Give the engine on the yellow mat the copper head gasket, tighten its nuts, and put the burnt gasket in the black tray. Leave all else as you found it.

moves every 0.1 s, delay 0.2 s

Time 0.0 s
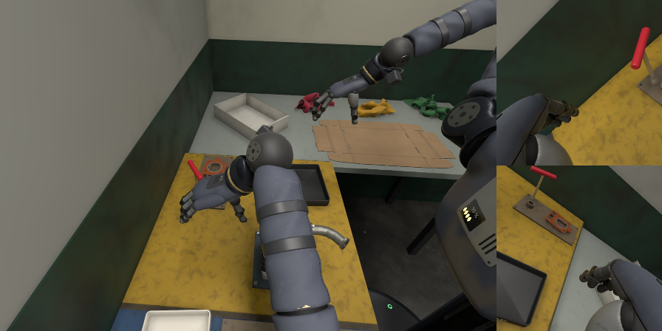C542 R570598415500600500402500519096t515488623i521606624m504606625r487607622l472604602e666515412 L486610333500600500598500481096t515512623i521394624m504394625r487393622l472396602e528592255

hold
R500498500 L500498500
R500492500e500492500 L500492500e500492500
R500484500e500483500 L500483500e500483500
R501477500e501480500 L500477500e500478500
R501474499e503481500 L501475499e500477501
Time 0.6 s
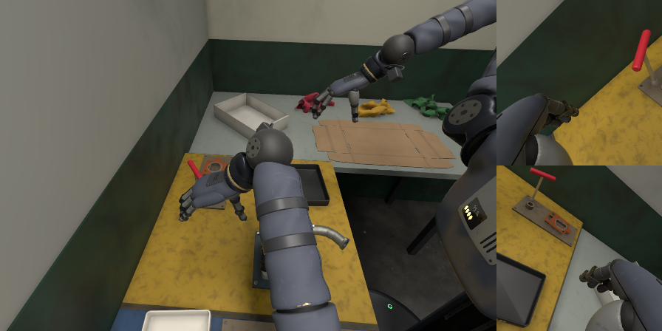C542 R570594415500600500402500519096t515488623i521606624m504606625r487607622l472604602e666512412 L486606333500600500598500481096t515512623i521394624m504394625r487393622l472396602e528588255

R500476499e502480500 L501476499e500478500
R500479500e500480500 L500479500e500479500
R500480500e500480500 L499480500e500480500
R500480500e500480500 L500480500e500480500
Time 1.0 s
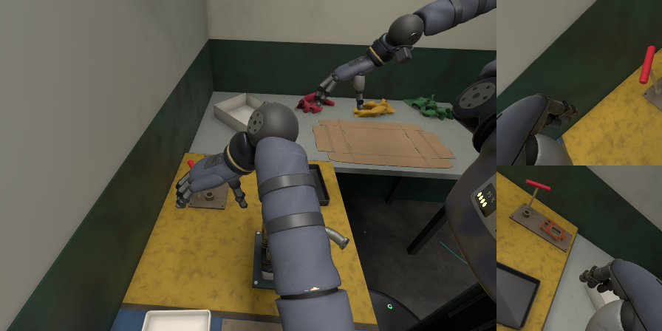C542 R570583415500600500402500519096t515488623i521606624m504606625r487607622l472604602e667503412 L486595333500600500598500481096t515512623i521394624m504394625r487393622l472396602e528578255

R500480500e500480500 L500480500e500480500
R500483500e498479500 L500483500e500482499
R500490500e495480500 L500490500e501487499
R500497500
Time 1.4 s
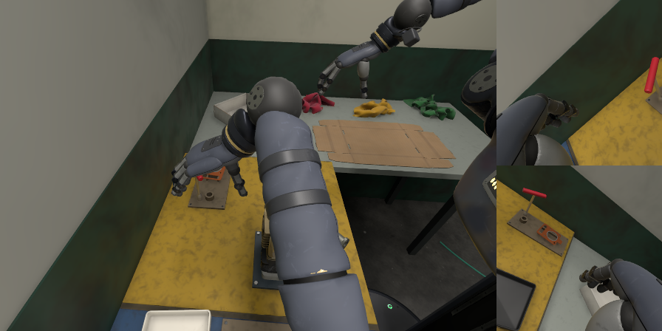C542 R570575415500600500402500519096t515488623i521606624m504606625r487607622l472604602e667494412 L486587333500600500598500481096t515512623i521394624m504394625r487393622l472396602e528569255

hold
hold
hold
hold
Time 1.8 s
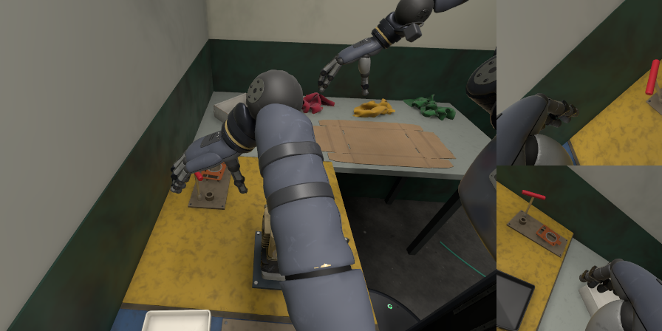C542 R570575415500600500402500519096t515488623i521606624m504606625r487607622l472604602e666491412 L486587333500600500598500481096t515512623i521394624m504394625r487393622l472396602e528568255

hold
hold
R499500501499500501500e503506506
R498501502497500501500e505513512
R497503503496501502500e505517515
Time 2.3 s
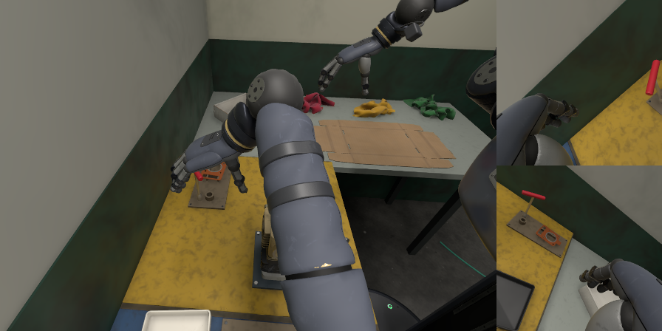C542 R570574415500600500402500519096t515488623i521606624m504606625r487607622l472604602e667492413 L486587333500600500598500481096t515512623i521394624m504394625r487393622l472396602e528568255

R496504503496501502500e506522517
R494504502495500502500e505527521
R492505501494499503500e504532523
R490507500493499503500e501536525
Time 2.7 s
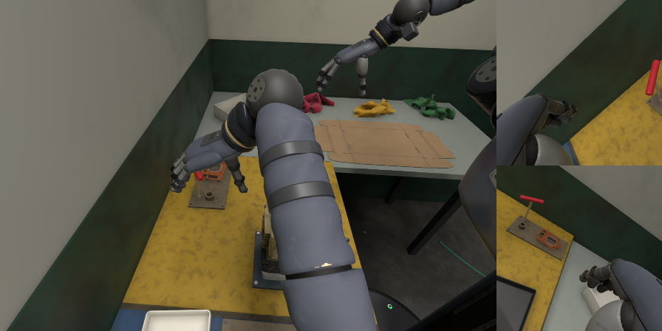C542 R568576416497600494402498520096t515488623i521606624m504606625r487607622l472604602e669502421 L486587333500600500598500481096t515512623i521394624m504394625r487393622l472396602e528568255

R487508498493498502500e496541527
R484509495494497502500e490543527
R480510492494496502500e484545527
R477509488494495501500e477545526
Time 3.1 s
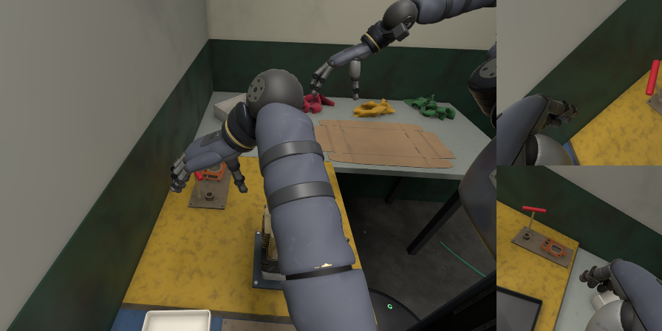C542 R563579415493598483402496518096t515488623i521606624m504606625r487607622l472604602e667520432 L486587333500600500598500481096t515512623i521394624m504394625r487393622l472396602e528568255

R475508484496493500500e470545524
R473507480497492500500e463540520
R471505476498492500500e460536518
R470503474500491500500
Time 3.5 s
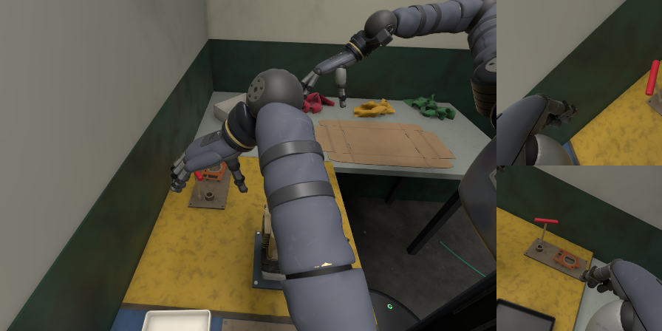C542 R553583409494597475400496509096t515488623i521606624m504606625r487607622l472604602e654539443 L486587333500600500598500481096t515512623i521394624m504394625r487393622l472396602e528568255

R470499471502490500500
R471497470503490500500e449519505 Le500500499
R472495469504491500500e448510501
R475493469506491500500e450504498
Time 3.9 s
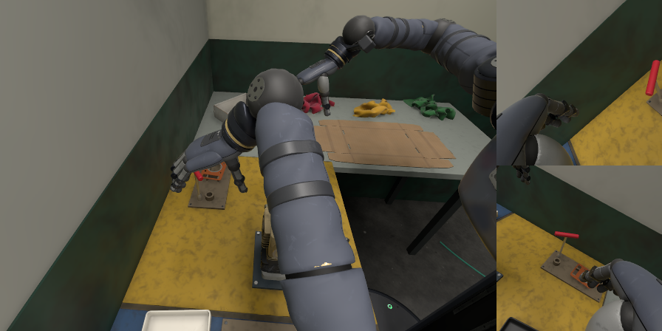C542 R538584395499597475400497492096t515488623i521606624m504606625r487607622l472604602e632551447 L486587333500600500598500481096t515512623i521394624m504394625r487393622l472396602e528568255

R478492470507491501500e451502493
R480491472508492501500e457498493
R483491474508494501500e461493491
R486490477508495501500e465492490
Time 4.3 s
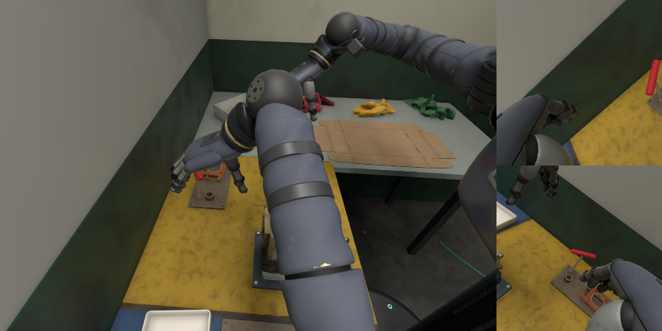C542 R528581384501599484402498480096t515488623i521606624m504606625r487607622l472604602e611552445 L486586333500600500598500481096t515512623i521394624m504394625r487393622l472396602e528567255

R489491480507495501500e471492491
R491493484506496501500e478492491
R493494488505497501500
R496496492503498501500
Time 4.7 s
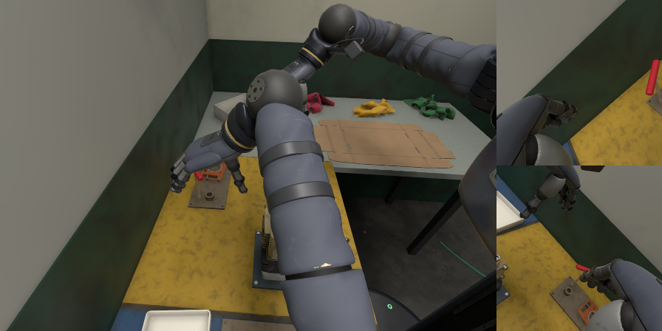C542 R522577375501600496404500472096t515488623i521606624m504606625r487607622l472604602e598548441 L486587333500600500598500481096t515512623i521394624m504394625r487393622l472396602e528568255

R498497496
hold
hold
hold
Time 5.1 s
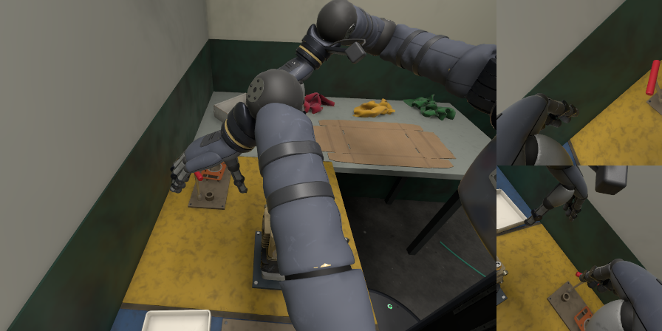C542 R521575372500600500405500470096t515488623i521606624m504606625r487607622l472604602e594547439 L486587333500600500598500481096t515512623i521394624m504394625r487393622l472396602e528568255

B500500503
R500500500501500500500 B500500510
R500500499 B500500519
R500500498 B500500529
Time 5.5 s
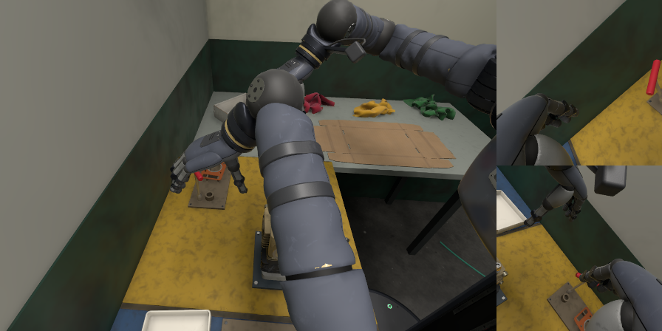C542 R520575371500600500405500469096t515488623i521606624m504606625r487607622l472604602e593547439 L486586332500600500598500482096t515512623i521394624m504394625r487393622l472396602e529568254

L500500497 B500500539
R500500498 B500500547
R500500498 B500500554
B500500560
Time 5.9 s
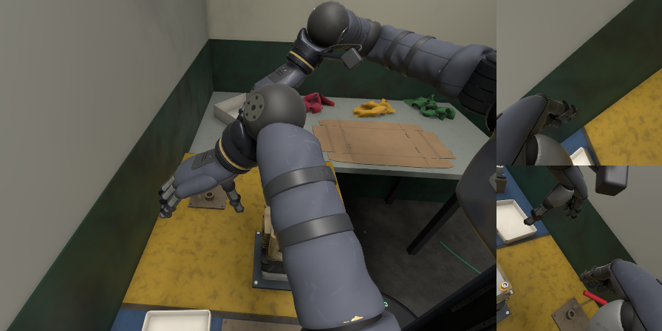C542 R512576354500600500410500457096t515488623i521606624m504606625r487607622l472604602e578547433 L484587311500600500600500495096t515512623i521394624m504394625r487393622l472396602e535568241

R500500499 L500500499 B500500566
B500500571
B500500575
B500500577
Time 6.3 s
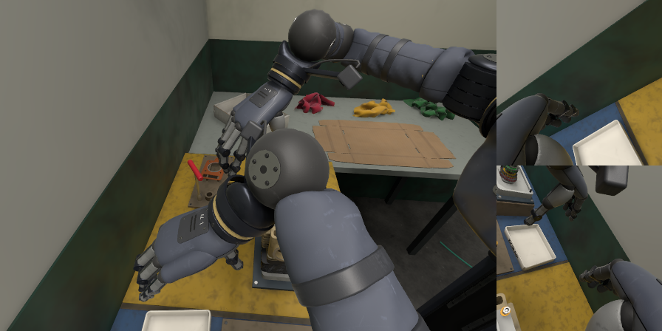C542 R506576331500600500419500441096t515488623i521606624m504606625r487607622l472604602e553547418 L485587283500600500599500513096t515512623i521394624m504394625r487393622l472396602e550568222

L501499499 B500500579
B500500579
B500500578
B500500576
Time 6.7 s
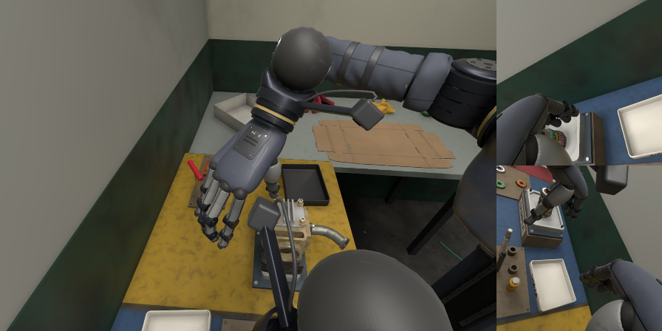C542 R503576299500600500436500423096t515488623i521606624m504606625r487607622l472604602e529547395 L495587247500600500593500537096t515512623i521394624m504394625r487393622l472396602e573568204

B500500573
B500500569
L500500501 B500500563
B500500557
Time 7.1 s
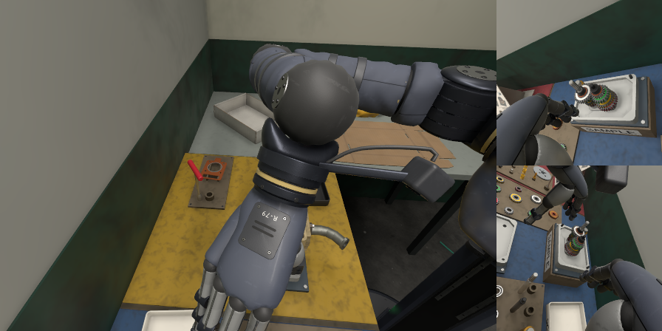C542 R509576269500600501455501411096t515488623i521606624m504606625r487607622l472604602e511547369 L512586217500600500582500557096t515512623i521394624m504394625r487393622l472396602e598568192

B500500549
B500500541
B500500532
L499500502 B500500524
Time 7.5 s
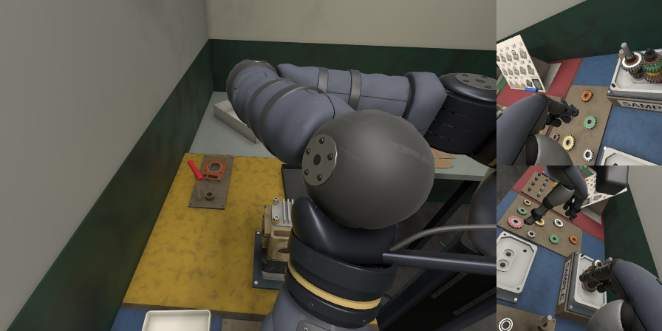C542 R516576249500600501469501405096t515488623i521606624m504606625r487607622l472604602e503547348 L528587199500600500572500569096t515512623i521394624m504394625r487393622l472396602e616568188

R499499502 B500500514
L499499502 B498500505
L499499501 B489500500
B474500500
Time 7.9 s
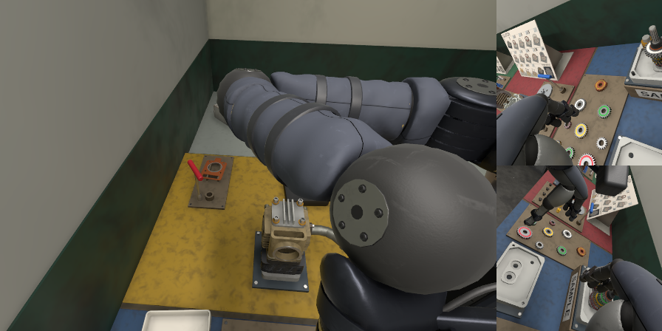C542 R519576244500600501474501403096t515488623i521606624m504606625r487607622l472604602e502547342 L533587194500600500569500573096t515512623i521394624m504394625r487393622l472396602e622568187

B461500500
B454500500
B456500500
B465500500
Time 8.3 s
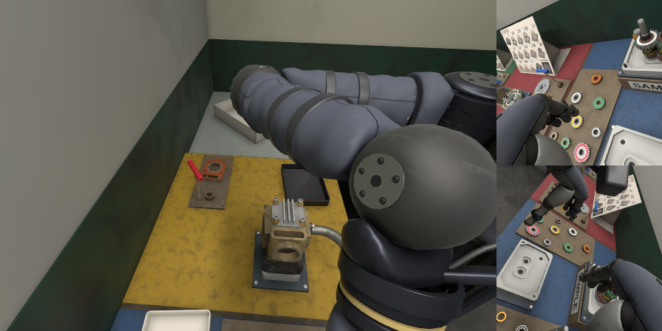C542 R529576255500600501474501403096t515488623i521606624m504606625r487607622l472604602e512547353 L543587205500600500569500573096t515512623i521394624m504394625r487393622l472396602e632568198

B481500500
B495500497
B502500488
R498502498 B502500476
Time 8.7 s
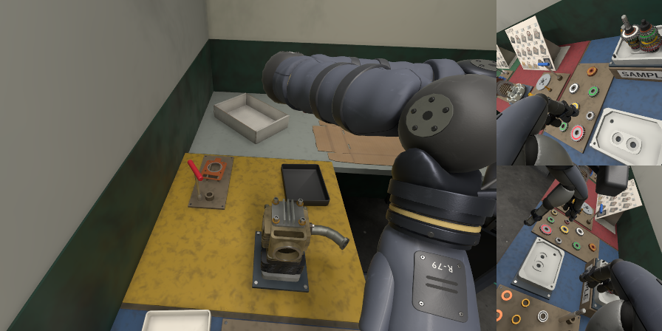C542 R537575263500600500474500404096t515488623i521606624m504606625r487607622l472604602e519547361 L551586213500600500569500572096t515512623i521394624m504394625r487393622l472396602e639568206

R501499504 L501498504 B500500464
B499500454
B499500445
R499500500 L498501500 B500500437
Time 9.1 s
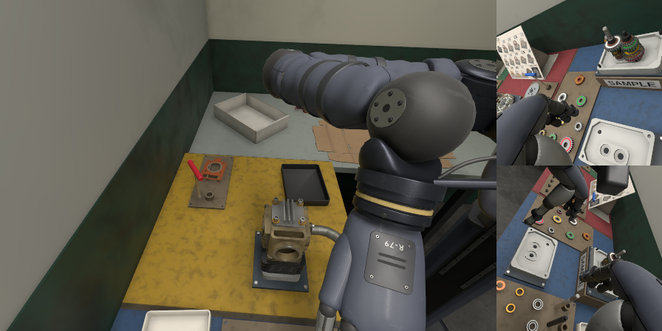C542 R529575278500600500462500407096t515488623i521606624m504606625r487607622l472604602e523547374 L537586227500600500577500563096t515512623i521394624m504394625r487393622l472396602e626568208

R499501499 L498501499 B500500432
B500500428
R501499502 B500500425
B500500424
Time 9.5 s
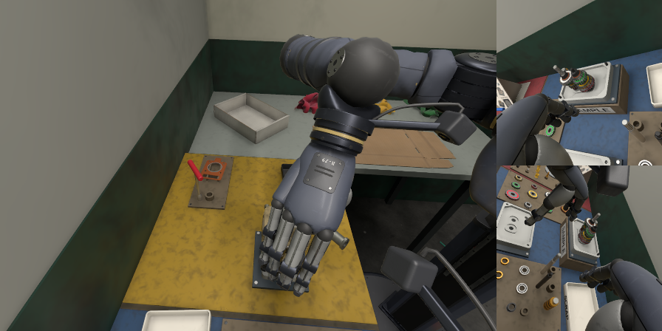C542 R522576301500600501446501416096t515488623i521606624m504606625r487607622l472604602e536547400 L520587249500600500588500548096t515512623i521394624m504394625r487393622l472396602e603568216

B500500425
B500500428
B500500433
B500500440
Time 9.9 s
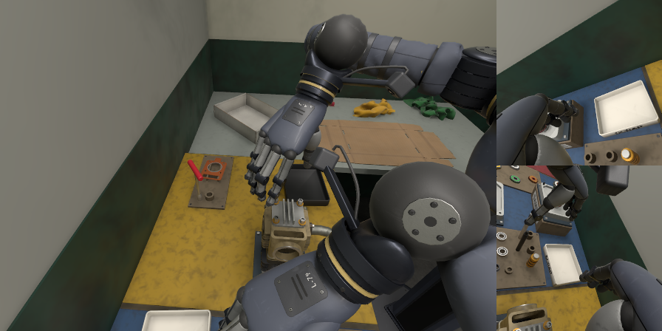C542 R521576333500600500428500431096t515488623i521606624m504606625r487607622l472604602e557547425 L507586282500600500596500527096t515512623i521394624m504394625r487393622l472396602e579568231

B500500448
B500500457
R500500498 L500500498 B500500468
B500500479
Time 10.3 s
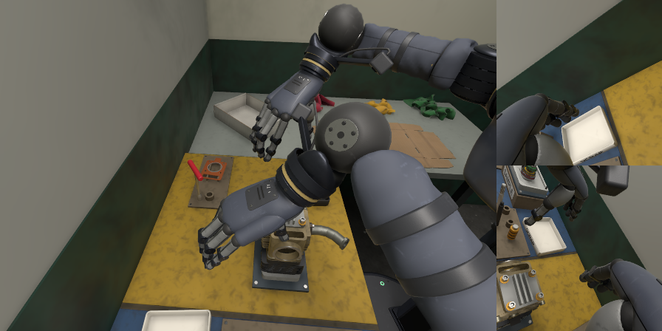C542 R524575356500600500417500445096t515488623i521606624m504606625r487607622l472604602e575547440 L502586309500600500600500509096t515512623i521394624m504394625r487393622l472396602e565568244

B500500491
R500500498 L501500497
hold
L500500499
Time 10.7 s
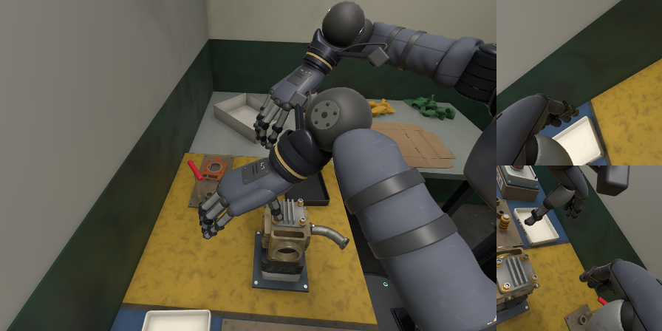C542 R525576359500600500415500447096t515488623i521606624m504606625r487607622l472604602e579547443 L501586313500600500600500506096t515512623i521394624m504394625r487393622l472396602e562568247

hold
hold
hold
hold
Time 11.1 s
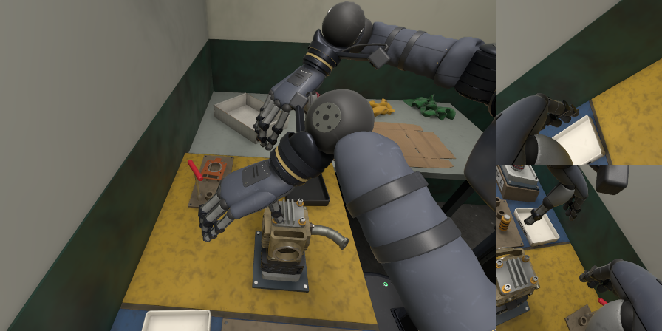C542 R525576359500600500415500447096t515488623i521606624m504606625r487607622l472604602e579547443 L501586312500600500600500506096t515512623i521394624m504394625r487393622l472396602e562568247

hold
hold
Ri501500500m501500500r500484501l500495502
Ri502500500r500456492l502471507
Rm502500500r502437465l506442492
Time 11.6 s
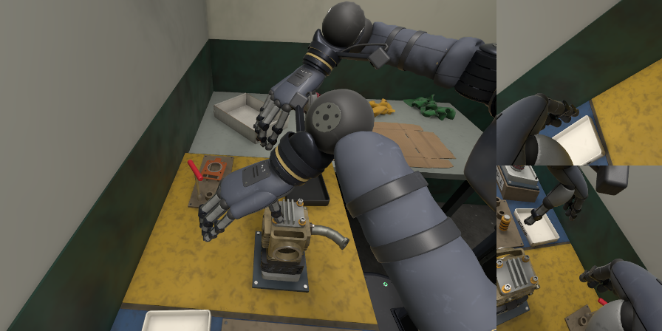C542 R525576359500600500415500447096t515488623i521606624m504606625r487604622l472603603e579547443 L501586312500600500600500506096t515512623i521394624m504394625r487393622l472396602e562568247

Ri502500500r503450448l507440464
Rr503476456l505464455
Rr501496478l501492466
Rl500501488
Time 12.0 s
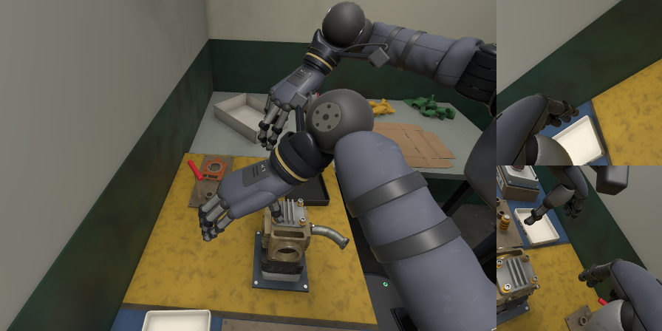C542 R525576359500600500415500447096t515488623i524605624m506606625r490539575l479538575e579547443 L501586312500600500600500506096t515512623i521394624m504394625r487393622l472396602e562568247

R500500500t500502501i500496501m500498500r500501496l501501494
R495501501t500510501i500486501m500489500 L502496499500501501500
R487503504t500511501i500486501m500488500l500500497 L504490497501503502500
R476507507t500514501i500488500m500488500r500500499 L512491491502508506500
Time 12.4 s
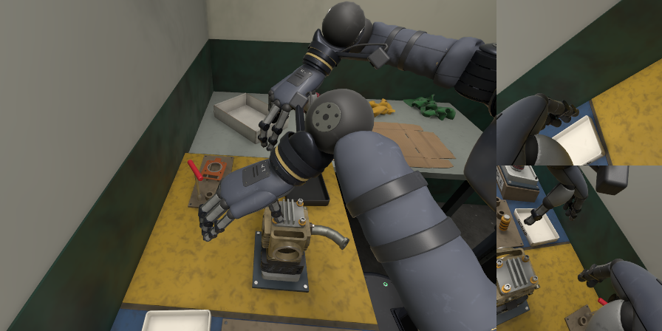C542 R524576359500600500415500447096t515491624i524600626m506603625r490540567l479539561e579547442 L502586312499600500600501506096t515512623i521394624m504394625r487393622l472396602e562568247

R465510510t500512500i500490500m500488500 L521496484503513512500
R456511512t500513500i500489500m500488500 L526500479504516514500
R452513513500501500500t500512500i500489500m500488500 L528500478505518515500
R450514514t500512500i500489500m500488500 L528501479505518515500
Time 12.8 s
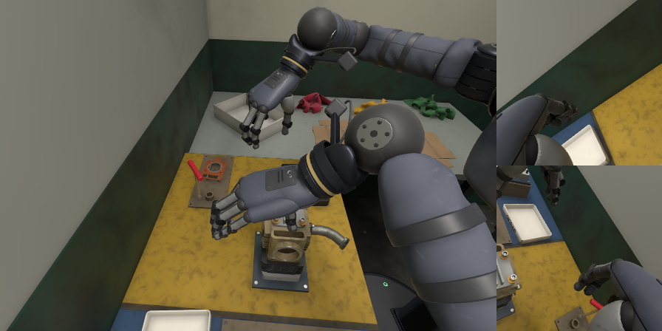C542 R509580364501600500415501447064t515507624i524584626m506587625r490540566l479539560e576550440 L509583306484599506598516489096t515512623i521394624m504394625r487393622l472396602e569573232

R449514515500501501500t500511500i500489500m500488500e484502483 L528501479504518514500
R448513516t500509500i500494500m500493500 L527502480504518514500e548507452
R449512515t500502500i500496500m500495500 L526503480505517514500e552501456
R452515513t500503500m500497500 L523507482504515512500
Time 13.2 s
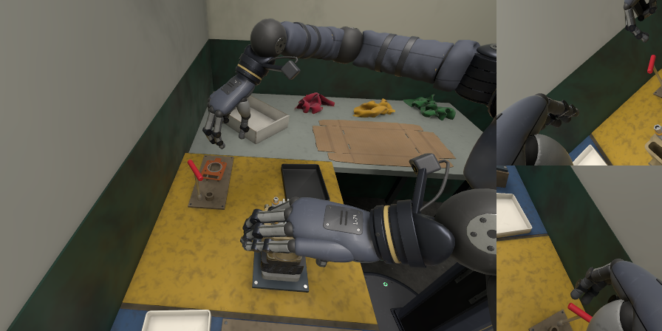C542 R487586370501600500415501448037t515520625i524571626m506573625r490540566l479539560e569551432 L521584298465592519585539465096t515512623i521394624m504394625r487393622l472396602e588578210

R455518513500501501500i500497499 L518513486503512510500
R468526510t501512497i499493498m500494498r500500498l500500498 L511523491502508507500
R484534505t500502500i500500499m500499500r499500500l501500500 L506533496501505503500
R494531502i500502500 L503531499501502501500
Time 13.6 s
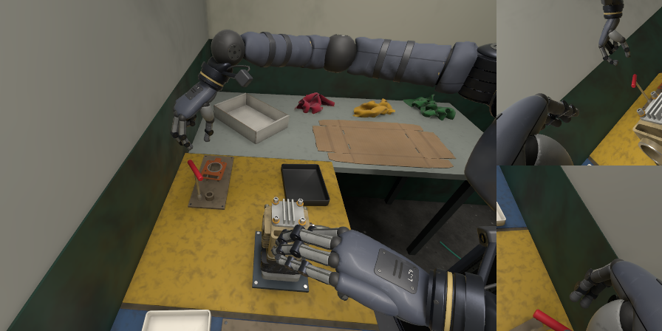C542 R469595375501600500414501448030t515524624i524568625m506570625r490540566l479539559e561555420 L528589291456584530570554452096t515512623i521394624m504394625r487393622l472396602e607579198

R498521501r500500501l500500501 L501522500
R500511500 L500512500
Ri500500501
hold
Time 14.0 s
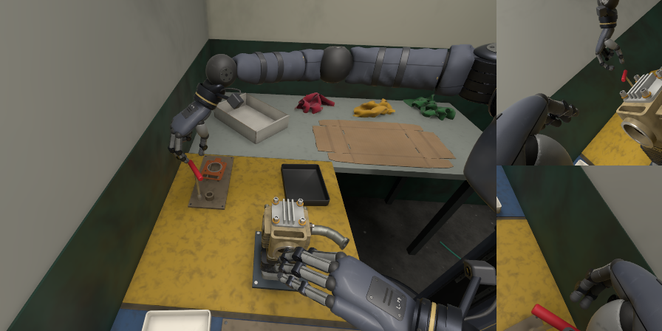C542 R467605376500600500414500449030t515524625i524570625m506569625r490540566l479539560e561560418 L529599291455584532568555451096t515512623i521394624m504394625r487393622l472396602e611583198

hold
hold
R500508501t500501500i500499500m500499500
R499516501
R498520500
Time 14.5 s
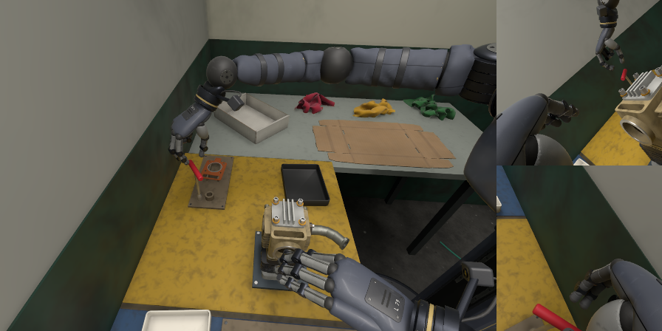C542 R467605376500600500414500449030t515524625i524570626m506569625r490540566l478539560e561560419 L529600291456584532568555451096t515512623i521394624m504394625r487393622l472396602e611583198

R498519500
R500517500
R501514500
R501508500
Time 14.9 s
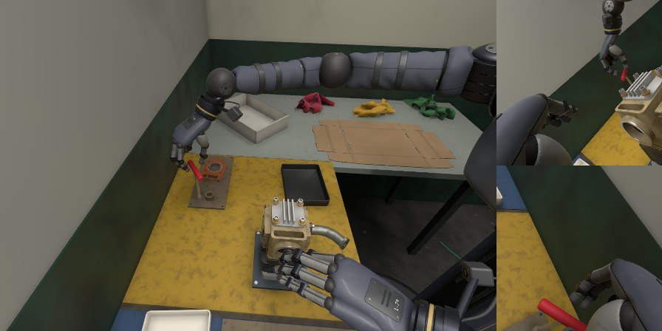C542 R466614376500600500414500449029t515525625i524569626m506569625r490540566l478539560e561564417 L529600291456584532568555452096t515512623i521394624m504394625r487393622l472396602e611583198

hold
hold
hold
Rt500505500i500494500m500495500
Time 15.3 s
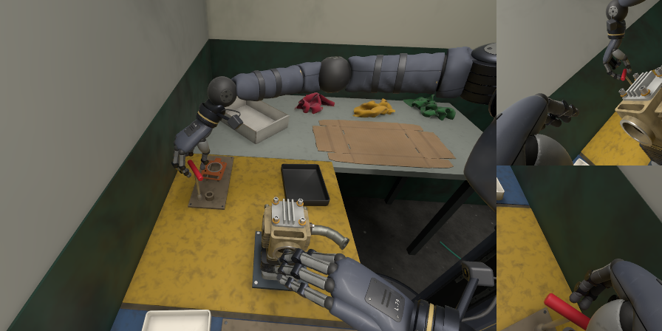C542 R467617376500600500414500449029t515525625i524569626m506569625r490540566l478539560e561565417 L529600291456584532568555452096t515512623i521394624m504394625r487393622l472396602e611583198

hold
Rt500505500i500494500m500495500
Rt500505500i500494500m500495500
Rt500504500i500494500m500495500
Rt500505500i500494500m500495500
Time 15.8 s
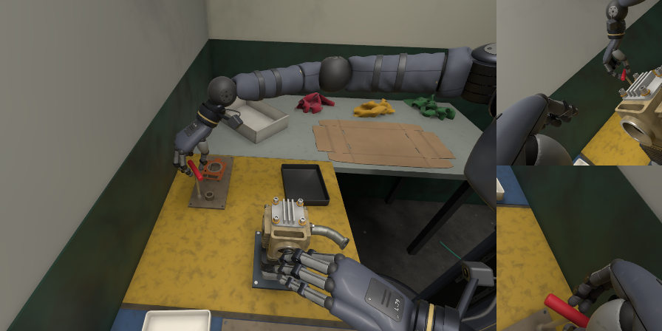C542 R467617376500600500414500449015t515531625i524561626m506562625r490540566l478539560e561565417 L529600291456584532568555452096t515512623i521394624m504394625r487393622l472396602e611583198

Rt499500500i500498500m500495500
R500500500t500502499i500497499m500499499
Rt501511497i499494498m500496498r500500499l500500499
Rt502520493i498490496m500494496r500500497l501500497
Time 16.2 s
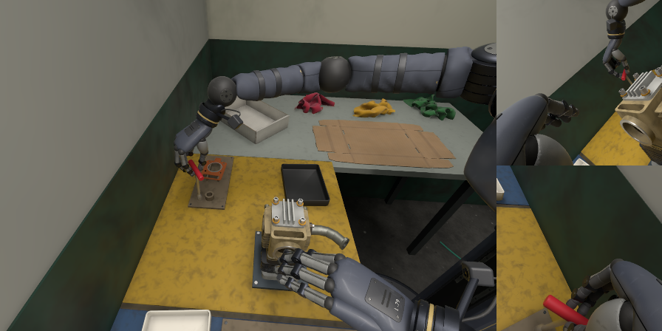C542 R467617376500600500414500449013t515531625i524558626m506558626r490540566l478539560e561565417 L529600291456584532568555452096t515512623i521394624m504394625r487393622l472396602e611583198

Rt503526490i498488495m500490495
Rt502524491r500500497
R500498500i497488495r500500497l501501497
R500495500r500500497
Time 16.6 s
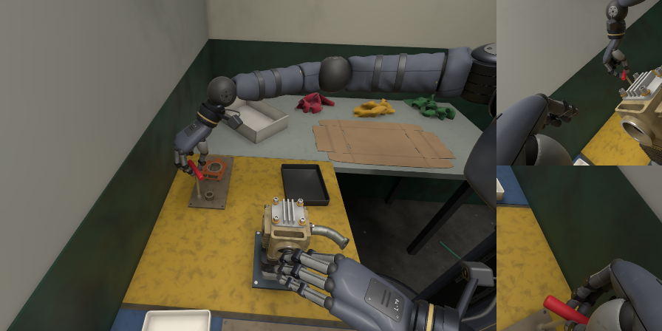C542 R466617376500600500414500449009t515534624i525558626m507559625r490540563l479539557e561565417 L529600291456584532568555452096t515512623i521394624m504394625r487393622l472396602e611583198

R500492500t503523491i497488496r500500497
R500492500r500500497l500500498
R500489500
R501484500m499490495r500501497l500500498
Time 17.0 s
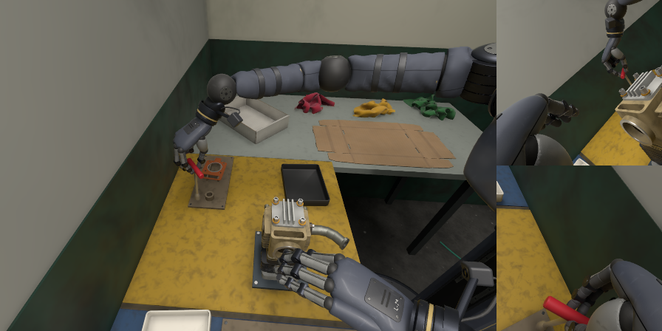C542 R466614376500600500414500449009t515534624i524557626m507559625r490540560l479540554e561564417 L529600291456584532568555452096t515512623i521394624m504394625r487393622l472396602e611583198

R500474500e499485503
R500461499
R501451500t504523491r499501499l500501499
R501445500
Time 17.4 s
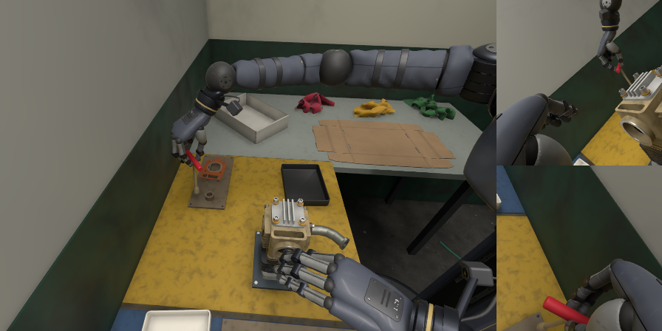C542 R466603376500600500414500449009t515534624i524557626m507559625r491541557l479540552e560559418 L529600291456584532568555452096t515512623i521394624m504394625r487393622l472396602e611583198

R500442500
R500441500r500501499l500501499
R503445498501501500500e498470494
R507451494500503500500e500473497
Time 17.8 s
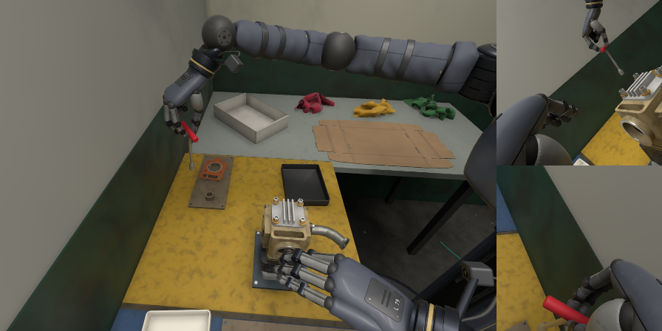C542 R466578376500600500414500449009t515534624i524557626m507558625r490541557l478541551e559548417 L529600291456584532568555452096t515512623i521394624m504394625r487393622l472396602e611583198

R518464487500506500500e505483507
R533484476500510500500e511493519
R543497469500514500500
R546500466500515500500
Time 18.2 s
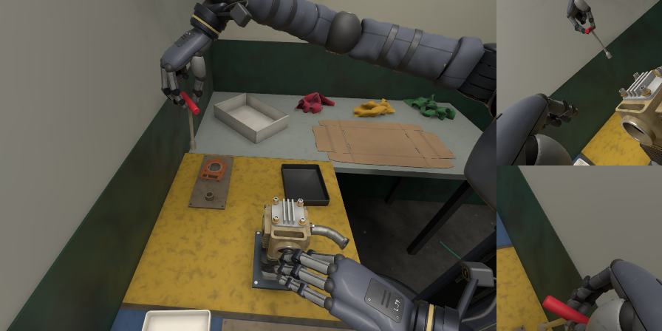C542 R474563370500600500410500457009t515534624i524557626m507558625r490542556l478542551e561540420 L529600291456584532568555452096t515512623i521394624m504394625r487393622l472396602e611583198

R546500465500516500500
R546500465500516499500
R547500464499515499500
R547500464499515499500e494488487
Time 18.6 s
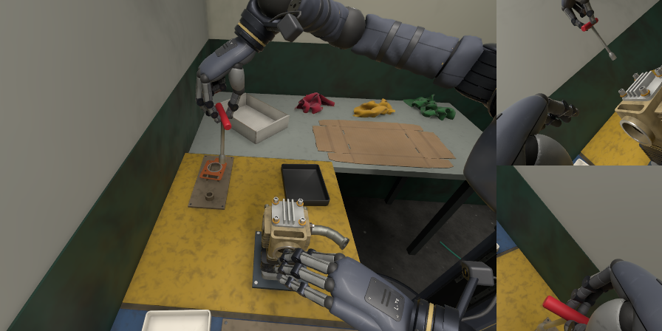C542 R495563355499600501402500480009t515534624i524557626m507558625r490542556l478542551e564538424 L529600291456584532568555452096t515512623i521394624m504394625r487393622l472396602e611583198

R544500467500515499500
R538499471500513499500
R528501478500510499500
R516503487500506499500
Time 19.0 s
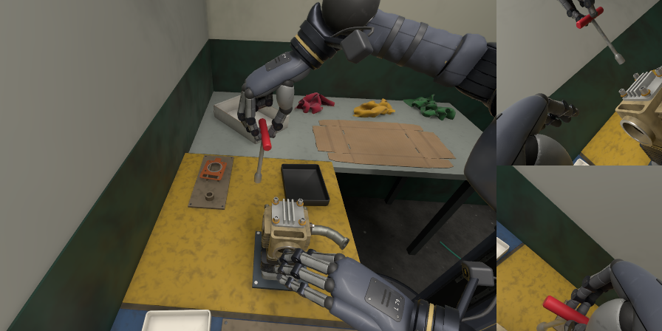C542 R515563340499600500400499503009t515534624i524557626m507558625r490542556l478542551e560533417 L529600291455584532568555452096t515512623i521394624m504394625r487393622l472396602e611583198

R507504495
hold
hold
hold
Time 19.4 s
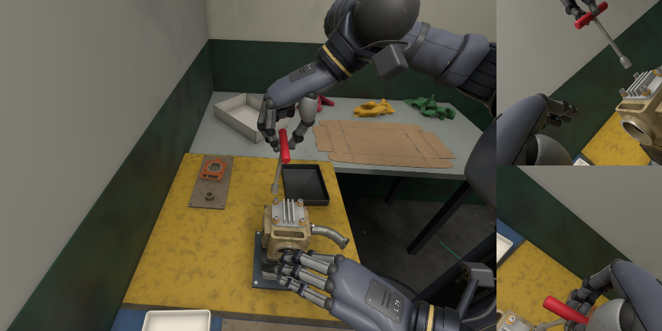C542 R518565337500600500400500507009t515534624i524557626m507558625r490542556l478542551e559533414 L529600291456584532568555452096t515512623i521394624m504394625r487393622l472396602e611583198

hold
hold
hold
hold
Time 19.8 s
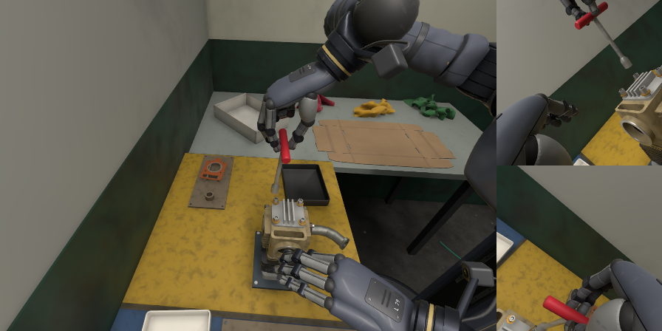C542 R518565337500600500400500507009t515534624i524557626m507558625r490542556l478542551e559533414 L529600291456584532568555452096t515512623i521394624m504394625r487393622l472396602e611583198

R500505500498503497500
R499510500497505495500
R499508500
R500504500t505523491r500501500
hold
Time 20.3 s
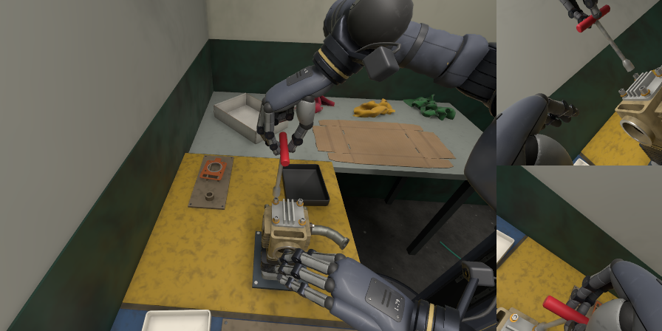C542 R518568337505600497401505511009t515534624i524557626m507558625r490542556l478542551e559535414 L529600291456584532568555452096t515512623i521394624m504394625r487393622l472396602e611583198

R501500500
hold
R500500500500500499500
hold
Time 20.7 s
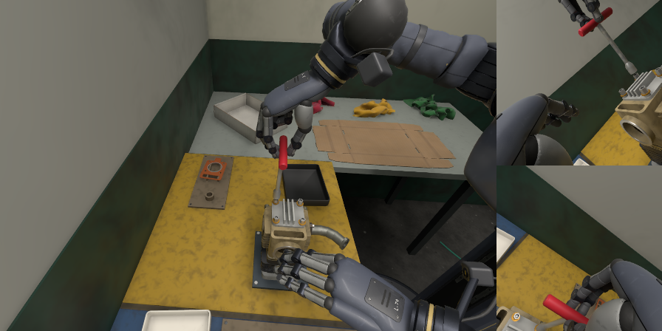C542 R518568337505600497401505511009t517534624i524558626m507558625r490543556l478542551e558535414 L529600291456584532568555452096t515512623i521394624m504394625r487393622l472396602e611583198

hold
hold
R500499501500497500500
R500499501500495500500
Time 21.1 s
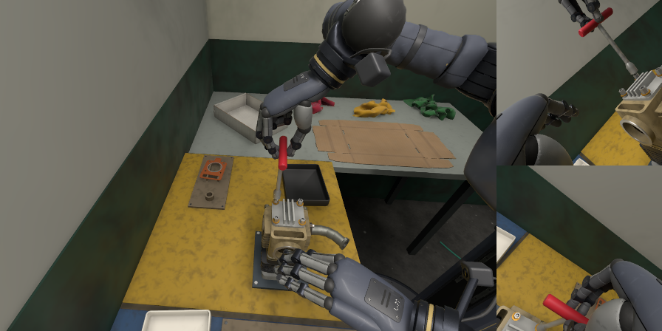C542 R518568337506600497401506511009t517534624i524558626m507558625r490543556l478542551e558535413 L529600291456584532568555452096t515512623i521394624m504394625r487393622l472396602e611583198

R500500500500496500500
R500501498
R500501498
R501502499
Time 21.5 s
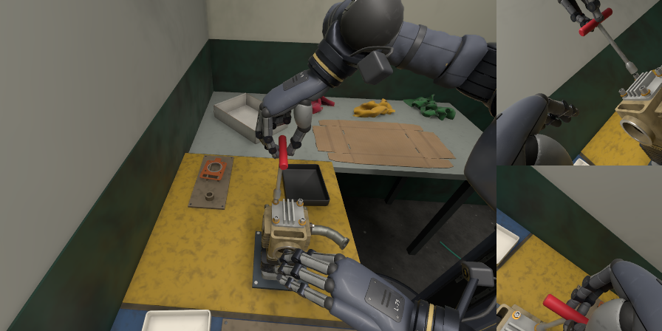C542 R518568337506600497400506506009t517534624i524558626m507558625r490543556l478542551e559536414 L529600291456584532568555452096t515512623i521394624m504394625r487393622l472396602e611583198

R501502500t502523491m499491496
R500501501
R500502501
R500502500
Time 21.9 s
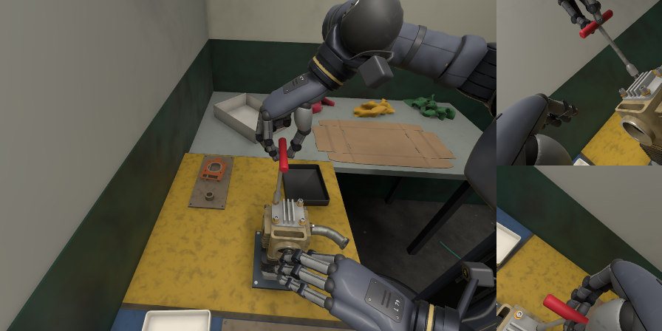C542 R518569337506600497400506506009t516534624i524558626m507558625r490543556l478542551e559536414 L529600291456584532568555452096t515512623i521394624m504394625r487393622l472396602e611583198

hold
hold
hold
R501503500
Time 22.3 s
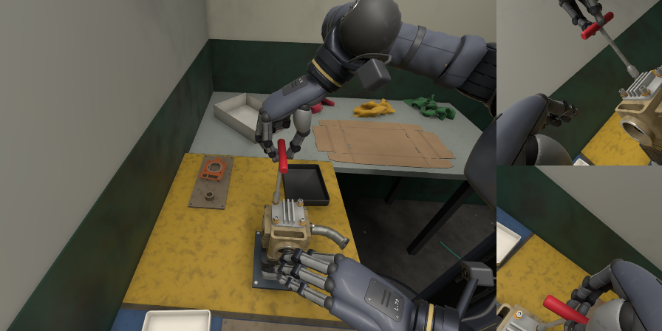C542 R518570337506600497400506506009t516534624i524558626m507558625r490543556l478542551e559537414 L529600291456584532568555452096t515512623i521394624m504394625r487393622l472396602e611583198

R501505500
R500504501
hold
hold
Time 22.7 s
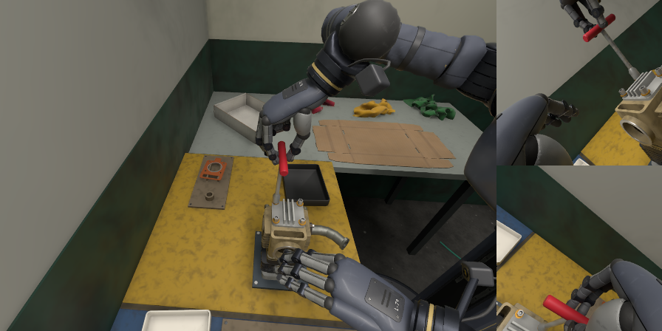C542 R518572337506600497400506506009t516534624i524558626m507558625r490543556l478542551e559537415 L529600291456584532568555452096t515512623i521394624m504394625r487393622l472396602e611583198

hold
Rt502512497i499493498m499495499
Rt500501500i500499500m500499500
Rt500498500i500502500m500501500
Rt500498499i500503499m500503499
Rt500497499i500504499m500504499
Rt500496500i500507500m500506500r500499502l500499501
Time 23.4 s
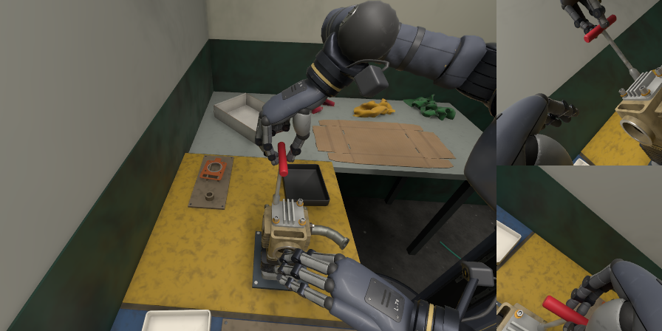C542 R518572337506600497400506506014t516531625i524560626m507560625r490543556l478542551e559537415 L529600291456584532568555452096t515512623i521394624m504394625r487393622l472396602e611583198

Rt500498500i500505500m500504500r500498504l501497503
Rm500502501r500499503l501498505
R500498500r500499506
R500493500l500500502
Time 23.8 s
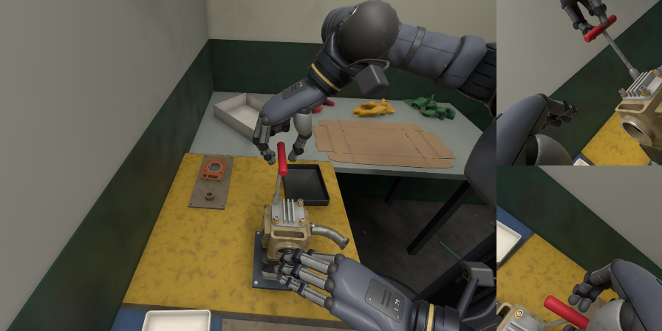C542 R518572337506600497400506506022t516528624i524565626m507565625r490541559l479539554e559537415 L529600291456584532568555452096t515512623i521394624m504394625r487393622l472396602e611583198

R500489500t499500500r500499505l500500503e501492499
R501488500l500500503e501491498
R501491500e501493499
R500495500r500500501l500500502e500497499
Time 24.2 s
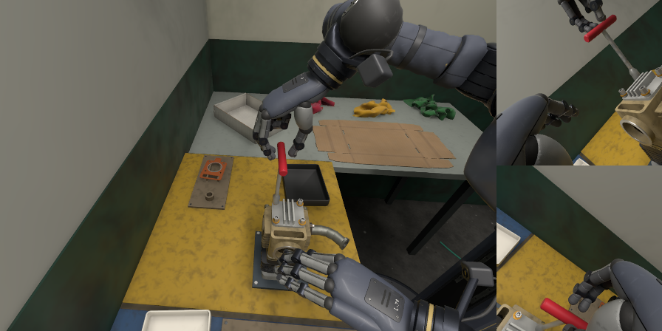C542 R518568337506600497400506506022t515528624i524566625m507565625r490540565l479539557e559535414 L529600291456584532568555452096t515512623i521394624m504394625r487393622l472396602e611583198

hold
hold
hold
R499500499500492501500t500504500i500495500m500495500
R497500497500482501500
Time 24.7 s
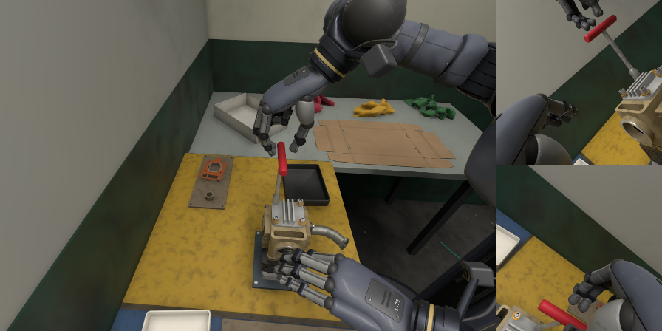C542 R518567337506600497400506506022t515528624i524566625m507565625r490540566l478539559e559534414 L529600291456584532568555452096t515512623i521394624m504394625r487393622l472396602e611583198

R494500496500470501500t500504500i500494500m500494500
R491500495499459502500t500504501i499494500m500494500
R490500495499453502500t500503500i500494500m500494500
R490500494499451502500t500504500i500494500m500494500
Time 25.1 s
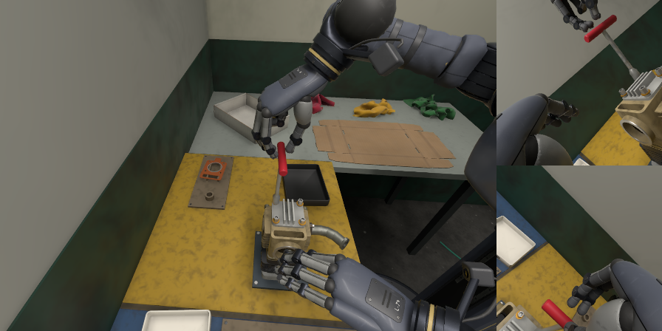C542 R516567335505600500404504471012t515532624i524560626m507559626r490540566l478539559e561539419 L529600291456584532568555452096t515512623i521394624m504394625r487393622l472396602e611583198

R490500493498450502500t500506500i500494500m500494500e498514498
R490501493498452503500i500495500
R492503495499464503500t500505500
R496508497500477502500m500499499
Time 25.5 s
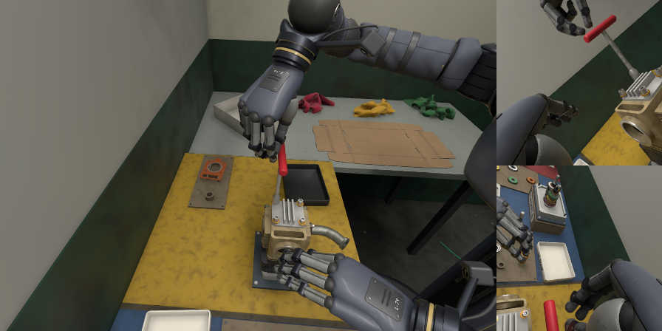C542 R512567333502600500449501414000t515537625i524553626m507552626r490540566l478539559e559545418 L529600291456584532568554452096t515512623i521394624m504394625r487393622l472396602e611583198

R499513500500488501500t501512496i498494498m499495497r500500499l501500499
R501514500t502521491i497489495m499490494r500500497l501500498
R506509497t503526488i496487494m498487493l501500497
R512503494t502519492i497491496m499491495r500500497
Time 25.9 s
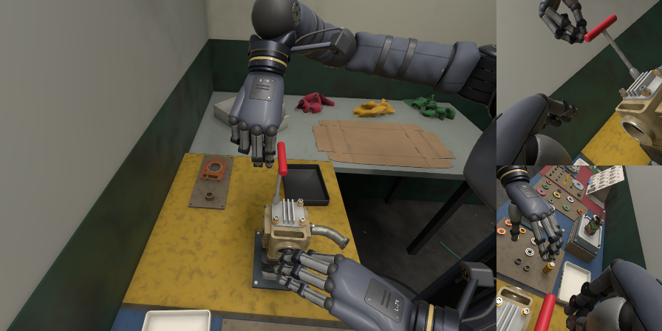C542 R510571332500600500478500403000t515542624i524550626m506550625r490540565l479539559e558549415 L529600291456584532568555452096t515512623i521394624m504394625r487393622l472396602e611583198

R514500494t501509496i498496498m498496498r500500497l501500497
R514500496t500500499i500501500m498501500r500500497
R514500498r500500497l500500498
R515500500m499500500r499501498l500501498
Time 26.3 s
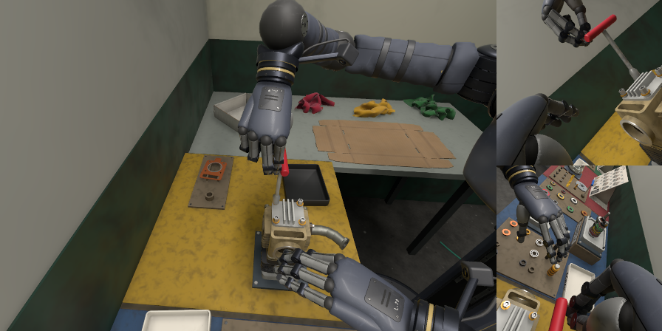C542 R514572329500600500477500403000t515543624i523549625m507549625r491540562l479539556e559550416 L529600291456584532568555452096t515512623i521394624m504394625r487393622l472396602e611583198

R517500500l499501499
R520499500i501500500l500501500
R517498504t501507498i499496499m500497499r500501501l500500501e505498509
R511499506t503521491i497489496m499490495e505497509
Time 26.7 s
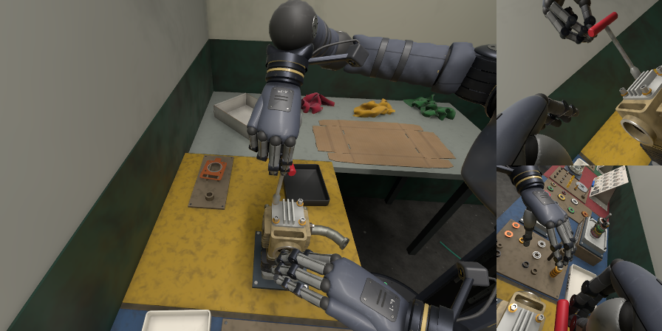C542 R519573329500600500477500403000t515541623i524551625m506550625r490541559l479540553e560550419 L528600291456584532569554452096t515512623i521394624m504394625r487393622l472396602e611583198

Rt505534481i495483491m498484489r500501500l501500500
R499501502t506535479i494481490m499483489r500501498l500501498
R500500500
Rt505531481r500501497l500501498
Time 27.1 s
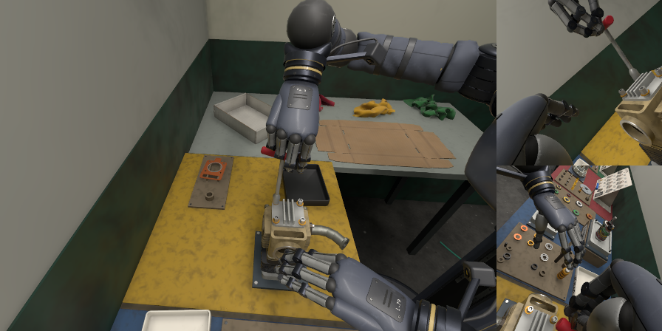C542 R523572331500600500477500403000t515547622i523550625m505547623r490541560l479540554e561550421 L529600291456584531568554452096t515512623i521394624m504394625r487393622l472396602e611583198

Rt505530480i495482490m498485490l500501498
Rt503524486i496486493m498489493r500501498
R500500501t502516491i498490496m498493496r500501498l500501498
R503500506t500508495i501492497m498497498r500501498l500501498
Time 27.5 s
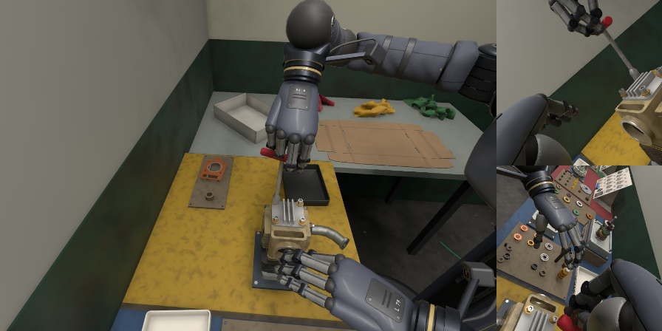C542 R524572331500600500477500403000t515548621i523550625m506547623r490542557l478542551e561550422 L529599291455584532568555452096t515512623i521394624m504394625r487393622l472396602e611583198

R507499513t499500498i505494499m499501501r499501498
R509498517500505500500t499492501i500500501m502505503
R508498520500511500500t500498500i498497499m501499501r500499502l501499502
R498498524500513500500t501514493i496488495m500491496r500499504l501498503
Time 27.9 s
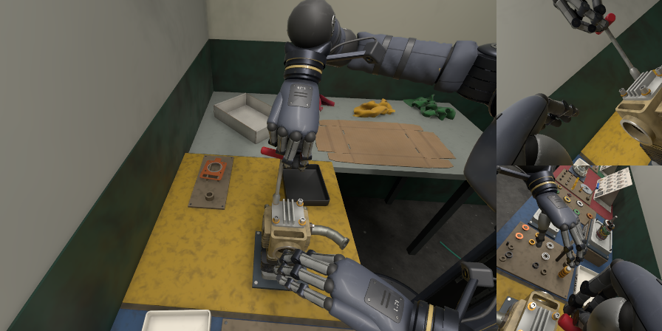C542 R525572335500600500476500403000t515548620i526551626m504547624r490544554l478543549e564550426 L529600291456584532568555452096t515512623i521394624m504394625r487393622l472396602e611583198

R486499525500513500500t504529484i494482491m499485490r500499503
R474500517500513500500t505531482i494484491m500487490r500500501
R466501505500513500500r500500499l500500499
R468501488500513500500i495484491r500501498e486494482
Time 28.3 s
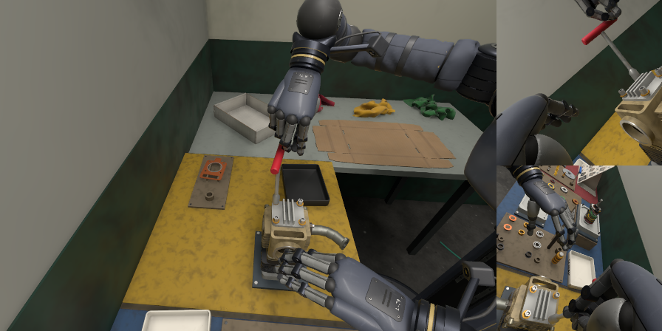C542 R523571345500600500458499409000t515549620i524547625m504544623r490542558l478541552e569550432 L529599291455584532568555451096t515512623i521394624m504394625r487393622l472396602e611583198

R476500473500513500500t503524485i496484492m498489493r500501498l500501498e482491474
R494500465500513500500t502516490i497488495m498493496r500501498l500501498e485491477
R512500465501513500500t500509494i499492497m498496498r500501498l500501498
R527499477500513501500t498501498i500496499m497501501r500501498l500501498
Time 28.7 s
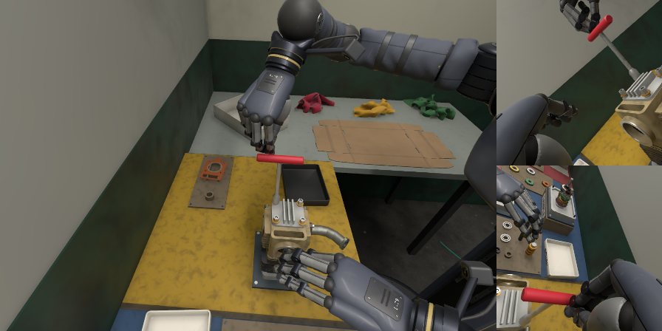C542 R511572338500600500441500420000t516552619i523549625m506545622r490543556l478542551e562547423 L529600291456584532568554452096t515512623i521394624m504394625r487393622l472396602e611583198

R535499493500513501500t495493501i499502501m497505503r500501498
R533500512500513500500t497490502m500504504r500500501l501500501
R524500527500513500500r500499503l501499503
R507500534500513500500r500498504l501498504
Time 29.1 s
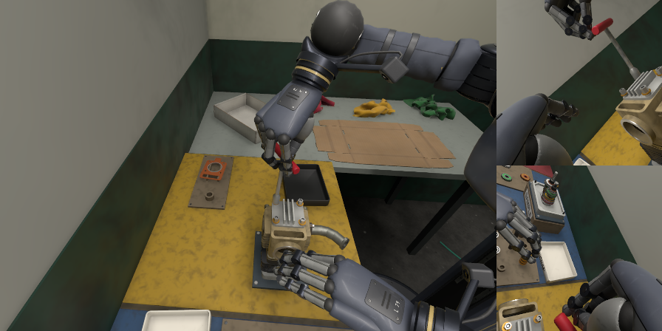C542 R522572330499600500426500433000t515550619i526550626m504546623r490544554l477543548e563544424 L529600291456584532568555452096t515512623i521394624m504394625r487393622l472396602e611583198

R490500533500513499500i500502500m500505502r500498504l501498504
R475500522500513499500r500499503
R465500507500513500500l501499502
R467501488501513500500i501502501m499506503r500500501e484492477
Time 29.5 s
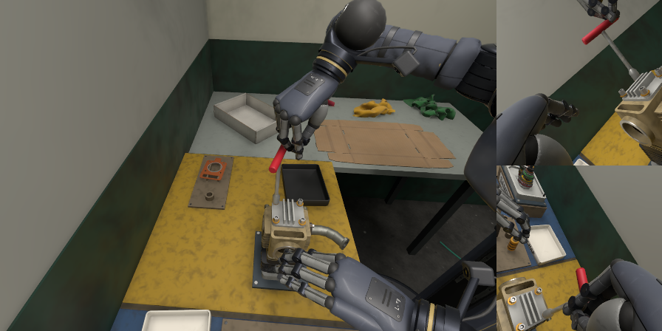C542 R523572344500600500414500450000t516547619i526550626m504544624r490542558l479541553e568544431 L529599291455584532568555451096t515512623i521394624m504394625r487393622l472396602e611583198

R476500473501513500500t496494501l500500501
R493499465500513500500
R511500465500513501500
R526500477500513501500
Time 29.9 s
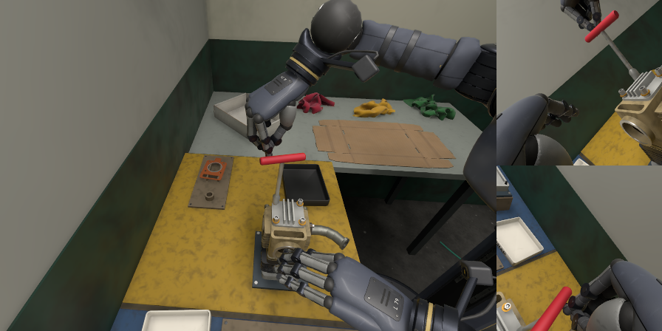C542 R511572338500600500405500468000t515546619i526551626m504546625r490542560l479540554e560541418 L529600291456584531568554452096t515512623i521394624m504394625r487393622l472396602e611583198

R535499492500513500500t499503499i498496499m500498499r500499501
R533499511500513500500t501518492i496489496m499491494
R525500526500513500500t503530483i494483491m499484489r500500499l500500499
R507500534500513499500t504530482i494484491m501483488r500501498l500501498
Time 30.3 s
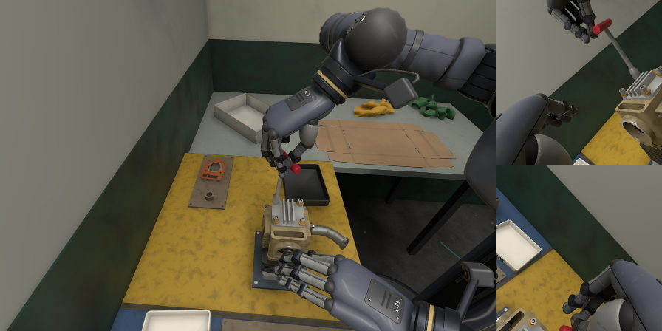C542 R522572330500600500401500487000t512543619i526550626m503550626r490541560l478540555e558539413 L529600291456584532568555452096t515512623i521394624m504394625r487393622l472396602e611583198

R490500534500513499500t504524486r500500497e510499519
R475501523500513499500i498485492m498483489r500501497l501501498e504498507
R465501508500513500500t503522487l500501498e495499490
R467501489501513500500t503522487r499501498e487497474
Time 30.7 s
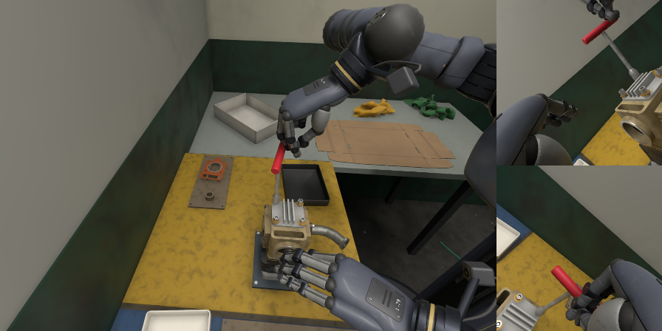C542 R523572344500600500400500508000t515553616i522547624m506549625r490541558l478541553e561539420 L529599291455584532568555451096t515512623i521394624m504394625r487393622l472396602e611583198

R475500473501513500500t503522487m497483489r499501499
R493499465500513500500t502517490i497488494m497486491r499501498l500501498e485491459
R510500465500513501500t500510494i498491497m498489494r500501498e490483461
R525499477500513501500t499502498i500493498m498492497r500501498e497475473
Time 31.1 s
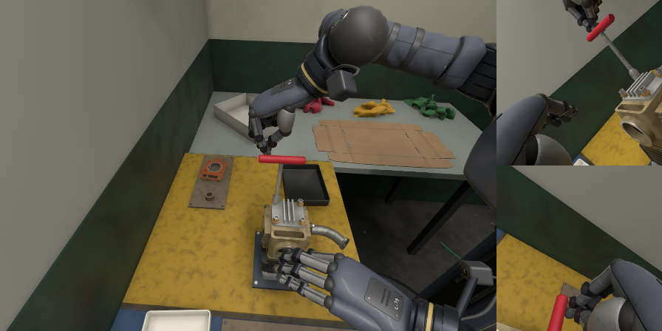C542 R511572338501600500404501528000t516554617i523547624m506549625r490543556l478542551e555537406 L529600291456584531568554452096t515512623i521394624m504394625r487393622l472396602e611583198

R535499492500513500500t498494501i503498500m498498500r500501498l500501498e503472487
R534499510500512500500t495489502i500501500m497499501r500501499l500500499e508473502
R525499526500512500500t496490502i500503501m500502501r500499502l501499502e512475515
R507500535500508499500i501503501m500502501r500499504l501498504e516476525
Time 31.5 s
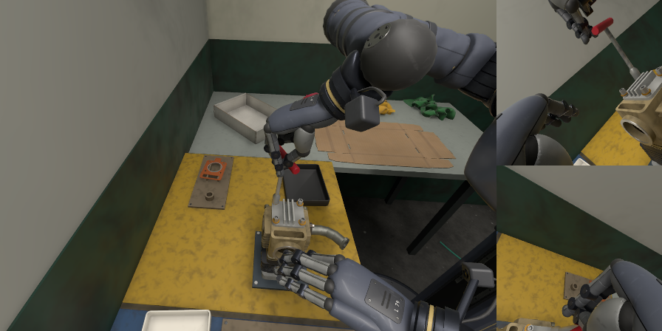C542 R522572330500600500411500546000t515551618i526547625m504548625r490544554l478543549e556525399 L529600291456584532568555452096t515512623i521394624m504394625r487393622l472396602e611583198

R490500535500503499500r500498505l501498505e515485527
R475500524i501503501r500499504e507498517
R466500509t496492502i501503501l501499502e499504502
R467501490
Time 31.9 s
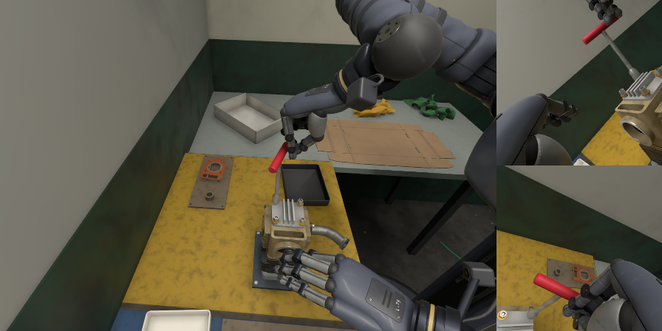C542 R523572344500600500416500555000t515549617i526548625m504547625r490542558l478541553e561519409 L529599291455584532568555451096t515512623i521394624m504394625r487393622l472396602e611583198

R474501474r500500501l501500501
R487499471l500500501
R499499477i500499500m500501501
R503500488t495494502i501500500m500503501
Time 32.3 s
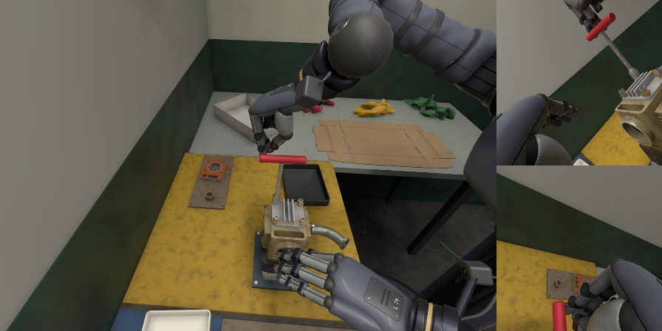C542 R510572338501600500416500554000t515547617i527551626m504547625r490542560l479540554e557520399 L529600291456584532568554452096t515512623i521394624m504394625r487393622l472396602e611583198

Ri501500500
Ri500501500
Ri499500500
hold
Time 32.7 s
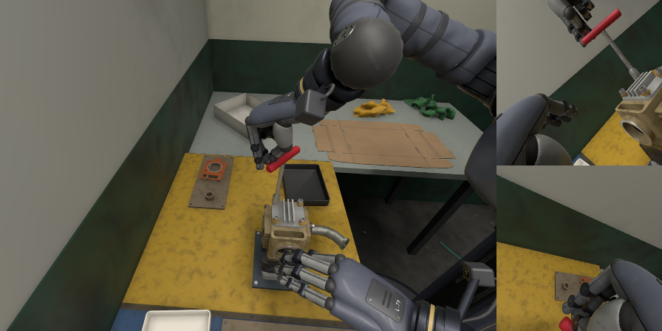C542 R511572333500600500416500554000t515547617i528551626m504546625r490542560l478540555e557521397 L529599291455584532568555452096t515512623i521394624m504394625r487393622l472396602e611583198

R504499497i499499500
R511499490t495487503i500501500m500505502r500498506l501499505
R520499486
R530500492t496488504m501505502e505487497
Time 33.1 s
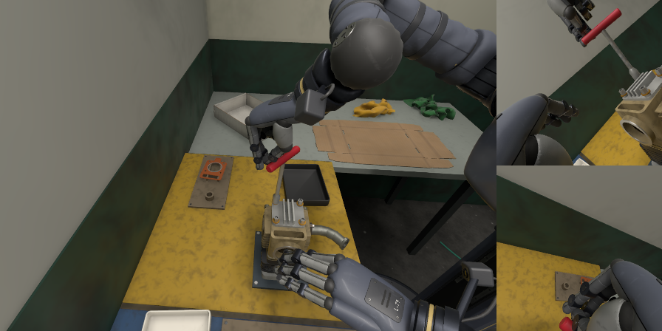C542 R512572332500600500416500555000t515547617i527552626m504546624r490542561l478540555e557520395 L529600291456584532568555452096t515512623i521394624m504394625r487393622l472396602e611583198

R534500504t499493503i500502501r500500501e510480508
R528499520i500502501m501500500e511486521
R518499528t502499502
R505501526t502500500i499498499m500497498 L500500502
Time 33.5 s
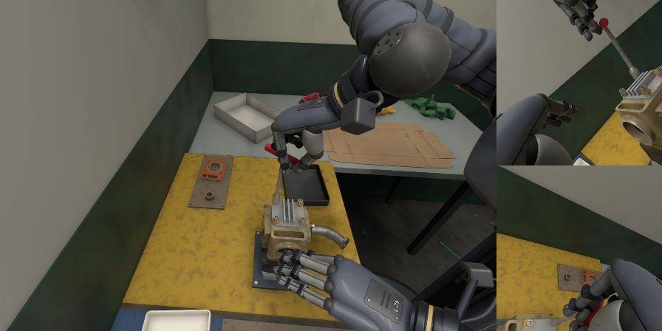C542 R524572331499600500416499554002t511533621i525550626m505552627r490540566l479539560e560514399 L529600291456584532568555452096t515512623i521394624m504394625r487393622l472396602e611583198

R498501517t504516495i497491496m499490494r500501498l500500498
Rt505530487i495485493m499484490r500500497l500500497
Rt505533483i495486492m499484489r500500497
R500499499t504524488i497490494m500489492r500500497l501500497
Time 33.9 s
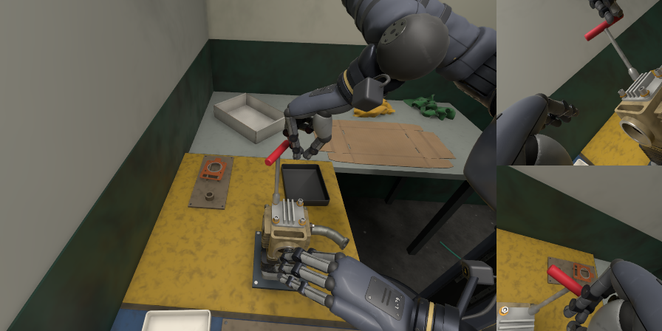C542 R527572341500600500416500555000t514538621i523544623m505546623r490540565l479539559e562515406 L529600292456584531568554451096t515512623i521394624m504394625r487393622l472396602e611583198

Rt504516493i501493497m499493496r500500497
R501499500t503511495i500495498m499496497
R502497494t501501499i502505501m499505500r500500501l500500501
R501492491t499488502i501517503m498517502r500500502
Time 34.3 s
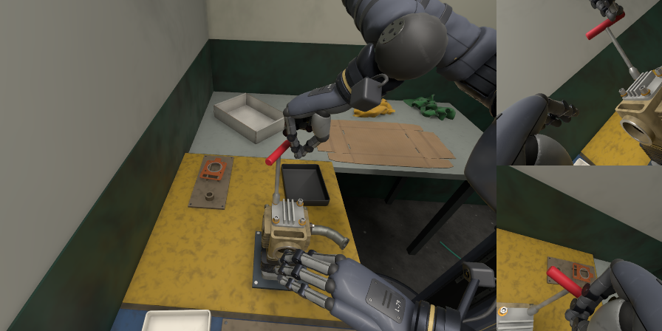C542 R527572340500600500416500554000t515541620i524545624m507546624r490540561l479539555e562515406 L529600291455584532568555452096t515512623i521394624m504394625r487393622l472396602e611583198

R498487493t500481503i502524502m500519502
R492486499i501520502m500519503r500500502l500500502
R483492506t500490502i500512500r500500502
R478498510500499500500t500497501i499504499m500505500l500500502
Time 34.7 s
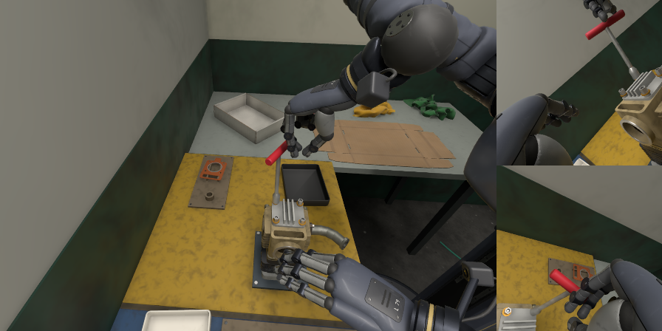C542 R526568338500600500416500554019t514529622i526563626m505563625r490540563l479539557e562513403 L529600291456584532568555452096t515512623i521394624m504394625r487393622l472396602e611583198

R481501508t500500501i499501499r500500502l500500502
R487500505
Ri499500500m501499500
R500500500
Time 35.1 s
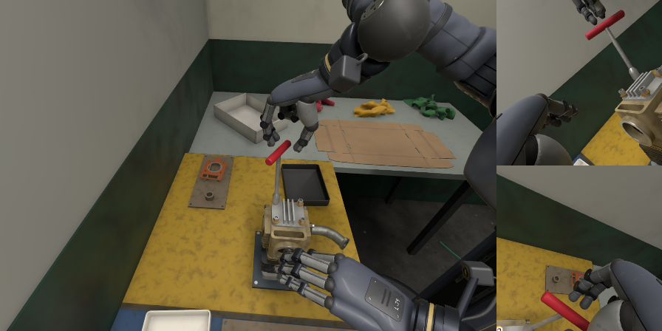C542 R518566341501600500416500554032t514523623i525570626m505570626r490540565l479539559e562515405 L529600291456584532568554451096t515512623i521394624m504394625r487393622l472396602e611583198

Rt501501501i499499500m501499500
hold
hold
hold
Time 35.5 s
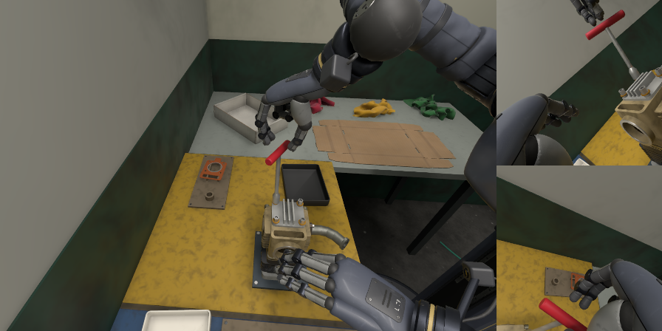C542 R517566341500600500416500554030t515524624i524569626m506569626r490540566l479539560e562515405 L529600291455584532568555452096t515512623i521394624m504394625r487393622l472396602e611583198

R500501502495500499500e503500508
R499503503490501498500
R499506504490501498500
R500510503493500499500
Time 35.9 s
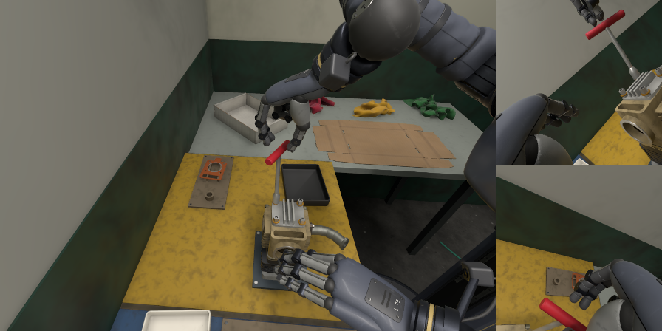C542 R517567341501600495416504554029t515525625i524569626m506569626r490540566l479539560e563516408 L529600291456584532568555452096t515512623i521394624m504394625r487393622l472396602e611583198

R500511500496500499500
R500510498
hold
R501502500
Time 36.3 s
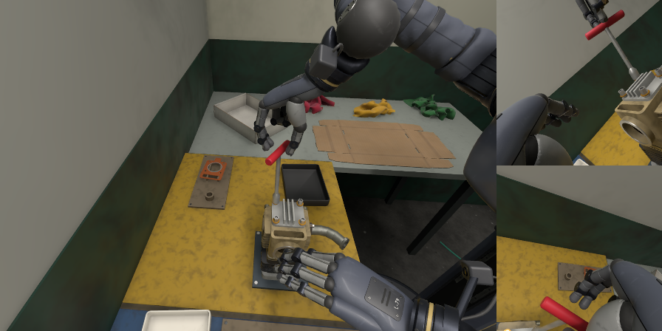C542 R517571342503599486416510554029t515525625i524569626m506569626r490540566l479539560e562519412 L529600291456584532568554451096t515512623i521394624m504394625r487393622l472396602e611583198

hold
R500500501
Rt500505500i500495500m500495500
Ri500494500m500494500
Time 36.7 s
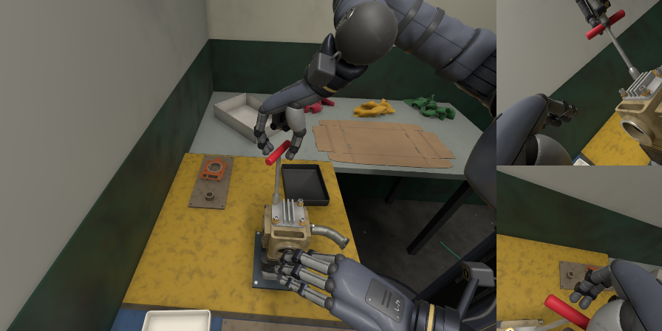C542 R517572342503599486416510554029t515525625i524569626m506569626r490540566l479539560e562520412 L529600291456584532568555452096t515512623i521394624m504394625r487393622l472396602e611583198

Rt500506500i500494500m500494500
Rt500505500i500494500m500494500
Rt500505500i500494500m500494500
Rt500505500i500494500m500494500
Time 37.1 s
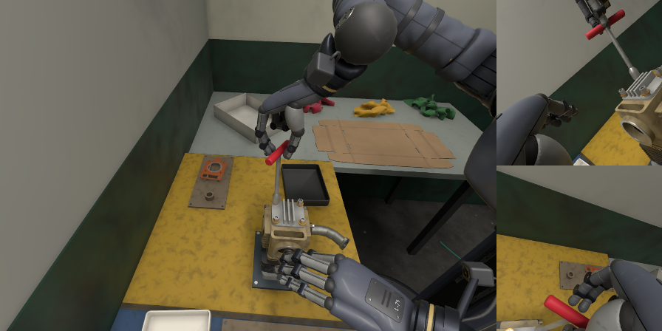C542 R517572341503599486416510554018t515530625i524563626m506563626r490540566l479539560e562520412 L529600291456584532568555452096t515512623i521394624m504394625r487393622l472396602e611583198

Rt499500500i500494500m500494500
Rt500506498i499497499m500497498
Rt501516494i499494497m499494496r500501498l500500498
Rt503526491i498492496m499492495r500500497
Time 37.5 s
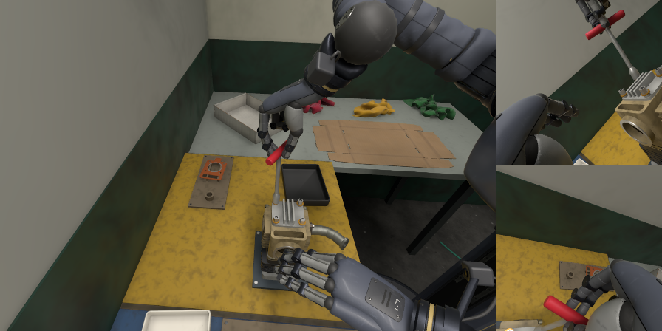C542 R517572342503599486416510554012t515530625i524558626m507558627r490540566l479539560e562520412 L529600291456584532568555452096t515512623i521394624m504394625r487393622l472396602e611583198

R500500499501498501500t503525491i498490496m499490495l501500497
R502499496503485503500i498488496m499489495r500500497
R503499493505471504500t502522492r500500497l501501498
R503499492506464504500l501500498e506502514
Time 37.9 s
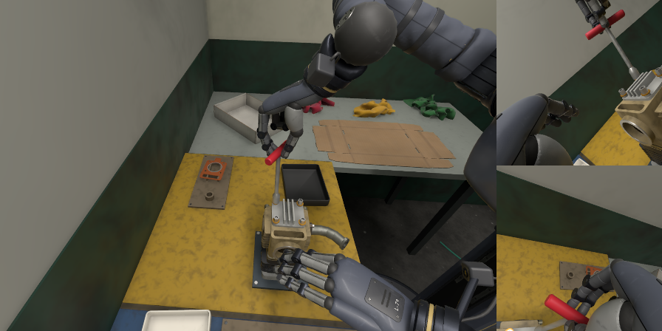C542 R517572341503599488414509550009t515534624i524558626m506559625r491540563l479539557e563520412 L529600291456584532568555452096t515512623i521394624m504394625r487393622l472396602e611583198

R503500491506463504500r500500497l500500498e506502513
R502500493505472503500
R501501496503485502500r499500497l500500498
R500501498501503501500
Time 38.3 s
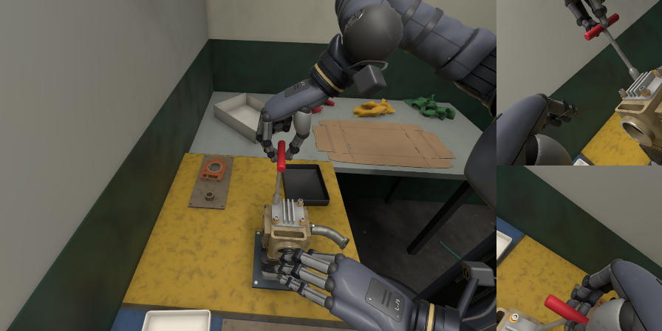C542 R518572338501600498400501501009t515534624i524558626m506558625r491540560l479540555e565521418 L529599291455584532568555451096t515512623i521394624m504394625r487393622l472396602e611583198

R500500499501521500500r500501498l500501498
R500501499500536499500e490488467
R500501499500545500500
R500500499501544500500t503523491i497488495r499501499l500501499
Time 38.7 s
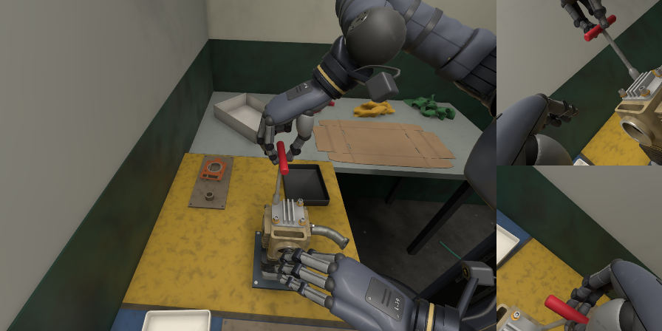C542 R518572337500600499403500523009t515534624i524558626m506558625r490541557l479540552e562518410 L529600291456584531568554451096t515512623i521394624m504394625r487393622l472396602e611583198

R500500500501537500500e494490465
R500496501500522500500e501486479
R500492501r500502499e504487492
R501489501e504490498
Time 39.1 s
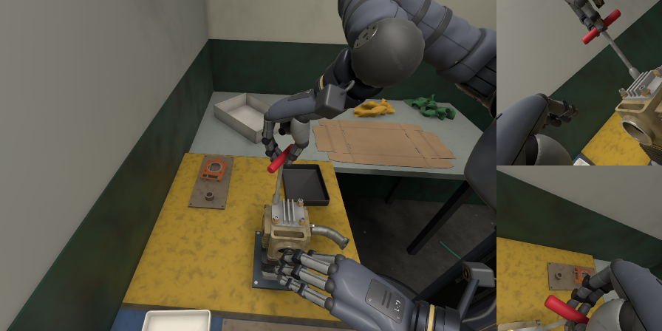C542 R518572337500600500428500569009t515534624i524558626m506558625r490541556l478541552e560514396 L529600291456584532568555452096t515512623i521394624m504394625r487393622l472396602e611583198

R501489500500499500500
R503489497500496500500
R506491493500490500500
R515495484500476500500
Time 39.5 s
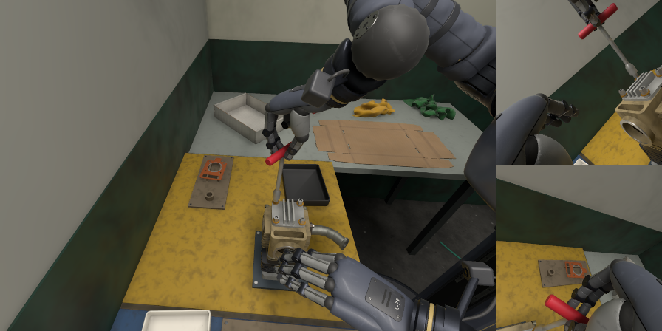C542 R518568337500600500428500569009t515534624i524558626m506558625r490543556l478541551e561511396 L529599291455584532568555451096t515512623i521394624m504394625r487393622l472396602e611583198

R523498477500463500500
R525499475500460500500
R523501477500465500500
R514505486500479500500
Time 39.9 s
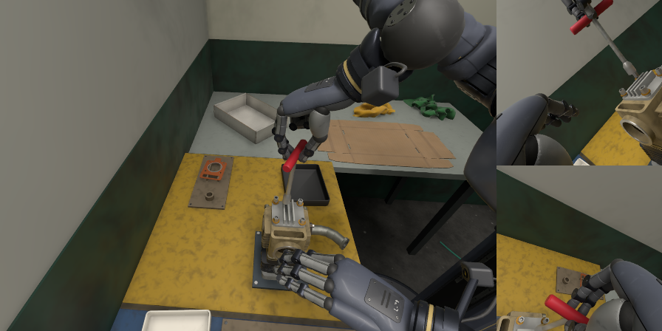C542 R526566329500600500406500534009t515534624i523558626m506558625r490543556l478541551e562511401 L529600291456584532568555452096t515512623i521394624m504394625r487393622l472396602e611583198

R504508495499492500500
R500505499
hold
hold
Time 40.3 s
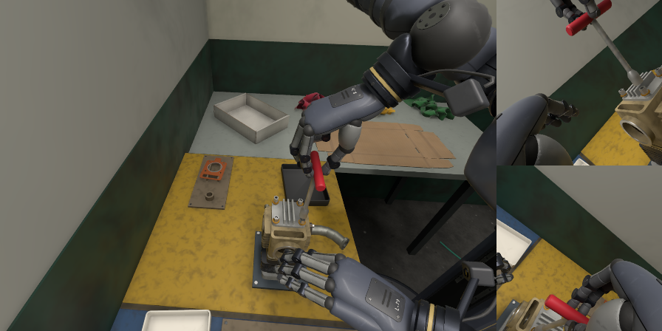C542 R531568324499600500400499507009t515534624i523558626m506558625r490543556l478541551e562513403 L529600291456584532568555452096t515512623i521394624m504394625r487393622l472396602e611583198

hold
R500500500
hold
hold
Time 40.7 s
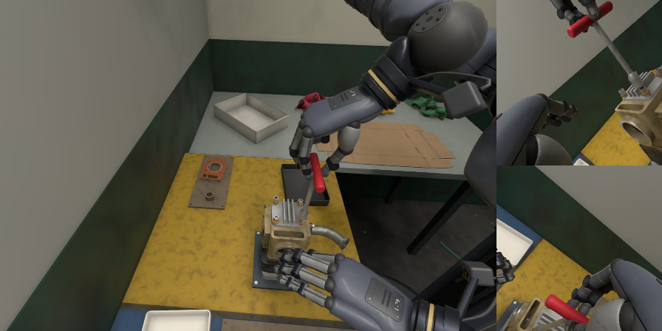C542 R531568324499600500400500507009t515534624i523558626m506558625r490543556l478541551e562513403 L529600291456584532568555452096t515512623i521394624m504394625r487393622l472396602e611583198

hold
R502500500500499500500
R502501500
R502501500
R501501500
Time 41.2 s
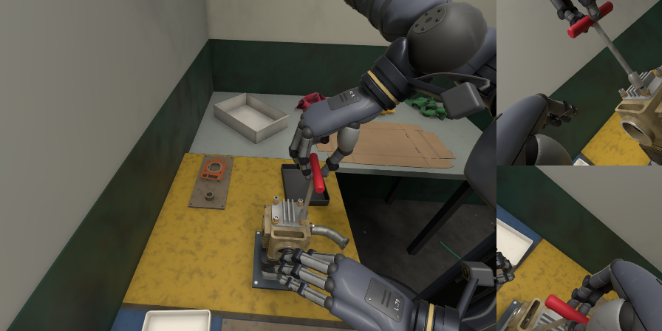C542 R531569324500600500400500507009t515534624i523558626m506558625r490543556l478541551e562514403 L529600291456584532568555452096t515512623i521394624m504394625r487393622l472396602e611583198

R500502500
R500502500
R501502500
R501502500
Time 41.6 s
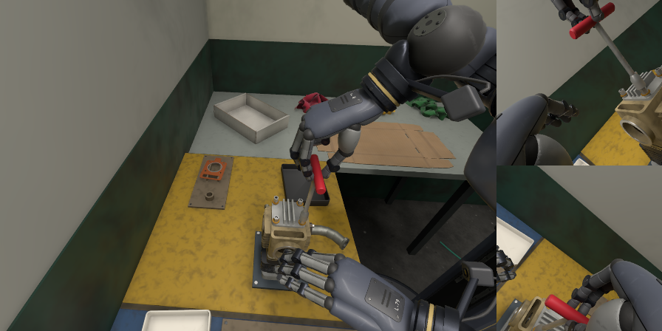C542 R531570324500600500400500507009t515534624i523558626m506558625r490543556l478541551e561514403 L529600291456584532568555452096t515512623i521394624m504394625r487393622l472396602e611583198

hold
hold
hold
R500502500
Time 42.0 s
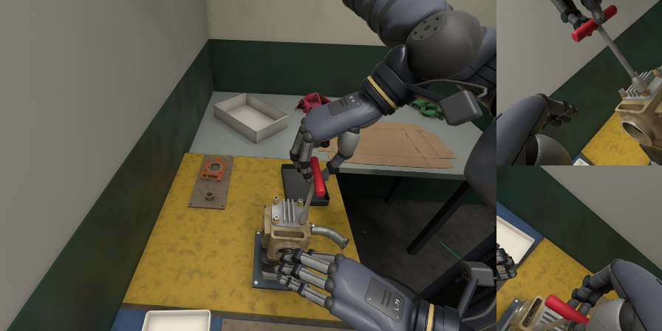C542 R531570324500600500400500507009t515534624i523558626m506558625r490543556l478541551e561514403 L529600291456584532568555452096t515512623i521394624m504394625r487393622l472396602e611583198

R500505500
hold
hold
hold
Rt501517494i498490496m500492496
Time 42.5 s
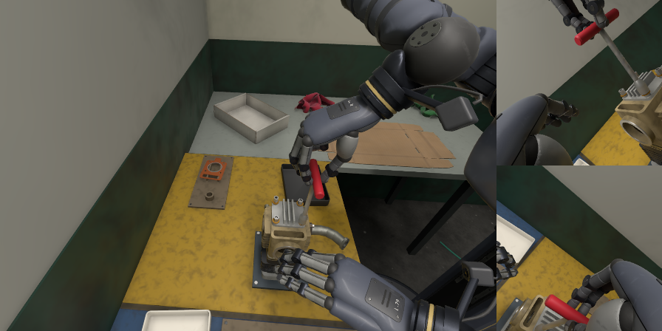C542 R531572324500600500400500506009t515534624i523558626m506558625r490543556l478541551e561515403 L529600291456584532568555452096t515512623i521394624m504394625r487393622l472396602e611583198

R500500500t500506498i499497499m500497499
R500500500t500499500i500501500m500501500
Rt500498500i500502500m500502500
Rt500497500i500503500m500503500
Rt500496500i500504500m500504500
Ri500505500m500505500r500498504l500499502
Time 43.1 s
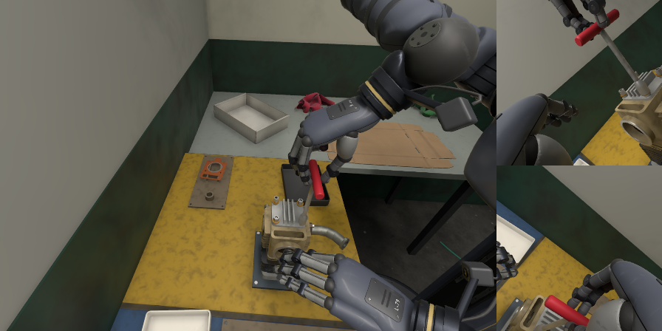C542 R531572324500600500400500507015t515531624i523560626m506561626r490543556l478541551e561515403 L529600291456584532568555452096t515512623i521394624m504394625r487393622l472396602e611583198

Rt500498500r500499504l501498505
Rr500498507l500499504
Rr500500504
R500499500r500500503l500500502
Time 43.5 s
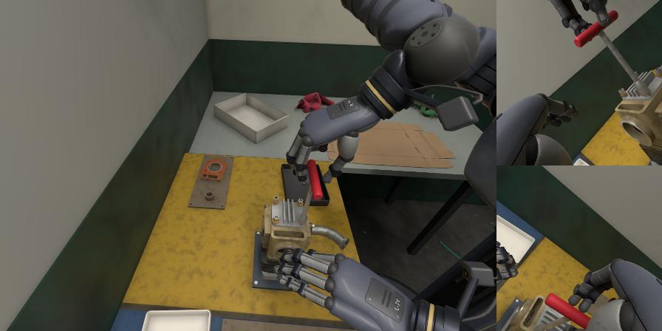C542 R531572324500600500400500507022t515528624i523565626m506565626r490541560l478540555e561515403 L529600291456584532568555452096t515512623i521394624m504394625r487393622l472396602e611583198

R500495500r500500502
R501490500r500500502
R501488500r500500502l500500502
R500489500m501500500r500500502
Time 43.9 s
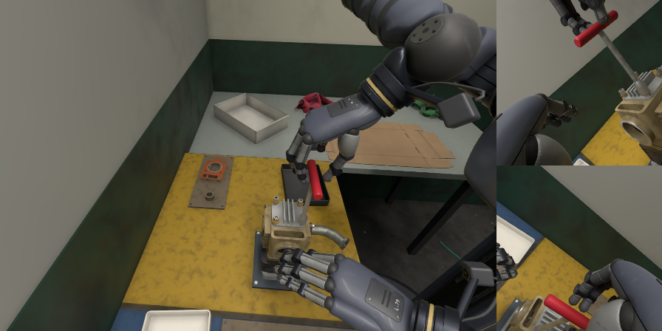C542 R531570324500600499400500507023t515528624i523565626m506566626r490541564l478540557e561514403 L529600291456584532568555452096t515512623i521394624m504394625r487393622l472396602e611583198

R500494501
Rr500499501l501500501
R500499500
hold
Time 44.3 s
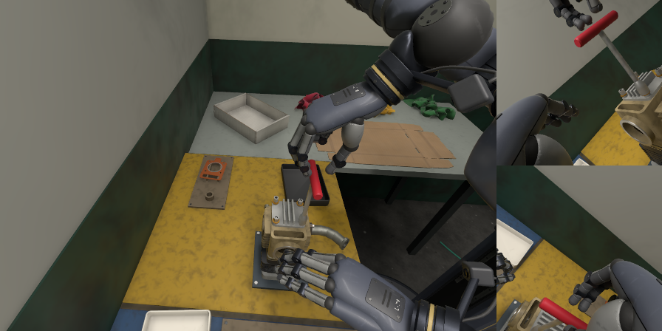C542 R531567324500600500400500506023t515528624i523565626m507565626r490541566l478540559e562513403 L529600291456584532568555452096t515512623i521394624m504394625r487393622l472396602e611583198

Rl500499501
R500500500
R499500500500495500500t500505500i500494500m500494500
R497500499500488500500
R494500497500477500500t500505500i500494500m500494500
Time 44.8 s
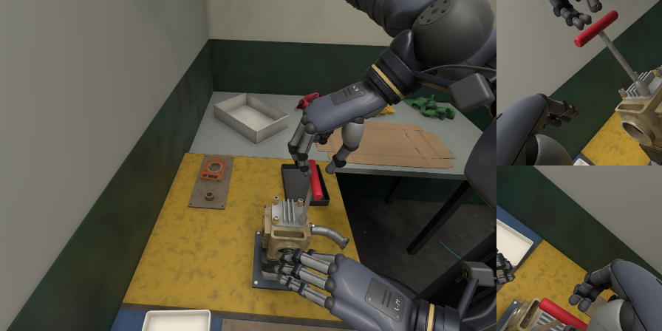C542 R531567324500600500400500503021t515528624i523565626m507565626r490540566l478539560e562513404 L529600291456584532568555452096t515512623i521394624m504394625r487393622l472396602e611583198

R492501496500464500500t500505500i500494500m500494500
R490500496500457500500t500504500i500494500m500494500e503520526
R489500495500455500500t500505500i500494500m500494500e502520521
R490500494500454500500t500505500i500494500m500494500
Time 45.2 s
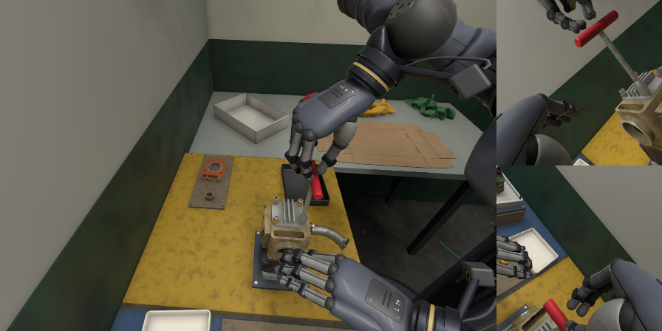C542 R528567322500600500410500456007t515535624i523556626m507556626r490540566l478539560e563520413 L529600291456584532568555452096t515512623i521394624m504394625r487393622l472396602e611583198

R490500494499455500500t500505500
R490501494499458500500t500505500i500497499
R492505496499468501500t501505498i499496498m499497498
R495509498500479501500t502514495i498493497m499493496r500500498l501501498
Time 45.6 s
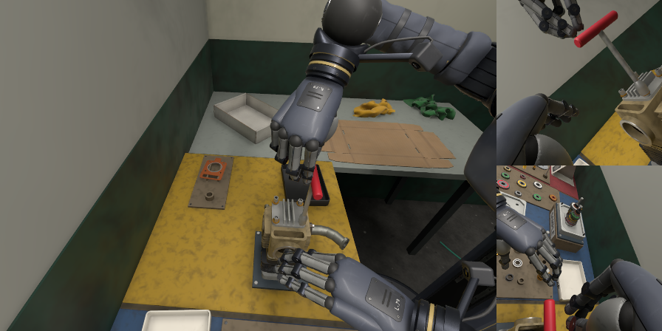C542 R523567319500600500457500410000t515540625i524551626m507551626r490540566l478539560e560531415 L529600291455584532568555452096t515512623i521394624m504394625r487393622l472396602e611583198

R498512499500490500500t502518492i498491496m499491494r500500497l501501497
R502513499500497500500t501511496i499495498m499495497r500500497
R507508496t500502499i500498499m500499499r500500497l501500497
R512503493i499499500m499499500r500500497
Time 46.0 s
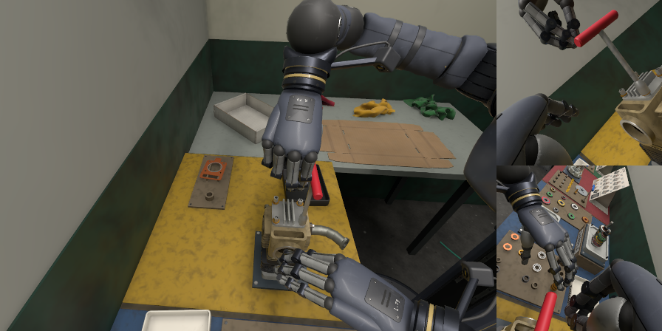C542 R522572318500600500476500403000t515543623i524549625m507549624r490540564l479540557e558537414 L529600291456584532568555452096t515512623i521394624m504394625r487393622l472396602e611583198

R514500494r500500497l500500498e501494500
R514500496r500501498l500501498
R514500499
R514499500
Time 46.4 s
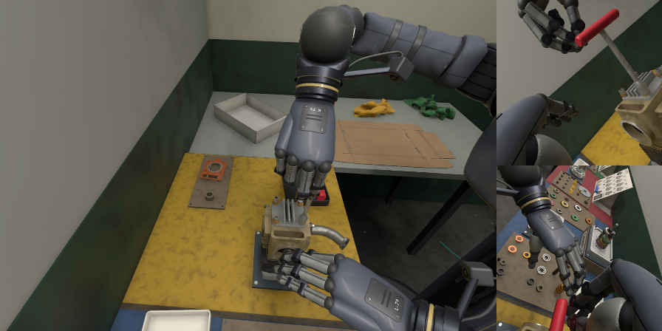C542 R527572316499600500476500403000t515541624i523550625m506550625r490540560l479540555e559536414 L529600291456584532568555452096t515512623i521394624m504394625r487393622l472396602e611583198

R517500500l500500501
R521500501
R524499503
R519498507t502512496i499494497m500495497r499500501
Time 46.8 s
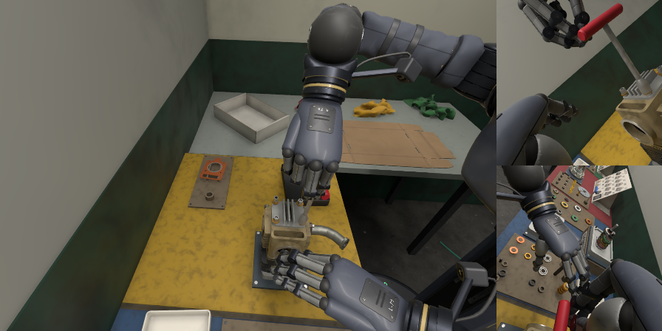C542 R531573316500600500475500403000t515541624i523550626m506550625r490541560l479540555e559535416 L528600291456584532569554452096t515512623i521394624m504394625r487393622l472396602e611583198

R510499512t504526488i497487494m499488493r499500500
R506501516500501499500t506538478i494481490m498482488r500501499l500500498
R506500518500505499500r500501497
R506498519500509500500t505533479i493483491l500501498e513493518
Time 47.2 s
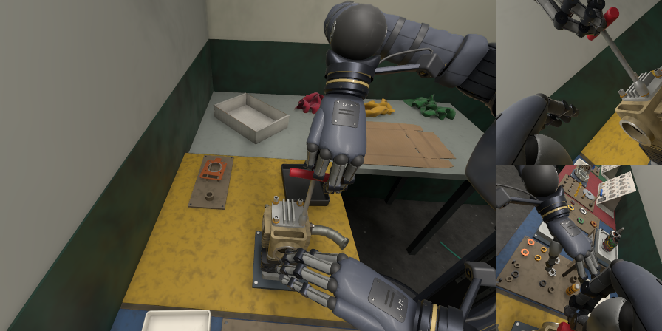C542 R538572321500600500475500403000t516546622i525548625m507548624r490541560l478540555e562535421 L529600291456584532568555452096t515512623i521394624m504394625r487393622l472396602e611583198

R498498523500511500500i492481491m498482489r500501497l500501498
R486498524500512500500t503524486i495486493m498487492l500501498
R472500516500512500500t501514492i497490496m499492496r500501498l500501498
R464501503501511500500t500504497i500497498m499499499r500501498l500501498
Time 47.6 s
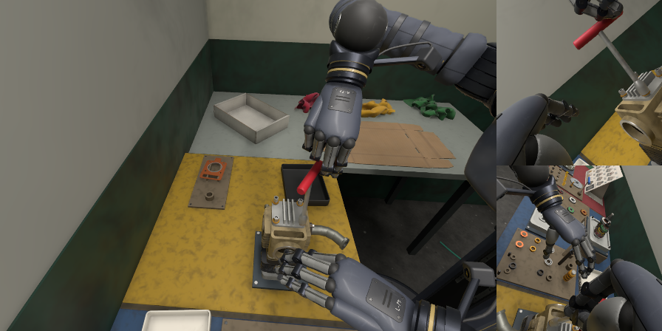C542 R536571331500600499460499408000t515548622i523549625m506547624r490542557l478541552e568534429 L529599291455584532568555452096t515512623i521394624m504394625r487393622l472396602e611583198

R468502486501511500500r500501498l500501498
R479500471500511500500t499496500i501501500m500503501r500501498
R497499464500511500500m500502502r499500500l501500500e485488470
R514499467500511501500i500501501r500499503l501499503e491483476
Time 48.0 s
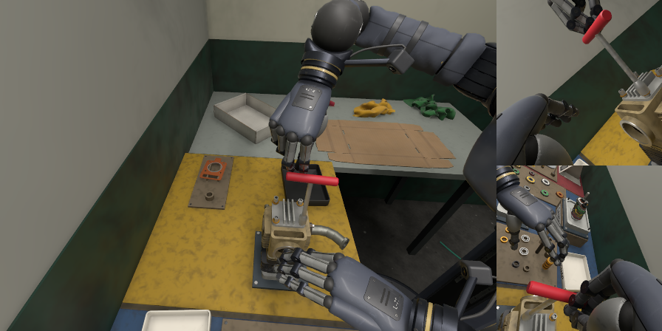C542 R523572326501600500445500417000t515546621i525550625m505549624r490543555l478543550e563533422 L529600291456584531568554451096t515512623i521394624m504394625r487393622l472396602e611583198

R529499480500511501500m500501501r500498504l501498504
R536500496500512500500r500499504
R532500514500512500500l501499502
R523499525500510500500i500498499r500500502
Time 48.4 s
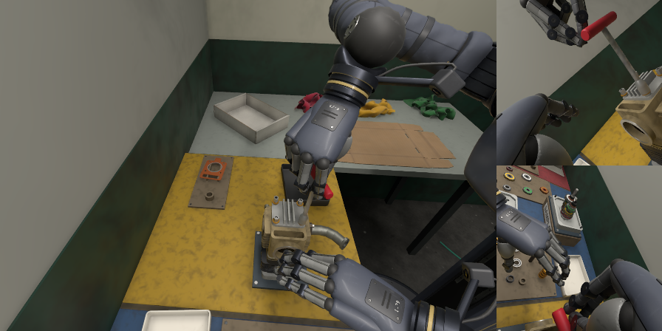C542 R533572317500600500431500427000t515544622i525552626m505549625r490542558l478541553e561527415 L529600291456584532568555452096t515512623i521394624m504394625r487393622l472396602e611583198

R512500518500506500500l500500501
Rt501515494i497491496m499493496
Rt503528485i495485493m499486491
Rt505534480i493482490m499483488r500500498l500500498
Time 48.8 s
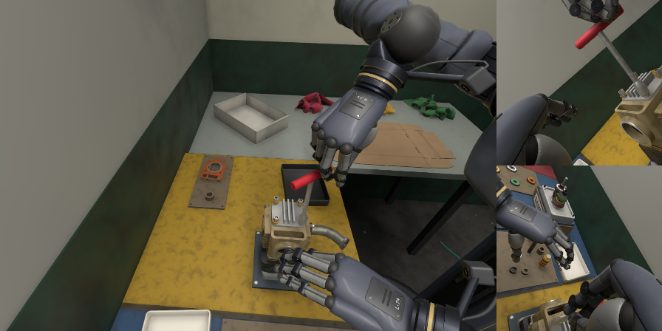C542 R540572324499600500424499435000t515544621i525550625m504549625r490542560l478541554e565525421 L529599292455584531568555451096t515512623i521394624m504394625r487393622l472396602e611583198

Rt506530482i496481490l501501498
Rt506532481i501478489r500501497
R501499502l500501498
Rt503523487i497484493m497488493r500501497
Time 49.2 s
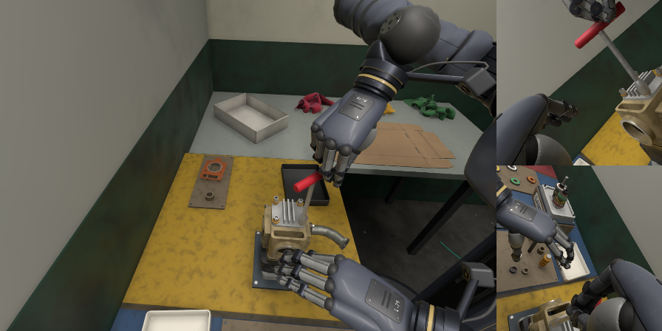C542 R540572324500600500424500435000t516548621i523551625m507548624r490542558l479541553e565525421 L529600291456584532568555452096t515512623i521394624m504394625r487393622l472396602e611583198

Rt501515491i498489495m497492495l500500498
Rt500507495i501492497m497496498r499501498l500501498
Rt499499499i505495499m498500501r499501498
Rt499493502i501500501m502504503
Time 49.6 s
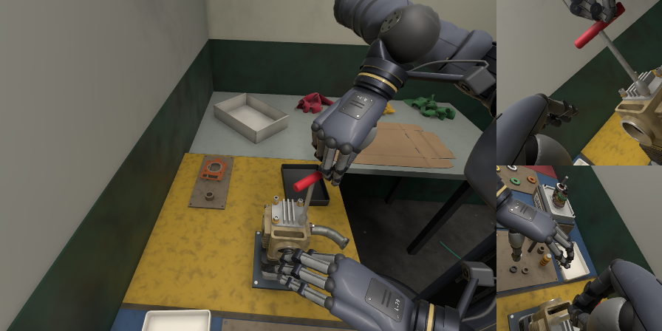C542 R540572324500600500424500435000t514549620i524551625m502547623r490543555l478542550e565525421 L529600291456584532568555452096t515512623i521394624m504394625r487393622l472396602e611583198

Rr500499502l501499502
Rr500499504l501498503
R496500509500503500500m500502500r500499504l501498504
R489500524500507500500t499498500r500499503
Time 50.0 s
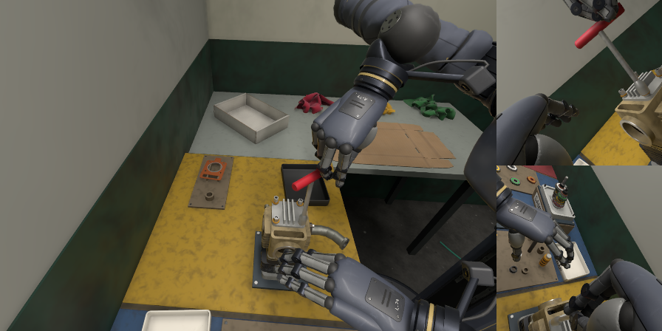C542 R540572324500600500424500435000t514544621i525550626m504550626r490542556l478541551e565525421 L529600291456584532568555452096t515512623i521394624m504394625r487393622l472396602e611583198

R478500526500510500500r500499502e509502515
R467501516500512500500l501500501e501500501
R466501496500512500500r500500501e491496484
R472501476500511500500m501500500
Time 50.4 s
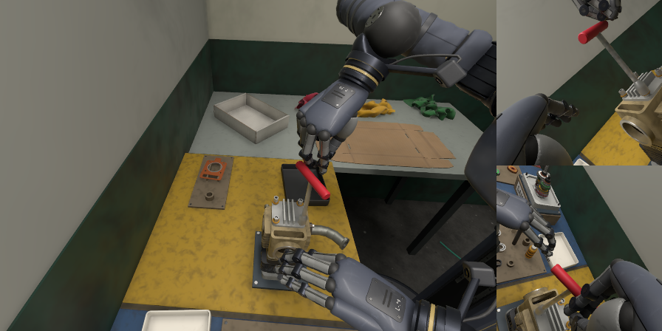C542 R531571333500600500416500446000t514543621i524550626m504550625r490541560l478540554e567526425 L529599292455584531568555451096t515512623i521394624m504394625r487393622l472396602e611583198

R487500465500511500500i500501500l500500501
R505499463500511500500i500501500m501499500
R522498473500512501500t500500501m500499500
R534499488500512501500i500499500m500497500
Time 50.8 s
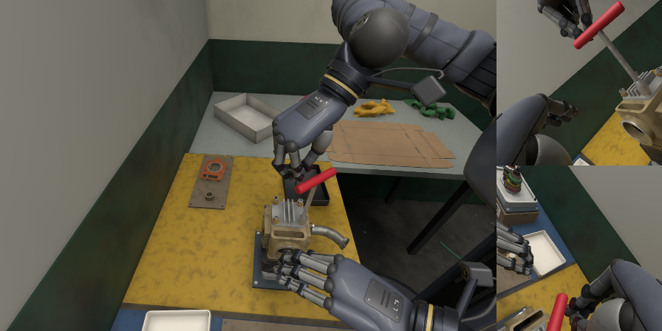C542 R524572320501600500408501461000t514543621i524549625m505551625r490542560l478540555e560523410 L529600291456584532568554452096t515512623i521394624m504394625r487393622l472396602e611583198

R535500505500511500500i500502501m500499500e503487496
R528500522500511500500e509488511
R513500532500511500500i500499500m500497499e510496521
R496500536500511499500i500499500m500499499e510503524
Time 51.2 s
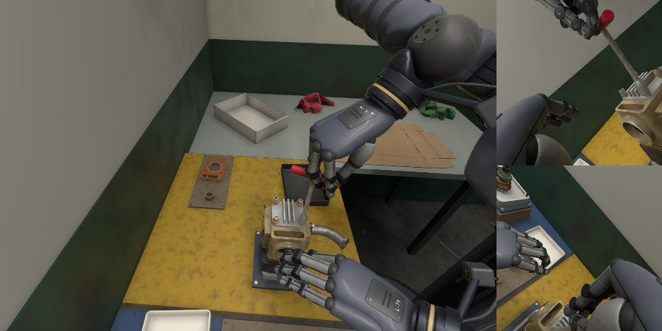C542 R538572321499600500402499478000t514543622i524550626m505551626r490542560l478540555e561518408 L529599291455584532568555452096t515512623i521394624m504394625r487393622l472396602e611583198

R479500528500511499500e506504516
R467501514500511500500t499500500e500503501
R466501495501511500500
R472500477501511500500
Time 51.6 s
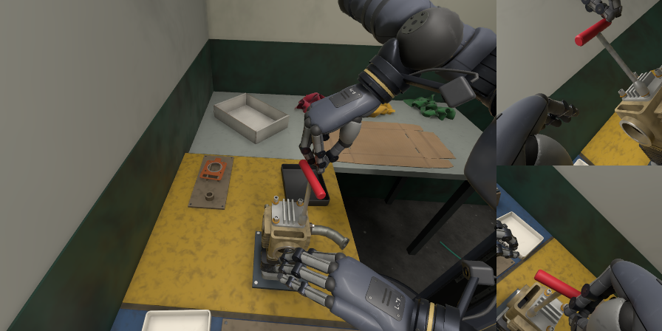C542 R531572333500600499400500495000t514543622i524549625m505550626r490542560l478540555e564519415 L529599292455584531568554451096t515512623i521394624m504394625r487393622l472396602e611583198

R486500467500512500500
R504500464500512500500
R521499472500511501500i500498499m500497499
R534499486500511501500t501507498i499497499m500495498e500489475
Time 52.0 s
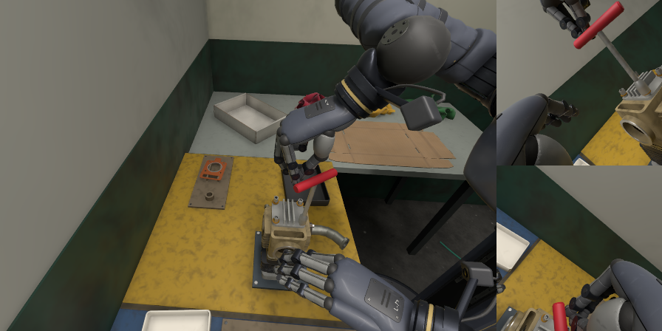C542 R524572320501600500401501513000t513543622i524549625m505551626r490542560l478540555e558518398 L529600291456584532568554452096t515512623i521394624m504394625r487393622l472396602e611583198

R535500505500511500500t503521491i497490495m499489493e503489492
R528500521500511500500t505534481i495485492m499483488r500500499l500500499e505492509
R513500532500511500500t506534480i494483491m500482488r500501497l500501498
R496500536500511499500t505527483i494486492m501486491
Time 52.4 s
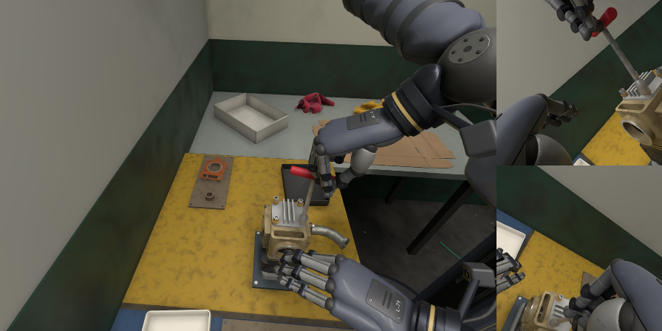C542 R538572320499600500405499530000t514551620i524546624m503547623r490542560l478540555e559514393 L529599291455584532568555452096t515512623i521394624m504394625r487393622l472396602e611583198

R479500528500511499500i495484492m499486491l501501498
R468501514500511499500t505524485i494484491m499486491r500501498l500501498
R466500496501511500500t504524485i493483491m498485491
R471500478501511500500i494484491m498487491
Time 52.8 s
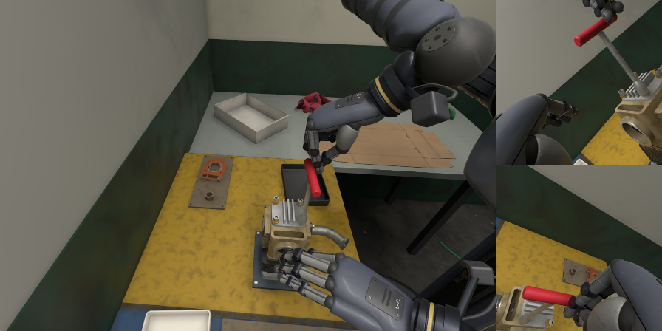C542 R531572332500600499411501546000t516554619i524547624m506545623r490543557l478542552e560516400 L529599292455584531568555451096t515512623i521394624m504394625r487393622l472396602e611583198

R486500467500509500500t502517490i496489495m499491494r500501498l500501498e493499460
R504500464500504501500t500510494i497491497m499493497r500501498e497496462
R521499473t499502497i499493497m499501502r500501498e500495473
R533499486t499494500i502496499m500507505r499501498l500501498e506486486
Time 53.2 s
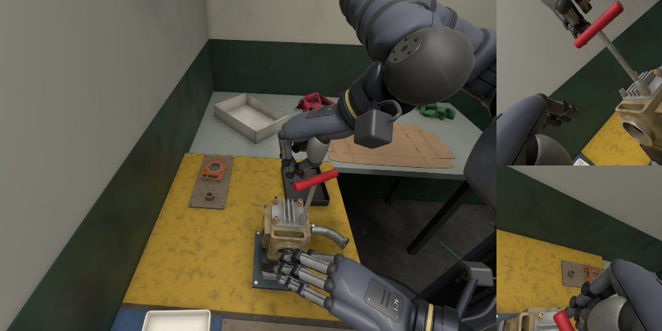C542 R524572320500600500417500556000t515554619i522548625m505539618r490544555l478543550e557516385 L529600291456584532568555452096t515512623i521394624m504394625r487393622l472396602e611583198

R534499504t497491502i501500500m499509504r499500499l501500500e509481502
R529500522i500504502m500511505r500499502l501498502e507488519
R518500528t497492503i500503501m499511505r500498504l501498504e507491526
R505500525r500498505l501498504e510488522
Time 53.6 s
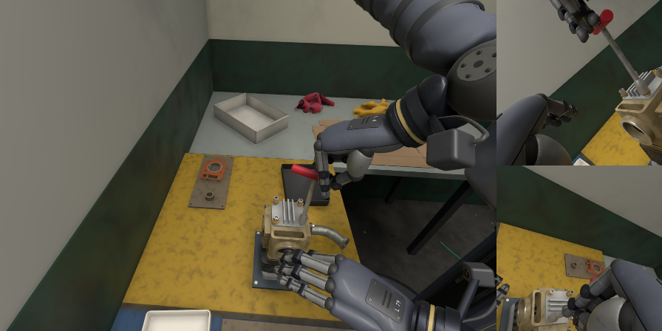C542 R539572322499600500417499556000t516551618i526548625m505540619r490543555l478542550e560510385 L529599291455584532568555452096t515512623i521394624m504394625r487393622l472396602e611583198

R499500516t496491502l501499503e508489514
Ri501501500m499510506l501499502
Rt497495501i500499499m499508505r500499502l501499502
Rt498497502i499499499m500507505
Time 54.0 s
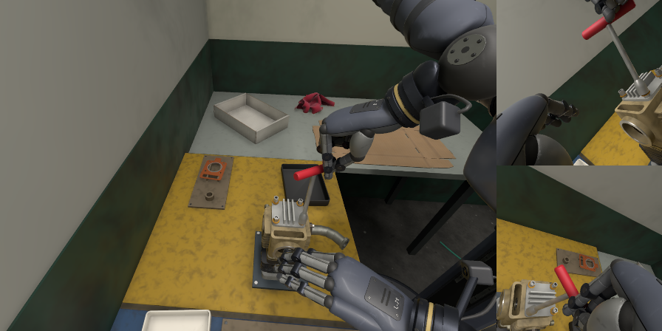C542 R539572328500600500417500556000t516551618i526549625m505540618r490542559l479540554e563506392 L529599291455584532568555451096t515512623i521394624m504394625r487393622l472396602e611583198

Rt498498502i498498500
Rt499499502i498498500m500506505r500500501l500500501
R500499500m500505504
R501496494t499492503i499502500m500511505r500500502l500500502
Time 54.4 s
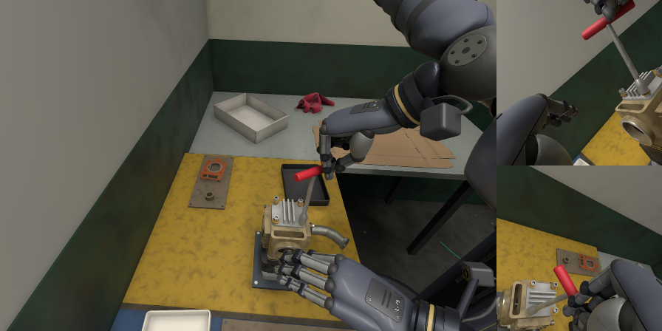C542 R539572327500600500417500556000t516552619i526549625m505541619r490541561l479540555e563506391 L529600291456584532568555452096t515512623i521394624m504394625r487393622l472396602e611583198

R502492490500498500500t498480504i501511501m500519505r500499503
R501488492500492500500t497472504i501518502m500524505r500499503l500500502
R499487497500484500500t497471505i501518502r500499503l500500502
R498492502500471500500t497481503i501514501m501518504r500500502
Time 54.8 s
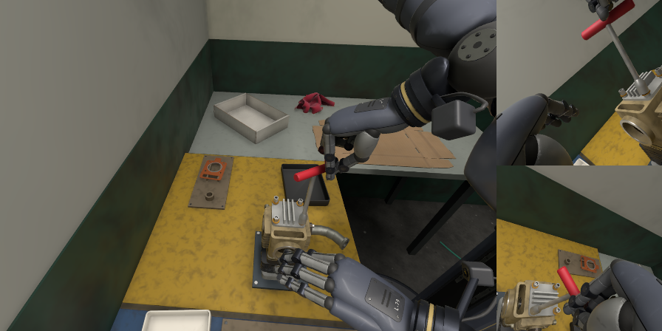C542 R539569324500600500414500551000t516543621i526557627m505551622r490540564l478540557e563505390 L529600291456584532568555452096t515512623i521394624m504394625r487393622l472396602e611583198

R496497504500459500500t500494501i498505499e505510542
R495499504499455500500l501500501e506516547
R495500504499455500500e506522546
R496500503500455500500i499500499e506526543
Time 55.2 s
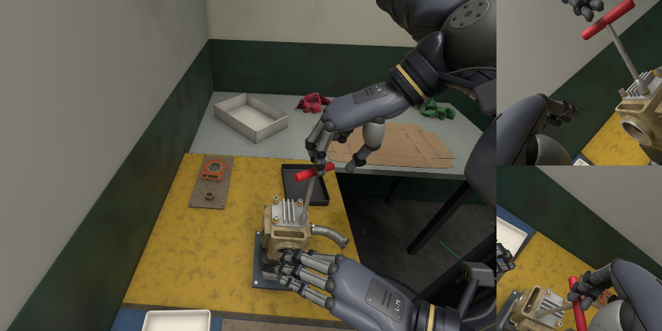C542 R538566325500600500400500499030t514524624i525569627m506569625r490540566l478540559e565509406 L529600291456584532568555452096t515512623i521394624m504394625r487393622l472396602e611583198

R496500502500455500500t501500500e506527537
R495500503500455500500t501501501i499499499e505527530
R495500503499456500500
R495500503499457500500
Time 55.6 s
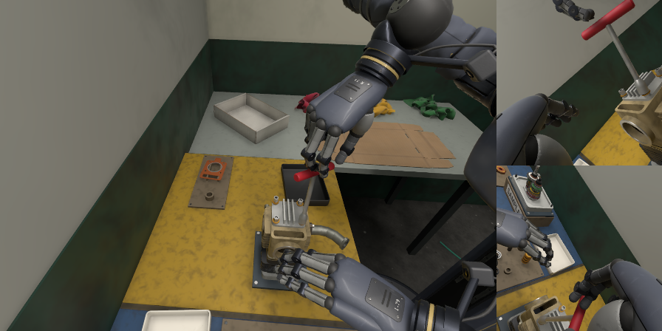C542 R536566326500600501424500435030t514524624i524569626m506569625r490540566l479540559e568520422 L529599291455584532568555452096t515512623i521394624m504394625r487393622l472396602e611583198

R495501503500457500500
R495501502500456500500
R495500502500455500500
R496500502500455500500e484516479
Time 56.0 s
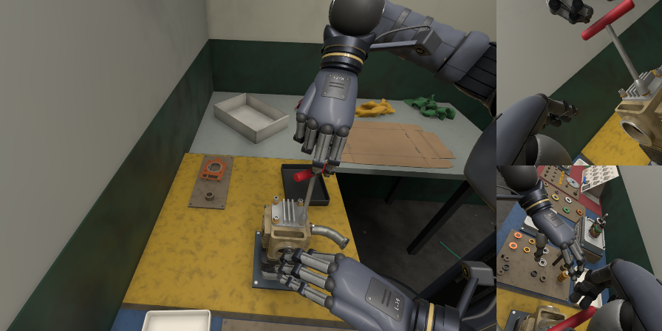C542 R534566328500600500479500402029t515525625i524568625m506569625r490540566l479540559e565532424 L529600291455584532568555452096t515512623i521394624m504394625r487393622l472396602e611583198

R496500502500457500500e484510474
R497500501500467501500
R498501501500478501500
R499500501500488500500
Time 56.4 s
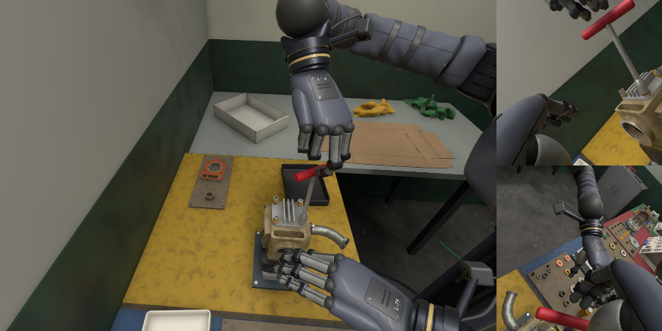C542 R532566328500600500539500408029t515525625i524568625m506569625r490540566l479540559e558538414 L529600291456584532568554452096t515512623i521394624m504394625r487393622l472396602e611583198

hold
hold
hold
hold
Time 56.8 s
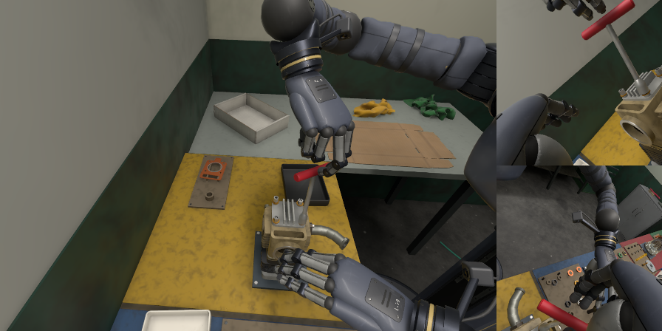C542 R532566329500600500549500413029t515525625i524568625m506569625r490540566l479540559e557539412 L529600291456584532568555452096t515512623i521394624m504394625r487393622l472396602e611583198

hold
hold
R500500500
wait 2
R501501501495499502500
R502504502491499503500
R502507503491499503500
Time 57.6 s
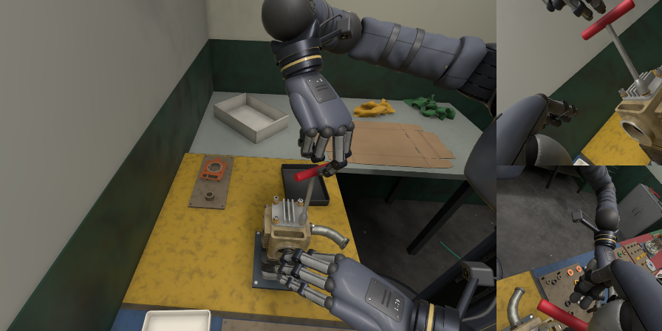C542 R532567328499600497549498413029t515525625i524568625m506569625r490540566l479540559e558539413 L529600291456584532568555452096t515512623i521394624m504394625r487393622l472396602e611583198

R501509502493499502500
R500510500
R500510498
R500506498500500500500
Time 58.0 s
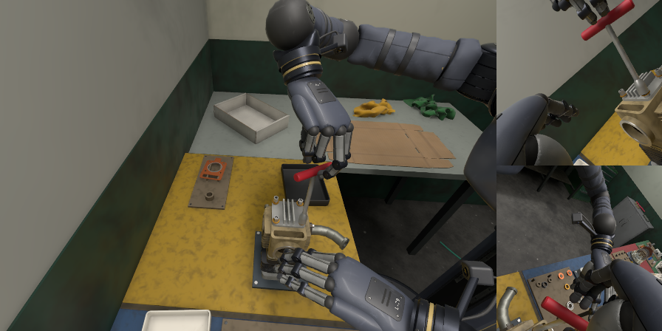C542 R532570329496599487550490414029t515525625i524568625m506569625r490540566l479540559e559545418 L529599291456584532568555451096t515512623i521394624m504394625r487393622l472396602e611583198

hold
R500500501
hold
Rt500505500i500496500m500496500
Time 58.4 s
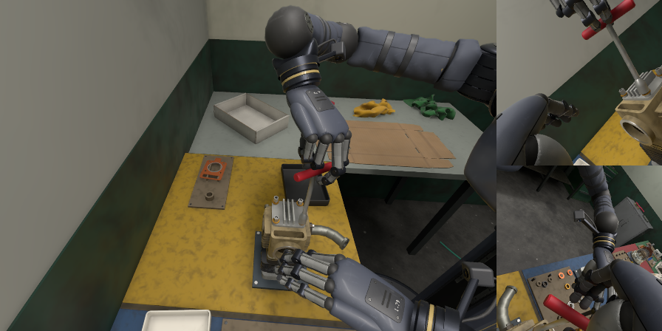C542 R532572328496599487550490414029t515525625i524568625m506569625r490540566l479540559e559546418 L529600291456584532568555452096t515512623i521394624m504394625r487393622l472396602e611583198

Rt500506500i500495500m500495500
Ri500495500m500495500
Rt500505500i500495500m500495500
Rt500505500i500495500m500495500
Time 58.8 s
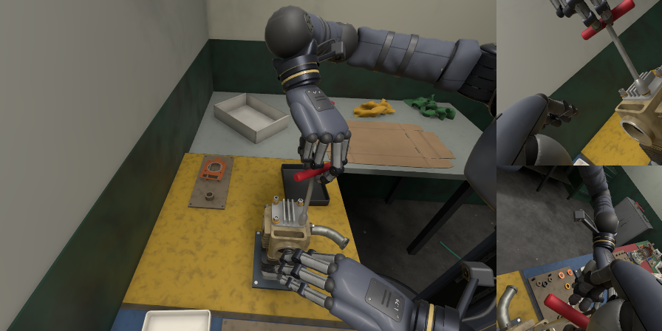C542 R532572328496599487550490414019t515530625i524564625m506565626r490540566l479540559e559546418 L529600291456584532568555452096t515512623i521394624m504394625r487393622l472396602e611583198

Rt500505500i500495500m500495500
Rt500503500i500495500m500494500
Rt501506498i500498499m500498499
Rt502515495i499494498m500495497r500500498l500500498
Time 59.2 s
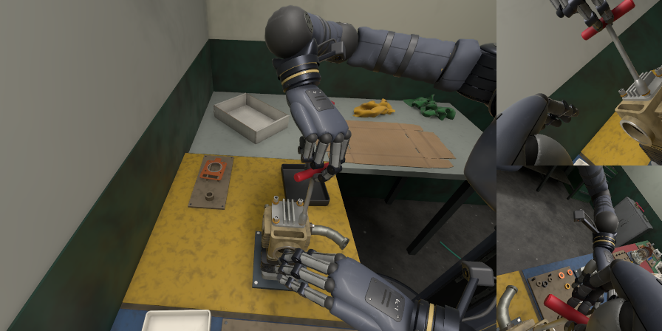C542 R532572328496599487550490414012t515533625i524560626m506560626r490540566l479540559e559546418 L529600291456584532568555452096t515512623i521394624m504394625r487393622l472396602e611583198

Rt503523491i498491496m500492495r500500497
R500500499501499500500t502523491i498489496m500489495l500500497
R499499494505496499500t502523491i498488496r500500497
R497499489509494498500r500500497l501501498
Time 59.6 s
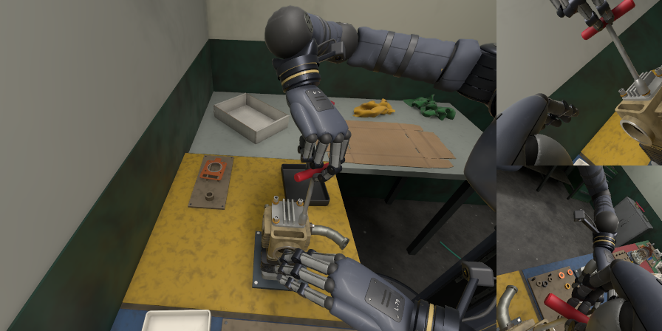C542 R532572328496599487551491414010t515535624i524560625m507560625r490540564l479540557e559545417 L529600291456584532568555452096t515512623i521394624m504394625r487393622l472396602e611583198

R496499488509494498500m499489495l501501498
R497500490507497498500r500500497l501501498e494489481
R499500495504509499500
R500500500501523500500r500501497l500500498
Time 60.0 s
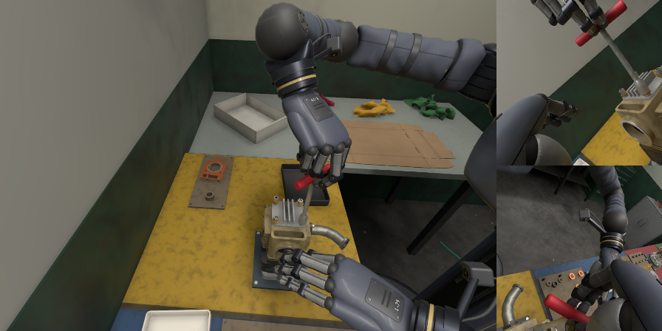C542 R531572324500600499557499418009t515535624i524559626m507560625r490540561l479541555e555541407 L529600291456584532568555452096t515512623i521394624m504394625r487393622l472396602e611583198

R500500503500536500500
R500500502500544500500r500501498l500500498e517487533
R500500500499543500500
R501500499499537500500
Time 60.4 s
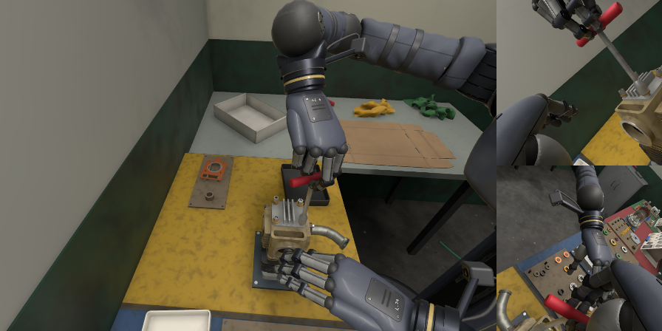C542 R530572324500600501510501401009t515535624i524559626m507560625r490541558l479541553e560537417 L529599292456584532568555451096t515512623i521394624m504394625r487393622l472396602e611583198

R501496499499522500500t504522492m499488495r500501499l500501499
R500492499500507500500
R499489500
R500489500500501500500t503523491r499501499
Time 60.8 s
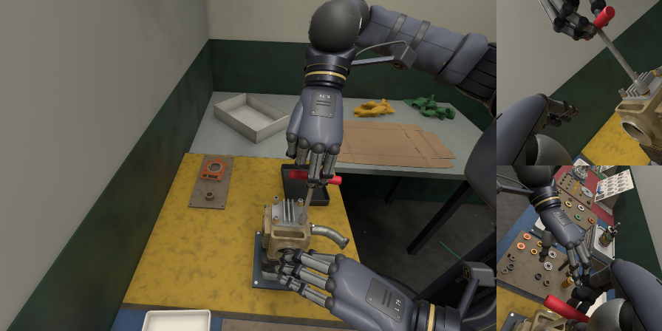C542 R531570324500600500475500403010t515535624i524559626m507560625r490542557l478541551e563532421 L529600291456584532568555452096t515512623i521394624m504394625r487393622l472396602e611583198

R499489500500504500500e502491500
R497491500500509500500e503488500
R493495501500523500500e505484500
R489499501500536500500e506479498
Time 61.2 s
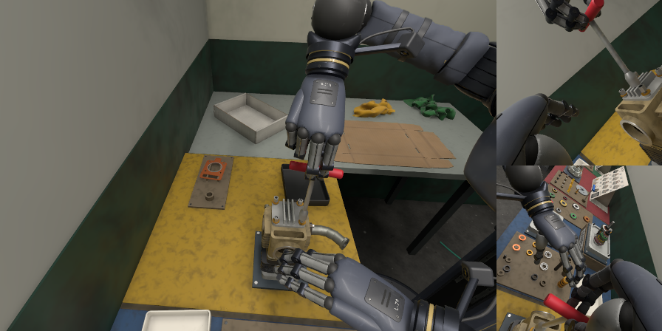C542 R530566324500600500468500405009t515535624i524559626m507560625r490542556l478542551e564529421 L529599291455584532568555452096t515512623i521394624m504394625r487393622l472396602e611583198

R486499501500543501500e504475491
R485499501500546500500e501474483
R485499500500547500500e498475475
R485500500500546500500e495478468
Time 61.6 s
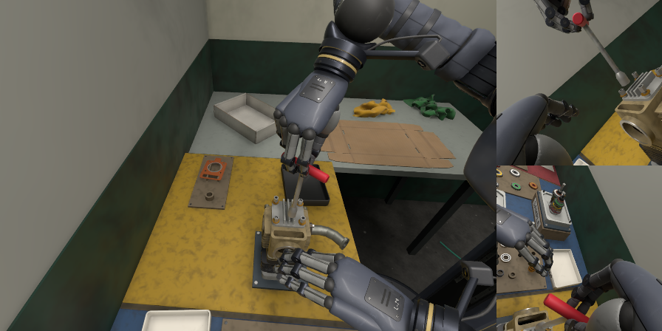C542 R524566325501600500419500441009t515535624i524559626m507560625r490542556l478542551e565519417 L529600291456584532568555451096t515512623i521394624m504394625r487393622l472396602e611583198

R486500500500543501500e494481466
R488500501501536501500e495486468
R494504501501522500500e496494479
R499508500e497501492
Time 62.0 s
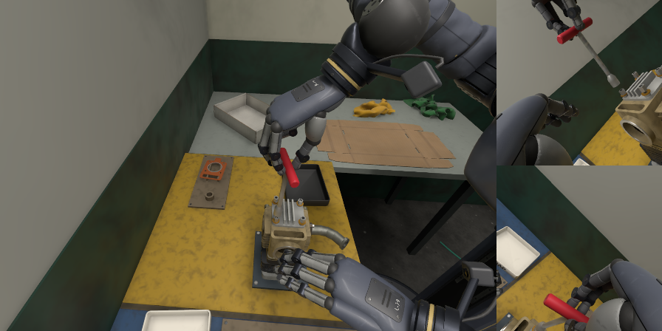C542 R518566325500600500400500500009t515535624i524559626m507560625r490542556l478542551e563511404 L529600291456584532568555452096t515512623i521394624m504394625r487393622l472396602e611583198

R500506501e498502498
R500502501500500500500
hold
hold
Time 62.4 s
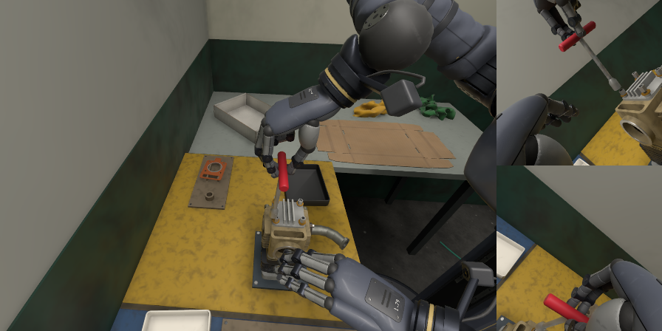C542 R517568325500600500400500507009t515535624i524559626m507560625r490542556l478542551e562511402 L529599291456584532568555451096t515512623i521394624m504394625r487393622l472396602e611583198

hold
hold
R501498501500501498500
R502496501499501496500
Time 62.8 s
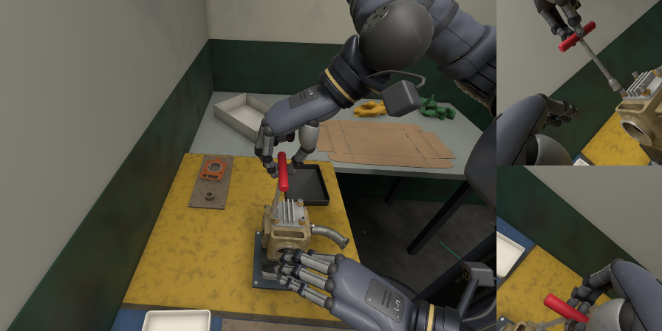C542 R517568325500600500400500507009t515535624i524559626m507560625r490542556l478542551e562511402 L529600291456584532568555452096t515512623i521394624m504394625r487393622l472396602e611583198

R501498500499501497500
R500501500
hold
hold
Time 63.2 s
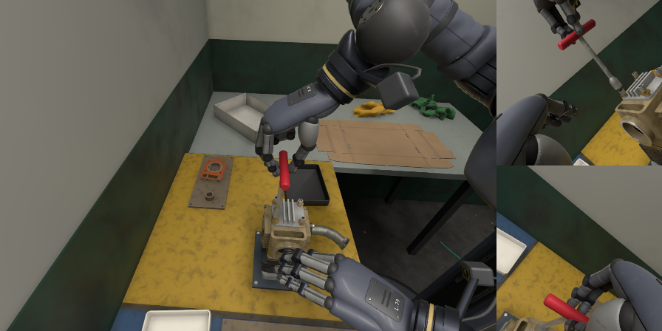C542 R517568325504600499400504509009t515535624i524559626m507560625r490542556l478542551e562511402 L529600291456584532568555452096t515512623i521394624m504394625r487393622l472396602e611583198

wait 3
R500500500
R500501500
R501502500
R501502500
hold
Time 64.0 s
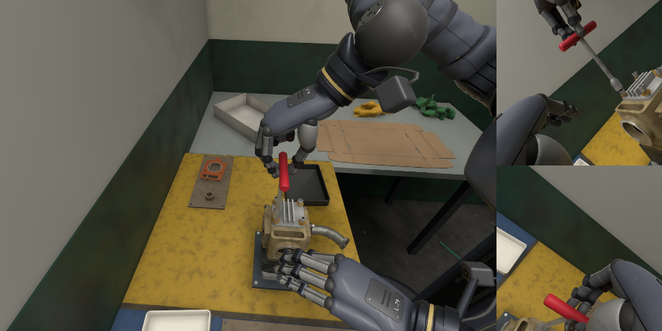C542 R518569325504600499400504509009t515535624i524559626m507560625r490542556l478542551e562512401 L529600291456584532568555452096t515512623i521394624m504394625r487393622l472396602e611583198

R500501500
R500502500
R500503500
hold
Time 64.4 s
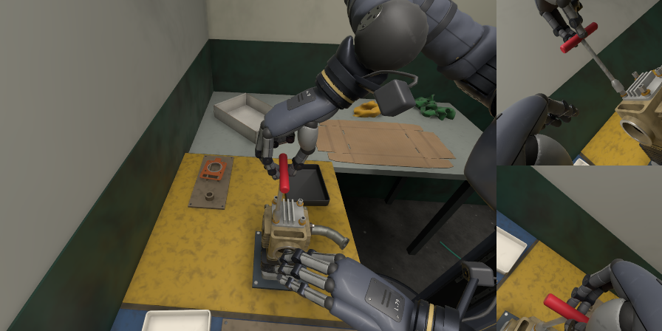C542 R518570325504600499400504509009t515535624i524559626m507560625r490542556l478542551e562512401 L529600291456584532568555452096t515512623i521394624m504394625r487393622l472396602e611583198

hold
hold
R501502500
R501504500
R500503501
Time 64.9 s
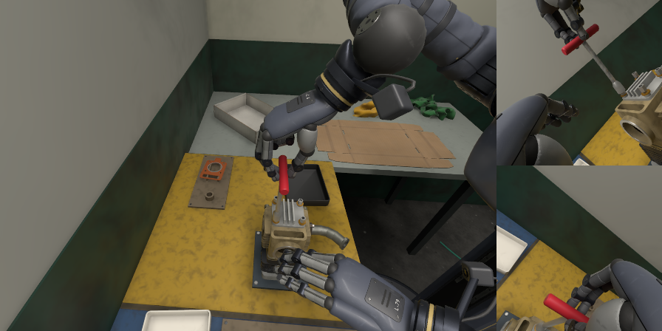C542 R518571325504600499400504509009t515535624i524559626m507560625r490542556l478542551e562512401 L529600291456584532568555452096t515512623i521394624m504394625r487393622l472396602e611583198

R500501501
hold
hold
Rt502517494i498491497m499492496
Rt501506498i499497499m500497499
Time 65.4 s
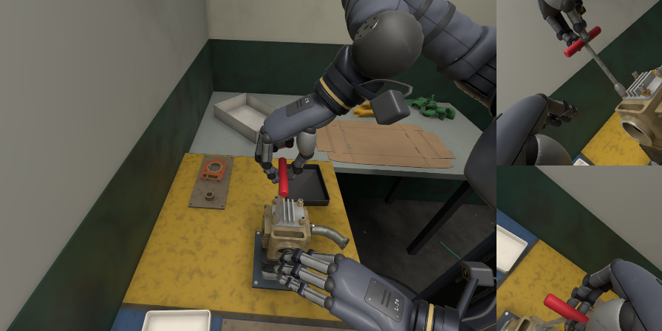C542 R518572325504600499400504509009t515535624i524559626m507560625r490542556l478542551e561513402 L529600291456584532568555452096t515512623i521394624m504394625r487393622l472396602e611583198

R500500500t500499500i500501500m500501500
Rt500498500i500502500m500502500
Rt500497500i500503500m500504500
Rt500496500i500504500m500504500
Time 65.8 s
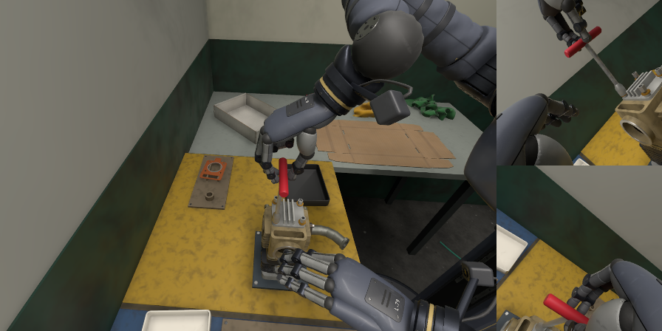C542 R518572325504600499400504509013t515533625i524561626m507561626r490542556l478542551e561513402 L529600291456584532568555452096t515512623i521394624m504394625r487393622l472396602e611583198

Rt500496500i500504500m500504500r500500503l501498502
Rm500502500r500499504l501497503
Rr500498507l500499504
Rr500500504l500499503
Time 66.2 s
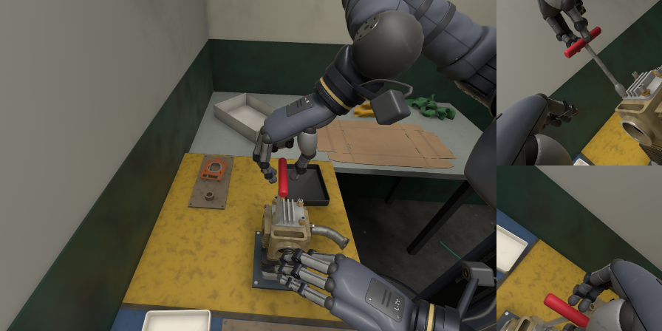C542 R518572325504600499400504509022t515529625i524565626m507565626r490542558l479540553e561513402 L529600291456584532568555452096t515512623i521394624m504394625r487393622l472396602e611583198

R500499500r500500504l500500502
R500495500r500500502l500500502
R500490500r500500502
R501488500r500500502l501500502
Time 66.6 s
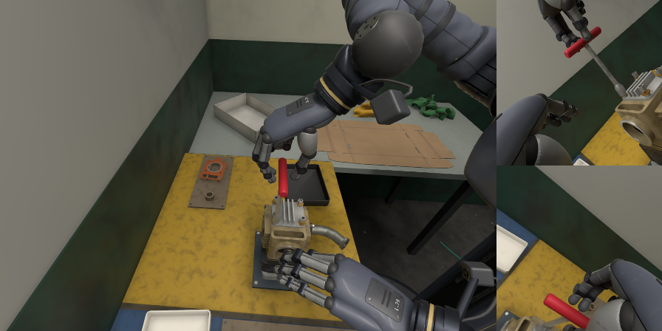C542 R518571325504600499400504509022t515528625i524566626m507565626r490541563l478539556e561513402 L529600291456584532568555452096t515512623i521394624m504394625r487393622l472396602e611583198

R501489500l501500502
R500493500r500499501
Rr500499501l500500502
hold
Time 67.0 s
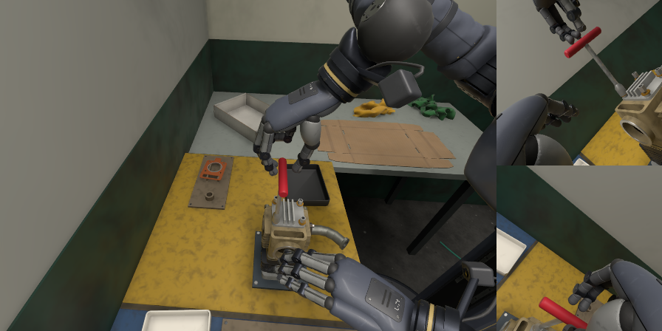C542 R518567325504600499400504509022t515528625i524566626m507565626r490541565l479539558e562511402 L529600291456584532568555452096t515512623i521394624m504394625r487393622l472396602e611583198

hold
R499500499500492500500t500506500i500494500m500494500
R496500498500482500500e502505512
R493501497499470501500i500493500m500494500e501511519
R491500495499459501500t500505500i500493500m500494500e499519523
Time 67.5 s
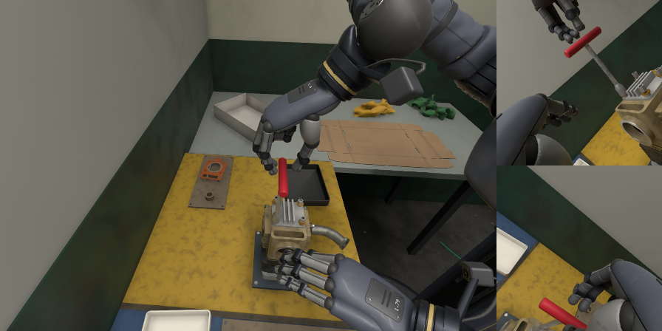C542 R517567324504600500400504500017t515530625i524563626m507563626r490540566l478539560e563512404 L529600291456584532568555452096t515512623i521394624m504394625r487393622l472396602e611583198

R491500495499455501500t500505500i500493500m500494500e497525520
R490500495499456501500t500505500i500493500m500494500e496526514
R490500494499457502500t500505499i499494499m500494499e493527506
R490499493499457502500t500505499e488535497
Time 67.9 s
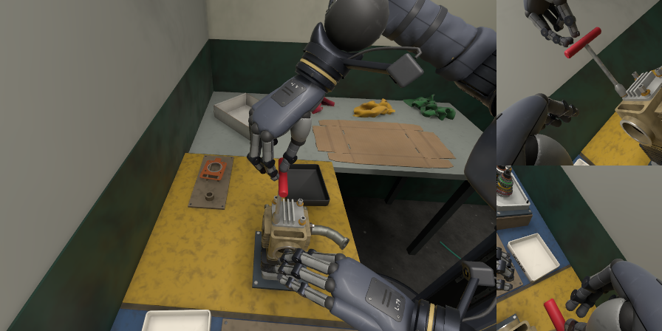C542 R513567323503600501418503443003t515537625i524555626m507555626r490540566l478539560e561522412 L529600291456584532568555452096t515512623i521394624m504394625r487393622l472396602e611583198

R492502495499462501500t500505499i499496499m499497499e485543490
R494507497499471501500t501516494i498492497m499493496r500500498l501500498e488534488
R496511499499482501500t502523490i497488495m499489494r500500497l501500497
R499513500500492501500t501514495i498493497m499493497
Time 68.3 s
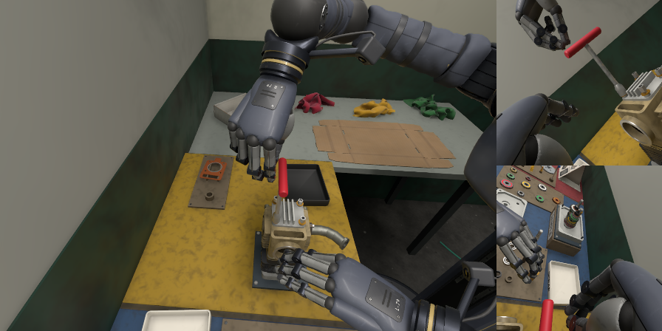C542 R509567320501600500464500407000t515541624i524551626m506551625r490540566l478539560e556537408 L529599291455584532568555452096t515512623i521394624m504394625r487393622l472396602e611583198

R504512498t501503499i499498499m499498500r500500497l501500497
R509506494500500500500t500502500i499499500m498499500r500500497
R513502493t500501499i500499499m499500499l500500498
R514500495m500500499r500501498l500501498
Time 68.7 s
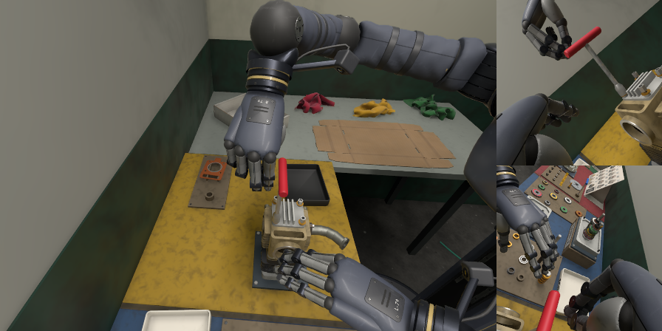C542 R510572319500600500475500403000t515543624i524550625m506550625r490540562l479539556e555540408 L529600291456584532568555452096t515512623i521394624m504394625r487393622l472396602e611583198

R513499497m500499500l500501499
R513500499t501504499m500499500
R515500500t501504499i500501500
R519499501i500499500
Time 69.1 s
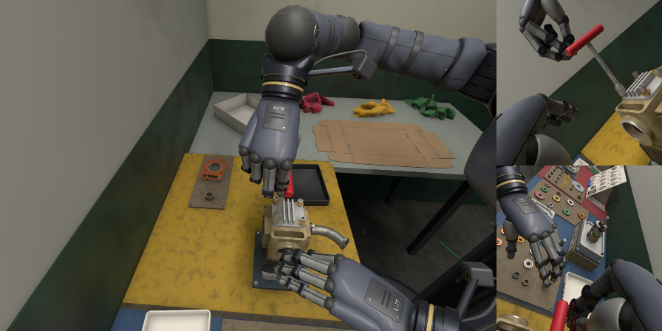C542 R514573317499600500474500403000t515540624i523548625m506550625r490541560l479540554e556540410 L529600291456584532568554452096t515512623i521394624m504394625r487393622l472396602e611583198

R523499502m500499500
R524499504i501500500
R514498509t502516494i498494497m500493496r500501501l500500501
R508500512t504530485i495487493m499486491r500501500l500500501
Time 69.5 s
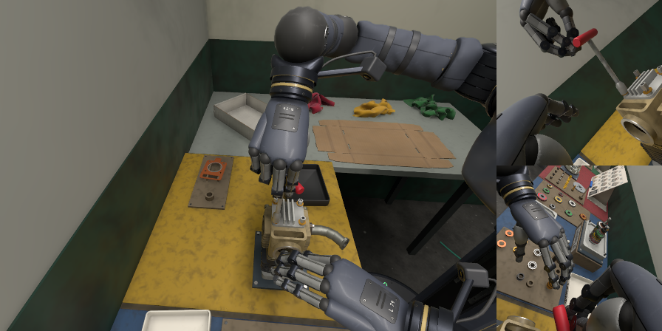C542 R521573318500600500475500403000t515541624i524549625m506550625r490541560l479540554e557540413 L529600291456584532568554452096t515512623i521394624m504394625r487393622l472396602e611583198

R506501516500502499500t506537478i494482490m498482488r500501498l500500499
R507499518500507499500t506536478i495481489l500501498e511496520
R505497520500510500500t506534479i497479489r500501497e512494520
R495497524500511500500i494478489r500501498l500501498e511495517
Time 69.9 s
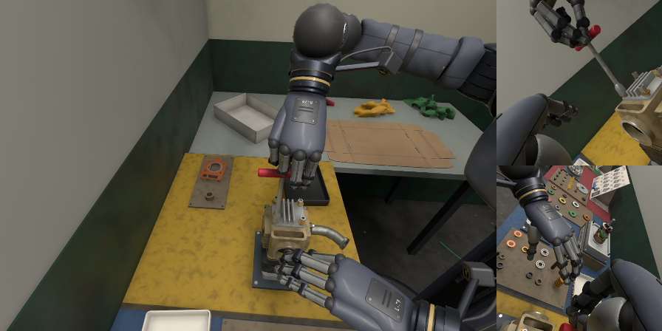C542 R525573323500600500472500404000t515547622i522551625m505548624r490542560l478540554e561540420 L529600291456584532568554452096t515512623i521394624m504394625r487393622l472396602e611583198

R482500523500511500500t504526484i496484492m499487491r500501497l500501498
R468501514500511500500t502517490i497490495m499491495
R464501499501512500500t501508495i499495498m499496498r499501498l500501498
R470501480501511500500t500502498i501497499m500499500r499501498l500501498
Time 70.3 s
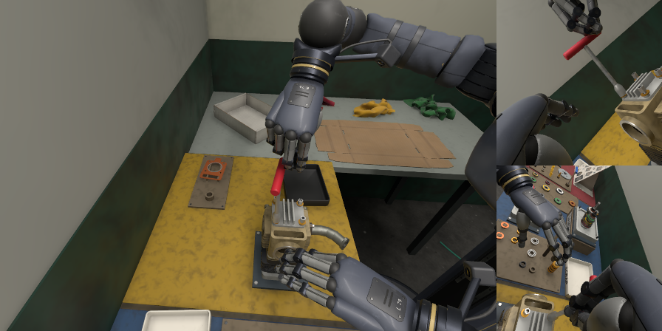C542 R521572333500600499456499410000t515547622i523550625m506548624r490543556l478542552e564539425 L529599291455584532568555451096t515512623i521394624m504394625r487393622l472396602e611583198

R484499468500511500500t500495501i501500501m502503502
R502499464500511501500t499496501r500500501l501499501
R519499470500511501500m500502501r500499503l501498503
R532500484500512500500m500502501r500498504l501498504e501485496
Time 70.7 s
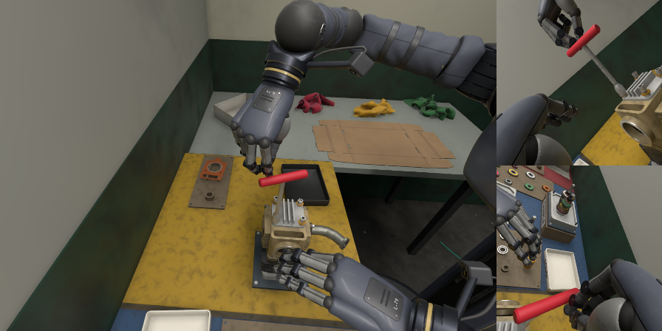C542 R511572322500600500440500420000t515544622i525551626m505548624r490543555l478543550e558536413 L529600291456584532568554452096t515512623i521394624m504394625r487393622l472396602e611583198

R535499501500512500500r500499504
R530499519500511500500l501499502
R521500523500509500500t499498500r500500502
R509500514i499497499
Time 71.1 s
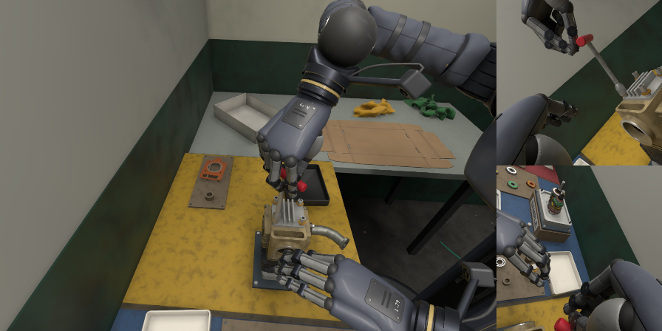C542 R523572319500600500428500431000t515544622i525551626m505548625r490542559l478541554e561531416 L529600291456584532568555452096t515512623i521394624m504394625r487393622l472396602e611583198

Ri499499499
hold
R500501498500500500500t499500500
Ri500499500
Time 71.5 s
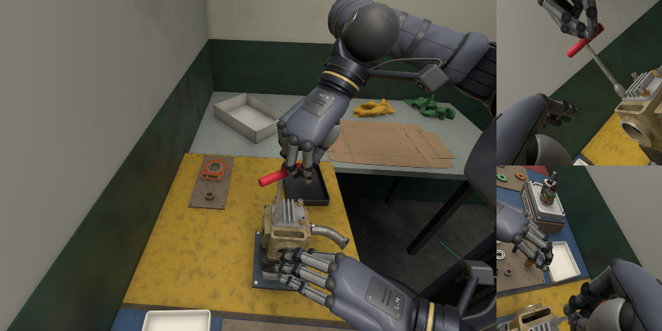C542 R526572325500600500424500435000t515543622i525550625m505549625r490542560l479540554e562531419 L529600291456584532568555451096t515512623i521394624m504394625r487393622l472396602e611583198

hold
hold
R493500515500505500500
R484500528500510500500i499498500
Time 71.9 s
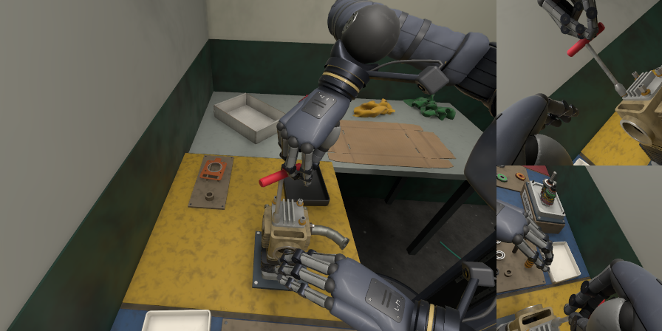C542 R527572325500600500424500435000t515543622i525551626m505550625r490542560l479540554e562531419 L529599291456584532568555452096t515512623i521394624m504394625r487393622l472396602e611583198

R474500524500511500500
R466500509500511500500e496497492
R467500488500511500500m501500500
R476499471500511500500
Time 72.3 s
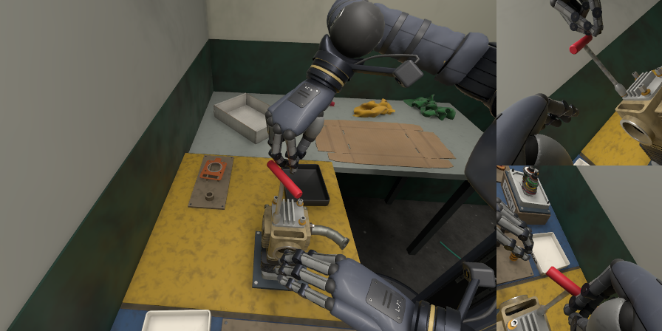C542 R518572333500600500416500446000t515543622i524549625m505549625r490542560l479540554e564532422 L529599292455584531568555451096t515512623i521394624m504394625r487393622l472396602e611583198

R494500464501512500500
R512500466501512500500
R527499478500511501500
R536499493499511501500e501488493
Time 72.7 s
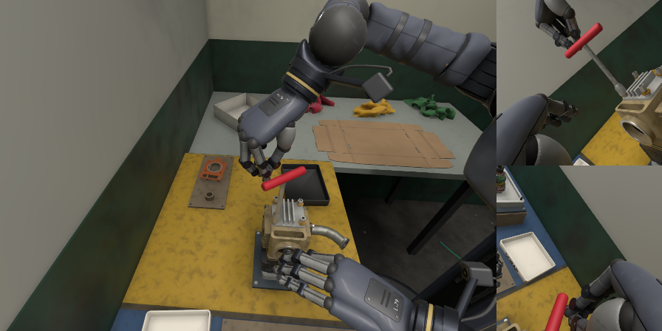C542 R512572319501600501407501464000t514542622i524549625m506550625r490542560l479540554e557529407 L529600291456584532568555452096t515512623i521394624m504394625r487393622l472396602e611583198

R533499512500511500500e506489508
R524500527500511500500t499501500e509493518
R506501534500511500500t500508498i499495498m499496498l500500501
R489500534500511499500t502523491i497490495m499489493
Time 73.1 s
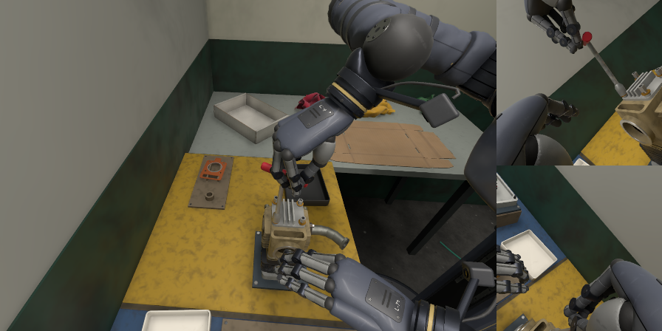C542 R524572321500600500402500478000t514542622i524549625m506550626r490542560l479540554e559525409 L529600291456584532568555452096t515512623i521394624m504394625r487393622l472396602e611583198

R474500523500512499500t505535481i494483491m498483489r500500499l500500499
R465500507500512500500t506535479i494485491m500483488r500501497l500501498
R467501487501511500500t506531481m501484489
R476501472501511500500t506530482m499483489r500501497l501501498e487495461
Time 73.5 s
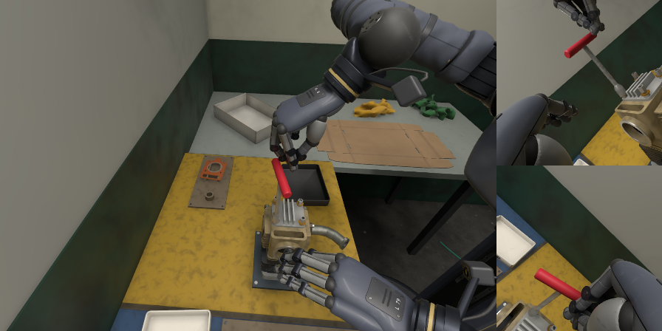C542 R518572333500600499400500496000t514549621i523545624m504548624r490542560l478540555e560526412 L529599292455584531568554451096t515512623i521394624m504394625r487393622l472396602e611583198

R494500465500511500500t504526483i496488493m498485490r500501498l500501498e489493457
R511499466500511500500t502519489i498491496m498488494r500501498e493492461
R526499477500511501500t500511493i499493498m498492496r500501498l500501498
R535499493500511501500t498503497i500499501m497496499r500501498l500501498
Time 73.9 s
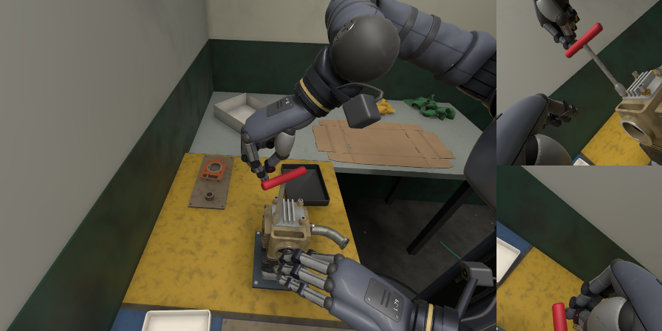C542 R511572321501600500401501513000t515550621i523546624m506549624r490543557l478542552e555523395 L529600291456584532568554452096t515512623i521394624m504394625r487393622l472396602e611583198

R533499512500511500500t496495500i500503501m497500501r500501498
R524500526500511500500t498493501i500504501m501502501r499500500l501500500
R507500534500511500500i501504501m501502501r500499502l501499502
R490501535500512499500r500498504l501498503
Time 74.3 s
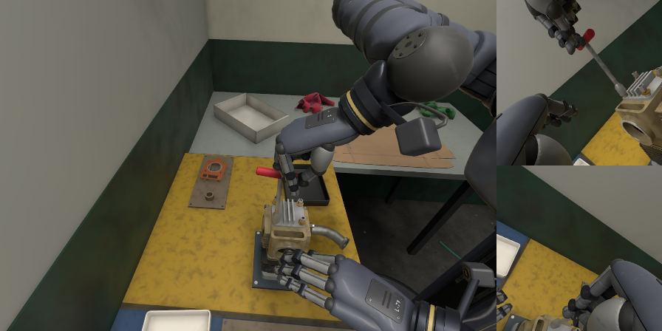C542 R524572320499600500405499530000t514548620i525547624m504548625r490544554l478543550e556521395 L529600291456584532568555452096t515512623i521394624m504394625r487393622l472396602e611583198

R474501524500512499500t497496501r500498504l501498503e502501509
R465501508500511499500r500499503l500499503e498500492
R467500488501511500500i503505502m499503502
R476500473501510500500t497495501r500500501l500500501
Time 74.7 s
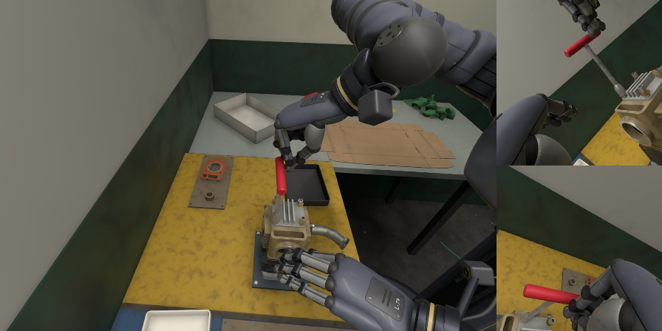C542 R518572333500600499412500547000t514546620i525546624m504548625r490542559l479541553e557522399 L529599292456584531568554451096t515512623i521394624m504394625r487393622l472396602e611583198

R493500465500506500500t496495500
R511500466
R526499478t499503498i499499499m500498498r500500501l501500501e502491482
R535499493t502518493i497491497m500490494e506482497
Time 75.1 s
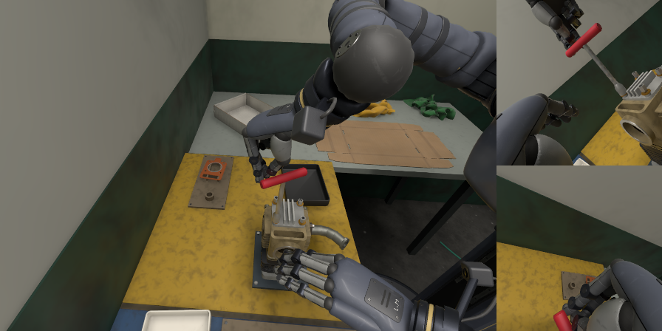C542 R511572321501600500418501557000t512544620i527550626m503551627r490542560l478540554e554523383 L529600291456584532568554452096t515512623i521394624m504394625r487393622l472396602e611583198

R533499511t505530485i494485493m500483489r500500499l501500499e508481513
R525500525t506531483i495487493m501482488r500501497l500501498e510480524
R513500527t505525485i496487492e509486525
R502500522i499484491m499482488r500501497l500501498
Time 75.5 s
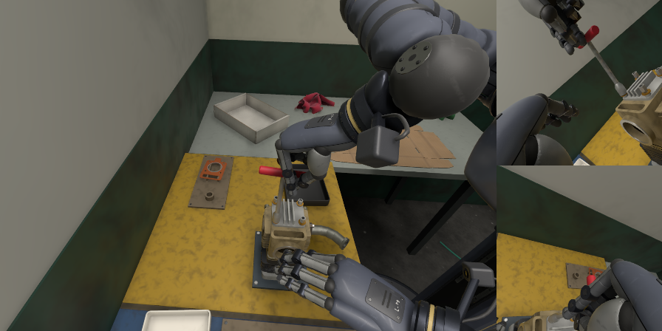C542 R524572320500600500418500557000t514553617i521547624m504549625r490542560l479540554e558515387 L529600291456584532568555452096t515512623i521394624m504394625r487393622l472396602e611583198

R498500512t504521488i500486493m499484490l500501498
Rt502513492i500490496m498488493r500501498
Rt500506496i501495498m498492496r499501498l500501498
Rt497498499i501498500m497496499r499501498
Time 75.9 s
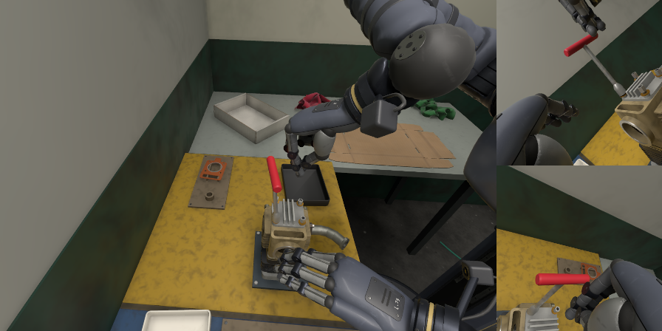C542 R526572328500600500418500557000t515554618i522547624m506550625r490543557l478542552e559514393 L529600291456584532568554451096t515512623i521394624m504394625r487393622l472396602e611583198

Rt494490501i500503501m496500501r499501498l500501498
Rt497490503i501505502m501502502r500500499l500499500
Rt497491502m501502501r500499502l501499502
R501499498t497492503i502504501r500499502l500499501
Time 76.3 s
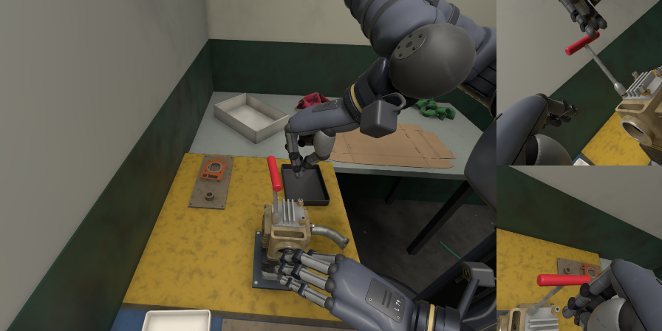C542 R526572328500600500418500557000t515551617i525547625m504548625r489544555l478543550e559514393 L529599291455584532568555452096t515512623i521394624m504394625r487393622l472396602e611583198

R502495493t496486503i502508502m500508502r500497503l501497503
R500491490500497500500t496477503i503516503m500517502r500499504l501498504e504490492
R494488494500489500500t496473503i503520504m500520502r500499506l501498507e506489503
R486488501500478501500t498480503i501515503m501517501r500499505
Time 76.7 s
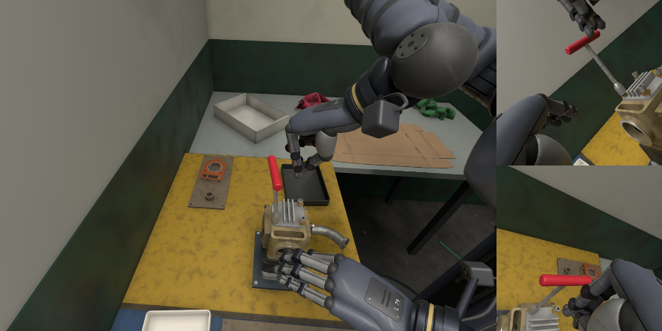C542 R526570326501600500417500556000t515549617i526550625m504549625r490541557l478540552e560512391 L529600291456584532568555452096t515512623i521394624m504394625r487393622l472396602e611583198

R478493506500467500500t501491502i500509500m501508499r500500503
R474499507500462500500i499509500m501503499r500500502
R478500506499468500500t502500501i499507499r500500502l501500502
R486500503499479501500t501501501i499507499r500500502e503508520
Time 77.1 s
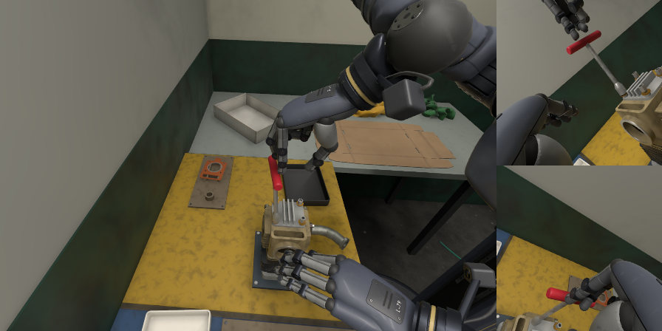C542 R519567326501600501402500521029t512523622i527565629m505570627r490541563l478539558e561514402 L529599291455584532568555452096t515512623i521394624m504394625r487393622l472396602e611583198

R494500500500490501500t501501501r500500502
Rt501501501i499500498
Rt501501501i499498498m501499499r500499501
hold
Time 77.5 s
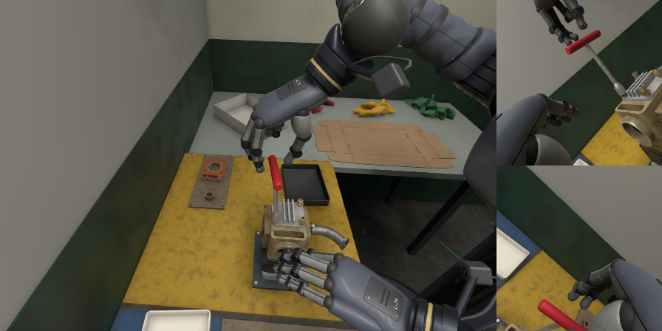C542 R514567327500600501400500494032t513524623i526572628m505570626r490541565l479539560e562516407 L529600291456584532568555452096t515512623i521394624m504394625r487393622l472396602e611583198

Rt501501501i499499498
Ri499499499
R500500500499500499500
R499501502496501495500
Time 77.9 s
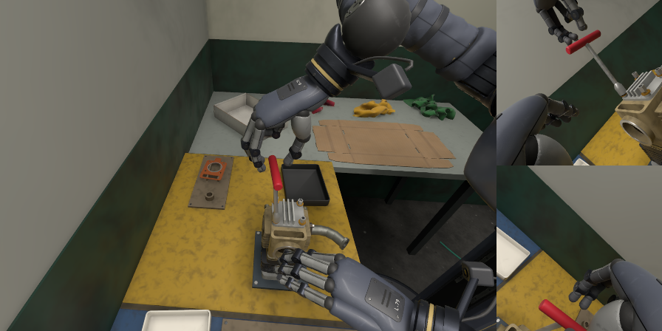C542 R514567327500600500400500494029t514525624i524569625m506569625r490540566l479539560e562516407 L529600291456584532568554452096t515512623i521394624m504394625r487393622l472396602e611583198

R499504503493502492500
R499508503494502493500
R499510503496501495500
R501510501
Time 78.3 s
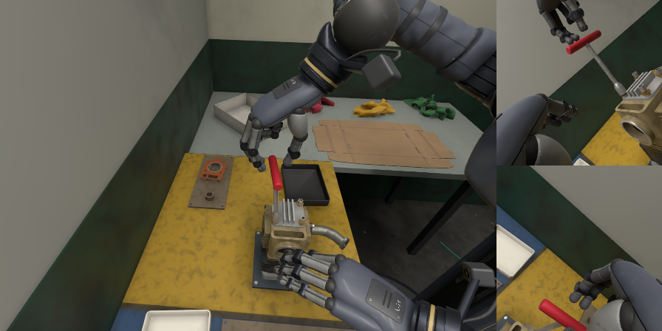C542 R514568328508599493400507495029t514525624i524569625m506569625r490540566l479539560e561520410 L529600291456584532568555452096t515512623i521394624m504394625r487393622l472396602e611583198

R502509498499500499500
hold
hold
hold
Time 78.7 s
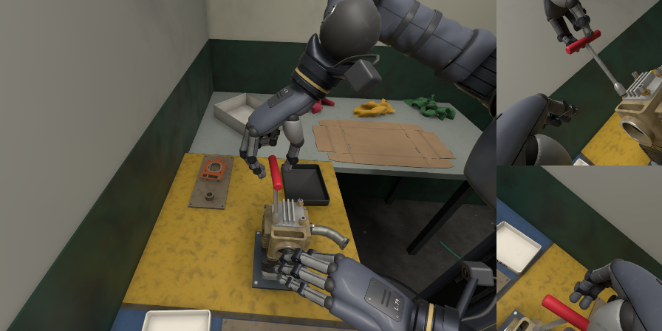C542 R514572328511599491401511496029t514525624i524569625m506569625r490540566l479539560e561522410 L529600291456584532568555452096t515512623i521394624m504394625r487393622l472396602e611583198

R500500501t501504500i500496500m500495500
hold
Rt500504500i500496500m500495500
Rt500504500i500495500m500495500
Rm500495500
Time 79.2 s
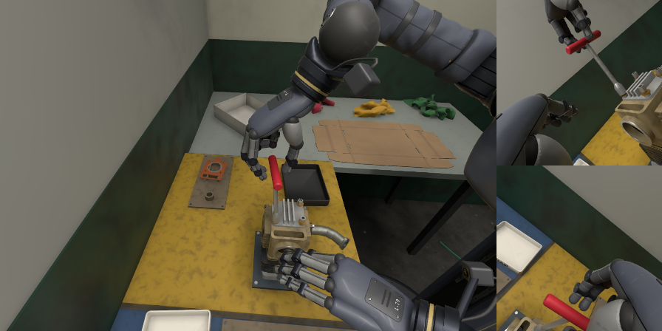C542 R514572328511599491401511496022t515528624i524565625m506565625r490540566l479539560e561522411 L529600291456584532568555452096t515512623i521394624m504394625r487393622l472396602e611583198

Rt500503500i500495500m500495500
Rt500503500i500495500m500495500
Rt500504500i500495500m500495500
Rt500499500i500495500m500500499
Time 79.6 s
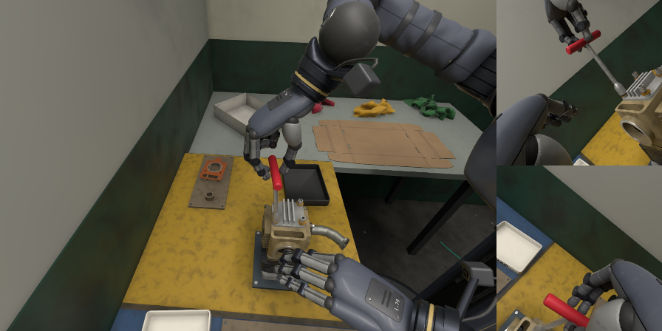C542 R514572328511599491401511496014t515531624i524560625m506560625r490540566l479539560e561522411 L529600291456584532568555452096t515512623i521394624m504394625r487393622l472396602e611583198

Rt500507498i499498499m500497498l500500499
Rt501516495i498495498m499494497r500500497l500500497
Rt503525491i498492496m499490495
R501499499500497501500t503523492i498490496m499490495r500500497l501500497
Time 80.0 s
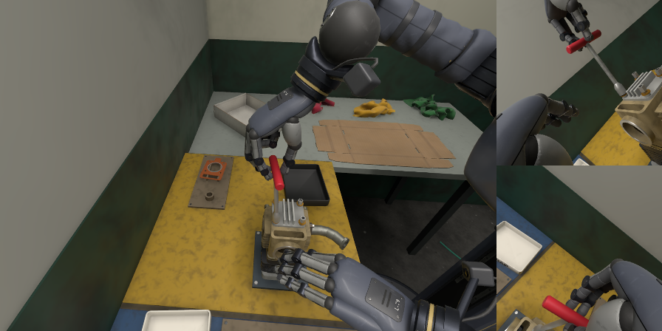C542 R514572328511599491401511496012t515531624i524558626m506558625r490540566l479539560e561522411 L529600291456584532568555452096t515512623i521394624m504394625r487393622l472396602e611583198

R504499496501486504500i498489496m500489495r500500497l501501497
R507499495502477507500
R509499494503472507500r500500497l500500498e504504511
R508500494504473506500r500501497l500500498e503503509
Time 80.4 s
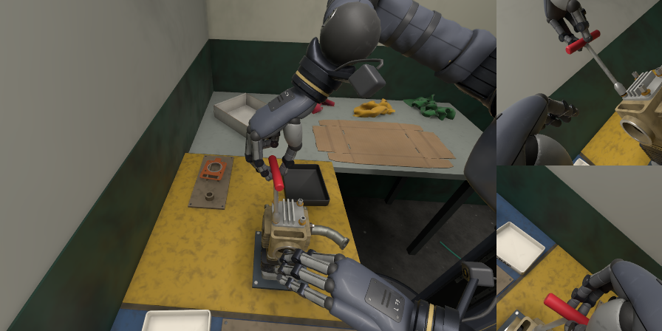C542 R515572327508599493402507482009t515533624i523558625m506558625r490540562l479540556e561523413 L529600291456584532568555452096t515512623i521394624m504394625r487393622l472396602e611583198

R505500496503480505500e502503506
R503501497r500501497l500501498
R502501499500509501500
R501500500500525500500
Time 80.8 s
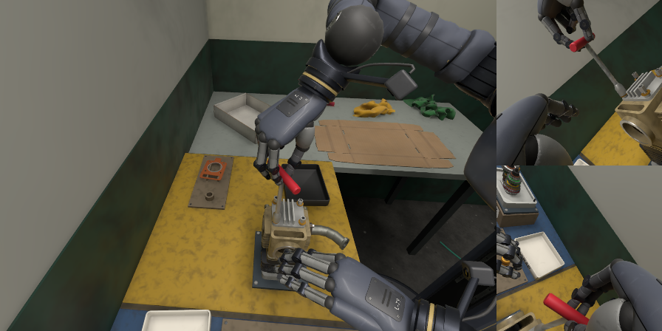C542 R517572325501600500413501450009t515533624i523558625m507557625r490541559l479540553e562524415 L529600291456584532568555452096t515512623i521394624m504394625r487393622l472396602e611583198

R500501499501538500500r500501499l500501499
R500501499501545500500e493481463
R500500499500543500500
R499499499500535500500t502522492r499501499l500501499
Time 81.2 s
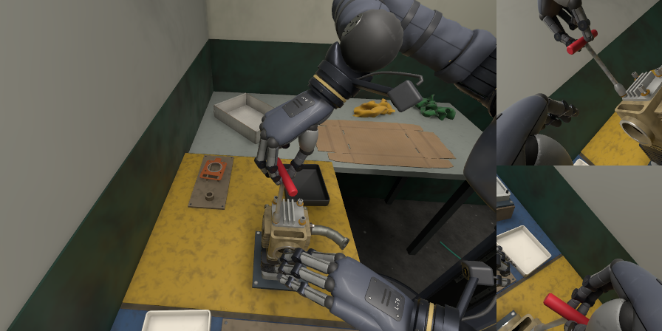C542 R518572325500600500400500490009t515533624i523558625m507557625r490541557l478541552e560518405 L529599291455584531568555451096t515512623i521394624m504394625r487393622l472396602e611583198

R499495500500519500500
R500491501
R501489501
R502489501
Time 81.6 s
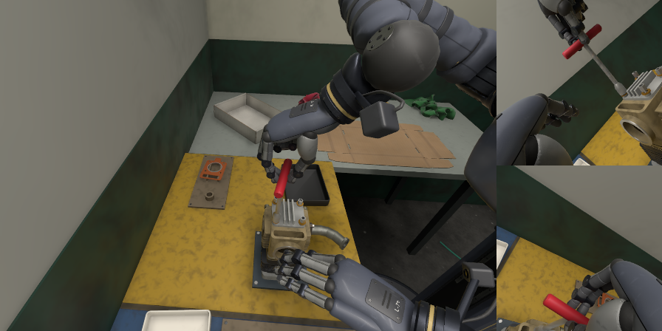C542 R517571325500600499405500531009t515533624i523558625m507558625r490542556l478542551e559516396 L529600291456584532568555452096t515512623i521394624m504394625r487393622l472396602e611583198

R503490502500498500500
R508492507501496500500
R519496516500491500500e509496525
R528498523500486500500e513498537
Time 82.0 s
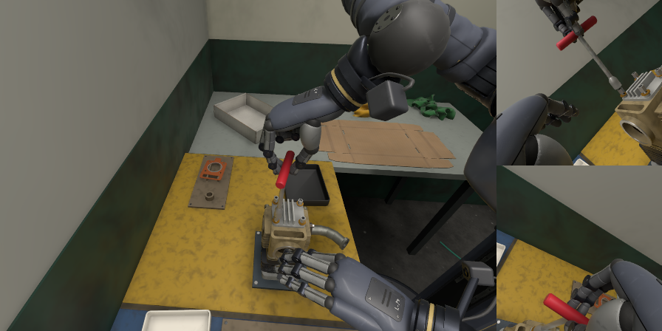C542 R518567325500600499404500529009t515533624i523558625m507558625r489542556l478542551e560514399 L529600291456584532568555452096t515512623i521394624m504394625r487393622l472396602e611583198

R529499524500486500500e514501537
R524501519500489500500e512503530
R513505509500493499500e506504517
R503507502
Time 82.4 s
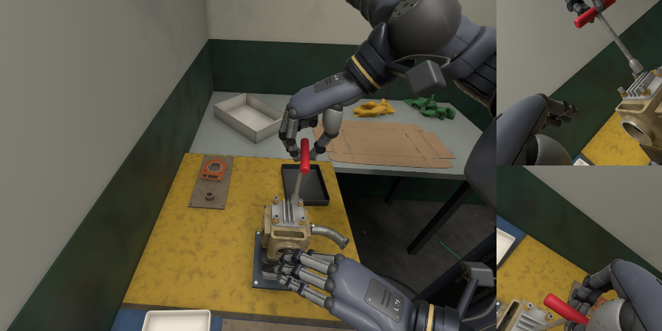C542 R530566335500600499401500511009t515533624i523558625m507558625r489542556l478542551e566514414 L529599292456584532568555451096t515512623i521394624m504394625r487393622l472396602e611583198

R499505499
hold
hold
hold
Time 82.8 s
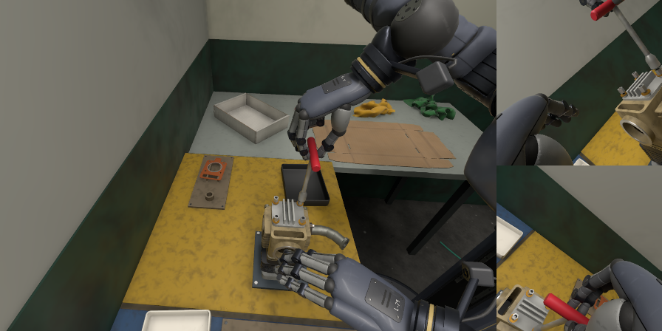C542 R531569336501600500400501507009t515533624i523558625m507558625r489542556l478542551e566515415 L529600291456584532568555452096t515512623i521394624m504394625r487393622l472396602e611583198

hold
hold
R500500500500499500500
R500500501500497500500
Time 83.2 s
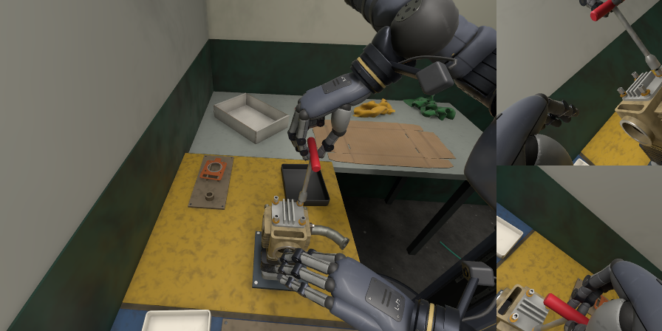C542 R532568336501600500400501507009t515533624i523558625m507558625r489542556l478542551e566515415 L529600291456584532568555452096t515512623i521394624m504394625r487393622l472396602e611583198

R501500501
R502500499
R501501499
R500502499
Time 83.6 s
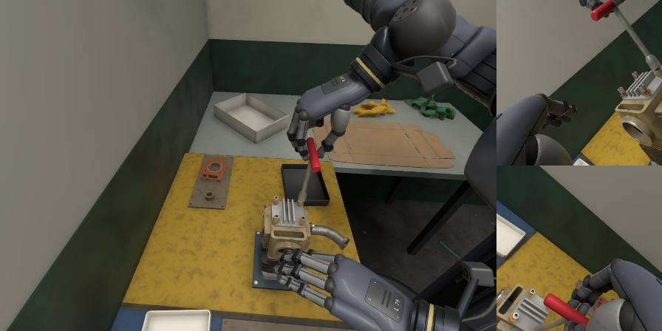C542 R532569336501600500400501505009t515533624i523558625m507558625r489542556l478542551e566516416 L529600291456584532568555452096t515512623i521394624m504394625r487393622l472396602e611583198

hold
R500501500
R501502501
R501502500
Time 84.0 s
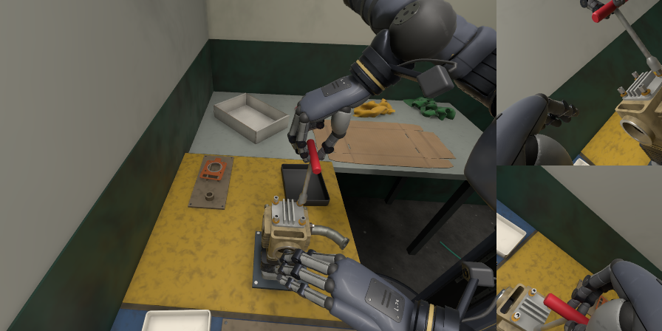C542 R532569336501600500400501505009t515533624i523558625m507558625r489542556l478542551e566516416 L529600291456584532568555452096t515512623i521394624m504394625r487393622l472396602e611583198

R500501500
hold
hold
R500497500
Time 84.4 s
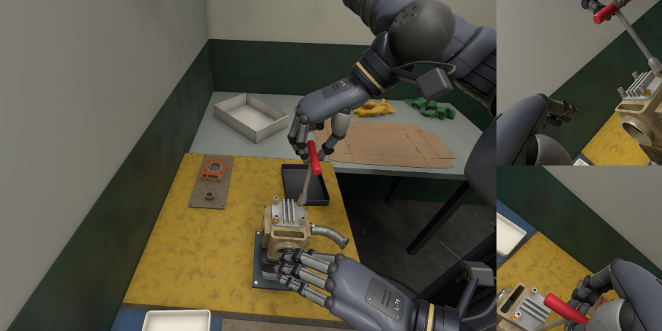C542 R532570336501600500400501505009t515533624i523558625m507558625r489542556l478542551e566516416 L529600291456584532568555452096t515512623i521394624m504394625r487393622l472396602e611583198

R500495500
R499494501
R498495502
R499498501
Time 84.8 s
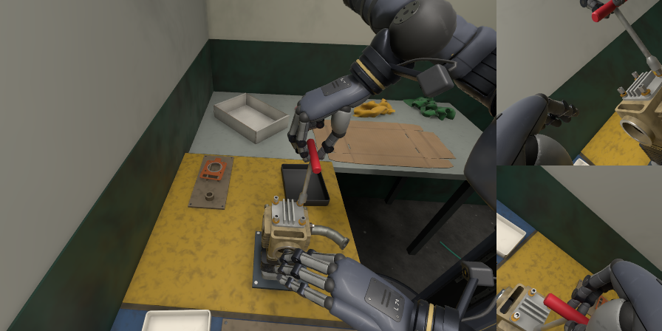C542 R532569336501600500400501505009t515533624i523558625m507558625r489542556l478542551e566516416 L529600291456584532568555452096t515512623i521394624m504394625r487393622l472396602e611583198

R500501501
R500502500
hold
hold
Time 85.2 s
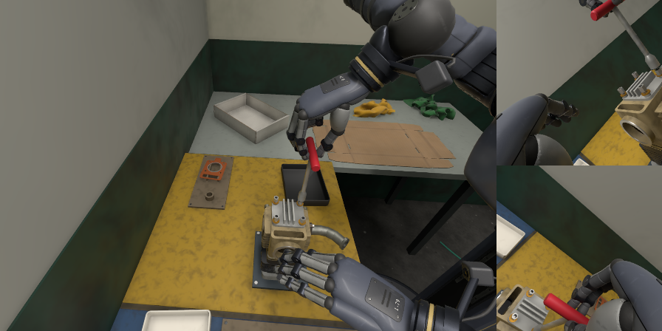C542 R531569336501600500400501505009t515533624i523558625m507558625r489542556l478542551e566516416 L529600291456584532568555452096t515512623i521394624m504394625r487393622l472396602e611583198

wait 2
R501500500
R502500500
hold
R501501500
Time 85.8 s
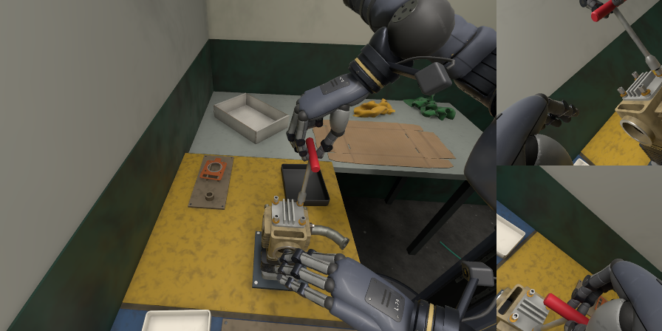C542 R531569336501600500400501505009t515533624i523558625m507558625r489542556l478542551e566516416 L529600291456584532568555452096t515512623i521394624m504394625r487393622l472396602e611583198

R500502500
R500502500
R500502500
R500502500
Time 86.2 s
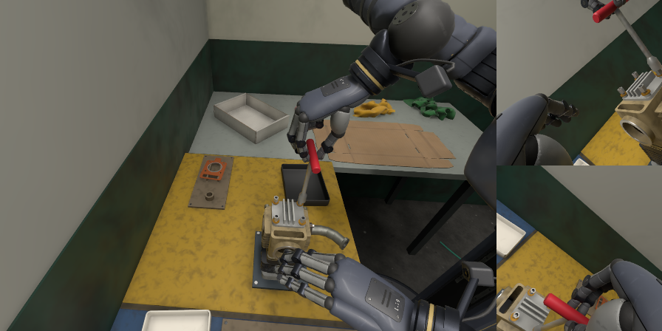C542 R531570336501600500400501505009t515533624i523558625m507558625r489542556l478542551e566516416 L529600291456584532568555452096t515512623i521394624m504394625r487393622l472396602e611583198

hold
hold
hold
R500497500
R501493500
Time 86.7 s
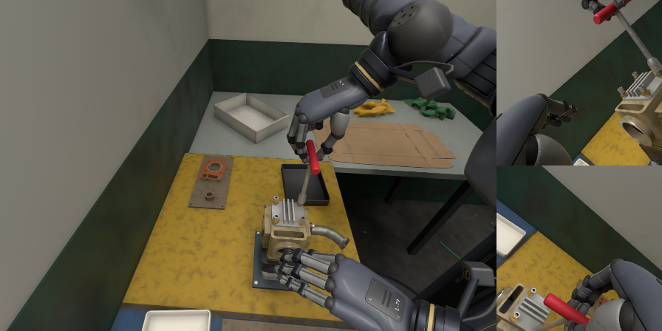C542 R531570336501600500400501505009t515533624i523558625m507558625r489542556l478542551e566517416 L529600291455584532568555452096t515512623i521394624m504394625r487393622l472396602e611583198

R501493499500499500500
R501495498
R501499499
R501501500
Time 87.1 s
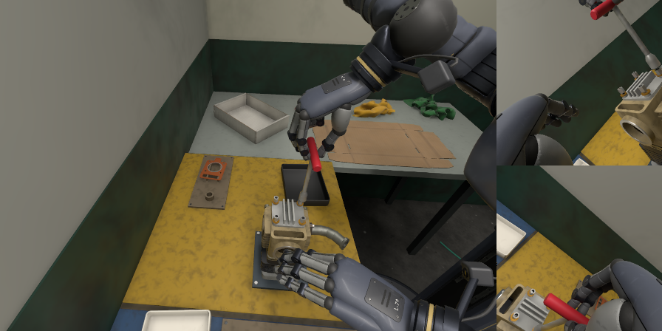C542 R532568336501600500400501504009t515533624i523558625m507558625r489542556l478542551e566516416 L529600291456584532568555452096t515512623i521394624m504394625r487393622l472396602e611583198

R500501500
hold
hold
R501500500
hold
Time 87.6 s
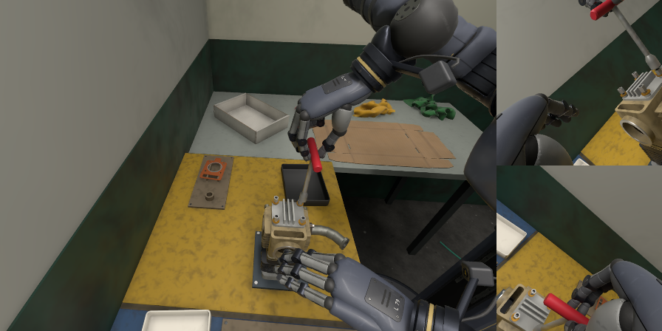C542 R532568336501600500400501504009t515533624i523558625m507558625r489542556l478542551e566516416 L529600291456584532568555452096t515512623i521394624m504394625r487393622l472396602e611583198

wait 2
R498498502
R497498503500501500500
R498500502
R499502501500501500500
hold
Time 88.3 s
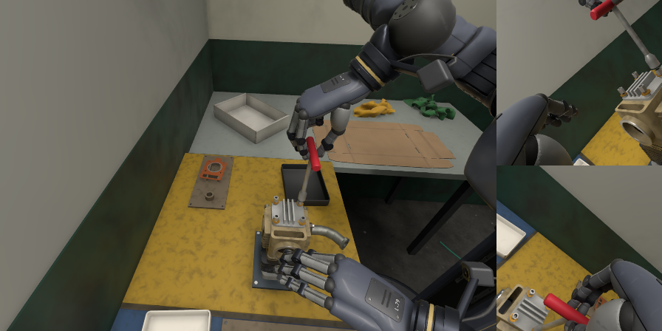C542 R531568336501600500400501505009t515533624i523558625m507558625r489542556l478542551e566516416 L529600291456584532568555452096t515512623i521394624m504394625r487393622l472396602e611583198

hold
Ri499490496m498490496r500501500
hold
hold
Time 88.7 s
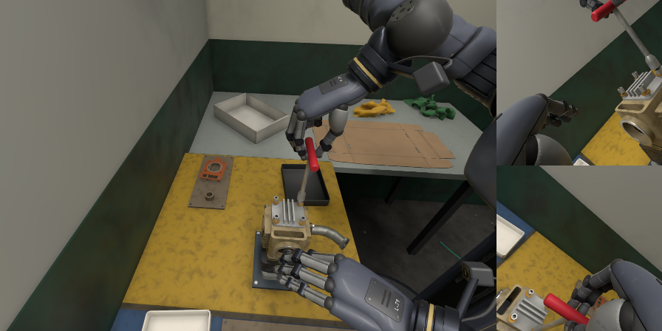C542 R531569337501600500400501505009t515533624i524558625m507558625r489542556l478542551e566516416 L529600291456584532568555452096t515512623i521394624m504394625r487393622l472396602e611583198

R502497498500499500500
R503495497500498500500
R503498498
R502501499
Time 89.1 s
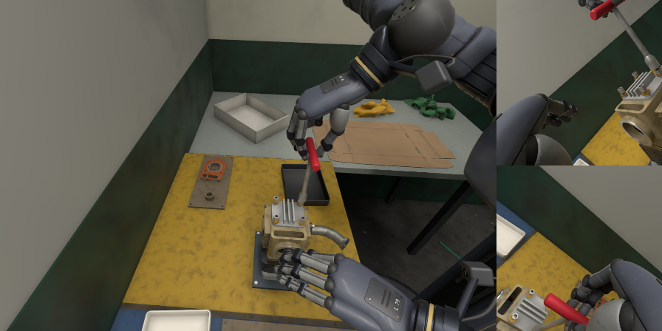C542 R531568336501600500400501504009t515533624i524558625m505558626r490543556l478542551e566516416 L529600291456584532568555452096t515512623i521394624m504394625r487393622l472396602e611583198

hold
hold
R500500500
hold
hold
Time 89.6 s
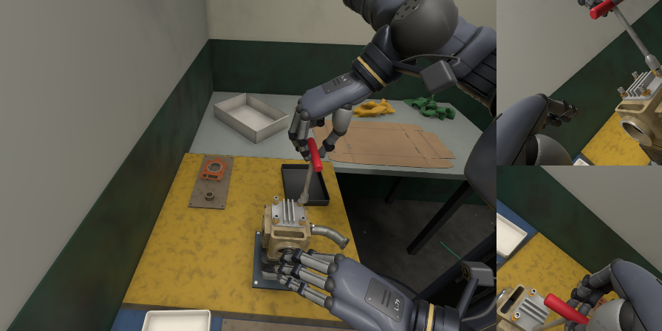C542 R532568336501600500400501503009t515533624i524558625m505558626r490543556l478542551e566516416 L529600291456584532568555452096t515512623i521394624m504394625r487393622l472396602e611583198

R500499501502502502500
R499498502504503503500e501491493
R499500501503502502500
R500501500
R500502501
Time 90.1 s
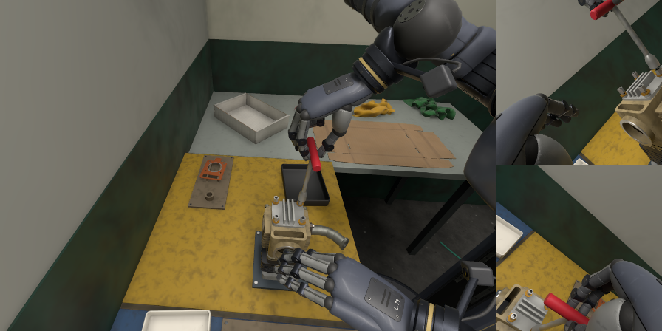C542 R531568336498600503400498506009t515533624i524558625m505558626r490543556l478542551e566514414 L529600291456584532568555452096t515512623i521394624m504394625r487393622l472396602e611583198

hold
hold
R501499500
hold
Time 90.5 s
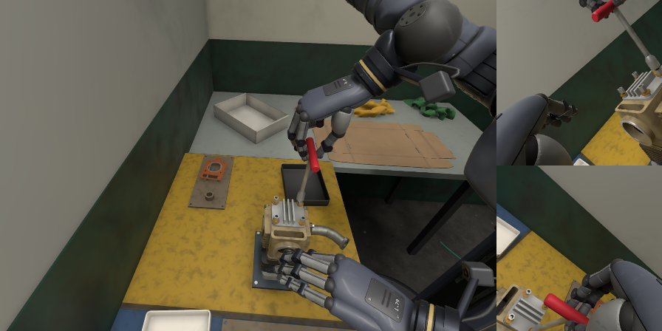C542 R531569336498600504400498506009t515533624i524558625m505558626r490543556l478542551e566514414 L529600291456584532568555452096t515512623i521394624m504394625r487393622l472396602e611583198

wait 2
R501500500
R501500499
R501501499
R501501499
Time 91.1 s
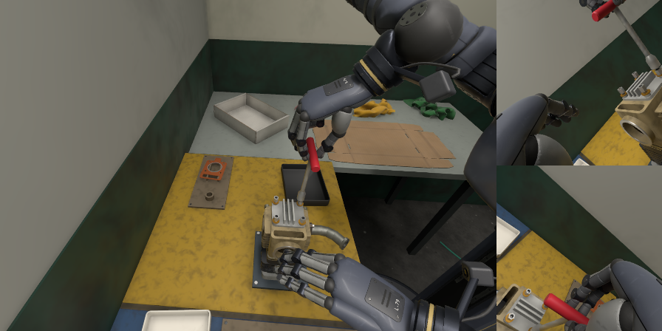C542 R532569336498600504400498506009t515533624i524558625m505558626r490543556l478542551e566514414 L529600291456584532568555452096t515512623i521394624m504394625r487393622l472396602e611583198

R500502500
R500502500
R500502500
R501502500
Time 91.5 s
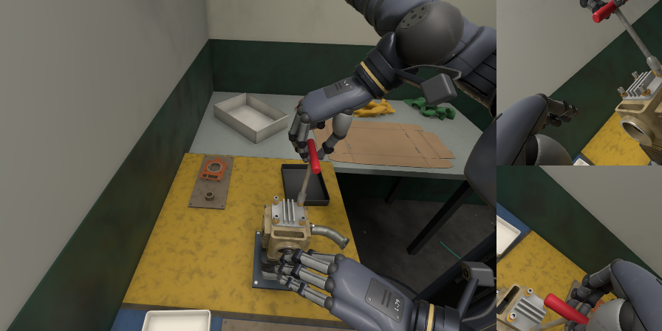C542 R532570336498600504400498506009t515533624i524558625m505558626r490543556l478542551e565515414 L529600291456584532568555452096t515512623i521394624m504394625r487393622l472396602e611583198

hold
hold
hold
R500502500
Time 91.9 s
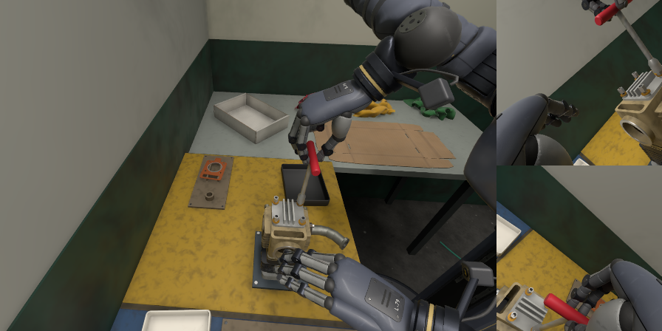C542 R532571336498600504400498506009t515533624i524558625m505558626r490543556l478542551e565515413 L529600291456584532568555452096t515512623i521394624m504394625r487393622l472396602e611583198

R500505500
hold
hold
hold
R500500500t501517494i498493497m500492497
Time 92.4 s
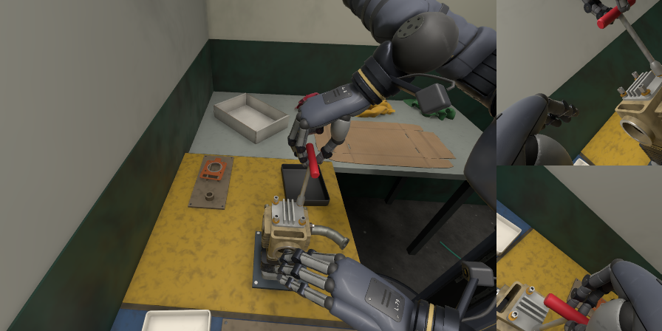C542 R532572336498600504400498506009t515533624i524558625m505558626r490543556l478542551e565516413 L529600291456584532568555452096t515512623i521394624m504394625r487393622l472396602e611583198

Rt500506498i499497499m500497499
Rt500499500i500501500m500501500
Rt500498500i500502500m500502500
Rt500497500i500503500m500503500
Rt500496500i500504500m500504500
Ri500505500m500505499r500498503l501498503
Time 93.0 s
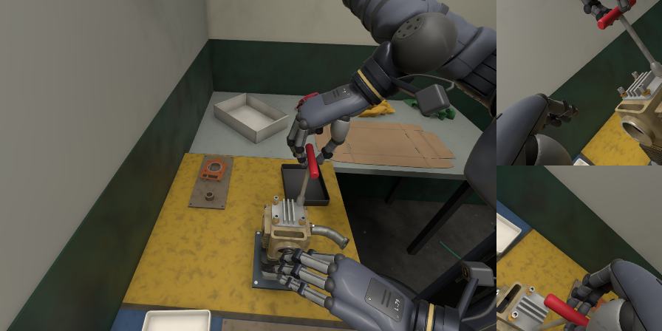C542 R532572336498600504400498506014t515531624i524560625m505560626r490543556l478542551e565516413 L529600291456584532568555452096t515512623i521394624m504394625r487393622l472396602e611583198

Rt500499500r500498506l501497504
Rm501502500r500499504l500498504
Rm501501500r500500503l501498503
R500499500r500500502l501498503
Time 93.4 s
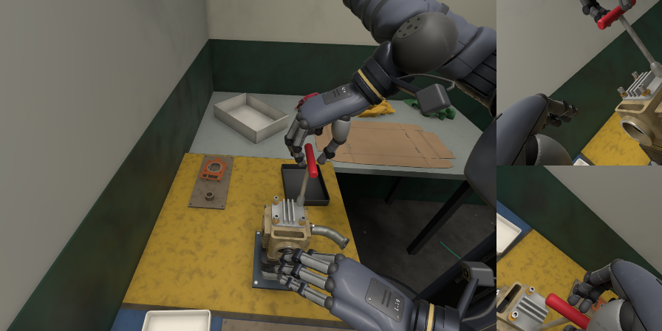C542 R532572336498600504400498506022t515528624i524565625m506565625r490541561l478540554e565516413 L529600291456584532568555452096t515512623i521394624m504394625r487393622l472396602e611583198

R501494500l501499503
R501490500r500500502
R500488500r500500502
R500488500r500500502l500500501
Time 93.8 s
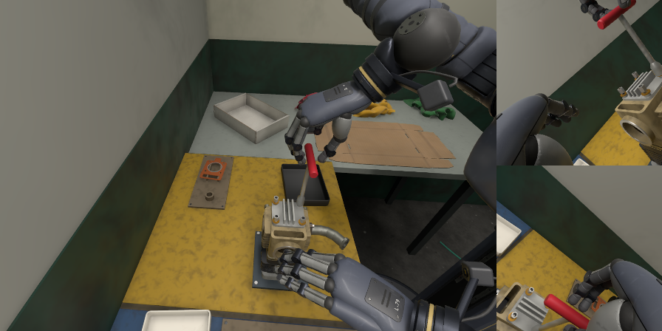C542 R532570336498600504400498506022t515528624i524565625m506565625r490541563l479538558e565515413 L529600291456584532568555452096t515512623i521394624m504394625r487393622l472396602e611583198

R500493500r500500502l500500501
hold
Rl500501501
Rr500499501
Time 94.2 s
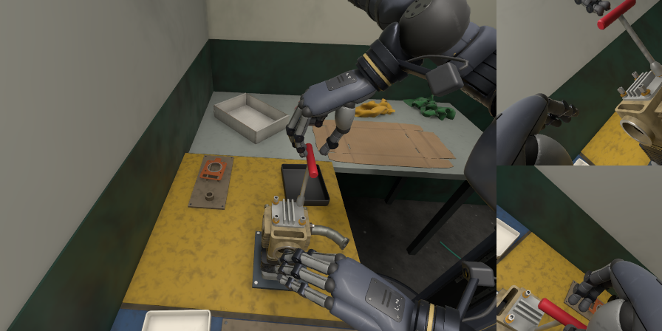C542 R532567336498600504400498506022t515528624i524565625m506565625r490541565l478539559e566514414 L529600291456584532568555452096t515512623i521394624m504394625r487393622l472396602e611583198

R500500500500499500500t500504500i500496500m500496500
R499500499500492500500t500505500i500495500m500495500l501500500
R497500498500483500500m500495500
R493500497499470499500t500504500i499495500m500495500e506514522
R491500496499459498500t500504500i499495500m500495500e508519527
R490499496499455499500t500504500i500495500m500495500e506523524
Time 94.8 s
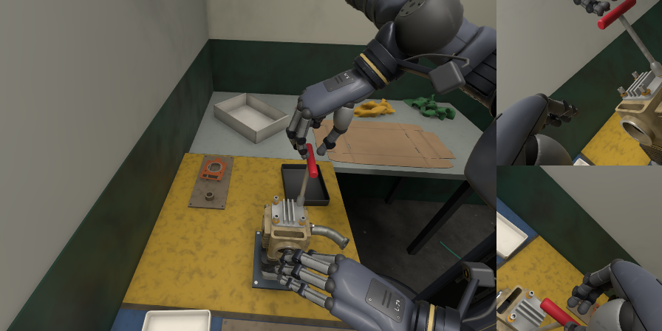C542 R531567335498600503401498487012t515533624i524561625m506560625r490540566l479539559e567517419 L529600291456584532568555452096t515512623i521394624m504394625r487393622l472396602e611583198

R489499495499454499500t500504500i500494500m500495500e502523517
R489500494499455499500t500504500i500495500m500495500
R490500493499457499500t500504500i500495500m500495500e490528499
R492502495499463499500t500504500e487531493
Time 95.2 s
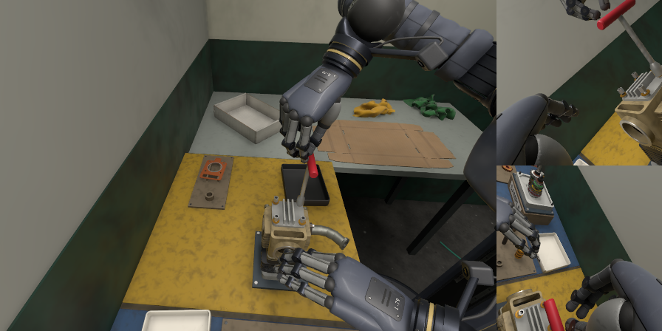C542 R526567333499600502431501428002t515537624i524554626m506554625r490540566l479539559e568527426 L529599291455584531568555451096t515512623i521394624m504394625r487393622l472396602e611583198

R494506497499473499500t500501500m500499500
R496511498499484500500t501511496i498494497m499494497r500500499l500500499
R499514499t503525489i496488494m499488493r500500497l500500498
R504511498500498500500t505537479i495482490m498482488l501500497
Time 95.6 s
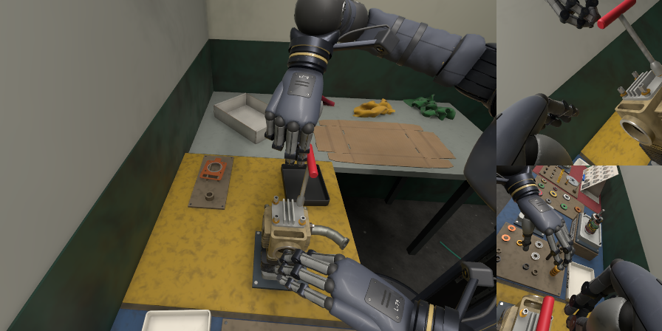C542 R523569331500600500475500403000t515541624i524550625m506551625r490540566l479539559e563537423 L529600291456584532568554452096t515512623i521394624m504394625r487393622l472396602e611583198

R510505495t504530484i496485493m498486491r500500497l501501497
R513501493t502521490i498489496m497491495r500500497
R514500495t501511495i499494498m499496498r500500497l500500498
R513500498t500502499i500498499m499500500r500500497l500500498
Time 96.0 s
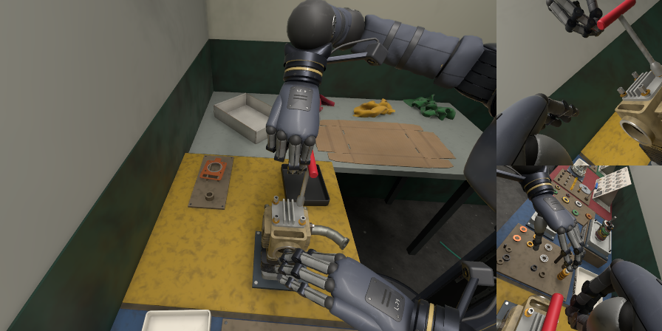C542 R525572329500600500477500403000t515545623i523550625m506548624r490540563l479540556e563539423 L529600291456584532568555452096t515512623i521394624m504394625r487393622l472396602e611583198

R513500499t500498500i500501500m501501501r500500497l500500498
R516500500i501501500r500501498l500501498
R520500500
R522499501r500502500l500501500
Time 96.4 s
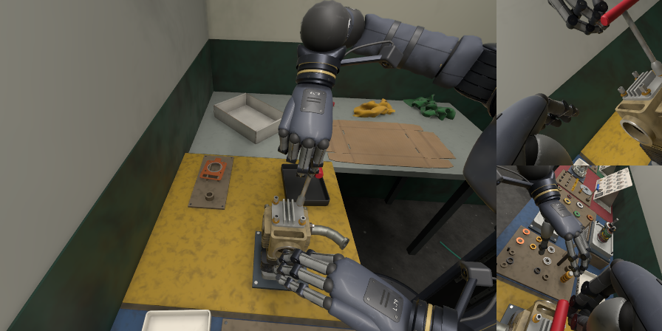C542 R529573329500600500476499403000t515542623i523550625m505550625r490540559l479540554e564538425 L528600291456584532569554451096t515512623i521394624m504394625r487393622l472396602e611583198

R519498504r500501501l500500501
R511499509e508497511
R507501514i499499500
R506501517500503500500r500500501l501500501
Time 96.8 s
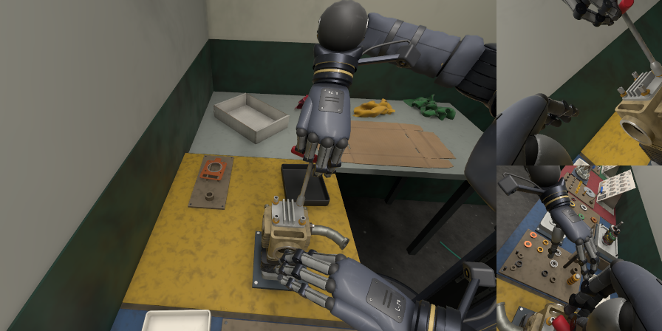C542 R537572330500600500477500403000t515542623i525551625m506550625r490541559l478541554e567538428 L530599291455584532568555452096t515512623i521394624m504394625r487393622l472396602e611583198

R508499518500508500500i499498500
R504497520500510500500
R494498525500511500500t499502499
R479499522500511500500i499497499m500499499
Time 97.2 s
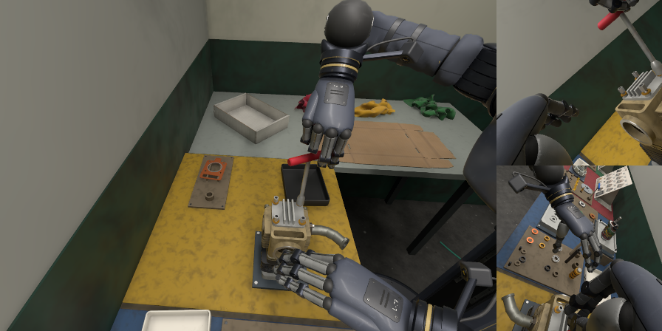C542 R540572337500600499469499405000t515542623i524551626m506550625r490541560l479541555e573538436 L529600291456584532568555452096t515512623i521394624m504394625r487393622l472396602e611583198

R467500512500511499500i499498499
R465501496501512499500e489494488
R471501478501511500500
R486499467500511501500
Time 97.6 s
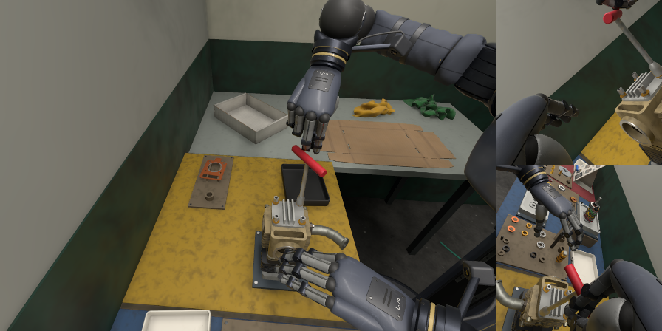C542 R530572345501600499453500412000t515541623i524549625m506550625r490541560l479541555e573537436 L529599292455584531568555451096t515512623i521394624m504394625r487393622l472396602e611583198

R505499464500511501500
R521499472500511501500
R533500486500512500500
R535500503500512500500i500497500m500499500e508489508
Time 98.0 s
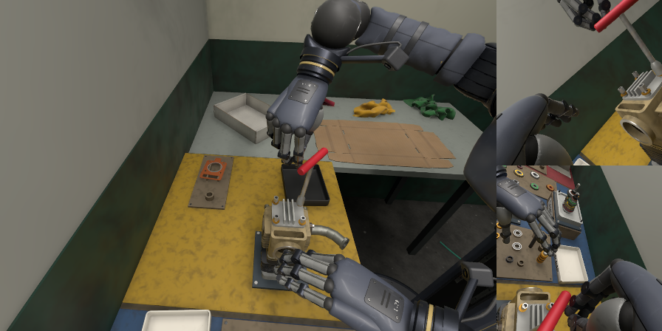C542 R526572331500600500439500421000t515542623i524550625m506550625r490541560l479541555e566533426 L529600291456584532568555452096t515512623i521394624m504394625r487393622l472396602e611583198

R529500520500511500500t502516494i498492496m499493496e516493519
R519500523500508500500t504530485i495484492m499486491r500500499e516497519
R508500513500504500500t505537479i493481490m498482489r499501498l500500498e508500510
Rt506535479i494484490m499483489r500500497
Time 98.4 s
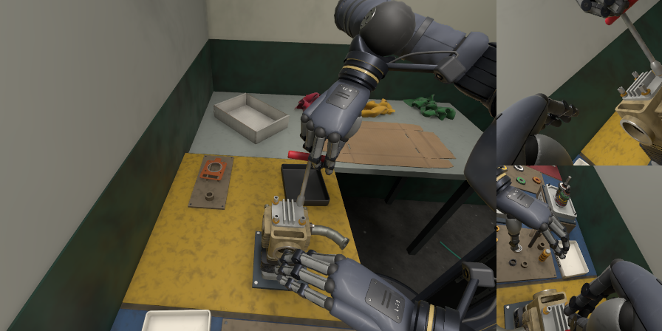C542 R540572334500600500426500433000t514543623i524548625m505549624r490541560l479541555e571530432 L529600291456584532568555452096t515512623i521394624m504394625r487393622l472396602e611583198

Rt506532480r500501497
Ri494484491l500501498
Rt503525486i495487494m498487492r500501497l500501498
Rt502517491i497491496m498491495
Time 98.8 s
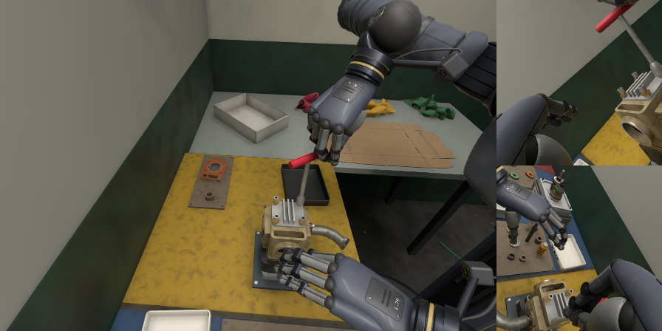C542 R540572336500600500425500434000t515548622i524548624m506548624r490542558l479541553e572530432 L529600291456584532568555452096t515512623i521394624m504394625r487393622l472396602e611583198

R501499501t500509495i499494498m498495498r499501498l500501498
Rt499500498i500498499m500499500r499501498l500501498
Rt499492502i500502501m502504502
Rr500500501l500499501
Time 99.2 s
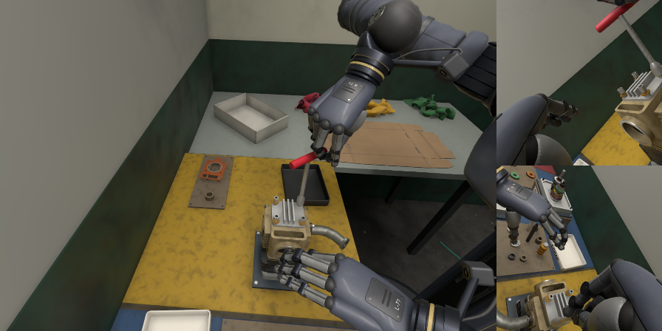C542 R541572336500600500425500434000t515551620i525548625m503546623r490543555l478542550e572530432 L529600291456584532568555452096t515512623i521394624m504394625r487393622l472396602e611583198

Rt498494502r500499504l501498503
Rm500503502r500499505l501498504
R499500504500501500500t497494501i499500500r500499504l501499503
R492500517500505500500i500501500l501500502
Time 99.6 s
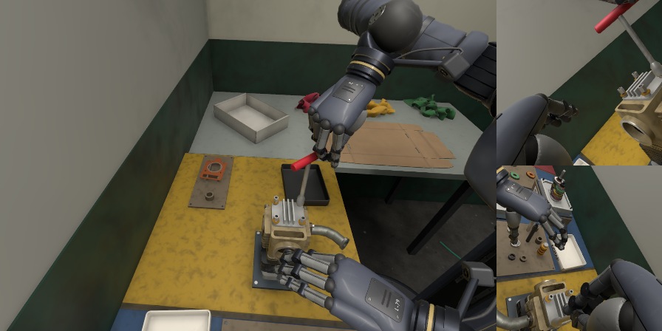C542 R541572336500600500425500434000t516548620i526550626m505547624r490542557l478541551e572530432 L529600291456584532568555452096t515512623i521394624m504394625r487393622l472396602e611583198

R484500526500510500500
R473500521500512500500r500500501
R466501506500511500500l500500501
R468501485500511500500t497494501e482492477
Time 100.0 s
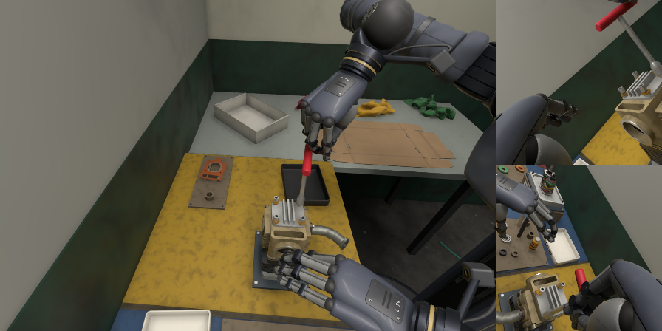C542 R536572343500600500418500442000t516548620i525551626m505547624r490542560l479541554e575532436 L529599291455584532568555452096t515512623i521394624m504394625r487393622l472396602e611583198

R477500470500511500500
R496499464500511500500
R514500467500512500500m499504502
R529499481500512501500
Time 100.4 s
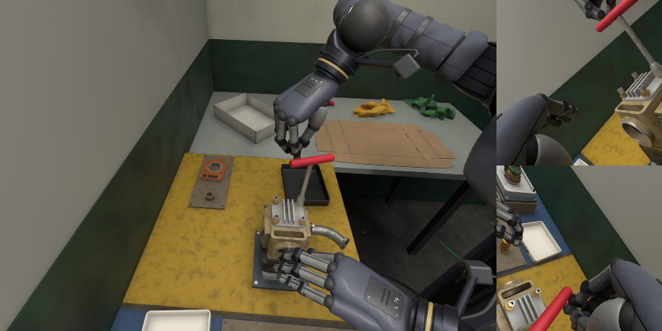C542 R524572336500600500410500457000t516546619i526551626m505547624r490542560l478540555e566528424 L529600291456584532568554452096t515512623i521394624m504394625r487393622l472396602e611583198

R536499496500511501500i500498500
R532499514500511500500t497489503i501501501m500505502r500498506l501499505
R522500527500511500500i500501500e512495517
R504501534500511500500t499494502m501501500r500499505e515499523
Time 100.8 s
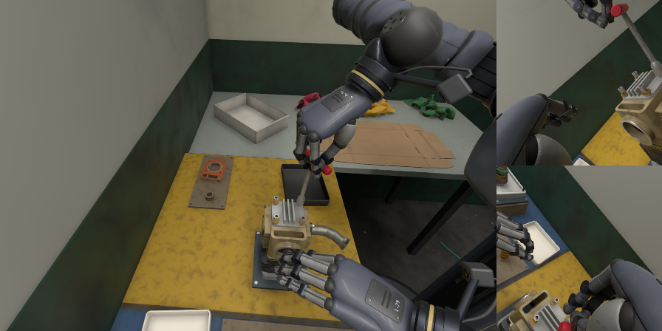C542 R536572330499600500404499473000t514543620i526551626m504551626r490542560l478540555e564524419 L529600291456584532568555452096t515512623i521394624m504394625r487393622l472396602e611583198

R487500533500511499500t501497501i499500500m501500500e513503520
R473501522500511499500t501499501m501500500e505503508
R465501505501511499500t501500501
R468500485501511500500t502505499i499497499m500496498r500500499l500500499
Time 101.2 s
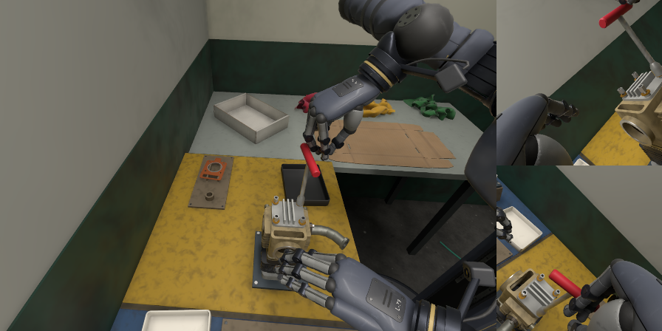C542 R536572343500600499400499490001t513535623i524549625m505552626r490540566l479539560e569525427 L529599291455584532568555451096t515512623i521394624m504394625r487393622l472396602e611583198

R478500471500512500500t504521492i497490495m499488493r500500497l500500497
R496500465500512500500t506533482i494484491m499482488
R513500467500511501500t505532482i495485491m500484489r500500497
R527499479500511501500t503519490i494487494m501492495r500500497l501501498
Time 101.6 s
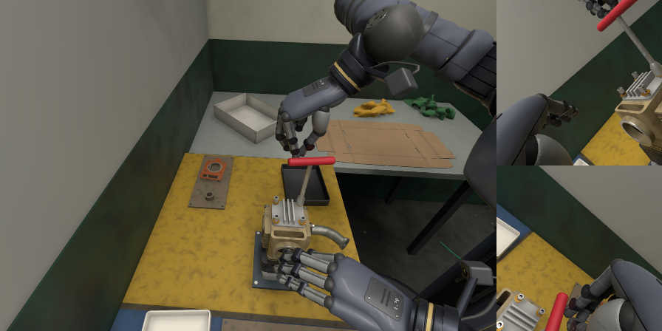C542 R524572336501600500400501508000t514542621i524546624m503546623r490540565l479539558e561523412 L529600291456584532568554452096t515512623i521394624m504394625r487393622l472396602e611583198

R535499495500511500500t501509496i498493497m500496498l501501498e499488483
R533500513500511500500t503522487i494481490m498489493r500500497l501501498e505488501
R522500528500511500500t503526485i494484491m498489493r500500497l500500498e511487514
R504500535500511500500m499489492l500500498e514489522
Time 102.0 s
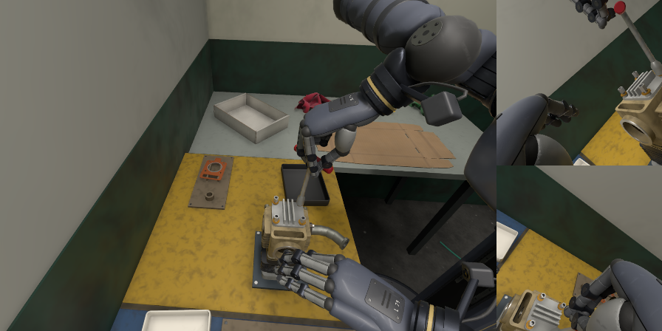C542 R536572329500600500403500525000t516545620i525546624m505544622r490540561l479540555e560518405 L529600291456584532568555452096t515512623i521394624m504394625r487393622l472396602e611583198

R488500533500511499500r500501497l500500498e511496521
R473500521500511499500t504525485i495483490m499488492l500501498
R465500506501511499500l500501498
R467501486501511500500t502518490i497487493m499492495r500501497l500501498
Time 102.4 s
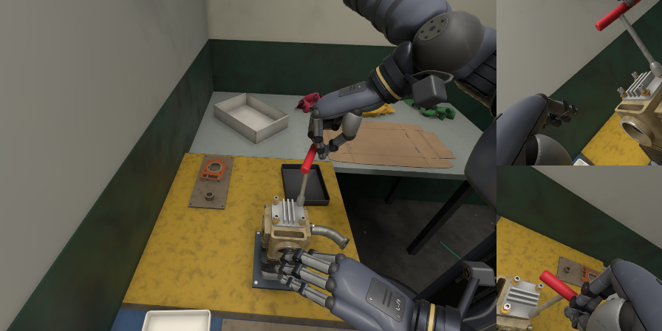C542 R536571343500600499409500541000t516547619i523548625m505544621r490540558l479541553e564516413 L529599291455584532568555451096t515512623i521394624m504394625r487393622l472396602e611583198

R477500471500510501500t501510495i498491497m499496498l500501498
R496500465500506501500t500501498i501495498m499500500e491492460
R513499467500502500500t499493501i504493498m500503503r499501498l500501498e499483465
R528499479t502508495i498491496m501497499r499502500l500500499e504483478
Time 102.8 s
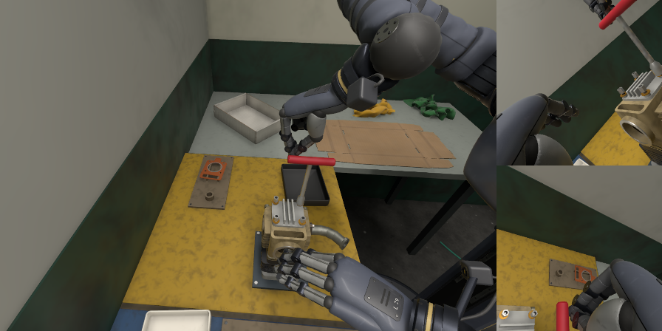C542 R524572334500600500417500555000t514547619i523549625m503544621r490541555l478542550e559515399 L529600291456584532568554452096t515512623i521394624m504394625r487393622l472396602e611583198

R535499495t504523487i494483491m500489493l500500501e509481493
R532500514t504527485i493483491m499488492e513481510
R524500526500500500500i495486492m499489493r500500501e512488523
R511500527i495485491m498489492
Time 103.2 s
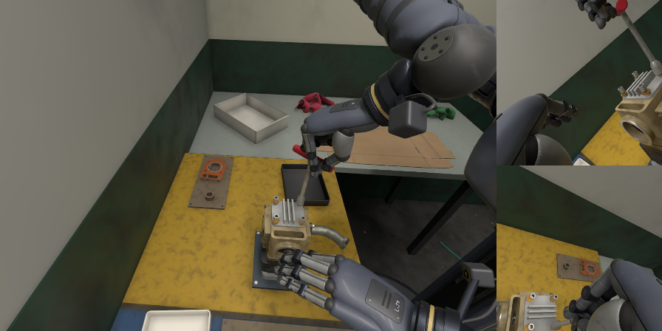C542 R536572329500600500417500556000t515545619i523546624m505543622r490543555l478542550e563507395 L529600291456584532568555452096t515512623i521394624m504394625r487393622l472396602e611583198

R501500521i495484491m498489492
R498500511t502518491i496488494m498492495r500501498l500500498
Rt501510495i498492497m498496498l500501498
Rt499502499i500496499m498500500r500501498
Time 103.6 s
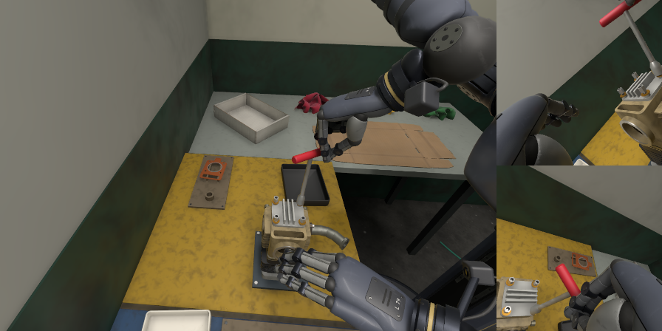C542 R540572340500600500417500556000t516547619i523548625m506544622r490543556l478542551e566507404 L529599292456584532568555451096t515512623i521394624m504394625r487393622l472396602e611583198

Rt498493501i501500500m499504502r500501498l500501498
Rt498488503i500503501m501506504r500501500l501499501
Rm501506503r500499503l501498503
Rt498491502r500498505l501498505
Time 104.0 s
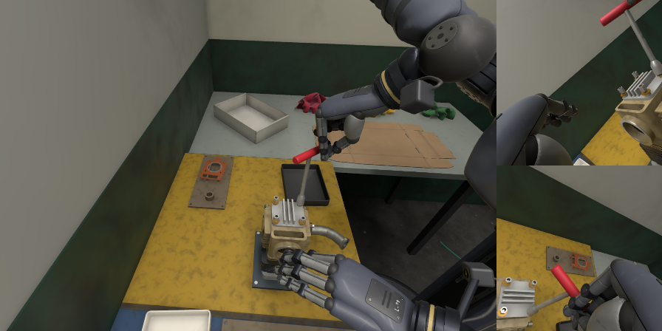C542 R540572339500600500417500556000t515545619i525548625m504545623r490544553l477543548e566507404 L529600291456584532568555452096t515512623i521394624m504394625r487393622l472396602e611583198

R499500500i500501500l501498504
Rt501514495i498492497m500493496r500499503l501499503
Rt504529487i495485493m499485491
Rt505534482i495485491m499483488r500500499l500501499
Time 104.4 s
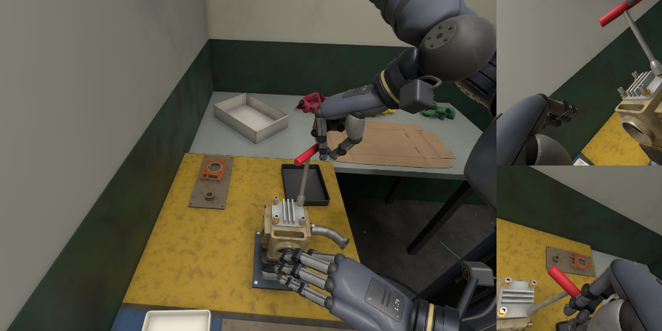C542 R540572339500600500417500556000t513536621i524549625m505550625r490542558l478541553e566507404 L529600291456584532568555452096t515512623i521394624m504394625r487393622l472396602e611583198

Rt505527486i497491495m499487491l500500498
R501499497t504520489i499493496m497491493l500500499
R502496492t502502498i502506501m498504499r500500502l500500502
R501491492500501500500t500483502i503520502m498518502r500499507l500499504
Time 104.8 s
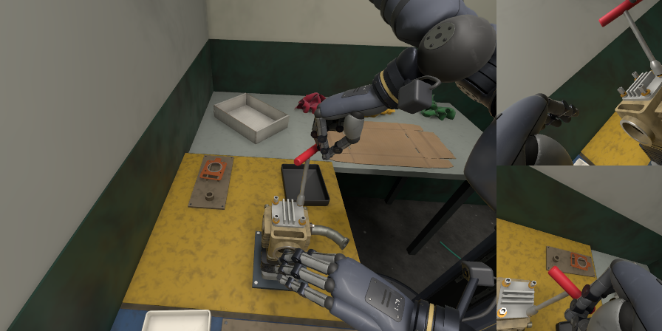C542 R540572339500600500417500556000t514544620i522547624m507548624r490542558l478541552e566507404 L529600291456584532568555452096t515512623i521394624m504394625r487393622l472396602e611583198

R497486496500502500500t499477503i502524503m498520503l501498506
R490488502500505500500t499479504i501518502m499518503
R482494508500508500500i500509500r500500502
R481499510500509500500t500497501i499502499m500503499r500500502l500500502e501499500
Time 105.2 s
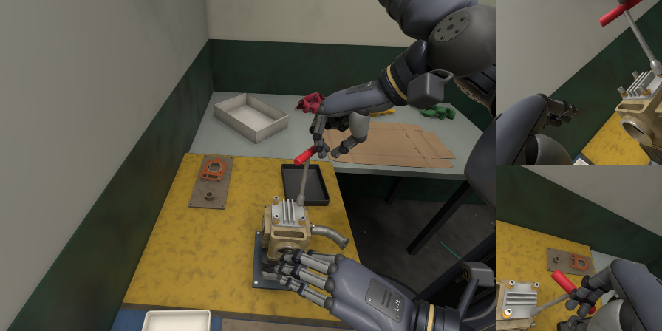C542 R539567337500600500418500558022t514529621i526566627m506565626r490541564l479539557e566505401 L529600291456584532568555452096t515512623i521394624m504394625r487393622l472396602e611583198

R484501509500508500500t501500501i499500499m500500499e502496499
R490500505e502496499
Rt500501501i499500500
R500500500500501500500t500501501i499500500m500499500
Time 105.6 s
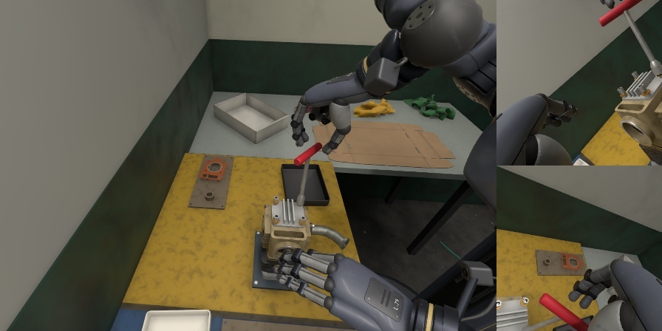C542 R531567341500600500426500567032t515523623i525570626m506570626r490541566l479539560e566504401 L529600291456584532568555452096t515512623i521394624m504394625r487393622l472396602e611583198

hold
R500500500t500502501i499499500
hold
Rt500501500
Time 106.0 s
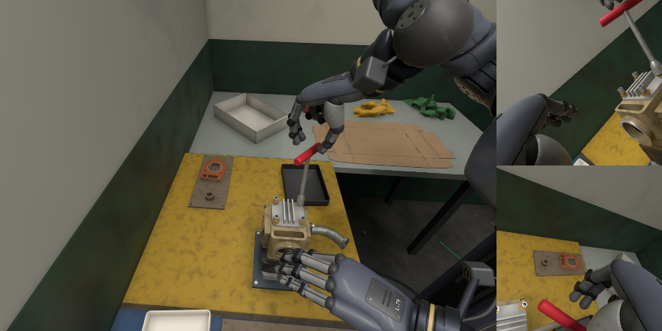C542 R531567341500600500427500568031t515524624i524570626m506569626r490541566l478539560e566504401 L529600291456584532568555452096t515512623i521394624m504394625r487393622l472396602e611583198

hold
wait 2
R501499499
hold
R500500500
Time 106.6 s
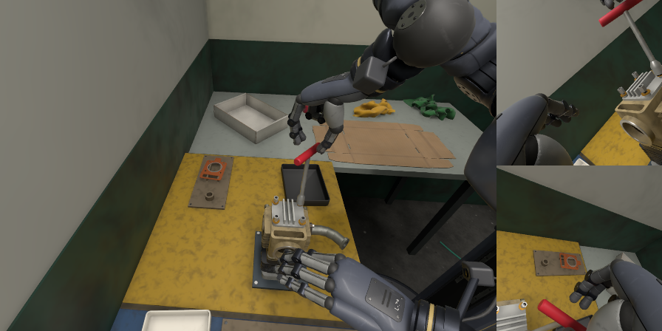C542 R531567341500600500427500568029t515525624i523569626m506569626r490541566l478539560e566504401 L529600291456584532568555452096t515512623i521394624m504394625r487393622l472396602e611583198

hold
R500501501499500500500
R500502502494499500500
R500504503490499500500
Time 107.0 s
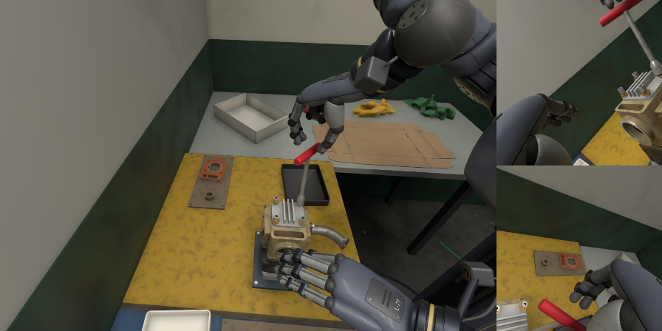C542 R531567341500600500427500568029t515525624i523569626m506569626r490541566l478539560e566504401 L529600291456584532568555452096t515512623i521394624m504394625r487393622l472396602e611583198

R500507504490499500500
R500509502493499500500
R501510500496499500500
R500509498
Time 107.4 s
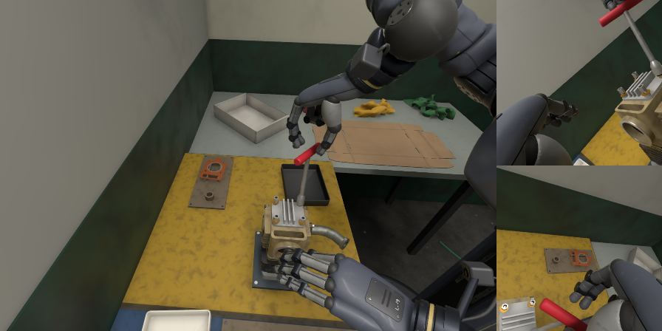C542 R531570341500599486425509566029t515525624i523569626m506569626r490541566l478539560e567508409 L529599292456584532568555451096t515512623i521394624m504394625r487393622l472396602e611583198

R500506498
hold
hold
hold
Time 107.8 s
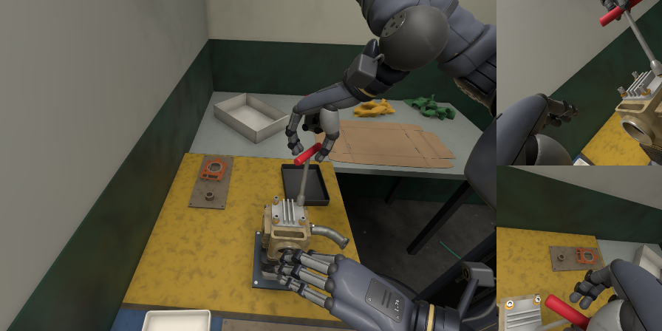C542 R531572341500599485425510565029t515525624i523569626m506569626r490541566l478539560e566510409 L529600291456584532568555452096t515512623i521394624m504394625r487393622l472396602e611583198

hold
Rt500504500i500493499m500494499
hold
Rt500504500m500494499
Rt500504500i500496500m501495500
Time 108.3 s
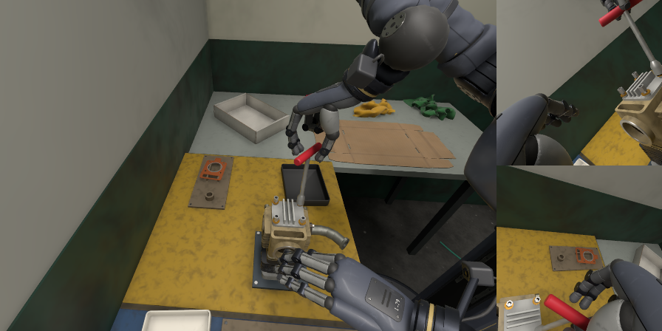C542 R531572341500599485425510565025t515526624i524566625m506567626r490541566l478539560e566510409 L529600291456584532568555452096t515512623i521394624m504394625r487393622l472396602e611583198

Rt500504500i500496500m501496500
Rm500496500
Rt500504500i500496500m500495500
Rt500499500i500496500m500495500
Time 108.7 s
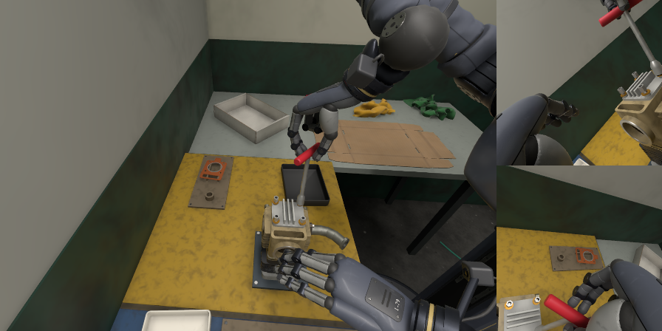C542 R531572341500599485425510565014t515531624i524560625m507560625r490541566l478539560e566509409 L529600291456584532568555452096t515512623i521394624m504394625r487393622l472396602e611583198

Rt500502500i500500499m500500499
Rt501511497i499497499m499497498r500500498l500501498
Rt502521493i499494497m499494496r500500497l501500497
Rt502523491i498490496m499490495
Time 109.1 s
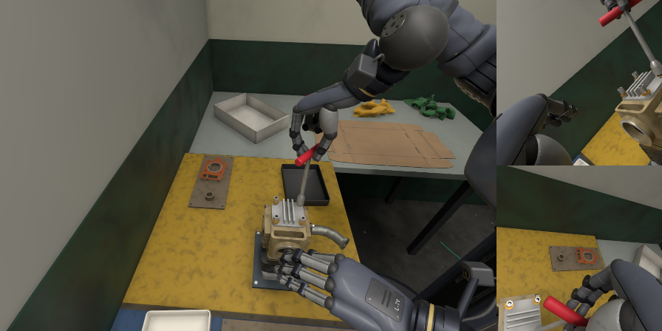C542 R531572341500599485425510565013t515530625i524558625m507558625r490541566l478539560e566509409 L529600291456584532568555452096t515512623i521394624m504394625r487393622l472396602e611583198

R501500499501498500500t502521492r500500497l501501497
R501499493506491501500i498489496m500489495r500500497l501501497
R501499488510484502500
R500500487510484502500r500500497l500500498
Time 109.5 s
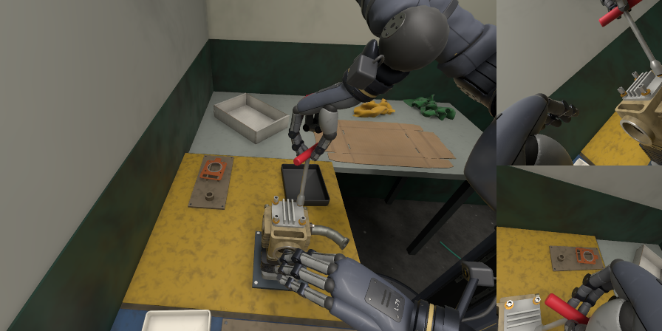C542 R531572340501599487423509563010t515534624i523559625m506559625r490541563l479540556e566509408 L529600291456584532568555452096t515512623i521394624m504394625r487393622l472396602e611583198

R500500490507491501500t502521492l500500498
R500500496503507500500e498494483
R500500500501523500500r500501497l500501498e497494476
R500501501500537500500e499489466
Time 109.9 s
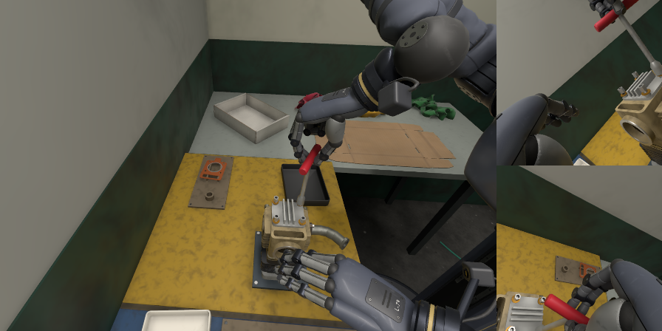C542 R531572336500600500414500551009t515534624i524558625m507558625r490541560l479540553e564507401 L529600291455584532568555452096t515512623i521394624m504394625r487393622l472396602e611583198

R500500499500545500500e500489462
R500500499500544500500e499494466
R500499500500535500500r499501499l500501499e502493473
R500496501500519500500
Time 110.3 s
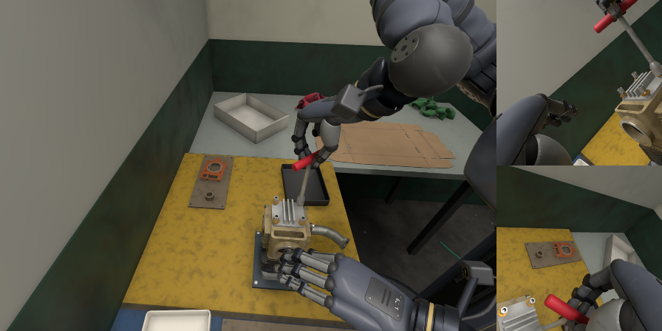C542 R531572336500600500455500590009t515534624i524558625m507558625r490542557l479541552e564503386 L529600291455584532568555452096t515512623i521394624m504394625r487393622l472396602e611583198

R500491501500506500500
R500489501
R500489501500499500500
R497489502500496500500
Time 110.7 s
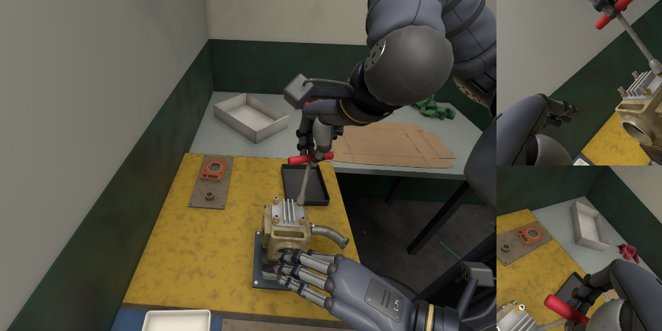C542 R531570336500600500479500598009t515534624i524558625m507558625r490542556l478542551e565501382 L529600291456584532568555452096t515512623i521394624m504394625r487393622l472396602e611583198

R492491506500491500500e505494508
R482495514500481500500e505496519
R473498521500472500500
R468499525500467500500
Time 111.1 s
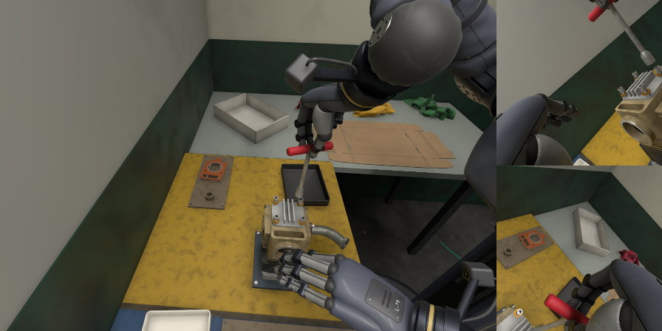C542 R528566338500600500469500595009t515534624i524558625m507558625r490542556l478542551e567499387 L529600291456584532568555452096t515512623i521394624m504394625r487393622l472396602e611583198

R467500526500466501500
R467501525500466501500
R468502523500466500500
R468508522500469500500
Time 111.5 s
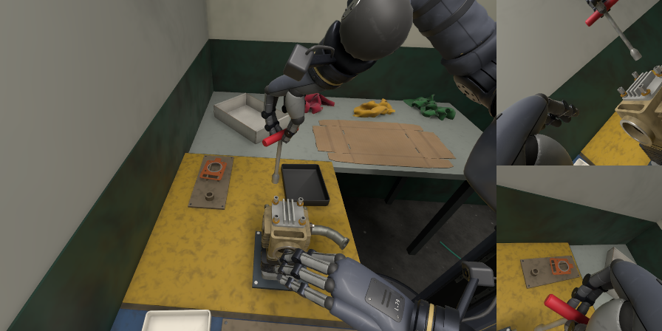C542 R514566349500600500428500569009t515534624i524558625m507558625r490542556l478542551e568503405 L529600291456584532568555452096t515512623i521394624m504394625r487393622l472396602e611583198

R467517521499471501500
R466528520499473501500
R464536519500474501500
R463540519500474501500e495531515
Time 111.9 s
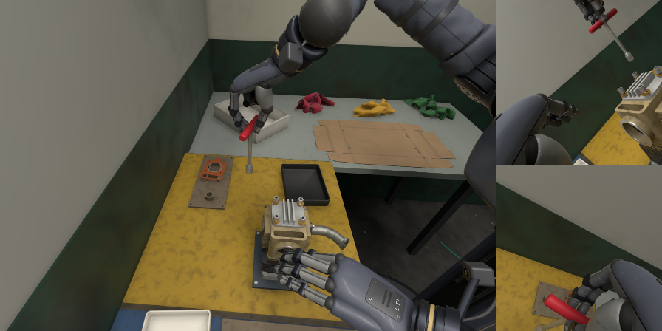C542 R500571358500600500404500529009t515534624i524558625m507558625r490542556l478542551e569514420 L529599291455584532568555452096t515512623i521394624m504394625r487393622l472396602e611583198

R462540519499474500500e494531510
R463539518499474500500e491534505
R463539519499474501500e489536500
R464538518499475501500
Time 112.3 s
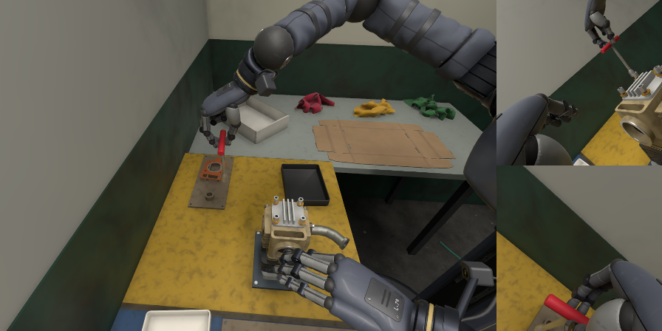C542 R484588367501600500401501489009t515534624i524558625m507558625r490542556l478542551e566528424 L529600291456584532568555452096t515512623i521394624m504394625r487393622l472396602e611583198

R467535516499478501500
R475529512500483501500e488541487
R484523507500489501500e492531488
R493519504499494501500
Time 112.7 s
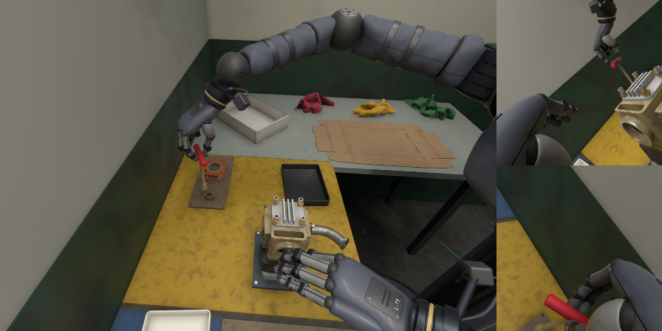C542 R468606375501600500412500453009t515534624i524558625m507558625r490542556l478542551e560546419 L529600291456584531568554452096t515512623i521394624m504394625r487393622l472396602e611583198

R497515501
R499513500
R501512500
R501507500
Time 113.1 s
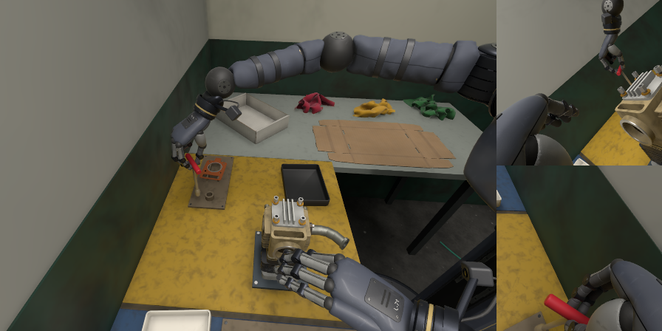C542 R465612376500600499414499448009t515534624i524558625m507558625r490542556l478542551e559552417 L529600291456584532568555452096t515512623i521394624m504394625r487393622l472396602e611583198

hold
hold
R500500499
R500502499
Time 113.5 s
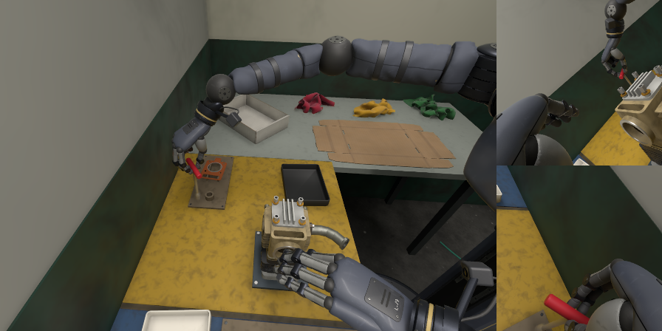C542 R466615376500600499414499448009t515534624i524558625m507558625r490542556l478542551e559553417 L529600291456584532568555452096t515512623i521394624m504394625r487393622l472396602e611583198

R499504499501500499500
R499504500
R500503500
hold
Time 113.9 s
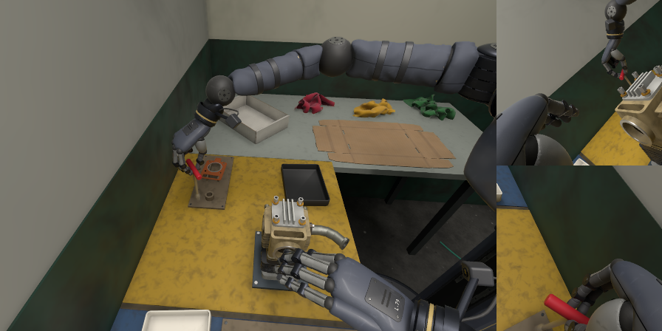C542 R465617376501600500414500448009t515534624i524558625m507558625r490542556l478542551e558554415 L529600291456584532568555452096t515512623i521394624m504394625r487393622l472396602e611583198

R501501500
hold
hold
hold
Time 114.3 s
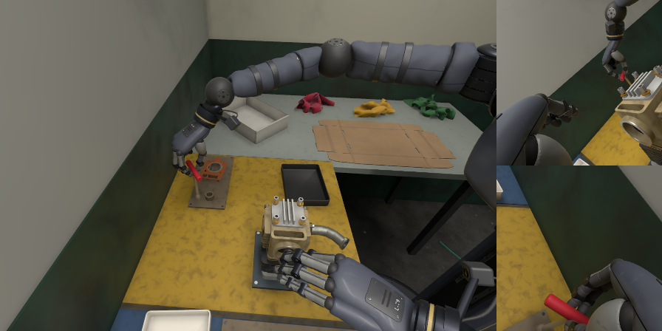C542 R465617376500600500414500448009t515534624i524558625m507558625r490542556l478542551e558554416 L529600291455584532568555452096t515512623i521394624m504394625r487393622l472396602e611583198

Rt501511497i499495499m499494498
Rt500499500i500500501m500499500
Rt500498500i500502500m500501500
Rt500498500i500503500m500503500
Rt500497499i500504499m500504499
R500500500t500493500i500508500m500509500r500499502l500499501
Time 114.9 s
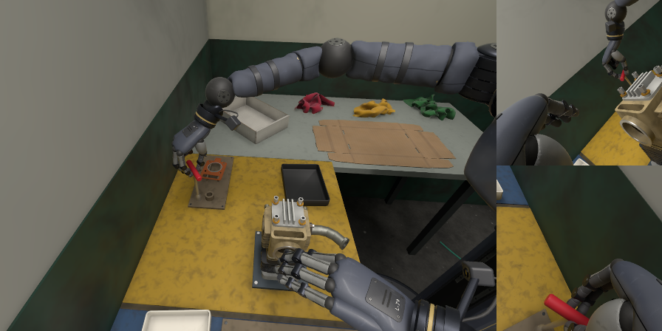C542 R465617376501600500414501448013t515531624i524560625m507559625r490542556l478542551e558554416 L529600291456584532568555452096t515512623i521394624m504394625r487393622l472396602e611583198

Rt500493500i500508500m500509500r500499504l501497503
Rl500499504
Rr500499507l500499503
Ri500501500m499501500r500499505l500501504
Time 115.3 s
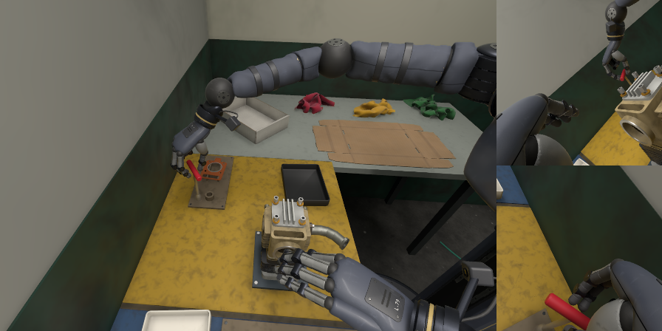C542 R465618376501600500414501448028t515525624i524568625m507568625r490541559l478540553e558555416 L529600291456584532568555452096t515512623i521394624m504394625r487393622l472396602e611583198

R500497500r500499505l501499504
R500492500r500500502l501499504
R500486500
R500482500
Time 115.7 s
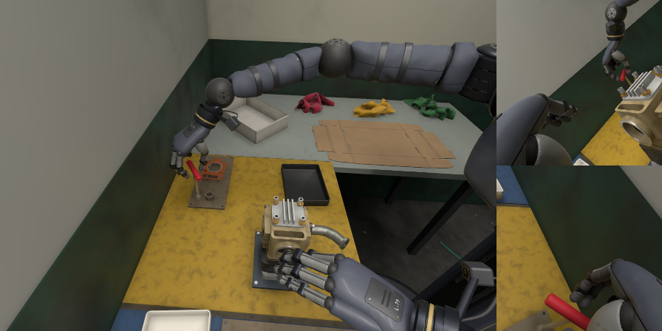C542 R465617376501600500414501448031t515524624i524569625m506570625r490540565l479540558e558554416 L529600291456584532568555452096t515512623i521394624m504394625r487393622l472396602e611583198

R500481500
R500484500
R500490500
R500496500
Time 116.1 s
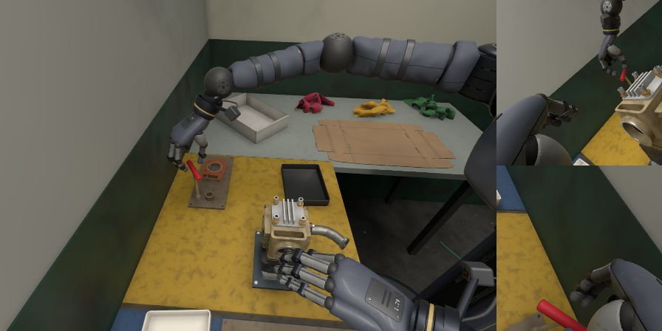C542 R465609376500600500414500449031t515524624i524569625m506570625r490540566l479539559e559550417 L529600291456584532568555452096t515512623i521394624m504394625r487393622l472396602e611583198

hold
hold
hold
Ri500501500
Rt500496501i500506501m500496498
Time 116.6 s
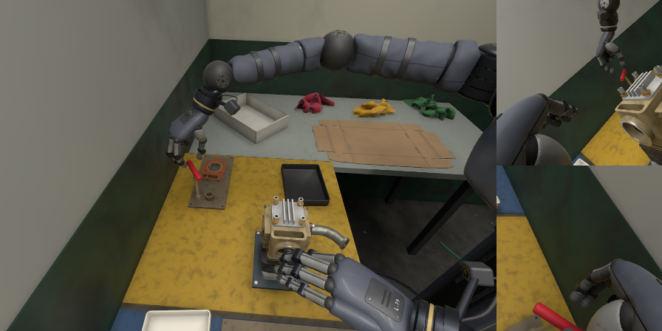C542 R465608376501600500414501448031t515524624i524570625m506570625r490540566l479539559e559550417 L529600291456584532568555452096t515512623i521394624m504394625r487393622l472396602e611583198

Rt499485502i497517502m499484487
Rt500473501i495527501m499475469
Rt500469498i495527498m500478460
Rt501477497i494520496m501489468
Rm501498480
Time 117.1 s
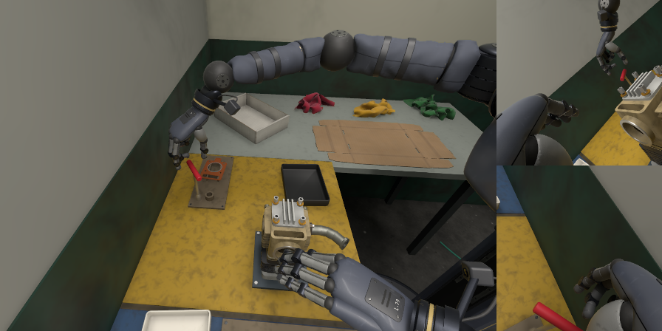C542 R465608376501600500414501448056t515500626i520596627m505546596r490540566l479539559e559550417 L529600291456584532568555452096t515512623i521394624m504394625r487393622l472396602e611583198

Rm501500491
Rm500500495
hold
hold
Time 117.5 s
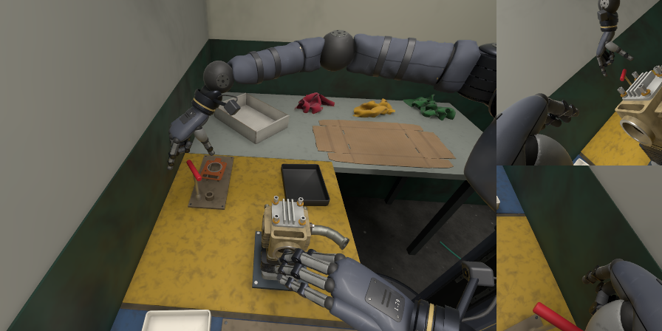C542 R465608376501600500414501448072t515488623i516606624m506543575r490540566l479539559e559550417 L529600291456584532568555452096t515512623i521394624m504394625r487393622l472396602e611583198

Rm500500499
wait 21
R500493500t500507502i500486502e500494501
R502487499t499512502i499482498e501490502
R508482495499499500500i499484496e504487507
R517482488499497499500t500511499i500487486e508488512
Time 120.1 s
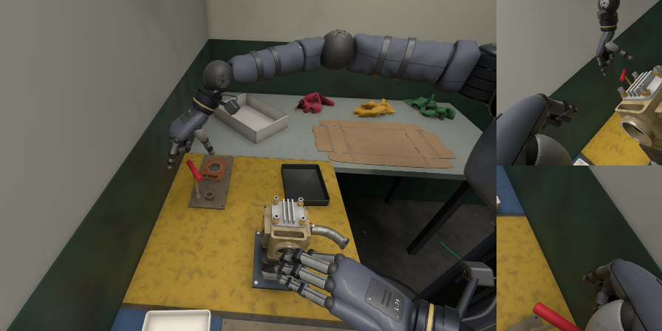C542 R465605376500600500414500449065t515491624i516598625m506543574r490540566l479539559e559548417 L529600291456584532568555452096t515512623i521394624m504394625r487393622l472396602e611583198

R532487477498495498500t500508495i501489485e511489518
R545496468496493497500t500508491i501489488
R550500464496492497500t501511484i502490495
R550500463496491497500t501511486i501491499
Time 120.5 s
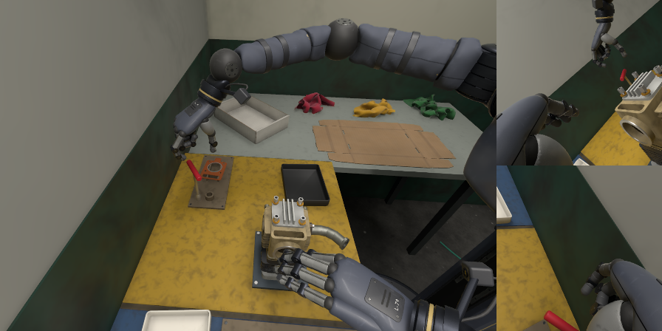C542 R476600368502600497417500444041t515505623i516578610m506543574r490540566l479539559e563543425 L529599291456584532568555452096t515512623i521394624m504394625r487393622l472396602e611583198

R550500462496491496500t501512490i501495500e508495510
R550500462496492496500t501511496i501495500e505494506
R550500463496492496500t501510499i500496500e503495503
R547501466496492497500t500501499i500498499
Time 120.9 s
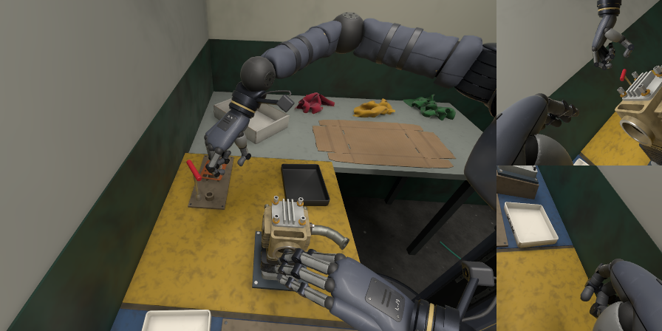C542 R498600351507599492425500433023t516519607i517569608m506543574r490540566l479539559e567541429 L529600291456584532568555452096t515512623i521394624m504394625r487393622l472396602e611583198

R535504475497494498500t500501499i501495498m500500498r500500498l500500499
R521509485498497498500t500501500i500499500m500501500r500500501l500500501
R509512493m500500501r500500501
R502512498t501504500m500500501r500500501l500500501
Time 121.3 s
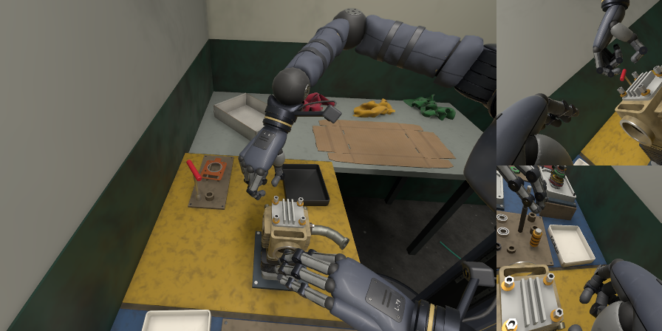C542 R516601338511599489432499426015t517524606i518565607m506543573r490540565l479539559e567541430 L529599291456584532568555452096t515512623i521394624m504394625r487393622l472396602e611583198

R500508500t500503499i500497499l500500499
Rt501508497i502492497m500500497r500500497l501500497
Rt500502499i500498499m500501500r500500499l501500500
Rt500500501i499503501m500500501r500500501
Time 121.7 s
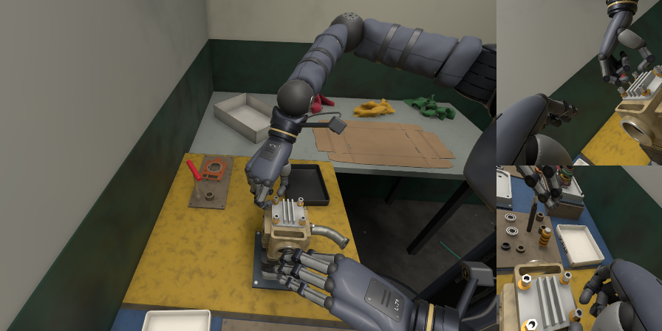C542 R517605337513599488433500426011t517528606i518564607m506543574r490540566l478539559e567543429 L529600291456584532568555452096t515512623i521394624m504394625r487393622l472396602e611583198

Rt500500502i500499502
Rt500503501r500500501l500500501
Rt500504500
Rt500505500i500495500
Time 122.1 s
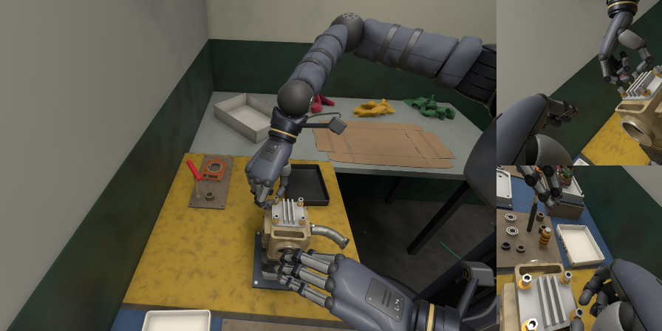C542 R517605337512599488433500426007t517530607i518562608m506543574r490540566l479539560e567543429 L529600291456584532568555452096t515512623i521394624m504394625r487393622l472396602e611583198

Ri500495500
Rt500498500i500495500
Ri501495500
Rt500500499i500499499
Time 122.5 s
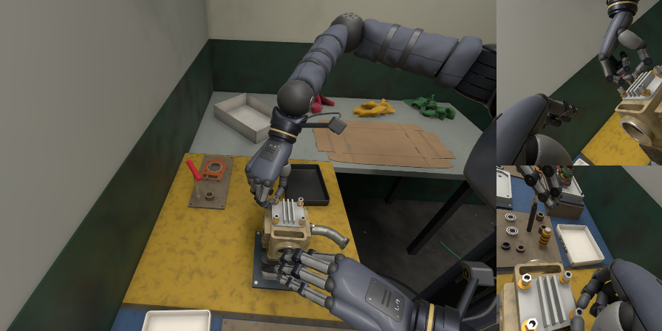C542 R518605337512599488433500426001t517534607i518556608m506543574r490540566l479539560e567543429 L529599291456584532568555452096t515512623i521394624m504394625r487393622l472396602e611583198

Rt501504498i501497497m500500498r500500498l500501498
Rt501507497i501496496m500500497r500500497l501500497
R501500501500498500500i501495497
R500500500500488500500t500506497i501494497m500500497r500500497l501500497
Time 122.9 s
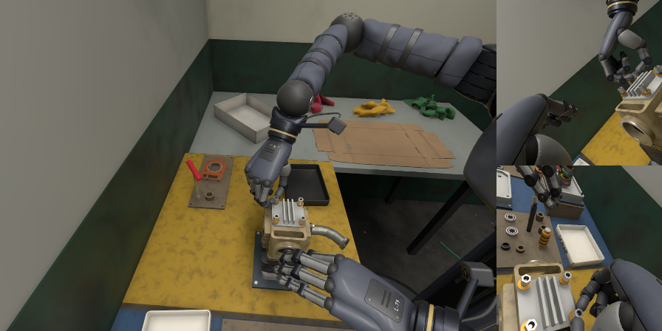C542 R517605337512599488433500426001t518533606i519555607m506543573r490540565l479539559e567543429 L529600291456584532568555452096t515512623i521394624m504394625r487393622l472396602e611583198

R500500499500477500500t500505498m500500497r500500497
R500499498500467500500m500500497l500500498e491528488 Le501500500
R500499498500461500500m500500497r500500497l500500498e488535481
R501500499500460500500m500500497l500500498
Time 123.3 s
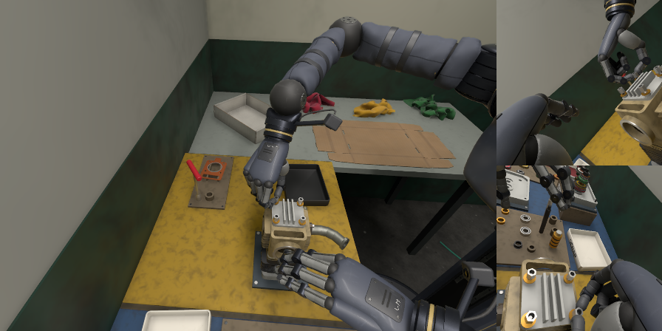C542 R517605337515599492452500412000t518535606i519555608m506543570r490540562l479539555e565550427 L529600291456584532568555452096t515512623i521394624m504394625r487393622l472396602e611583198

R501500498500462500500
R501499499500472500500m500500497r500501497l500501498
hold
R500499501
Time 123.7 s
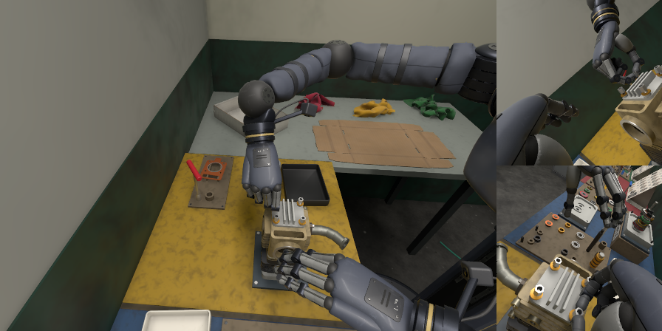C542 R518605336518598501508500400000t517535606i519555608m506544566r490540559l479539553e559557415 L529600291456584532568555452096t515512623i521394624m504394625r487393622l472396602e611583198

R500498501m500501498r500501499l500501499
R500496501
R500494500
R500495500500499500500m500501499r499501499l500501499
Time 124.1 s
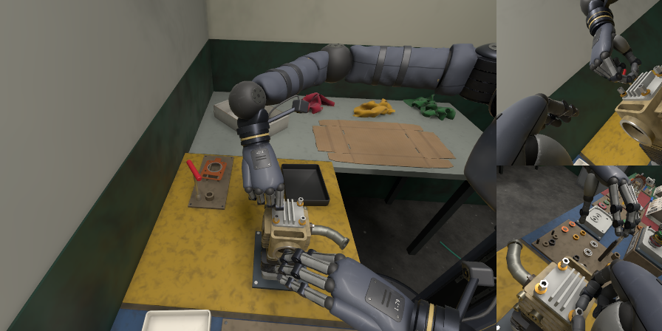C542 R518604337518598502513500401000t517535606i519555608m506544564r490541557l478541552e558557415 L529600291456584532568555452096t515512623i521394624m504394625r487393622l472396602e611583198

hold
R500499500
hold
hold
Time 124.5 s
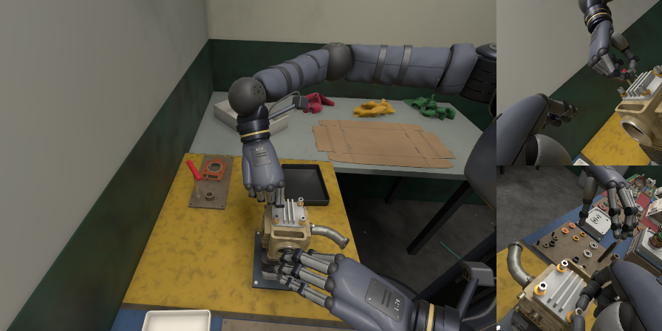C542 R518602337518598502514500401000t517535606i519555608m506545562r490542556l478542551e558556415 L529600291456584532568555452096t515512623i521394624m504394625r487393622l472396602e611583198

R501499501
R501494505500502500500
R500489512500504500500
R500490532500508500500e514493527
R501495549500512500500e524495540
R502508550500512500500e526502538
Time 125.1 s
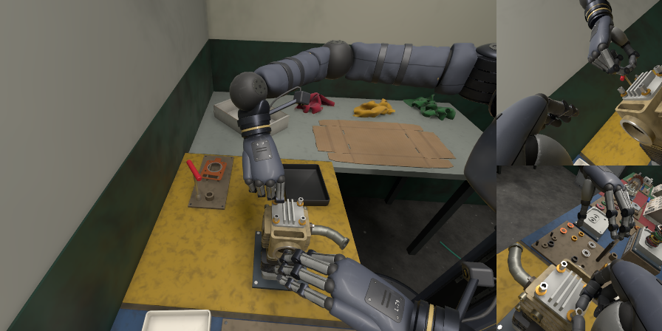C542 R518599341518598501510500400000t517535606i519555608m506545562r490542556l478542551e561554421 L529600291456584532568555452096t515512623i521394624m504394625r487393622l472396602e611583198

R501523540500509500500e521507527
R500541522500505500500e512515513
R499555507500502500500e505522502
R500564501e501527495
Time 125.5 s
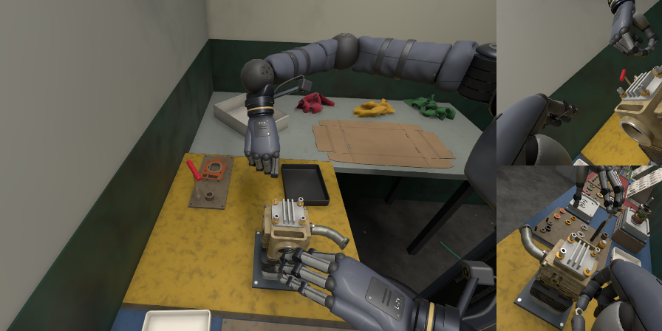C542 R518605360517599498494499400000t517535606i519555608m506545562r490542556l478542551e570557433 L529599292455584531568555451096t515512623i521394624m504394625r487393622l472396602e611583198

R500565500e499528491
R500562500e498527488
R501556500e499526488
R501541499e499520490
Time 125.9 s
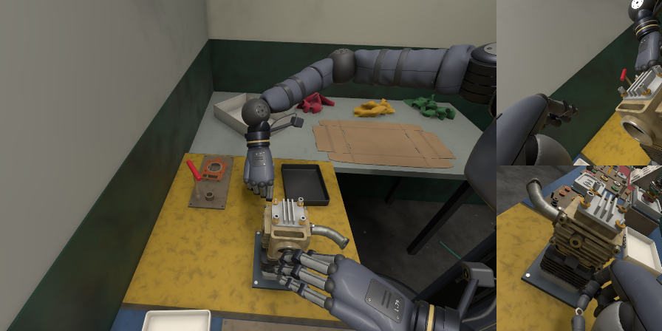C542 R518634361518598498493500400000t517535606i519555608m506545562r490542556l478542551e570569430 L529600291456584532568555452096t515512623i521394624m504394625r487393622l472396602e611583198

R500527499e500513493
R500517500
R500512500
R500506500
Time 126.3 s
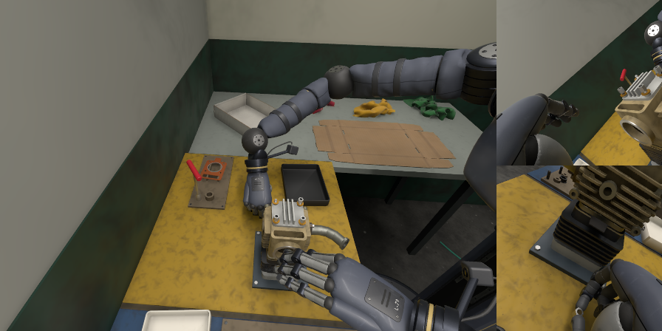C542 R518650361518598498493500400000t517535606i519555608m506545562r490542556l478542551e570576426 L529600291456584532568555452096t515512623i521394624m504394625r487393622l472396602e611583198

hold
hold
R500501501
hold
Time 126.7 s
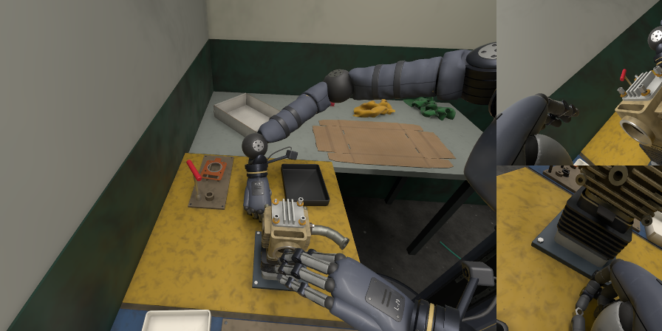C542 R518653361517598498493500400000t517535606i519555608m506545562r490542556l478542551e570577425 L529600291456584532568555452096t515512623i521394624m504394625r487393622l472396602e611583198

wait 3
Rt500503499i500497499
R500500500t500501500i500499500
R500499500t500498500i500502500
Rt500496501i500503500
Rt500496500i500504499
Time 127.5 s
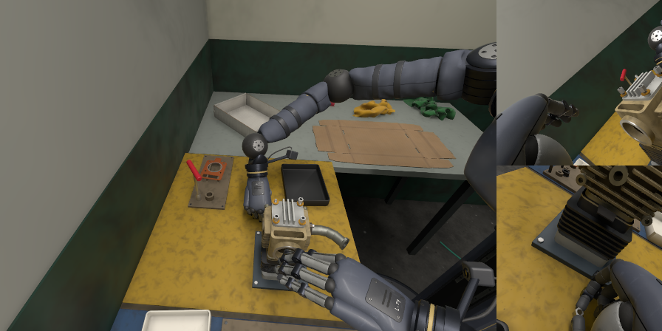C542 R518652361517598498493500400001t517534606i519556608m506545562r490542556l478542551e570577426 L529600291456584532568555452096t515512623i521394624m504394625r487393622l472396602e611583198

Rt500493501i499508499m500499503r500499502l500499501
Ri499507500m500499506r501497503l501497503
R500498500t500498500r500499506l500499504
R500493500m500500506l501499503
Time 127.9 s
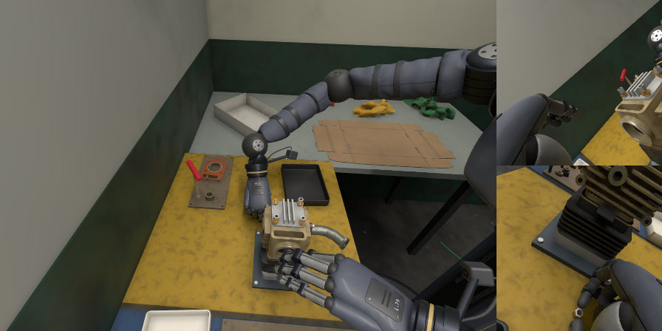C542 R518652361517598498493500400011t517527607i518563607m506544565r490541558l478541552e570577426 L529600291456584532568555452096t515512623i521394624m504394625r487393622l472396602e611583198

R500487500t500502499m500500506r500500503l501499506
R500475500500501500500r500500502
R500463500500503500500t500501500m500499503r500500502
R500451501500504500500r500500502e501473514
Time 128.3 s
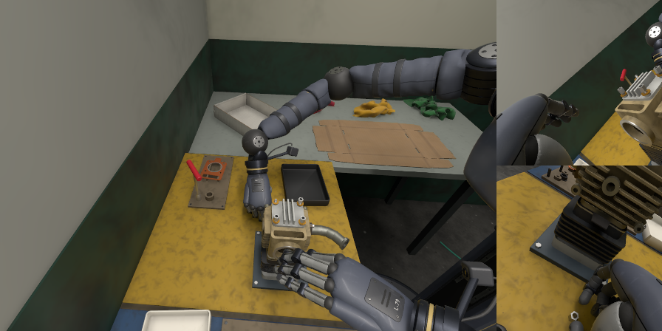C542 R518646361517599498492500400011t517529606i518565608m506544573r490540562l479539558e570574428 L529600291456584532568555452096t515512623i521394624m504394625r487393622l472396602e611583198

R501443500500504499500m500500501r500500502
R500439500500504499500r500500502
R501440500500504500500
R502443497500504500500
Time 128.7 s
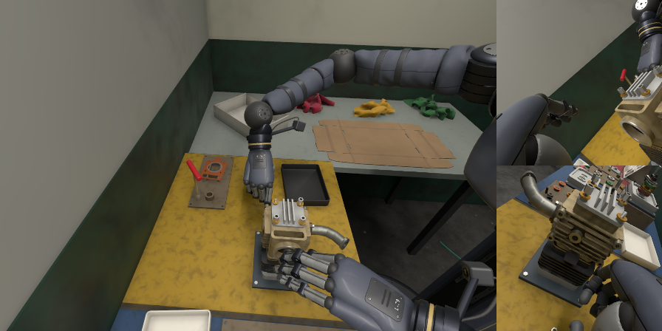C542 R518622361517598497486500401010t517529606i518565608m506544574r490540565l479539559e572563434 L529600291456584532568555452096t515512623i521394624m504394625r487393622l472396602e611583198

R504449492500504499500e501478504
R510464480500504499500e498481500
R517480466500505500500
R522494456500505500500
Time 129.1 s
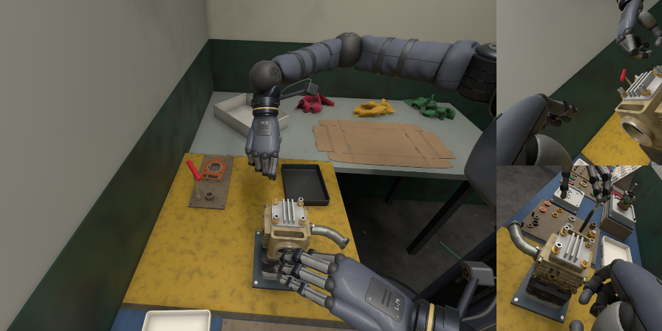C542 R521600357517598496480500402010t517529606i518565608m506544574r490540566l479539559e572553436 L529599291455584532568555451096t515512623i521394624m504394625r487393622l472396602e611583198

R523502453500505500500
R518509464
R511511480499502500500e494502492
R505512492e498502497
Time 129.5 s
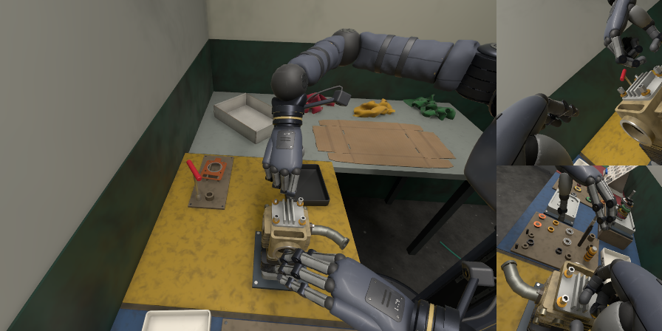C542 R530600338517599496473500404010t517529606i518565608m506544574r490540566l479539559e568553431 L529600291456584532568555452096t515512623i521394624m504394625r487393622l472396602e611583198

R502512499e500503500
R500508500500500500500
hold
hold
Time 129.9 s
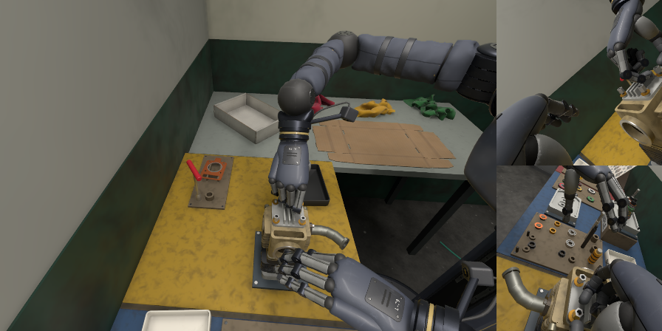C542 R531605336517598495472500404010t517529606i518565608m506544574r490540566l479539559e568554430 L529600291456584532568554451096t515512623i521394624m504394625r487393622l472396602e611583198

hold
R500500501t500504500i500496500
Rt500505500i500495500
hold
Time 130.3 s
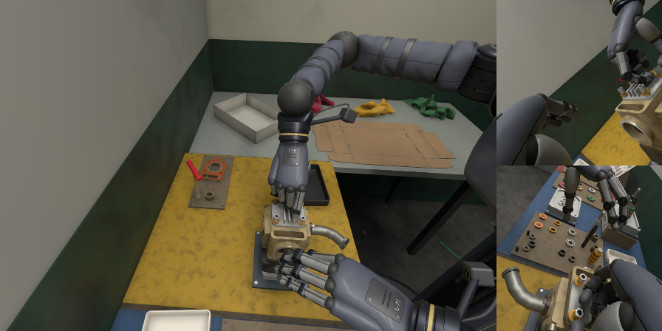C542 R531605336517598495472500404009t517529606i518564608m506544574r490540566l479539559e568553430 L529599291455584532568555452096t515512623i521394624m504394625r487393622l472396602e611583198

Ri500495500
Ri500495500
Ri501495500
Rt500497500i501495500
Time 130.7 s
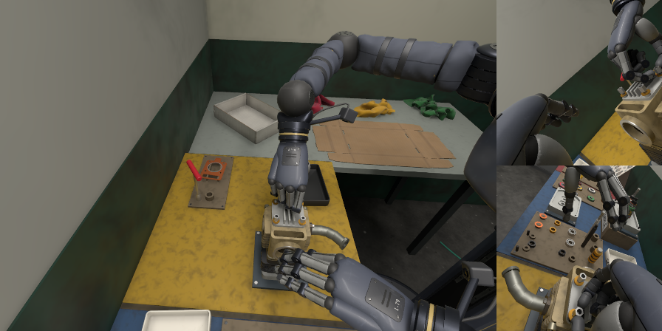C542 R531605336517598495472500404002t517534607i518558608m506544574r490540566l479539559e568553430 L529600291456584532568555452096t515512623i521394624m504394625r487393622l472396602e611583198

Rt500499499i500499499
Rt500502499i500497498m500500499r500500499
Rt501506498i501496497m500500497r500500497l500500498
Rt501506498i501495497l501500497
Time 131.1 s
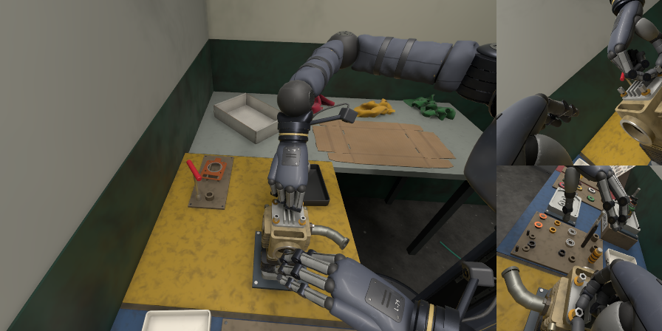C542 R531605336517598495472500404002t517533606i519556608m506544574r490540566l479539559e568553430 L529600291456584532568555452096t515512623i521394624m504394625r487393622l472396602e611583198

Rm500500497r500500497
R501500500500498500500t501506498i501493497m500500497r500500497l501501497
R501500500500488500500m500500497
R501500499500476500500m500500497r500500497l500500498
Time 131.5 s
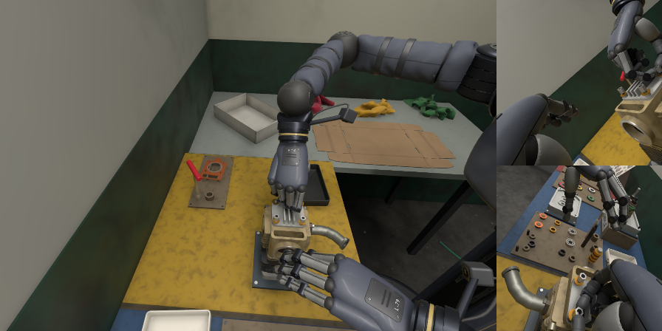C542 R531605336517598495473500404000t518535606i519555608m507544570r490540562l479539556e567554430 L529600291456584532568555452096t515512623i521394624m504394625r487393622l472396602e611583198

R501500499500464500500m500500497r500501497l500500498
R501500498500456500500
R501500498500457500500t500505497m500500497r500501497l500501498e480502463
R502500499500463500500
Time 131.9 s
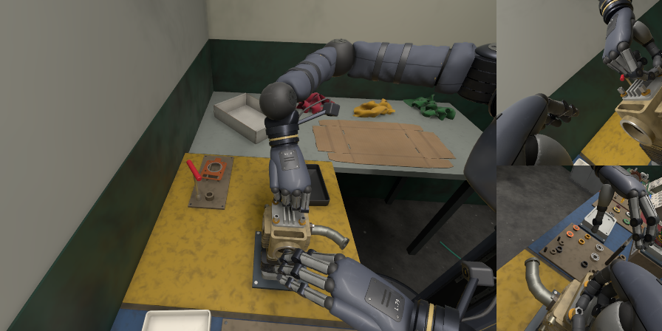C542 R531605336517598505532499405000t518535606i519555608m507544566r490541558l479539553e561558420 L529600291456584532568555452096t515512623i521394624m504394625r487393622l472396602e611583198

R501499500500478500500m500500497r500501498
Rm500501498l500501499
R500498501
R500497501m500501499r499501499l500501499
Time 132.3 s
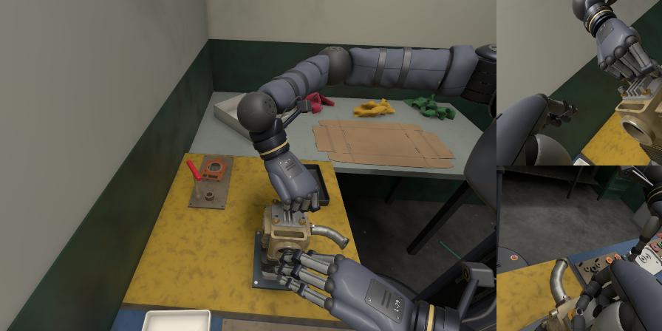C542 R531605335515598509556499417000t517535606i519555608m507544564r490542557l479540552e556558410 L529600291456584532568555452096t515512623i521394624m504394625r487393622l472396602e611583198

R500495501
R500493502500501500500
R500490508500506500500
R498487518500514500500
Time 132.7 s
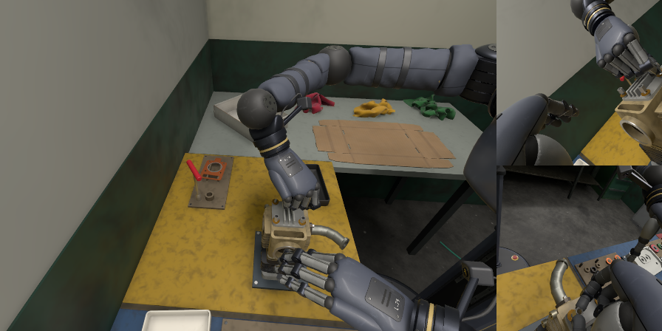C542 R531603336515598509555499417000t517535606i519555608m507545563r490542556l478541551e556557411 L529600291456584532568555452096t515512623i521394624m504394625r487393622l472396602e611583198

R496489536500527500500e524493546
R495496549500537500500e537492560
R496508548500535500500
R497521536500527500500
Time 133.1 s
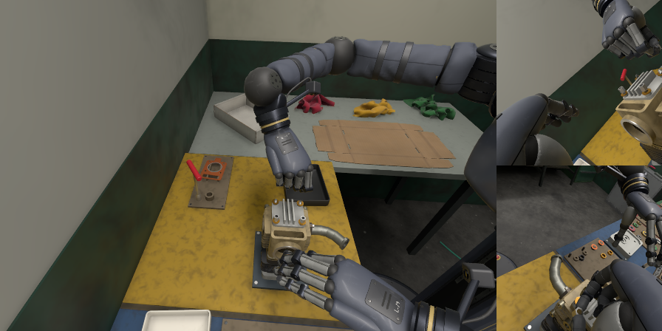C542 R530599350517598503520500402000t517535606i519555608m507545563r490542556l478541551e567554429 L529600291456584532568555452096t515512623i521394624m504394625r487393622l472396602e611583198

R498540519500516500500
R499556506500506500500
R499563501e501523496
R499564501500500500500e498523492
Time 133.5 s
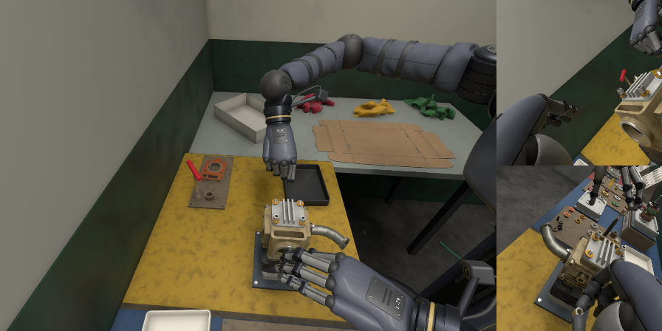C542 R529615360518598498493499400000t517535606i519555608m507545563r490542556l478541551e576560439 L529599291455584532568555452096t515512623i521394624m504394625r487393622l472396602e611584198

R500562500e498525490
R501557500e498525489
R500541499
R500527500
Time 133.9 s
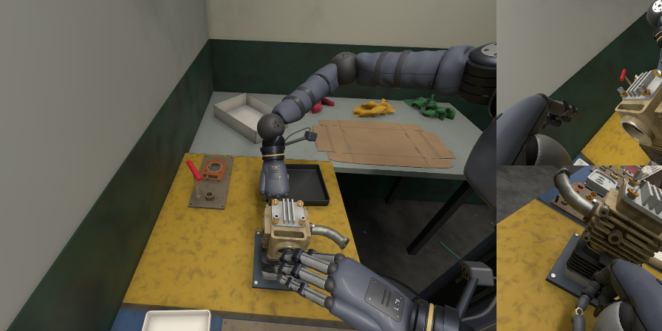C542 R529642360518598498493499400000t517535606i519555608m507545563r490542556l478541551e575571434 L529599291455584531568555451096t515512623i521394624m504394625r487393622l472396602e611583198

R500517500
R501512500
hold
R500501500
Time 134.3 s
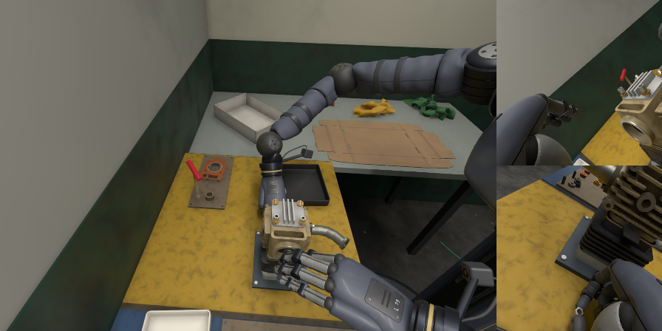C542 R529652360518598498493499400000t517535606i519555608m507545563r490542556l478541551e575576432 L529600291456584532568555452096t515512623i521394624m504394625r487393622l472396602e611583198

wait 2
Rt500502499i501496498
R500501500t500499500i500499500
Rt500498500i500502500
Rt500497500i499503500
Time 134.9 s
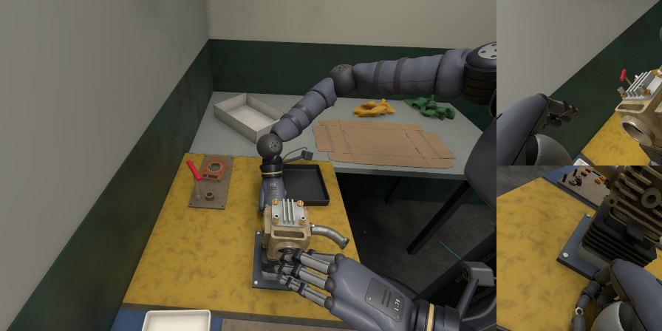C542 R529652360518598498493499400000t517535606i519555608m507545563r490542556l478541551e575576432 L529600291456584532568555452096t515512623i521394624m504394625r487393622l472396602e611583198

Rt500496500i499505500
Rt500493501i499510499m500499503r500499502l500499501
R501499500t500496500i499510499m500499506r500498506l501497503
R501498500t500499500r500499505l501498505
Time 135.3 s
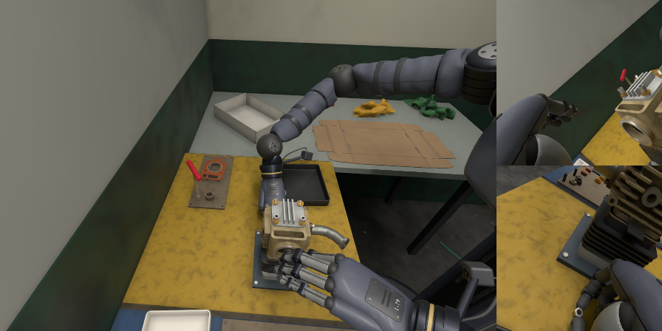C542 R529652360518598498493499400006t517531606i518558608m507545563r490542556l478541551e575576432 L529600291456584532568555452096t515512623i521394624m504394625r487393622l472396602e611583198

R500493500500501500500i500501500m500500506r500499503l501499503
R500485500500502500500m500500506r500500502l500500502
R500471500500505500500r500500502l500501503
R500458501500508500500i500499500r500500502e505477515
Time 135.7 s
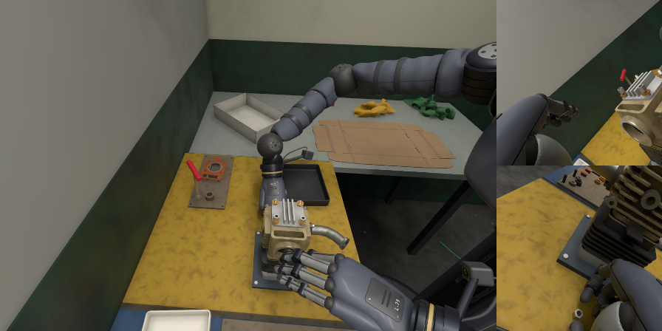C542 R529649360517598498492500400011t517529606i518566607m507544571r490540561l479539555e575574433 L529600291456584532568555452096t515512623i521394624m504394625r487393622l472396602e611583198

R500446501500511500500r500500502l501500504e508471518
R500438500500514500500m500500501r500500502l500500502e510470518
R501435500500514500500r500500502e511471516
R501436499500514499500r500500502e510473513
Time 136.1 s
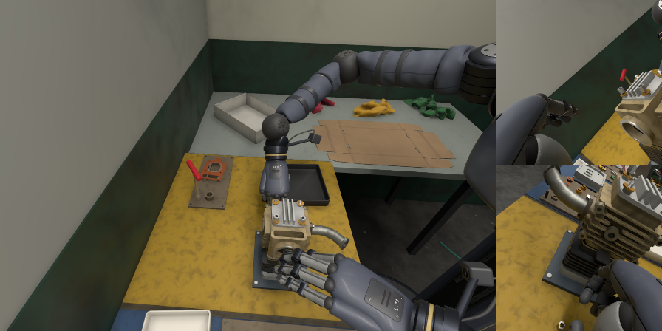C542 R529630360517599496478500402011t517529606i518565607m507544573r490540564l479539559e579563441 L529599291456584532568555452096t515512623i521394624m504394625r487393622l472396602e611583198

R500443492500514499500l501500500e504477506
R500454483500514499500e497481499
R501472466500514500500e486486489
R502489449500514500500e475490478
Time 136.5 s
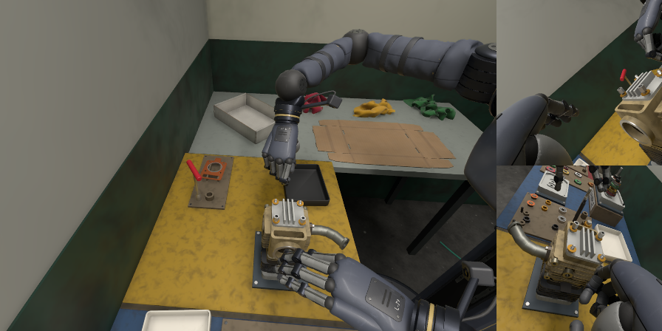C542 R529603358515599492457500409011t517529606i518565607m507544574r490540566l479539559e581552444 L529599291455584532568555451096t515512623i521394624m504394625r487393622l472396602e611583198

R502500440500514499500e467492468
R502504439500513500500
R502507453499510500500
R502510471499507500500
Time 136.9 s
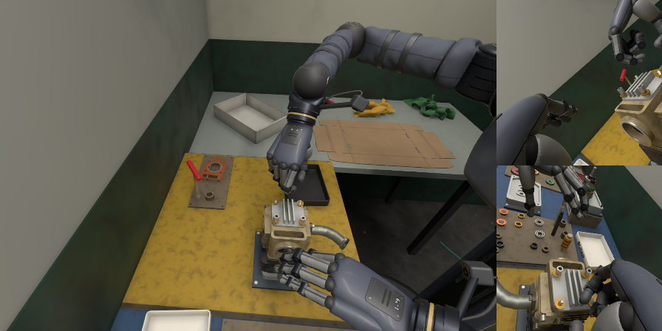C542 R529599332513599490438500422011t517529606i518565607m507544574r490540566l479539559e568548431 L529600291456584532568555452096t515512623i521394624m504394625r487393622l472396602e611583198

R501512488
R501513498
R500508501
hold
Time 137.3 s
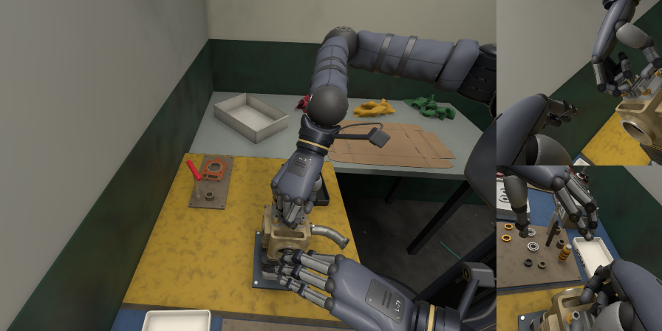C542 R530603324513598488433500426011t517529606i518565607m507544574r490540566l479539559e563551425 L529599291455584532568555452096t515512623i521394624m504394625r487393622l472396602e611583198

R500500500
hold
Rt500504500i500496500
Ri500495500
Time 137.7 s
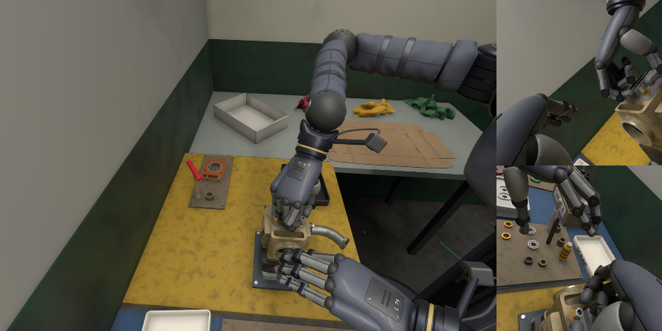C542 R530605324513598488433500426011t517529606i518565607m507544574r490540566l479539559e564551425 L529600291456584532568555452096t515512623i521394624m504394625r487393622l472396602e611583198

Rt500504500
Rt500503500i500495500
Ri500495500
Rt500502500
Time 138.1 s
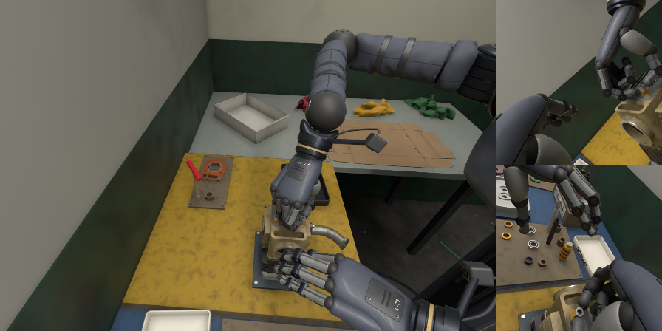C542 R530605324513598488433500426005t517533606i518561608m507544574r490540566l479539559e564551425 L529600291456584532568555452096t515512623i521394624m504394625r487393622l472396602e611583198

Rt500497500i500495500
Ri500495500
Rt500500499i500499499
Rt501504499i501498498m500500499r500500499l500500499
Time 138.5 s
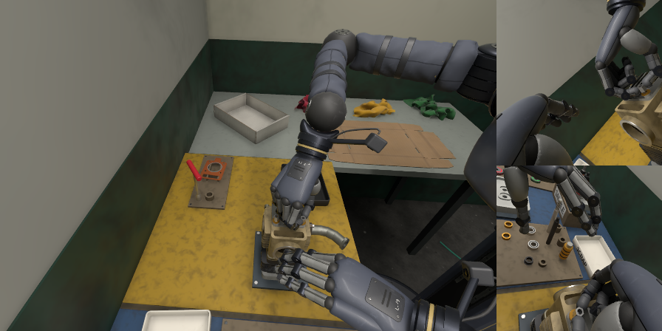C542 R530605324513598488433500426003t517532606i519556608m507544574r490540566l479539559e564551425 L529600291456584532568555452096t515512623i521394624m504394625r487393622l472396602e611583198

Rt501507498i501496497m500500497r500500497l500500497
Rt501506498i501495497
R500500500500498500500t501506498i501494497m500500497r500500497
R500500500500489500500m500500497r500500497l501501498
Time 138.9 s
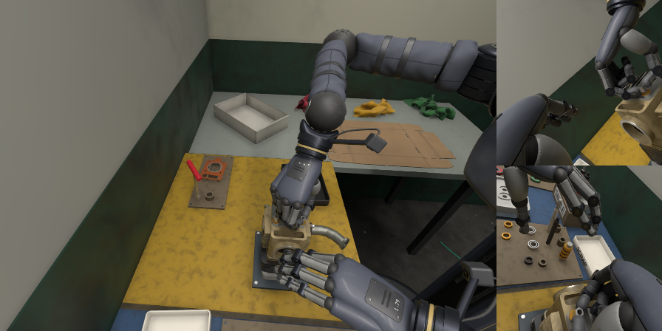C542 R530605324513598488433500425000t518535606i519555608m507544571r490540563l479540557e564551425 L529600291456584532568555452096t515512623i521394624m504394625r487393622l472396602e611583198

R500500500500478500500m500500497l501501498
R500500499500469500500m500500497r500500497l501501498
R500500498500465500500m500500497r500501497l500500498e492516485
R500500498500463500500
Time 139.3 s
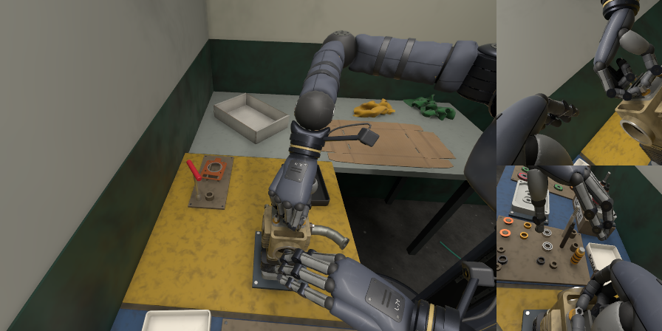C542 R530605324516598493458500409000t518535606i519555608m507544568r490540561l479540555e562553423 L529600291455584532568555452096t515512623i521394624m504394625r487393622l472396602e611583198

R501500499500463500500m500500497r500501497l500500498
R501500499500469500500
R501499500500483501500t500505498m500500497r500501498l500501498
hold
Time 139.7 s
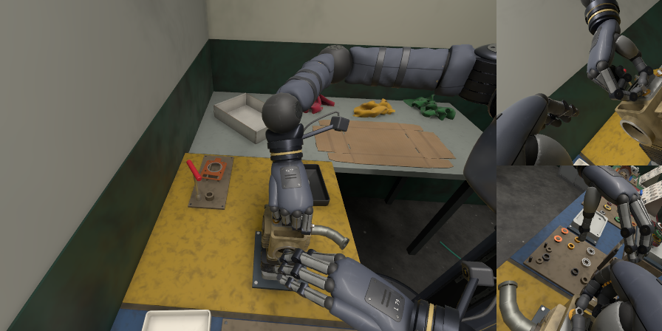C542 R530605323518598502509500400000t518535606i519555608m507544565r490541557l479541552e558559413 L529600291456584532568555452096t515512623i521394624m504394625r487393622l472396602e611583198

R500497501
R500496501m500501499r499501499
R500495500
R499492502
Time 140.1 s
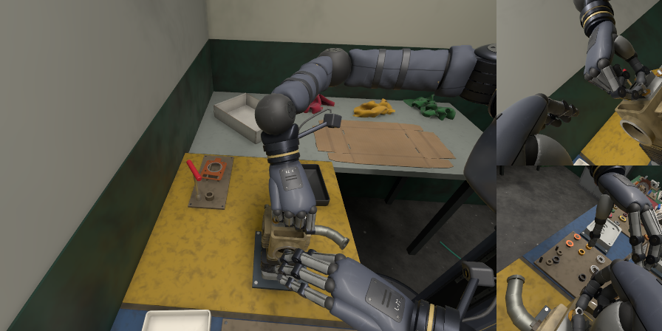C542 R530604324517599502514500401000t518535606i519555608m507545563r490542556l478541551e557559413 L529600291456584532568555452096t515512623i521394624m504394625r487393622l472396602e611583198

R498489509500501500500
R496489523500504500500
R493492542500507500500
R491495556500509500500
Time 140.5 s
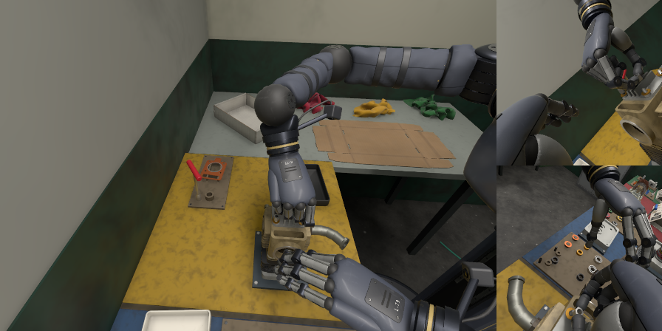C542 R529600328517599502511500401000t518535606i519555608m507545563r489543556l478541551e559557417 L529600291456584532568555452096t515512623i521394624m504394625r487393622l472396602e611583198

R490497561500510499500e526498539
R490503555500509499500e525498533
R492517541500507500500e520504523
R495534526500504500500e513510513
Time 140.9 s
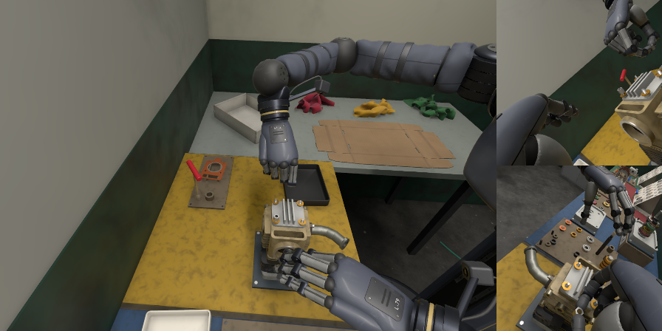C542 R525600356517598499495499400000t518535606i519555608m507545563r489543556l478541551e570557433 L529599292455584532568555451096t515512623i521394624m504394625r487393622l472396602e611583198

R497550512
R499559504
R500562500
R500561500
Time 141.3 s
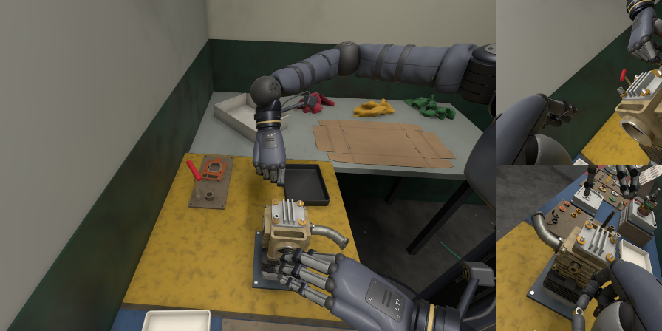C542 R524619361518598498493499400000t518535606i519555608m507545563r489543556l478541551e574564435 L529600291456584532568555452096t515512623i521394624m504394625r487393622l472396602e611583198

R500558500e500523490
R500549499e499518490
R501534499
R501522500
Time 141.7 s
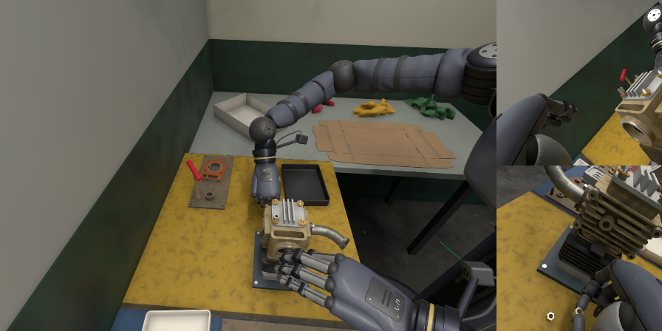C542 R523644360518598498493499400000t518535606i519555608m507545563r489543556l478541551e573575431 L529599291455584532568555452096t515512623i521394624m504394625r487393622l472396602e611583198

R500514500
R500509500
R500504500
R500501500
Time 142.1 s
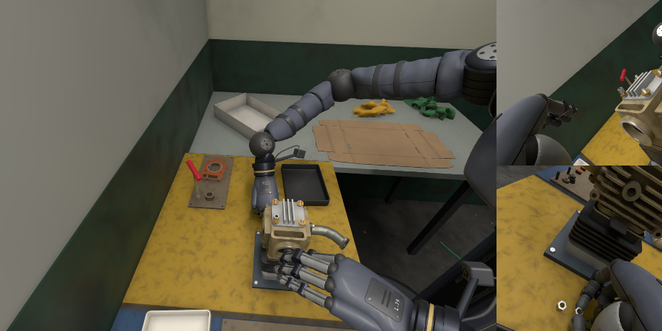C542 R524652360518598498493500400000t518535606i519555608m507545563r489543556l478541551e573579429 L529600291456584532568555452096t515512623i521394624m504394625r487393622l472396602e611583198

hold
hold
R500500500t500503499i501496498
R500501500t500501500i500499500
Rt500499500i500501500
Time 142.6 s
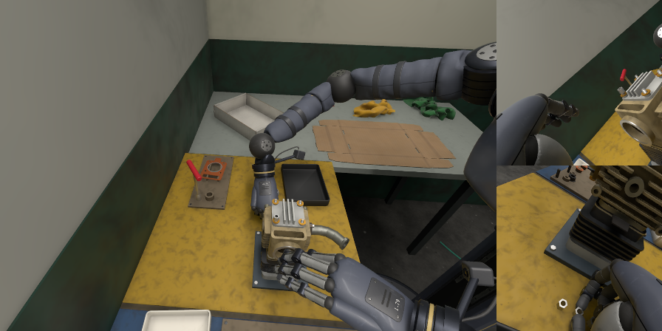C542 R524652361518598498493500400000t518535606i519555608m507545563r489543556l478541551e573579429 L529600291456584532568555452096t515512623i521394624m504394625r487393622l472396602e611583198

Rt500497500i499503500
Rt500496501i499504500
Rt500493500i499508500m500499502r500499501l500499501
R501499500t500495500i499508499m500499506r501497503l500499504
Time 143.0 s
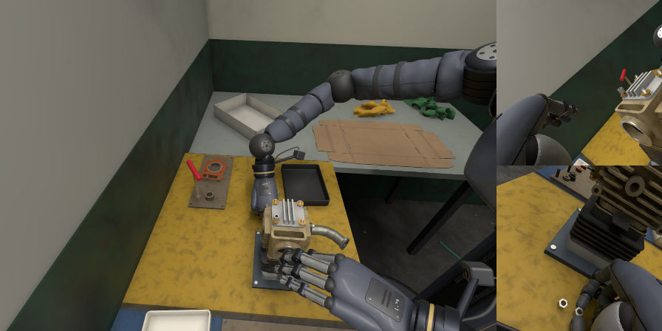C542 R524652360518598498493500400004t517533606i518558608m507545563r489543556l478541551e573579429 L529600291456584532568555452096t515512623i521394624m504394625r487393622l472396602e611583198

R501498500t500496500m500498507r500498506l500499503
R500493500t500501500i500502500m500499507r500499504l501499506
R500485500500501500500t500501500m499500506r500500503l501499504
R500471500500502500500r500500502l501499504
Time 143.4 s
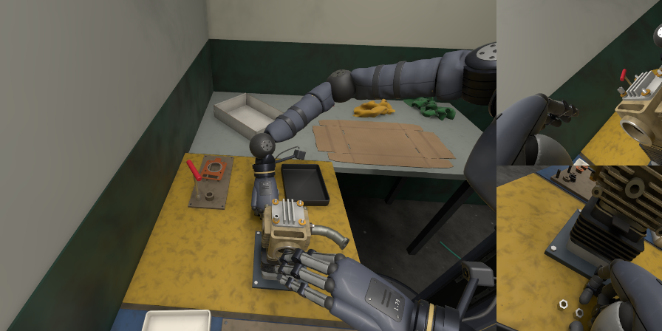C542 R524651360518598498493499400012t517528606i518566607m507543570r490540561l478540555e574578429 L529600291456584532568555452096t515512623i521394624m504394625r487393622l472396602e611583198

R500458500500503500500r500500502
R500446500500504500500m500500501r500500502e502473514
R500438501500504500500m500500501r500500502l500500501e502469514
R500434500500504500500r500500502e502472511
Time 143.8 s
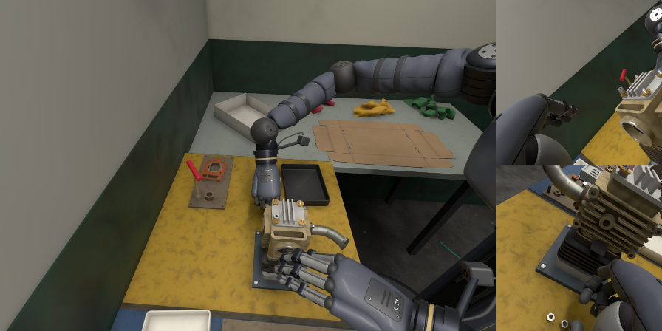C542 R524633360517599498489500401011t517529606i518565608m506543573r490540563l479539559e575570434 L529600291456584532568555452096t515512623i521394624m504394625r487393622l472396602e611583198

R500436499500504499500r500500502e501473508
R499443493500505499500e497477502
R497454482500505499500
R493473465500504500500
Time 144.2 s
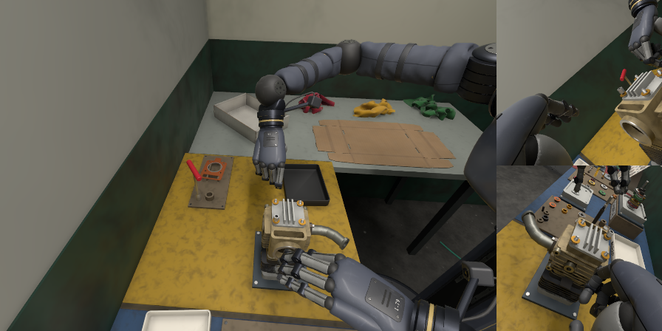C542 R523606359517598496482500402011t517529606i518565608m506543574r490540566l478539560e575558438 L529600291456584532568555452096t515512623i521394624m504394625r487393622l472396602e611583198

R490490449500504500500
R488500440500504500500e470497461
R489504441500504500500e473498460
R492507455500503500500e481501468
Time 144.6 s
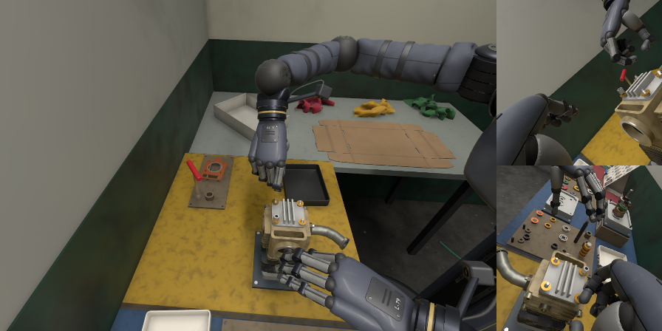C542 R519599339517598496476500403011t517529606i518565608m506543574r490540566l478539560e565556426 L529599291455584531568555452096t515512623i521394624m504394625r487393622l472396602e611583198

R495510472500502501500
R498512488
R500513497
R500509501
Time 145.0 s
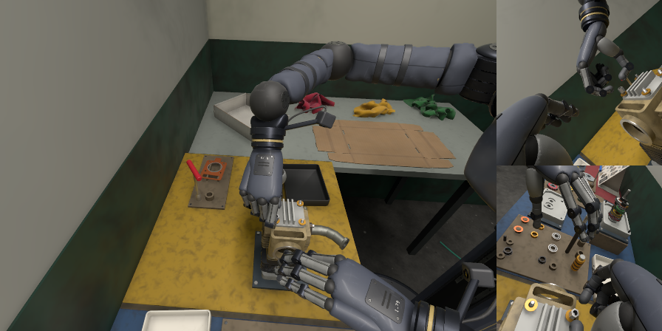C542 R517603325517598496473500404011t517529606i518565608m506543574r490540566l478539560e559557416 L529600291456584532568555452096t515512623i521394624m504394625r487393622l472396602e611583198

hold
hold
hold
Rt500504500i500496500
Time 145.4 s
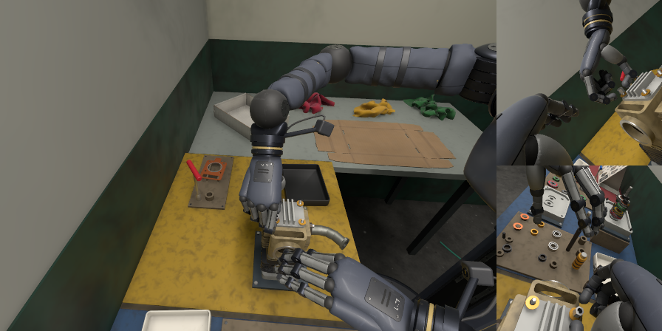C542 R517605325516599495473500404011t517529606i518565608m506543574r490540566l478539560e559558416 L529600291456584532568555452096t515512623i521394624m504394625r487393622l472396602e611583198

Rt500505500i500495500
R500500500i500495500
Ri501495500
Ri501495500
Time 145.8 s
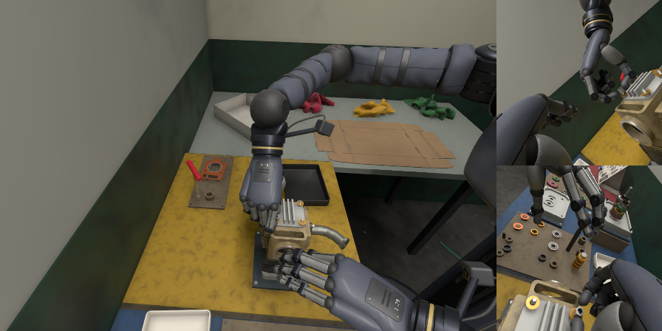C542 R517605325516599495473500404005t517533606i518561608m506543574r490540566l478539560e559558416 L529600291456584532568555452096t515512623i521394624m504394625r487393622l472396602e611583198

Rt500501500i501494500
Rt500502500i500494500
Rt500503500i500499499
Rt500500499i500498498
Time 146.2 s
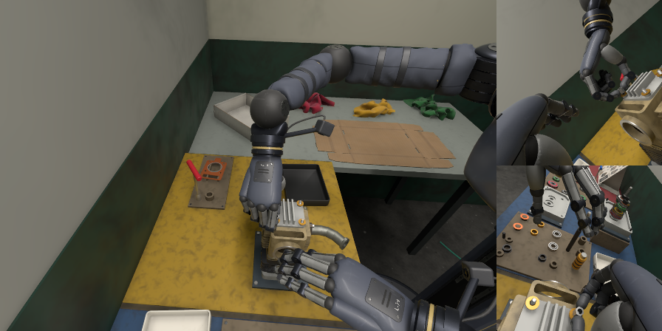C542 R517605325516599495473500404000t517534607i519556609m506543574r490540566l478539560e559558416 L529600291456584532568555452096t515512623i521394624m504394625r487393622l472396602e611583198

Rt501502498i501496497m500500499r500500499l501500499
Rt501504497i501493497m500500497r500500497l501500497
hold
R500499500500498500500t500506498i501493497m500500497r500500497
R500499500500489500500m500500497r500500497l501500497
R501500500500477499500m500500497
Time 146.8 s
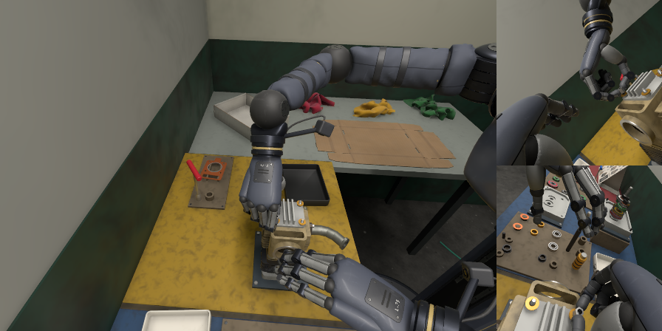C542 R517605325516599495473500404000t518535606i519555608m506544571r490540563l479539557e559558415 L529600291456584532568555452096t515512623i521394624m504394625r487393622l472396602e611583198

R501500499500464499500m500500497r500500497
R501500499500455500500m500500497r500501497l500500498e485500456
R501500499500456500500
R501500499500463500500m500500497r500501498l500501498
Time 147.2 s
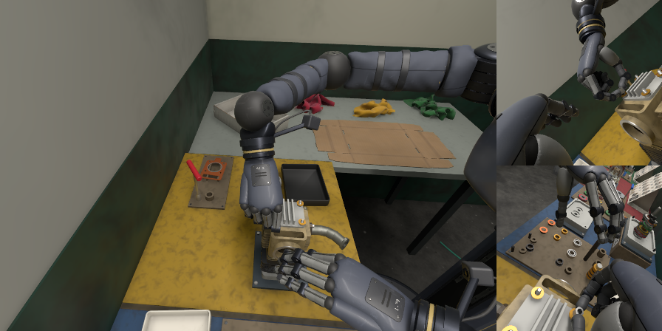C542 R517605325518598503515500401000t517536606i519555608m506544568r490540560l479539554e554560402 L529600291456584531568555452096t515512623i521394624m504394625r487393622l472396602e611583198

R501499500500479500500
R500498501500493501500m500500497r500501498
R500498501
R500497501500500500500m500501498r499501499l500501499
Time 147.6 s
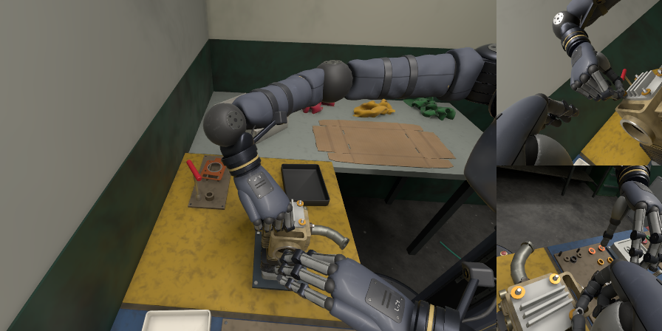C542 R517605324515598509555500417000t517535606i519555608m506544565r490541558l479540552e551559390 L529600291456584532568555452096t515512623i521394624m504394625r487393622l472396602e611583198

R500495500
R500493501500501500500
R500490507500504500500r500502499l500501499
R498488518500509500500
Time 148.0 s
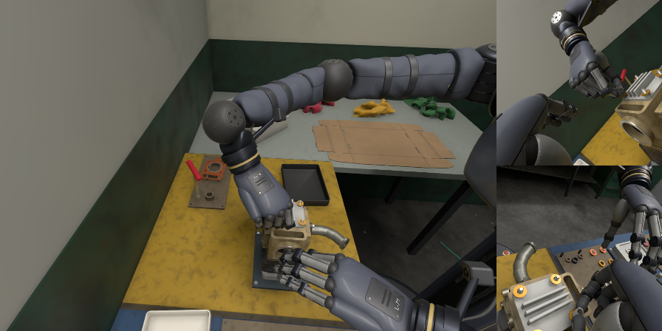C542 R517603325515598509556500417000t517535606i519555608m506545562r490541556l478541551e551558391 L529600291456584532568555452096t515512623i521394624m504394625r487393622l472396602e611583198

R496491537500518500500e510495546
R494495554500527500500
R493497561500531500500
R493500559499530500500
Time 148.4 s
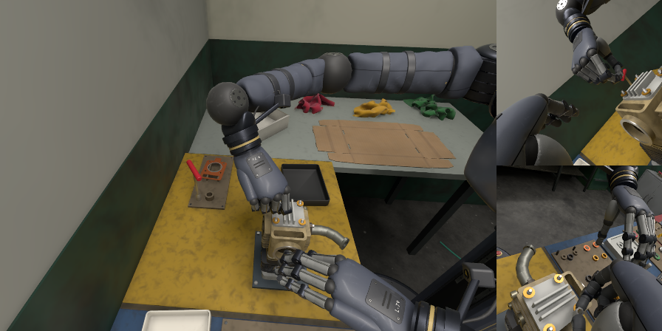C542 R516599336516598507537500407000t517535606i519555608m506545562r490543556l478542551e556557409 L529600291456584532568555452096t515512623i521394624m504394625r487393622l472396602e611583198

R495513546499524499500e526504543
R497529531500516499500
R498546516501508500500
R499557505
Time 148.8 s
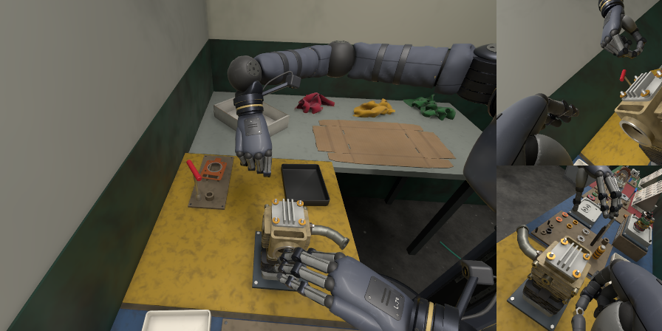C542 R513602359518598499498499400000t517535606i519555608m506545562r490543556l478542551e567559429 L529599292455584532568555451096t515512623i521394624m504394625r487393622l472396602e611583198

R500562500500501500500e502525494
R500562500e501524491
R500558500e501525489
R500553500e501524488
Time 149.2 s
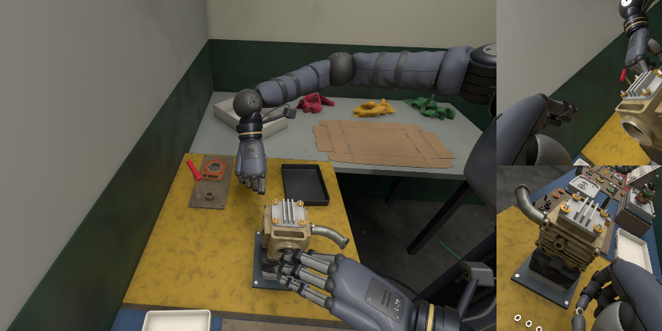C542 R513628361518598498492500400000t517535606i519555608m506545562r490543556l478542551e569570427 L529599291456584532568555452096t515512623i521394624m504394625r487393622l472396602e611583198

R500539499e500517490
R500525500
R500515500
R500510500
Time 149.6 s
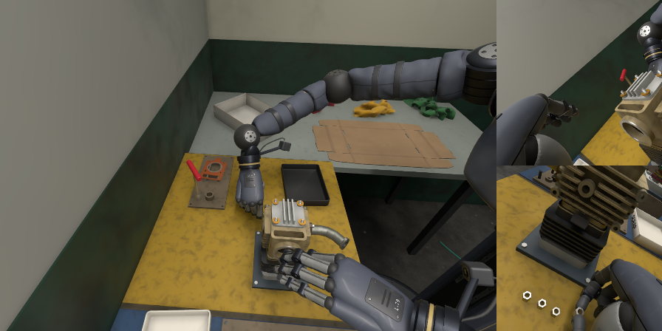C542 R513648361518598498493500400000t517535606i519555608m506545562r490543556l478542551e568578422 L529600291456584532568555452096t515512623i521394624m504394625r487393622l472396602e611583198

R501505500
hold
R500500500
hold
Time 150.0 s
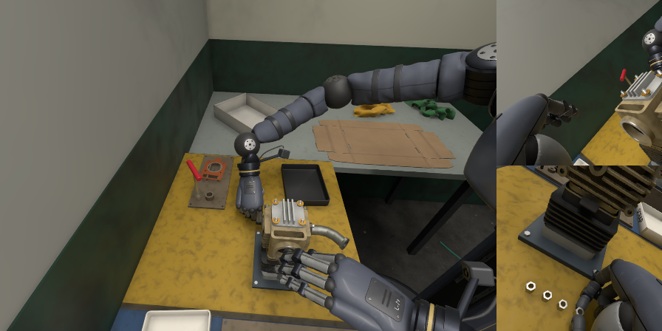C542 R513652361518598498492500400000t517535606i519555608m506545562r490543556l478542551e569580422 L529600291456584532568555452096t515512623i521394624m504394625r487393622l472396602e611583198

Rt501504498i501495497
Rt500501499i500498499
R500500500t500499500i500501500
Rt500498500i500502500
Rt500497500i500503499
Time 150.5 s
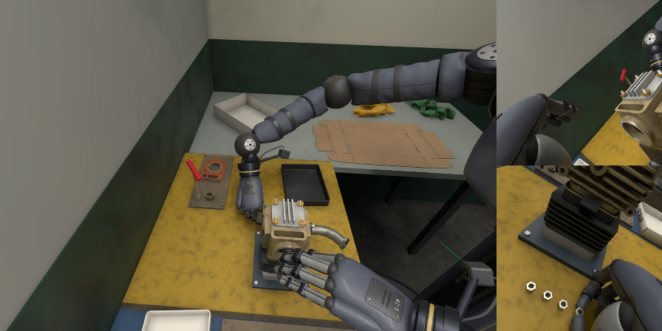C542 R513652361518598498492500400000t517535606i519556609m506545562r490543556l478542551e569580422 L529600291456584532568555452096t515512623i521394624m504394625r487393622l472396602e611583198

Rt500495500i499504499
Rt500491500i499511499m500499505r500498504l500498504
Rt500495500i499509500m500499506l500499503
R500498500m500500506r500498507l501498506
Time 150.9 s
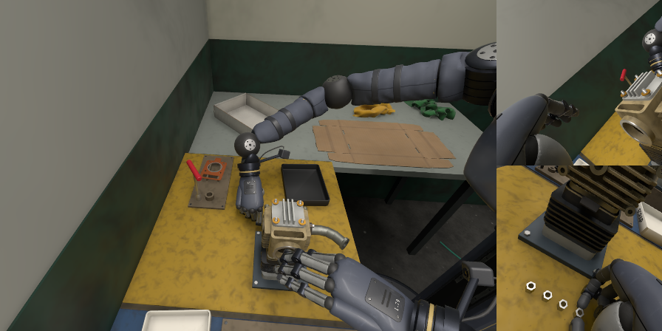C542 R513652361518598498492500400008t517529606i518561608m506544563r490543556l478542551e569580421 L529600291456584532568555452096t515512623i521394624m504394625r487393622l472396602e611583198

R500493500m500500506r500500504
R500487500m500500506r500500503l500500503
R500476500r500500502l500500502
R500465500r500500502l500500502
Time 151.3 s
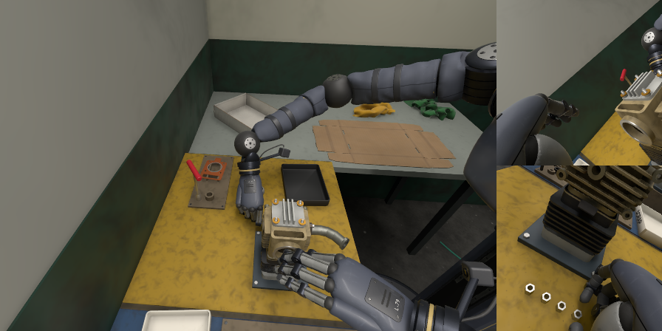C542 R513649361518598498492500400014t517527606i517567608m506544572r490541563l479540557e569579423 L529600291456584532568555452096t515512623i521394624m504394625r487393622l472396602e611583198

R500452500m500500501r500500502e499476512
R501444500r500500502e498471512
R501440500l501500501
R500440500r500499501
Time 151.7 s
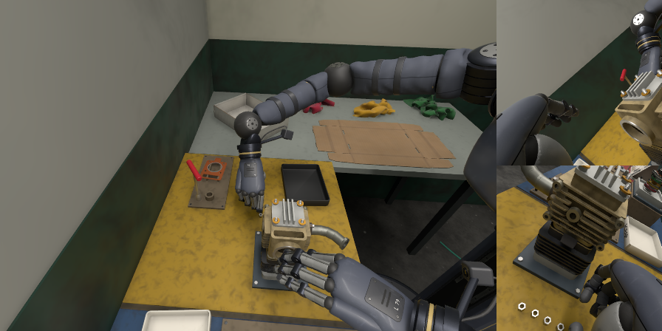C542 R513629361517598498493500400014t517527606i517567608m506543574r490541565l478540559e569569428 L529600291456584532568555452096t515512623i521394624m504394625r487393622l472396602e611583198

R500443497
R501448492
R505463479e493484494
R507479465e490489488
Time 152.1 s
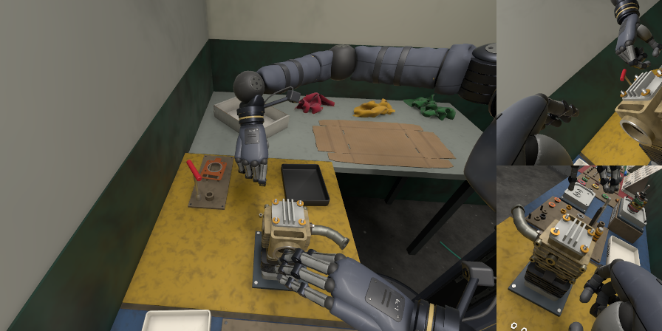C542 R513602359517598498492499400014t517527606i517567608m506543574r490540566l479540559e568560430 L529600291456584532568555451096t515512623i521394624m504394625r487393622l472396602e611583198

R509493454e486496481
R510503451e486502478
R507511465e490505483
R503516484e496506492
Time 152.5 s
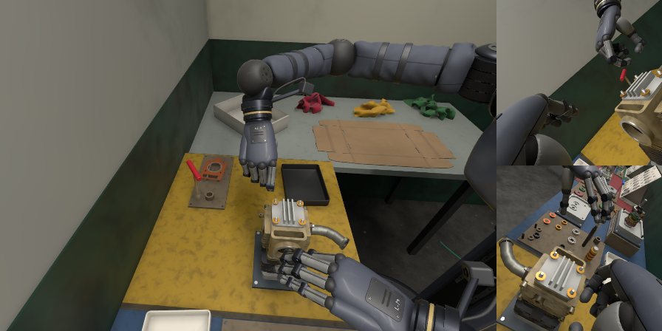C542 R517599341518598499493500400014t517527606i517567608m506543574r490540566l479540559e562557422 L529600291456584532568555452096t515512623i521394624m504394625r487393622l472396602e611583198

R501516496
R501513500
R501508501
hold
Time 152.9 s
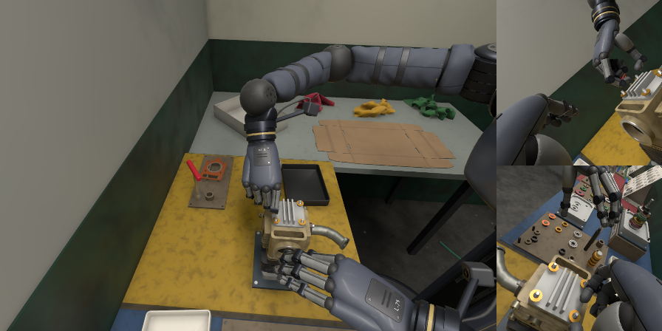C542 R518606337518598498492500400014t517527606i517567608m506543574r490540566l479540559e561560420 L529599291456584532568555451096t515512623i521394624m504394625r487393622l472396602e611583198

hold
R500500500
hold
hold
hold
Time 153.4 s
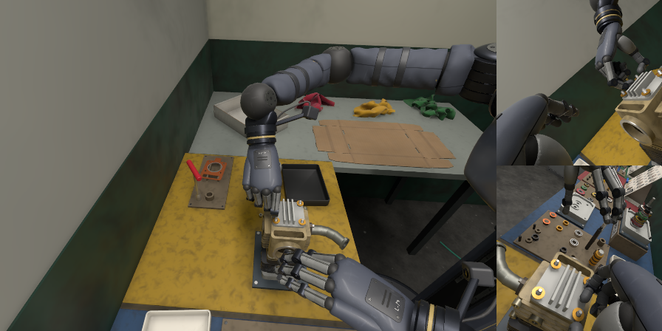C542 R518606337518598498492500400014t517527606i517567608m506543574r490540566l479540559e562560420 L529600291456584532568555452096t515512623i521394624m504394625r487393622l472396602e611583198

R499500500
hold
hold
hold
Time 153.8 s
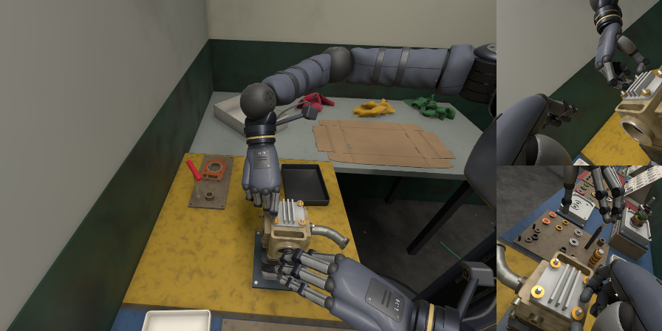C542 R518607337518598498492500400014t517527606i517567608m506543574r490540566l479540559e561560420 L529600291456584532568555452096t515512623i521394624m504394625r487393622l472396602e611583198

Rt500505500i500495500
hold
Ri500495500
Ri500495500
Rt500501500i500495500
Rt500501500i500495500
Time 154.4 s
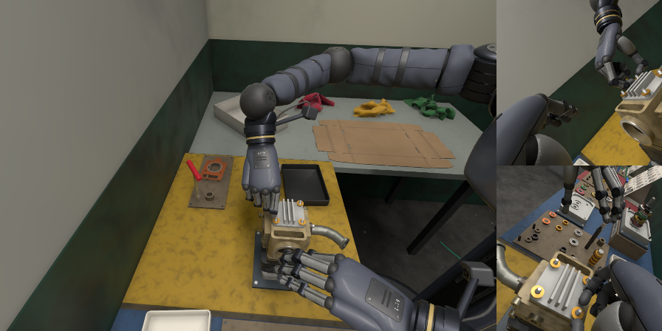C542 R518607337518598498492500400007t517531606i518562608m506543574r490540566l479540559e561560420 L529600291456584532568555452096t515512623i521394624m504394625r487393622l472396602e611583198

Rt501503500i501495500
Rt500504500i500495500
Rt500501500i500499499
Rt500501499i500497498m500500499r500500499l500500499
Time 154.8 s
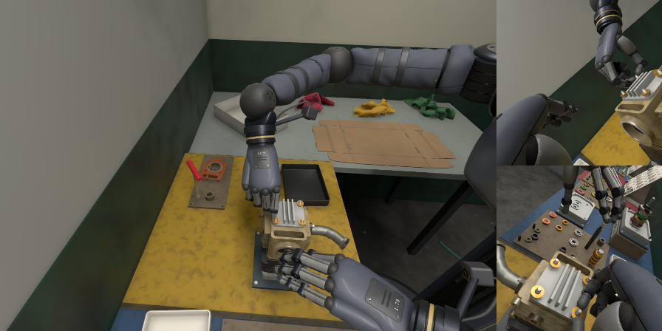C542 R518606337518598498492500400003t518533606i518558609m506543574r490540566l479540559e561560420 L529600291456584532568555452096t515512623i521394624m504394625r487393622l472396602e611583198

Rt501503498i501496497m500500497r500500497l500500497
hold
Rt500504498i501495498m500500497r500500497
R501498500m500500497r500500497l500500498
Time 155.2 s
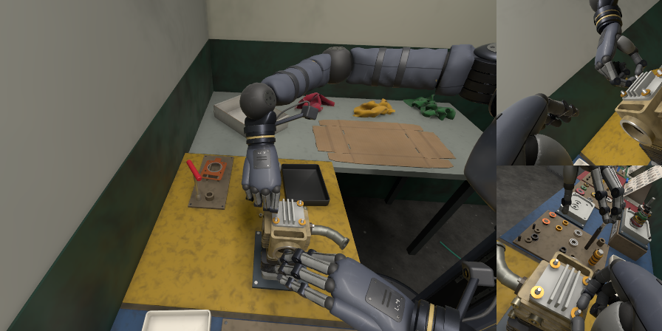C542 R518606337518598498492500400002t518533606i518557608m506544572r490540564l479540558e561560420 L529600291456584532568555452096t515512623i521394624m504394625r487393622l472396602e611583198

R501496500m500500497l500500498
R500494500m500500497r500500497l500501498
R500493501
R500493500m500500497r500501498l500501498
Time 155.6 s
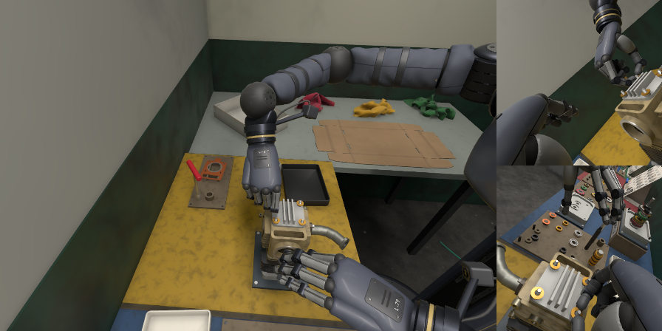C542 R518605337518598498492500400002t517534606i518557609m506544569r490540561l479540555e561560420 L529600291456584532568555452096t515512623i521394624m504394625r487393622l472396602e611583198

R500495500
R500497500
Rm500501498r500501499l500500499
hold
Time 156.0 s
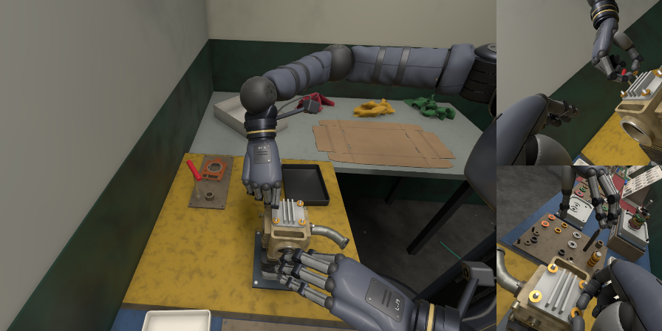C542 R518603337518598498492500400002t517534606i518557609m506544566r490541559l478541553e561559420 L529600291456584532568555452096t515512623i521394624m504394625r487393622l472396602e611583198

hold
R499494504
R495489511500502500500
R486490528500506500500
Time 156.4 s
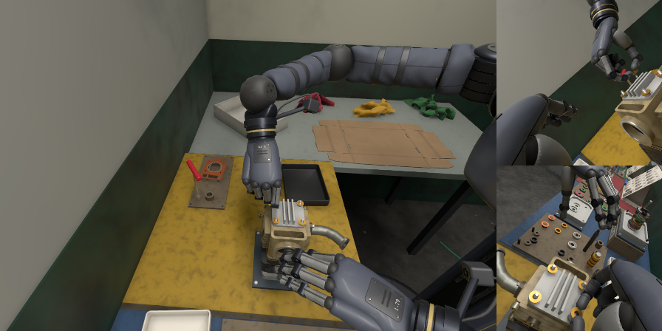C542 R518602338518598498493500400002t517534606i518557609m506545564r490542558l478541552e561558420 L529600291456584532568555452096t515512623i521394624m504394625r487393622l472396602e611583198

R478494546500510500500
R474496556500512500500e514494522
R473498556500512500500e512493518
R477508547500510500500
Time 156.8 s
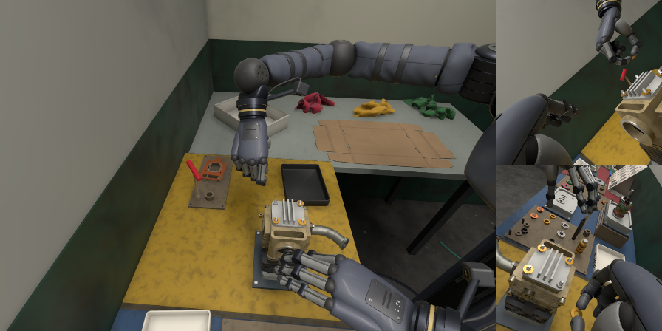C542 R509599355517598496479500402002t517534606i518557609m506545564r490542558l478541552e566556428 L529600291456584532568555452096t515512623i521394624m504394625r487393622l472396602e611583198

R483523535500508500500
R490542520
R496556508501501500500
R499563501e500526492
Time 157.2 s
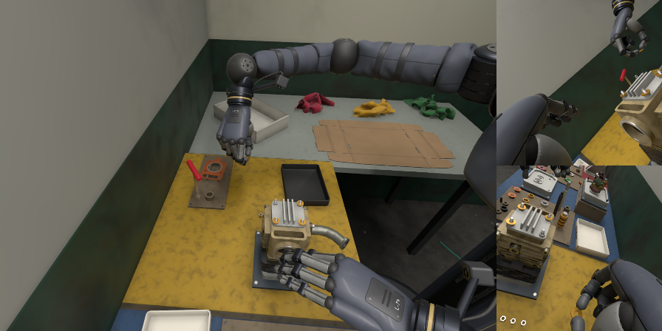C542 R501608371517598493468499405002t517534606i518557609m506545564r490542558l478541552e569560431 L529599291456584532568555452096t515512623i521394624m504394625r487393622l472396602e611583198

R500564499e500525490
R500561499e499526487
R500556500e500525486
R500542500500501501500
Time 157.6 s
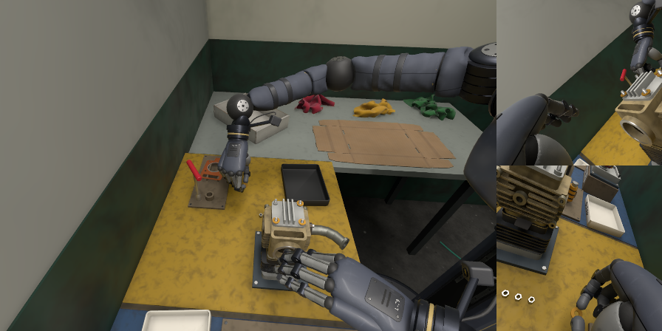C542 R501636372517598494468500405002t517534606i518557609m506545564r490542558l478541552e569572426 L529600291455584532568555452096t515512623i521394624m504394625r487393622l472396602e611583198

R500527500
R500517500
R501511500
R501506500
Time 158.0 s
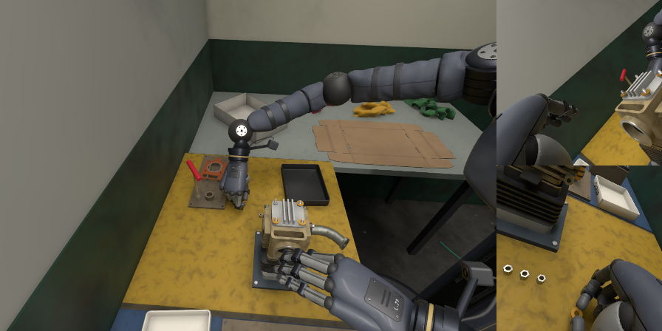C542 R501651372517598494467500406002t517534606i518557609m506545564r490542558l478541552e568579422 L529600291456584532568555452096t515512623i521394624m504394625r487393622l472396602e611583198

hold
hold
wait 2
R500500500t501503499i501496498
R500501500t500501499i500499499
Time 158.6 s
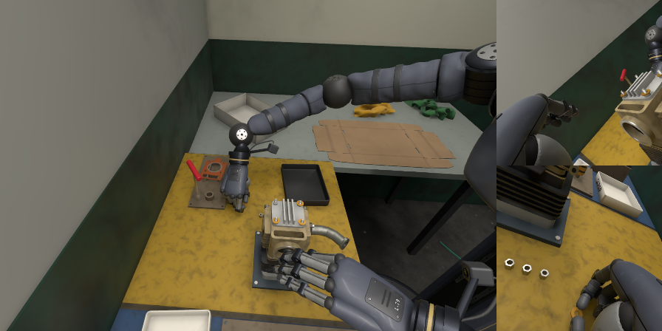C542 R501652372516598494467500406002t517534606i518557609m506545564r490542558l478541552e569580422 L529600291456584532568555452096t515512623i521394624m504394625r487393622l472396602e611583198

Rt500499500i500501500
Rt500498500i500502500
Rt500496500i500504500
Rt500495501i499505500
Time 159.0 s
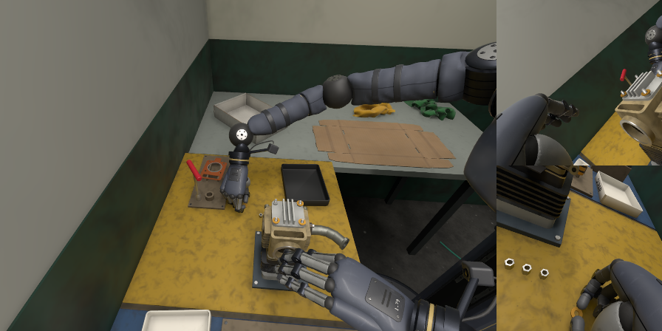C542 R501652372516598494467500406003t517533606i519558608m506545564r490542558l478541552e569580422 L529600291456584532568555452096t515512623i521394624m504394625r487393622l472396602e611583198

R500500500t499493501i498510500m500499505r500499503l501499502
R500498500t499494500i498510499m500499507r500498503l501498503
R500493500t499495500i499506500m500499507r500499506l500499505
R500486500500499500500t500499500i500501500m500500505
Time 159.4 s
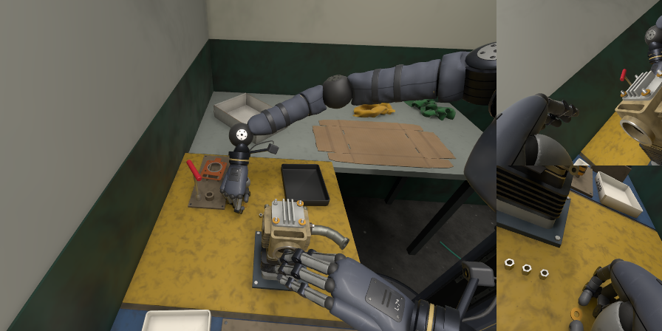C542 R501652372516598494467500406014t517526607i517567608m506544568r491540560l479540554e569580422 L529600291456584532568555452096t515512623i521394624m504394625r487393622l472396602e611583198

R500472500500498500500t500502500i500498500m500500504l500500503
R500459500500497500500r500500502e499479511
R500447500500496500500r500500502l501500502e497473511
R500440500500494500500e497472509
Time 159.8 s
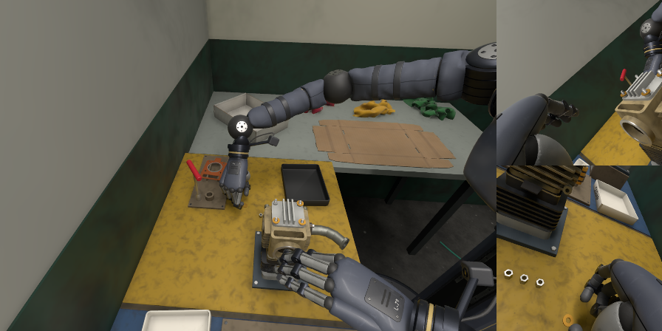C542 R501640372516599495470500405015t517526607i517568608m506543574r490540564l478539558e569574425 L529600291456584532568555452096t515512623i521394624m504394625r487393622l472396602e611583198

R500436500500494500500e496473506
R501436499500495499500e496475503
R504442494500495499500e496476501
R510452488500494499500e498479501
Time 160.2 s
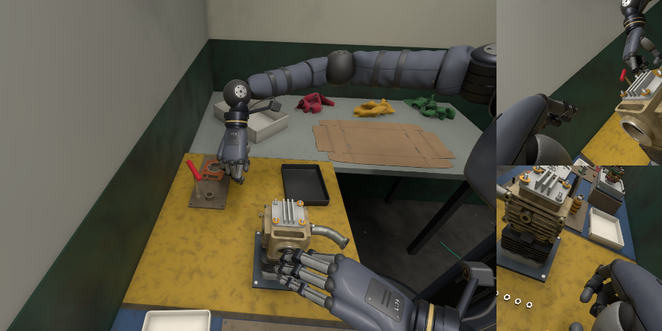C542 R501610371517599496479500402014t517527607i517568608m506543574r490540566l479539560e567562429 L529599291456584532568555452096t515512623i521394624m504394625r487393622l472396602e611583198

R521470476500495500500
R531486464500496500500
R538497456500496499500
R541502452499496499500e499500499
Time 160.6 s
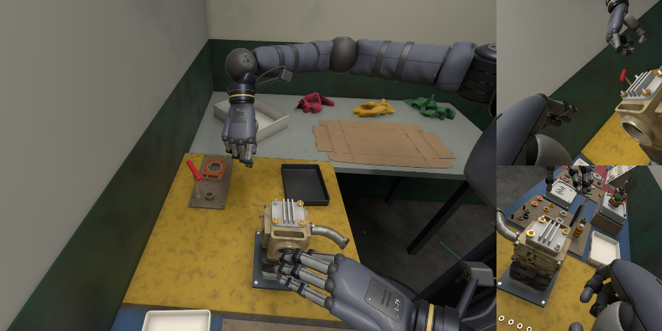C542 R510598361517599498485500401014t517527607i517568608m506543574r490540566l479539560e568556430 L529600291456584532568555452096t515512623i521394624m504394625r487393622l472396602e611583198

R541504451499496500500
R538504455500496500500
R527509468500497500500
R514515483
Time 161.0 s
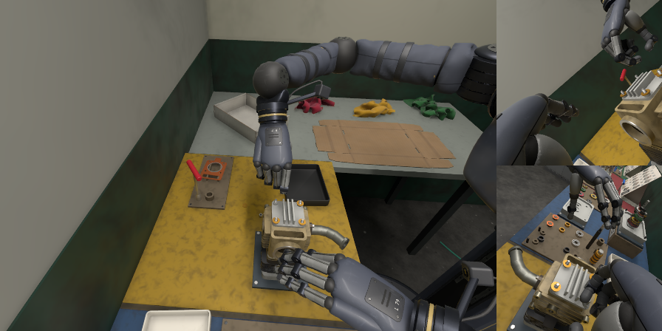C542 R529600339517599499492500400014t517527607i517568608m506543574r490540566l479539560e566557428 L529600291456584532568555452096t515512623i521394624m504394625r487393622l472396602e611583198

R505516494
R501514500
R500508501
hold
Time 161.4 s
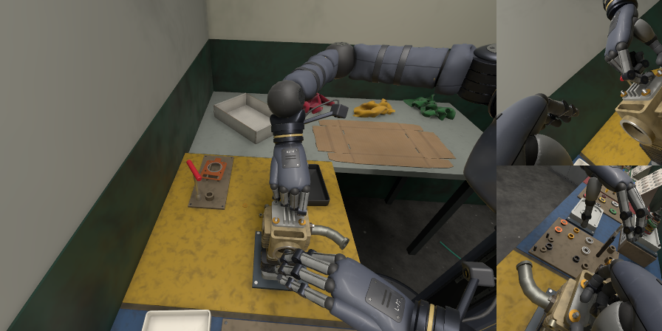C542 R531606336517599499492500400014t517527607i517567608m506543574r490540566l479539560e566560427 L529600291456584532568555452096t515512623i521394624m504394625r487393622l472396602e611583198

hold
Rt501503500i501496500
Rt501504500i501495500
hold
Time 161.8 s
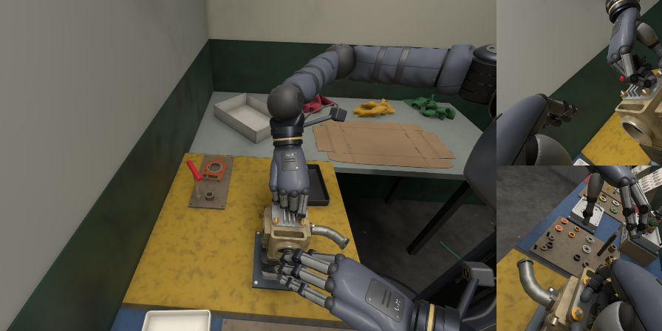C542 R531607336517599499492500400013t517527607i517567608m506543574r490540566l479539560e566560427 L529600291456584532568555452096t515512623i521394624m504394625r487393622l472396602e611583198

Rt500503500i500495500
Ri500495500
Rt500502500i500495500
Rt500502500i501495500
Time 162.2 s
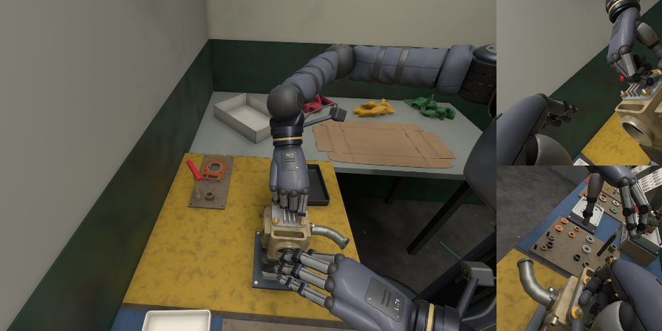C542 R531607336517599499492500400005t517532607i518561608m506543574r490540566l479539560e566560427 L529600291456584532568555452096t515512623i521394624m504394625r487393622l472396602e611583198

Rt500503500i501495500
Rt500499499i500499499
Rt500502498i500497498m500500499r500500499l500500499
Rt501503498m500500497r500500497l500500497
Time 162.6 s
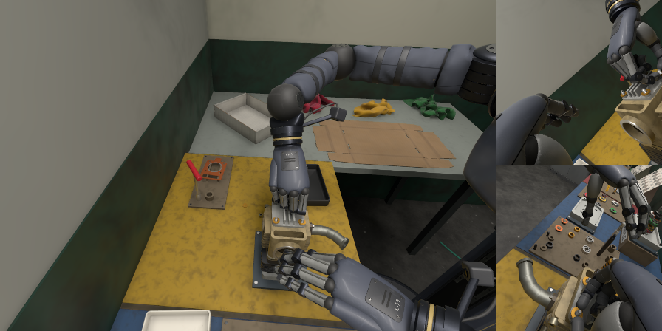C542 R531606336517599499492500400003t517533607i519557609m506543574r490540566l479539560e566560427 L529600291456584532568555452096t515512623i521394624m504394625r487393622l472396602e611583198

R500499500i501496498
R500497500m500500497r500500497
R500495500m500500497r500500497l501500498
R500493500t500503498m500500497l501501498
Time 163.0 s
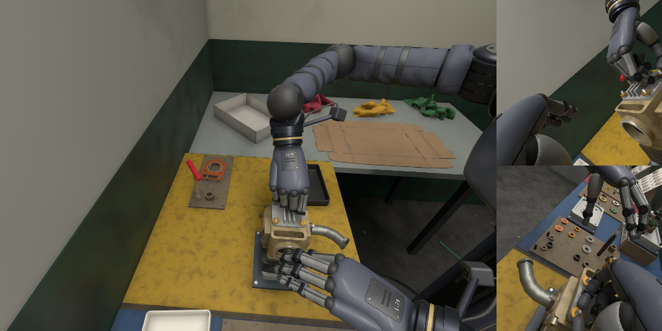C542 R531606336517599499492500400002t518533606i519558608m507543571r491540563l479539557e566560427 L529600291456584532568555452096t515512623i521394624m504394625r487393622l472396602e611583198

R500493500m500500497r499500497l500501498
R500492501m500500497r499500497l500500498
R497489507500501500500
R492487515500503500500m500500497r500501498l500501498
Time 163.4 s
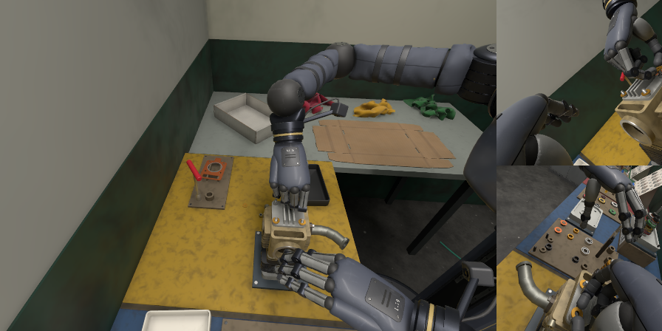C542 R531603336517599499492500400002t518533606i519558608m507544567r490540560l479540554e565559427 L529600291456584532568555452096t515512623i521394624m504394625r487393622l472396602e611583198

R482490532500507499500e511494515
R474494547500510499500e516493521
R470497555500511500500e518494522
R470500555500511500500m500501500r500502499
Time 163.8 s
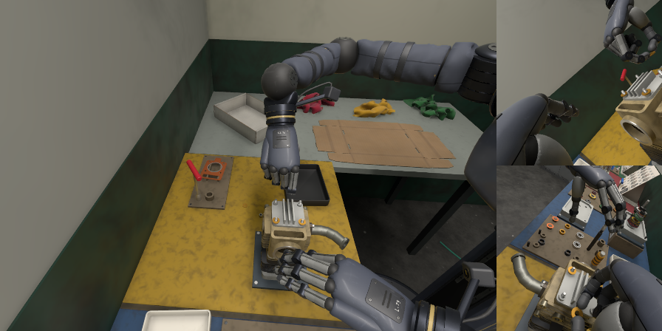C542 R524599349518598497483500402002t518533606i519558608m507544565r490541558l478541553e570556433 L529600291455584532568555452096t515512623i521394624m504394625r487393622l472396602e611583198

R475510545500510500500
R482525532500507500500
R490542517500504500500
R496556506
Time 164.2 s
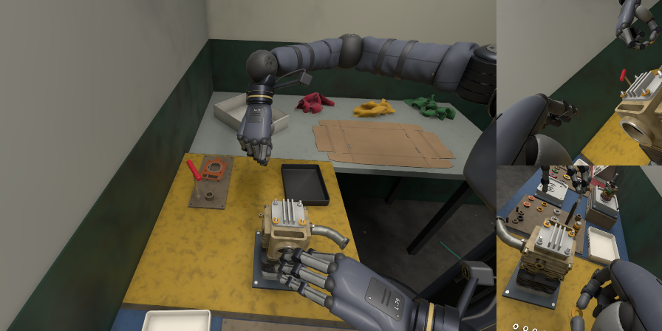C542 R513604369517598494469499405003t518533606i519558608m507544565r490543557l478541552e575558439 L529599291455584532568555452096t515512623i521394624m504394625r487393622l472396602e611583198

R499563501e500522494
R500564500e499522492
R501561500e499524490
R501555499
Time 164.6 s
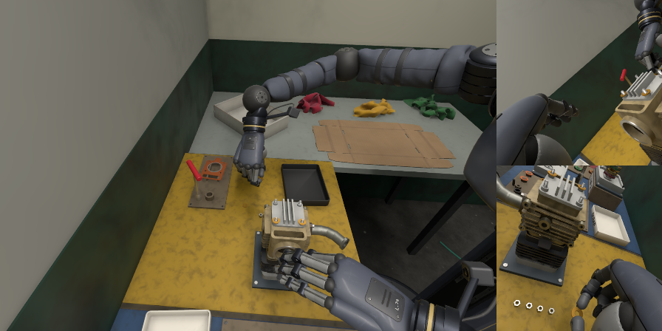C542 R512630371517598494467500405003t518533606i519558608m507544565r490543557l478541552e575568436 L529599291455584532568555452096t515512623i521394624m504394625r487393622l472396602e611583198

R500540500
R500526500
R500517500
R500512500
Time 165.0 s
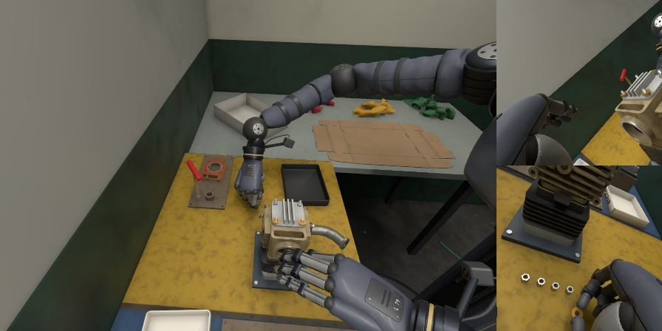C542 R512649371517598494467500405003t518533606i519558608m507544565r490543557l478541552e575577432 L529600291456584532568555452096t515512623i521394624m504394625r487393622l472396602e611583198

R500506500
hold
hold
hold
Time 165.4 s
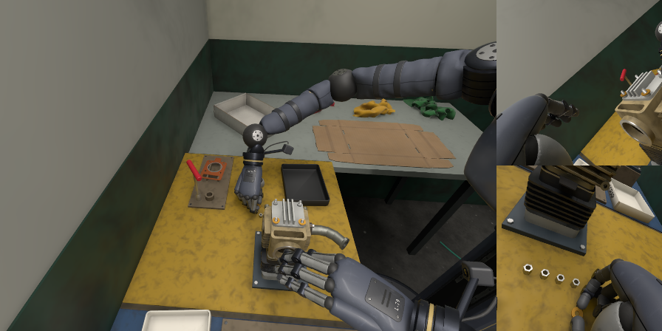C542 R512652371517598494467500405003t518533606i519558608m507544565r490543557l478541552e575579430 L529600291456584532568555452096t515512623i521394624m504394625r487393622l472396602e611583198

hold
R501500500t500502499i500497499
R501501500t500501500i500499500
Rt500499500i500501500
Rt500497500i500502500
Rt500495502i500504500
Rt500495501i500505500
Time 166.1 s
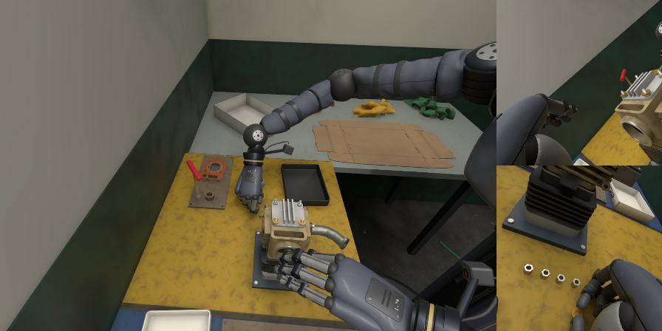C542 R512652371517598494467500406003t517533606i519558608m507544565r490543557l478541552e575579431 L529600291455584532568555452096t515512623i521394624m504394625r487393622l472396602e611583198

R500500500t500492501i499509499m500499504r500499502l500498502
R500499500t500492501i499506500m500500506r500497504l500498503
R500494500t499493500i499504500m500500506r500497504l500499503
R500487500t499498499m500500506r500497504
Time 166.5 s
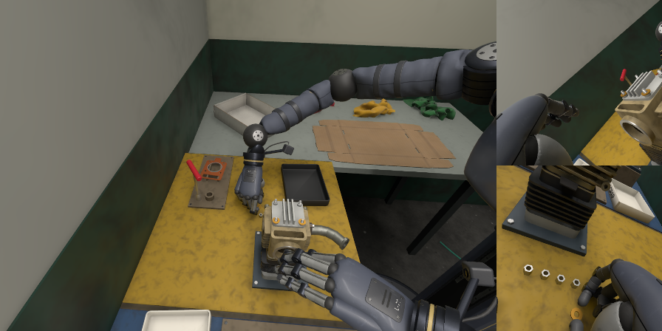C542 R512652371517598494467500405012t518527607i518565607m507544566r490542558l478540553e575579431 L529600291456584532568555452096t515512623i521394624m504394625r487393622l472396602e611583198

R500476500500499501500t500503499r500500502l501500502
R500465500500497500500r500500502e499481508
R500453500500496500500r500500502l500500502
R500444500500495500500r500500502l500500502
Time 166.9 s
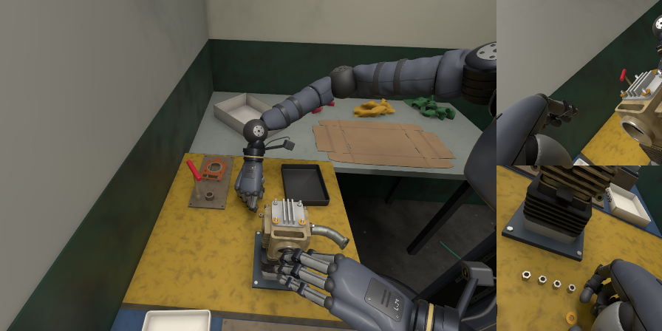C542 R512645371516598494469500405016t517524606i517567608m507544573r490539563l479540556e575574433 L529600291456584532568555452096t515512623i521394624m504394625r487393622l472396602e611583198

R500440500500495500500t500501500r500500502
R500440499500495499500l500500502e496476503
R501442497500495499500r500501501e495475501
R503448493500495500500e493479498
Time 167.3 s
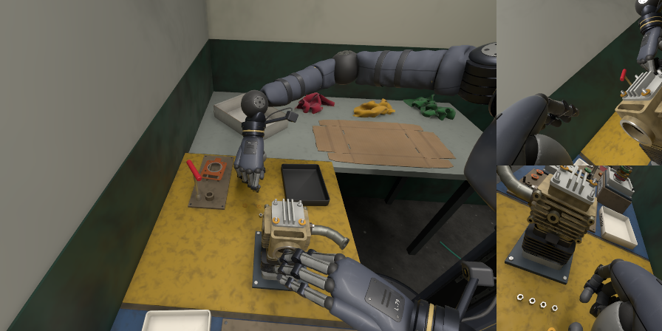C542 R512616371517599496476500403014t517527606i517567608m507544574r490539565l478539559e574563436 L529600291456584532568555452096t515512623i521394624m504394625r487393622l472396602e611583198

R507461482500495500500e494485496
R512475469500495499500
R517490456500496499500
R521500447500497500500
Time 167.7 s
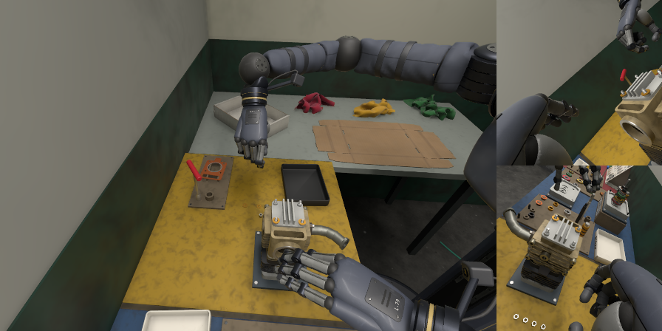C542 R515599363517598497484500401013t517527606i517567608m507544574r490540566l478540560e571556434 L529599291455584532568555451096t515512623i521394624m504394625r487393622l472396602e611583198

R522503443500496500500e485499481
R522503444500496500500
R521502446499497500500
R519504451499497500500
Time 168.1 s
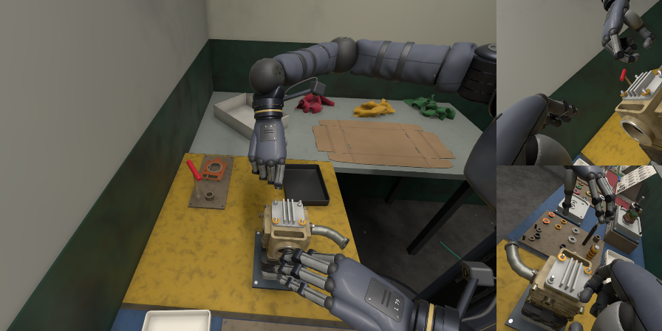C542 R523599342517598498489500401014t517527606i517567608m507544574r490540566l478540560e564556426 L529600291456584532568554452096t515512623i521394624m504394625r487393622l472396602e611583198

R513510468
R506515486
R502515496
R501513500
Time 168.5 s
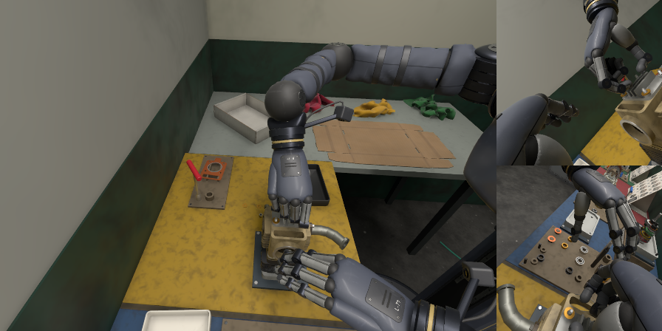C542 R530602324518598499493500400014t517527606i517567608m507544574r490540566l478540560e560559418 L529600291456584532568555452096t515512623i521394624m504394625r487393622l472396602e611583198

R500508501
hold
hold
hold
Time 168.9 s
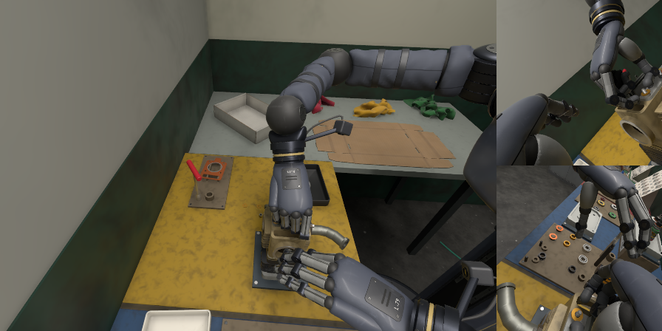C542 R530607324518598498492500400013t517528606i517567608m507544574r490540566l478540560e560561417 L529600291456584532568555452096t515512623i521394624m504394625r487393622l472396602e611583198

hold
Rt501498501
Rt500503501i500495500
hold
Rt500504500i500495500
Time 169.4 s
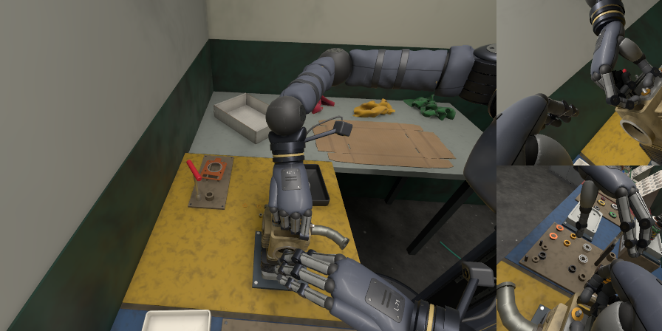C542 R530607324518598499493500400012t517528606i517567608m507544574r490540566l478540560e560561417 L529600291456584532568555452096t515512623i521394624m504394625r487393622l472396602e611583198

Ri501495500
Ri501495500
Rt500502500i500495500
Rt500502500i500495500
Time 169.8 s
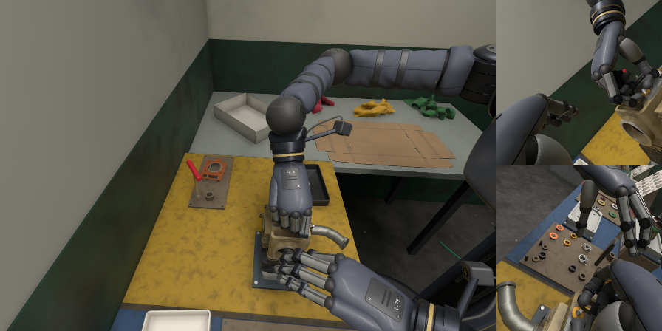C542 R530607324518598498492500400005t517532607i518560608m507544574r490540566l478540560e560561418 L529600291456584532568555452096t515512623i521394624m504394625r487393622l472396602e611583198

Rt500499499i500499499
Rt501501498i501497498m500500499r500500499l501500499
Rt501502498i501497497m500500497r500500497l501500497
R500499500t501503499i501496498
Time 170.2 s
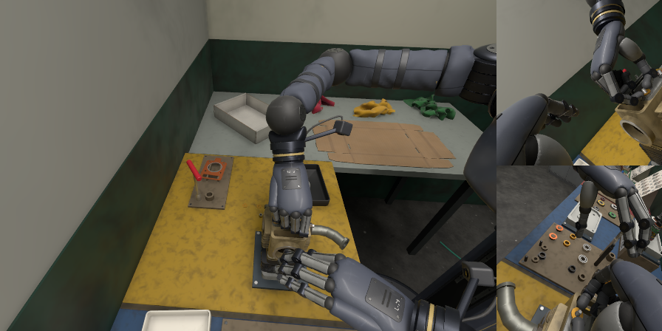C542 R530607324518598498492500400003t517532606i518558608m507544574r490540566l478540559e560561417 L529600291456584532568555452096t515512623i521394624m504394625r487393622l472396602e611583198

R500498500t500503499m500500497r500500497
R500496500m500500497r500500497l500500498
R500494500m500500497l500500498
R501493500m500500497r500500497l500500498e499492500
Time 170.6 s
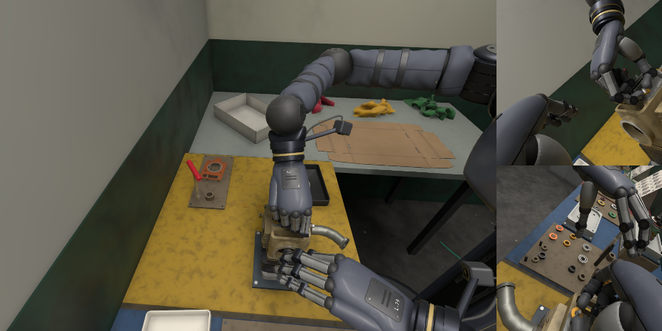C542 R530606324518598498492500400003t518533606i519558608m507544570r490540562l479540556e560560417 L529600291456584532568555452096t515512623i521394624m504394625r487393622l472396602e611583198

R501493500m500500497l500501498e499492500
R498491504
R495488510500501500500m500501498r499501498l500501498
R488488523500504500500
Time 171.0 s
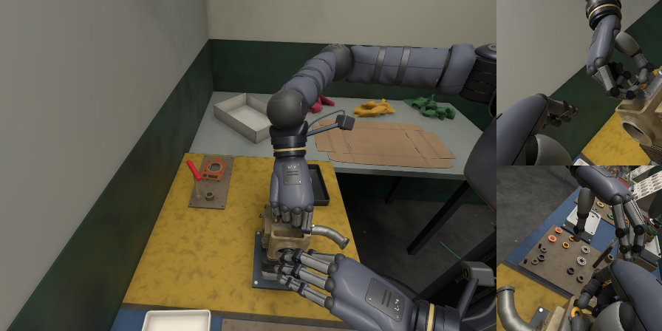C542 R530602324518598498492500400003t518533607i519558608m507544566r491540559l479540554e560558418 L529600291455584532568555452096t515512623i521394624m504394625r487393622l472396602e611583198

R480493541500506500500
R474497554500508500500m500500499r500502499
R471498558500509500500e517497525
R471497557500509500500e515494521
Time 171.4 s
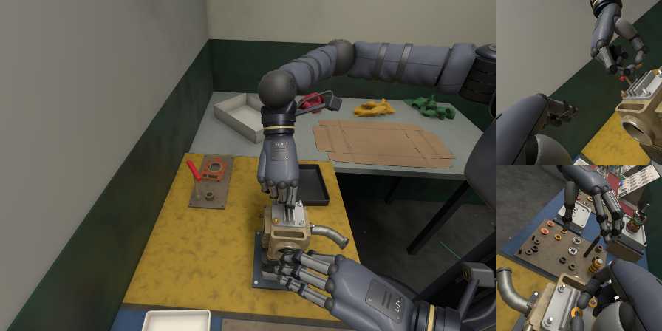C542 R522599340517598497484500401003t518533607i519558608m507545565r490541558l478541553e565557427 L529600291456584532568555452096t515512623i521394624m504394625r487393622l472396602e611583198

R472497556500509500500
R476506549501508500500
R481519538501506500500
R487535524500504500500
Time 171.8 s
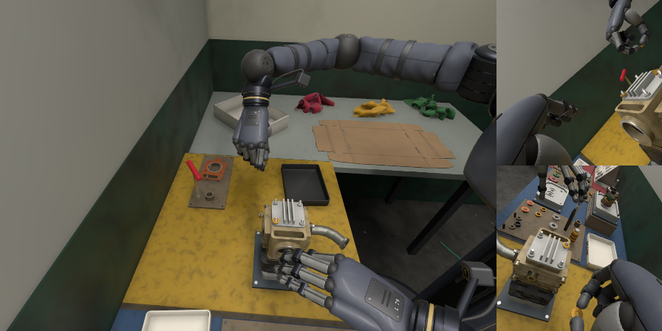C542 R510599365517598494471499404003t518533607i519558608m507545564r490542557l478541552e572556435 L529600291456584532568555452096t515512623i521394624m504394625r487393622l472396602e611583198

R494551511
R498561503e501523495
R500564500e499523492
R501562499e497524489
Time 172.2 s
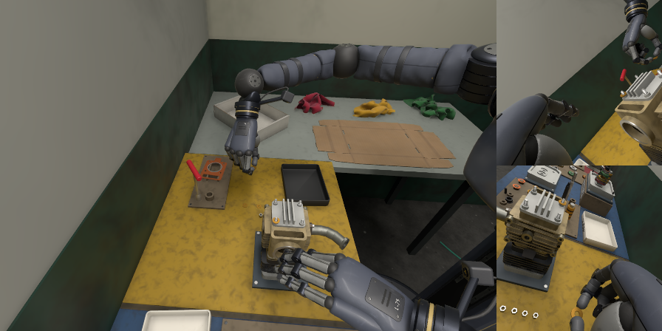C542 R506620371517598494467499406003t518533607i519558608m507545564r490542557l478541552e573565434 L529599291455584532568555452096t515512623i521394624m504394625r487393622l472396602e611583198

R501558500
R500547500
R500532500
R500520499
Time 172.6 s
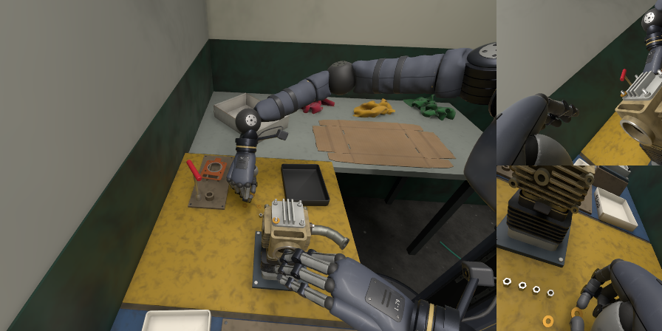C542 R506645371517598494467499405003t518533607i519558608m507545564r490542557l478541552e572575429 L529600291456584532568555452096t515512623i521394624m504394625r487393622l472396602e611583198

R501514499
R500509500
hold
R500500500
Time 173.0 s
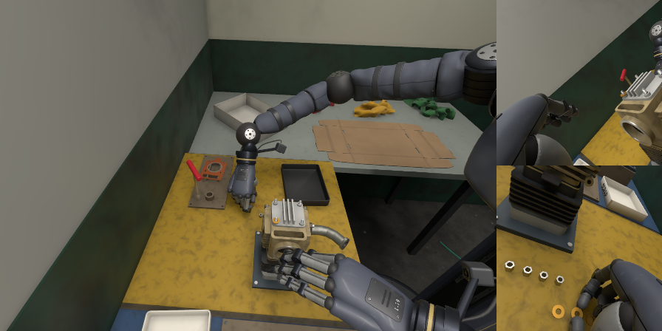C542 R506652371516598494467499406003t518533607i519558608m507545564r490542557l478541552e572579427 L529600291456584532568555452096t515512623i521394624m504394625r487393622l472396602e611583198

hold
hold
R500500500t500502499i500498500
R500501500t500500499i500499500
Rt500498500i500502500
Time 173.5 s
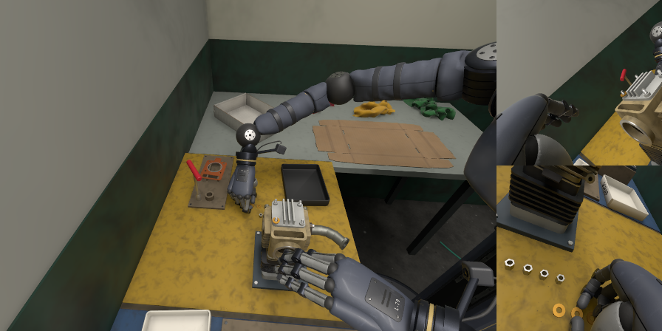C542 R506652371516598494467499406003t518533607i519558608m507545564r490542557l478541552e572579427 L529600291456584532568555452096t515512623i521394624m504394625r487393622l472396602e611583198

Rt500496501i500503499
Rt500495501i500505500
Rt499493501i499508500m500499502r500500502l500500502
R501500500t499493500i499506500m500499505l500500503
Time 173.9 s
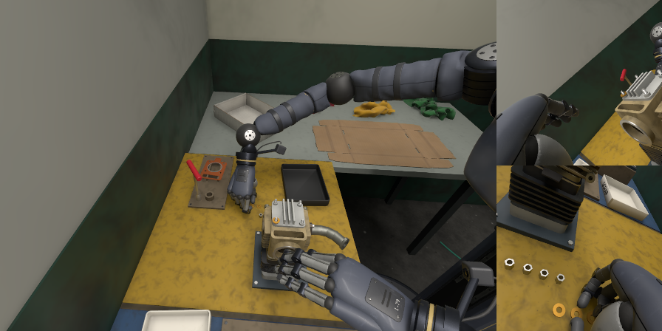C542 R506652371516598494467499406007t518531606i519561607m507545564r490542557l478541552e572579426 L529600291456584532568555452096t515512623i521394624m504394625r487393622l472396602e611583198

R501498500t499494500m500500506r500498506l500499503
R500493501m500500506l500500503
R499485500t500501500m499500505r500500504
R500472500500498500500t500503500r500500502l500500502
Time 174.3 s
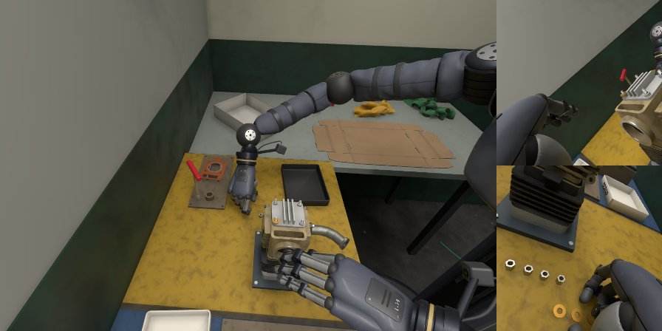C542 R506651371516598494467499405017t517523607i518567608m507544570r490541562l478540556e572579427 L529600291456584532568555452096t515512623i521394624m504394625r487393622l472396602e611583198

R500459500500496500500m500500502r500500502e498478509
R500447500500495500500t500502500m500500501
R500438500500495500500r500500502l501500501
R500435499500495499500r500500501
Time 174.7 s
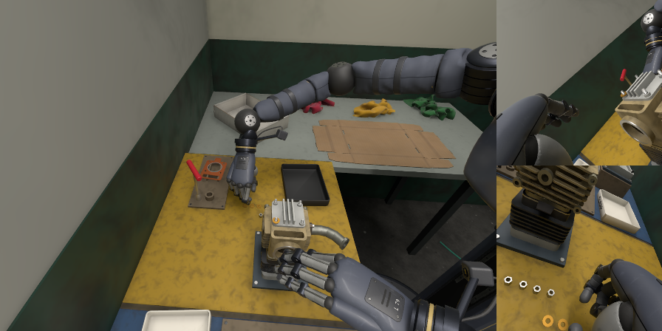C542 R506630371516599495473499404014t517526607i518567608m506544574r490541565l478540558e572570431 L529600291456584532568555452096t515512623i521394624m504394625r487393622l472396602e611583198

R501436499500494499500e495474502
R502443493500494500500l500499501e495474500
R503453484500495500500
R508471467500495499500
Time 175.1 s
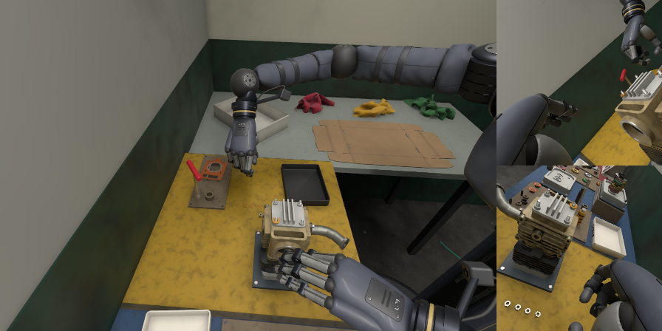C542 R507606370516599496480499402013t517527607i518567608m506543574r490541566l479540559e570559433 L529600291456584532568555452096t515512623i521394624m504394625r487393622l472396602e611583198

R511487451500495499500
R513497442500496500500e483498477
R514502438500496500500e483498474
R515504438500496500500
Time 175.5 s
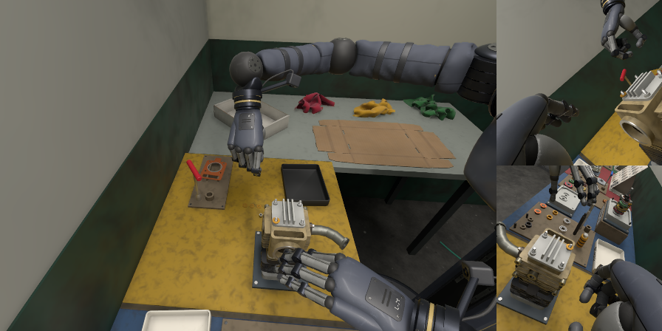C542 R511598351517598498487500401013t517527607i518567608m506543574r490541566l478539559e564556425 L529600291456584532568555452096t515512623i521394624m504394625r487393622l472396602e611583198

R514504442500497500500
R510509459500498500500
R505515478
R502517493499499500500
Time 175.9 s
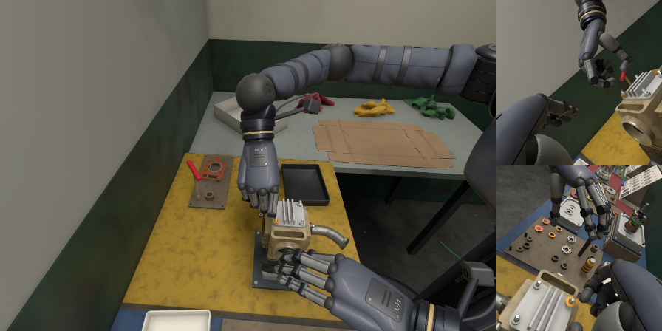C542 R517601327518598499492501400013t517527607i518567608m506543574r490541566l478539559e557557412 L529600291456584532568555452096t515512623i521394624m504394625r487393622l472396602e611583198

R500514500
R500507501
hold
hold
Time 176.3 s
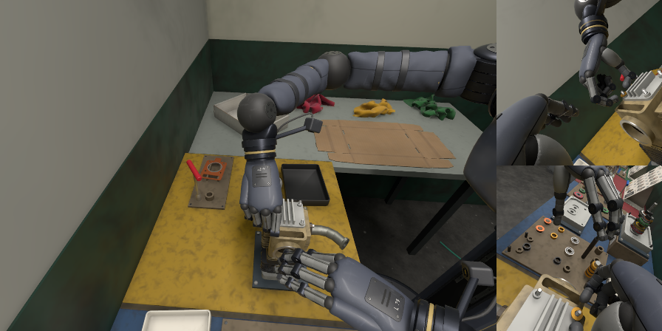C542 R517606325518598499493500400013t517528606i518567608m506543574r490541566l478539559e557561411 L529600291456584532568555451096t515512623i521394624m504394625r487393622l472396602e611583198

R500501501
Rt501504500i500496500
Ri500495500
hold
Rt500503500i501495500
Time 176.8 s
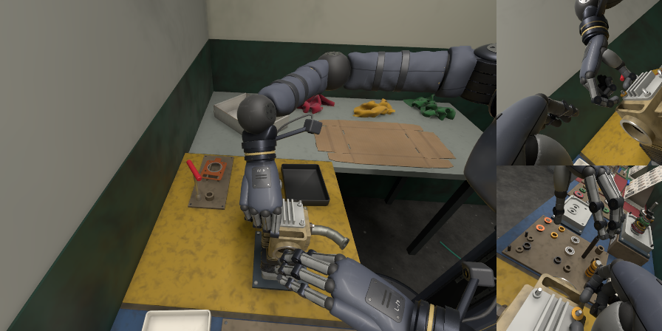C542 R517607325518598499493500400010t517529606i518565608m506543574r490541566l478539559e557561411 L529600291456584532568555452096t515512623i521394624m504394625r487393622l472396602e611583198

Ri501495500
Rt500502500i501495500
Rt500502500i500495500
Rt500499500i500499500
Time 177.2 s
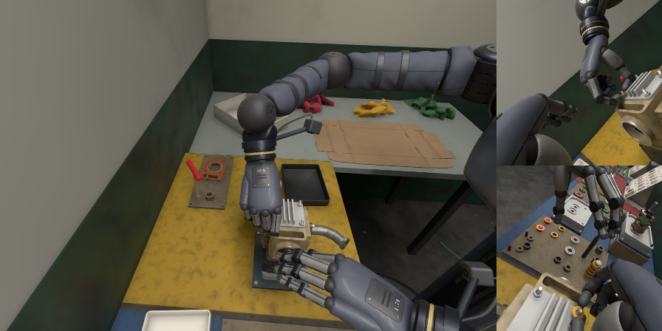C542 R517607325518598499493500400004t518533606i519559608m506543574r490541566l478539559e557561411 L529600291456584532568555452096t515512623i521394624m504394625r487393622l472396602e611583198

Rt500501498i500498498m500500499r500500499l501500499
Rt501502498i501497498m500500497r500500497l501500497
Rt501503498i501496498
R500498500t500503499m500500497r500500497
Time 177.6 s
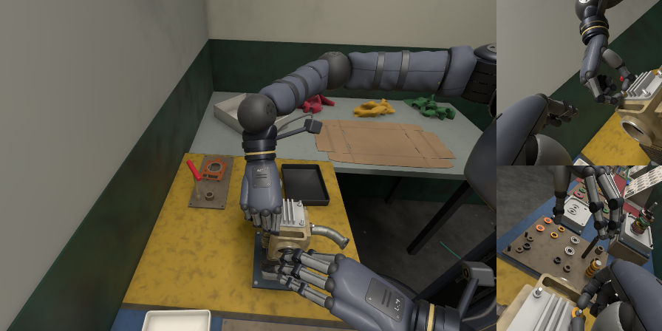C542 R517607325518598499493500400003t517533606i519558607m506543573r490541565l479539559e557561411 L529600291456584532568555452096t515512623i521394624m504394625r487393622l472396602e611583198

R501497500m500500497r500500497l500500498
R501495500m500500497l500500498
R500493500i500496498m500500497r500500497l500501498e499493500
R500493500
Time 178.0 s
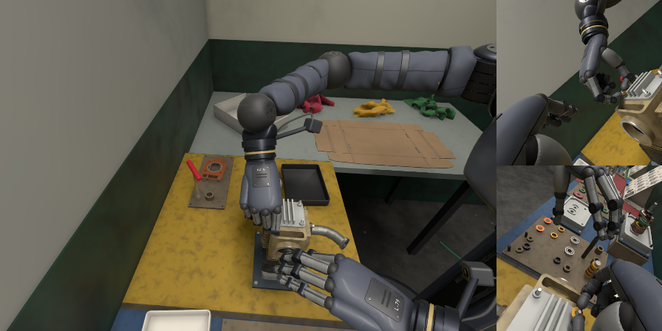C542 R517606325518598499493500400002t517534606i519558608m506544569r490541562l479539556e557560411 L529600291456584532568555452096t515512623i521394624m504394625r487393622l472396602e611583198

R500493501m500500497r500501498l500501498
R498490507500501500500
R493487515500503500500
R485490532500506500500m500501499r499501498l500501499
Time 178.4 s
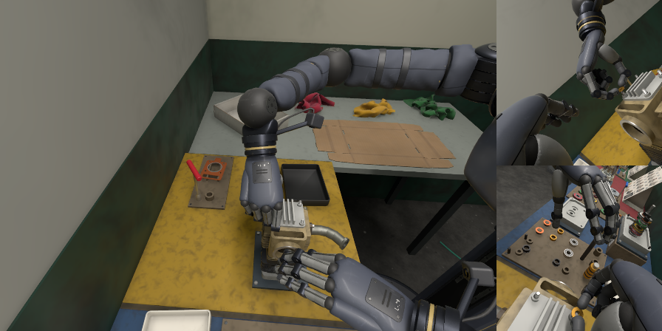C542 R517603325517598499493500400002t517534606i518558608m506544566r490541559l478540553e557558412 L529600291456584532568555452096t515512623i521394624m504394625r487393622l472396602e611583198

R478495549500508500500
R475497557500509500500e513497525
R474497558500509500500e512494522
R474498557500508500500
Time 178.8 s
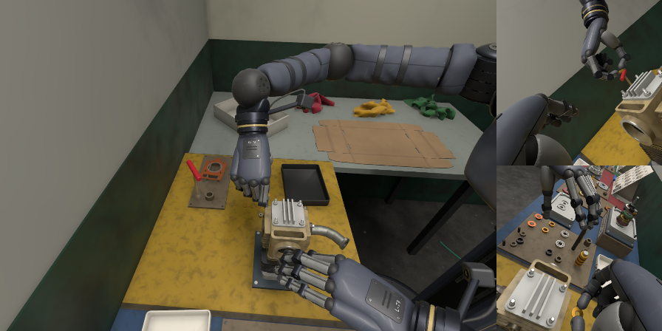C542 R509599341517598497483500401002t517534606i518558608m506544565r490542557l478541552e562556421 L529600291456584532568555452096t515512623i521394624m504394625r487393622l472396602e611583198

R475501554500508500500
R480513543500507500500
R486528531501505500500
R492545516501503500500e502515499
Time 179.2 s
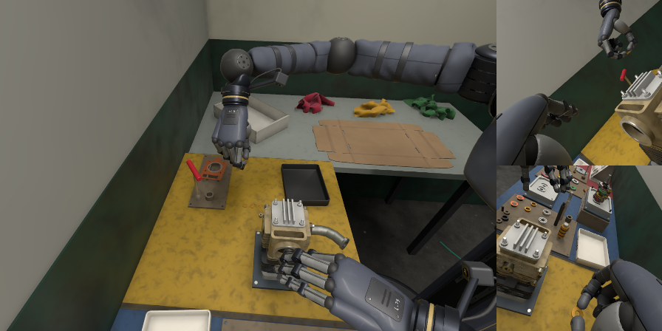C542 R498599366517598494471499404002t517534606i518558608m506544565r490542557l478542552e565557427 L529600291456584532568555452096t515512623i521394624m504394625r487393622l472396602e611583198

R497557505
R500562500
R500563499
R500560500
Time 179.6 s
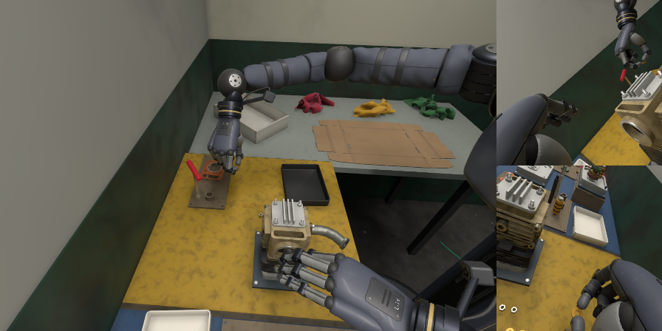C542 R495620372517598494467500406002t517534606i518558608m506544565r490542557l478542552e566567425 L529599291455584532568555452096t515512623i521394624m504394625r487393622l472396602e611583198

R500553500e498524483
R501539500e499516487
R501525499e499509491
R500516500e499507493
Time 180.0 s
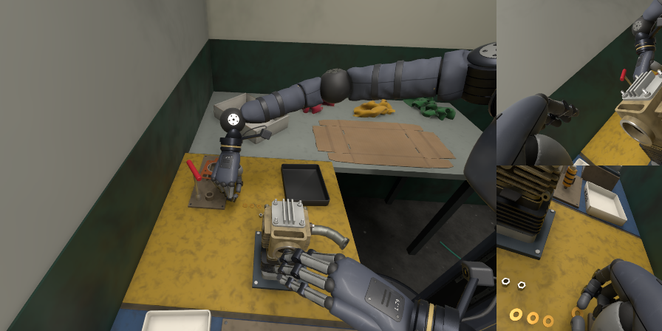C542 R496647372517598494467500406002t517534606i518558608m506544565r490542557l478542552e565577418 L529600291456584532568554452096t515512623i521394624m504394625r487393622l472396602e611583198

R500511500
R500506500
hold
hold
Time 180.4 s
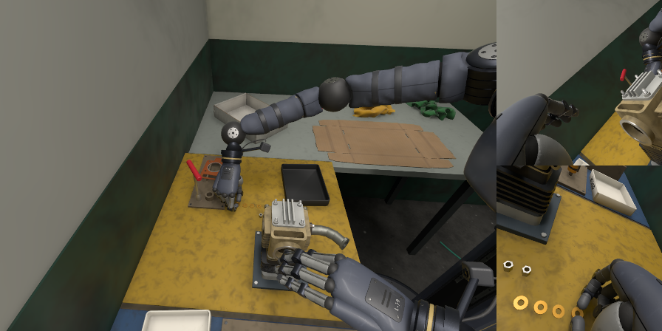C542 R496652372517598494467500406002t517534606i518558608m506544565r490542557l478542552e565580415 L529600291456584532568555452096t515512623i521394624m504394625r487393622l472396602e611583198

hold
hold
R500500500t500502499i501497499
R500501500t500501500i500499500
Rt500499500i500501500
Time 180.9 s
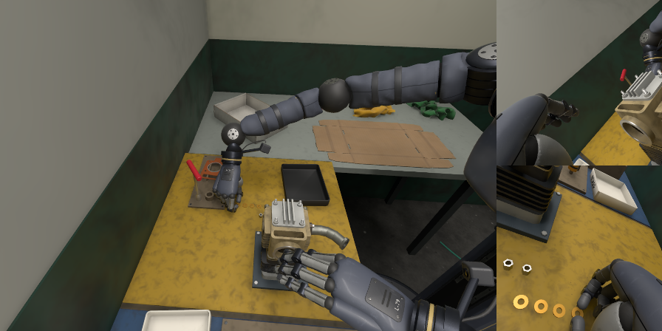C542 R496652372516598494467500406002t517534606i518558608m506544565r490542557l478542552e565580415 L529600291456584532568555452096t515512623i521394624m504394625r487393622l472396602e611583198

Rt500497500i499502500
Rt500496502i499504500
Rt500495500i499505500
Rt499488500i498515499m500499504r500499504l500499502
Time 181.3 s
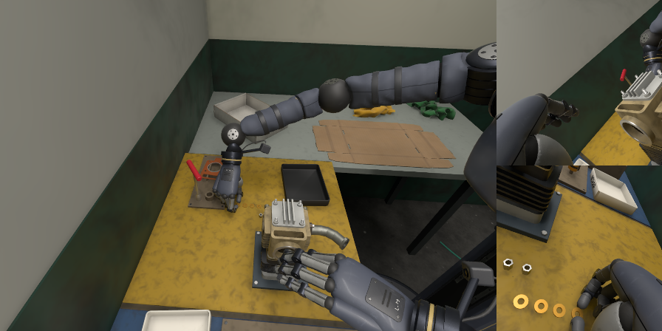C542 R496652372516598494467500406005t517532606i518559608m506544565r490542557l478542552e565580415 L529600291456584532568555452096t515512623i521394624m504394625r487393622l472396602e611583198

R501498500t499488499i499511499m500500506l501497503
R501493500500501500500t499488500i499508500m500500506l500499503
R500485501500503500500t500497500m500500506r500500502
R500472501500510500500t500501500r500500502l500500502
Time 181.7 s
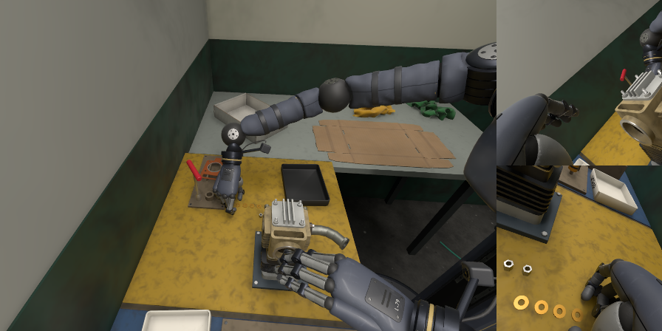C542 R496651372516598494467500406024t517519606i517572607m506544570r490541561l478539555e565579416 L529600291456584532568555452096t515512623i521394624m504394625r487393622l472396602e611583198

R500459501500517500500t500503500
R501446501499523500500t500503500m500500501r500500502l501500502e515469537
R501438500499527500500r500500502l501500502e515461535
R501435500500528500500t500501500r500500502
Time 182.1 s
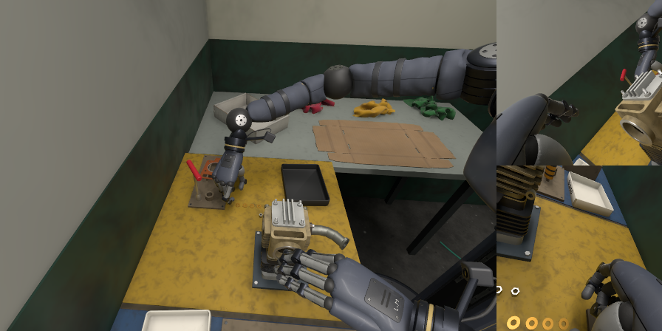C542 R495634372514599491445500416022t517521606i517572608m506544574r490541563l478539557e570570429 L529600291456584532568555452096t515512623i521394624m504394625r487393622l472396602e611583198

R502436498500528499500r500500502l500500502
R506443493499528499500
R512455485499526499500r500499501l500500501
R521473471499524499500
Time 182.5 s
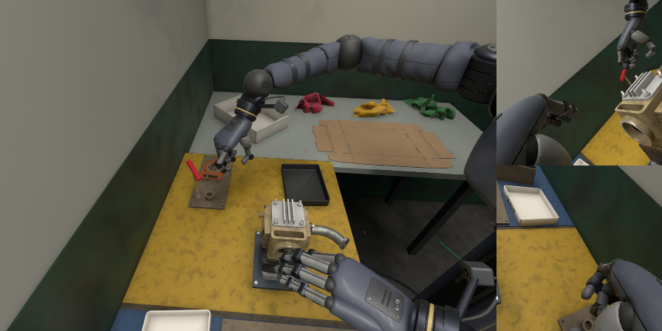C542 R497604370508599485413500451021t517522606i517572608m506544574r490541565l478540559e576554440 L529600291456584532568555452096t515512623i521394624m504394625r487393622l472396602e611583198

R529489457500522500500
R534499449500521500500
R535502446499520500500e476497475
R536503447499520499500
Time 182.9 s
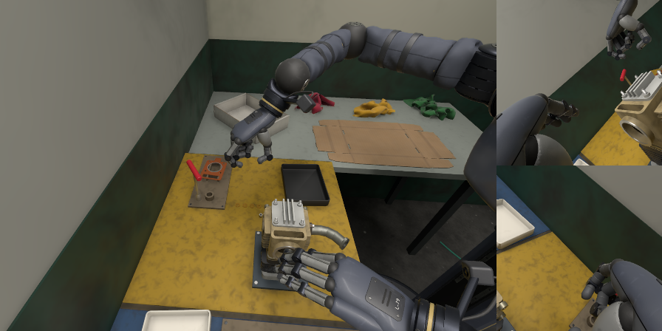C542 R508599354503598483403499478021t517522606i517572608m506544574r490540566l478539559e573549437 L529600291456584532568555451096t515512623i521394624m504394625r487393622l472396602e611583198

R534503451500519499500
R525508464500514500500
R515512478500508500500
R507514491
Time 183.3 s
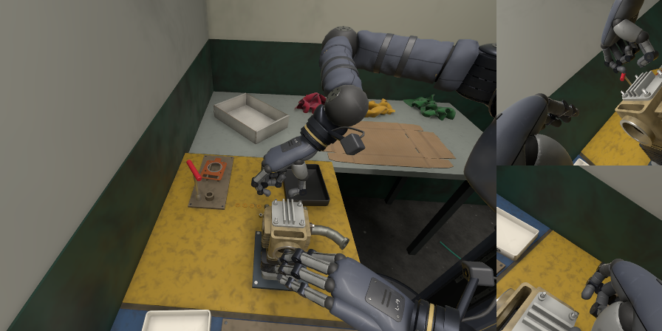C542 R523602332498598482400499505021t517522606i517572608m506544574r490540566l478539559e561550421 L529600291456584532568555452096t515512623i521394624m504394625r487393622l472396602e611583198

R502514499499501499500
R500508501
R500503501500500500500
hold
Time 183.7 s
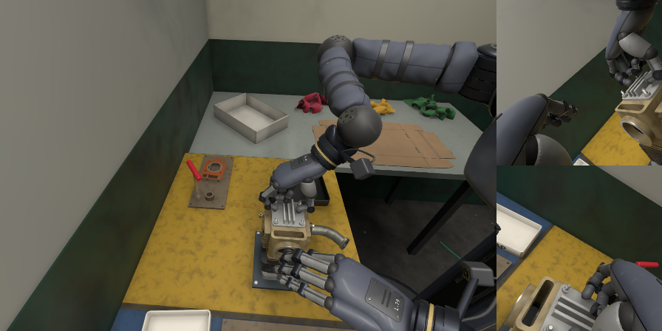C542 R524607331499598482400500507021t517522606i517572608m506544574r490540566l478539559e560554419 L529600291456584532568555451096t515512623i521394624m504394625r487393622l472396602e611583198

hold
Rt500504500i500496500 Lt500496501i500504501m500504500r500504500l500503502
Rt501505500i501495500 Lt500492501i500508501m500505500r500507500l500505503
Ri501495500 Lt500495502i500503501m500502500
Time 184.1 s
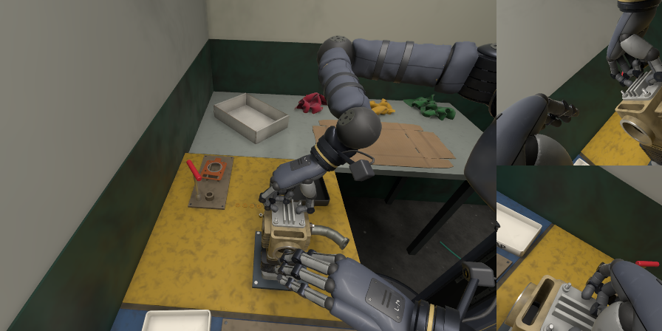C542 R524607331498598482400500507021t517522606i517572608m506544574r490540566l478539559e560554419 L529600291456584532568555452096t515511623i521395625m504394625r488394622l472396602e611583198

Ri501495500 Lt500496500i500503500m500503500r500502500l500502501
Ri500495500 Lt500497500i500504500m500505500r500504500l500503502
Rt499498500i500495500 Li500505500r500504500
Rt499497500i500495500 Lt500499500i500501500m500501500
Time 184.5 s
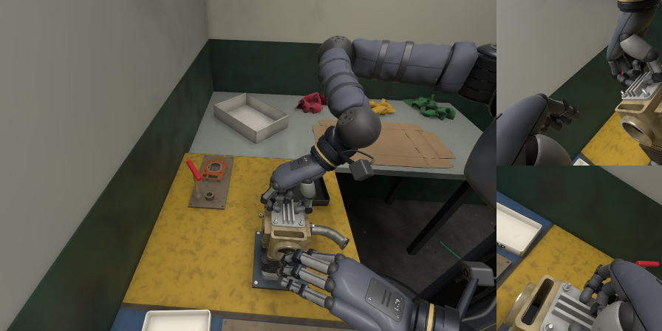C542 R524607331498598482400500507013t517526606i518565608m506544574r490540566l478539559e560554419 L529600291456584532568555452089t515504624i521402626m504399625r488400622l472401605e611583198

Ri501495500 Lt500492501i500503500m500502500
Rt500498500i501495500 Lt500499500i500500499m500502500
Ri501495500 Li500500499
Rt500502500i500498499 Li500498500
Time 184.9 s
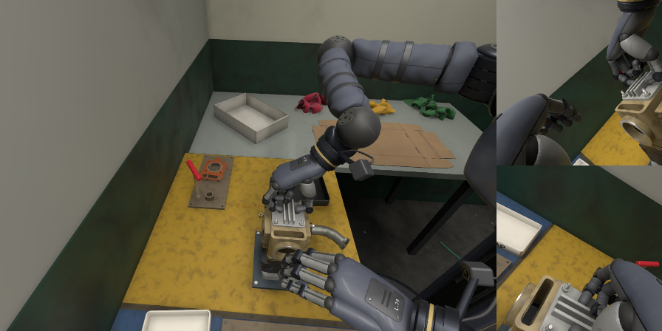C542 R524607331498598482400500507013t517524606i518560608m506544574r490540566l478539559e560554419 L529600291456584532568555452080t515499625i521406626m504403625r488403622l472403606e611583198

Rt501506499i501496497m500500498r500500498l501500499
Rt501509497i501493495m500500497r500500497l501500497 Lt500501500
Rt501509497i502492495m500500497
R500499499t501509496i502488494m500500497r500500497
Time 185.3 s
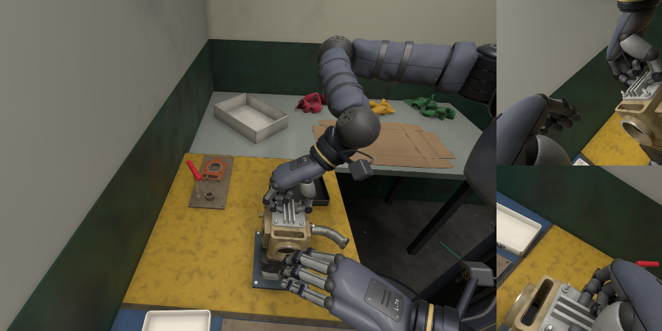C542 R524607331498598482400500507010t517527607i518561608m506544572r490540564l479539558e560554419 L529600291456584532568555452083t515502624i521404625m504404625r488403622l472403606e611583198

R500495500m500500497r500500497l501500498
R500489499t500507496i501488494m500500497l501501498
R500485499m500500497r500500497l500501498e499488499
R499484501m500500497r500501497l500500498
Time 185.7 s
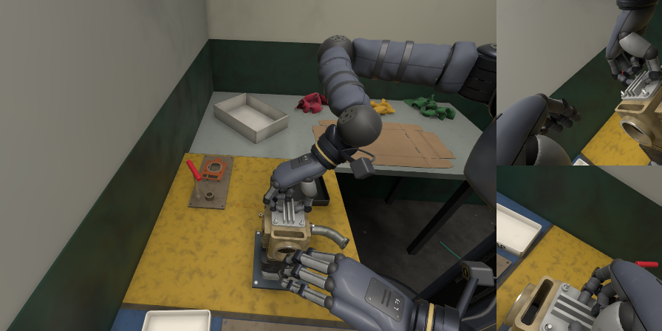C542 R524605331498598482400500507009t517528607i518561609m506544569r490540561l479540555e560553419 L529600291456584532568555452083t515502625i521404625m504404625r488403622l472403606e611583198

R498485508
R496487518m500500497r500501498l500501498
R493492534
R489497548 L500498501
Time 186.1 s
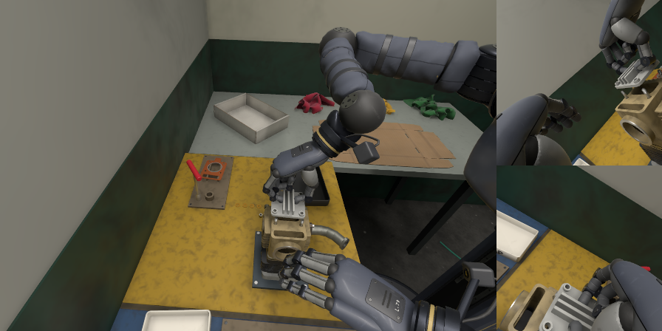C542 R523598335498598482400500507009t518528607i518561609m506544565r490541558l479540553e562549422 L529600291456584532568555452083t515502625i521404625m504404625r488403622l472403606e611583198

R488500556m500501498r500501498l500501498e533500542 L501491501
R488500557e536498540 L501483502
R488502555e535500534 L499477507499497497500
R489508551r500502499e533503528 L498475514498494493500
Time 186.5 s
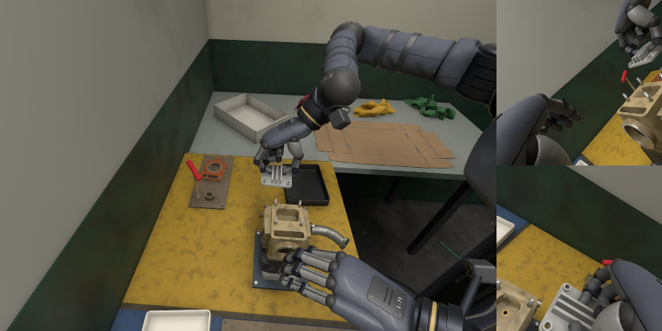C542 R518598358498598482400500507010t518528607i518561609m506545563r490542556l478542551e576548440 L529596292455584531568555452083t515502625i521404625m504404625r488403622l472403606e610581197

R490522541e525508519 L495481526496490489500
R492537531e517511512 L493490538494486485500
R493548524e511515507 L492496544493483483500
R495552520e507516503 L491498546493482482500e436491571
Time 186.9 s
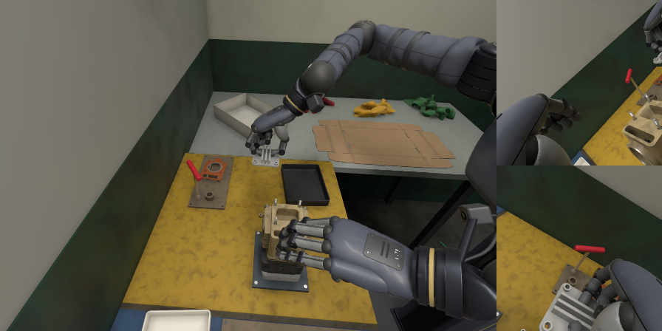C542 R514607376498598482400500507010t518528607i518561609m506545562r490543555l478542550e587552449 L528588302466592521583540460083t515502625i521404625m504404625r488403622l472403606e590583211

R497554518e504516501 L492498546493481481500e446484573
R497554516e501517499 L494500544493482481500e458481575
R498551510e498518496 L496508537494486485500e474485558
R499545505e496518494 L497516527495490490500e485485535
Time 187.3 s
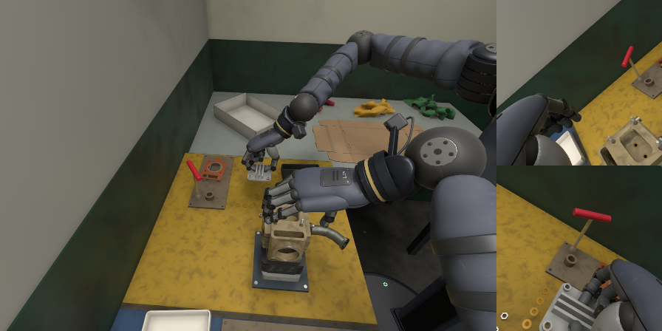C542 R512631385499598482400500507010t518528607i518561609m506545562r490543555l478542550e589559449 L525588322491599505598510483083t515502625i521404625m504404625r488403622l472403606e566578243

R500534501t498507495e496515494 L498519512497494495500e493487512
R501523499e497511496 L499517502e498492497
R501514499e498507497 L501510498501500500500e500497494
R501510499e498506497 L501503499
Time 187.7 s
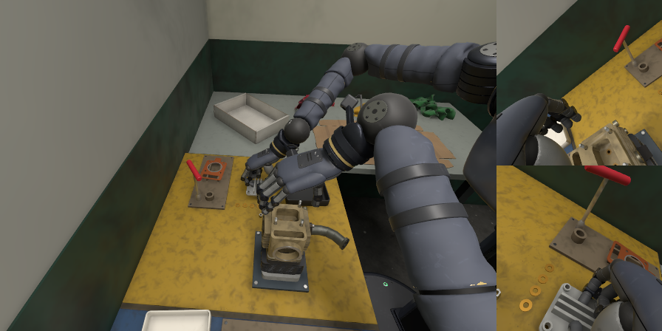C542 R511648386499598482400500507010t517529607i518561609m506545562r490543555l478542550e587566446 L524596329500600499600500493083t515502625i521404625m504404625r488403622l472403606e562572251

R500506500e499503498
hold
hold
hold
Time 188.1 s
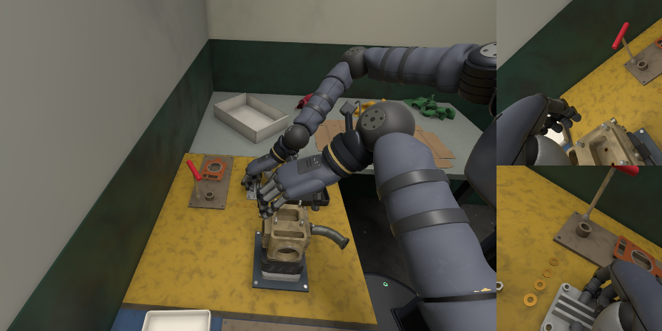C542 R511650386498598482400499507010t517529607i518562609m506545562r490543555l478542550e587567446 L524596329500600500600500493083t515502625i521404625m504404625r488403622l472403606e562572250

Rt500505496i502490495 L500508499
Rt500502499i501496499 L500515500
Rt500499500i500501500 L500518500
R500500500t500497500i500502500 L500518499
R500495500t499496501i499503500 L500517499
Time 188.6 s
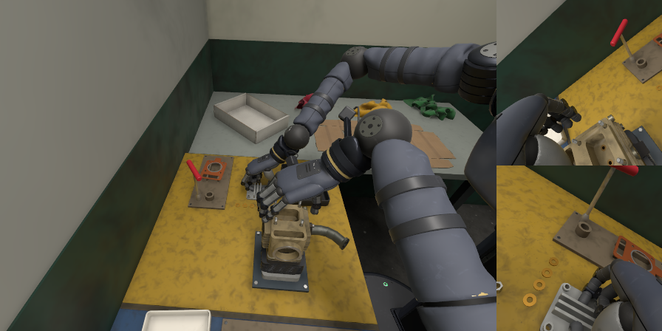C542 R511650386498598482400499507010t517529607i518562609m506545562r490543555l478542550e587567446 L524602329500600500600500493083t515502625i521404625m504404625r488403622l472403606e563575250

R500488500t499495501i499504500 L500513500
R500482500t500495500i499508499m500499505r500498504l500498504 L500507500
R500478500t500499498i499506498m500499506r500499503l500499503
R500472500m500500506r500498507l501498506
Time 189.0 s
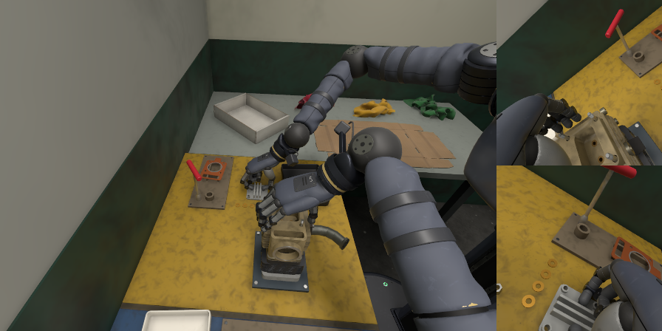C542 R511647386498598482400500507016t516524608i517566609m506545563r490543555l478542550e588565447 L524607329500600500600500493083t515502625i521404625m504404625r488403622l472403606e565578249

R500466499i500500499m500500506r500499503l501499502
R501464498m500500506r500497504l501498503
R503465496r500498503l501499503e504485505
R509472490501500501500t501500500e502489503
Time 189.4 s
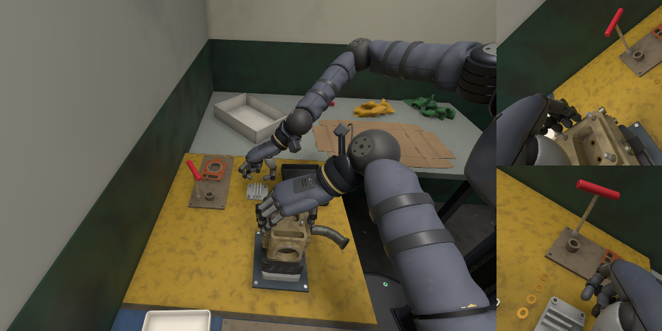C542 R511634386498598482400499507019t516523606i517571608m506544571r490541562l479540556e590560449 L524607329500600500600500493083t515502625i521404625m504404625r488403622l472403606e565578249

R514479483503500502500l500500502e498495499
R518486477504500502500r500501501e494497497
R520492474504500502500r500501501l500500501
R517497478503500502500
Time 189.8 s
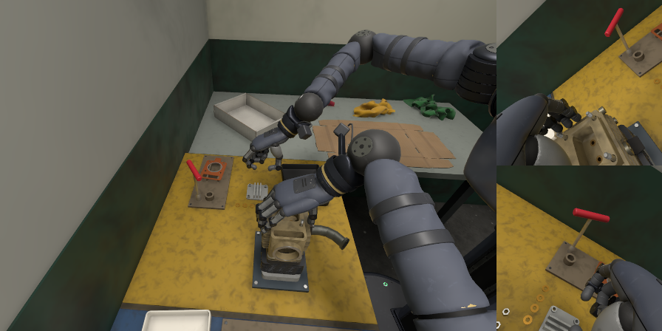C542 R516622381496599485400497507018t517524606i517570608m506544574r490539564l479539559e589556449 L524607329500600500600500493083t515502625i521404625m504404625r488403622l472403606e565578249

R511498485502500501500r500501501 L500500500
R506499493
R502500498
hold
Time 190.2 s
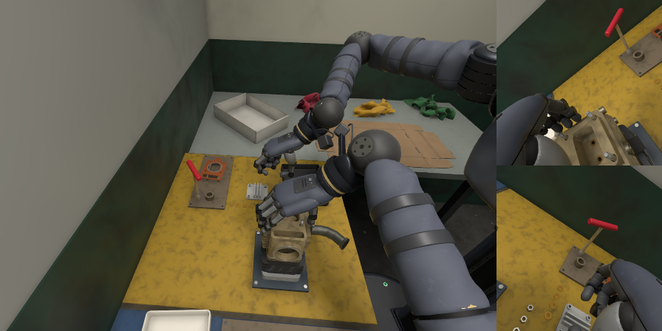C542 R522621372494599489400494507018t517524606i517570608m506544574r491540566l479539559e586557447 L524607329500600500600500493083t515502625i521404625m504404625r488403622l472403606e565578249

hold
Lt500496500i500504500m500504500r500504500l500501500
Lt500489500i500512500m500512500r500512500l501507503
Lt500489500m500512500r500512500l501507503
Lt500489500i500511500m500512500r500512500l500514502
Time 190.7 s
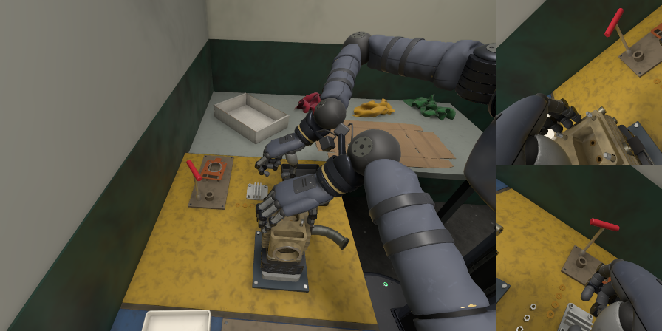C542 R522621372494599489400495507018t517524606i517570608m506544574r491540566l479539559e586557447 L524608329500600500600500493075t515498625i521408626m504408625r488408622l472405607e565578249

Lt500501500i500499500m500504500r500508500l500511501
Lt500483499i500507500r500502500l500504500
Lt502464495i500516499m500507499r500503500
Lt503450488i500524497m500511498r500505499l500498500
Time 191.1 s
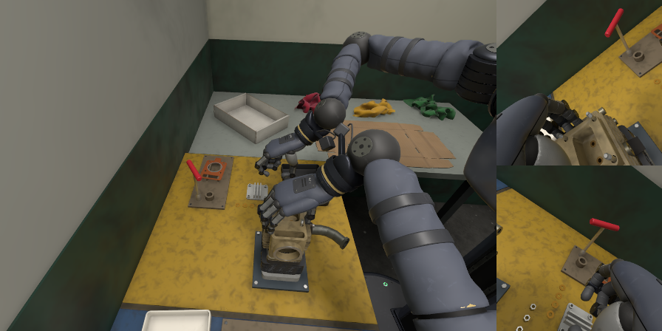C542 R522621372494599489400495507018t517524606i517570608m506544574r491540566l479539559e586557447 L524607329500600500600500493065t515495625i521414626m504415625r488416622l472418609e565578249

Lt503453488m500512498
Lt503452486i499527495m500515497l500503500
Lr500507500
hold
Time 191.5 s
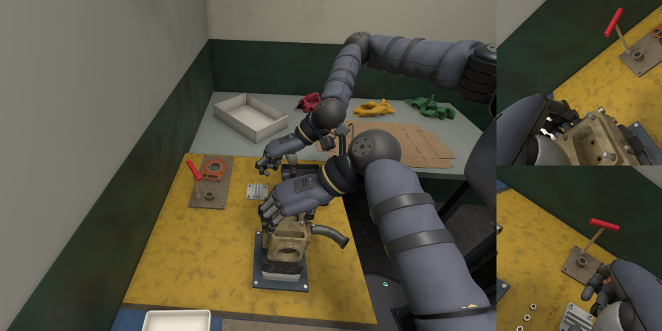C542 R522621372494599489400495507018t517524606i517570608m506544574r491540566l479539559e586557447 L524607329500600500600500493061t516491625i521415626m504414625r487415621l473417609e565578249

hold
L500497500
L500495500
L500492500
L500489500
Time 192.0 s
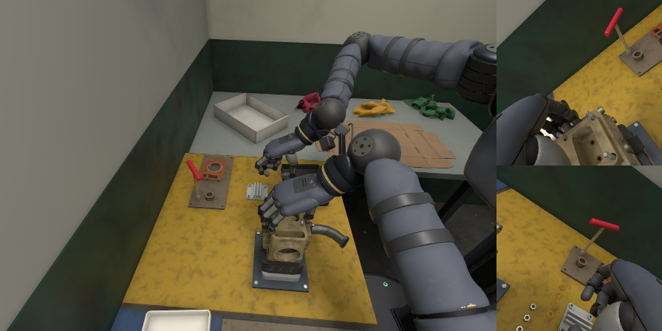C542 R522621372494599489400495507018t517524606i517570608m506544574r491540566l479539559e586557447 L524607329500600500600500493061t516491625i520415625m503415625r487415622l473419609e565578249

L500486500
L500483500
L500481500e495486501
L500478500t501453486m501515497
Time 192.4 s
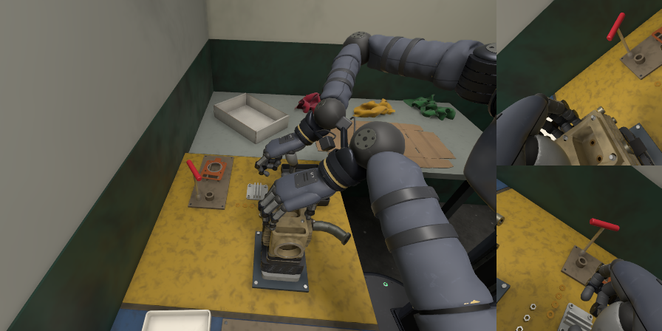C542 R522621372494599489400495507018t517524606i517570608m506544574r491540566l479539559e586557447 L524602329500600500600500493061t516491625i520415625m503415625r487415622l473419609e564576250

L500481500
L500486500e497489500
Le498492499
L500497499
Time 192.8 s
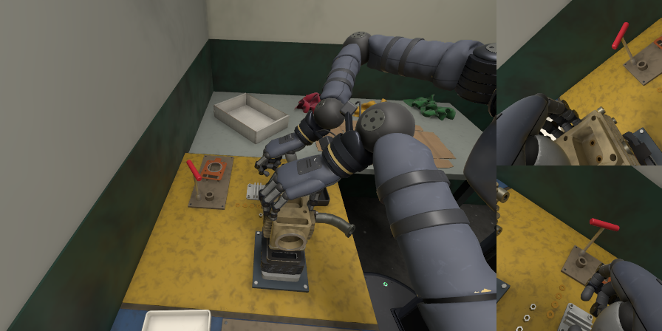C542 R522621373494599489400495507018t517524606i517570608m506544574r491540566l479539559e586557447 L524595329500600500600500493061t515491625i520415625m504415625r487415622l473419609e562571250

hold
hold
L500492500e498492499
L500486500e496483500
L501480500e495476499
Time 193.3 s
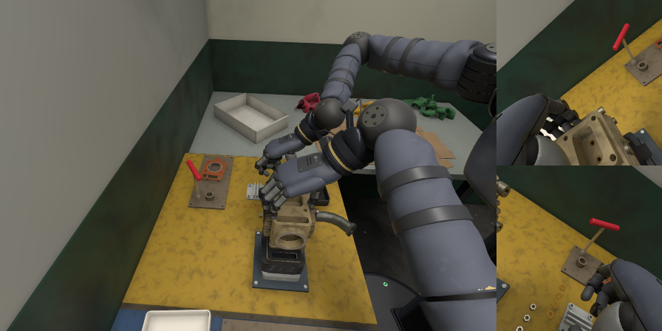C542 R522621372494599489400495507018t517524606i517570608m506544574r491540566l479539559e586557447 L524595329500600500600500493061t515491625i520415625m504415625r487415622l473419609e561569250

L501475500e495471499
L500473500e496471499
L500473499e498478499
L500476496e499483498
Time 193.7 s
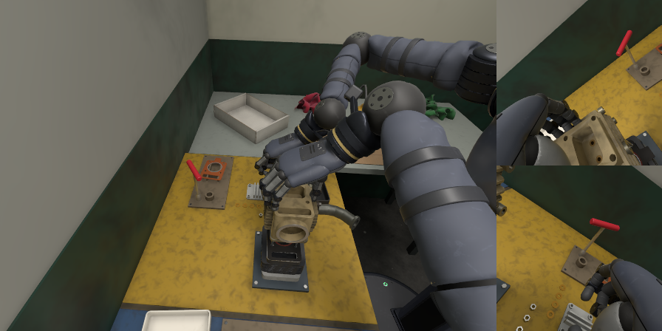C542 R522621372494599489400495507018t517524606i517570608m506544574r491540566l479539559e586557447 L524586329500600500600500493061t515491625i520415625m504415625r487415622l473419609e560558249

L500480492
L499488479
L498494467
L498499459
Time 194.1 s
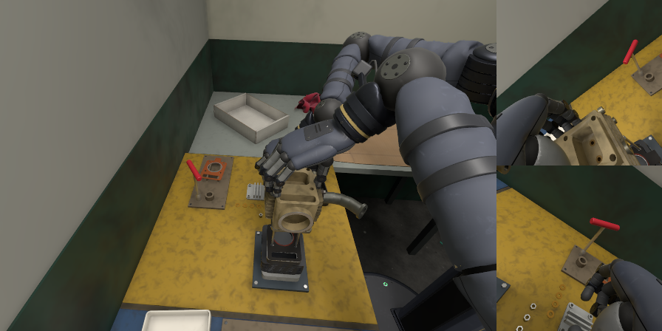C542 R522621373494599489400495507018t517524606i517570608m506544574r491540566l479539559e586558447 L524577324500600500600500493061t515491625i520415625m504415625r487415622l473419609e560553245

R501499497 L498499456
R502500491 L498499457
R502501483 L498498459
R503502474 L498498463e518499470
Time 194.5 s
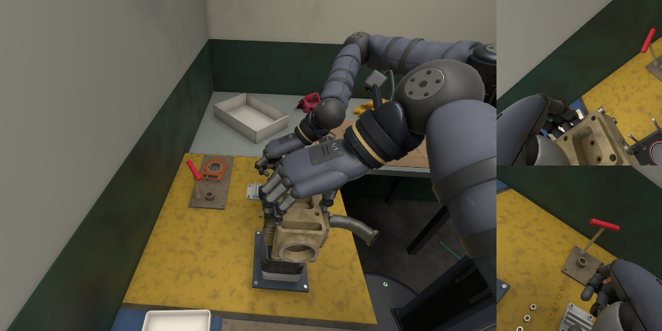C542 R522621372494599489400495507018t517524606i517570608m506544574r491540566l479539559e585558446 L523577308500600500600500493061t515491625i520415625m504415625r487415622l473419609e567555229

R503503466 L498498467e517498474
R503503462 L499498476
R504503462 L500498485
R504503463 L500498494
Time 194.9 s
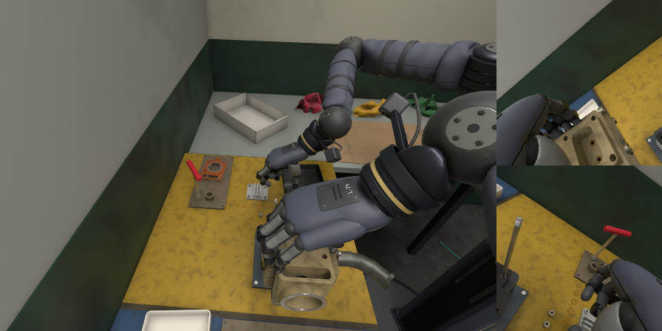C542 R523622359494599489400495507018t517524606i517570608m506544574r491540566l479539559e575561437 L521577292500600500600500493061t515491625i520415625m504415625r487415622l473419609e574556218

R503504466e478508470 L500498499
R502511477e486508479
R502517489e494508489
R502517497
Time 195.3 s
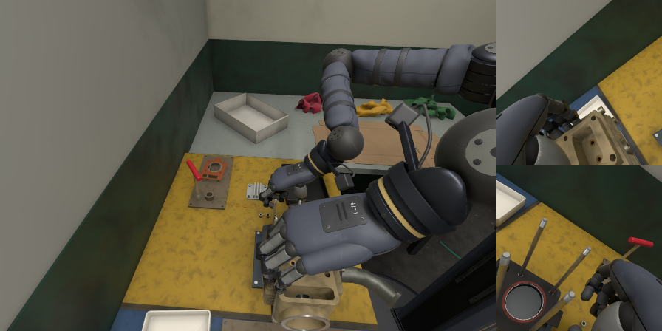C542 R524624343494599489400495507018t517524606i517570608m506544574r491540566l479539559e566565425 L521577290500600500600500493061t515491625i520415625m504415625r487415622l473419609e575556217

R501513501
R500506501
L501498500
hold
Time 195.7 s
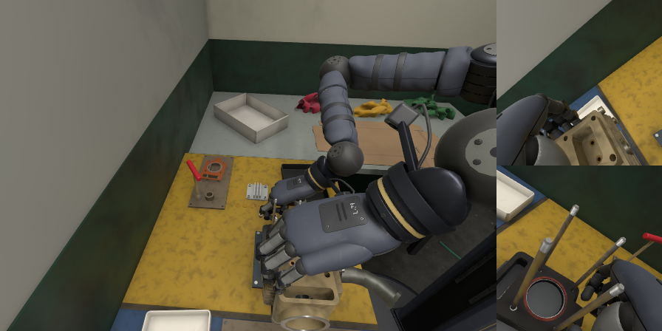C542 R525631342494599489400495507018t517524606i517570608m506544574r491540566l479539559e566568424 L521577290500600500600500493061t515491625i520415625m504415625r487415622l473419609e575556217

hold
hold
hold
L501498501
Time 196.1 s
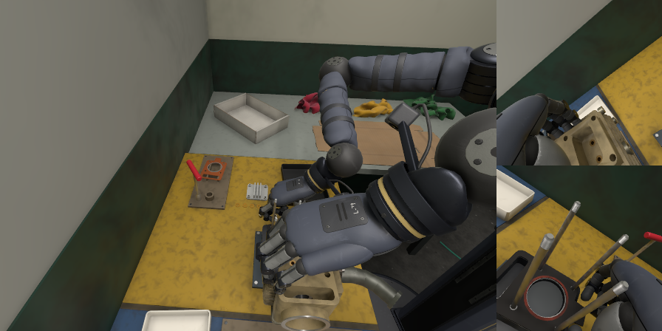C542 R525631342494599489400495507018t517524606i517570608m506544574r491540566l479539559e566568424 L521577290500600500600500493061t515491625i520415625m504415625r487415622l473419609e575556217

R501499500
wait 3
Rt500505500i500495500
hold
L501497500
Ri500495500
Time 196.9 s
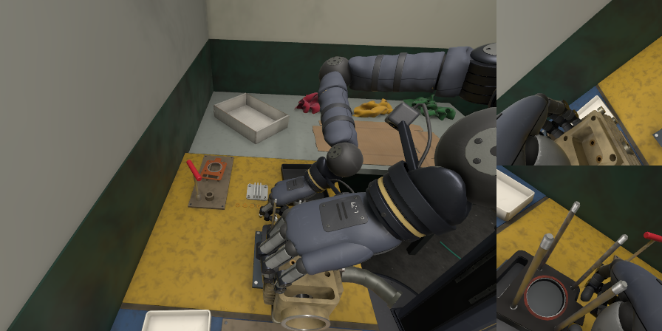C542 R525631342494599489400495507013t517527606i517566608m506544574r491540566l479539559e566568424 L521577290500600500600500493061t515491625i520415625m504415625r487415622l473419609e575556217

Rt500501500i500495500
Rt500496500i501495500
Rt500498500i500499500
Rt500502499i500498499
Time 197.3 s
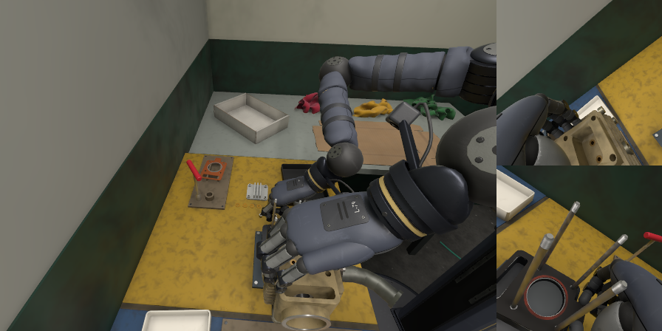C542 R525631342494599489400495507011t517526606i518562608m506544574r491540566l479539559e566568424 L521577290500600500600500493061t515491625i520415625m504415625r487415622l473419609e575556217

Rt500506499i500497498m500500497r499500497l500501498
Rt501507498i501495497l501500497
Ri501494498m500500497
Rt501503499i501496499m500500497r500500497l501500497
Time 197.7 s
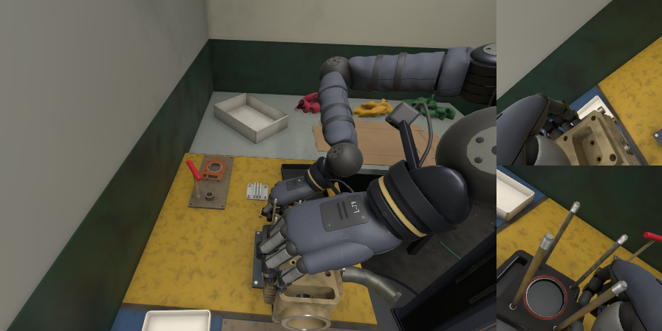C542 R525631342494599489400495507009t517529606i518561607m506544572r490540564l479539558e566568424 L521577290500600500600500493061t515491625i520415625m504415625r487415622l473419609e575556217

Rm500500497
Rt500502499m500500497r500500497
Rm500500497r500501498l500501499
R500501500
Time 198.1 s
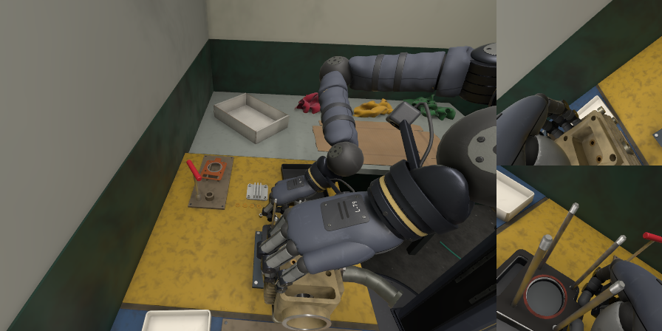C542 R525630342494599489400495507007t518530606i518561608m506544568r490540561l479539555e566568424 L522577290500600500600500493061t515491625i520415625m504415625r487415622l473419609e575556217

R500499500
R500497500
R500495500 Lt501453487r502507499
R501493500
R501490500
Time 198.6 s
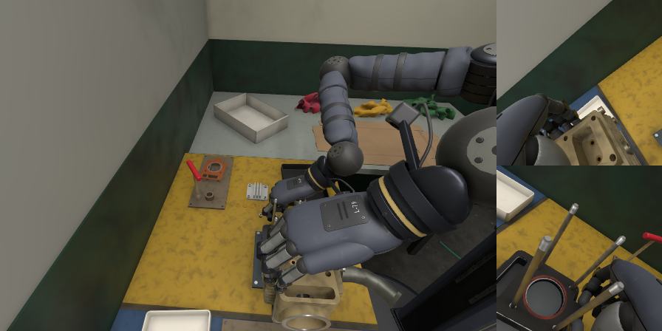C542 R525630342494599489400495507007t518530606i518561608m506544566r490541560l479540554e566567424 L521577290500600500600500493061t515491625i520415625m504415625r487415622l473419609e575556217

R500488500
R500486500
R500485500
R500485500
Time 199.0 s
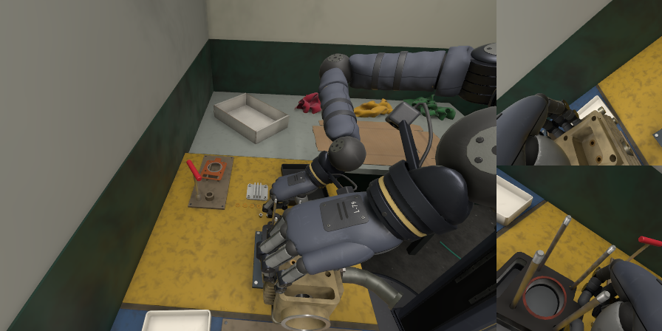C542 R525625342494599489400495507007t517530606i518561608m506544566r490541560l479540554e565565425 L521577290500600500600500493061t514491625i521415625m504415625r488414621l473419609e575556217

R500488500
R501494500
hold
R500500500
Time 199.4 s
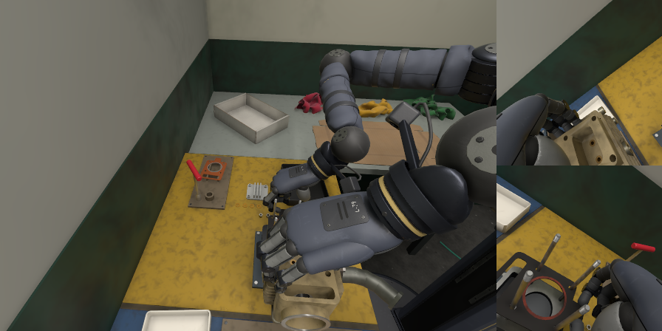C542 R525620342494599489400495507007t517530606i518561608m506544566r490541560l479540554e565563425 L521577290500600500600500493061t514491625i521415625m504415625r488414621l473419609e575556217

hold
R501498500498500501500
R501495501495500502500
R501492501495501501500e504494508
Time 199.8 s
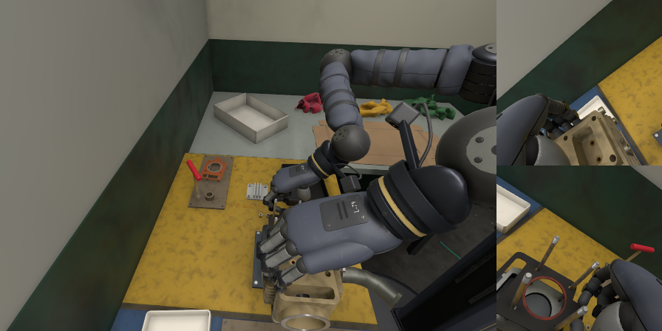C542 R525620342494599489400495507007t517530606i518561608m506544566r490541560l479540554e566563426 L521577290500600500600500493061t514491625i521415625m504415625r488414621l473419609e575556217

R501488501e501492504
R501486500499500500500
R501486500 Lt503453486i500526496r500507499
R501486500
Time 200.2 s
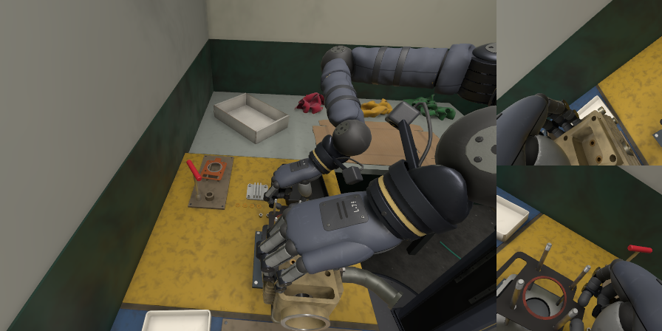C542 R525616342492598484401494508007t518530606i518561608m506544566r490541560l479540554e567561428 L521577290500600500600500493061t514491625i521415625m504415625r488414621l473419609e575556217

R501486500
R500486500
R501486500
R501486500
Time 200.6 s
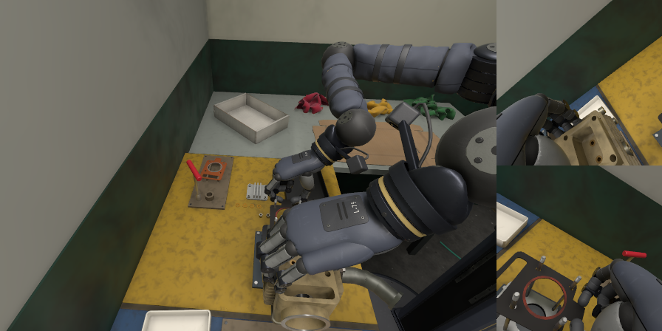C542 R525609342492598483401494508007t518530606i518561608m506544566r490541560l479540554e567559428 L521577290500600500600500493061t515491624i521415625m504415625r488414621l473419609e575556217

R501486500
R500485501
R501484501e500490502
R501485503e501490502
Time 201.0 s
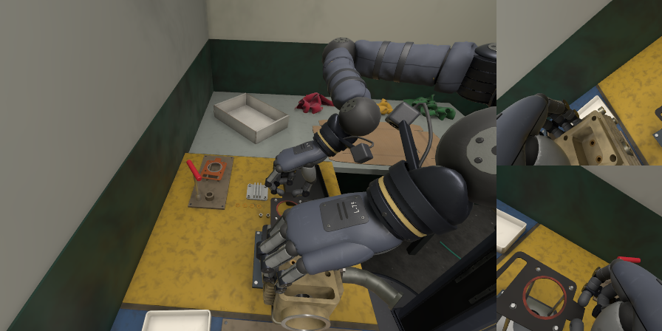C542 R525604342492598483401494508007t517530606i518561608m506544566r490541560l479540554e567556429 L521577290500600500600500493061t515491624i521415625m504415625r488414621l473419609e575556217

R502487507e504492505
R503490514e510494514
R504493524e517494520
R506497534
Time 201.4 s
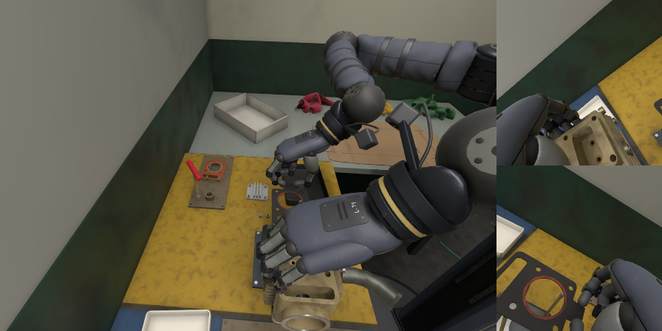C542 R525598344493598483401494508007t518530606i518561608m506544566r490541560l479540554e569552432 L521577289500600500600500493061t515491624i521415625m504415625r488414621l473419609e575556217

R507499542
R509501544
R510503543
R512510540501499500500
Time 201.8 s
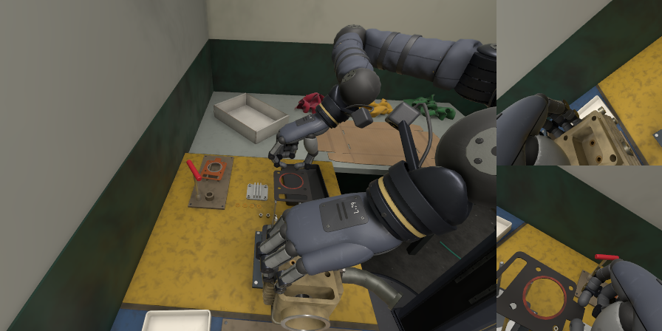C542 R528597360492598483401494508007t517530606i518561608m506544566r490541560l479540554e583551446 L521577290500600500600500493061t515491624i521415625m504415625r488414621l473419609e575556217

R514519536501498500500 Lt504453487r500507500
R517526532501498500500
R518528531502498500500
R518529530502498499500
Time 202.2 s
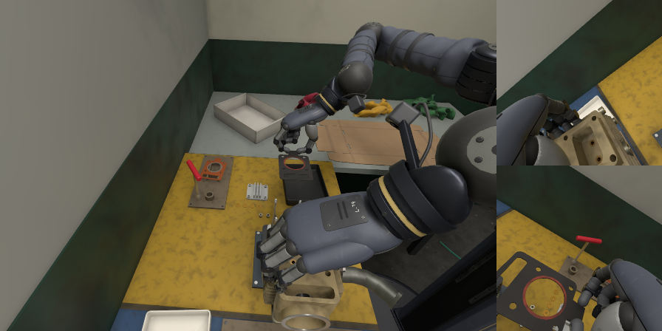C542 R534605379493598484400494506007t517530606i518561608m506544566r490541560l479540554e602553456 L521577290500600500600500493061t516491625i521415625m504415625r488415621l473419609e575556217

R518529530501498499500
R518529530501498500500
R518529531502498500500
R517530528502498500500
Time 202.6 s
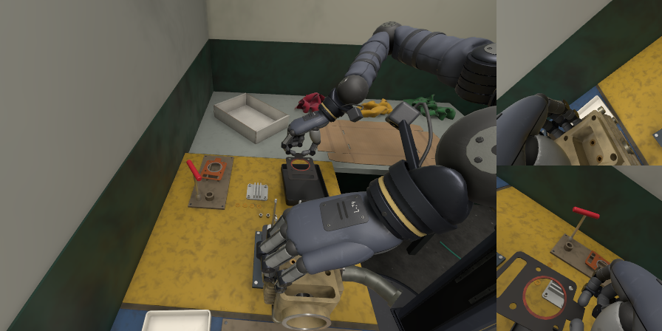C542 R541617391494599486400494503007t517530606i518561608m506544566r490541560l479540554e618552461 L521577290500600500600500493061t516491625i521415625m504415625r488415621l473419609e575556217

R514532523
R509532515500499500500
R504530507
R501525502
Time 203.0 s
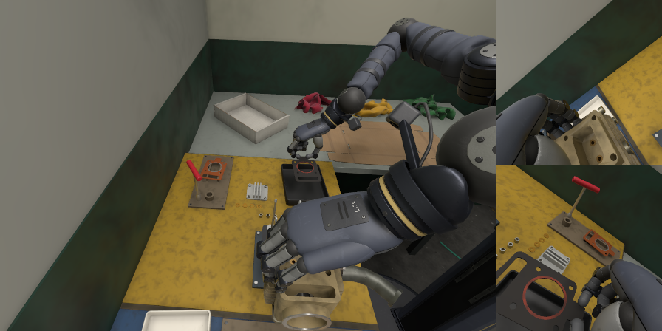C542 R548631402494599488400494500007t517530606i518561608m506544566r490541560l479540554e625551462 L521577290500600500600500493061t516491625i521415625m504415625r488415621l473419609e575556217

R500518500
R501510499
hold
hold
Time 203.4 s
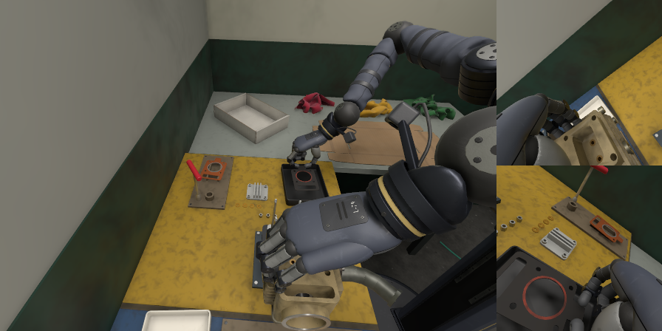C542 R548641403494599488400494500007t517530606i518561608m506544566r490541560l479540554e621553461 L521577290500600500600500493061t516491625i521415625m504415625r488415621l473419609e575556217

hold
Lt501453487
hold
hold
R502503500
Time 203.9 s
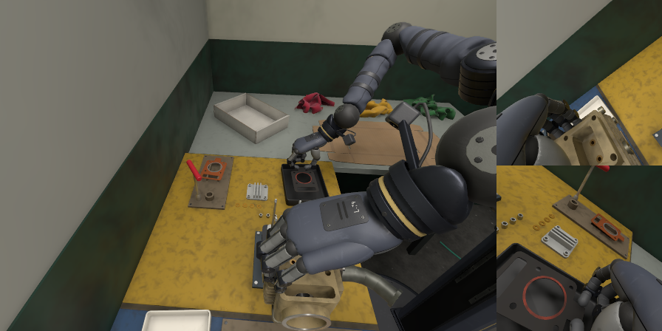C542 R548641403494599488400494500007t517530606i518561608m506544566r490541560l479540554e621553461 L521577290500600500600500493061t516491625i521415625m504415625r488415621l473419609e575556217

R503507500499501501500
R502513500
R501516500
R501515501
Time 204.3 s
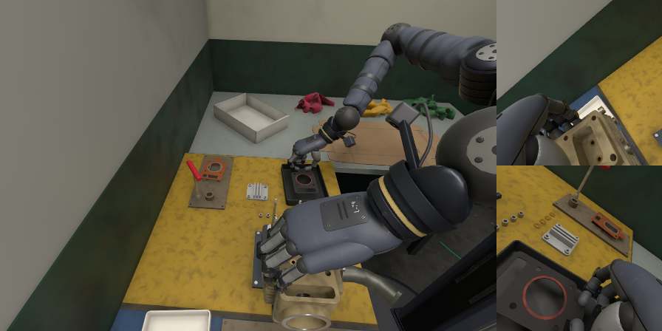C542 R549644403493599487400493501007t517530606i518561608m506544566r490541560l479540554e620554461 L521577290500600500600500493061t516491625i521415625m504415625r488415622l473419609e575556217

R501512500499500501500
R501509500
R501506500
R500503500
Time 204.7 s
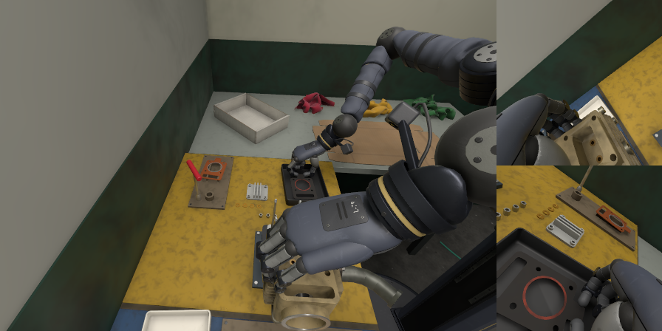C542 R549650403493599487400493501007t517530606i518561608m506544566r490541560l479540554e618557460 L521577290500600500600500493061t516491625i521415625m504415625r488415622l473419609e575556217

hold
hold
Rt501501499i500497499
Rt500501500i500499500
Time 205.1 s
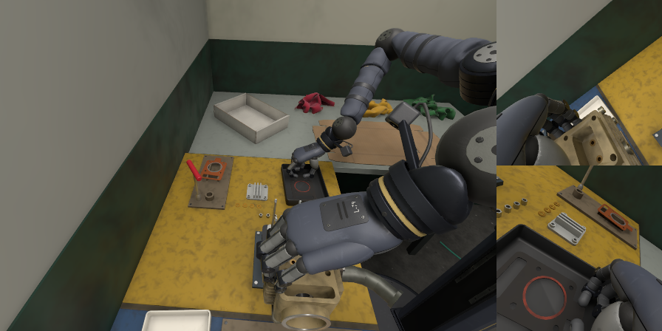C542 R549651403493599487400493501007t517530606i518561608m506544566r490541560l479540554e617557460 L521577290500600500600500493061t516491625i521415625m504415625r488415622l473419609e575556217

Rt500499500i500501500
Rt500497500i500502500
Rt500495501i500504499
Rt500495500i500505499
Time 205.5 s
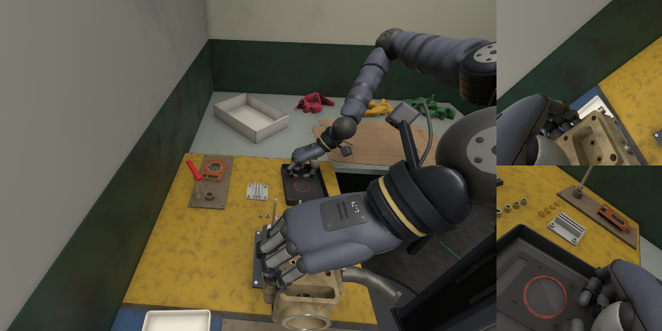C542 R549651403493599487400493501008t518530606i518562608m506544566r490541560l479540554e617557460 L521577290500600500600500493061t516491625i521415625m504415625r488415622l473419609e575556217

Rt499494500i499508499m500500504r500500502l500500502
Rt499494500i499508500m500500506r500499504l500499503
Rt499495500i499505500m500500506r500499505l500498503
Ri499500500m500500504l501499503
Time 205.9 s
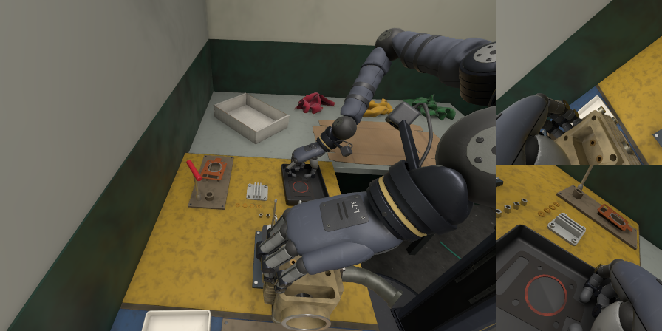C542 R549651403493599487400493501019t517523606i517570607m506544569r490541562l479540556e617557460 L521577290500600500600500493061t516491625i521415625m504415625r488415622l473419609e575556217

R501499501r500500502l500500502
R501495504i500498500m500500502r500500502
R500490507t500501500l500500501
R500483505t500503500
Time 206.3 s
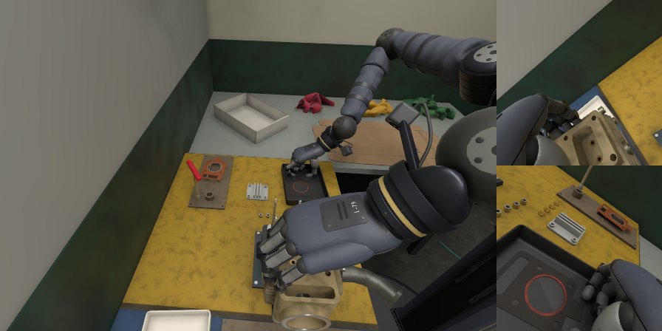C542 R549650404493599487400493501022t517520606i517570607m506544573r490540565l478539559e618556461 L521577290500600500600500493061t516491625i521415625m504415625r488415622l473419609e575556217

R499477502500500500500
R490474502500501500500
R479476504500502500500
R464485508500502499500
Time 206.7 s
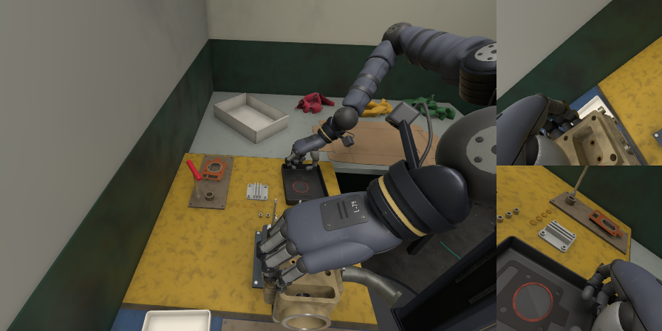C542 R547641405493599487400493502019t517523606i517570607m506544574r490540566l479539559e622553461 L522577290500600500600500493061t515491625i521415625m504415625r488415622l473419609e575556217

R451495511501503499500e471506496
R446499512501504500500
R445499513500504500500
R447500512500504500500
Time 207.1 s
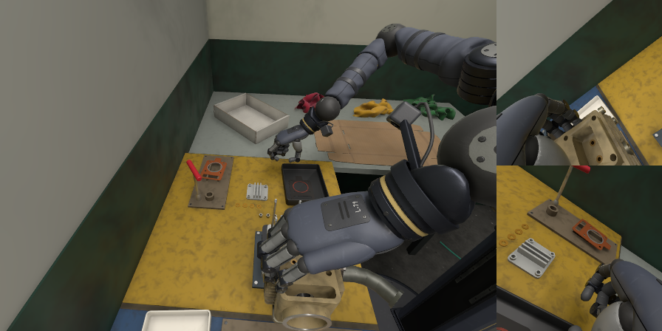C542 R527637410493599488400494506019t517523606i517570607m506544574r490540566l479539559e612555459 L521577290500600500600500493061t515491625i521415625m504415625r488415622l473419609e575556217

R447499512501504501500
R447499512501504500500
R447499512501504500500e461501480
R447499512501504500500e461502477
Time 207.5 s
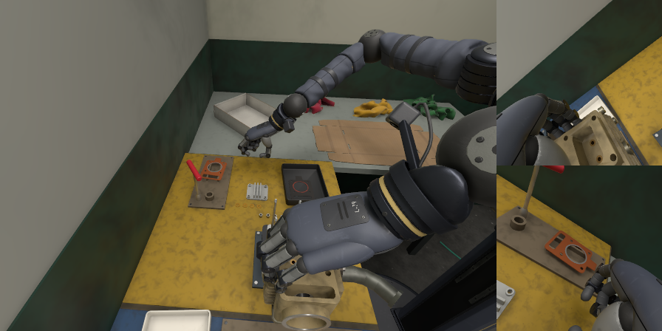C542 R503637415493599489401495512019t517523606i517570607m506544574r490540566l479539559e596558453 L521577290500600500600500493061t515491625i521415625m504415625r488415622l473419609e575556217

R448500512501504500500e463505474
R457505511e467507474 L501498500
R468508508500502501500
R483512505
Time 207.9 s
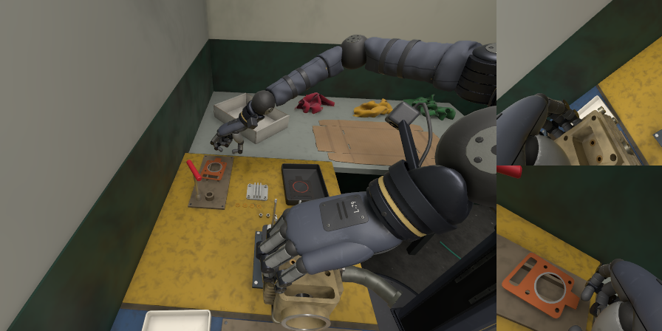C542 R479638421493599489402495517019t517523606i517570607m506544574r490540566l479539559e580559442 L521577290500600500600500493061t515491625i521415625m504415625r488415622l473419609e575556217

R495514502
R501510501
hold
hold
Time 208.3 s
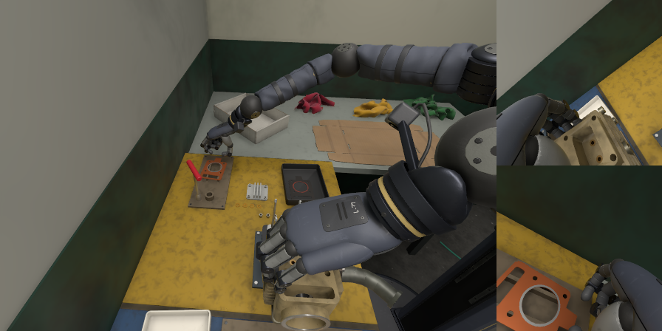C542 R476643422493599489402495518019t517523606i517570607m506544574r490540566l479539559e576563438 L521577290500600500600500493061t515491625i521415625m504415625r488415622l473419609e575556217

hold
hold
R500506501
R500512501
R501513501
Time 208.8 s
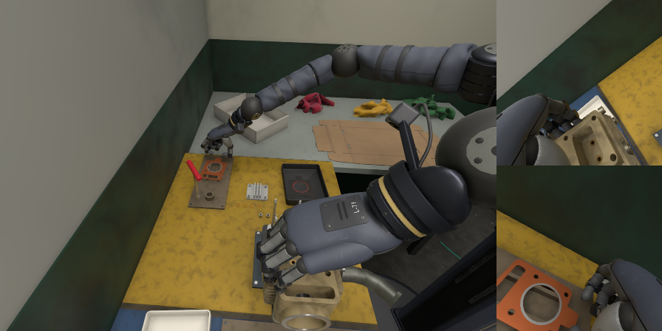C542 R476644422493599490402495518019t517523606i517570607m506544574r490540566l479539559e575564437 L521577290500600500600500493061t515491625i521415625m504415625r488415622l473419609e575556217

R500510501500501500500
R500505499
R501501499
hold
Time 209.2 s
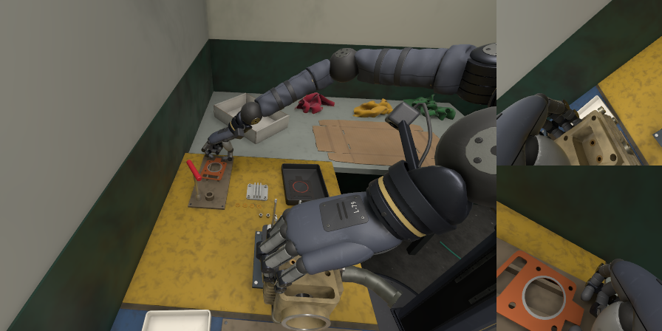C542 R476649422493599490402495518019t517523606i517570607m506544574r490540566l479539559e574566436 L521577290500600500600500493061t515491625i521415625m504415625r488415622l473419609e575556217

R501500501
hold
hold
Rt500503500i500496500
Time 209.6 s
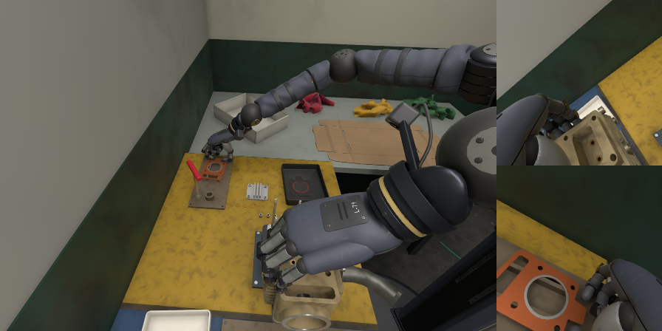C542 R476649422493599490402495518019t517523606i517570607m506544574r490540566l479539559e574566436 L521577290500600500600500493061t515491625i521415625m504415625r488415622l473419609e575556217

Rt501504500
Ri501495500
Rt501503500i501495500
Rt500502500i500495500
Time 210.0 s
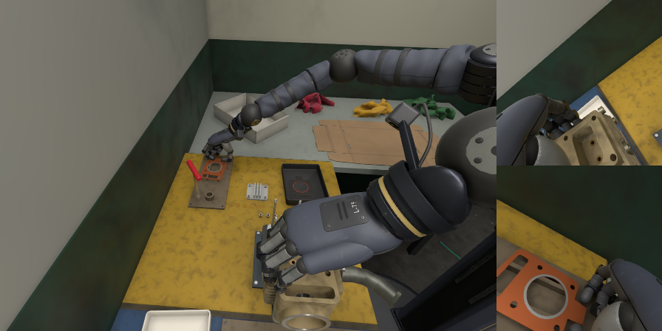C542 R476649422493599490402495518013t517526606i517566607m506544574r490540566l479539559e574566436 L521577290500600500600500493061t515491625i521415625m504415625r488415622l473419609e575556217

Rt500502500i500495500
Rt499500500i499500500
Rt500501499i500499499m500500499r500500499 Lt500453487m501515497
Rt500503498i501497498m500500497r500500497l501501498
Rt501504498i501495498
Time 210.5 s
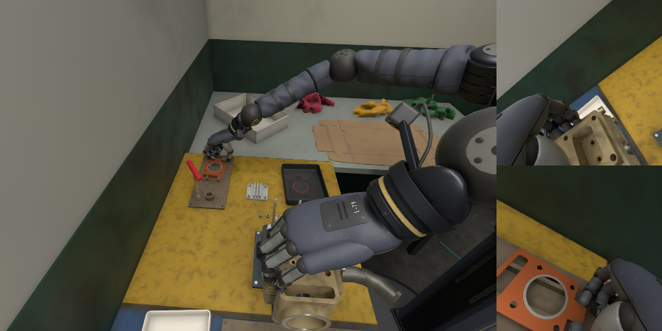C542 R476649422493599490402495518010t517528607i518563608m506544574r490540566l479539559e574566436 L521577290500600500600500493061t515491625i521415625m504415625r488415622l473419609e575556217

Rt501505499i501494498m500500497r500500497l501501497
Rt500503500i500495499m500500497r500500497
Rt500502500i500496499m500500497r500500497l500500498
Rm500500497r500500497l500500498
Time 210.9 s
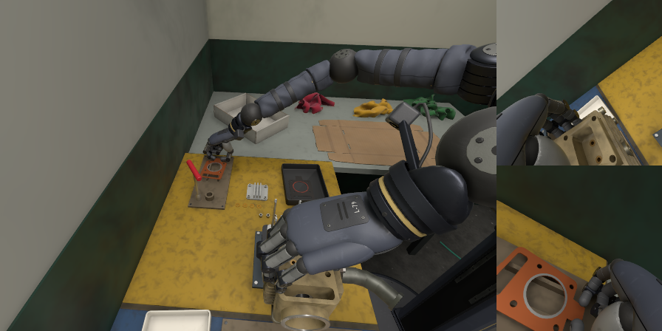C542 R476648422493599490402495518007t518530606i518561607m507544571r490540563l479540557e575566436 L521577290500600500600500493061t514491624i521415625m505415625r488414622l473419609e575556217

Rm500500497r500501498l500500498 Lt503453487
hold
R500500500
R500499500
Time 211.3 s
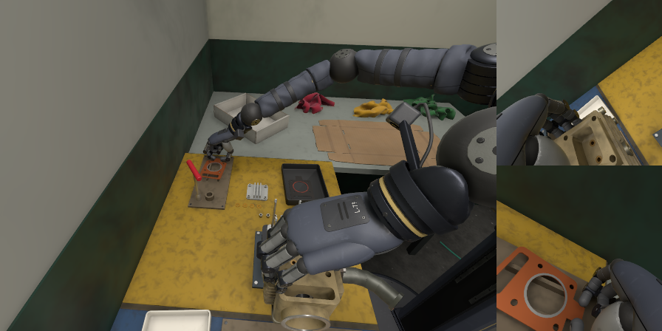C542 R476648422493599490402495518007t518531606i518562608m507544567r490541560l479540554e575566436 L521577290500600500600500493061t514491624i521415625m505415625r488414622l473419609e575556217

R500498500
R501497500
R501494500
R500491500
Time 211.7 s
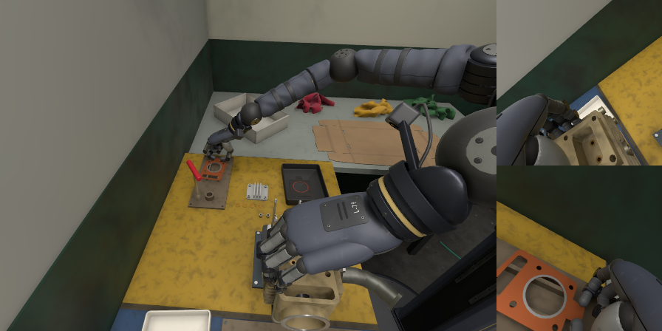C542 R476648422493599490402495518007t518531606i518561608m507544567r490541560l479540554e575566436 L521577290500600500600500493061t514491624i521415625m505415625r488414622l473419609e575556217

R500490500
R501490500
R501492500
R501494500
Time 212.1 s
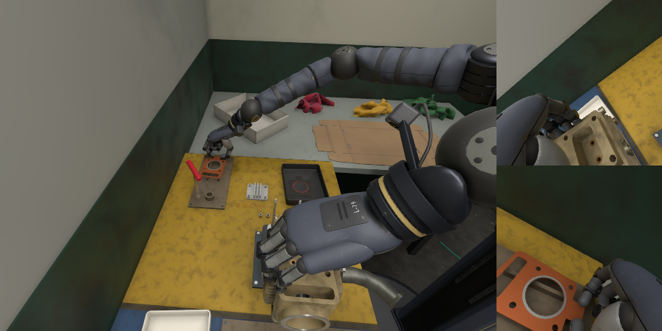C542 R476644422493599490402495518007t518531606i518561608m507544567r490541560l479540554e575564437 L521577290500600500600500493061t514491624i521415625m505415625r488414622l473419609e575556217

Lt504453487
hold
R500499500
hold
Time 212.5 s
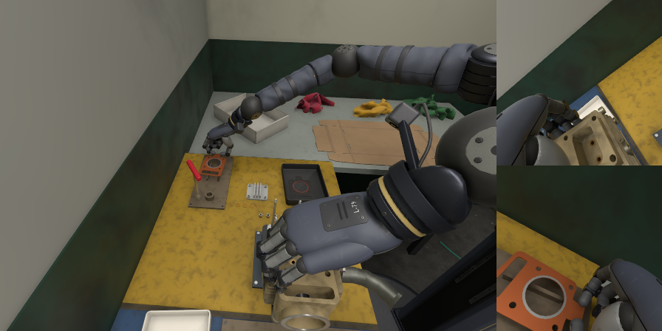C542 R476643422493599490402495518007t518531606i518561608m507544567r490541560l479540554e576563438 L521577290500600500600500493061t515491625i521415625m505415625r488415622l473419609e575556217

R501499500
R503495499500499500500
R506489497
R510481495500498501500
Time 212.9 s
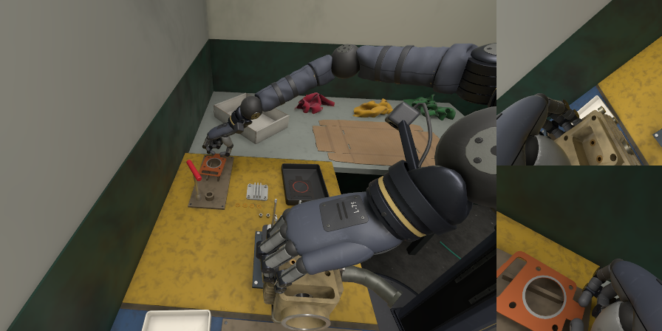C542 R477642422493599490402495518007t518531606i518561608m507544567r490541560l479540554e576563438 L521577290500600500600500493061t516491625i521415625m505415625r488415622l473419609e575556217

R514473493500497501500e514483515
R518465491500496500500e515480516
R521461488500495500500
R524461484500496500500
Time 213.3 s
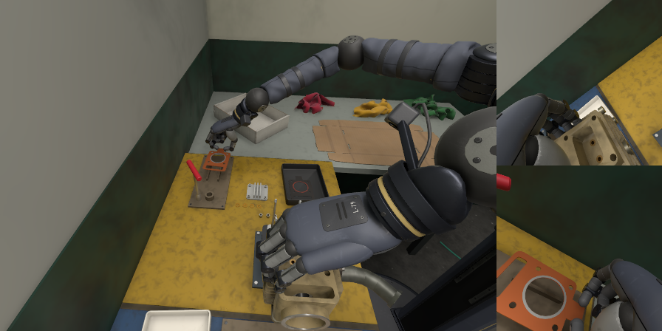C542 R482631419493599490401494514007t518531606i518561608m507544567r490541560l479540554e582556444 L521577290500600500600500493061t516491625i521415625m505415625r488415622l473419609e575556217

R525464480500497500500
R526469475500497500500
R527473471
R527476467
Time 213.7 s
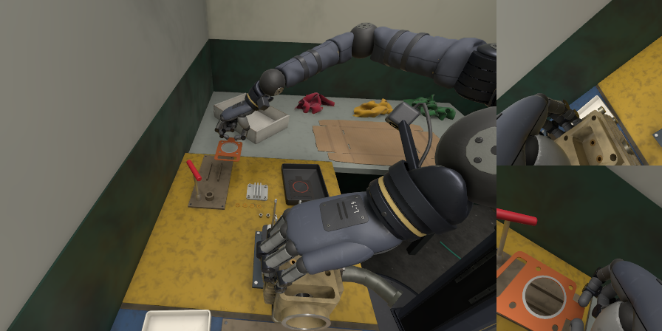C542 R493615410492599490401493509007t518531606i518561608m507544567r490541560l479540554e590551451 L521577290500600500600500493061t516491625i521415625m505415625r488415622l473419609e575556217

R528478464
R528479463e501492501
R528480463e498492498
R527481463e494494497
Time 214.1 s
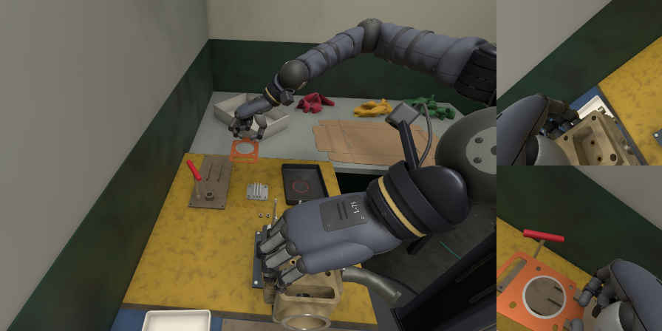C542 R505605395492599490401493508007t518531606i518561608m507544567r490541560l479540554e593548452 L521577290500600500600500493061t516491625i521415625m505415625r488415622l473419609e575556217

R525483462e489494493
R522486459e483494490
R519492457e476496484
R516496454e470497478
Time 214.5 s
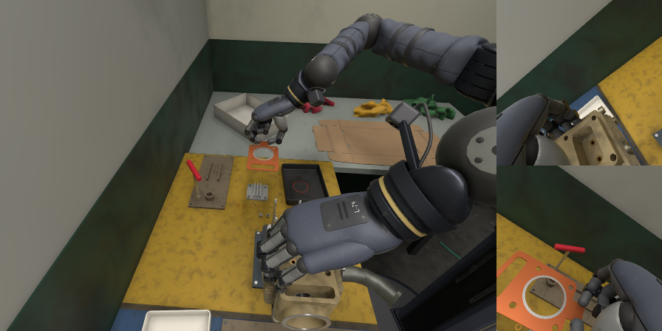C542 R516598377492599490401493508007t518531606i518561608m507544567r490541560l479540554e588546449 L522577290500600500600500493061t516491625i521415625m505415625r488415622l473419609e575556217

R513498452e467496473
R512500452e466497468
R511500455e469499469
R509500462499499500500e475500471
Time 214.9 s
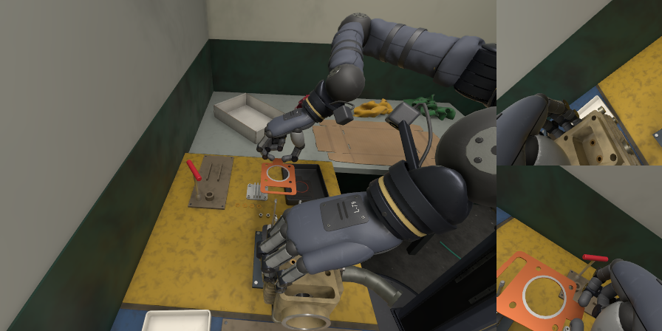C542 R522597357493599490401493508007t518531606i518561608m507544567r490541560l479540554e574544437 L521577290500600500600500493061t516491625i521415625m505415625r488415622l473419609e575556217

R508502470e481500476
R506504482
R503508492
R501510497
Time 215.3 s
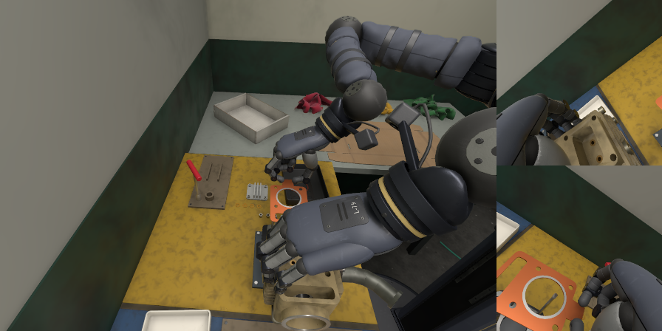C542 R525598343493599489401493508007t518531606i518561608m507544567r490541560l479540554e565545427 L521577289500600500600500493061t516491625i521415625m505415625r488415622l473419609e575556217

R501510499
R501506500
hold
hold
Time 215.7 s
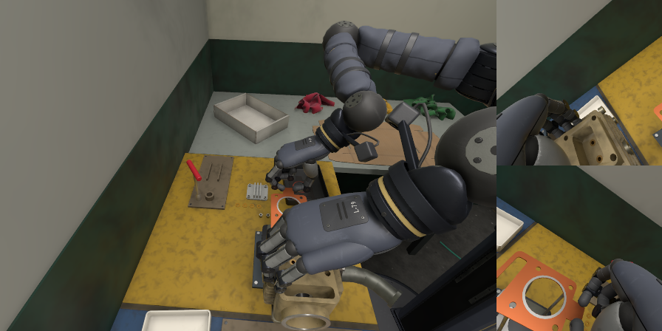C542 R525602342493599489400494507007t518531606i518561608m507544567r490541560l479540554e564547426 L521577290500600500600500493061t516491625i521415625m505415625r488415622l473419609e575556217

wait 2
R501500501
R501501500
R501503500
R501504500
R501503500500501500500
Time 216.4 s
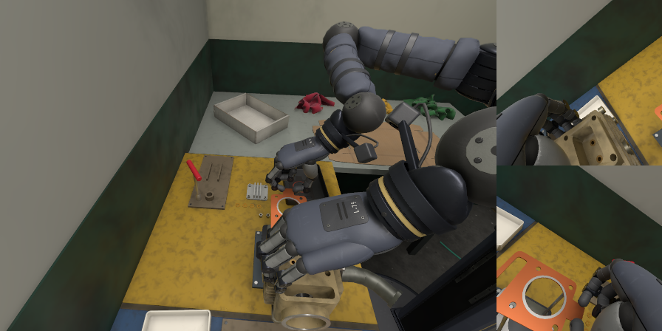C542 R525603342493599489400494507007t518531606i518561608m507544567r490541560l479540554e564547426 L521577290500600500600500493061t516491625i521415625m505415625r488415622l473419609e575556217

R500503500
R500504500
R501504500
R501503501
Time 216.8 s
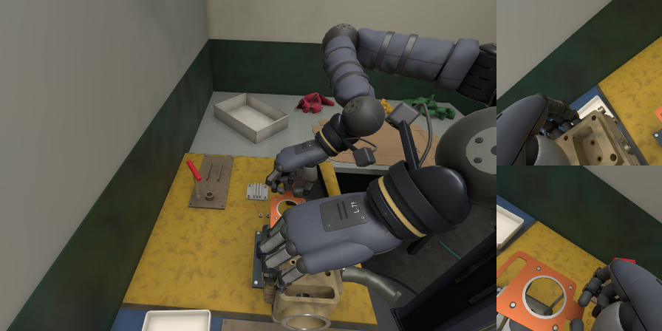C542 R525605342493599489401494508007t518531606i518561608m507544567r490541560l479540554e564549425 L521577290500600500600500493061t516491625i521415625m505415625r488415622l473419609e575556217

hold
hold
R501499500
hold
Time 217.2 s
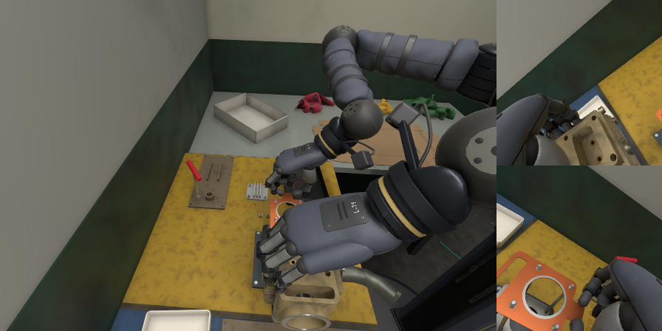C542 R525606342493599489401494508007t518531606i518561608m507544567r490541560l479540554e564549425 L521577290500600500600500493061t516491625i521415625m505415625r488415622l473419609e575556217

hold
R501500500
R501502500
R501506500
R500509500
R500510501
R501511501e500503500
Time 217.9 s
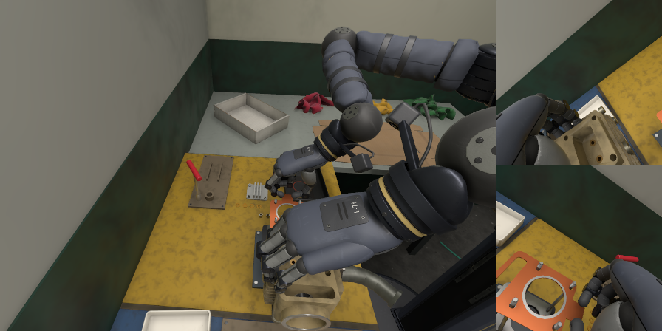C542 R525609342493599489401494508007t518531606i518561608m507544567r490541560l479540554e564551425 L521577290500600500600500493061t516491625i521415625m505415625r488415622l473419609e575556217

R501511500
R500509500
R501505500
R501501500
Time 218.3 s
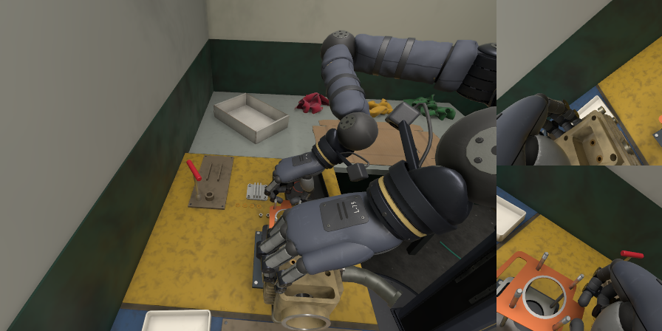C542 R525614342493599490401494508007t518531606i518561608m507544567r490541560l479540554e564553425 L521577290500600500600500493061t516491625i521415625m505415625r488415622l473419609e575556217

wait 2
R501500500
R501502500
R500506500
R500509500
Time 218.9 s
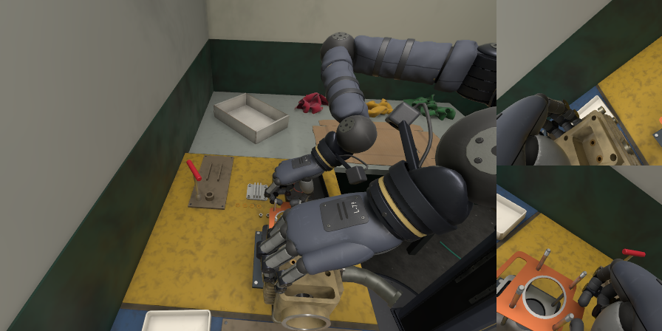C542 R525614342493599489401494508007t518531606i518561608m507544567r490541560l479540554e564553425 L521577290500600500600500493061t516491625i521415625m505415625r488415622l473419609e575556217

R501510500
R501510500
R501511500
R501510501
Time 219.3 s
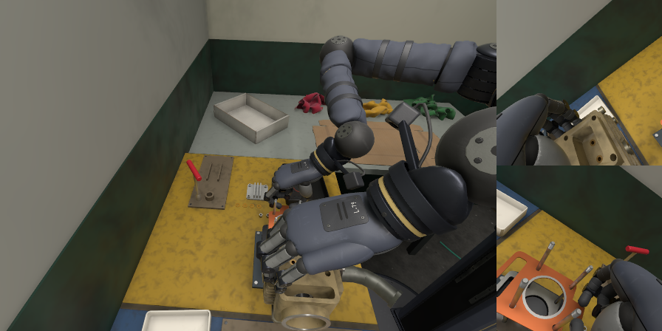C542 R525618342493599489401494508007t518531606i518561608m507544567r490541560l479540554e563556424 L521577290500600500600500493061t516491625i521415625m505415625r488415622l473419609e575556217

R501505501
R501501500
hold
hold
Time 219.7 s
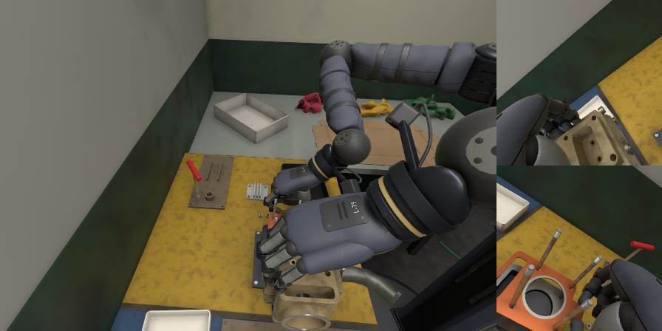C542 R525622342493599489401494508007t518531606i518561608m507544567r490541560l479540554e564558424 L521577290500600500600500493061t516491625i521415625m505415625r488415622l473419609e575556217

R501500500
R501502500
R500506500
R500509500e499502498
R501511500
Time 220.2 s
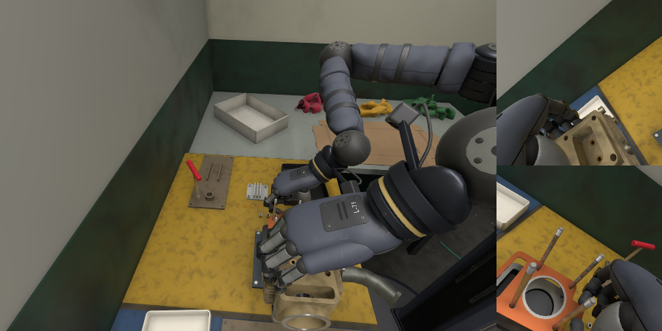C542 R525624342493599489401494508007t518531606i518561608m507544567r490541560l479540554e564559424 L521577290500600500600500493061t516491625i521415625m505415625r488415622l473419609e575556217

R501511500
R501510501
R501508501
R501505500
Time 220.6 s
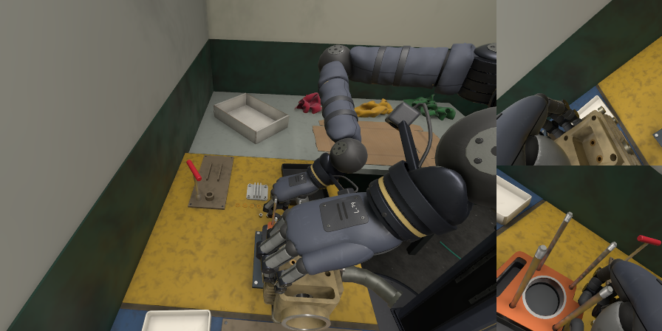C542 R525628342493599489401494508007t518531606i518561608m507544567r490541560l479540554e563561423 L521577290500600500600500493061t516491625i521415625m505415625r488415622l473419609e575556217

R500501500
hold
hold
hold
Rt500501500i500498499
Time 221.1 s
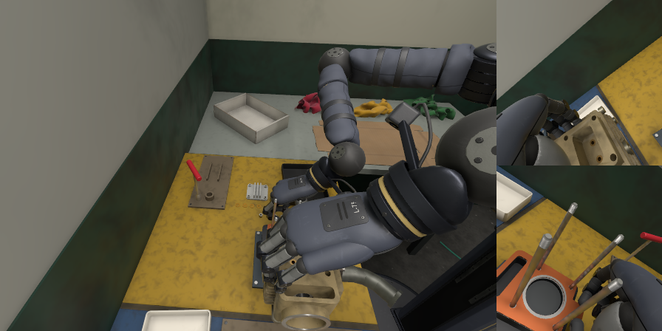C542 R525630342493599489401494508007t518531606i518561608m507544567r490541560l479540554e564562423 L521577290500600500600500493061t516491625i521415625m505415625r488415622l473419609e575556217

Rt500500499i500499500
Rt500498500i500502500
Rt500497500i500503500
Rt500495501i500505500
Rt499492500i499509500m500500502r500500502l500500501
Rm500500505r500500503l500499502
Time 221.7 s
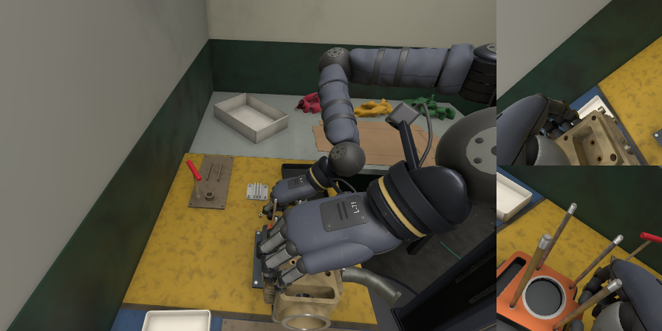C542 R525630342493599489401494508010t517529606i518564608m507544567r490541560l479540554e564562423 L521577290500600500600500493061t516491625i521415625m505415625r488415622l473419609e575556217

Rm500500506r500500503l500498503
Rt500499500m500500505r499500503
Rl500500502
R501497502m500500502r500500502
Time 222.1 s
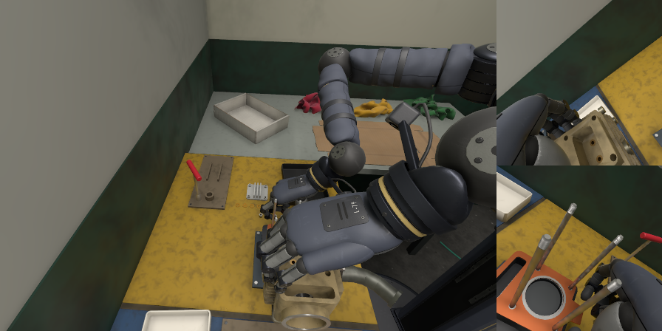C542 R525630342493599489401494508021t517521606i517572608m507544572r490541563l479538557e564562423 L521577290500600500600500493061t516491625i521415625m505415625r488415622l473419609e575556217

R501493506r500500502l501500501
R502491512l501500502
R502493518
R502496527l500501501e516491524 L501498505
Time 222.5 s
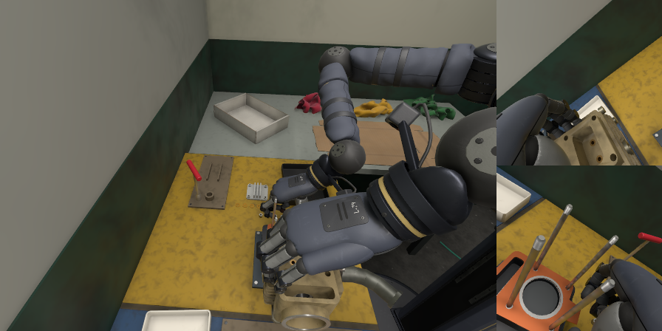C542 R525628344493599489401494508021t517521607i517572608m507544574r490540565l479538558e565560426 L521577290500600500600500493061t516491625i521415625m505415625r488415622l473419609e575556217

R502497537e524491531 L502498513
R497498543499500499500e529491533 L503498524
R491502543498500499500e529493529 L503497536
R484505542498500498500e526493524 L503498543500501500500
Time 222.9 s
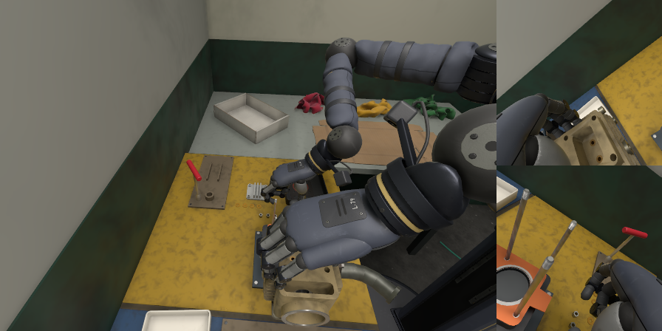C542 R526626357493599489401494508021t517521607i517572608m507544574r490541566l479539559e575557438 L522577293500600500600500493061t516491625i521415625m505415625r488415622l472419609e572556221

R478508541497499497500 L504499544
R476511538497499498500 L504498542
R478513535497500498500 L504498542
R483518528498500498500 L503498539e488495534
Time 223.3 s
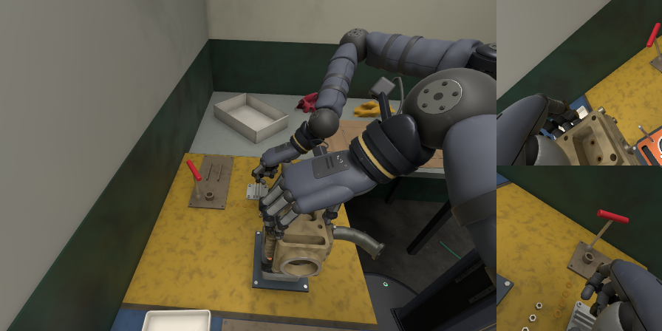C542 R518629376496599485400497508021t517521607i517572608m507544574r490541566l479539559e585555447 L523577312500600500600500492061t516491625i521415625m505415625r488415622l473419609e563554236

R490527517499500499500 L503499533500501500500e491492528
R496529506e495511496 L502502521e496489517
R499522501 L502506509e498491505
R500511499 L501505501t501453487i499527496m500515497r501507499e500493498
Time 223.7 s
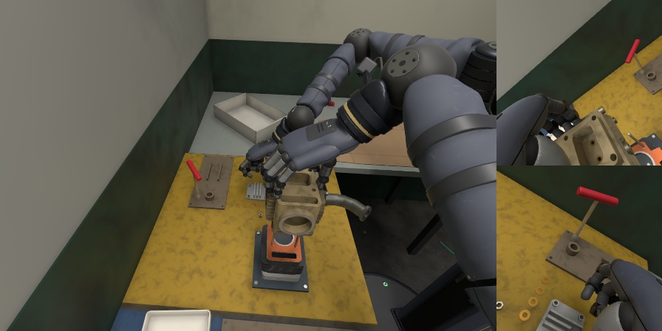C542 R512640386499598482400501507021t517521607i517572608m507544574r490541566l479539559e585558447 L524578328500600500600500491061t516491625i521415625m505415625r488415622l473419609e559552249

R502505499 Le500498498
hold
R501500500
hold
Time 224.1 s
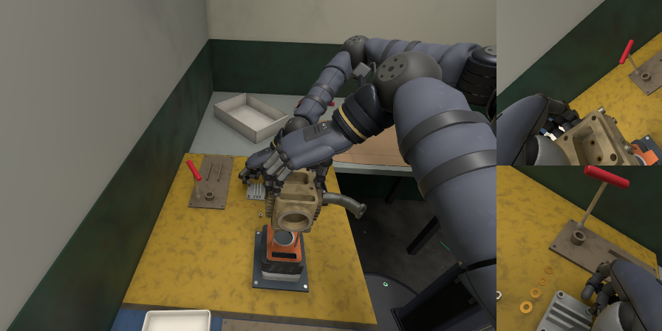C542 R511644386499598483400500507021t517521607i517572608m507544574r490541566l479539559e585559446 L524580329500600500600500491061t515491625i521415625m504415625r488415621l473419609e559550248

hold
hold
hold
hold
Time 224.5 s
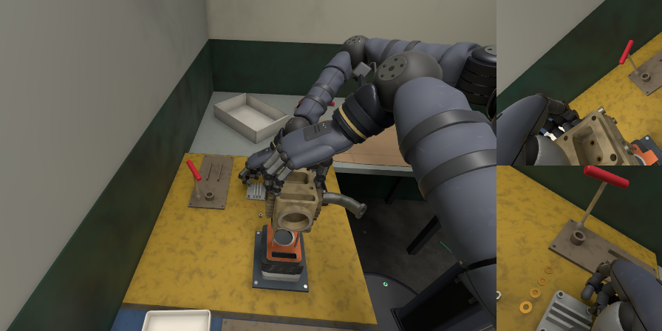C542 R511644386499598483400500507021t517521607i517572608m507544574r490541566l479539559e585560446 L524580329500600500600500491061t515491625i521415625m504415625r488415621l473419609e559550248

L501498501
L501498501501500500500
L501499500
L500500498
L500501498
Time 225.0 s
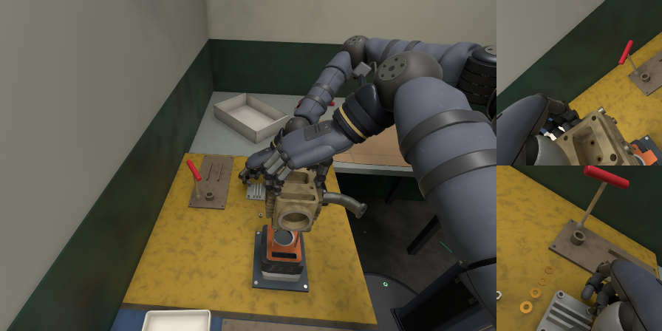C542 R511644386499598483400500507021t517521607i517572608m507544574r490541566l479539559e585559446 L525580329500600501600500491061t515491625i521415625m504415625r488415621l473419609e559550248

L501503499
L501503500
L500502500
L500501500
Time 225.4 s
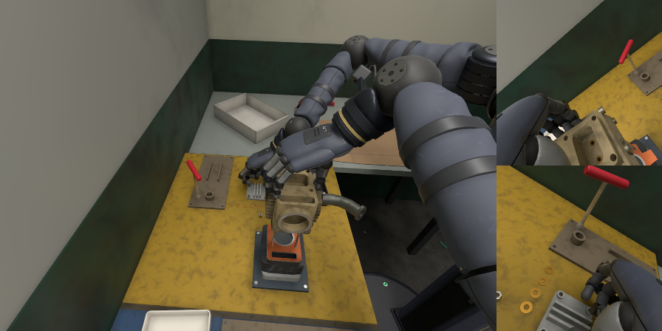C542 R511644386499598483400500507021t517521607i517572608m507544574r490541566l479539559e585559446 L525582329500600501600500491061t515491625i521415625m504415625r488415621l473419609e560552247

L501502500
hold
hold
hold
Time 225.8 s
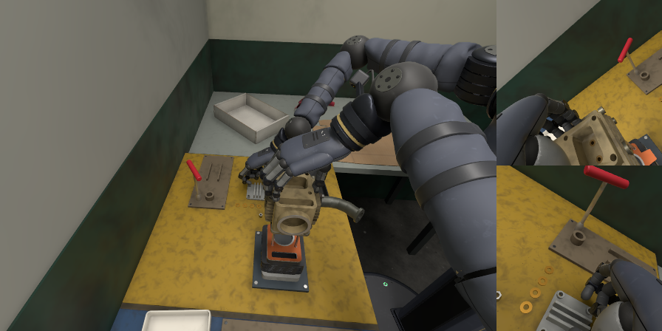C542 R511644386499598483400500507021t517521607i517572608m507544574r490541566l479539559e585559446 L524583329500600501600500491061t515491625i521415625m504415625r488415621l473419609e560552247

L501499499
L501502499
L501508500
L501513500
L500515500
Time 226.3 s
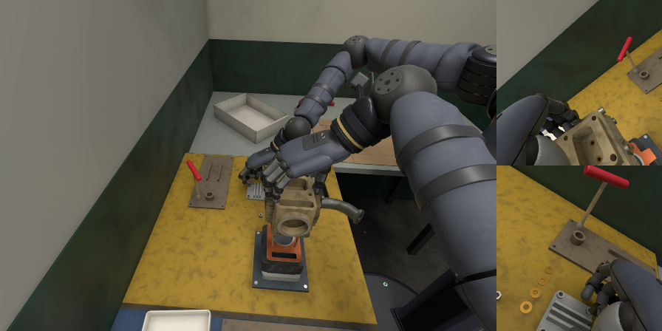C542 R511644386499598483400500507021t517521607i517572608m507544574r490541566l479539559e585559446 L524585329500600501600500491061t515491625i521415625m504415625r488415621l473419609e560554247

L501514500
L501508500
hold
hold
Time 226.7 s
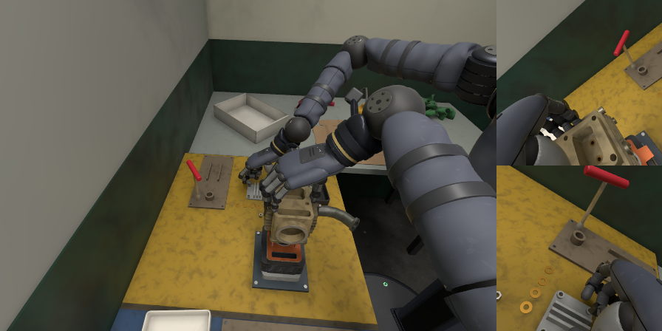C542 R511644386499598483400500507021t517521607i517572608m507544574r490541566l479539559e585559446 L524592329500600501600500491061t515491625i521415625m504415625r488415621l473419609e560557247

L501507500
L501517500
L500522499
L500521500e502510497
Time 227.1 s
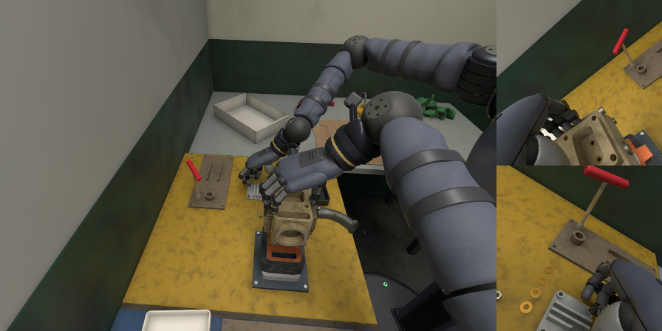C542 R511644386499598483400500507021t517521607i517572608m507544574r490541566l479539559e585559446 L525595329500600501600500491061t515491625i521415625m504415625r488415621l473419609e560560246

L501519500e502509498
L501515500e502508498
L501511500e501505499
L501507500e500502500
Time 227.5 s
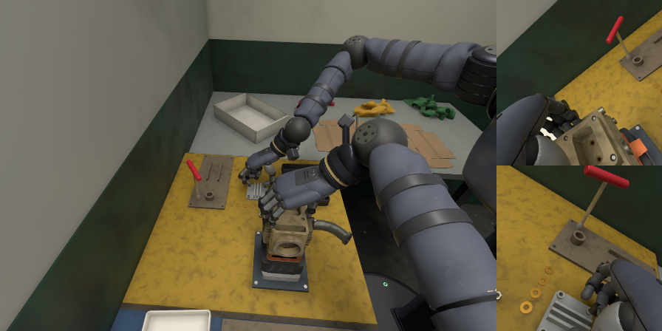C542 R511644386499598483400500507021t517521607i517572608m507544574r490541566l479539559e585559446 L524604329500600501600500491061t515491625i521415625m504415625r488415621l473419609e561564246

L500502500
hold
hold
hold
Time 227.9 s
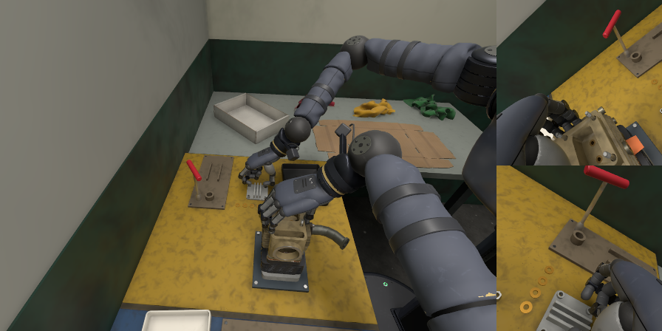C542 R511644386499598483400500507021t517521607i517572608m507544574r490541566l479539559e585560446 L524607329500600501600500491061t515491625i521415625m504415625r488415621l473419609e561565246

hold
R500504500 L501500500t500475497i500514499m500508499r500503500
R500508500 Lt501500500i500501500m500501500r500501500
R500510500500501500500 Lt500501500i500498500m500499500r500498500l500498500
R500511500 L501499500t500502500i500497500m500497500r500497500l500497500
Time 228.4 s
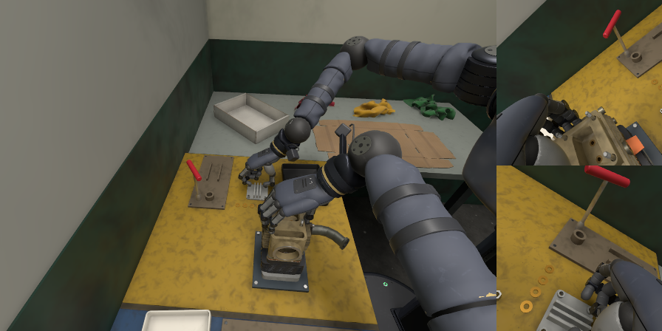C542 R511646386499598483400500507021t517521607i517572608m507544574r490541566l479539559e585561446 L524607329500600501600500491063t515493625i521415625m504414625r488414621l473419609e561565246

R501510500 L501493500t500502500i500496500m500496500r500496500l500495500
R501508500 L501485500t500509499i500492500m500492500r500492500l500492499
L500478500t500506499r500495500l500492499
L500474499t500503500i500498500m500498500r500499500
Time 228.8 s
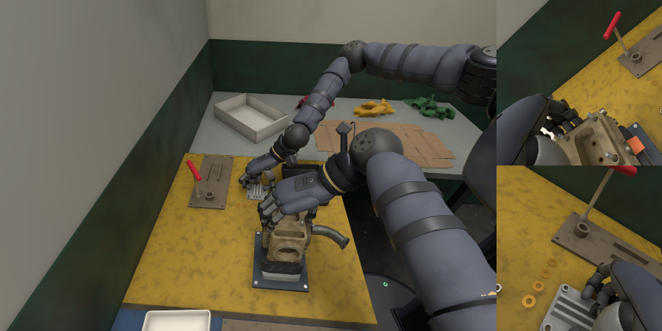C542 R511650386499598483400500508021t517521607i517572608m507544574r490541566l479539559e584563445 L525604329500600501600500491072t516497624i521409626m504410625r488410621l472413609e561564246

L500473499t500498500i500503500m500503500
L501477500
R500500500 L500486500t500497500
hold
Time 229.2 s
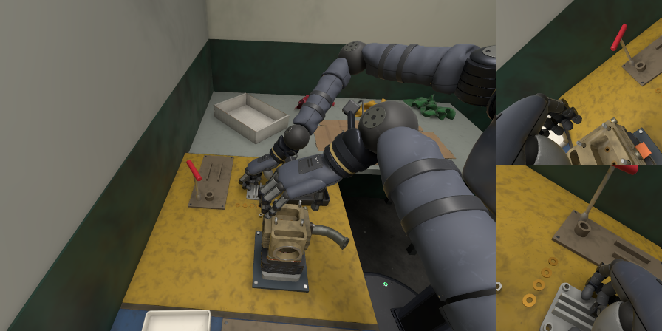C542 R511650386499598483400500508021t517521607i517572608m507544574r490541566l479539559e584563445 L525593329500600501600500491075t515499624i521408626m504409625r488408621l472408608e560558246

hold
L500500500
hold
hold
R500500499
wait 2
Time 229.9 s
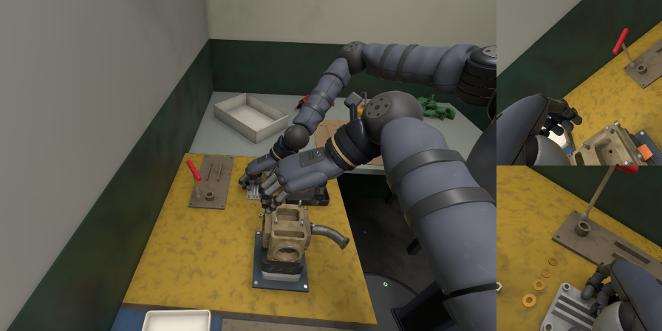C542 R511650386499598483400500508021t517521607i517572608m507544574r490541566l479539559e584563445 L525592329500600501600500491073t516497624i521409626m504409625r488409621l472408608e560558247

hold
Rt500505500i500495500
hold
Ri501495500
Ri501495500
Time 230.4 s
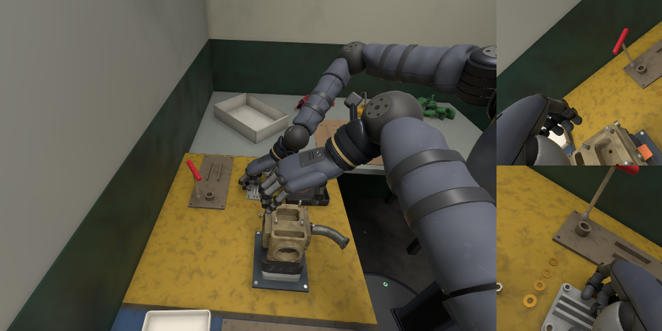C542 R511650386499598483400500508018t517523607i517570608m507544574r490541566l479539559e584563445 L525592329500600501600500491073t516497624i521409626m504409625r488409621l472408608e560558247

Rt501502500i501495500
Ri500495500
Rt500498500i500495500
Rt500500499i500499499
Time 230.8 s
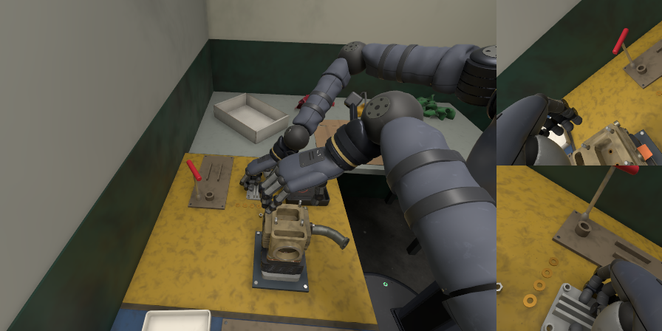C542 R511650386499598483400500508012t517527607i518563608m507544574r490541566l479539559e584563445 L525592329500600501600500491073t516497624i521409626m504409625r488409621l472408608e560558247

Rt500504498i501496497m500500499r500500499l500500499
Rt500509497i501494496m500500497r500500497l500500497
Rt501510497i502492496l501500497
Rm500500497r500500497
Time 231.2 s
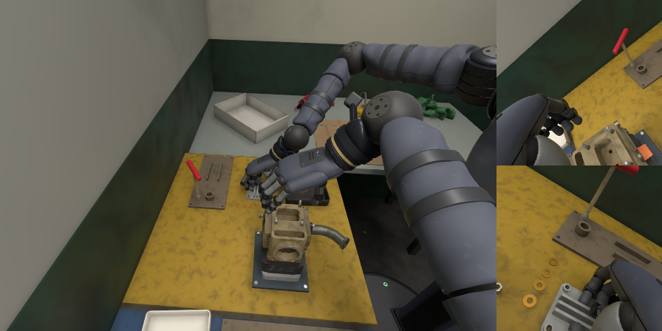C542 R511650386499598483400500508010t517528606i518562607m507544573r490541565l478539558e584563445 L525592329500600501600500491073t516497624i521409626m504409625r488409621l472408608e560558247

R500496500i502490496m500500497r500500497l501501498 L500496500
R500491500t500508496m500500497l501501498 L500490499
R500483500t500508496i501489495m500500497r500500497l500500498 L501484494501502502500e502491491
R500475500m500500497r500501497l500500498 L503481486502505506500e506492478
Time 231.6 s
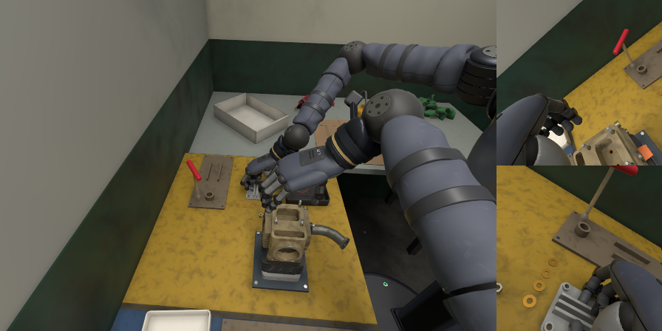C542 R511649386499598483400500508009t518529607i519562608m507544569r490541561l479540555e584562445 L524590329500600501600500491073t516497624i521409626m504409625r488409621l472408608e560557247

R501465496 L505485476504509510500e513499462
R503455491m500500497r500501497l500501498 L506494466505513513500e523508447
R503446487 L507499460505515516500e533511438
R503444485m500500497r500501498l500501498 L508501458506515516500
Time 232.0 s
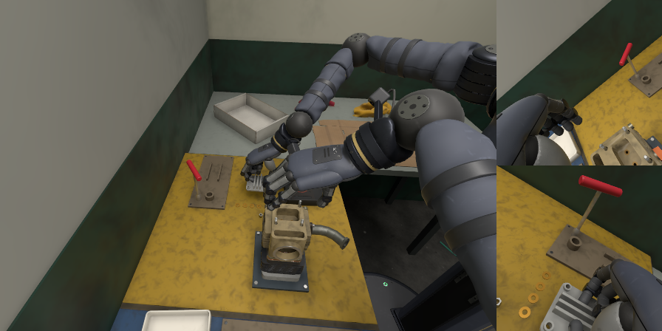C542 R512634385498598482400500508009t518529607i518562609m507544566r490541558l479540553e586556448 L525584319486599507597515478073t516497624i521409626m504409625r488409621l472408608e566556231

R504445484e501479501 L508501459506515516500
R504445485e498477498 L506500460506515517500
R505449481m500501499r499501499l500501499 L506505463506514515500
R506457475 L505511468505512512500
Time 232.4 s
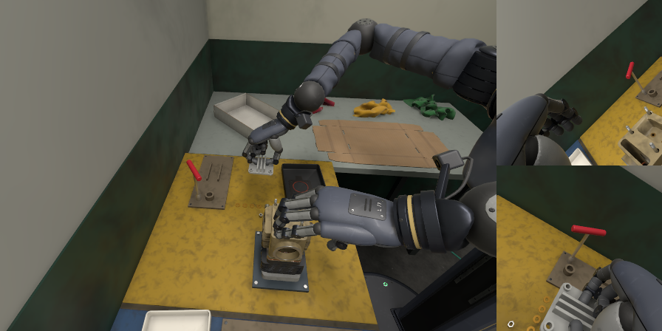C542 R513610378498598483400500508009t518529607i518562609m507544563r490542556l478541551e587547448 L528584301465591521582541460073t516497624i521409626m504409625r488409621l472408608e588562204

R508470466 L504520478503509509500
R509485457 L502532488502505505500
R511495449e468491471 L500534496501502502500
R512500446e466490465 L499526499
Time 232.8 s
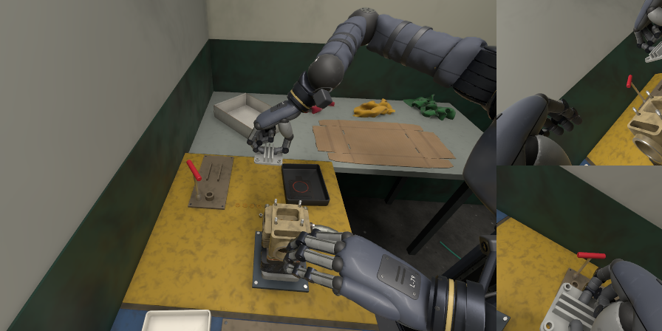C542 R517596363498598483400500508009t518529607i518562609m507545563r489543556l478542551e579541442 L529593292456584531569554452073t515497624i521409626m504409625r488409621l472408608e606567194

R512501446500499500500e467494461 L500515500
R513502448e470497460
R511502458e476500463
R507504472e485501476 L500499500
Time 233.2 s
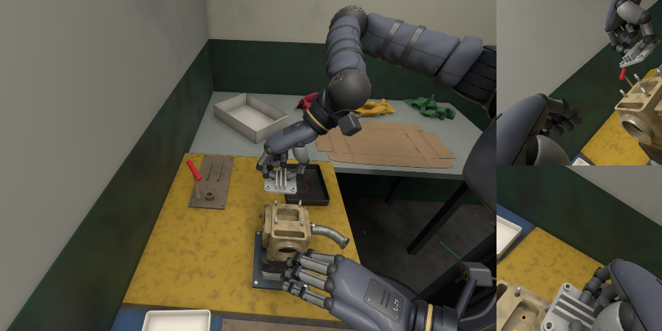C542 R522596339499598483400500507009t518529607i518562609m507545563r489543556l478542551e564539425 L529600291456584531569554452073t515497624i521409626m504409625r488409621l472408608e607571194

R503507485e492502487
R502510495e496506493 L500500501
R501509499e499504500
hold
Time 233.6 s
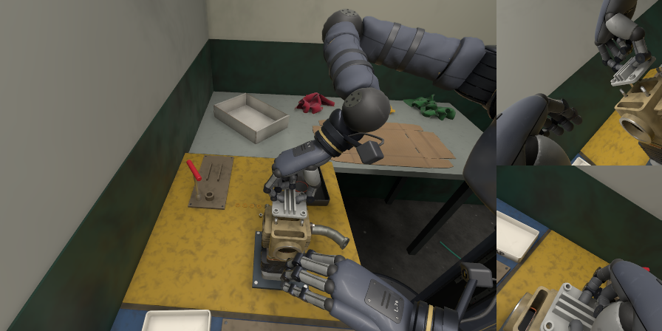C542 R524599331499599483400500508009t518529607i518562609m507545563r489543556l478542551e560540417 L529600291456584531569554452073t515497624i521409626m504409625r488409621l472408608e607571194

hold
hold
hold
hold
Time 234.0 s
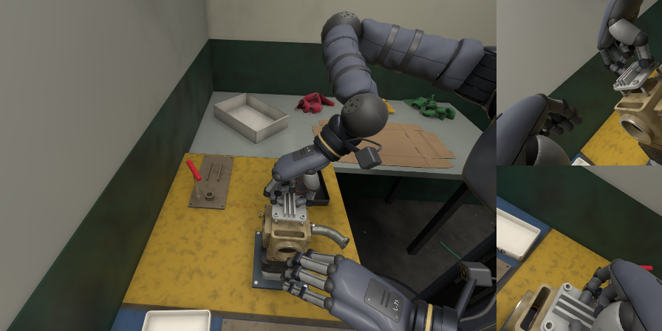C542 R524600331499598483400500507009t518529607i518562609m507545563r489543556l478542551e560540417 L529600291456584531569554452073t515497624i521409626m504409625r488409621l472408608e607571194

R501500501500498501500
R501501501500497502500
R501502501500498501500
R501502500
R500502500
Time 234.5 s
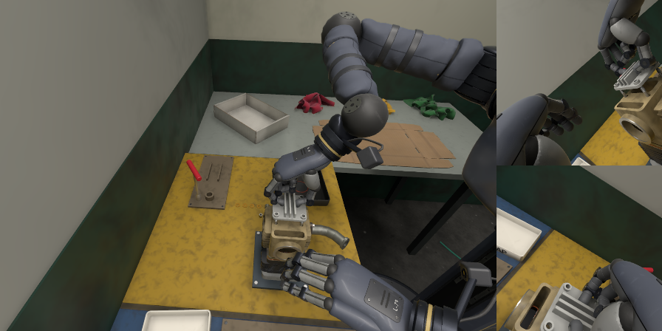C542 R524601331498598483400498505009t518529607i518562609m507545563r489543556l478542551e560541418 L529600291456584531569554452073t515497624i521409626m504409625r488409621l472408608e607571194

R500503500
R500503500
R500503500
hold
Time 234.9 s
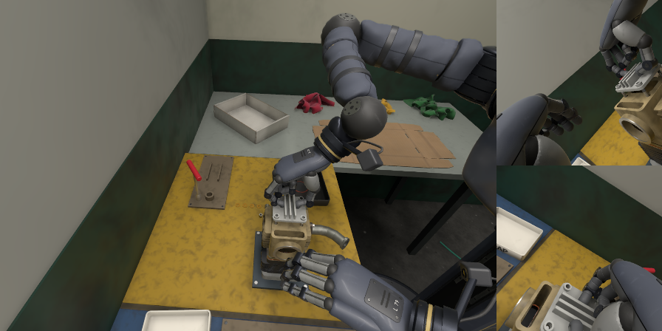C542 R524602331498598482400499504009t518529607i518562609m507545563r489543556l478542551e560542418 L529600291456584531569554452073t515497624i521409626m504409625r488409621l472408608e607571194

hold
hold
R501502500t499508496
R501505500499500500500
R500506500
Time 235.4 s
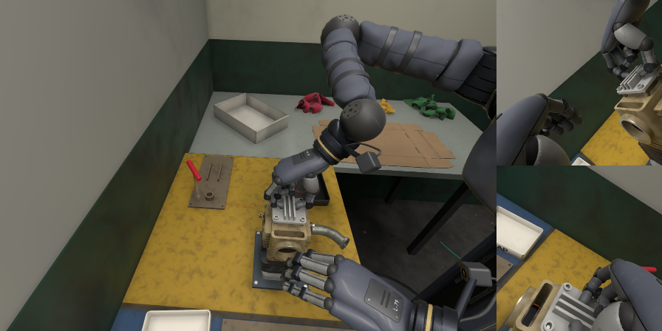C542 R524603331498598482400498504009t518529607i518562609m507545563r489543556l478542551e560542418 L529600291456584531569554452073t515497624i521409626m504409625r488409621l472408608e607571194

R500506500
R500505500
R500503500
hold
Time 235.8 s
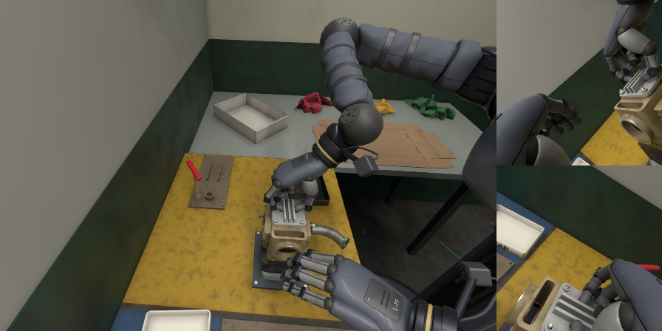C542 R524606331498598482400499504009t517529607i518563609m507545563r489543556l478542551e560544418 L529600291456584531569554452073t515497624i521409626m504409625r488409621l472408608e607571194

R501501500
hold
hold
Rt499504498i501494497
Rt499500500i500499500
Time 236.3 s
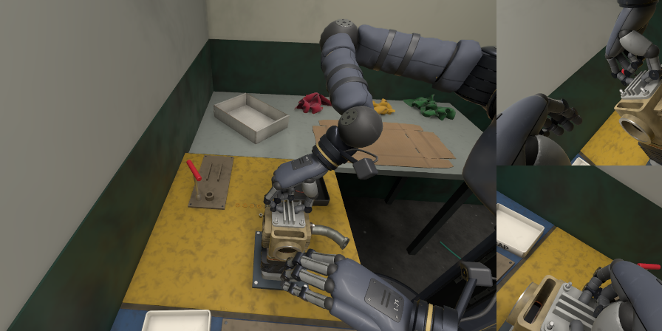C542 R524606331498598482400499505010t517529607i518563609m507545563r489543556l478542551e560544418 L529600291456584531569554452073t515497624i521409626m504409625r488409621l472408608e607571194

Rt500498500i500501500
Rt500496501i500503500
Rt500496501i500503500
Rt500497500
Rt500500499i499503499m500499503r500499502l500499501
Ri499501499m500499507r501497503l501497503
R500497500t500502499i500501499m500499509r500498506l500499504
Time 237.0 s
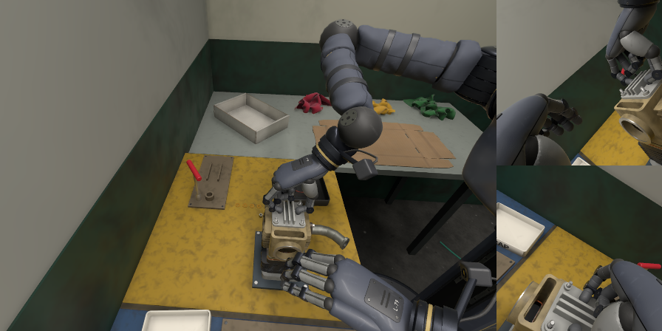C542 R524607331498598482400499504015t517525607i517566609m507545563r489543556l478542551e560544418 L529600291456584531569554452073t515497624i521409626m504409625r488409621l472408608e607571194

R500494500r500499504l501498505
R500489501m500500505r500500503l501499506
R500485501r500501504l501499504
R493485509501492500500
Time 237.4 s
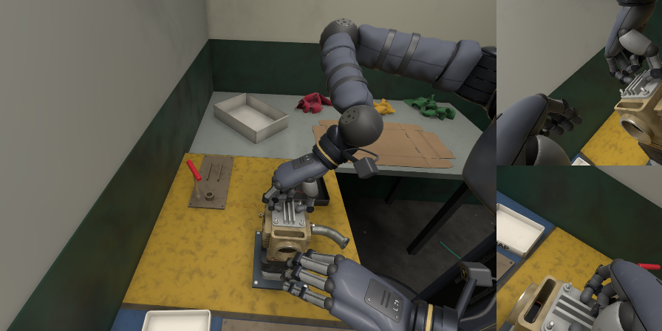C542 R525605331498598482400499504014t517527606i517567608m507543572r490540561l478539555e560543418 L529600291456584531569554452073t515497624i521409626m504409625r488409621l472408608e607571194

R482490523501478500500r500500502l500500501e521492533
R477494532500471499500r500500502l500500501e527492539
R478496533500472500500e524494531
R479497530500474500500r500499501e519498523
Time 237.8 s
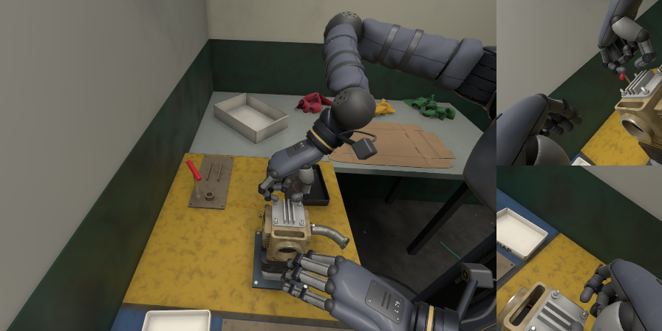C542 R520600337502599483401499483013t517527606i517568608m507543574r490541564l478539559e567540429 L529600291456584531569554452073t515497624i521409626m504409625r488409621l472408608e607571194

R479498527500474500500e512503514
R479498526500475500500
R480498527500475500500
R480499528500475501500e497522500
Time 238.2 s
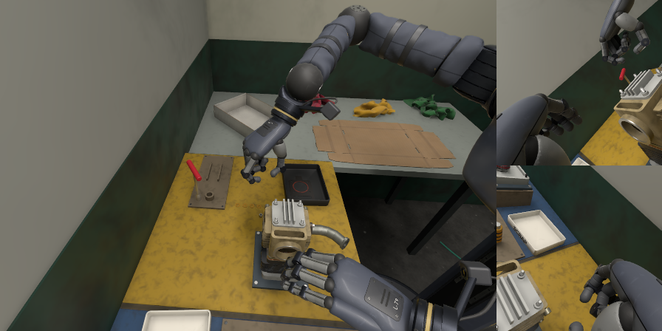C542 R511598350509598485416500446013t517527606i517568608m507543574r490540566l478539559e573541436 L529600291456584531569554452073t515497624i521409626m504409625r488409621l472408608e607571194

R478501530501472501500e492530494
R476505533501469500500e486529484
R479515528500472500500e483526479
R485529519500480500500e486521480
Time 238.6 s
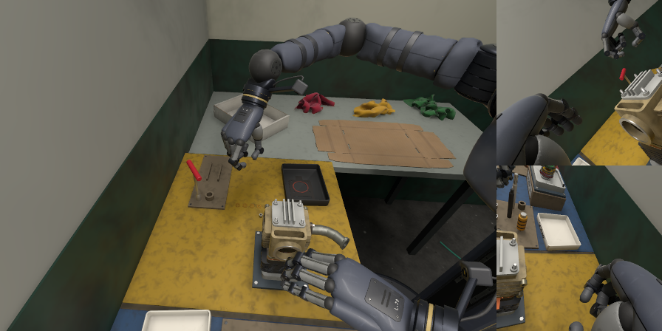C542 R500599366515598491449500414013t517527606i517568608m507543574r490540566l478539559e570552433 L529600292456584531569554452073t515497624i521409626m504409625r488409621l472408608e607571194

R492544511500489500500e491520485
R497553505500495501500e496522490
R500559502501499501500
R500560500
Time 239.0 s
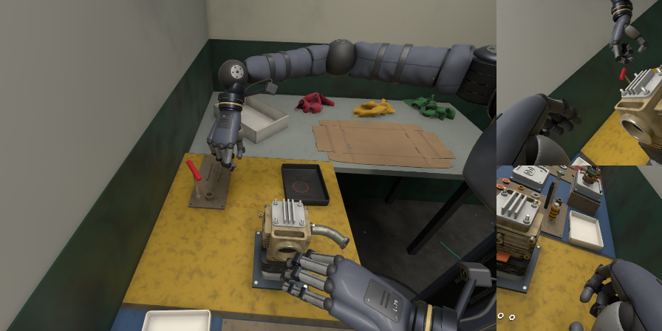C542 R496613371517598493467499406013t517527606i517568608m507543574r490540566l478539559e565562426 L529600291456584531569554452073t515497624i521409626m504409625r488409621l472408608e607571194

R500557500
R499550500
R500539500
R501526500e498510491
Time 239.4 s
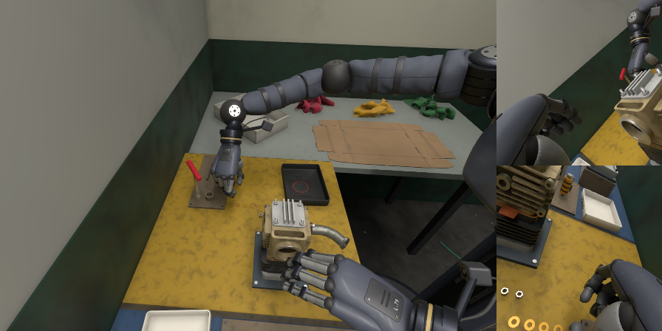C542 R496639372517598494467500406013t517527606i517568608m507543574r490540566l478539559e565574420 L529600291456584531569554452073t515497624i521409626m504409625r488409621l472408608e607571194

R500513500
R500504500
hold
hold
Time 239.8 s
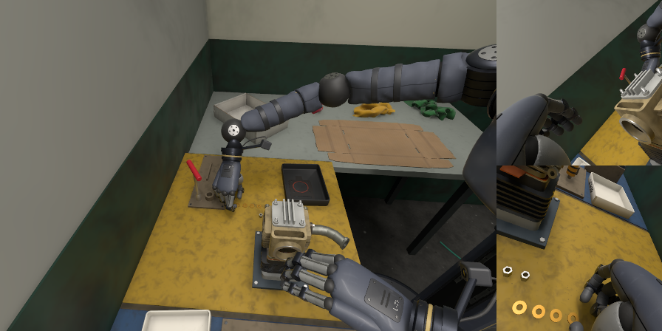C542 R496649372516598494467500406013t517527606i517568608m507543574r490540566l478539559e564577418 L529600291456584531569554452073t515497624i521409626m504409625r488409621l472408608e607571194

R500501500
R500505500
R500508500
R500508500
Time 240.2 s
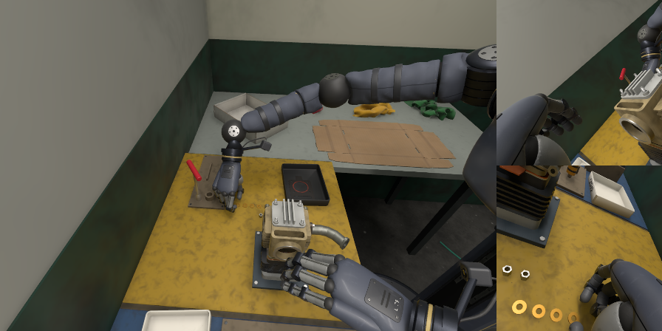C542 R496650372516599494467500406013t517527606i517568608m507543574r490540566l478539559e564578417 L529600291456584531569554452073t515497624i521409626m504409625r488409621l472408608e607571194

R500505501
hold
R501501500
hold
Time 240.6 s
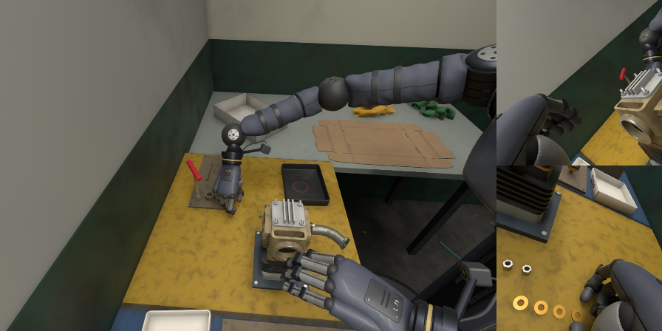C542 R496652372516599494467500406013t517527606i517567608m507543574r490540566l478539559e564579416 L529600291456584531569554452073t515497624i521409626m504409625r488409621l472408608e607571194

hold
Rt501504500i501495500
hold
Ri500495500
Rt500503500i500495500
Ri500495500
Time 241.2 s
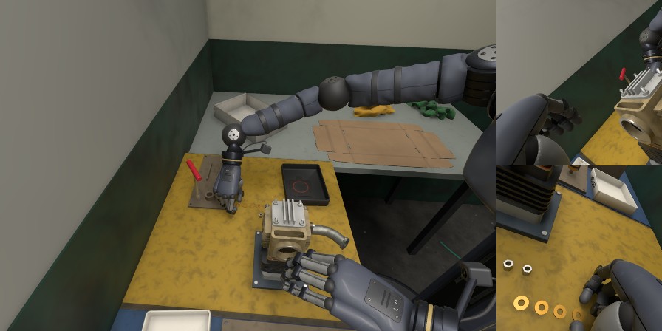C542 R496652372516599494467500406008t518530606i518563608m507543574r490540566l478539559e564579416 L529600291456584531569554452073t515497624i521409626m504409625r488409621l472408608e607571194

hold
Rt500502500i501495500
Rt500503500i500495500
Rt500501500i500500501
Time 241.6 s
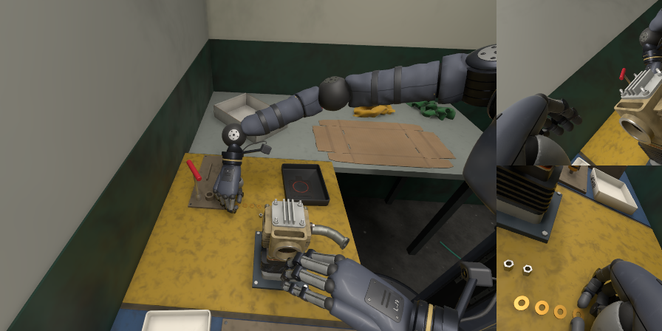C542 R496653372516599494467500406004t517532606i518558607m507543574r490540566l478539559e564579416 L529600291456584531569554452073t515497624i521409626m504409625r488409621l472408608e607571194

Rt500501499i500498499
Rt501503498i501497497m500500497r500500497l501500497
hold
R500500500t500504499i501495498m500500497r500500497
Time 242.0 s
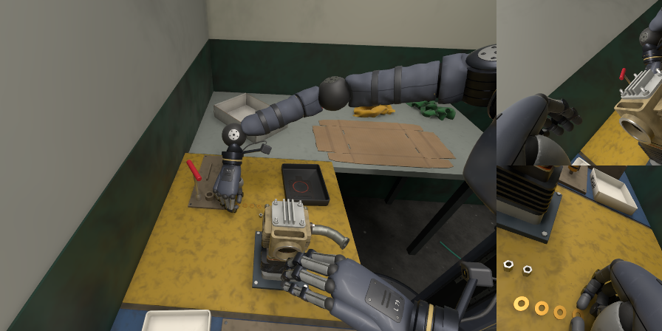C542 R496652372516599494467500406003t517533606i518558608m507543574r490540566l478539559e564579416 L529600291456584531569554452073t515497624i521409626m504409625r488409621l472408608e607571194

R500499500m500500497r500500497l501501497
R500496500m500500497
R500493500
R500486500500499500500t500504498m500500497r500501497l500501498
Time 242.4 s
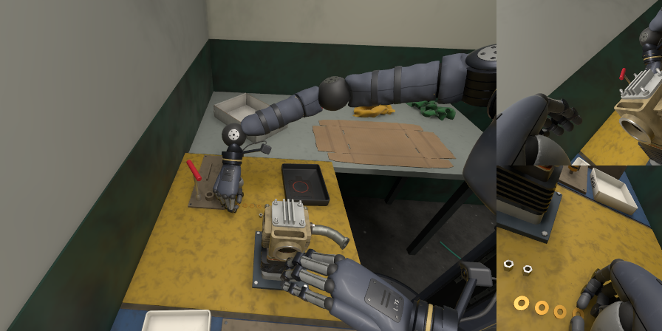C542 R496652372516599494467500406002t518533607i519558608m507544569r490540562l479539555e565579417 L529600291456584531569554452073t515497624i521409626m504409625r488409621l472408608e607571194

R500476500500498500500
R499462500500497500500t500503498i500497498m500501498
R500448500500496500500i500497499r500501500e498474512
R500439499500495500500m500500501l500500501e498469511
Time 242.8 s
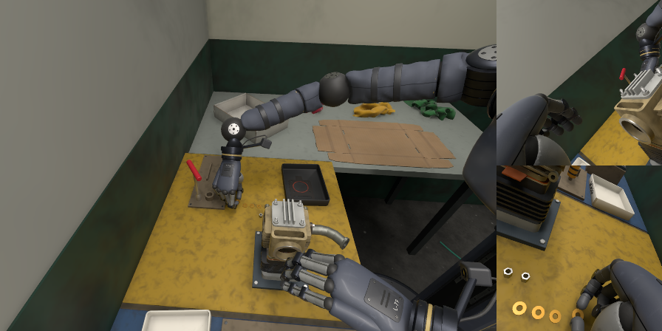C542 R496644372516599495469500405003t517533607i519557608m507544566r490541559l479541553e565574420 L529600291456584531569554452073t515497624i521409626m504409625r488409621l472408608e607571194

R500436500500494499500r500501501e497471506
R501438498500494499500t500502498m500500502e497472503
R502441496500495500500e497474502
R506452487500495500500i501496498e498479500
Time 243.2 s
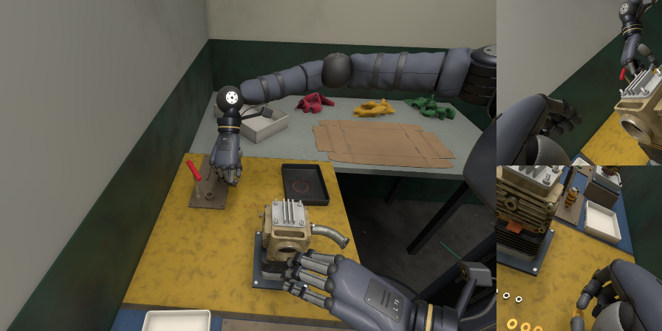C542 R496617372517599496477500403002t517533607i518558609m507544567r490541559l478541554e564561424 L529600291456584531569554452073t515497624i521409626m504409625r488409621l472408608e607571194

R513468472500495499500e498487497
R519484458500495499500i501496497e496493494
R522496447500496500500m500500499e496499492
R525503443499497500500e492500488
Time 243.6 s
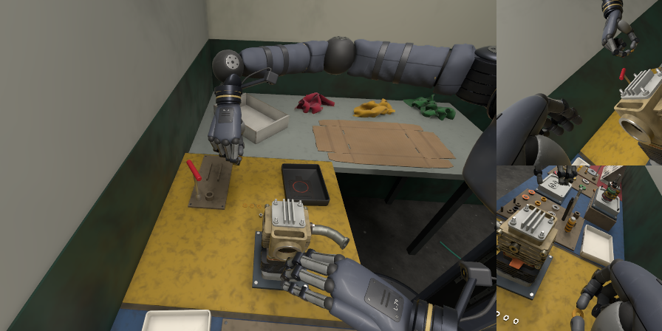C542 R500599363517599497484500401003t518533606i518558609m507544568r490541560l479541554e562554423 L529600291456584531569554452073t515497624i521409626m504409625r488409621l472408608e607571194

R526505441499496500500
R525504445500496500500t500502499
R523503451500497500500
R516504465i501495498r500500499l500500499
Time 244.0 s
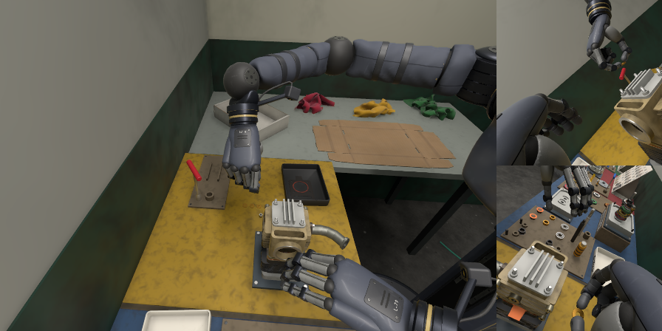C542 R511600338517599499490500400003t518533606i518558608m507544567r490541560l479541554e558554416 L529600291456584531569554452073t515497624i521409626m504409625r488409621l472408608e607571194

R509507482499499500500t500503498m500500499
R504506494
R500503499
Rr499501499
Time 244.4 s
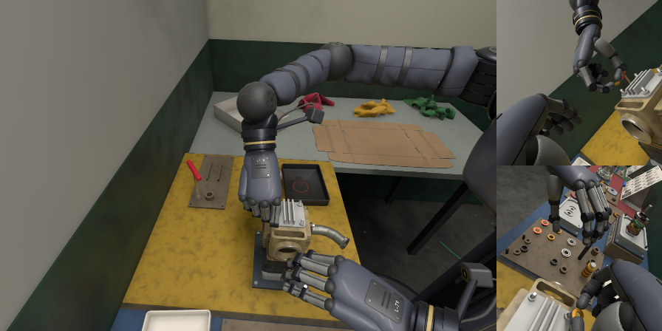C542 R517602325517599499493500400003t518533607i519558608m507544566r490541559l478541553e556556411 L529600291456584531569554452073t515497624i521409626m504409625r488409621l472408608e607571194

R500500500
hold
hold
hold
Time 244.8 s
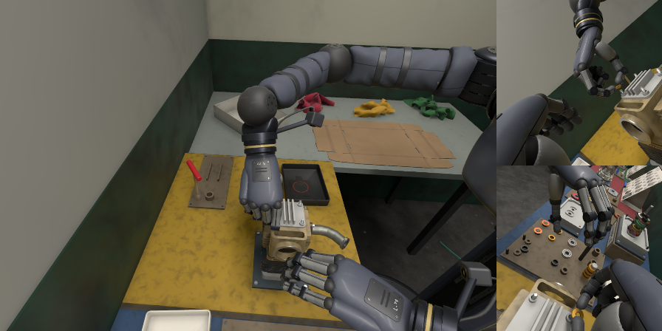C542 R517603324517599499493500400003t518533607i519558608m507544566r490542558l478541553e556556411 L529600291456584531569554452073t515497624i521409626m504409625r488409621l472408608e607571194

hold
R501501500
R502502500
R502502500
R501502500
R500503500e500497500
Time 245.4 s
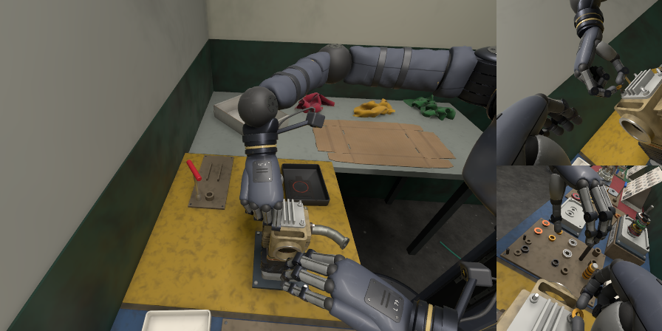C542 R517603324517599498493500400003t518533607i519558608m507544566r490542558l478541553e557557412 L529600291456584531569554452073t515497624i521409626m504409625r488409621l472408608e607571194

R500503500
R500502500
hold
hold
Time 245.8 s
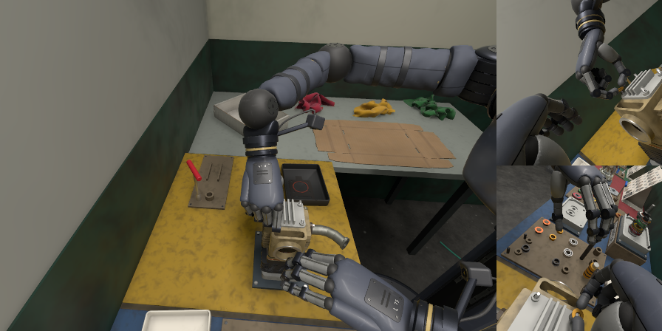C542 R517604324517599499493500400003t518533607i519558608m507544566r490542558l478541553e557556411 L529600291456584531569554452073t515497624i521409626m504409625r488409621l472408608e607571194

hold
R500502500
R500504500
R500504500
R500503500
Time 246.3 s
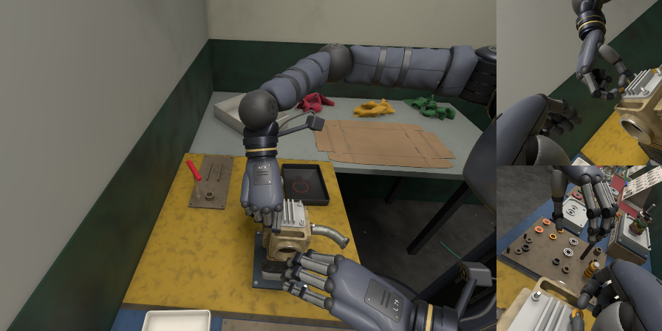C542 R517605324517599498493500400003t518533607i519558608m507544566r490542558l478541553e557557411 L529600291456584531569554452073t515497624i521409626m504409625r488409621l472408608e607571194

hold
hold
Ri500497498
Rt500501499i500499499
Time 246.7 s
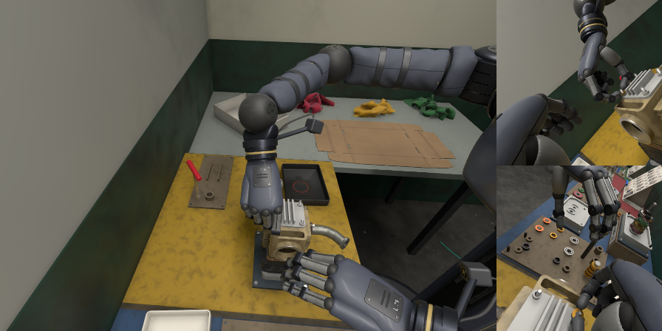C542 R517606324517599498493500400003t518533607i519558608m507544566r490542558l478541553e557557411 L529600291456584531569554452073t515497624i521409626m504409625r488409621l472408608e607571194

Rt500499500i500501500
Rt500497500i500502500
Rt500496500i500504500
Rt500493501i499509500m500500503r500500502l500500502
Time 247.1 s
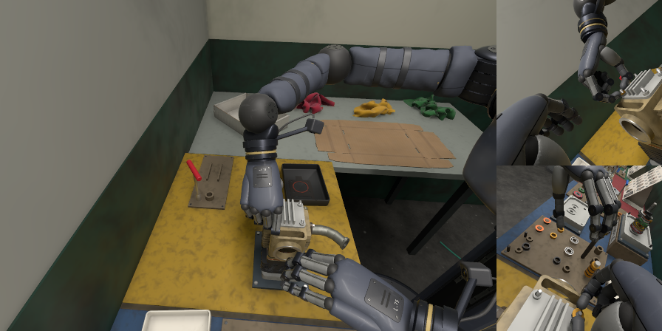C542 R517606324517599499493500400003t518533606i519558608m507544566r490542558l478541553e557557411 L529600291456584531569554452073t515497624i521409626m504409625r488409621l472408608e607571194

Rt500496500m500499505l500499504
Rm499500506r501497504
Rm499500505r500498504l500500503
Rr500499504l501500502
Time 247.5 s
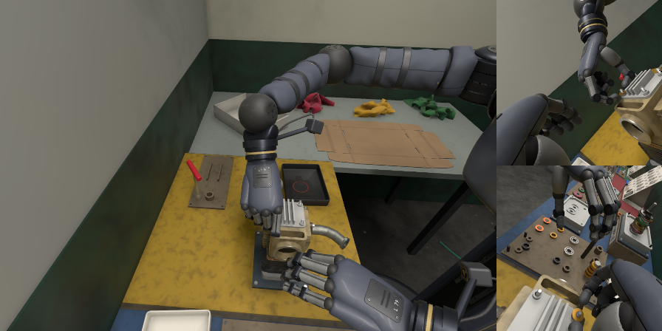C542 R517606324517599498493500400013t518527607i518567608m507544569r490542560l478540556e557557411 L529600291456584531569554452073t515497624i521409626m504409625r488409621l472408608e607571194

Ri500500499m500500502r500501503
Rr500500502
R500498500r500500502l500500501
R500490500t499499500m500500501
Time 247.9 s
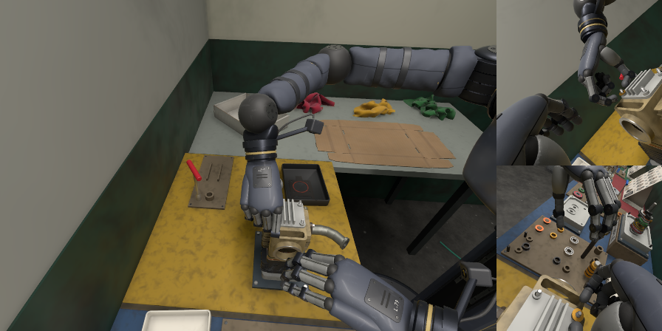C542 R517606324517599499493500400013t518527606i518567608m506544573r490541564l479540558e557557411 L529600291456584531569554452073t515497624i521409626m504409625r488409621l472408608e607571194

R500483504l500499501
R496484521500503500500
R491488541500507500500
R488492555500509500500t501500500e518494535
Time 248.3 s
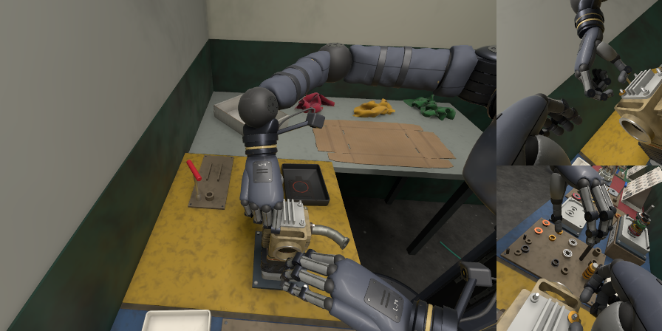C542 R517601326517599498492500400014t517527606i518567607m506544574r490540566l478539559e558555414 L529600291456584531569554452073t515497624i521409626m504409625r488409621l472408608e607571194

R487495562500510499500e522496536
R486497564500510499500e523500533
R486500560500509500500e520499527
R489512549500508500500
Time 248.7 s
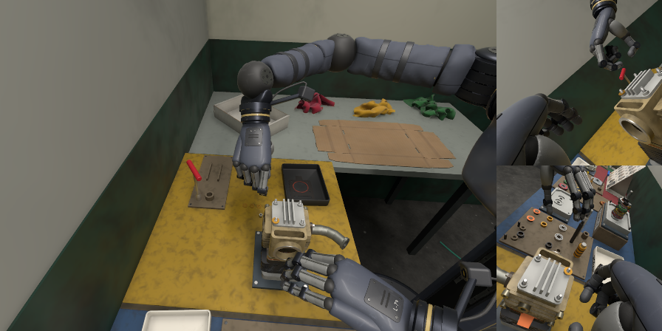C542 R511598351517598496478500402014t517527606i518567607m506544574r490540566l478539559e567553430 L529600291456584531569554452073t515497624i521409626m504409625r488409621l472408608e607570194

R491525536500506500500
R495544520501503500500
R498558507501501500500
R500564501e498525493
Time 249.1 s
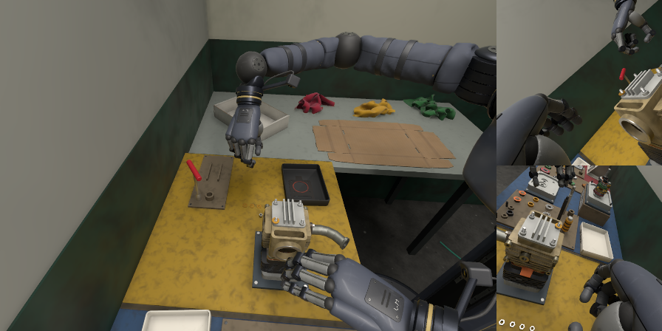C542 R507606370516598494467499405014t518527606i518567607m506544574r490540566l478539559e573558436 L529600291456584531569554452073t515497624i521409626m504409625r488409621l472408608e607571194

R500563500e498524491
R500559499e496525488
R500553500e498524488
R500539500e499519490
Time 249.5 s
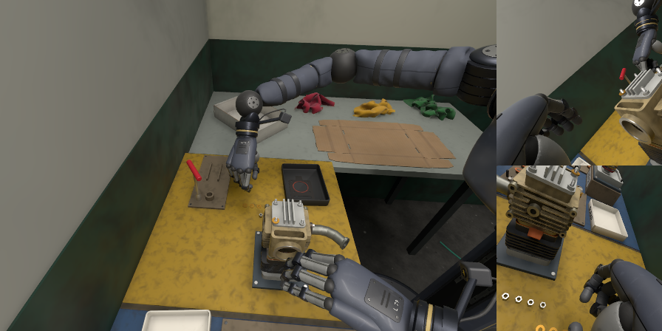C542 R507634371517598494467500406014t518527606i518567607m506544574r490540566l478539559e572570432 L529600291456584531569554452073t515497624i521409626m504409625r488409621l472408608e607571194

R501524500e499512494
R501511500
hold
hold
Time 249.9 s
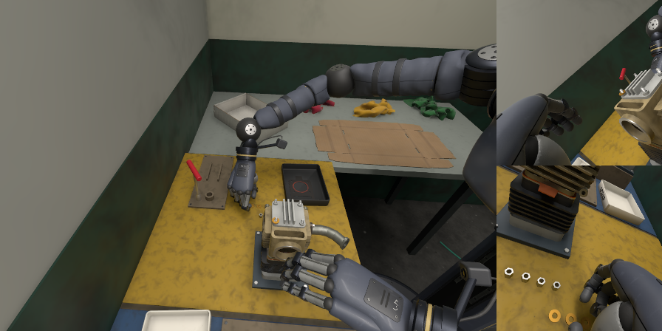C542 R507649371517598494467500406014t518527606i518567607m506544574r490540566l478539559e571576429 L529600291456584531569554452073t515497624i521409626m504409625r488409621l472408608e607571194

hold
R499505499
R500509499
R500508499
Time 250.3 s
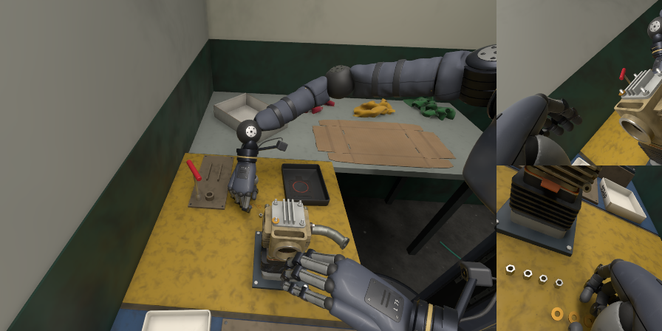C542 R507650371516599494467500406014t518527606i518567607m506544574r490540566l478539559e571576428 L529600291456584531569554452073t515497624i521409626m504409625r488409621l472408608e607571194

R500505501
R500503500
R500501500
Rt499500500
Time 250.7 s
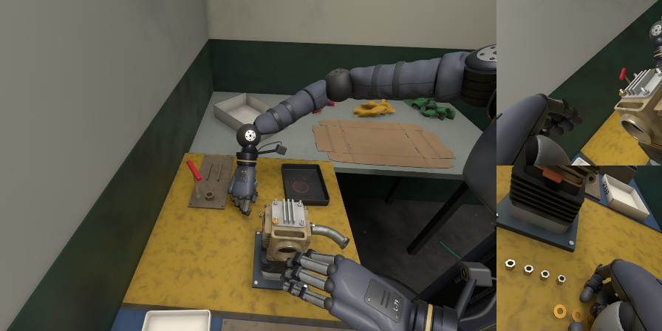C542 R507652371516599494467500406014t518527606i518567607m506544574r490540566l478539559e571577427 L529600291456584531569554452073t515497624i521409626m504409625r488409621l472408608e607571194

hold
Rt500504500i500496500
Rt500505500
Ri500495500
Ri500495500
hold
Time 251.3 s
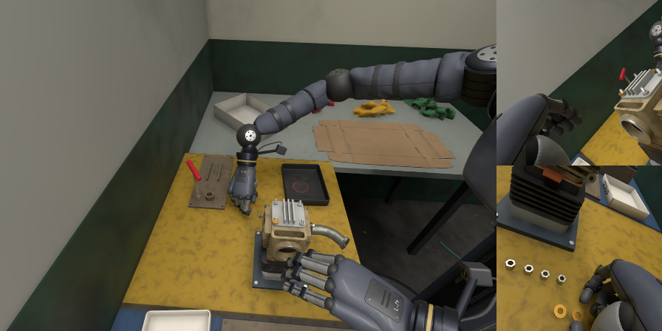C542 R507652371516599494467500406009t518530606i518564607m506544574r490540566l478539559e571577427 L529600291456584531569554452073t515497624i521409626m504409625r488409621l472408608e607571194

Rt500501500i501495500
Rt500502500i501495500
Rt500503500
Rt500503500i500495500
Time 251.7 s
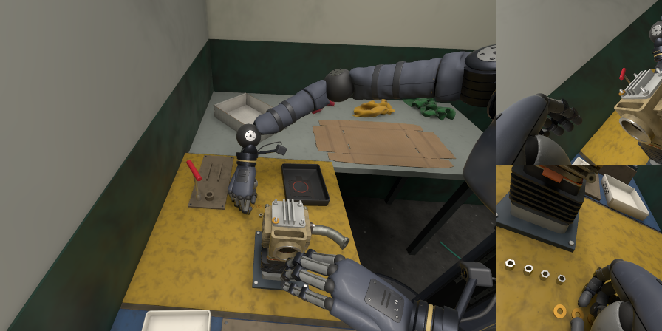C542 R507653371516599494467500406005t518532606i518559608m506544574r490540566l478539559e571577427 L529600291456584531569554452073t515497624i521409626m504409625r488409621l472408608e607571194

Rt500501499i500499499m500500499
Rt500503498i500497498m500500497r500500497l501501498
hold
Rt500504498i501495498m500500497r500500497l501501497
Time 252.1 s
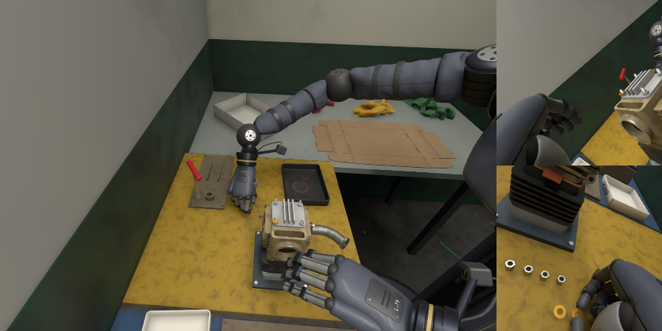C542 R507652371516599494467500406003t518532606i518558608m506544574r490540566l478539559e571577427 L529600291456584531569554452073t515497624i521409626m504409625r488409621l472408608e607571194

R500499500m500500497r500500497l500500498
R500498500
R500495500m500500497r500500497l500500498
R500490500
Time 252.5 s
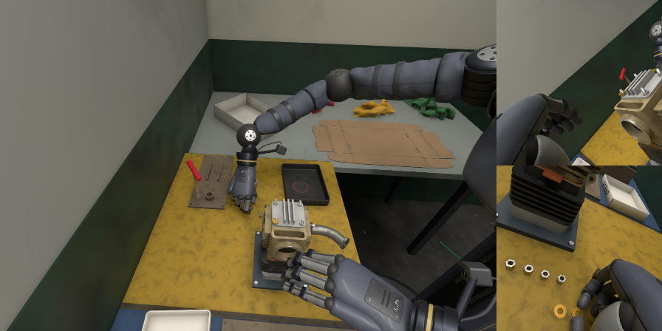C542 R507652371516599494467500406003t518533606i518558608m506544570r490540562l479540556e571577427 L529600291456584531569554452073t515497624i521409626m504409625r488409621l472408608e607571194

R500480500500499500500m500500497r500501497l501501498
R500469500500498500500
R500454500500496500500m500500497l500501498e499477509
R500443500500495500500e498471509
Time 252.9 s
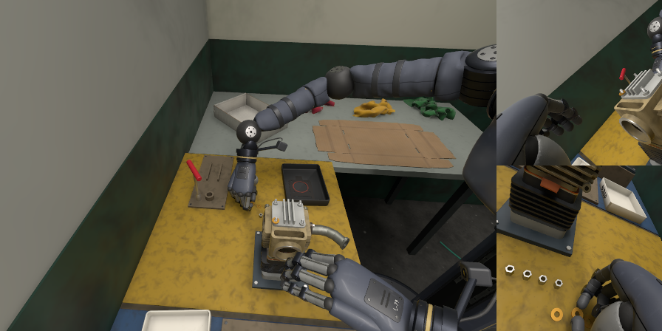C542 R507646371516599494468500405003t518533606i519558608m506544567r490541559l479540554e571573430 L529600291456584531569554452073t515497624i521409626m504409625r488409621l472408608e607571194

R500437499500494500500m500501499r500501499e497472506
R501436499500494499500e498474504
R502438497500495499500e496475501
R504445492500495499500e495478498
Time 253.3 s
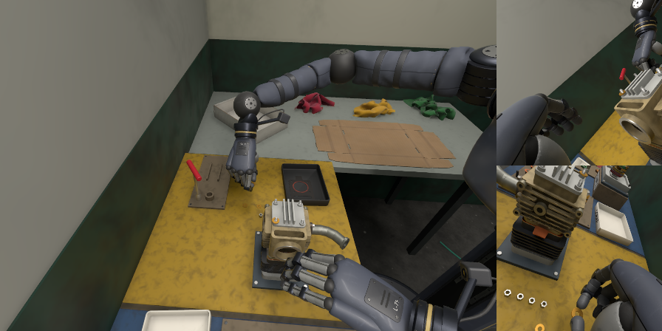C542 R507620371516599496476500403003t518533606i519558608m506544565r490541558l478541552e571561433 L529600291456584531569554452073t515497624i521409626m504409625r488409621l472408608e607571194

R511461479500495500500e496485497
R517478464500495500500e493491493
R523492452500496500500e491495490
R527500445500496499500
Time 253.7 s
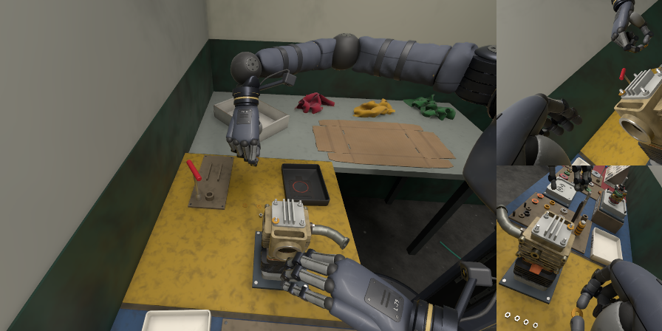C542 R510600364516599497483500401003t518533606i519558608m506545565r490542558l478541552e569554432 L529600291456584531569554452073t515497624i521409626m504409625r488409621l472408608e607571194

R528503442499496499500
R528504443499497500500
R526504449500497500500e487498479
R522504457500497500500e488498479
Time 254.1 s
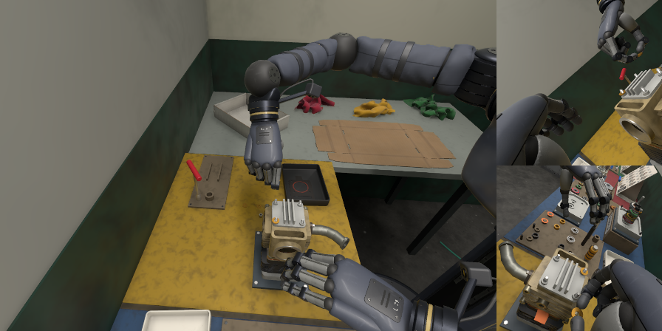C542 R522599340518598498489500401003t518533606i519558608m506545565r490542558l478541552e563554424 L529600291456584531569554452073t515497624i521409626m504409625r488409621l472408608e607571194

R514506472e493501487
R506508488
R501504497
hold
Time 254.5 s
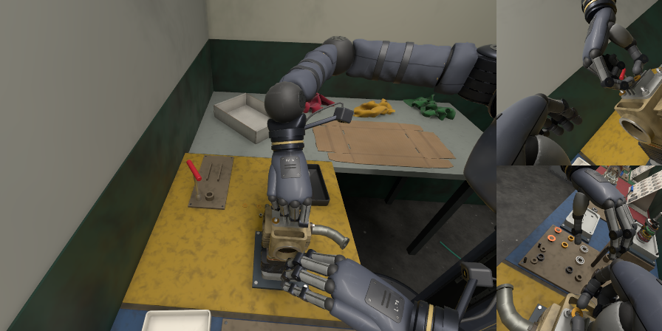C542 R530602324517598499493501400003t518533606i519558608m506545565r490542558l478541552e559554417 L529601291456584531569554452073t515497624i521409626m504409625r488409621l472408608e607571194

hold
hold
R500500500
hold
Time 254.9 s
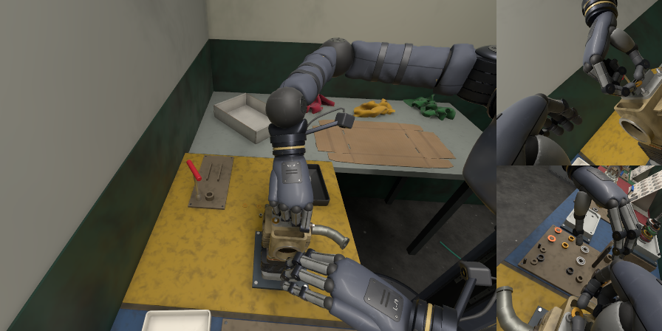C542 R530602324517598499492500400003t518533606i519558608m506545565r490542558l478541552e559554417 L529600291456584531569554452073t515497624i521409626m504409625r488409621l472408608e607571194

R500501501
R502502500
R502502500
R501503500
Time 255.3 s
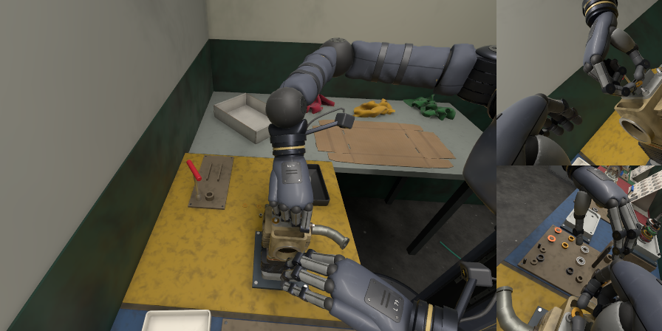C542 R530603324517598499492500400003t518533606i519558608m506545565r490542558l478541552e559555418 L529600291456584531569554452073t515497624i521409626m504409625r488409621l472408608e607571194

R500504500
R500503500
R500502500
hold
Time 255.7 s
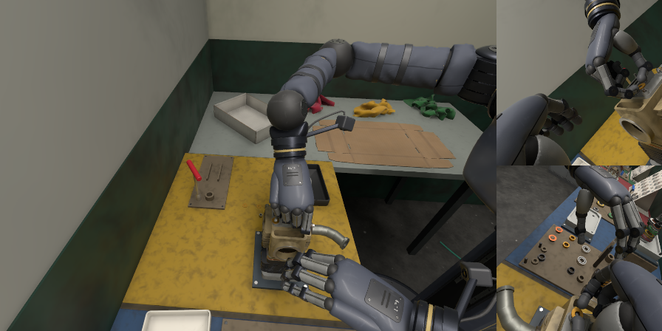C542 R530604324517598499492500400003t518533606i519558608m506545565r490542558l478541552e559555418 L529600291456584531569554452073t515497624i521409626m504409625r488409621l472408608e607571194

hold
Rt500503499i501494497
hold
hold
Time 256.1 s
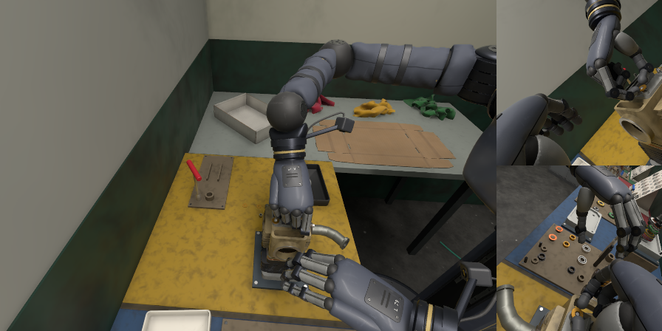C542 R530605324517598499492500400003t518533606i519558608m506545565r490542558l478541552e559556417 L529600291456584531569554452073t515497624i521409626m504409625r488409621l472408608e607571194

R500502500
R500504500
R500504500
R500503500
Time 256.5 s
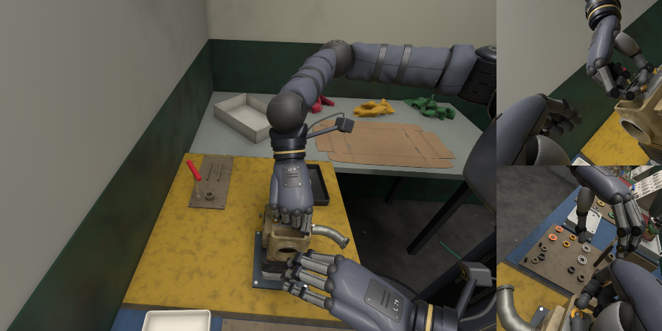C542 R530605324517598499492500400003t518533607i519557608m506545565r490542558l478541552e559556417 L529600291456584531569554452073t515497624i521409626m504409625r488409621l472408608e607571194

hold
Rt499503498i500496497
hold
Ri501496498
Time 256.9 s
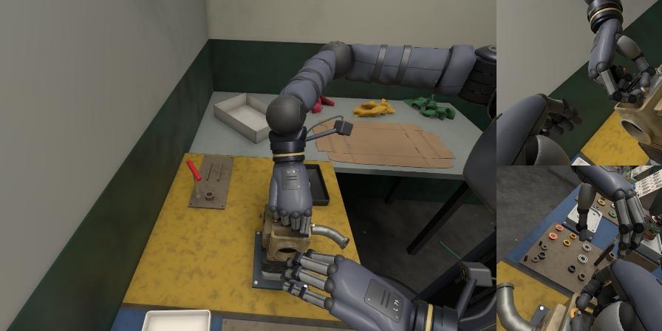C542 R530606324517598499492500400003t518533607i519557608m506545565r490542558l478541552e559556417 L529600291456584531569554452073t515497624i521409626m504409625r488409621l472408608e607571194

Rt500502499i501497499
Rt500501500i500499500
Rt500499500i500501500
Rt500497500i499502500
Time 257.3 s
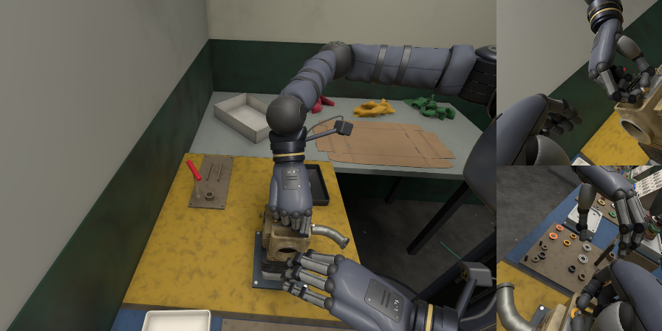C542 R530606324517598499492500400003t518533607i519557608m506545565r490542558l478541552e559556417 L529600291456584531569554452073t515497624i521409626m504409625r488409621l472408608e607571194

Rt500496501i499504500
Rt500493500i499509500m500499503r500500502l500499502
Rt500496500m500499506l501498503
Rt500498499m500499507r500499506l501498503
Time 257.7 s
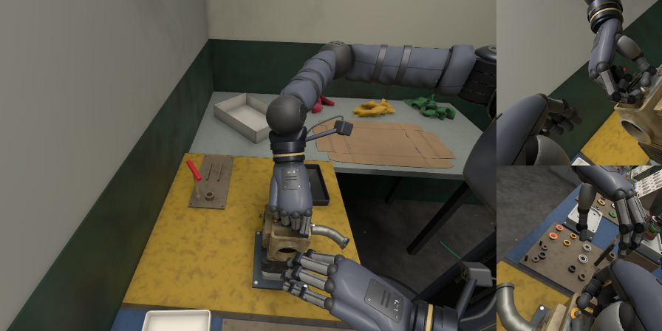C542 R530606324517598499492500400009t517529607i518562608m506545565r490542558l478541553e559556417 L529600291456584531569554452073t515497624i521409626m504409625r488409621l472408608e607571194

Rm500500506l501498503
Rr500499505
Rm500500502l500500502
hold
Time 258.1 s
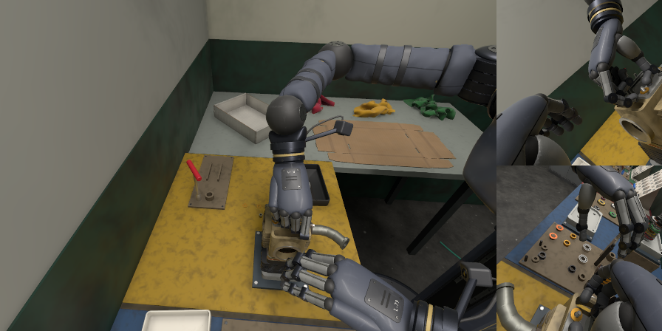C542 R530606323517598499492500400013t517527606i517567608m506544573r490541563l479538556e559556417 L529600291456584531569554452073t515497624i521409626m504409625r488409621l472408608e607571194

R500498501m500500501r500500501l500500501
R500491501l500500501
R499484503l500500501
R491484516500502500500
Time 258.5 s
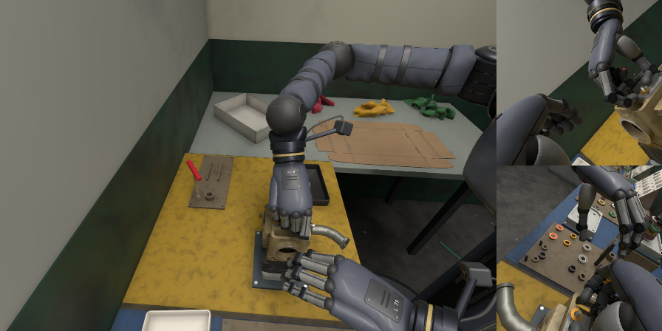C542 R530606324517598499492500400013t517527606i517567608m506544574r490540565l479538558e559556418 L529600291456584531569554452073t515497624i521409626m504409625r488409621l472408608e607571194

R481487531500505500500l500501501e509494517
R473492544500507500500e513496522
R469496552500508500500e513498521
R468498554500508500500e514500520
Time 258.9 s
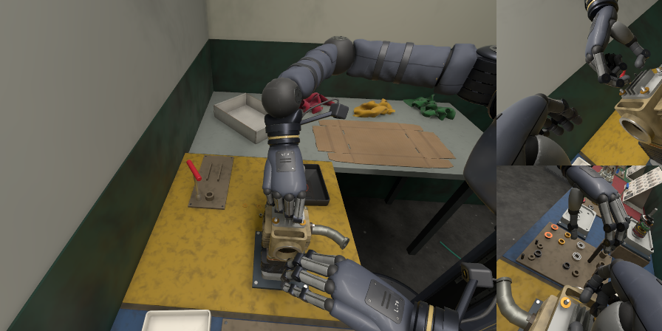C542 R524599333517599498487500401013t517527606i517567608m506544574r490540566l479539559e563553424 L529600291456584531569554452073t515497624i521409626m504409625r488409621l472408608e607570194

R468497553500508500500e513499517
R469499551500508500500e509498512
R471503547500508500500
R477517537501506500500
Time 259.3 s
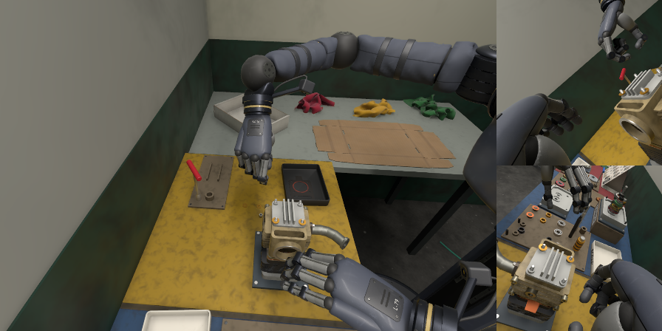C542 R510598357517598495475500403013t517527606i517567608m506544574r490540566l479539559e568553431 L529600291456584531569554452073t515497624i521409626m504409625r488409621l472408608e607571194

R484532525501504500500
R492547512
R498557503
R500562499e499525492
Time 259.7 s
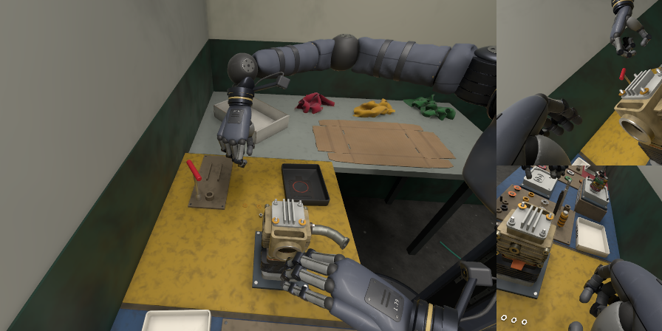C542 R501608371517598494467500406013t517527606i517567608m506544574r490540566l479539559e569559432 L529600291456584531569554452073t515497624i521409626m504409625r488409621l472408608e607571194

R500561500e498524490
R500556500e500524489
R501549500e499524488
R501536499e500518490
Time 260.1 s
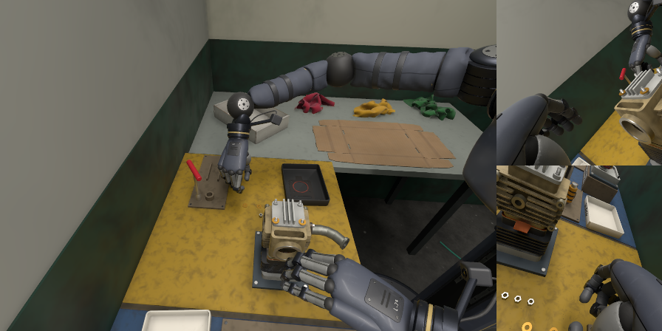C542 R501638372517598494467500405013t517527606i517567608m506544574r490540566l479539559e568571427 L529600291456584531569554452073t515497624i521409626m504409625r488409621l472408608e607571194

R500522499e500511493
R500510500e500505497
Re501500500
hold
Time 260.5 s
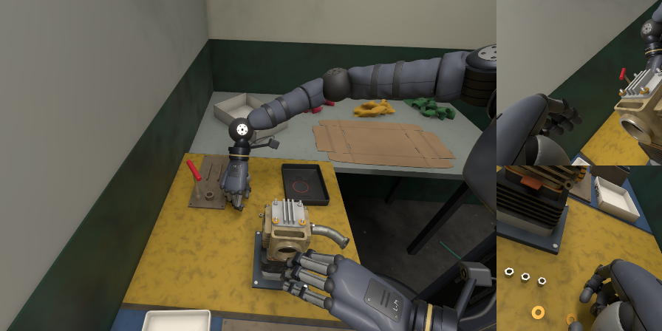C542 R501649371517598494467500405013t517527606i517567608m506544574r490540566l479539559e568576424 L529600291456584531569554452073t515497624i521409626m504409625r488409621l472408608e607571194

hold
R500504500
R500509500
R500509500
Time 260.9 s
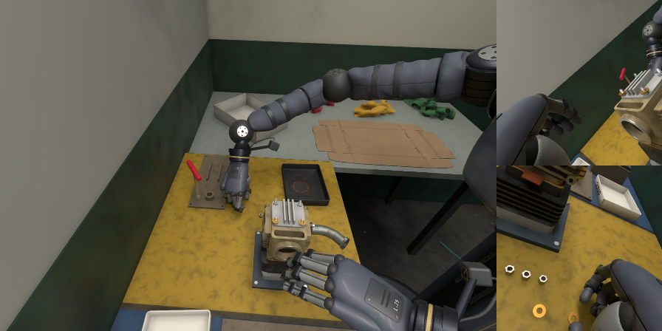C542 R501649371516599495467500405013t517527606i517567608m506544574r490540566l479539559e568576423 L529600291456584531569554452073t515497624i521409626m504409625r488409621l472408608e607571194

R500505500
R500502500
hold
hold
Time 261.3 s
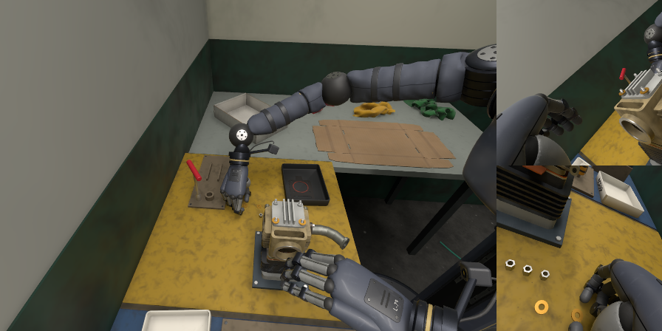C542 R501652371516598494467500406013t517527606i518567608m506544574r490540566l479539559e568578422 L529600291456584531569554452073t515497624i521409626m504409625r488409621l472408608e607571194

hold
Rt500505500i500495500
hold
hold
Ri501495500
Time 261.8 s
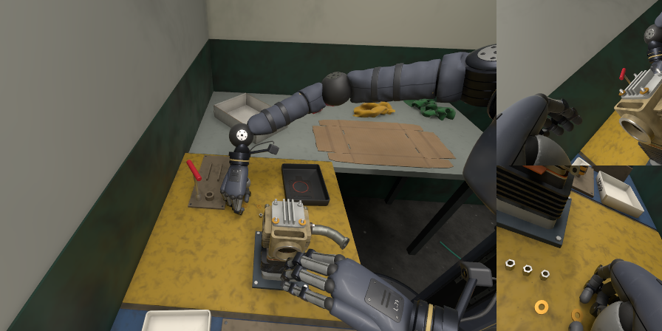C542 R501652371516598494467500405009t518530606i518564608m506544574r490540566l479539559e568578422 L529600291456584531569554452073t515497624i521409626m504409625r488409621l472408608e607571194

Ri501495500
Rt500501500i501495500
Rt500503500i500495500
Rt500504500i500495500
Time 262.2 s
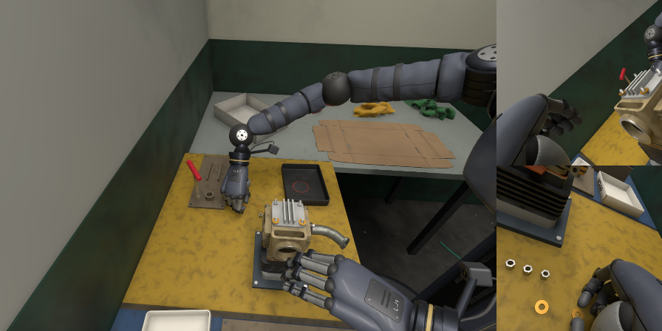C542 R501652371516598495467500405004t518532606i519559608m506544574r490540566l479539559e568578422 L529600291456584531569554452073t515497624i521409626m504409625r488409621l472408608e607571194

Rt499500500i500499500
Rt500502498i500498498m500500499r500500499l500500499
Rt501503498i501496497m500500497r500500497l501500497
hold
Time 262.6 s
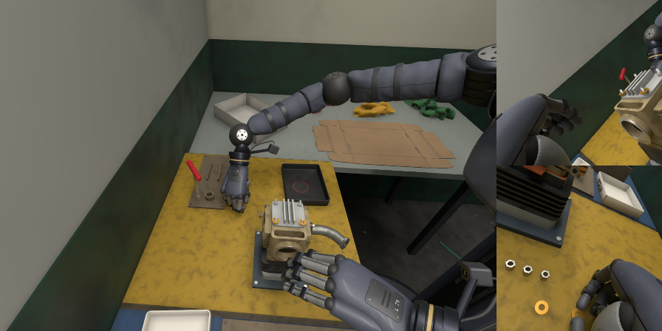C542 R501652371516598495467500405003t517533606i518557608m506544574r490540566l478539559e568578422 L529600291456584531569554452073t515497624i521409626m504409625r488409621l472408608e607571194

R500500500t500504498m500500497r500500497
R500499500m500500497r499500497l500500498
R500496500
R500493500m500500497r500500497l500500498
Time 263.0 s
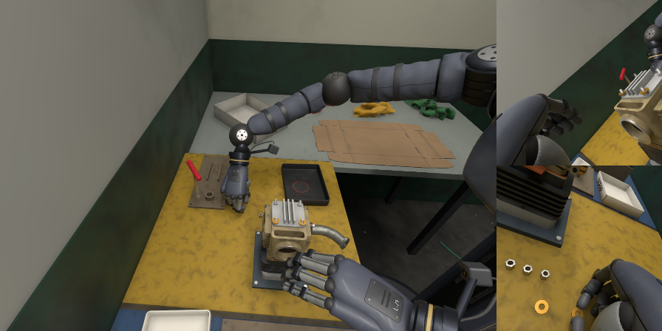C542 R501652371517598495467500405002t518533606i519558608m506544570r490540562l479539556e568578422 L529600291456584531569554452073t515497624i521409626m504409625r488409621l472408608e607571194

R500486500m500500497r500501497l500501498
R500475500500499500500
R500461500500497500500m500500497l500501498
R500448500499495500500e498474510
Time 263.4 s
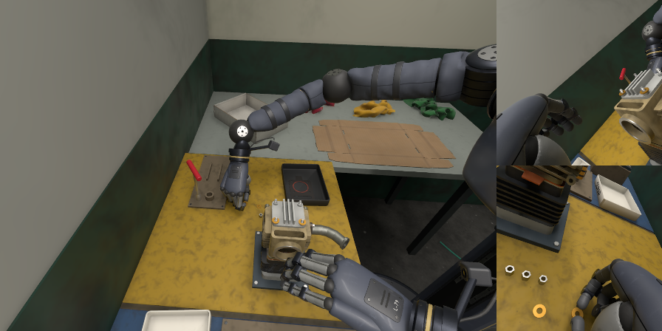C542 R501646372516599495468500405002t518533606i518558608m506544567r490541559l478540554e568575425 L529600291456584531569554452073t515497624i521409626m504409625r488409621l472408608e607571194

R500439500500494500500t500503498m500501498r500501499l500501499
R500435499500494500500
R501437498500495499500
R503441496500495499500e497474501
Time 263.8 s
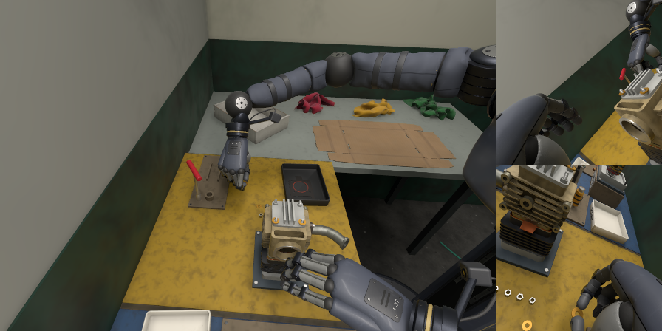C542 R501620371516599496476500403003t518533606i518558608m506545564r490542558l478541552e568563429 L529600291456584531569554452073t515497624i521409626m504409625r488409621l472408608e607571194

R507453486500494500500e496479498
R513470471500494500500e494487494
R520486457500495499500e495494493
R525499447500495499500e491499488
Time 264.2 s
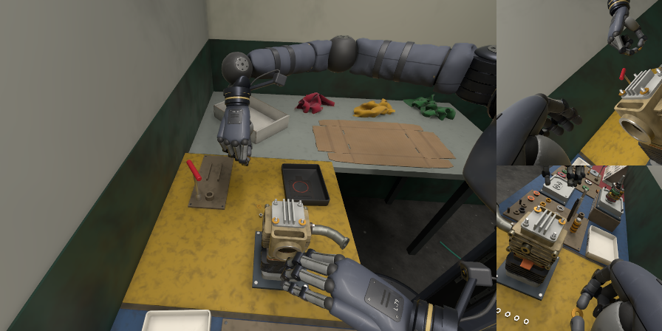C542 R506599362517599497485500401003t518533606i518558608m506545564r490542558l478541552e566554428 L529600291456584531569554452073t515497624i521409626m504409625r488409621l472408608e607570194

R525504446500495500500e491502486
R523504451500496500500e491501485
R517505464499497500500e494501489
R510508481
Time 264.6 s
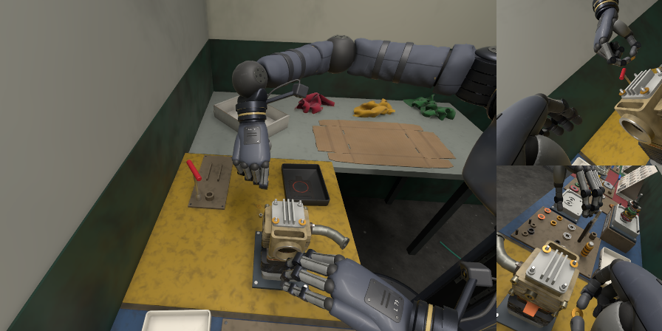C542 R515600342517599499491501400003t518533606i518558608m506545564r490542558l478541552e562554422 L529600291456584531569554452073t515497624i521409626m504409625r488409621l472408608e607570194

R504507493
hold
hold
hold
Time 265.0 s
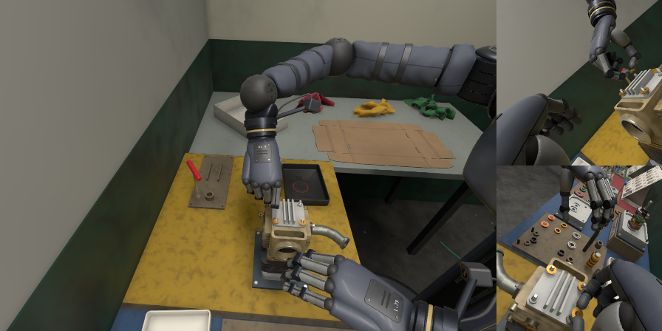C542 R518603337517598499493500400003t518533606i518558608m506545564r490542558l478541552e561555420 L529600291456584531569554452073t515497624i521409626m504409625r488409621l472408608e607571194

hold
R499500500
hold
R501501500
R502502501
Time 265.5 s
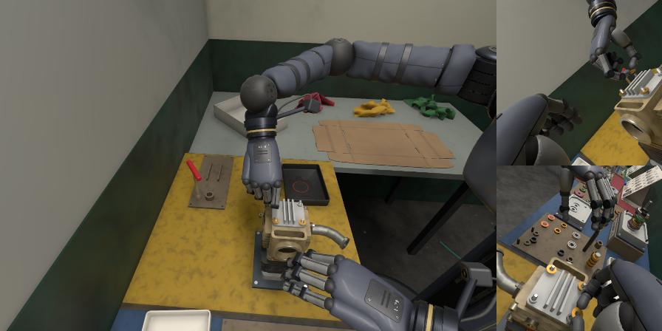C542 R517603337517598498492500400003t518533606i518558608m506545564r490542558l478541552e561555420 L529600291456584531569554452073t515497624i521409626m504409625r488409621l472408608e607571194

R501502501
R500502500
R500503500
R500504500
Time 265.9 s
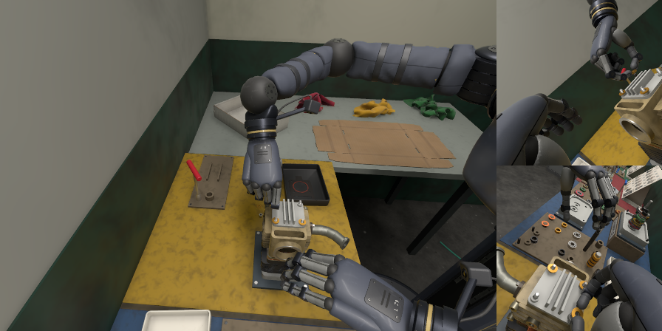C542 R518603337517598498492500400003t518533606i518558608m506545564r490542558l478541552e561556420 L529600291456584531569554452073t515497624i521409626m504409625r488409621l472408608e607571194

hold
hold
hold
R500502500
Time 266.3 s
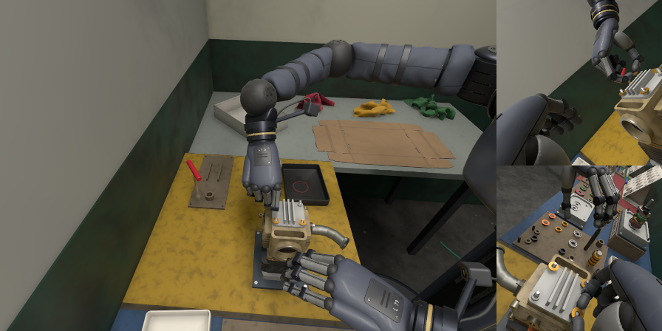C542 R518605337517598498492500400003t518533606i518558608m506545564r490542558l478541552e561556420 L529600291456584531569554452073t515497624i521409626m504409625r488409621l472408608e607571194

R500505500
R500505500
hold
R500501500
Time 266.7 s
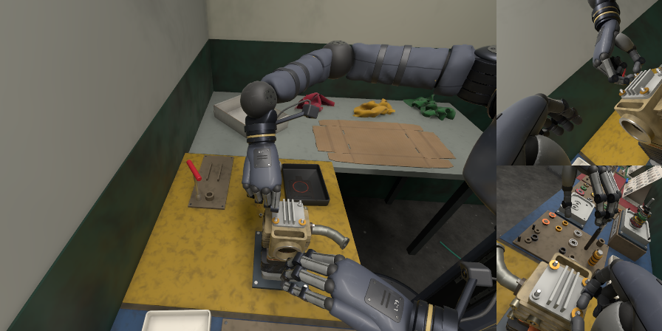C542 R518606337517598498492500400003t518533606i518558608m506545564r490542558l478541552e561557420 L529600291456584531569554452073t515497624i521409626m504409625r488409621l472408608e607571194

hold
Rt500502499m500500501
Rr500500501l501499501
Rt500501499i501497498
Ri500499500l500500501
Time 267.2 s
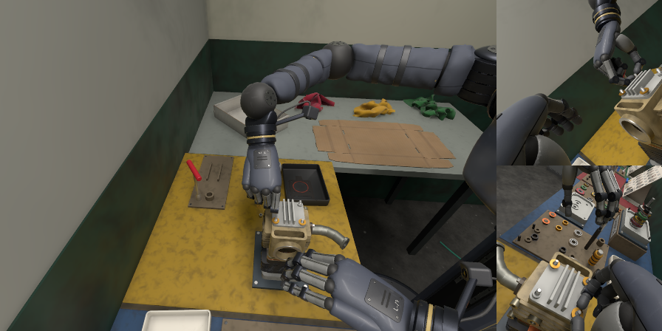C542 R518606337517598498492500400003t518533606i519558608m506545565r490542558l478541552e561557420 L529600291456584531569554452073t515497624i521409626m504409625r488409621l472408608e607571194

Rt500499500i500501500m500500499r500500499l500501499
Rt500497500i500502500
Rt500496501i500504500l500500499
Rt500493501i499509500m500499503r500500502l500499502
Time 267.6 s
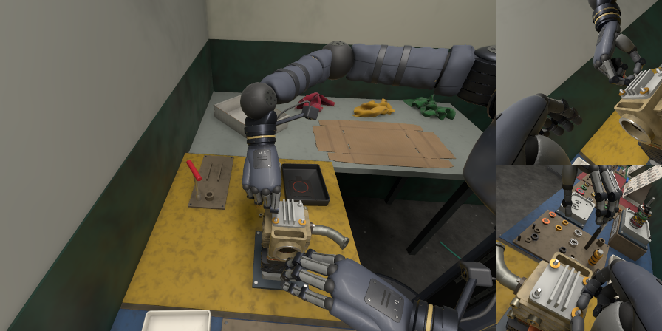C542 R518606337517598499492500400004t518532606i519558608m506545564r490542558l478542552e561557420 L529600291456584531569554452073t515497624i521409626m504409625r488409621l472408608e607571194

Rt500496500m500499506r500498503l500499502
R501499500m500500506r500499506l501498503
Rm500500506l501498503
Rm500500504r500500504l501499503
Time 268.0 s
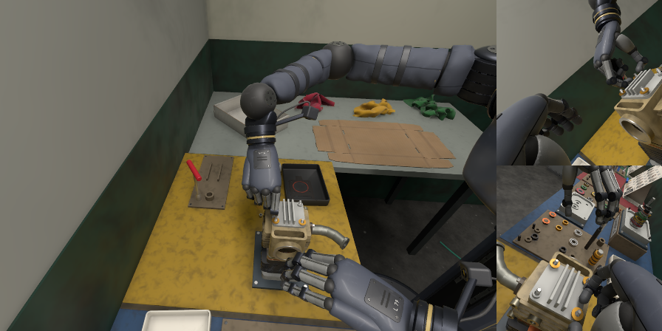C542 R518606337517598499493500400014t518527607i518567608m506544570r490540562l478540555e561557420 L529600291456584531569554452073t515497624i521409626m504409625r488409621l472408608e607571194

Rm500499503l500499503
Rm500500502r500500502l500500502
R500498500l500500502
R500490501
R499483504
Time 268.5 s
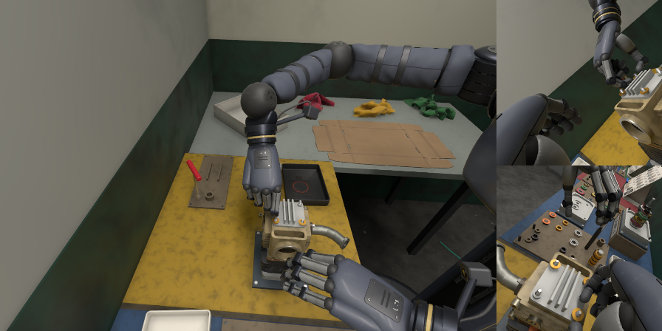C542 R518606337517598499492500400014t518527606i518567608m506543574r490540565l479539558e561557420 L529600291456584531569554452073t515497624i521409626m504409625r488409621l472408608e607571194

R496483521500505500500l500500501
R493487542500510500500e517491528
R491492556500512500500e525493535
R490497561500513500500e525498532
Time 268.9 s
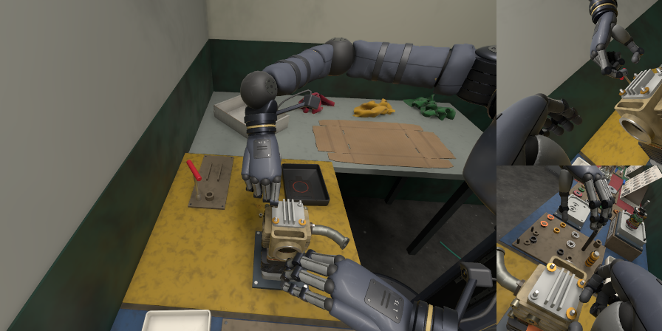C542 R517600343517599498487500401014t518527606i518567608m506544574r490540566l479539559e565554427 L529600291456584531569554452073t515497624i521409626m504409625r488409621l472408608e607571194

R491509552500511500500e522503525
R493524538500508500500
R495542520500505500500
R498557507
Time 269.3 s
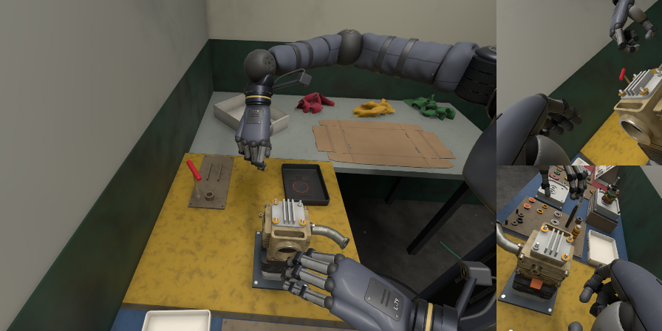C542 R513601367516599494470499405014t518527606i518567608m506544574r490540566l478539560e575555439 L529600292456584531569554452073t515497624i521409626m504409625r488409621l472408608e607570194

R500564502e499523495
R500564501e496524491
R500560500e496525489
R501554499
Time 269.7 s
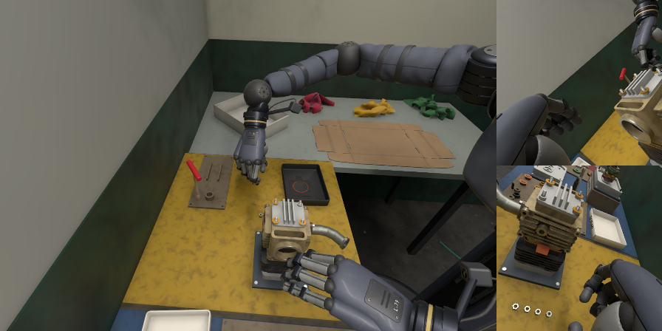C542 R512627371516598494467500405014t518527606i518567608m506544574r490540566l478539560e575566437 L529600291456584531569554452073t515497624i521409626m504409625r488409621l472408608e607571194

R501539499
R500524500
R500511500
hold
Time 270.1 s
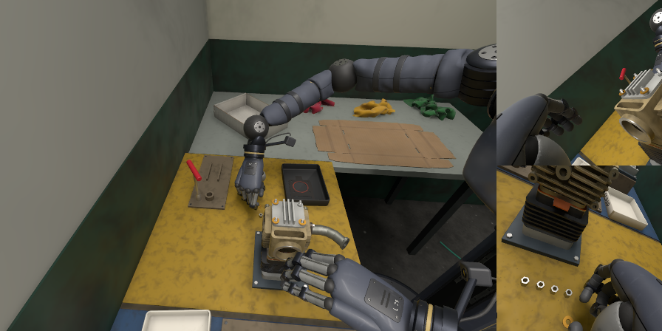C542 R512647371516598494467500405014t518527606i518567608m506544574r490540566l478539560e574574433 L529600291456584531569554452073t515497624i521409626m504409625r488409621l472408608e607570194

R500500500
hold
hold
R501504500
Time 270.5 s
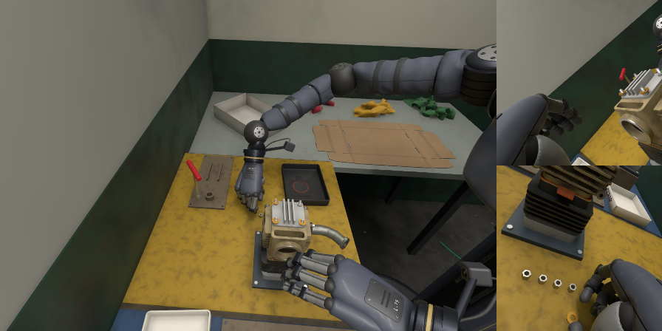C542 R512649371516599494467499405014t518527606i518567608m506544574r490540566l478539560e574575432 L529600291456584531569554452073t515497624i521409626m504409625r488409621l472408608e607571194

R502509500
R501509500
R500505500
R500502500
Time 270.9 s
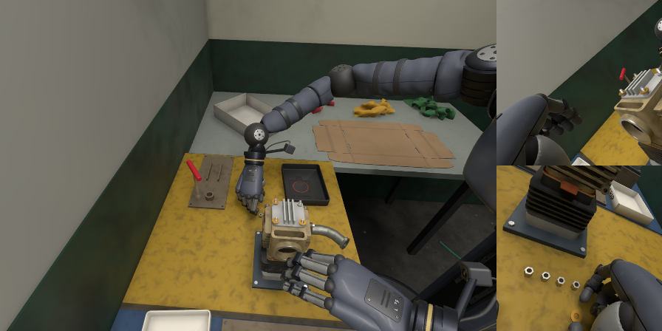C542 R512652371516599494467499405014t518527606i518567608m506544574r490540566l478539560e574576432 L529600291456584531569554452073t515497624i521409626m504409625r488409621l472408608e607571194

Rt499500500
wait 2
Rt500505500i500495500
hold
Ri500495500
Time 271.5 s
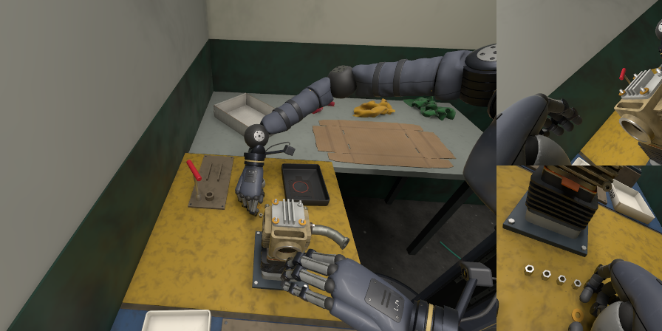C542 R512652371516599494467499405013t517527606i518567608m506544574r490540566l478539560e574577431 L529600291456584531569554452073t515497624i521409626m504409625r488409621l472408608e607571194

Ri501495500
Ri501495500
Rt500501500i501495500
Rt500503500i500495500
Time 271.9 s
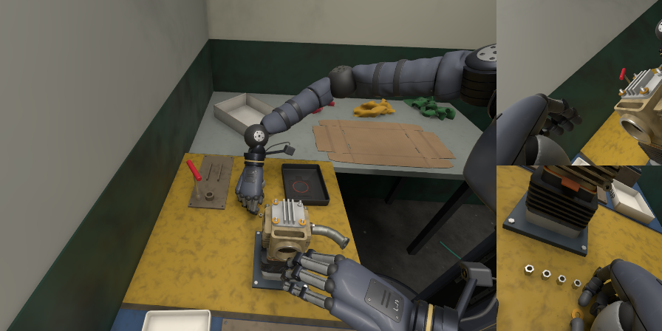C542 R512652371516599494467499405005t518532606i518560608m506544574r490540566l478539560e574577431 L529600291456584531569554452073t515497624i521409626m504409625r488409621l472408608e607571194

Rt500504500i500495500
Rt500501500i500499500
Rt500502499i500498498m500500499l500500499
Rt501503498i501496497m500500497r500500497l501500497
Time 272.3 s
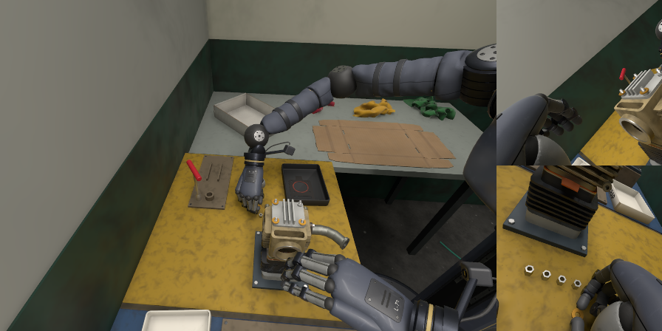C542 R512652371516599494467499405003t518533607i518557609m506544574r490540566l478539560e574577432 L529600291456584531569554452073t515497624i521409626m504409625r488409621l472408608e607570194

Rt500503498
R500500500t500504498i501495498m500500497
R500499500m500500497r500500497l501501497
R500496500t500503499m500500497
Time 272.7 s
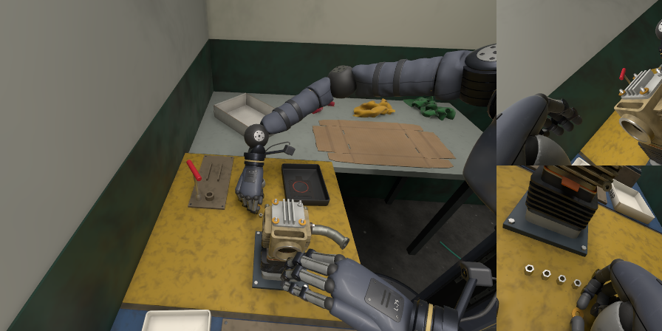C542 R512652371516599494467499405003t518533606i518558608m507544571r490540563l479539557e574577432 L529600291456584531569554452073t515497624i521409626m504409625r488409621l472408608e607571194

R500493500t500502499i501496498m500500497r500500497
R500486500r499501498l499501499
R500475500500498500500r499501499
R500461499500497500500e498479507
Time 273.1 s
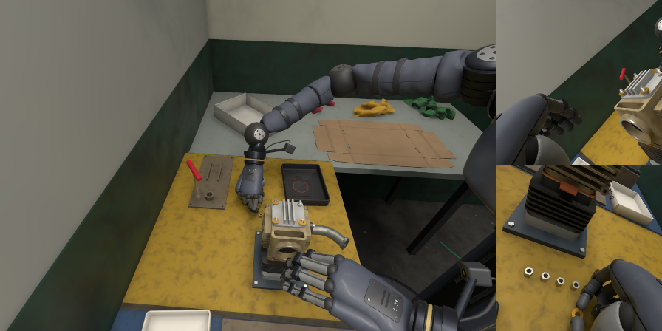C542 R512649371516599494467500405003t518533607i519557608m507544568r490541560l479540554e575575433 L529600291456584531569554452073t515497624i521409626m504409625r488409621l472408608e607571194

R500447500500496500500e497474508
R500438500500495499500e498473507
R500435500500494499500e497474504
R501437498500494500500e497476502
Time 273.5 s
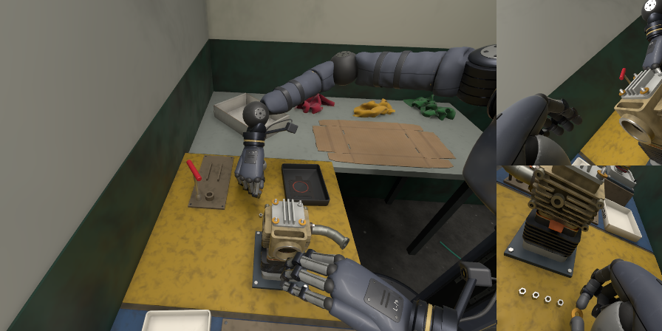C542 R512624371517599495474500403003t518533607i519557608m507544567r490541560l478541554e574565436 L529600291456584531569554452073t515497624i521409626m504409625r488409621l472408608e607571194

R503441495500494500500e498477501
R508453485500495499500t500503498i500496498l501500500
R516471470500495499500t500502498
R522488457500495500500
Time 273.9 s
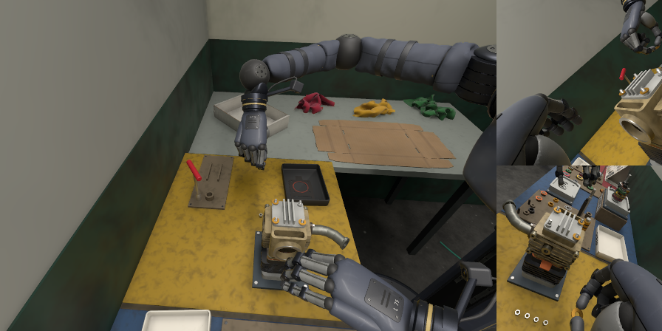C542 R514602368517599496482500402003t518533607i519557608m507544567r490541560l478541554e573555437 L529600291456584531569554452073t515497624i521409626m504409625r488409621l472408608e607570194

R527499447500495500500e488497487
R529504446500495500500r500500501l500500501
R526504452500495500500
R520505465
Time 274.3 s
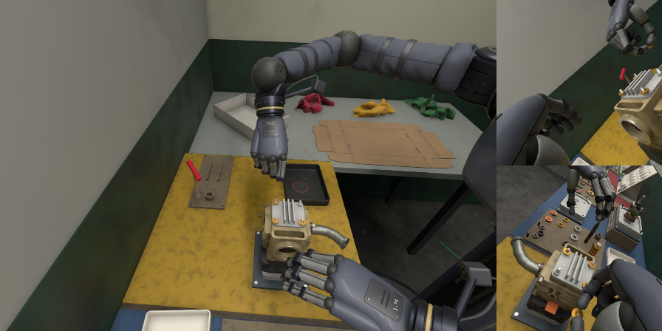C542 R525600346517599498489500401003t518533607i518558608m507544567r490541560l479541554e568554431 L529600291456584531569554452073t515497624i521409626m504409625r488409621l472408608e607571194

R511508481
R504507493499499500500
hold
hold
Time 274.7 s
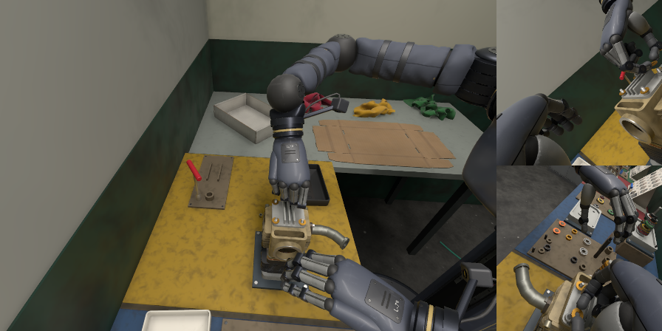C542 R531602336517599499493500400003t518533607i518558608m507544567r490541561l478541555e565555427 L529600291456584531569554452073t515497624i521409626m504409625r488409621l472408608e607571194

R500500500
hold
hold
hold
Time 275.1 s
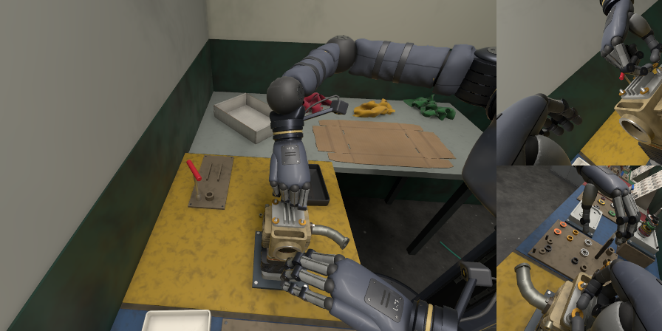C542 R531603336517599498493500400003t518533607i518558608m507544567r490541561l478541555e565555427 L529600291456584531569554452073t515497624i521409626m504409625r488409621l472408608e607571194

R501500500
R501501500
R501502500
R501503500
R500504500
R500503501
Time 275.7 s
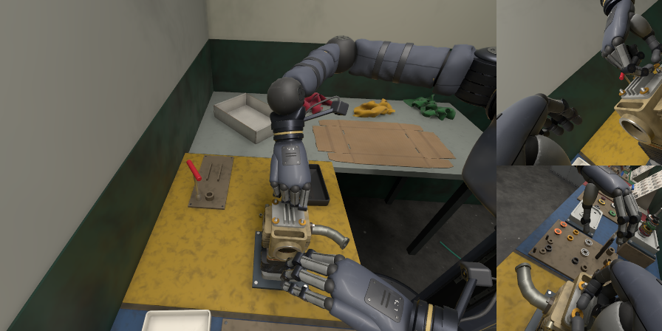C542 R531603336517599498493500400003t518533607i518558608m507544567r490541561l478541555e565556427 L529600291456584531569554452073t515497624i521409626m504409625r488409621l472408608e607571194

R500502500
hold
hold
hold
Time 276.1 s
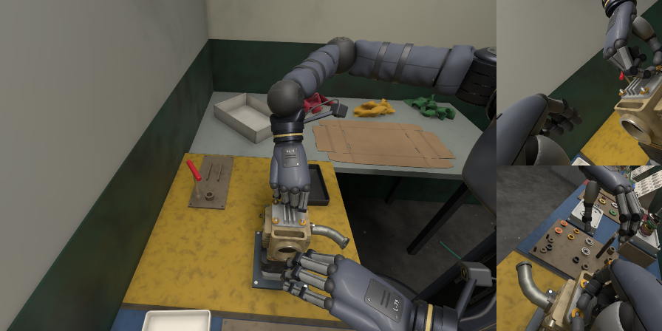C542 R531604336517599498493500400003t518533607i518558608m507544567r490541561l478541555e565556427 L529600291456584531569554452073t515497624i521409626m504409625r488409621l472408608e607571194

R500502501
R500504501
R500504500
R500503500
hold
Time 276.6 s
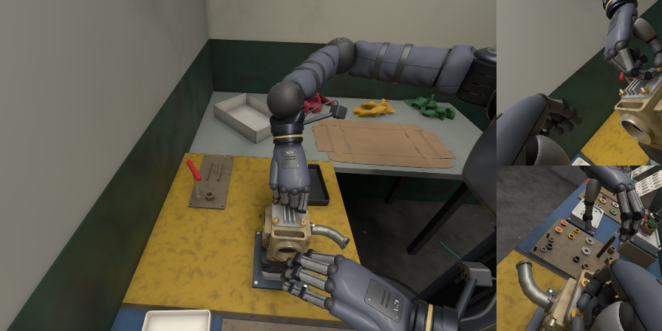C542 R531606336517599498493500400003t518533607i518558608m507544567r490541561l478541555e565557427 L529600291456584531569554452073t515497624i521409626m504409625r488409621l472408608e607571194

hold
Rt499501499i500497499
Rt500501500i500499500
Rt500499500i500501500
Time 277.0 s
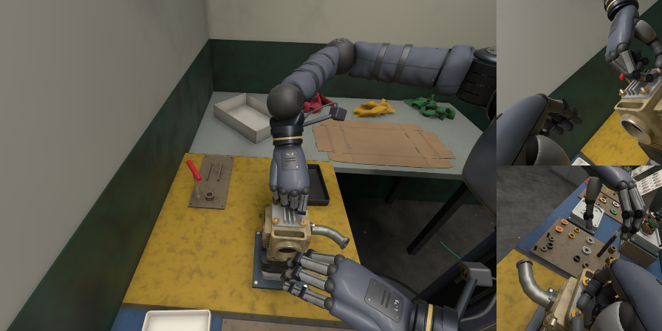C542 R531606336517599498493500400003t518533607i518558609m507544567r490541561l478541555e565557427 L529600291456584531569554452073t515497624i521409626m504409625r488409621l472408608e607571194

Rt500497500i500502500
Rt500496500i499504499
Rt500496500i499507499m500500502r500500502l500500501
Rt500498500m500500505r500499503l501499503
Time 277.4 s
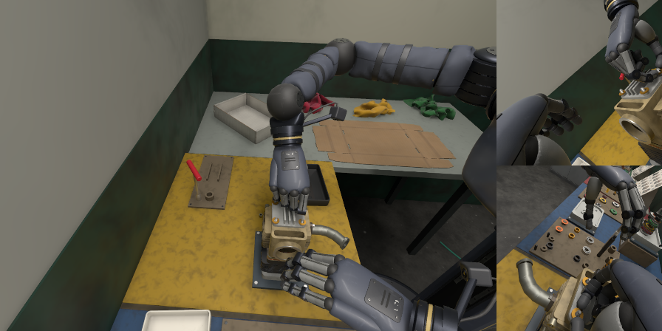C542 R531606336517599498493500400006t518531607i518559608m507544567r490541561l478541555e565557427 L529600291456584531569554452073t515497624i521409626m504409625r488409621l472408608e607571194

Rm500500505l501498503
Rm500500504r500499503l501499503
Rr500500502
R500498500m500500502r500500502
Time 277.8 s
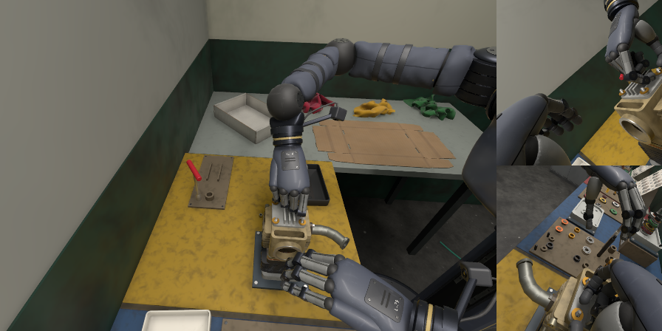C542 R531606336517599498493500400011t518529607i517565608m507544572r490540564l479539558e565557427 L529600291456584531569554452073t515497624i521409626m504409625r488409621l472408608e607571194

R500490500l500500501
R499483503e500488501
R489483516e503490505
R477487531e505496507
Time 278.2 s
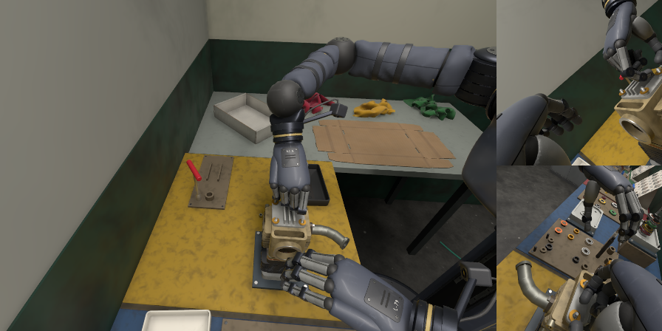C542 R531602336517599499493500400011t518529607i517565608m507544574r490540566l479539559e565555427 L529600291456584531569554452073t515497624i521409626m504409625r488409621l472408608e607571194

R469493543e506501508
R467499547e505500507
R473513539
R480527527
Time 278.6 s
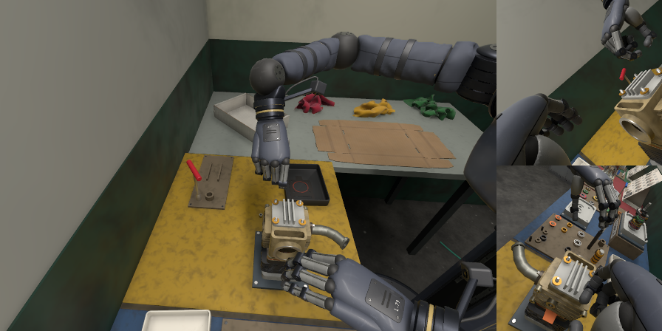C542 R519599354517599498493499400011t518529607i517565608m507544574r490540566l478539560e568554431 L529601291456584531569554452073t515497624i521409626m504409625r488409621l472408608e607571194

R489544514
R497557505
R500563501e499524493
R500562500
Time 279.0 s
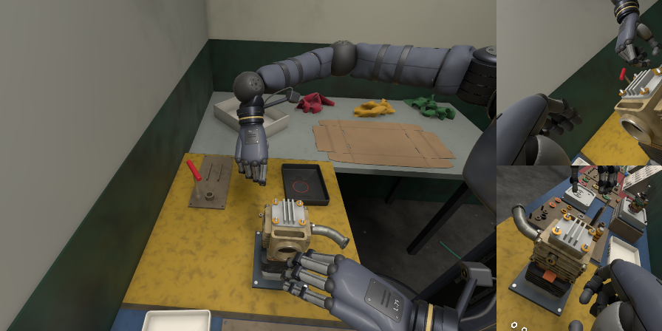C542 R513617361517598498493499400011t518529607i517565608m507544574r490540566l478539560e568562430 L529600291456584531569554452073t515497624i521409626m504409625r488409621l472408608e607571194

R500557499
R501551499
R500537500
R500524500
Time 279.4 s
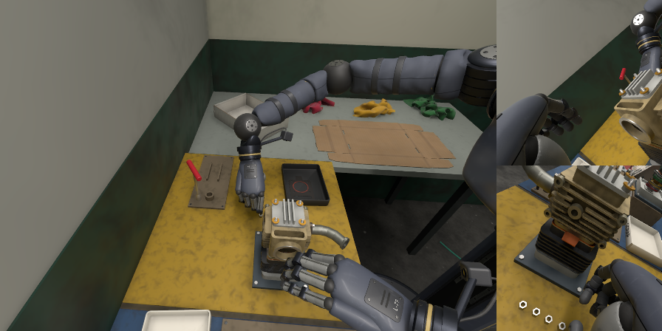C542 R513645361518598498493500400011t518529607i517565608m507544574r490540566l478539560e568574425 L529600291456584531569554452073t515497624i521409626m504409625r488409621l472408608e607571194

R500511500
hold
hold
hold
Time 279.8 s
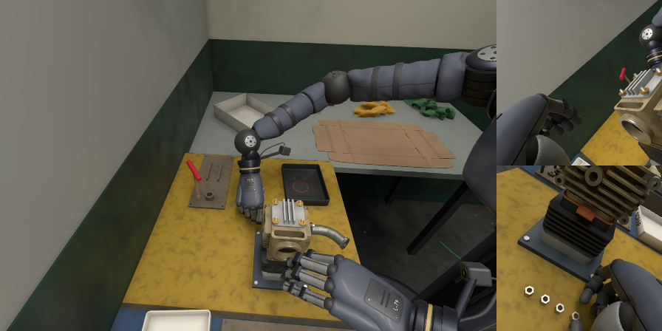C542 R513649361517599498493500400011t518529607i517565608m507544574r490540566l478539560e568577423 L529600291456584531569554452073t515497624i521409626m504409625r488409621l472408608e607571194

hold
R500504500
R500509500e499501497
R501509500
R500505500
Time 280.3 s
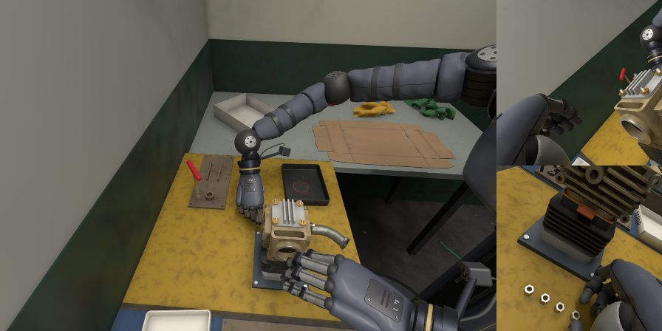C542 R513651361517599498493500400011t518529607i517565608m507544574r490540566l478539560e568578422 L529600291456584531569554452073t515497624i521409626m504409625r488409621l472408608e607571194

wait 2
R501501500
hold
Rt500504500i501496500
Rt500505500i501495500
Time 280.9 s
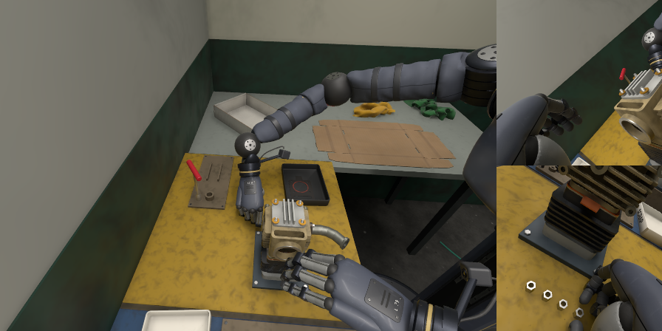C542 R513652361517599498493500400011t518529606i517565608m507544574r490540566l478539560e568578422 L529600291456584531569554452073t515497624i521409626m504409625r488409621l472408608e607571194

hold
Ri500495500
Ri500495500
Rt500501500i500495500
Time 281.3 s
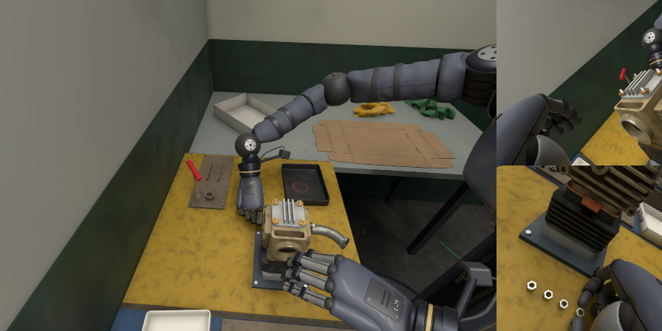C542 R513652361517599498493500400004t518533606i518560608m507544574r490540566l478539560e568578422 L529600291456584531569554452073t515497624i521409626m504409625r488409621l472408608e607571194

Rt500502500i501495500
Rt500503500i501495500
Rt500501499i500499499
Rt500503498i500497498m500500498r500500498l501500498
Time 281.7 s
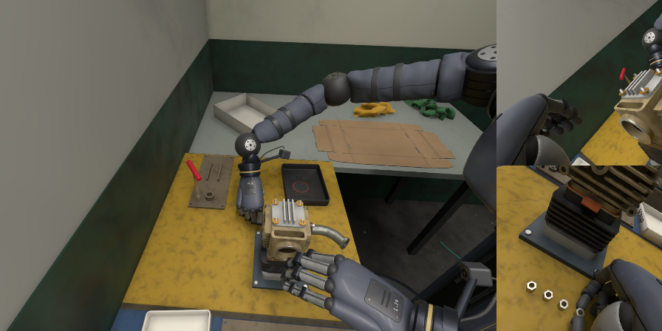C542 R513652361517599498493500400000t518534606i519555608m507544574r490540566l478539560e568578422 L529600291456584531569554452073t515497624i521409626m504409625r488409621l472408608e607571194

R500501500t501505497i501495496m500500497r500500497
Ri501495497l501500497
Rt501506498i501494497m500500497r500500497l501500497
R500498500t500505499i501495498m500500497r500500497
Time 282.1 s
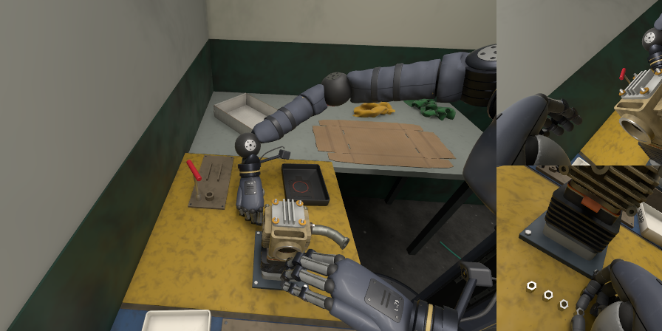C542 R513653361517599498493500400000t518535606i519555608m507544572r490540564l479539557e568578422 L529600291456584531569554452073t515497624i521409626m504409625r488409621l472408608e607571194

R500497500t500503499i501496499m500500497l500500498
R500494500t500502499i501497498m500500497r500500497l500500498
R500491500i500497498m500500497r500501498l500501498
R500481500500499500500l500501499
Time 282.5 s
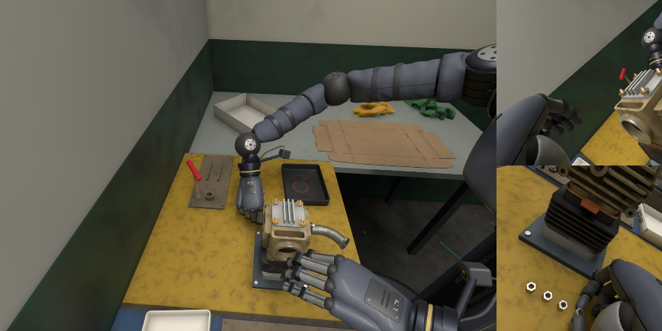C542 R513651361517599498493500400000t518535606i519555608m507544568r490540561l479539555e568578423 L529600291456584531569554452073t515497624i521409626m504409625r488409621l472408608e607571194

R500469500500497500500r500502500
R500455500500495500500
R500444500500494500500e495471507
R500438500500494499500
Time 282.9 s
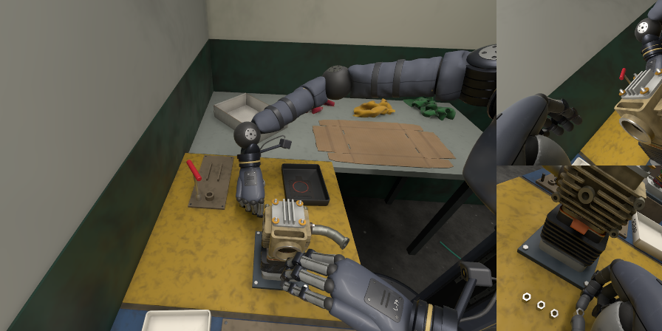C542 R513638361517599499497500400000t518535606i519555608m507544566r490541559l479540554e567572425 L529600291456584531569554452073t515497624i521409626m504409625r488409621l472408608e607571194

R500437499500494499500t501503499
R500440497500493500500t501504499i501496498r500500499l500501499
R501445492500493500500t500505498m500501498r500501498
R503460477500493499500i501495497r500501497l500501498e488481485
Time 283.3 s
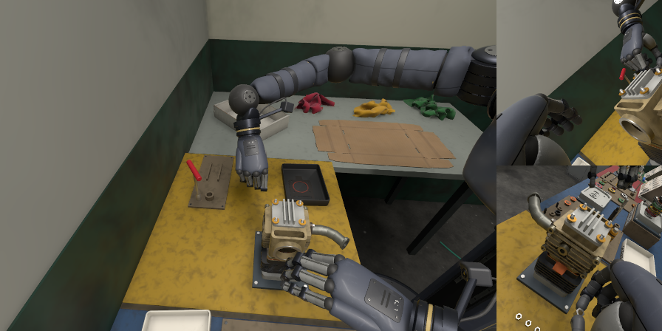C542 R513611361517599501507500400000t518535606i519555608m507544566r490542559l479540554e566560427 L529600291456584531569554452073t515497624i521409626m504409625r488409621l472408608e607571194

R504477462500494499500t500503499i501496498e483486476
R504493448501494500500t500502499i500497498r500500499
R505502441500494500500m500500501r500499501l501500501
R506505444500495500500m500499502
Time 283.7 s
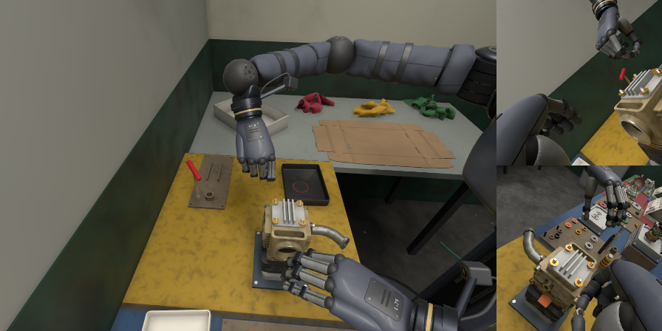C542 R515599345517599503517500401000t518535606i519555608m507545564r490543557l478541552e559554417 L529600291456584531569554452073t515497624i521409626m504409625r488409621l472408608e607571194

R506505453500496500500r500499502l500499502e488500467
R504506471499497500500
R502508488
R500506497
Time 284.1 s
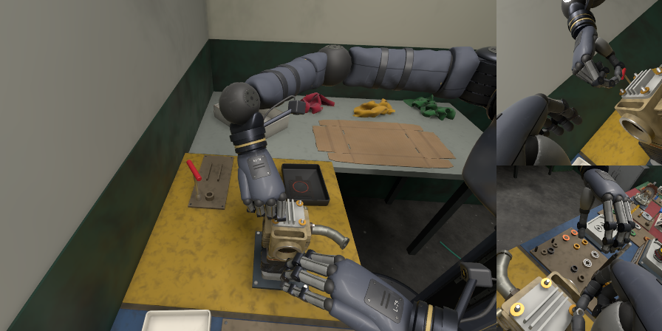C542 R517601325517598504524500403000t518535606i519555608m507544566r490541559l478541553e553555403 L529600291456584531569554452073t515497624i521409626m504409625r488409621l472408608e607571194

hold
hold
hold
R501500500
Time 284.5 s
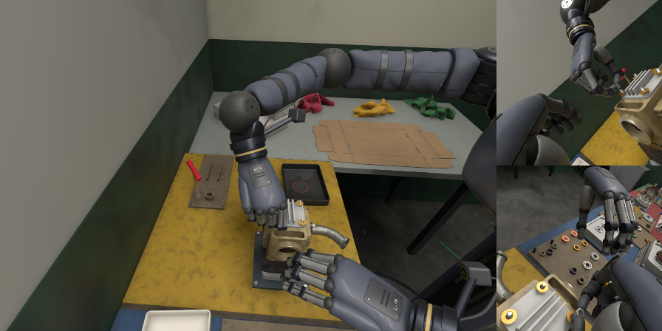C542 R517603324517598504524499403000t518535606i519555608m507544566r490541559l478540554e553556402 L529600291456584531569554452073t515497624i521409626m504409625r488409621l472408608e607571194

R502501501
R501503501
R500503500
R500503500
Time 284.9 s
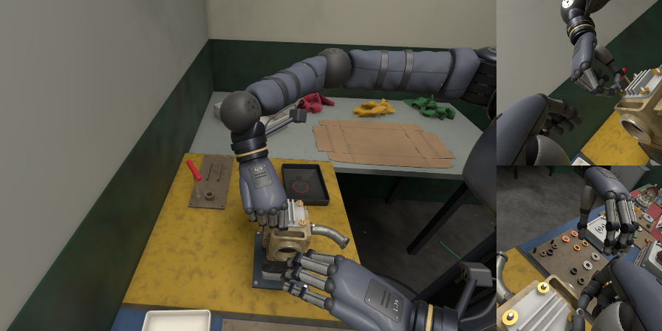C542 R517603324517598504524499403000t518535606i519555608m507544566r490541559l478540554e553557403 L529600291456584531569554452073t515497624i521409626m504409625r488409621l472408608e607571194

R500503500
R500503500
R500502500
R500501500
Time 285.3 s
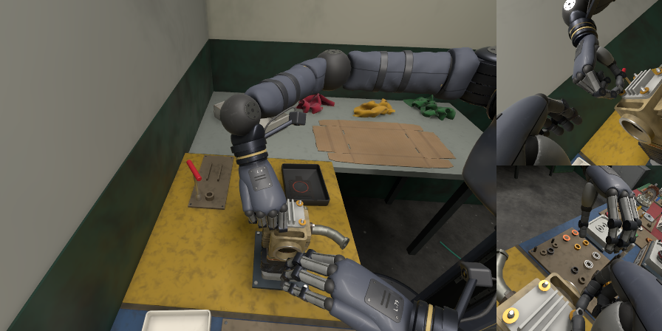C542 R517605324517598504524499403000t518535606i519555608m507544566r490541559l478540554e554557403 L529600291456584531569554452073t515497624i521409626m504409625r488409621l472408608e607571194

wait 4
R500501501
hold
hold
R500501501500507500500
R499501501500515500500
R499500502501526500500
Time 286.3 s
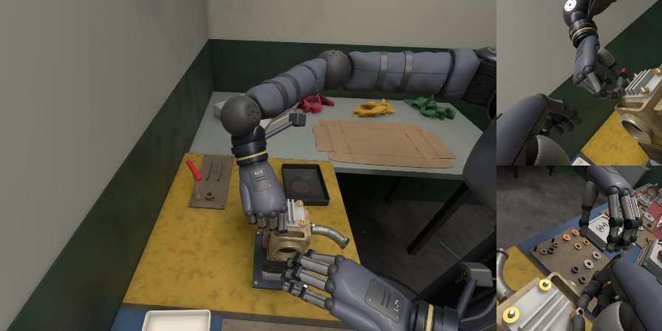C542 R517605324517598503522499403000t518535606i519555608m507544566r490541559l478540554e554558404 L529600291456584531569554452073t515497624i521409626m504409625r488409621l472408608e607571194

R499500502501535500500e511490530
R500500502499534500500t501503499
R500500501499526500500t501504499i501496499r499501499l501500499
R500499501500514500500i501495498m500501498r499501498l501501499
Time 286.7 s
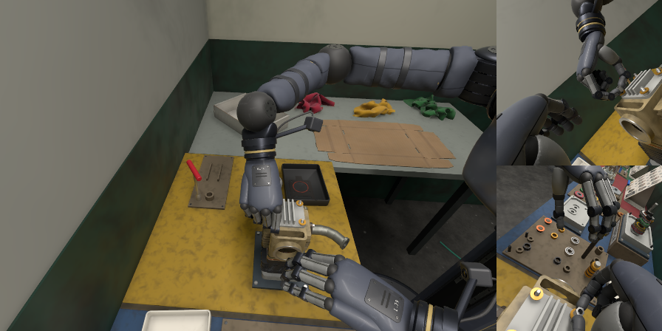C542 R517605325517598497480501402000t518535606i519555608m507544566r490541559l478540554e558554415 L529600291456584531569554452073t515497624i521409626m504409625r488409621l472408608e607570194

R500497500500505500500t501504498l500501498
Rt501504498m500501498r500501498
R500498500
Ri501495497m500500499
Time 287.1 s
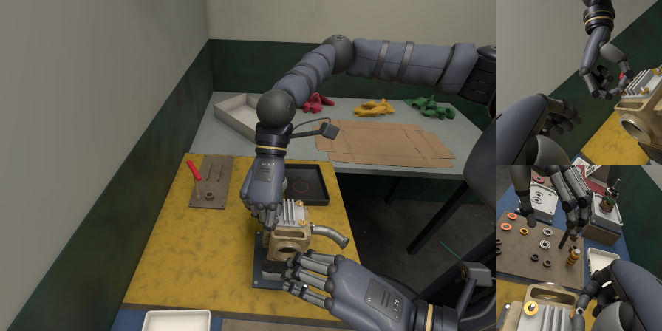C542 R517605325516598493462500407000t518535606i519555608m507545564r490542557l478541552e559553418 L529600291456584531569554452073t515497624i521409626m504409625r488409621l472408608e607570194

Rt501505497i501494496
Rt501506498
hold
Ri502493496m500500499
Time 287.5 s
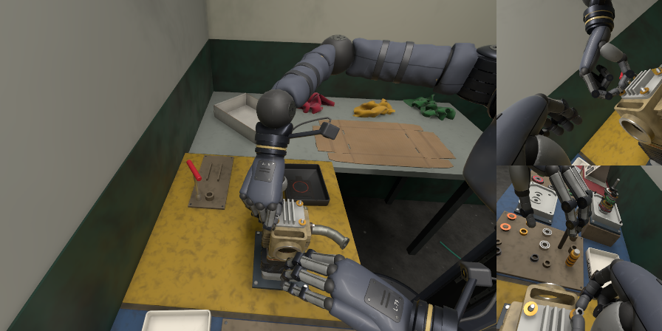C542 R517605325516598493462500407000t518535606i519555608m507545563r490543557l478541551e559553418 L529600291456584531569554452073t515497624i521409626m504409625r488409621l472408608e607570194

Rt501506497r500500499
Rt501505498i501494497
R501499500t500502499i499498498m500500501
R501500500t500499500i499501500m500500501r500500501
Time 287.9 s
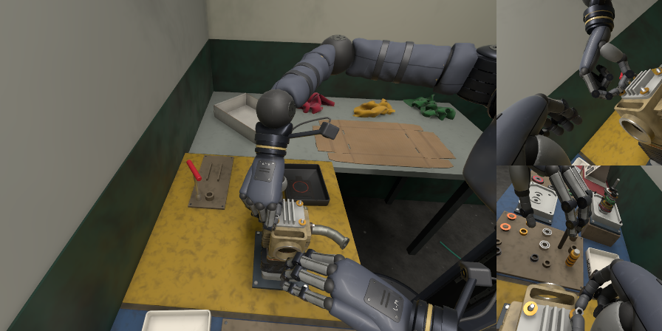C542 R517605325516598493462500407000t518535606i520555609m507545563r490543556l478541551e559553418 L529600291456584531569554452073t515497624i521409626m504409625r488409621l472408608e607570194

R500500500t500498500i499502500
R500499500t500496500i499504500
R500493500t500496500i499505500e499493499
R501486503500499500500t499493500i499508499m500499505r500498503l500499501
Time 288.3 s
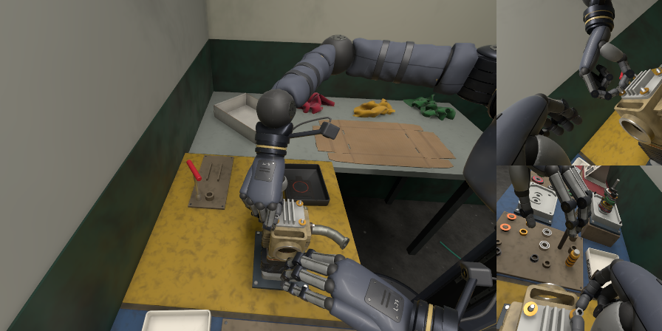C542 R517605325516598493462500407002t518533607i518557609m507545563r490543557l478541551e559553418 L529600291456584531569554452073t515497624i521409626m504409625r488409621l472408608e607570194

R504487518500495500500t499497500m500500506r500498504l501498505
R507490535500491500500t500499500m499500506r500499503
R509494549500488500500m499500506r500498504l501499503
R510496555500487500500r500498503l500500502e521501531
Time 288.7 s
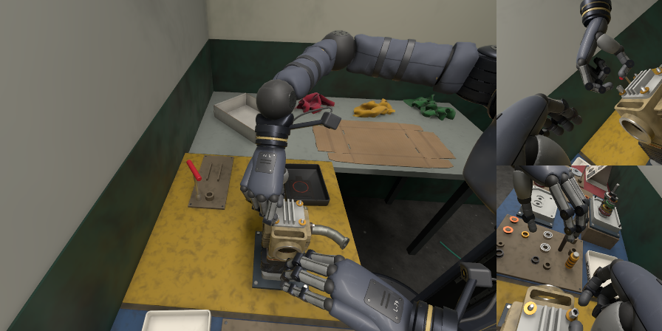C542 R518600330516598494467500406012t517528607i517565608m507544568r490541560l478540554e562551423 L529600291456584531569554452073t515497624i521409626m504409625r488409621l472408608e607570194

R510501553500487499500m500500502r500499503l500500502
R509508546500488499500m500500502r500500502
R506523532500491500500l500500502
R503538519501494500500r500500502
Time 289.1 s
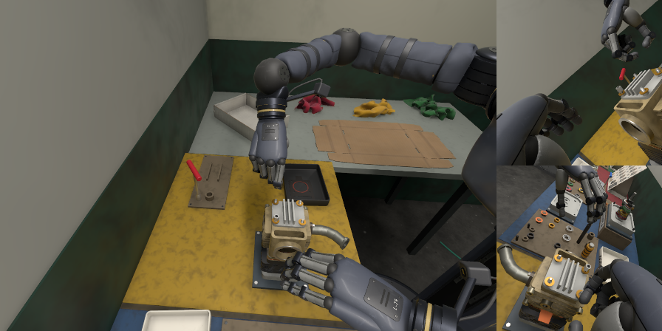C542 R522599353517599497485499401011t518528607i517565608m506544573r490539564l478539557e572553435 L529600292456584531569554452073t515497624i521409626m504409625r488409621l472408608e607571194

R501550509r500501501e501516499
R500556502r500501501l501500501
R500558500
R500558500
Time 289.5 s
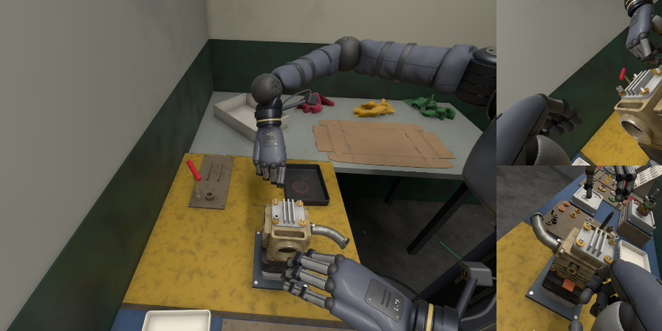C542 R523617361517599499493500400011t518528607i517566608m506544574r490540565l478539559e573561436 L529600291456584531569554452073t515497624i521409626m504409625r488409621l472408608e607571194

R500552500e499523491
R501544500e498518491
R500532500e499513493
R500520500e499509495
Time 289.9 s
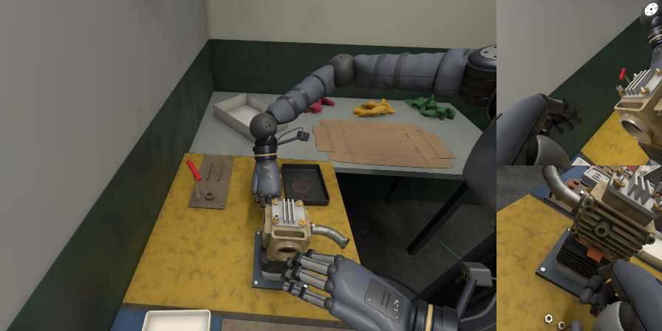C542 R524641361518598499493500400011t518528607i517566608m506544574r490540566l479539559e572572432 L529600291456584531569554452073t515497624i521409626m504409625r488409621l472408608e607571194

R500509500
hold
hold
hold
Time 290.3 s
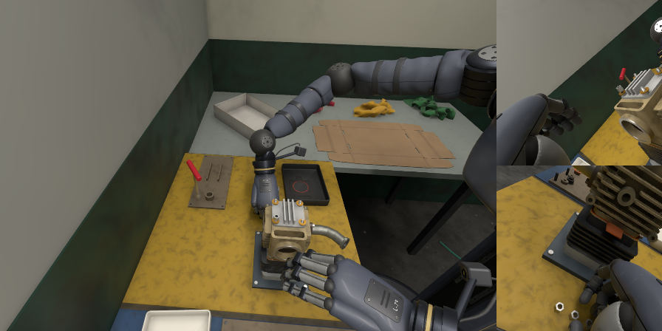C542 R524649361517599499493500400011t518528607i517566608m506544574r490540566l479539559e572574430 L529600291456584531569554452073t515497624i521409626m504409625r488409621l472408608e607571194

hold
hold
R500499500
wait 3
R500505499
R501509499
R501508500
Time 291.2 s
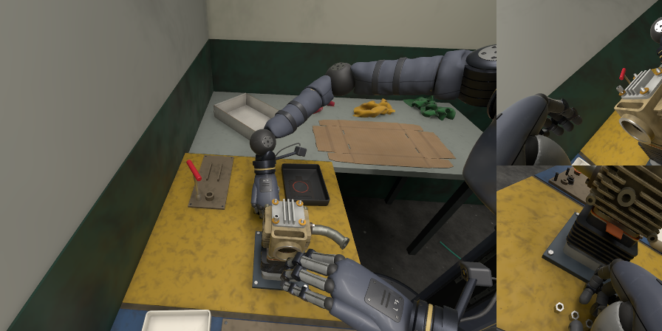C542 R523649361517599499493500400011t518528607i517566608m506544574r490540566l479539559e572575430 L529600291456584531569554452073t515497624i521409626m504409625r488409621l472408608e607571194

R500505500
hold
R500501500
hold
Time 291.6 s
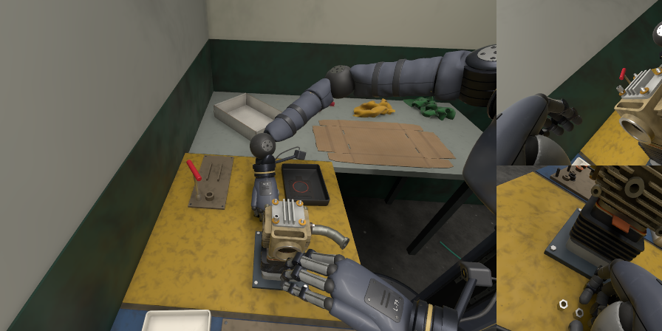C542 R524652360517598499493500400011t518528607i517565608m506544574r490540566l479539559e572576429 L529600291456584531569554452073t515497624i521409626m504409625r488409621l472408608e607571194

hold
Rt500505500i501495500
hold
Ri501495500
Ri500495500
Ri500495500
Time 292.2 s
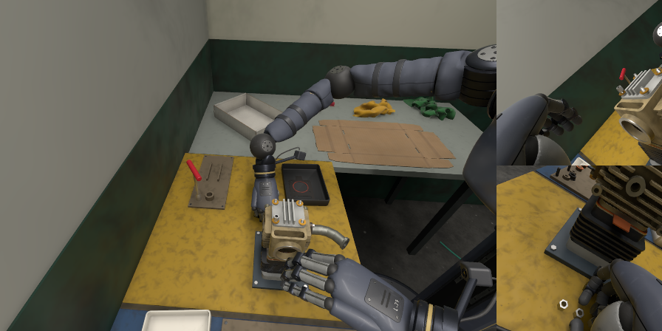C542 R524652360517599499493500400005t518532607i518562608m506544574r490540566l479539559e572576429 L529600291456584531569554452073t515497624i521409626m504409625r488409621l472408608e607571194

Rt499501500i500495500
Rt500503500i501495500
Ri501495500
Rt500500499i500499499
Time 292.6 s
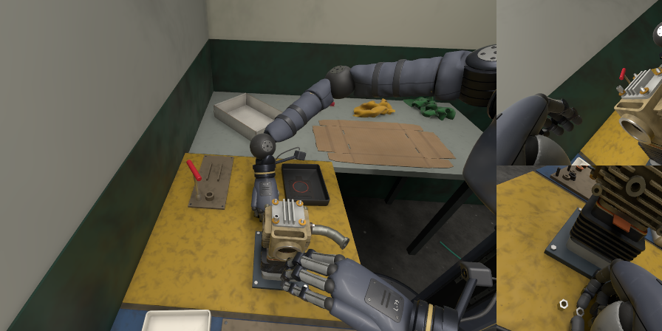C542 R524652360517599499493500400001t518534606i518557608m506544574r490540566l479539559e572576429 L529600291456584531569554452073t515497624i521409626m504409625r488409621l472408608e607571194

Rt500503498i500497497m500500498r500500498l500500499
Rt501505497i501495496m500500497r500500497l500500497
hold
R500499500t501506498i501494498m500500497r500500497
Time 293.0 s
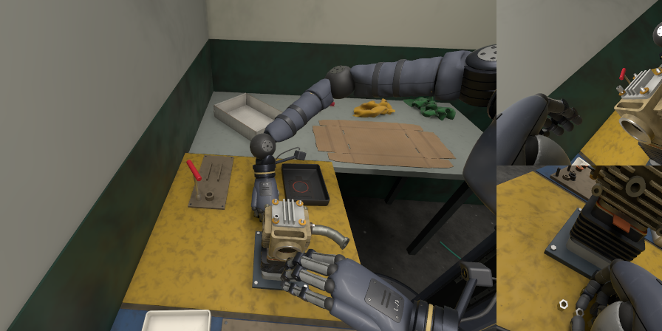C542 R524653360517599499493500400000t517534606i519555608m506544573r490540565l479539559e572576429 L529600291456584531569554452073t515497624i521409626m504409625r488409621l472408608e607571194

R500497500t500504499i500496499m500500497r500500497l501501498
R500495500t500502499i500497499m500500497l501501498
R500493500m500500497r500501497l500501498
R500487500500499500500m500500497l500500498
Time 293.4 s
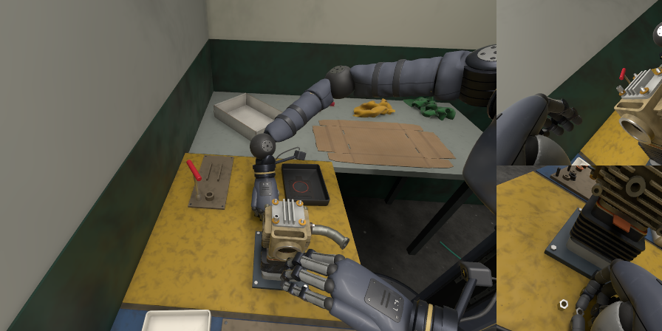C542 R524652360517599499493500400000t518535606i519555608m506544569r490540561l479540556e572576430 L529600291456584531569554452073t515497624i521409626m504409625r488409621l472408608e607571194

R500476500500498500500m500500498l500500499
R500462500500496500500
R500448499500495500500e497475506
R500440500500494499500e497471506
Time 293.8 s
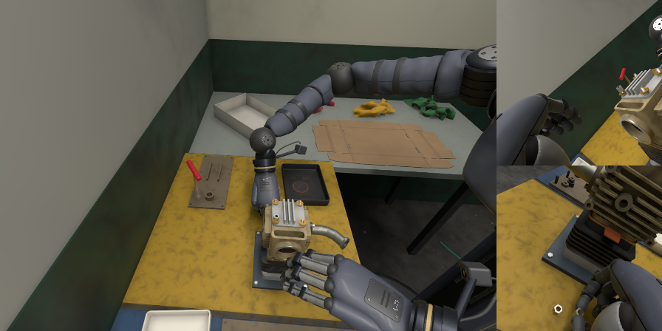C542 R524644360517599499495500400000t518535606i519555608m506544566r490541559l479540554e572571432 L529600291456584531569554452073t515497624i521409626m504409625r488409621l472408608e607571194

R501437500500493499500e497473504
R501438498500493499500t501503499i501496498r499501500e497477501
R500441495500493500500t501504498i501496497m500501499r499501499l500501499e493477496
R502453484500493500500t500505498i501495497m500501498r500501498l500501498e491482491
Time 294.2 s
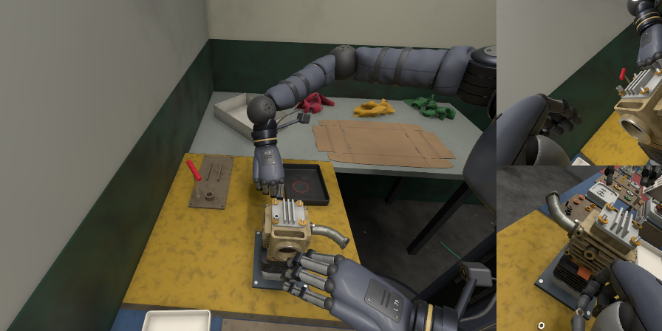C542 R524617360517599501505500400000t518535606i519555608m506544566r490541559l479540554e571559434 L529600291456584531569554452073t515497624i521409626m504409625r488409621l472408608e607570194

R506470469500494499500r500501498e485487483
R508486454500494499500m500500498r500501498
R510498444500494499500t501504499i501496498
R509503442500494500500t500502499i500497498m500499500
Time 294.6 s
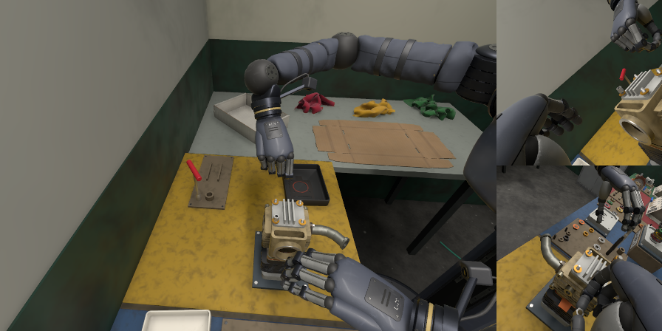C542 R525600351517599502514500401000t518535606i519555608m506545564r490542557l478541552e565553426 L529601292456584531569554452073t516497624i521409626m504409625r488409621l472408608e607571194

R510506447500495500500m500500502r500500501l500500501e481501463
R508505461499497500500t500503499
R504508480499498501500t501504499i501496498m500500501
R502508494t501503499m500500499l501500500
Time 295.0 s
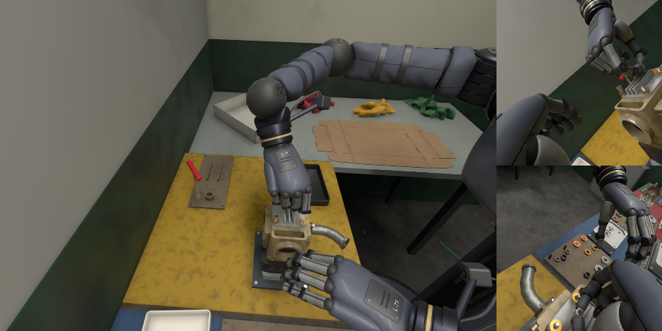C542 R529600327517598504523500403000t518535606i519555608m506544565r490542557l478541552e556554411 L529600291456584531569554452073t515497624i521409626m504409625r488409621l472408608e607570194

Rt500502499i500497498m500500499
Rm500500501r500500501l501499500
Rl500499501
R500500499m500500502
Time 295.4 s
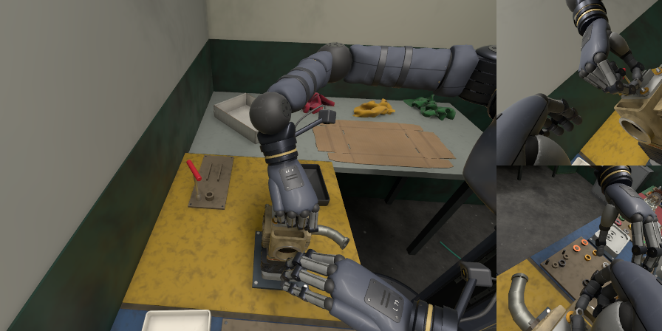C542 R530603324517599504524500403000t518534606i519555608m506544564r490542558l479541552e556555410 L529600291456584531569554452073t515497624i521409626m504409625r488409621l472408608e607570194

hold
hold
R499500500
hold
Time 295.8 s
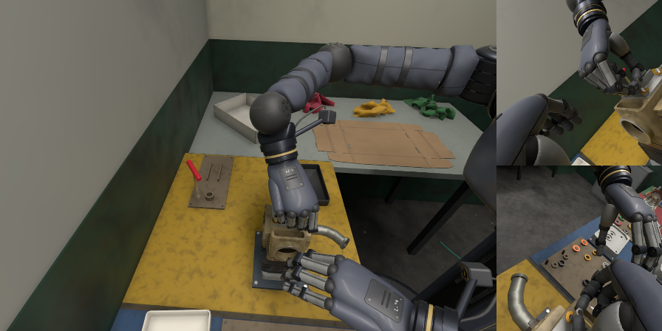C542 R530603323517599504524500403000t518534606i519555608m506544566r490542559l478540553e556555410 L529600291456584531569554452073t515497624i521409626m504409625r488409621l472408608e607570194

hold
R501501500
R501502501
R501503501
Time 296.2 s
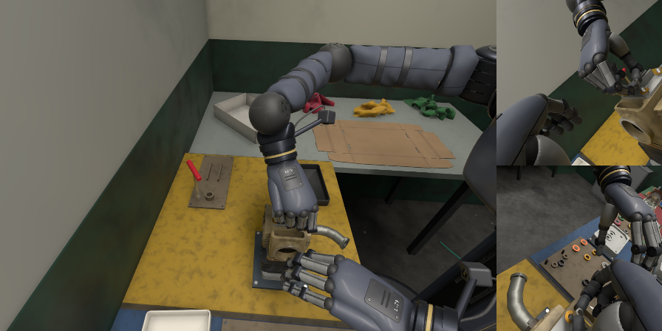C542 R530603323517599504524500403000t518534606i519555608m506544566r490542559l478540553e556555410 L529600291456584531569554452073t515497624i521409626m504409625r488409621l472408608e607570194

R501503500
R500503500
R500503500
R500503500
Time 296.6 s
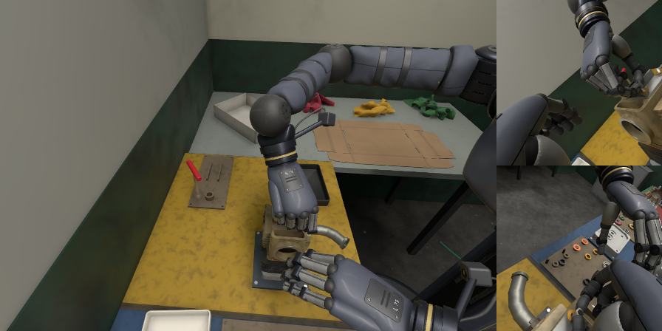C542 R530604323516599504524500403000t518534606i519555608m506544566r490542559l478540553e556556410 L529600291456584531569554452073t515497624i521409626m504409625r488409621l472408608e607570194

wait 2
Rt501503499
Rt501502499
Rr500499501
Ri500497499
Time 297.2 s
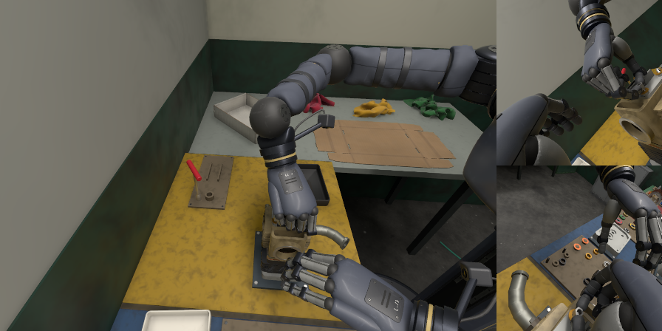C542 R530605323516599504524500403000t518534606i519555608m506544566r490541559l478540554e556557410 L529600291456584531569554452073t515497624i521409626m504409625r488409621l472408608e607570194

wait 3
R501501501
hold
hold
Rt500503499
R500501500500501500500t500504498i501496498m500500499r500501499
R500501501500507500500t500505498i501495497m500500498r500501498l500501499
R500501501500515500500l500501498
R499500501500527500500t501506498i501494497m500501498r500501498e509492521
R499500502500535500500r500501498
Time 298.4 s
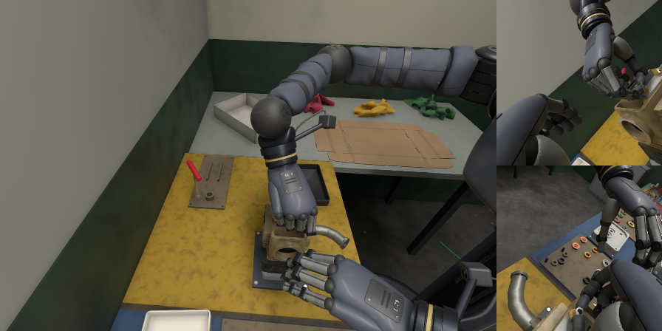C542 R530605323517599503516500401000t517535606i519555607m506544565r490542558l478541553e557556413 L529600291456584531569554452073t515497624i521409626m504409625r488409621l472408608e607570194

R500500502499533500500t502505498i501496498e511483523
R500500501499526500500t501505498i501495498m500500499
R500498500500515500500
R500497500l500501499
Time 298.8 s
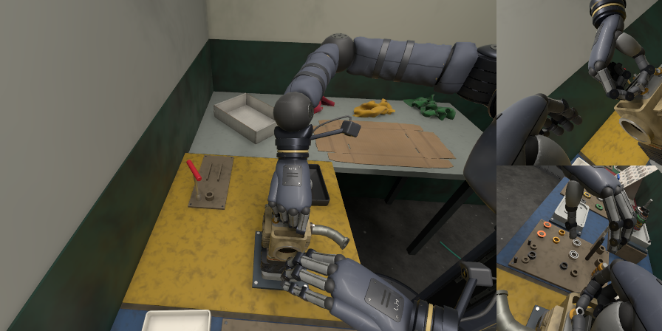C542 R530605324516599494470500405000t518535606i519555607m506545563r490543556l478541551e562550422 L529600291456584531569554452073t515497624i521409626m504409625r488409621l472408608e607571194

Rt501502499i500497498
Rt501503499i501496498m500500501l501500500
Rt501504498i501495497
Rt501505498
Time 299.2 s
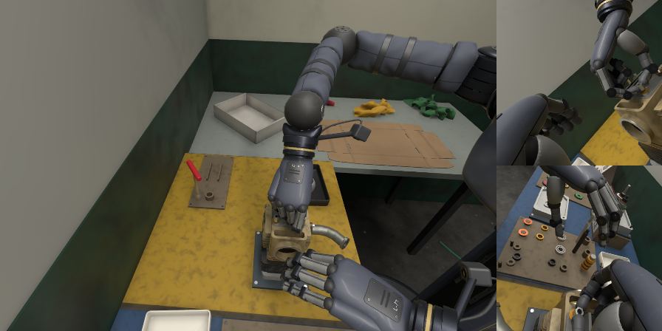C542 R530605324516599493462500407000t518535606i519555608m506545563r490543556l478542551e562549422 L529600291456584531569554452073t515497624i521409626m504409625r488409621l472408608e607571194

Ri501494496m500500499
Rt501506497
Rt501507497i501493496
hold
Rt501505498i501495497
R500499500t500502499i500498499
R500500500t500499500i500501500
Rt500498500i500502500
R500499500t501496501i500504500
R500492500t500495501i499505500
R500486503t500493501i499509499m500499505r500498503l500500503
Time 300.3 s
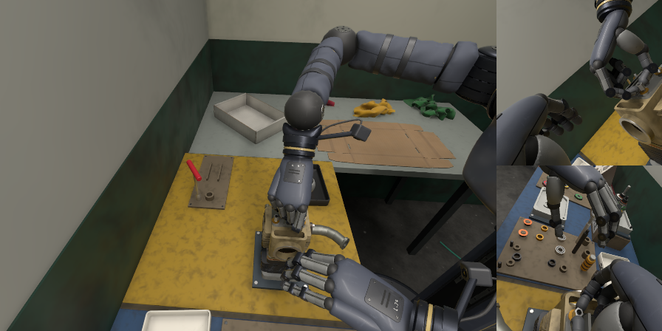C542 R530605324515599493462500407002t517533607i519556609m506545562r490543556l479542551e562549422 L529600291456584531569554452073t515497624i521409626m504409625r488409621l472408608e607571194

R495487519500496499500t500498499i499507499m500498507r500497504l500499503
R489491536500491499500t500500499i500504499m500498508r500498507l501498506
R485494549500488500500i500501500m500500506l500498504
R483496555500487500500m500500505r500500504l500500503e514506519
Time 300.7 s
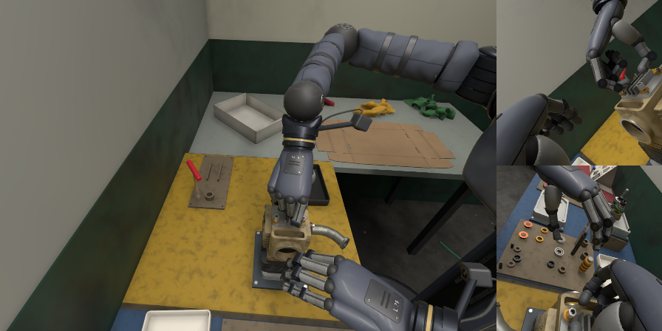C542 R528600329516598494466500406012t518528607i518565608m506543568r490541559l478541554e565549427 L529600291456584531569554452073t515497624i521409626m504409625r488409621l472408608e607571194

R484500553500487500500l500500502e512506515
R486506547500487500500m500500502r500500502e508505510
R489521535501490500500r500500502
R492535522501494500500l500500501
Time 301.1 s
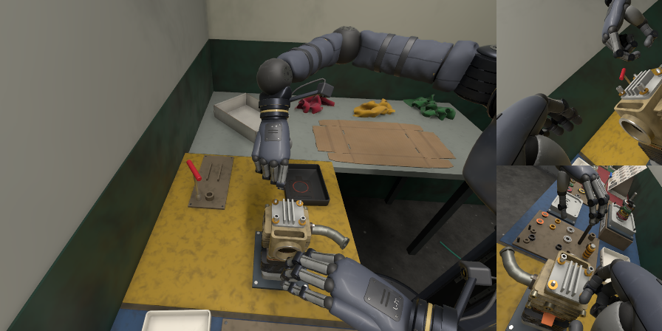C542 R521599352517599497485499401010t518529607i518565608m506543574r490540564l479540558e570552434 L529600292456584531569554452073t515497624i521409626m504409625r488409621l472408608e607571194

R497548510
R499557502l500499501
R500560499e498524492
R500558500e497523490
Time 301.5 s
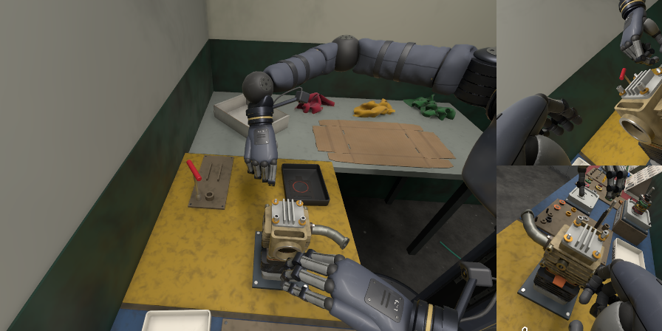C542 R519616361518598499493500400011t518529607i518565608m506543574r490540566l478540559e570561433 L529600291456584531569554452073t515497624i521409626m504409625r488409621l472408608e607571194

R500553500e498522490
R501547500
R500533500
R500521500
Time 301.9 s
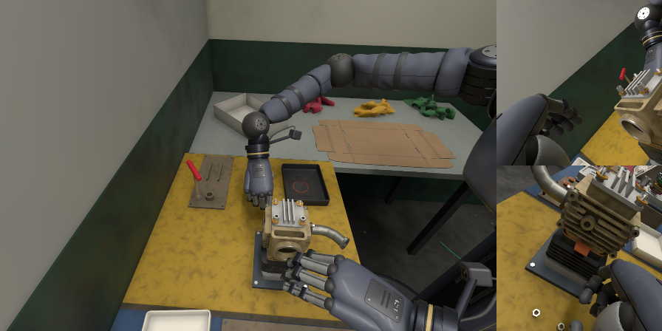C542 R519641361518598499493500400011t518529607i518565608m506543574r490540566l478539560e570571428 L529600291456584531569554452073t515497624i521409626m504409625r488409621l472408608e607571194

R500509499
hold
R500499500
hold
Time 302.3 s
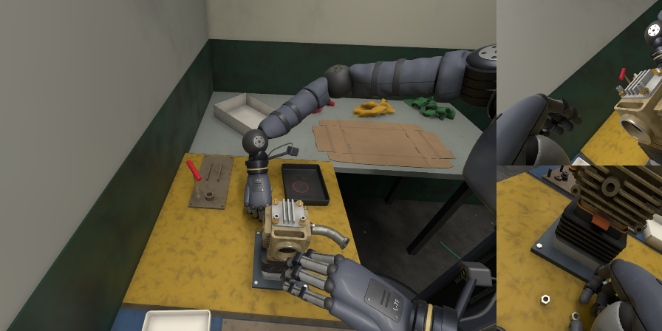C542 R519649361517598499493500400011t518529607i518565608m506543574r490540566l478539560e570574427 L529600291456584531569554452073t515497624i521409626m504409625r488409621l472408608e607571194

R500500500
R500504500
R500509501
R500508500
R500505500
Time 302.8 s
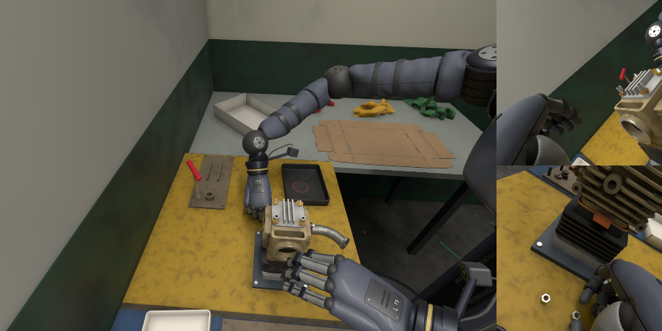C542 R519651361517599499493500400011t518529607i518565608m506543574r490540566l478539560e570576426 L529600291456584531569554452073t515497624i521409626m504409625r488409621l472408608e607571194

R500503500
hold
hold
hold
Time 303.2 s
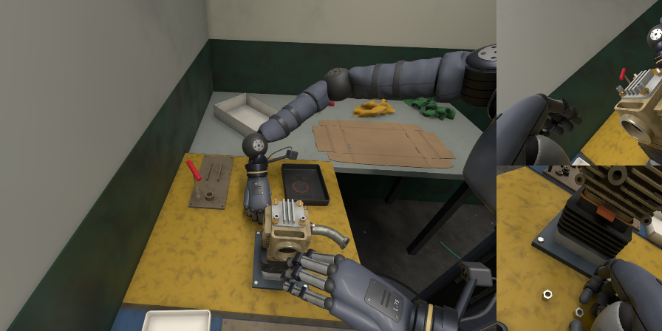C542 R518652361517599499493500400011t518529606i518565608m506543574r490540566l478539560e570576426 L529600291456584531569554452073t515497624i521409626m504409625r488409621l472408608e607571194

Rt500505500i501495500
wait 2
Ri500495500
Ri500495500
Rt500502500i500495500
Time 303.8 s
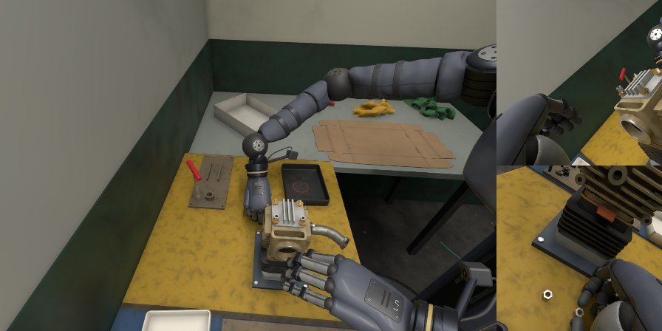C542 R518652361517599499493500400003t518533606i519560608m506543574r490540566l478539560e570576426 L529600291456584531569554452073t515497624i521409626m504409625r488409621l472408608e607571194

Rt500503500i501495500
Rt500499500i500499500
Rt500501499i500498499m500500499r500500499
Rt500503498i500496497m500500497r500500497l501501498
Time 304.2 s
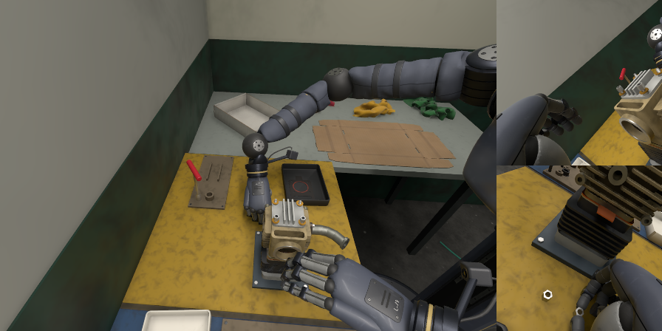C542 R518652361517599499493500400000t518534606i519556608m506543574r490540566l478539560e570576426 L529600291456584531569554452073t515497624i521409626m504409625r488409621l472408608e607571194

Rt501506497i501495497
Rm500500497r500500497l501501497
R500499500t500506498i501494498m500500497r500500497l501500497
R500498500t500504499i501496499m500500497
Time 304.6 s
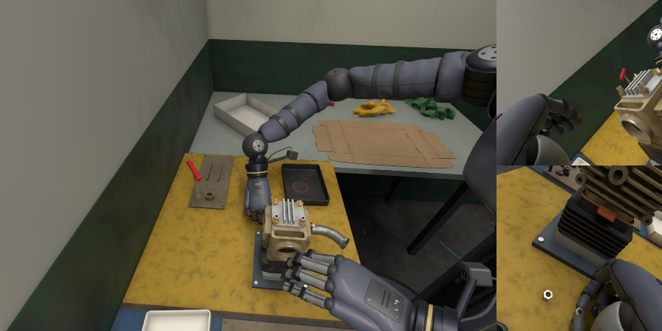C542 R518653361517598499493500400000t518535605i519555607m507543571r490540563l479540558e570576426 L529600291456584531569554452073t515497624i521409626m504409625r488409621l472408608e607571194

R500496500t500502500i500497499m500500497r500500497l500500498
R500493500m500500497l500500498
R500486500500499500500m500501498r499501498
R500475500500498500500l500501499e500487506
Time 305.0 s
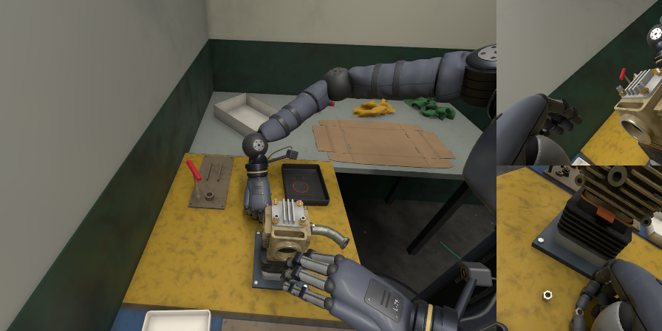C542 R518651361517598499493500400000t518535606i519555608m507543568r491540560l479540555e570576427 L529600291456584531569554452073t515497624i521409626m504409625r488409621l472408608e607571194

R500461500500496500500e498479507
R500448500500495500500e498474508
R500439499500494500500e497473506
R500436500500493499500e498474504
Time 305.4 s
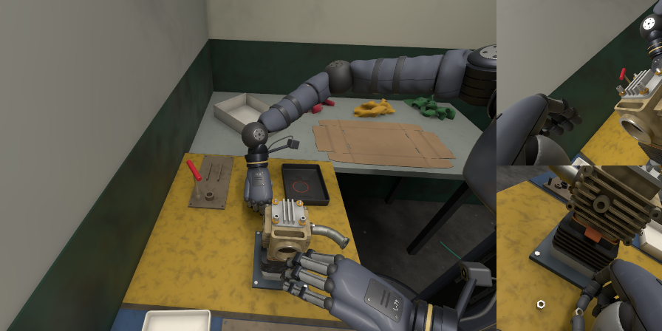C542 R518638361517599500497500400000t518534606i519555608m507544566r490541559l479541554e569567430 L529600291456584531569554452073t515497624i521409626m504409625r488409621l472408608e607571194

R501438498500493499500t501504498r500501500e497474501
R500441495500493500500i501496498m500500499r500501499l500500499e493474496
R499454484500492500500t501505497i501495497m500500498r500501498l500501498
R499473467500492499500m500500497
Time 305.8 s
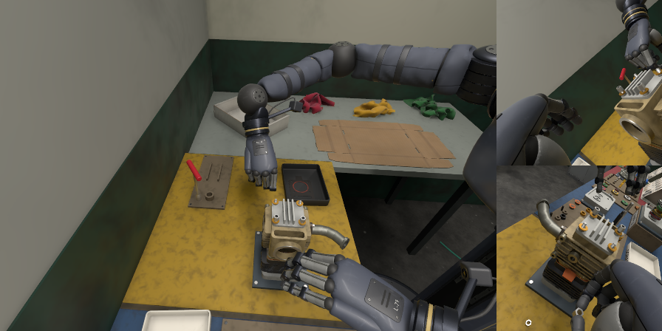C542 R519610360517599501507500400000t518535606i519555608m507544566r490541559l479541554e568555430 L529600291456584531569554452073t515497624i521409626m504409625r488409621l472408608e607571194

R499489455500492499500t500505498m500501498r500501498
R498500451500492500500t500502499i501497498r500501499
R499506461500494500500m500500501r500500501l501500501e485501470
R500509479500497500500m500499502l501499501
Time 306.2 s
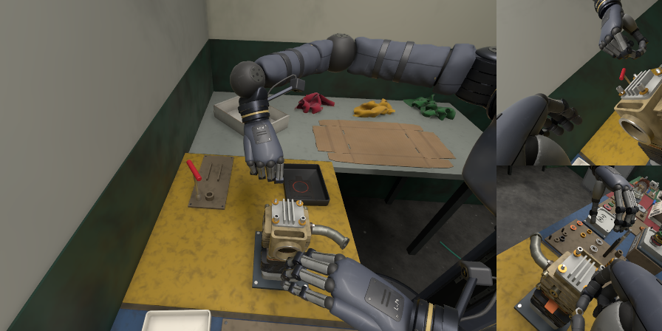C542 R518600345517598503520500402000t518535606i519555608m507545563r490542557l478542552e559554417 L529600291456584531569554452073t515497624i521409626m504409625r488409621l472408608e607571194

R500508493t500503499r500499502
Rt500502500m500500502l500499501
R500501500
Rt500502499m500500501r500500501l500500501
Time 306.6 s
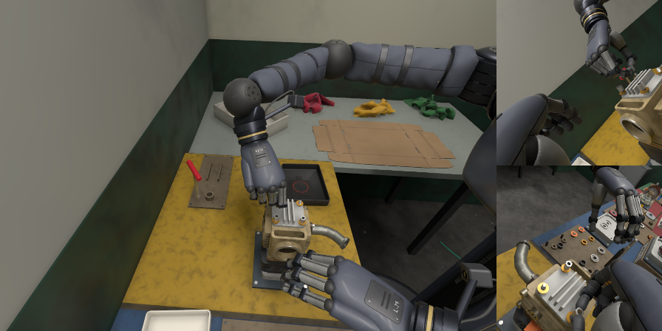C542 R518603337517598504524500403000t518535606i519555608m507544565r490542558l479541553e557554412 L529600291456584531569554452073t515497624i521409626m504409625r488409621l472408608e607571194

Ri500498499
hold
hold
R499500500
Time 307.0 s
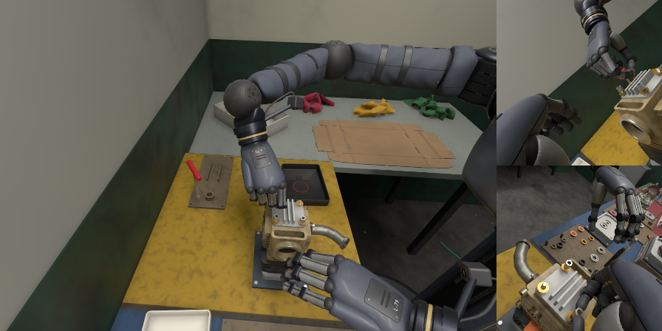C542 R518603336517598504524500403000t518534606i519555608m507544566r490542559l478541554e557554412 L529600291456584531569554452073t515497624i521409626m504409625r488409621l472408608e607571194

hold
hold
R501501500
R501502501
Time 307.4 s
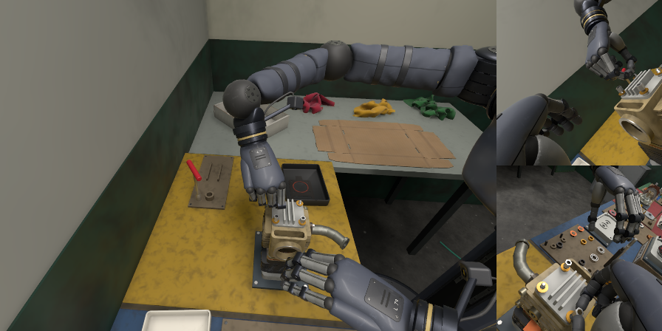C542 R517603336517598504524500403000t518535606i519555608m507544566r490542559l478541554e557555412 L529600291456584531569554452073t515497624i521409626m504409625r488409621l472408608e607571194

R501503501
R500503500
R500503500
R500503500
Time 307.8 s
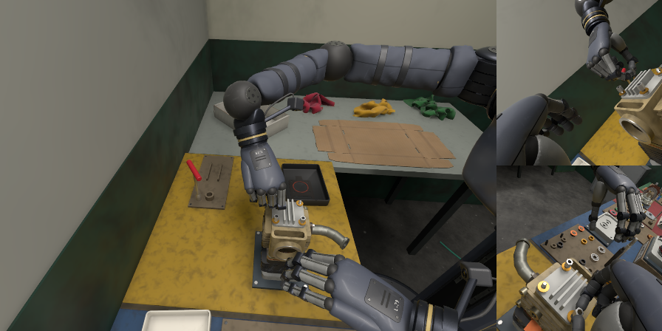C542 R518604337517598504524500403000t518535606i519555608m507544566r490542559l478541554e557555412 L529600291456584531569554452073t515497624i521409626m504409625r488409621l472408608e607571194

R500503500
hold
hold
hold
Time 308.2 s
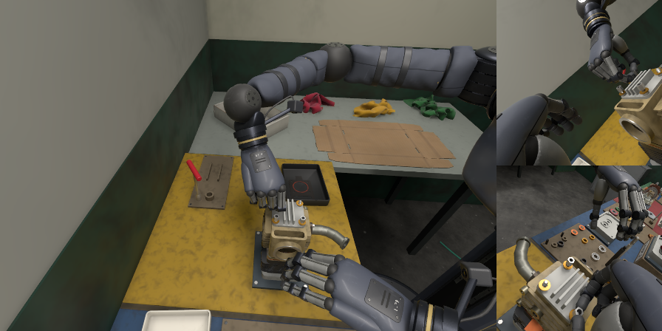C542 R518605337517598504524500403000t518535606i519555608m507544566r490542559l478541554e557556412 L529600291456584531569554452073t515497624i521409626m504409625r488409621l472408608e607571194

R500501501500507500500
R499500501500515500500t501503499i501496498
R499500502500526500500t501504499m500500499r500501499l500500499
R499500502500535500500t500502500i500497499e515491529
R500500502500534500500t500502499r500500499
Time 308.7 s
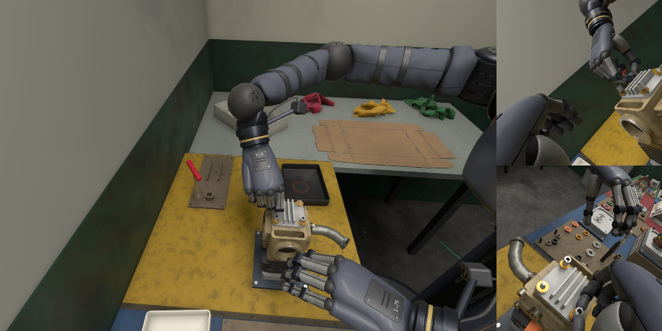C542 R518605337517598501508500400000t518535606i519555608m507544566r490542559l478541554e560555418 L529600291456584531569554452073t515497624i521409626m504409625r488409621l472408608e607571194

R501500501499526500500t500503499i500497498
R501499501499514500500t501504498i501496497
R500498500500505500500i501495497m500500499r500501499l500501499
Rt501505498m500501498r500501498
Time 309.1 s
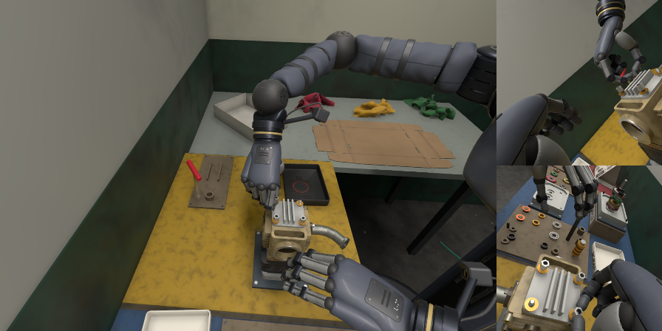C542 R517605337516598493464500407000t517535606i519555608m507544565r490542558l478541553e564552426 L529600291456584531569554452073t515497624i521409626m504409625r488409621l472408608e607570194

Rl500501498
Rt501503499i501497499l501500499
Rl501500500
Rt501504498
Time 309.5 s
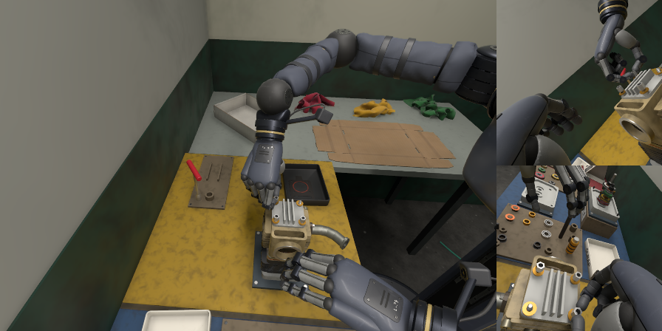C542 R517605337516598493462500408001t518535606i519555608m507545564r490543556l478542551e564551426 L529600291456584531569554452073t515497624i521409626m504409625r488409621l472408608e607570194

R501499500i500495497
Rt501506497
Ri501494497
Rt501505498i501496498
Rt500501499i500499499
R501500500t500499500i500501500
Rt500497500i500502500
Rt500496500i499503500
Rt500495500i499504500
Rt500495500i499508500m500499505r500499502l500499502
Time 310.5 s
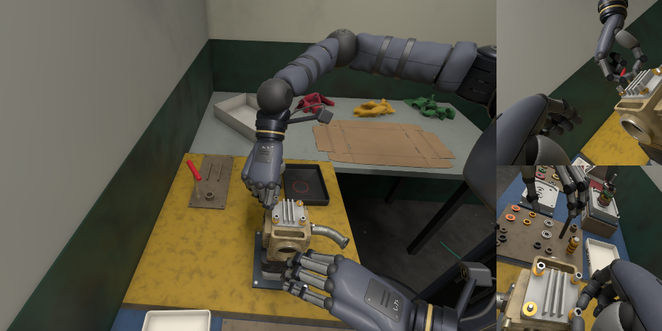C542 R517605337516598493462500407004t517532606i519557608m507545564r490543556l478542551e564551426 L529600291456584531569554452073t515497624i521409626m504409625r488409621l472408608e607570194

Rt500498500m500498507r500498506l500498506
Rm500498508
Rm500500506r500499503l500499502
Rr500500502l500500502
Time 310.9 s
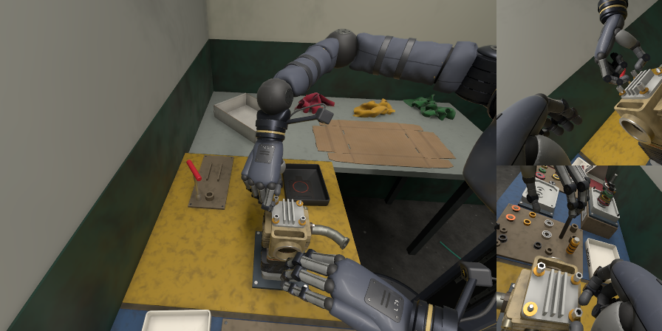C542 R517605337516598493462500407011t517528606i518565608m507543570r490541561l478540556e564551426 L529600291456584531569554452073t515497624i521409626m504409625r488409621l472408608e607570194

Rr500500502
R500498500m499500501l501499502
R500491500r500500502l501500502
R502485503500499500500r500500502e502491502 Le500501500
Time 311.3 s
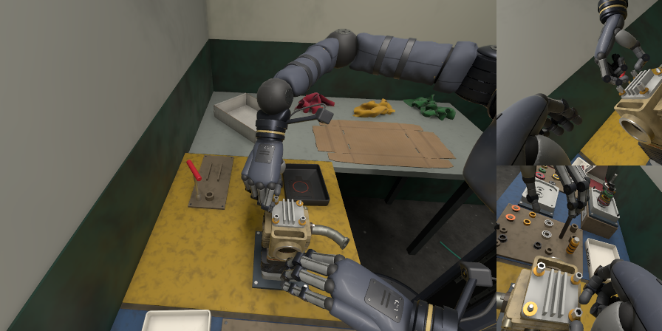C542 R517605337516598493462500407011t517528606i518565608m507544573r490541564l478539558e564551426 L529600291456584531569554452073t515497624i521409626m504409625r488409621l472408608e607570194

R509486517500493500500l500500501e508493511
R517491534500487500500r500499501e516501522
R522496543500483500500e521505526
R522504544500483500500e521505524
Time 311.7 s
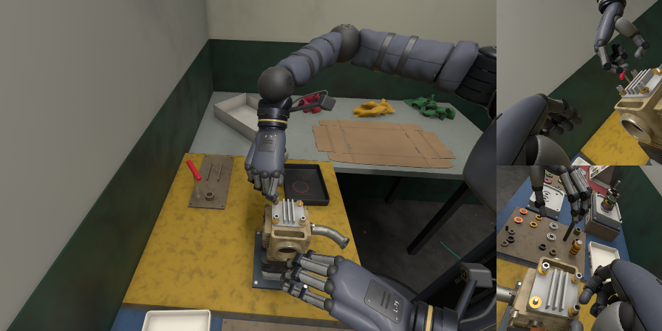C542 R521599344516599495472500404011t517528606i518565608m506544574r490541566l479539560e568549432 L529600291456584531569554452073t515497624i521409626m504409625r488409621l472408608e607571194

R517519533500487499500
R511535520500491499500
R504548509
R500557503
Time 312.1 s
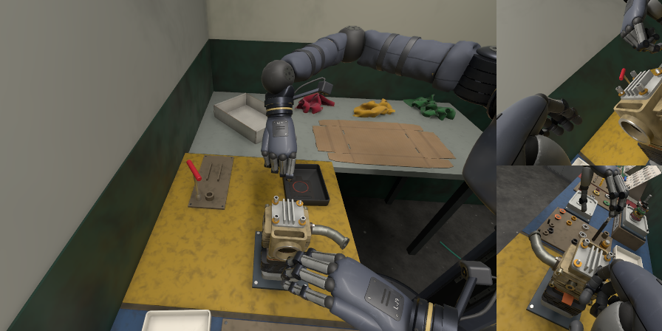C542 R529607359517599498492499400011t517528606i518565608m506544574r490540566l479539560e576554439 L529600291456584531569554452073t515497624i521409626m504409625r488409621l472408608e607571194

R500560500e497523493
R501559500e496522491
R501553500e496520491
R500546500
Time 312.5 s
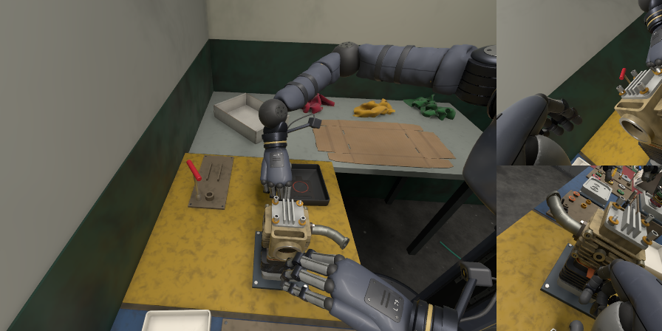C542 R529636360518598498492500400011t517528606i518565608m506544574r490540566l479539560e575564437 L529600291456584531569554452073t515497624i521409626m504409625r488409621l472408608e607571194

R500533500
R500521500
R500510500
hold
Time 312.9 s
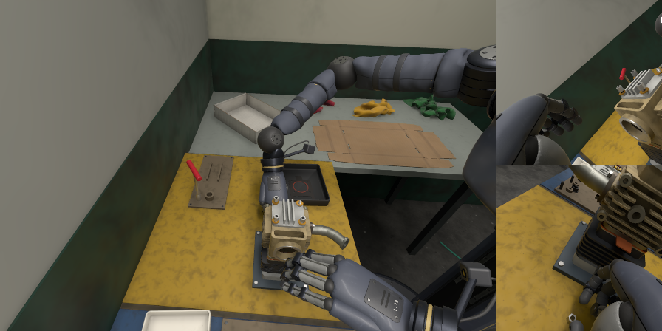C542 R529648360518598498492500400011t517528606i518565608m506544574r490540566l479539560e574572433 L529600291456584531569554452073t515497624i521409626m504409625r488409621l472408608e607571194

hold
hold
hold
R500505500
R500509500
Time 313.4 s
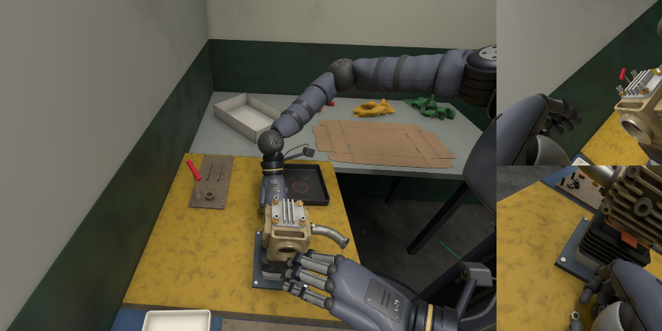C542 R529649360517598498492500400011t517528606i518565608m506544574r490540566l479539560e574572433 L529600291456584531569554452073t515497624i521409626m504409625r488409621l472408608e607571194

R500508499
R500505499
hold
R500501500
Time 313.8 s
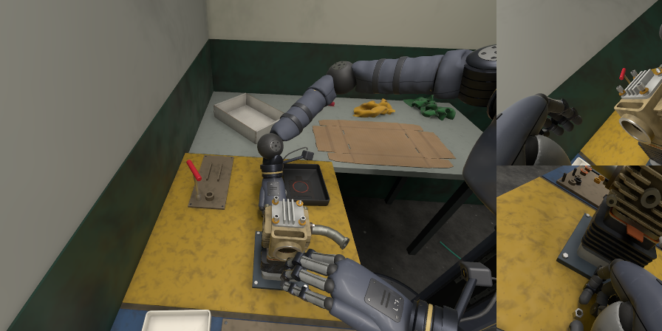C542 R529652360517598498492500400011t517529606i518565608m506544574r490540566l479539560e574574432 L529600291456584531569554452073t515497624i521409626m504409625r488409621l472408608e607571194

hold
hold
Rt500505500i500495500
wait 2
Ri501495500
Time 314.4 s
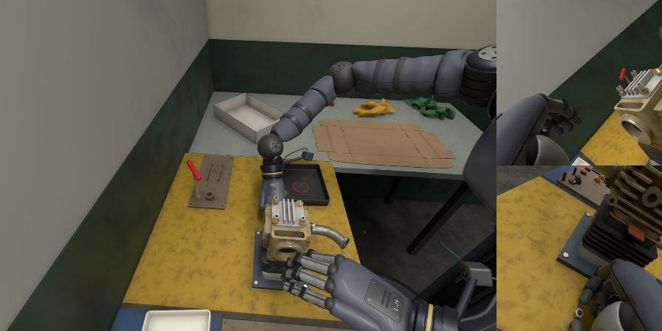C542 R529652360517598498492500400006t518531606i518562608m506543574r490540566l479539560e574574432 L529600291456584531569554452073t515497624i521409626m504409625r488409621l472408608e607571194

Ri501495500
Rt500502500i501495500
Rt500503500i500495500
Rt500503500i500495500
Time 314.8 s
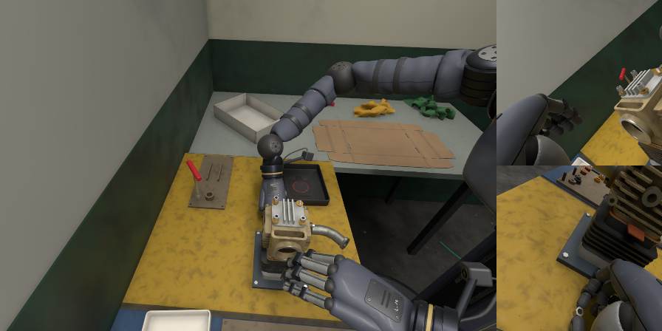C542 R529652360517598498492500400001t518534606i519557608m506543574r490540566l479539560e574574432 L529600291456584531569554452073t515497624i521409626m504409625r488409621l472408608e607571194

Rt500500499i500499499
Rt501502498i501497497m500500498r500501498l500500498
Rt501505497i501495496m501500497r500500497l501500497
hold
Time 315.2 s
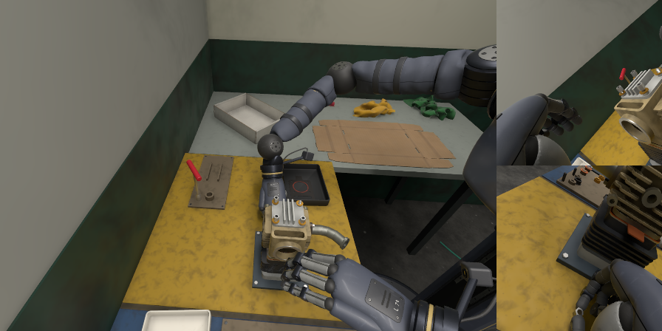C542 R529653360517598498492500400000t518534606i519556608m506543573r490540565l479539559e574574432 L529600291456584531569554452073t515497624i521409626m504409625r488409621l472408608e607571194

R500499500t500505498i501494498m500500497r500500497l501501497
R500498500t500504499i501495499m500500497r500500497
R500495500t500502499i501497499m500500497l500500498
R500493500i500498499m500500497r499500497l500500498
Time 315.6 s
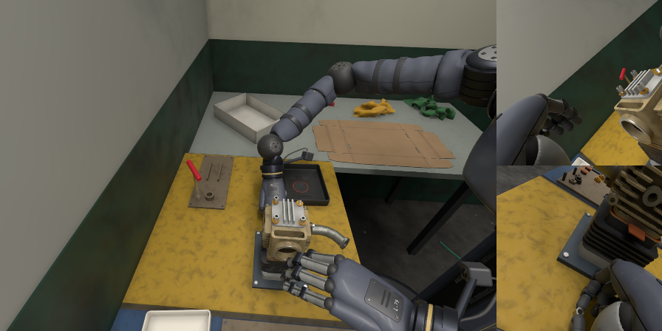C542 R529652360517598498492500400000t518535606i519555608m506544569r491540562l479540556e574574432 L529600291456584531569554452073t515497624i521409626m504409625r488409621l472408608e607571194

R500486500500499500500t500502499r499501498l500501498
R500476500500497500500l500501499
R500462500500496500500e499480506
R500448500500495500500e499474507
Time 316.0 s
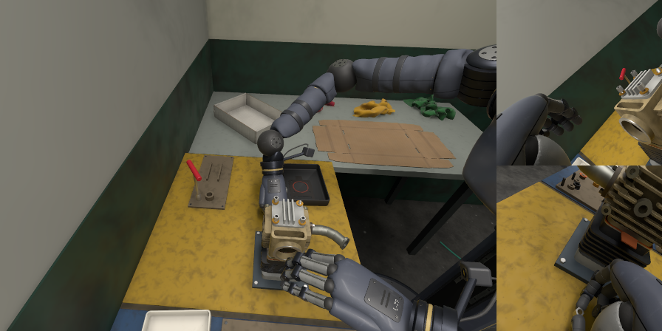C542 R529646360517599499494500400000t518535606i519556608m506544567r490541559l479540553e574571434 L529600291456584531569554452073t515497624i521409626m504409625r488409621l472408608e607571194

R500438500500494500500i501497498r500501500e499474506
R501436500500493500500e498473504
R501438498500493499500t500503499i501496498
R501441495500493499500m500501499r500501499l500501499
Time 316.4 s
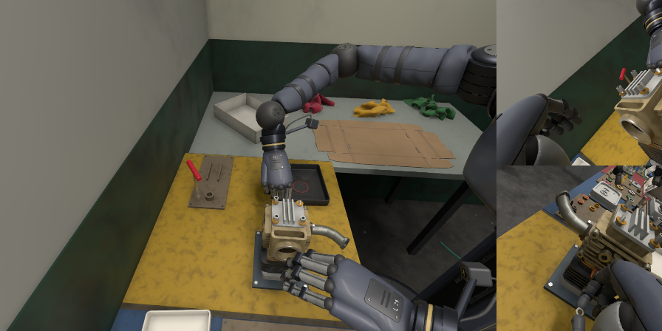C542 R529620360516599500503500400000t518535606i519555608m506544566r490541559l479540553e574559437 L529600291456584531569554452073t515497624i521409626m504409625r488409621l472408608e607571194

R502454483500492499500t500504498i500495497m500501498r500501498
R503473467500491500500t501505498i501495497l500501498
R503490455501492500500t501504498m500501498r500501498e476494470
R503501451501493499500t501502499i501497498m500500499e475497465
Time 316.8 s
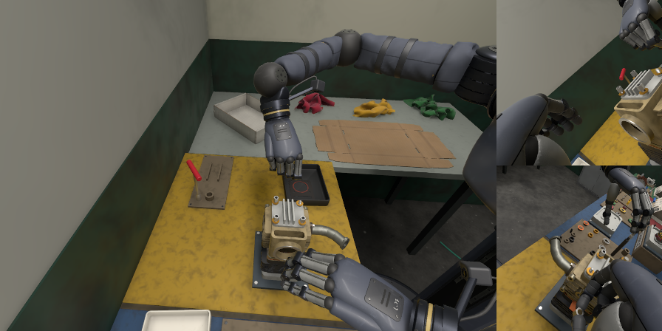C542 R530600352517599502515499401000t517535606i519555608m506545565r490542558l478541552e569553432 L529600292456584531569554452073t516497624i521409626m504409625r488409621l472408608e607571194

R503506461500494499500i500498499m500500501r500500501l501499501e482500472
R502509479t500502500e492504486
R501507493499499501500r500499502
Rm500499501l500500501
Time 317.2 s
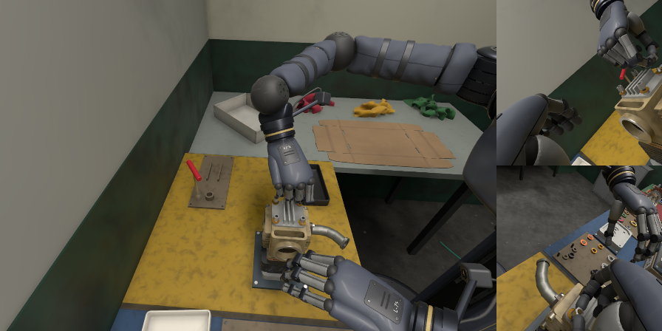C542 R531602336517598504524500403000t518535606i519556608m506545565r490542558l479541552e561552420 L529601291456584531569554452073t515497624i521409626m504409625r488409621l472408608e607571194

Rt500502499m500499501
Rr500500501l500500501
hold
hold
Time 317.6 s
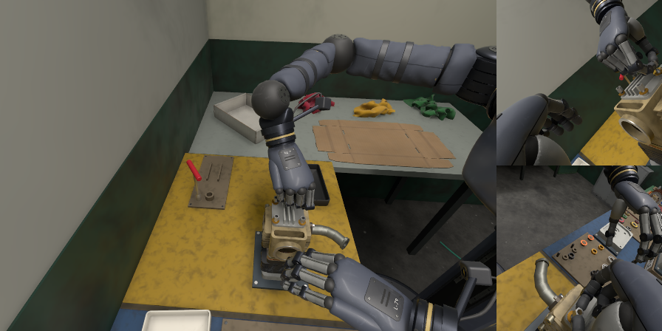C542 R531603336517599504524500403000t518535606i519555608m506544566r490542559l478541553e561553420 L529600291456584531569554452073t515497624i521409626m504409625r488409621l472408608e607571194

hold
R500500499
hold
R500501499
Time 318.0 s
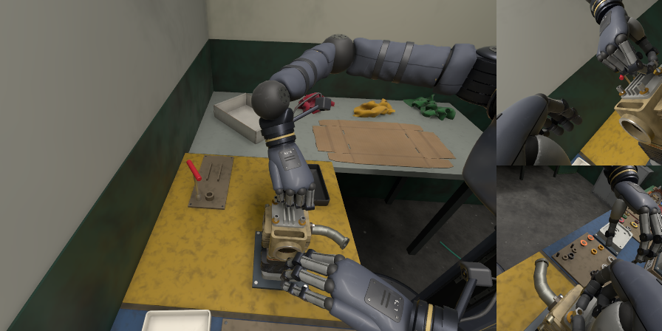C542 R531603336517599504524500403000t518535606i519555608m506544566r490542559l478541554e560553420 L529600291456584531569554452073t515497624i521409626m504409625r488409621l472408608e607571194

R500502501
R500502502
R500502501
R500503500
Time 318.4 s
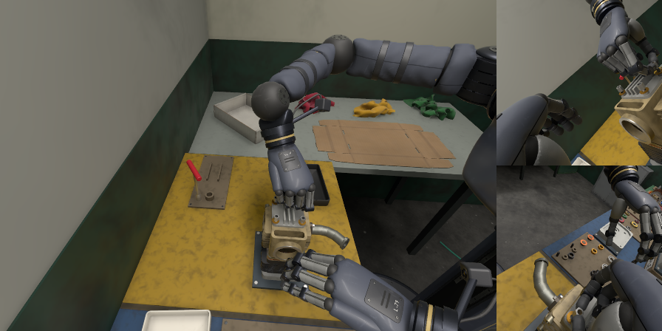C542 R531604336517599504524500403000t518535606i519555608m506544566r490542559l478541554e560553420 L529600291456584531569554452073t515497624i521409626m504409625r488409621l472408608e607571194

R500503500
R500503500
R500503500
hold
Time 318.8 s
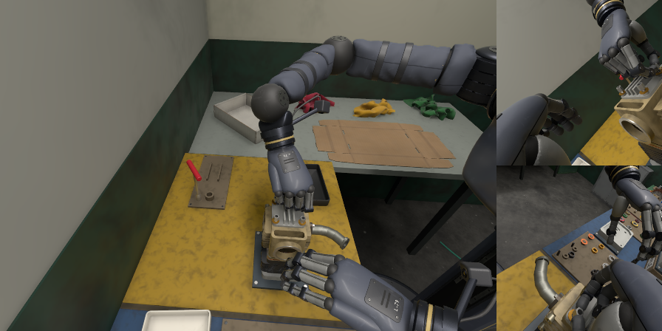C542 R531605336517599504524500403000t518535606i519556608m506544566r490542559l478541554e560554420 L529600291456584531569554452073t515497624i521409626m504409625r488409621l472408608e607571194

hold
hold
R500501501500507500500
R500501501500516500500
R499500502500527500500
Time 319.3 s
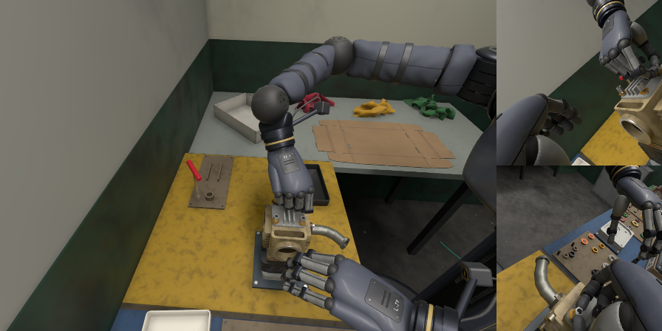C542 R531605336517599504523500403000t518535606i519555608m506544566r490542559l478541554e561554421 L529600291456584531569554452073t515497624i521409626m504409625r488409621l472408608e607571194

R499500502500535500500e515489523
R500500502500533500500
R501500502499526500500t500503499i500496498r500500499
R500499501499515500500i501496498m500501499l500500499
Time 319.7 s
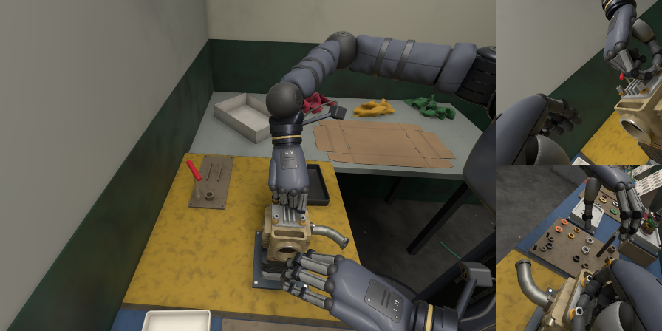C542 R531605336517599497480500402000t517535606i519556608m506544566r490542559l478541554e567550430 L529600291456584531569554452073t515497624i521409626m504409625r488409621l472408608e607570194

R500498501t501504498i501495497m500501498r500501498l500501498
R499498501t502505498r500501498
Ri501494496m500501498l500501498
Rr499501498
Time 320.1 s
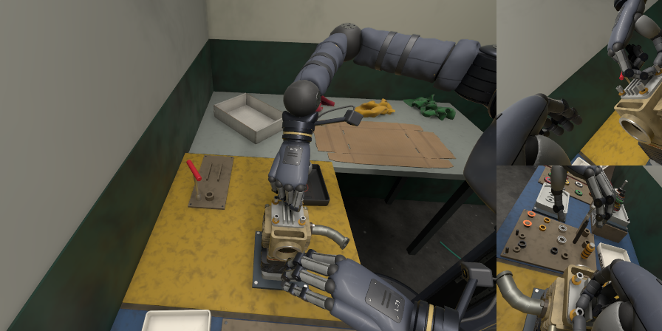C542 R531605336516598493462499407000t517535606i519556608m506545565r490542558l478541552e569549432 L529600291456584531569554452073t515497624i521409626m504409625r488409621l472408608e607571194

Rt501506497i501493496
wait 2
Rt501503499i501497499
R500500500t501500500i500500499
Rt500498500i500502500
R501499500t500497500i499503500
R500495500t500496501i499504500
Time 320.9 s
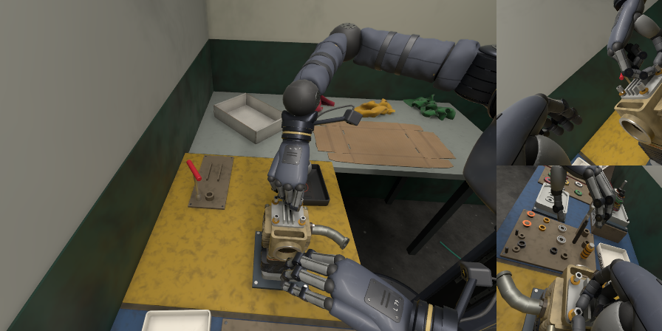C542 R531605336516599493462499407002t517534607i519556608m506545563r489543556l478542551e569549432 L529600291456584531569554452073t515497624i521409626m504409625r488409621l472408608e607570194

R500490500t500493500i499509499m500499503r500499502l500499501
R500484500t500494501i499509500m500498506r501496504l501497503
R501480500t500497499m500498508r500499505l500499504e500489499
R501482500m500499507r500499503l501499503e500489499
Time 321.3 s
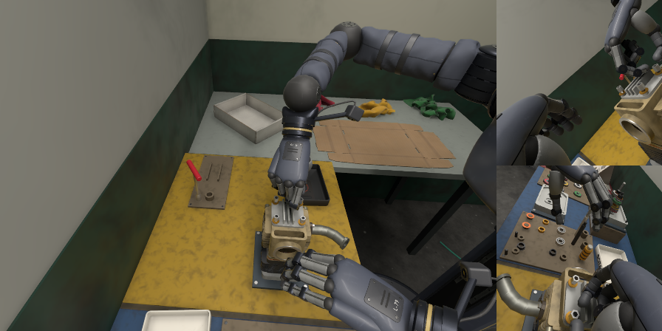C542 R530600336516599493462499407012t517528607i518565607m506544566r490542558l478541552e569547432 L529600291456584531569554452073t515497624i521409626m504409625r488409621l472408608e607571194

R501486500m500500505r500500502l500501504
R500491500r500501503l501499504
Rr500501504l501499504
Rm500500501
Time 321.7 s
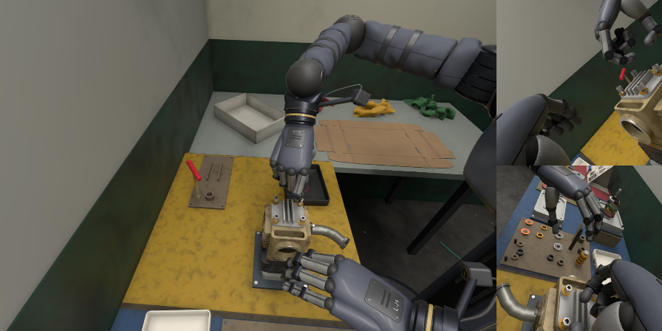C542 R531594336516599493462499407013t517527606i517567608m506543573r490541562l478540557e569544432 L529600291456584531569554452073t515497624i521409626m504409625r488409621l472408608e607571194

Rr500500502
Rr500499501
Rt501497505i500504506m500500505
Rt501487514i500516515m499505523r500499501
Rt500473518i502529517m498529544
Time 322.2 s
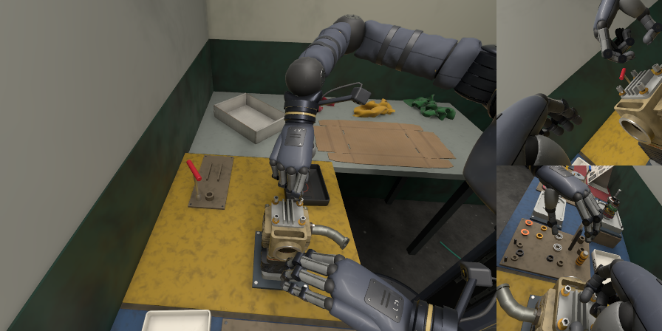C542 R531594336516599493462499407014t517527607i517568609m506543575r490541565l479539559e569544432 L529600291456584531569554452073t515497624i521409626m504409625r488409621l472408608e607571194

Rt500469513i503530510m498552544
Rt499473504i505521502m500556529
Rt498485499i505510499m503536508
Ri504504499m502518500
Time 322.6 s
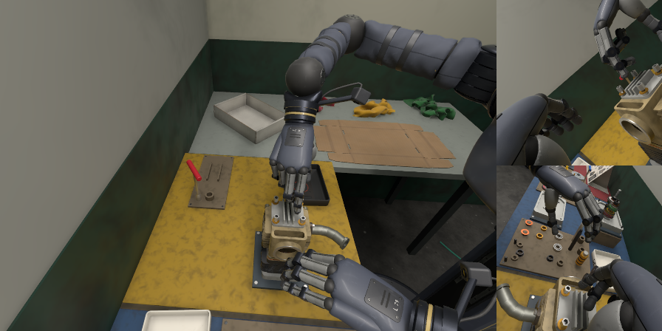C542 R531594336516598493462499407092t517492624i521604625m505595626r490540566l479539559e569544432 L529600291456584531569554452073t515497624i521409626m504409625r488409621l472408608e607571194

hold
R499500501t499504501i501494501m500496500
R494500504501502500500t499511501i500488501m500488500
R487500508501504501500t499514501i500487501m500488500
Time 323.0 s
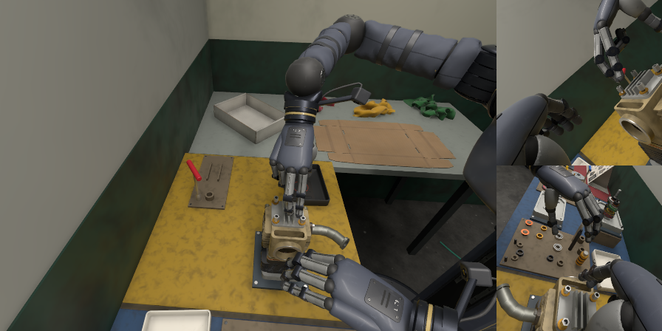C542 R530594336516599493462499407096t516489623i524604625m506604625r490540566l479539559e569544432 L529600291456584531569554452073t515497624i521409626m504409625r488409621l472408608e607571194

R479500513501506501500t500512500i500489500m500488500
R473500517501508501500t500510500i500489500m500488500
R470500519502509502500t500512500i500489500m500488500
R469500519502509502500t500513500i500489500m500488500e500495499
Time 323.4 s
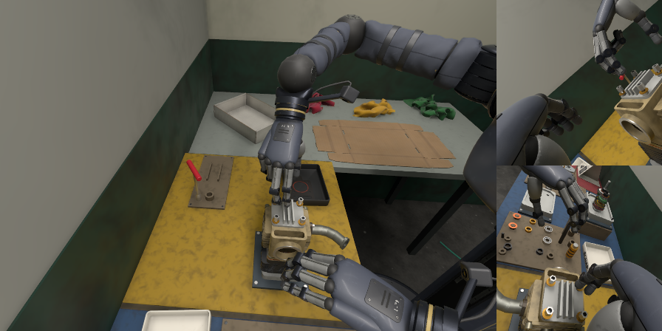C542 R522594342514599493454500411069t515504625i524588626m506588625r490540566l479539559e569544433 L529600291456584531569554452073t515497624i521409626m504409625r488409621l472408608e607571194

R469499518502509502500t500511500i500489500m500488500
R470499518502509502500t500510500i500489500m500489500
R470500519502509502500t500508500i500494500m500495500
R470500519501509503500t500503500i500495500m500497500
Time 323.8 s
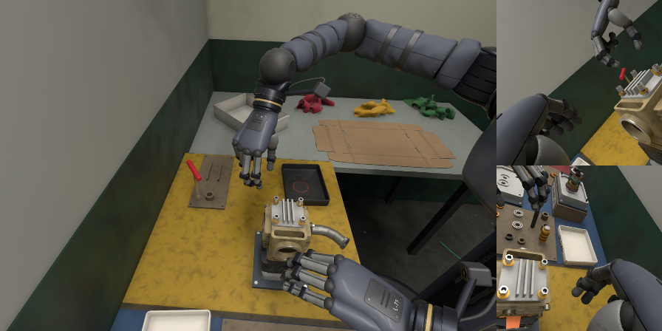C542 R508594350511599495442502418041t515518625i524574626m506573625r490540566l479539559e569543432 L529600291456584531569554452073t515497624i521409626m504409625r488409621l472408608e607571194

R470500519501509503500t500503500
R470500518502509502500t500503499i500496499m500497499
R470500518502509502500t500502500i500499500m500499500
R469499518502509502500e495496492
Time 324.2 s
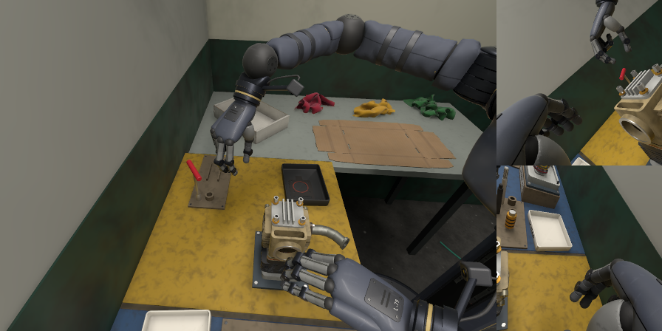C542 R494594359507600495431501427032t515523625i524569626m506570625r490540566l479539559e567544430 L529600291456584531569554452073t515497624i521409626m504409625r488409621l472408608e607571194

R469499519502509502500i500501500
R470499518502509503500i500501500
R470501518502509503500
R470500518502508502500
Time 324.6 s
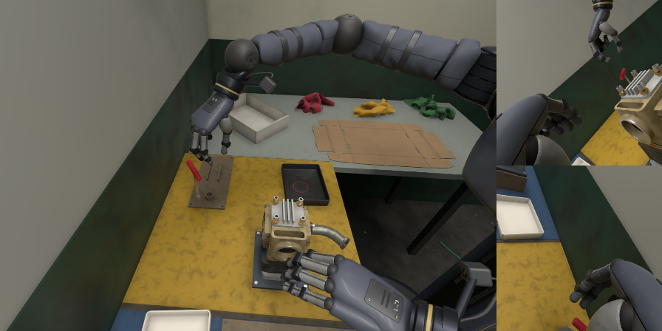C542 R481594367503600498422501438031t515524625i524569625m506570625r490540566l479539559e564543426 L529600291456584531569554452073t515497624i521409626m504409625r488409621l472408608e607571194

R472502518502508502500
R475506515501508502500
R483516510501505502500
R491524506501503501500e496509494
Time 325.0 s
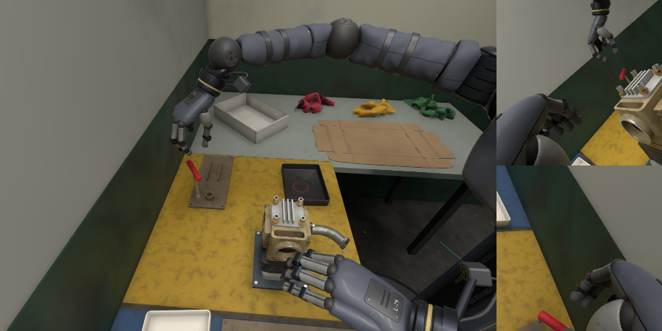C542 R468595375501600499415500448031t515524625i524570625m506570625r490540566l479539559e560545420 L529600291456584531569554452073t515497624i521409626m504409625r488409621l472408608e607571194

R497523502e498508497
R499517501e500506499
R500510500
hold
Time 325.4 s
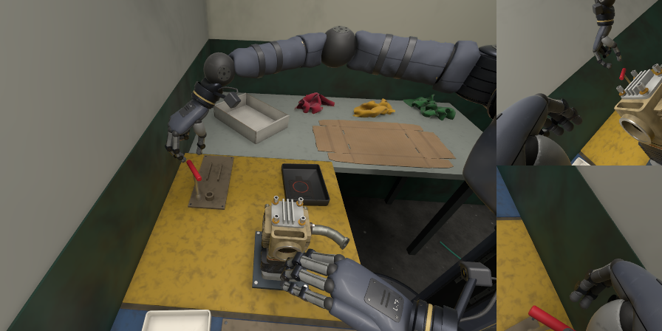C542 R465605376500600500413500450031t515524625i524570625m506570625r490540566l479539559e559549418 L529601291456584531569554452073t515497624i521409626m504409625r488409621l472408608e607571194

hold
hold
R501500500
R501501500t500501500i500499500m500499500
R500508500
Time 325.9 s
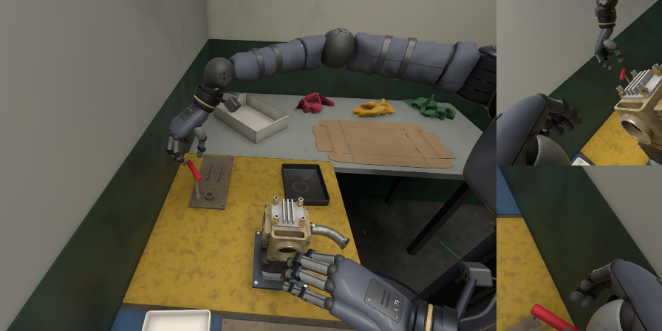C542 R465606376500600500413500450031t515524625i524570625m506570625r490540566l479539559e559549418 L529600291456584531569554452073t515497624i521409626m504409625r488409621l472408608e607571194

R500515500
R500519500
R500519500
R500516500
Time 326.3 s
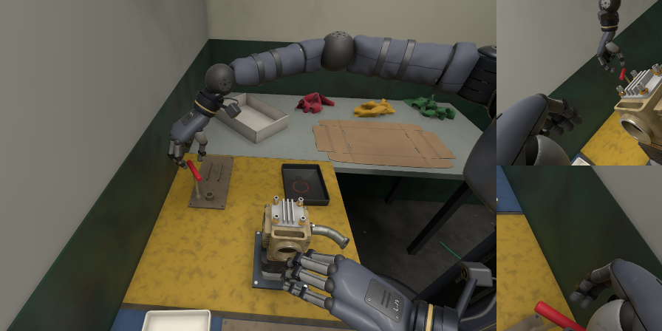C542 R465611376500600500413500450029t515525625i524569625m506569625r490540566l479539559e559552417 L529600291456584531569554452073t515497624i521409626m504409625r488409621l472408608e607571194

R500513500
R500507500
hold
hold
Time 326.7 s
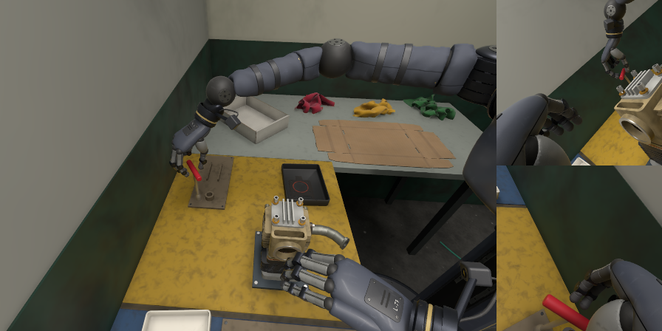C542 R465617376500600500413500450029t515525625i524569625m506569625r490540566l479539559e559555417 L529600291456584531569554452073t515497624i521409626m504409625r488409621l472408608e607571194

R501500500t500505500i500495500m500496500
Rt500506500m500495500
Ri500495500m500495500
Rt500505500i500494500m500495500
Rt500505500i500495500m500495500
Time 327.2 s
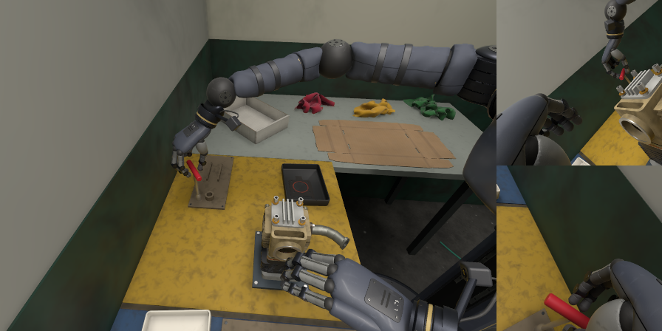C542 R466617376500600500413500450020t515530625i524564626m506565625r490540566l479539559e559555417 L529600291456584531569554452073t515497624i521409626m504409625r488409621l472408608e607571194

Rt500505500i500494500m500495500
Rt500505500i500494500m500495500
Rt500503499i500498499m500499499
Rt501511496i499495498m500496498r500500499l500500499
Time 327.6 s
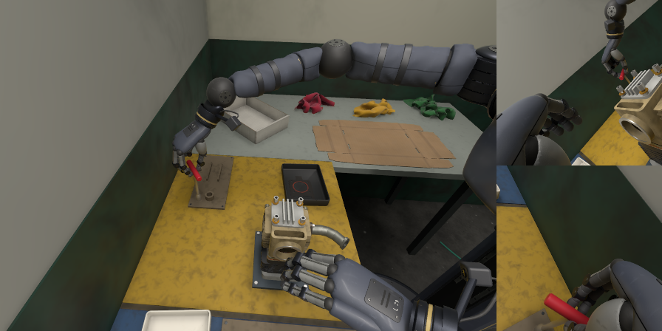C542 R466617376500600500413500450012t515533625i524559626m506560626r490540566l479539559e559555417 L529600291456584531569554452073t515497624i521409626m504409625r488409621l472408608e607571194

Rt502520492i498492496m500493496r500500497l500500497
R500499500t502524490i498489496m500489495l501500497
R500496500t502522491r500500497
R500493500i498488496m499489495r500500497l501501497
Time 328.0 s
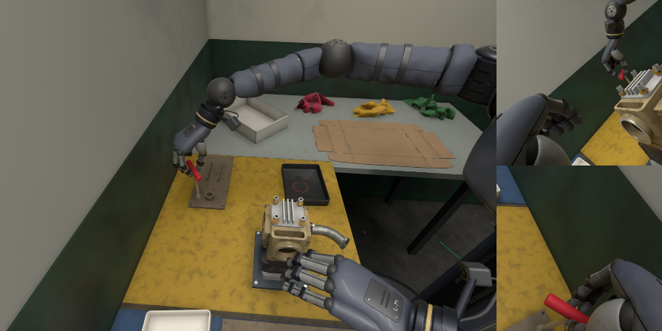C542 R466617376500600500413500450009t515535624i524559625m507560625r490540563l479539557e559555417 L529600291456584531569554452073t515497624i521409626m504409625r488409621l472408608e607571194

R500492500t502521492
R500492500r500500497
R500487500r500501497l500500498
R501481500
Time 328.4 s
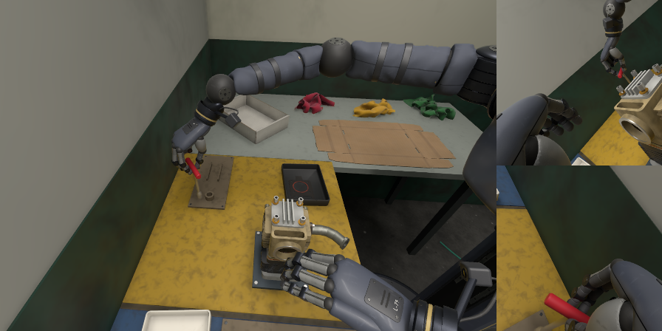C542 R465614376500600500413500450009t515535624i524559626m506560625r490540560l479540554e559554417 L529600291456584531569554452073t515497624i521409626m504409625r488409621l472408608e607571194

R501468500e501482502 Le500500500
R500457500r500501498l500501498e501477501
R500448499e502474500
R501444499
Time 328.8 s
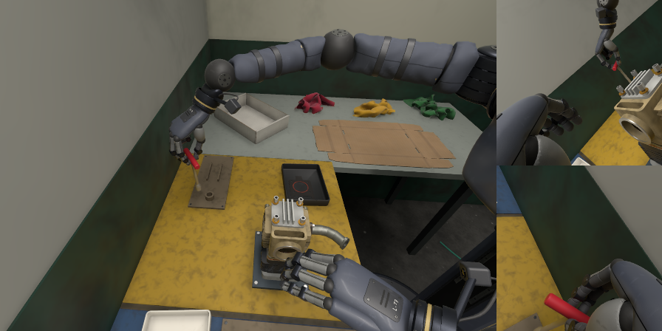C542 R465601376500600500413500450009t515535624i524559626m506560625r490541558l479540552e559547418 L529600291456584531569554452073t515497624i521409626m504409625r488409621l472408608e607571194

R500442500i497488495r499501499l500501499
R501444499
R508452494500498500500
R517463488500495500500
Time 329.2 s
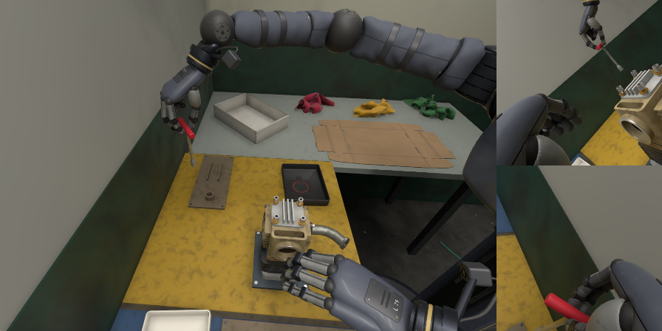C542 R465576376500600500413500450009t515535624i523559625m506560625r490542556l478541551e560536416 L529600291456584531569554452073t515497624i521409626m504409625r488409621l472408608e607571194

R530480479500492500500e510487514
R541493471500489500500e513492520
R546499468500487500500e512496519
R546500467500487499500e511497515
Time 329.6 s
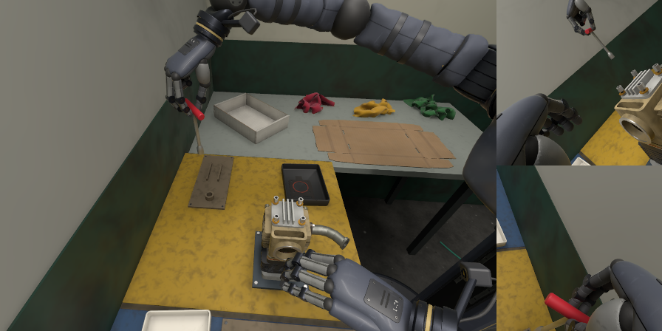C542 R478566367499600500420500440009t515535624i523559625m506559625r490543556l478542551e564531422 L529600291456584531569554452073t515497624i521409626m504409625r488409621l472408608e607571194

R546501466499487499500e508498511
R546501465499487500500e507498509
R546500466500487500500
R545500468500487499500
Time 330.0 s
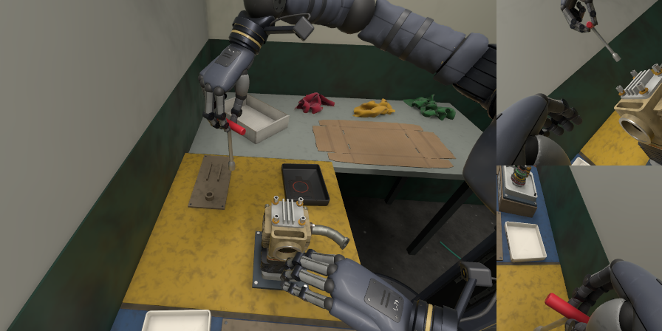C542 R498566352499600500433499426009t515535624i523559625m506559625r490543556l478542551e568529427 L529600291456584531569554452073t515497624i521409626m504409625r488409621l472408608e607571194

R540500471500489499500
R532500476500491499500
R520502485499494500500
R510504493499497500500
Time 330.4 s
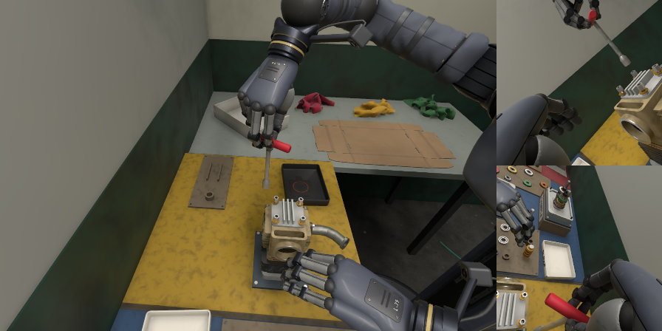C542 R516567339499600501447500415009t515535624i523559625m506559625r490543556l478542551e569529427 L529600291456584531569554452073t515497624i521409626m504409625r488409621l472408608e607571194

R504503498
hold
hold
hold
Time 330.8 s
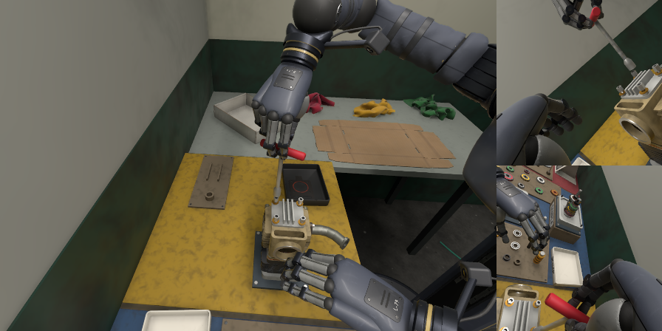C542 R518568337499600500449499414009t515535624i523559625m506559625r490543556l478542551e569530428 L529600291456584531569554452073t515497624i521409626m504409625r488409621l472408608e607571194

hold
R501498500498496501500e502499502
R501497501497493502500
R501499502498496502500
R501502500499499501500
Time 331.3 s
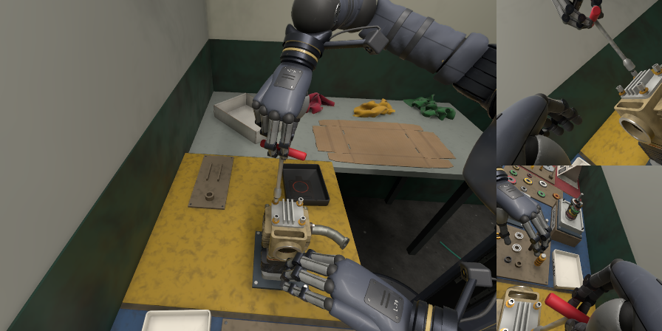C542 R518567337498600497454497411009t515535624i523559625m506559625r490543556l478542551e569530429 L529600291456584531569554452073t515497624i521409626m504409625r488409621l472408608e607571194

hold
hold
hold
hold
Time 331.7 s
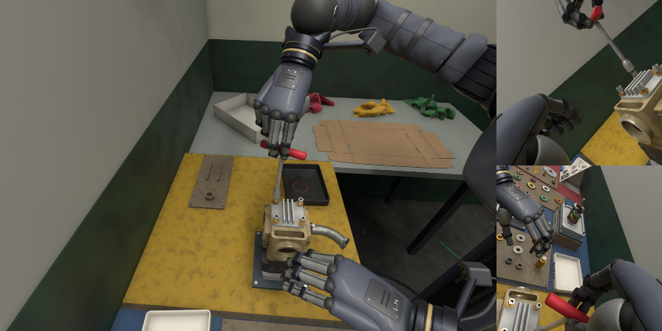C542 R518568337497600496455496411009t515535624i523559625m506559625r490543556l478542551e569531429 L529600291456584531569554452073t515497624i521409626m504409625r488409621l472408608e607571194

hold
R500500500500501500500
R500500499500502500500
R500500500
R500500501
R501501501
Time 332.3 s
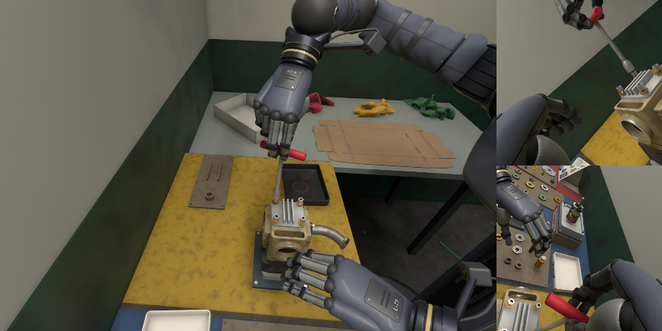C542 R518568337497600497453496412009t515535624i523559625m506559625r490543556l478542551e569530429 L529600291456584531569554452073t515497624i521409626m504409625r488409621l472408608e607571194

R501502501
R500502501
R500501500
R500502500
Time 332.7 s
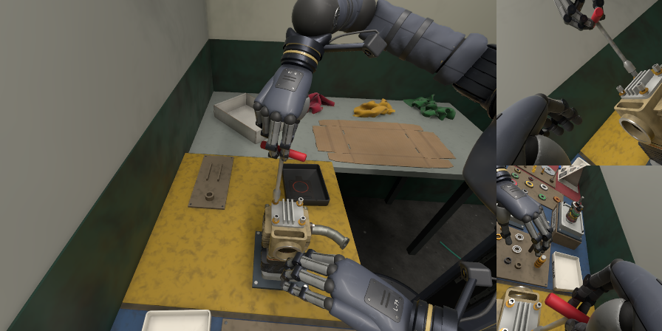C542 R518569337497600497453496412009t515535624i523559625m506559625r490543556l478542551e570531429 L529600291456584531569554452073t515497624i521409626m504409625r488409621l472408608e607571194

R500502500
hold
R500502500
hold
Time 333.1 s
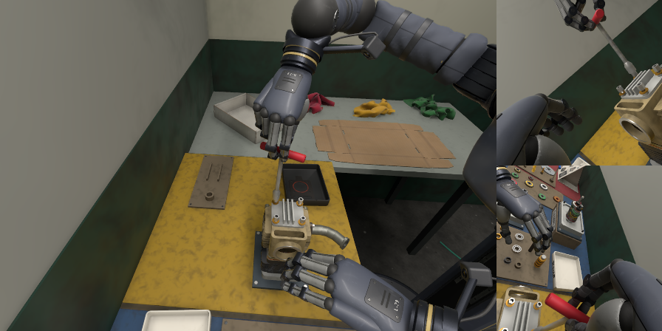C542 R518569337497600496453495412009t515535624i523559625m506559625r490543556l478542551e569531430 L529600291456584531569554452073t515497624i521409626m504409625r488409621l472408608e607571194

hold
R500498500
R500495500
R500494500500496500500
R501495500500492500500
R501499500500493501500
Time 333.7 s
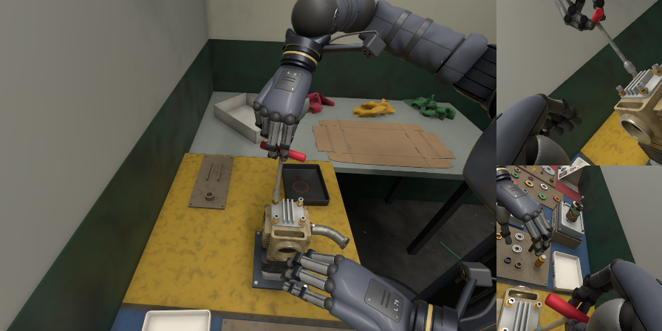C542 R518568337497600497454496411009t515535624i523559625m506559625r490543556l478542551e569531429 L529600291456584531569554452073t515497624i521409626m504409625r488409621l472408608e607571194

R500501500
R500501500
hold
hold
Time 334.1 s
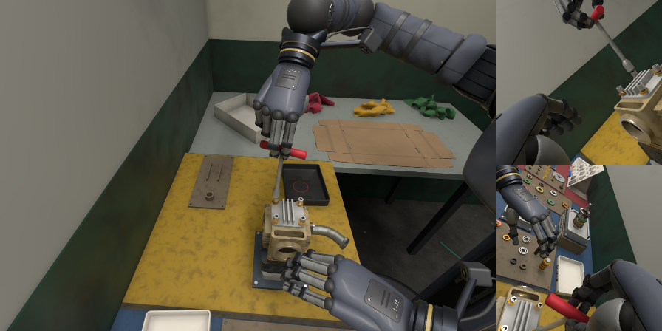C542 R518568337497600496461495408009t515535624i523559625m506559625r490543556l478542551e569532429 L529600291456584531569554452073t515497624i521409626m504409625r488409621l472408608e607571194

hold
Rt503521493m499489495
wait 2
R500499500500503500500
R500499500500505500500
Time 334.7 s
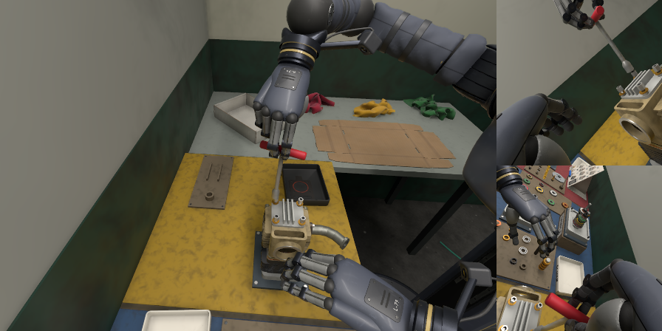C542 R518568337497600496461495408009t515535624i523559625m505559625r490543556l478542551e569532429 L529600291456584531569554452073t515497624i521409626m504409625r488409621l472408608e607571194

R501500500500504500500
R502501500
hold
R501501500
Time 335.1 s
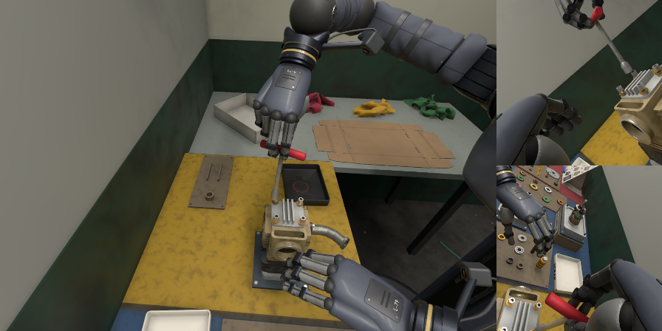C542 R519568337497600496456495410009t516535625i523559625m505559625r490543556l478542551e569531429 L529600291456584531569554452073t515497624i521409626m504409625r488409621l472408608e607571194

R500502500
R500502500
R500502500
hold
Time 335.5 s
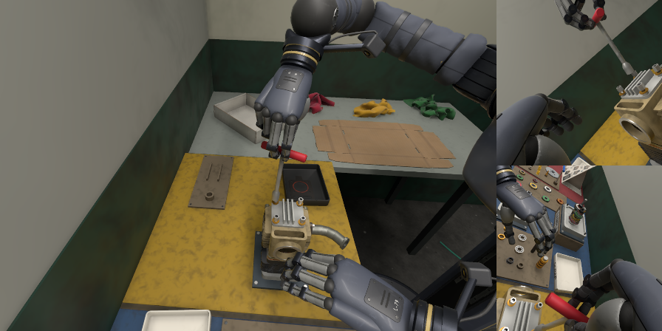C542 R519569337497600496456495410009t516535625i523559625m505559625r490543556l478542551e569532429 L529600291456584531569554452073t515497624i521409626m504409625r488409621l472408608e607571194

R501502501
hold
R500502500
Rt502522491i499489496
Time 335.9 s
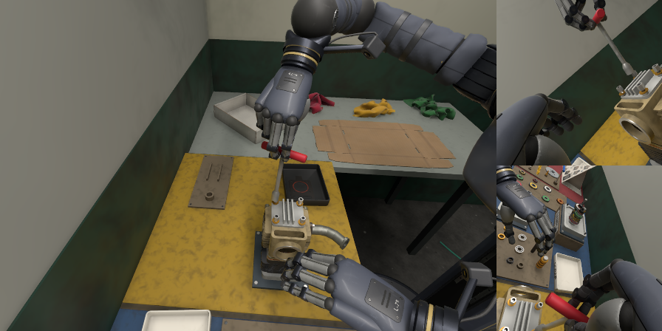C542 R519569337496600496456495410009t516535625i523559625m505558625r490543556l478542551e569532430 L529600291456584531569554452073t515497624i521409626m504409625r488409621l472408608e607571194

hold
hold
R500499500
R500496500
R498494500502498498500
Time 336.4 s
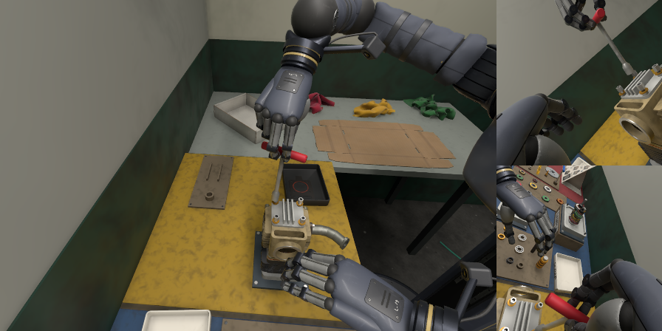C542 R519569337497600496456495410009t516535624i524558625m505558625r490543556l478542551e569532430 L529600291456584531569554452073t515497624i521409626m504409625r488409621l472408608e607571194

R498494499503496497500
R499498498502497498500
R500501499501499499500
hold
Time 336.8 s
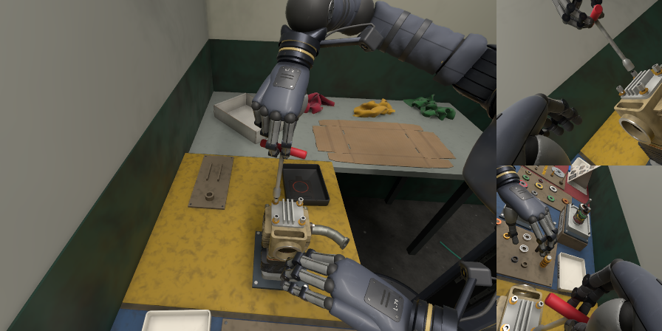C542 R518568337500600499459499409009t516535624i524558625m505559625r490543556l478542551e568531427 L529600291456584531569554452073t515497624i521409626m504409625r488409621l472408608e607571194

hold
hold
hold
hold
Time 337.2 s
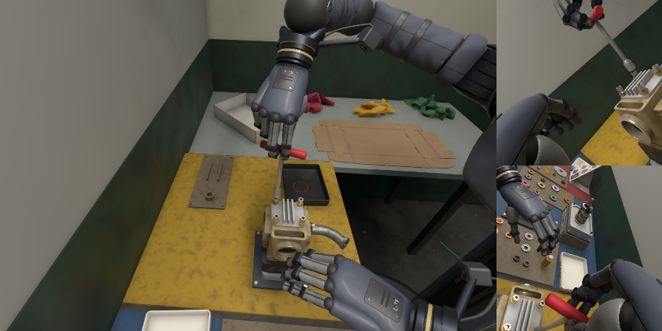C542 R518568337500600500459500409009t516535624i524558625m505559625r490543556l478542551e568531427 L529600291456584531569554452073t515497624i521409626m504409625r488409621l472408608e607571194

R500500500
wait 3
R500500500
R500501499
R499501499
R500501500
R500501500
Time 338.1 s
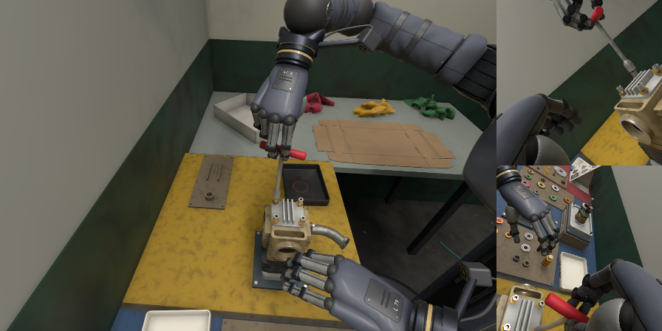C542 R518569337500600500459500409009t516535624i524558625m505559625r490543556l478542551e567531427 L529600291456584531569554452073t515497624i521409626m504409625r488409621l472408608e607571194

R501502500
R501502500
R500502500e501497500
hold
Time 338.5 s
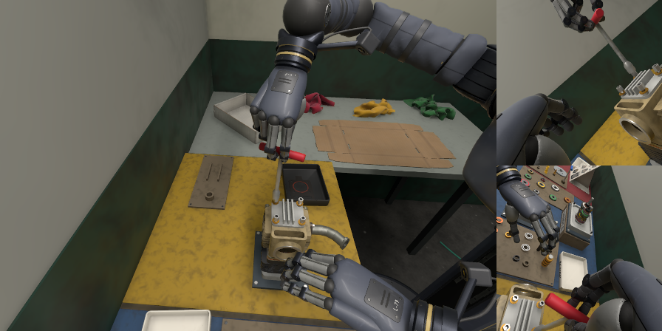C542 R518569337500600500459500409009t516535624i524558625m505559625r490543556l478542551e567532427 L529600291456584531569554452073t515497624i521409626m504409625r488409621l472408608e607571194

hold
hold
R500502500
R501504500
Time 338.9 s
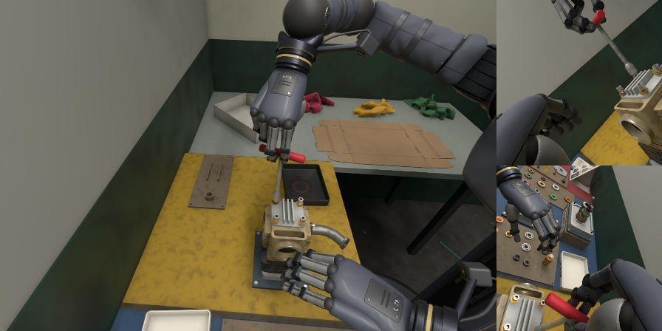C542 R518570337500600500459500409009t516535624i524558625m505559625r490543556l478542551e567531427 L529600291456584531569554452073t515497624i521409626m504409625r488409621l472408608e607571194

R501505500
R500504500
R500503500
hold
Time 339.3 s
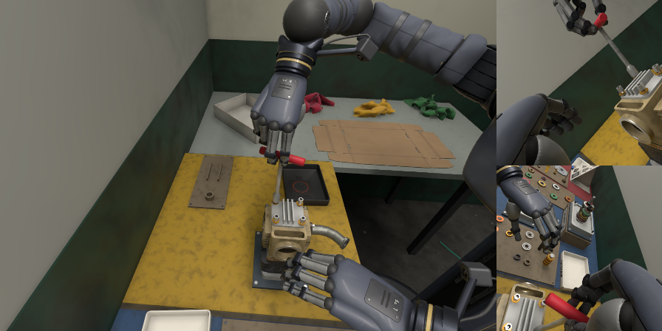C542 R518572337500600500459500409009t516535624i524558625m505558625r490543556l478542551e567532427 L529600291456584531569554452073t515497624i521409626m504409625r488409621l472408608e607571194

Rt501522492m500491496
hold
R500500501t500517494i498492497m500493497
Rt500506498i499497499m500497499
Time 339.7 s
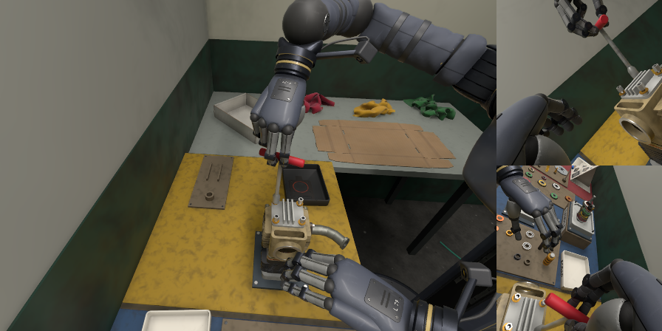C542 R518572337500600500459500409009t515535624i524558625m506559625r490543556l478542551e567532427 L529600291456584531569554452073t515497624i521409626m504409625r488409621l472408608e607571194

R500500500t500499500i500501500m500501500
Rt500498500i500502500m500502500
Rt500497500i500503500m499503500
Rt500496500i500504500m499504500
Rt500496500i500504500m500504500r500499502l500499504
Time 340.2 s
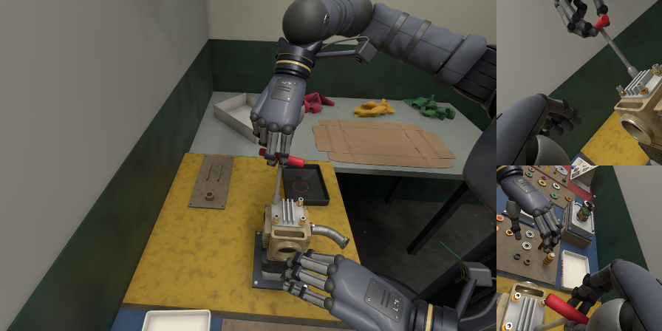C542 R518572337500600500459500409013t515532625i524560625m506561625r490543556l478542551e567532427 L529600291456584531569554452073t515497624i521409626m504409625r488409621l472408608e607571194

Rm501503500r500498506l500499503
Rt500499500i500502500r500499505l501498506
Rl501499503
R500499500r500500502
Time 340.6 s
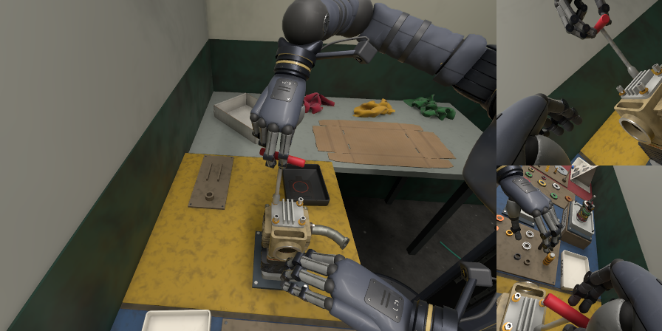C542 R518572337500600500459500409021t515528625i524564625m506565625r490541560l478540554e567532427 L529600291456584531569554452073t515497624i521409626m504409625r488409621l472408608e607571194

R500494500r500500502l500500502
R500489500
R501487500r500500502
R501487500r500500502l500500502
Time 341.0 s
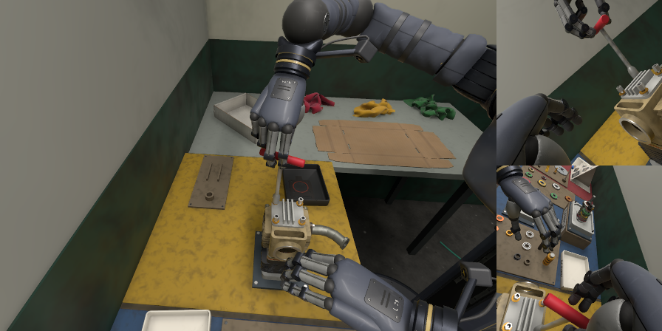C542 R518571337500600500459500409022t515528625i524565625m506565625r490541563l478539557e567531427 L529600291456584531569554452073t515497624i521409626m504409625r488409621l472408608e607571194

R500492500
Rl501500501
R500500500r500499501l501500501
hold
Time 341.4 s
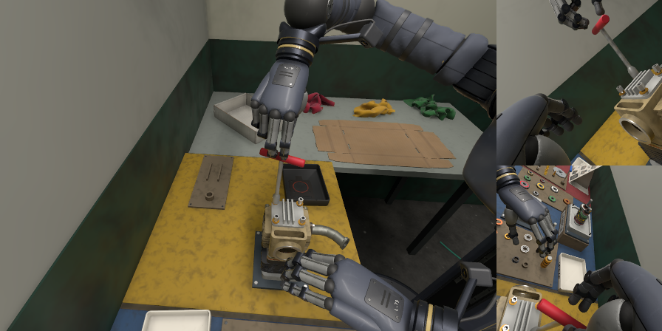C542 R518566337500600500459500409022t515528625i524565625m506565625r490541565l478539559e567530426 L529600291456584531569554452073t515497624i521409626m504409625r488409621l472408608e607571194

R499500499t500505500i500496500m500496500
R494500496t500506500
R488501492i500495500m500496500
R485504491t500505500i500495500m500495500
R485507492t500505500i500495500
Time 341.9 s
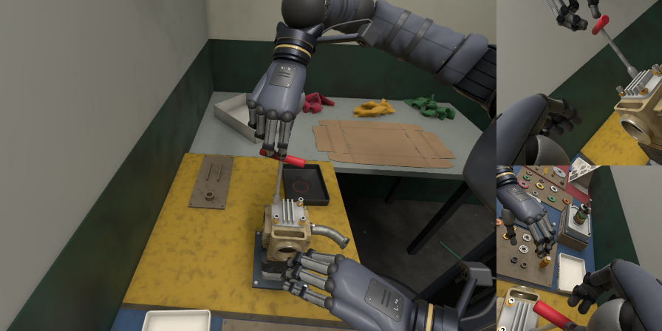C542 R515567335500600500459500409013t515533625i524561625m506561625r490540566l479539560e566530424 L529600291456584531569554452073t515497624i521409626m504409625r488409621l472408608e607571194

R491511495t500505500i500495500m500495500
R497513499500501501500t500505500i500495500m500495500e499503500
R498509507500502501500t500505500i500495500m500495500e503500505
R497503515500502500500t500505500i500495500m500495500
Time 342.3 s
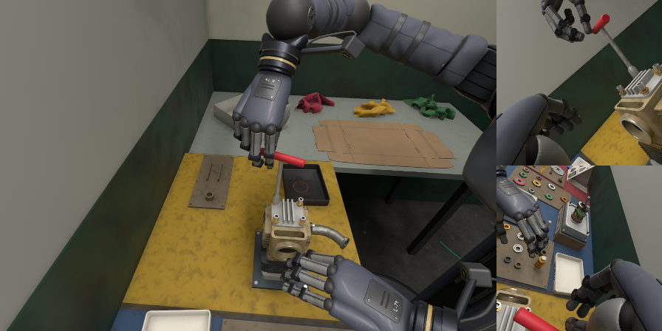C542 R511572333500600500458500409001t515539625i524555626m506555625r490540566l479539560e563532421 L529600291456584531569554452073t515497624i521409626m504409625r488409621l472408608e607571194

R499500518500503500500t500506498i499497499m500498499
R502499520500503500500t502518493i498492497m499493496r500500498l500500498
R510499521500503500500t502522490i497489495m499490494r500500497l501500497
R519499520500503500500t501512496i498494498m500494498
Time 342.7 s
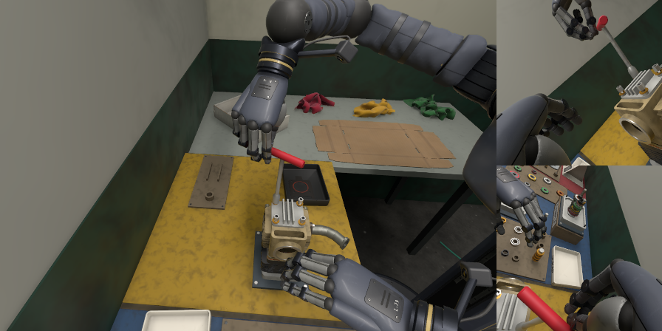C542 R511572340500600500455500411000t515544624i524552625m506552625r490540566l479539560e567533426 L529600291456584531569554452073t515497624i521409626m504409625r488409621l472408608e607571194

R530500510500502500500t500501499i499498499m501499500r500500497l501501497
R536500498500502500500t500501500r500500497e513494513
R529500481500503500500i500498499m500500499l500500498e503489500
R517500468500503499500m499500500r500501498l500500498
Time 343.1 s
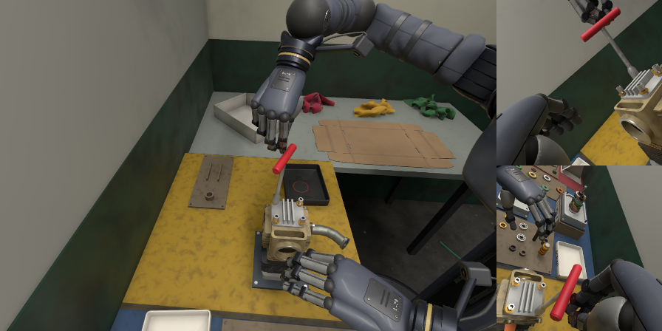C542 R522572345499600500452499412000t515544624i524552625m506552625r490540562l479540556e573532434 L529600292456584531569554452073t515497624i521409626m504409625r488409621l472408608e607571194

R498500464501503499500
R481501469
R469501484500502500500l500500501
R465500502499503500500l500500501
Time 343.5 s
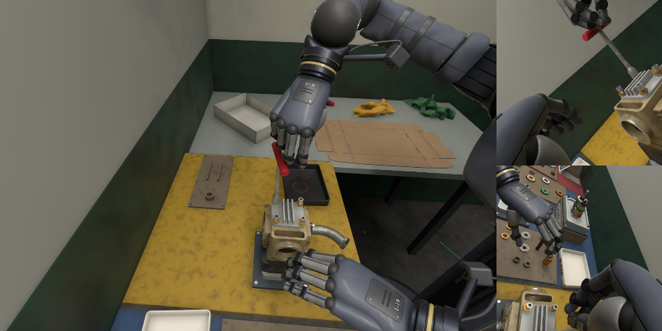C542 R523572331500600501448501415000t515544624i524552625m505552625r490541560l479540554e567528425 L529600291456584531569554452073t515497624i521409626m504409625r488409621l472408608e607571194

R472499520499503500500m501498499e501503503
R484500532500503501500
R502499535500503501500t501508497i498495499m500496498r500500501
R519500530500503500500t502522489i496488495m499489494
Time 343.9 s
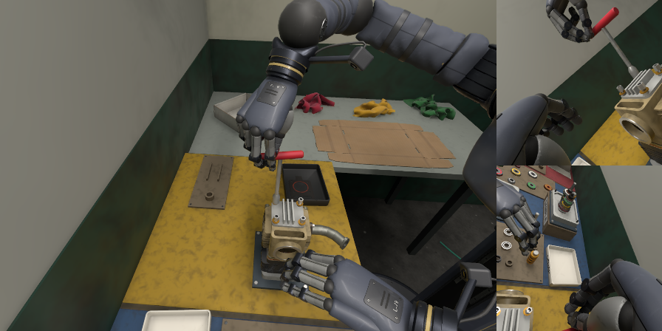C542 R511572337500600500444500417000t515544624i524552625m506552625r490541560l478540555e566530425 L529600291456584531569554452073t515497624i521409626m504409625r488409621l472408608e607571194

R531499516500503500500t505535480i495481491m498483490r500501499l500500499
R536500499500503500500t506536477i495480489m498482489r500501497l501501498
R529500481500503500500e501490497
R517500468501502500500i496479489r500501497l501501498e490486483
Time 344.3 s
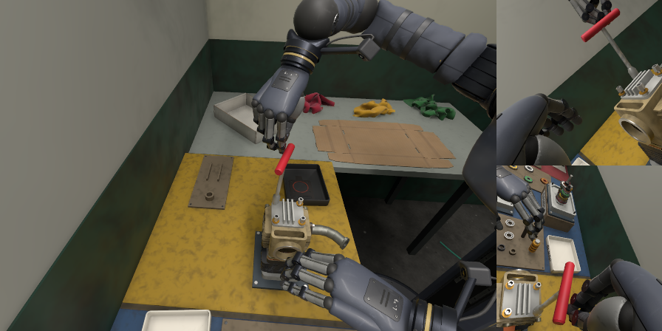C542 R522572345500600499440499420000t515548623i522552626m506550624r490542559l478540554e574531435 L529600292456584531569554452073t515497624i521409626m504409625r488409621l472408608e607571194

R499500464501502500500t505530481i496482491m498486491l500501498
R482501468500503499500t503523487i497487494m499490494r500501497
R468502483500503499500t501515492i498491497m498495497l500500498
R462504500500503499500t500506496i499495499m498499500r500501498l500501498
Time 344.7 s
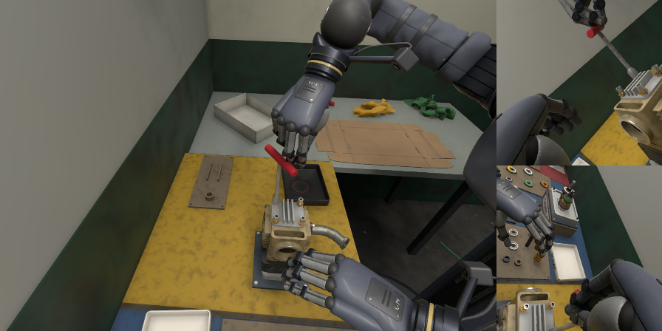C542 R523571331499600500437500422000t516549622i524551625m506549624r490543556l478542551e568526425 L529600291455584531569554452073t515497624i521409626m504409625r488409621l472408608e607571194

R468502519500503500500t499497499i500499500m499503501r499501498
R483500533t499496500i501500500m501503502r499501500l500501500e509504516
R503499536499503501500r500499503l501499502
R520499531r500498504l501498503
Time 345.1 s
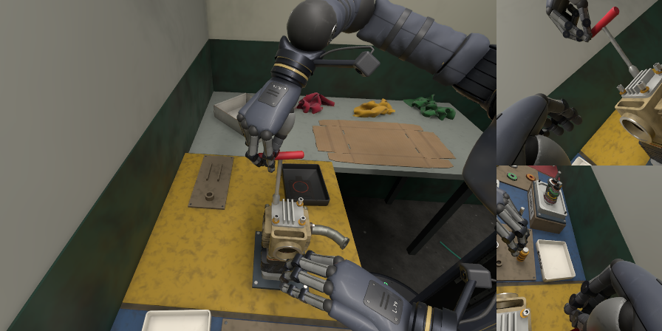C542 R511572339500600500434500425000t515546622i525552626m504551625r490544555l478543550e567529425 L529601291456584531569554452073t515497624i521409626m504409625r488409621l472408608e607571194

R531500516500503500500i499499500r500498504l501498503
R535500498501503499500l500499503
R529500480501503499500t499500500r500500502
R518499467500503500500e489487482
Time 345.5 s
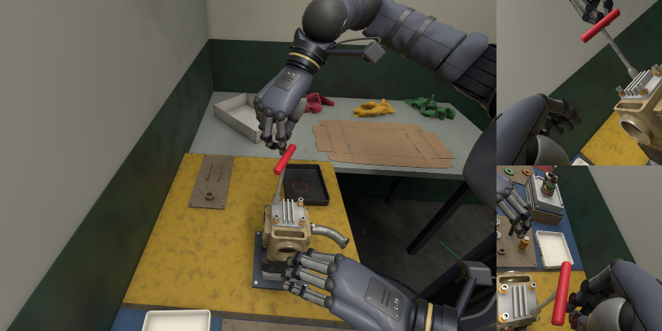C542 R522572345500600500430500428000t515545622i525553626m505551625r490541559l478541553e574529434 L529600292456584531569554452073t515497624i521409626m504409625r488409621l472408608e607571194

R499499463500502500500i500499499e482487472
R482500468500502500500
R468502483500503499500
R462502500500503499500
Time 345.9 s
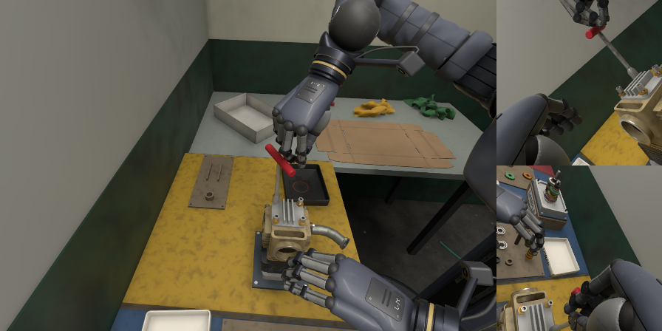C542 R523571331499600500428500431000t515544622i525552626m505549625r490542560l478540554e568524424 L530600291455584531569554452073t515497624i521409626m504409625r488409621l472408608e607571194

R468502519500503500500
R483500532i499498500
R503499536499503501500e517502525
R520499531
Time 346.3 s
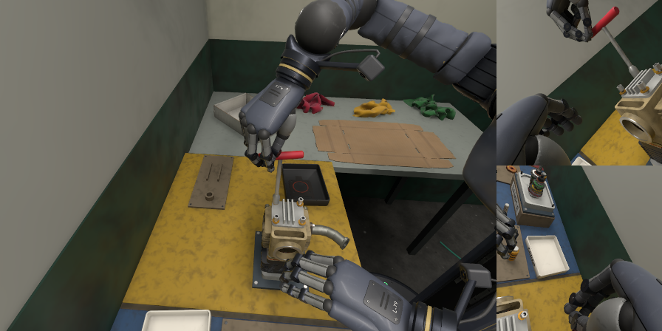C542 R511572337500600500425501434000t515545622i525552626m505552626r490542560l478541554e567527424 L529601291456584531569554452073t515497624i521409626m504409625r488409621l472408608e607571194

R531499515500503500500t500506498i498494498m500497498r500500501l501500501
R535500498501503500500t499500500i499498499m500499499r500500498l501500498
R528500480501503500500r500500499l501500499
R517500467500503499500
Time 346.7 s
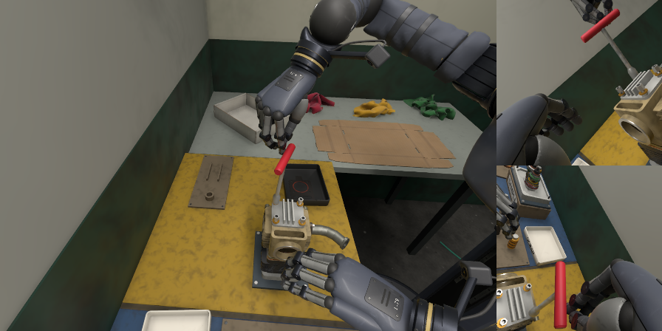C542 R522572345499600500422499438000t515546622i524551626m505551625r490542560l479540555e574527434 L529600292456584531569554452073t515497624i521409626m504409625r488409621l472408608e607571194

R499500464500502499500t500501500r500500501l500500501e482488471
R481500469500502500500
R468501484m500502501
R463502501i499498499
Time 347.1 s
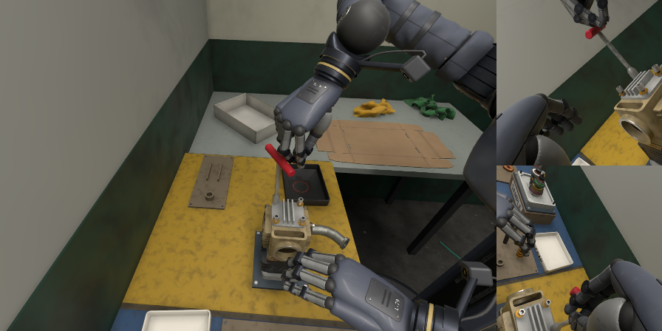C542 R523571331500600500419500441000t515544622i524552626m505550624r490542560l478540554e568522423 L529600291455584531569554452073t515497624i521409626m504409625r488409621l472408608e607571194

R469502517
R481501527
R495501529
R505501525e513501519
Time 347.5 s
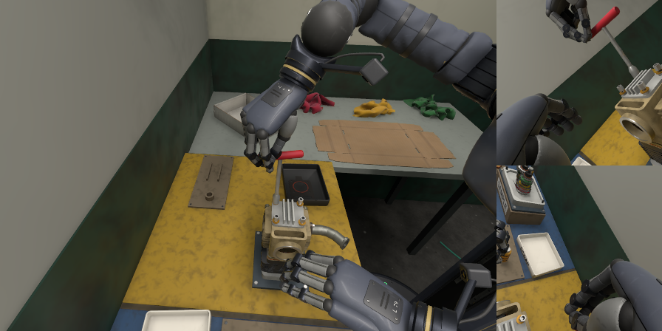C542 R510572336500600500419500441000t515545622i524552626m505552625r490542560l478540554e566526423 L529601291456584531569554452073t515497624i521409626m504409625r488409621l472408608e607571194

R510500518e512499516
R511500512
R507501506
hold
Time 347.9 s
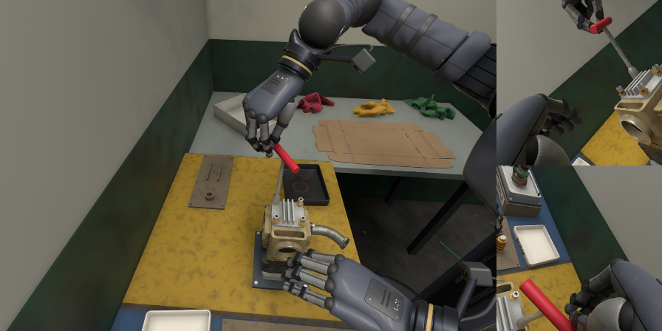C542 R514572344500600500419499441000t515546622i524552626m505552625r490542560l478540554e571527430 L529600291456584531569554452073t515497624i521409626m504409625r488409621l472408608e607570194

hold
hold
hold
R504499505500498500500
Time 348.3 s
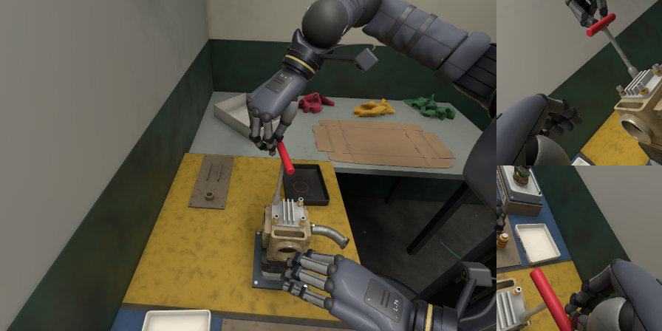C542 R514573345500600500419500441000t515546622i524552626m505552625r490542560l478540554e572527431 L529600291456584531569554452073t515497624i521409626m504409625r488409621l472408608e607571194

R509500509500496500500
R512500509500495500500m501499499
R514500507500495500500
R515500504500495500500
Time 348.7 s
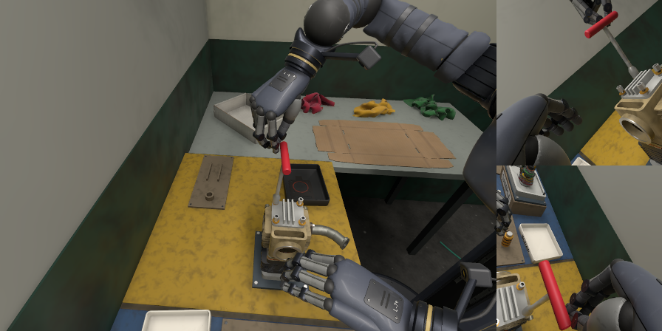C542 R517572348500600500422500437000t515546622i524552626m505552625r490542560l478540554e574528434 L529600291456584531569554452073t515497624i521409626m504409625r488409621l472408608e607571194

R515500500500495499500t501512495i498491497m500493497r500500501l501500501
R510500499t503526487i496484493m499486492r499500500l501500500
Rt505535479i494479490m498482489r500500498l500500498
Ri494481490m498483489
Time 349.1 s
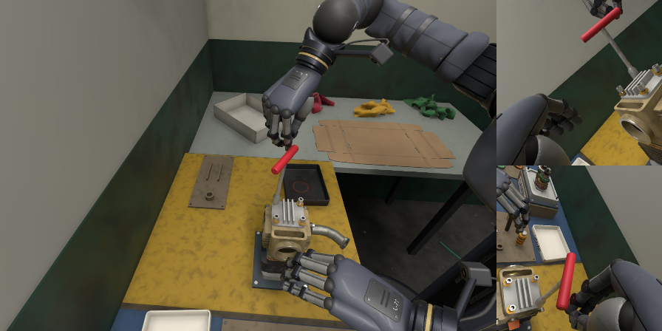C542 R523573348500600500426500432000t515548622i525551625m506551625r490542561l479540555e577529437 L529600291456584531569554452073t515497624i521409626m504409625r488409621l472408608e607571194

R500499500i493484491r500501497
Ri494483491r500501498l500501498
Rt504525485i496486493m498486492r500501497
Rt502517491i498490496m498490495l500501498
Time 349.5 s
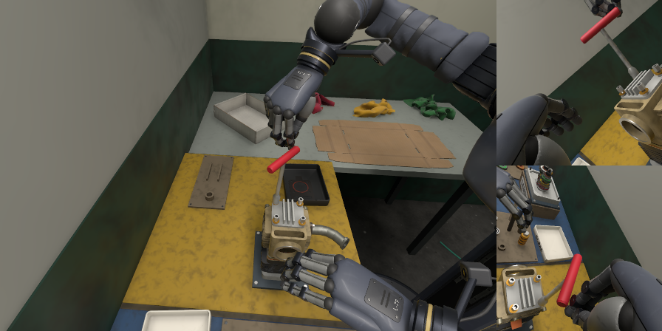C542 R523573349500600500426500432000t515550621i523550625m506551624r490542558l478541552e577529437 L529600291456584531569554452073t515497624i521409626m504409625r488409621l472408608e607571194

Rt500509495i499495498m498495498r500501498l500501498
R500499500t499500499i499500501m499499500r500501498l500501498
Rt499493501i500502501m502503502
Ri500501501r500500501l501499501
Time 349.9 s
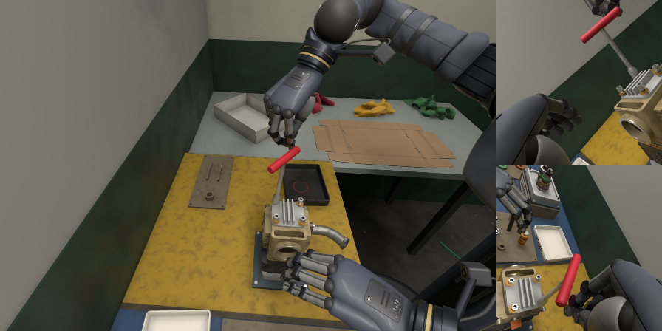C542 R523572349500600500426500432000t515551620i525550625m503549624r490543555l478542550e577529437 L529600291456584531569554452073t515497624i521409626m504409625r488409621l472408608e607571194

R500500499t498495501r500499504l501499503
R504500497500509500500l501498504
R510500493500524500500r500499504l501499503
R514500489500534500500i501500500m500503501l501499502e493478482
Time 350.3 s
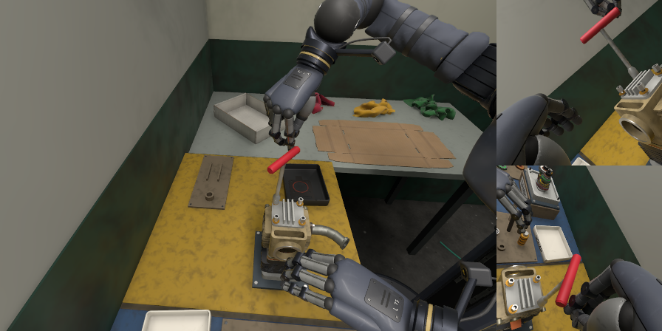C542 R523572348501600500423500437000t515548620i525551626m505550625r490542558l478541552e577529437 L529600291456584531569554452073t515497624i521409626m504409625r488409621l472408608e607571194

R513500486501538500500i501501500e487474472
R510499484501539500500l500500501e482475463
R507499482500539501500e480476456
R504500486500530501500t498496500e485482463
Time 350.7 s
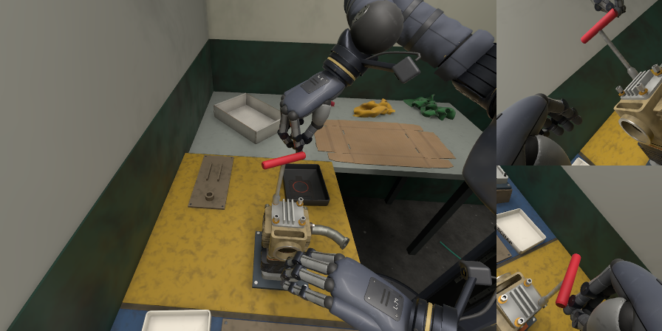C542 R528572343501600500401501487000t515548620i526551626m504550625r490542560l479540554e572519426 L529600292456584531569554452073t515497624i521409626m504409625r488409621l472408608e607571194

R502499493500514500500
R501499497t497496501i501502501
R500500499500500500500r500499501
hold
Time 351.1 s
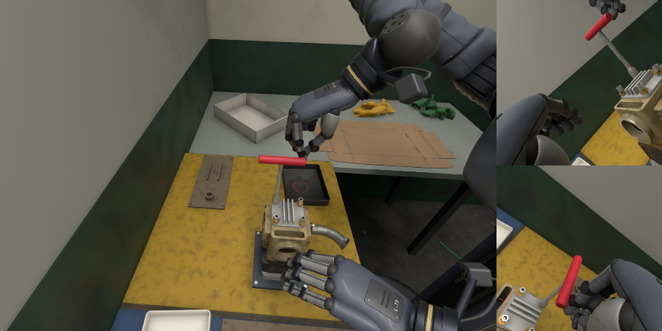C542 R530572340500600500401500514000t515548620i525551626m505550624r490542560l478540554e568514416 L529600291456584531569554452073t515497624i521409626m504409625r488409621l472408608e607571194

R500500494500505500500
R500500489500515500500t498496501
R498499485500522500500m499503502
R496499484500524500500
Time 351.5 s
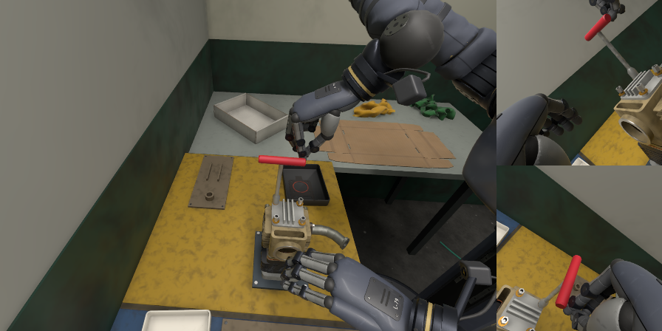C542 R530572339500600500403500525000t515547620i525551626m504550625r490541561l478540555e566513412 L529600292456584531569554452073t515497624i521409626m504409625r488409621l472408608e607571194

R496499487500519500500
R498499492t499498500m500501500
hold
hold
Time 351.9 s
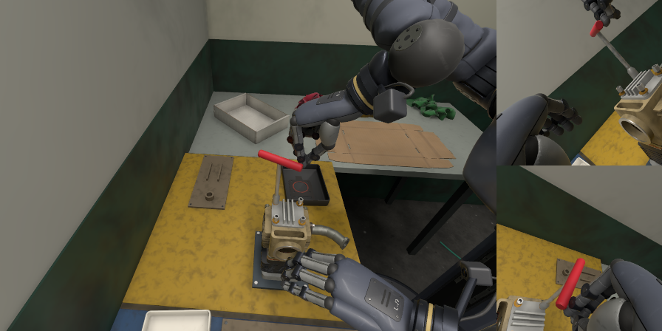C542 R529573335500600500413500549000t513545620i525549625m504553626r490541561l479540555e563512401 L529600291456584531569554452073t515497624i521409626m504409625r488409621l472408608e607571194

R498499497500500500500
Rt501506498i501500500m500497498l500500501
Rt503520491i498493497m500489494l501500500
R497499495t502512496i499497499m500493497r500500497l501501498
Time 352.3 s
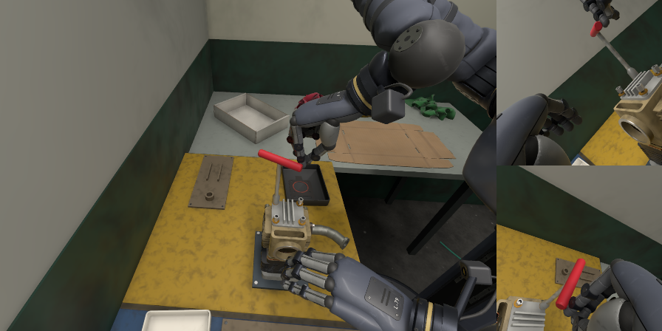C542 R529573335500600500413500549000t513545620i525549625m504553626r490541561l478540555e563512401 L529600292456584531569554452073t515497624i521409626m504409625r488409621l472408608e607571194

R495499490t501501500i500502500m501498499
R493499487t500493503i501505502m503502502
R490498487t499494502i502505501m502502501r499501499l500500499e499498491
R491498489r499501500l500500501
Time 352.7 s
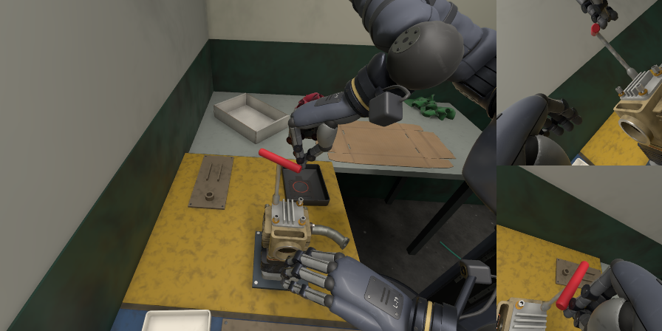C542 R528573333500600501413500549000t514549619i524548625m503551625r491541558l479541553e562512399 L529600292455584531569554451073t515497624i521409626m504409625r488409621l472408608e607571194

R494498492r499501501l500499501
Rt498496500r500500502l500499502
Rt498495500i503506501
hold
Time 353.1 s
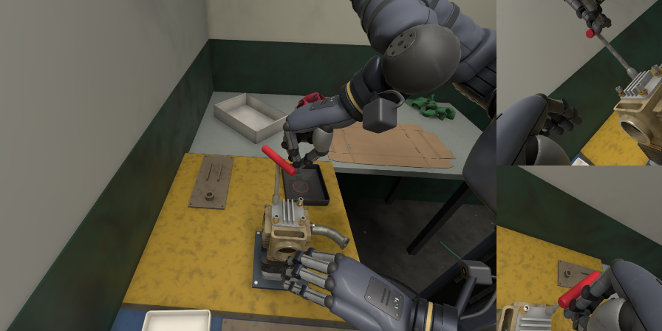C542 R526573332500600501413500549000t514547619i524547625m504551625r490542559l478540554e562512397 L529600292456584531569554451073t515497624i521409626m504409625r488409621l472408608e607571194

R494497493i504507502
R490497491t499497501
R487497491
R485497491
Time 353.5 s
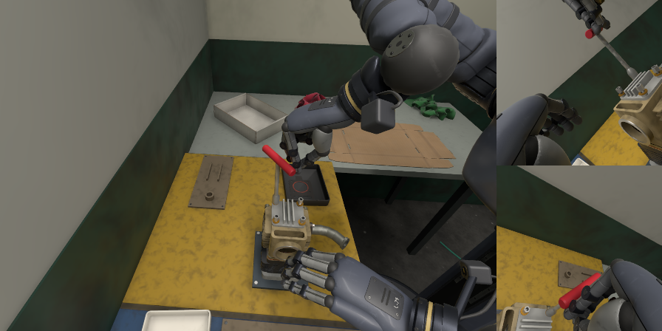C542 R525573331501600501413500549000t512544619i523544624m504552626r490541560l478540555e561512396 L529600292455584531569554451073t515497624i521409626m504409625r488409621l472408608e607571194

R487497492
hold
Rt500499500
R491497494
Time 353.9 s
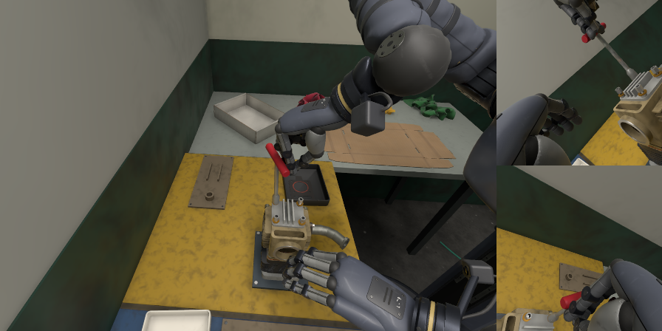C542 R523573331501600501413500549000t511544619i523543623m504551626r490541560l478540555e561513395 L530600292455584531568554451073t515497624i521409626m504409625r488409621l472408608e607571194

Ri505511503
R490497494
R487497494
R485497494
R483497495
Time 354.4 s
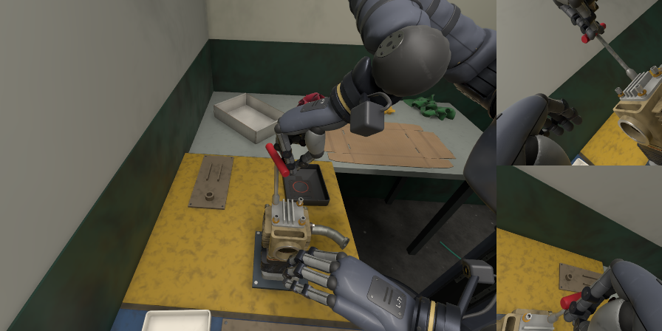C542 R522573331501600501413500549000t511543619i523543623m504550625r490541560l478540555e560513395 L530600292455584531568554451073t515497624i521409626m504409625r488409621l472408608e607571194

R482497495t500499500
hold
hold
Ri507514505m500505502
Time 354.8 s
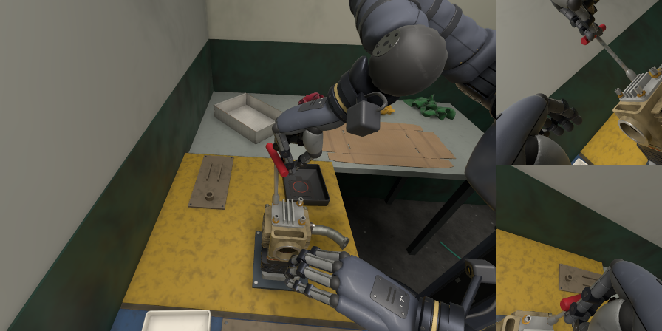C542 R521572330500600501413499549000t511541619i522540622m504548624r490541560l478540555e560513395 L531599292455584531568555451073t515497624i521409626m504409625r488409621l472408608e607571194

Ri507515505
Rm500505502
Rt501500500
R494506499
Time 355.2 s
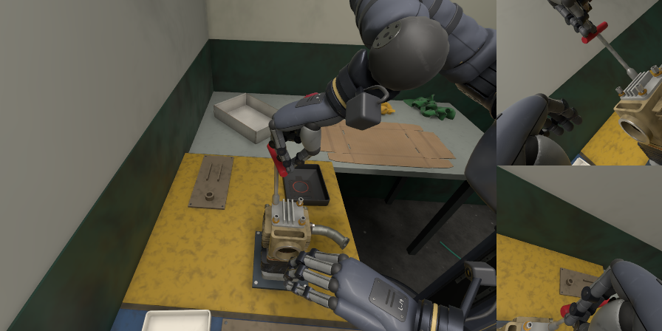C542 R520571329499600500413499549000t510541619i521539621m504548624r490541560l478540555e560513395 L530600291455584531568555452073t515497624i521409626m504409625r488409621l472408608e607571194

R501503500
R504498502500498499500
R503489502500495499500t501499501
R499485504500486500500t502503499i505508503m500498498r500500501e507494517
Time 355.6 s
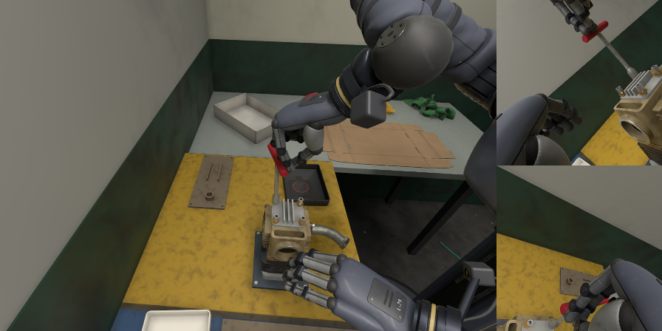C542 R521570330500600500412500548000t511542618i523544623m504553626r490541560l478540555e561512396 L529600291456584531569554452073t515497624i521409626m504409625r488409621l472408608e607571194

R494491507500470500500t504519493i500496499m499490494e508502533
R491497510500458499500t506532484i494485493m499483489r500500499l501500499e509513545
R490500511500454499500t500489505i498502501m502501502r500499505l501499505e509522547
R489500510499453500500t498481507m502504503e509525542
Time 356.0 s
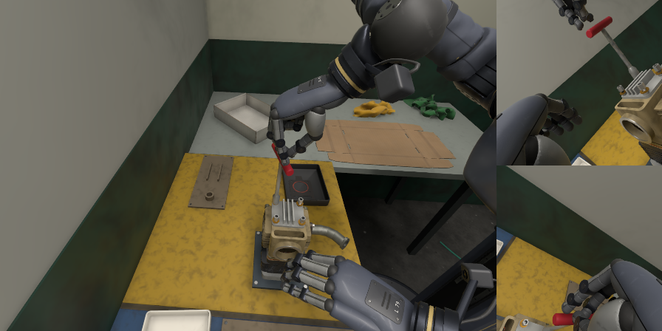C542 R519566333501600500400501500000t516556614i525546624m505548623r490541560l479540554e564513409 L529600291456584531569554452073t515497624i521409626m504409625r488409621l472408608e607571194

R489501509499454500500t496481507i501506502e508526535
R490500509500455500500t496483506i500503501r500500502e505526526
R490500509500457500500t496482506e501526517
R489500509499457501500m500504502e495528507
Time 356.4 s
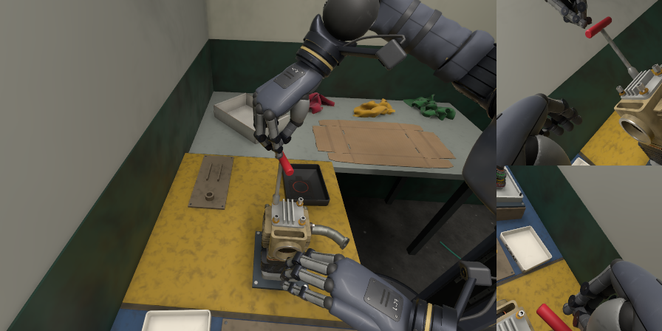C542 R515566336501600501418501443000t516549618i527552626m505548624r490540566l479539559e568524423 L529600291456584531569554452073t515497624i521409626m504409625r488409621l472408608e607571194

R489500509499456501500e489534498
R489500509500456500500t500497501i499499500
R490501509500455500500t502508497i497492497m500493496r500500499l500500499
R491501507500457500500t501498501i498498499m501499499r500500501l500500501
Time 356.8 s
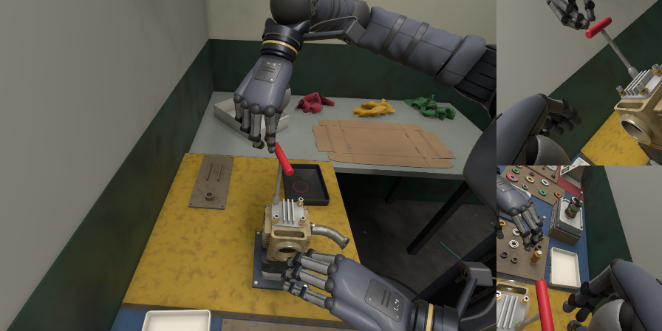C542 R510566341500600500470500405004t512534622i527553627m505552626r490540566l479539560e563537423 L529600291456584531569554452073t515497624i521409626m504409625r488409621l472408608e607571194

R493505505500468500500t501499501i499500500r500500501l500500501
R496510503500481501500r500500501l500500501
R498514503500491501500t501500502m500501501
R501514503t501502501l500500499e500504502
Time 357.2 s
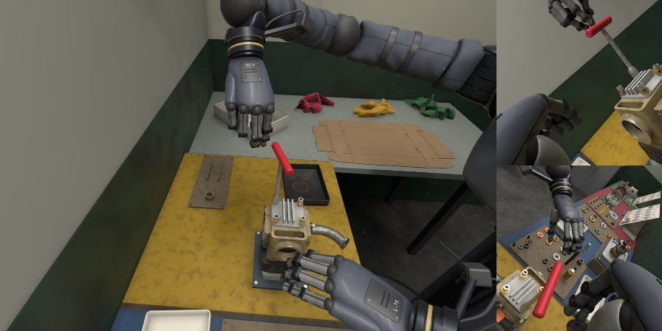C542 R507568343500600500519500402003t513533623i525551626m506551625r490540567l479539560e558541413 L529600291456584531569554452073t515497624i521409626m504409625r488409621l472408608e607571194

R507509504t501503501i499499500
R512503507t501505500
R514500506t501505500
R514499505t501505500
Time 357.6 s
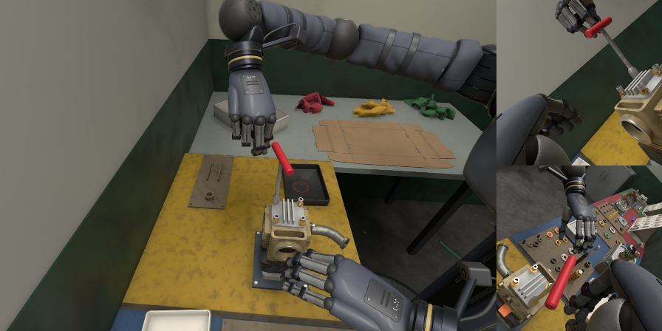C542 R509573345500600500521500402000t514536624i524551626m506551626r490540567l479539559e559543417 L529600291456584531569554452073t515497624i521409626m504409625r488409621l472408608e607570194

R511500503t500504501
R508500501t500504501
R506500501t502516494i498493497m500492496r500500498l500500499
R505500501t502512495i499496498m500494497r500500497l501500497
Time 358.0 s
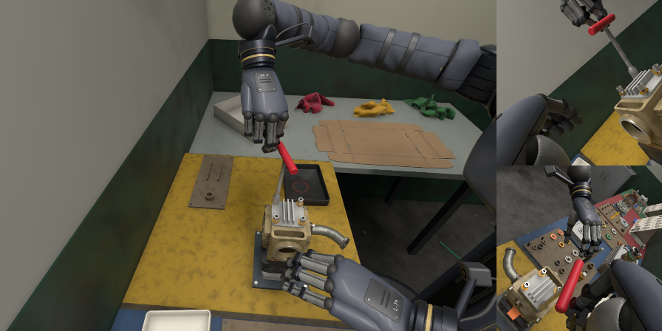C542 R513572346500600500521500402000t514540625i523549625m506551626r490540567l479539559e561544421 L529601291456584531569554452073t515497624i521409626m504409625r488409621l472408608e607570194

Rt501504498i500499500m500498499r500500497
Rt501502499i501501500r500500497
Rt501503499l500501499
Rr500501499
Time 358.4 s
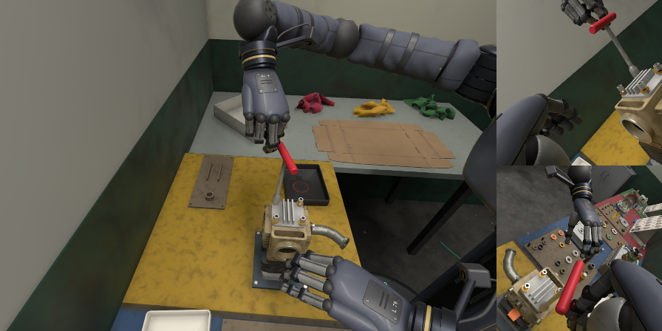C542 R514572346500600500521500402000t514540625i523548625m506550625r490540563l479539557e561544421 L529601291456584531569554452073t515497624i521409626m504409625r488409621l472408608e607570194

hold
R505499502501501500500
R509499504500511500500
R513499506500523499500e517494525
R517499507500529499500t501504498
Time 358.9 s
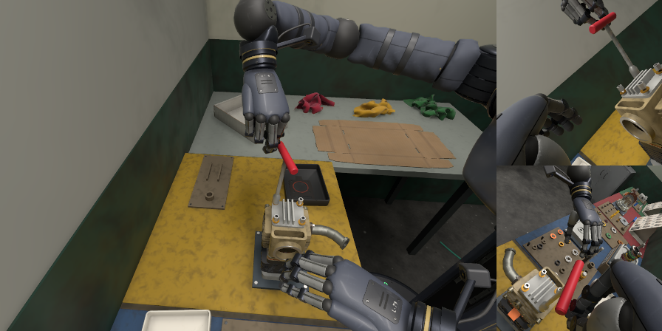C542 R514573346499600500513500401000t514539625i523547625m506550625r490541562l479540556e563544423 L528601291456584531569554452073t515497624i521409626m504409625r488409621l472408608e607570194

R521499506500528499500
R519499504500518500500
Rt501504499r500500499l500500499
Rt500504499
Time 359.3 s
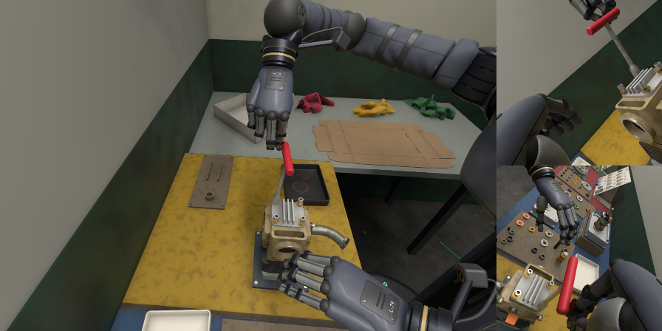C542 R517572348499600500475499403000t514540624i523550625m506550625r490541562l479540556e570541433 L528601291456584531569554452073t515497624i521409626m504409625r488409621l472408608e607571194

hold
R512499500r500500499
R513499499500496499500
R514499498500492499500t500504499
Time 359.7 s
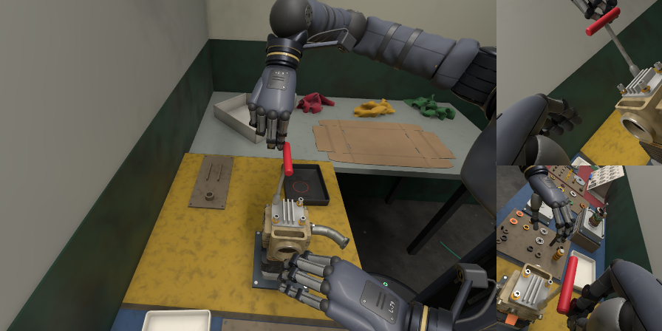C542 R517572348499600500475499403000t514540624i523550625m506550625r490541561l478540555e570541433 L528601291456584531569554452073t515497624i521409626m504409625r488409621l472408608e607571194

R516499497501489499500i501499499
R517499496501489499500
hold
R516499499500496499500
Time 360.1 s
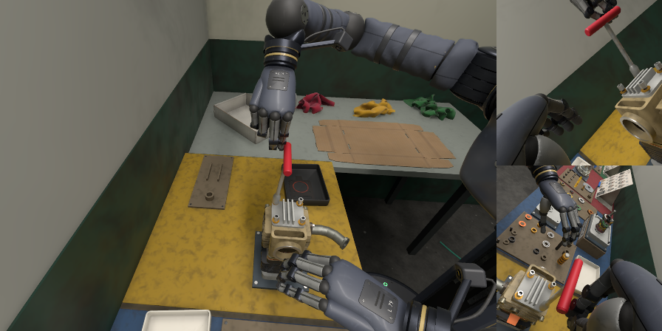C542 R517573347499600500485500401000t514540624i522548625m506550625r490541561l478540555e569542431 L528601291456584531569554452073t515497624i521409626m504409625r488409621l472408608e607571194

Ri501501500
hold
R515499499
R509499498t501500499i503508502m500503500r499500501l500500501
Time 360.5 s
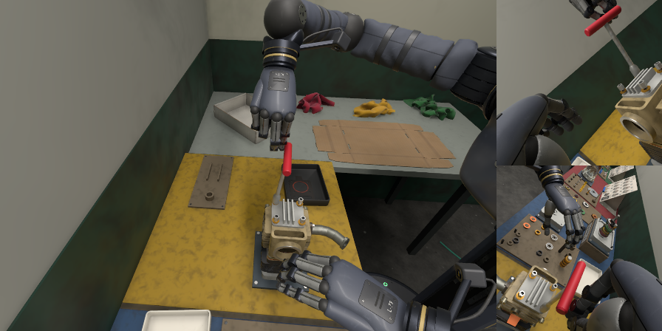C542 R518573347499600499487499401000t514540624i522547625m506550625r490541561l478540555e569542431 L528601291456584531569554452073t515497624i521409626m504409625r488409621l472408608e607571194

R502498497t500492500i503514502m500512501r500500502l500500502
R497493497t500485500i502516501m500516500r500499505l500500503
R493487496501500499500i503520501m500516500l500500502
R494485495500508500500i502519500r500500502l500500502
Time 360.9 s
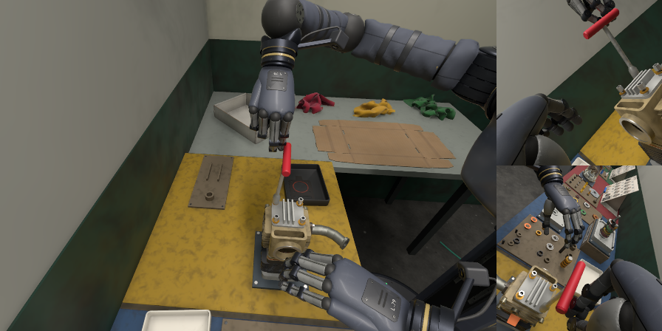C542 R517572347500600500488500401008t514533624i523553625m506559626r490540563l478540557e567542429 L529600292456584531569554451073t515497624i521409626m504409625r488409621l472408608e607571194

R498488494500518500500t501496500i500513499r500500501e505485504
R502493495500530500500t501499500i499504499l501499502
R503497494500539500500t501500500i499499500l501499501
R504500493500543500500
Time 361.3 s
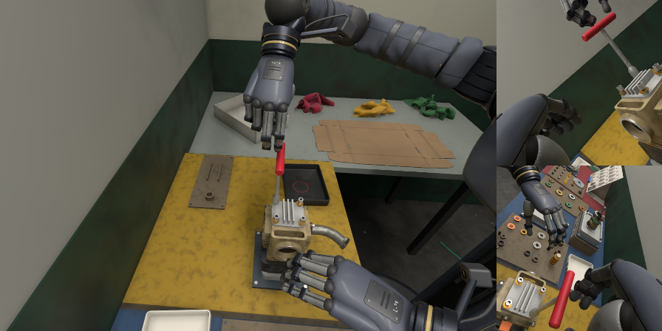C542 R515567344500600500462500408031t514524624i524572625m506569625r490540566l478540559e568536429 L529600291456584531569554452073t515497624i521409626m504409625r488409621l472408608e607571194

R503500491500543500500
R503500490500543500500
R503499491500544500500e493476479
R503499492500543500500e490476472
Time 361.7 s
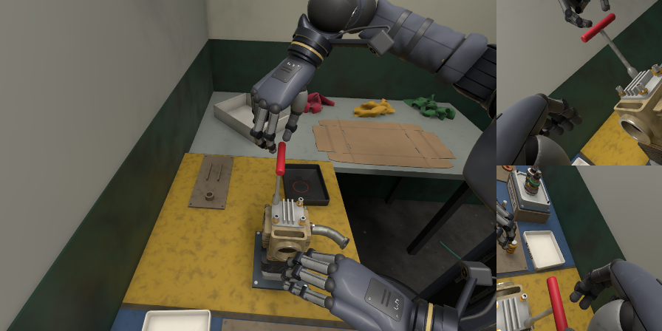C542 R517567340500600500410501457029t514525624i524569625m506569625r490540566l479539560e569528427 L529600291456584531569554452073t515497624i521409626m504409625r488409621l472408608e607571194

R503499492500540500500e488480467
R502500494500531500500e491485472
R501500496500521500500
R501500498500511500500
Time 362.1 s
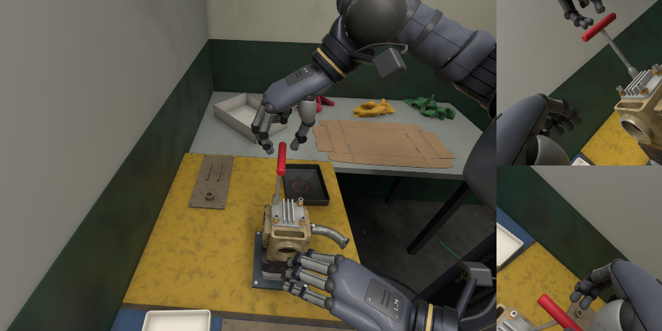C542 R518566338500600500400500505029t514525624i524569625m506569625r490540566l479539560e564519415 L529600291456584531569554452073t515497624i521409626m504409625r488409621l472408608e607571194

hold
hold
hold
hold
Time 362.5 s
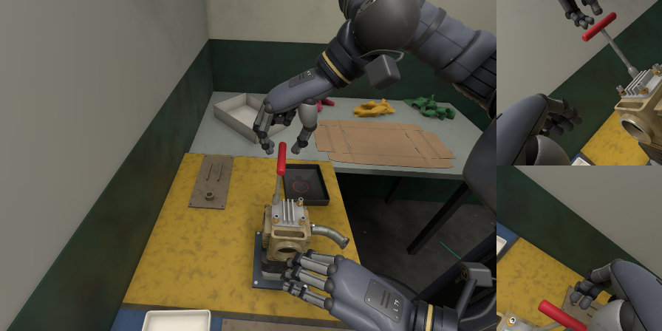C542 R518566337500600500401500515029t514525624i524569625m506569625r490540566l479539560e564518412 L529600291456584531569554452073t515497624i521409626m504409625r488409621l472408608e607571194

hold
hold
R500505501
R500511501499500500500
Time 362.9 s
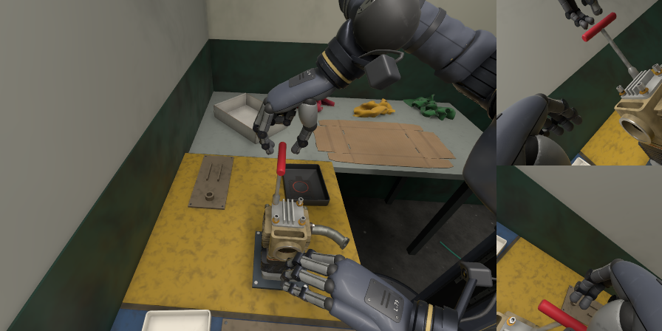C542 R518567337500600500401500514029t514525624i524569625m506569625r490540566l479539560e564518412 L529600291456584531569554452073t515497624i521409626m504409625r488409621l472408608e607571194

R500513501
R500512500
R500507499
hold
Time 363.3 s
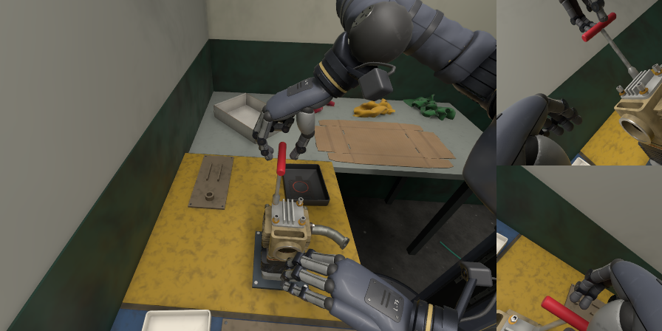C542 R518572337500600499401500515029t514525624i524569625m506569625r490540566l479539560e563521413 L529600291456584531569554452073t515497624i521409626m504409625r488409621l472408608e607571194

hold
hold
Rt501505500i500496500m500495500
hold
Ri500496500m500495500
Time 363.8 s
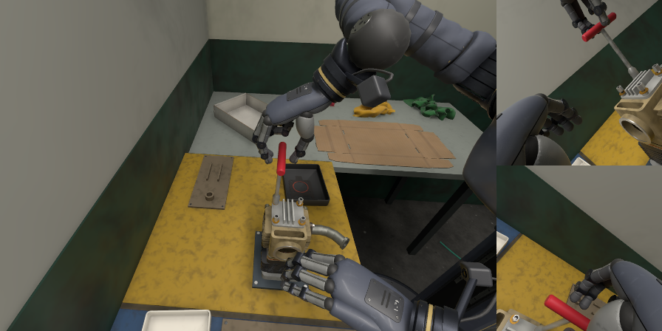C542 R518572337500600499401500514028t515525624i524569625m506568625r490540566l479539560e563521413 L529600291456584531569554452073t515497624i521409626m504409625r488409621l472408608e607571194

Rt500504500i500496500m500495500
Rt500503500i500496500m500495500
Rt500503500i500496500m500495500
Rt500504500i500495500m500495500
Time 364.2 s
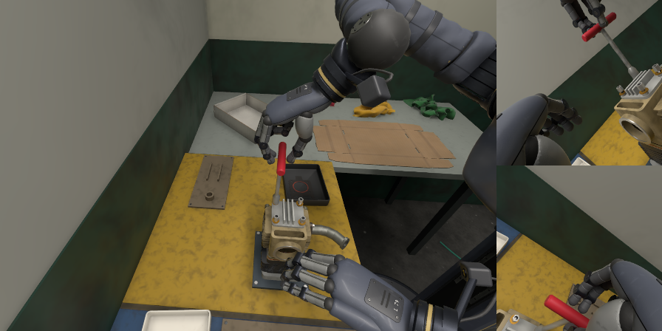C542 R518572337500600499401500514016t515531624i524563625m506561625r490540566l479539560e563521413 L529600291456584531569554452073t515497624i521409626m504409625r488409621l472408608e607571194

Rt500499500i500496500m500499500
Ri500495500
Rt500504499i500499500m500497499
Rt501515496i499496498m500493497r500501498l500500498
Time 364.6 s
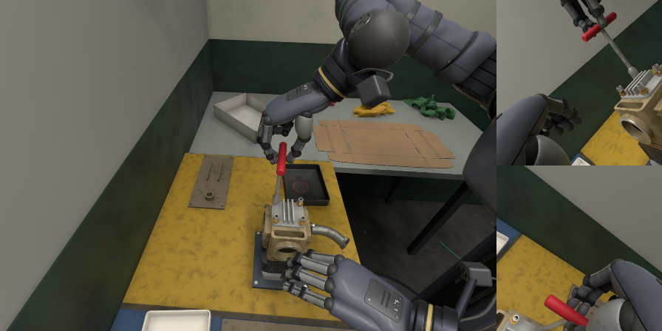C542 R518572337500600499401500514014t515530625i524559626m506559626r490540566l479539560e563521413 L529600291456584531569554452073t515497624i521409626m504409625r488409621l472408608e607571194

Rt502523492i498493496m499489495r500500497
R500498500t502524491i498490496m499489494l501500497
R500494500t502522492r500500497
R501490500r500500497l501501497
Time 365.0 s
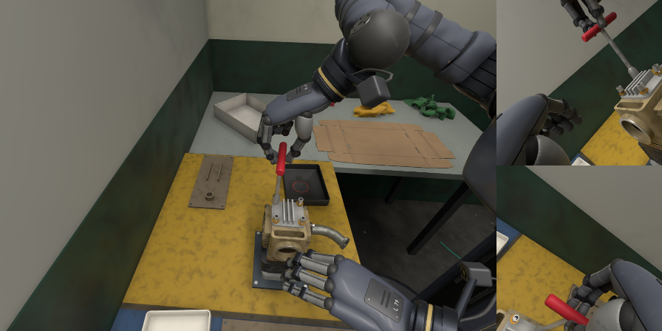C542 R518572337500600499401500514010t516534624i524559625m506558625r490540564l479539557e563521413 L529600291456584531569554452073t515497624i521409626m504409625r488409621l472408608e607571194

R501490499m499489495
R501490499500499501500r500500497l500500498
R502490498500497501500l500500498
R506492495500489500500m500489495r499500497l500500498
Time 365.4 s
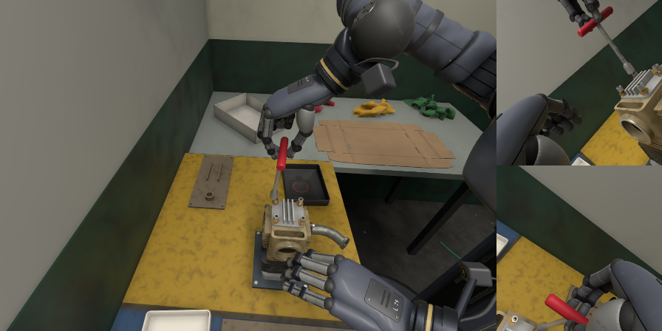C542 R518568337500600499401500514010t516534624i524559625m506558625r491540561l479540555e563520413 L529600291456584531569554452073t515497624i521409626m504409625r488409621l472408608e607571194

R512496488500475500500e504502511
R517499483500465500500r500501498l500501498e504507514
R520500480500460500500e503511514
R519500481500461500500
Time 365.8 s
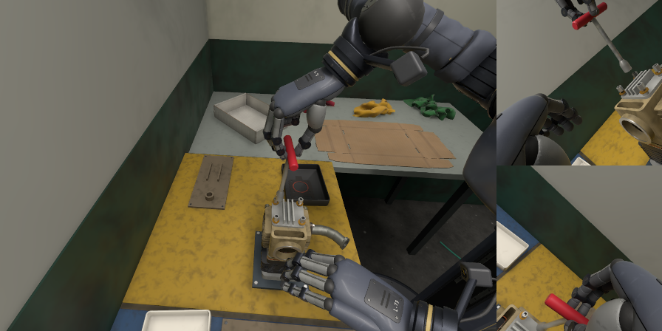C542 R523566332500600500402500480010t516533624i524558625m506558625r490540558l479540552e565521417 L529600291456584531569554452073t515497624i521409626m504409625r488409621l472408608e607571194

R516500483500466500500t501522492r499501499l500501499
R511500487499475500500
R507503493499486500500
R503504498r500502499
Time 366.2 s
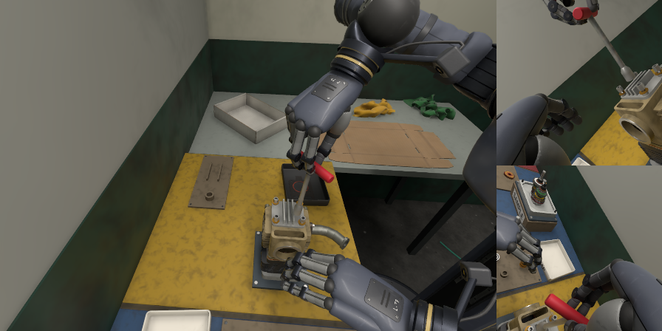C542 R530566324500600500426499433010t515534624i524558625m506558625r490541557l478541551e564526420 L529600291456584531569554452073t515497624i521409626m504409625r488409621l472408608e607571194

R501502500500499499500
hold
hold
hold
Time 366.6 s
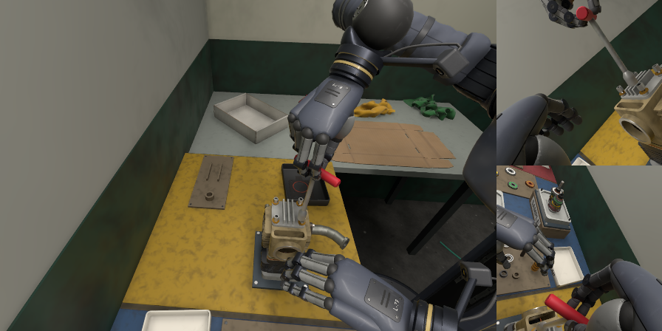C542 R531568324501600500427500431010t515534624i524558625m506558625r490543556l478542551e564527420 L529600291456584531569554452073t515497624i521409626m504409625r488409621l472408608e607571194

hold
R500498499502498498500
R500497499503495496500
R500499499
hold
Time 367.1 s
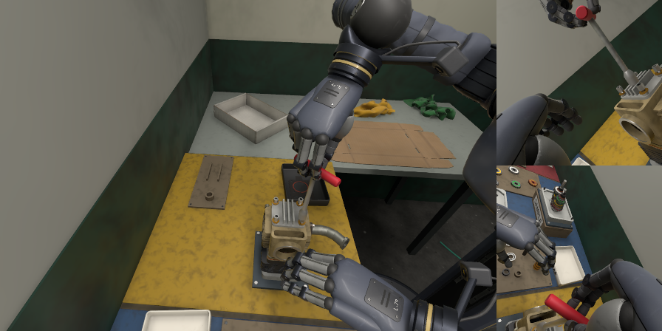C542 R531567324504600502430504428010t515534624i524558625m506558625r490543556l478542551e563527419 L529600291456584531569554452073t515497624i521409626m504409625r488409621l472408608e607571194

R500501500
hold
hold
hold
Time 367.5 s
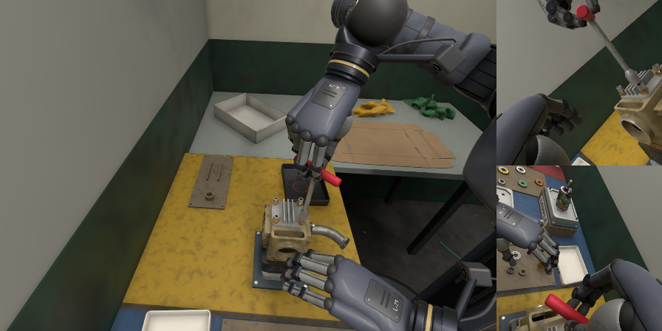C542 R530567323504600502430504428010t515534624i524558625m506558625r490543556l478542551e563527418 L529600291456584531569554452073t515497624i521409626m504409625r488409621l472408608e607571194

hold
R501500501
R501501502
R501501501
R501501500
R500502500
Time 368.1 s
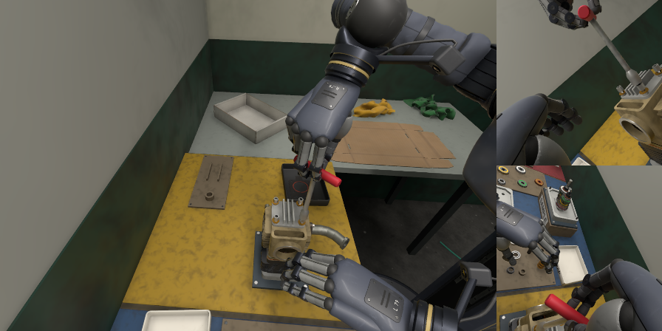C542 R531568324504600502430504428010t515534624i524558625m506558625r490543556l478542551e563528419 L529600291456584531569554452073t515497624i521409626m504409625r488409621l472408608e607571194

R500502500
R500502500
R501502500
hold
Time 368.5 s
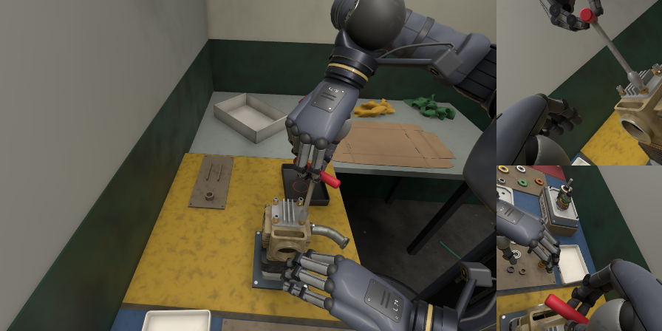C542 R531569324504600502430504428010t515534624i524558625m506558625r490543556l478542551e563528419 L529600291456584531569554452073t515497624i521409626m504409625r488409621l472408608e607571194

hold
hold
R500502500
R500504500
R500505500
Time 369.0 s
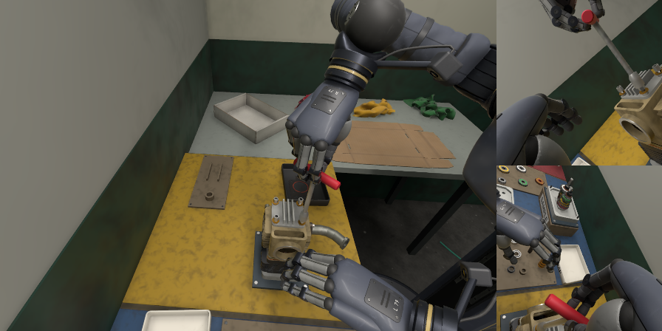C542 R531570324504600502430504428010t515534624i524558625m506558625r490543556l478542551e563528419 L529600291456584531569554452073t515497624i521409626m504409625r488409621l472408608e607571194

R500504500e501498501
hold
R501500500
hold
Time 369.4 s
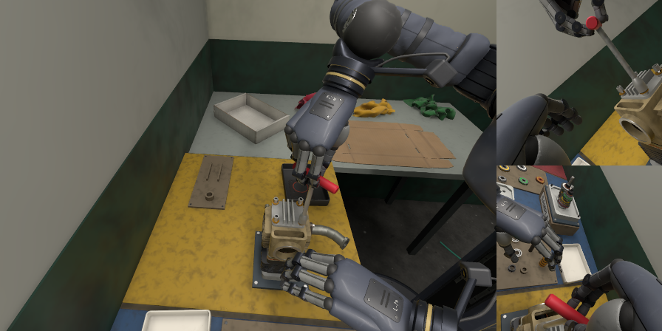C542 R531572324504600502430504428010t515534624i524558625m506558625r490543556l478542551e563528419 L529600291456584531569554452073t515497624i521409626m504409625r488409621l472408608e607571194

hold
Rt501516494i499493497m499491496
R500500500t500506498i500497499m500497499
Rt500499500i500501500m500501500
Rt500498500i500502500m500502500
Rt500497500i500504500m500504500
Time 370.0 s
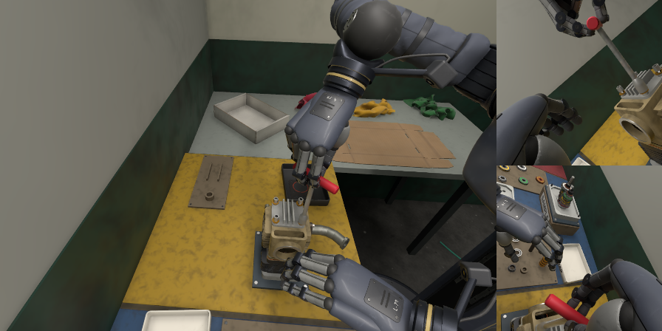C542 R531572324504600502430504428011t515532624i524559625m506558625r490543556l478542551e563528419 L529600291456584531569554452073t515497624i521409626m504409625r488409621l472408608e607571194

Rt500496500i500504500m500504500
Rt500497500
Rt500499500i500502500m500504500r500498504l500499504
R500499500i500502500r500499504l500499503
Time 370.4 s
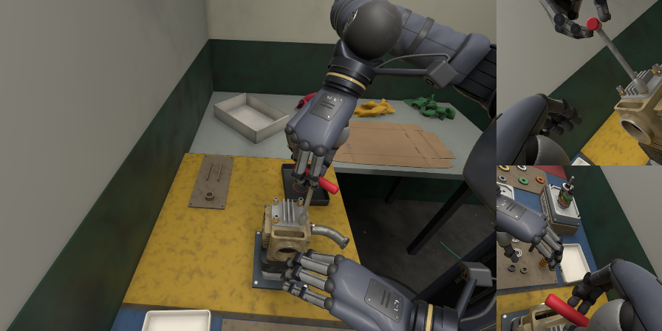C542 R531572324504600502430504428019t515529624i524563625m506562625r490543556l478542551e563528419 L529600291456584531569554452073t515497624i521409626m504409625r488409621l472408608e607571194

R500495500m500502500r500498507l501498506
R500490500l500499503
R500487500r500500504l500500503
R501488501r500500502l500500502
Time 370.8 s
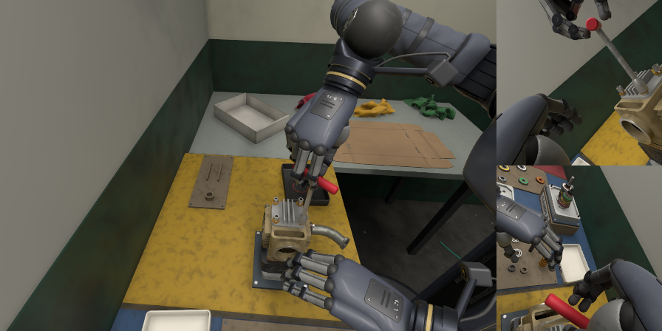C542 R531570324504600502430504428022t515528624i524565625m506565625r490541561l479540555e563527419 L529600291456584531569554452073t515497624i521409626m504409625r488409621l472408608e607571194

R501493501r500500502
hold
Rr500500502l501500501
hold
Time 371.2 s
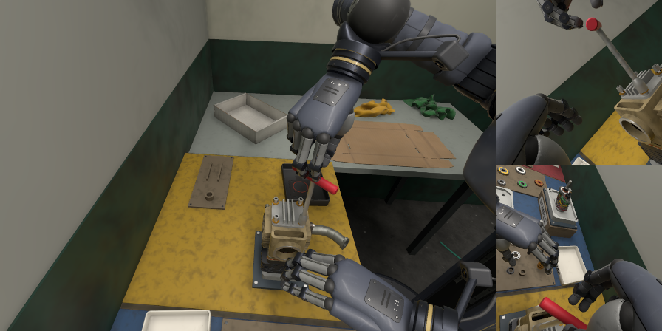C542 R531566324504600502430504428022t515528624i524565625m506565625r490541565l478540558e564526419 L529600291456584531569554452073t515497624i521409626m504409625r488409621l472408608e607571194

Rl500500501
R501500500t500503500i500498500m500497500
R507500502500500501500t500505500i500496500m500495500r500499500
R515500504499500502500m500495500
R520502505498500503500t500504500i500496500m500495500
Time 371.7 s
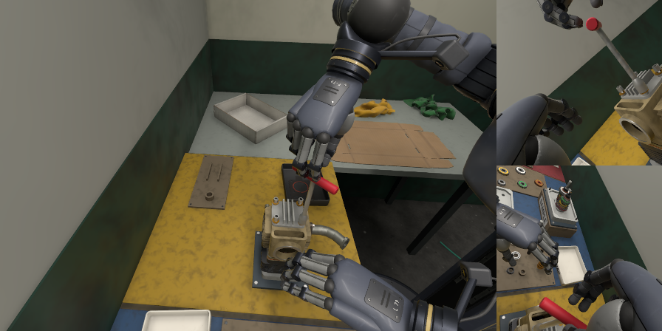C542 R531566324504600502430504428020t515530624i524564625m506564625r490541566l478539559e564526419 L529600291456584531569554452073t515497624i521409626m504409625r488409621l472408608e607571194

R520506506t500504500i500496500m500495500
R513511504499500501500t500504500i500496500m500495500
R505515500t500504500i500496500m500495500
R500511493500498500500t500504500i500496500m500495500
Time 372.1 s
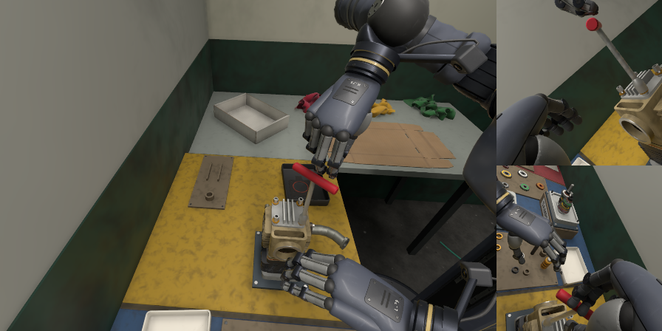C542 R539568326500600500430500428009t515535624i524559625m506558626r490540566l478539559e567527424 L529600291456584531569554452073t515497624i521409626m504409625r488409621l472408608e607571194

R498504486500496500500t500504500i500496500m500495500e494498489
R496500482500495500500t499504500i500495500
R492499482500495500500t499504500i500495500
R484500484500495500500t500508497i499496499m500496498r500500499l501500500
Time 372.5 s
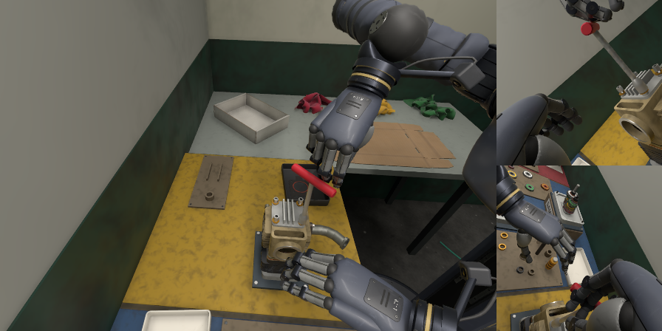C542 R539572322500600500433500426000t516539624i524555625m506551625r490540566l478539559e564528420 L529600291456584531569554452073t515497624i521409626m504409625r488409621l472408608e607571194

R475501488500495500500t502522490i497490495m499490494r500500497l501500498
R469500500500495500500t504529486i496487494m498486492
R468500514500495500500t502519492i498492496m499491495r500500497l501500497
R479500528500495500500t501508497i499497499m499496498r500500497
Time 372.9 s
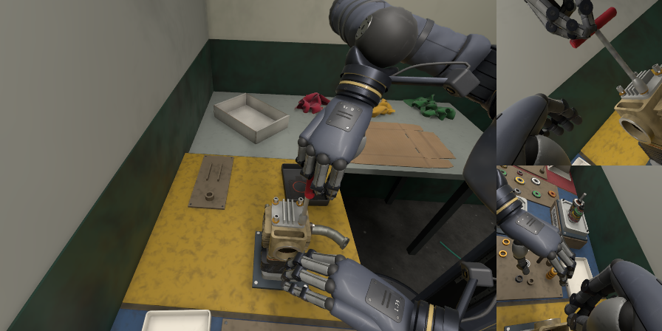C542 R531572316500600500439500421000t515544623i524551624m507550625r490540565l479539558e560530415 L529600291456584531569554452073t515497624i521409626m504409625r488409621l472408608e607571194

R494499536499495501500t500499500i499500500m498500500r500500497l501500498e514506528
R512499533499495501500i499500500m498500500r500500497l500500498
R527499524500495500500r500501498l500500498
R534500506501495500500l500501499
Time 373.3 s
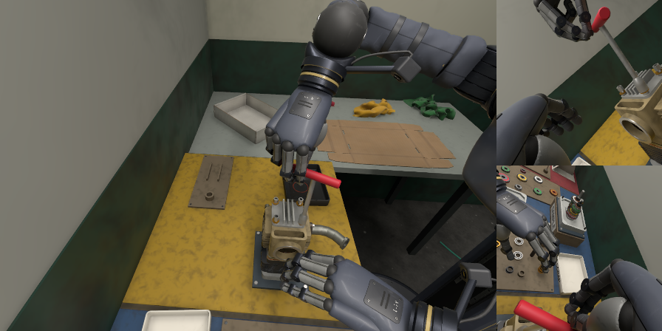C542 R524572328500600500445500416000t516544623i524552625m506550625r490540561l479540555e566534425 L529600291456584531569554452073t515497624i521409626m504409625r488409621l472408608e607571194

R534500487501495500500t500502499r499502500
R522500472500495499500
R507500464500495499500e484493474
R488501468500495500500
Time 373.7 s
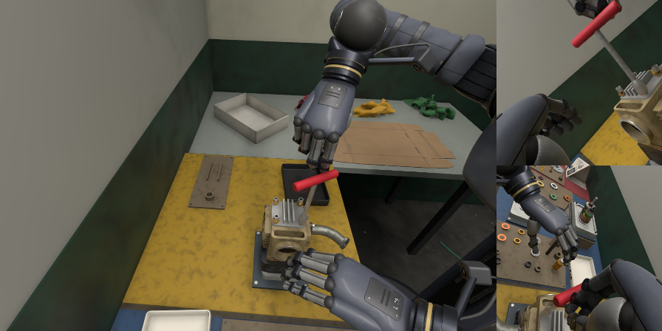C542 R538572329499600500452500412000t516543623i524552625m505550625r490541560l479540554e566533426 L529600292456584531569554452073t515497624i521409626m504409625r488409621l472408608e607571194

R473501477500495500500l500500501
R466500494500495500500i500498500
R466500512500495500500
R478500528499496500500
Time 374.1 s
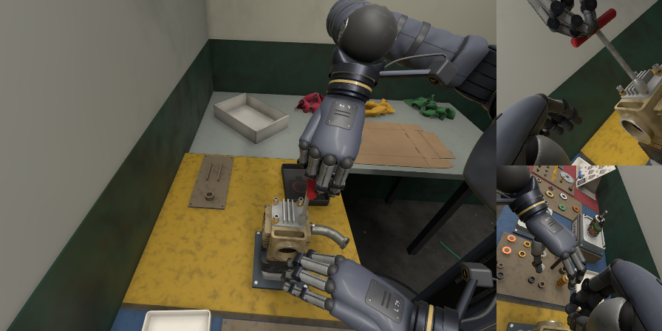C542 R531572316500600500459500409000t516543623i524552625m505550625r490541560l479541555e560534415 L529600291456584531569554452073t515497624i521409626m504409625r488409621l472408608e607571194

R493500536499496500500t501507498i499496498m500497498e512508525
R512500534500495501500t502522491i497489495m500489494e516503528
R527499524500495501500t504534481i495482491m499483489r500500499l501500499e517501526
R534499506500495500500t505535478i494481490m498480488r500501497l500501498
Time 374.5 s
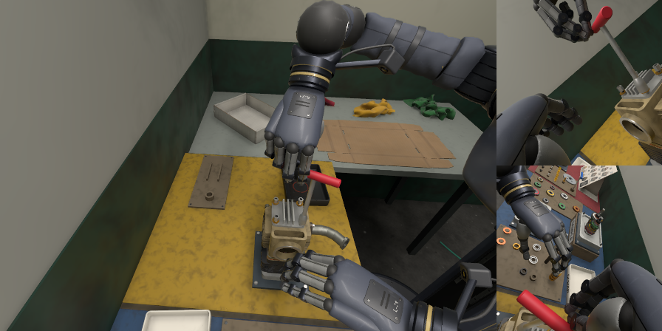C542 R524572328500600500466500406000t516544623i524552625m505550625r490541560l478541555e564537424 L529600291456584531569554452073t515497624i521409626m504409625r488409621l472408608e607571194

R534500488501495499500t504533479m497483489
R523500473501495499500l500501498
R508500464500495500500i494482491r500501498l500500498
R488500467500494500500t503524485i495486493m499491494r500501498l500501498
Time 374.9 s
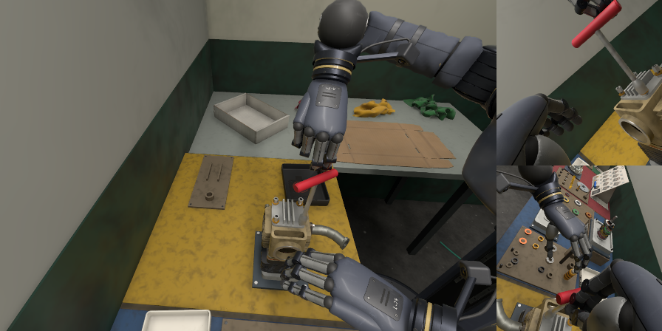C542 R538572329500600500473500404000t516549622i525551625m506547624r490542558l478542553e565537425 L529600292456584531569554452073t515497624i521409626m504409625r488409621l472408608e607571194

R473500476500495500500t502513492i497491496m499498500r500501498l500501498e484501471
R466501494500495499500t502510494i497493497m500499501r500501498e491502483
R465501511500495500500t501512494i496493497m499500501r499500500l501499500
R476501527499495501500t501513492i496492496m499498499r500499501l501499501
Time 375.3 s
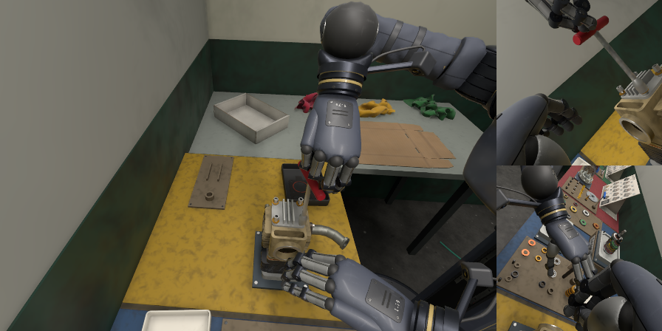C542 R531571316500600501481501402000t517553620i526549624m505540619r490543556l478543551e559537414 L529600291455584531569554452073t515497624i521409626m504409625r488409621l472408608e607571194

R492500537499495500500t502511495i496492496m500499500r500499502l501499502
R512500534500495500500t502504499i497495498m501501502r500499503l501499502
R527499524500495500500t500505498m500501501l501499502
R534500506500495500500t500503498i498495498m500504502r500500501l500500501
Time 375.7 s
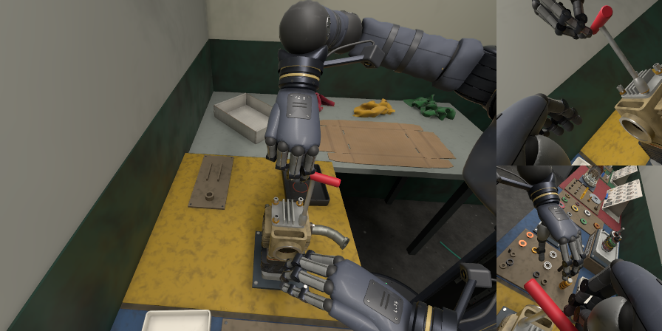C542 R524572328500600500489500401000t517554619i525550624m505540620r490542557l478542552e562541422 L529601291456584531569554452073t515497624i521409626m504409625r488409621l472408608e607571194

R534500488500495500500t499494501i500499500m500509503r500501497l500501498e502495502
R522500473501495500500t498491502i501501501m500511504r500501498l500500499
R507500465501495500500m500510505r500500501l501500500
R489500467500495499500t499495502i499499500m500506505r500499503l501499502
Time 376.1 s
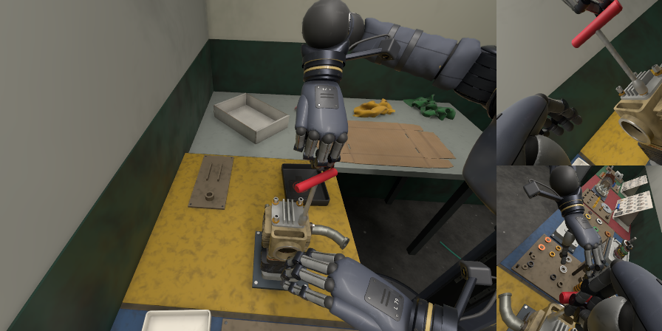C542 R538572327499600500497500400000t515553619i525550625m505541619r490543557l478542552e563540423 L529600292455584531569554452073t515497624i521409626m504409625r488409621l472408608e607570194

R474501475500495499500m500505505r500499504l501499503
R466501493500495500500t499496502m500508505r500499503l500499503
R465501511500495501500t500498501i498498499m500507504
R476500527499496500500t500499501i498497498m500504503e503503508
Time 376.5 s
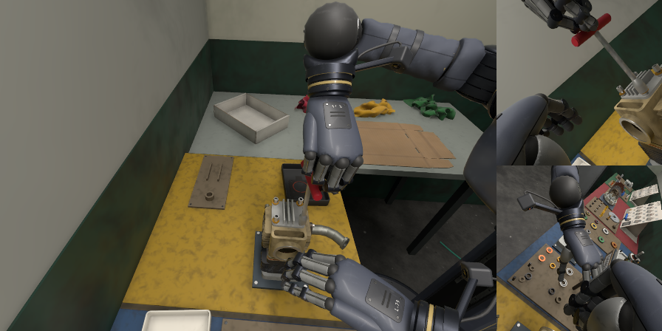C542 R531572316500600501504501400000t515552619i525551626m505540619r490542560l479540554e557541411 L529600291456584531569554452073t515497624i521409626m504409625r488409621l472408608e607571194

R492500536499495500500t501499502i498496498m501504504
R511499534500495501500t500496503i498498499m501505505r500500501
R527500525501495500500t500497502i498497499l501500501
R534499507500495500500t499492502i499499500m500509504r500500499l501500500
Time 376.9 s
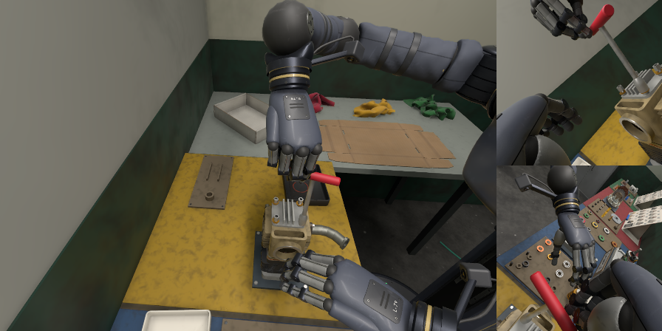C542 R523572328500600500512500401000t516553620i525552625m505540620r490541561l478540556e560543418 L529600291456584531569554452073t515497624i521409626m504409625r488409621l472408608e607571194

R535499489500495500500i500499500r500500499e502498503
R523500473500495499500t498492502m500509505e493495487
R508500464500495499500t498492502i500499500m499509506e486495473
R489500466500495500500t498492502m499506506l500500499
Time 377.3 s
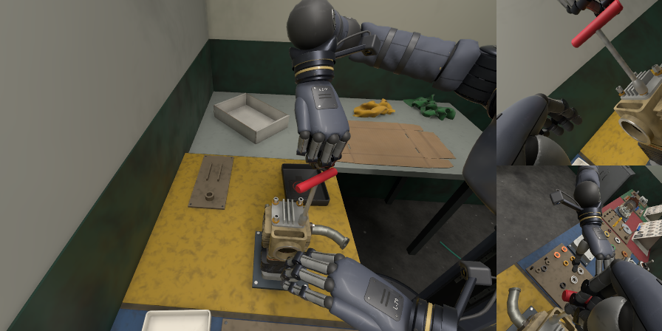C542 R537572329499600500519500402000t515552620i525552626m505540619r490541561l479540556e561542420 L529600292456584531569554452073t515497624i521409626m504409625r488409621l472408608e607571194

R474501475500495500500t500503498i499494498m499504503
R466501493t500505498i498493497
R465501511t500506498m499502502
R475500525t501506498i497494497m500501501
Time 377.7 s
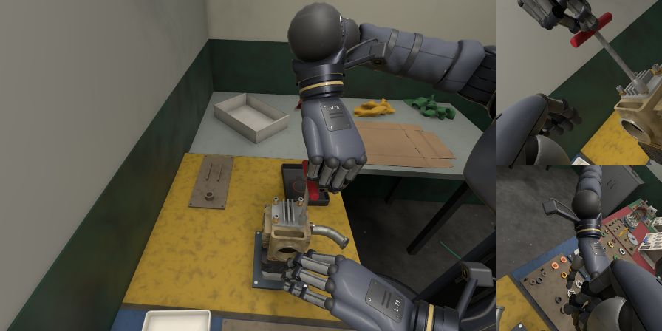C542 R531572316500600500527500404000t515552619i525551626m505539620r490541561l478540555e555542407 L529600291456584531569554452073t516497624i521409626m504409625r488409621l472408608e607571194

R488501532t501506497i497493497m500499500r500500499e506500517
R500503531t501504499i497494498m500500501
R510503528501500500500t500495502i498497499m501503502r500501497l501501498
R516504524t500489504i498496498m501505503
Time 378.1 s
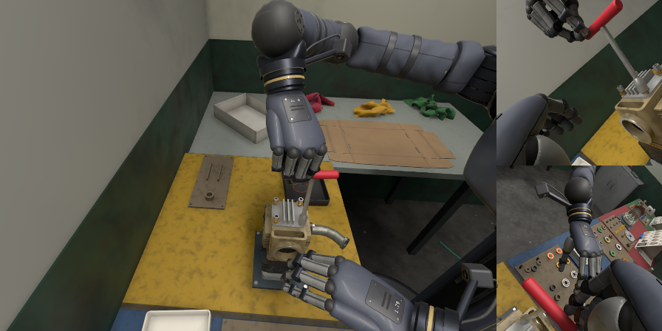C542 R522571325500600499527499404000t515555618i526554626m504541621r490541561l478540555e557543412 L529600291456584531569554452073t515497624i521409626m504409625r488409621l472408608e607571194

R519504521i499493498l500501499
R518503518t500502499i498485495m500499499r500500501l500500501 L503497506
Rt500507497i497481493m500496498
Rt501508497i496479492 L505496506
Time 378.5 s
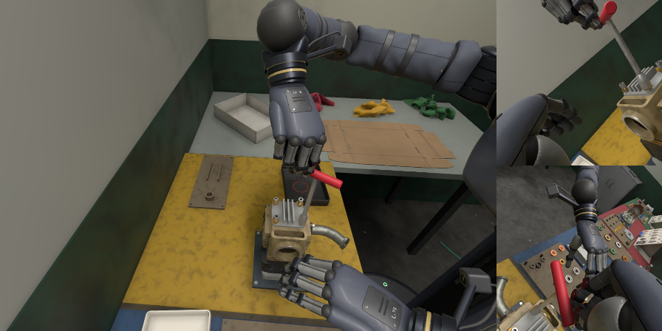C542 R525572330499600499525499403000t517555618i524561628m505542622r490542558l479541553e559544418 L528601290456584532569554452073t515497624i521409626m504409625r488409621l472408608e607571194

Rt501508497i496478492m500496498
Rt501509496m500496497
R512502513501491499500t502509495i498477492r500500499l500500499 L505497505
R510502513501483499500t502510494i498476491 L505497504
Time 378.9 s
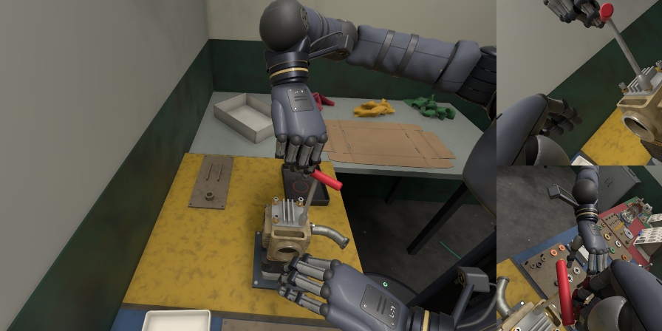C542 R525572330499600499524499403000t516557618i522562628m505540621r490542560l478541554e560544418 L528601290456584532569554452073t515497624i521409626m504409625r488409621l472408608e607571194

R509503514502480499500t501509495m500498498
R510503515502480499500t501509495
R511502518502486499500t501512493i494475490m500497497
R512501520502493499500t502512493e500497500
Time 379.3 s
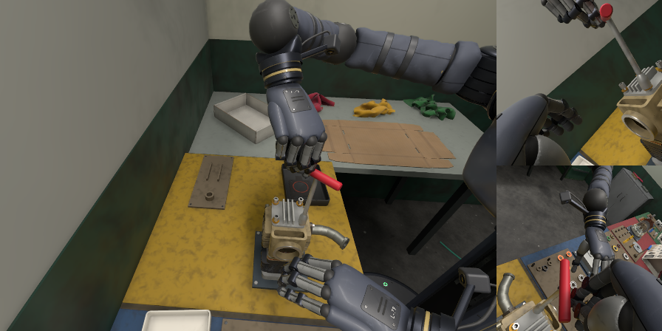C542 R524572329499600498546499411000t517559618i527560627m505540620r490542559l478541553e557545412 L528601289456584532569554452073t515497624i521409626m504409625r488409621l472408608e607571194

R512501522t502511493m500497498r500501499 L505496510
R512499525l500500499
Rt502510493i492481492m500496498 L505496512
Rt501507496i493483493m500498499r499501498l500501498
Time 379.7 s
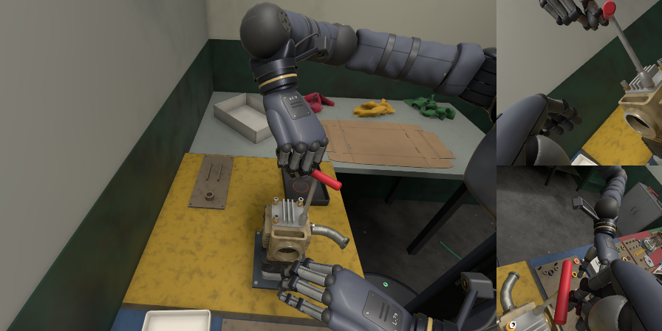C542 R524573328499600499549499413000t517562616i527554626m505539619r490542558l478541553e557545412 L528601288456584532569555452073t515497624i521409626m504409625r488409621l472408608e606571194

Rt500500501i496490495m500502501r499501498
R508500509t500492504i499495497m500506503r500501498l500501498 L504498505
R502501493t499485507i501502499m500510504r500501498l500501498 L503499497
R493499479502498500500t499487506i499500500m500508504r500500499l501500500 L501501491
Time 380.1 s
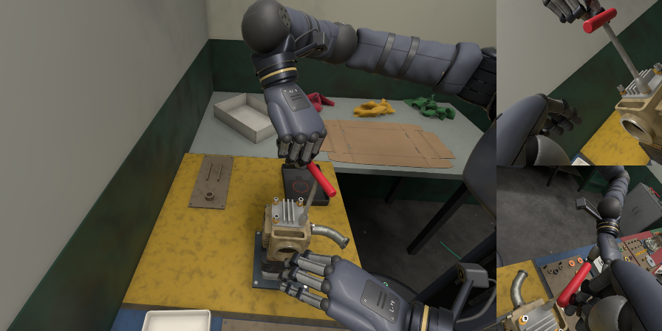C542 R525572336500600499550499413000t516561617i524549624m505539619r490543556l478542551e557545413 L528600293456584531568554451073t516497624i521409626m504409625r488409621l472408608e606571195

R488496477t501501499i498494497m500501500r500499502l501499502 L500501492
R488492481t503515490i496487494m499494496
R490485488t503518487i494483492m499492495r500499501l500500501
R493487491t504517488i495482492r500500499 L501499505
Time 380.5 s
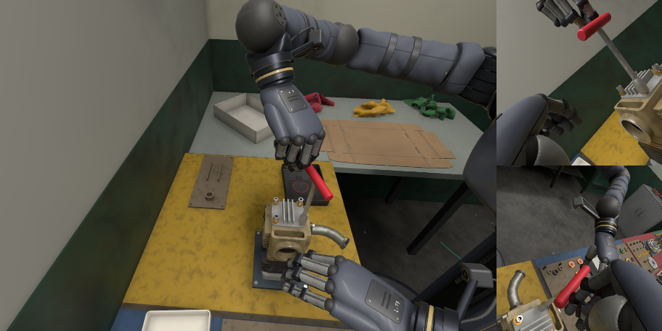C542 R521571328500600501551500414000t516561617i525550624m505540619r490543557l478541551e554543403 L529601290456584531569554452073t515497624i521409626m504409625r488409621l472408608e607571194

R495499490l500501499
R496510490 L499500500
R497515494t504515489i495485492m500496497
R500513502t502512492i495487493m499498498r500501499l500500499
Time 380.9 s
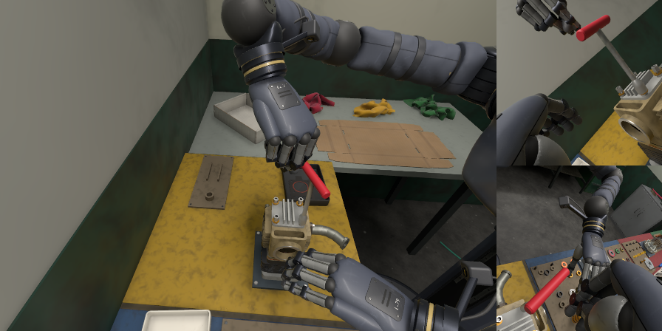C542 R518569323500600501552500414000t516562616i524548624m505538618r490543556l478542551e552542397 L529600291456584531569554452073t515497624i521409626m504409625r488409621l472408608e607571194

R504507511t501507496i497490494m499501499r500501498l500501498e502502512
R507501515t500500501i499493496m499504502e505500518
R508499514t497492505i499498497m499508503r499501498l500501498e505501517
R508500510t495484509i499503500m499511505r499501498l500501498e505502515
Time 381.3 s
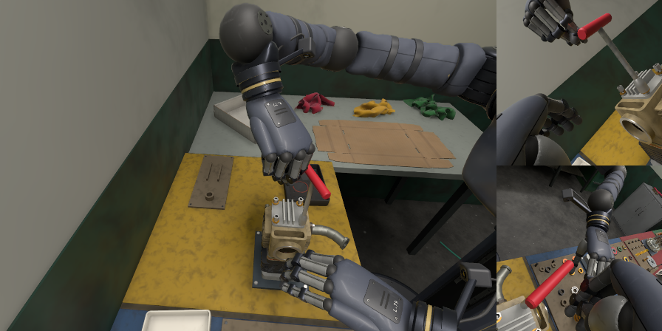C542 R518572325500600501552501414000t518562616i526548623m505538618r490544555l478542550e553543402 L529600291456584531569554452073t515497624i521409626m504409625r488409621l472408608e607571194

R506500507t497482509i500505501m499511505r499500500l501499501
R504500505i501504501r500499503l501498503
R503500503r500498505l501497505
Rr500498505l501498505
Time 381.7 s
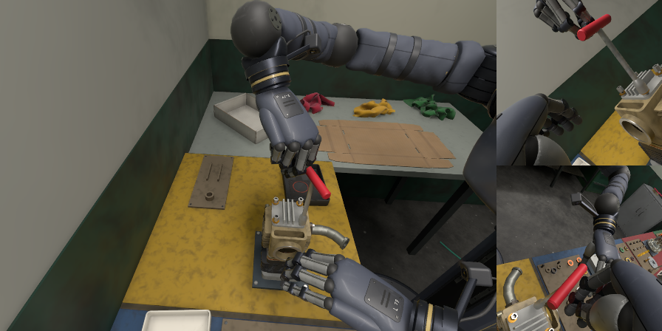C542 R522573329500600500551500414000t515558621i525550622m504545621r489544554l478543549e555544406 L529600291456584531569554452073t515497624i521409626m504409625r488409621l472408608e607571194

Rt497486504r500499504
Ri501502501l501500502
Ri502502501
hold
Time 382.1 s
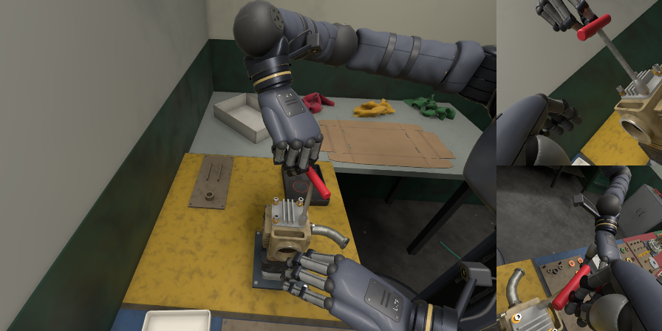C542 R522572330500600500552500414000t516558620i525550622m504545621r490542560l478540554e555544407 L529600291456584531569554452073t515497624i521409626m504409625r488409621l472408608e607571194

R502500502500508500500t496486504
R506500507500525500500t496487504
R511500512500539500500e521496545
R515499513499545500500e526490547
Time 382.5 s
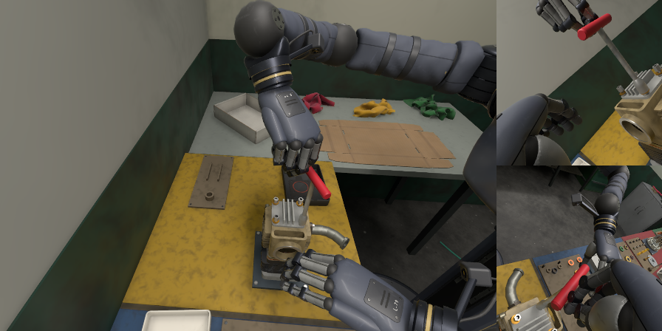C542 R523573330500600501542501409000t516556620i526550622m504545620r490542561l479540555e557544412 L529600291456584531569554452073t515497624i521409626m504409625r488409621l472408608e607571194

R518499510499545500500i502503501e525486538
R522500506500543500500t495488504i502502501
R525499503500537499500t495487504
R521499501499521499500
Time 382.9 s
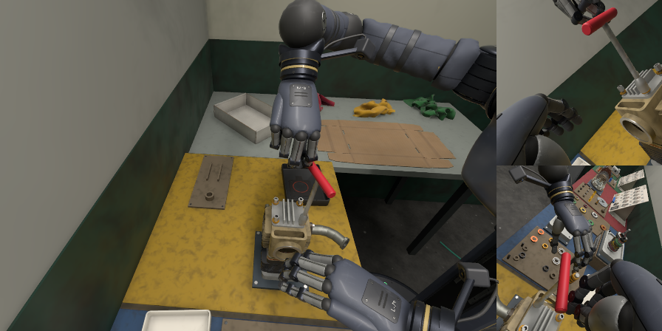C542 R526573334499600500476500403000t516556620i526551622m504545620r490542561l479540555e567538429 L528601291456584531569554452073t515497624i521409626m504409625r488409621l472408608e607571194

hold
R513499498i502502501
hold
R513499497501495500500i502501501
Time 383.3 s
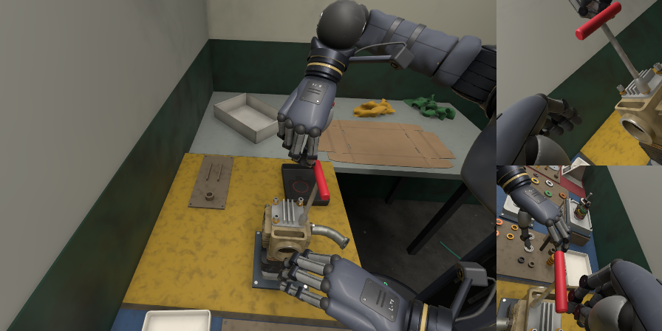C542 R529573336500600499450499414000t516555620i527552623m504545620r490542561l479540555e570536431 L528601292456584531569554452073t515497624i521409626m504409625r488409621l472408608e607571194

R514499496501483500500t494487504
R515500494501470499500i503502501
R516500493501465499500
R518500493501467499500t494488503e489509487
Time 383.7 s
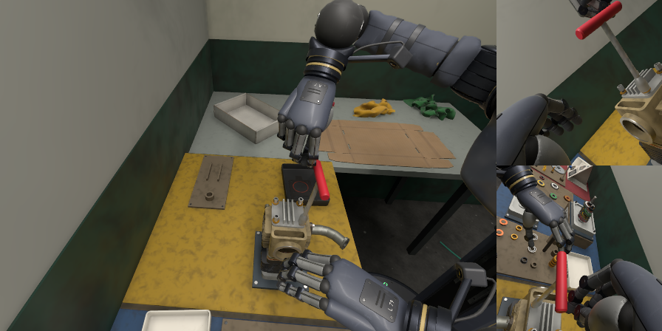C542 R529572335499600499463499407000t516555620i526551623m504545620r490542561l479540555e568539430 L528601291456584531569554452073t515497624i521409626m504409625r488409621l472408608e607571194

R519498496500479499500t494488503m499506503e494503492
R519498498500490499500
Ri505506503
Rt493488503
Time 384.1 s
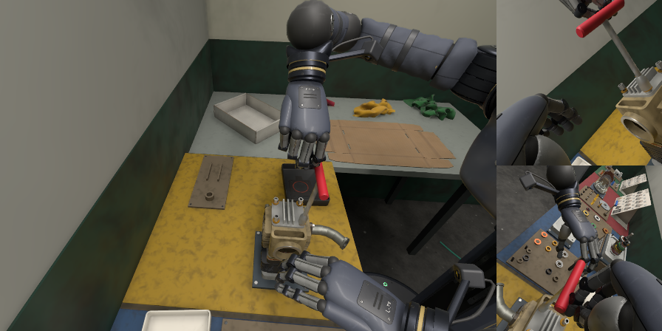C542 R529573333499600499497499400000t516554620i525548622m504544619r490542561l479540555e565541426 L527601291456584531569554452073t515497624i521409626m504409625r488409621l472408608e607571194

R516498500i505506502m498507504
R510498499t493482504i507511504m498512505r500499501l500500501
R504496499501498499500t493474505i507518504m499521506r500500502l500500502
R500489499t493468505i506524504m499526506r500500502
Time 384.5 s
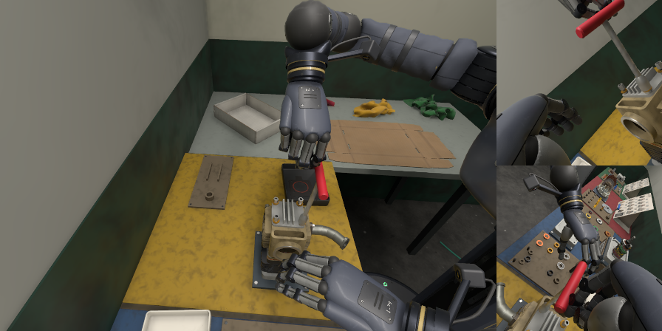C542 R528573333499600499498499400000t515553619i525547622m504543619r490542561l479540555e564541425 L528601291456584531569554452073t515497624i521409626m504409625r488409621l472408608e607571194

R497483497500501500500i504522502m499525505r500500502l500500502
R500482493500511500500t499486501i501522502m501512501r500500502l500500502
R503490492501523500500t502496500i497514500m501504500r500500502
R503495493500534500500t503500500i497504500r500500502e508480506
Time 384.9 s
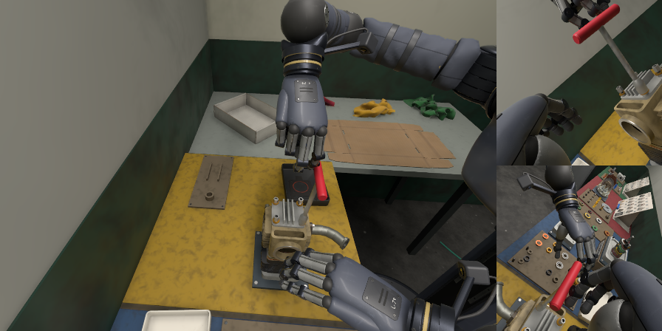C542 R527569333500600500495500400029t509524624i529567625m503568624r490541563l478540557e564539424 L529600292456584531569554451073t515497624i521409626m504409625r488409621l472408608e607571194

R503498494500542500500t503501500i498496500m501499501l501500501e508476504
R503499494499544500500i499494500r500499501e505474496
R504500492499544500500t502501500i499495500m501499500l501499501e501473488
R504500490500545500500r500499501
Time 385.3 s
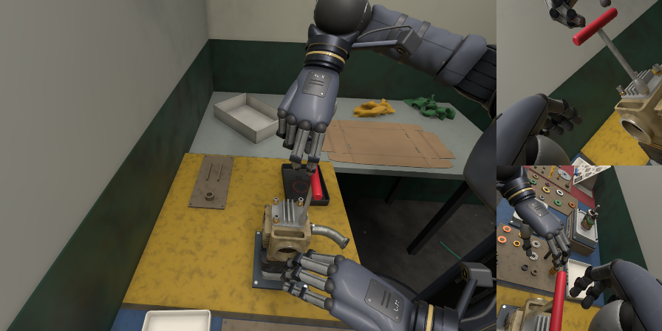C542 R528567330500600501444501417034t512523624i526573626m504570625r490541565l478540559e567529424 L529600291456584531569554452073t515497624i521409626m504409625r488409621l472408608e607571194

R503500490500545500500t501501500i499499500
R503500492500543500500t501501500i499499500m501500500
R503500494500539500500t501501500e493478462
R502499495500530500500t501501500e495483469
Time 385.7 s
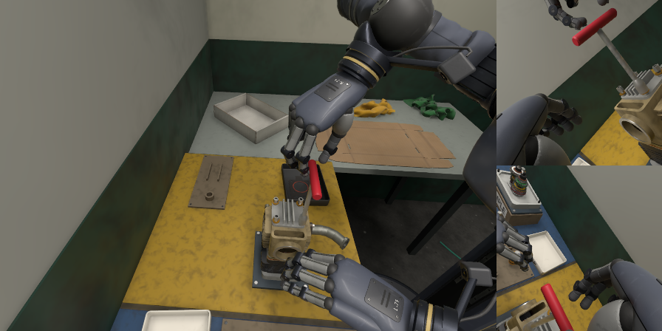C542 R530567326500600500405500470031t513523624i525570626m505569625r490540566l479539559e564518412 L529600291456584531569554452073t515497624i521409626m504409625r488409621l472408608e607571194

R502499496500520500500t501501500i499499500e497490478
R501500498500510500500t501501500
Ri499500500
hold
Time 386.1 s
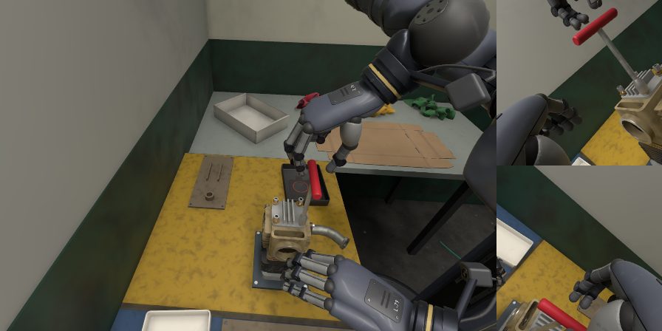C542 R531567324499600500401499511030t514524624i524569626m506569625r490540566l479539559e562513402 L529600291456584531569554452073t515497624i521409626m504409625r488409621l472408608e607571194

R500500501
hold
hold
hold
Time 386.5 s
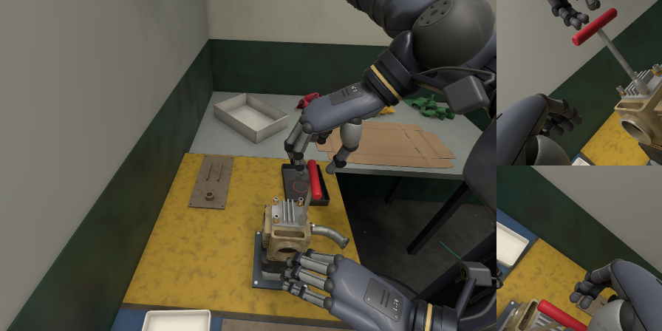C542 R531567324500600500401500511029t515525624i524569626m506569625r490540566l479539559e562513402 L529600291456584531569554452073t515497624i521409626m504409625r488409621l472408608e607571194

R500501500
R500505500
R500510500
R500512500
R500512500
R501507500500499499500
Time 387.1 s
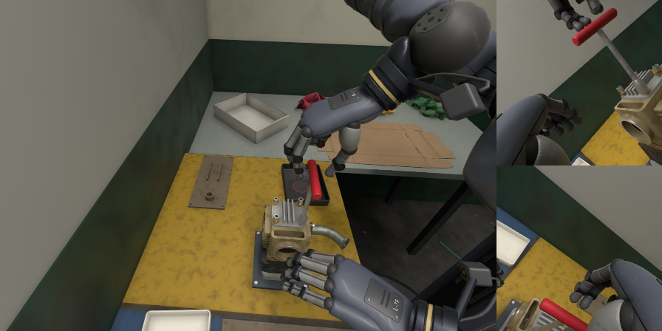C542 R530570324500600500401500511029t515525624i524569626m506569625r490540566l479539559e561515402 L529600291456584531569554452073t515497624i521409626m504409625r488409621l472408608e607571194

hold
hold
hold
Rt500504500i500494500m500496501
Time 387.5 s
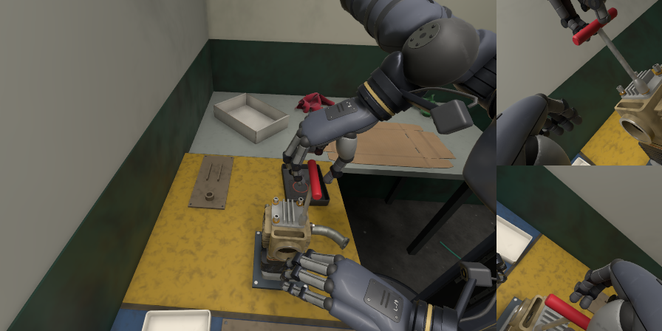C542 R531572324501600500400501510029t515525624i524569626m506569625r490540566l479539559e561516402 L529600291456584531569554452073t515497624i521409626m504409625r488409621l472408608e607571194

hold
Rt500504500i500494500m500496500
Rt500504500i500494500m500494500
Rt500504500i500494500m500494500
Ri500494500
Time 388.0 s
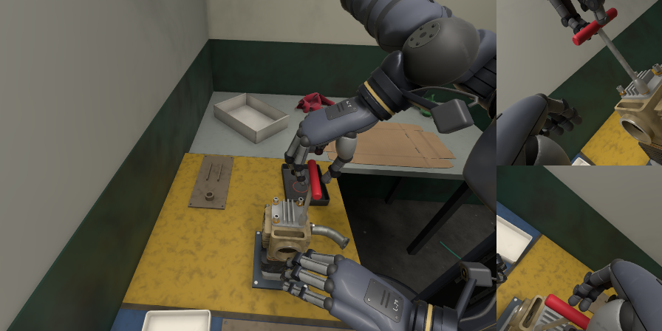C542 R531572324501600500400501510020t515529624i524563626m506565625r490540566l479539559e561516402 L529600291456584531569554452073t515497624i521409626m504409625r488409621l472408608e607571194

Rt500504500i500494499m500494499
Rt500499500i500499499m500494499
Rm500495500
Rt501507498i499496499m500499499
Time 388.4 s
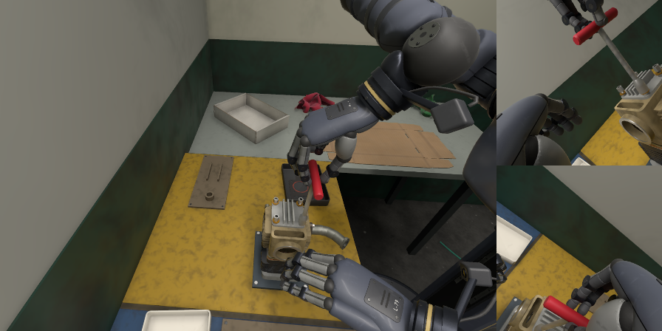C542 R531572324501600500400501510012t515531625i524558626m506559625r490540566l479539559e561516402 L529600291456584531569554452073t515497624i521409626m504409625r488409621l472408608e607571194

Rt502517495i499492498m500496497r500500497l500500498
Rt503525491i498488496m499493495
R500498500i498488495m499491495r500500497l501500497
R500494500m499490495r500500497l501501497
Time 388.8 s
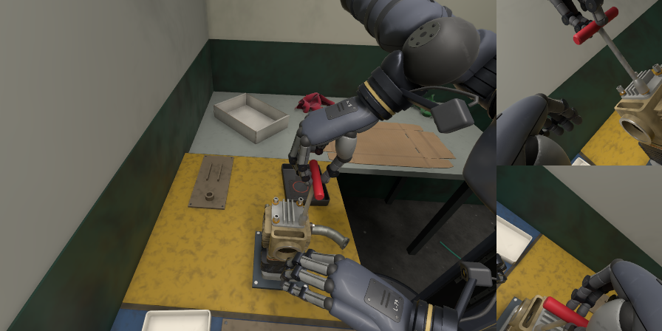C542 R531572324501600500400501510010t515532624i524557626m506558625r490540564l479539558e561516402 L529600291456584531569554452073t515497624i521409626m504409625r488409621l472408608e607571194

R500491500i497488495r500500497
R501491500r500500497l500500498
R500490500500497500500r500500497l500500498
R497490501500493500500
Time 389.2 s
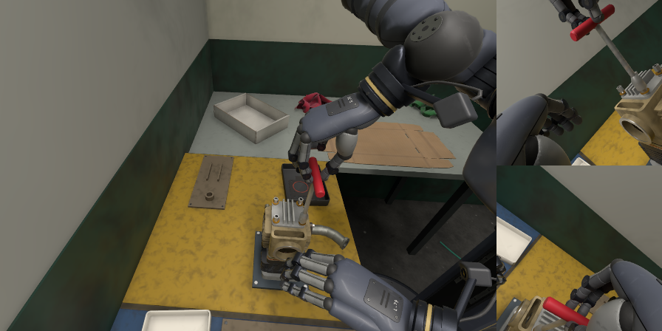C542 R531570324501600500400501510009t515533624i524556625m506558625r490540561l479540555e561515402 L529600291456584531569554452073t515497624i521409626m504409625r488409621l472408608e607571194

R490492501500482500500i497487495r500501497l500501498
R481497502500466500500e503515527
R476500503500457500500e503522531
R476500504500456500500t503522492m500491496r500501498l500501498e501526525
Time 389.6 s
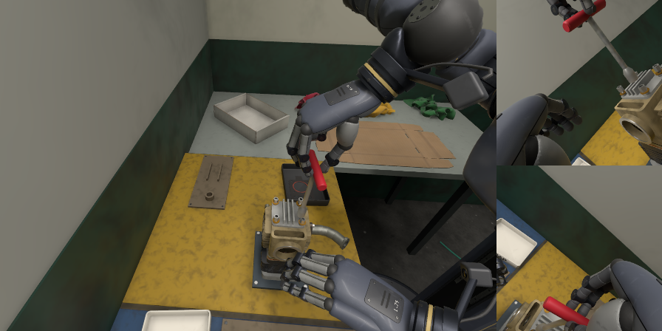C542 R528566324501600501401501488009t515533624i524557625m506558625r490540558l478540553e562518409 L529600291456584531569554452073t515497624i521409626m504409625r488409621l472408608e607571194

R481501503499465500500e500523517
R488503500499479501500e499515508
R495503499499490501500r500502499e499508503
hold
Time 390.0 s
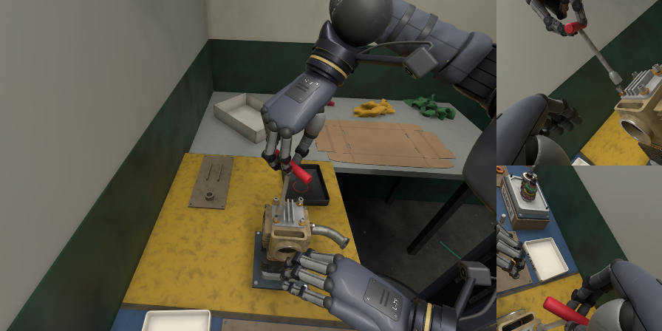C542 R518567325501600501423501437009t515533624i523557625m506558625r490542556l478541551e562527417 L529600292456584531569554452073t515497624i521409626m504409625r488409621l472408608e607571194

hold
R501500501500500500500
hold
hold
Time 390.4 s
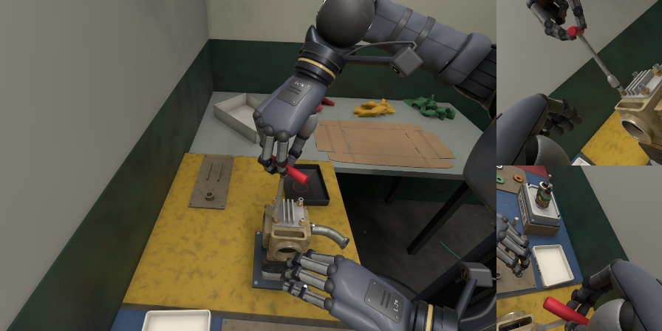C542 R518567325500600500426500432009t515533624i523557625m506558625r490543556l478541551e562527417 L529600291456584531569554452073t515497624i521409626m504409625r488409621l472408608e607571194

hold
hold
hold
R501500500
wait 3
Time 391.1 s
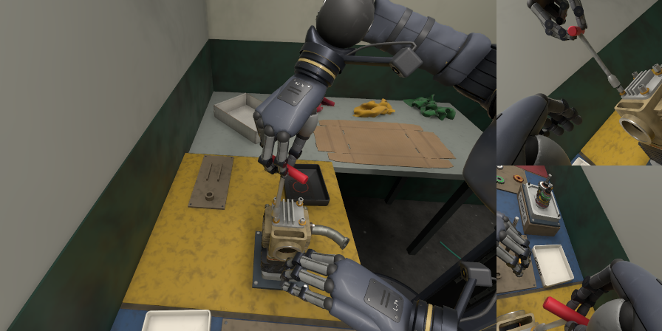C542 R518568325500600501426500432009t515533624i523557625m506558625r490543556l478541551e562527417 L529600291456584531569554452073t515497624i521409626m504409625r488409621l472408608e607571194

R500499499501501498500
R499500498501503497500
R499501498
R500501499500501499500
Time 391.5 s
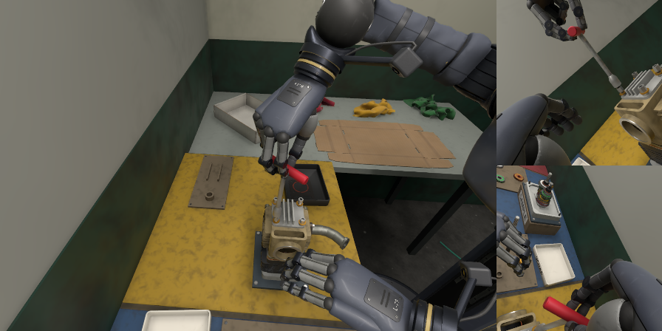C542 R518568325502600501425503434009t515533624i523557625m506558625r490543556l478541551e562527416 L529600291456584531569554452073t515497624i521409626m504409625r488409621l472408608e607571194

R500501500
R500502501
R500502500
R500502500
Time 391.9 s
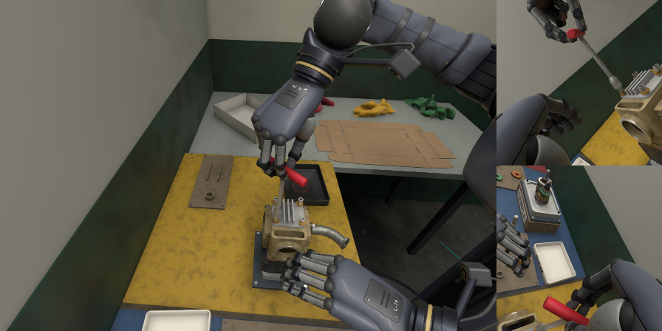C542 R517569324503600501424503435009t515533624i523557625m506558625r490543556l478541551e562527416 L529600291456584531569554452073t515497624i521409626m504409625r488409621l472408608e607571194

hold
R501500500
hold
hold
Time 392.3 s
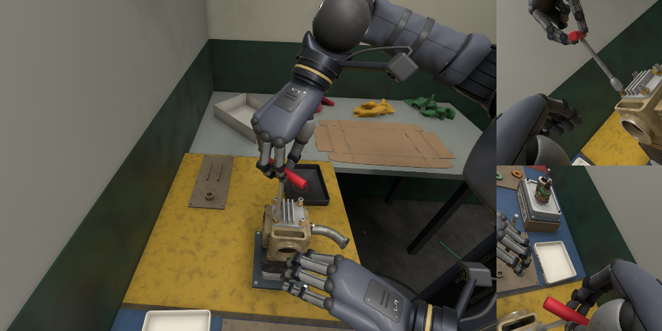C542 R517569324503600501424503435009t515533624i523557625m506558625r490543556l478541551e562528416 L529600291456584531569554452073t515497624i521409626m504409625r488409621l472408608e607571194

Rt503521493i498486494
hold
hold
R500501500
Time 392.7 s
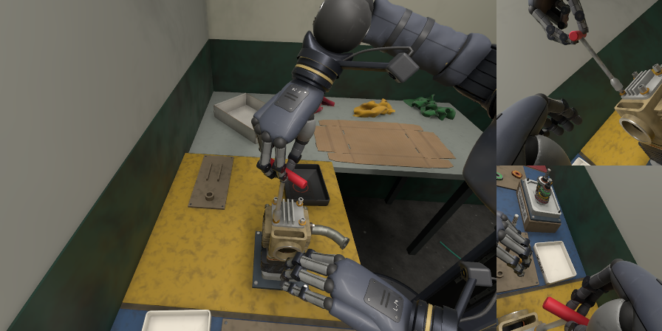C542 R517569324503600501424503435010t515532624i525556625m506558625r490543556l478541551e562528416 L529600291456584531569554452073t515497624i521409626m504409625r488409621l472408608e607571194

R500504500
R500505500
R500504500
R501502500
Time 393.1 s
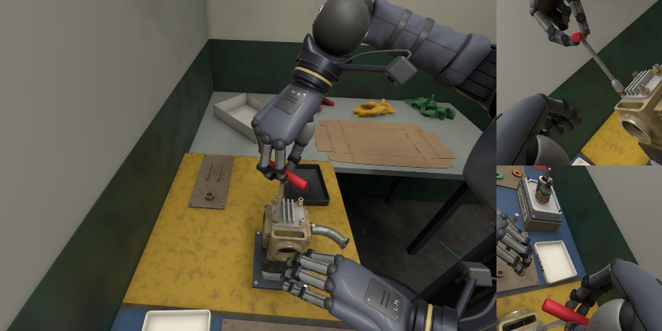C542 R517571324503600501424503435010t514532624i525556625m507558625r490543556l478541551e561528416 L529600291456584531569554452073t515497624i521409626m504409625r488409621l472408608e607571194

R501501500
hold
hold
Rt503517494i497490496m499494497
Rt501506499i499497499m500498499
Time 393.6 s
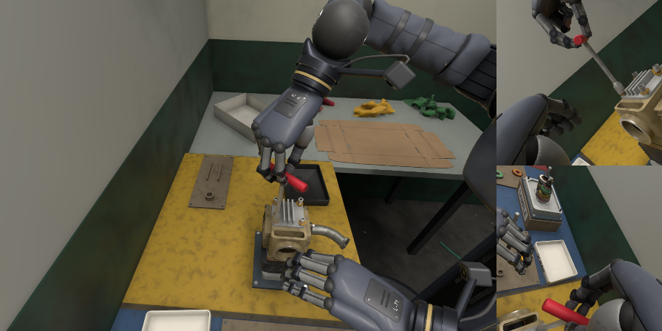C542 R517572324503600501424503435012t514531625i525557625m507558625r490543556l478541551e561529416 L529600291456584531569554452073t515497624i521409626m504409625r488409621l472408608e607571194

Rt500499500i500501500m500501500
Rt500498500i500502500m500502500
Rt500497500i500503500m500503500
Rt500496500i500504500m500504500
Ri500507500m500505500r500498504l500499504
Rt501500500i499506500l500499503
Rr500498507l501498506
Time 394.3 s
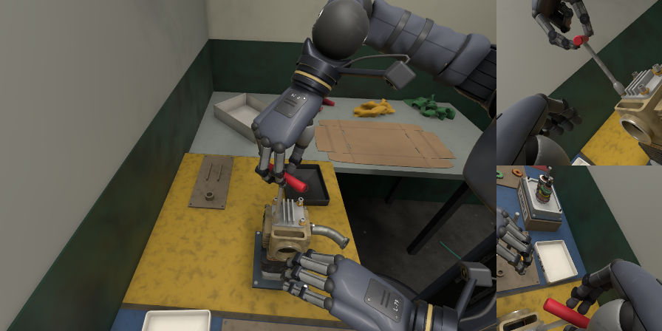C542 R518572324503600501424503435020t514527624i525561625m506563625r490543556l478541551e561529416 L529600291456584531569554452073t515497624i521409626m504409625r488409621l472408608e607571194

Rl500499503
R500499501
R500495500r500500502l500500502
R500490500r500500502
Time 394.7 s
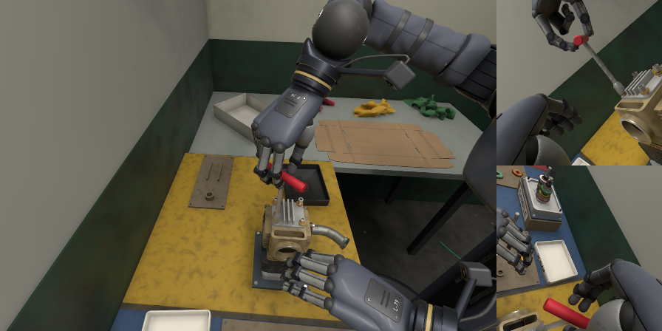C542 R518571324503600501424503435022t515528624i524565625m506565625r490541563l478539556e561529416 L529600291456584531569554452073t515497624i521409626m504409625r488409621l472408608e607571194

R500488500
R500489500r500500502l501500502
R501493500
hold
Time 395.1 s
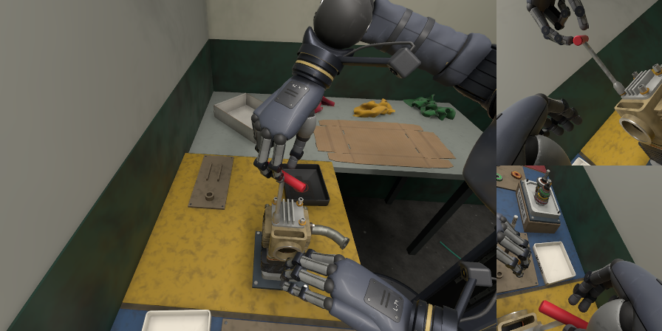C542 R517567324503600501424503435022t515528624i524565625m506565625r490541565l478539558e562527415 L529600291456584531569554452073t515497624i521409626m504409625r488409621l472408608e607571194

R500500500
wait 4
R499500500
hold
hold
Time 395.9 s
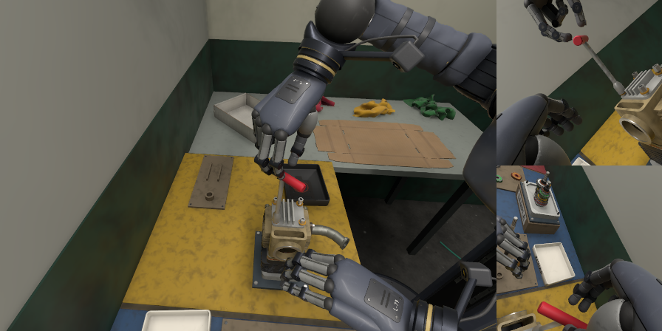C542 R517566324503600501424503435022t515528624i524565625m506565625r490541566l479539559e562527415 L529600291456584531569554452073t515497624i521409626m504409625r488409621l472408608e607571194

hold
R506500502t500505500i500495500m500495500
R512500503500500501500
R518500505499500502500t500505500i500495500e507496511
R521501506499500502500t500505500i500495500m500495500e509496514
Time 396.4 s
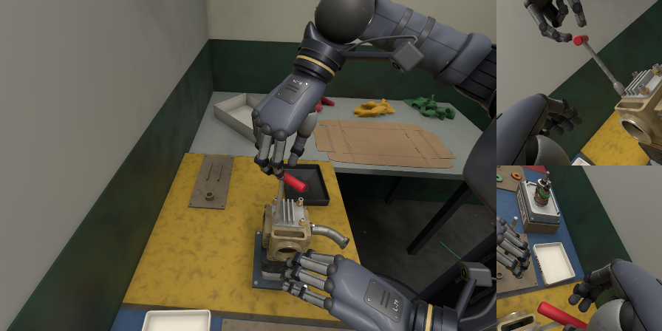C542 R519567325503600501424503435018t515530624i524563625m506563625r490541566l479539559e562527417 L529600291456584531569554452073t515497624i521409626m504409625r488409621l472408608e607571194

R516505505t500504500i500495500m500495500
R509510502500500501500t500505500i500495500m500495500
R503512500t500505500i500494500m500495500
R500512499t500505500i500494500m500495500
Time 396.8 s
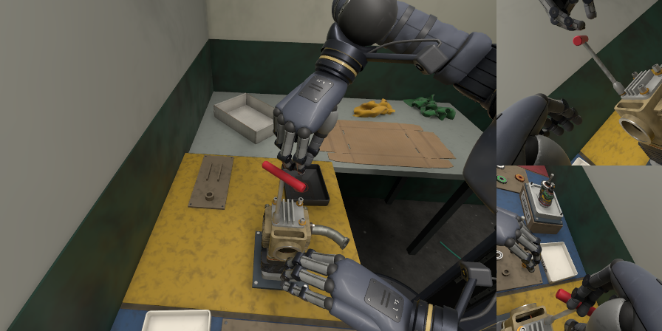C542 R526569327500600500424500435005t515537625i524556626m506556625r490541566l479539559e565527421 L529600291456584531569554452073t515497624i521409626m504409625r488409621l472408608e607571194

R499507493500497500500t500505500m500496500
R499502486500494500500t500505498i499496499m500497499
R496500483500493500500t502518493i497491496m499492496r500500498l500500498
R491500482500493500500t502523490i497489495m499490495r500500497
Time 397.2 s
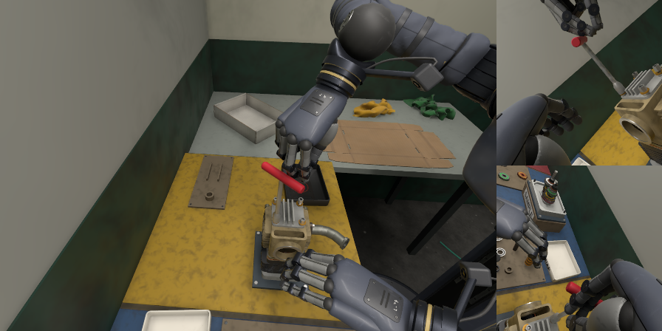C542 R526572325500600500426500432000t515541625i524551626m506551625r490541566l479539559e563528419 L529600291456584531569554452073t515497624i521409626m504409625r488409621l472408608e607571194

R482500484500493500500t501513495i498493497m499494497l501500497
R474500489500493500500t500503499i500498499m500499500r500500497l501501497
R470500502499493500500r500500497e495507493
R469500516499493500500t500502499i499499500m499500500l500500498e500508504
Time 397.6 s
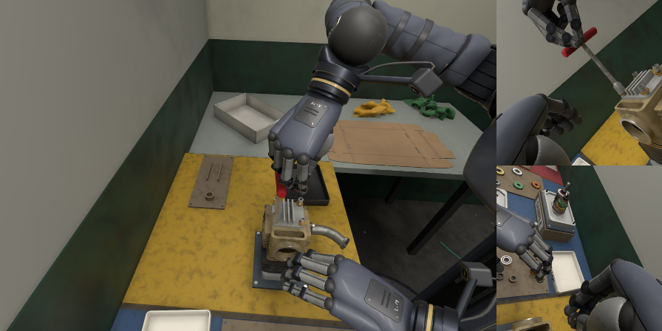C542 R520572318500600501434501425000t515544624i524550625m506549625r490541563l479539557e559531412 L529600291456584531569554452073t516497624i521409626m504409625r488409621l472408608e607571194

R480500530500493500500i499498500m500500499r499501498l499500498e505509516
R496499536500493500500l500500499e511508526
R515499532500493500500
R530500521500493500500m500499500
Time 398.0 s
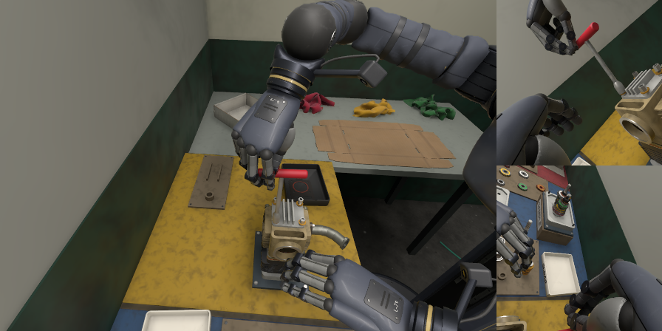C542 R510572326500600500443501418000t515543624i524551626m506551625r490541560l479540554e561534418 L529600291456584531569554452073t515497624i521409626m504409625r488409621l472408608e607571194

R535500503500493500500l500500501
R532500485500493500500t502518493i497491496m499492496r500500501
R519500470500493500500t504531484i495484492m499485491r501500500
R503500464500493500500t506538477i494480489m498482488r500501498l500501498e485495473
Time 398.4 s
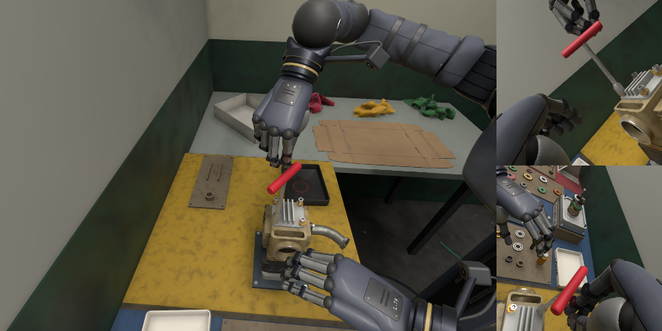C542 R522572332500600500452500412000t515542624i524550626m506551625r490542560l478540554e565535425 L529600292456584531569554452073t515497624i521409626m504409625r488409621l472408608e607571194

R485501468500493499500i494481490m499484490
R470500480500494500500t506533479r500501497
R465500499500494500500t505532480r500501498l500501498
R468500517500493500500t504525485i495486493m499488492r500501498l500501498
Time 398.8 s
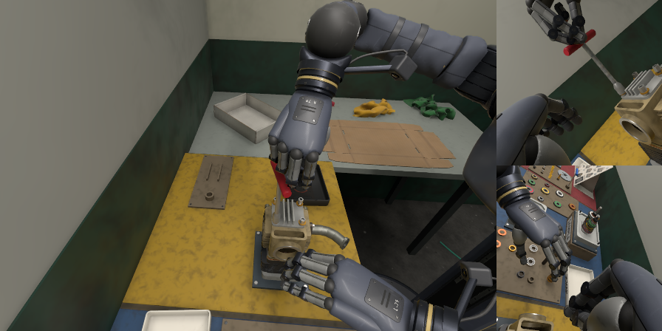C542 R521572318500600500462500408000t515548622i524548625m506548624r490542558l478541553e558535412 L529600291456584531569554452073t515497624i521409626m504409625r488409621l472408608e607571194

R482500530500493500500t503522487i496488494m498490494r500501498l500501498
R498500537500493500500t501514492i498492496m499494496r500501498l500501498
R516499532500493501500t499503498i499498499m498499500r499501498l500501498e514503529
R530499520500493501500t498507497i496496499m497497499r499501498e514500526
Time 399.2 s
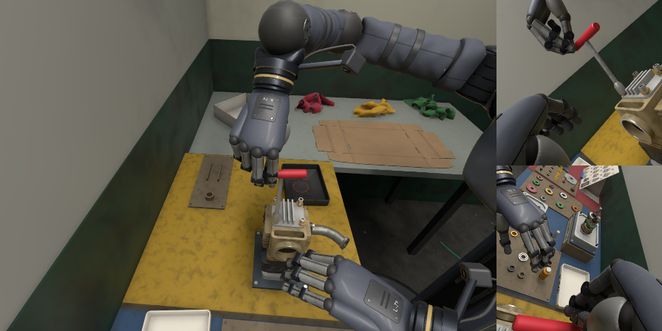C542 R510572326500600500472501404000t517548622i527549625m508549624r490543556l478542551e559540416 L529600291456584531569554452073t515497624i521409626m504409625r488409621l472408608e607571194

R535499501500493500500t502520490i494490496m499490495r500499500l501499501e508500514
R532500483500493499500t505533479i493482490m499484489r500499501e500497499
R518500469500493499500i493482490m498484489
R502500463500493500500
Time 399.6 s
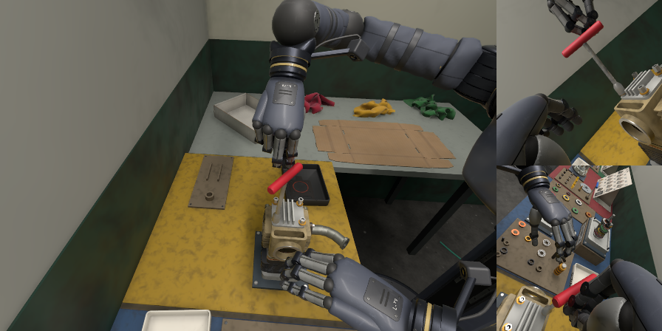C542 R522572332500600500482500402000t516548622i525550625m507548624r490543555l478542550e563539422 L529600292456584531569554451073t515497624i521409626m504409625r488409621l472408608e607571194

R483502469500493500500t505532480i494480490
R469501481500493499500t504529482i495483491m497486491r500501499
R465500500500493500500t502521487i497487494m498490494r500501498l500501498
R468501517500493500500t500508495i499494498m498496498
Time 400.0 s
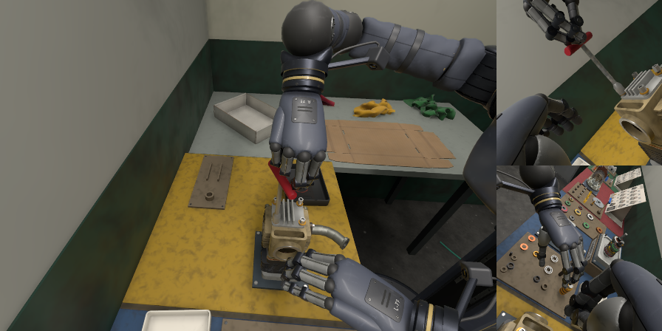C542 R520572318500600500493500400000t516549621i524550625m506548624r490543556l478542551e556540409 L529600291456584531569554452073t515497624i521409626m504409625r488409621l472408608e607571194

R483500531500494500500t498505496i498496499m497498499r500501498
R500499537500494501500t497496500i498501501m496502502r500501498l500501499e507502521
R518500531500493501500r500500501l500499502e512500529
R531499519500493500500t499496501r500499503l501498504
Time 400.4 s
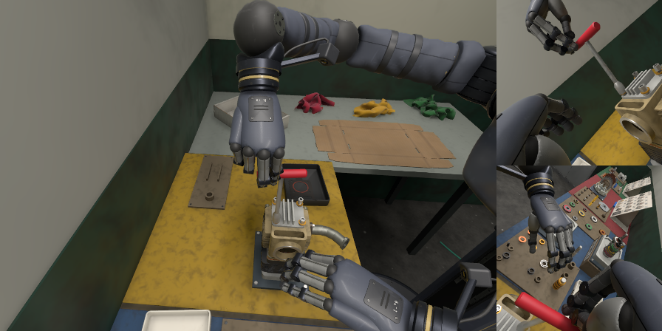C542 R510572329500600500504500400000t516548621i526551626m504548624r490544554l478543549e556542411 L529600291456584531569554452073t515497624i521409626m504409625r488409621l472408608e607571194

R535499500500493499500i500501500r500498505l501498505
R531500482500493499500i500501500m500502501r500498504
R517500468500493500500r500499503l501499502
R501501462500493500500l501499501
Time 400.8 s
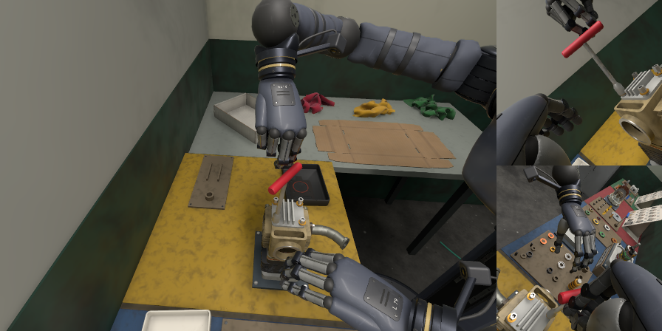C542 R523572332500600500514500401000t515545621i525550626m504548625r490542557l478541552e559543417 L529600292456584531569554451073t515497624i521409626m504409625r488409621l472408608e607571194

R482502468501493500500t499499500r500500501l501499501e485497461
R468501480501493500500r500500501e488496462
R464499501500493500500i500499500e492499472
R469500519499493500500i500498500e496501486
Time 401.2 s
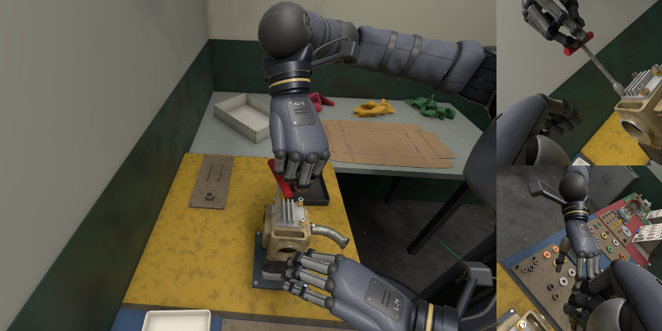C542 R520572318500600501525501403000t515545621i526551626m504550626r490542560l479540554e553542402 L529600291456584531569554452073t515497624i521409626m504409625r488409621l472408608e607571194

R485500532499493500500t500505499i498495499m500497498l500500501e500502504
R501500537500493500500t502520491i496488495m500489493e505502520
R519499530501493500500t504529485i494483492m500485490r500500499l500501499
R532499517501493500500t505530482i494483491m501485490r500501497l500501498
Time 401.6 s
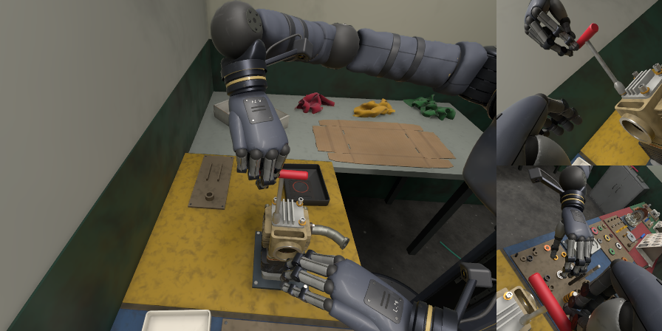C542 R510572327500600500535500406000t515546621i526551626m504550625r490542560l479540555e554543403 L529600291456584531569554452073t515497624i521409626m504409625r488409621l472408608e607571194

R535500498500493500500t505525485i494485492
R530500481500493500500i497483490l500501498
R515500468500493500500t505522487i497484492m499496499r499501498l500501498
R498501463500494500500t504518491i496487494m500497500e489495466
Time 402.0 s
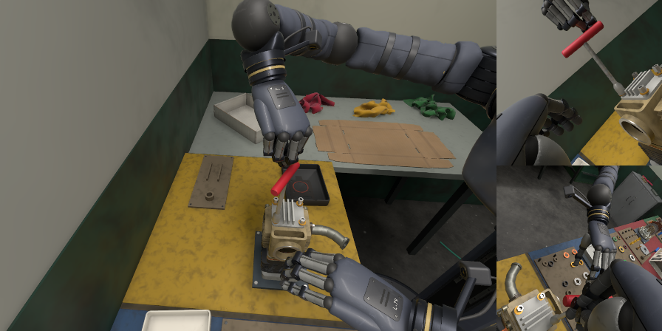C542 R523572332499600500545500411000t515555619i522547624m505540618r490542558l478541553e556544409 L529600292456584531569554452073t515497624i521409626m504409625r488409621l472408608e607571194

R480501470t503513494i497490496m500499501r500500499e490493462
R468501483500499500500t503514493i496490495m500498500r500499501l501500500e492495463
R466501500t503514492i495488494m500497498l501499501e495496474
R472501514500500500500t503515491i496486493m500496498
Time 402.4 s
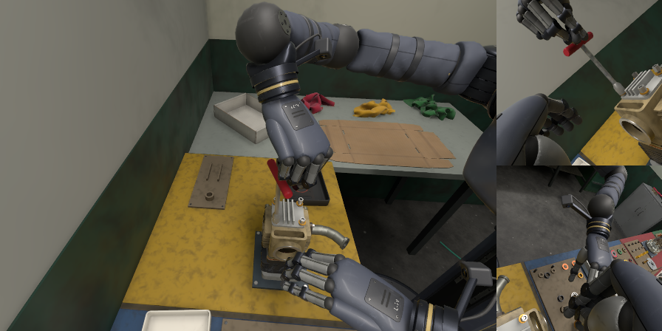C542 R519572318500600500551501414000t516556619i524548625m505541620r490543556l478542551e552542394 L529600291456584531569554452073t515497624i521409626m504409625r488409621l472408608e607571194

R482501523m500497499
R492501525t504510495i499488495m500500501
R499501522m500499500r500500501l500500501
R503500518t502508496i498490496m500500501r500501499l500501499
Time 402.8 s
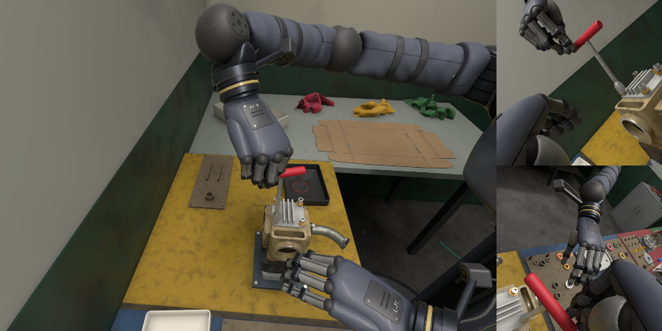C542 R509572324500600500551500414000t514556619i523549625m505540619r490542558l479541552e551542393 L529600291456584531569554452073t515497624i521409626m504409625r488409621l472408608e607571194

R503500513t501499500i498493497m500504502r500501498l500501498
Rt500490504i499499499m501508504
Rt499488505i499500499m501508504r500500499l501500500
R503500508t498490504i499499499m500507504r500499502l501499502
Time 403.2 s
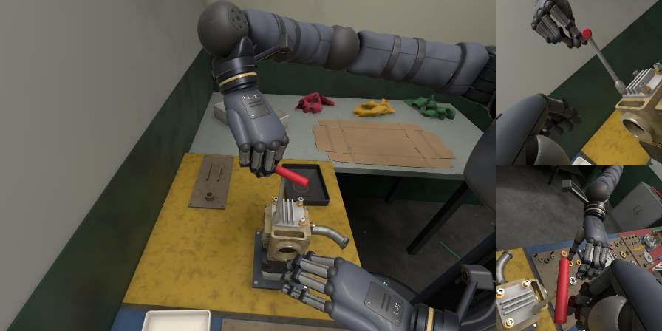C542 R509573328500600500551500414000t516556619i526550625m505542620r490543557l478542551e552543397 L529601290456584531569554452073t515497624i521409626m504409625r488409621l472408608e607571194

Rr500499503l501499503 L501499503
Rt497489503i500498500r500499503l500499503
R503500508500501500500t497489503 L502499502
R505500513500504500500i501498500r500500501
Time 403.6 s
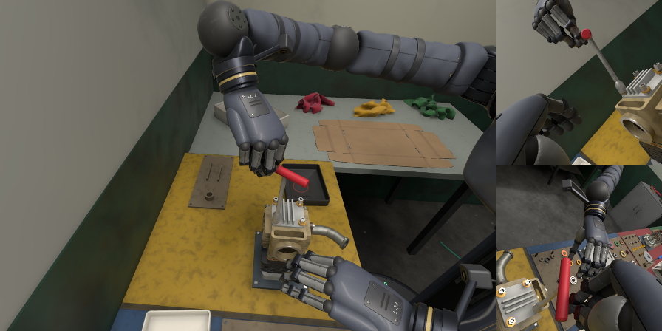C542 R509573328500600500551500414000t516556619i525552625m505543620r490542558l479541553e552543397 L529601291456584531569554452073t515497624i521409626m504409625r488409621l472408608e607571194

R507500516501507500500t496489503r500500501
R509500517501507499500
R510499514500505499500i501499500m499508505
Rt496490502
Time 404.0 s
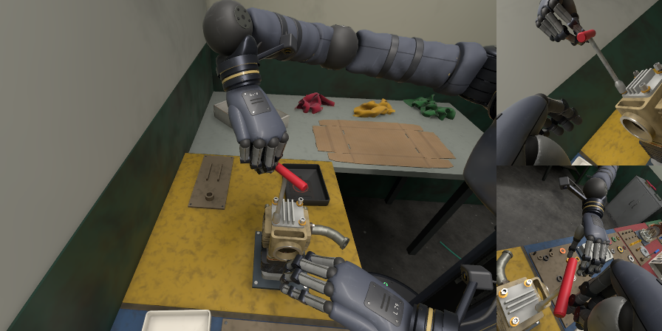C542 R510573331499600500544501410000t516554619i526551626m505542620r490542560l478540554e554544403 L529601291456584532569554452073t515497624i521409626m504409625r488409621l472408608e607571194

Rt495491502
Rt495491502
Ri502503501
R509499505500508500500t495491502
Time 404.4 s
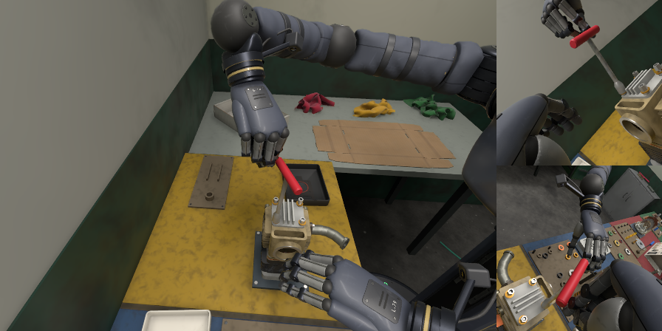C542 R511573334500600500541500409000t515552618i526548625m505540619r490542560l478540554e554544405 L529601291456584531569554452073t515497624i521409626m504409625r488409621l472408608e607571194

R514499507500523500500i503504501m498510506e513497533
R518499507500533500500t494491502e518495541
R520499506500536499500e519493537 L503498502
R519498503499527499500m498511507
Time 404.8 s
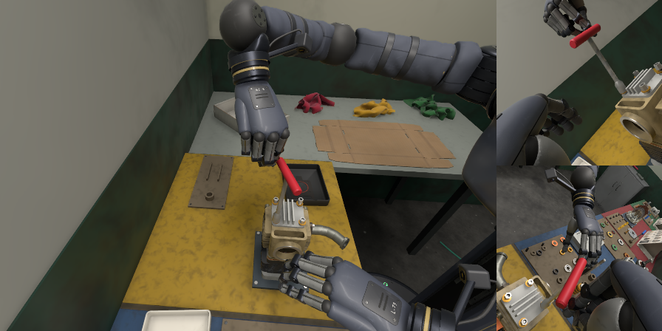C542 R512573335499600501519501402000t515551618i526548625m505539619r490542560l478540554e559543416 L528601291456584531569554452073t515497624i521409626m504409625r488409621l472408608e607570194

R515498501499512499500t494492502i504505501
Rm497511507
hold
R511498499500499500500
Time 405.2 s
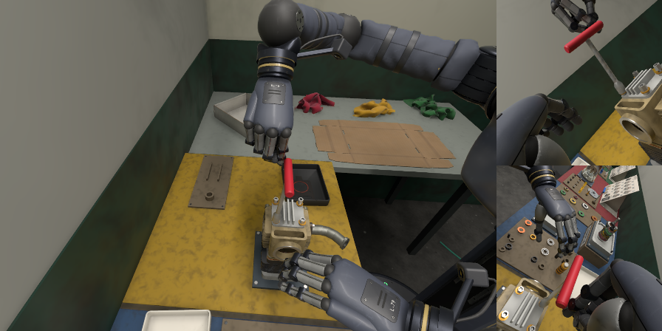C542 R515573336500600500486500401000t515551617i526547625m505539618r490542560l478540554e562541422 L528601291456584531569554452073t515497624i521409626m504409625r488409621l472408608e607571194

Rm497512508
hold
R512498499500502499500
R515498499500507499500m496512508
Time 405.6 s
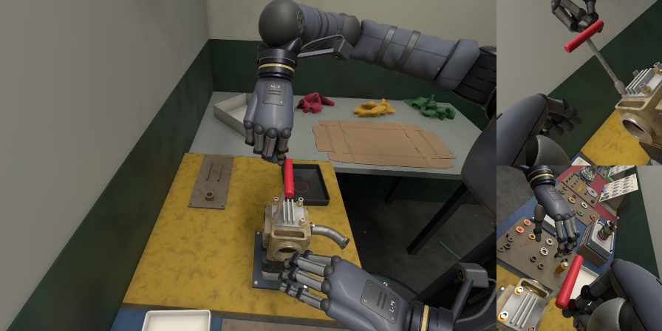C542 R515573336499600500486500401000t515551617i526547625m505538618r490542560l478540554e562541422 L528601291456584531569554452073t515497624i521409626m504409625r488409621l472408608e607571194

R517498498500510500500
R518498496500511500500
R517498496500508499500
hold
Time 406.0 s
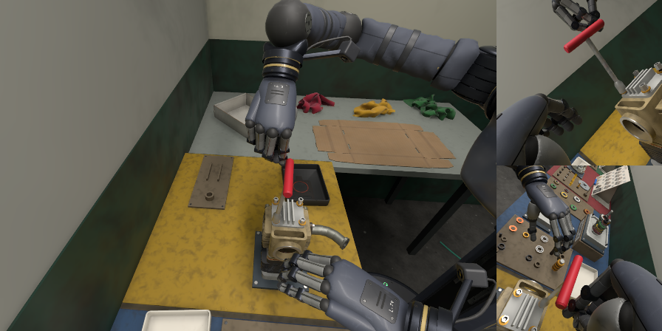C542 R516573336499600500474500404000t515550617i525546624m505538618r490542560l478540554e564540425 L528601291456584531569554452073t515497624i521409626m504409625r488409621l472408608e607571194

R515497495500500499500
Rm495513508
hold
R511497495t494491502i504508502m494514508l501500501
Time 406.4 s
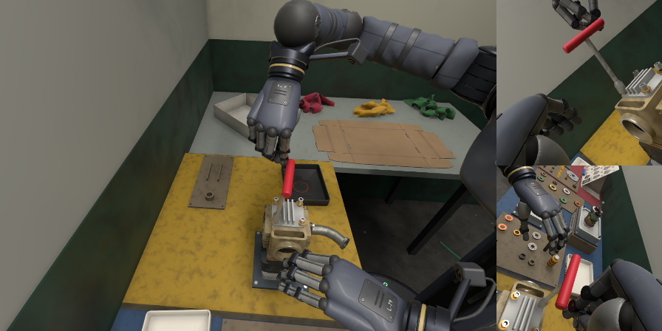C542 R517573336500600501467500405000t515550617i525546624m505538618r490542560l478540554e565539425 L528601291456584531569554452073t515497624i521409626m504409625r488409621l472408608e607571194

R504497493t494483503i505515503m495521509r500500502l501499502
R499492493t494474503i505523505m495529510r500500503l501499504
R497484493t494472504i505524505m494531510r500501503l500499504
R498482493500509500500i504521503m495527508r500500502
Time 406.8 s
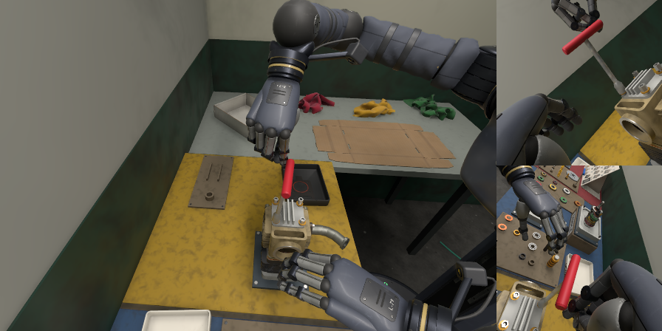C542 R516572335500600501468501405000t515548617i526551626m504542620r490542562l479540556e563539423 L529600292456584531569554452073t515497624i521409626m504409625r488409621l472408608e607571194

R501489492500524500500t499490501i501513500m500510500r500500502e504479500
R503495492500535500500t501498501i499508498m502504499
R504497492500541500500t503500501i499506499m503501499r500499501
R504499491500544500500t503501502i498503499
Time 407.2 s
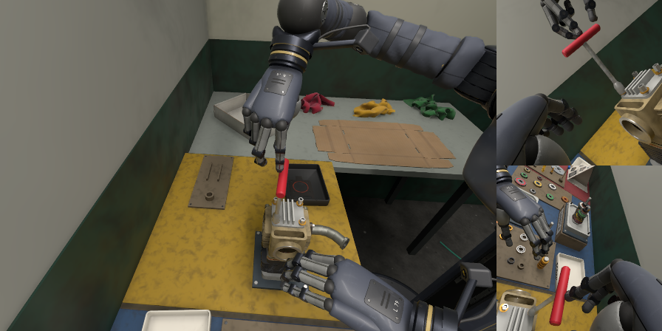C542 R515567332501600501446501416032t510523621i529569629m500569627r490542564l479539559e564532422 L529600291456584531569554452073t515497624i521409626m504409625r488409621l472408608e607571194

R503500489500546501500i497497498m502499499r500499501
R502500489500546501500t502501501
R502500490499545500500t501501501m502500499e492477461
R503500492499539500500t501501501i499499499m502500500
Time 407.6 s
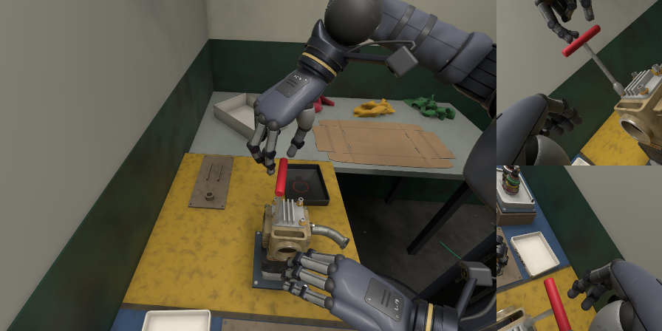C542 R517567328500600501405500467032t512523623i526571627m503569626r490541565l479539559e562522412 L529600291456584531569554452073t515497624i521409626m504409625r488409621l472408608e607571194

R502499494500529500500t501501501m502500500
R501500497500518500500
R501500499500508500500
Rt501500500i499500499m501500499
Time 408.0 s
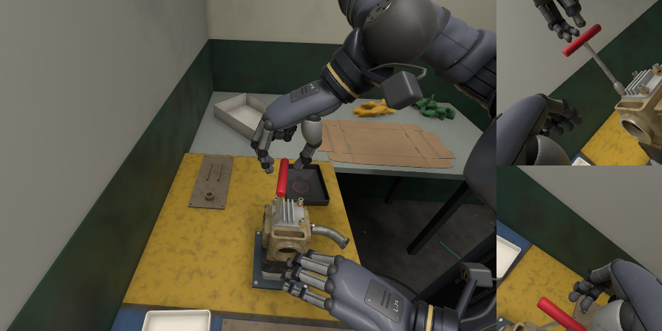C542 R517567325500600500402500519030t514524624i525569626m505569626r490541566l479539559e560516400 L529600291456584531569554452073t515497624i521409626m504409625r488409621l472408608e607571194

hold
R500500500i499500500
hold
hold
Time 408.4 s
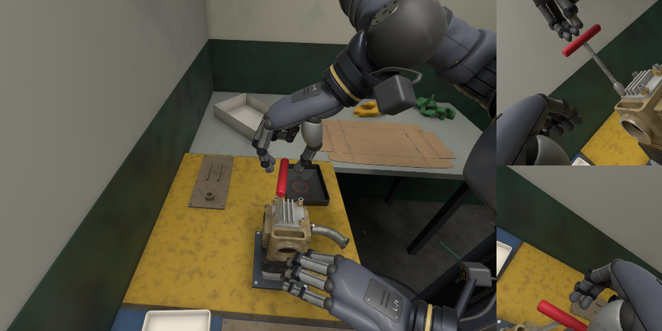C542 R517567325500600500403500523030t515524624i524569625m506569625r490541566l479539559e560516399 L529600291456584531569554452073t515497624i521409626m504409625r488409621l472408608e607571194

R500506500500498499500
R500511501500497499500
R500513501
R500511500
R500507500
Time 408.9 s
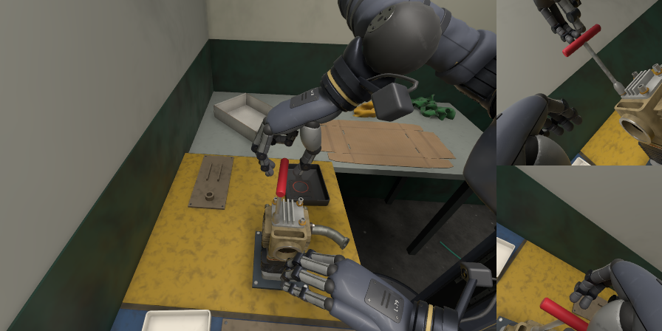C542 R517570325501600500402501520030t515524624i524569626m506569625r490541566l479539559e559518400 L529600291456584531569554452073t515497624i521409626m504409625r488409621l472408608e607571194

hold
hold
hold
Rt500504501i500494500m500496501
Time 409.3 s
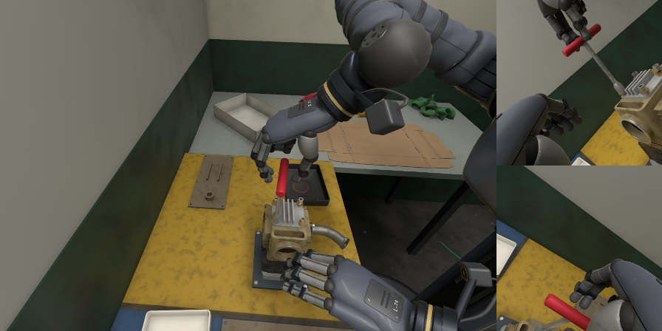C542 R517572325501600500402501520030t515524624i524569626m506569625r490541566l479539559e558519400 L529600291456584531569554452073t515497624i521409626m504409625r488409621l472408608e607571194

hold
Rt500504500i500494499m500495500
Rt500506500i500494500m500494500
Rt500506500i500495500m500494500
Ri500496500m500494500
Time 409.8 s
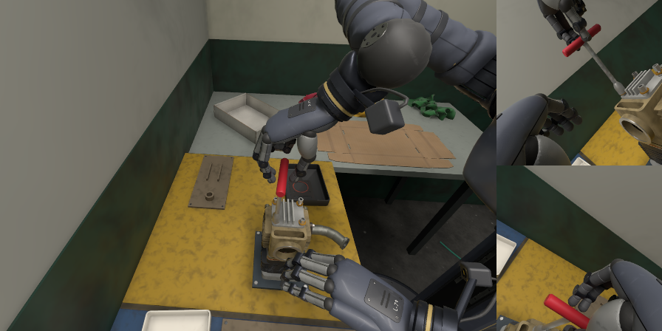C542 R517572325501600500402501520019t515529624i524562625m506564626r490541566l479539559e558519400 L529600291456584531569554452073t515497624i521409626m504409625r488409621l472408608e607571194

Rt500505500i500494500m500494500
Rt500501499i500499499m500494499
Rt501510497i499496498m500496498
Rt502519493i498493497m499494496r500500497l500500498
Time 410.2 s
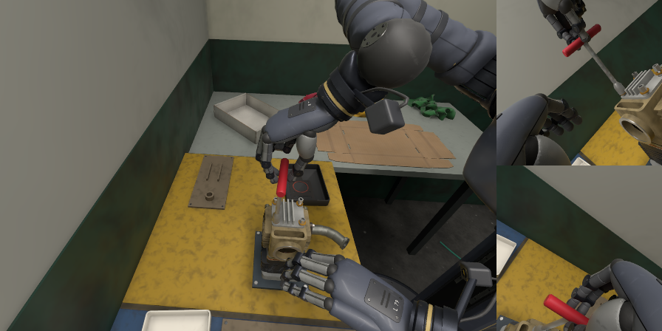C542 R517572325501600500402501520012t515531625i524558626m507558626r490541566l479539559e558519400 L529600291456584531569554452073t515497624i521409626m504409625r488409621l472408608e607571194

Rt503526490i498489496m499491494l501500497
hold
R501497500t502523492r500500497l501501497
R501494500t502522492
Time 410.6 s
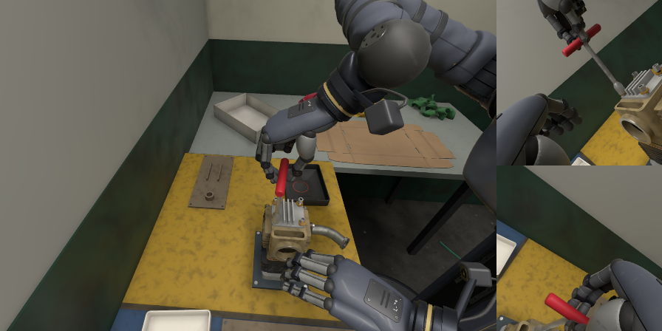C542 R517573325501600500402501520009t515534624i524558625m506558625r490541563l479539557e558519400 L529600291456584531569554452073t515497624i521409626m504409625r488409621l472408608e607571194

R500491500r500500497l500500498
R500491500m499489495r500500497l500500498
R502490501e504492501
R504490502500499500500r500501497l500501498
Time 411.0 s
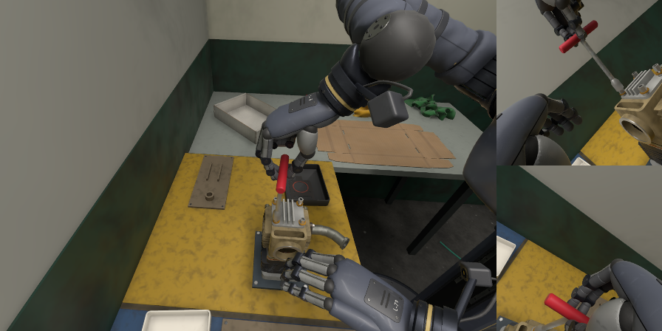C542 R517569325501600500402501520009t515534624i524558625m506559625r490540559l479540554e559518400 L529600291456584531569554452073t515497624i521409626m504409625r488409621l472408608e607571194

R511492508500497500500
R521496517500494500500
R527499523500492500500r499501499l500501499
R527500523500492500500
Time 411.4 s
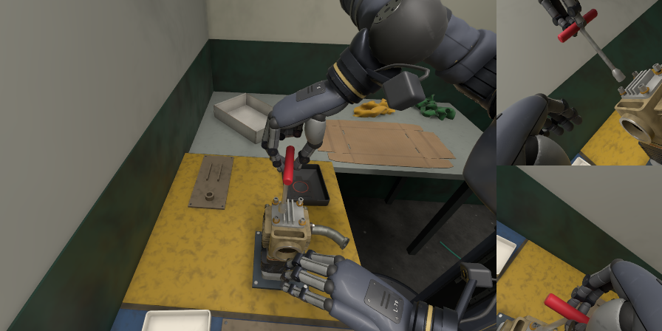C542 R522567328501600500401501515009t515534624i524558625m506559625r491541557l479541552e562516405 L529600291456584531569554452073t515497624i521409626m504409625r488409621l472408608e607571194

R521501517500494499500
R512503508r500501499
R504504502501499500500
hold
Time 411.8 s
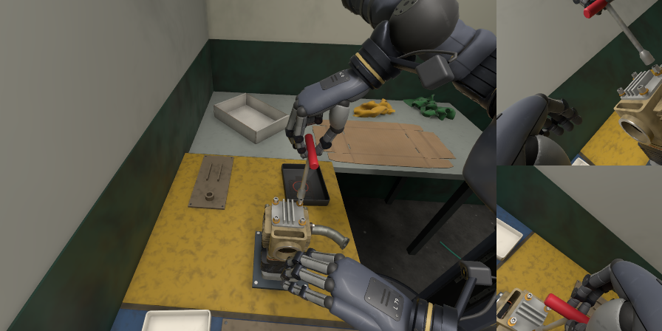C542 R531567336501600500400501507009t515534624i524558625m506559625r490542557l478541551e566517415 L529600292456584531569554452073t516497624i521409626m504409625r488409621l472408608e607571194

hold
hold
hold
hold
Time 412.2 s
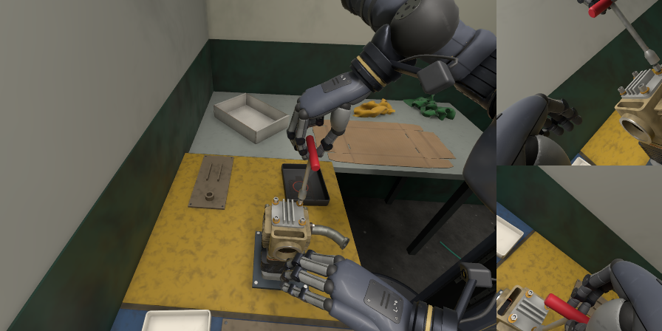C542 R531568336501600500400501506009t515534624i524558625m506559625r490543556l478541551e566517415 L529600291456584531569554452073t515497624i521409626m504409625r488409621l472408608e607571194

hold
R501498500499499501500
R501497501497499502500
R501499501
R501502501
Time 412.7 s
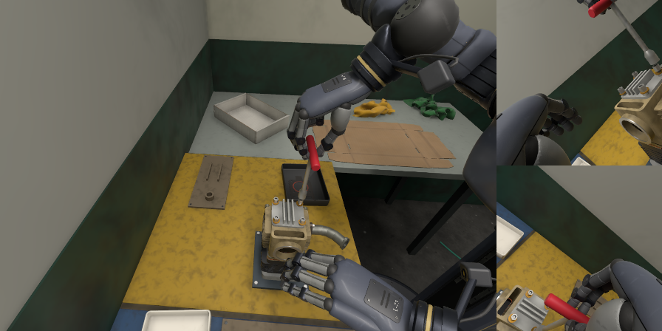C542 R531568336500600499400500505009t515534624i524558625m506559625r490543556l478541551e566518417 L529600291456584531569554452073t515497624i521409626m504409625r488409621l472408608e607571194

hold
hold
hold
hold
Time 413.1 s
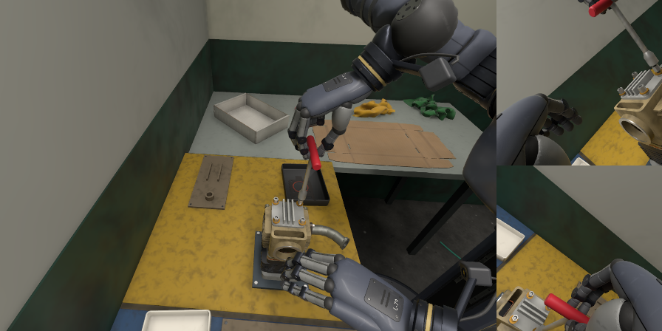C542 R532568336499600498400499505009t515534624i524558625m506559625r490543556l478541551e566518417 L529600291456584531569554452073t515497624i521409626m504409625r488409621l472408608e607571194

hold
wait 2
R501500500
hold
R500500500
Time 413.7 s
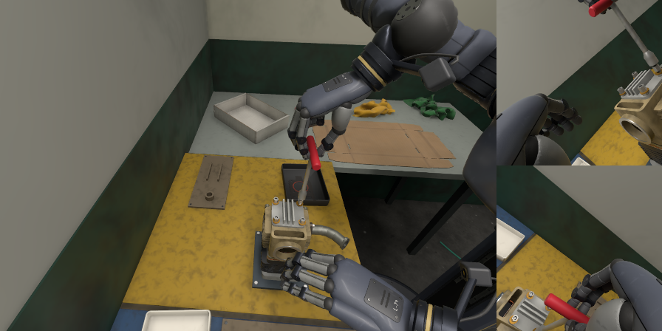C542 R532568336499600498400499505009t515534624i524558625m506559625r490543556l478541551e566518417 L529600291456584531569554452073t515497624i521409626m504409625r488409621l472408608e607571194

R499501500
R499502500
R500502500
hold
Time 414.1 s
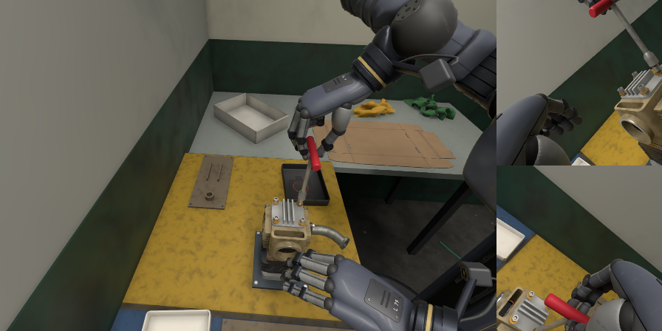C542 R531569336499600498400499505009t515534624i524558625m506559625r490543556l478541551e566519417 L529600291456584531569554452073t515497624i521409626m504409625r488409621l472408608e607571194

R501501500
R500502500e501497499
R500502500
Ri498488495m499490495
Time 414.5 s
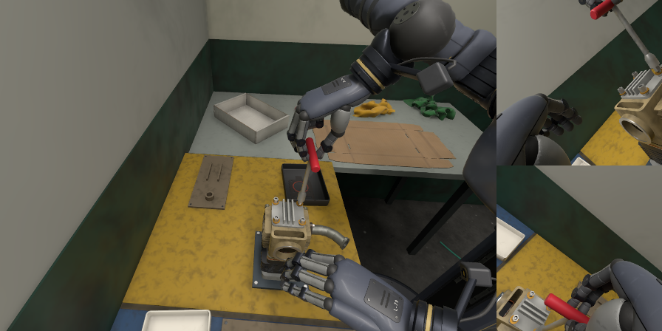C542 R532570336499600498400499505009t515534624i524558625m506559625r490543556l478541551e566518417 L529600291456584531569554452073t515497624i521409626m504409625r488409621l472408608e607571194

hold
hold
R500501500
R500503500
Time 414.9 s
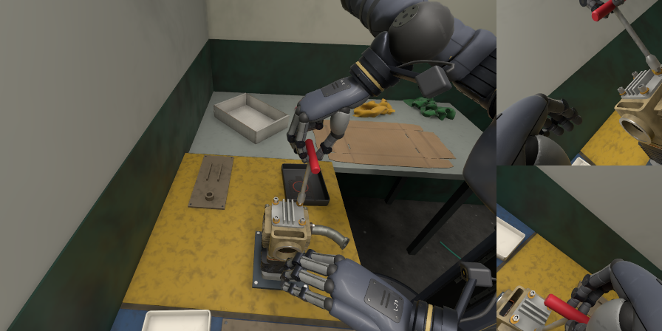C542 R531570336499600498400499505009t515534624i524558625m506559625r490543556l478541551e566518417 L529600291456584531569554452073t515497624i521409626m504409625r488409621l472408608e607571194

R501505500
R501505500
R500502500
R500500500
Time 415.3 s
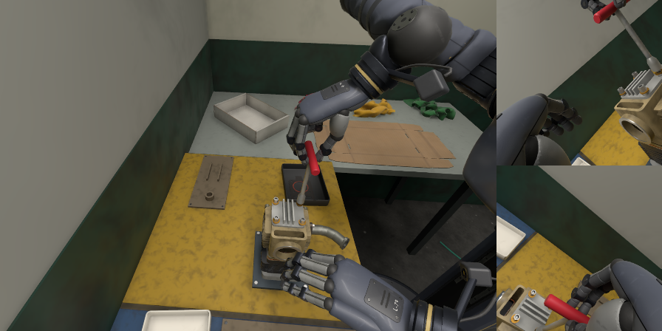C542 R532572336499600498400499505009t514534624i524558625m506559625r490543556l478541551e566519417 L529600291456584531569554452073t515497624i521409626m504409625r488409621l472408608e607571194

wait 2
Rt501511497i498494498m500495498
Rt500501500i500499500m500499500
Rt500499500i500502500m500502500
Rt500498500i501503500m500503500
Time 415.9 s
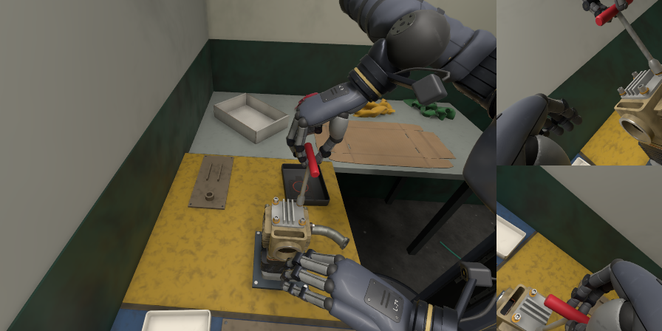C542 R532572336499600498400499505010t514534624i524558625m506559625r490543556l478541551e565519417 L529600291456584531569554452073t515497624i521409626m504409625r488409621l472408608e607571194

Rt500497499i500504499m500504499
R500500500t500496500i500505500m500504500r500499502l500499502
Rt501497500r500497503l500499504
Rr500498506l500499503
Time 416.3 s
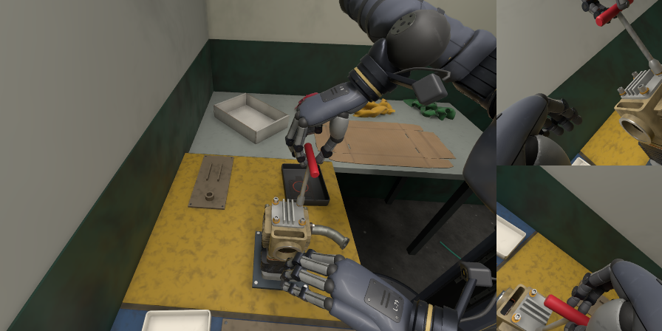C542 R532572336499600498400499505016t514531624i524562625m506562625r490543556l478541551e565519417 L529600291456584531569554452073t515497624i521409626m504409625r488409621l472408608e607571194

R500497500r500499504l501499505
R500492500r500500503l501499504
R501488500i499500500m501501500r500500502l501499504
R501487500r500500502l500500502
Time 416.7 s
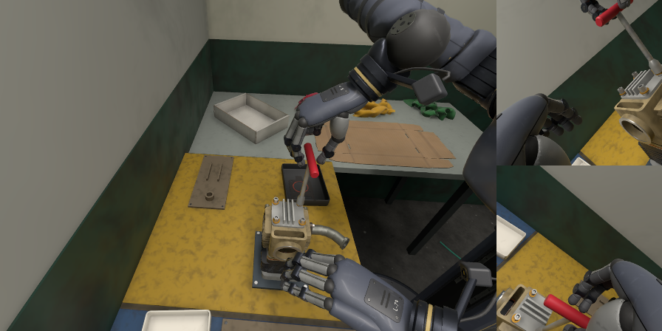C542 R531571336499600498400499505021t515529624i524565625m506564625r490540562l478540556e566519417 L529600291456584531569554452073t515497624i521409626m504409625r488409621l472408608e607571194

R500490500r500500502
R500495500r500500502l500500501
Rr500500502
hold
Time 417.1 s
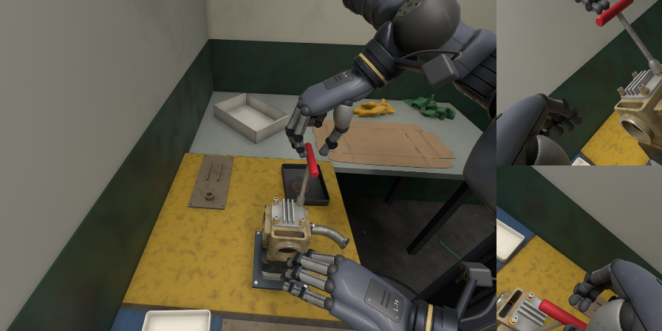C542 R532566336499600498400499505022t515528624i523565625m507565625r490540564l478539559e566517417 L529600291456584531569554452073t515497624i521409626m504409625r488409621l472408608e607571194

hold
hold
R507500496t500505500i500496500m500495500
R514501491501501499500
R517503488502501499500t500505500i500496500m500495500
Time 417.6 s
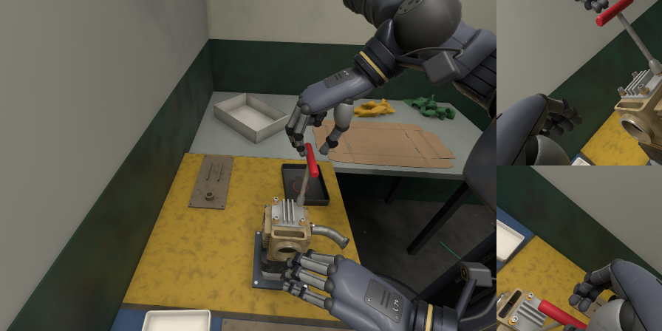C542 R532566336499600498400499505022t515528624i523565625m507565625r490540566l478539560e566517416 L529600291456584531569554452073t515497624i521409626m504409625r488409621l472408608e607571194

R516506488t500505500i500495500m500495500
R510511493501500500500t500505500m500495500
R503514497500499500500t500505500i500495500m500495500
R495510496500496499500t500505500i500495500m500494500e498502497
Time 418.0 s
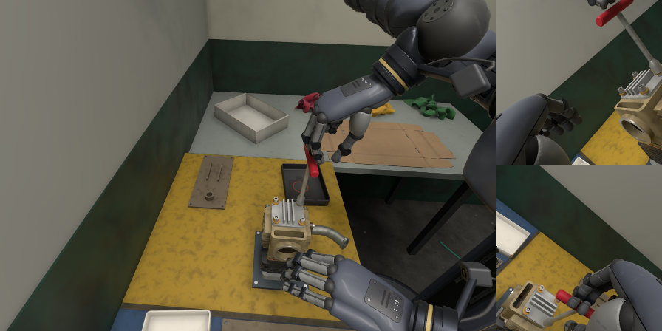C542 R539569331500600500400500506009t515535625i523559625m507559626r490540566l478539560e564516411 L529600291456584531569554452073t515497624i521409626m504409625r488409621l472408608e607571194

R489504492500494499500t500505500i500495500m500495500e498501496
R484500491500493500500t500505500i500495500m500496500
R481500494500493500500t500505498i500497499m499497499
R476500502500493500500t502518493i498491497m499492496r500500498l501500498
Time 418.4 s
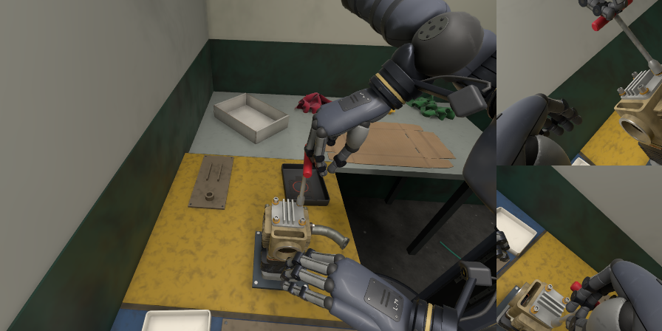C542 R536572329500600500400500500000t515540625i524554626m507551625r490540566l478539560e563517410 L529600291456584531569554452073t515497624i521409626m504409625r488409621l472408608e607571194

R475500512500493500500t502523490i497489495m499489494r500500497l501500497
R480500525499493501500t501513495i499494498m500494497
R489499534499493501500t500503499i500499499m499499499r500500497l501500497
R507499534500493500500t499502499i500499500m498500500r500500497
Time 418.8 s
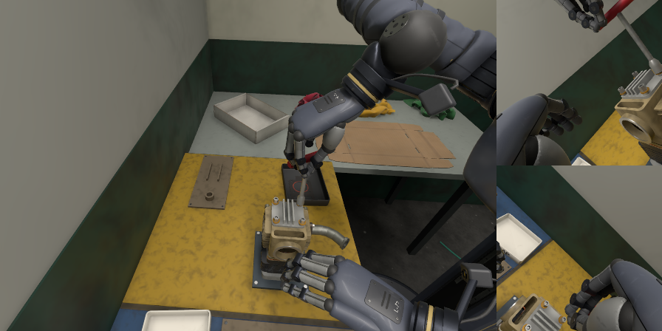C542 R526572331501600501401501489000t516544624i523551625m508549625r490540563l479539558e564522416 L529600291456584531569554452073t515497624i521409626m504409625r488409621l472408608e607571194

R524500528500493500500l500500498e522503533
R533500511500493500500t501515494i498492497m499493497r500501498l500501499
R535500493500493500500t503529486i496485493m498486492l500501499
R525500476500493500500t505538477i494480490m498481488r500501498l500501498
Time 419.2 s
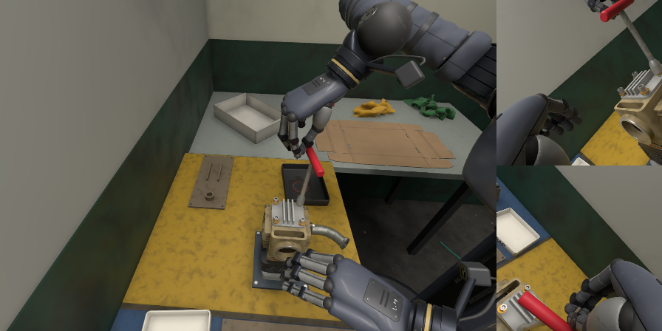C542 R531572344500600500402500478000t516543624i524552626m506550625r490540560l479539555e572524430 L529600291456584531569554452073t515497624i521409626m504409625r488409621l472408608e607571194

R511500465501493499500i494481490
R492500465501493499500t503529483i494484492m498486491r499501498l500501498
R476500473500493500500e487499479
R466500492499493500500t503521489i496488495m499490494r500501497l500501498
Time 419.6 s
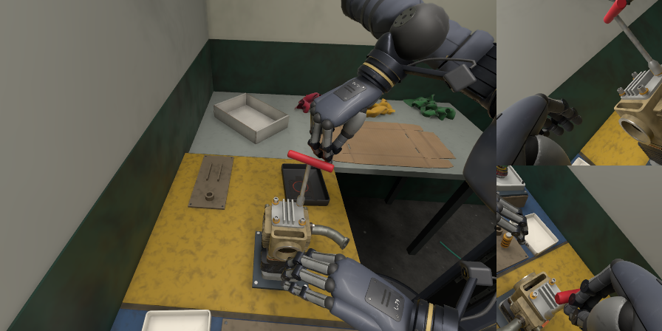C542 R539572333500600501406500467000t516549622i525550625m506548624r490541559l479541553e567522421 L529600291456584531569554452073t515497624i521409626m504409625r488409621l472408608e607571194

R465500510499493500500t502515492i497491496m499493496
R476500527499493500500t500508496i498495498m499497498l500501498
R491500536500493501500t499501499i499498499m499500500r500501498l500501498
R510500534500493501500t499497500i499500500m501502502r499501499
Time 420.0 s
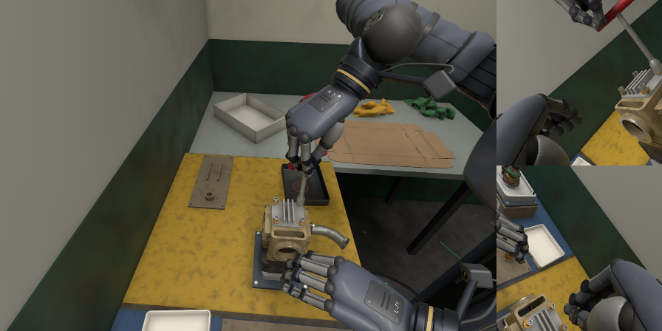C542 R526572332501600500410501457000t516548622i525551625m504547624r490542556l478542551e567526423 L529600291456584531569554452073t515497624i521409626m504409625r488409621l472408608e607571194

R526499525500493500500r499501501l500499501e523504530
R534499508500494500500t499503498i498495498m500499499r500500504l501498503e516498517
R535500489500493500500t501518492i497488495m500493495r500499504l501498504
R524500473500493499500t503529484i495482492m499487491r500500502l501500502
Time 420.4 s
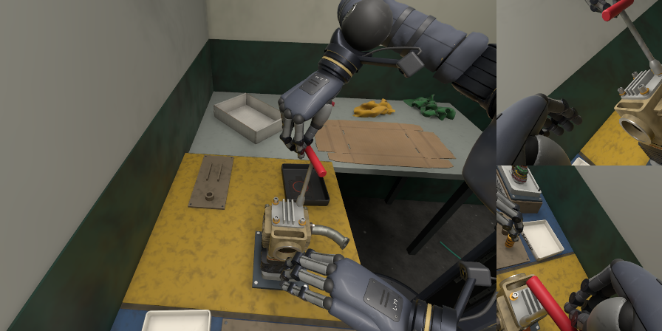C542 R531572344500600500415500448000t516546622i525553626m505547625r490543555l478542550e576528435 L529600291456584531569554452073t515497624i521409626m504409625r488409621l472408608e607571194

R507500464500493499500t504531481i494482491m500486491r500500499l500501500
R487501466500493500500t505530481i495481491m500486491r500501498l500501498
R472500476500493500500t505531480i498476488m499486490
R465501495500493500500t505531481m499487491r500501498
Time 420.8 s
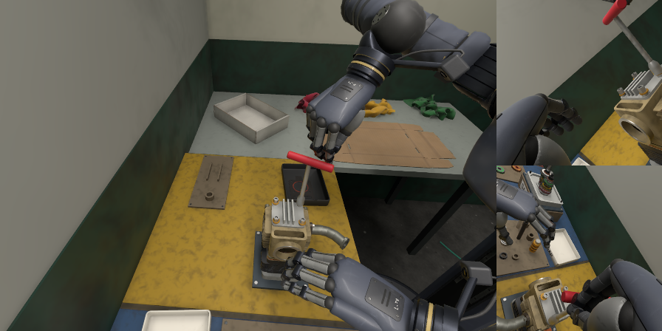C542 R539572333500600500421500439000t516550621i521554626m506545623r490542558l478541553e569526427 L529600291456584531569554452073t515497624i521409626m504409625r488409621l472408608e607571194

R466501514500493500500t504530481i495479489m499488491e501509506
R479500530499493500500t503524485i495482492m499493496r500501498l500501499e511508518
R495499537499493500500t502517489i497487494m499497499r499501498l500501498
R514499533500493501500t501509494i498491497m499500502r499501498
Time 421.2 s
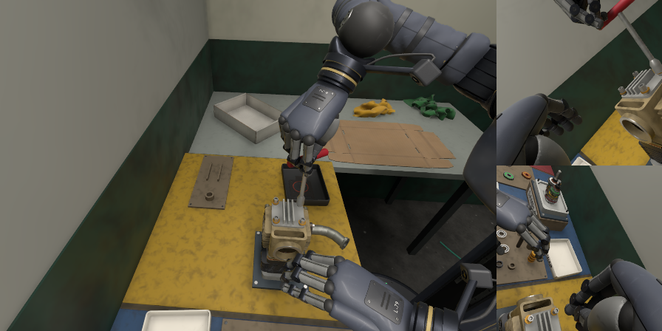C542 R525572333500600501428501431000t515554620i524550625m505540619r490543556l478542551e569530428 L529601291456584531569554452073t515497624i521409626m504409625r488409621l472408608e607571194

R528500522500493500500t499501498i498496499m499503504r499501498l500501498
R534500503500493500500t498493501i498501501m499506505r500501498
R533500485500493500500t499492503i499502501m500508505r500500501l500499501
R520500470500493500500t499492502r500499503l501498503e487491483
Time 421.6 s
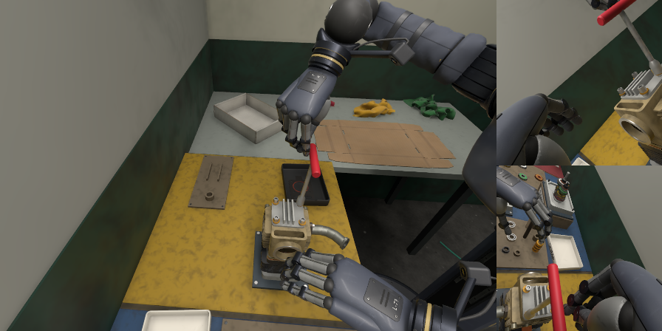C542 R532572345500600500436500423000t515554619i526550625m505541621r489544554l478543549e577533438 L529600292456584531569554452073t515497624i521409626m504409625r488409621l472408608e607571194

R504500463500493499500t498493502m499508504r500498505l501498504
R484500468500493499500r500498504l501499504
R470500480500493500500i500500499r500499503l501499503
R465502499500493500500t497493502m499509505
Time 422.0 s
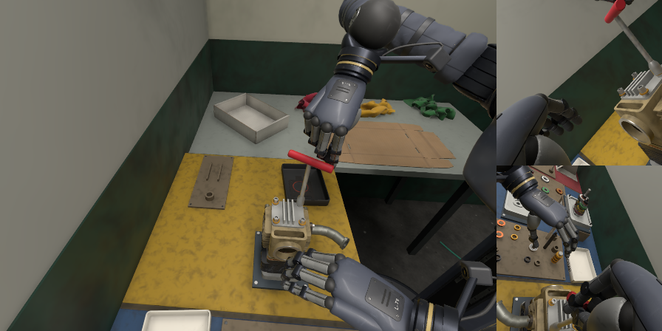C542 R538572332500600500445500417000t516551619i526552626m505540621r490542557l478541552e569530429 L529600291455584531569554452073t515497624i521409626m504409625r488409621l472408608e607571194

R467501517500493500500t497493501i501501500r500500501
R481500531500493500500r500500501
R498500537500493500500m499507505e518508526
R517499532500493501500
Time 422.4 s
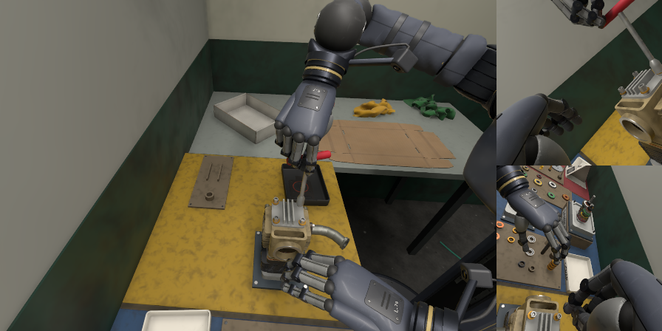C542 R524572333500600501454501411000t516551618i527552626m505541621r490542560l478540554e568535429 L529601291456584531569554452073t515497624i521409626m504409625r488409621l472408608e607571194

R531499519500493500500
R535500499500493500500t499507498i497491498m499498499l501500501
R532500482500493500500t501521490i495485494m499492493l501500500
R517500469500493500500t502522490i495485494m500491493r500500499l500500499
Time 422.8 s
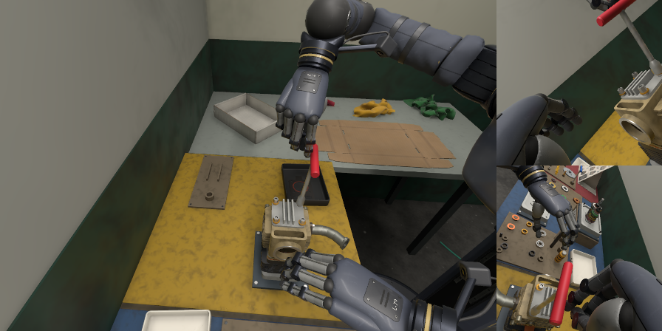C542 R535572344500600500465500406000t516549618i527552626m504545624r490542560l479540554e575537437 L529600292456584531569554452073t515497624i521409626m504409625r488409621l472408608e607571194

R499500463500493499500t502521490i494488494m499491493r500500498l500501498e478492473
R481501470500493499500t500520489m497492495r500501497e477496470
R468500483500494500500t501521488i493488494e481504475
R465500503500496500500t500514492i495491496m499497498r500501497l500501498e491506489
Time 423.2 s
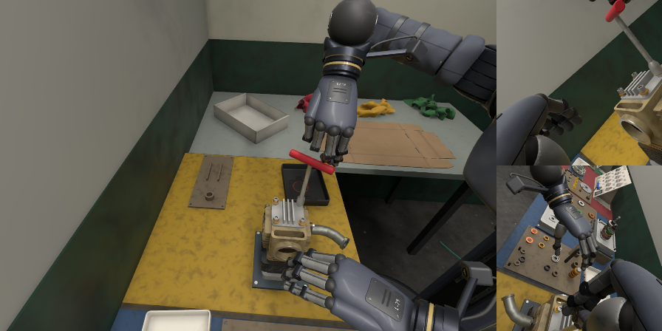C542 R538572331500600500475500403000t518554619i527548625m506541620r490542559l478541553e567535428 L529600291455584531569554452073t515497624i521409626m504409625r488409621l472408608e607571194

R469501520t499506497i496495498m499501500
R483501530t498497501i497499500m499504502r500501498l500501498
R498501533t497490504i498502501m499507504r500501498l500501498
R510501527r499500500l501500500
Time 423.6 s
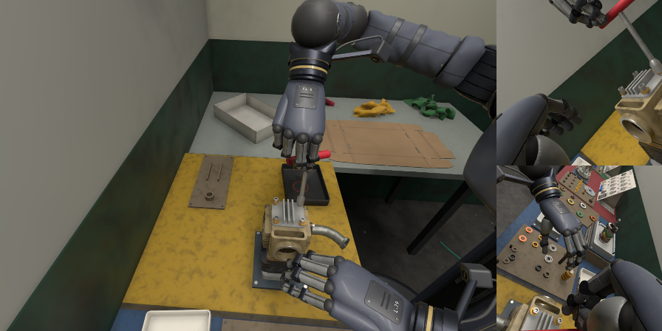C542 R524572334500600500479500402000t517555619i527549625m505542620r490543556l478542551e566538427 L529600291456584531569554452073t515497624i521409626m504409625r488409621l472408608e607571194

R517501518r500499502l501499502
R518501511t498491503i499498499r500498504l501498503
R518500507l501498503
R514500504m500506503r500499503
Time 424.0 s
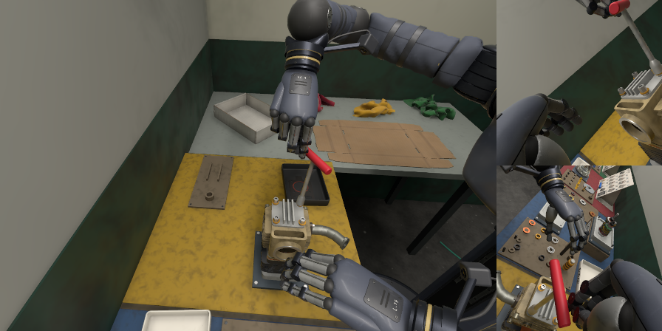C542 R528572344499600500479500402000t517553620i527556627m505544621r490543557l478542551e572539435 L529601291456584531569554452073t515497624i521409626m504409625r488409621l472408608e607571194

Rl500500502
Ri500495499l500500501
R509499500i500495499
hold
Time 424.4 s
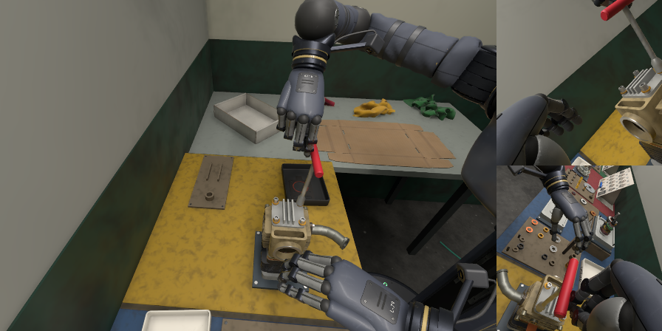C542 R529573345499600500478500402000t517550620i526556627m505545622r490541560l479540554e573540436 L528601291456584531569554452073t515497624i521409626m504409625r488409621l472408608e607571194

hold
R513499501500505499500
R516499501500511499500i499495498e509493508
R518499501500513500500
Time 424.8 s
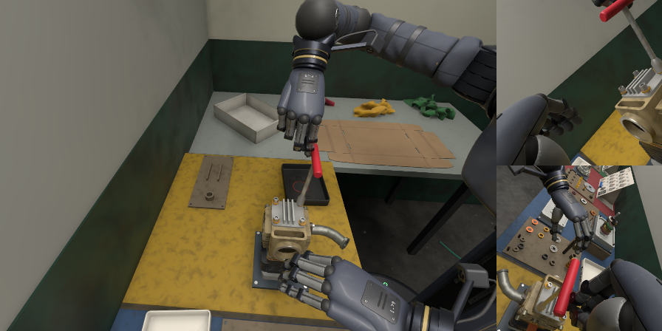C542 R530573346500600500477500403000t517549621i527556627m505546622r490541560l478540555e574539437 L528601291456584531569554452073t515497624i521409626m504409625r488409621l472408608e607571194

R518499500500513500500
R515499498
R511499497500501499500t498495501m499504502
R509499496
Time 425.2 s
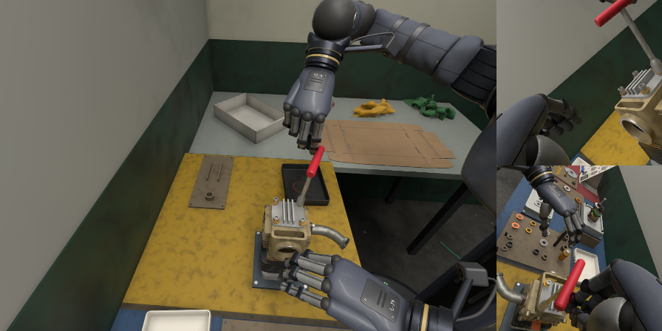C542 R533573347499600500458500409000t517549621i526553626m505546622r490541560l478540555e578537440 L528601292456584531569554452073t515497624i521409626m504409625r488409621l472408608e607571194

Ri500498500
R509499496500501500500t498496501
R512499495500510500500i501499500m500504502
R515499493500520500500
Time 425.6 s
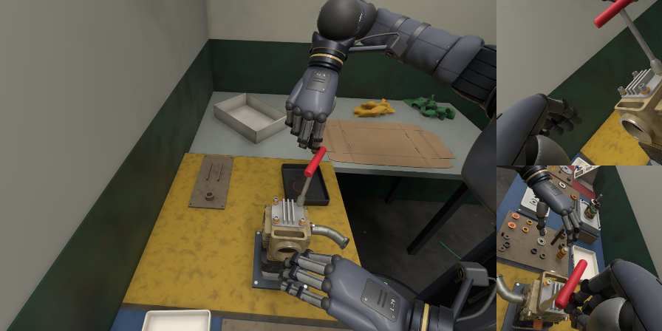C542 R534573347500600500457500410000t516547621i525552626m504546623r490541560l478540555e578537440 L528601291456584531569554452073t515497624i521409626m504409625r488409621l472408608e607571194

R515499491500524499500
R515499490500523499500
R512499491500514500500e497489494
hold
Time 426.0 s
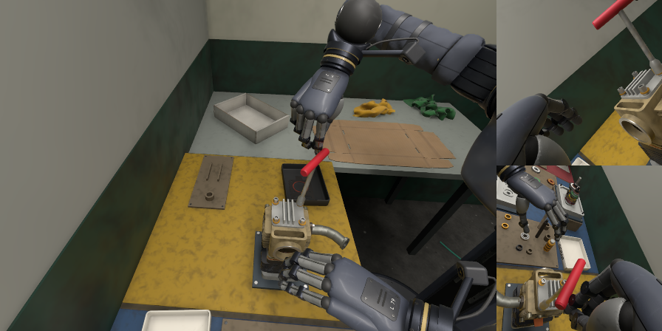C542 R536573346500600500432500427000t516547620i525551626m504546623r490541560l478540555e578533439 L528601292456584531569554451073t515497624i521409626m504409625r488409621l472408608e607571194

Rt498496501m499504502
hold
R508499492499500500500
R509499490500502500500
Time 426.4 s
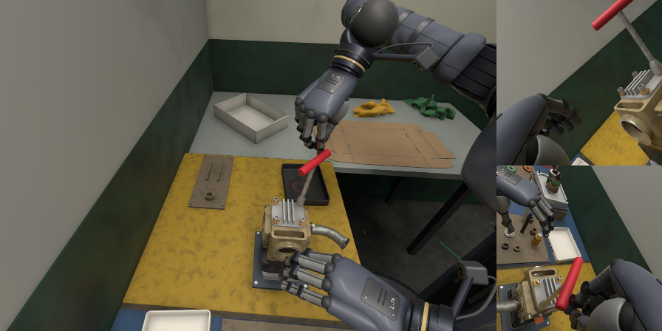C542 R537573346500600500425500434000t516546620i525551626m504546623r490541560l478540555e578532439 L528601292456584531569554451073t515497624i521409626m504409625r488409621l472408608e607571194

R510499489500504499500
R511499488500505499500
R511499487500505500500
hold
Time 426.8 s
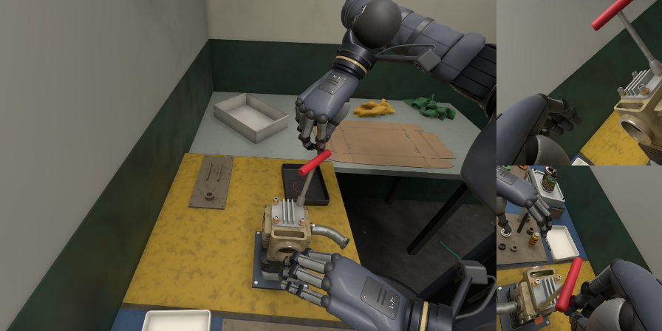C542 R537573345500600500421500438000t515544621i525549625m504550624r490541560l478540555e577530437 L528601292456584531569554451073t515497624i521409626m504409625r488409621l472408608e607571194

hold
Ri502503501m501500500
hold
hold
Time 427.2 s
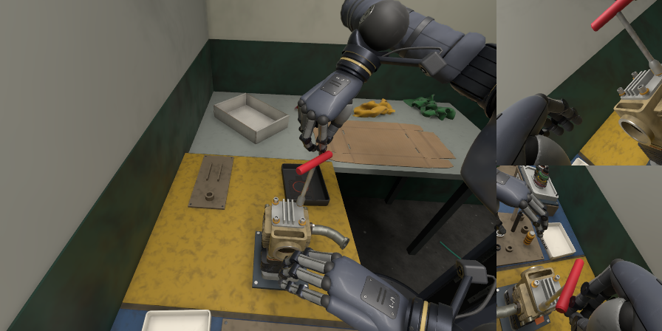C542 R537573344499600501419500442000t514544621i524549625m503550625r490541560l478540555e576530436 L528601292456584531569554451073t515497624i521409626m504409625r488409621l472408608e607571194

R510498489
R510498487
R510499486
R511498485
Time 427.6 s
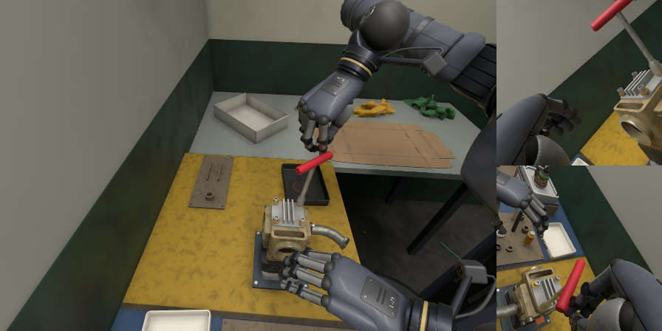C542 R538573344499600501419500442000t514543621i524548625m504550625r490541560l478540555e576530436 L528601292456584531569554451073t515497624i521409626m504409625r488409621l472408608e607571194

Rm500499499
R510498487
Ri503505502
hold
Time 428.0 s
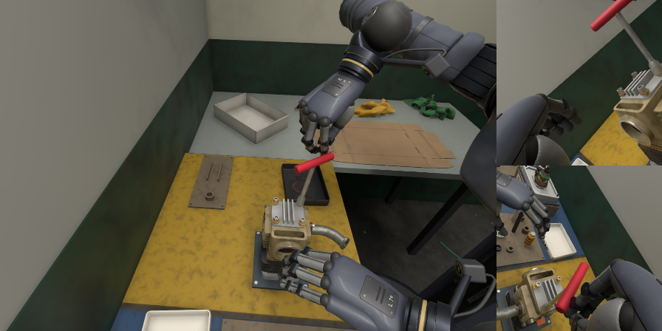C542 R538573343499600501419500442000t514543621i524547625m504550624r490541560l478540555e575529435 L528601292456584531569554451073t515497624i521409626m504409625r488409621l472408608e607571194

R509498489t499499500
R504498493t499494501i505510503m500504501r500500502l501500501
R500496498t499485501i505517504m499513501r500499503l500500503
R497489501t499479501i505521504m499518501r500498504l500500503
R495482501499496500500t500483501i503522503m501516500l500500503
R495483497499484500500t501491501i501520500r500500502
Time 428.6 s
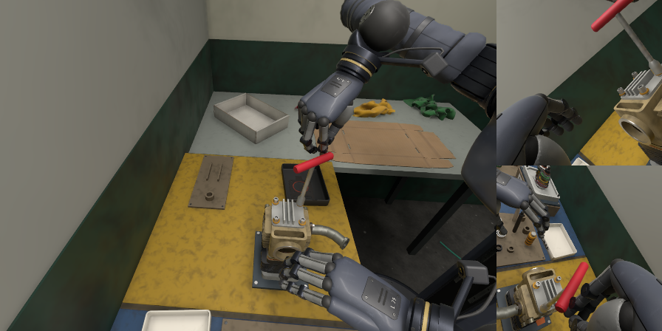C542 R537572344500600501419501441005t513534622i525552626m504557625r490541562l478540556e576530437 L529600291456584531569554452073t515497624i521409626m504409625r488409621l472408608e607571194

R496491493500471500500t501498501i499517497m502503500
R496497492500462500500i497511495r500501501l500499501
R495499492500456500500t501502500i498500497r500500501e488512491 L500500501
R494500492500454500500i499495500r500500501
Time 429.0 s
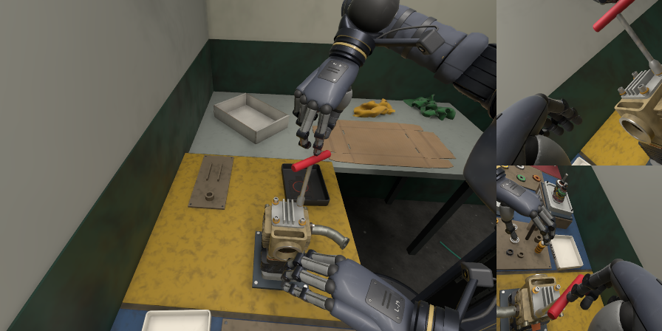C542 R535567342500600501448501414035t514522623i525575626m506569625r490540565l478540559e575533436 L529600291455584531569554452073t515497624i521409626m504409625r488409621l472408608e607571194

R494500491500454500500t501501500i500494501
R495500490500455500500t501501501i500496501l501500500 L500500499
R496500491499458500500
R497500494499467500500i499499500m501500500e482504472
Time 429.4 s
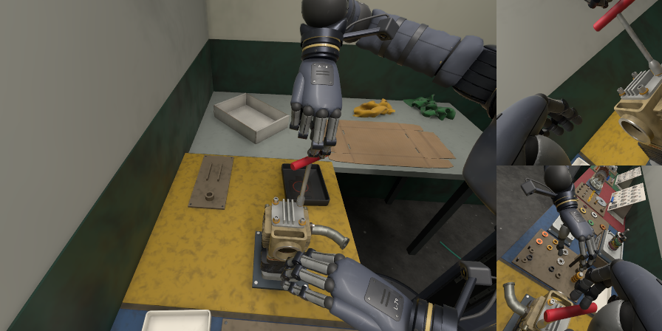C542 R533567339500600501506501400031t514523623i524571626m506569625r490540566l478539559e565539426 L529600292456584531569554452073t515497624i521409626m504409625r488409621l472408608e607571194

R498500497500478501500t500501500e488499479
R499500499500489501500
hold
hold
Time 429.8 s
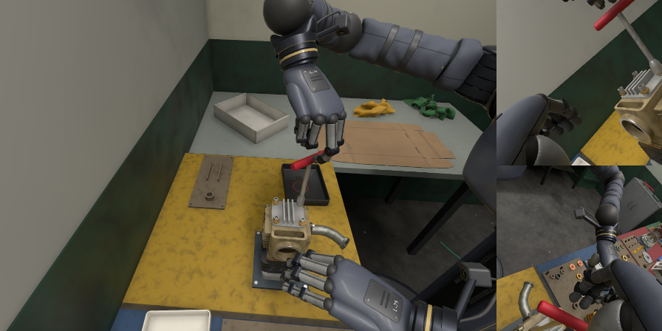C542 R532567336500600500548500412030t515524624i524569626m507569625r490540566l479539559e560540417 L529601291456584531569554452073t515497624i521409626m504409625r488409621l472408608e607571194

hold
hold
R501505499501499500500
R502510499501498500500
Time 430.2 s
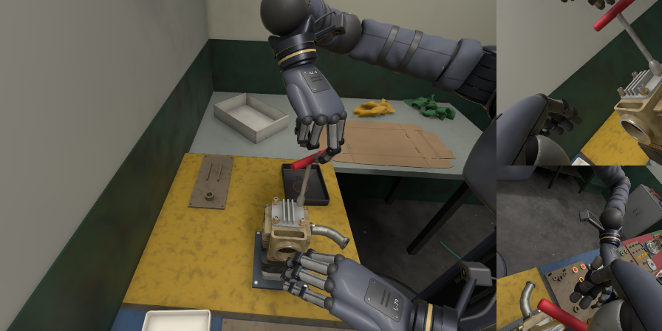C542 R531567336500600500549500413030t515525624i523569626m507569625r490540566l479539559e560540417 L529600291456584531569554452073t515497624i521409626m504409625r488409621l472408608e607571194

R501512500
R500511501
R500507500
R500502500
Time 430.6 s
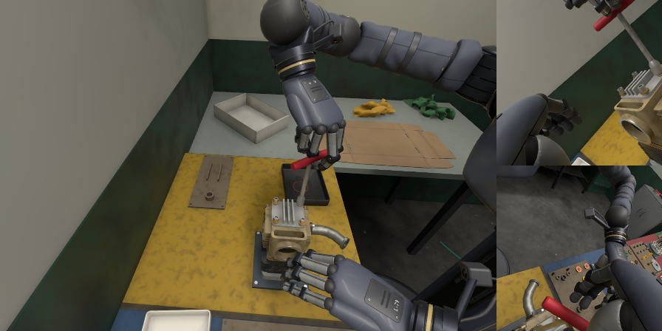C542 R532571336500600501551501414030t515525624i523569626m507569625r490540566l479539559e560543417 L529600291456584531569554452073t515497624i521409626m504409625r488409621l472408608e607571194

hold
hold
R500494500
R500489500
R500487500
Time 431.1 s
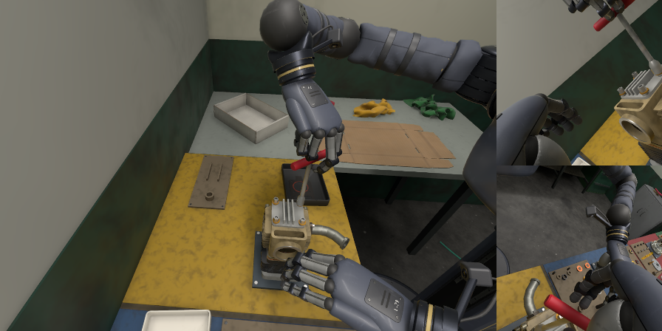C542 R532571336500600500551501414030t515525624i523569626m507569625r490540566l479539559e559543417 L529600291456584531569554452073t515497624i521409626m504409625r488409621l472408608e607571194

R501488500
R501493500
R500498500
hold
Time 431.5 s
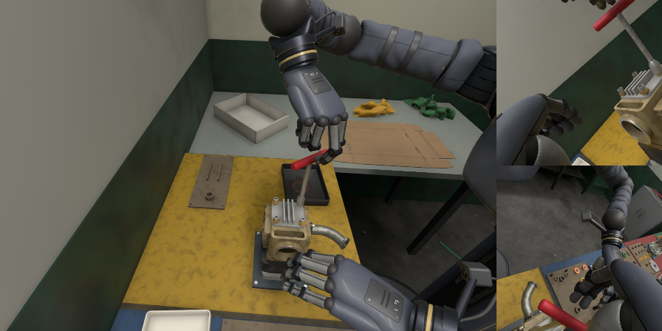C542 R532567336500600500551501414030t515525624i523569626m507569625r490540566l479539559e559541417 L529600291456584531569554452073t515497624i521409626m504409625r488409621l472408608e607571194

hold
R500500502500507500500t500503500i500494499m500496500e504496507
R500500505500516500500t500504500m500495500
R501500509500526501500i500494500
R501500512500535500500t500504500i500496500m500495500
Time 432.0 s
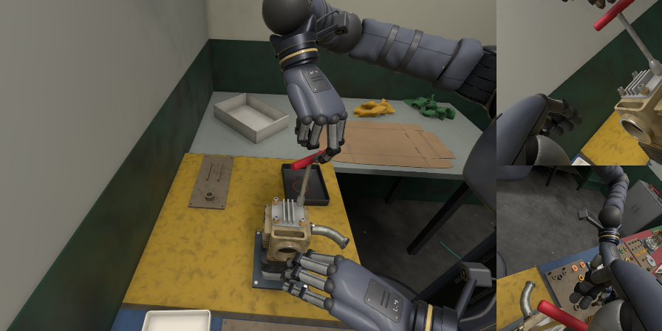C542 R532567337500600501540501408024t515527624i523565625m507566625r490540566l479539559e561540420 L529600291456584531569554452073t515497624i521409626m504409625r488409621l472408608e607571194

R501499513499540500500t500503500i500496500m500495500e526490534
R501499513499542500500t500503500i500495500m500495500
R502499512500542500500t500503500i500496500m500495500
R501500512500542500500t500504500i500495500m500495500
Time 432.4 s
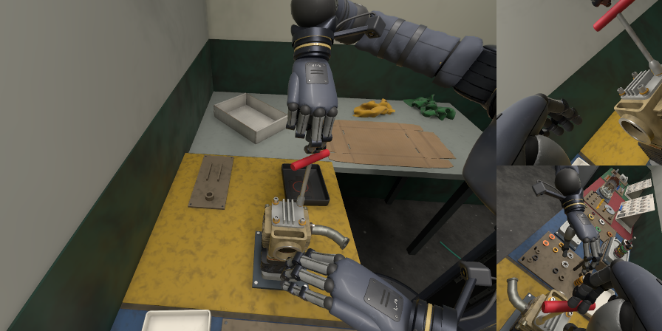C542 R532566343500600500483500401015t515530624i523560625m507560625r490540566l479539559e571536433 L529600292456584531569554452073t515497624i521409626m504409625r488409621l472408608e607571194

R500500512500541500500t500504500i500495500m500495500
R500501511499539499500t500504500i500495500m500495500
R501505508499529500500t500504500i500495500m500495500e506491502
R500509505500517500500t500504500i500496500m500496500e503495501
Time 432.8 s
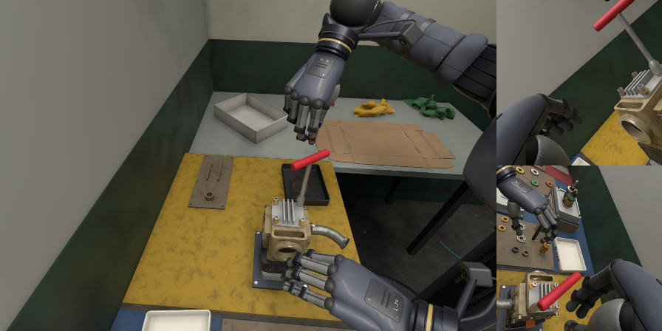C542 R532567348500600500429500430005t515535624i524554626m507555625r490540566l479539559e578531439 L529600291456584531569554452073t515497624i521409626m504409625r488409621l472408608e607571194

R500513502500508500500t500504500
R501514500t500504500
R506509496t500504500
R512502492t500502500m500499500
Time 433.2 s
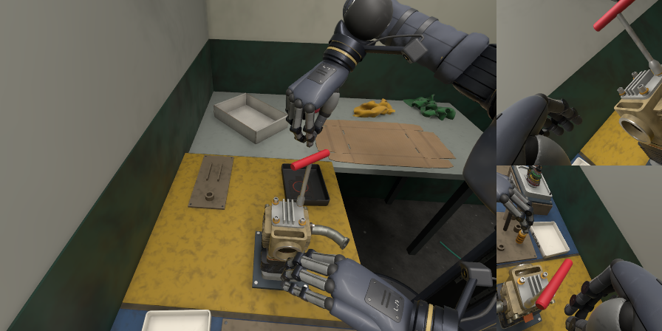C542 R532572349500600500418500442000t515539624i524551626m507551625r490540566l479539559e579531440 L529600291456584531569554452073t515497624i521409626m504409625r488409621l472408608e607571194

R513499490t501510496i499494497m499495497r500500499l500500499
R512499489t502524489i497488494m498488493r500500497l500500498
R509500489t503528486i496486493m498486492l501500497
R507500489t502518493i497492497m500492496r500500497
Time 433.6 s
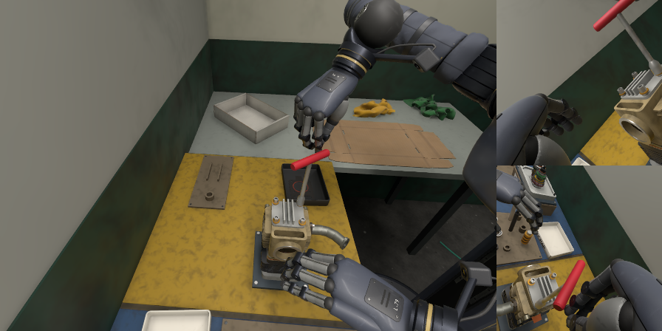C542 R538572345500600500418500442000t515543623i524549625m506549624r490540565l479539558e578530438 L529600291456584531569554452073t515497624i521409626m504409625r488409621l472408608e607571194

R508500488500499499500t501508497i498497499m501497498r500500497l501501497
R511500487t500499500i499502501m500501500r500500497
R510500488t500500499i500502501m499501500r500500497l500500498
Ri501502501m499501501r500501498l500500498
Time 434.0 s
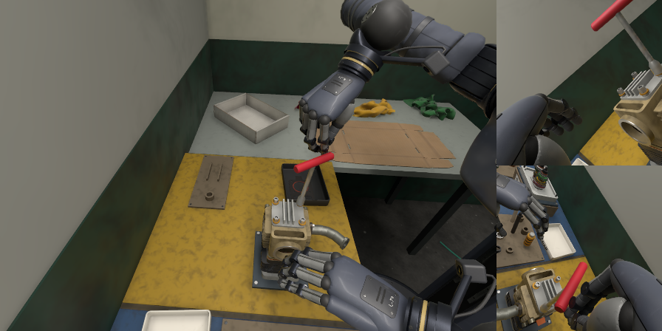C542 R538572343500600500418500443000t514542624i523547624m506549624r490540561l479540555e576529436 L528601292456584531569554451073t515497624i521409626m504409625r488409621l472408608e607571194

R508500489t501501499i502503501l500501499 L502499495
Rt501502499r499502500l500501500
Rt501502499
R510500488l500500501
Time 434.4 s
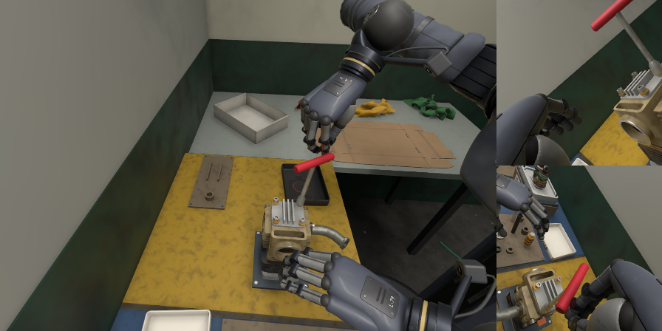C542 R538572343500600500418500443000t513540623i522546624m505550625r490541559l479541553e575529435 L528601292456584531569554451073t515497624i521409626m504409625r488409621l472408608e607571194

R511500487 L503499497
R512500486i502505502
R513500485
Rt501502499i503505502m500499499
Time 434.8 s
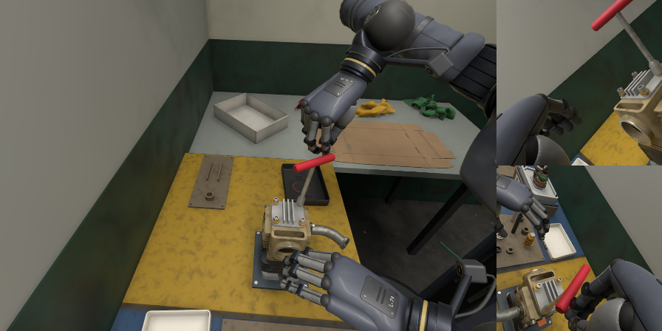C542 R539572342500600500418500443000t513540623i522546624m505550625r490542560l478541554e575529435 L528601292456584531569554451073t515497624i521409626m504409625r488409621l472408608e607571194

hold
hold
R512500486i503505502
R513500485
R514500484t501502499i503506502
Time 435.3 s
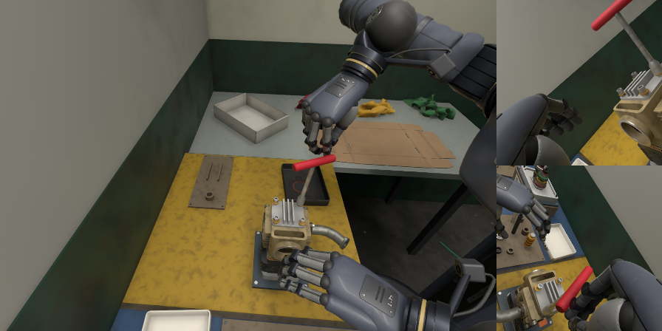C542 R539573342500600500418500443000t513539623i522545624m505549624r490542560l478541554e574529434 L528601293456584531569554451073t515497624i521409626m504409625r488409621l472408608e607571194

R514499484
R514499484t501502499m501499500
hold
Rt501502500
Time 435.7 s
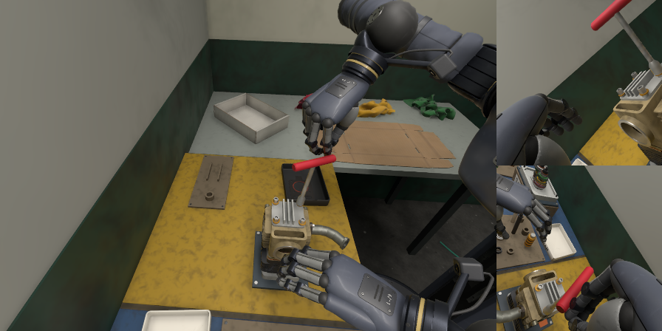C542 R539573342500600500418500443000t512539622i522545623m505549624r490542560l478541554e574528434 L528601293456584531569554451073t515497624i521409626m504409625r488409621l472408608e607571194

hold
R513499485t501501500i504508503r500500501
R509499490t501497500i504512504m500504501r500500502l500499501e501497500
R504498495t500489500i506521504m500513501l500500502
R499494500t500483500i505523503m501519501r500501503l500500503
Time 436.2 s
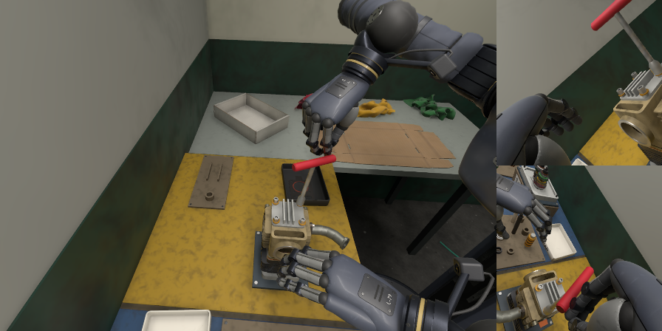C542 R539573342500600500418500443000t513538623i522545623m506550625r490541561l478540555e574528434 L528601293456584531569554451073t515497624i521409626m504409625r488409621l472408608e607571194

R495489503500498500500t501486501i504525503m500516500r500500502
R493486500500491500500t501492501i502524503r500500502
R494488496500481500500t501498501i500520501l500500501
R494493494500469500500t501501501r500500501 L499501500
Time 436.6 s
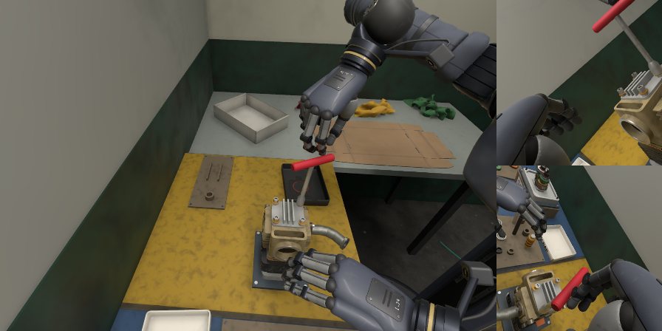C542 R537568343500600501425500434032t513522624i525569626m506569625r490542564l478540558e576528436 L529600291455584531569554452073t515497624i521409626m504409625r488409621l472408608e607571194

R493497494500460500500i499501499r500499501 L500500501
R493499493499456500500i499494500l501499501
R493500492500455500500t501501500i500492500r500499501
R493501492500456500500i500495500r500499501e478511476
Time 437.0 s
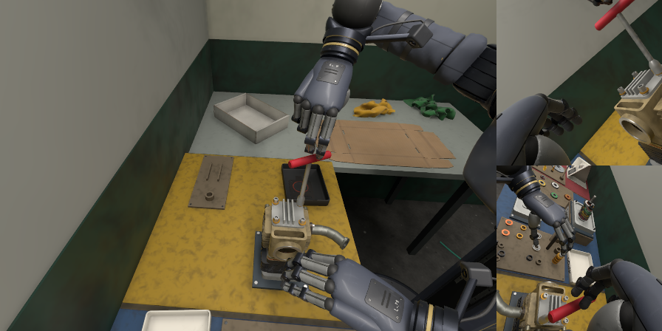C542 R535566340500600500467500406034t514523625i524575625m506569625r490541565l478540558e572534434 L529600291456584531569554452073t515497624i521409626m504409625r488409621l472408608e607571194

R493500491500459500500l501499501e478507472 L500500498
R495500493500468500500t501501500i499499500
R498500496500479500500i499499500
R499500499499490501500t500501500
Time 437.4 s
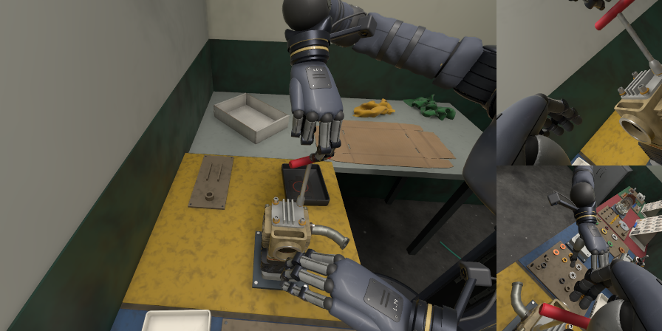C542 R532567337501600501525500403031t515524624i524570625m506569625r490540566l479539560e563538423 L529600291456584531569554452073t515497624i521409626m504409625r488409621l472408608e607571194

R500500500500497501500
hold
R500500500500500500500
hold
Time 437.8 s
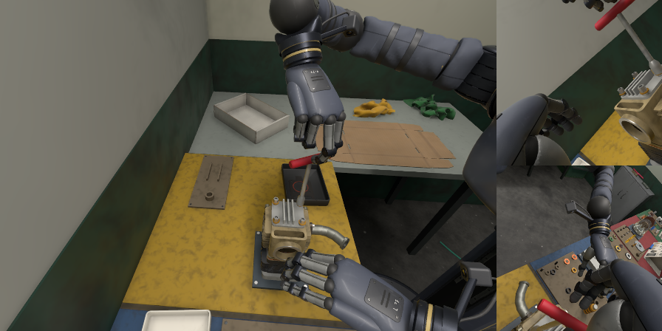C542 R532567336500600500534500406030t515524624i523569625m506569625r490540566l479539560e562539421 L529600291456584531569554452073t515497624i521409626m504409625r488409621l472408608e607571194

hold
R501505500500499500500
R501510500
R500512500501499500500
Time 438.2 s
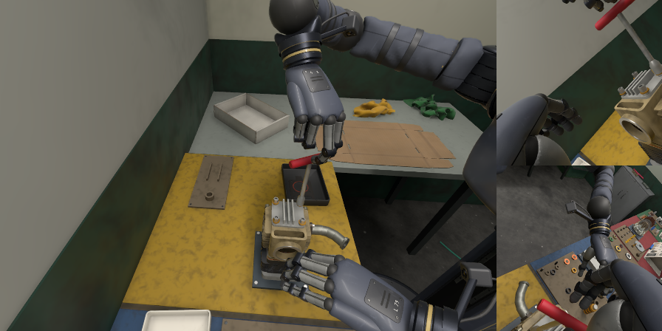C542 R532568336500600500535500406030t515524624i523569625m506569625r490540566l479539560e562540421 L529600291456584531569554452073t515497624i521409626m504409625r488409621l472408608e607571194

R500512500
R500507500
hold
hold
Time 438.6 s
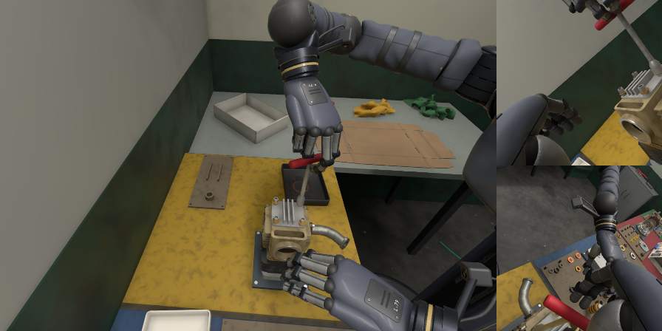C542 R532572336500600501536501407030t515524624i523569625m506569625r490540566l479539560e561542421 L529600291456584531569554452073t515497624i521409626m504409625r488409621l472408608e607571194

R501500500
Rt500504500i500496500m500495500
Rt500505500i500495500
Rt500505500i500495500m500495500
Rt500505500i500495500m500495500
Rt500504500i500495500m500495500
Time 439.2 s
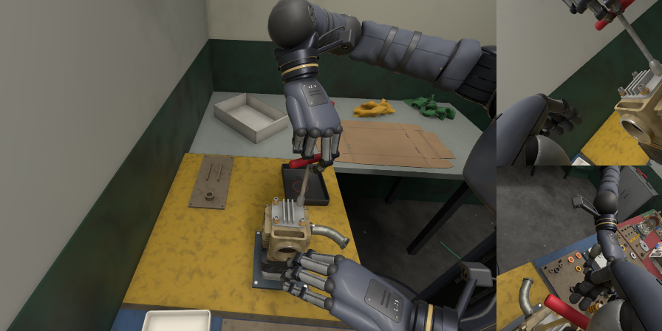C542 R532572336500600501536501407022t515528624i523565625m506565625r490540566l479539560e561542421 L529600291456584531569554452073t515497624i521409626m504409625r488409621l472408608e607571194

Rt500504500i500495500m500495500
Rt500505500i500495500m500494500
Rt500500499i500494500m500499500
Rt500505498i500498499m500497498
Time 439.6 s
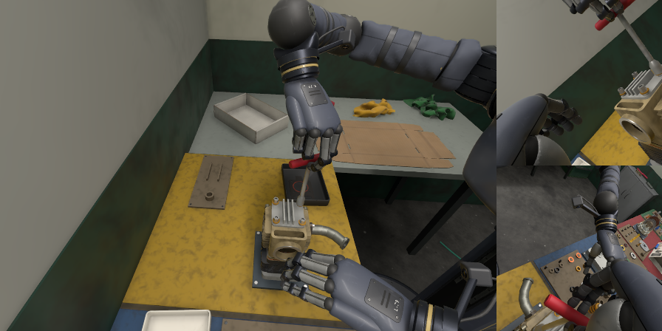C542 R532572336500600501536501407013t515532625i524560626m506560626r490540566l479539560e561542421 L529600291456584531569554452073t515497624i521409626m504409625r488409621l472408608e607571194

Rt501514495i499495497m499494496r500501498l500501498
Rt502523492i498492496m499490495r500500497l500500497
Rt503524491i498490496l501500497
R500499500m500490495r500500497l501500497
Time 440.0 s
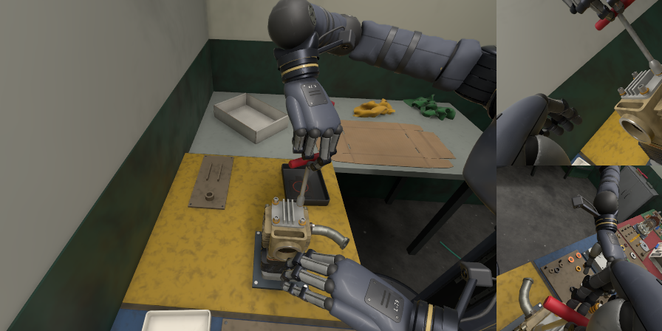C542 R532572336500600501536501407011t515533624i524558625m506558625r490540565l479539559e561542421 L529600291456584531569554452073t515497624i521409626m504409625r488409621l472408608e607571194

R500495500t502522492r500500497
R500491500i498489496l500500498
R500490501r500500497l500500498
R500490500
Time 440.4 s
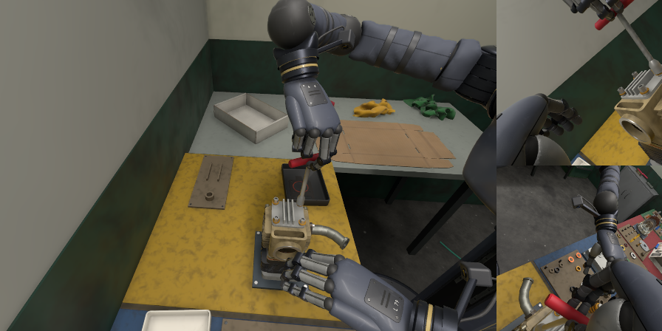C542 R532571336500600501536501407010t515534624i524559625m507559625r490540561l479539555e561541421 L529600291456584531569554452073t515497624i521409626m504409625r488409621l472408608e607571194

R500490499r500501497l500501498
R500491496e498493495
R499494485500498500500e494493487
R498498475500497500500r500501498l500501499e490496479
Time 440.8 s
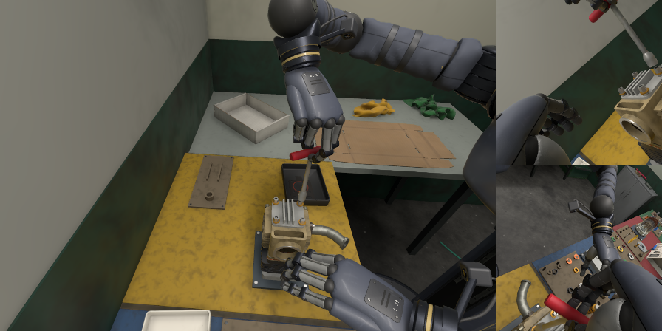C542 R531567336500600501536501407009t515534624i523558625m507559625r490540559l479540553e561539420 L529600291456584531569554452073t515497624i521409626m504409625r488409621l472408608e607571194

R498501473e490497478
R498502477500498500500
R500504488r499501499l500501499
R500506498
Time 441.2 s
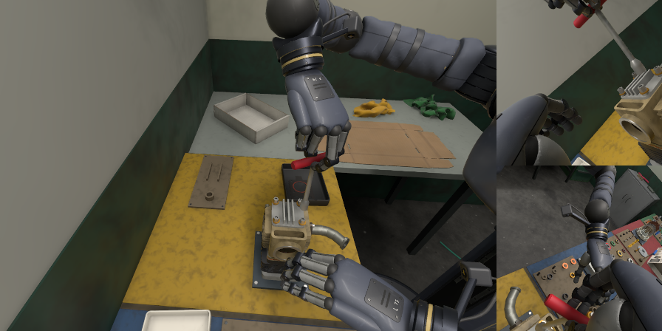C542 R531566326500600501539501408009t515534624i523558625m507559625r490541557l478541552e557538410 L529600291456584531569554452073t515497624i521409626m504409625r488409621l472408608e607571194

R501504501
hold
R500500500
hold
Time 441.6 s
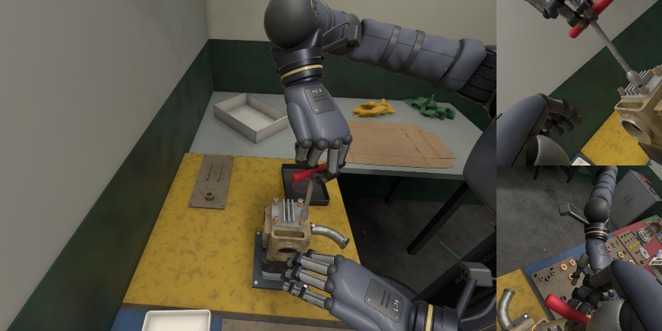C542 R531568324500600501540501408009t515534624i523558625m507559625r490542556l478542551e557539410 L529600291456584531569554452073t515497624i521409626m504409625r488409621l472408608e607571194

hold
hold
hold
hold
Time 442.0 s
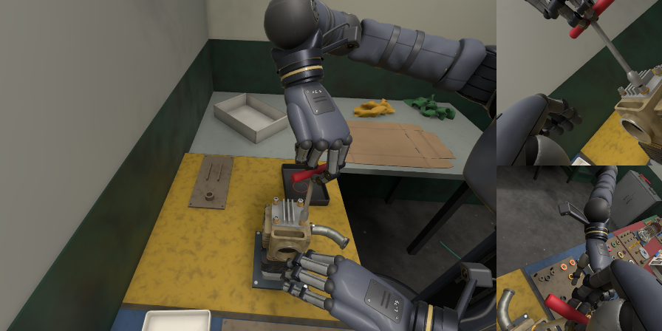C542 R530569324500600501540501408009t515534624i523558625m507559625r490542556l478542551e557539410 L529600291456584531569554452073t515497624i521409626m504409625r488409621l472408608e607571194

R501500499501499501500
R502501498502498502500
R502501499
R501502500501500501500
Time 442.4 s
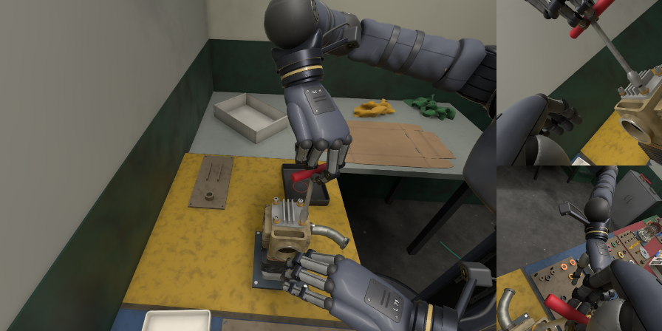C542 R531569324499600502541502409009t515534624i523558625m507559625r490542556l478542551e556539409 L529600291456584531569554452073t515497624i521409626m504409625r488409621l472408608e607571194

R500502501
R500502500
R500502500
R500502500
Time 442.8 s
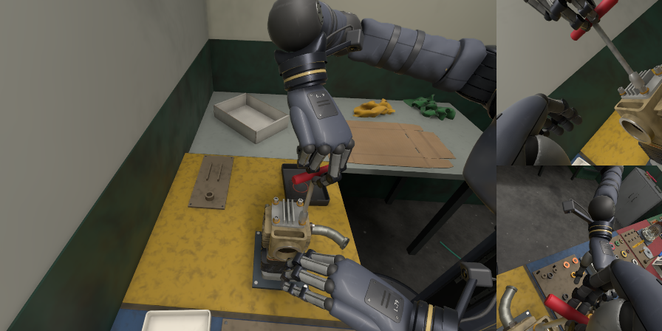C542 R531570324498600503541504409009t515534624i523558625m507559625r490542556l478542551e556539409 L529600291456584531569554452073t515497624i521409626m504409625r488409621l472408608e607571194

hold
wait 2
R500498500
R500495500
R501494499
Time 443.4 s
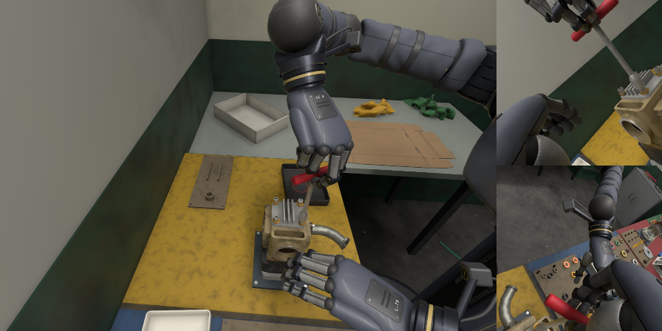C542 R531570324498600503541504409009t515534624i523558625m507558625r490542556l478542551e556539409 L529600291456584531569554452073t515497624i521409626m504409625r488409621l472408608e607571194

R501495499
R501498500
R501501500
R500501500500501500500
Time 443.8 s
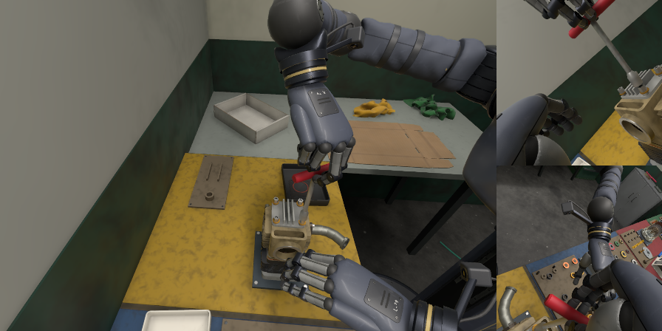C542 R531568324498600503541504409009t515534624i523558625m507558625r490542556l478542551e556538409 L529600291456584531569554452073t515497624i521409626m504409625r488409621l472408608e607571194

hold
hold
hold
hold
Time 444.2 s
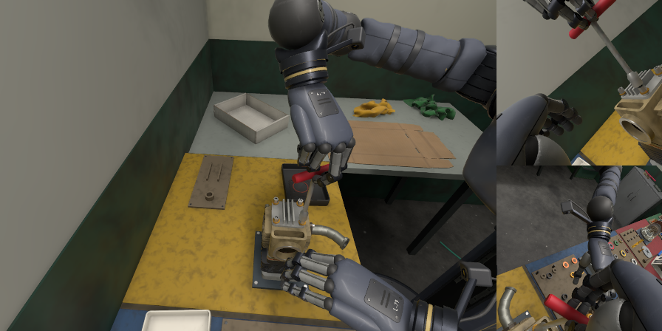C542 R531569324498600503540504409009t515534624i523558625m507558625r490542556l478542551e556538409 L529600291456584531569554452073t515497624i521409626m504409625r488409621l472408608e607571194

hold
R500500500500499500500
hold
R501500501
R501501502
R501502501
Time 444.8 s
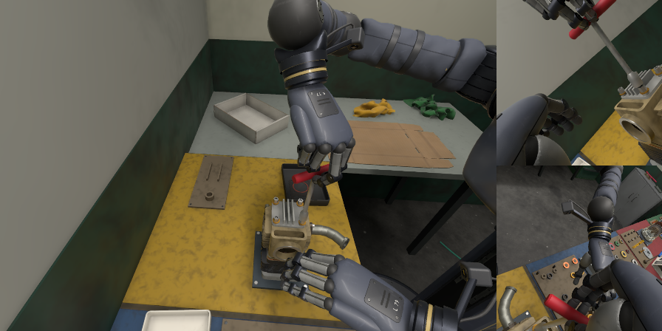C542 R531569324498600503541504409009t515534624i523558625m507558625r490542556l478542551e556538409 L529600291456584531569554452073t515497624i521409626m504409625r488409621l472408608e607571194

hold
R500501500
R500502500
R500503500t503521492r500501500
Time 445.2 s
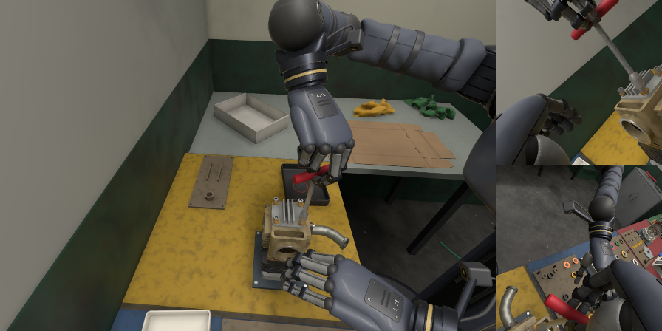C542 R531570324498600503541504409009t515534624i523558625m507558625r490542556l478542551e556539410 L529600291456584531569554452073t515497624i521409626m504409625r488409621l472408608e607571194

hold
hold
R501499500
hold
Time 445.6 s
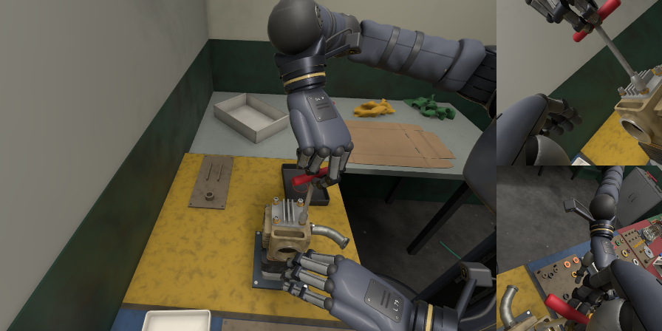C542 R531571324498600503541504409009t516534624i523558625m507558625r490543556l478542551e556539410 L529600291456584531569554452073t515497624i521409626m504409625r488409621l472408608e607571194

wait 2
R500502500
R500505500
hold
R500501500
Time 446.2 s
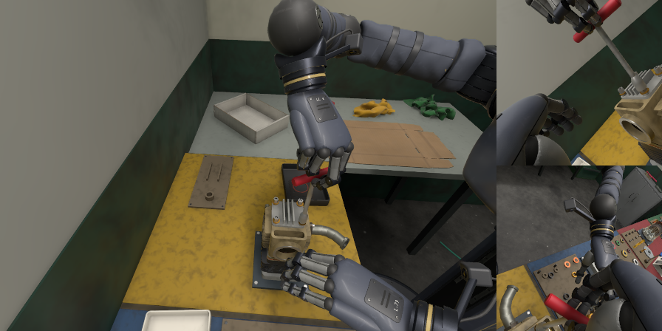C542 R531572324498600503541504409009t516534624i523558625m507558625r490543556l478542551e556540410 L529600291456584531569554452073t515497624i521409626m504409625r488409621l472408608e607571194

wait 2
R501500500t502516494i499492497m499492497
Rt501506498i500497499m500497499
Rt500499500i500501500m500501500
Rt500498500i500502500m500502500
Rt500497500i499503500m500504500
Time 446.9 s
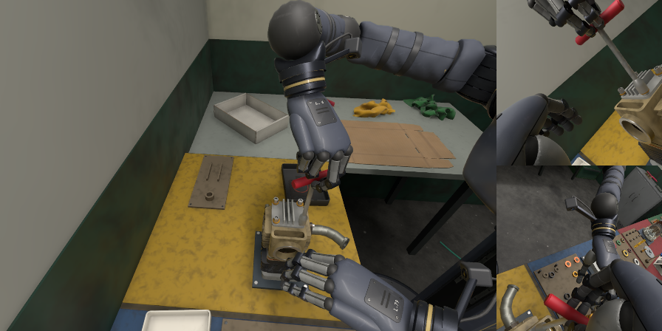C542 R531572324498600503541504409012t516532624i524560625m507559625r490543556l478542551e556540410 L529600291456584531569554452073t515497624i521409626m504409625r488409621l472408608e607571194

Rt500497500i500504500m500504500
hold
Ri500503500m500503500r500499502l501498502
R500499500r500498506l500499503
R500494500m499501500r500499504l501498506e501493500
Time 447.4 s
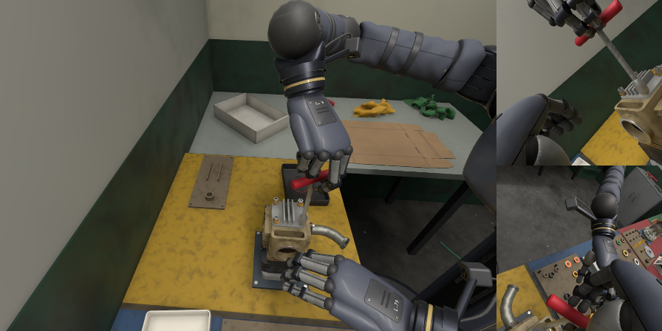C542 R531572324498600503541504409019t515529624i524564625m507564625r490543556l478542551e556540410 L529600291456584531569554452073t515497624i521409626m504409625r488409621l472408608e607571194

R500489500r500499503l500499504
R501488500r500500502
R501489500l500500502
R500493500r500500502
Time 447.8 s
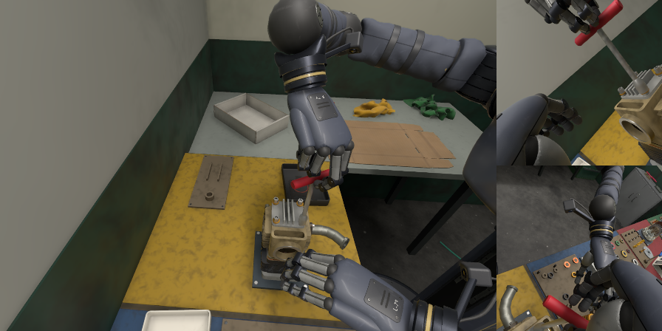C542 R531569324498600503541504409021t515529624i523565625m506565625r490541561l478539556e556538409 L529600291456584531569554452073t515497624i521409626m504409625r488409621l472408608e607571194

Rr500500502l501500502
Rr500500502
Rr500500502l501500501
R500500501500501500500t500503500i500497500m500496500r500499502l500500501
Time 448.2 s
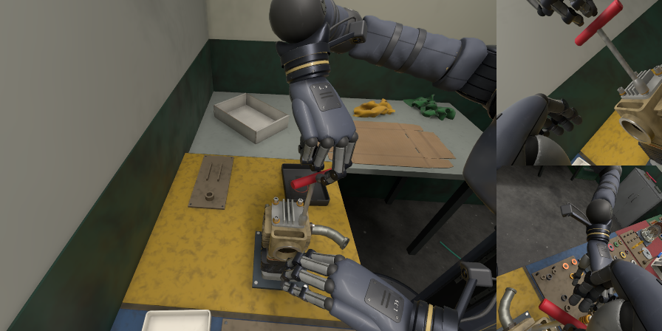C542 R531567324498600503541504409021t515529624i523565625m506565625r490541564l479539559e556537409 L529600291456584531569554452073t515497624i521409626m504409625r488409621l472408608e607571194

R500500502500507500500t500504500i500496500m500495500
R501500505500515500500i500496500
R502500509499525500500t499504500i500496500m500495500
R502499512499535501500i500496500m500495500e518489531
R502499513499539501500t500503500i500496500m500495500e521484531
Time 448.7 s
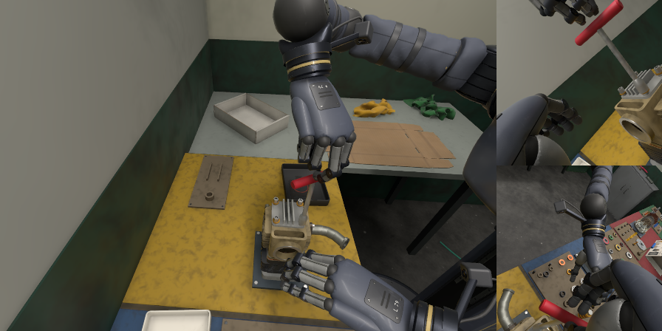C542 R531567325499600504526504403013t516532624i523561625m506560625r490540566l478539559e559536416 L529600291456584531569554452073t515497624i521409626m504409625r488409621l472408608e607571194

R502499512499541500500t500504500i500495500m500495500e520484526
R502500512498541500500i500495500m500495500e519482520
R502500512498541500500t500504500i500495500m500495500
R502500512499541500500t500504500i500495500
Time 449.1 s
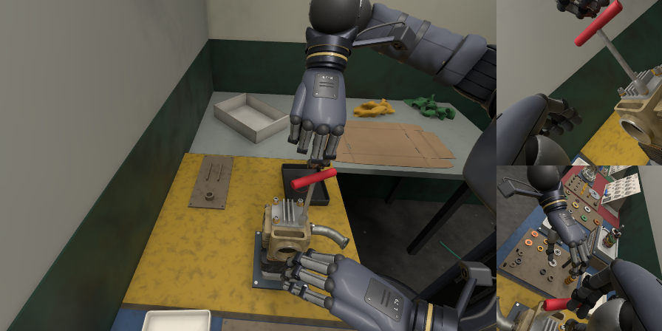C542 R532567331499600503466502406004t515536624i524556625m506554625r490540566l478539559e568529427 L529600291456584531569554452073t515497624i521409626m504409625r488409621l472408608e607571194

R502500511499539500500t500504500
R501504508499529500500t500504500
R501509504499517500500t500504499i499497499m500498499
R500513502500508500500t502517493i498491496m499492495r500501498l501500498
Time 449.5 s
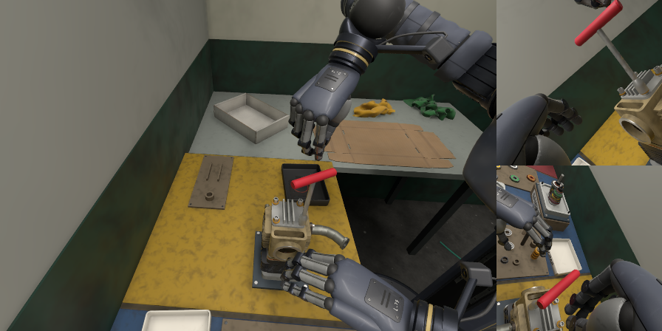C542 R533567336500600500420500440000t515540624i524551626m506551626r490540566l478539559e572523429 L529600291456584531569554452073t515497624i521409626m504409625r488409621l472408608e607571194

R501513500t502521491i497489495m499490494r500500497
R506508495t501512495i498494497m500494497l501501497e498498496
R511503491t500502500i499499500m500499500r500500497
R512500488t500501500r500500497l501500498
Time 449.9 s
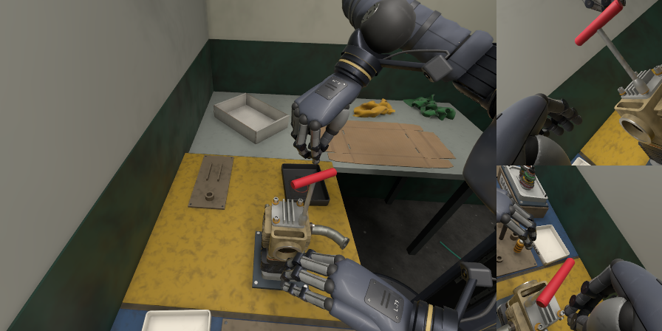C542 R533572336500600500414500449000t515544623i524549625m506549624r490540564l479539558e571523428 L529600291456584531569554452073t515497624i521409626m504409625r488409621l472408608e607571194

R510499488m499499500l500500498
R507499488t500502499i500498499r500501498l500500498
R506500489
R506500488m500499499r500501500
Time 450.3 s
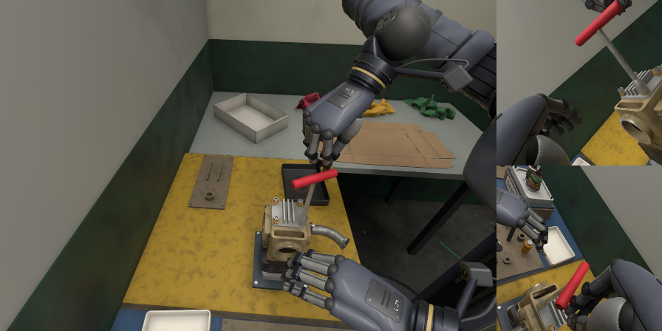C542 R538572332500600500414500449000t515542624i523550626m506550625r490540561l479540555e569521424 L529600291456584531569554452073t515497624i521409626m504409625r488409621l472408608e607571194

R508500486l500500501
R510499485
R511499483
L503499495
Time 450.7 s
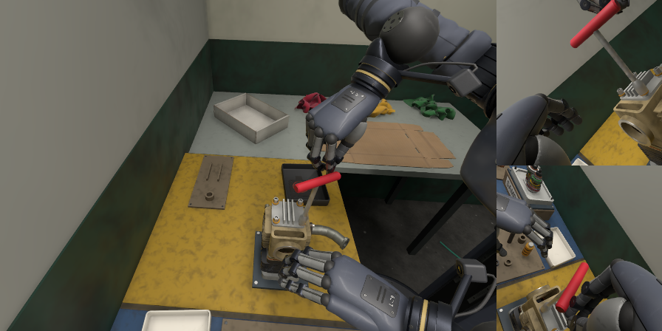C542 R538573330499600501413500450000t514540624i523548624m506549625r490541560l478540555e568520422 L528601293456584531569554451073t515497624i521409626m504409625r488409621l472408608e607571194

Ri501502501
L503499495
hold
R509499487t501503499
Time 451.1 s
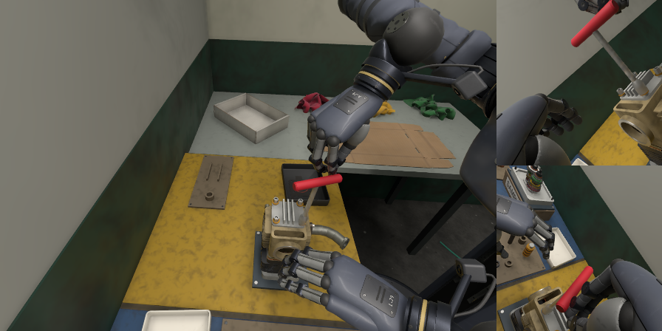C542 R538573329499600501413500451000t514540624i522547624m506549625r490541561l478540555e567520421 L528601292456584531569554451073t515497624i521409626m504409625r488409621l472408608e607571194

R510499486t501503498
R510499485 L503499496
R510499485i502503501 L503499496
R511499484
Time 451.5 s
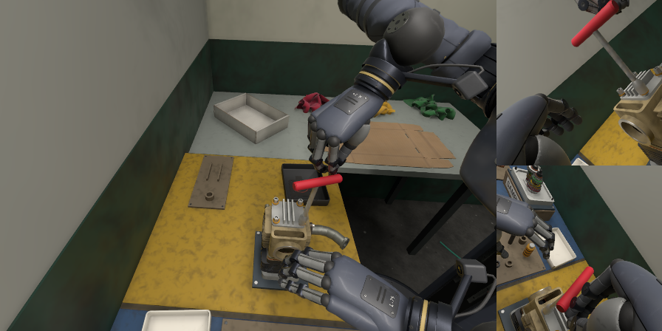C542 R539573329499600501413500451000t514540624i522547624m506549625r490541561l478540555e567520420 L528601292456584531569554451073t515497624i521409626m504409625r488409621l472408608e607571194

Rt500503499
hold
hold
hold
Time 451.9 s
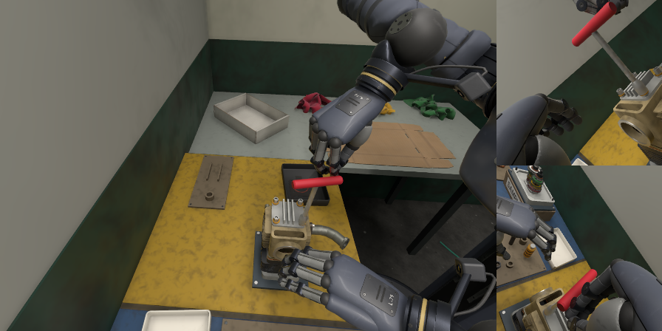C542 R539573328499600501413500451000t514539623i522546624m506549624r490541561l478540555e567520419 L528601293456584531569554451073t515497624i521409626m504409625r488409621l472408608e607571194

R509499484499513499500t501503499i503505501e495488482
R509499482499528499500e492480466
R508499480500533500500e491479459
R506499479500531500500t501503499e492483458
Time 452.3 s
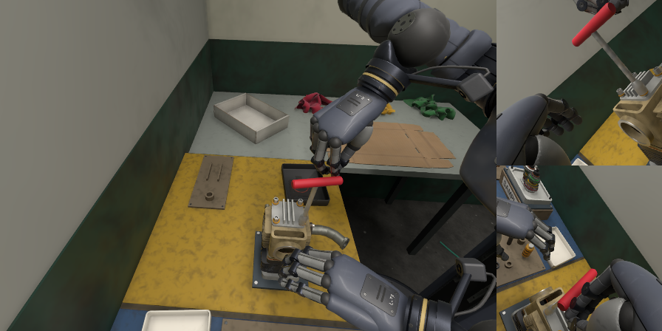C542 R540573328500600500407500464000t513539624i522546623m506549624r490541561l478540555e566515414 L528600293456584531569554451073t515497624i521409626m504409625r488409621l472408608e607571194

R504499482500519500500 L501500494
R502500485500506500500
Rt500502499
R502500487499499500500
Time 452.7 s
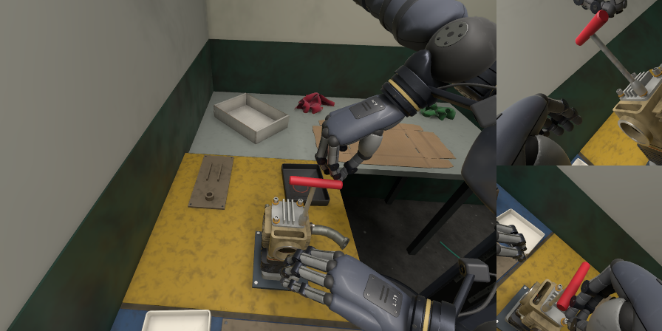C542 R541572325500600501400500501000t513539623i522546623m506549624r490541561l478540555e564511404 L529600292456584531569554451073t515497624i521409626m504409625r488409621l472408608e607571194

hold
hold
R501500484499508500500
R500500481499518500500
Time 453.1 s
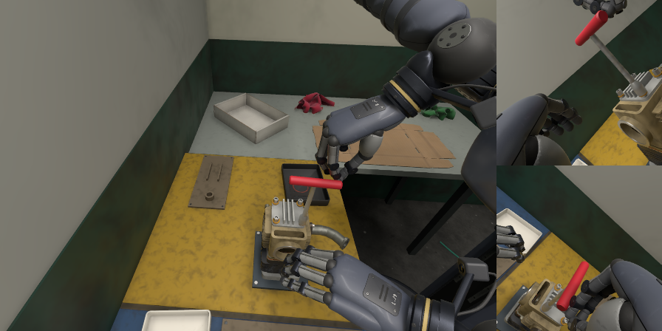C542 R541573326500600501400500502000t513539623i523546623m506549624r490541561l478540555e564511403 L529600293456584531569554451073t515497624i521409626m504409625r488409621l472408608e607571194

R499500479500522500500i503506503
R498499478500520500500
R497500481499512500500
hold
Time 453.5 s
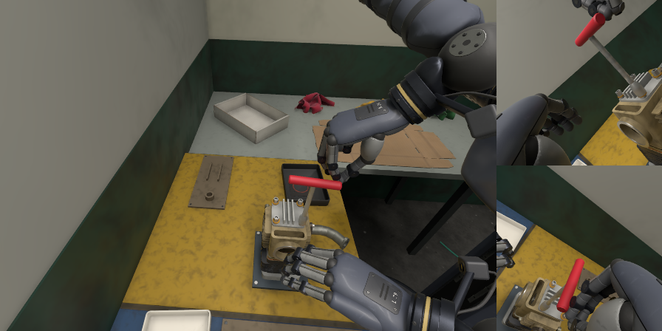C542 R541572324500600501404500528000t513538623i522546623m506549624r490541561l478540555e562509393 L529600293455584531569554451073t515497624i521409626m504409625r488409621l472408608e607571194

hold
R497500485499499500500
hold
R496500484
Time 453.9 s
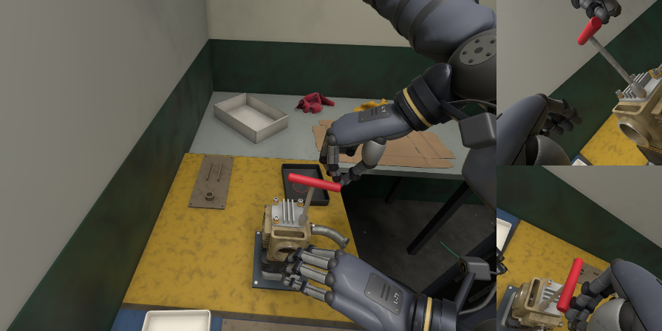C542 R541572323500600501406500535000t513538623i522546623m506549624r490541561l478540555e562509391 L529600293455584531568554451073t515497624i521409626m504409625r488409621l472408608e607571194

R496500483
R496500482
R496500481
hold
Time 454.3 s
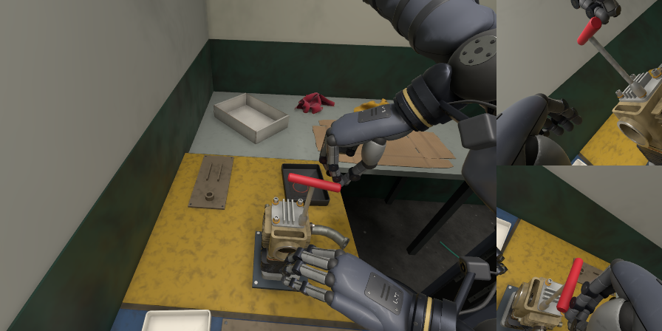C542 R541572323500600501407500536000t513538623i522546623m506549624r490541561l478540555e562509391 L530600293455584531568554451073t515497624i521409626m504409625r488409621l472408608e607571194

hold
R495500489t500501499i503509502m501501500e502497501
R495499496t500493500i505516504m501509501r500500502l500500501
R495495502t500485500i505524504m501517501r500499505l501499503
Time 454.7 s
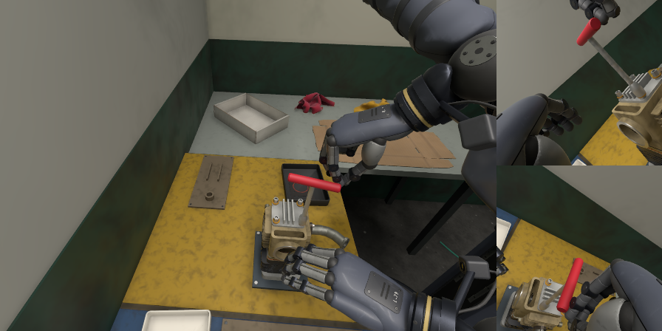C542 R541572323500600501406500535000t513538623i522545623m506549624r490541561l478540555e562508391 L529600293455584531568554451073t516497624i521409626m504409625r488409621l472408608e607571194

R495489508499498500500t501484501i505523504m500518501l501499504
R494486507499492500500i503522502r500499503
R494487503500483500500t501496501i501515500r500500502 L499500501
R494492500500471500500i499510499r500500501
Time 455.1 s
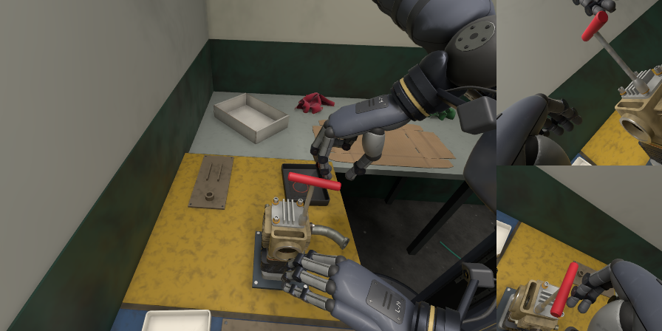C542 R539569325500600500404500529029t513523624i527567626m506567625r490540565l479539559e564507398 L529600291455584531569554452073t515497624i521409626m504409625r488409621l472408608e607571194

R494498500500461500500i498501500e504517537 L500500501
R492500500500456500500t501501500i498496500e505521539 L500500501
R491500499499455500500t501501500i499494500e504525535
R491500498499456500500t501501500i499496500
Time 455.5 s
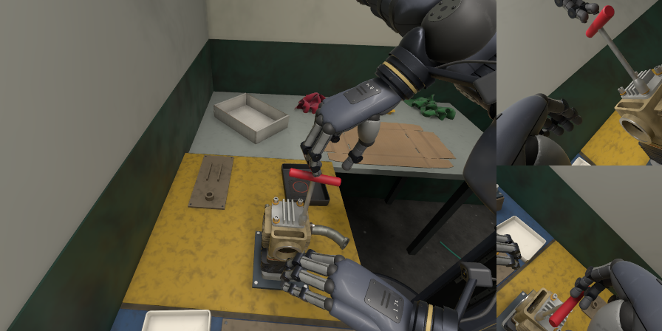C542 R536567325500600501403501475034t514522624i525574626m506569626r490540566l479539559e566514412 L529600291456584531569554452073t515497624i521409626m504409625r488409621l472408608e607571194

R492500497500456500500t500501500 L500500499
R492500497500457500500t500501500
R492500498499460500500i500499500
R494500500499469500500
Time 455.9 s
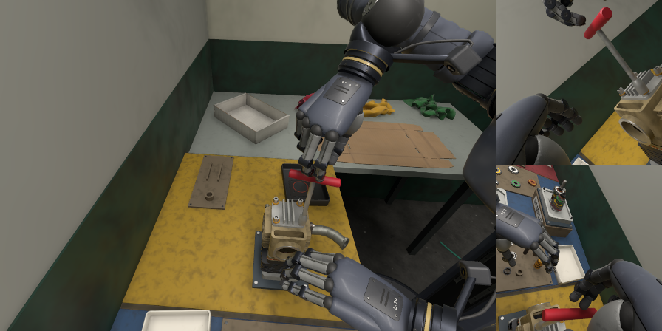C542 R533567324500600501439501421031t515523624i524570626m506569626r490540566l479539559e566525421 L529600291456584531569554452073t515497624i521409626m504409625r488409621l472408608e607571194

R496500500499479500500 L500500500
R498500499500489501500e498503498
hold
R501499500500499500500
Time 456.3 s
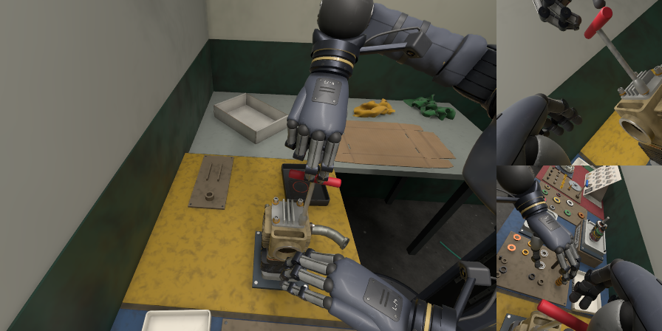C542 R531567324500600500469500405030t515524624i524569626m506569626r490540566l479539559e564531421 L529600291456584531569554452073t515497624i521409626m504409625r488409621l472408608e607571194

hold
hold
hold
R500506500
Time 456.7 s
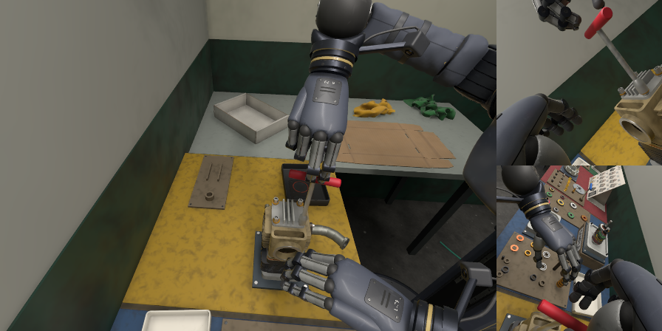C542 R531566324500600500470500405030t515524624i524569626m506569626r490540566l479539559e564531421 L529600291456584531569554452073t515497624i521409626m504409625r488409621l472408608e607571194

R501511499501499500500
R501513500
R500512500
R500507500
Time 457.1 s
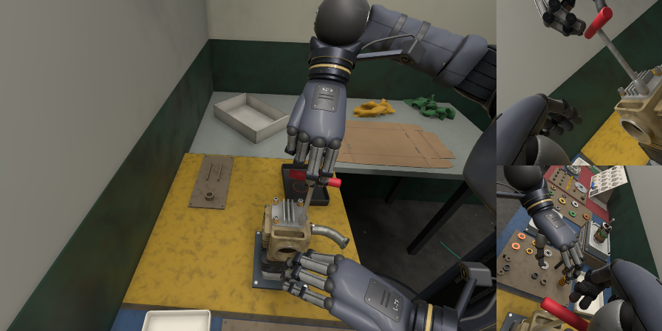C542 R531570324500600501471501404030t515524624i524569626m506569626r490540566l479539559e563533421 L529600291456584531569554452073t515497624i521409626m504409625r488409621l472408608e607571194

hold
hold
Rt500504501i500494500m500495500
Rt500504501m500494500
Rt500505500i500493500
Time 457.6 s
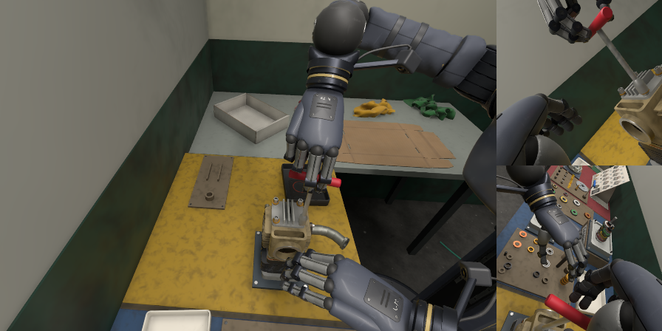C542 R531572324500600501471501404029t515524624i524568626m506568626r490540566l479539559e563534421 L529600291456584531569554452073t515497624i521409626m504409625r488409621l472408608e607571194

Rt500507500i500493500m500494500
Ri500493500m500494500
Rt500506500i500493500m500494500
Rt500501499i499498499m500494499
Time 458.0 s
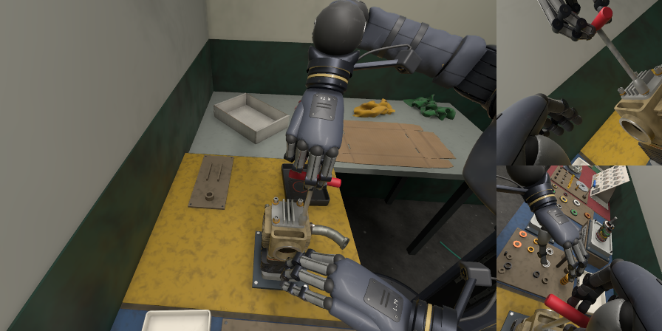C542 R531572324500600501471501404014t515531625i524559626m506560626r490540566l479539559e563534421 L529600291456584531569554452073t515497624i521409626m504409625r488409621l472408608e607571194

Rt501507498i499496499m500497499
Rt502516495i498492497m500495497r500500498l500500498
Rt503525491i498489496m499492495r500500497
R500499500t503526490i497488495m499490494l501500497
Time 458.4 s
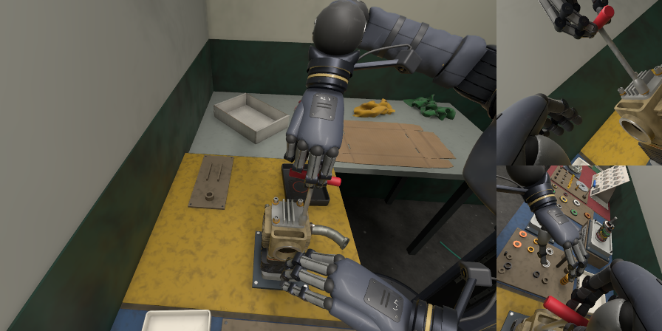C542 R531572324500600501471501404011t515532625i524557626m506558626r490540566l479539559e563534421 L529600291456584531569554452073t515497624i521409626m504409625r488409621l472408608e607571194

R500496500t503525491i497487495m499489495r500500497
R500492501t503524491r500500497l501501497
R500490501
R500490501r500500497l500500498
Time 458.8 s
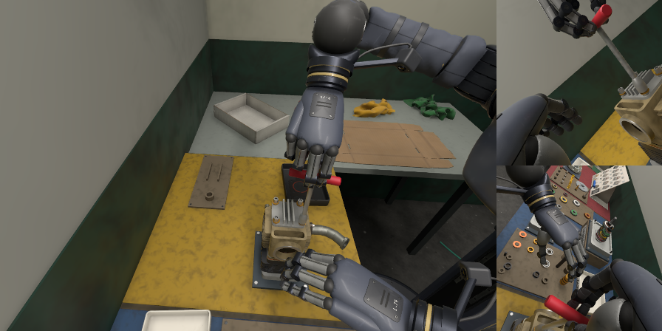C542 R531571324500600501471501404009t515533624i523557626m506558625r490540562l479539556e563533421 L529600291456584531569554452073t515497624i521409626m504409625r488409621l472408608e607571194

R498490500500497500500r500500497l500500498
R494491500500492500500
R484495501500479500500
R475498502500467500500t502524491r500501498l500501498
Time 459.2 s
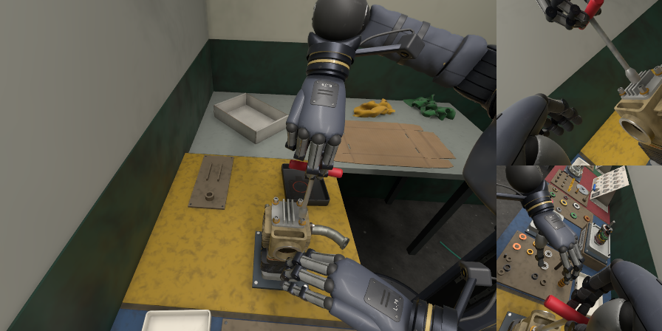C542 R530567324500600501477501403009t515533624i523557626m506558625r491540559l479540553e563533420 L529600291456584531569554452073t515497624i521409626m504409625r488409621l472408608e607571194

R473501502500464499500e483512468
R476502501500468500500e485506466
R486504500500481501500r499501499l500501499
R496506500500493501500
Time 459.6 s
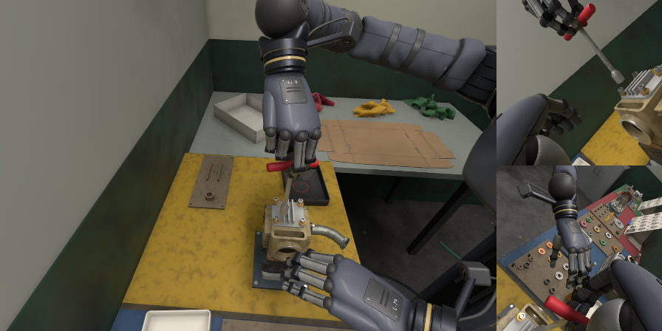C542 R518567325501600501526500403009t514533624i523557626m506558625r491541557l479541551e556538407 L529600291456584531569554452073t515497624i521409626m504409625r488409621l472408608e607571194

R501505502
Rr500502499
hold
hold
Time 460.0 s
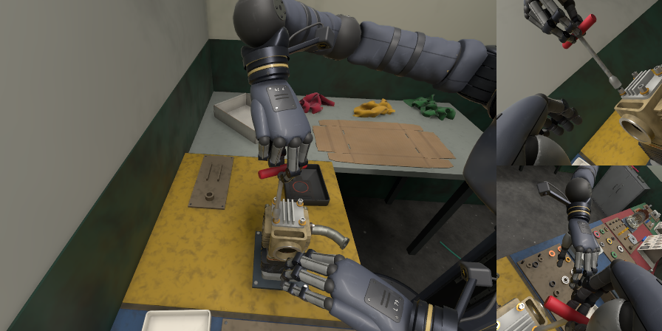C542 R518569325500600500532500405009t514533624i523557626m506558625r490542556l478542551e555540406 L529600292456584531569554452073t515497624i521409626m504409625r488409621l472408608e607571194

R500499499
hold
hold
hold
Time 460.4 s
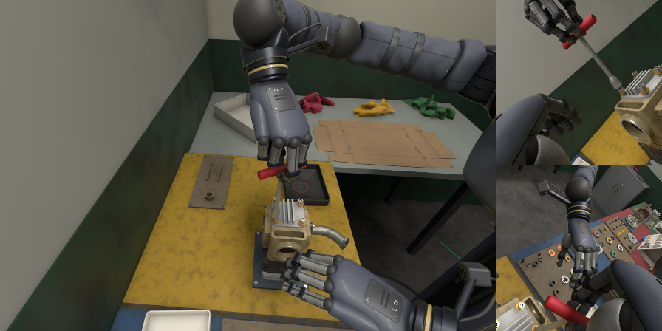C542 R517569325500600501532501405009t514533624i523557626m506558625r490543556l478542551e555539406 L529600291456584531569554452073t515497624i521409626m504409625r488409621l472408608e607571194

R501500499500501500500
R502501498500502500500
R502501499
R501501500
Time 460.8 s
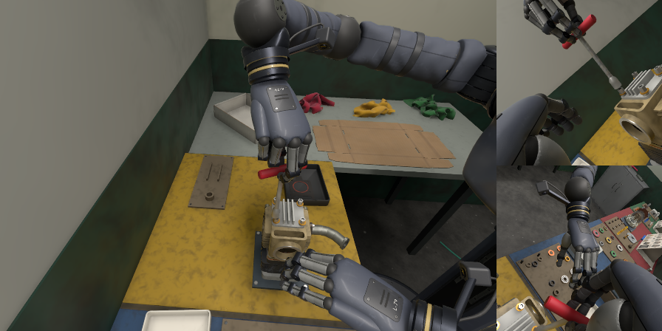C542 R518569325500600501530501405009t514533624i523557626m506558625r490543556l478542551e555540406 L529600291456584531569554452073t515497624i521409626m504409625r488409621l472408608e607571194

R500502501
R500502501
R500502500
R500502500
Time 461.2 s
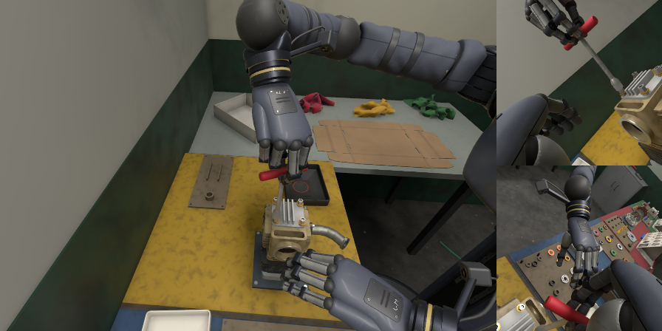C542 R518570325500600501530501405009t514533624i523557626m506558625r490543556l478542551e555540406 L529600291456584531569554452073t515497624i521409626m504409625r488409621l472408608e607571194

hold
hold
hold
R501502500
R501505500
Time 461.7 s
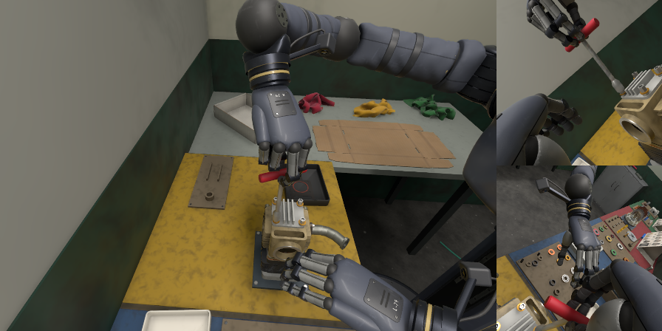C542 R518571325500600501530501405009t514533624i523557626m506558625r490543556l478542551e555541406 L529600291456584531569554452073t515497624i521409626m504409625r488409621l472408608e607571194

hold
hold
hold
R500500500t502512497i499494498m500494498
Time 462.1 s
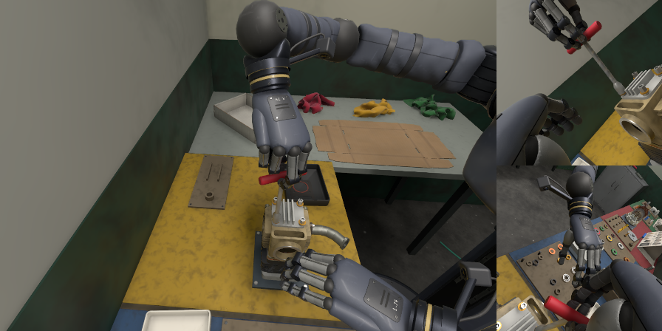C542 R518572325500600500530501405009t514533624i523557626m506558625r490543556l478542551e555541407 L529600291456584531569554452073t515497624i521409626m504409625r488409621l472408608e607571194

Rt500499500i500499500m500499500
Rt500499500i500502500m500501500
Rt500498500i500503500m500503500
Rt500497500i500504500m500504500
Rt500495499i500507499m500507499r500499502l500499501
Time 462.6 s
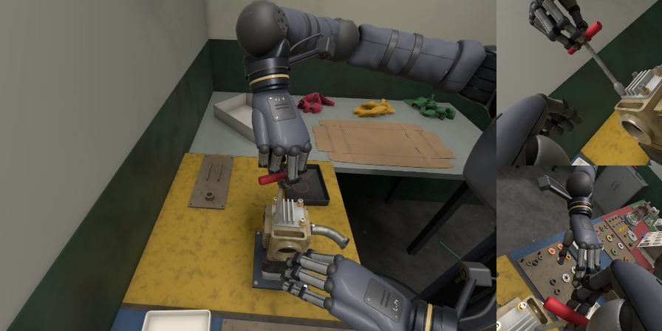C542 R518572325500600500530501405014t514531625i524559626m506560626r490543556l478542551e555541407 L529600291456584531569554452073t515497624i521409626m504409625r488409621l472408608e607571194

Rt501497499m500505499r500497503l500498505
Rt501500500r500498506l500499504
Ri500501500r500499504l501498504
Rr500500503l501499504
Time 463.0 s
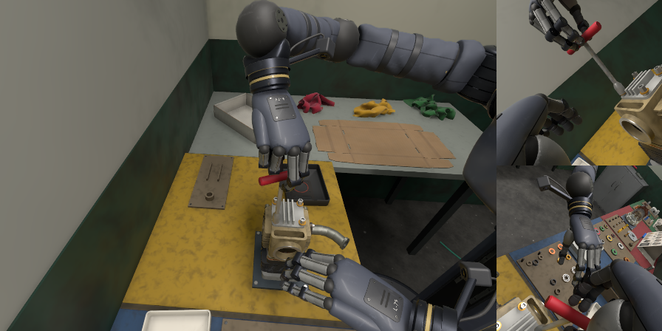C542 R518572325500600501530501405023t515527624i524566625m507566625r490541559l478540554e555541407 L529600291456584531569554452073t515497624i521409626m504409625r488409621l472408608e607571194

R500497500r500500502l501499504
R501492500r500500502
R501488500r500500502
R500487500r500500502l500500501
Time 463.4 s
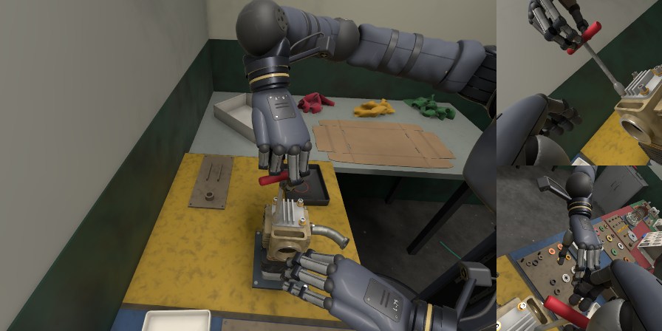C542 R518571325500600501530501405022t515528625i523565625m507566625r490540563l479539558e555541406 L529600291456584531569554452073t515497624i521409626m504409625r488409621l472408608e607571194

R500490500r500500502
Rr500500502
hold
hold
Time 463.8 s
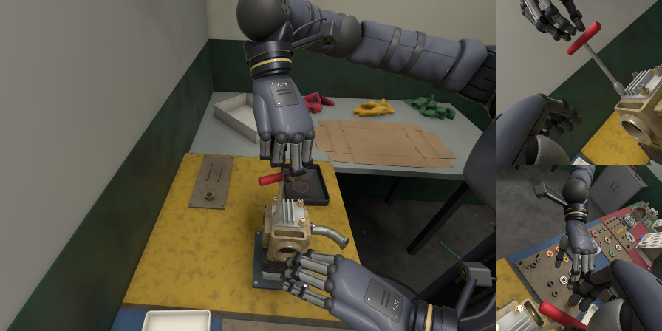C542 R518567325500600501530501405022t515528625i523565625m507566625r490540565l479539559e555539406 L529600291456584531569554452073t515497624i521409626m504409625r488409621l472408608e607571194

R500500502500507500500t500506500i500496500m500496500
R501500505500515500500e507495517
R502500509500525500500t500506500i500495500m500496500e513491528
R503499511500534500500t500505500i500495500m500496500
R504499513500539500500t500505500i500495500m500496500
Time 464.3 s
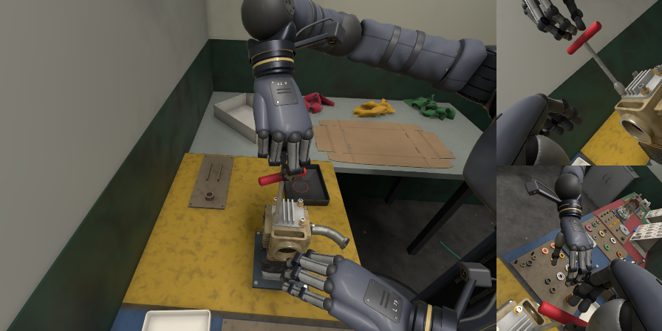C542 R518567326500600501514501401014t515533625i524562625m507563625r490540566l479539559e558537412 L529600291456584531569554452073t515497624i521409626m504409625r488409621l472408608e607571194

R504500513500540500500t500505500i500495500m500496500
R503500512499540500500t500505500i500495500m500495500
R503500511499541500500t500505500i500495500m500495500e516478514
R503499512500541500500i500495500m500495500
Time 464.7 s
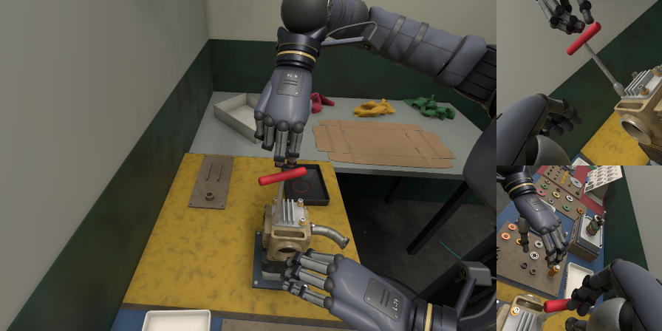C542 R520567332500600501457501410004t515539625i524556625m507558625r490540566l479539559e566531424 L529600291456584531569554452073t515497624i521409626m504409625r488409621l472408608e607571194

R503500511500538500500i500496500m500495500
R502504508500528500500t500505498i499497499m500498499
R501509505500516500500t502519492i498491496m499493496r500500498l500501498
R500513502500507500500t502522491i497490496m499492495r500500497l501500497
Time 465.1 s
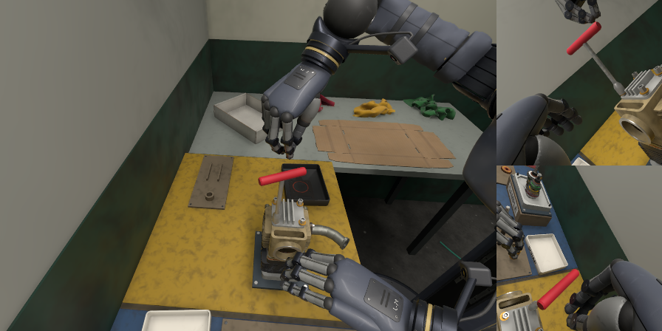C542 R521567337500600500415500448000t515542625i524552626m507552625r490540566l479539559e569523426 L529600291456584531569554452073t515497624i521409626m504409625r488409621l472408608e607571194

R500514500t502514495i498493498m499495498l501501497 L500500500
R506508495t501503499i499498499m500499500r500500497l501501497
R511502490r500500497l501500498
R512499487500500500500t500502499i500498499m500499500l500500498
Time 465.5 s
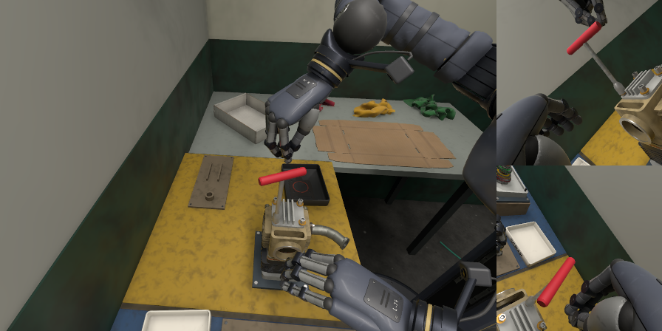C542 R521572337500600500410500457000t515545624i523551626m506552625r490540563l479540557e568525425 L529600291456584531569554452073t515497624i521409626m504409625r488409621l472408608e607571194

R510500487r500501498l500501498e496493490
R507500488l500501499
R505500488
R505500487r499500500l500500501
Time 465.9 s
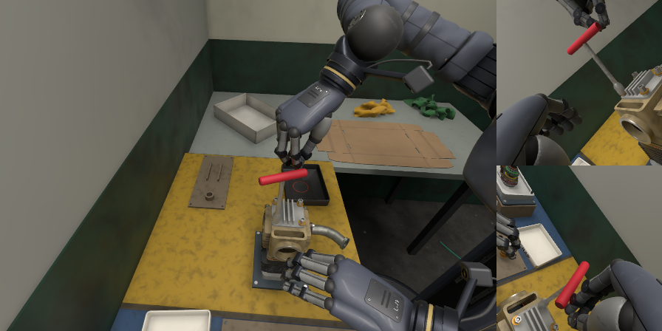C542 R526572332500600500410500457000t515543624i524551625m506552625r490541560l479540554e567522421 L529600291456584531569554452073t515497624i521409626m504409625r488409621l472408608e607571194

R507500484
R509500482
R510500481i501501500r500500501
R509500482
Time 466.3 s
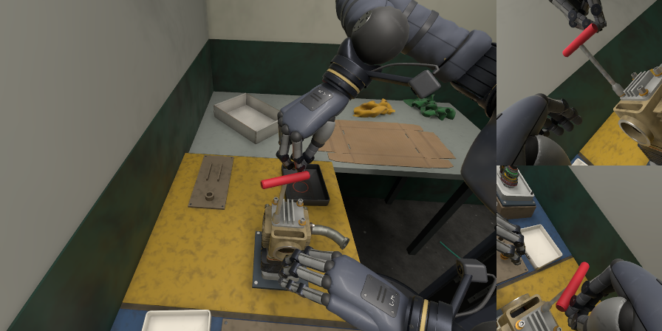C542 R526573330499600501409500459000t514542624i523549625m506552625r490541560l478541554e565521418 L528600293456584531569554451073t515497624i521409626m504409625r488409621l472408608e607571194

R509500483 L503499494
Ri502502501
Rt501504498i502503501
R509500484500499499500
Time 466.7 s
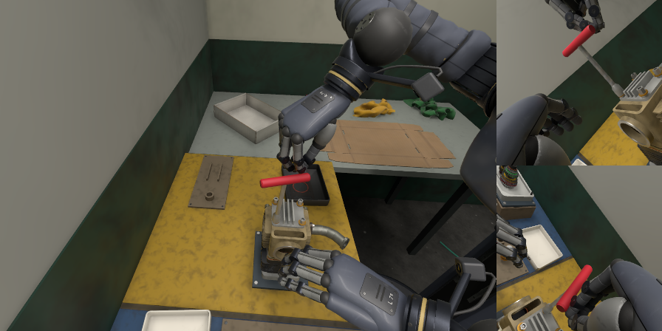C542 R526573329499600500409500459000t513542624i522548624m506552625r490541561l478541555e565521417 L529600293456584531569554451073t515497624i521409626m504409625r488409621l472408608e607570194

R509500483500508499500m500499499
R510499481499517500500
R509499481499520500500e494488474 L502500495
R507500481500519500500e495487474
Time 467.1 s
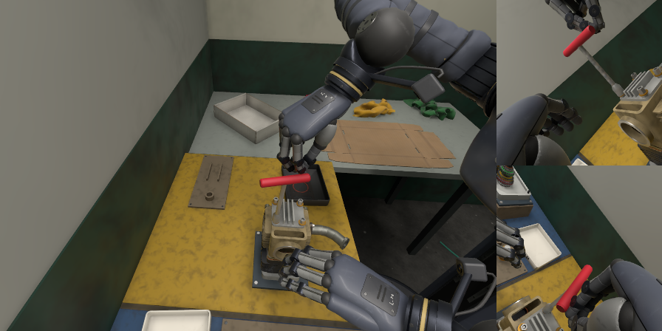C542 R526573329500600500405500469000t513541624i522548624m506551625r490541561l478541555e564519414 L529600293456584531569554451073t515497624i521409626m504409625r488409621l472408608e607570194

R506500483500512500500i502503501
Rt500503498
hold
hold
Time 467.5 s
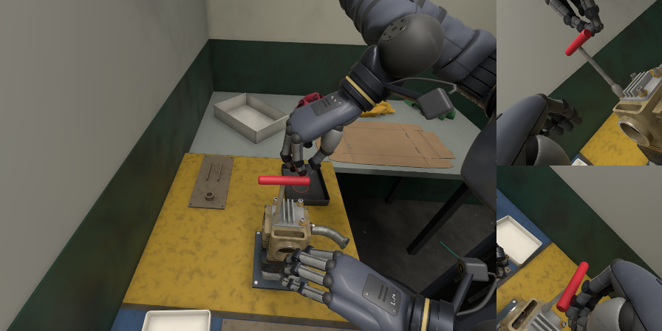C542 R527573328499600501400499493000t513542624i523549624m506552624r490541561l478541555e563516408 L529600293456584531569554451073t515497624i521409626m504409625r488409621l472408608e607571194

R504500482499508499500i502503501
R503500479499517499500
R502499477500520500500
R501499476500519500500
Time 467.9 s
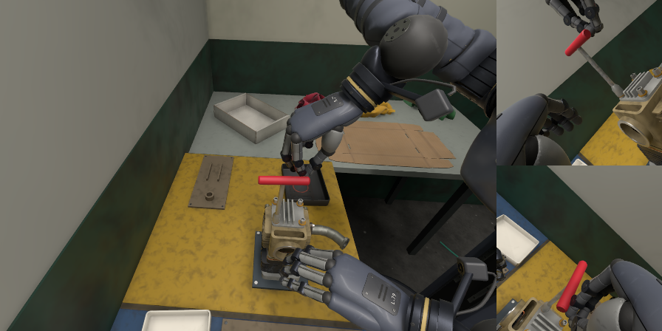C542 R527573327500600500400500503000t513541623i523548624m506551624r490541561l478541555e562515403 L529600293456584531569554451073t515497624i521409626m504409625r488409621l472408608e607571194

R501499477499511500500i503504502
R500499481
hold
hold
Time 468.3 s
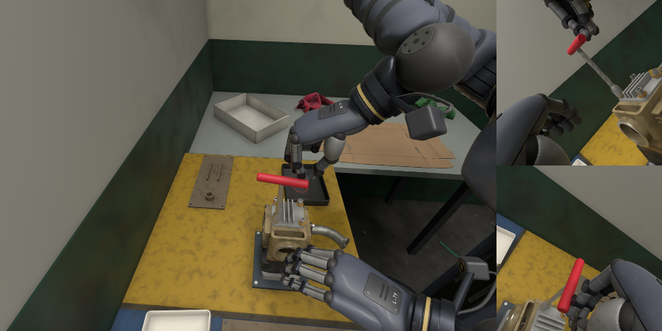C542 R528573325500600501404500526000t513541623i523549624m506551624r490541561l478541555e560514396 L529600293456584531569554451073t515497624i521409626m504409625r488409621l472408608e607571194

R498499481499505500500i502503501e499496486
R497499478499512500500e498495477
R496499477499514501500
R494499477499513501500
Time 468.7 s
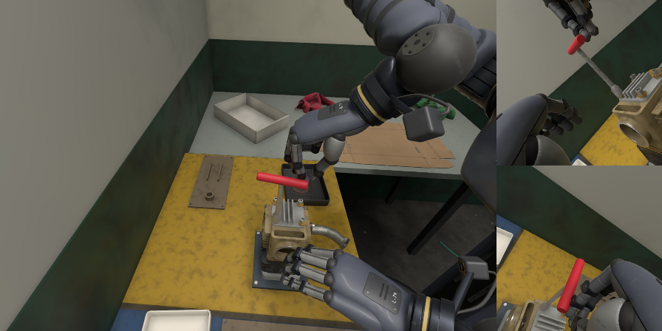C542 R527573324501600501406500533000t513541623i523548624m506551624r490541561l478541555e560512392 L529600293455584531569554451073t515497624i521409626m504409625r488409621l472408608e607571194

R494499479498508500500
hold
hold
R494499481499498501500
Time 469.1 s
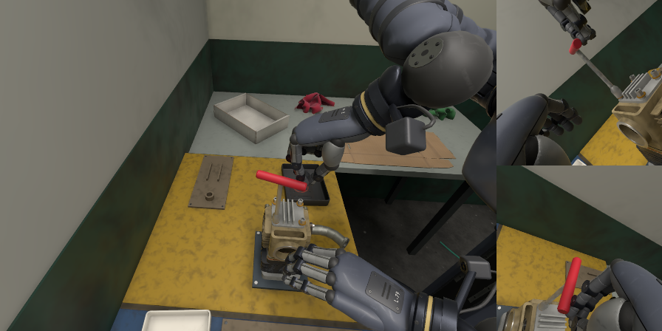C542 R528573323501600501413500549000t513541623i523548624m506551624r490541561l478541555e559513387 L530600293455584531568554451073t515497624i521409626m504409625r488409621l472408608e607571194

R494499482
R494499489t500498500i503508502m500504501r500500501l500499501
R495498496t500488501i504517503m500512501r500500502l500500502
R496495503t500481501i504521503m500516501r500501503l500500502
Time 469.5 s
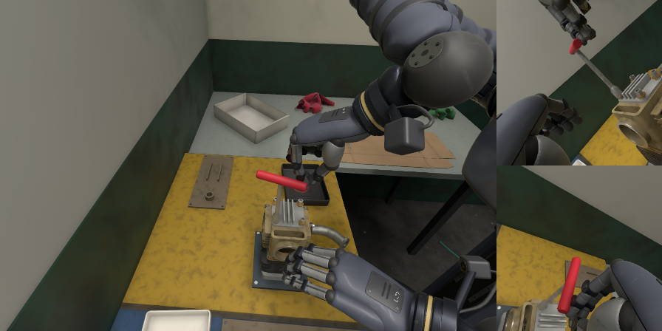C542 R527573323501600501413500549000t513541623i523548624m506552624r490541561l478540555e559512388 L530600293455584531568554451073t515497624i521409626m504409625r488409621l472408608e607571194

R496490509499498500500i503520502m500514500r500501503l500500502
R495486508499491500500t501491500i502519500m500508500r500500502l500500502
R495486505500482500500i500512499e507496520 L499500501
R495492502500470500500t501500500i499505500r500499501e506502528 L500500502
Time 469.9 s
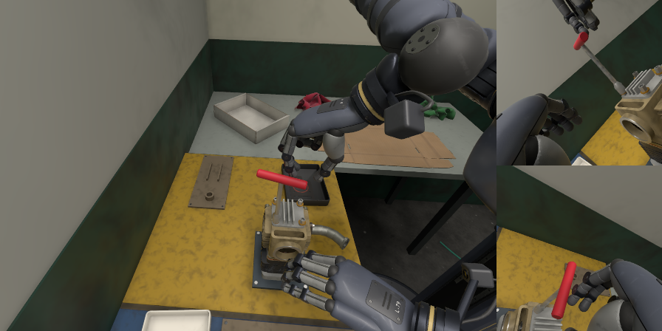C542 R526569325500600500409500543030t513523624i526568626m506568625r490542564l478540558e561512395 L529600291456584531569554452073t515497624i521409626m504409625r488409621l472408608e607571194

R494497500500459500500i499498500r500499501l501499501e505512537
R492500500500454500500t501501500i499495500e504519539
R491500499499454500500e504523536
R491500498499454500500r500500501e503525529 L500500500
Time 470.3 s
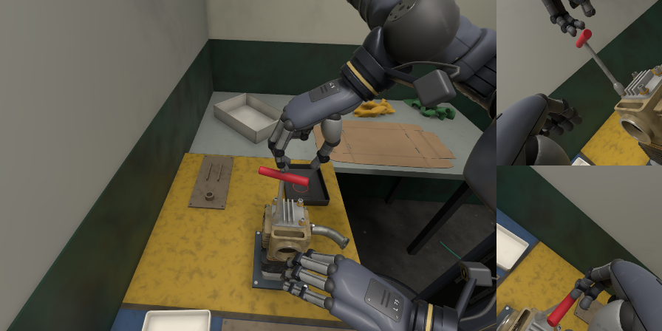C542 R523567326500600501401501487032t514523624i525572625m506569625r490540565l479540559e563515409 L529600291456584531569554452073t515497624i521409626m504409625r488409621l472408608e607571194

R492500498500454500500i499498500e500526521 L501500499
R492500498499455500500e497526513 L500499498
R492500499499457500500
R493500500499467500500
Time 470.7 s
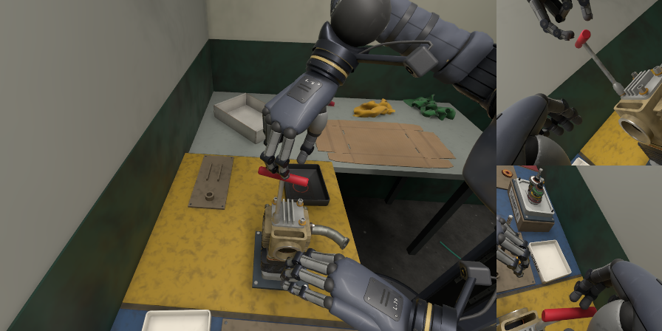C542 R520567325500600501432501427030t515524624i524569625m506569625r490540566l479539559e563526418 L529600291456584531569554452073t515497624i521409626m504409625r488409621l472408608e607571194

R495500500499478500500
R499500500500489500500 L501500500
R501500500500496501500
hold
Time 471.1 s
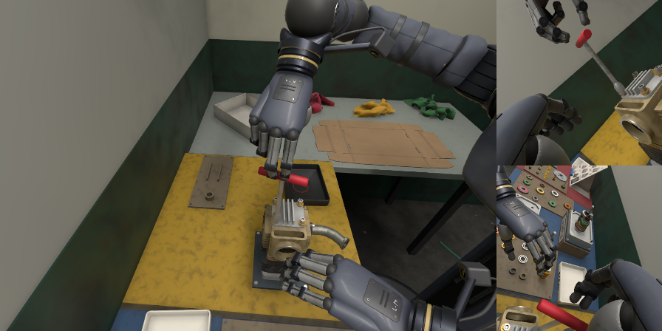C542 R517567325501600500462500407030t515524624i523569625m506569625r490540566l479539559e561533417 L529600291456584531569554452073t515497624i521409626m504409625r488409621l472408608e607571194

R500500500
hold
hold
R501505499501500500500
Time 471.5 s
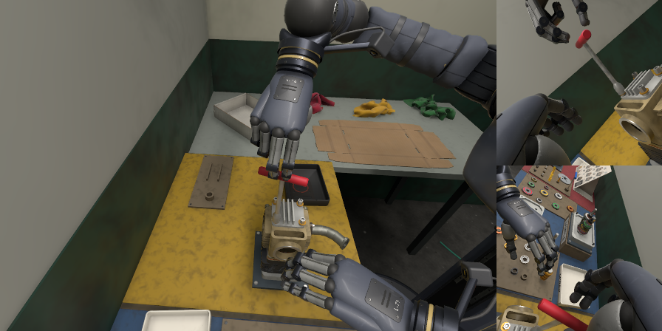C542 R518567325500600500463500407030t515524624i523569625m506569625r490540566l479539559e561533417 L529600291456584531569554452073t515497624i521409626m504409625r488409621l472408608e607571194

R501510499
R501513499
R500512500
R500507500
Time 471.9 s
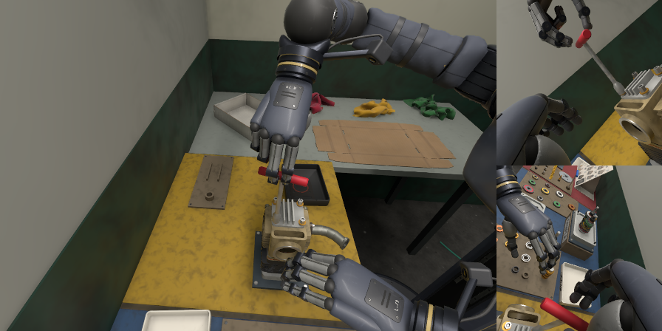C542 R518570325500600500463500407030t515524624i523569625m506569625r490540566l479539559e561535417 L529600291456584531569554452073t515497624i521409626m504409625r488409621l472408608e607571194

R500502500
hold
hold
Rt500502500i500496500m500496500
Rt500503500
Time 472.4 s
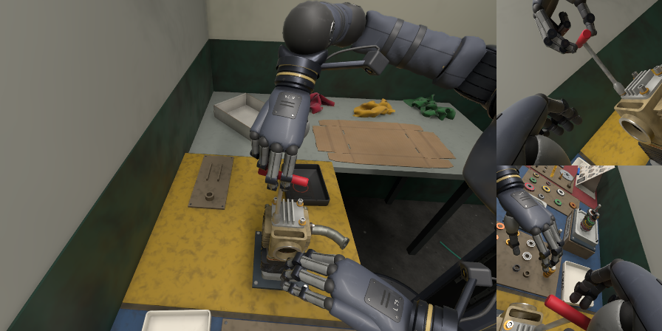C542 R518572325500600501463500407030t515524624i523569625m506569625r490540566l479539559e561535418 L529600291456584531569554452073t515497624i521409626m504409625r488409621l472408608e607571194

Rt500503501i500495500m500495500
Rt500503501i500495500m500495500
Rt500503500i500495500m500495500
Rt500505500i500495500m500495500
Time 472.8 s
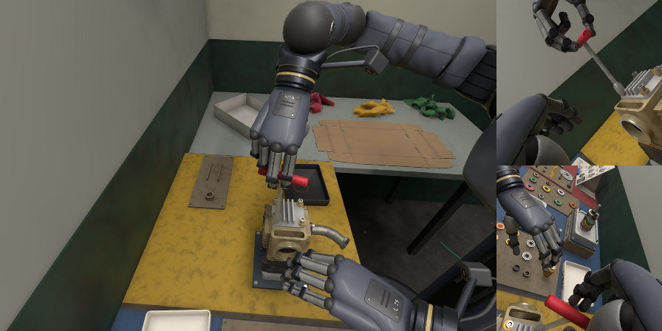C542 R518572325500600500463500407022t515527624i523563625m506564625r490540566l479539559e561535418 L529600291456584531569554452073t515497624i521409626m504409625r488409621l472408608e607571194

Rt500505500i500495500m500495500
Rt500504500i500495500m500495500
Rt501500500i500495500m500495500
Rt501506498i500498499m500498499r500500499
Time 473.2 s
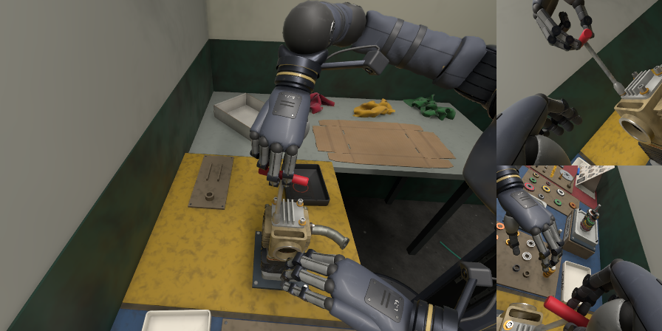C542 R518572325500600500463500407012t515530625i524558626m506558626r490540566l479539559e561535418 L529600291456584531569554452073t515497624i521409626m504409625r488409621l472408608e607571194

Rt501516495i499495497m500496497r500500497l500500498
Rt502525491i498492496m500493495
Ri498490496m499491495r500500497l501500497
R500496500i498489496m499489495r500500497
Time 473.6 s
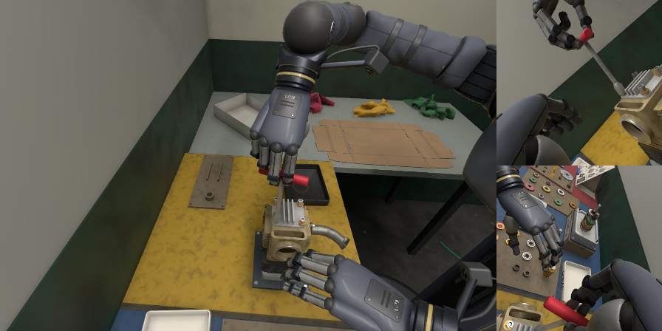C542 R518572325500600501463500407010t515533624i524557625m506558625r490540564l479539558e561535418 L529600291456584531569554452073t515497624i521409626m504409625r488409621l472408608e607571194

R500492501r500500497l501501498
R500490501r500500497l500500498
R501490501r500500497l500500498e501493499
R501490502500496500500e502494501
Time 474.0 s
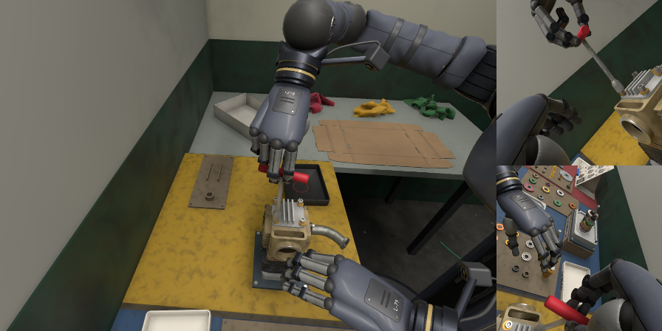C542 R518570325500600500463500407009t515533624i524557625m506558625r490540561l479540555e561535417 L529600291456584531569554452073t515497624i521409626m504409625r488409621l472408608e607571194

R501491506500490500500r500501497l500501498
R501494515500476499500
R501498523500462499500
R501500525500458500500r499501499l500501498
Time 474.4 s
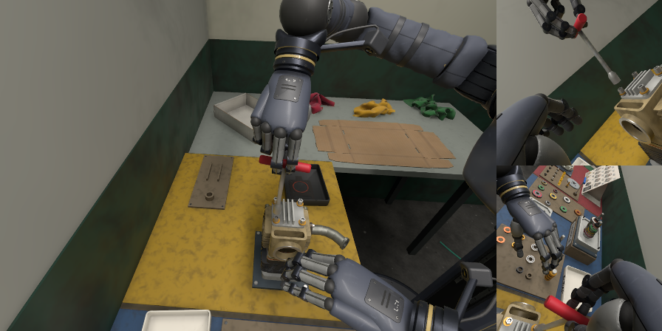C542 R518566328500600501481501402009t515533624i524557625m506558625r490541558l479540553e561535418 L529600291456584531569554452073t515497624i521409626m504409625r488409621l472408608e607571194

R501501522500462500500
R502504513500476500500e496504493
R502507504500490500500r500501499
R501505501
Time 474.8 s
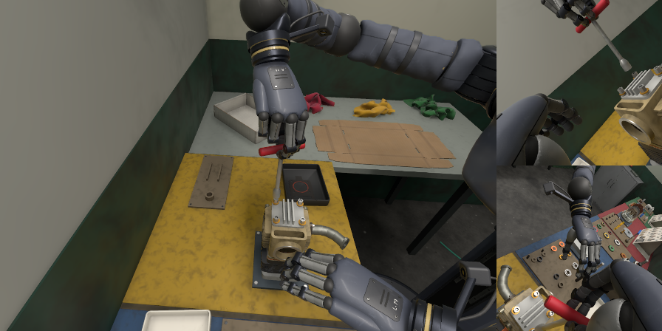C542 R518567337500600500533500406009t515533624i524557625m506558625r490542557l478541551e558540414 L529600291456584531569554452073t515497624i521409626m504409625r488409621l472408608e607571194

hold
hold
R500500500
hold
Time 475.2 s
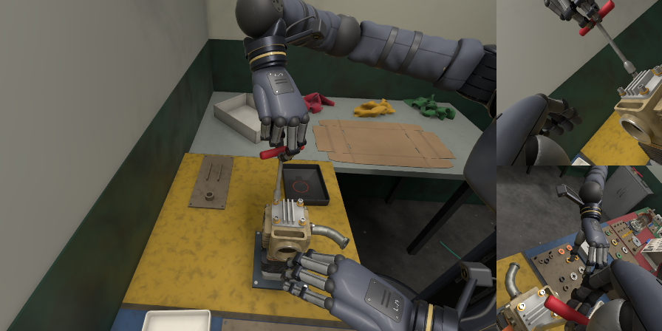C542 R518569337500600500535500406009t515533624i524557625m506558625r490542556l478541551e558541414 L529600291456584531569554452073t515497624i521409626m504409625r488409621l472408608e607571194

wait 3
R500500500
R500501501
R500502501
R500502501
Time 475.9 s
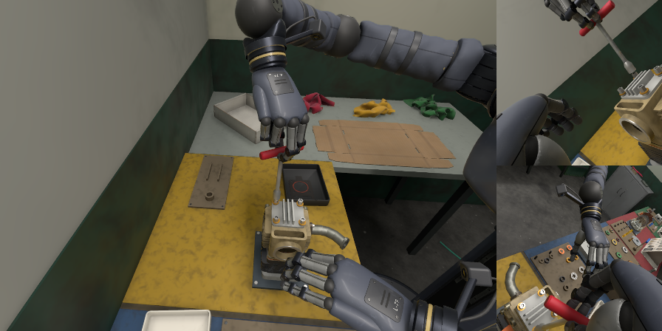C542 R518569337500600500535500406009t515533624i524557625m506558625r490542556l478541551e558541414 L529600291456584531569554452073t515497624i521409626m504409625r488409621l472408608e607571194

hold
R500501500
R501502500
R501502500
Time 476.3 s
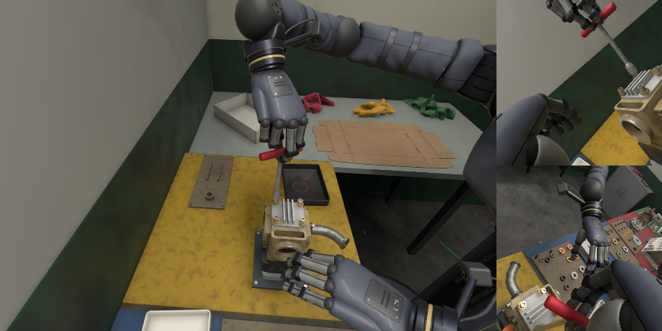C542 R518570338500600500535500406009t515533624i524557625m506558625r490542556l478541551e558542415 L529600291456584531569554452073t515497624i521409626m504409625r488409621l472408608e607571194

R500502500
hold
hold
R500498500
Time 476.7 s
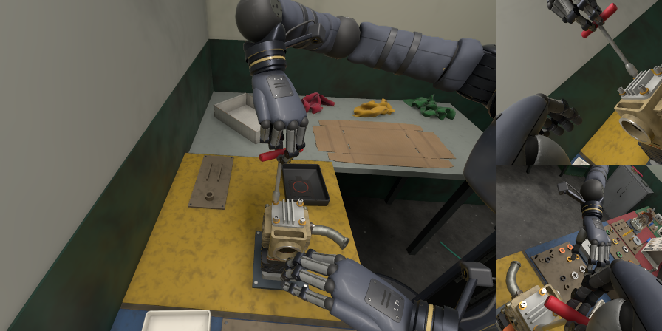C542 R518570338500600500535500406009t515533624i524557625m506558625r490542556l478541551e558542415 L529600291456584531569554452073t515497624i521409626m504409625r488409621l472408608e607570194

R500495500
R501494499
R502495499
R502498500
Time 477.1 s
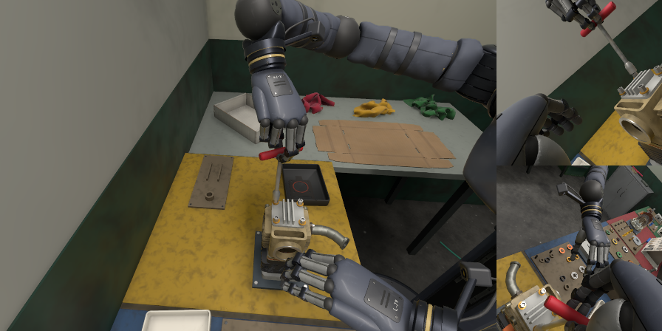C542 R518569338500600500535500406009t515533624i524557625m506558625r490542556l478541551e558541414 L529600291456584531569554452073t515497624i521409626m504409625r488409621l472408608e607571194

R501501500
hold
hold
Rt503521493i497488496r500501500
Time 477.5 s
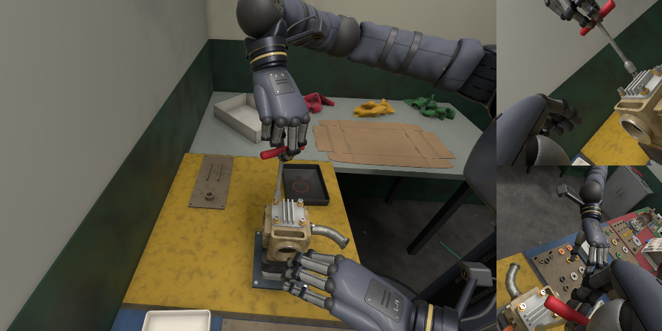C542 R519569337500600500535500406009t515533624i524557625m506558625r490542556l478541551e558541414 L529600291456584531569554452073t515497624i521409626m504409625r488409621l472408608e607571194

hold
hold
hold
hold
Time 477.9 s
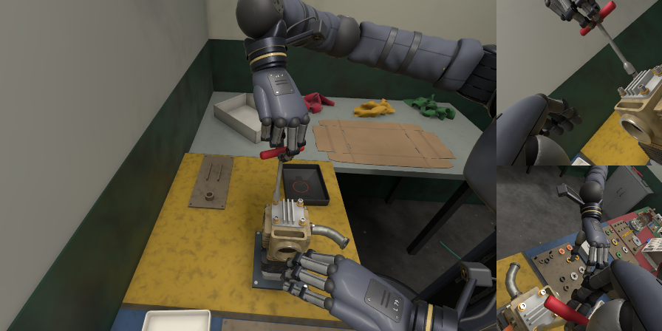C542 R519569337500600500535500406010t515532624i523557626m506557625r490543556l478541551e558541414 L529600291456584531569554452073t515497624i521409626m504409625r488409621l472408608e607570194

R500499500500499500500
R500500501
R501500501
R501501501
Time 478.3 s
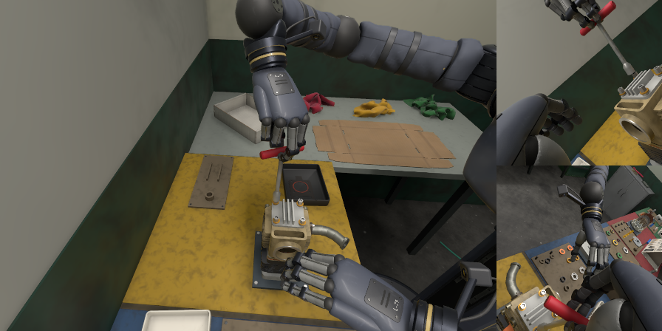C542 R519569337500600500536500407010t515532624i523557626m506557625r490543556l478541551e558541414 L529600291456584531569554452073t515497624i521409626m504409625r488409621l472408608e607570194

R501501501
R500502500
R500502500
R500502500
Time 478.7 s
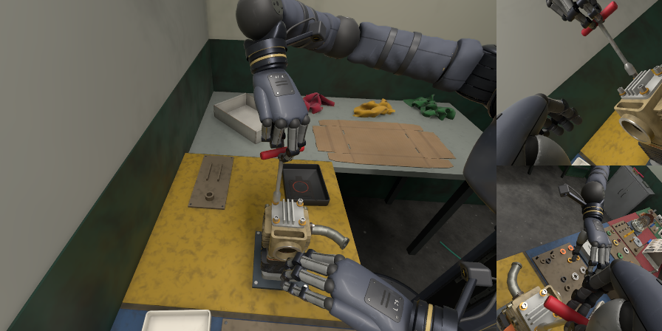C542 R519570338500600500536500407010t515532624i523557626m506557625r490543556l478541551e558542415 L529600291456584531569554452073t515497624i521409626m504409625r488409621l472408608e607571194

R500502500
hold
hold
hold
R500498500
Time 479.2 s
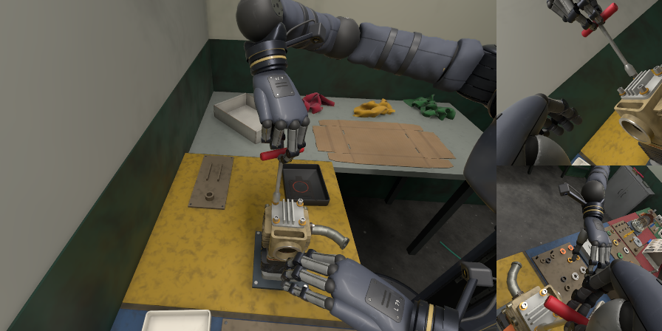C542 R519570338500600500536500407009t515532624i523557625m506557625r490543556l478541551e558542415 L529600291456584531569554452073t515497624i521409626m504409625r488409621l472408608e607571194

R500495500501500500500
R500494498503499500500
R500495496505499500500
R500499497504499500500
R500501499
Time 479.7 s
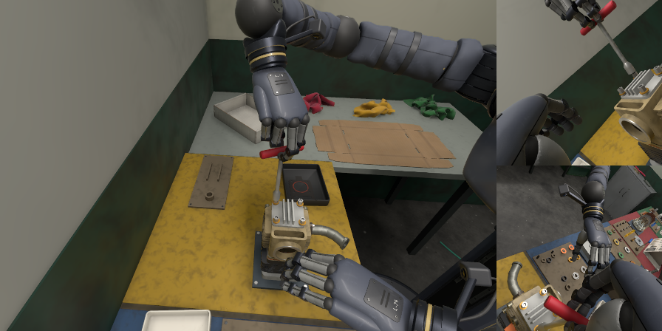C542 R519568337500600504537504407010t515532624i523557626m506557625r490543556l478541551e557540412 L529600291456584531569554452073t515497624i521409626m504409625r488409621l472408608e607571194

R500501500
hold
hold
hold
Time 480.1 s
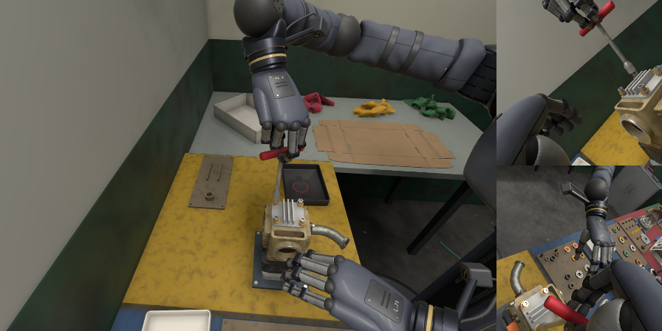C542 R519569337500600506537505407010t515532624i523557626m506557625r490543556l478541551e557540411 L529600291456584531569554452073t515497624i521409626m504409625r488409621l472408608e607571194

hold
hold
R500500502
R501501502
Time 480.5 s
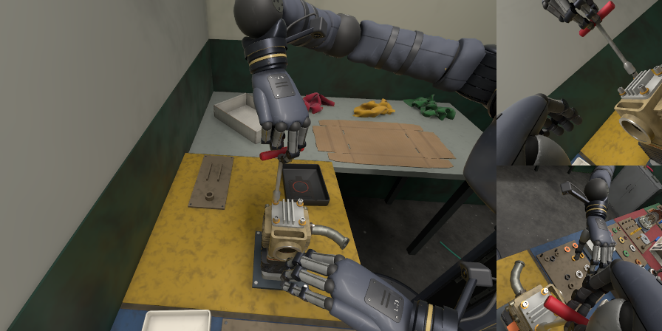C542 R519569337500600506537505407010t515532624i523557626m506557625r490543556l478541551e557540411 L529600291456584531569554452073t515497624i521409626m504409625r488409621l472408608e607570194

R501501501
R500501500t502522492i498489495m500491496
R500501500
R500502500
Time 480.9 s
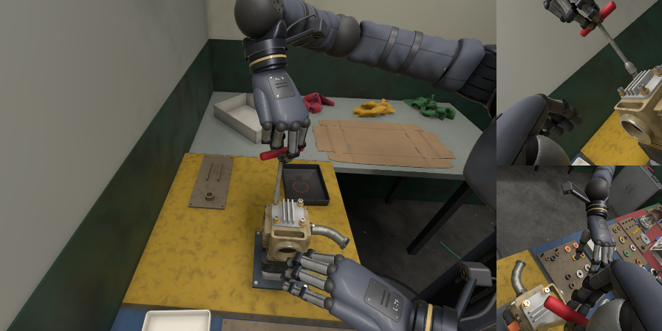C542 R519569337500600506537505407010t515532624i523557626m506557625r490543556l478541551e557540412 L529600291456584531569554452073t515497624i521409626m504409625r488409621l472408608e607571194

R500502500
R501502500
hold
hold
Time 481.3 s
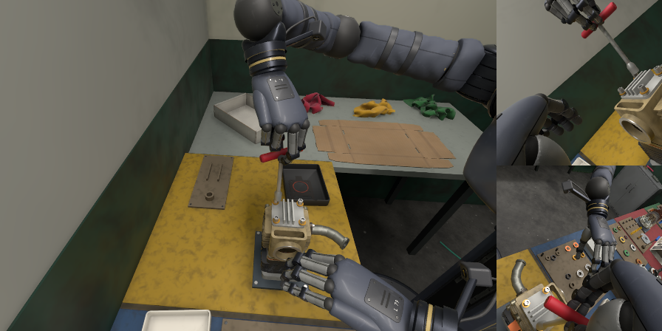C542 R519570337500600505537505407009t515532624i523557625m507557625r490543556l478541551e557541412 L529600291456584531569554452073t515497624i521409626m504409625r488409621l472408608e607570194

hold
R499498500
R499495500
R499494500500502500500
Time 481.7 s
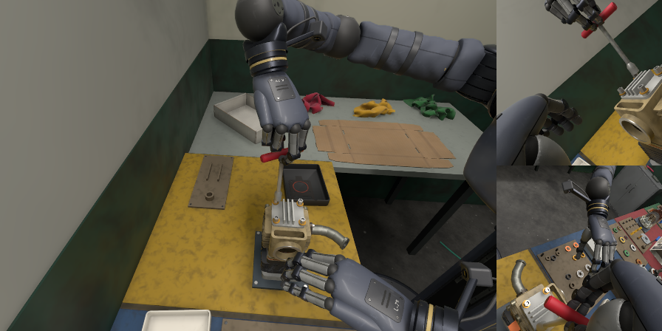C542 R519570337500600506537505407009t515532624i523557625m507557625r490543556l478541551e557541412 L529600291456584531569554452073t515497624i521409626m504409625r488409621l472408608e607571194

R498495500
R499498500500501500500e501495500
R500501500500501500500
hold
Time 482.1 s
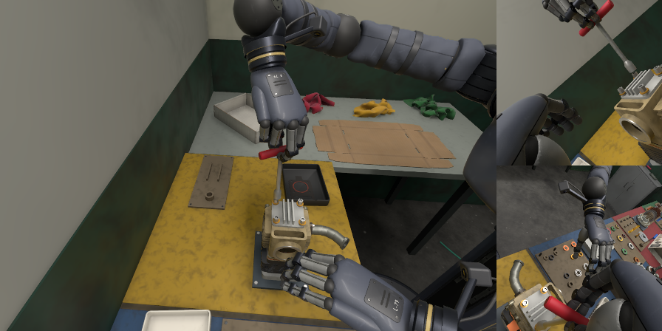C542 R518568337500600506535505407009t515532624i523557625m507557625r490543556l478541551e557539412 L529600291456584531569554452073t515497624i521409626m504409625r488409621l472408608e607571194

hold
hold
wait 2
R502500499501499502500
R504501499502498504500
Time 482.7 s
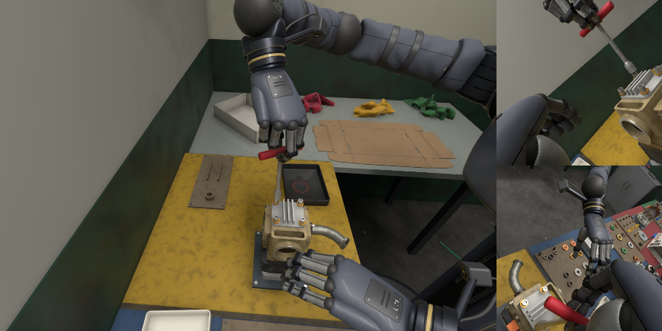C542 R518569337500600506535505406009t515532624i523557625m507557625r490543556l478541551e557539412 L529600291456584531569554452073t515497624i521409626m504409625r488409621l472408608e607571194

R503501499
R501501500
R500501500
R500502500
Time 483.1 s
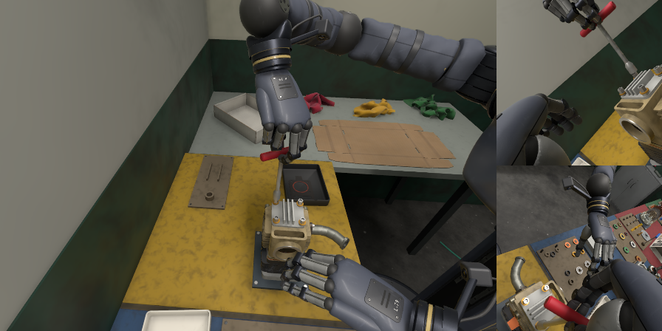C542 R519569337496600507536508407009t515532624i523557625m507557625r490543556l478541551e558539412 L529600291456584531569554452073t515497624i521409626m504409625r488409621l472408608e607571194

R500502500
R501502500
hold
hold
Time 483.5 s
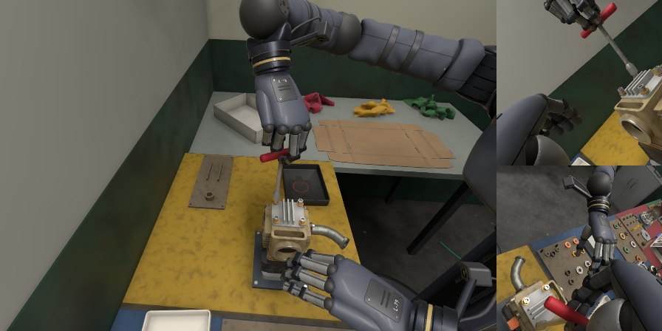C542 R519570337496600507536508407009t515532624i523557625m507557625r490543556l478541551e558539413 L529600291456584531569554452073t515497624i521409626m504409625r488409621l472408608e607571194

hold
R499498500
R500495500i499490496m498490495
R501494499
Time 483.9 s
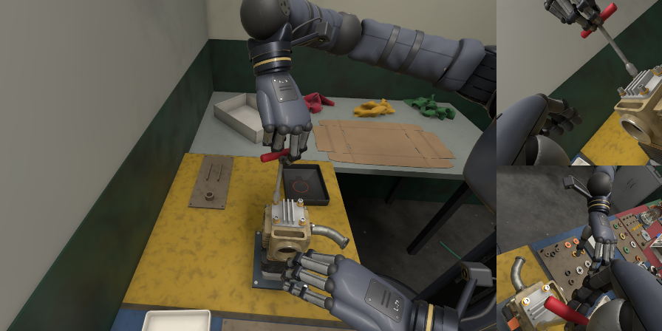C542 R519570337496600507536508407009t515532624i523557625m507557625r490543556l478541551e558539412 L529600291456584531569554452073t515497624i521409626m504409625r488409621l472408608e607571194

R501495500
R501498500
R500501500
hold
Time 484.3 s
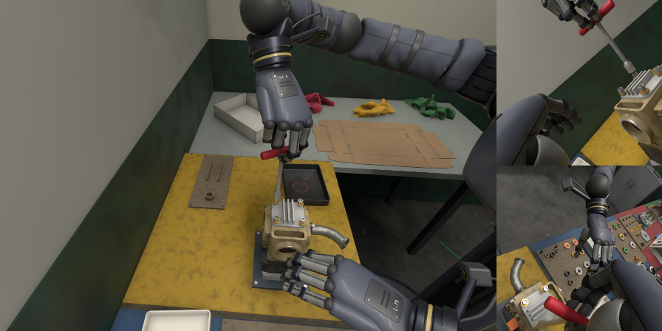C542 R519568337496600507536508407009t515532624i524557625m505557625r490543556l478541551e557539412 L529600291456584531569554452073t515497624i521409626m504409625r488409621l472408608e607571194

hold
hold
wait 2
R500500501
R500501502
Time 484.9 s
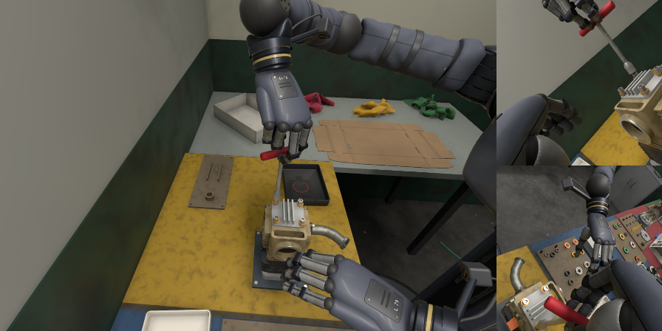C542 R519569337496600507536508407009t515532624i524557625m505557625r490543556l478541551e557539412 L529600291456584531569554452073t515497624i521409626m504409625r488409621l472408608e607571194

hold
R500501501
R500502500
hold
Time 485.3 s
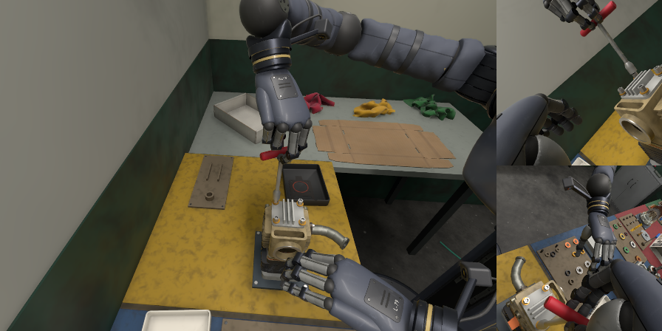C542 R519569337496600507536508407009t515532624i524557625m505557625r490543556l478541551e558539413 L529600291456584531569554452073t515497624i521409626m504409625r488409621l472408608e607571194

R501502500
R501502500
R500501500
hold
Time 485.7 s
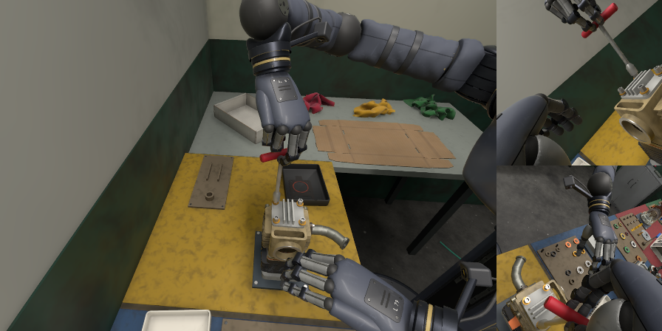C542 R519571337496600507536508407009t515532624i524557625m505557625r490543556l478541551e558540413 L529600291456584531569554452073t515497624i521409626m504409625r488409621l472408608e607571194

hold
R500502500
R501505500
R501504500
hold
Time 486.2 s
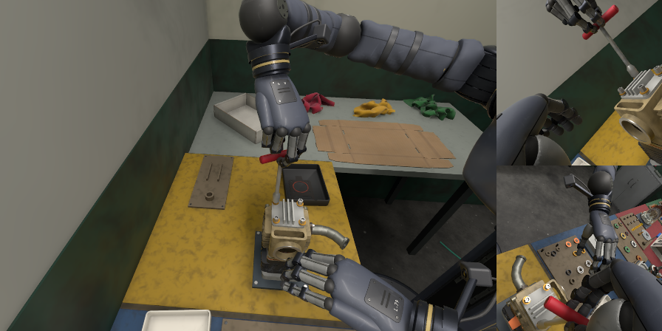C542 R519572337497600507536508407009t515532624i524557625m505557625r490543556l478541551e558541413 L529600291456584531569554452073t515497624i521409626m504409625r488409621l472408608e607571194

hold
Rt502517494i498492497m500493496
Rt501506498i499497499m500498499
Rt500499500i500501500m500501500
Rt500498500i500502500m500502500
Rt500497500i500503500m500503500
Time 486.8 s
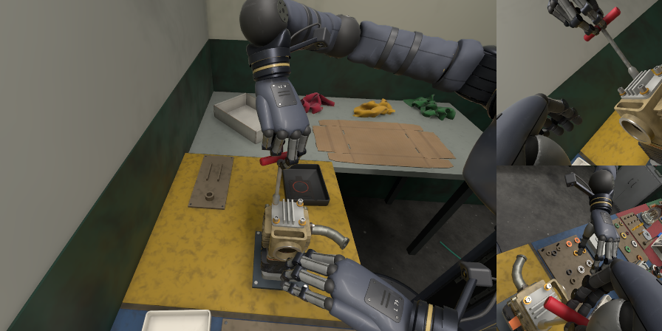C542 R519572337497600507536508407012t515531624i524557625m505558625r490543556l478541551e558541413 L529600291456584531569554452073t515497624i521409626m504409625r488409621l472408608e607571194

R500500500t500496500i500504500m500504500
Ri500506500m500505500r500498503l500500503
Rt500499500r500499503l500499503
R500499500t500501500m501503500r500498507l501498506
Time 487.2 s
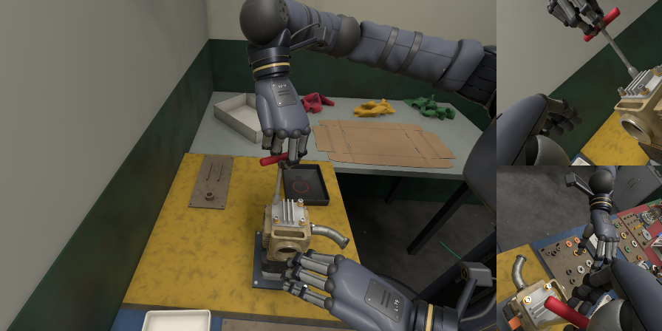C542 R519572337496600507536508407020t515527624i524562625m505562625r490543557l478541551e558541413 L529600291456584531569554452073t515497624i521409626m504409625r488409621l472408608e607571194

R500495500r500500504l500499503
R500490500r500500504l501498503
R501487500r500500502l501499503
R501488500r500500502
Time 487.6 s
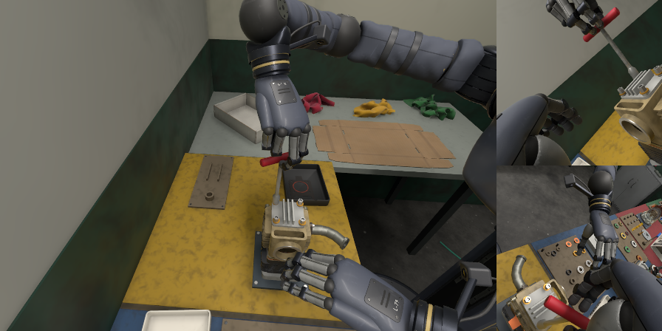C542 R519570337496600507536508407022t515528624i524565625m506565625r490541563l478540556e557540413 L529600291456584531569554452073t515497624i521409626m504409625r488409621l472408608e607571194

R500493500r500500502
Rr500500502
Rr500499501l500500501
Rr500499501
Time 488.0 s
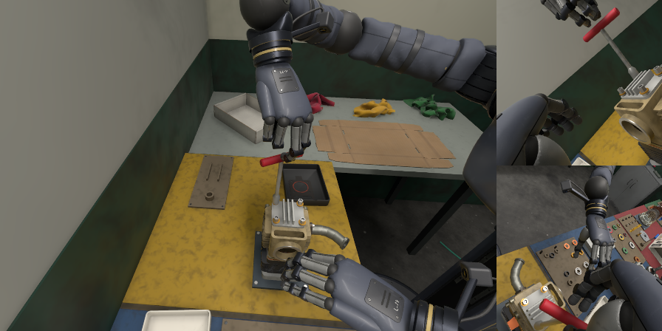C542 R519567337497600507536508407022t515528624i524565625m506565625r490541566l479539559e557538412 L529600291456584531569554452073t515497624i521409626m504409625r488409621l472408608e607571194

R501500501500501500500t500505500i500497500m500496500
R501500502500507500500i500496500
R501500505499515501500t500505500m500496500e507496515
R501500509498526501500t500505500i499496500m500495500e514496527
R502500512498535501500t500505500i500496500e518494531
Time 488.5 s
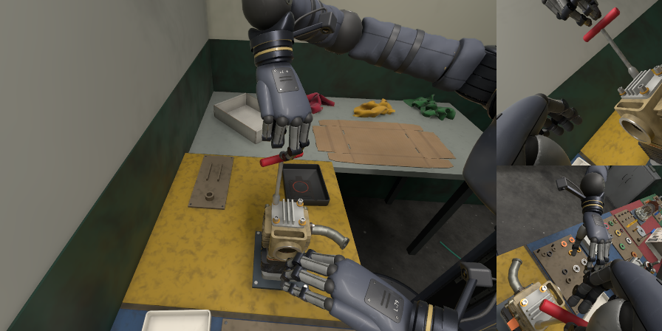C542 R519567338497600507525508404014t515533624i524561625m506562625r490540566l479539560e559538415 L529600291456584531569554452073t515497624i521409626m504409625r488409621l472408608e607571194

R503499513498539500500i500496500m500495500e521494532
R503499513497540501500t500505500i500496500m500495500e521492528
R502500512497541501500t500505500i500495500m500495500e521489524
R502500511497541500500t500505500i500495500m500495500
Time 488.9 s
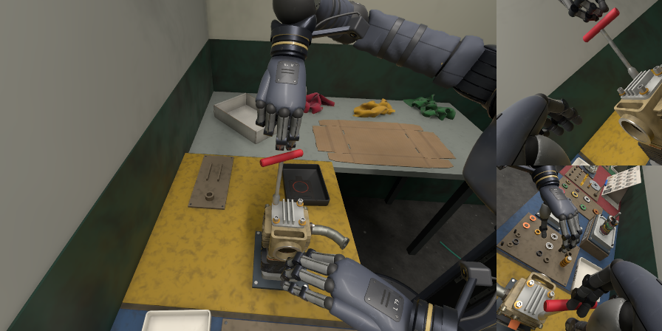C542 R520567344499600505461504408002t515538625i524556625m506555625r490540566l479539560e568535429 L529600291456584531569554452073t515497624i521409626m504409625r488409621l472408608e607571194

R502499512497541500500t500504500i500495500m500496500
R502500512498539501500t501506498i499498499m500498499
R502505508498529501500t502518493i498492497m499492496r500500498l500501498
R501509504499517500500t503523490i497490496m499490494r500500497l501500497
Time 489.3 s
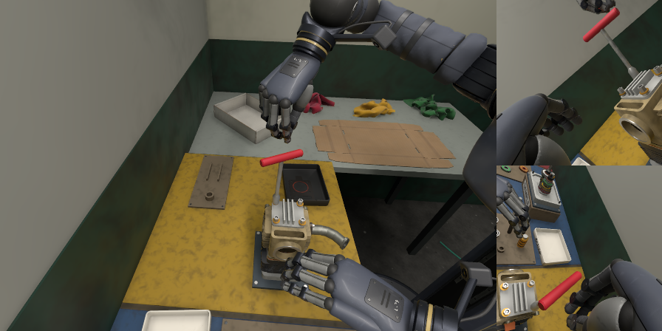C542 R521567349500600501420501440000t515542625i524552625m506552626r490540566l479539560e574530435 L529600291456584531569554452073t515497624i521409626m504409625r488409621l472408608e607571194

R500513502500508499500t501513495i499494498m499494497l501501497
R501514500t500503499i499499499m500499499r500500497l501501497
R506509496t500502500m500499500r500500497l500500497
R512502491t500502499i499499500m500499500r500500497l500500498e499494497
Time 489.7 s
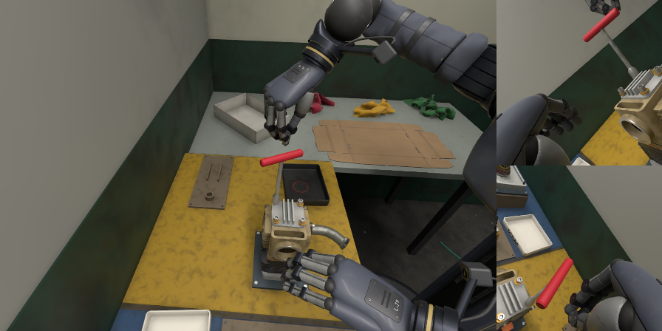C542 R521572350500600500411500454000t515545624i524552625m506551625r490540563l479540556e575531435 L529600291456584531569554452073t515497624i521409626m504409625r488409621l472408608e607571194

R513499488r500501498l500501498
R511499487l500501500
R508500488i500498499
R506500489
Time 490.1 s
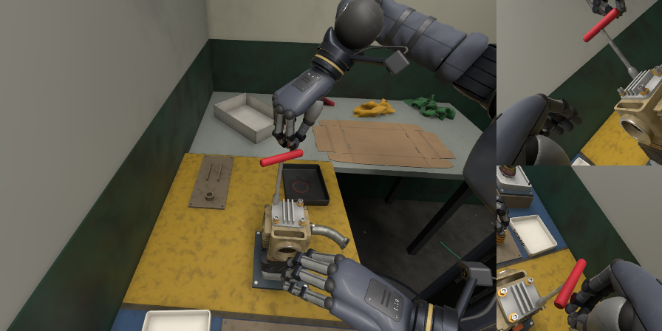C542 R526572345500600500411500454000t515544624i523553626m506552625r490541560l479540554e573529433 L529600291456584531569554452073t515497624i521409626m504409625r488409621l472408608e607571194

R506500488
R508500485499501500500
R509499482500510500500
R509499479500518500500
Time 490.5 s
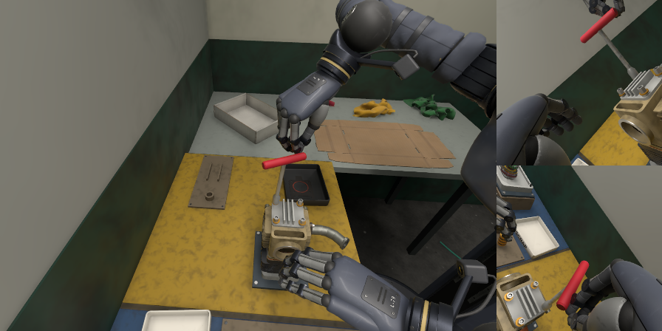C542 R527573343500600500410500456000t515543624i523551625m506551625r490541560l479540554e572528431 L528601293456584531569554451073t515497624i521409626m504409625r488409621l472408608e607571194

R508500477500520500500t501504499i501501500 L502499494
R507499476500520500500
R505499477499519499500t501504499e488486471
R503499477499517500500t501504498 L501501494
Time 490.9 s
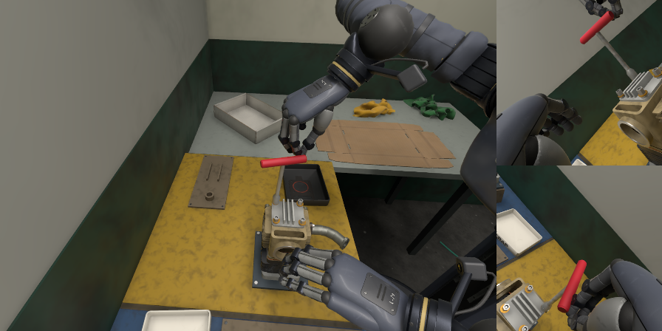C542 R528573341500600501401500487000t514542624i522550624m506551625r490541560l479540554e567524422 L529600293456584531569554451073t515497624i521409626m504409625r488409621l472408608e607571194

R502499479500510500500i502502501
R502499481t501503498
hold
Ri502503501
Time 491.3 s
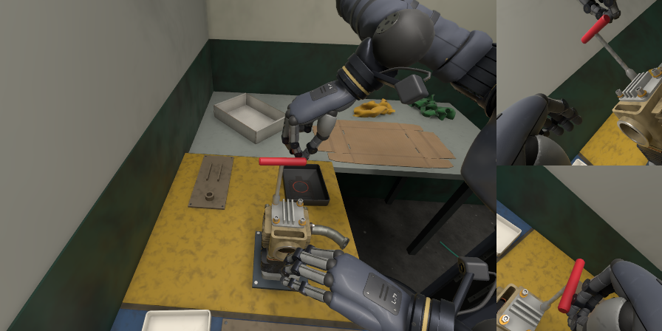C542 R528573339500600501400500505000t514542624i522550624m506551625r490541560l479540554e564521416 L529600293456584531569554451073t515497624i521409626m504409625r488409621l472408608e607571194

R502499481499499500500t500503499
R501499479499504500500
R501499477499509500500 L500501494
R500499474499511500500
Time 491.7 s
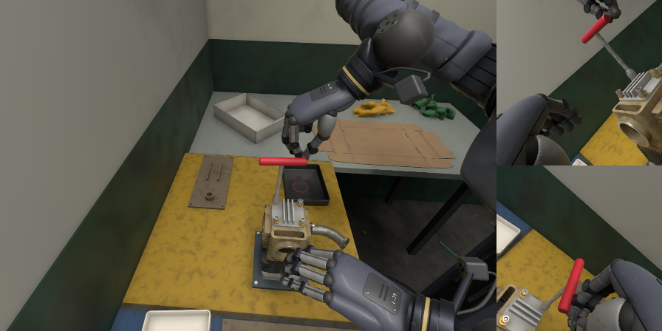C542 R528573339500600501400500509000t514541623i522549624m506551625r490541560l479540554e564521415 L529600293456584531569554451073t515497624i521409626m504409625r488409621l472408608e607571194

R499499473499510500500
R499499473499506501500
hold
R498499478500498500500
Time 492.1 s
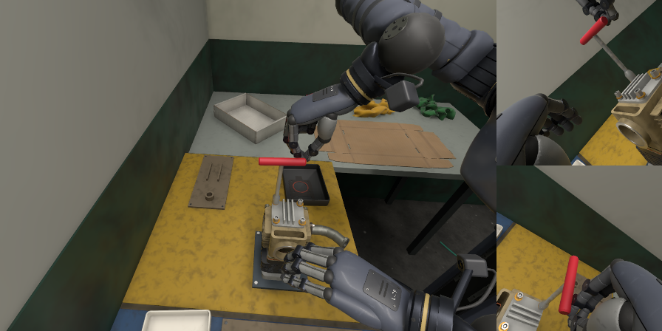C542 R529573337500600500403500525000t514542623i522550624m506551625r490541560l479540554e562519408 L529600294455584530568554451073t516497624i521409626m504409625r488409621l472408608e607571194

R498499483
hold
R498499482499499500500
R497499480499506500500
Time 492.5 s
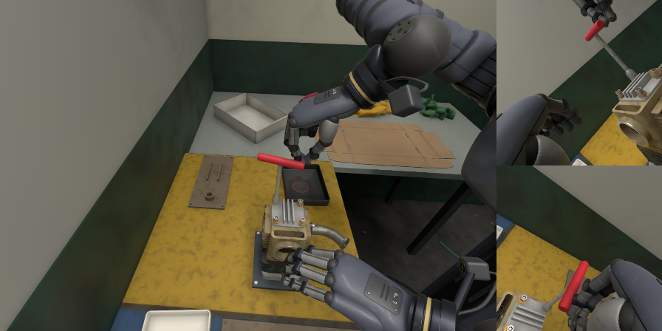C542 R528573336500600501403500525000t514542623i522550624m506551625r490541560l479540554e561519408 L529600293455584531569554451073t515497624i521409626m504409625r488409621l472408608e607571194

R495499478499512500500
R493499476499515500500
R492499475499514501500
R491499476499508501500i503504501e497495481 L497502492
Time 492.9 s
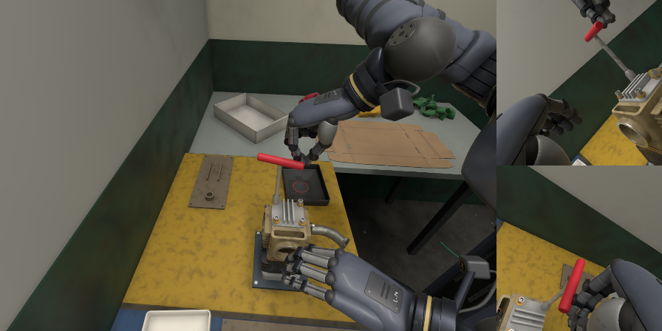C542 R528573335501600501409500542000t514541623i522550624m506551625r490541560l479540554e560518402 L530600293455584531568554451073t515497624i521409626m504409625r488409621l472408608e607571194

hold
hold
hold
R492499482
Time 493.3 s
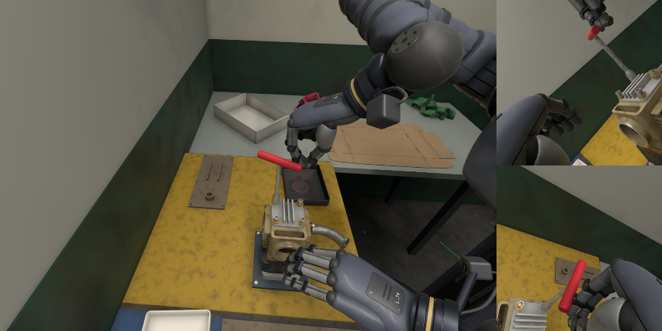C542 R528573334501600501414500550000t514542623i522550624m506551625r490541560l479540554e559517398 L530600293455584531568554451073t515497624i521409626m504409625r488409621l472408608e607571194

R492499480
R491499479
hold
hold
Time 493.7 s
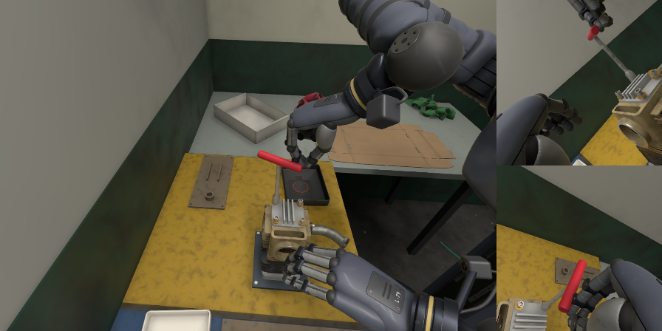C542 R528573334501600502414500550000t514542623i522550624m506551625r490541560l479540554e559517398 L530600293455584531568554451073t515497624i521409626m504409625r488409621l472408608e607571194

hold
R493499487t500500499i503505502m500501500r500500501l500500501
R495498494t500492500i503512502m501508500r500500502l500500502
R497496502t500483501i503519503m501515501r499500504
R498492509t500482500i503518502m500517500
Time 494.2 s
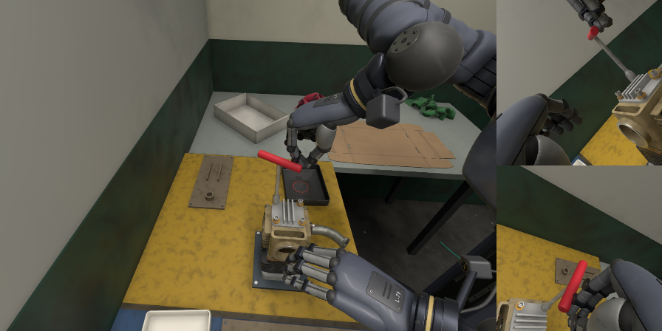C542 R528573334501600501413500550000t514541623i522550624m506551625r490541561l479540555e559517400 L530600293455584531568554451073t515497624i521409626m504409625r488409621l472408608e607571194

R497486508499495500500t500487500i503522502r500500502l500500502
R497484505499488500500t500495500i501515501r500500502 L499500502
R495490503500475500500i500510500
R493496501500463500500i499501500l500500501e510509532
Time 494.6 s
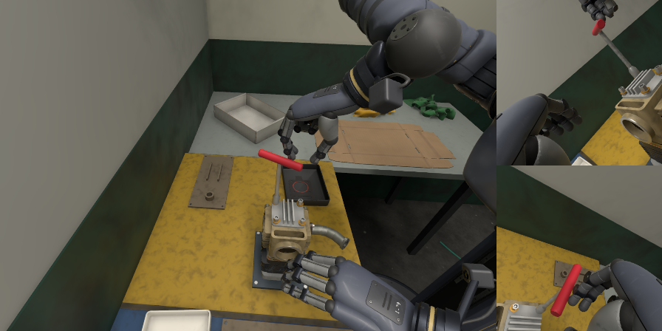C542 R527568336500600500410500544030t514523623i525569625m506568625r490541564l478540557e562516407 L529600291455584531569554452073t515497624i521409626m504409625r488409621l472408608e607571194

R492499501500458500500t501501500i499496500r500499501e511515536
R491500501500456500500i499494500e510521534
R491501500499456500500l501499501e509522529
R490501500499456500500e508520523 L500500499
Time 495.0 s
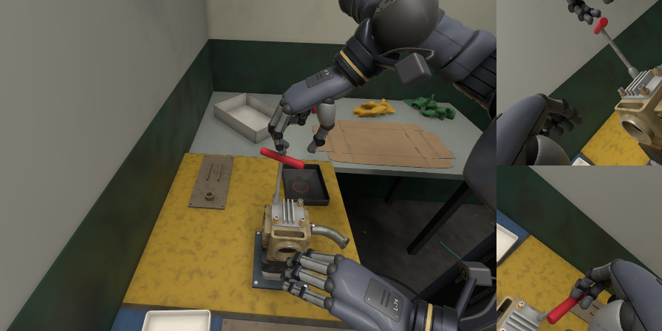C542 R524567337500600501400501490033t514523624i524573626m506569625r490541566l478540558e566523421 L529600292456584531569554452073t515497624i521409626m504409625r488409621l472408608e607571194

R491500500499457500500t500501501i500499500
R492500500499461500500
R493500500499470500500
R495500500500480501500
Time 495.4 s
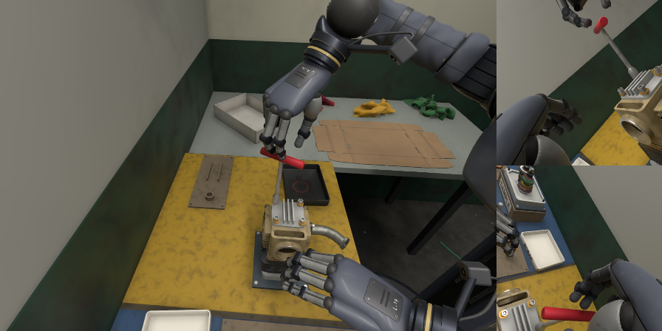C542 R520567337501600500432501427030t515524625i524569626m506569625r490540566l479539559e568531428 L529600291456584531569554452073t515497624i521409626m504409625r488409621l472408608e607571194

R498500500500490501500
R500500500500497500500
hold
hold
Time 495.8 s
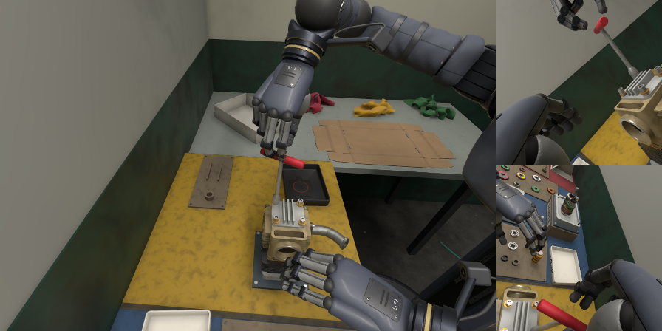C542 R518567337500600500447500415030t515525625i524569626m506569625r490540566l479539559e567534427 L529600291456584531569554452073t515497624i521409626m504409625r488409621l472408608e607571194

hold
R501505500500499500500
R501510499501499500500
R501513499
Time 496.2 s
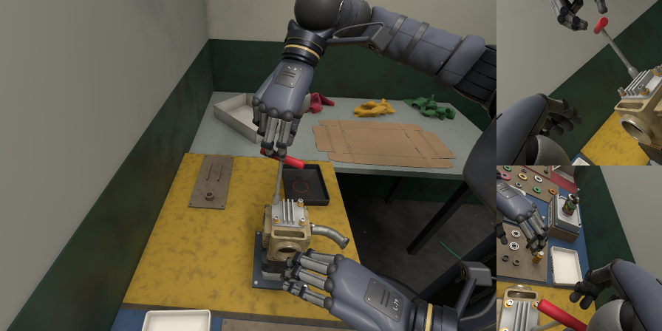C542 R519568337500600500448500415030t515525625i524569626m506569625r490540566l479539559e567535427 L529600291456584531569554452073t515497624i521409626m504409625r488409621l472408608e607571194

R501512500
R500507501
R500502500
hold
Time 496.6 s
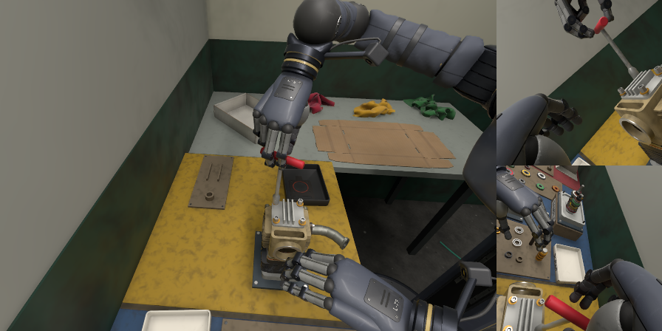C542 R519572337500600501448501415030t515525625i524569626m506569625r490540566l479539559e567537428 L529600291456584531569554452073t515497624i521409626m504409625r488409621l472408608e607571194

hold
R500500500t500506500i500494500m500496501
hold
Rt500506500i500494500m500495500
Rt500506500i500494500m500494500
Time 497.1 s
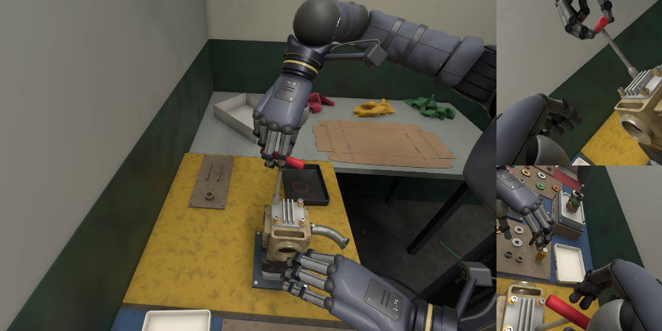C542 R519572337500600501448501415022t515528625i524565626m506567626r490540566l479539559e567537428 L529600291456584531569554452073t515497624i521409626m504409625r488409621l472408608e607571194

Rt500506500i500494500m500494500
Rt500506500i500494500m500495500
Rt500501499i500498499m500494499
Rt501507498i499496499m500497499
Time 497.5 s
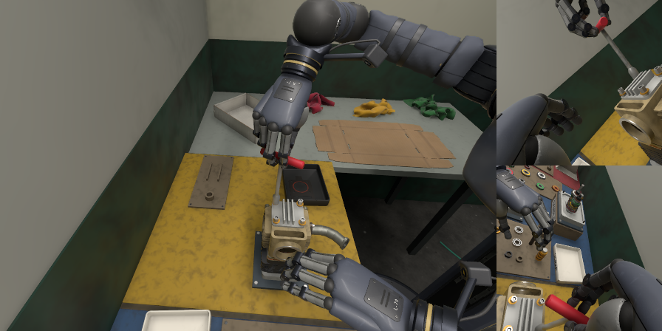C542 R519572337500600501448501415012t515533625i524560626m506561626r490540566l479539559e567537428 L529600291456584531569554452073t515497624i521409626m504409625r488409621l472408608e607571194

Rt502516494i498492497m500494497r500500498l500500498
Rt503525491i498489496m500492495r500500497
R500498500t503525490i498488495m500490495l501500497
R500493501t502524491r500500497
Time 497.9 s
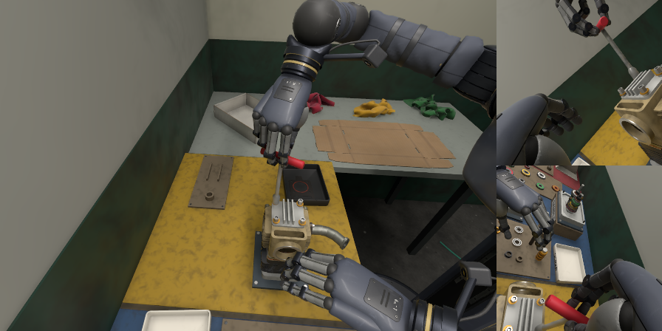C542 R519572337500600501448501415010t515534624i524559626m506559625r490540565l479539558e567537428 L529600291456584531569554452073t515497624i521409626m504409625r488409621l472408608e607571194

R500490501r500500497l501501498
R500490501499500499500l500500498
R501490500r500500497l500500498
R503490500l500500498
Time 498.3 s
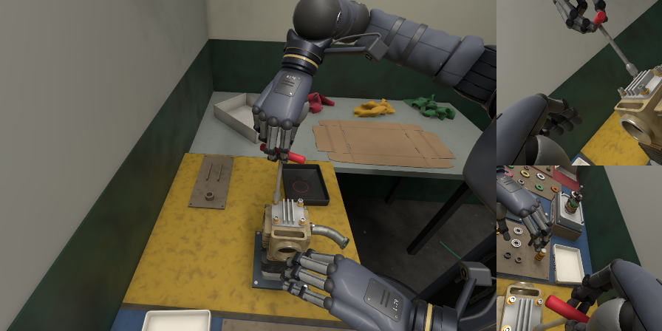C542 R519569337501600500448501415009t515535624i524558625m507559625r490540561l479540555e567536427 L529600291456584531569554452073t515497624i521409626m504409625r488409621l472408608e607571194

R511492499500503500500e504492503
R522496498500506500500t503524491r500501497l500501498e508491508
R528499498500507500500e509491509 L501500500
R528500499500507500500
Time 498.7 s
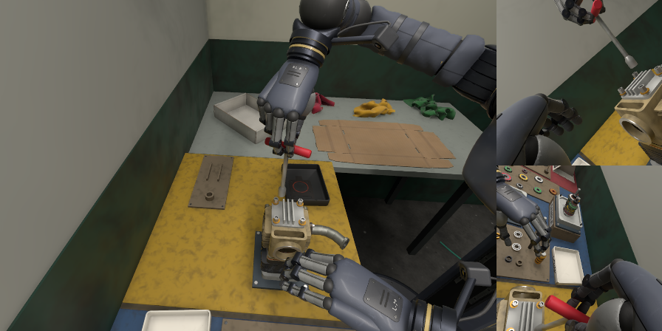C542 R523566337501600500444500417009t515535624i524558625m507559625r490540559l479540553e569533429 L529600291456584531569554452073t515497624i521409626m504409625r488409621l472408608e607571194

R519503499500506500500
R508507499m499489495r500501499l500501499
R501506500
hold
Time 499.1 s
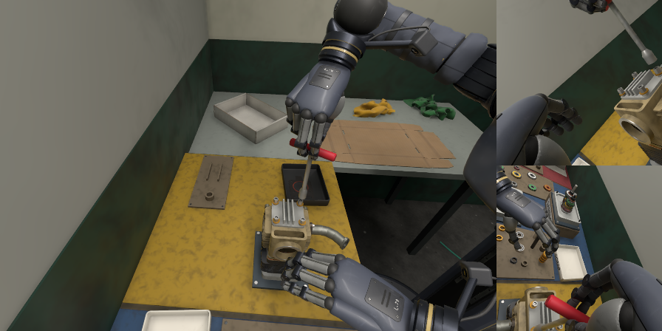C542 R532568336501600500438500422009t515535624i524558625m507560625r490541557l478541551e571531431 L529600291456584531569554452073t515497624i521409626m504409625r488409621l472408608e607571194

Rt504523491r499502499
R501499500
hold
hold
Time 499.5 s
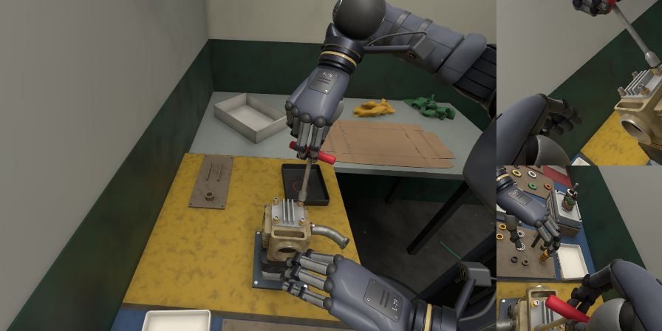C542 R532568336501600500438500422009t515535624i524559625m507559625r490543556l478542551e571532431 L529600291456584531569554452073t515497624i521409626m504409625r488409621l472408608e607571194

hold
R499500500500501500500
R498501500500502500500
R498502500
R500503500
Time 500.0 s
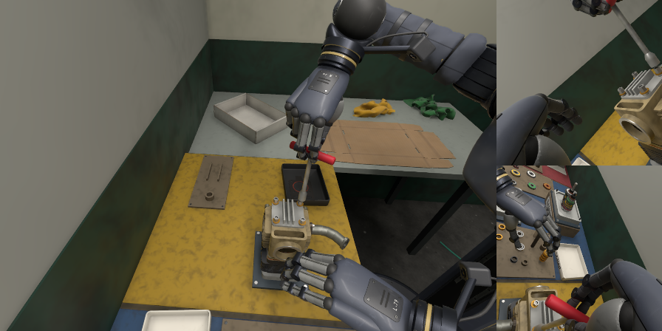C542 R531569336501600500437500423009t515535624i524559625m507559625r490543556l478542551e571532431 L529600291456584531569554452073t515497624i521409626m504409625r488409621l472408608e607571194

R500503500
R500502500
R500502500
R501502500
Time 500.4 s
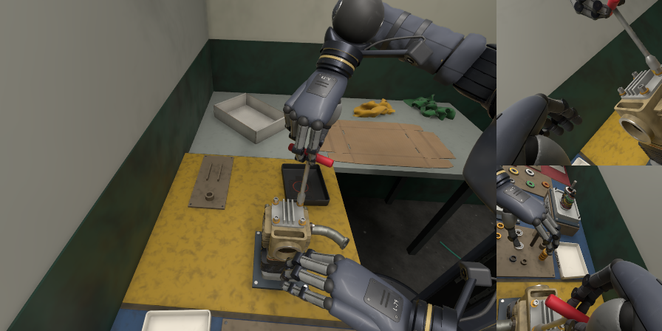C542 R531570336501600500436500423009t515535624i524559625m507559625r490543556l478542551e570532431 L529600291456584531569554452073t515497624i521409626m504409625r488409621l472408608e607571194

hold
hold
hold
R500502500
R500505500
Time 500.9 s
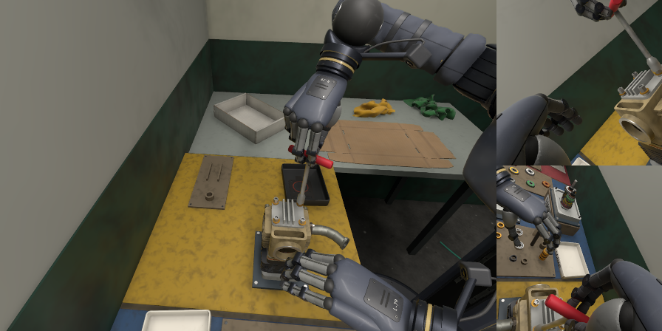C542 R531571336501600500436500423009t515535624i524559625m507559625r490543556l478542551e570533431 L529600291456584531569554452073t515497624i521409626m504409625r488409621l472408608e607571194

hold
hold
hold
hold
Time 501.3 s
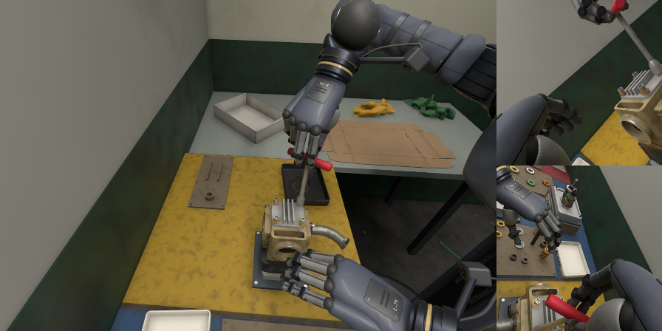C542 R531572336501600500436500423009t515535624i524559625m507559625r490543556l478542551e570533431 L529600291456584531569554452073t515497624i521409626m504409625r488409621l472408608e607571194

R501500500t503518494i498491497m499492496
Rt501506498i499497499m499497499
R500500500t500499500i500501500m500501500
Rt500498500i500502500m500502500
Rt500497500i500503500m501504500
Rt500496500i500504500m500504500
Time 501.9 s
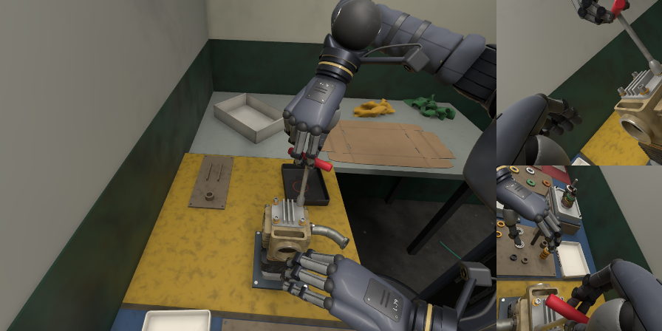C542 R531572336501600500436500423013t515533625i524560626m507561626r490543556l478542551e570533432 L529600291456584531569554452073t515497624i521409626m504409625r488409621l472408608e607571194

Rt500496500i500504500m500504500r500498504l501498502
Rr500499504l501497503
Rr500498507l500499504
Rl500499503
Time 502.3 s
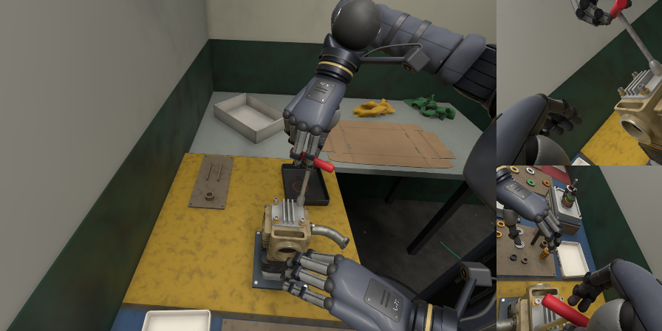C542 R531572336501600500436500423021t515529625i524565626m507565625r490541559l479540553e570533431 L529600291456584531569554452073t515497624i521409626m504409625r488409621l472408608e607571194

R500499500r500500504
R500495500r500500502l501500502
R500490500r500500502l501500502
R501487500m499500500r500500502
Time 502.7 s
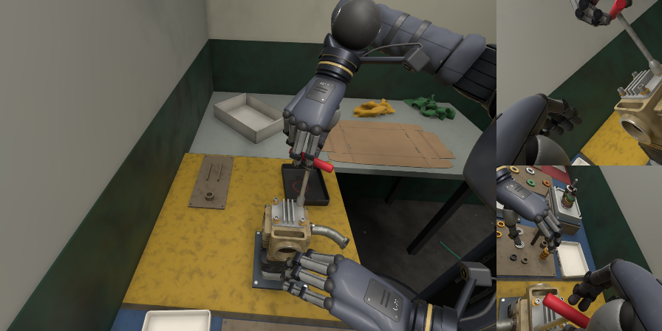C542 R531571336501600500436500423022t515528625i524565626m507566625r490541564l478539556e570533431 L529600291456584531569554452073t515497624i521409626m504409625r488409621l472408608e607571194

R500488500l500500502
R500493500r500500501l500500502
hold
hold
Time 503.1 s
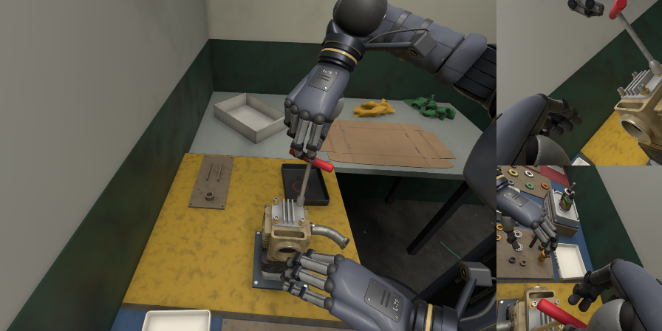C542 R531567336501600500436500423022t515528625i524565626m506566625r490541566l478539558e570531431 L529600291456584531569554452073t515497624i521409626m504409625r488409621l472408608e607571194

hold
R497499500500493500500t500506500i500494500m500495500
R494499499500484500500
R490501498500473500500t500506500i499494500m500495500
R487501497500463500500t500506500i499493500m500495500
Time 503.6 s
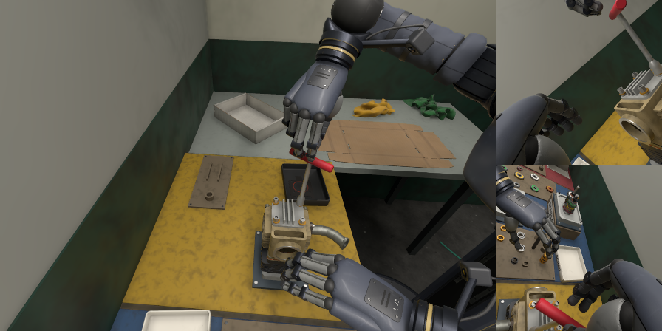C542 R529567336501600500450501413013t515533625i524560626m506562625r490541566l478539559e570533430 L529600291456584531569554452073t515497624i521409626m504409625r488409621l472408608e607571194

R485500496500459500500t500505500i500494500m500495500e482513478
R485500496500458501500t500505500i500493500m500495500e481510473
R485500496500457501500t500506500i500495500m500495500e478509464
R486501496500459501500t500505500m500495500e479507460
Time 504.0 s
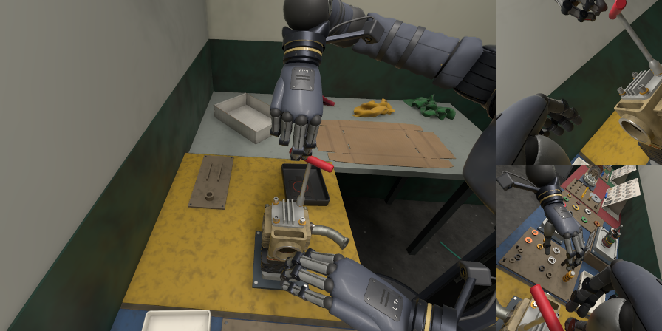C542 R524567335501600501502501400002t515538625i524554626m506557626r490541566l478539559e562539422 L529600291456584531569554452073t515497624i521409626m504409625r488409621l472408608e607571194

R489505497499469501500t500503499i500497499m500499499e485505468
R493509499500481500500t501512495i498493497m500495497r500500499l501500499
R497512500500491500500t502523489i497488494m499490494r500500497l501501498
R500513502t504529486i496485493m499487493l501500497
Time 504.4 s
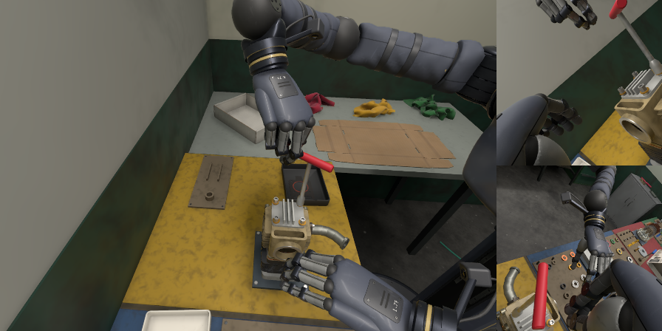C542 R519569333500600500548500412000t515542624i524551626m506553625r490541566l479539559e555542408 L529601291456584531569554452073t515497624i521409626m504409625r488409621l472408608e607571194

R502508509t503519492i497490496m500492496r500500497l501500497
R503503515t502509497i498495498m501497499r500500497l501500498
R504500516t501499500i500498499m501501501r500500497l500500498
R506500514m500501501r500500497l500500498
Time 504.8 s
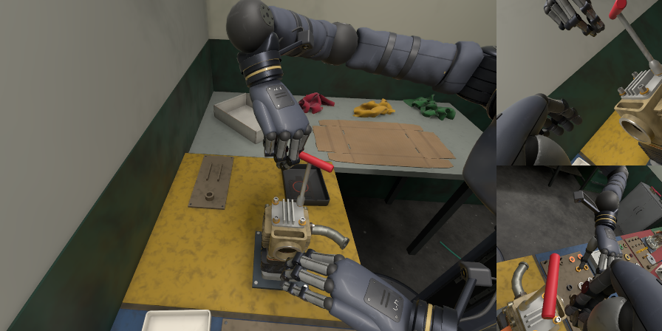C542 R519573337500600500550500413000t515546623i524551626m506551624r490541562l479539556e556544411 L529600291456584531569554452073t515497624i521409626m504409625r488409621l472408608e607571194

R507500512i500498499l500501498
R507500511i500498500r500501498l500501499
R507500510r500501500l500501500
R508500511l500500501
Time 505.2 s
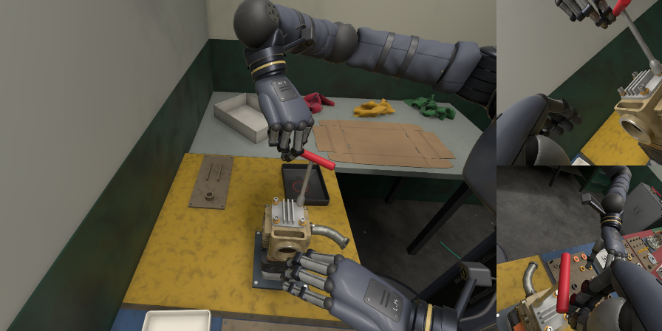C542 R522573341500600499549500413000t515544623i524552626m506552625r490541559l479540553e558545416 L529601291456584531569554452073t515497624i521409626m504409625r488409621l472408608e607571194

R510500513501499500500
R512500514e505497509
R513500514
R513500513
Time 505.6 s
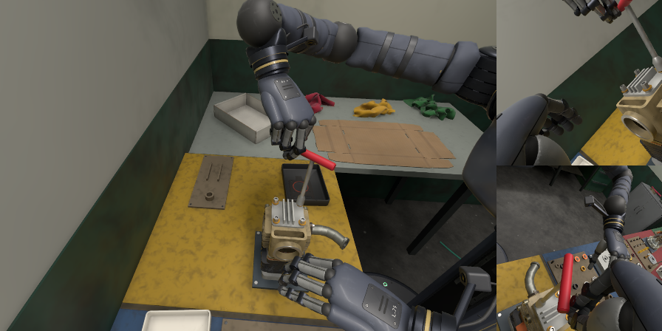C542 R523573343499600500550500413000t515544623i524552626m506552625r490541560l478540554e560545419 L528601290456584532569554452073t515497624i521409626m504409625r488409621l472408608e607571194

R512500511
Rt500502499r500500501 L504497505
hold
L505497505
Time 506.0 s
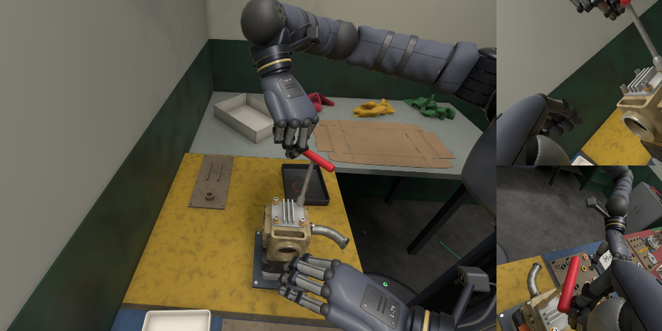C542 R524573343499600500549500413000t515544623i523551626m506552625r490541560l478540554e561545420 L528601290456584532569554452073t515497624i521409626m504409625r488409621l472408608e607571194

R511500511501500499500
R513500512501503499500 L505497504
R516500513501507499500
R518499514500510499500
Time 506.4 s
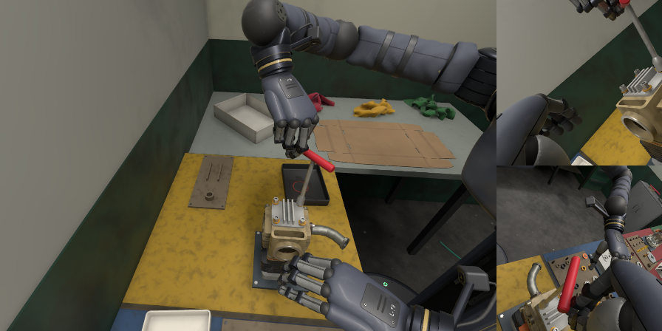C542 R524573343499600500546500411000t515543623i523551626m506552625r490541561l478540554e561545421 L528601290456584532569554452073t515497624i521409626m504409625r488409621l472408608e607571194

R519499514500510499500
R521499513501509499500
R521499511501508499500m500499499
R520500509501505499500
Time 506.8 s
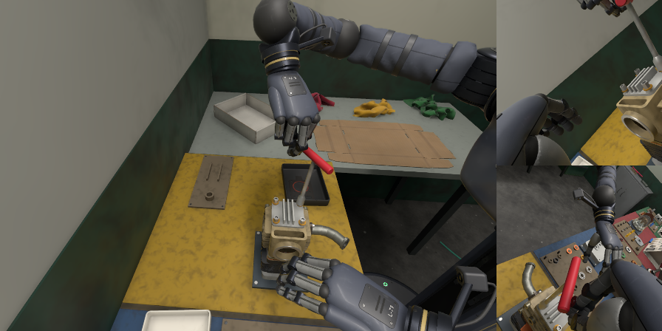C542 R526573345499600500530500405000t515543623i523552626m506552625r490541561l478540554e565545427 L528601290456584532569554452073t515497624i521409626m504409625r488409621l472408608e607571194

hold
Rt500502499
hold
hold
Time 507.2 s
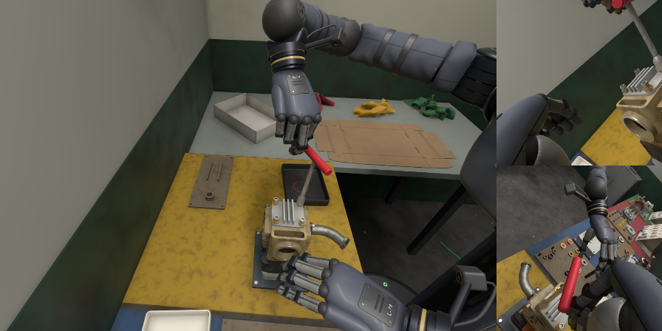C542 R526573345498600500524500403000t515543623i523551626m506552624r490541561l478540554e566545429 L527601290456584532569554452073t515497624i521409626m504409625r488409621l472408608e607571194

R518500509
R519500509
R520500509
R520499509
R520499509
hold
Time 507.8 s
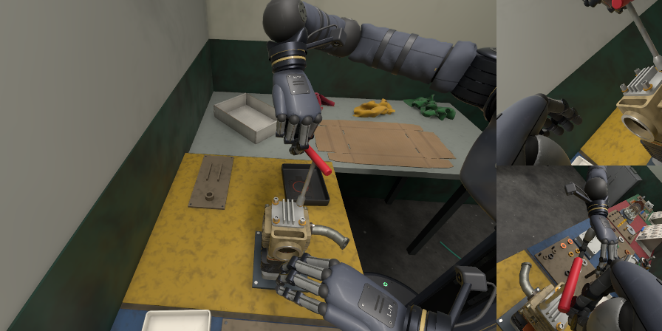C542 R527573345498600500524500403000t515543623i523551626m506552624r490541561l478540554e567545429 L527601290456584532569554452073t515497624i521409626m504409625r488409621l472408608e607571194

hold
hold
R514499505i501498499
R508499500t500497500i503506501m500504501r500500501l500500501
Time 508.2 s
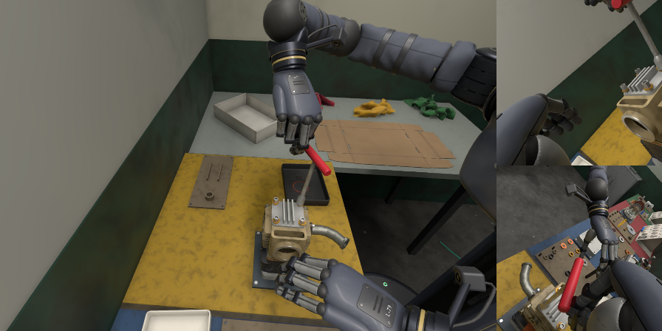C542 R527573345498600500524500403000t515543623i523552626m506552624r490541561l478540554e567545430 L527601290456584532569554452073t515497624i521409626m504409625r488409621l472408608e607571194

R502496495t500487501i502512501m500512501r500500502l501499504e491495487
R496492492500499499500t500482501i503519501m500516501l500499504
R496486492500503499500t500484501i503520500m500513501r500500502l500499504
R499484493500510500500i501517499r500500502l500500502 L500500498
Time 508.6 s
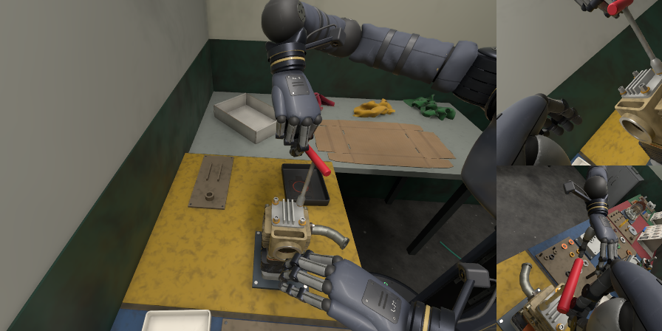C542 R526572344499600500525500403004t514536624i523553626m506558625r490541562l479540557e564543425 L529600292456584531569554451073t515497624i521409626m504409625r488409621l472408608e607571194

R503489493500524500500t500497500i499508498m500503500 L500500498
R506496495500537500500i499501500r500500502
R507499496500543501500t501500500i499497500e517483519
R507499495499544501500r500499501
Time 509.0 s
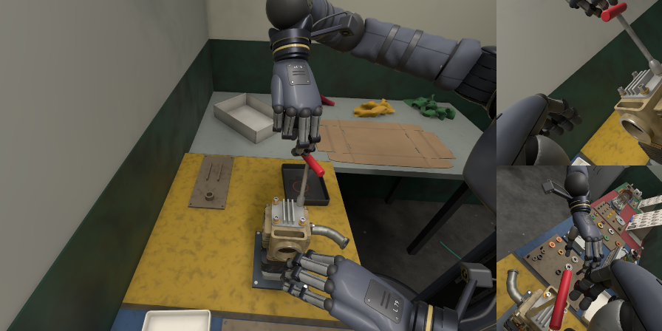C542 R526567341500600501499501400031t514524624i524573625m506568626r490541564l478539559e567540428 L529601291456584531569554452073t515497624i521409626m504409625r488409621l472408608e607571194

R508499494499544500500r500499501 L500500500
R507500493500543499500i500499500
R506500493500542500500 L499500500
R505500494499540500500e495477483
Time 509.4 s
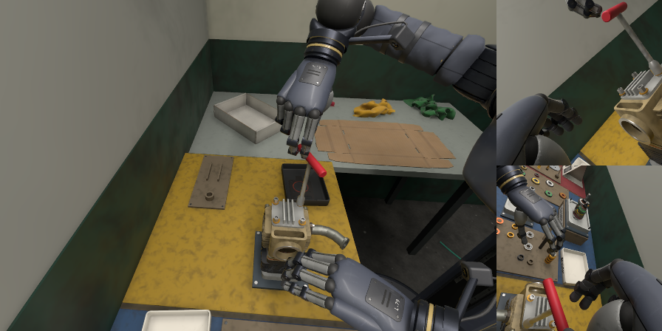C542 R529567339500600501437500422030t515524624i524570625m506569625r490540566l479539559e571531431 L529600291456584531569554452073t515497624i521409626m504409625r488409621l472408608e607571194

R504499496499531500500
R503499497500520500500
R502500498500510500500
hold
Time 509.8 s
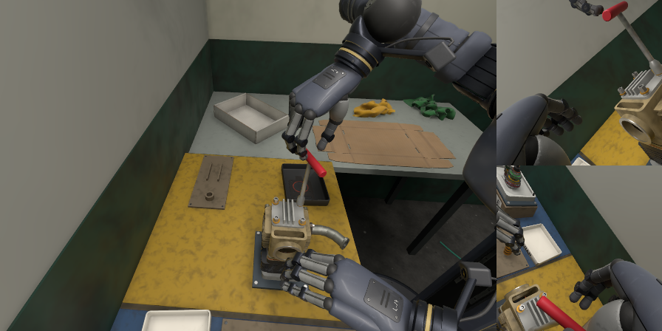C542 R531566336500600500407500464030t515524624i524569625m506569625r490540566l479539559e569523425 L529600291456584531569554452073t515497624i521409626m504409625r488409621l472408608e607571194

hold
hold
hold
hold
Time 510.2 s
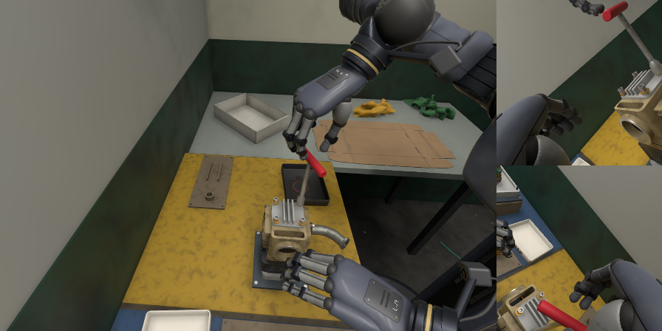C542 R531567336500600500405500469030t515524624i524569625m506569625r490540566l479539559e569523424 L529600291456584531569554452073t515497624i521409626m504409625r488409621l472408608e607571194

R500506500500499500500
R500511500500498500500
R500513501
R500511501
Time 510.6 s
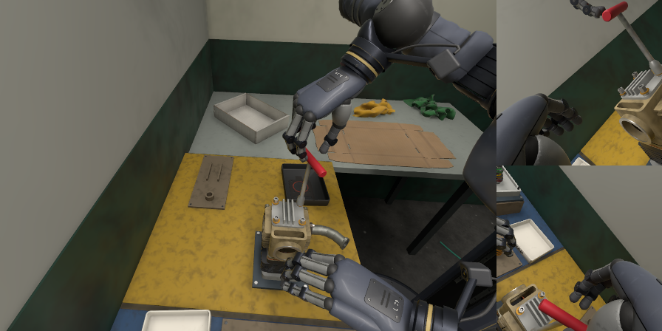C542 R531569336500600500406500467030t515524624i524569625m506569625r490540566l479539559e568524425 L529600291456584531569554452073t515497624i521409626m504409625r488409621l472408608e607571194

R501506500
hold
hold
R500500500
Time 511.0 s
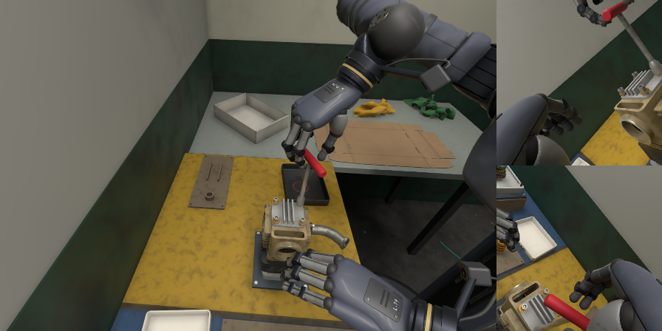C542 R532572336500600500406500467030t515524624i524569625m506569625r490540566l479539559e568526425 L529600291456584531569554452073t515497624i521409626m504409625r488409621l472408608e607571194

Rt500504500i500495500m500496500
Rm500495500
Rt500504500i500494500m500495500
Rt500504500i500494500m500495500
Rt500504500i500494500m500495500
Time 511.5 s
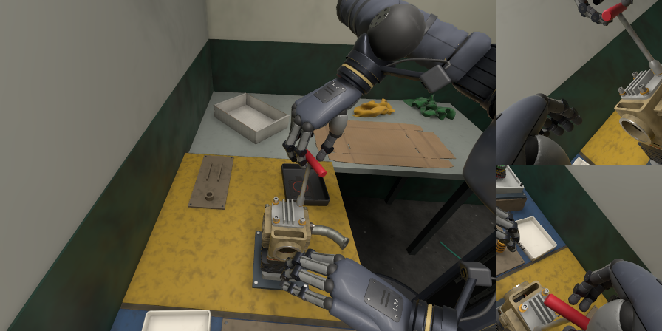C542 R532572336500600500406500467022t515528624i524564626m506564625r490540566l479539559e568526425 L529600291456584531569554452073t515497624i521409626m504409625r488409621l472408608e607571194

Rt500504500i500494500m500495500
Rt500504500i500494500m500495500
Rt500499500i500499500m500495500
Rt500501500i499498500m500499500
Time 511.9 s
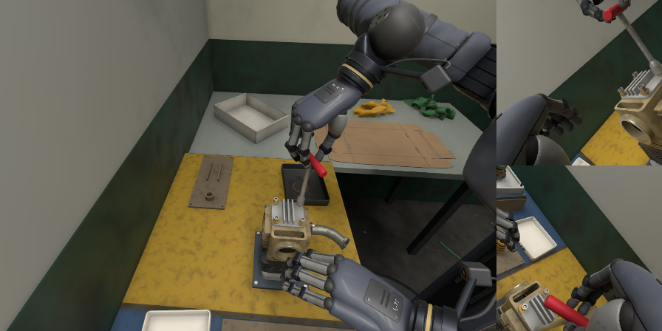C542 R532572336500600500406500467013t515531625i524558626m506559626r490540566l479539559e568526425 L529600291456584531569554452073t515497624i521409626m504409625r488409621l472408608e607571194

Rt501510497i498495498m500497498r500500499l500500499
Rt502520494i498490496m500494496r500500497l500500497
Rt502525491i498488495m500490495l501500497
Rt502523492i498488495r500500497
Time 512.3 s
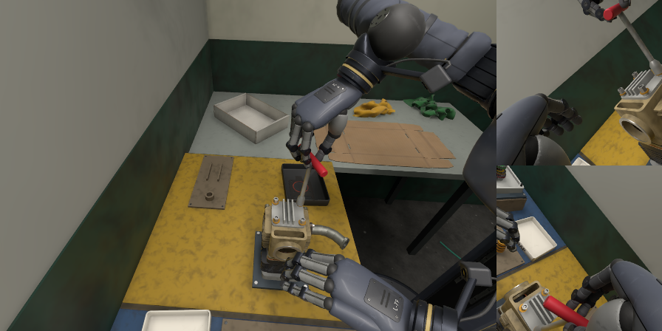C542 R532572336500600500406500467011t515532624i523557626m506558625r490540565l478539558e568526425 L529600291456584531569554452073t515497624i521409626m504409625r488409621l472408608e607571194

R500496500m499490495r500500497l501501498
R500492500l501501498
R501490500m499489495r500500497l500500498
R500490500r500500497l500500498
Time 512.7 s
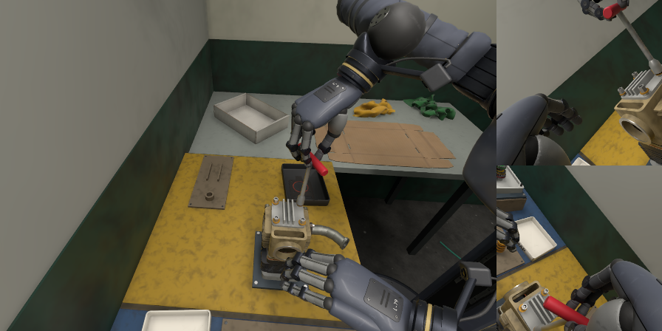C542 R531571336500600500406500467010t515533624i524557625m506558625r490540561l479540555e568525425 L529600291456584531569554452073t515497624i521409626m504409625r488409621l472408608e607571194

R497489502
R493490505500499500500m499490495r500501497l500501498
R481494515500498500500
R468498524500497500500e507509514
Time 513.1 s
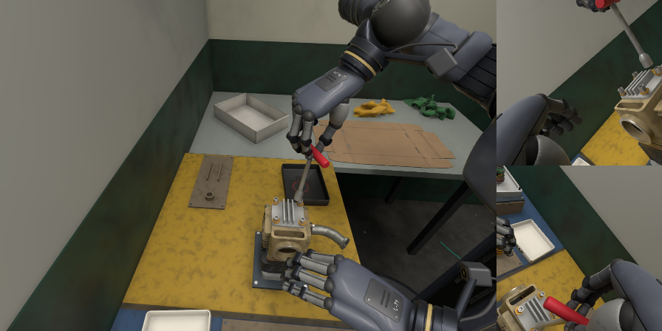C542 R530566337500600500406500466009t515532624i524556625m506557625r491540558l479540553e569524425 L529600291456584531569554452073t515497624i521409626m504409625r488409621l472408608e607571194

R459500531500495500500t503523491r499501499l500501499e508510515
R455501534500495500500e506512513
R455506532500496500500e502513508
R457513528500496501500r500501499e499514504
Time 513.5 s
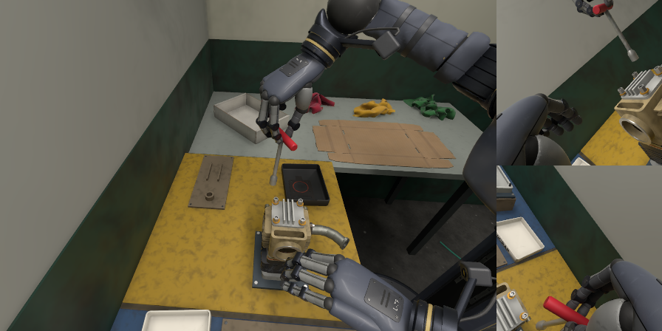C542 R513566350500600500408500461009t515533624i524556625m506557625r490541557l478542552e572529431 L529600291456584531569554452073t515497624i521409626m504409625r488409621l472408608e607571194

R460525524500496501500e496517501
R462534521500497500500e494518498
R462539519500497500500
R463540519500497501500
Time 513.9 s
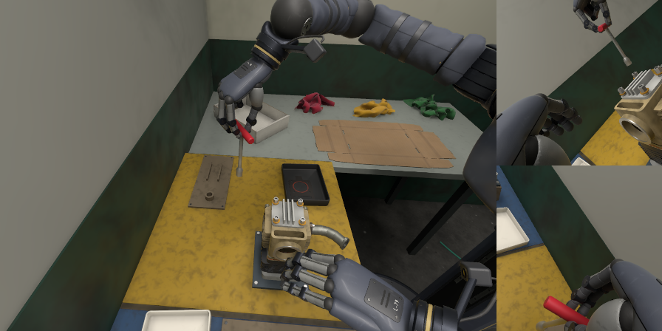C542 R495577361501600500410501455009t515533624i524557625m506557625r490542556l478542551e570536432 L529600291456584531569554452073t515497624i521409626m504409625r488409621l472408608e607571194

R463539518500497501500
R463539518500497501500
R465538517500498501500
R467535516500498501500
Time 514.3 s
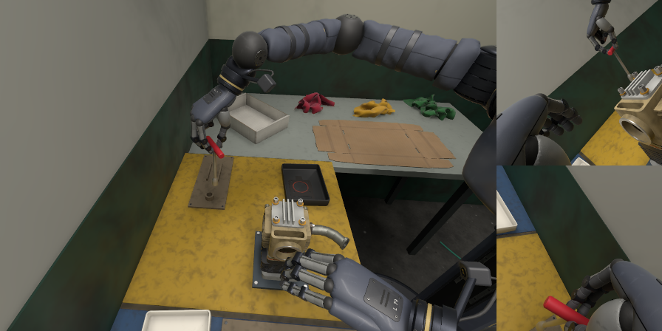C542 R478594370501600500413501451009t515533624i524557625m506557625r490542556l478542551e565546427 L529600291456584531569554452073t515497624i521409626m504409625r488409621l472408608e607571194

R474529512500498501500
R484523507
R492518502e494508490
R497515500e498505495
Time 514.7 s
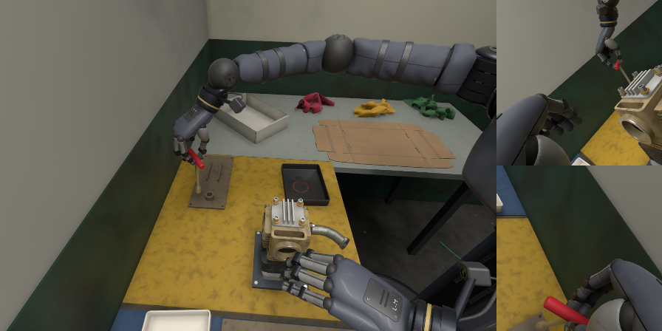C542 R467608376500600500414500449009t515533624i524557625m506557625r490542556l478542551e560554419 L529600291456584531569554452073t515497624i521409626m504409625r488409621l472408608e607571194

R499513500e498505497
R500513500
R500507500
hold
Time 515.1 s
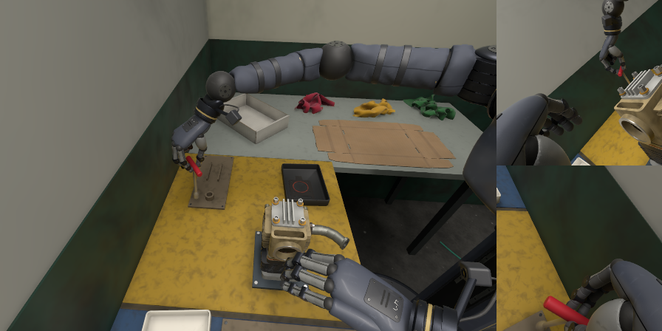C542 R466615376500600500414500449009t515533624i524557625m506557625r490542556l478542551e559557417 L529600291456584531569554452073t515497624i521409626m504409625r488409621l472408608e607571194

R501498499500499500500
hold
hold
R500500500
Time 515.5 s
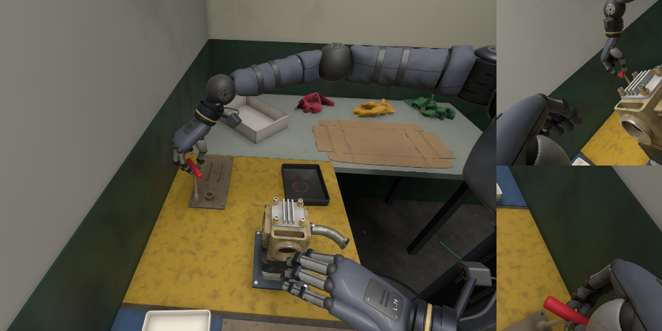C542 R466615376500600500414500448009t515533624i524557625m506557625r490542556l478542551e559557417 L529600291456584531569554452073t515497624i521409626m504409625r488409621l472408608e607571194

hold
R499501499502500497500
R498503498504500494500
R498503498
R499502500502500499500
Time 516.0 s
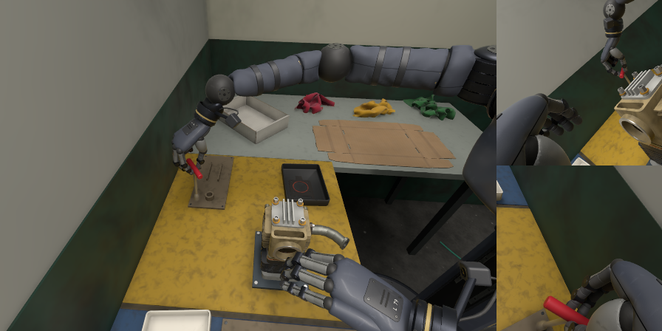C542 R465616376503600502414504448009t515533624i524557625m506557625r490542556l478542551e557557413 L529600292456584531569554452073t515497624i521409626m504409625r488409621l472408608e607571194

R500502501
R501501501500500500500
hold
hold
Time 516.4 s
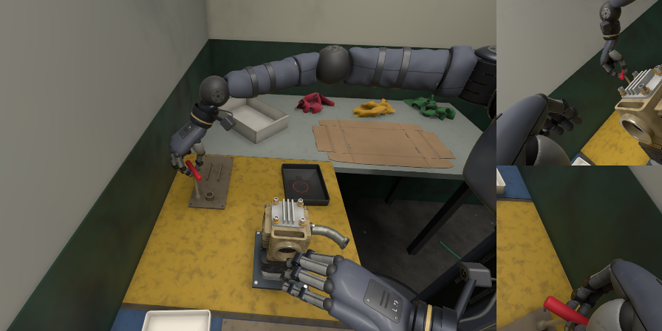C542 R465617376505600505415507449009t515533624i524556625m506557625r490542556l478542551e557557412 L529600291456584531569554452073t515497624i521409626m504409625r488409621l472408608e607571194

hold
R500501500t502512497i499494498m500495498
Rt500501500i500500501m500500501
Rt500499500i500502500m500502500
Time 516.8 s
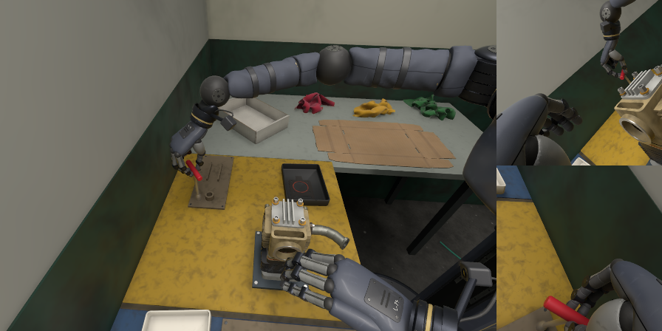C542 R465617376505600504415507449012t515531625i524558626m506559626r490542556l478542551e557558412 L529600291456584531569554452073t515497624i521409626m504409625r488409621l472408608e607571194

Rt500498500i500503500m500503500
Rt500497499i500504499m500504499
Rt500493500i500510500m500509500r500499502l500499501
Rt500485500i500517500m500516500r500497503l500498504
Rt500479500i500523500m500522500r500499506l500499503
R500500500t500478500i500523500m500523500r500499504l501499505
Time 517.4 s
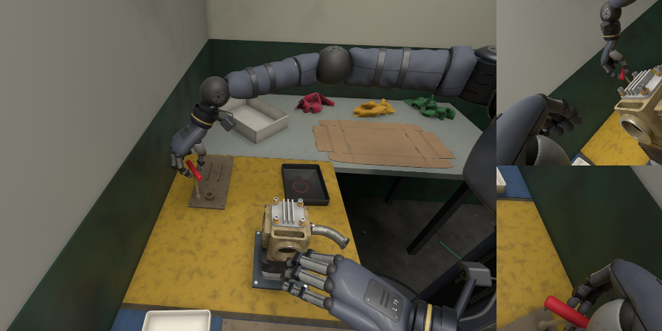C542 R465617376506600504415507449023t515526624i524564626m506565625r490542557l478541552e557558412 L529600291456584531569554452073t515497624i521409626m504409625r488409621l472408608e607571194

Rt500486500r500500503l501499504
Rt500493500r500500502l501499504
Rr500500502
Rr500500502l500500502
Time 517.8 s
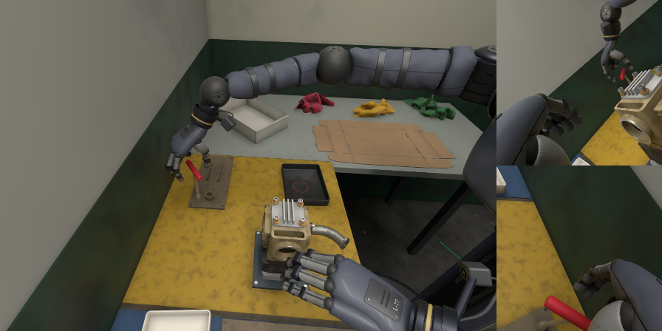C542 R465617376506600504415507449070t515504624i524589626m506589625r490540562l479539557e557558412 L529600291456584531569554452073t515497624i521409626m504409625r488409621l472408608e607571194

Rr500500502
R500497500r500500502
R500492500
R500486500
R500481500
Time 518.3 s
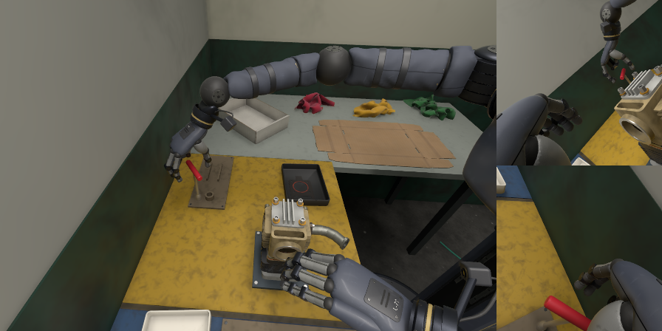C542 R465617376506600504415507449072t515503624i524590626m506590625r490540565l479539560e557557412 L529600291456584531569554452073t515497624i521409626m504409625r488409621l472408608e607571194

R505479501
R512479502
R520481505
R527482506e516486531
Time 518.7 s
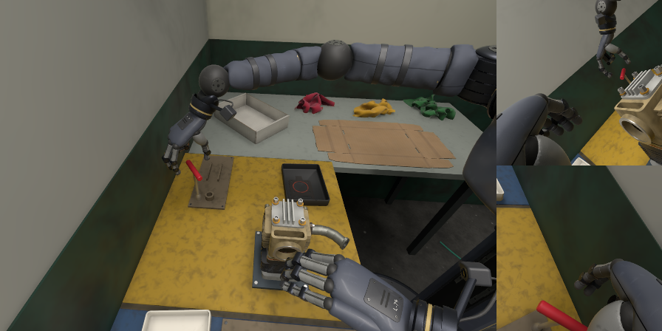C542 R466608376505600504415507449072t515503624i524590626m506590625r490540566l479539560e559553416 L529600291456584531569554452073t515497624i521409626m504409625r488409621l472408608e607571194

R532484507e519485531
R533484507
R533485506
R531484505
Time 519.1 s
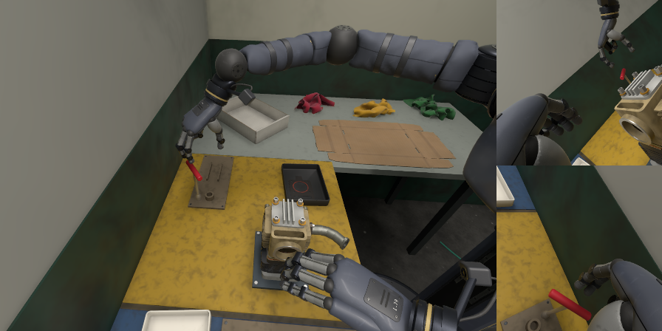C542 R479601379505600505414507449072t515503624i524590626m506590625r490540566l479539560e567547430 L529600291456584531569554452073t515497624i521409626m504409625r488409621l472408608e607571194

R526487505
R519490504
R511495502
R504498501
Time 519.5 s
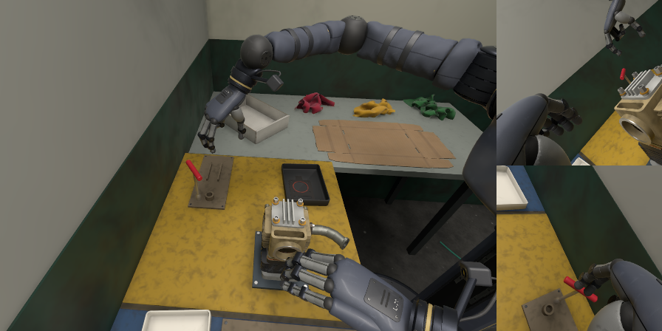C542 R491594381505600504414506449072t515503624i524590626m506590625r490540566l479539560e575545438 L529600291456584531569554452073t515497624i521409626m504409625r488409621l472408608e607571194

R500500500
hold
hold
hold
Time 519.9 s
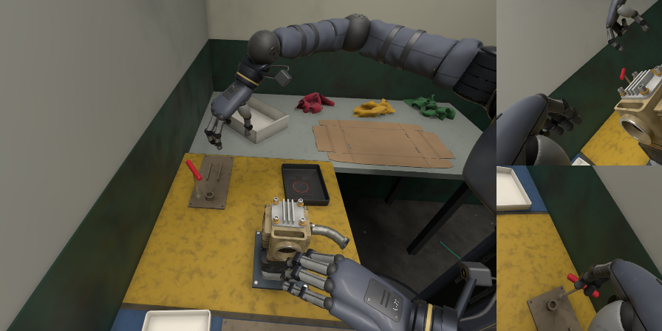C542 R493594381505600504415507449072t515503624i524590626m506590625r490540566l479539560e575545439 L529600291456584531569554452073t515497624i521409626m504409625r488409621l472408608e607571194

hold
hold
hold
hold
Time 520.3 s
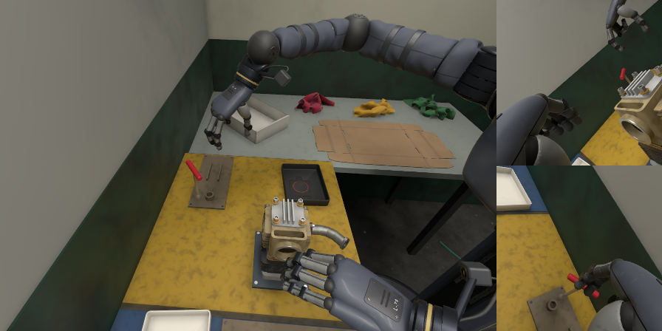C542 R493594381506600504415507449072t515503624i524590626m506590625r490540566l479539560e575545439 L529600291456584531569554452073t515497624i521409626m504409625r488409621l472408608e607571194

hold
hold
hold
hold
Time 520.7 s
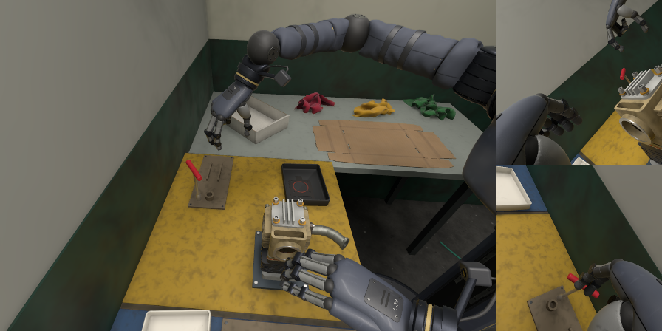C542 R493594381506600504415507449072t515503624i524590626m506590625r490540566l479539560e575545439 L529600291456584531569554452073t515497624i521409626m504409625r488409621l472408608e607571194

done
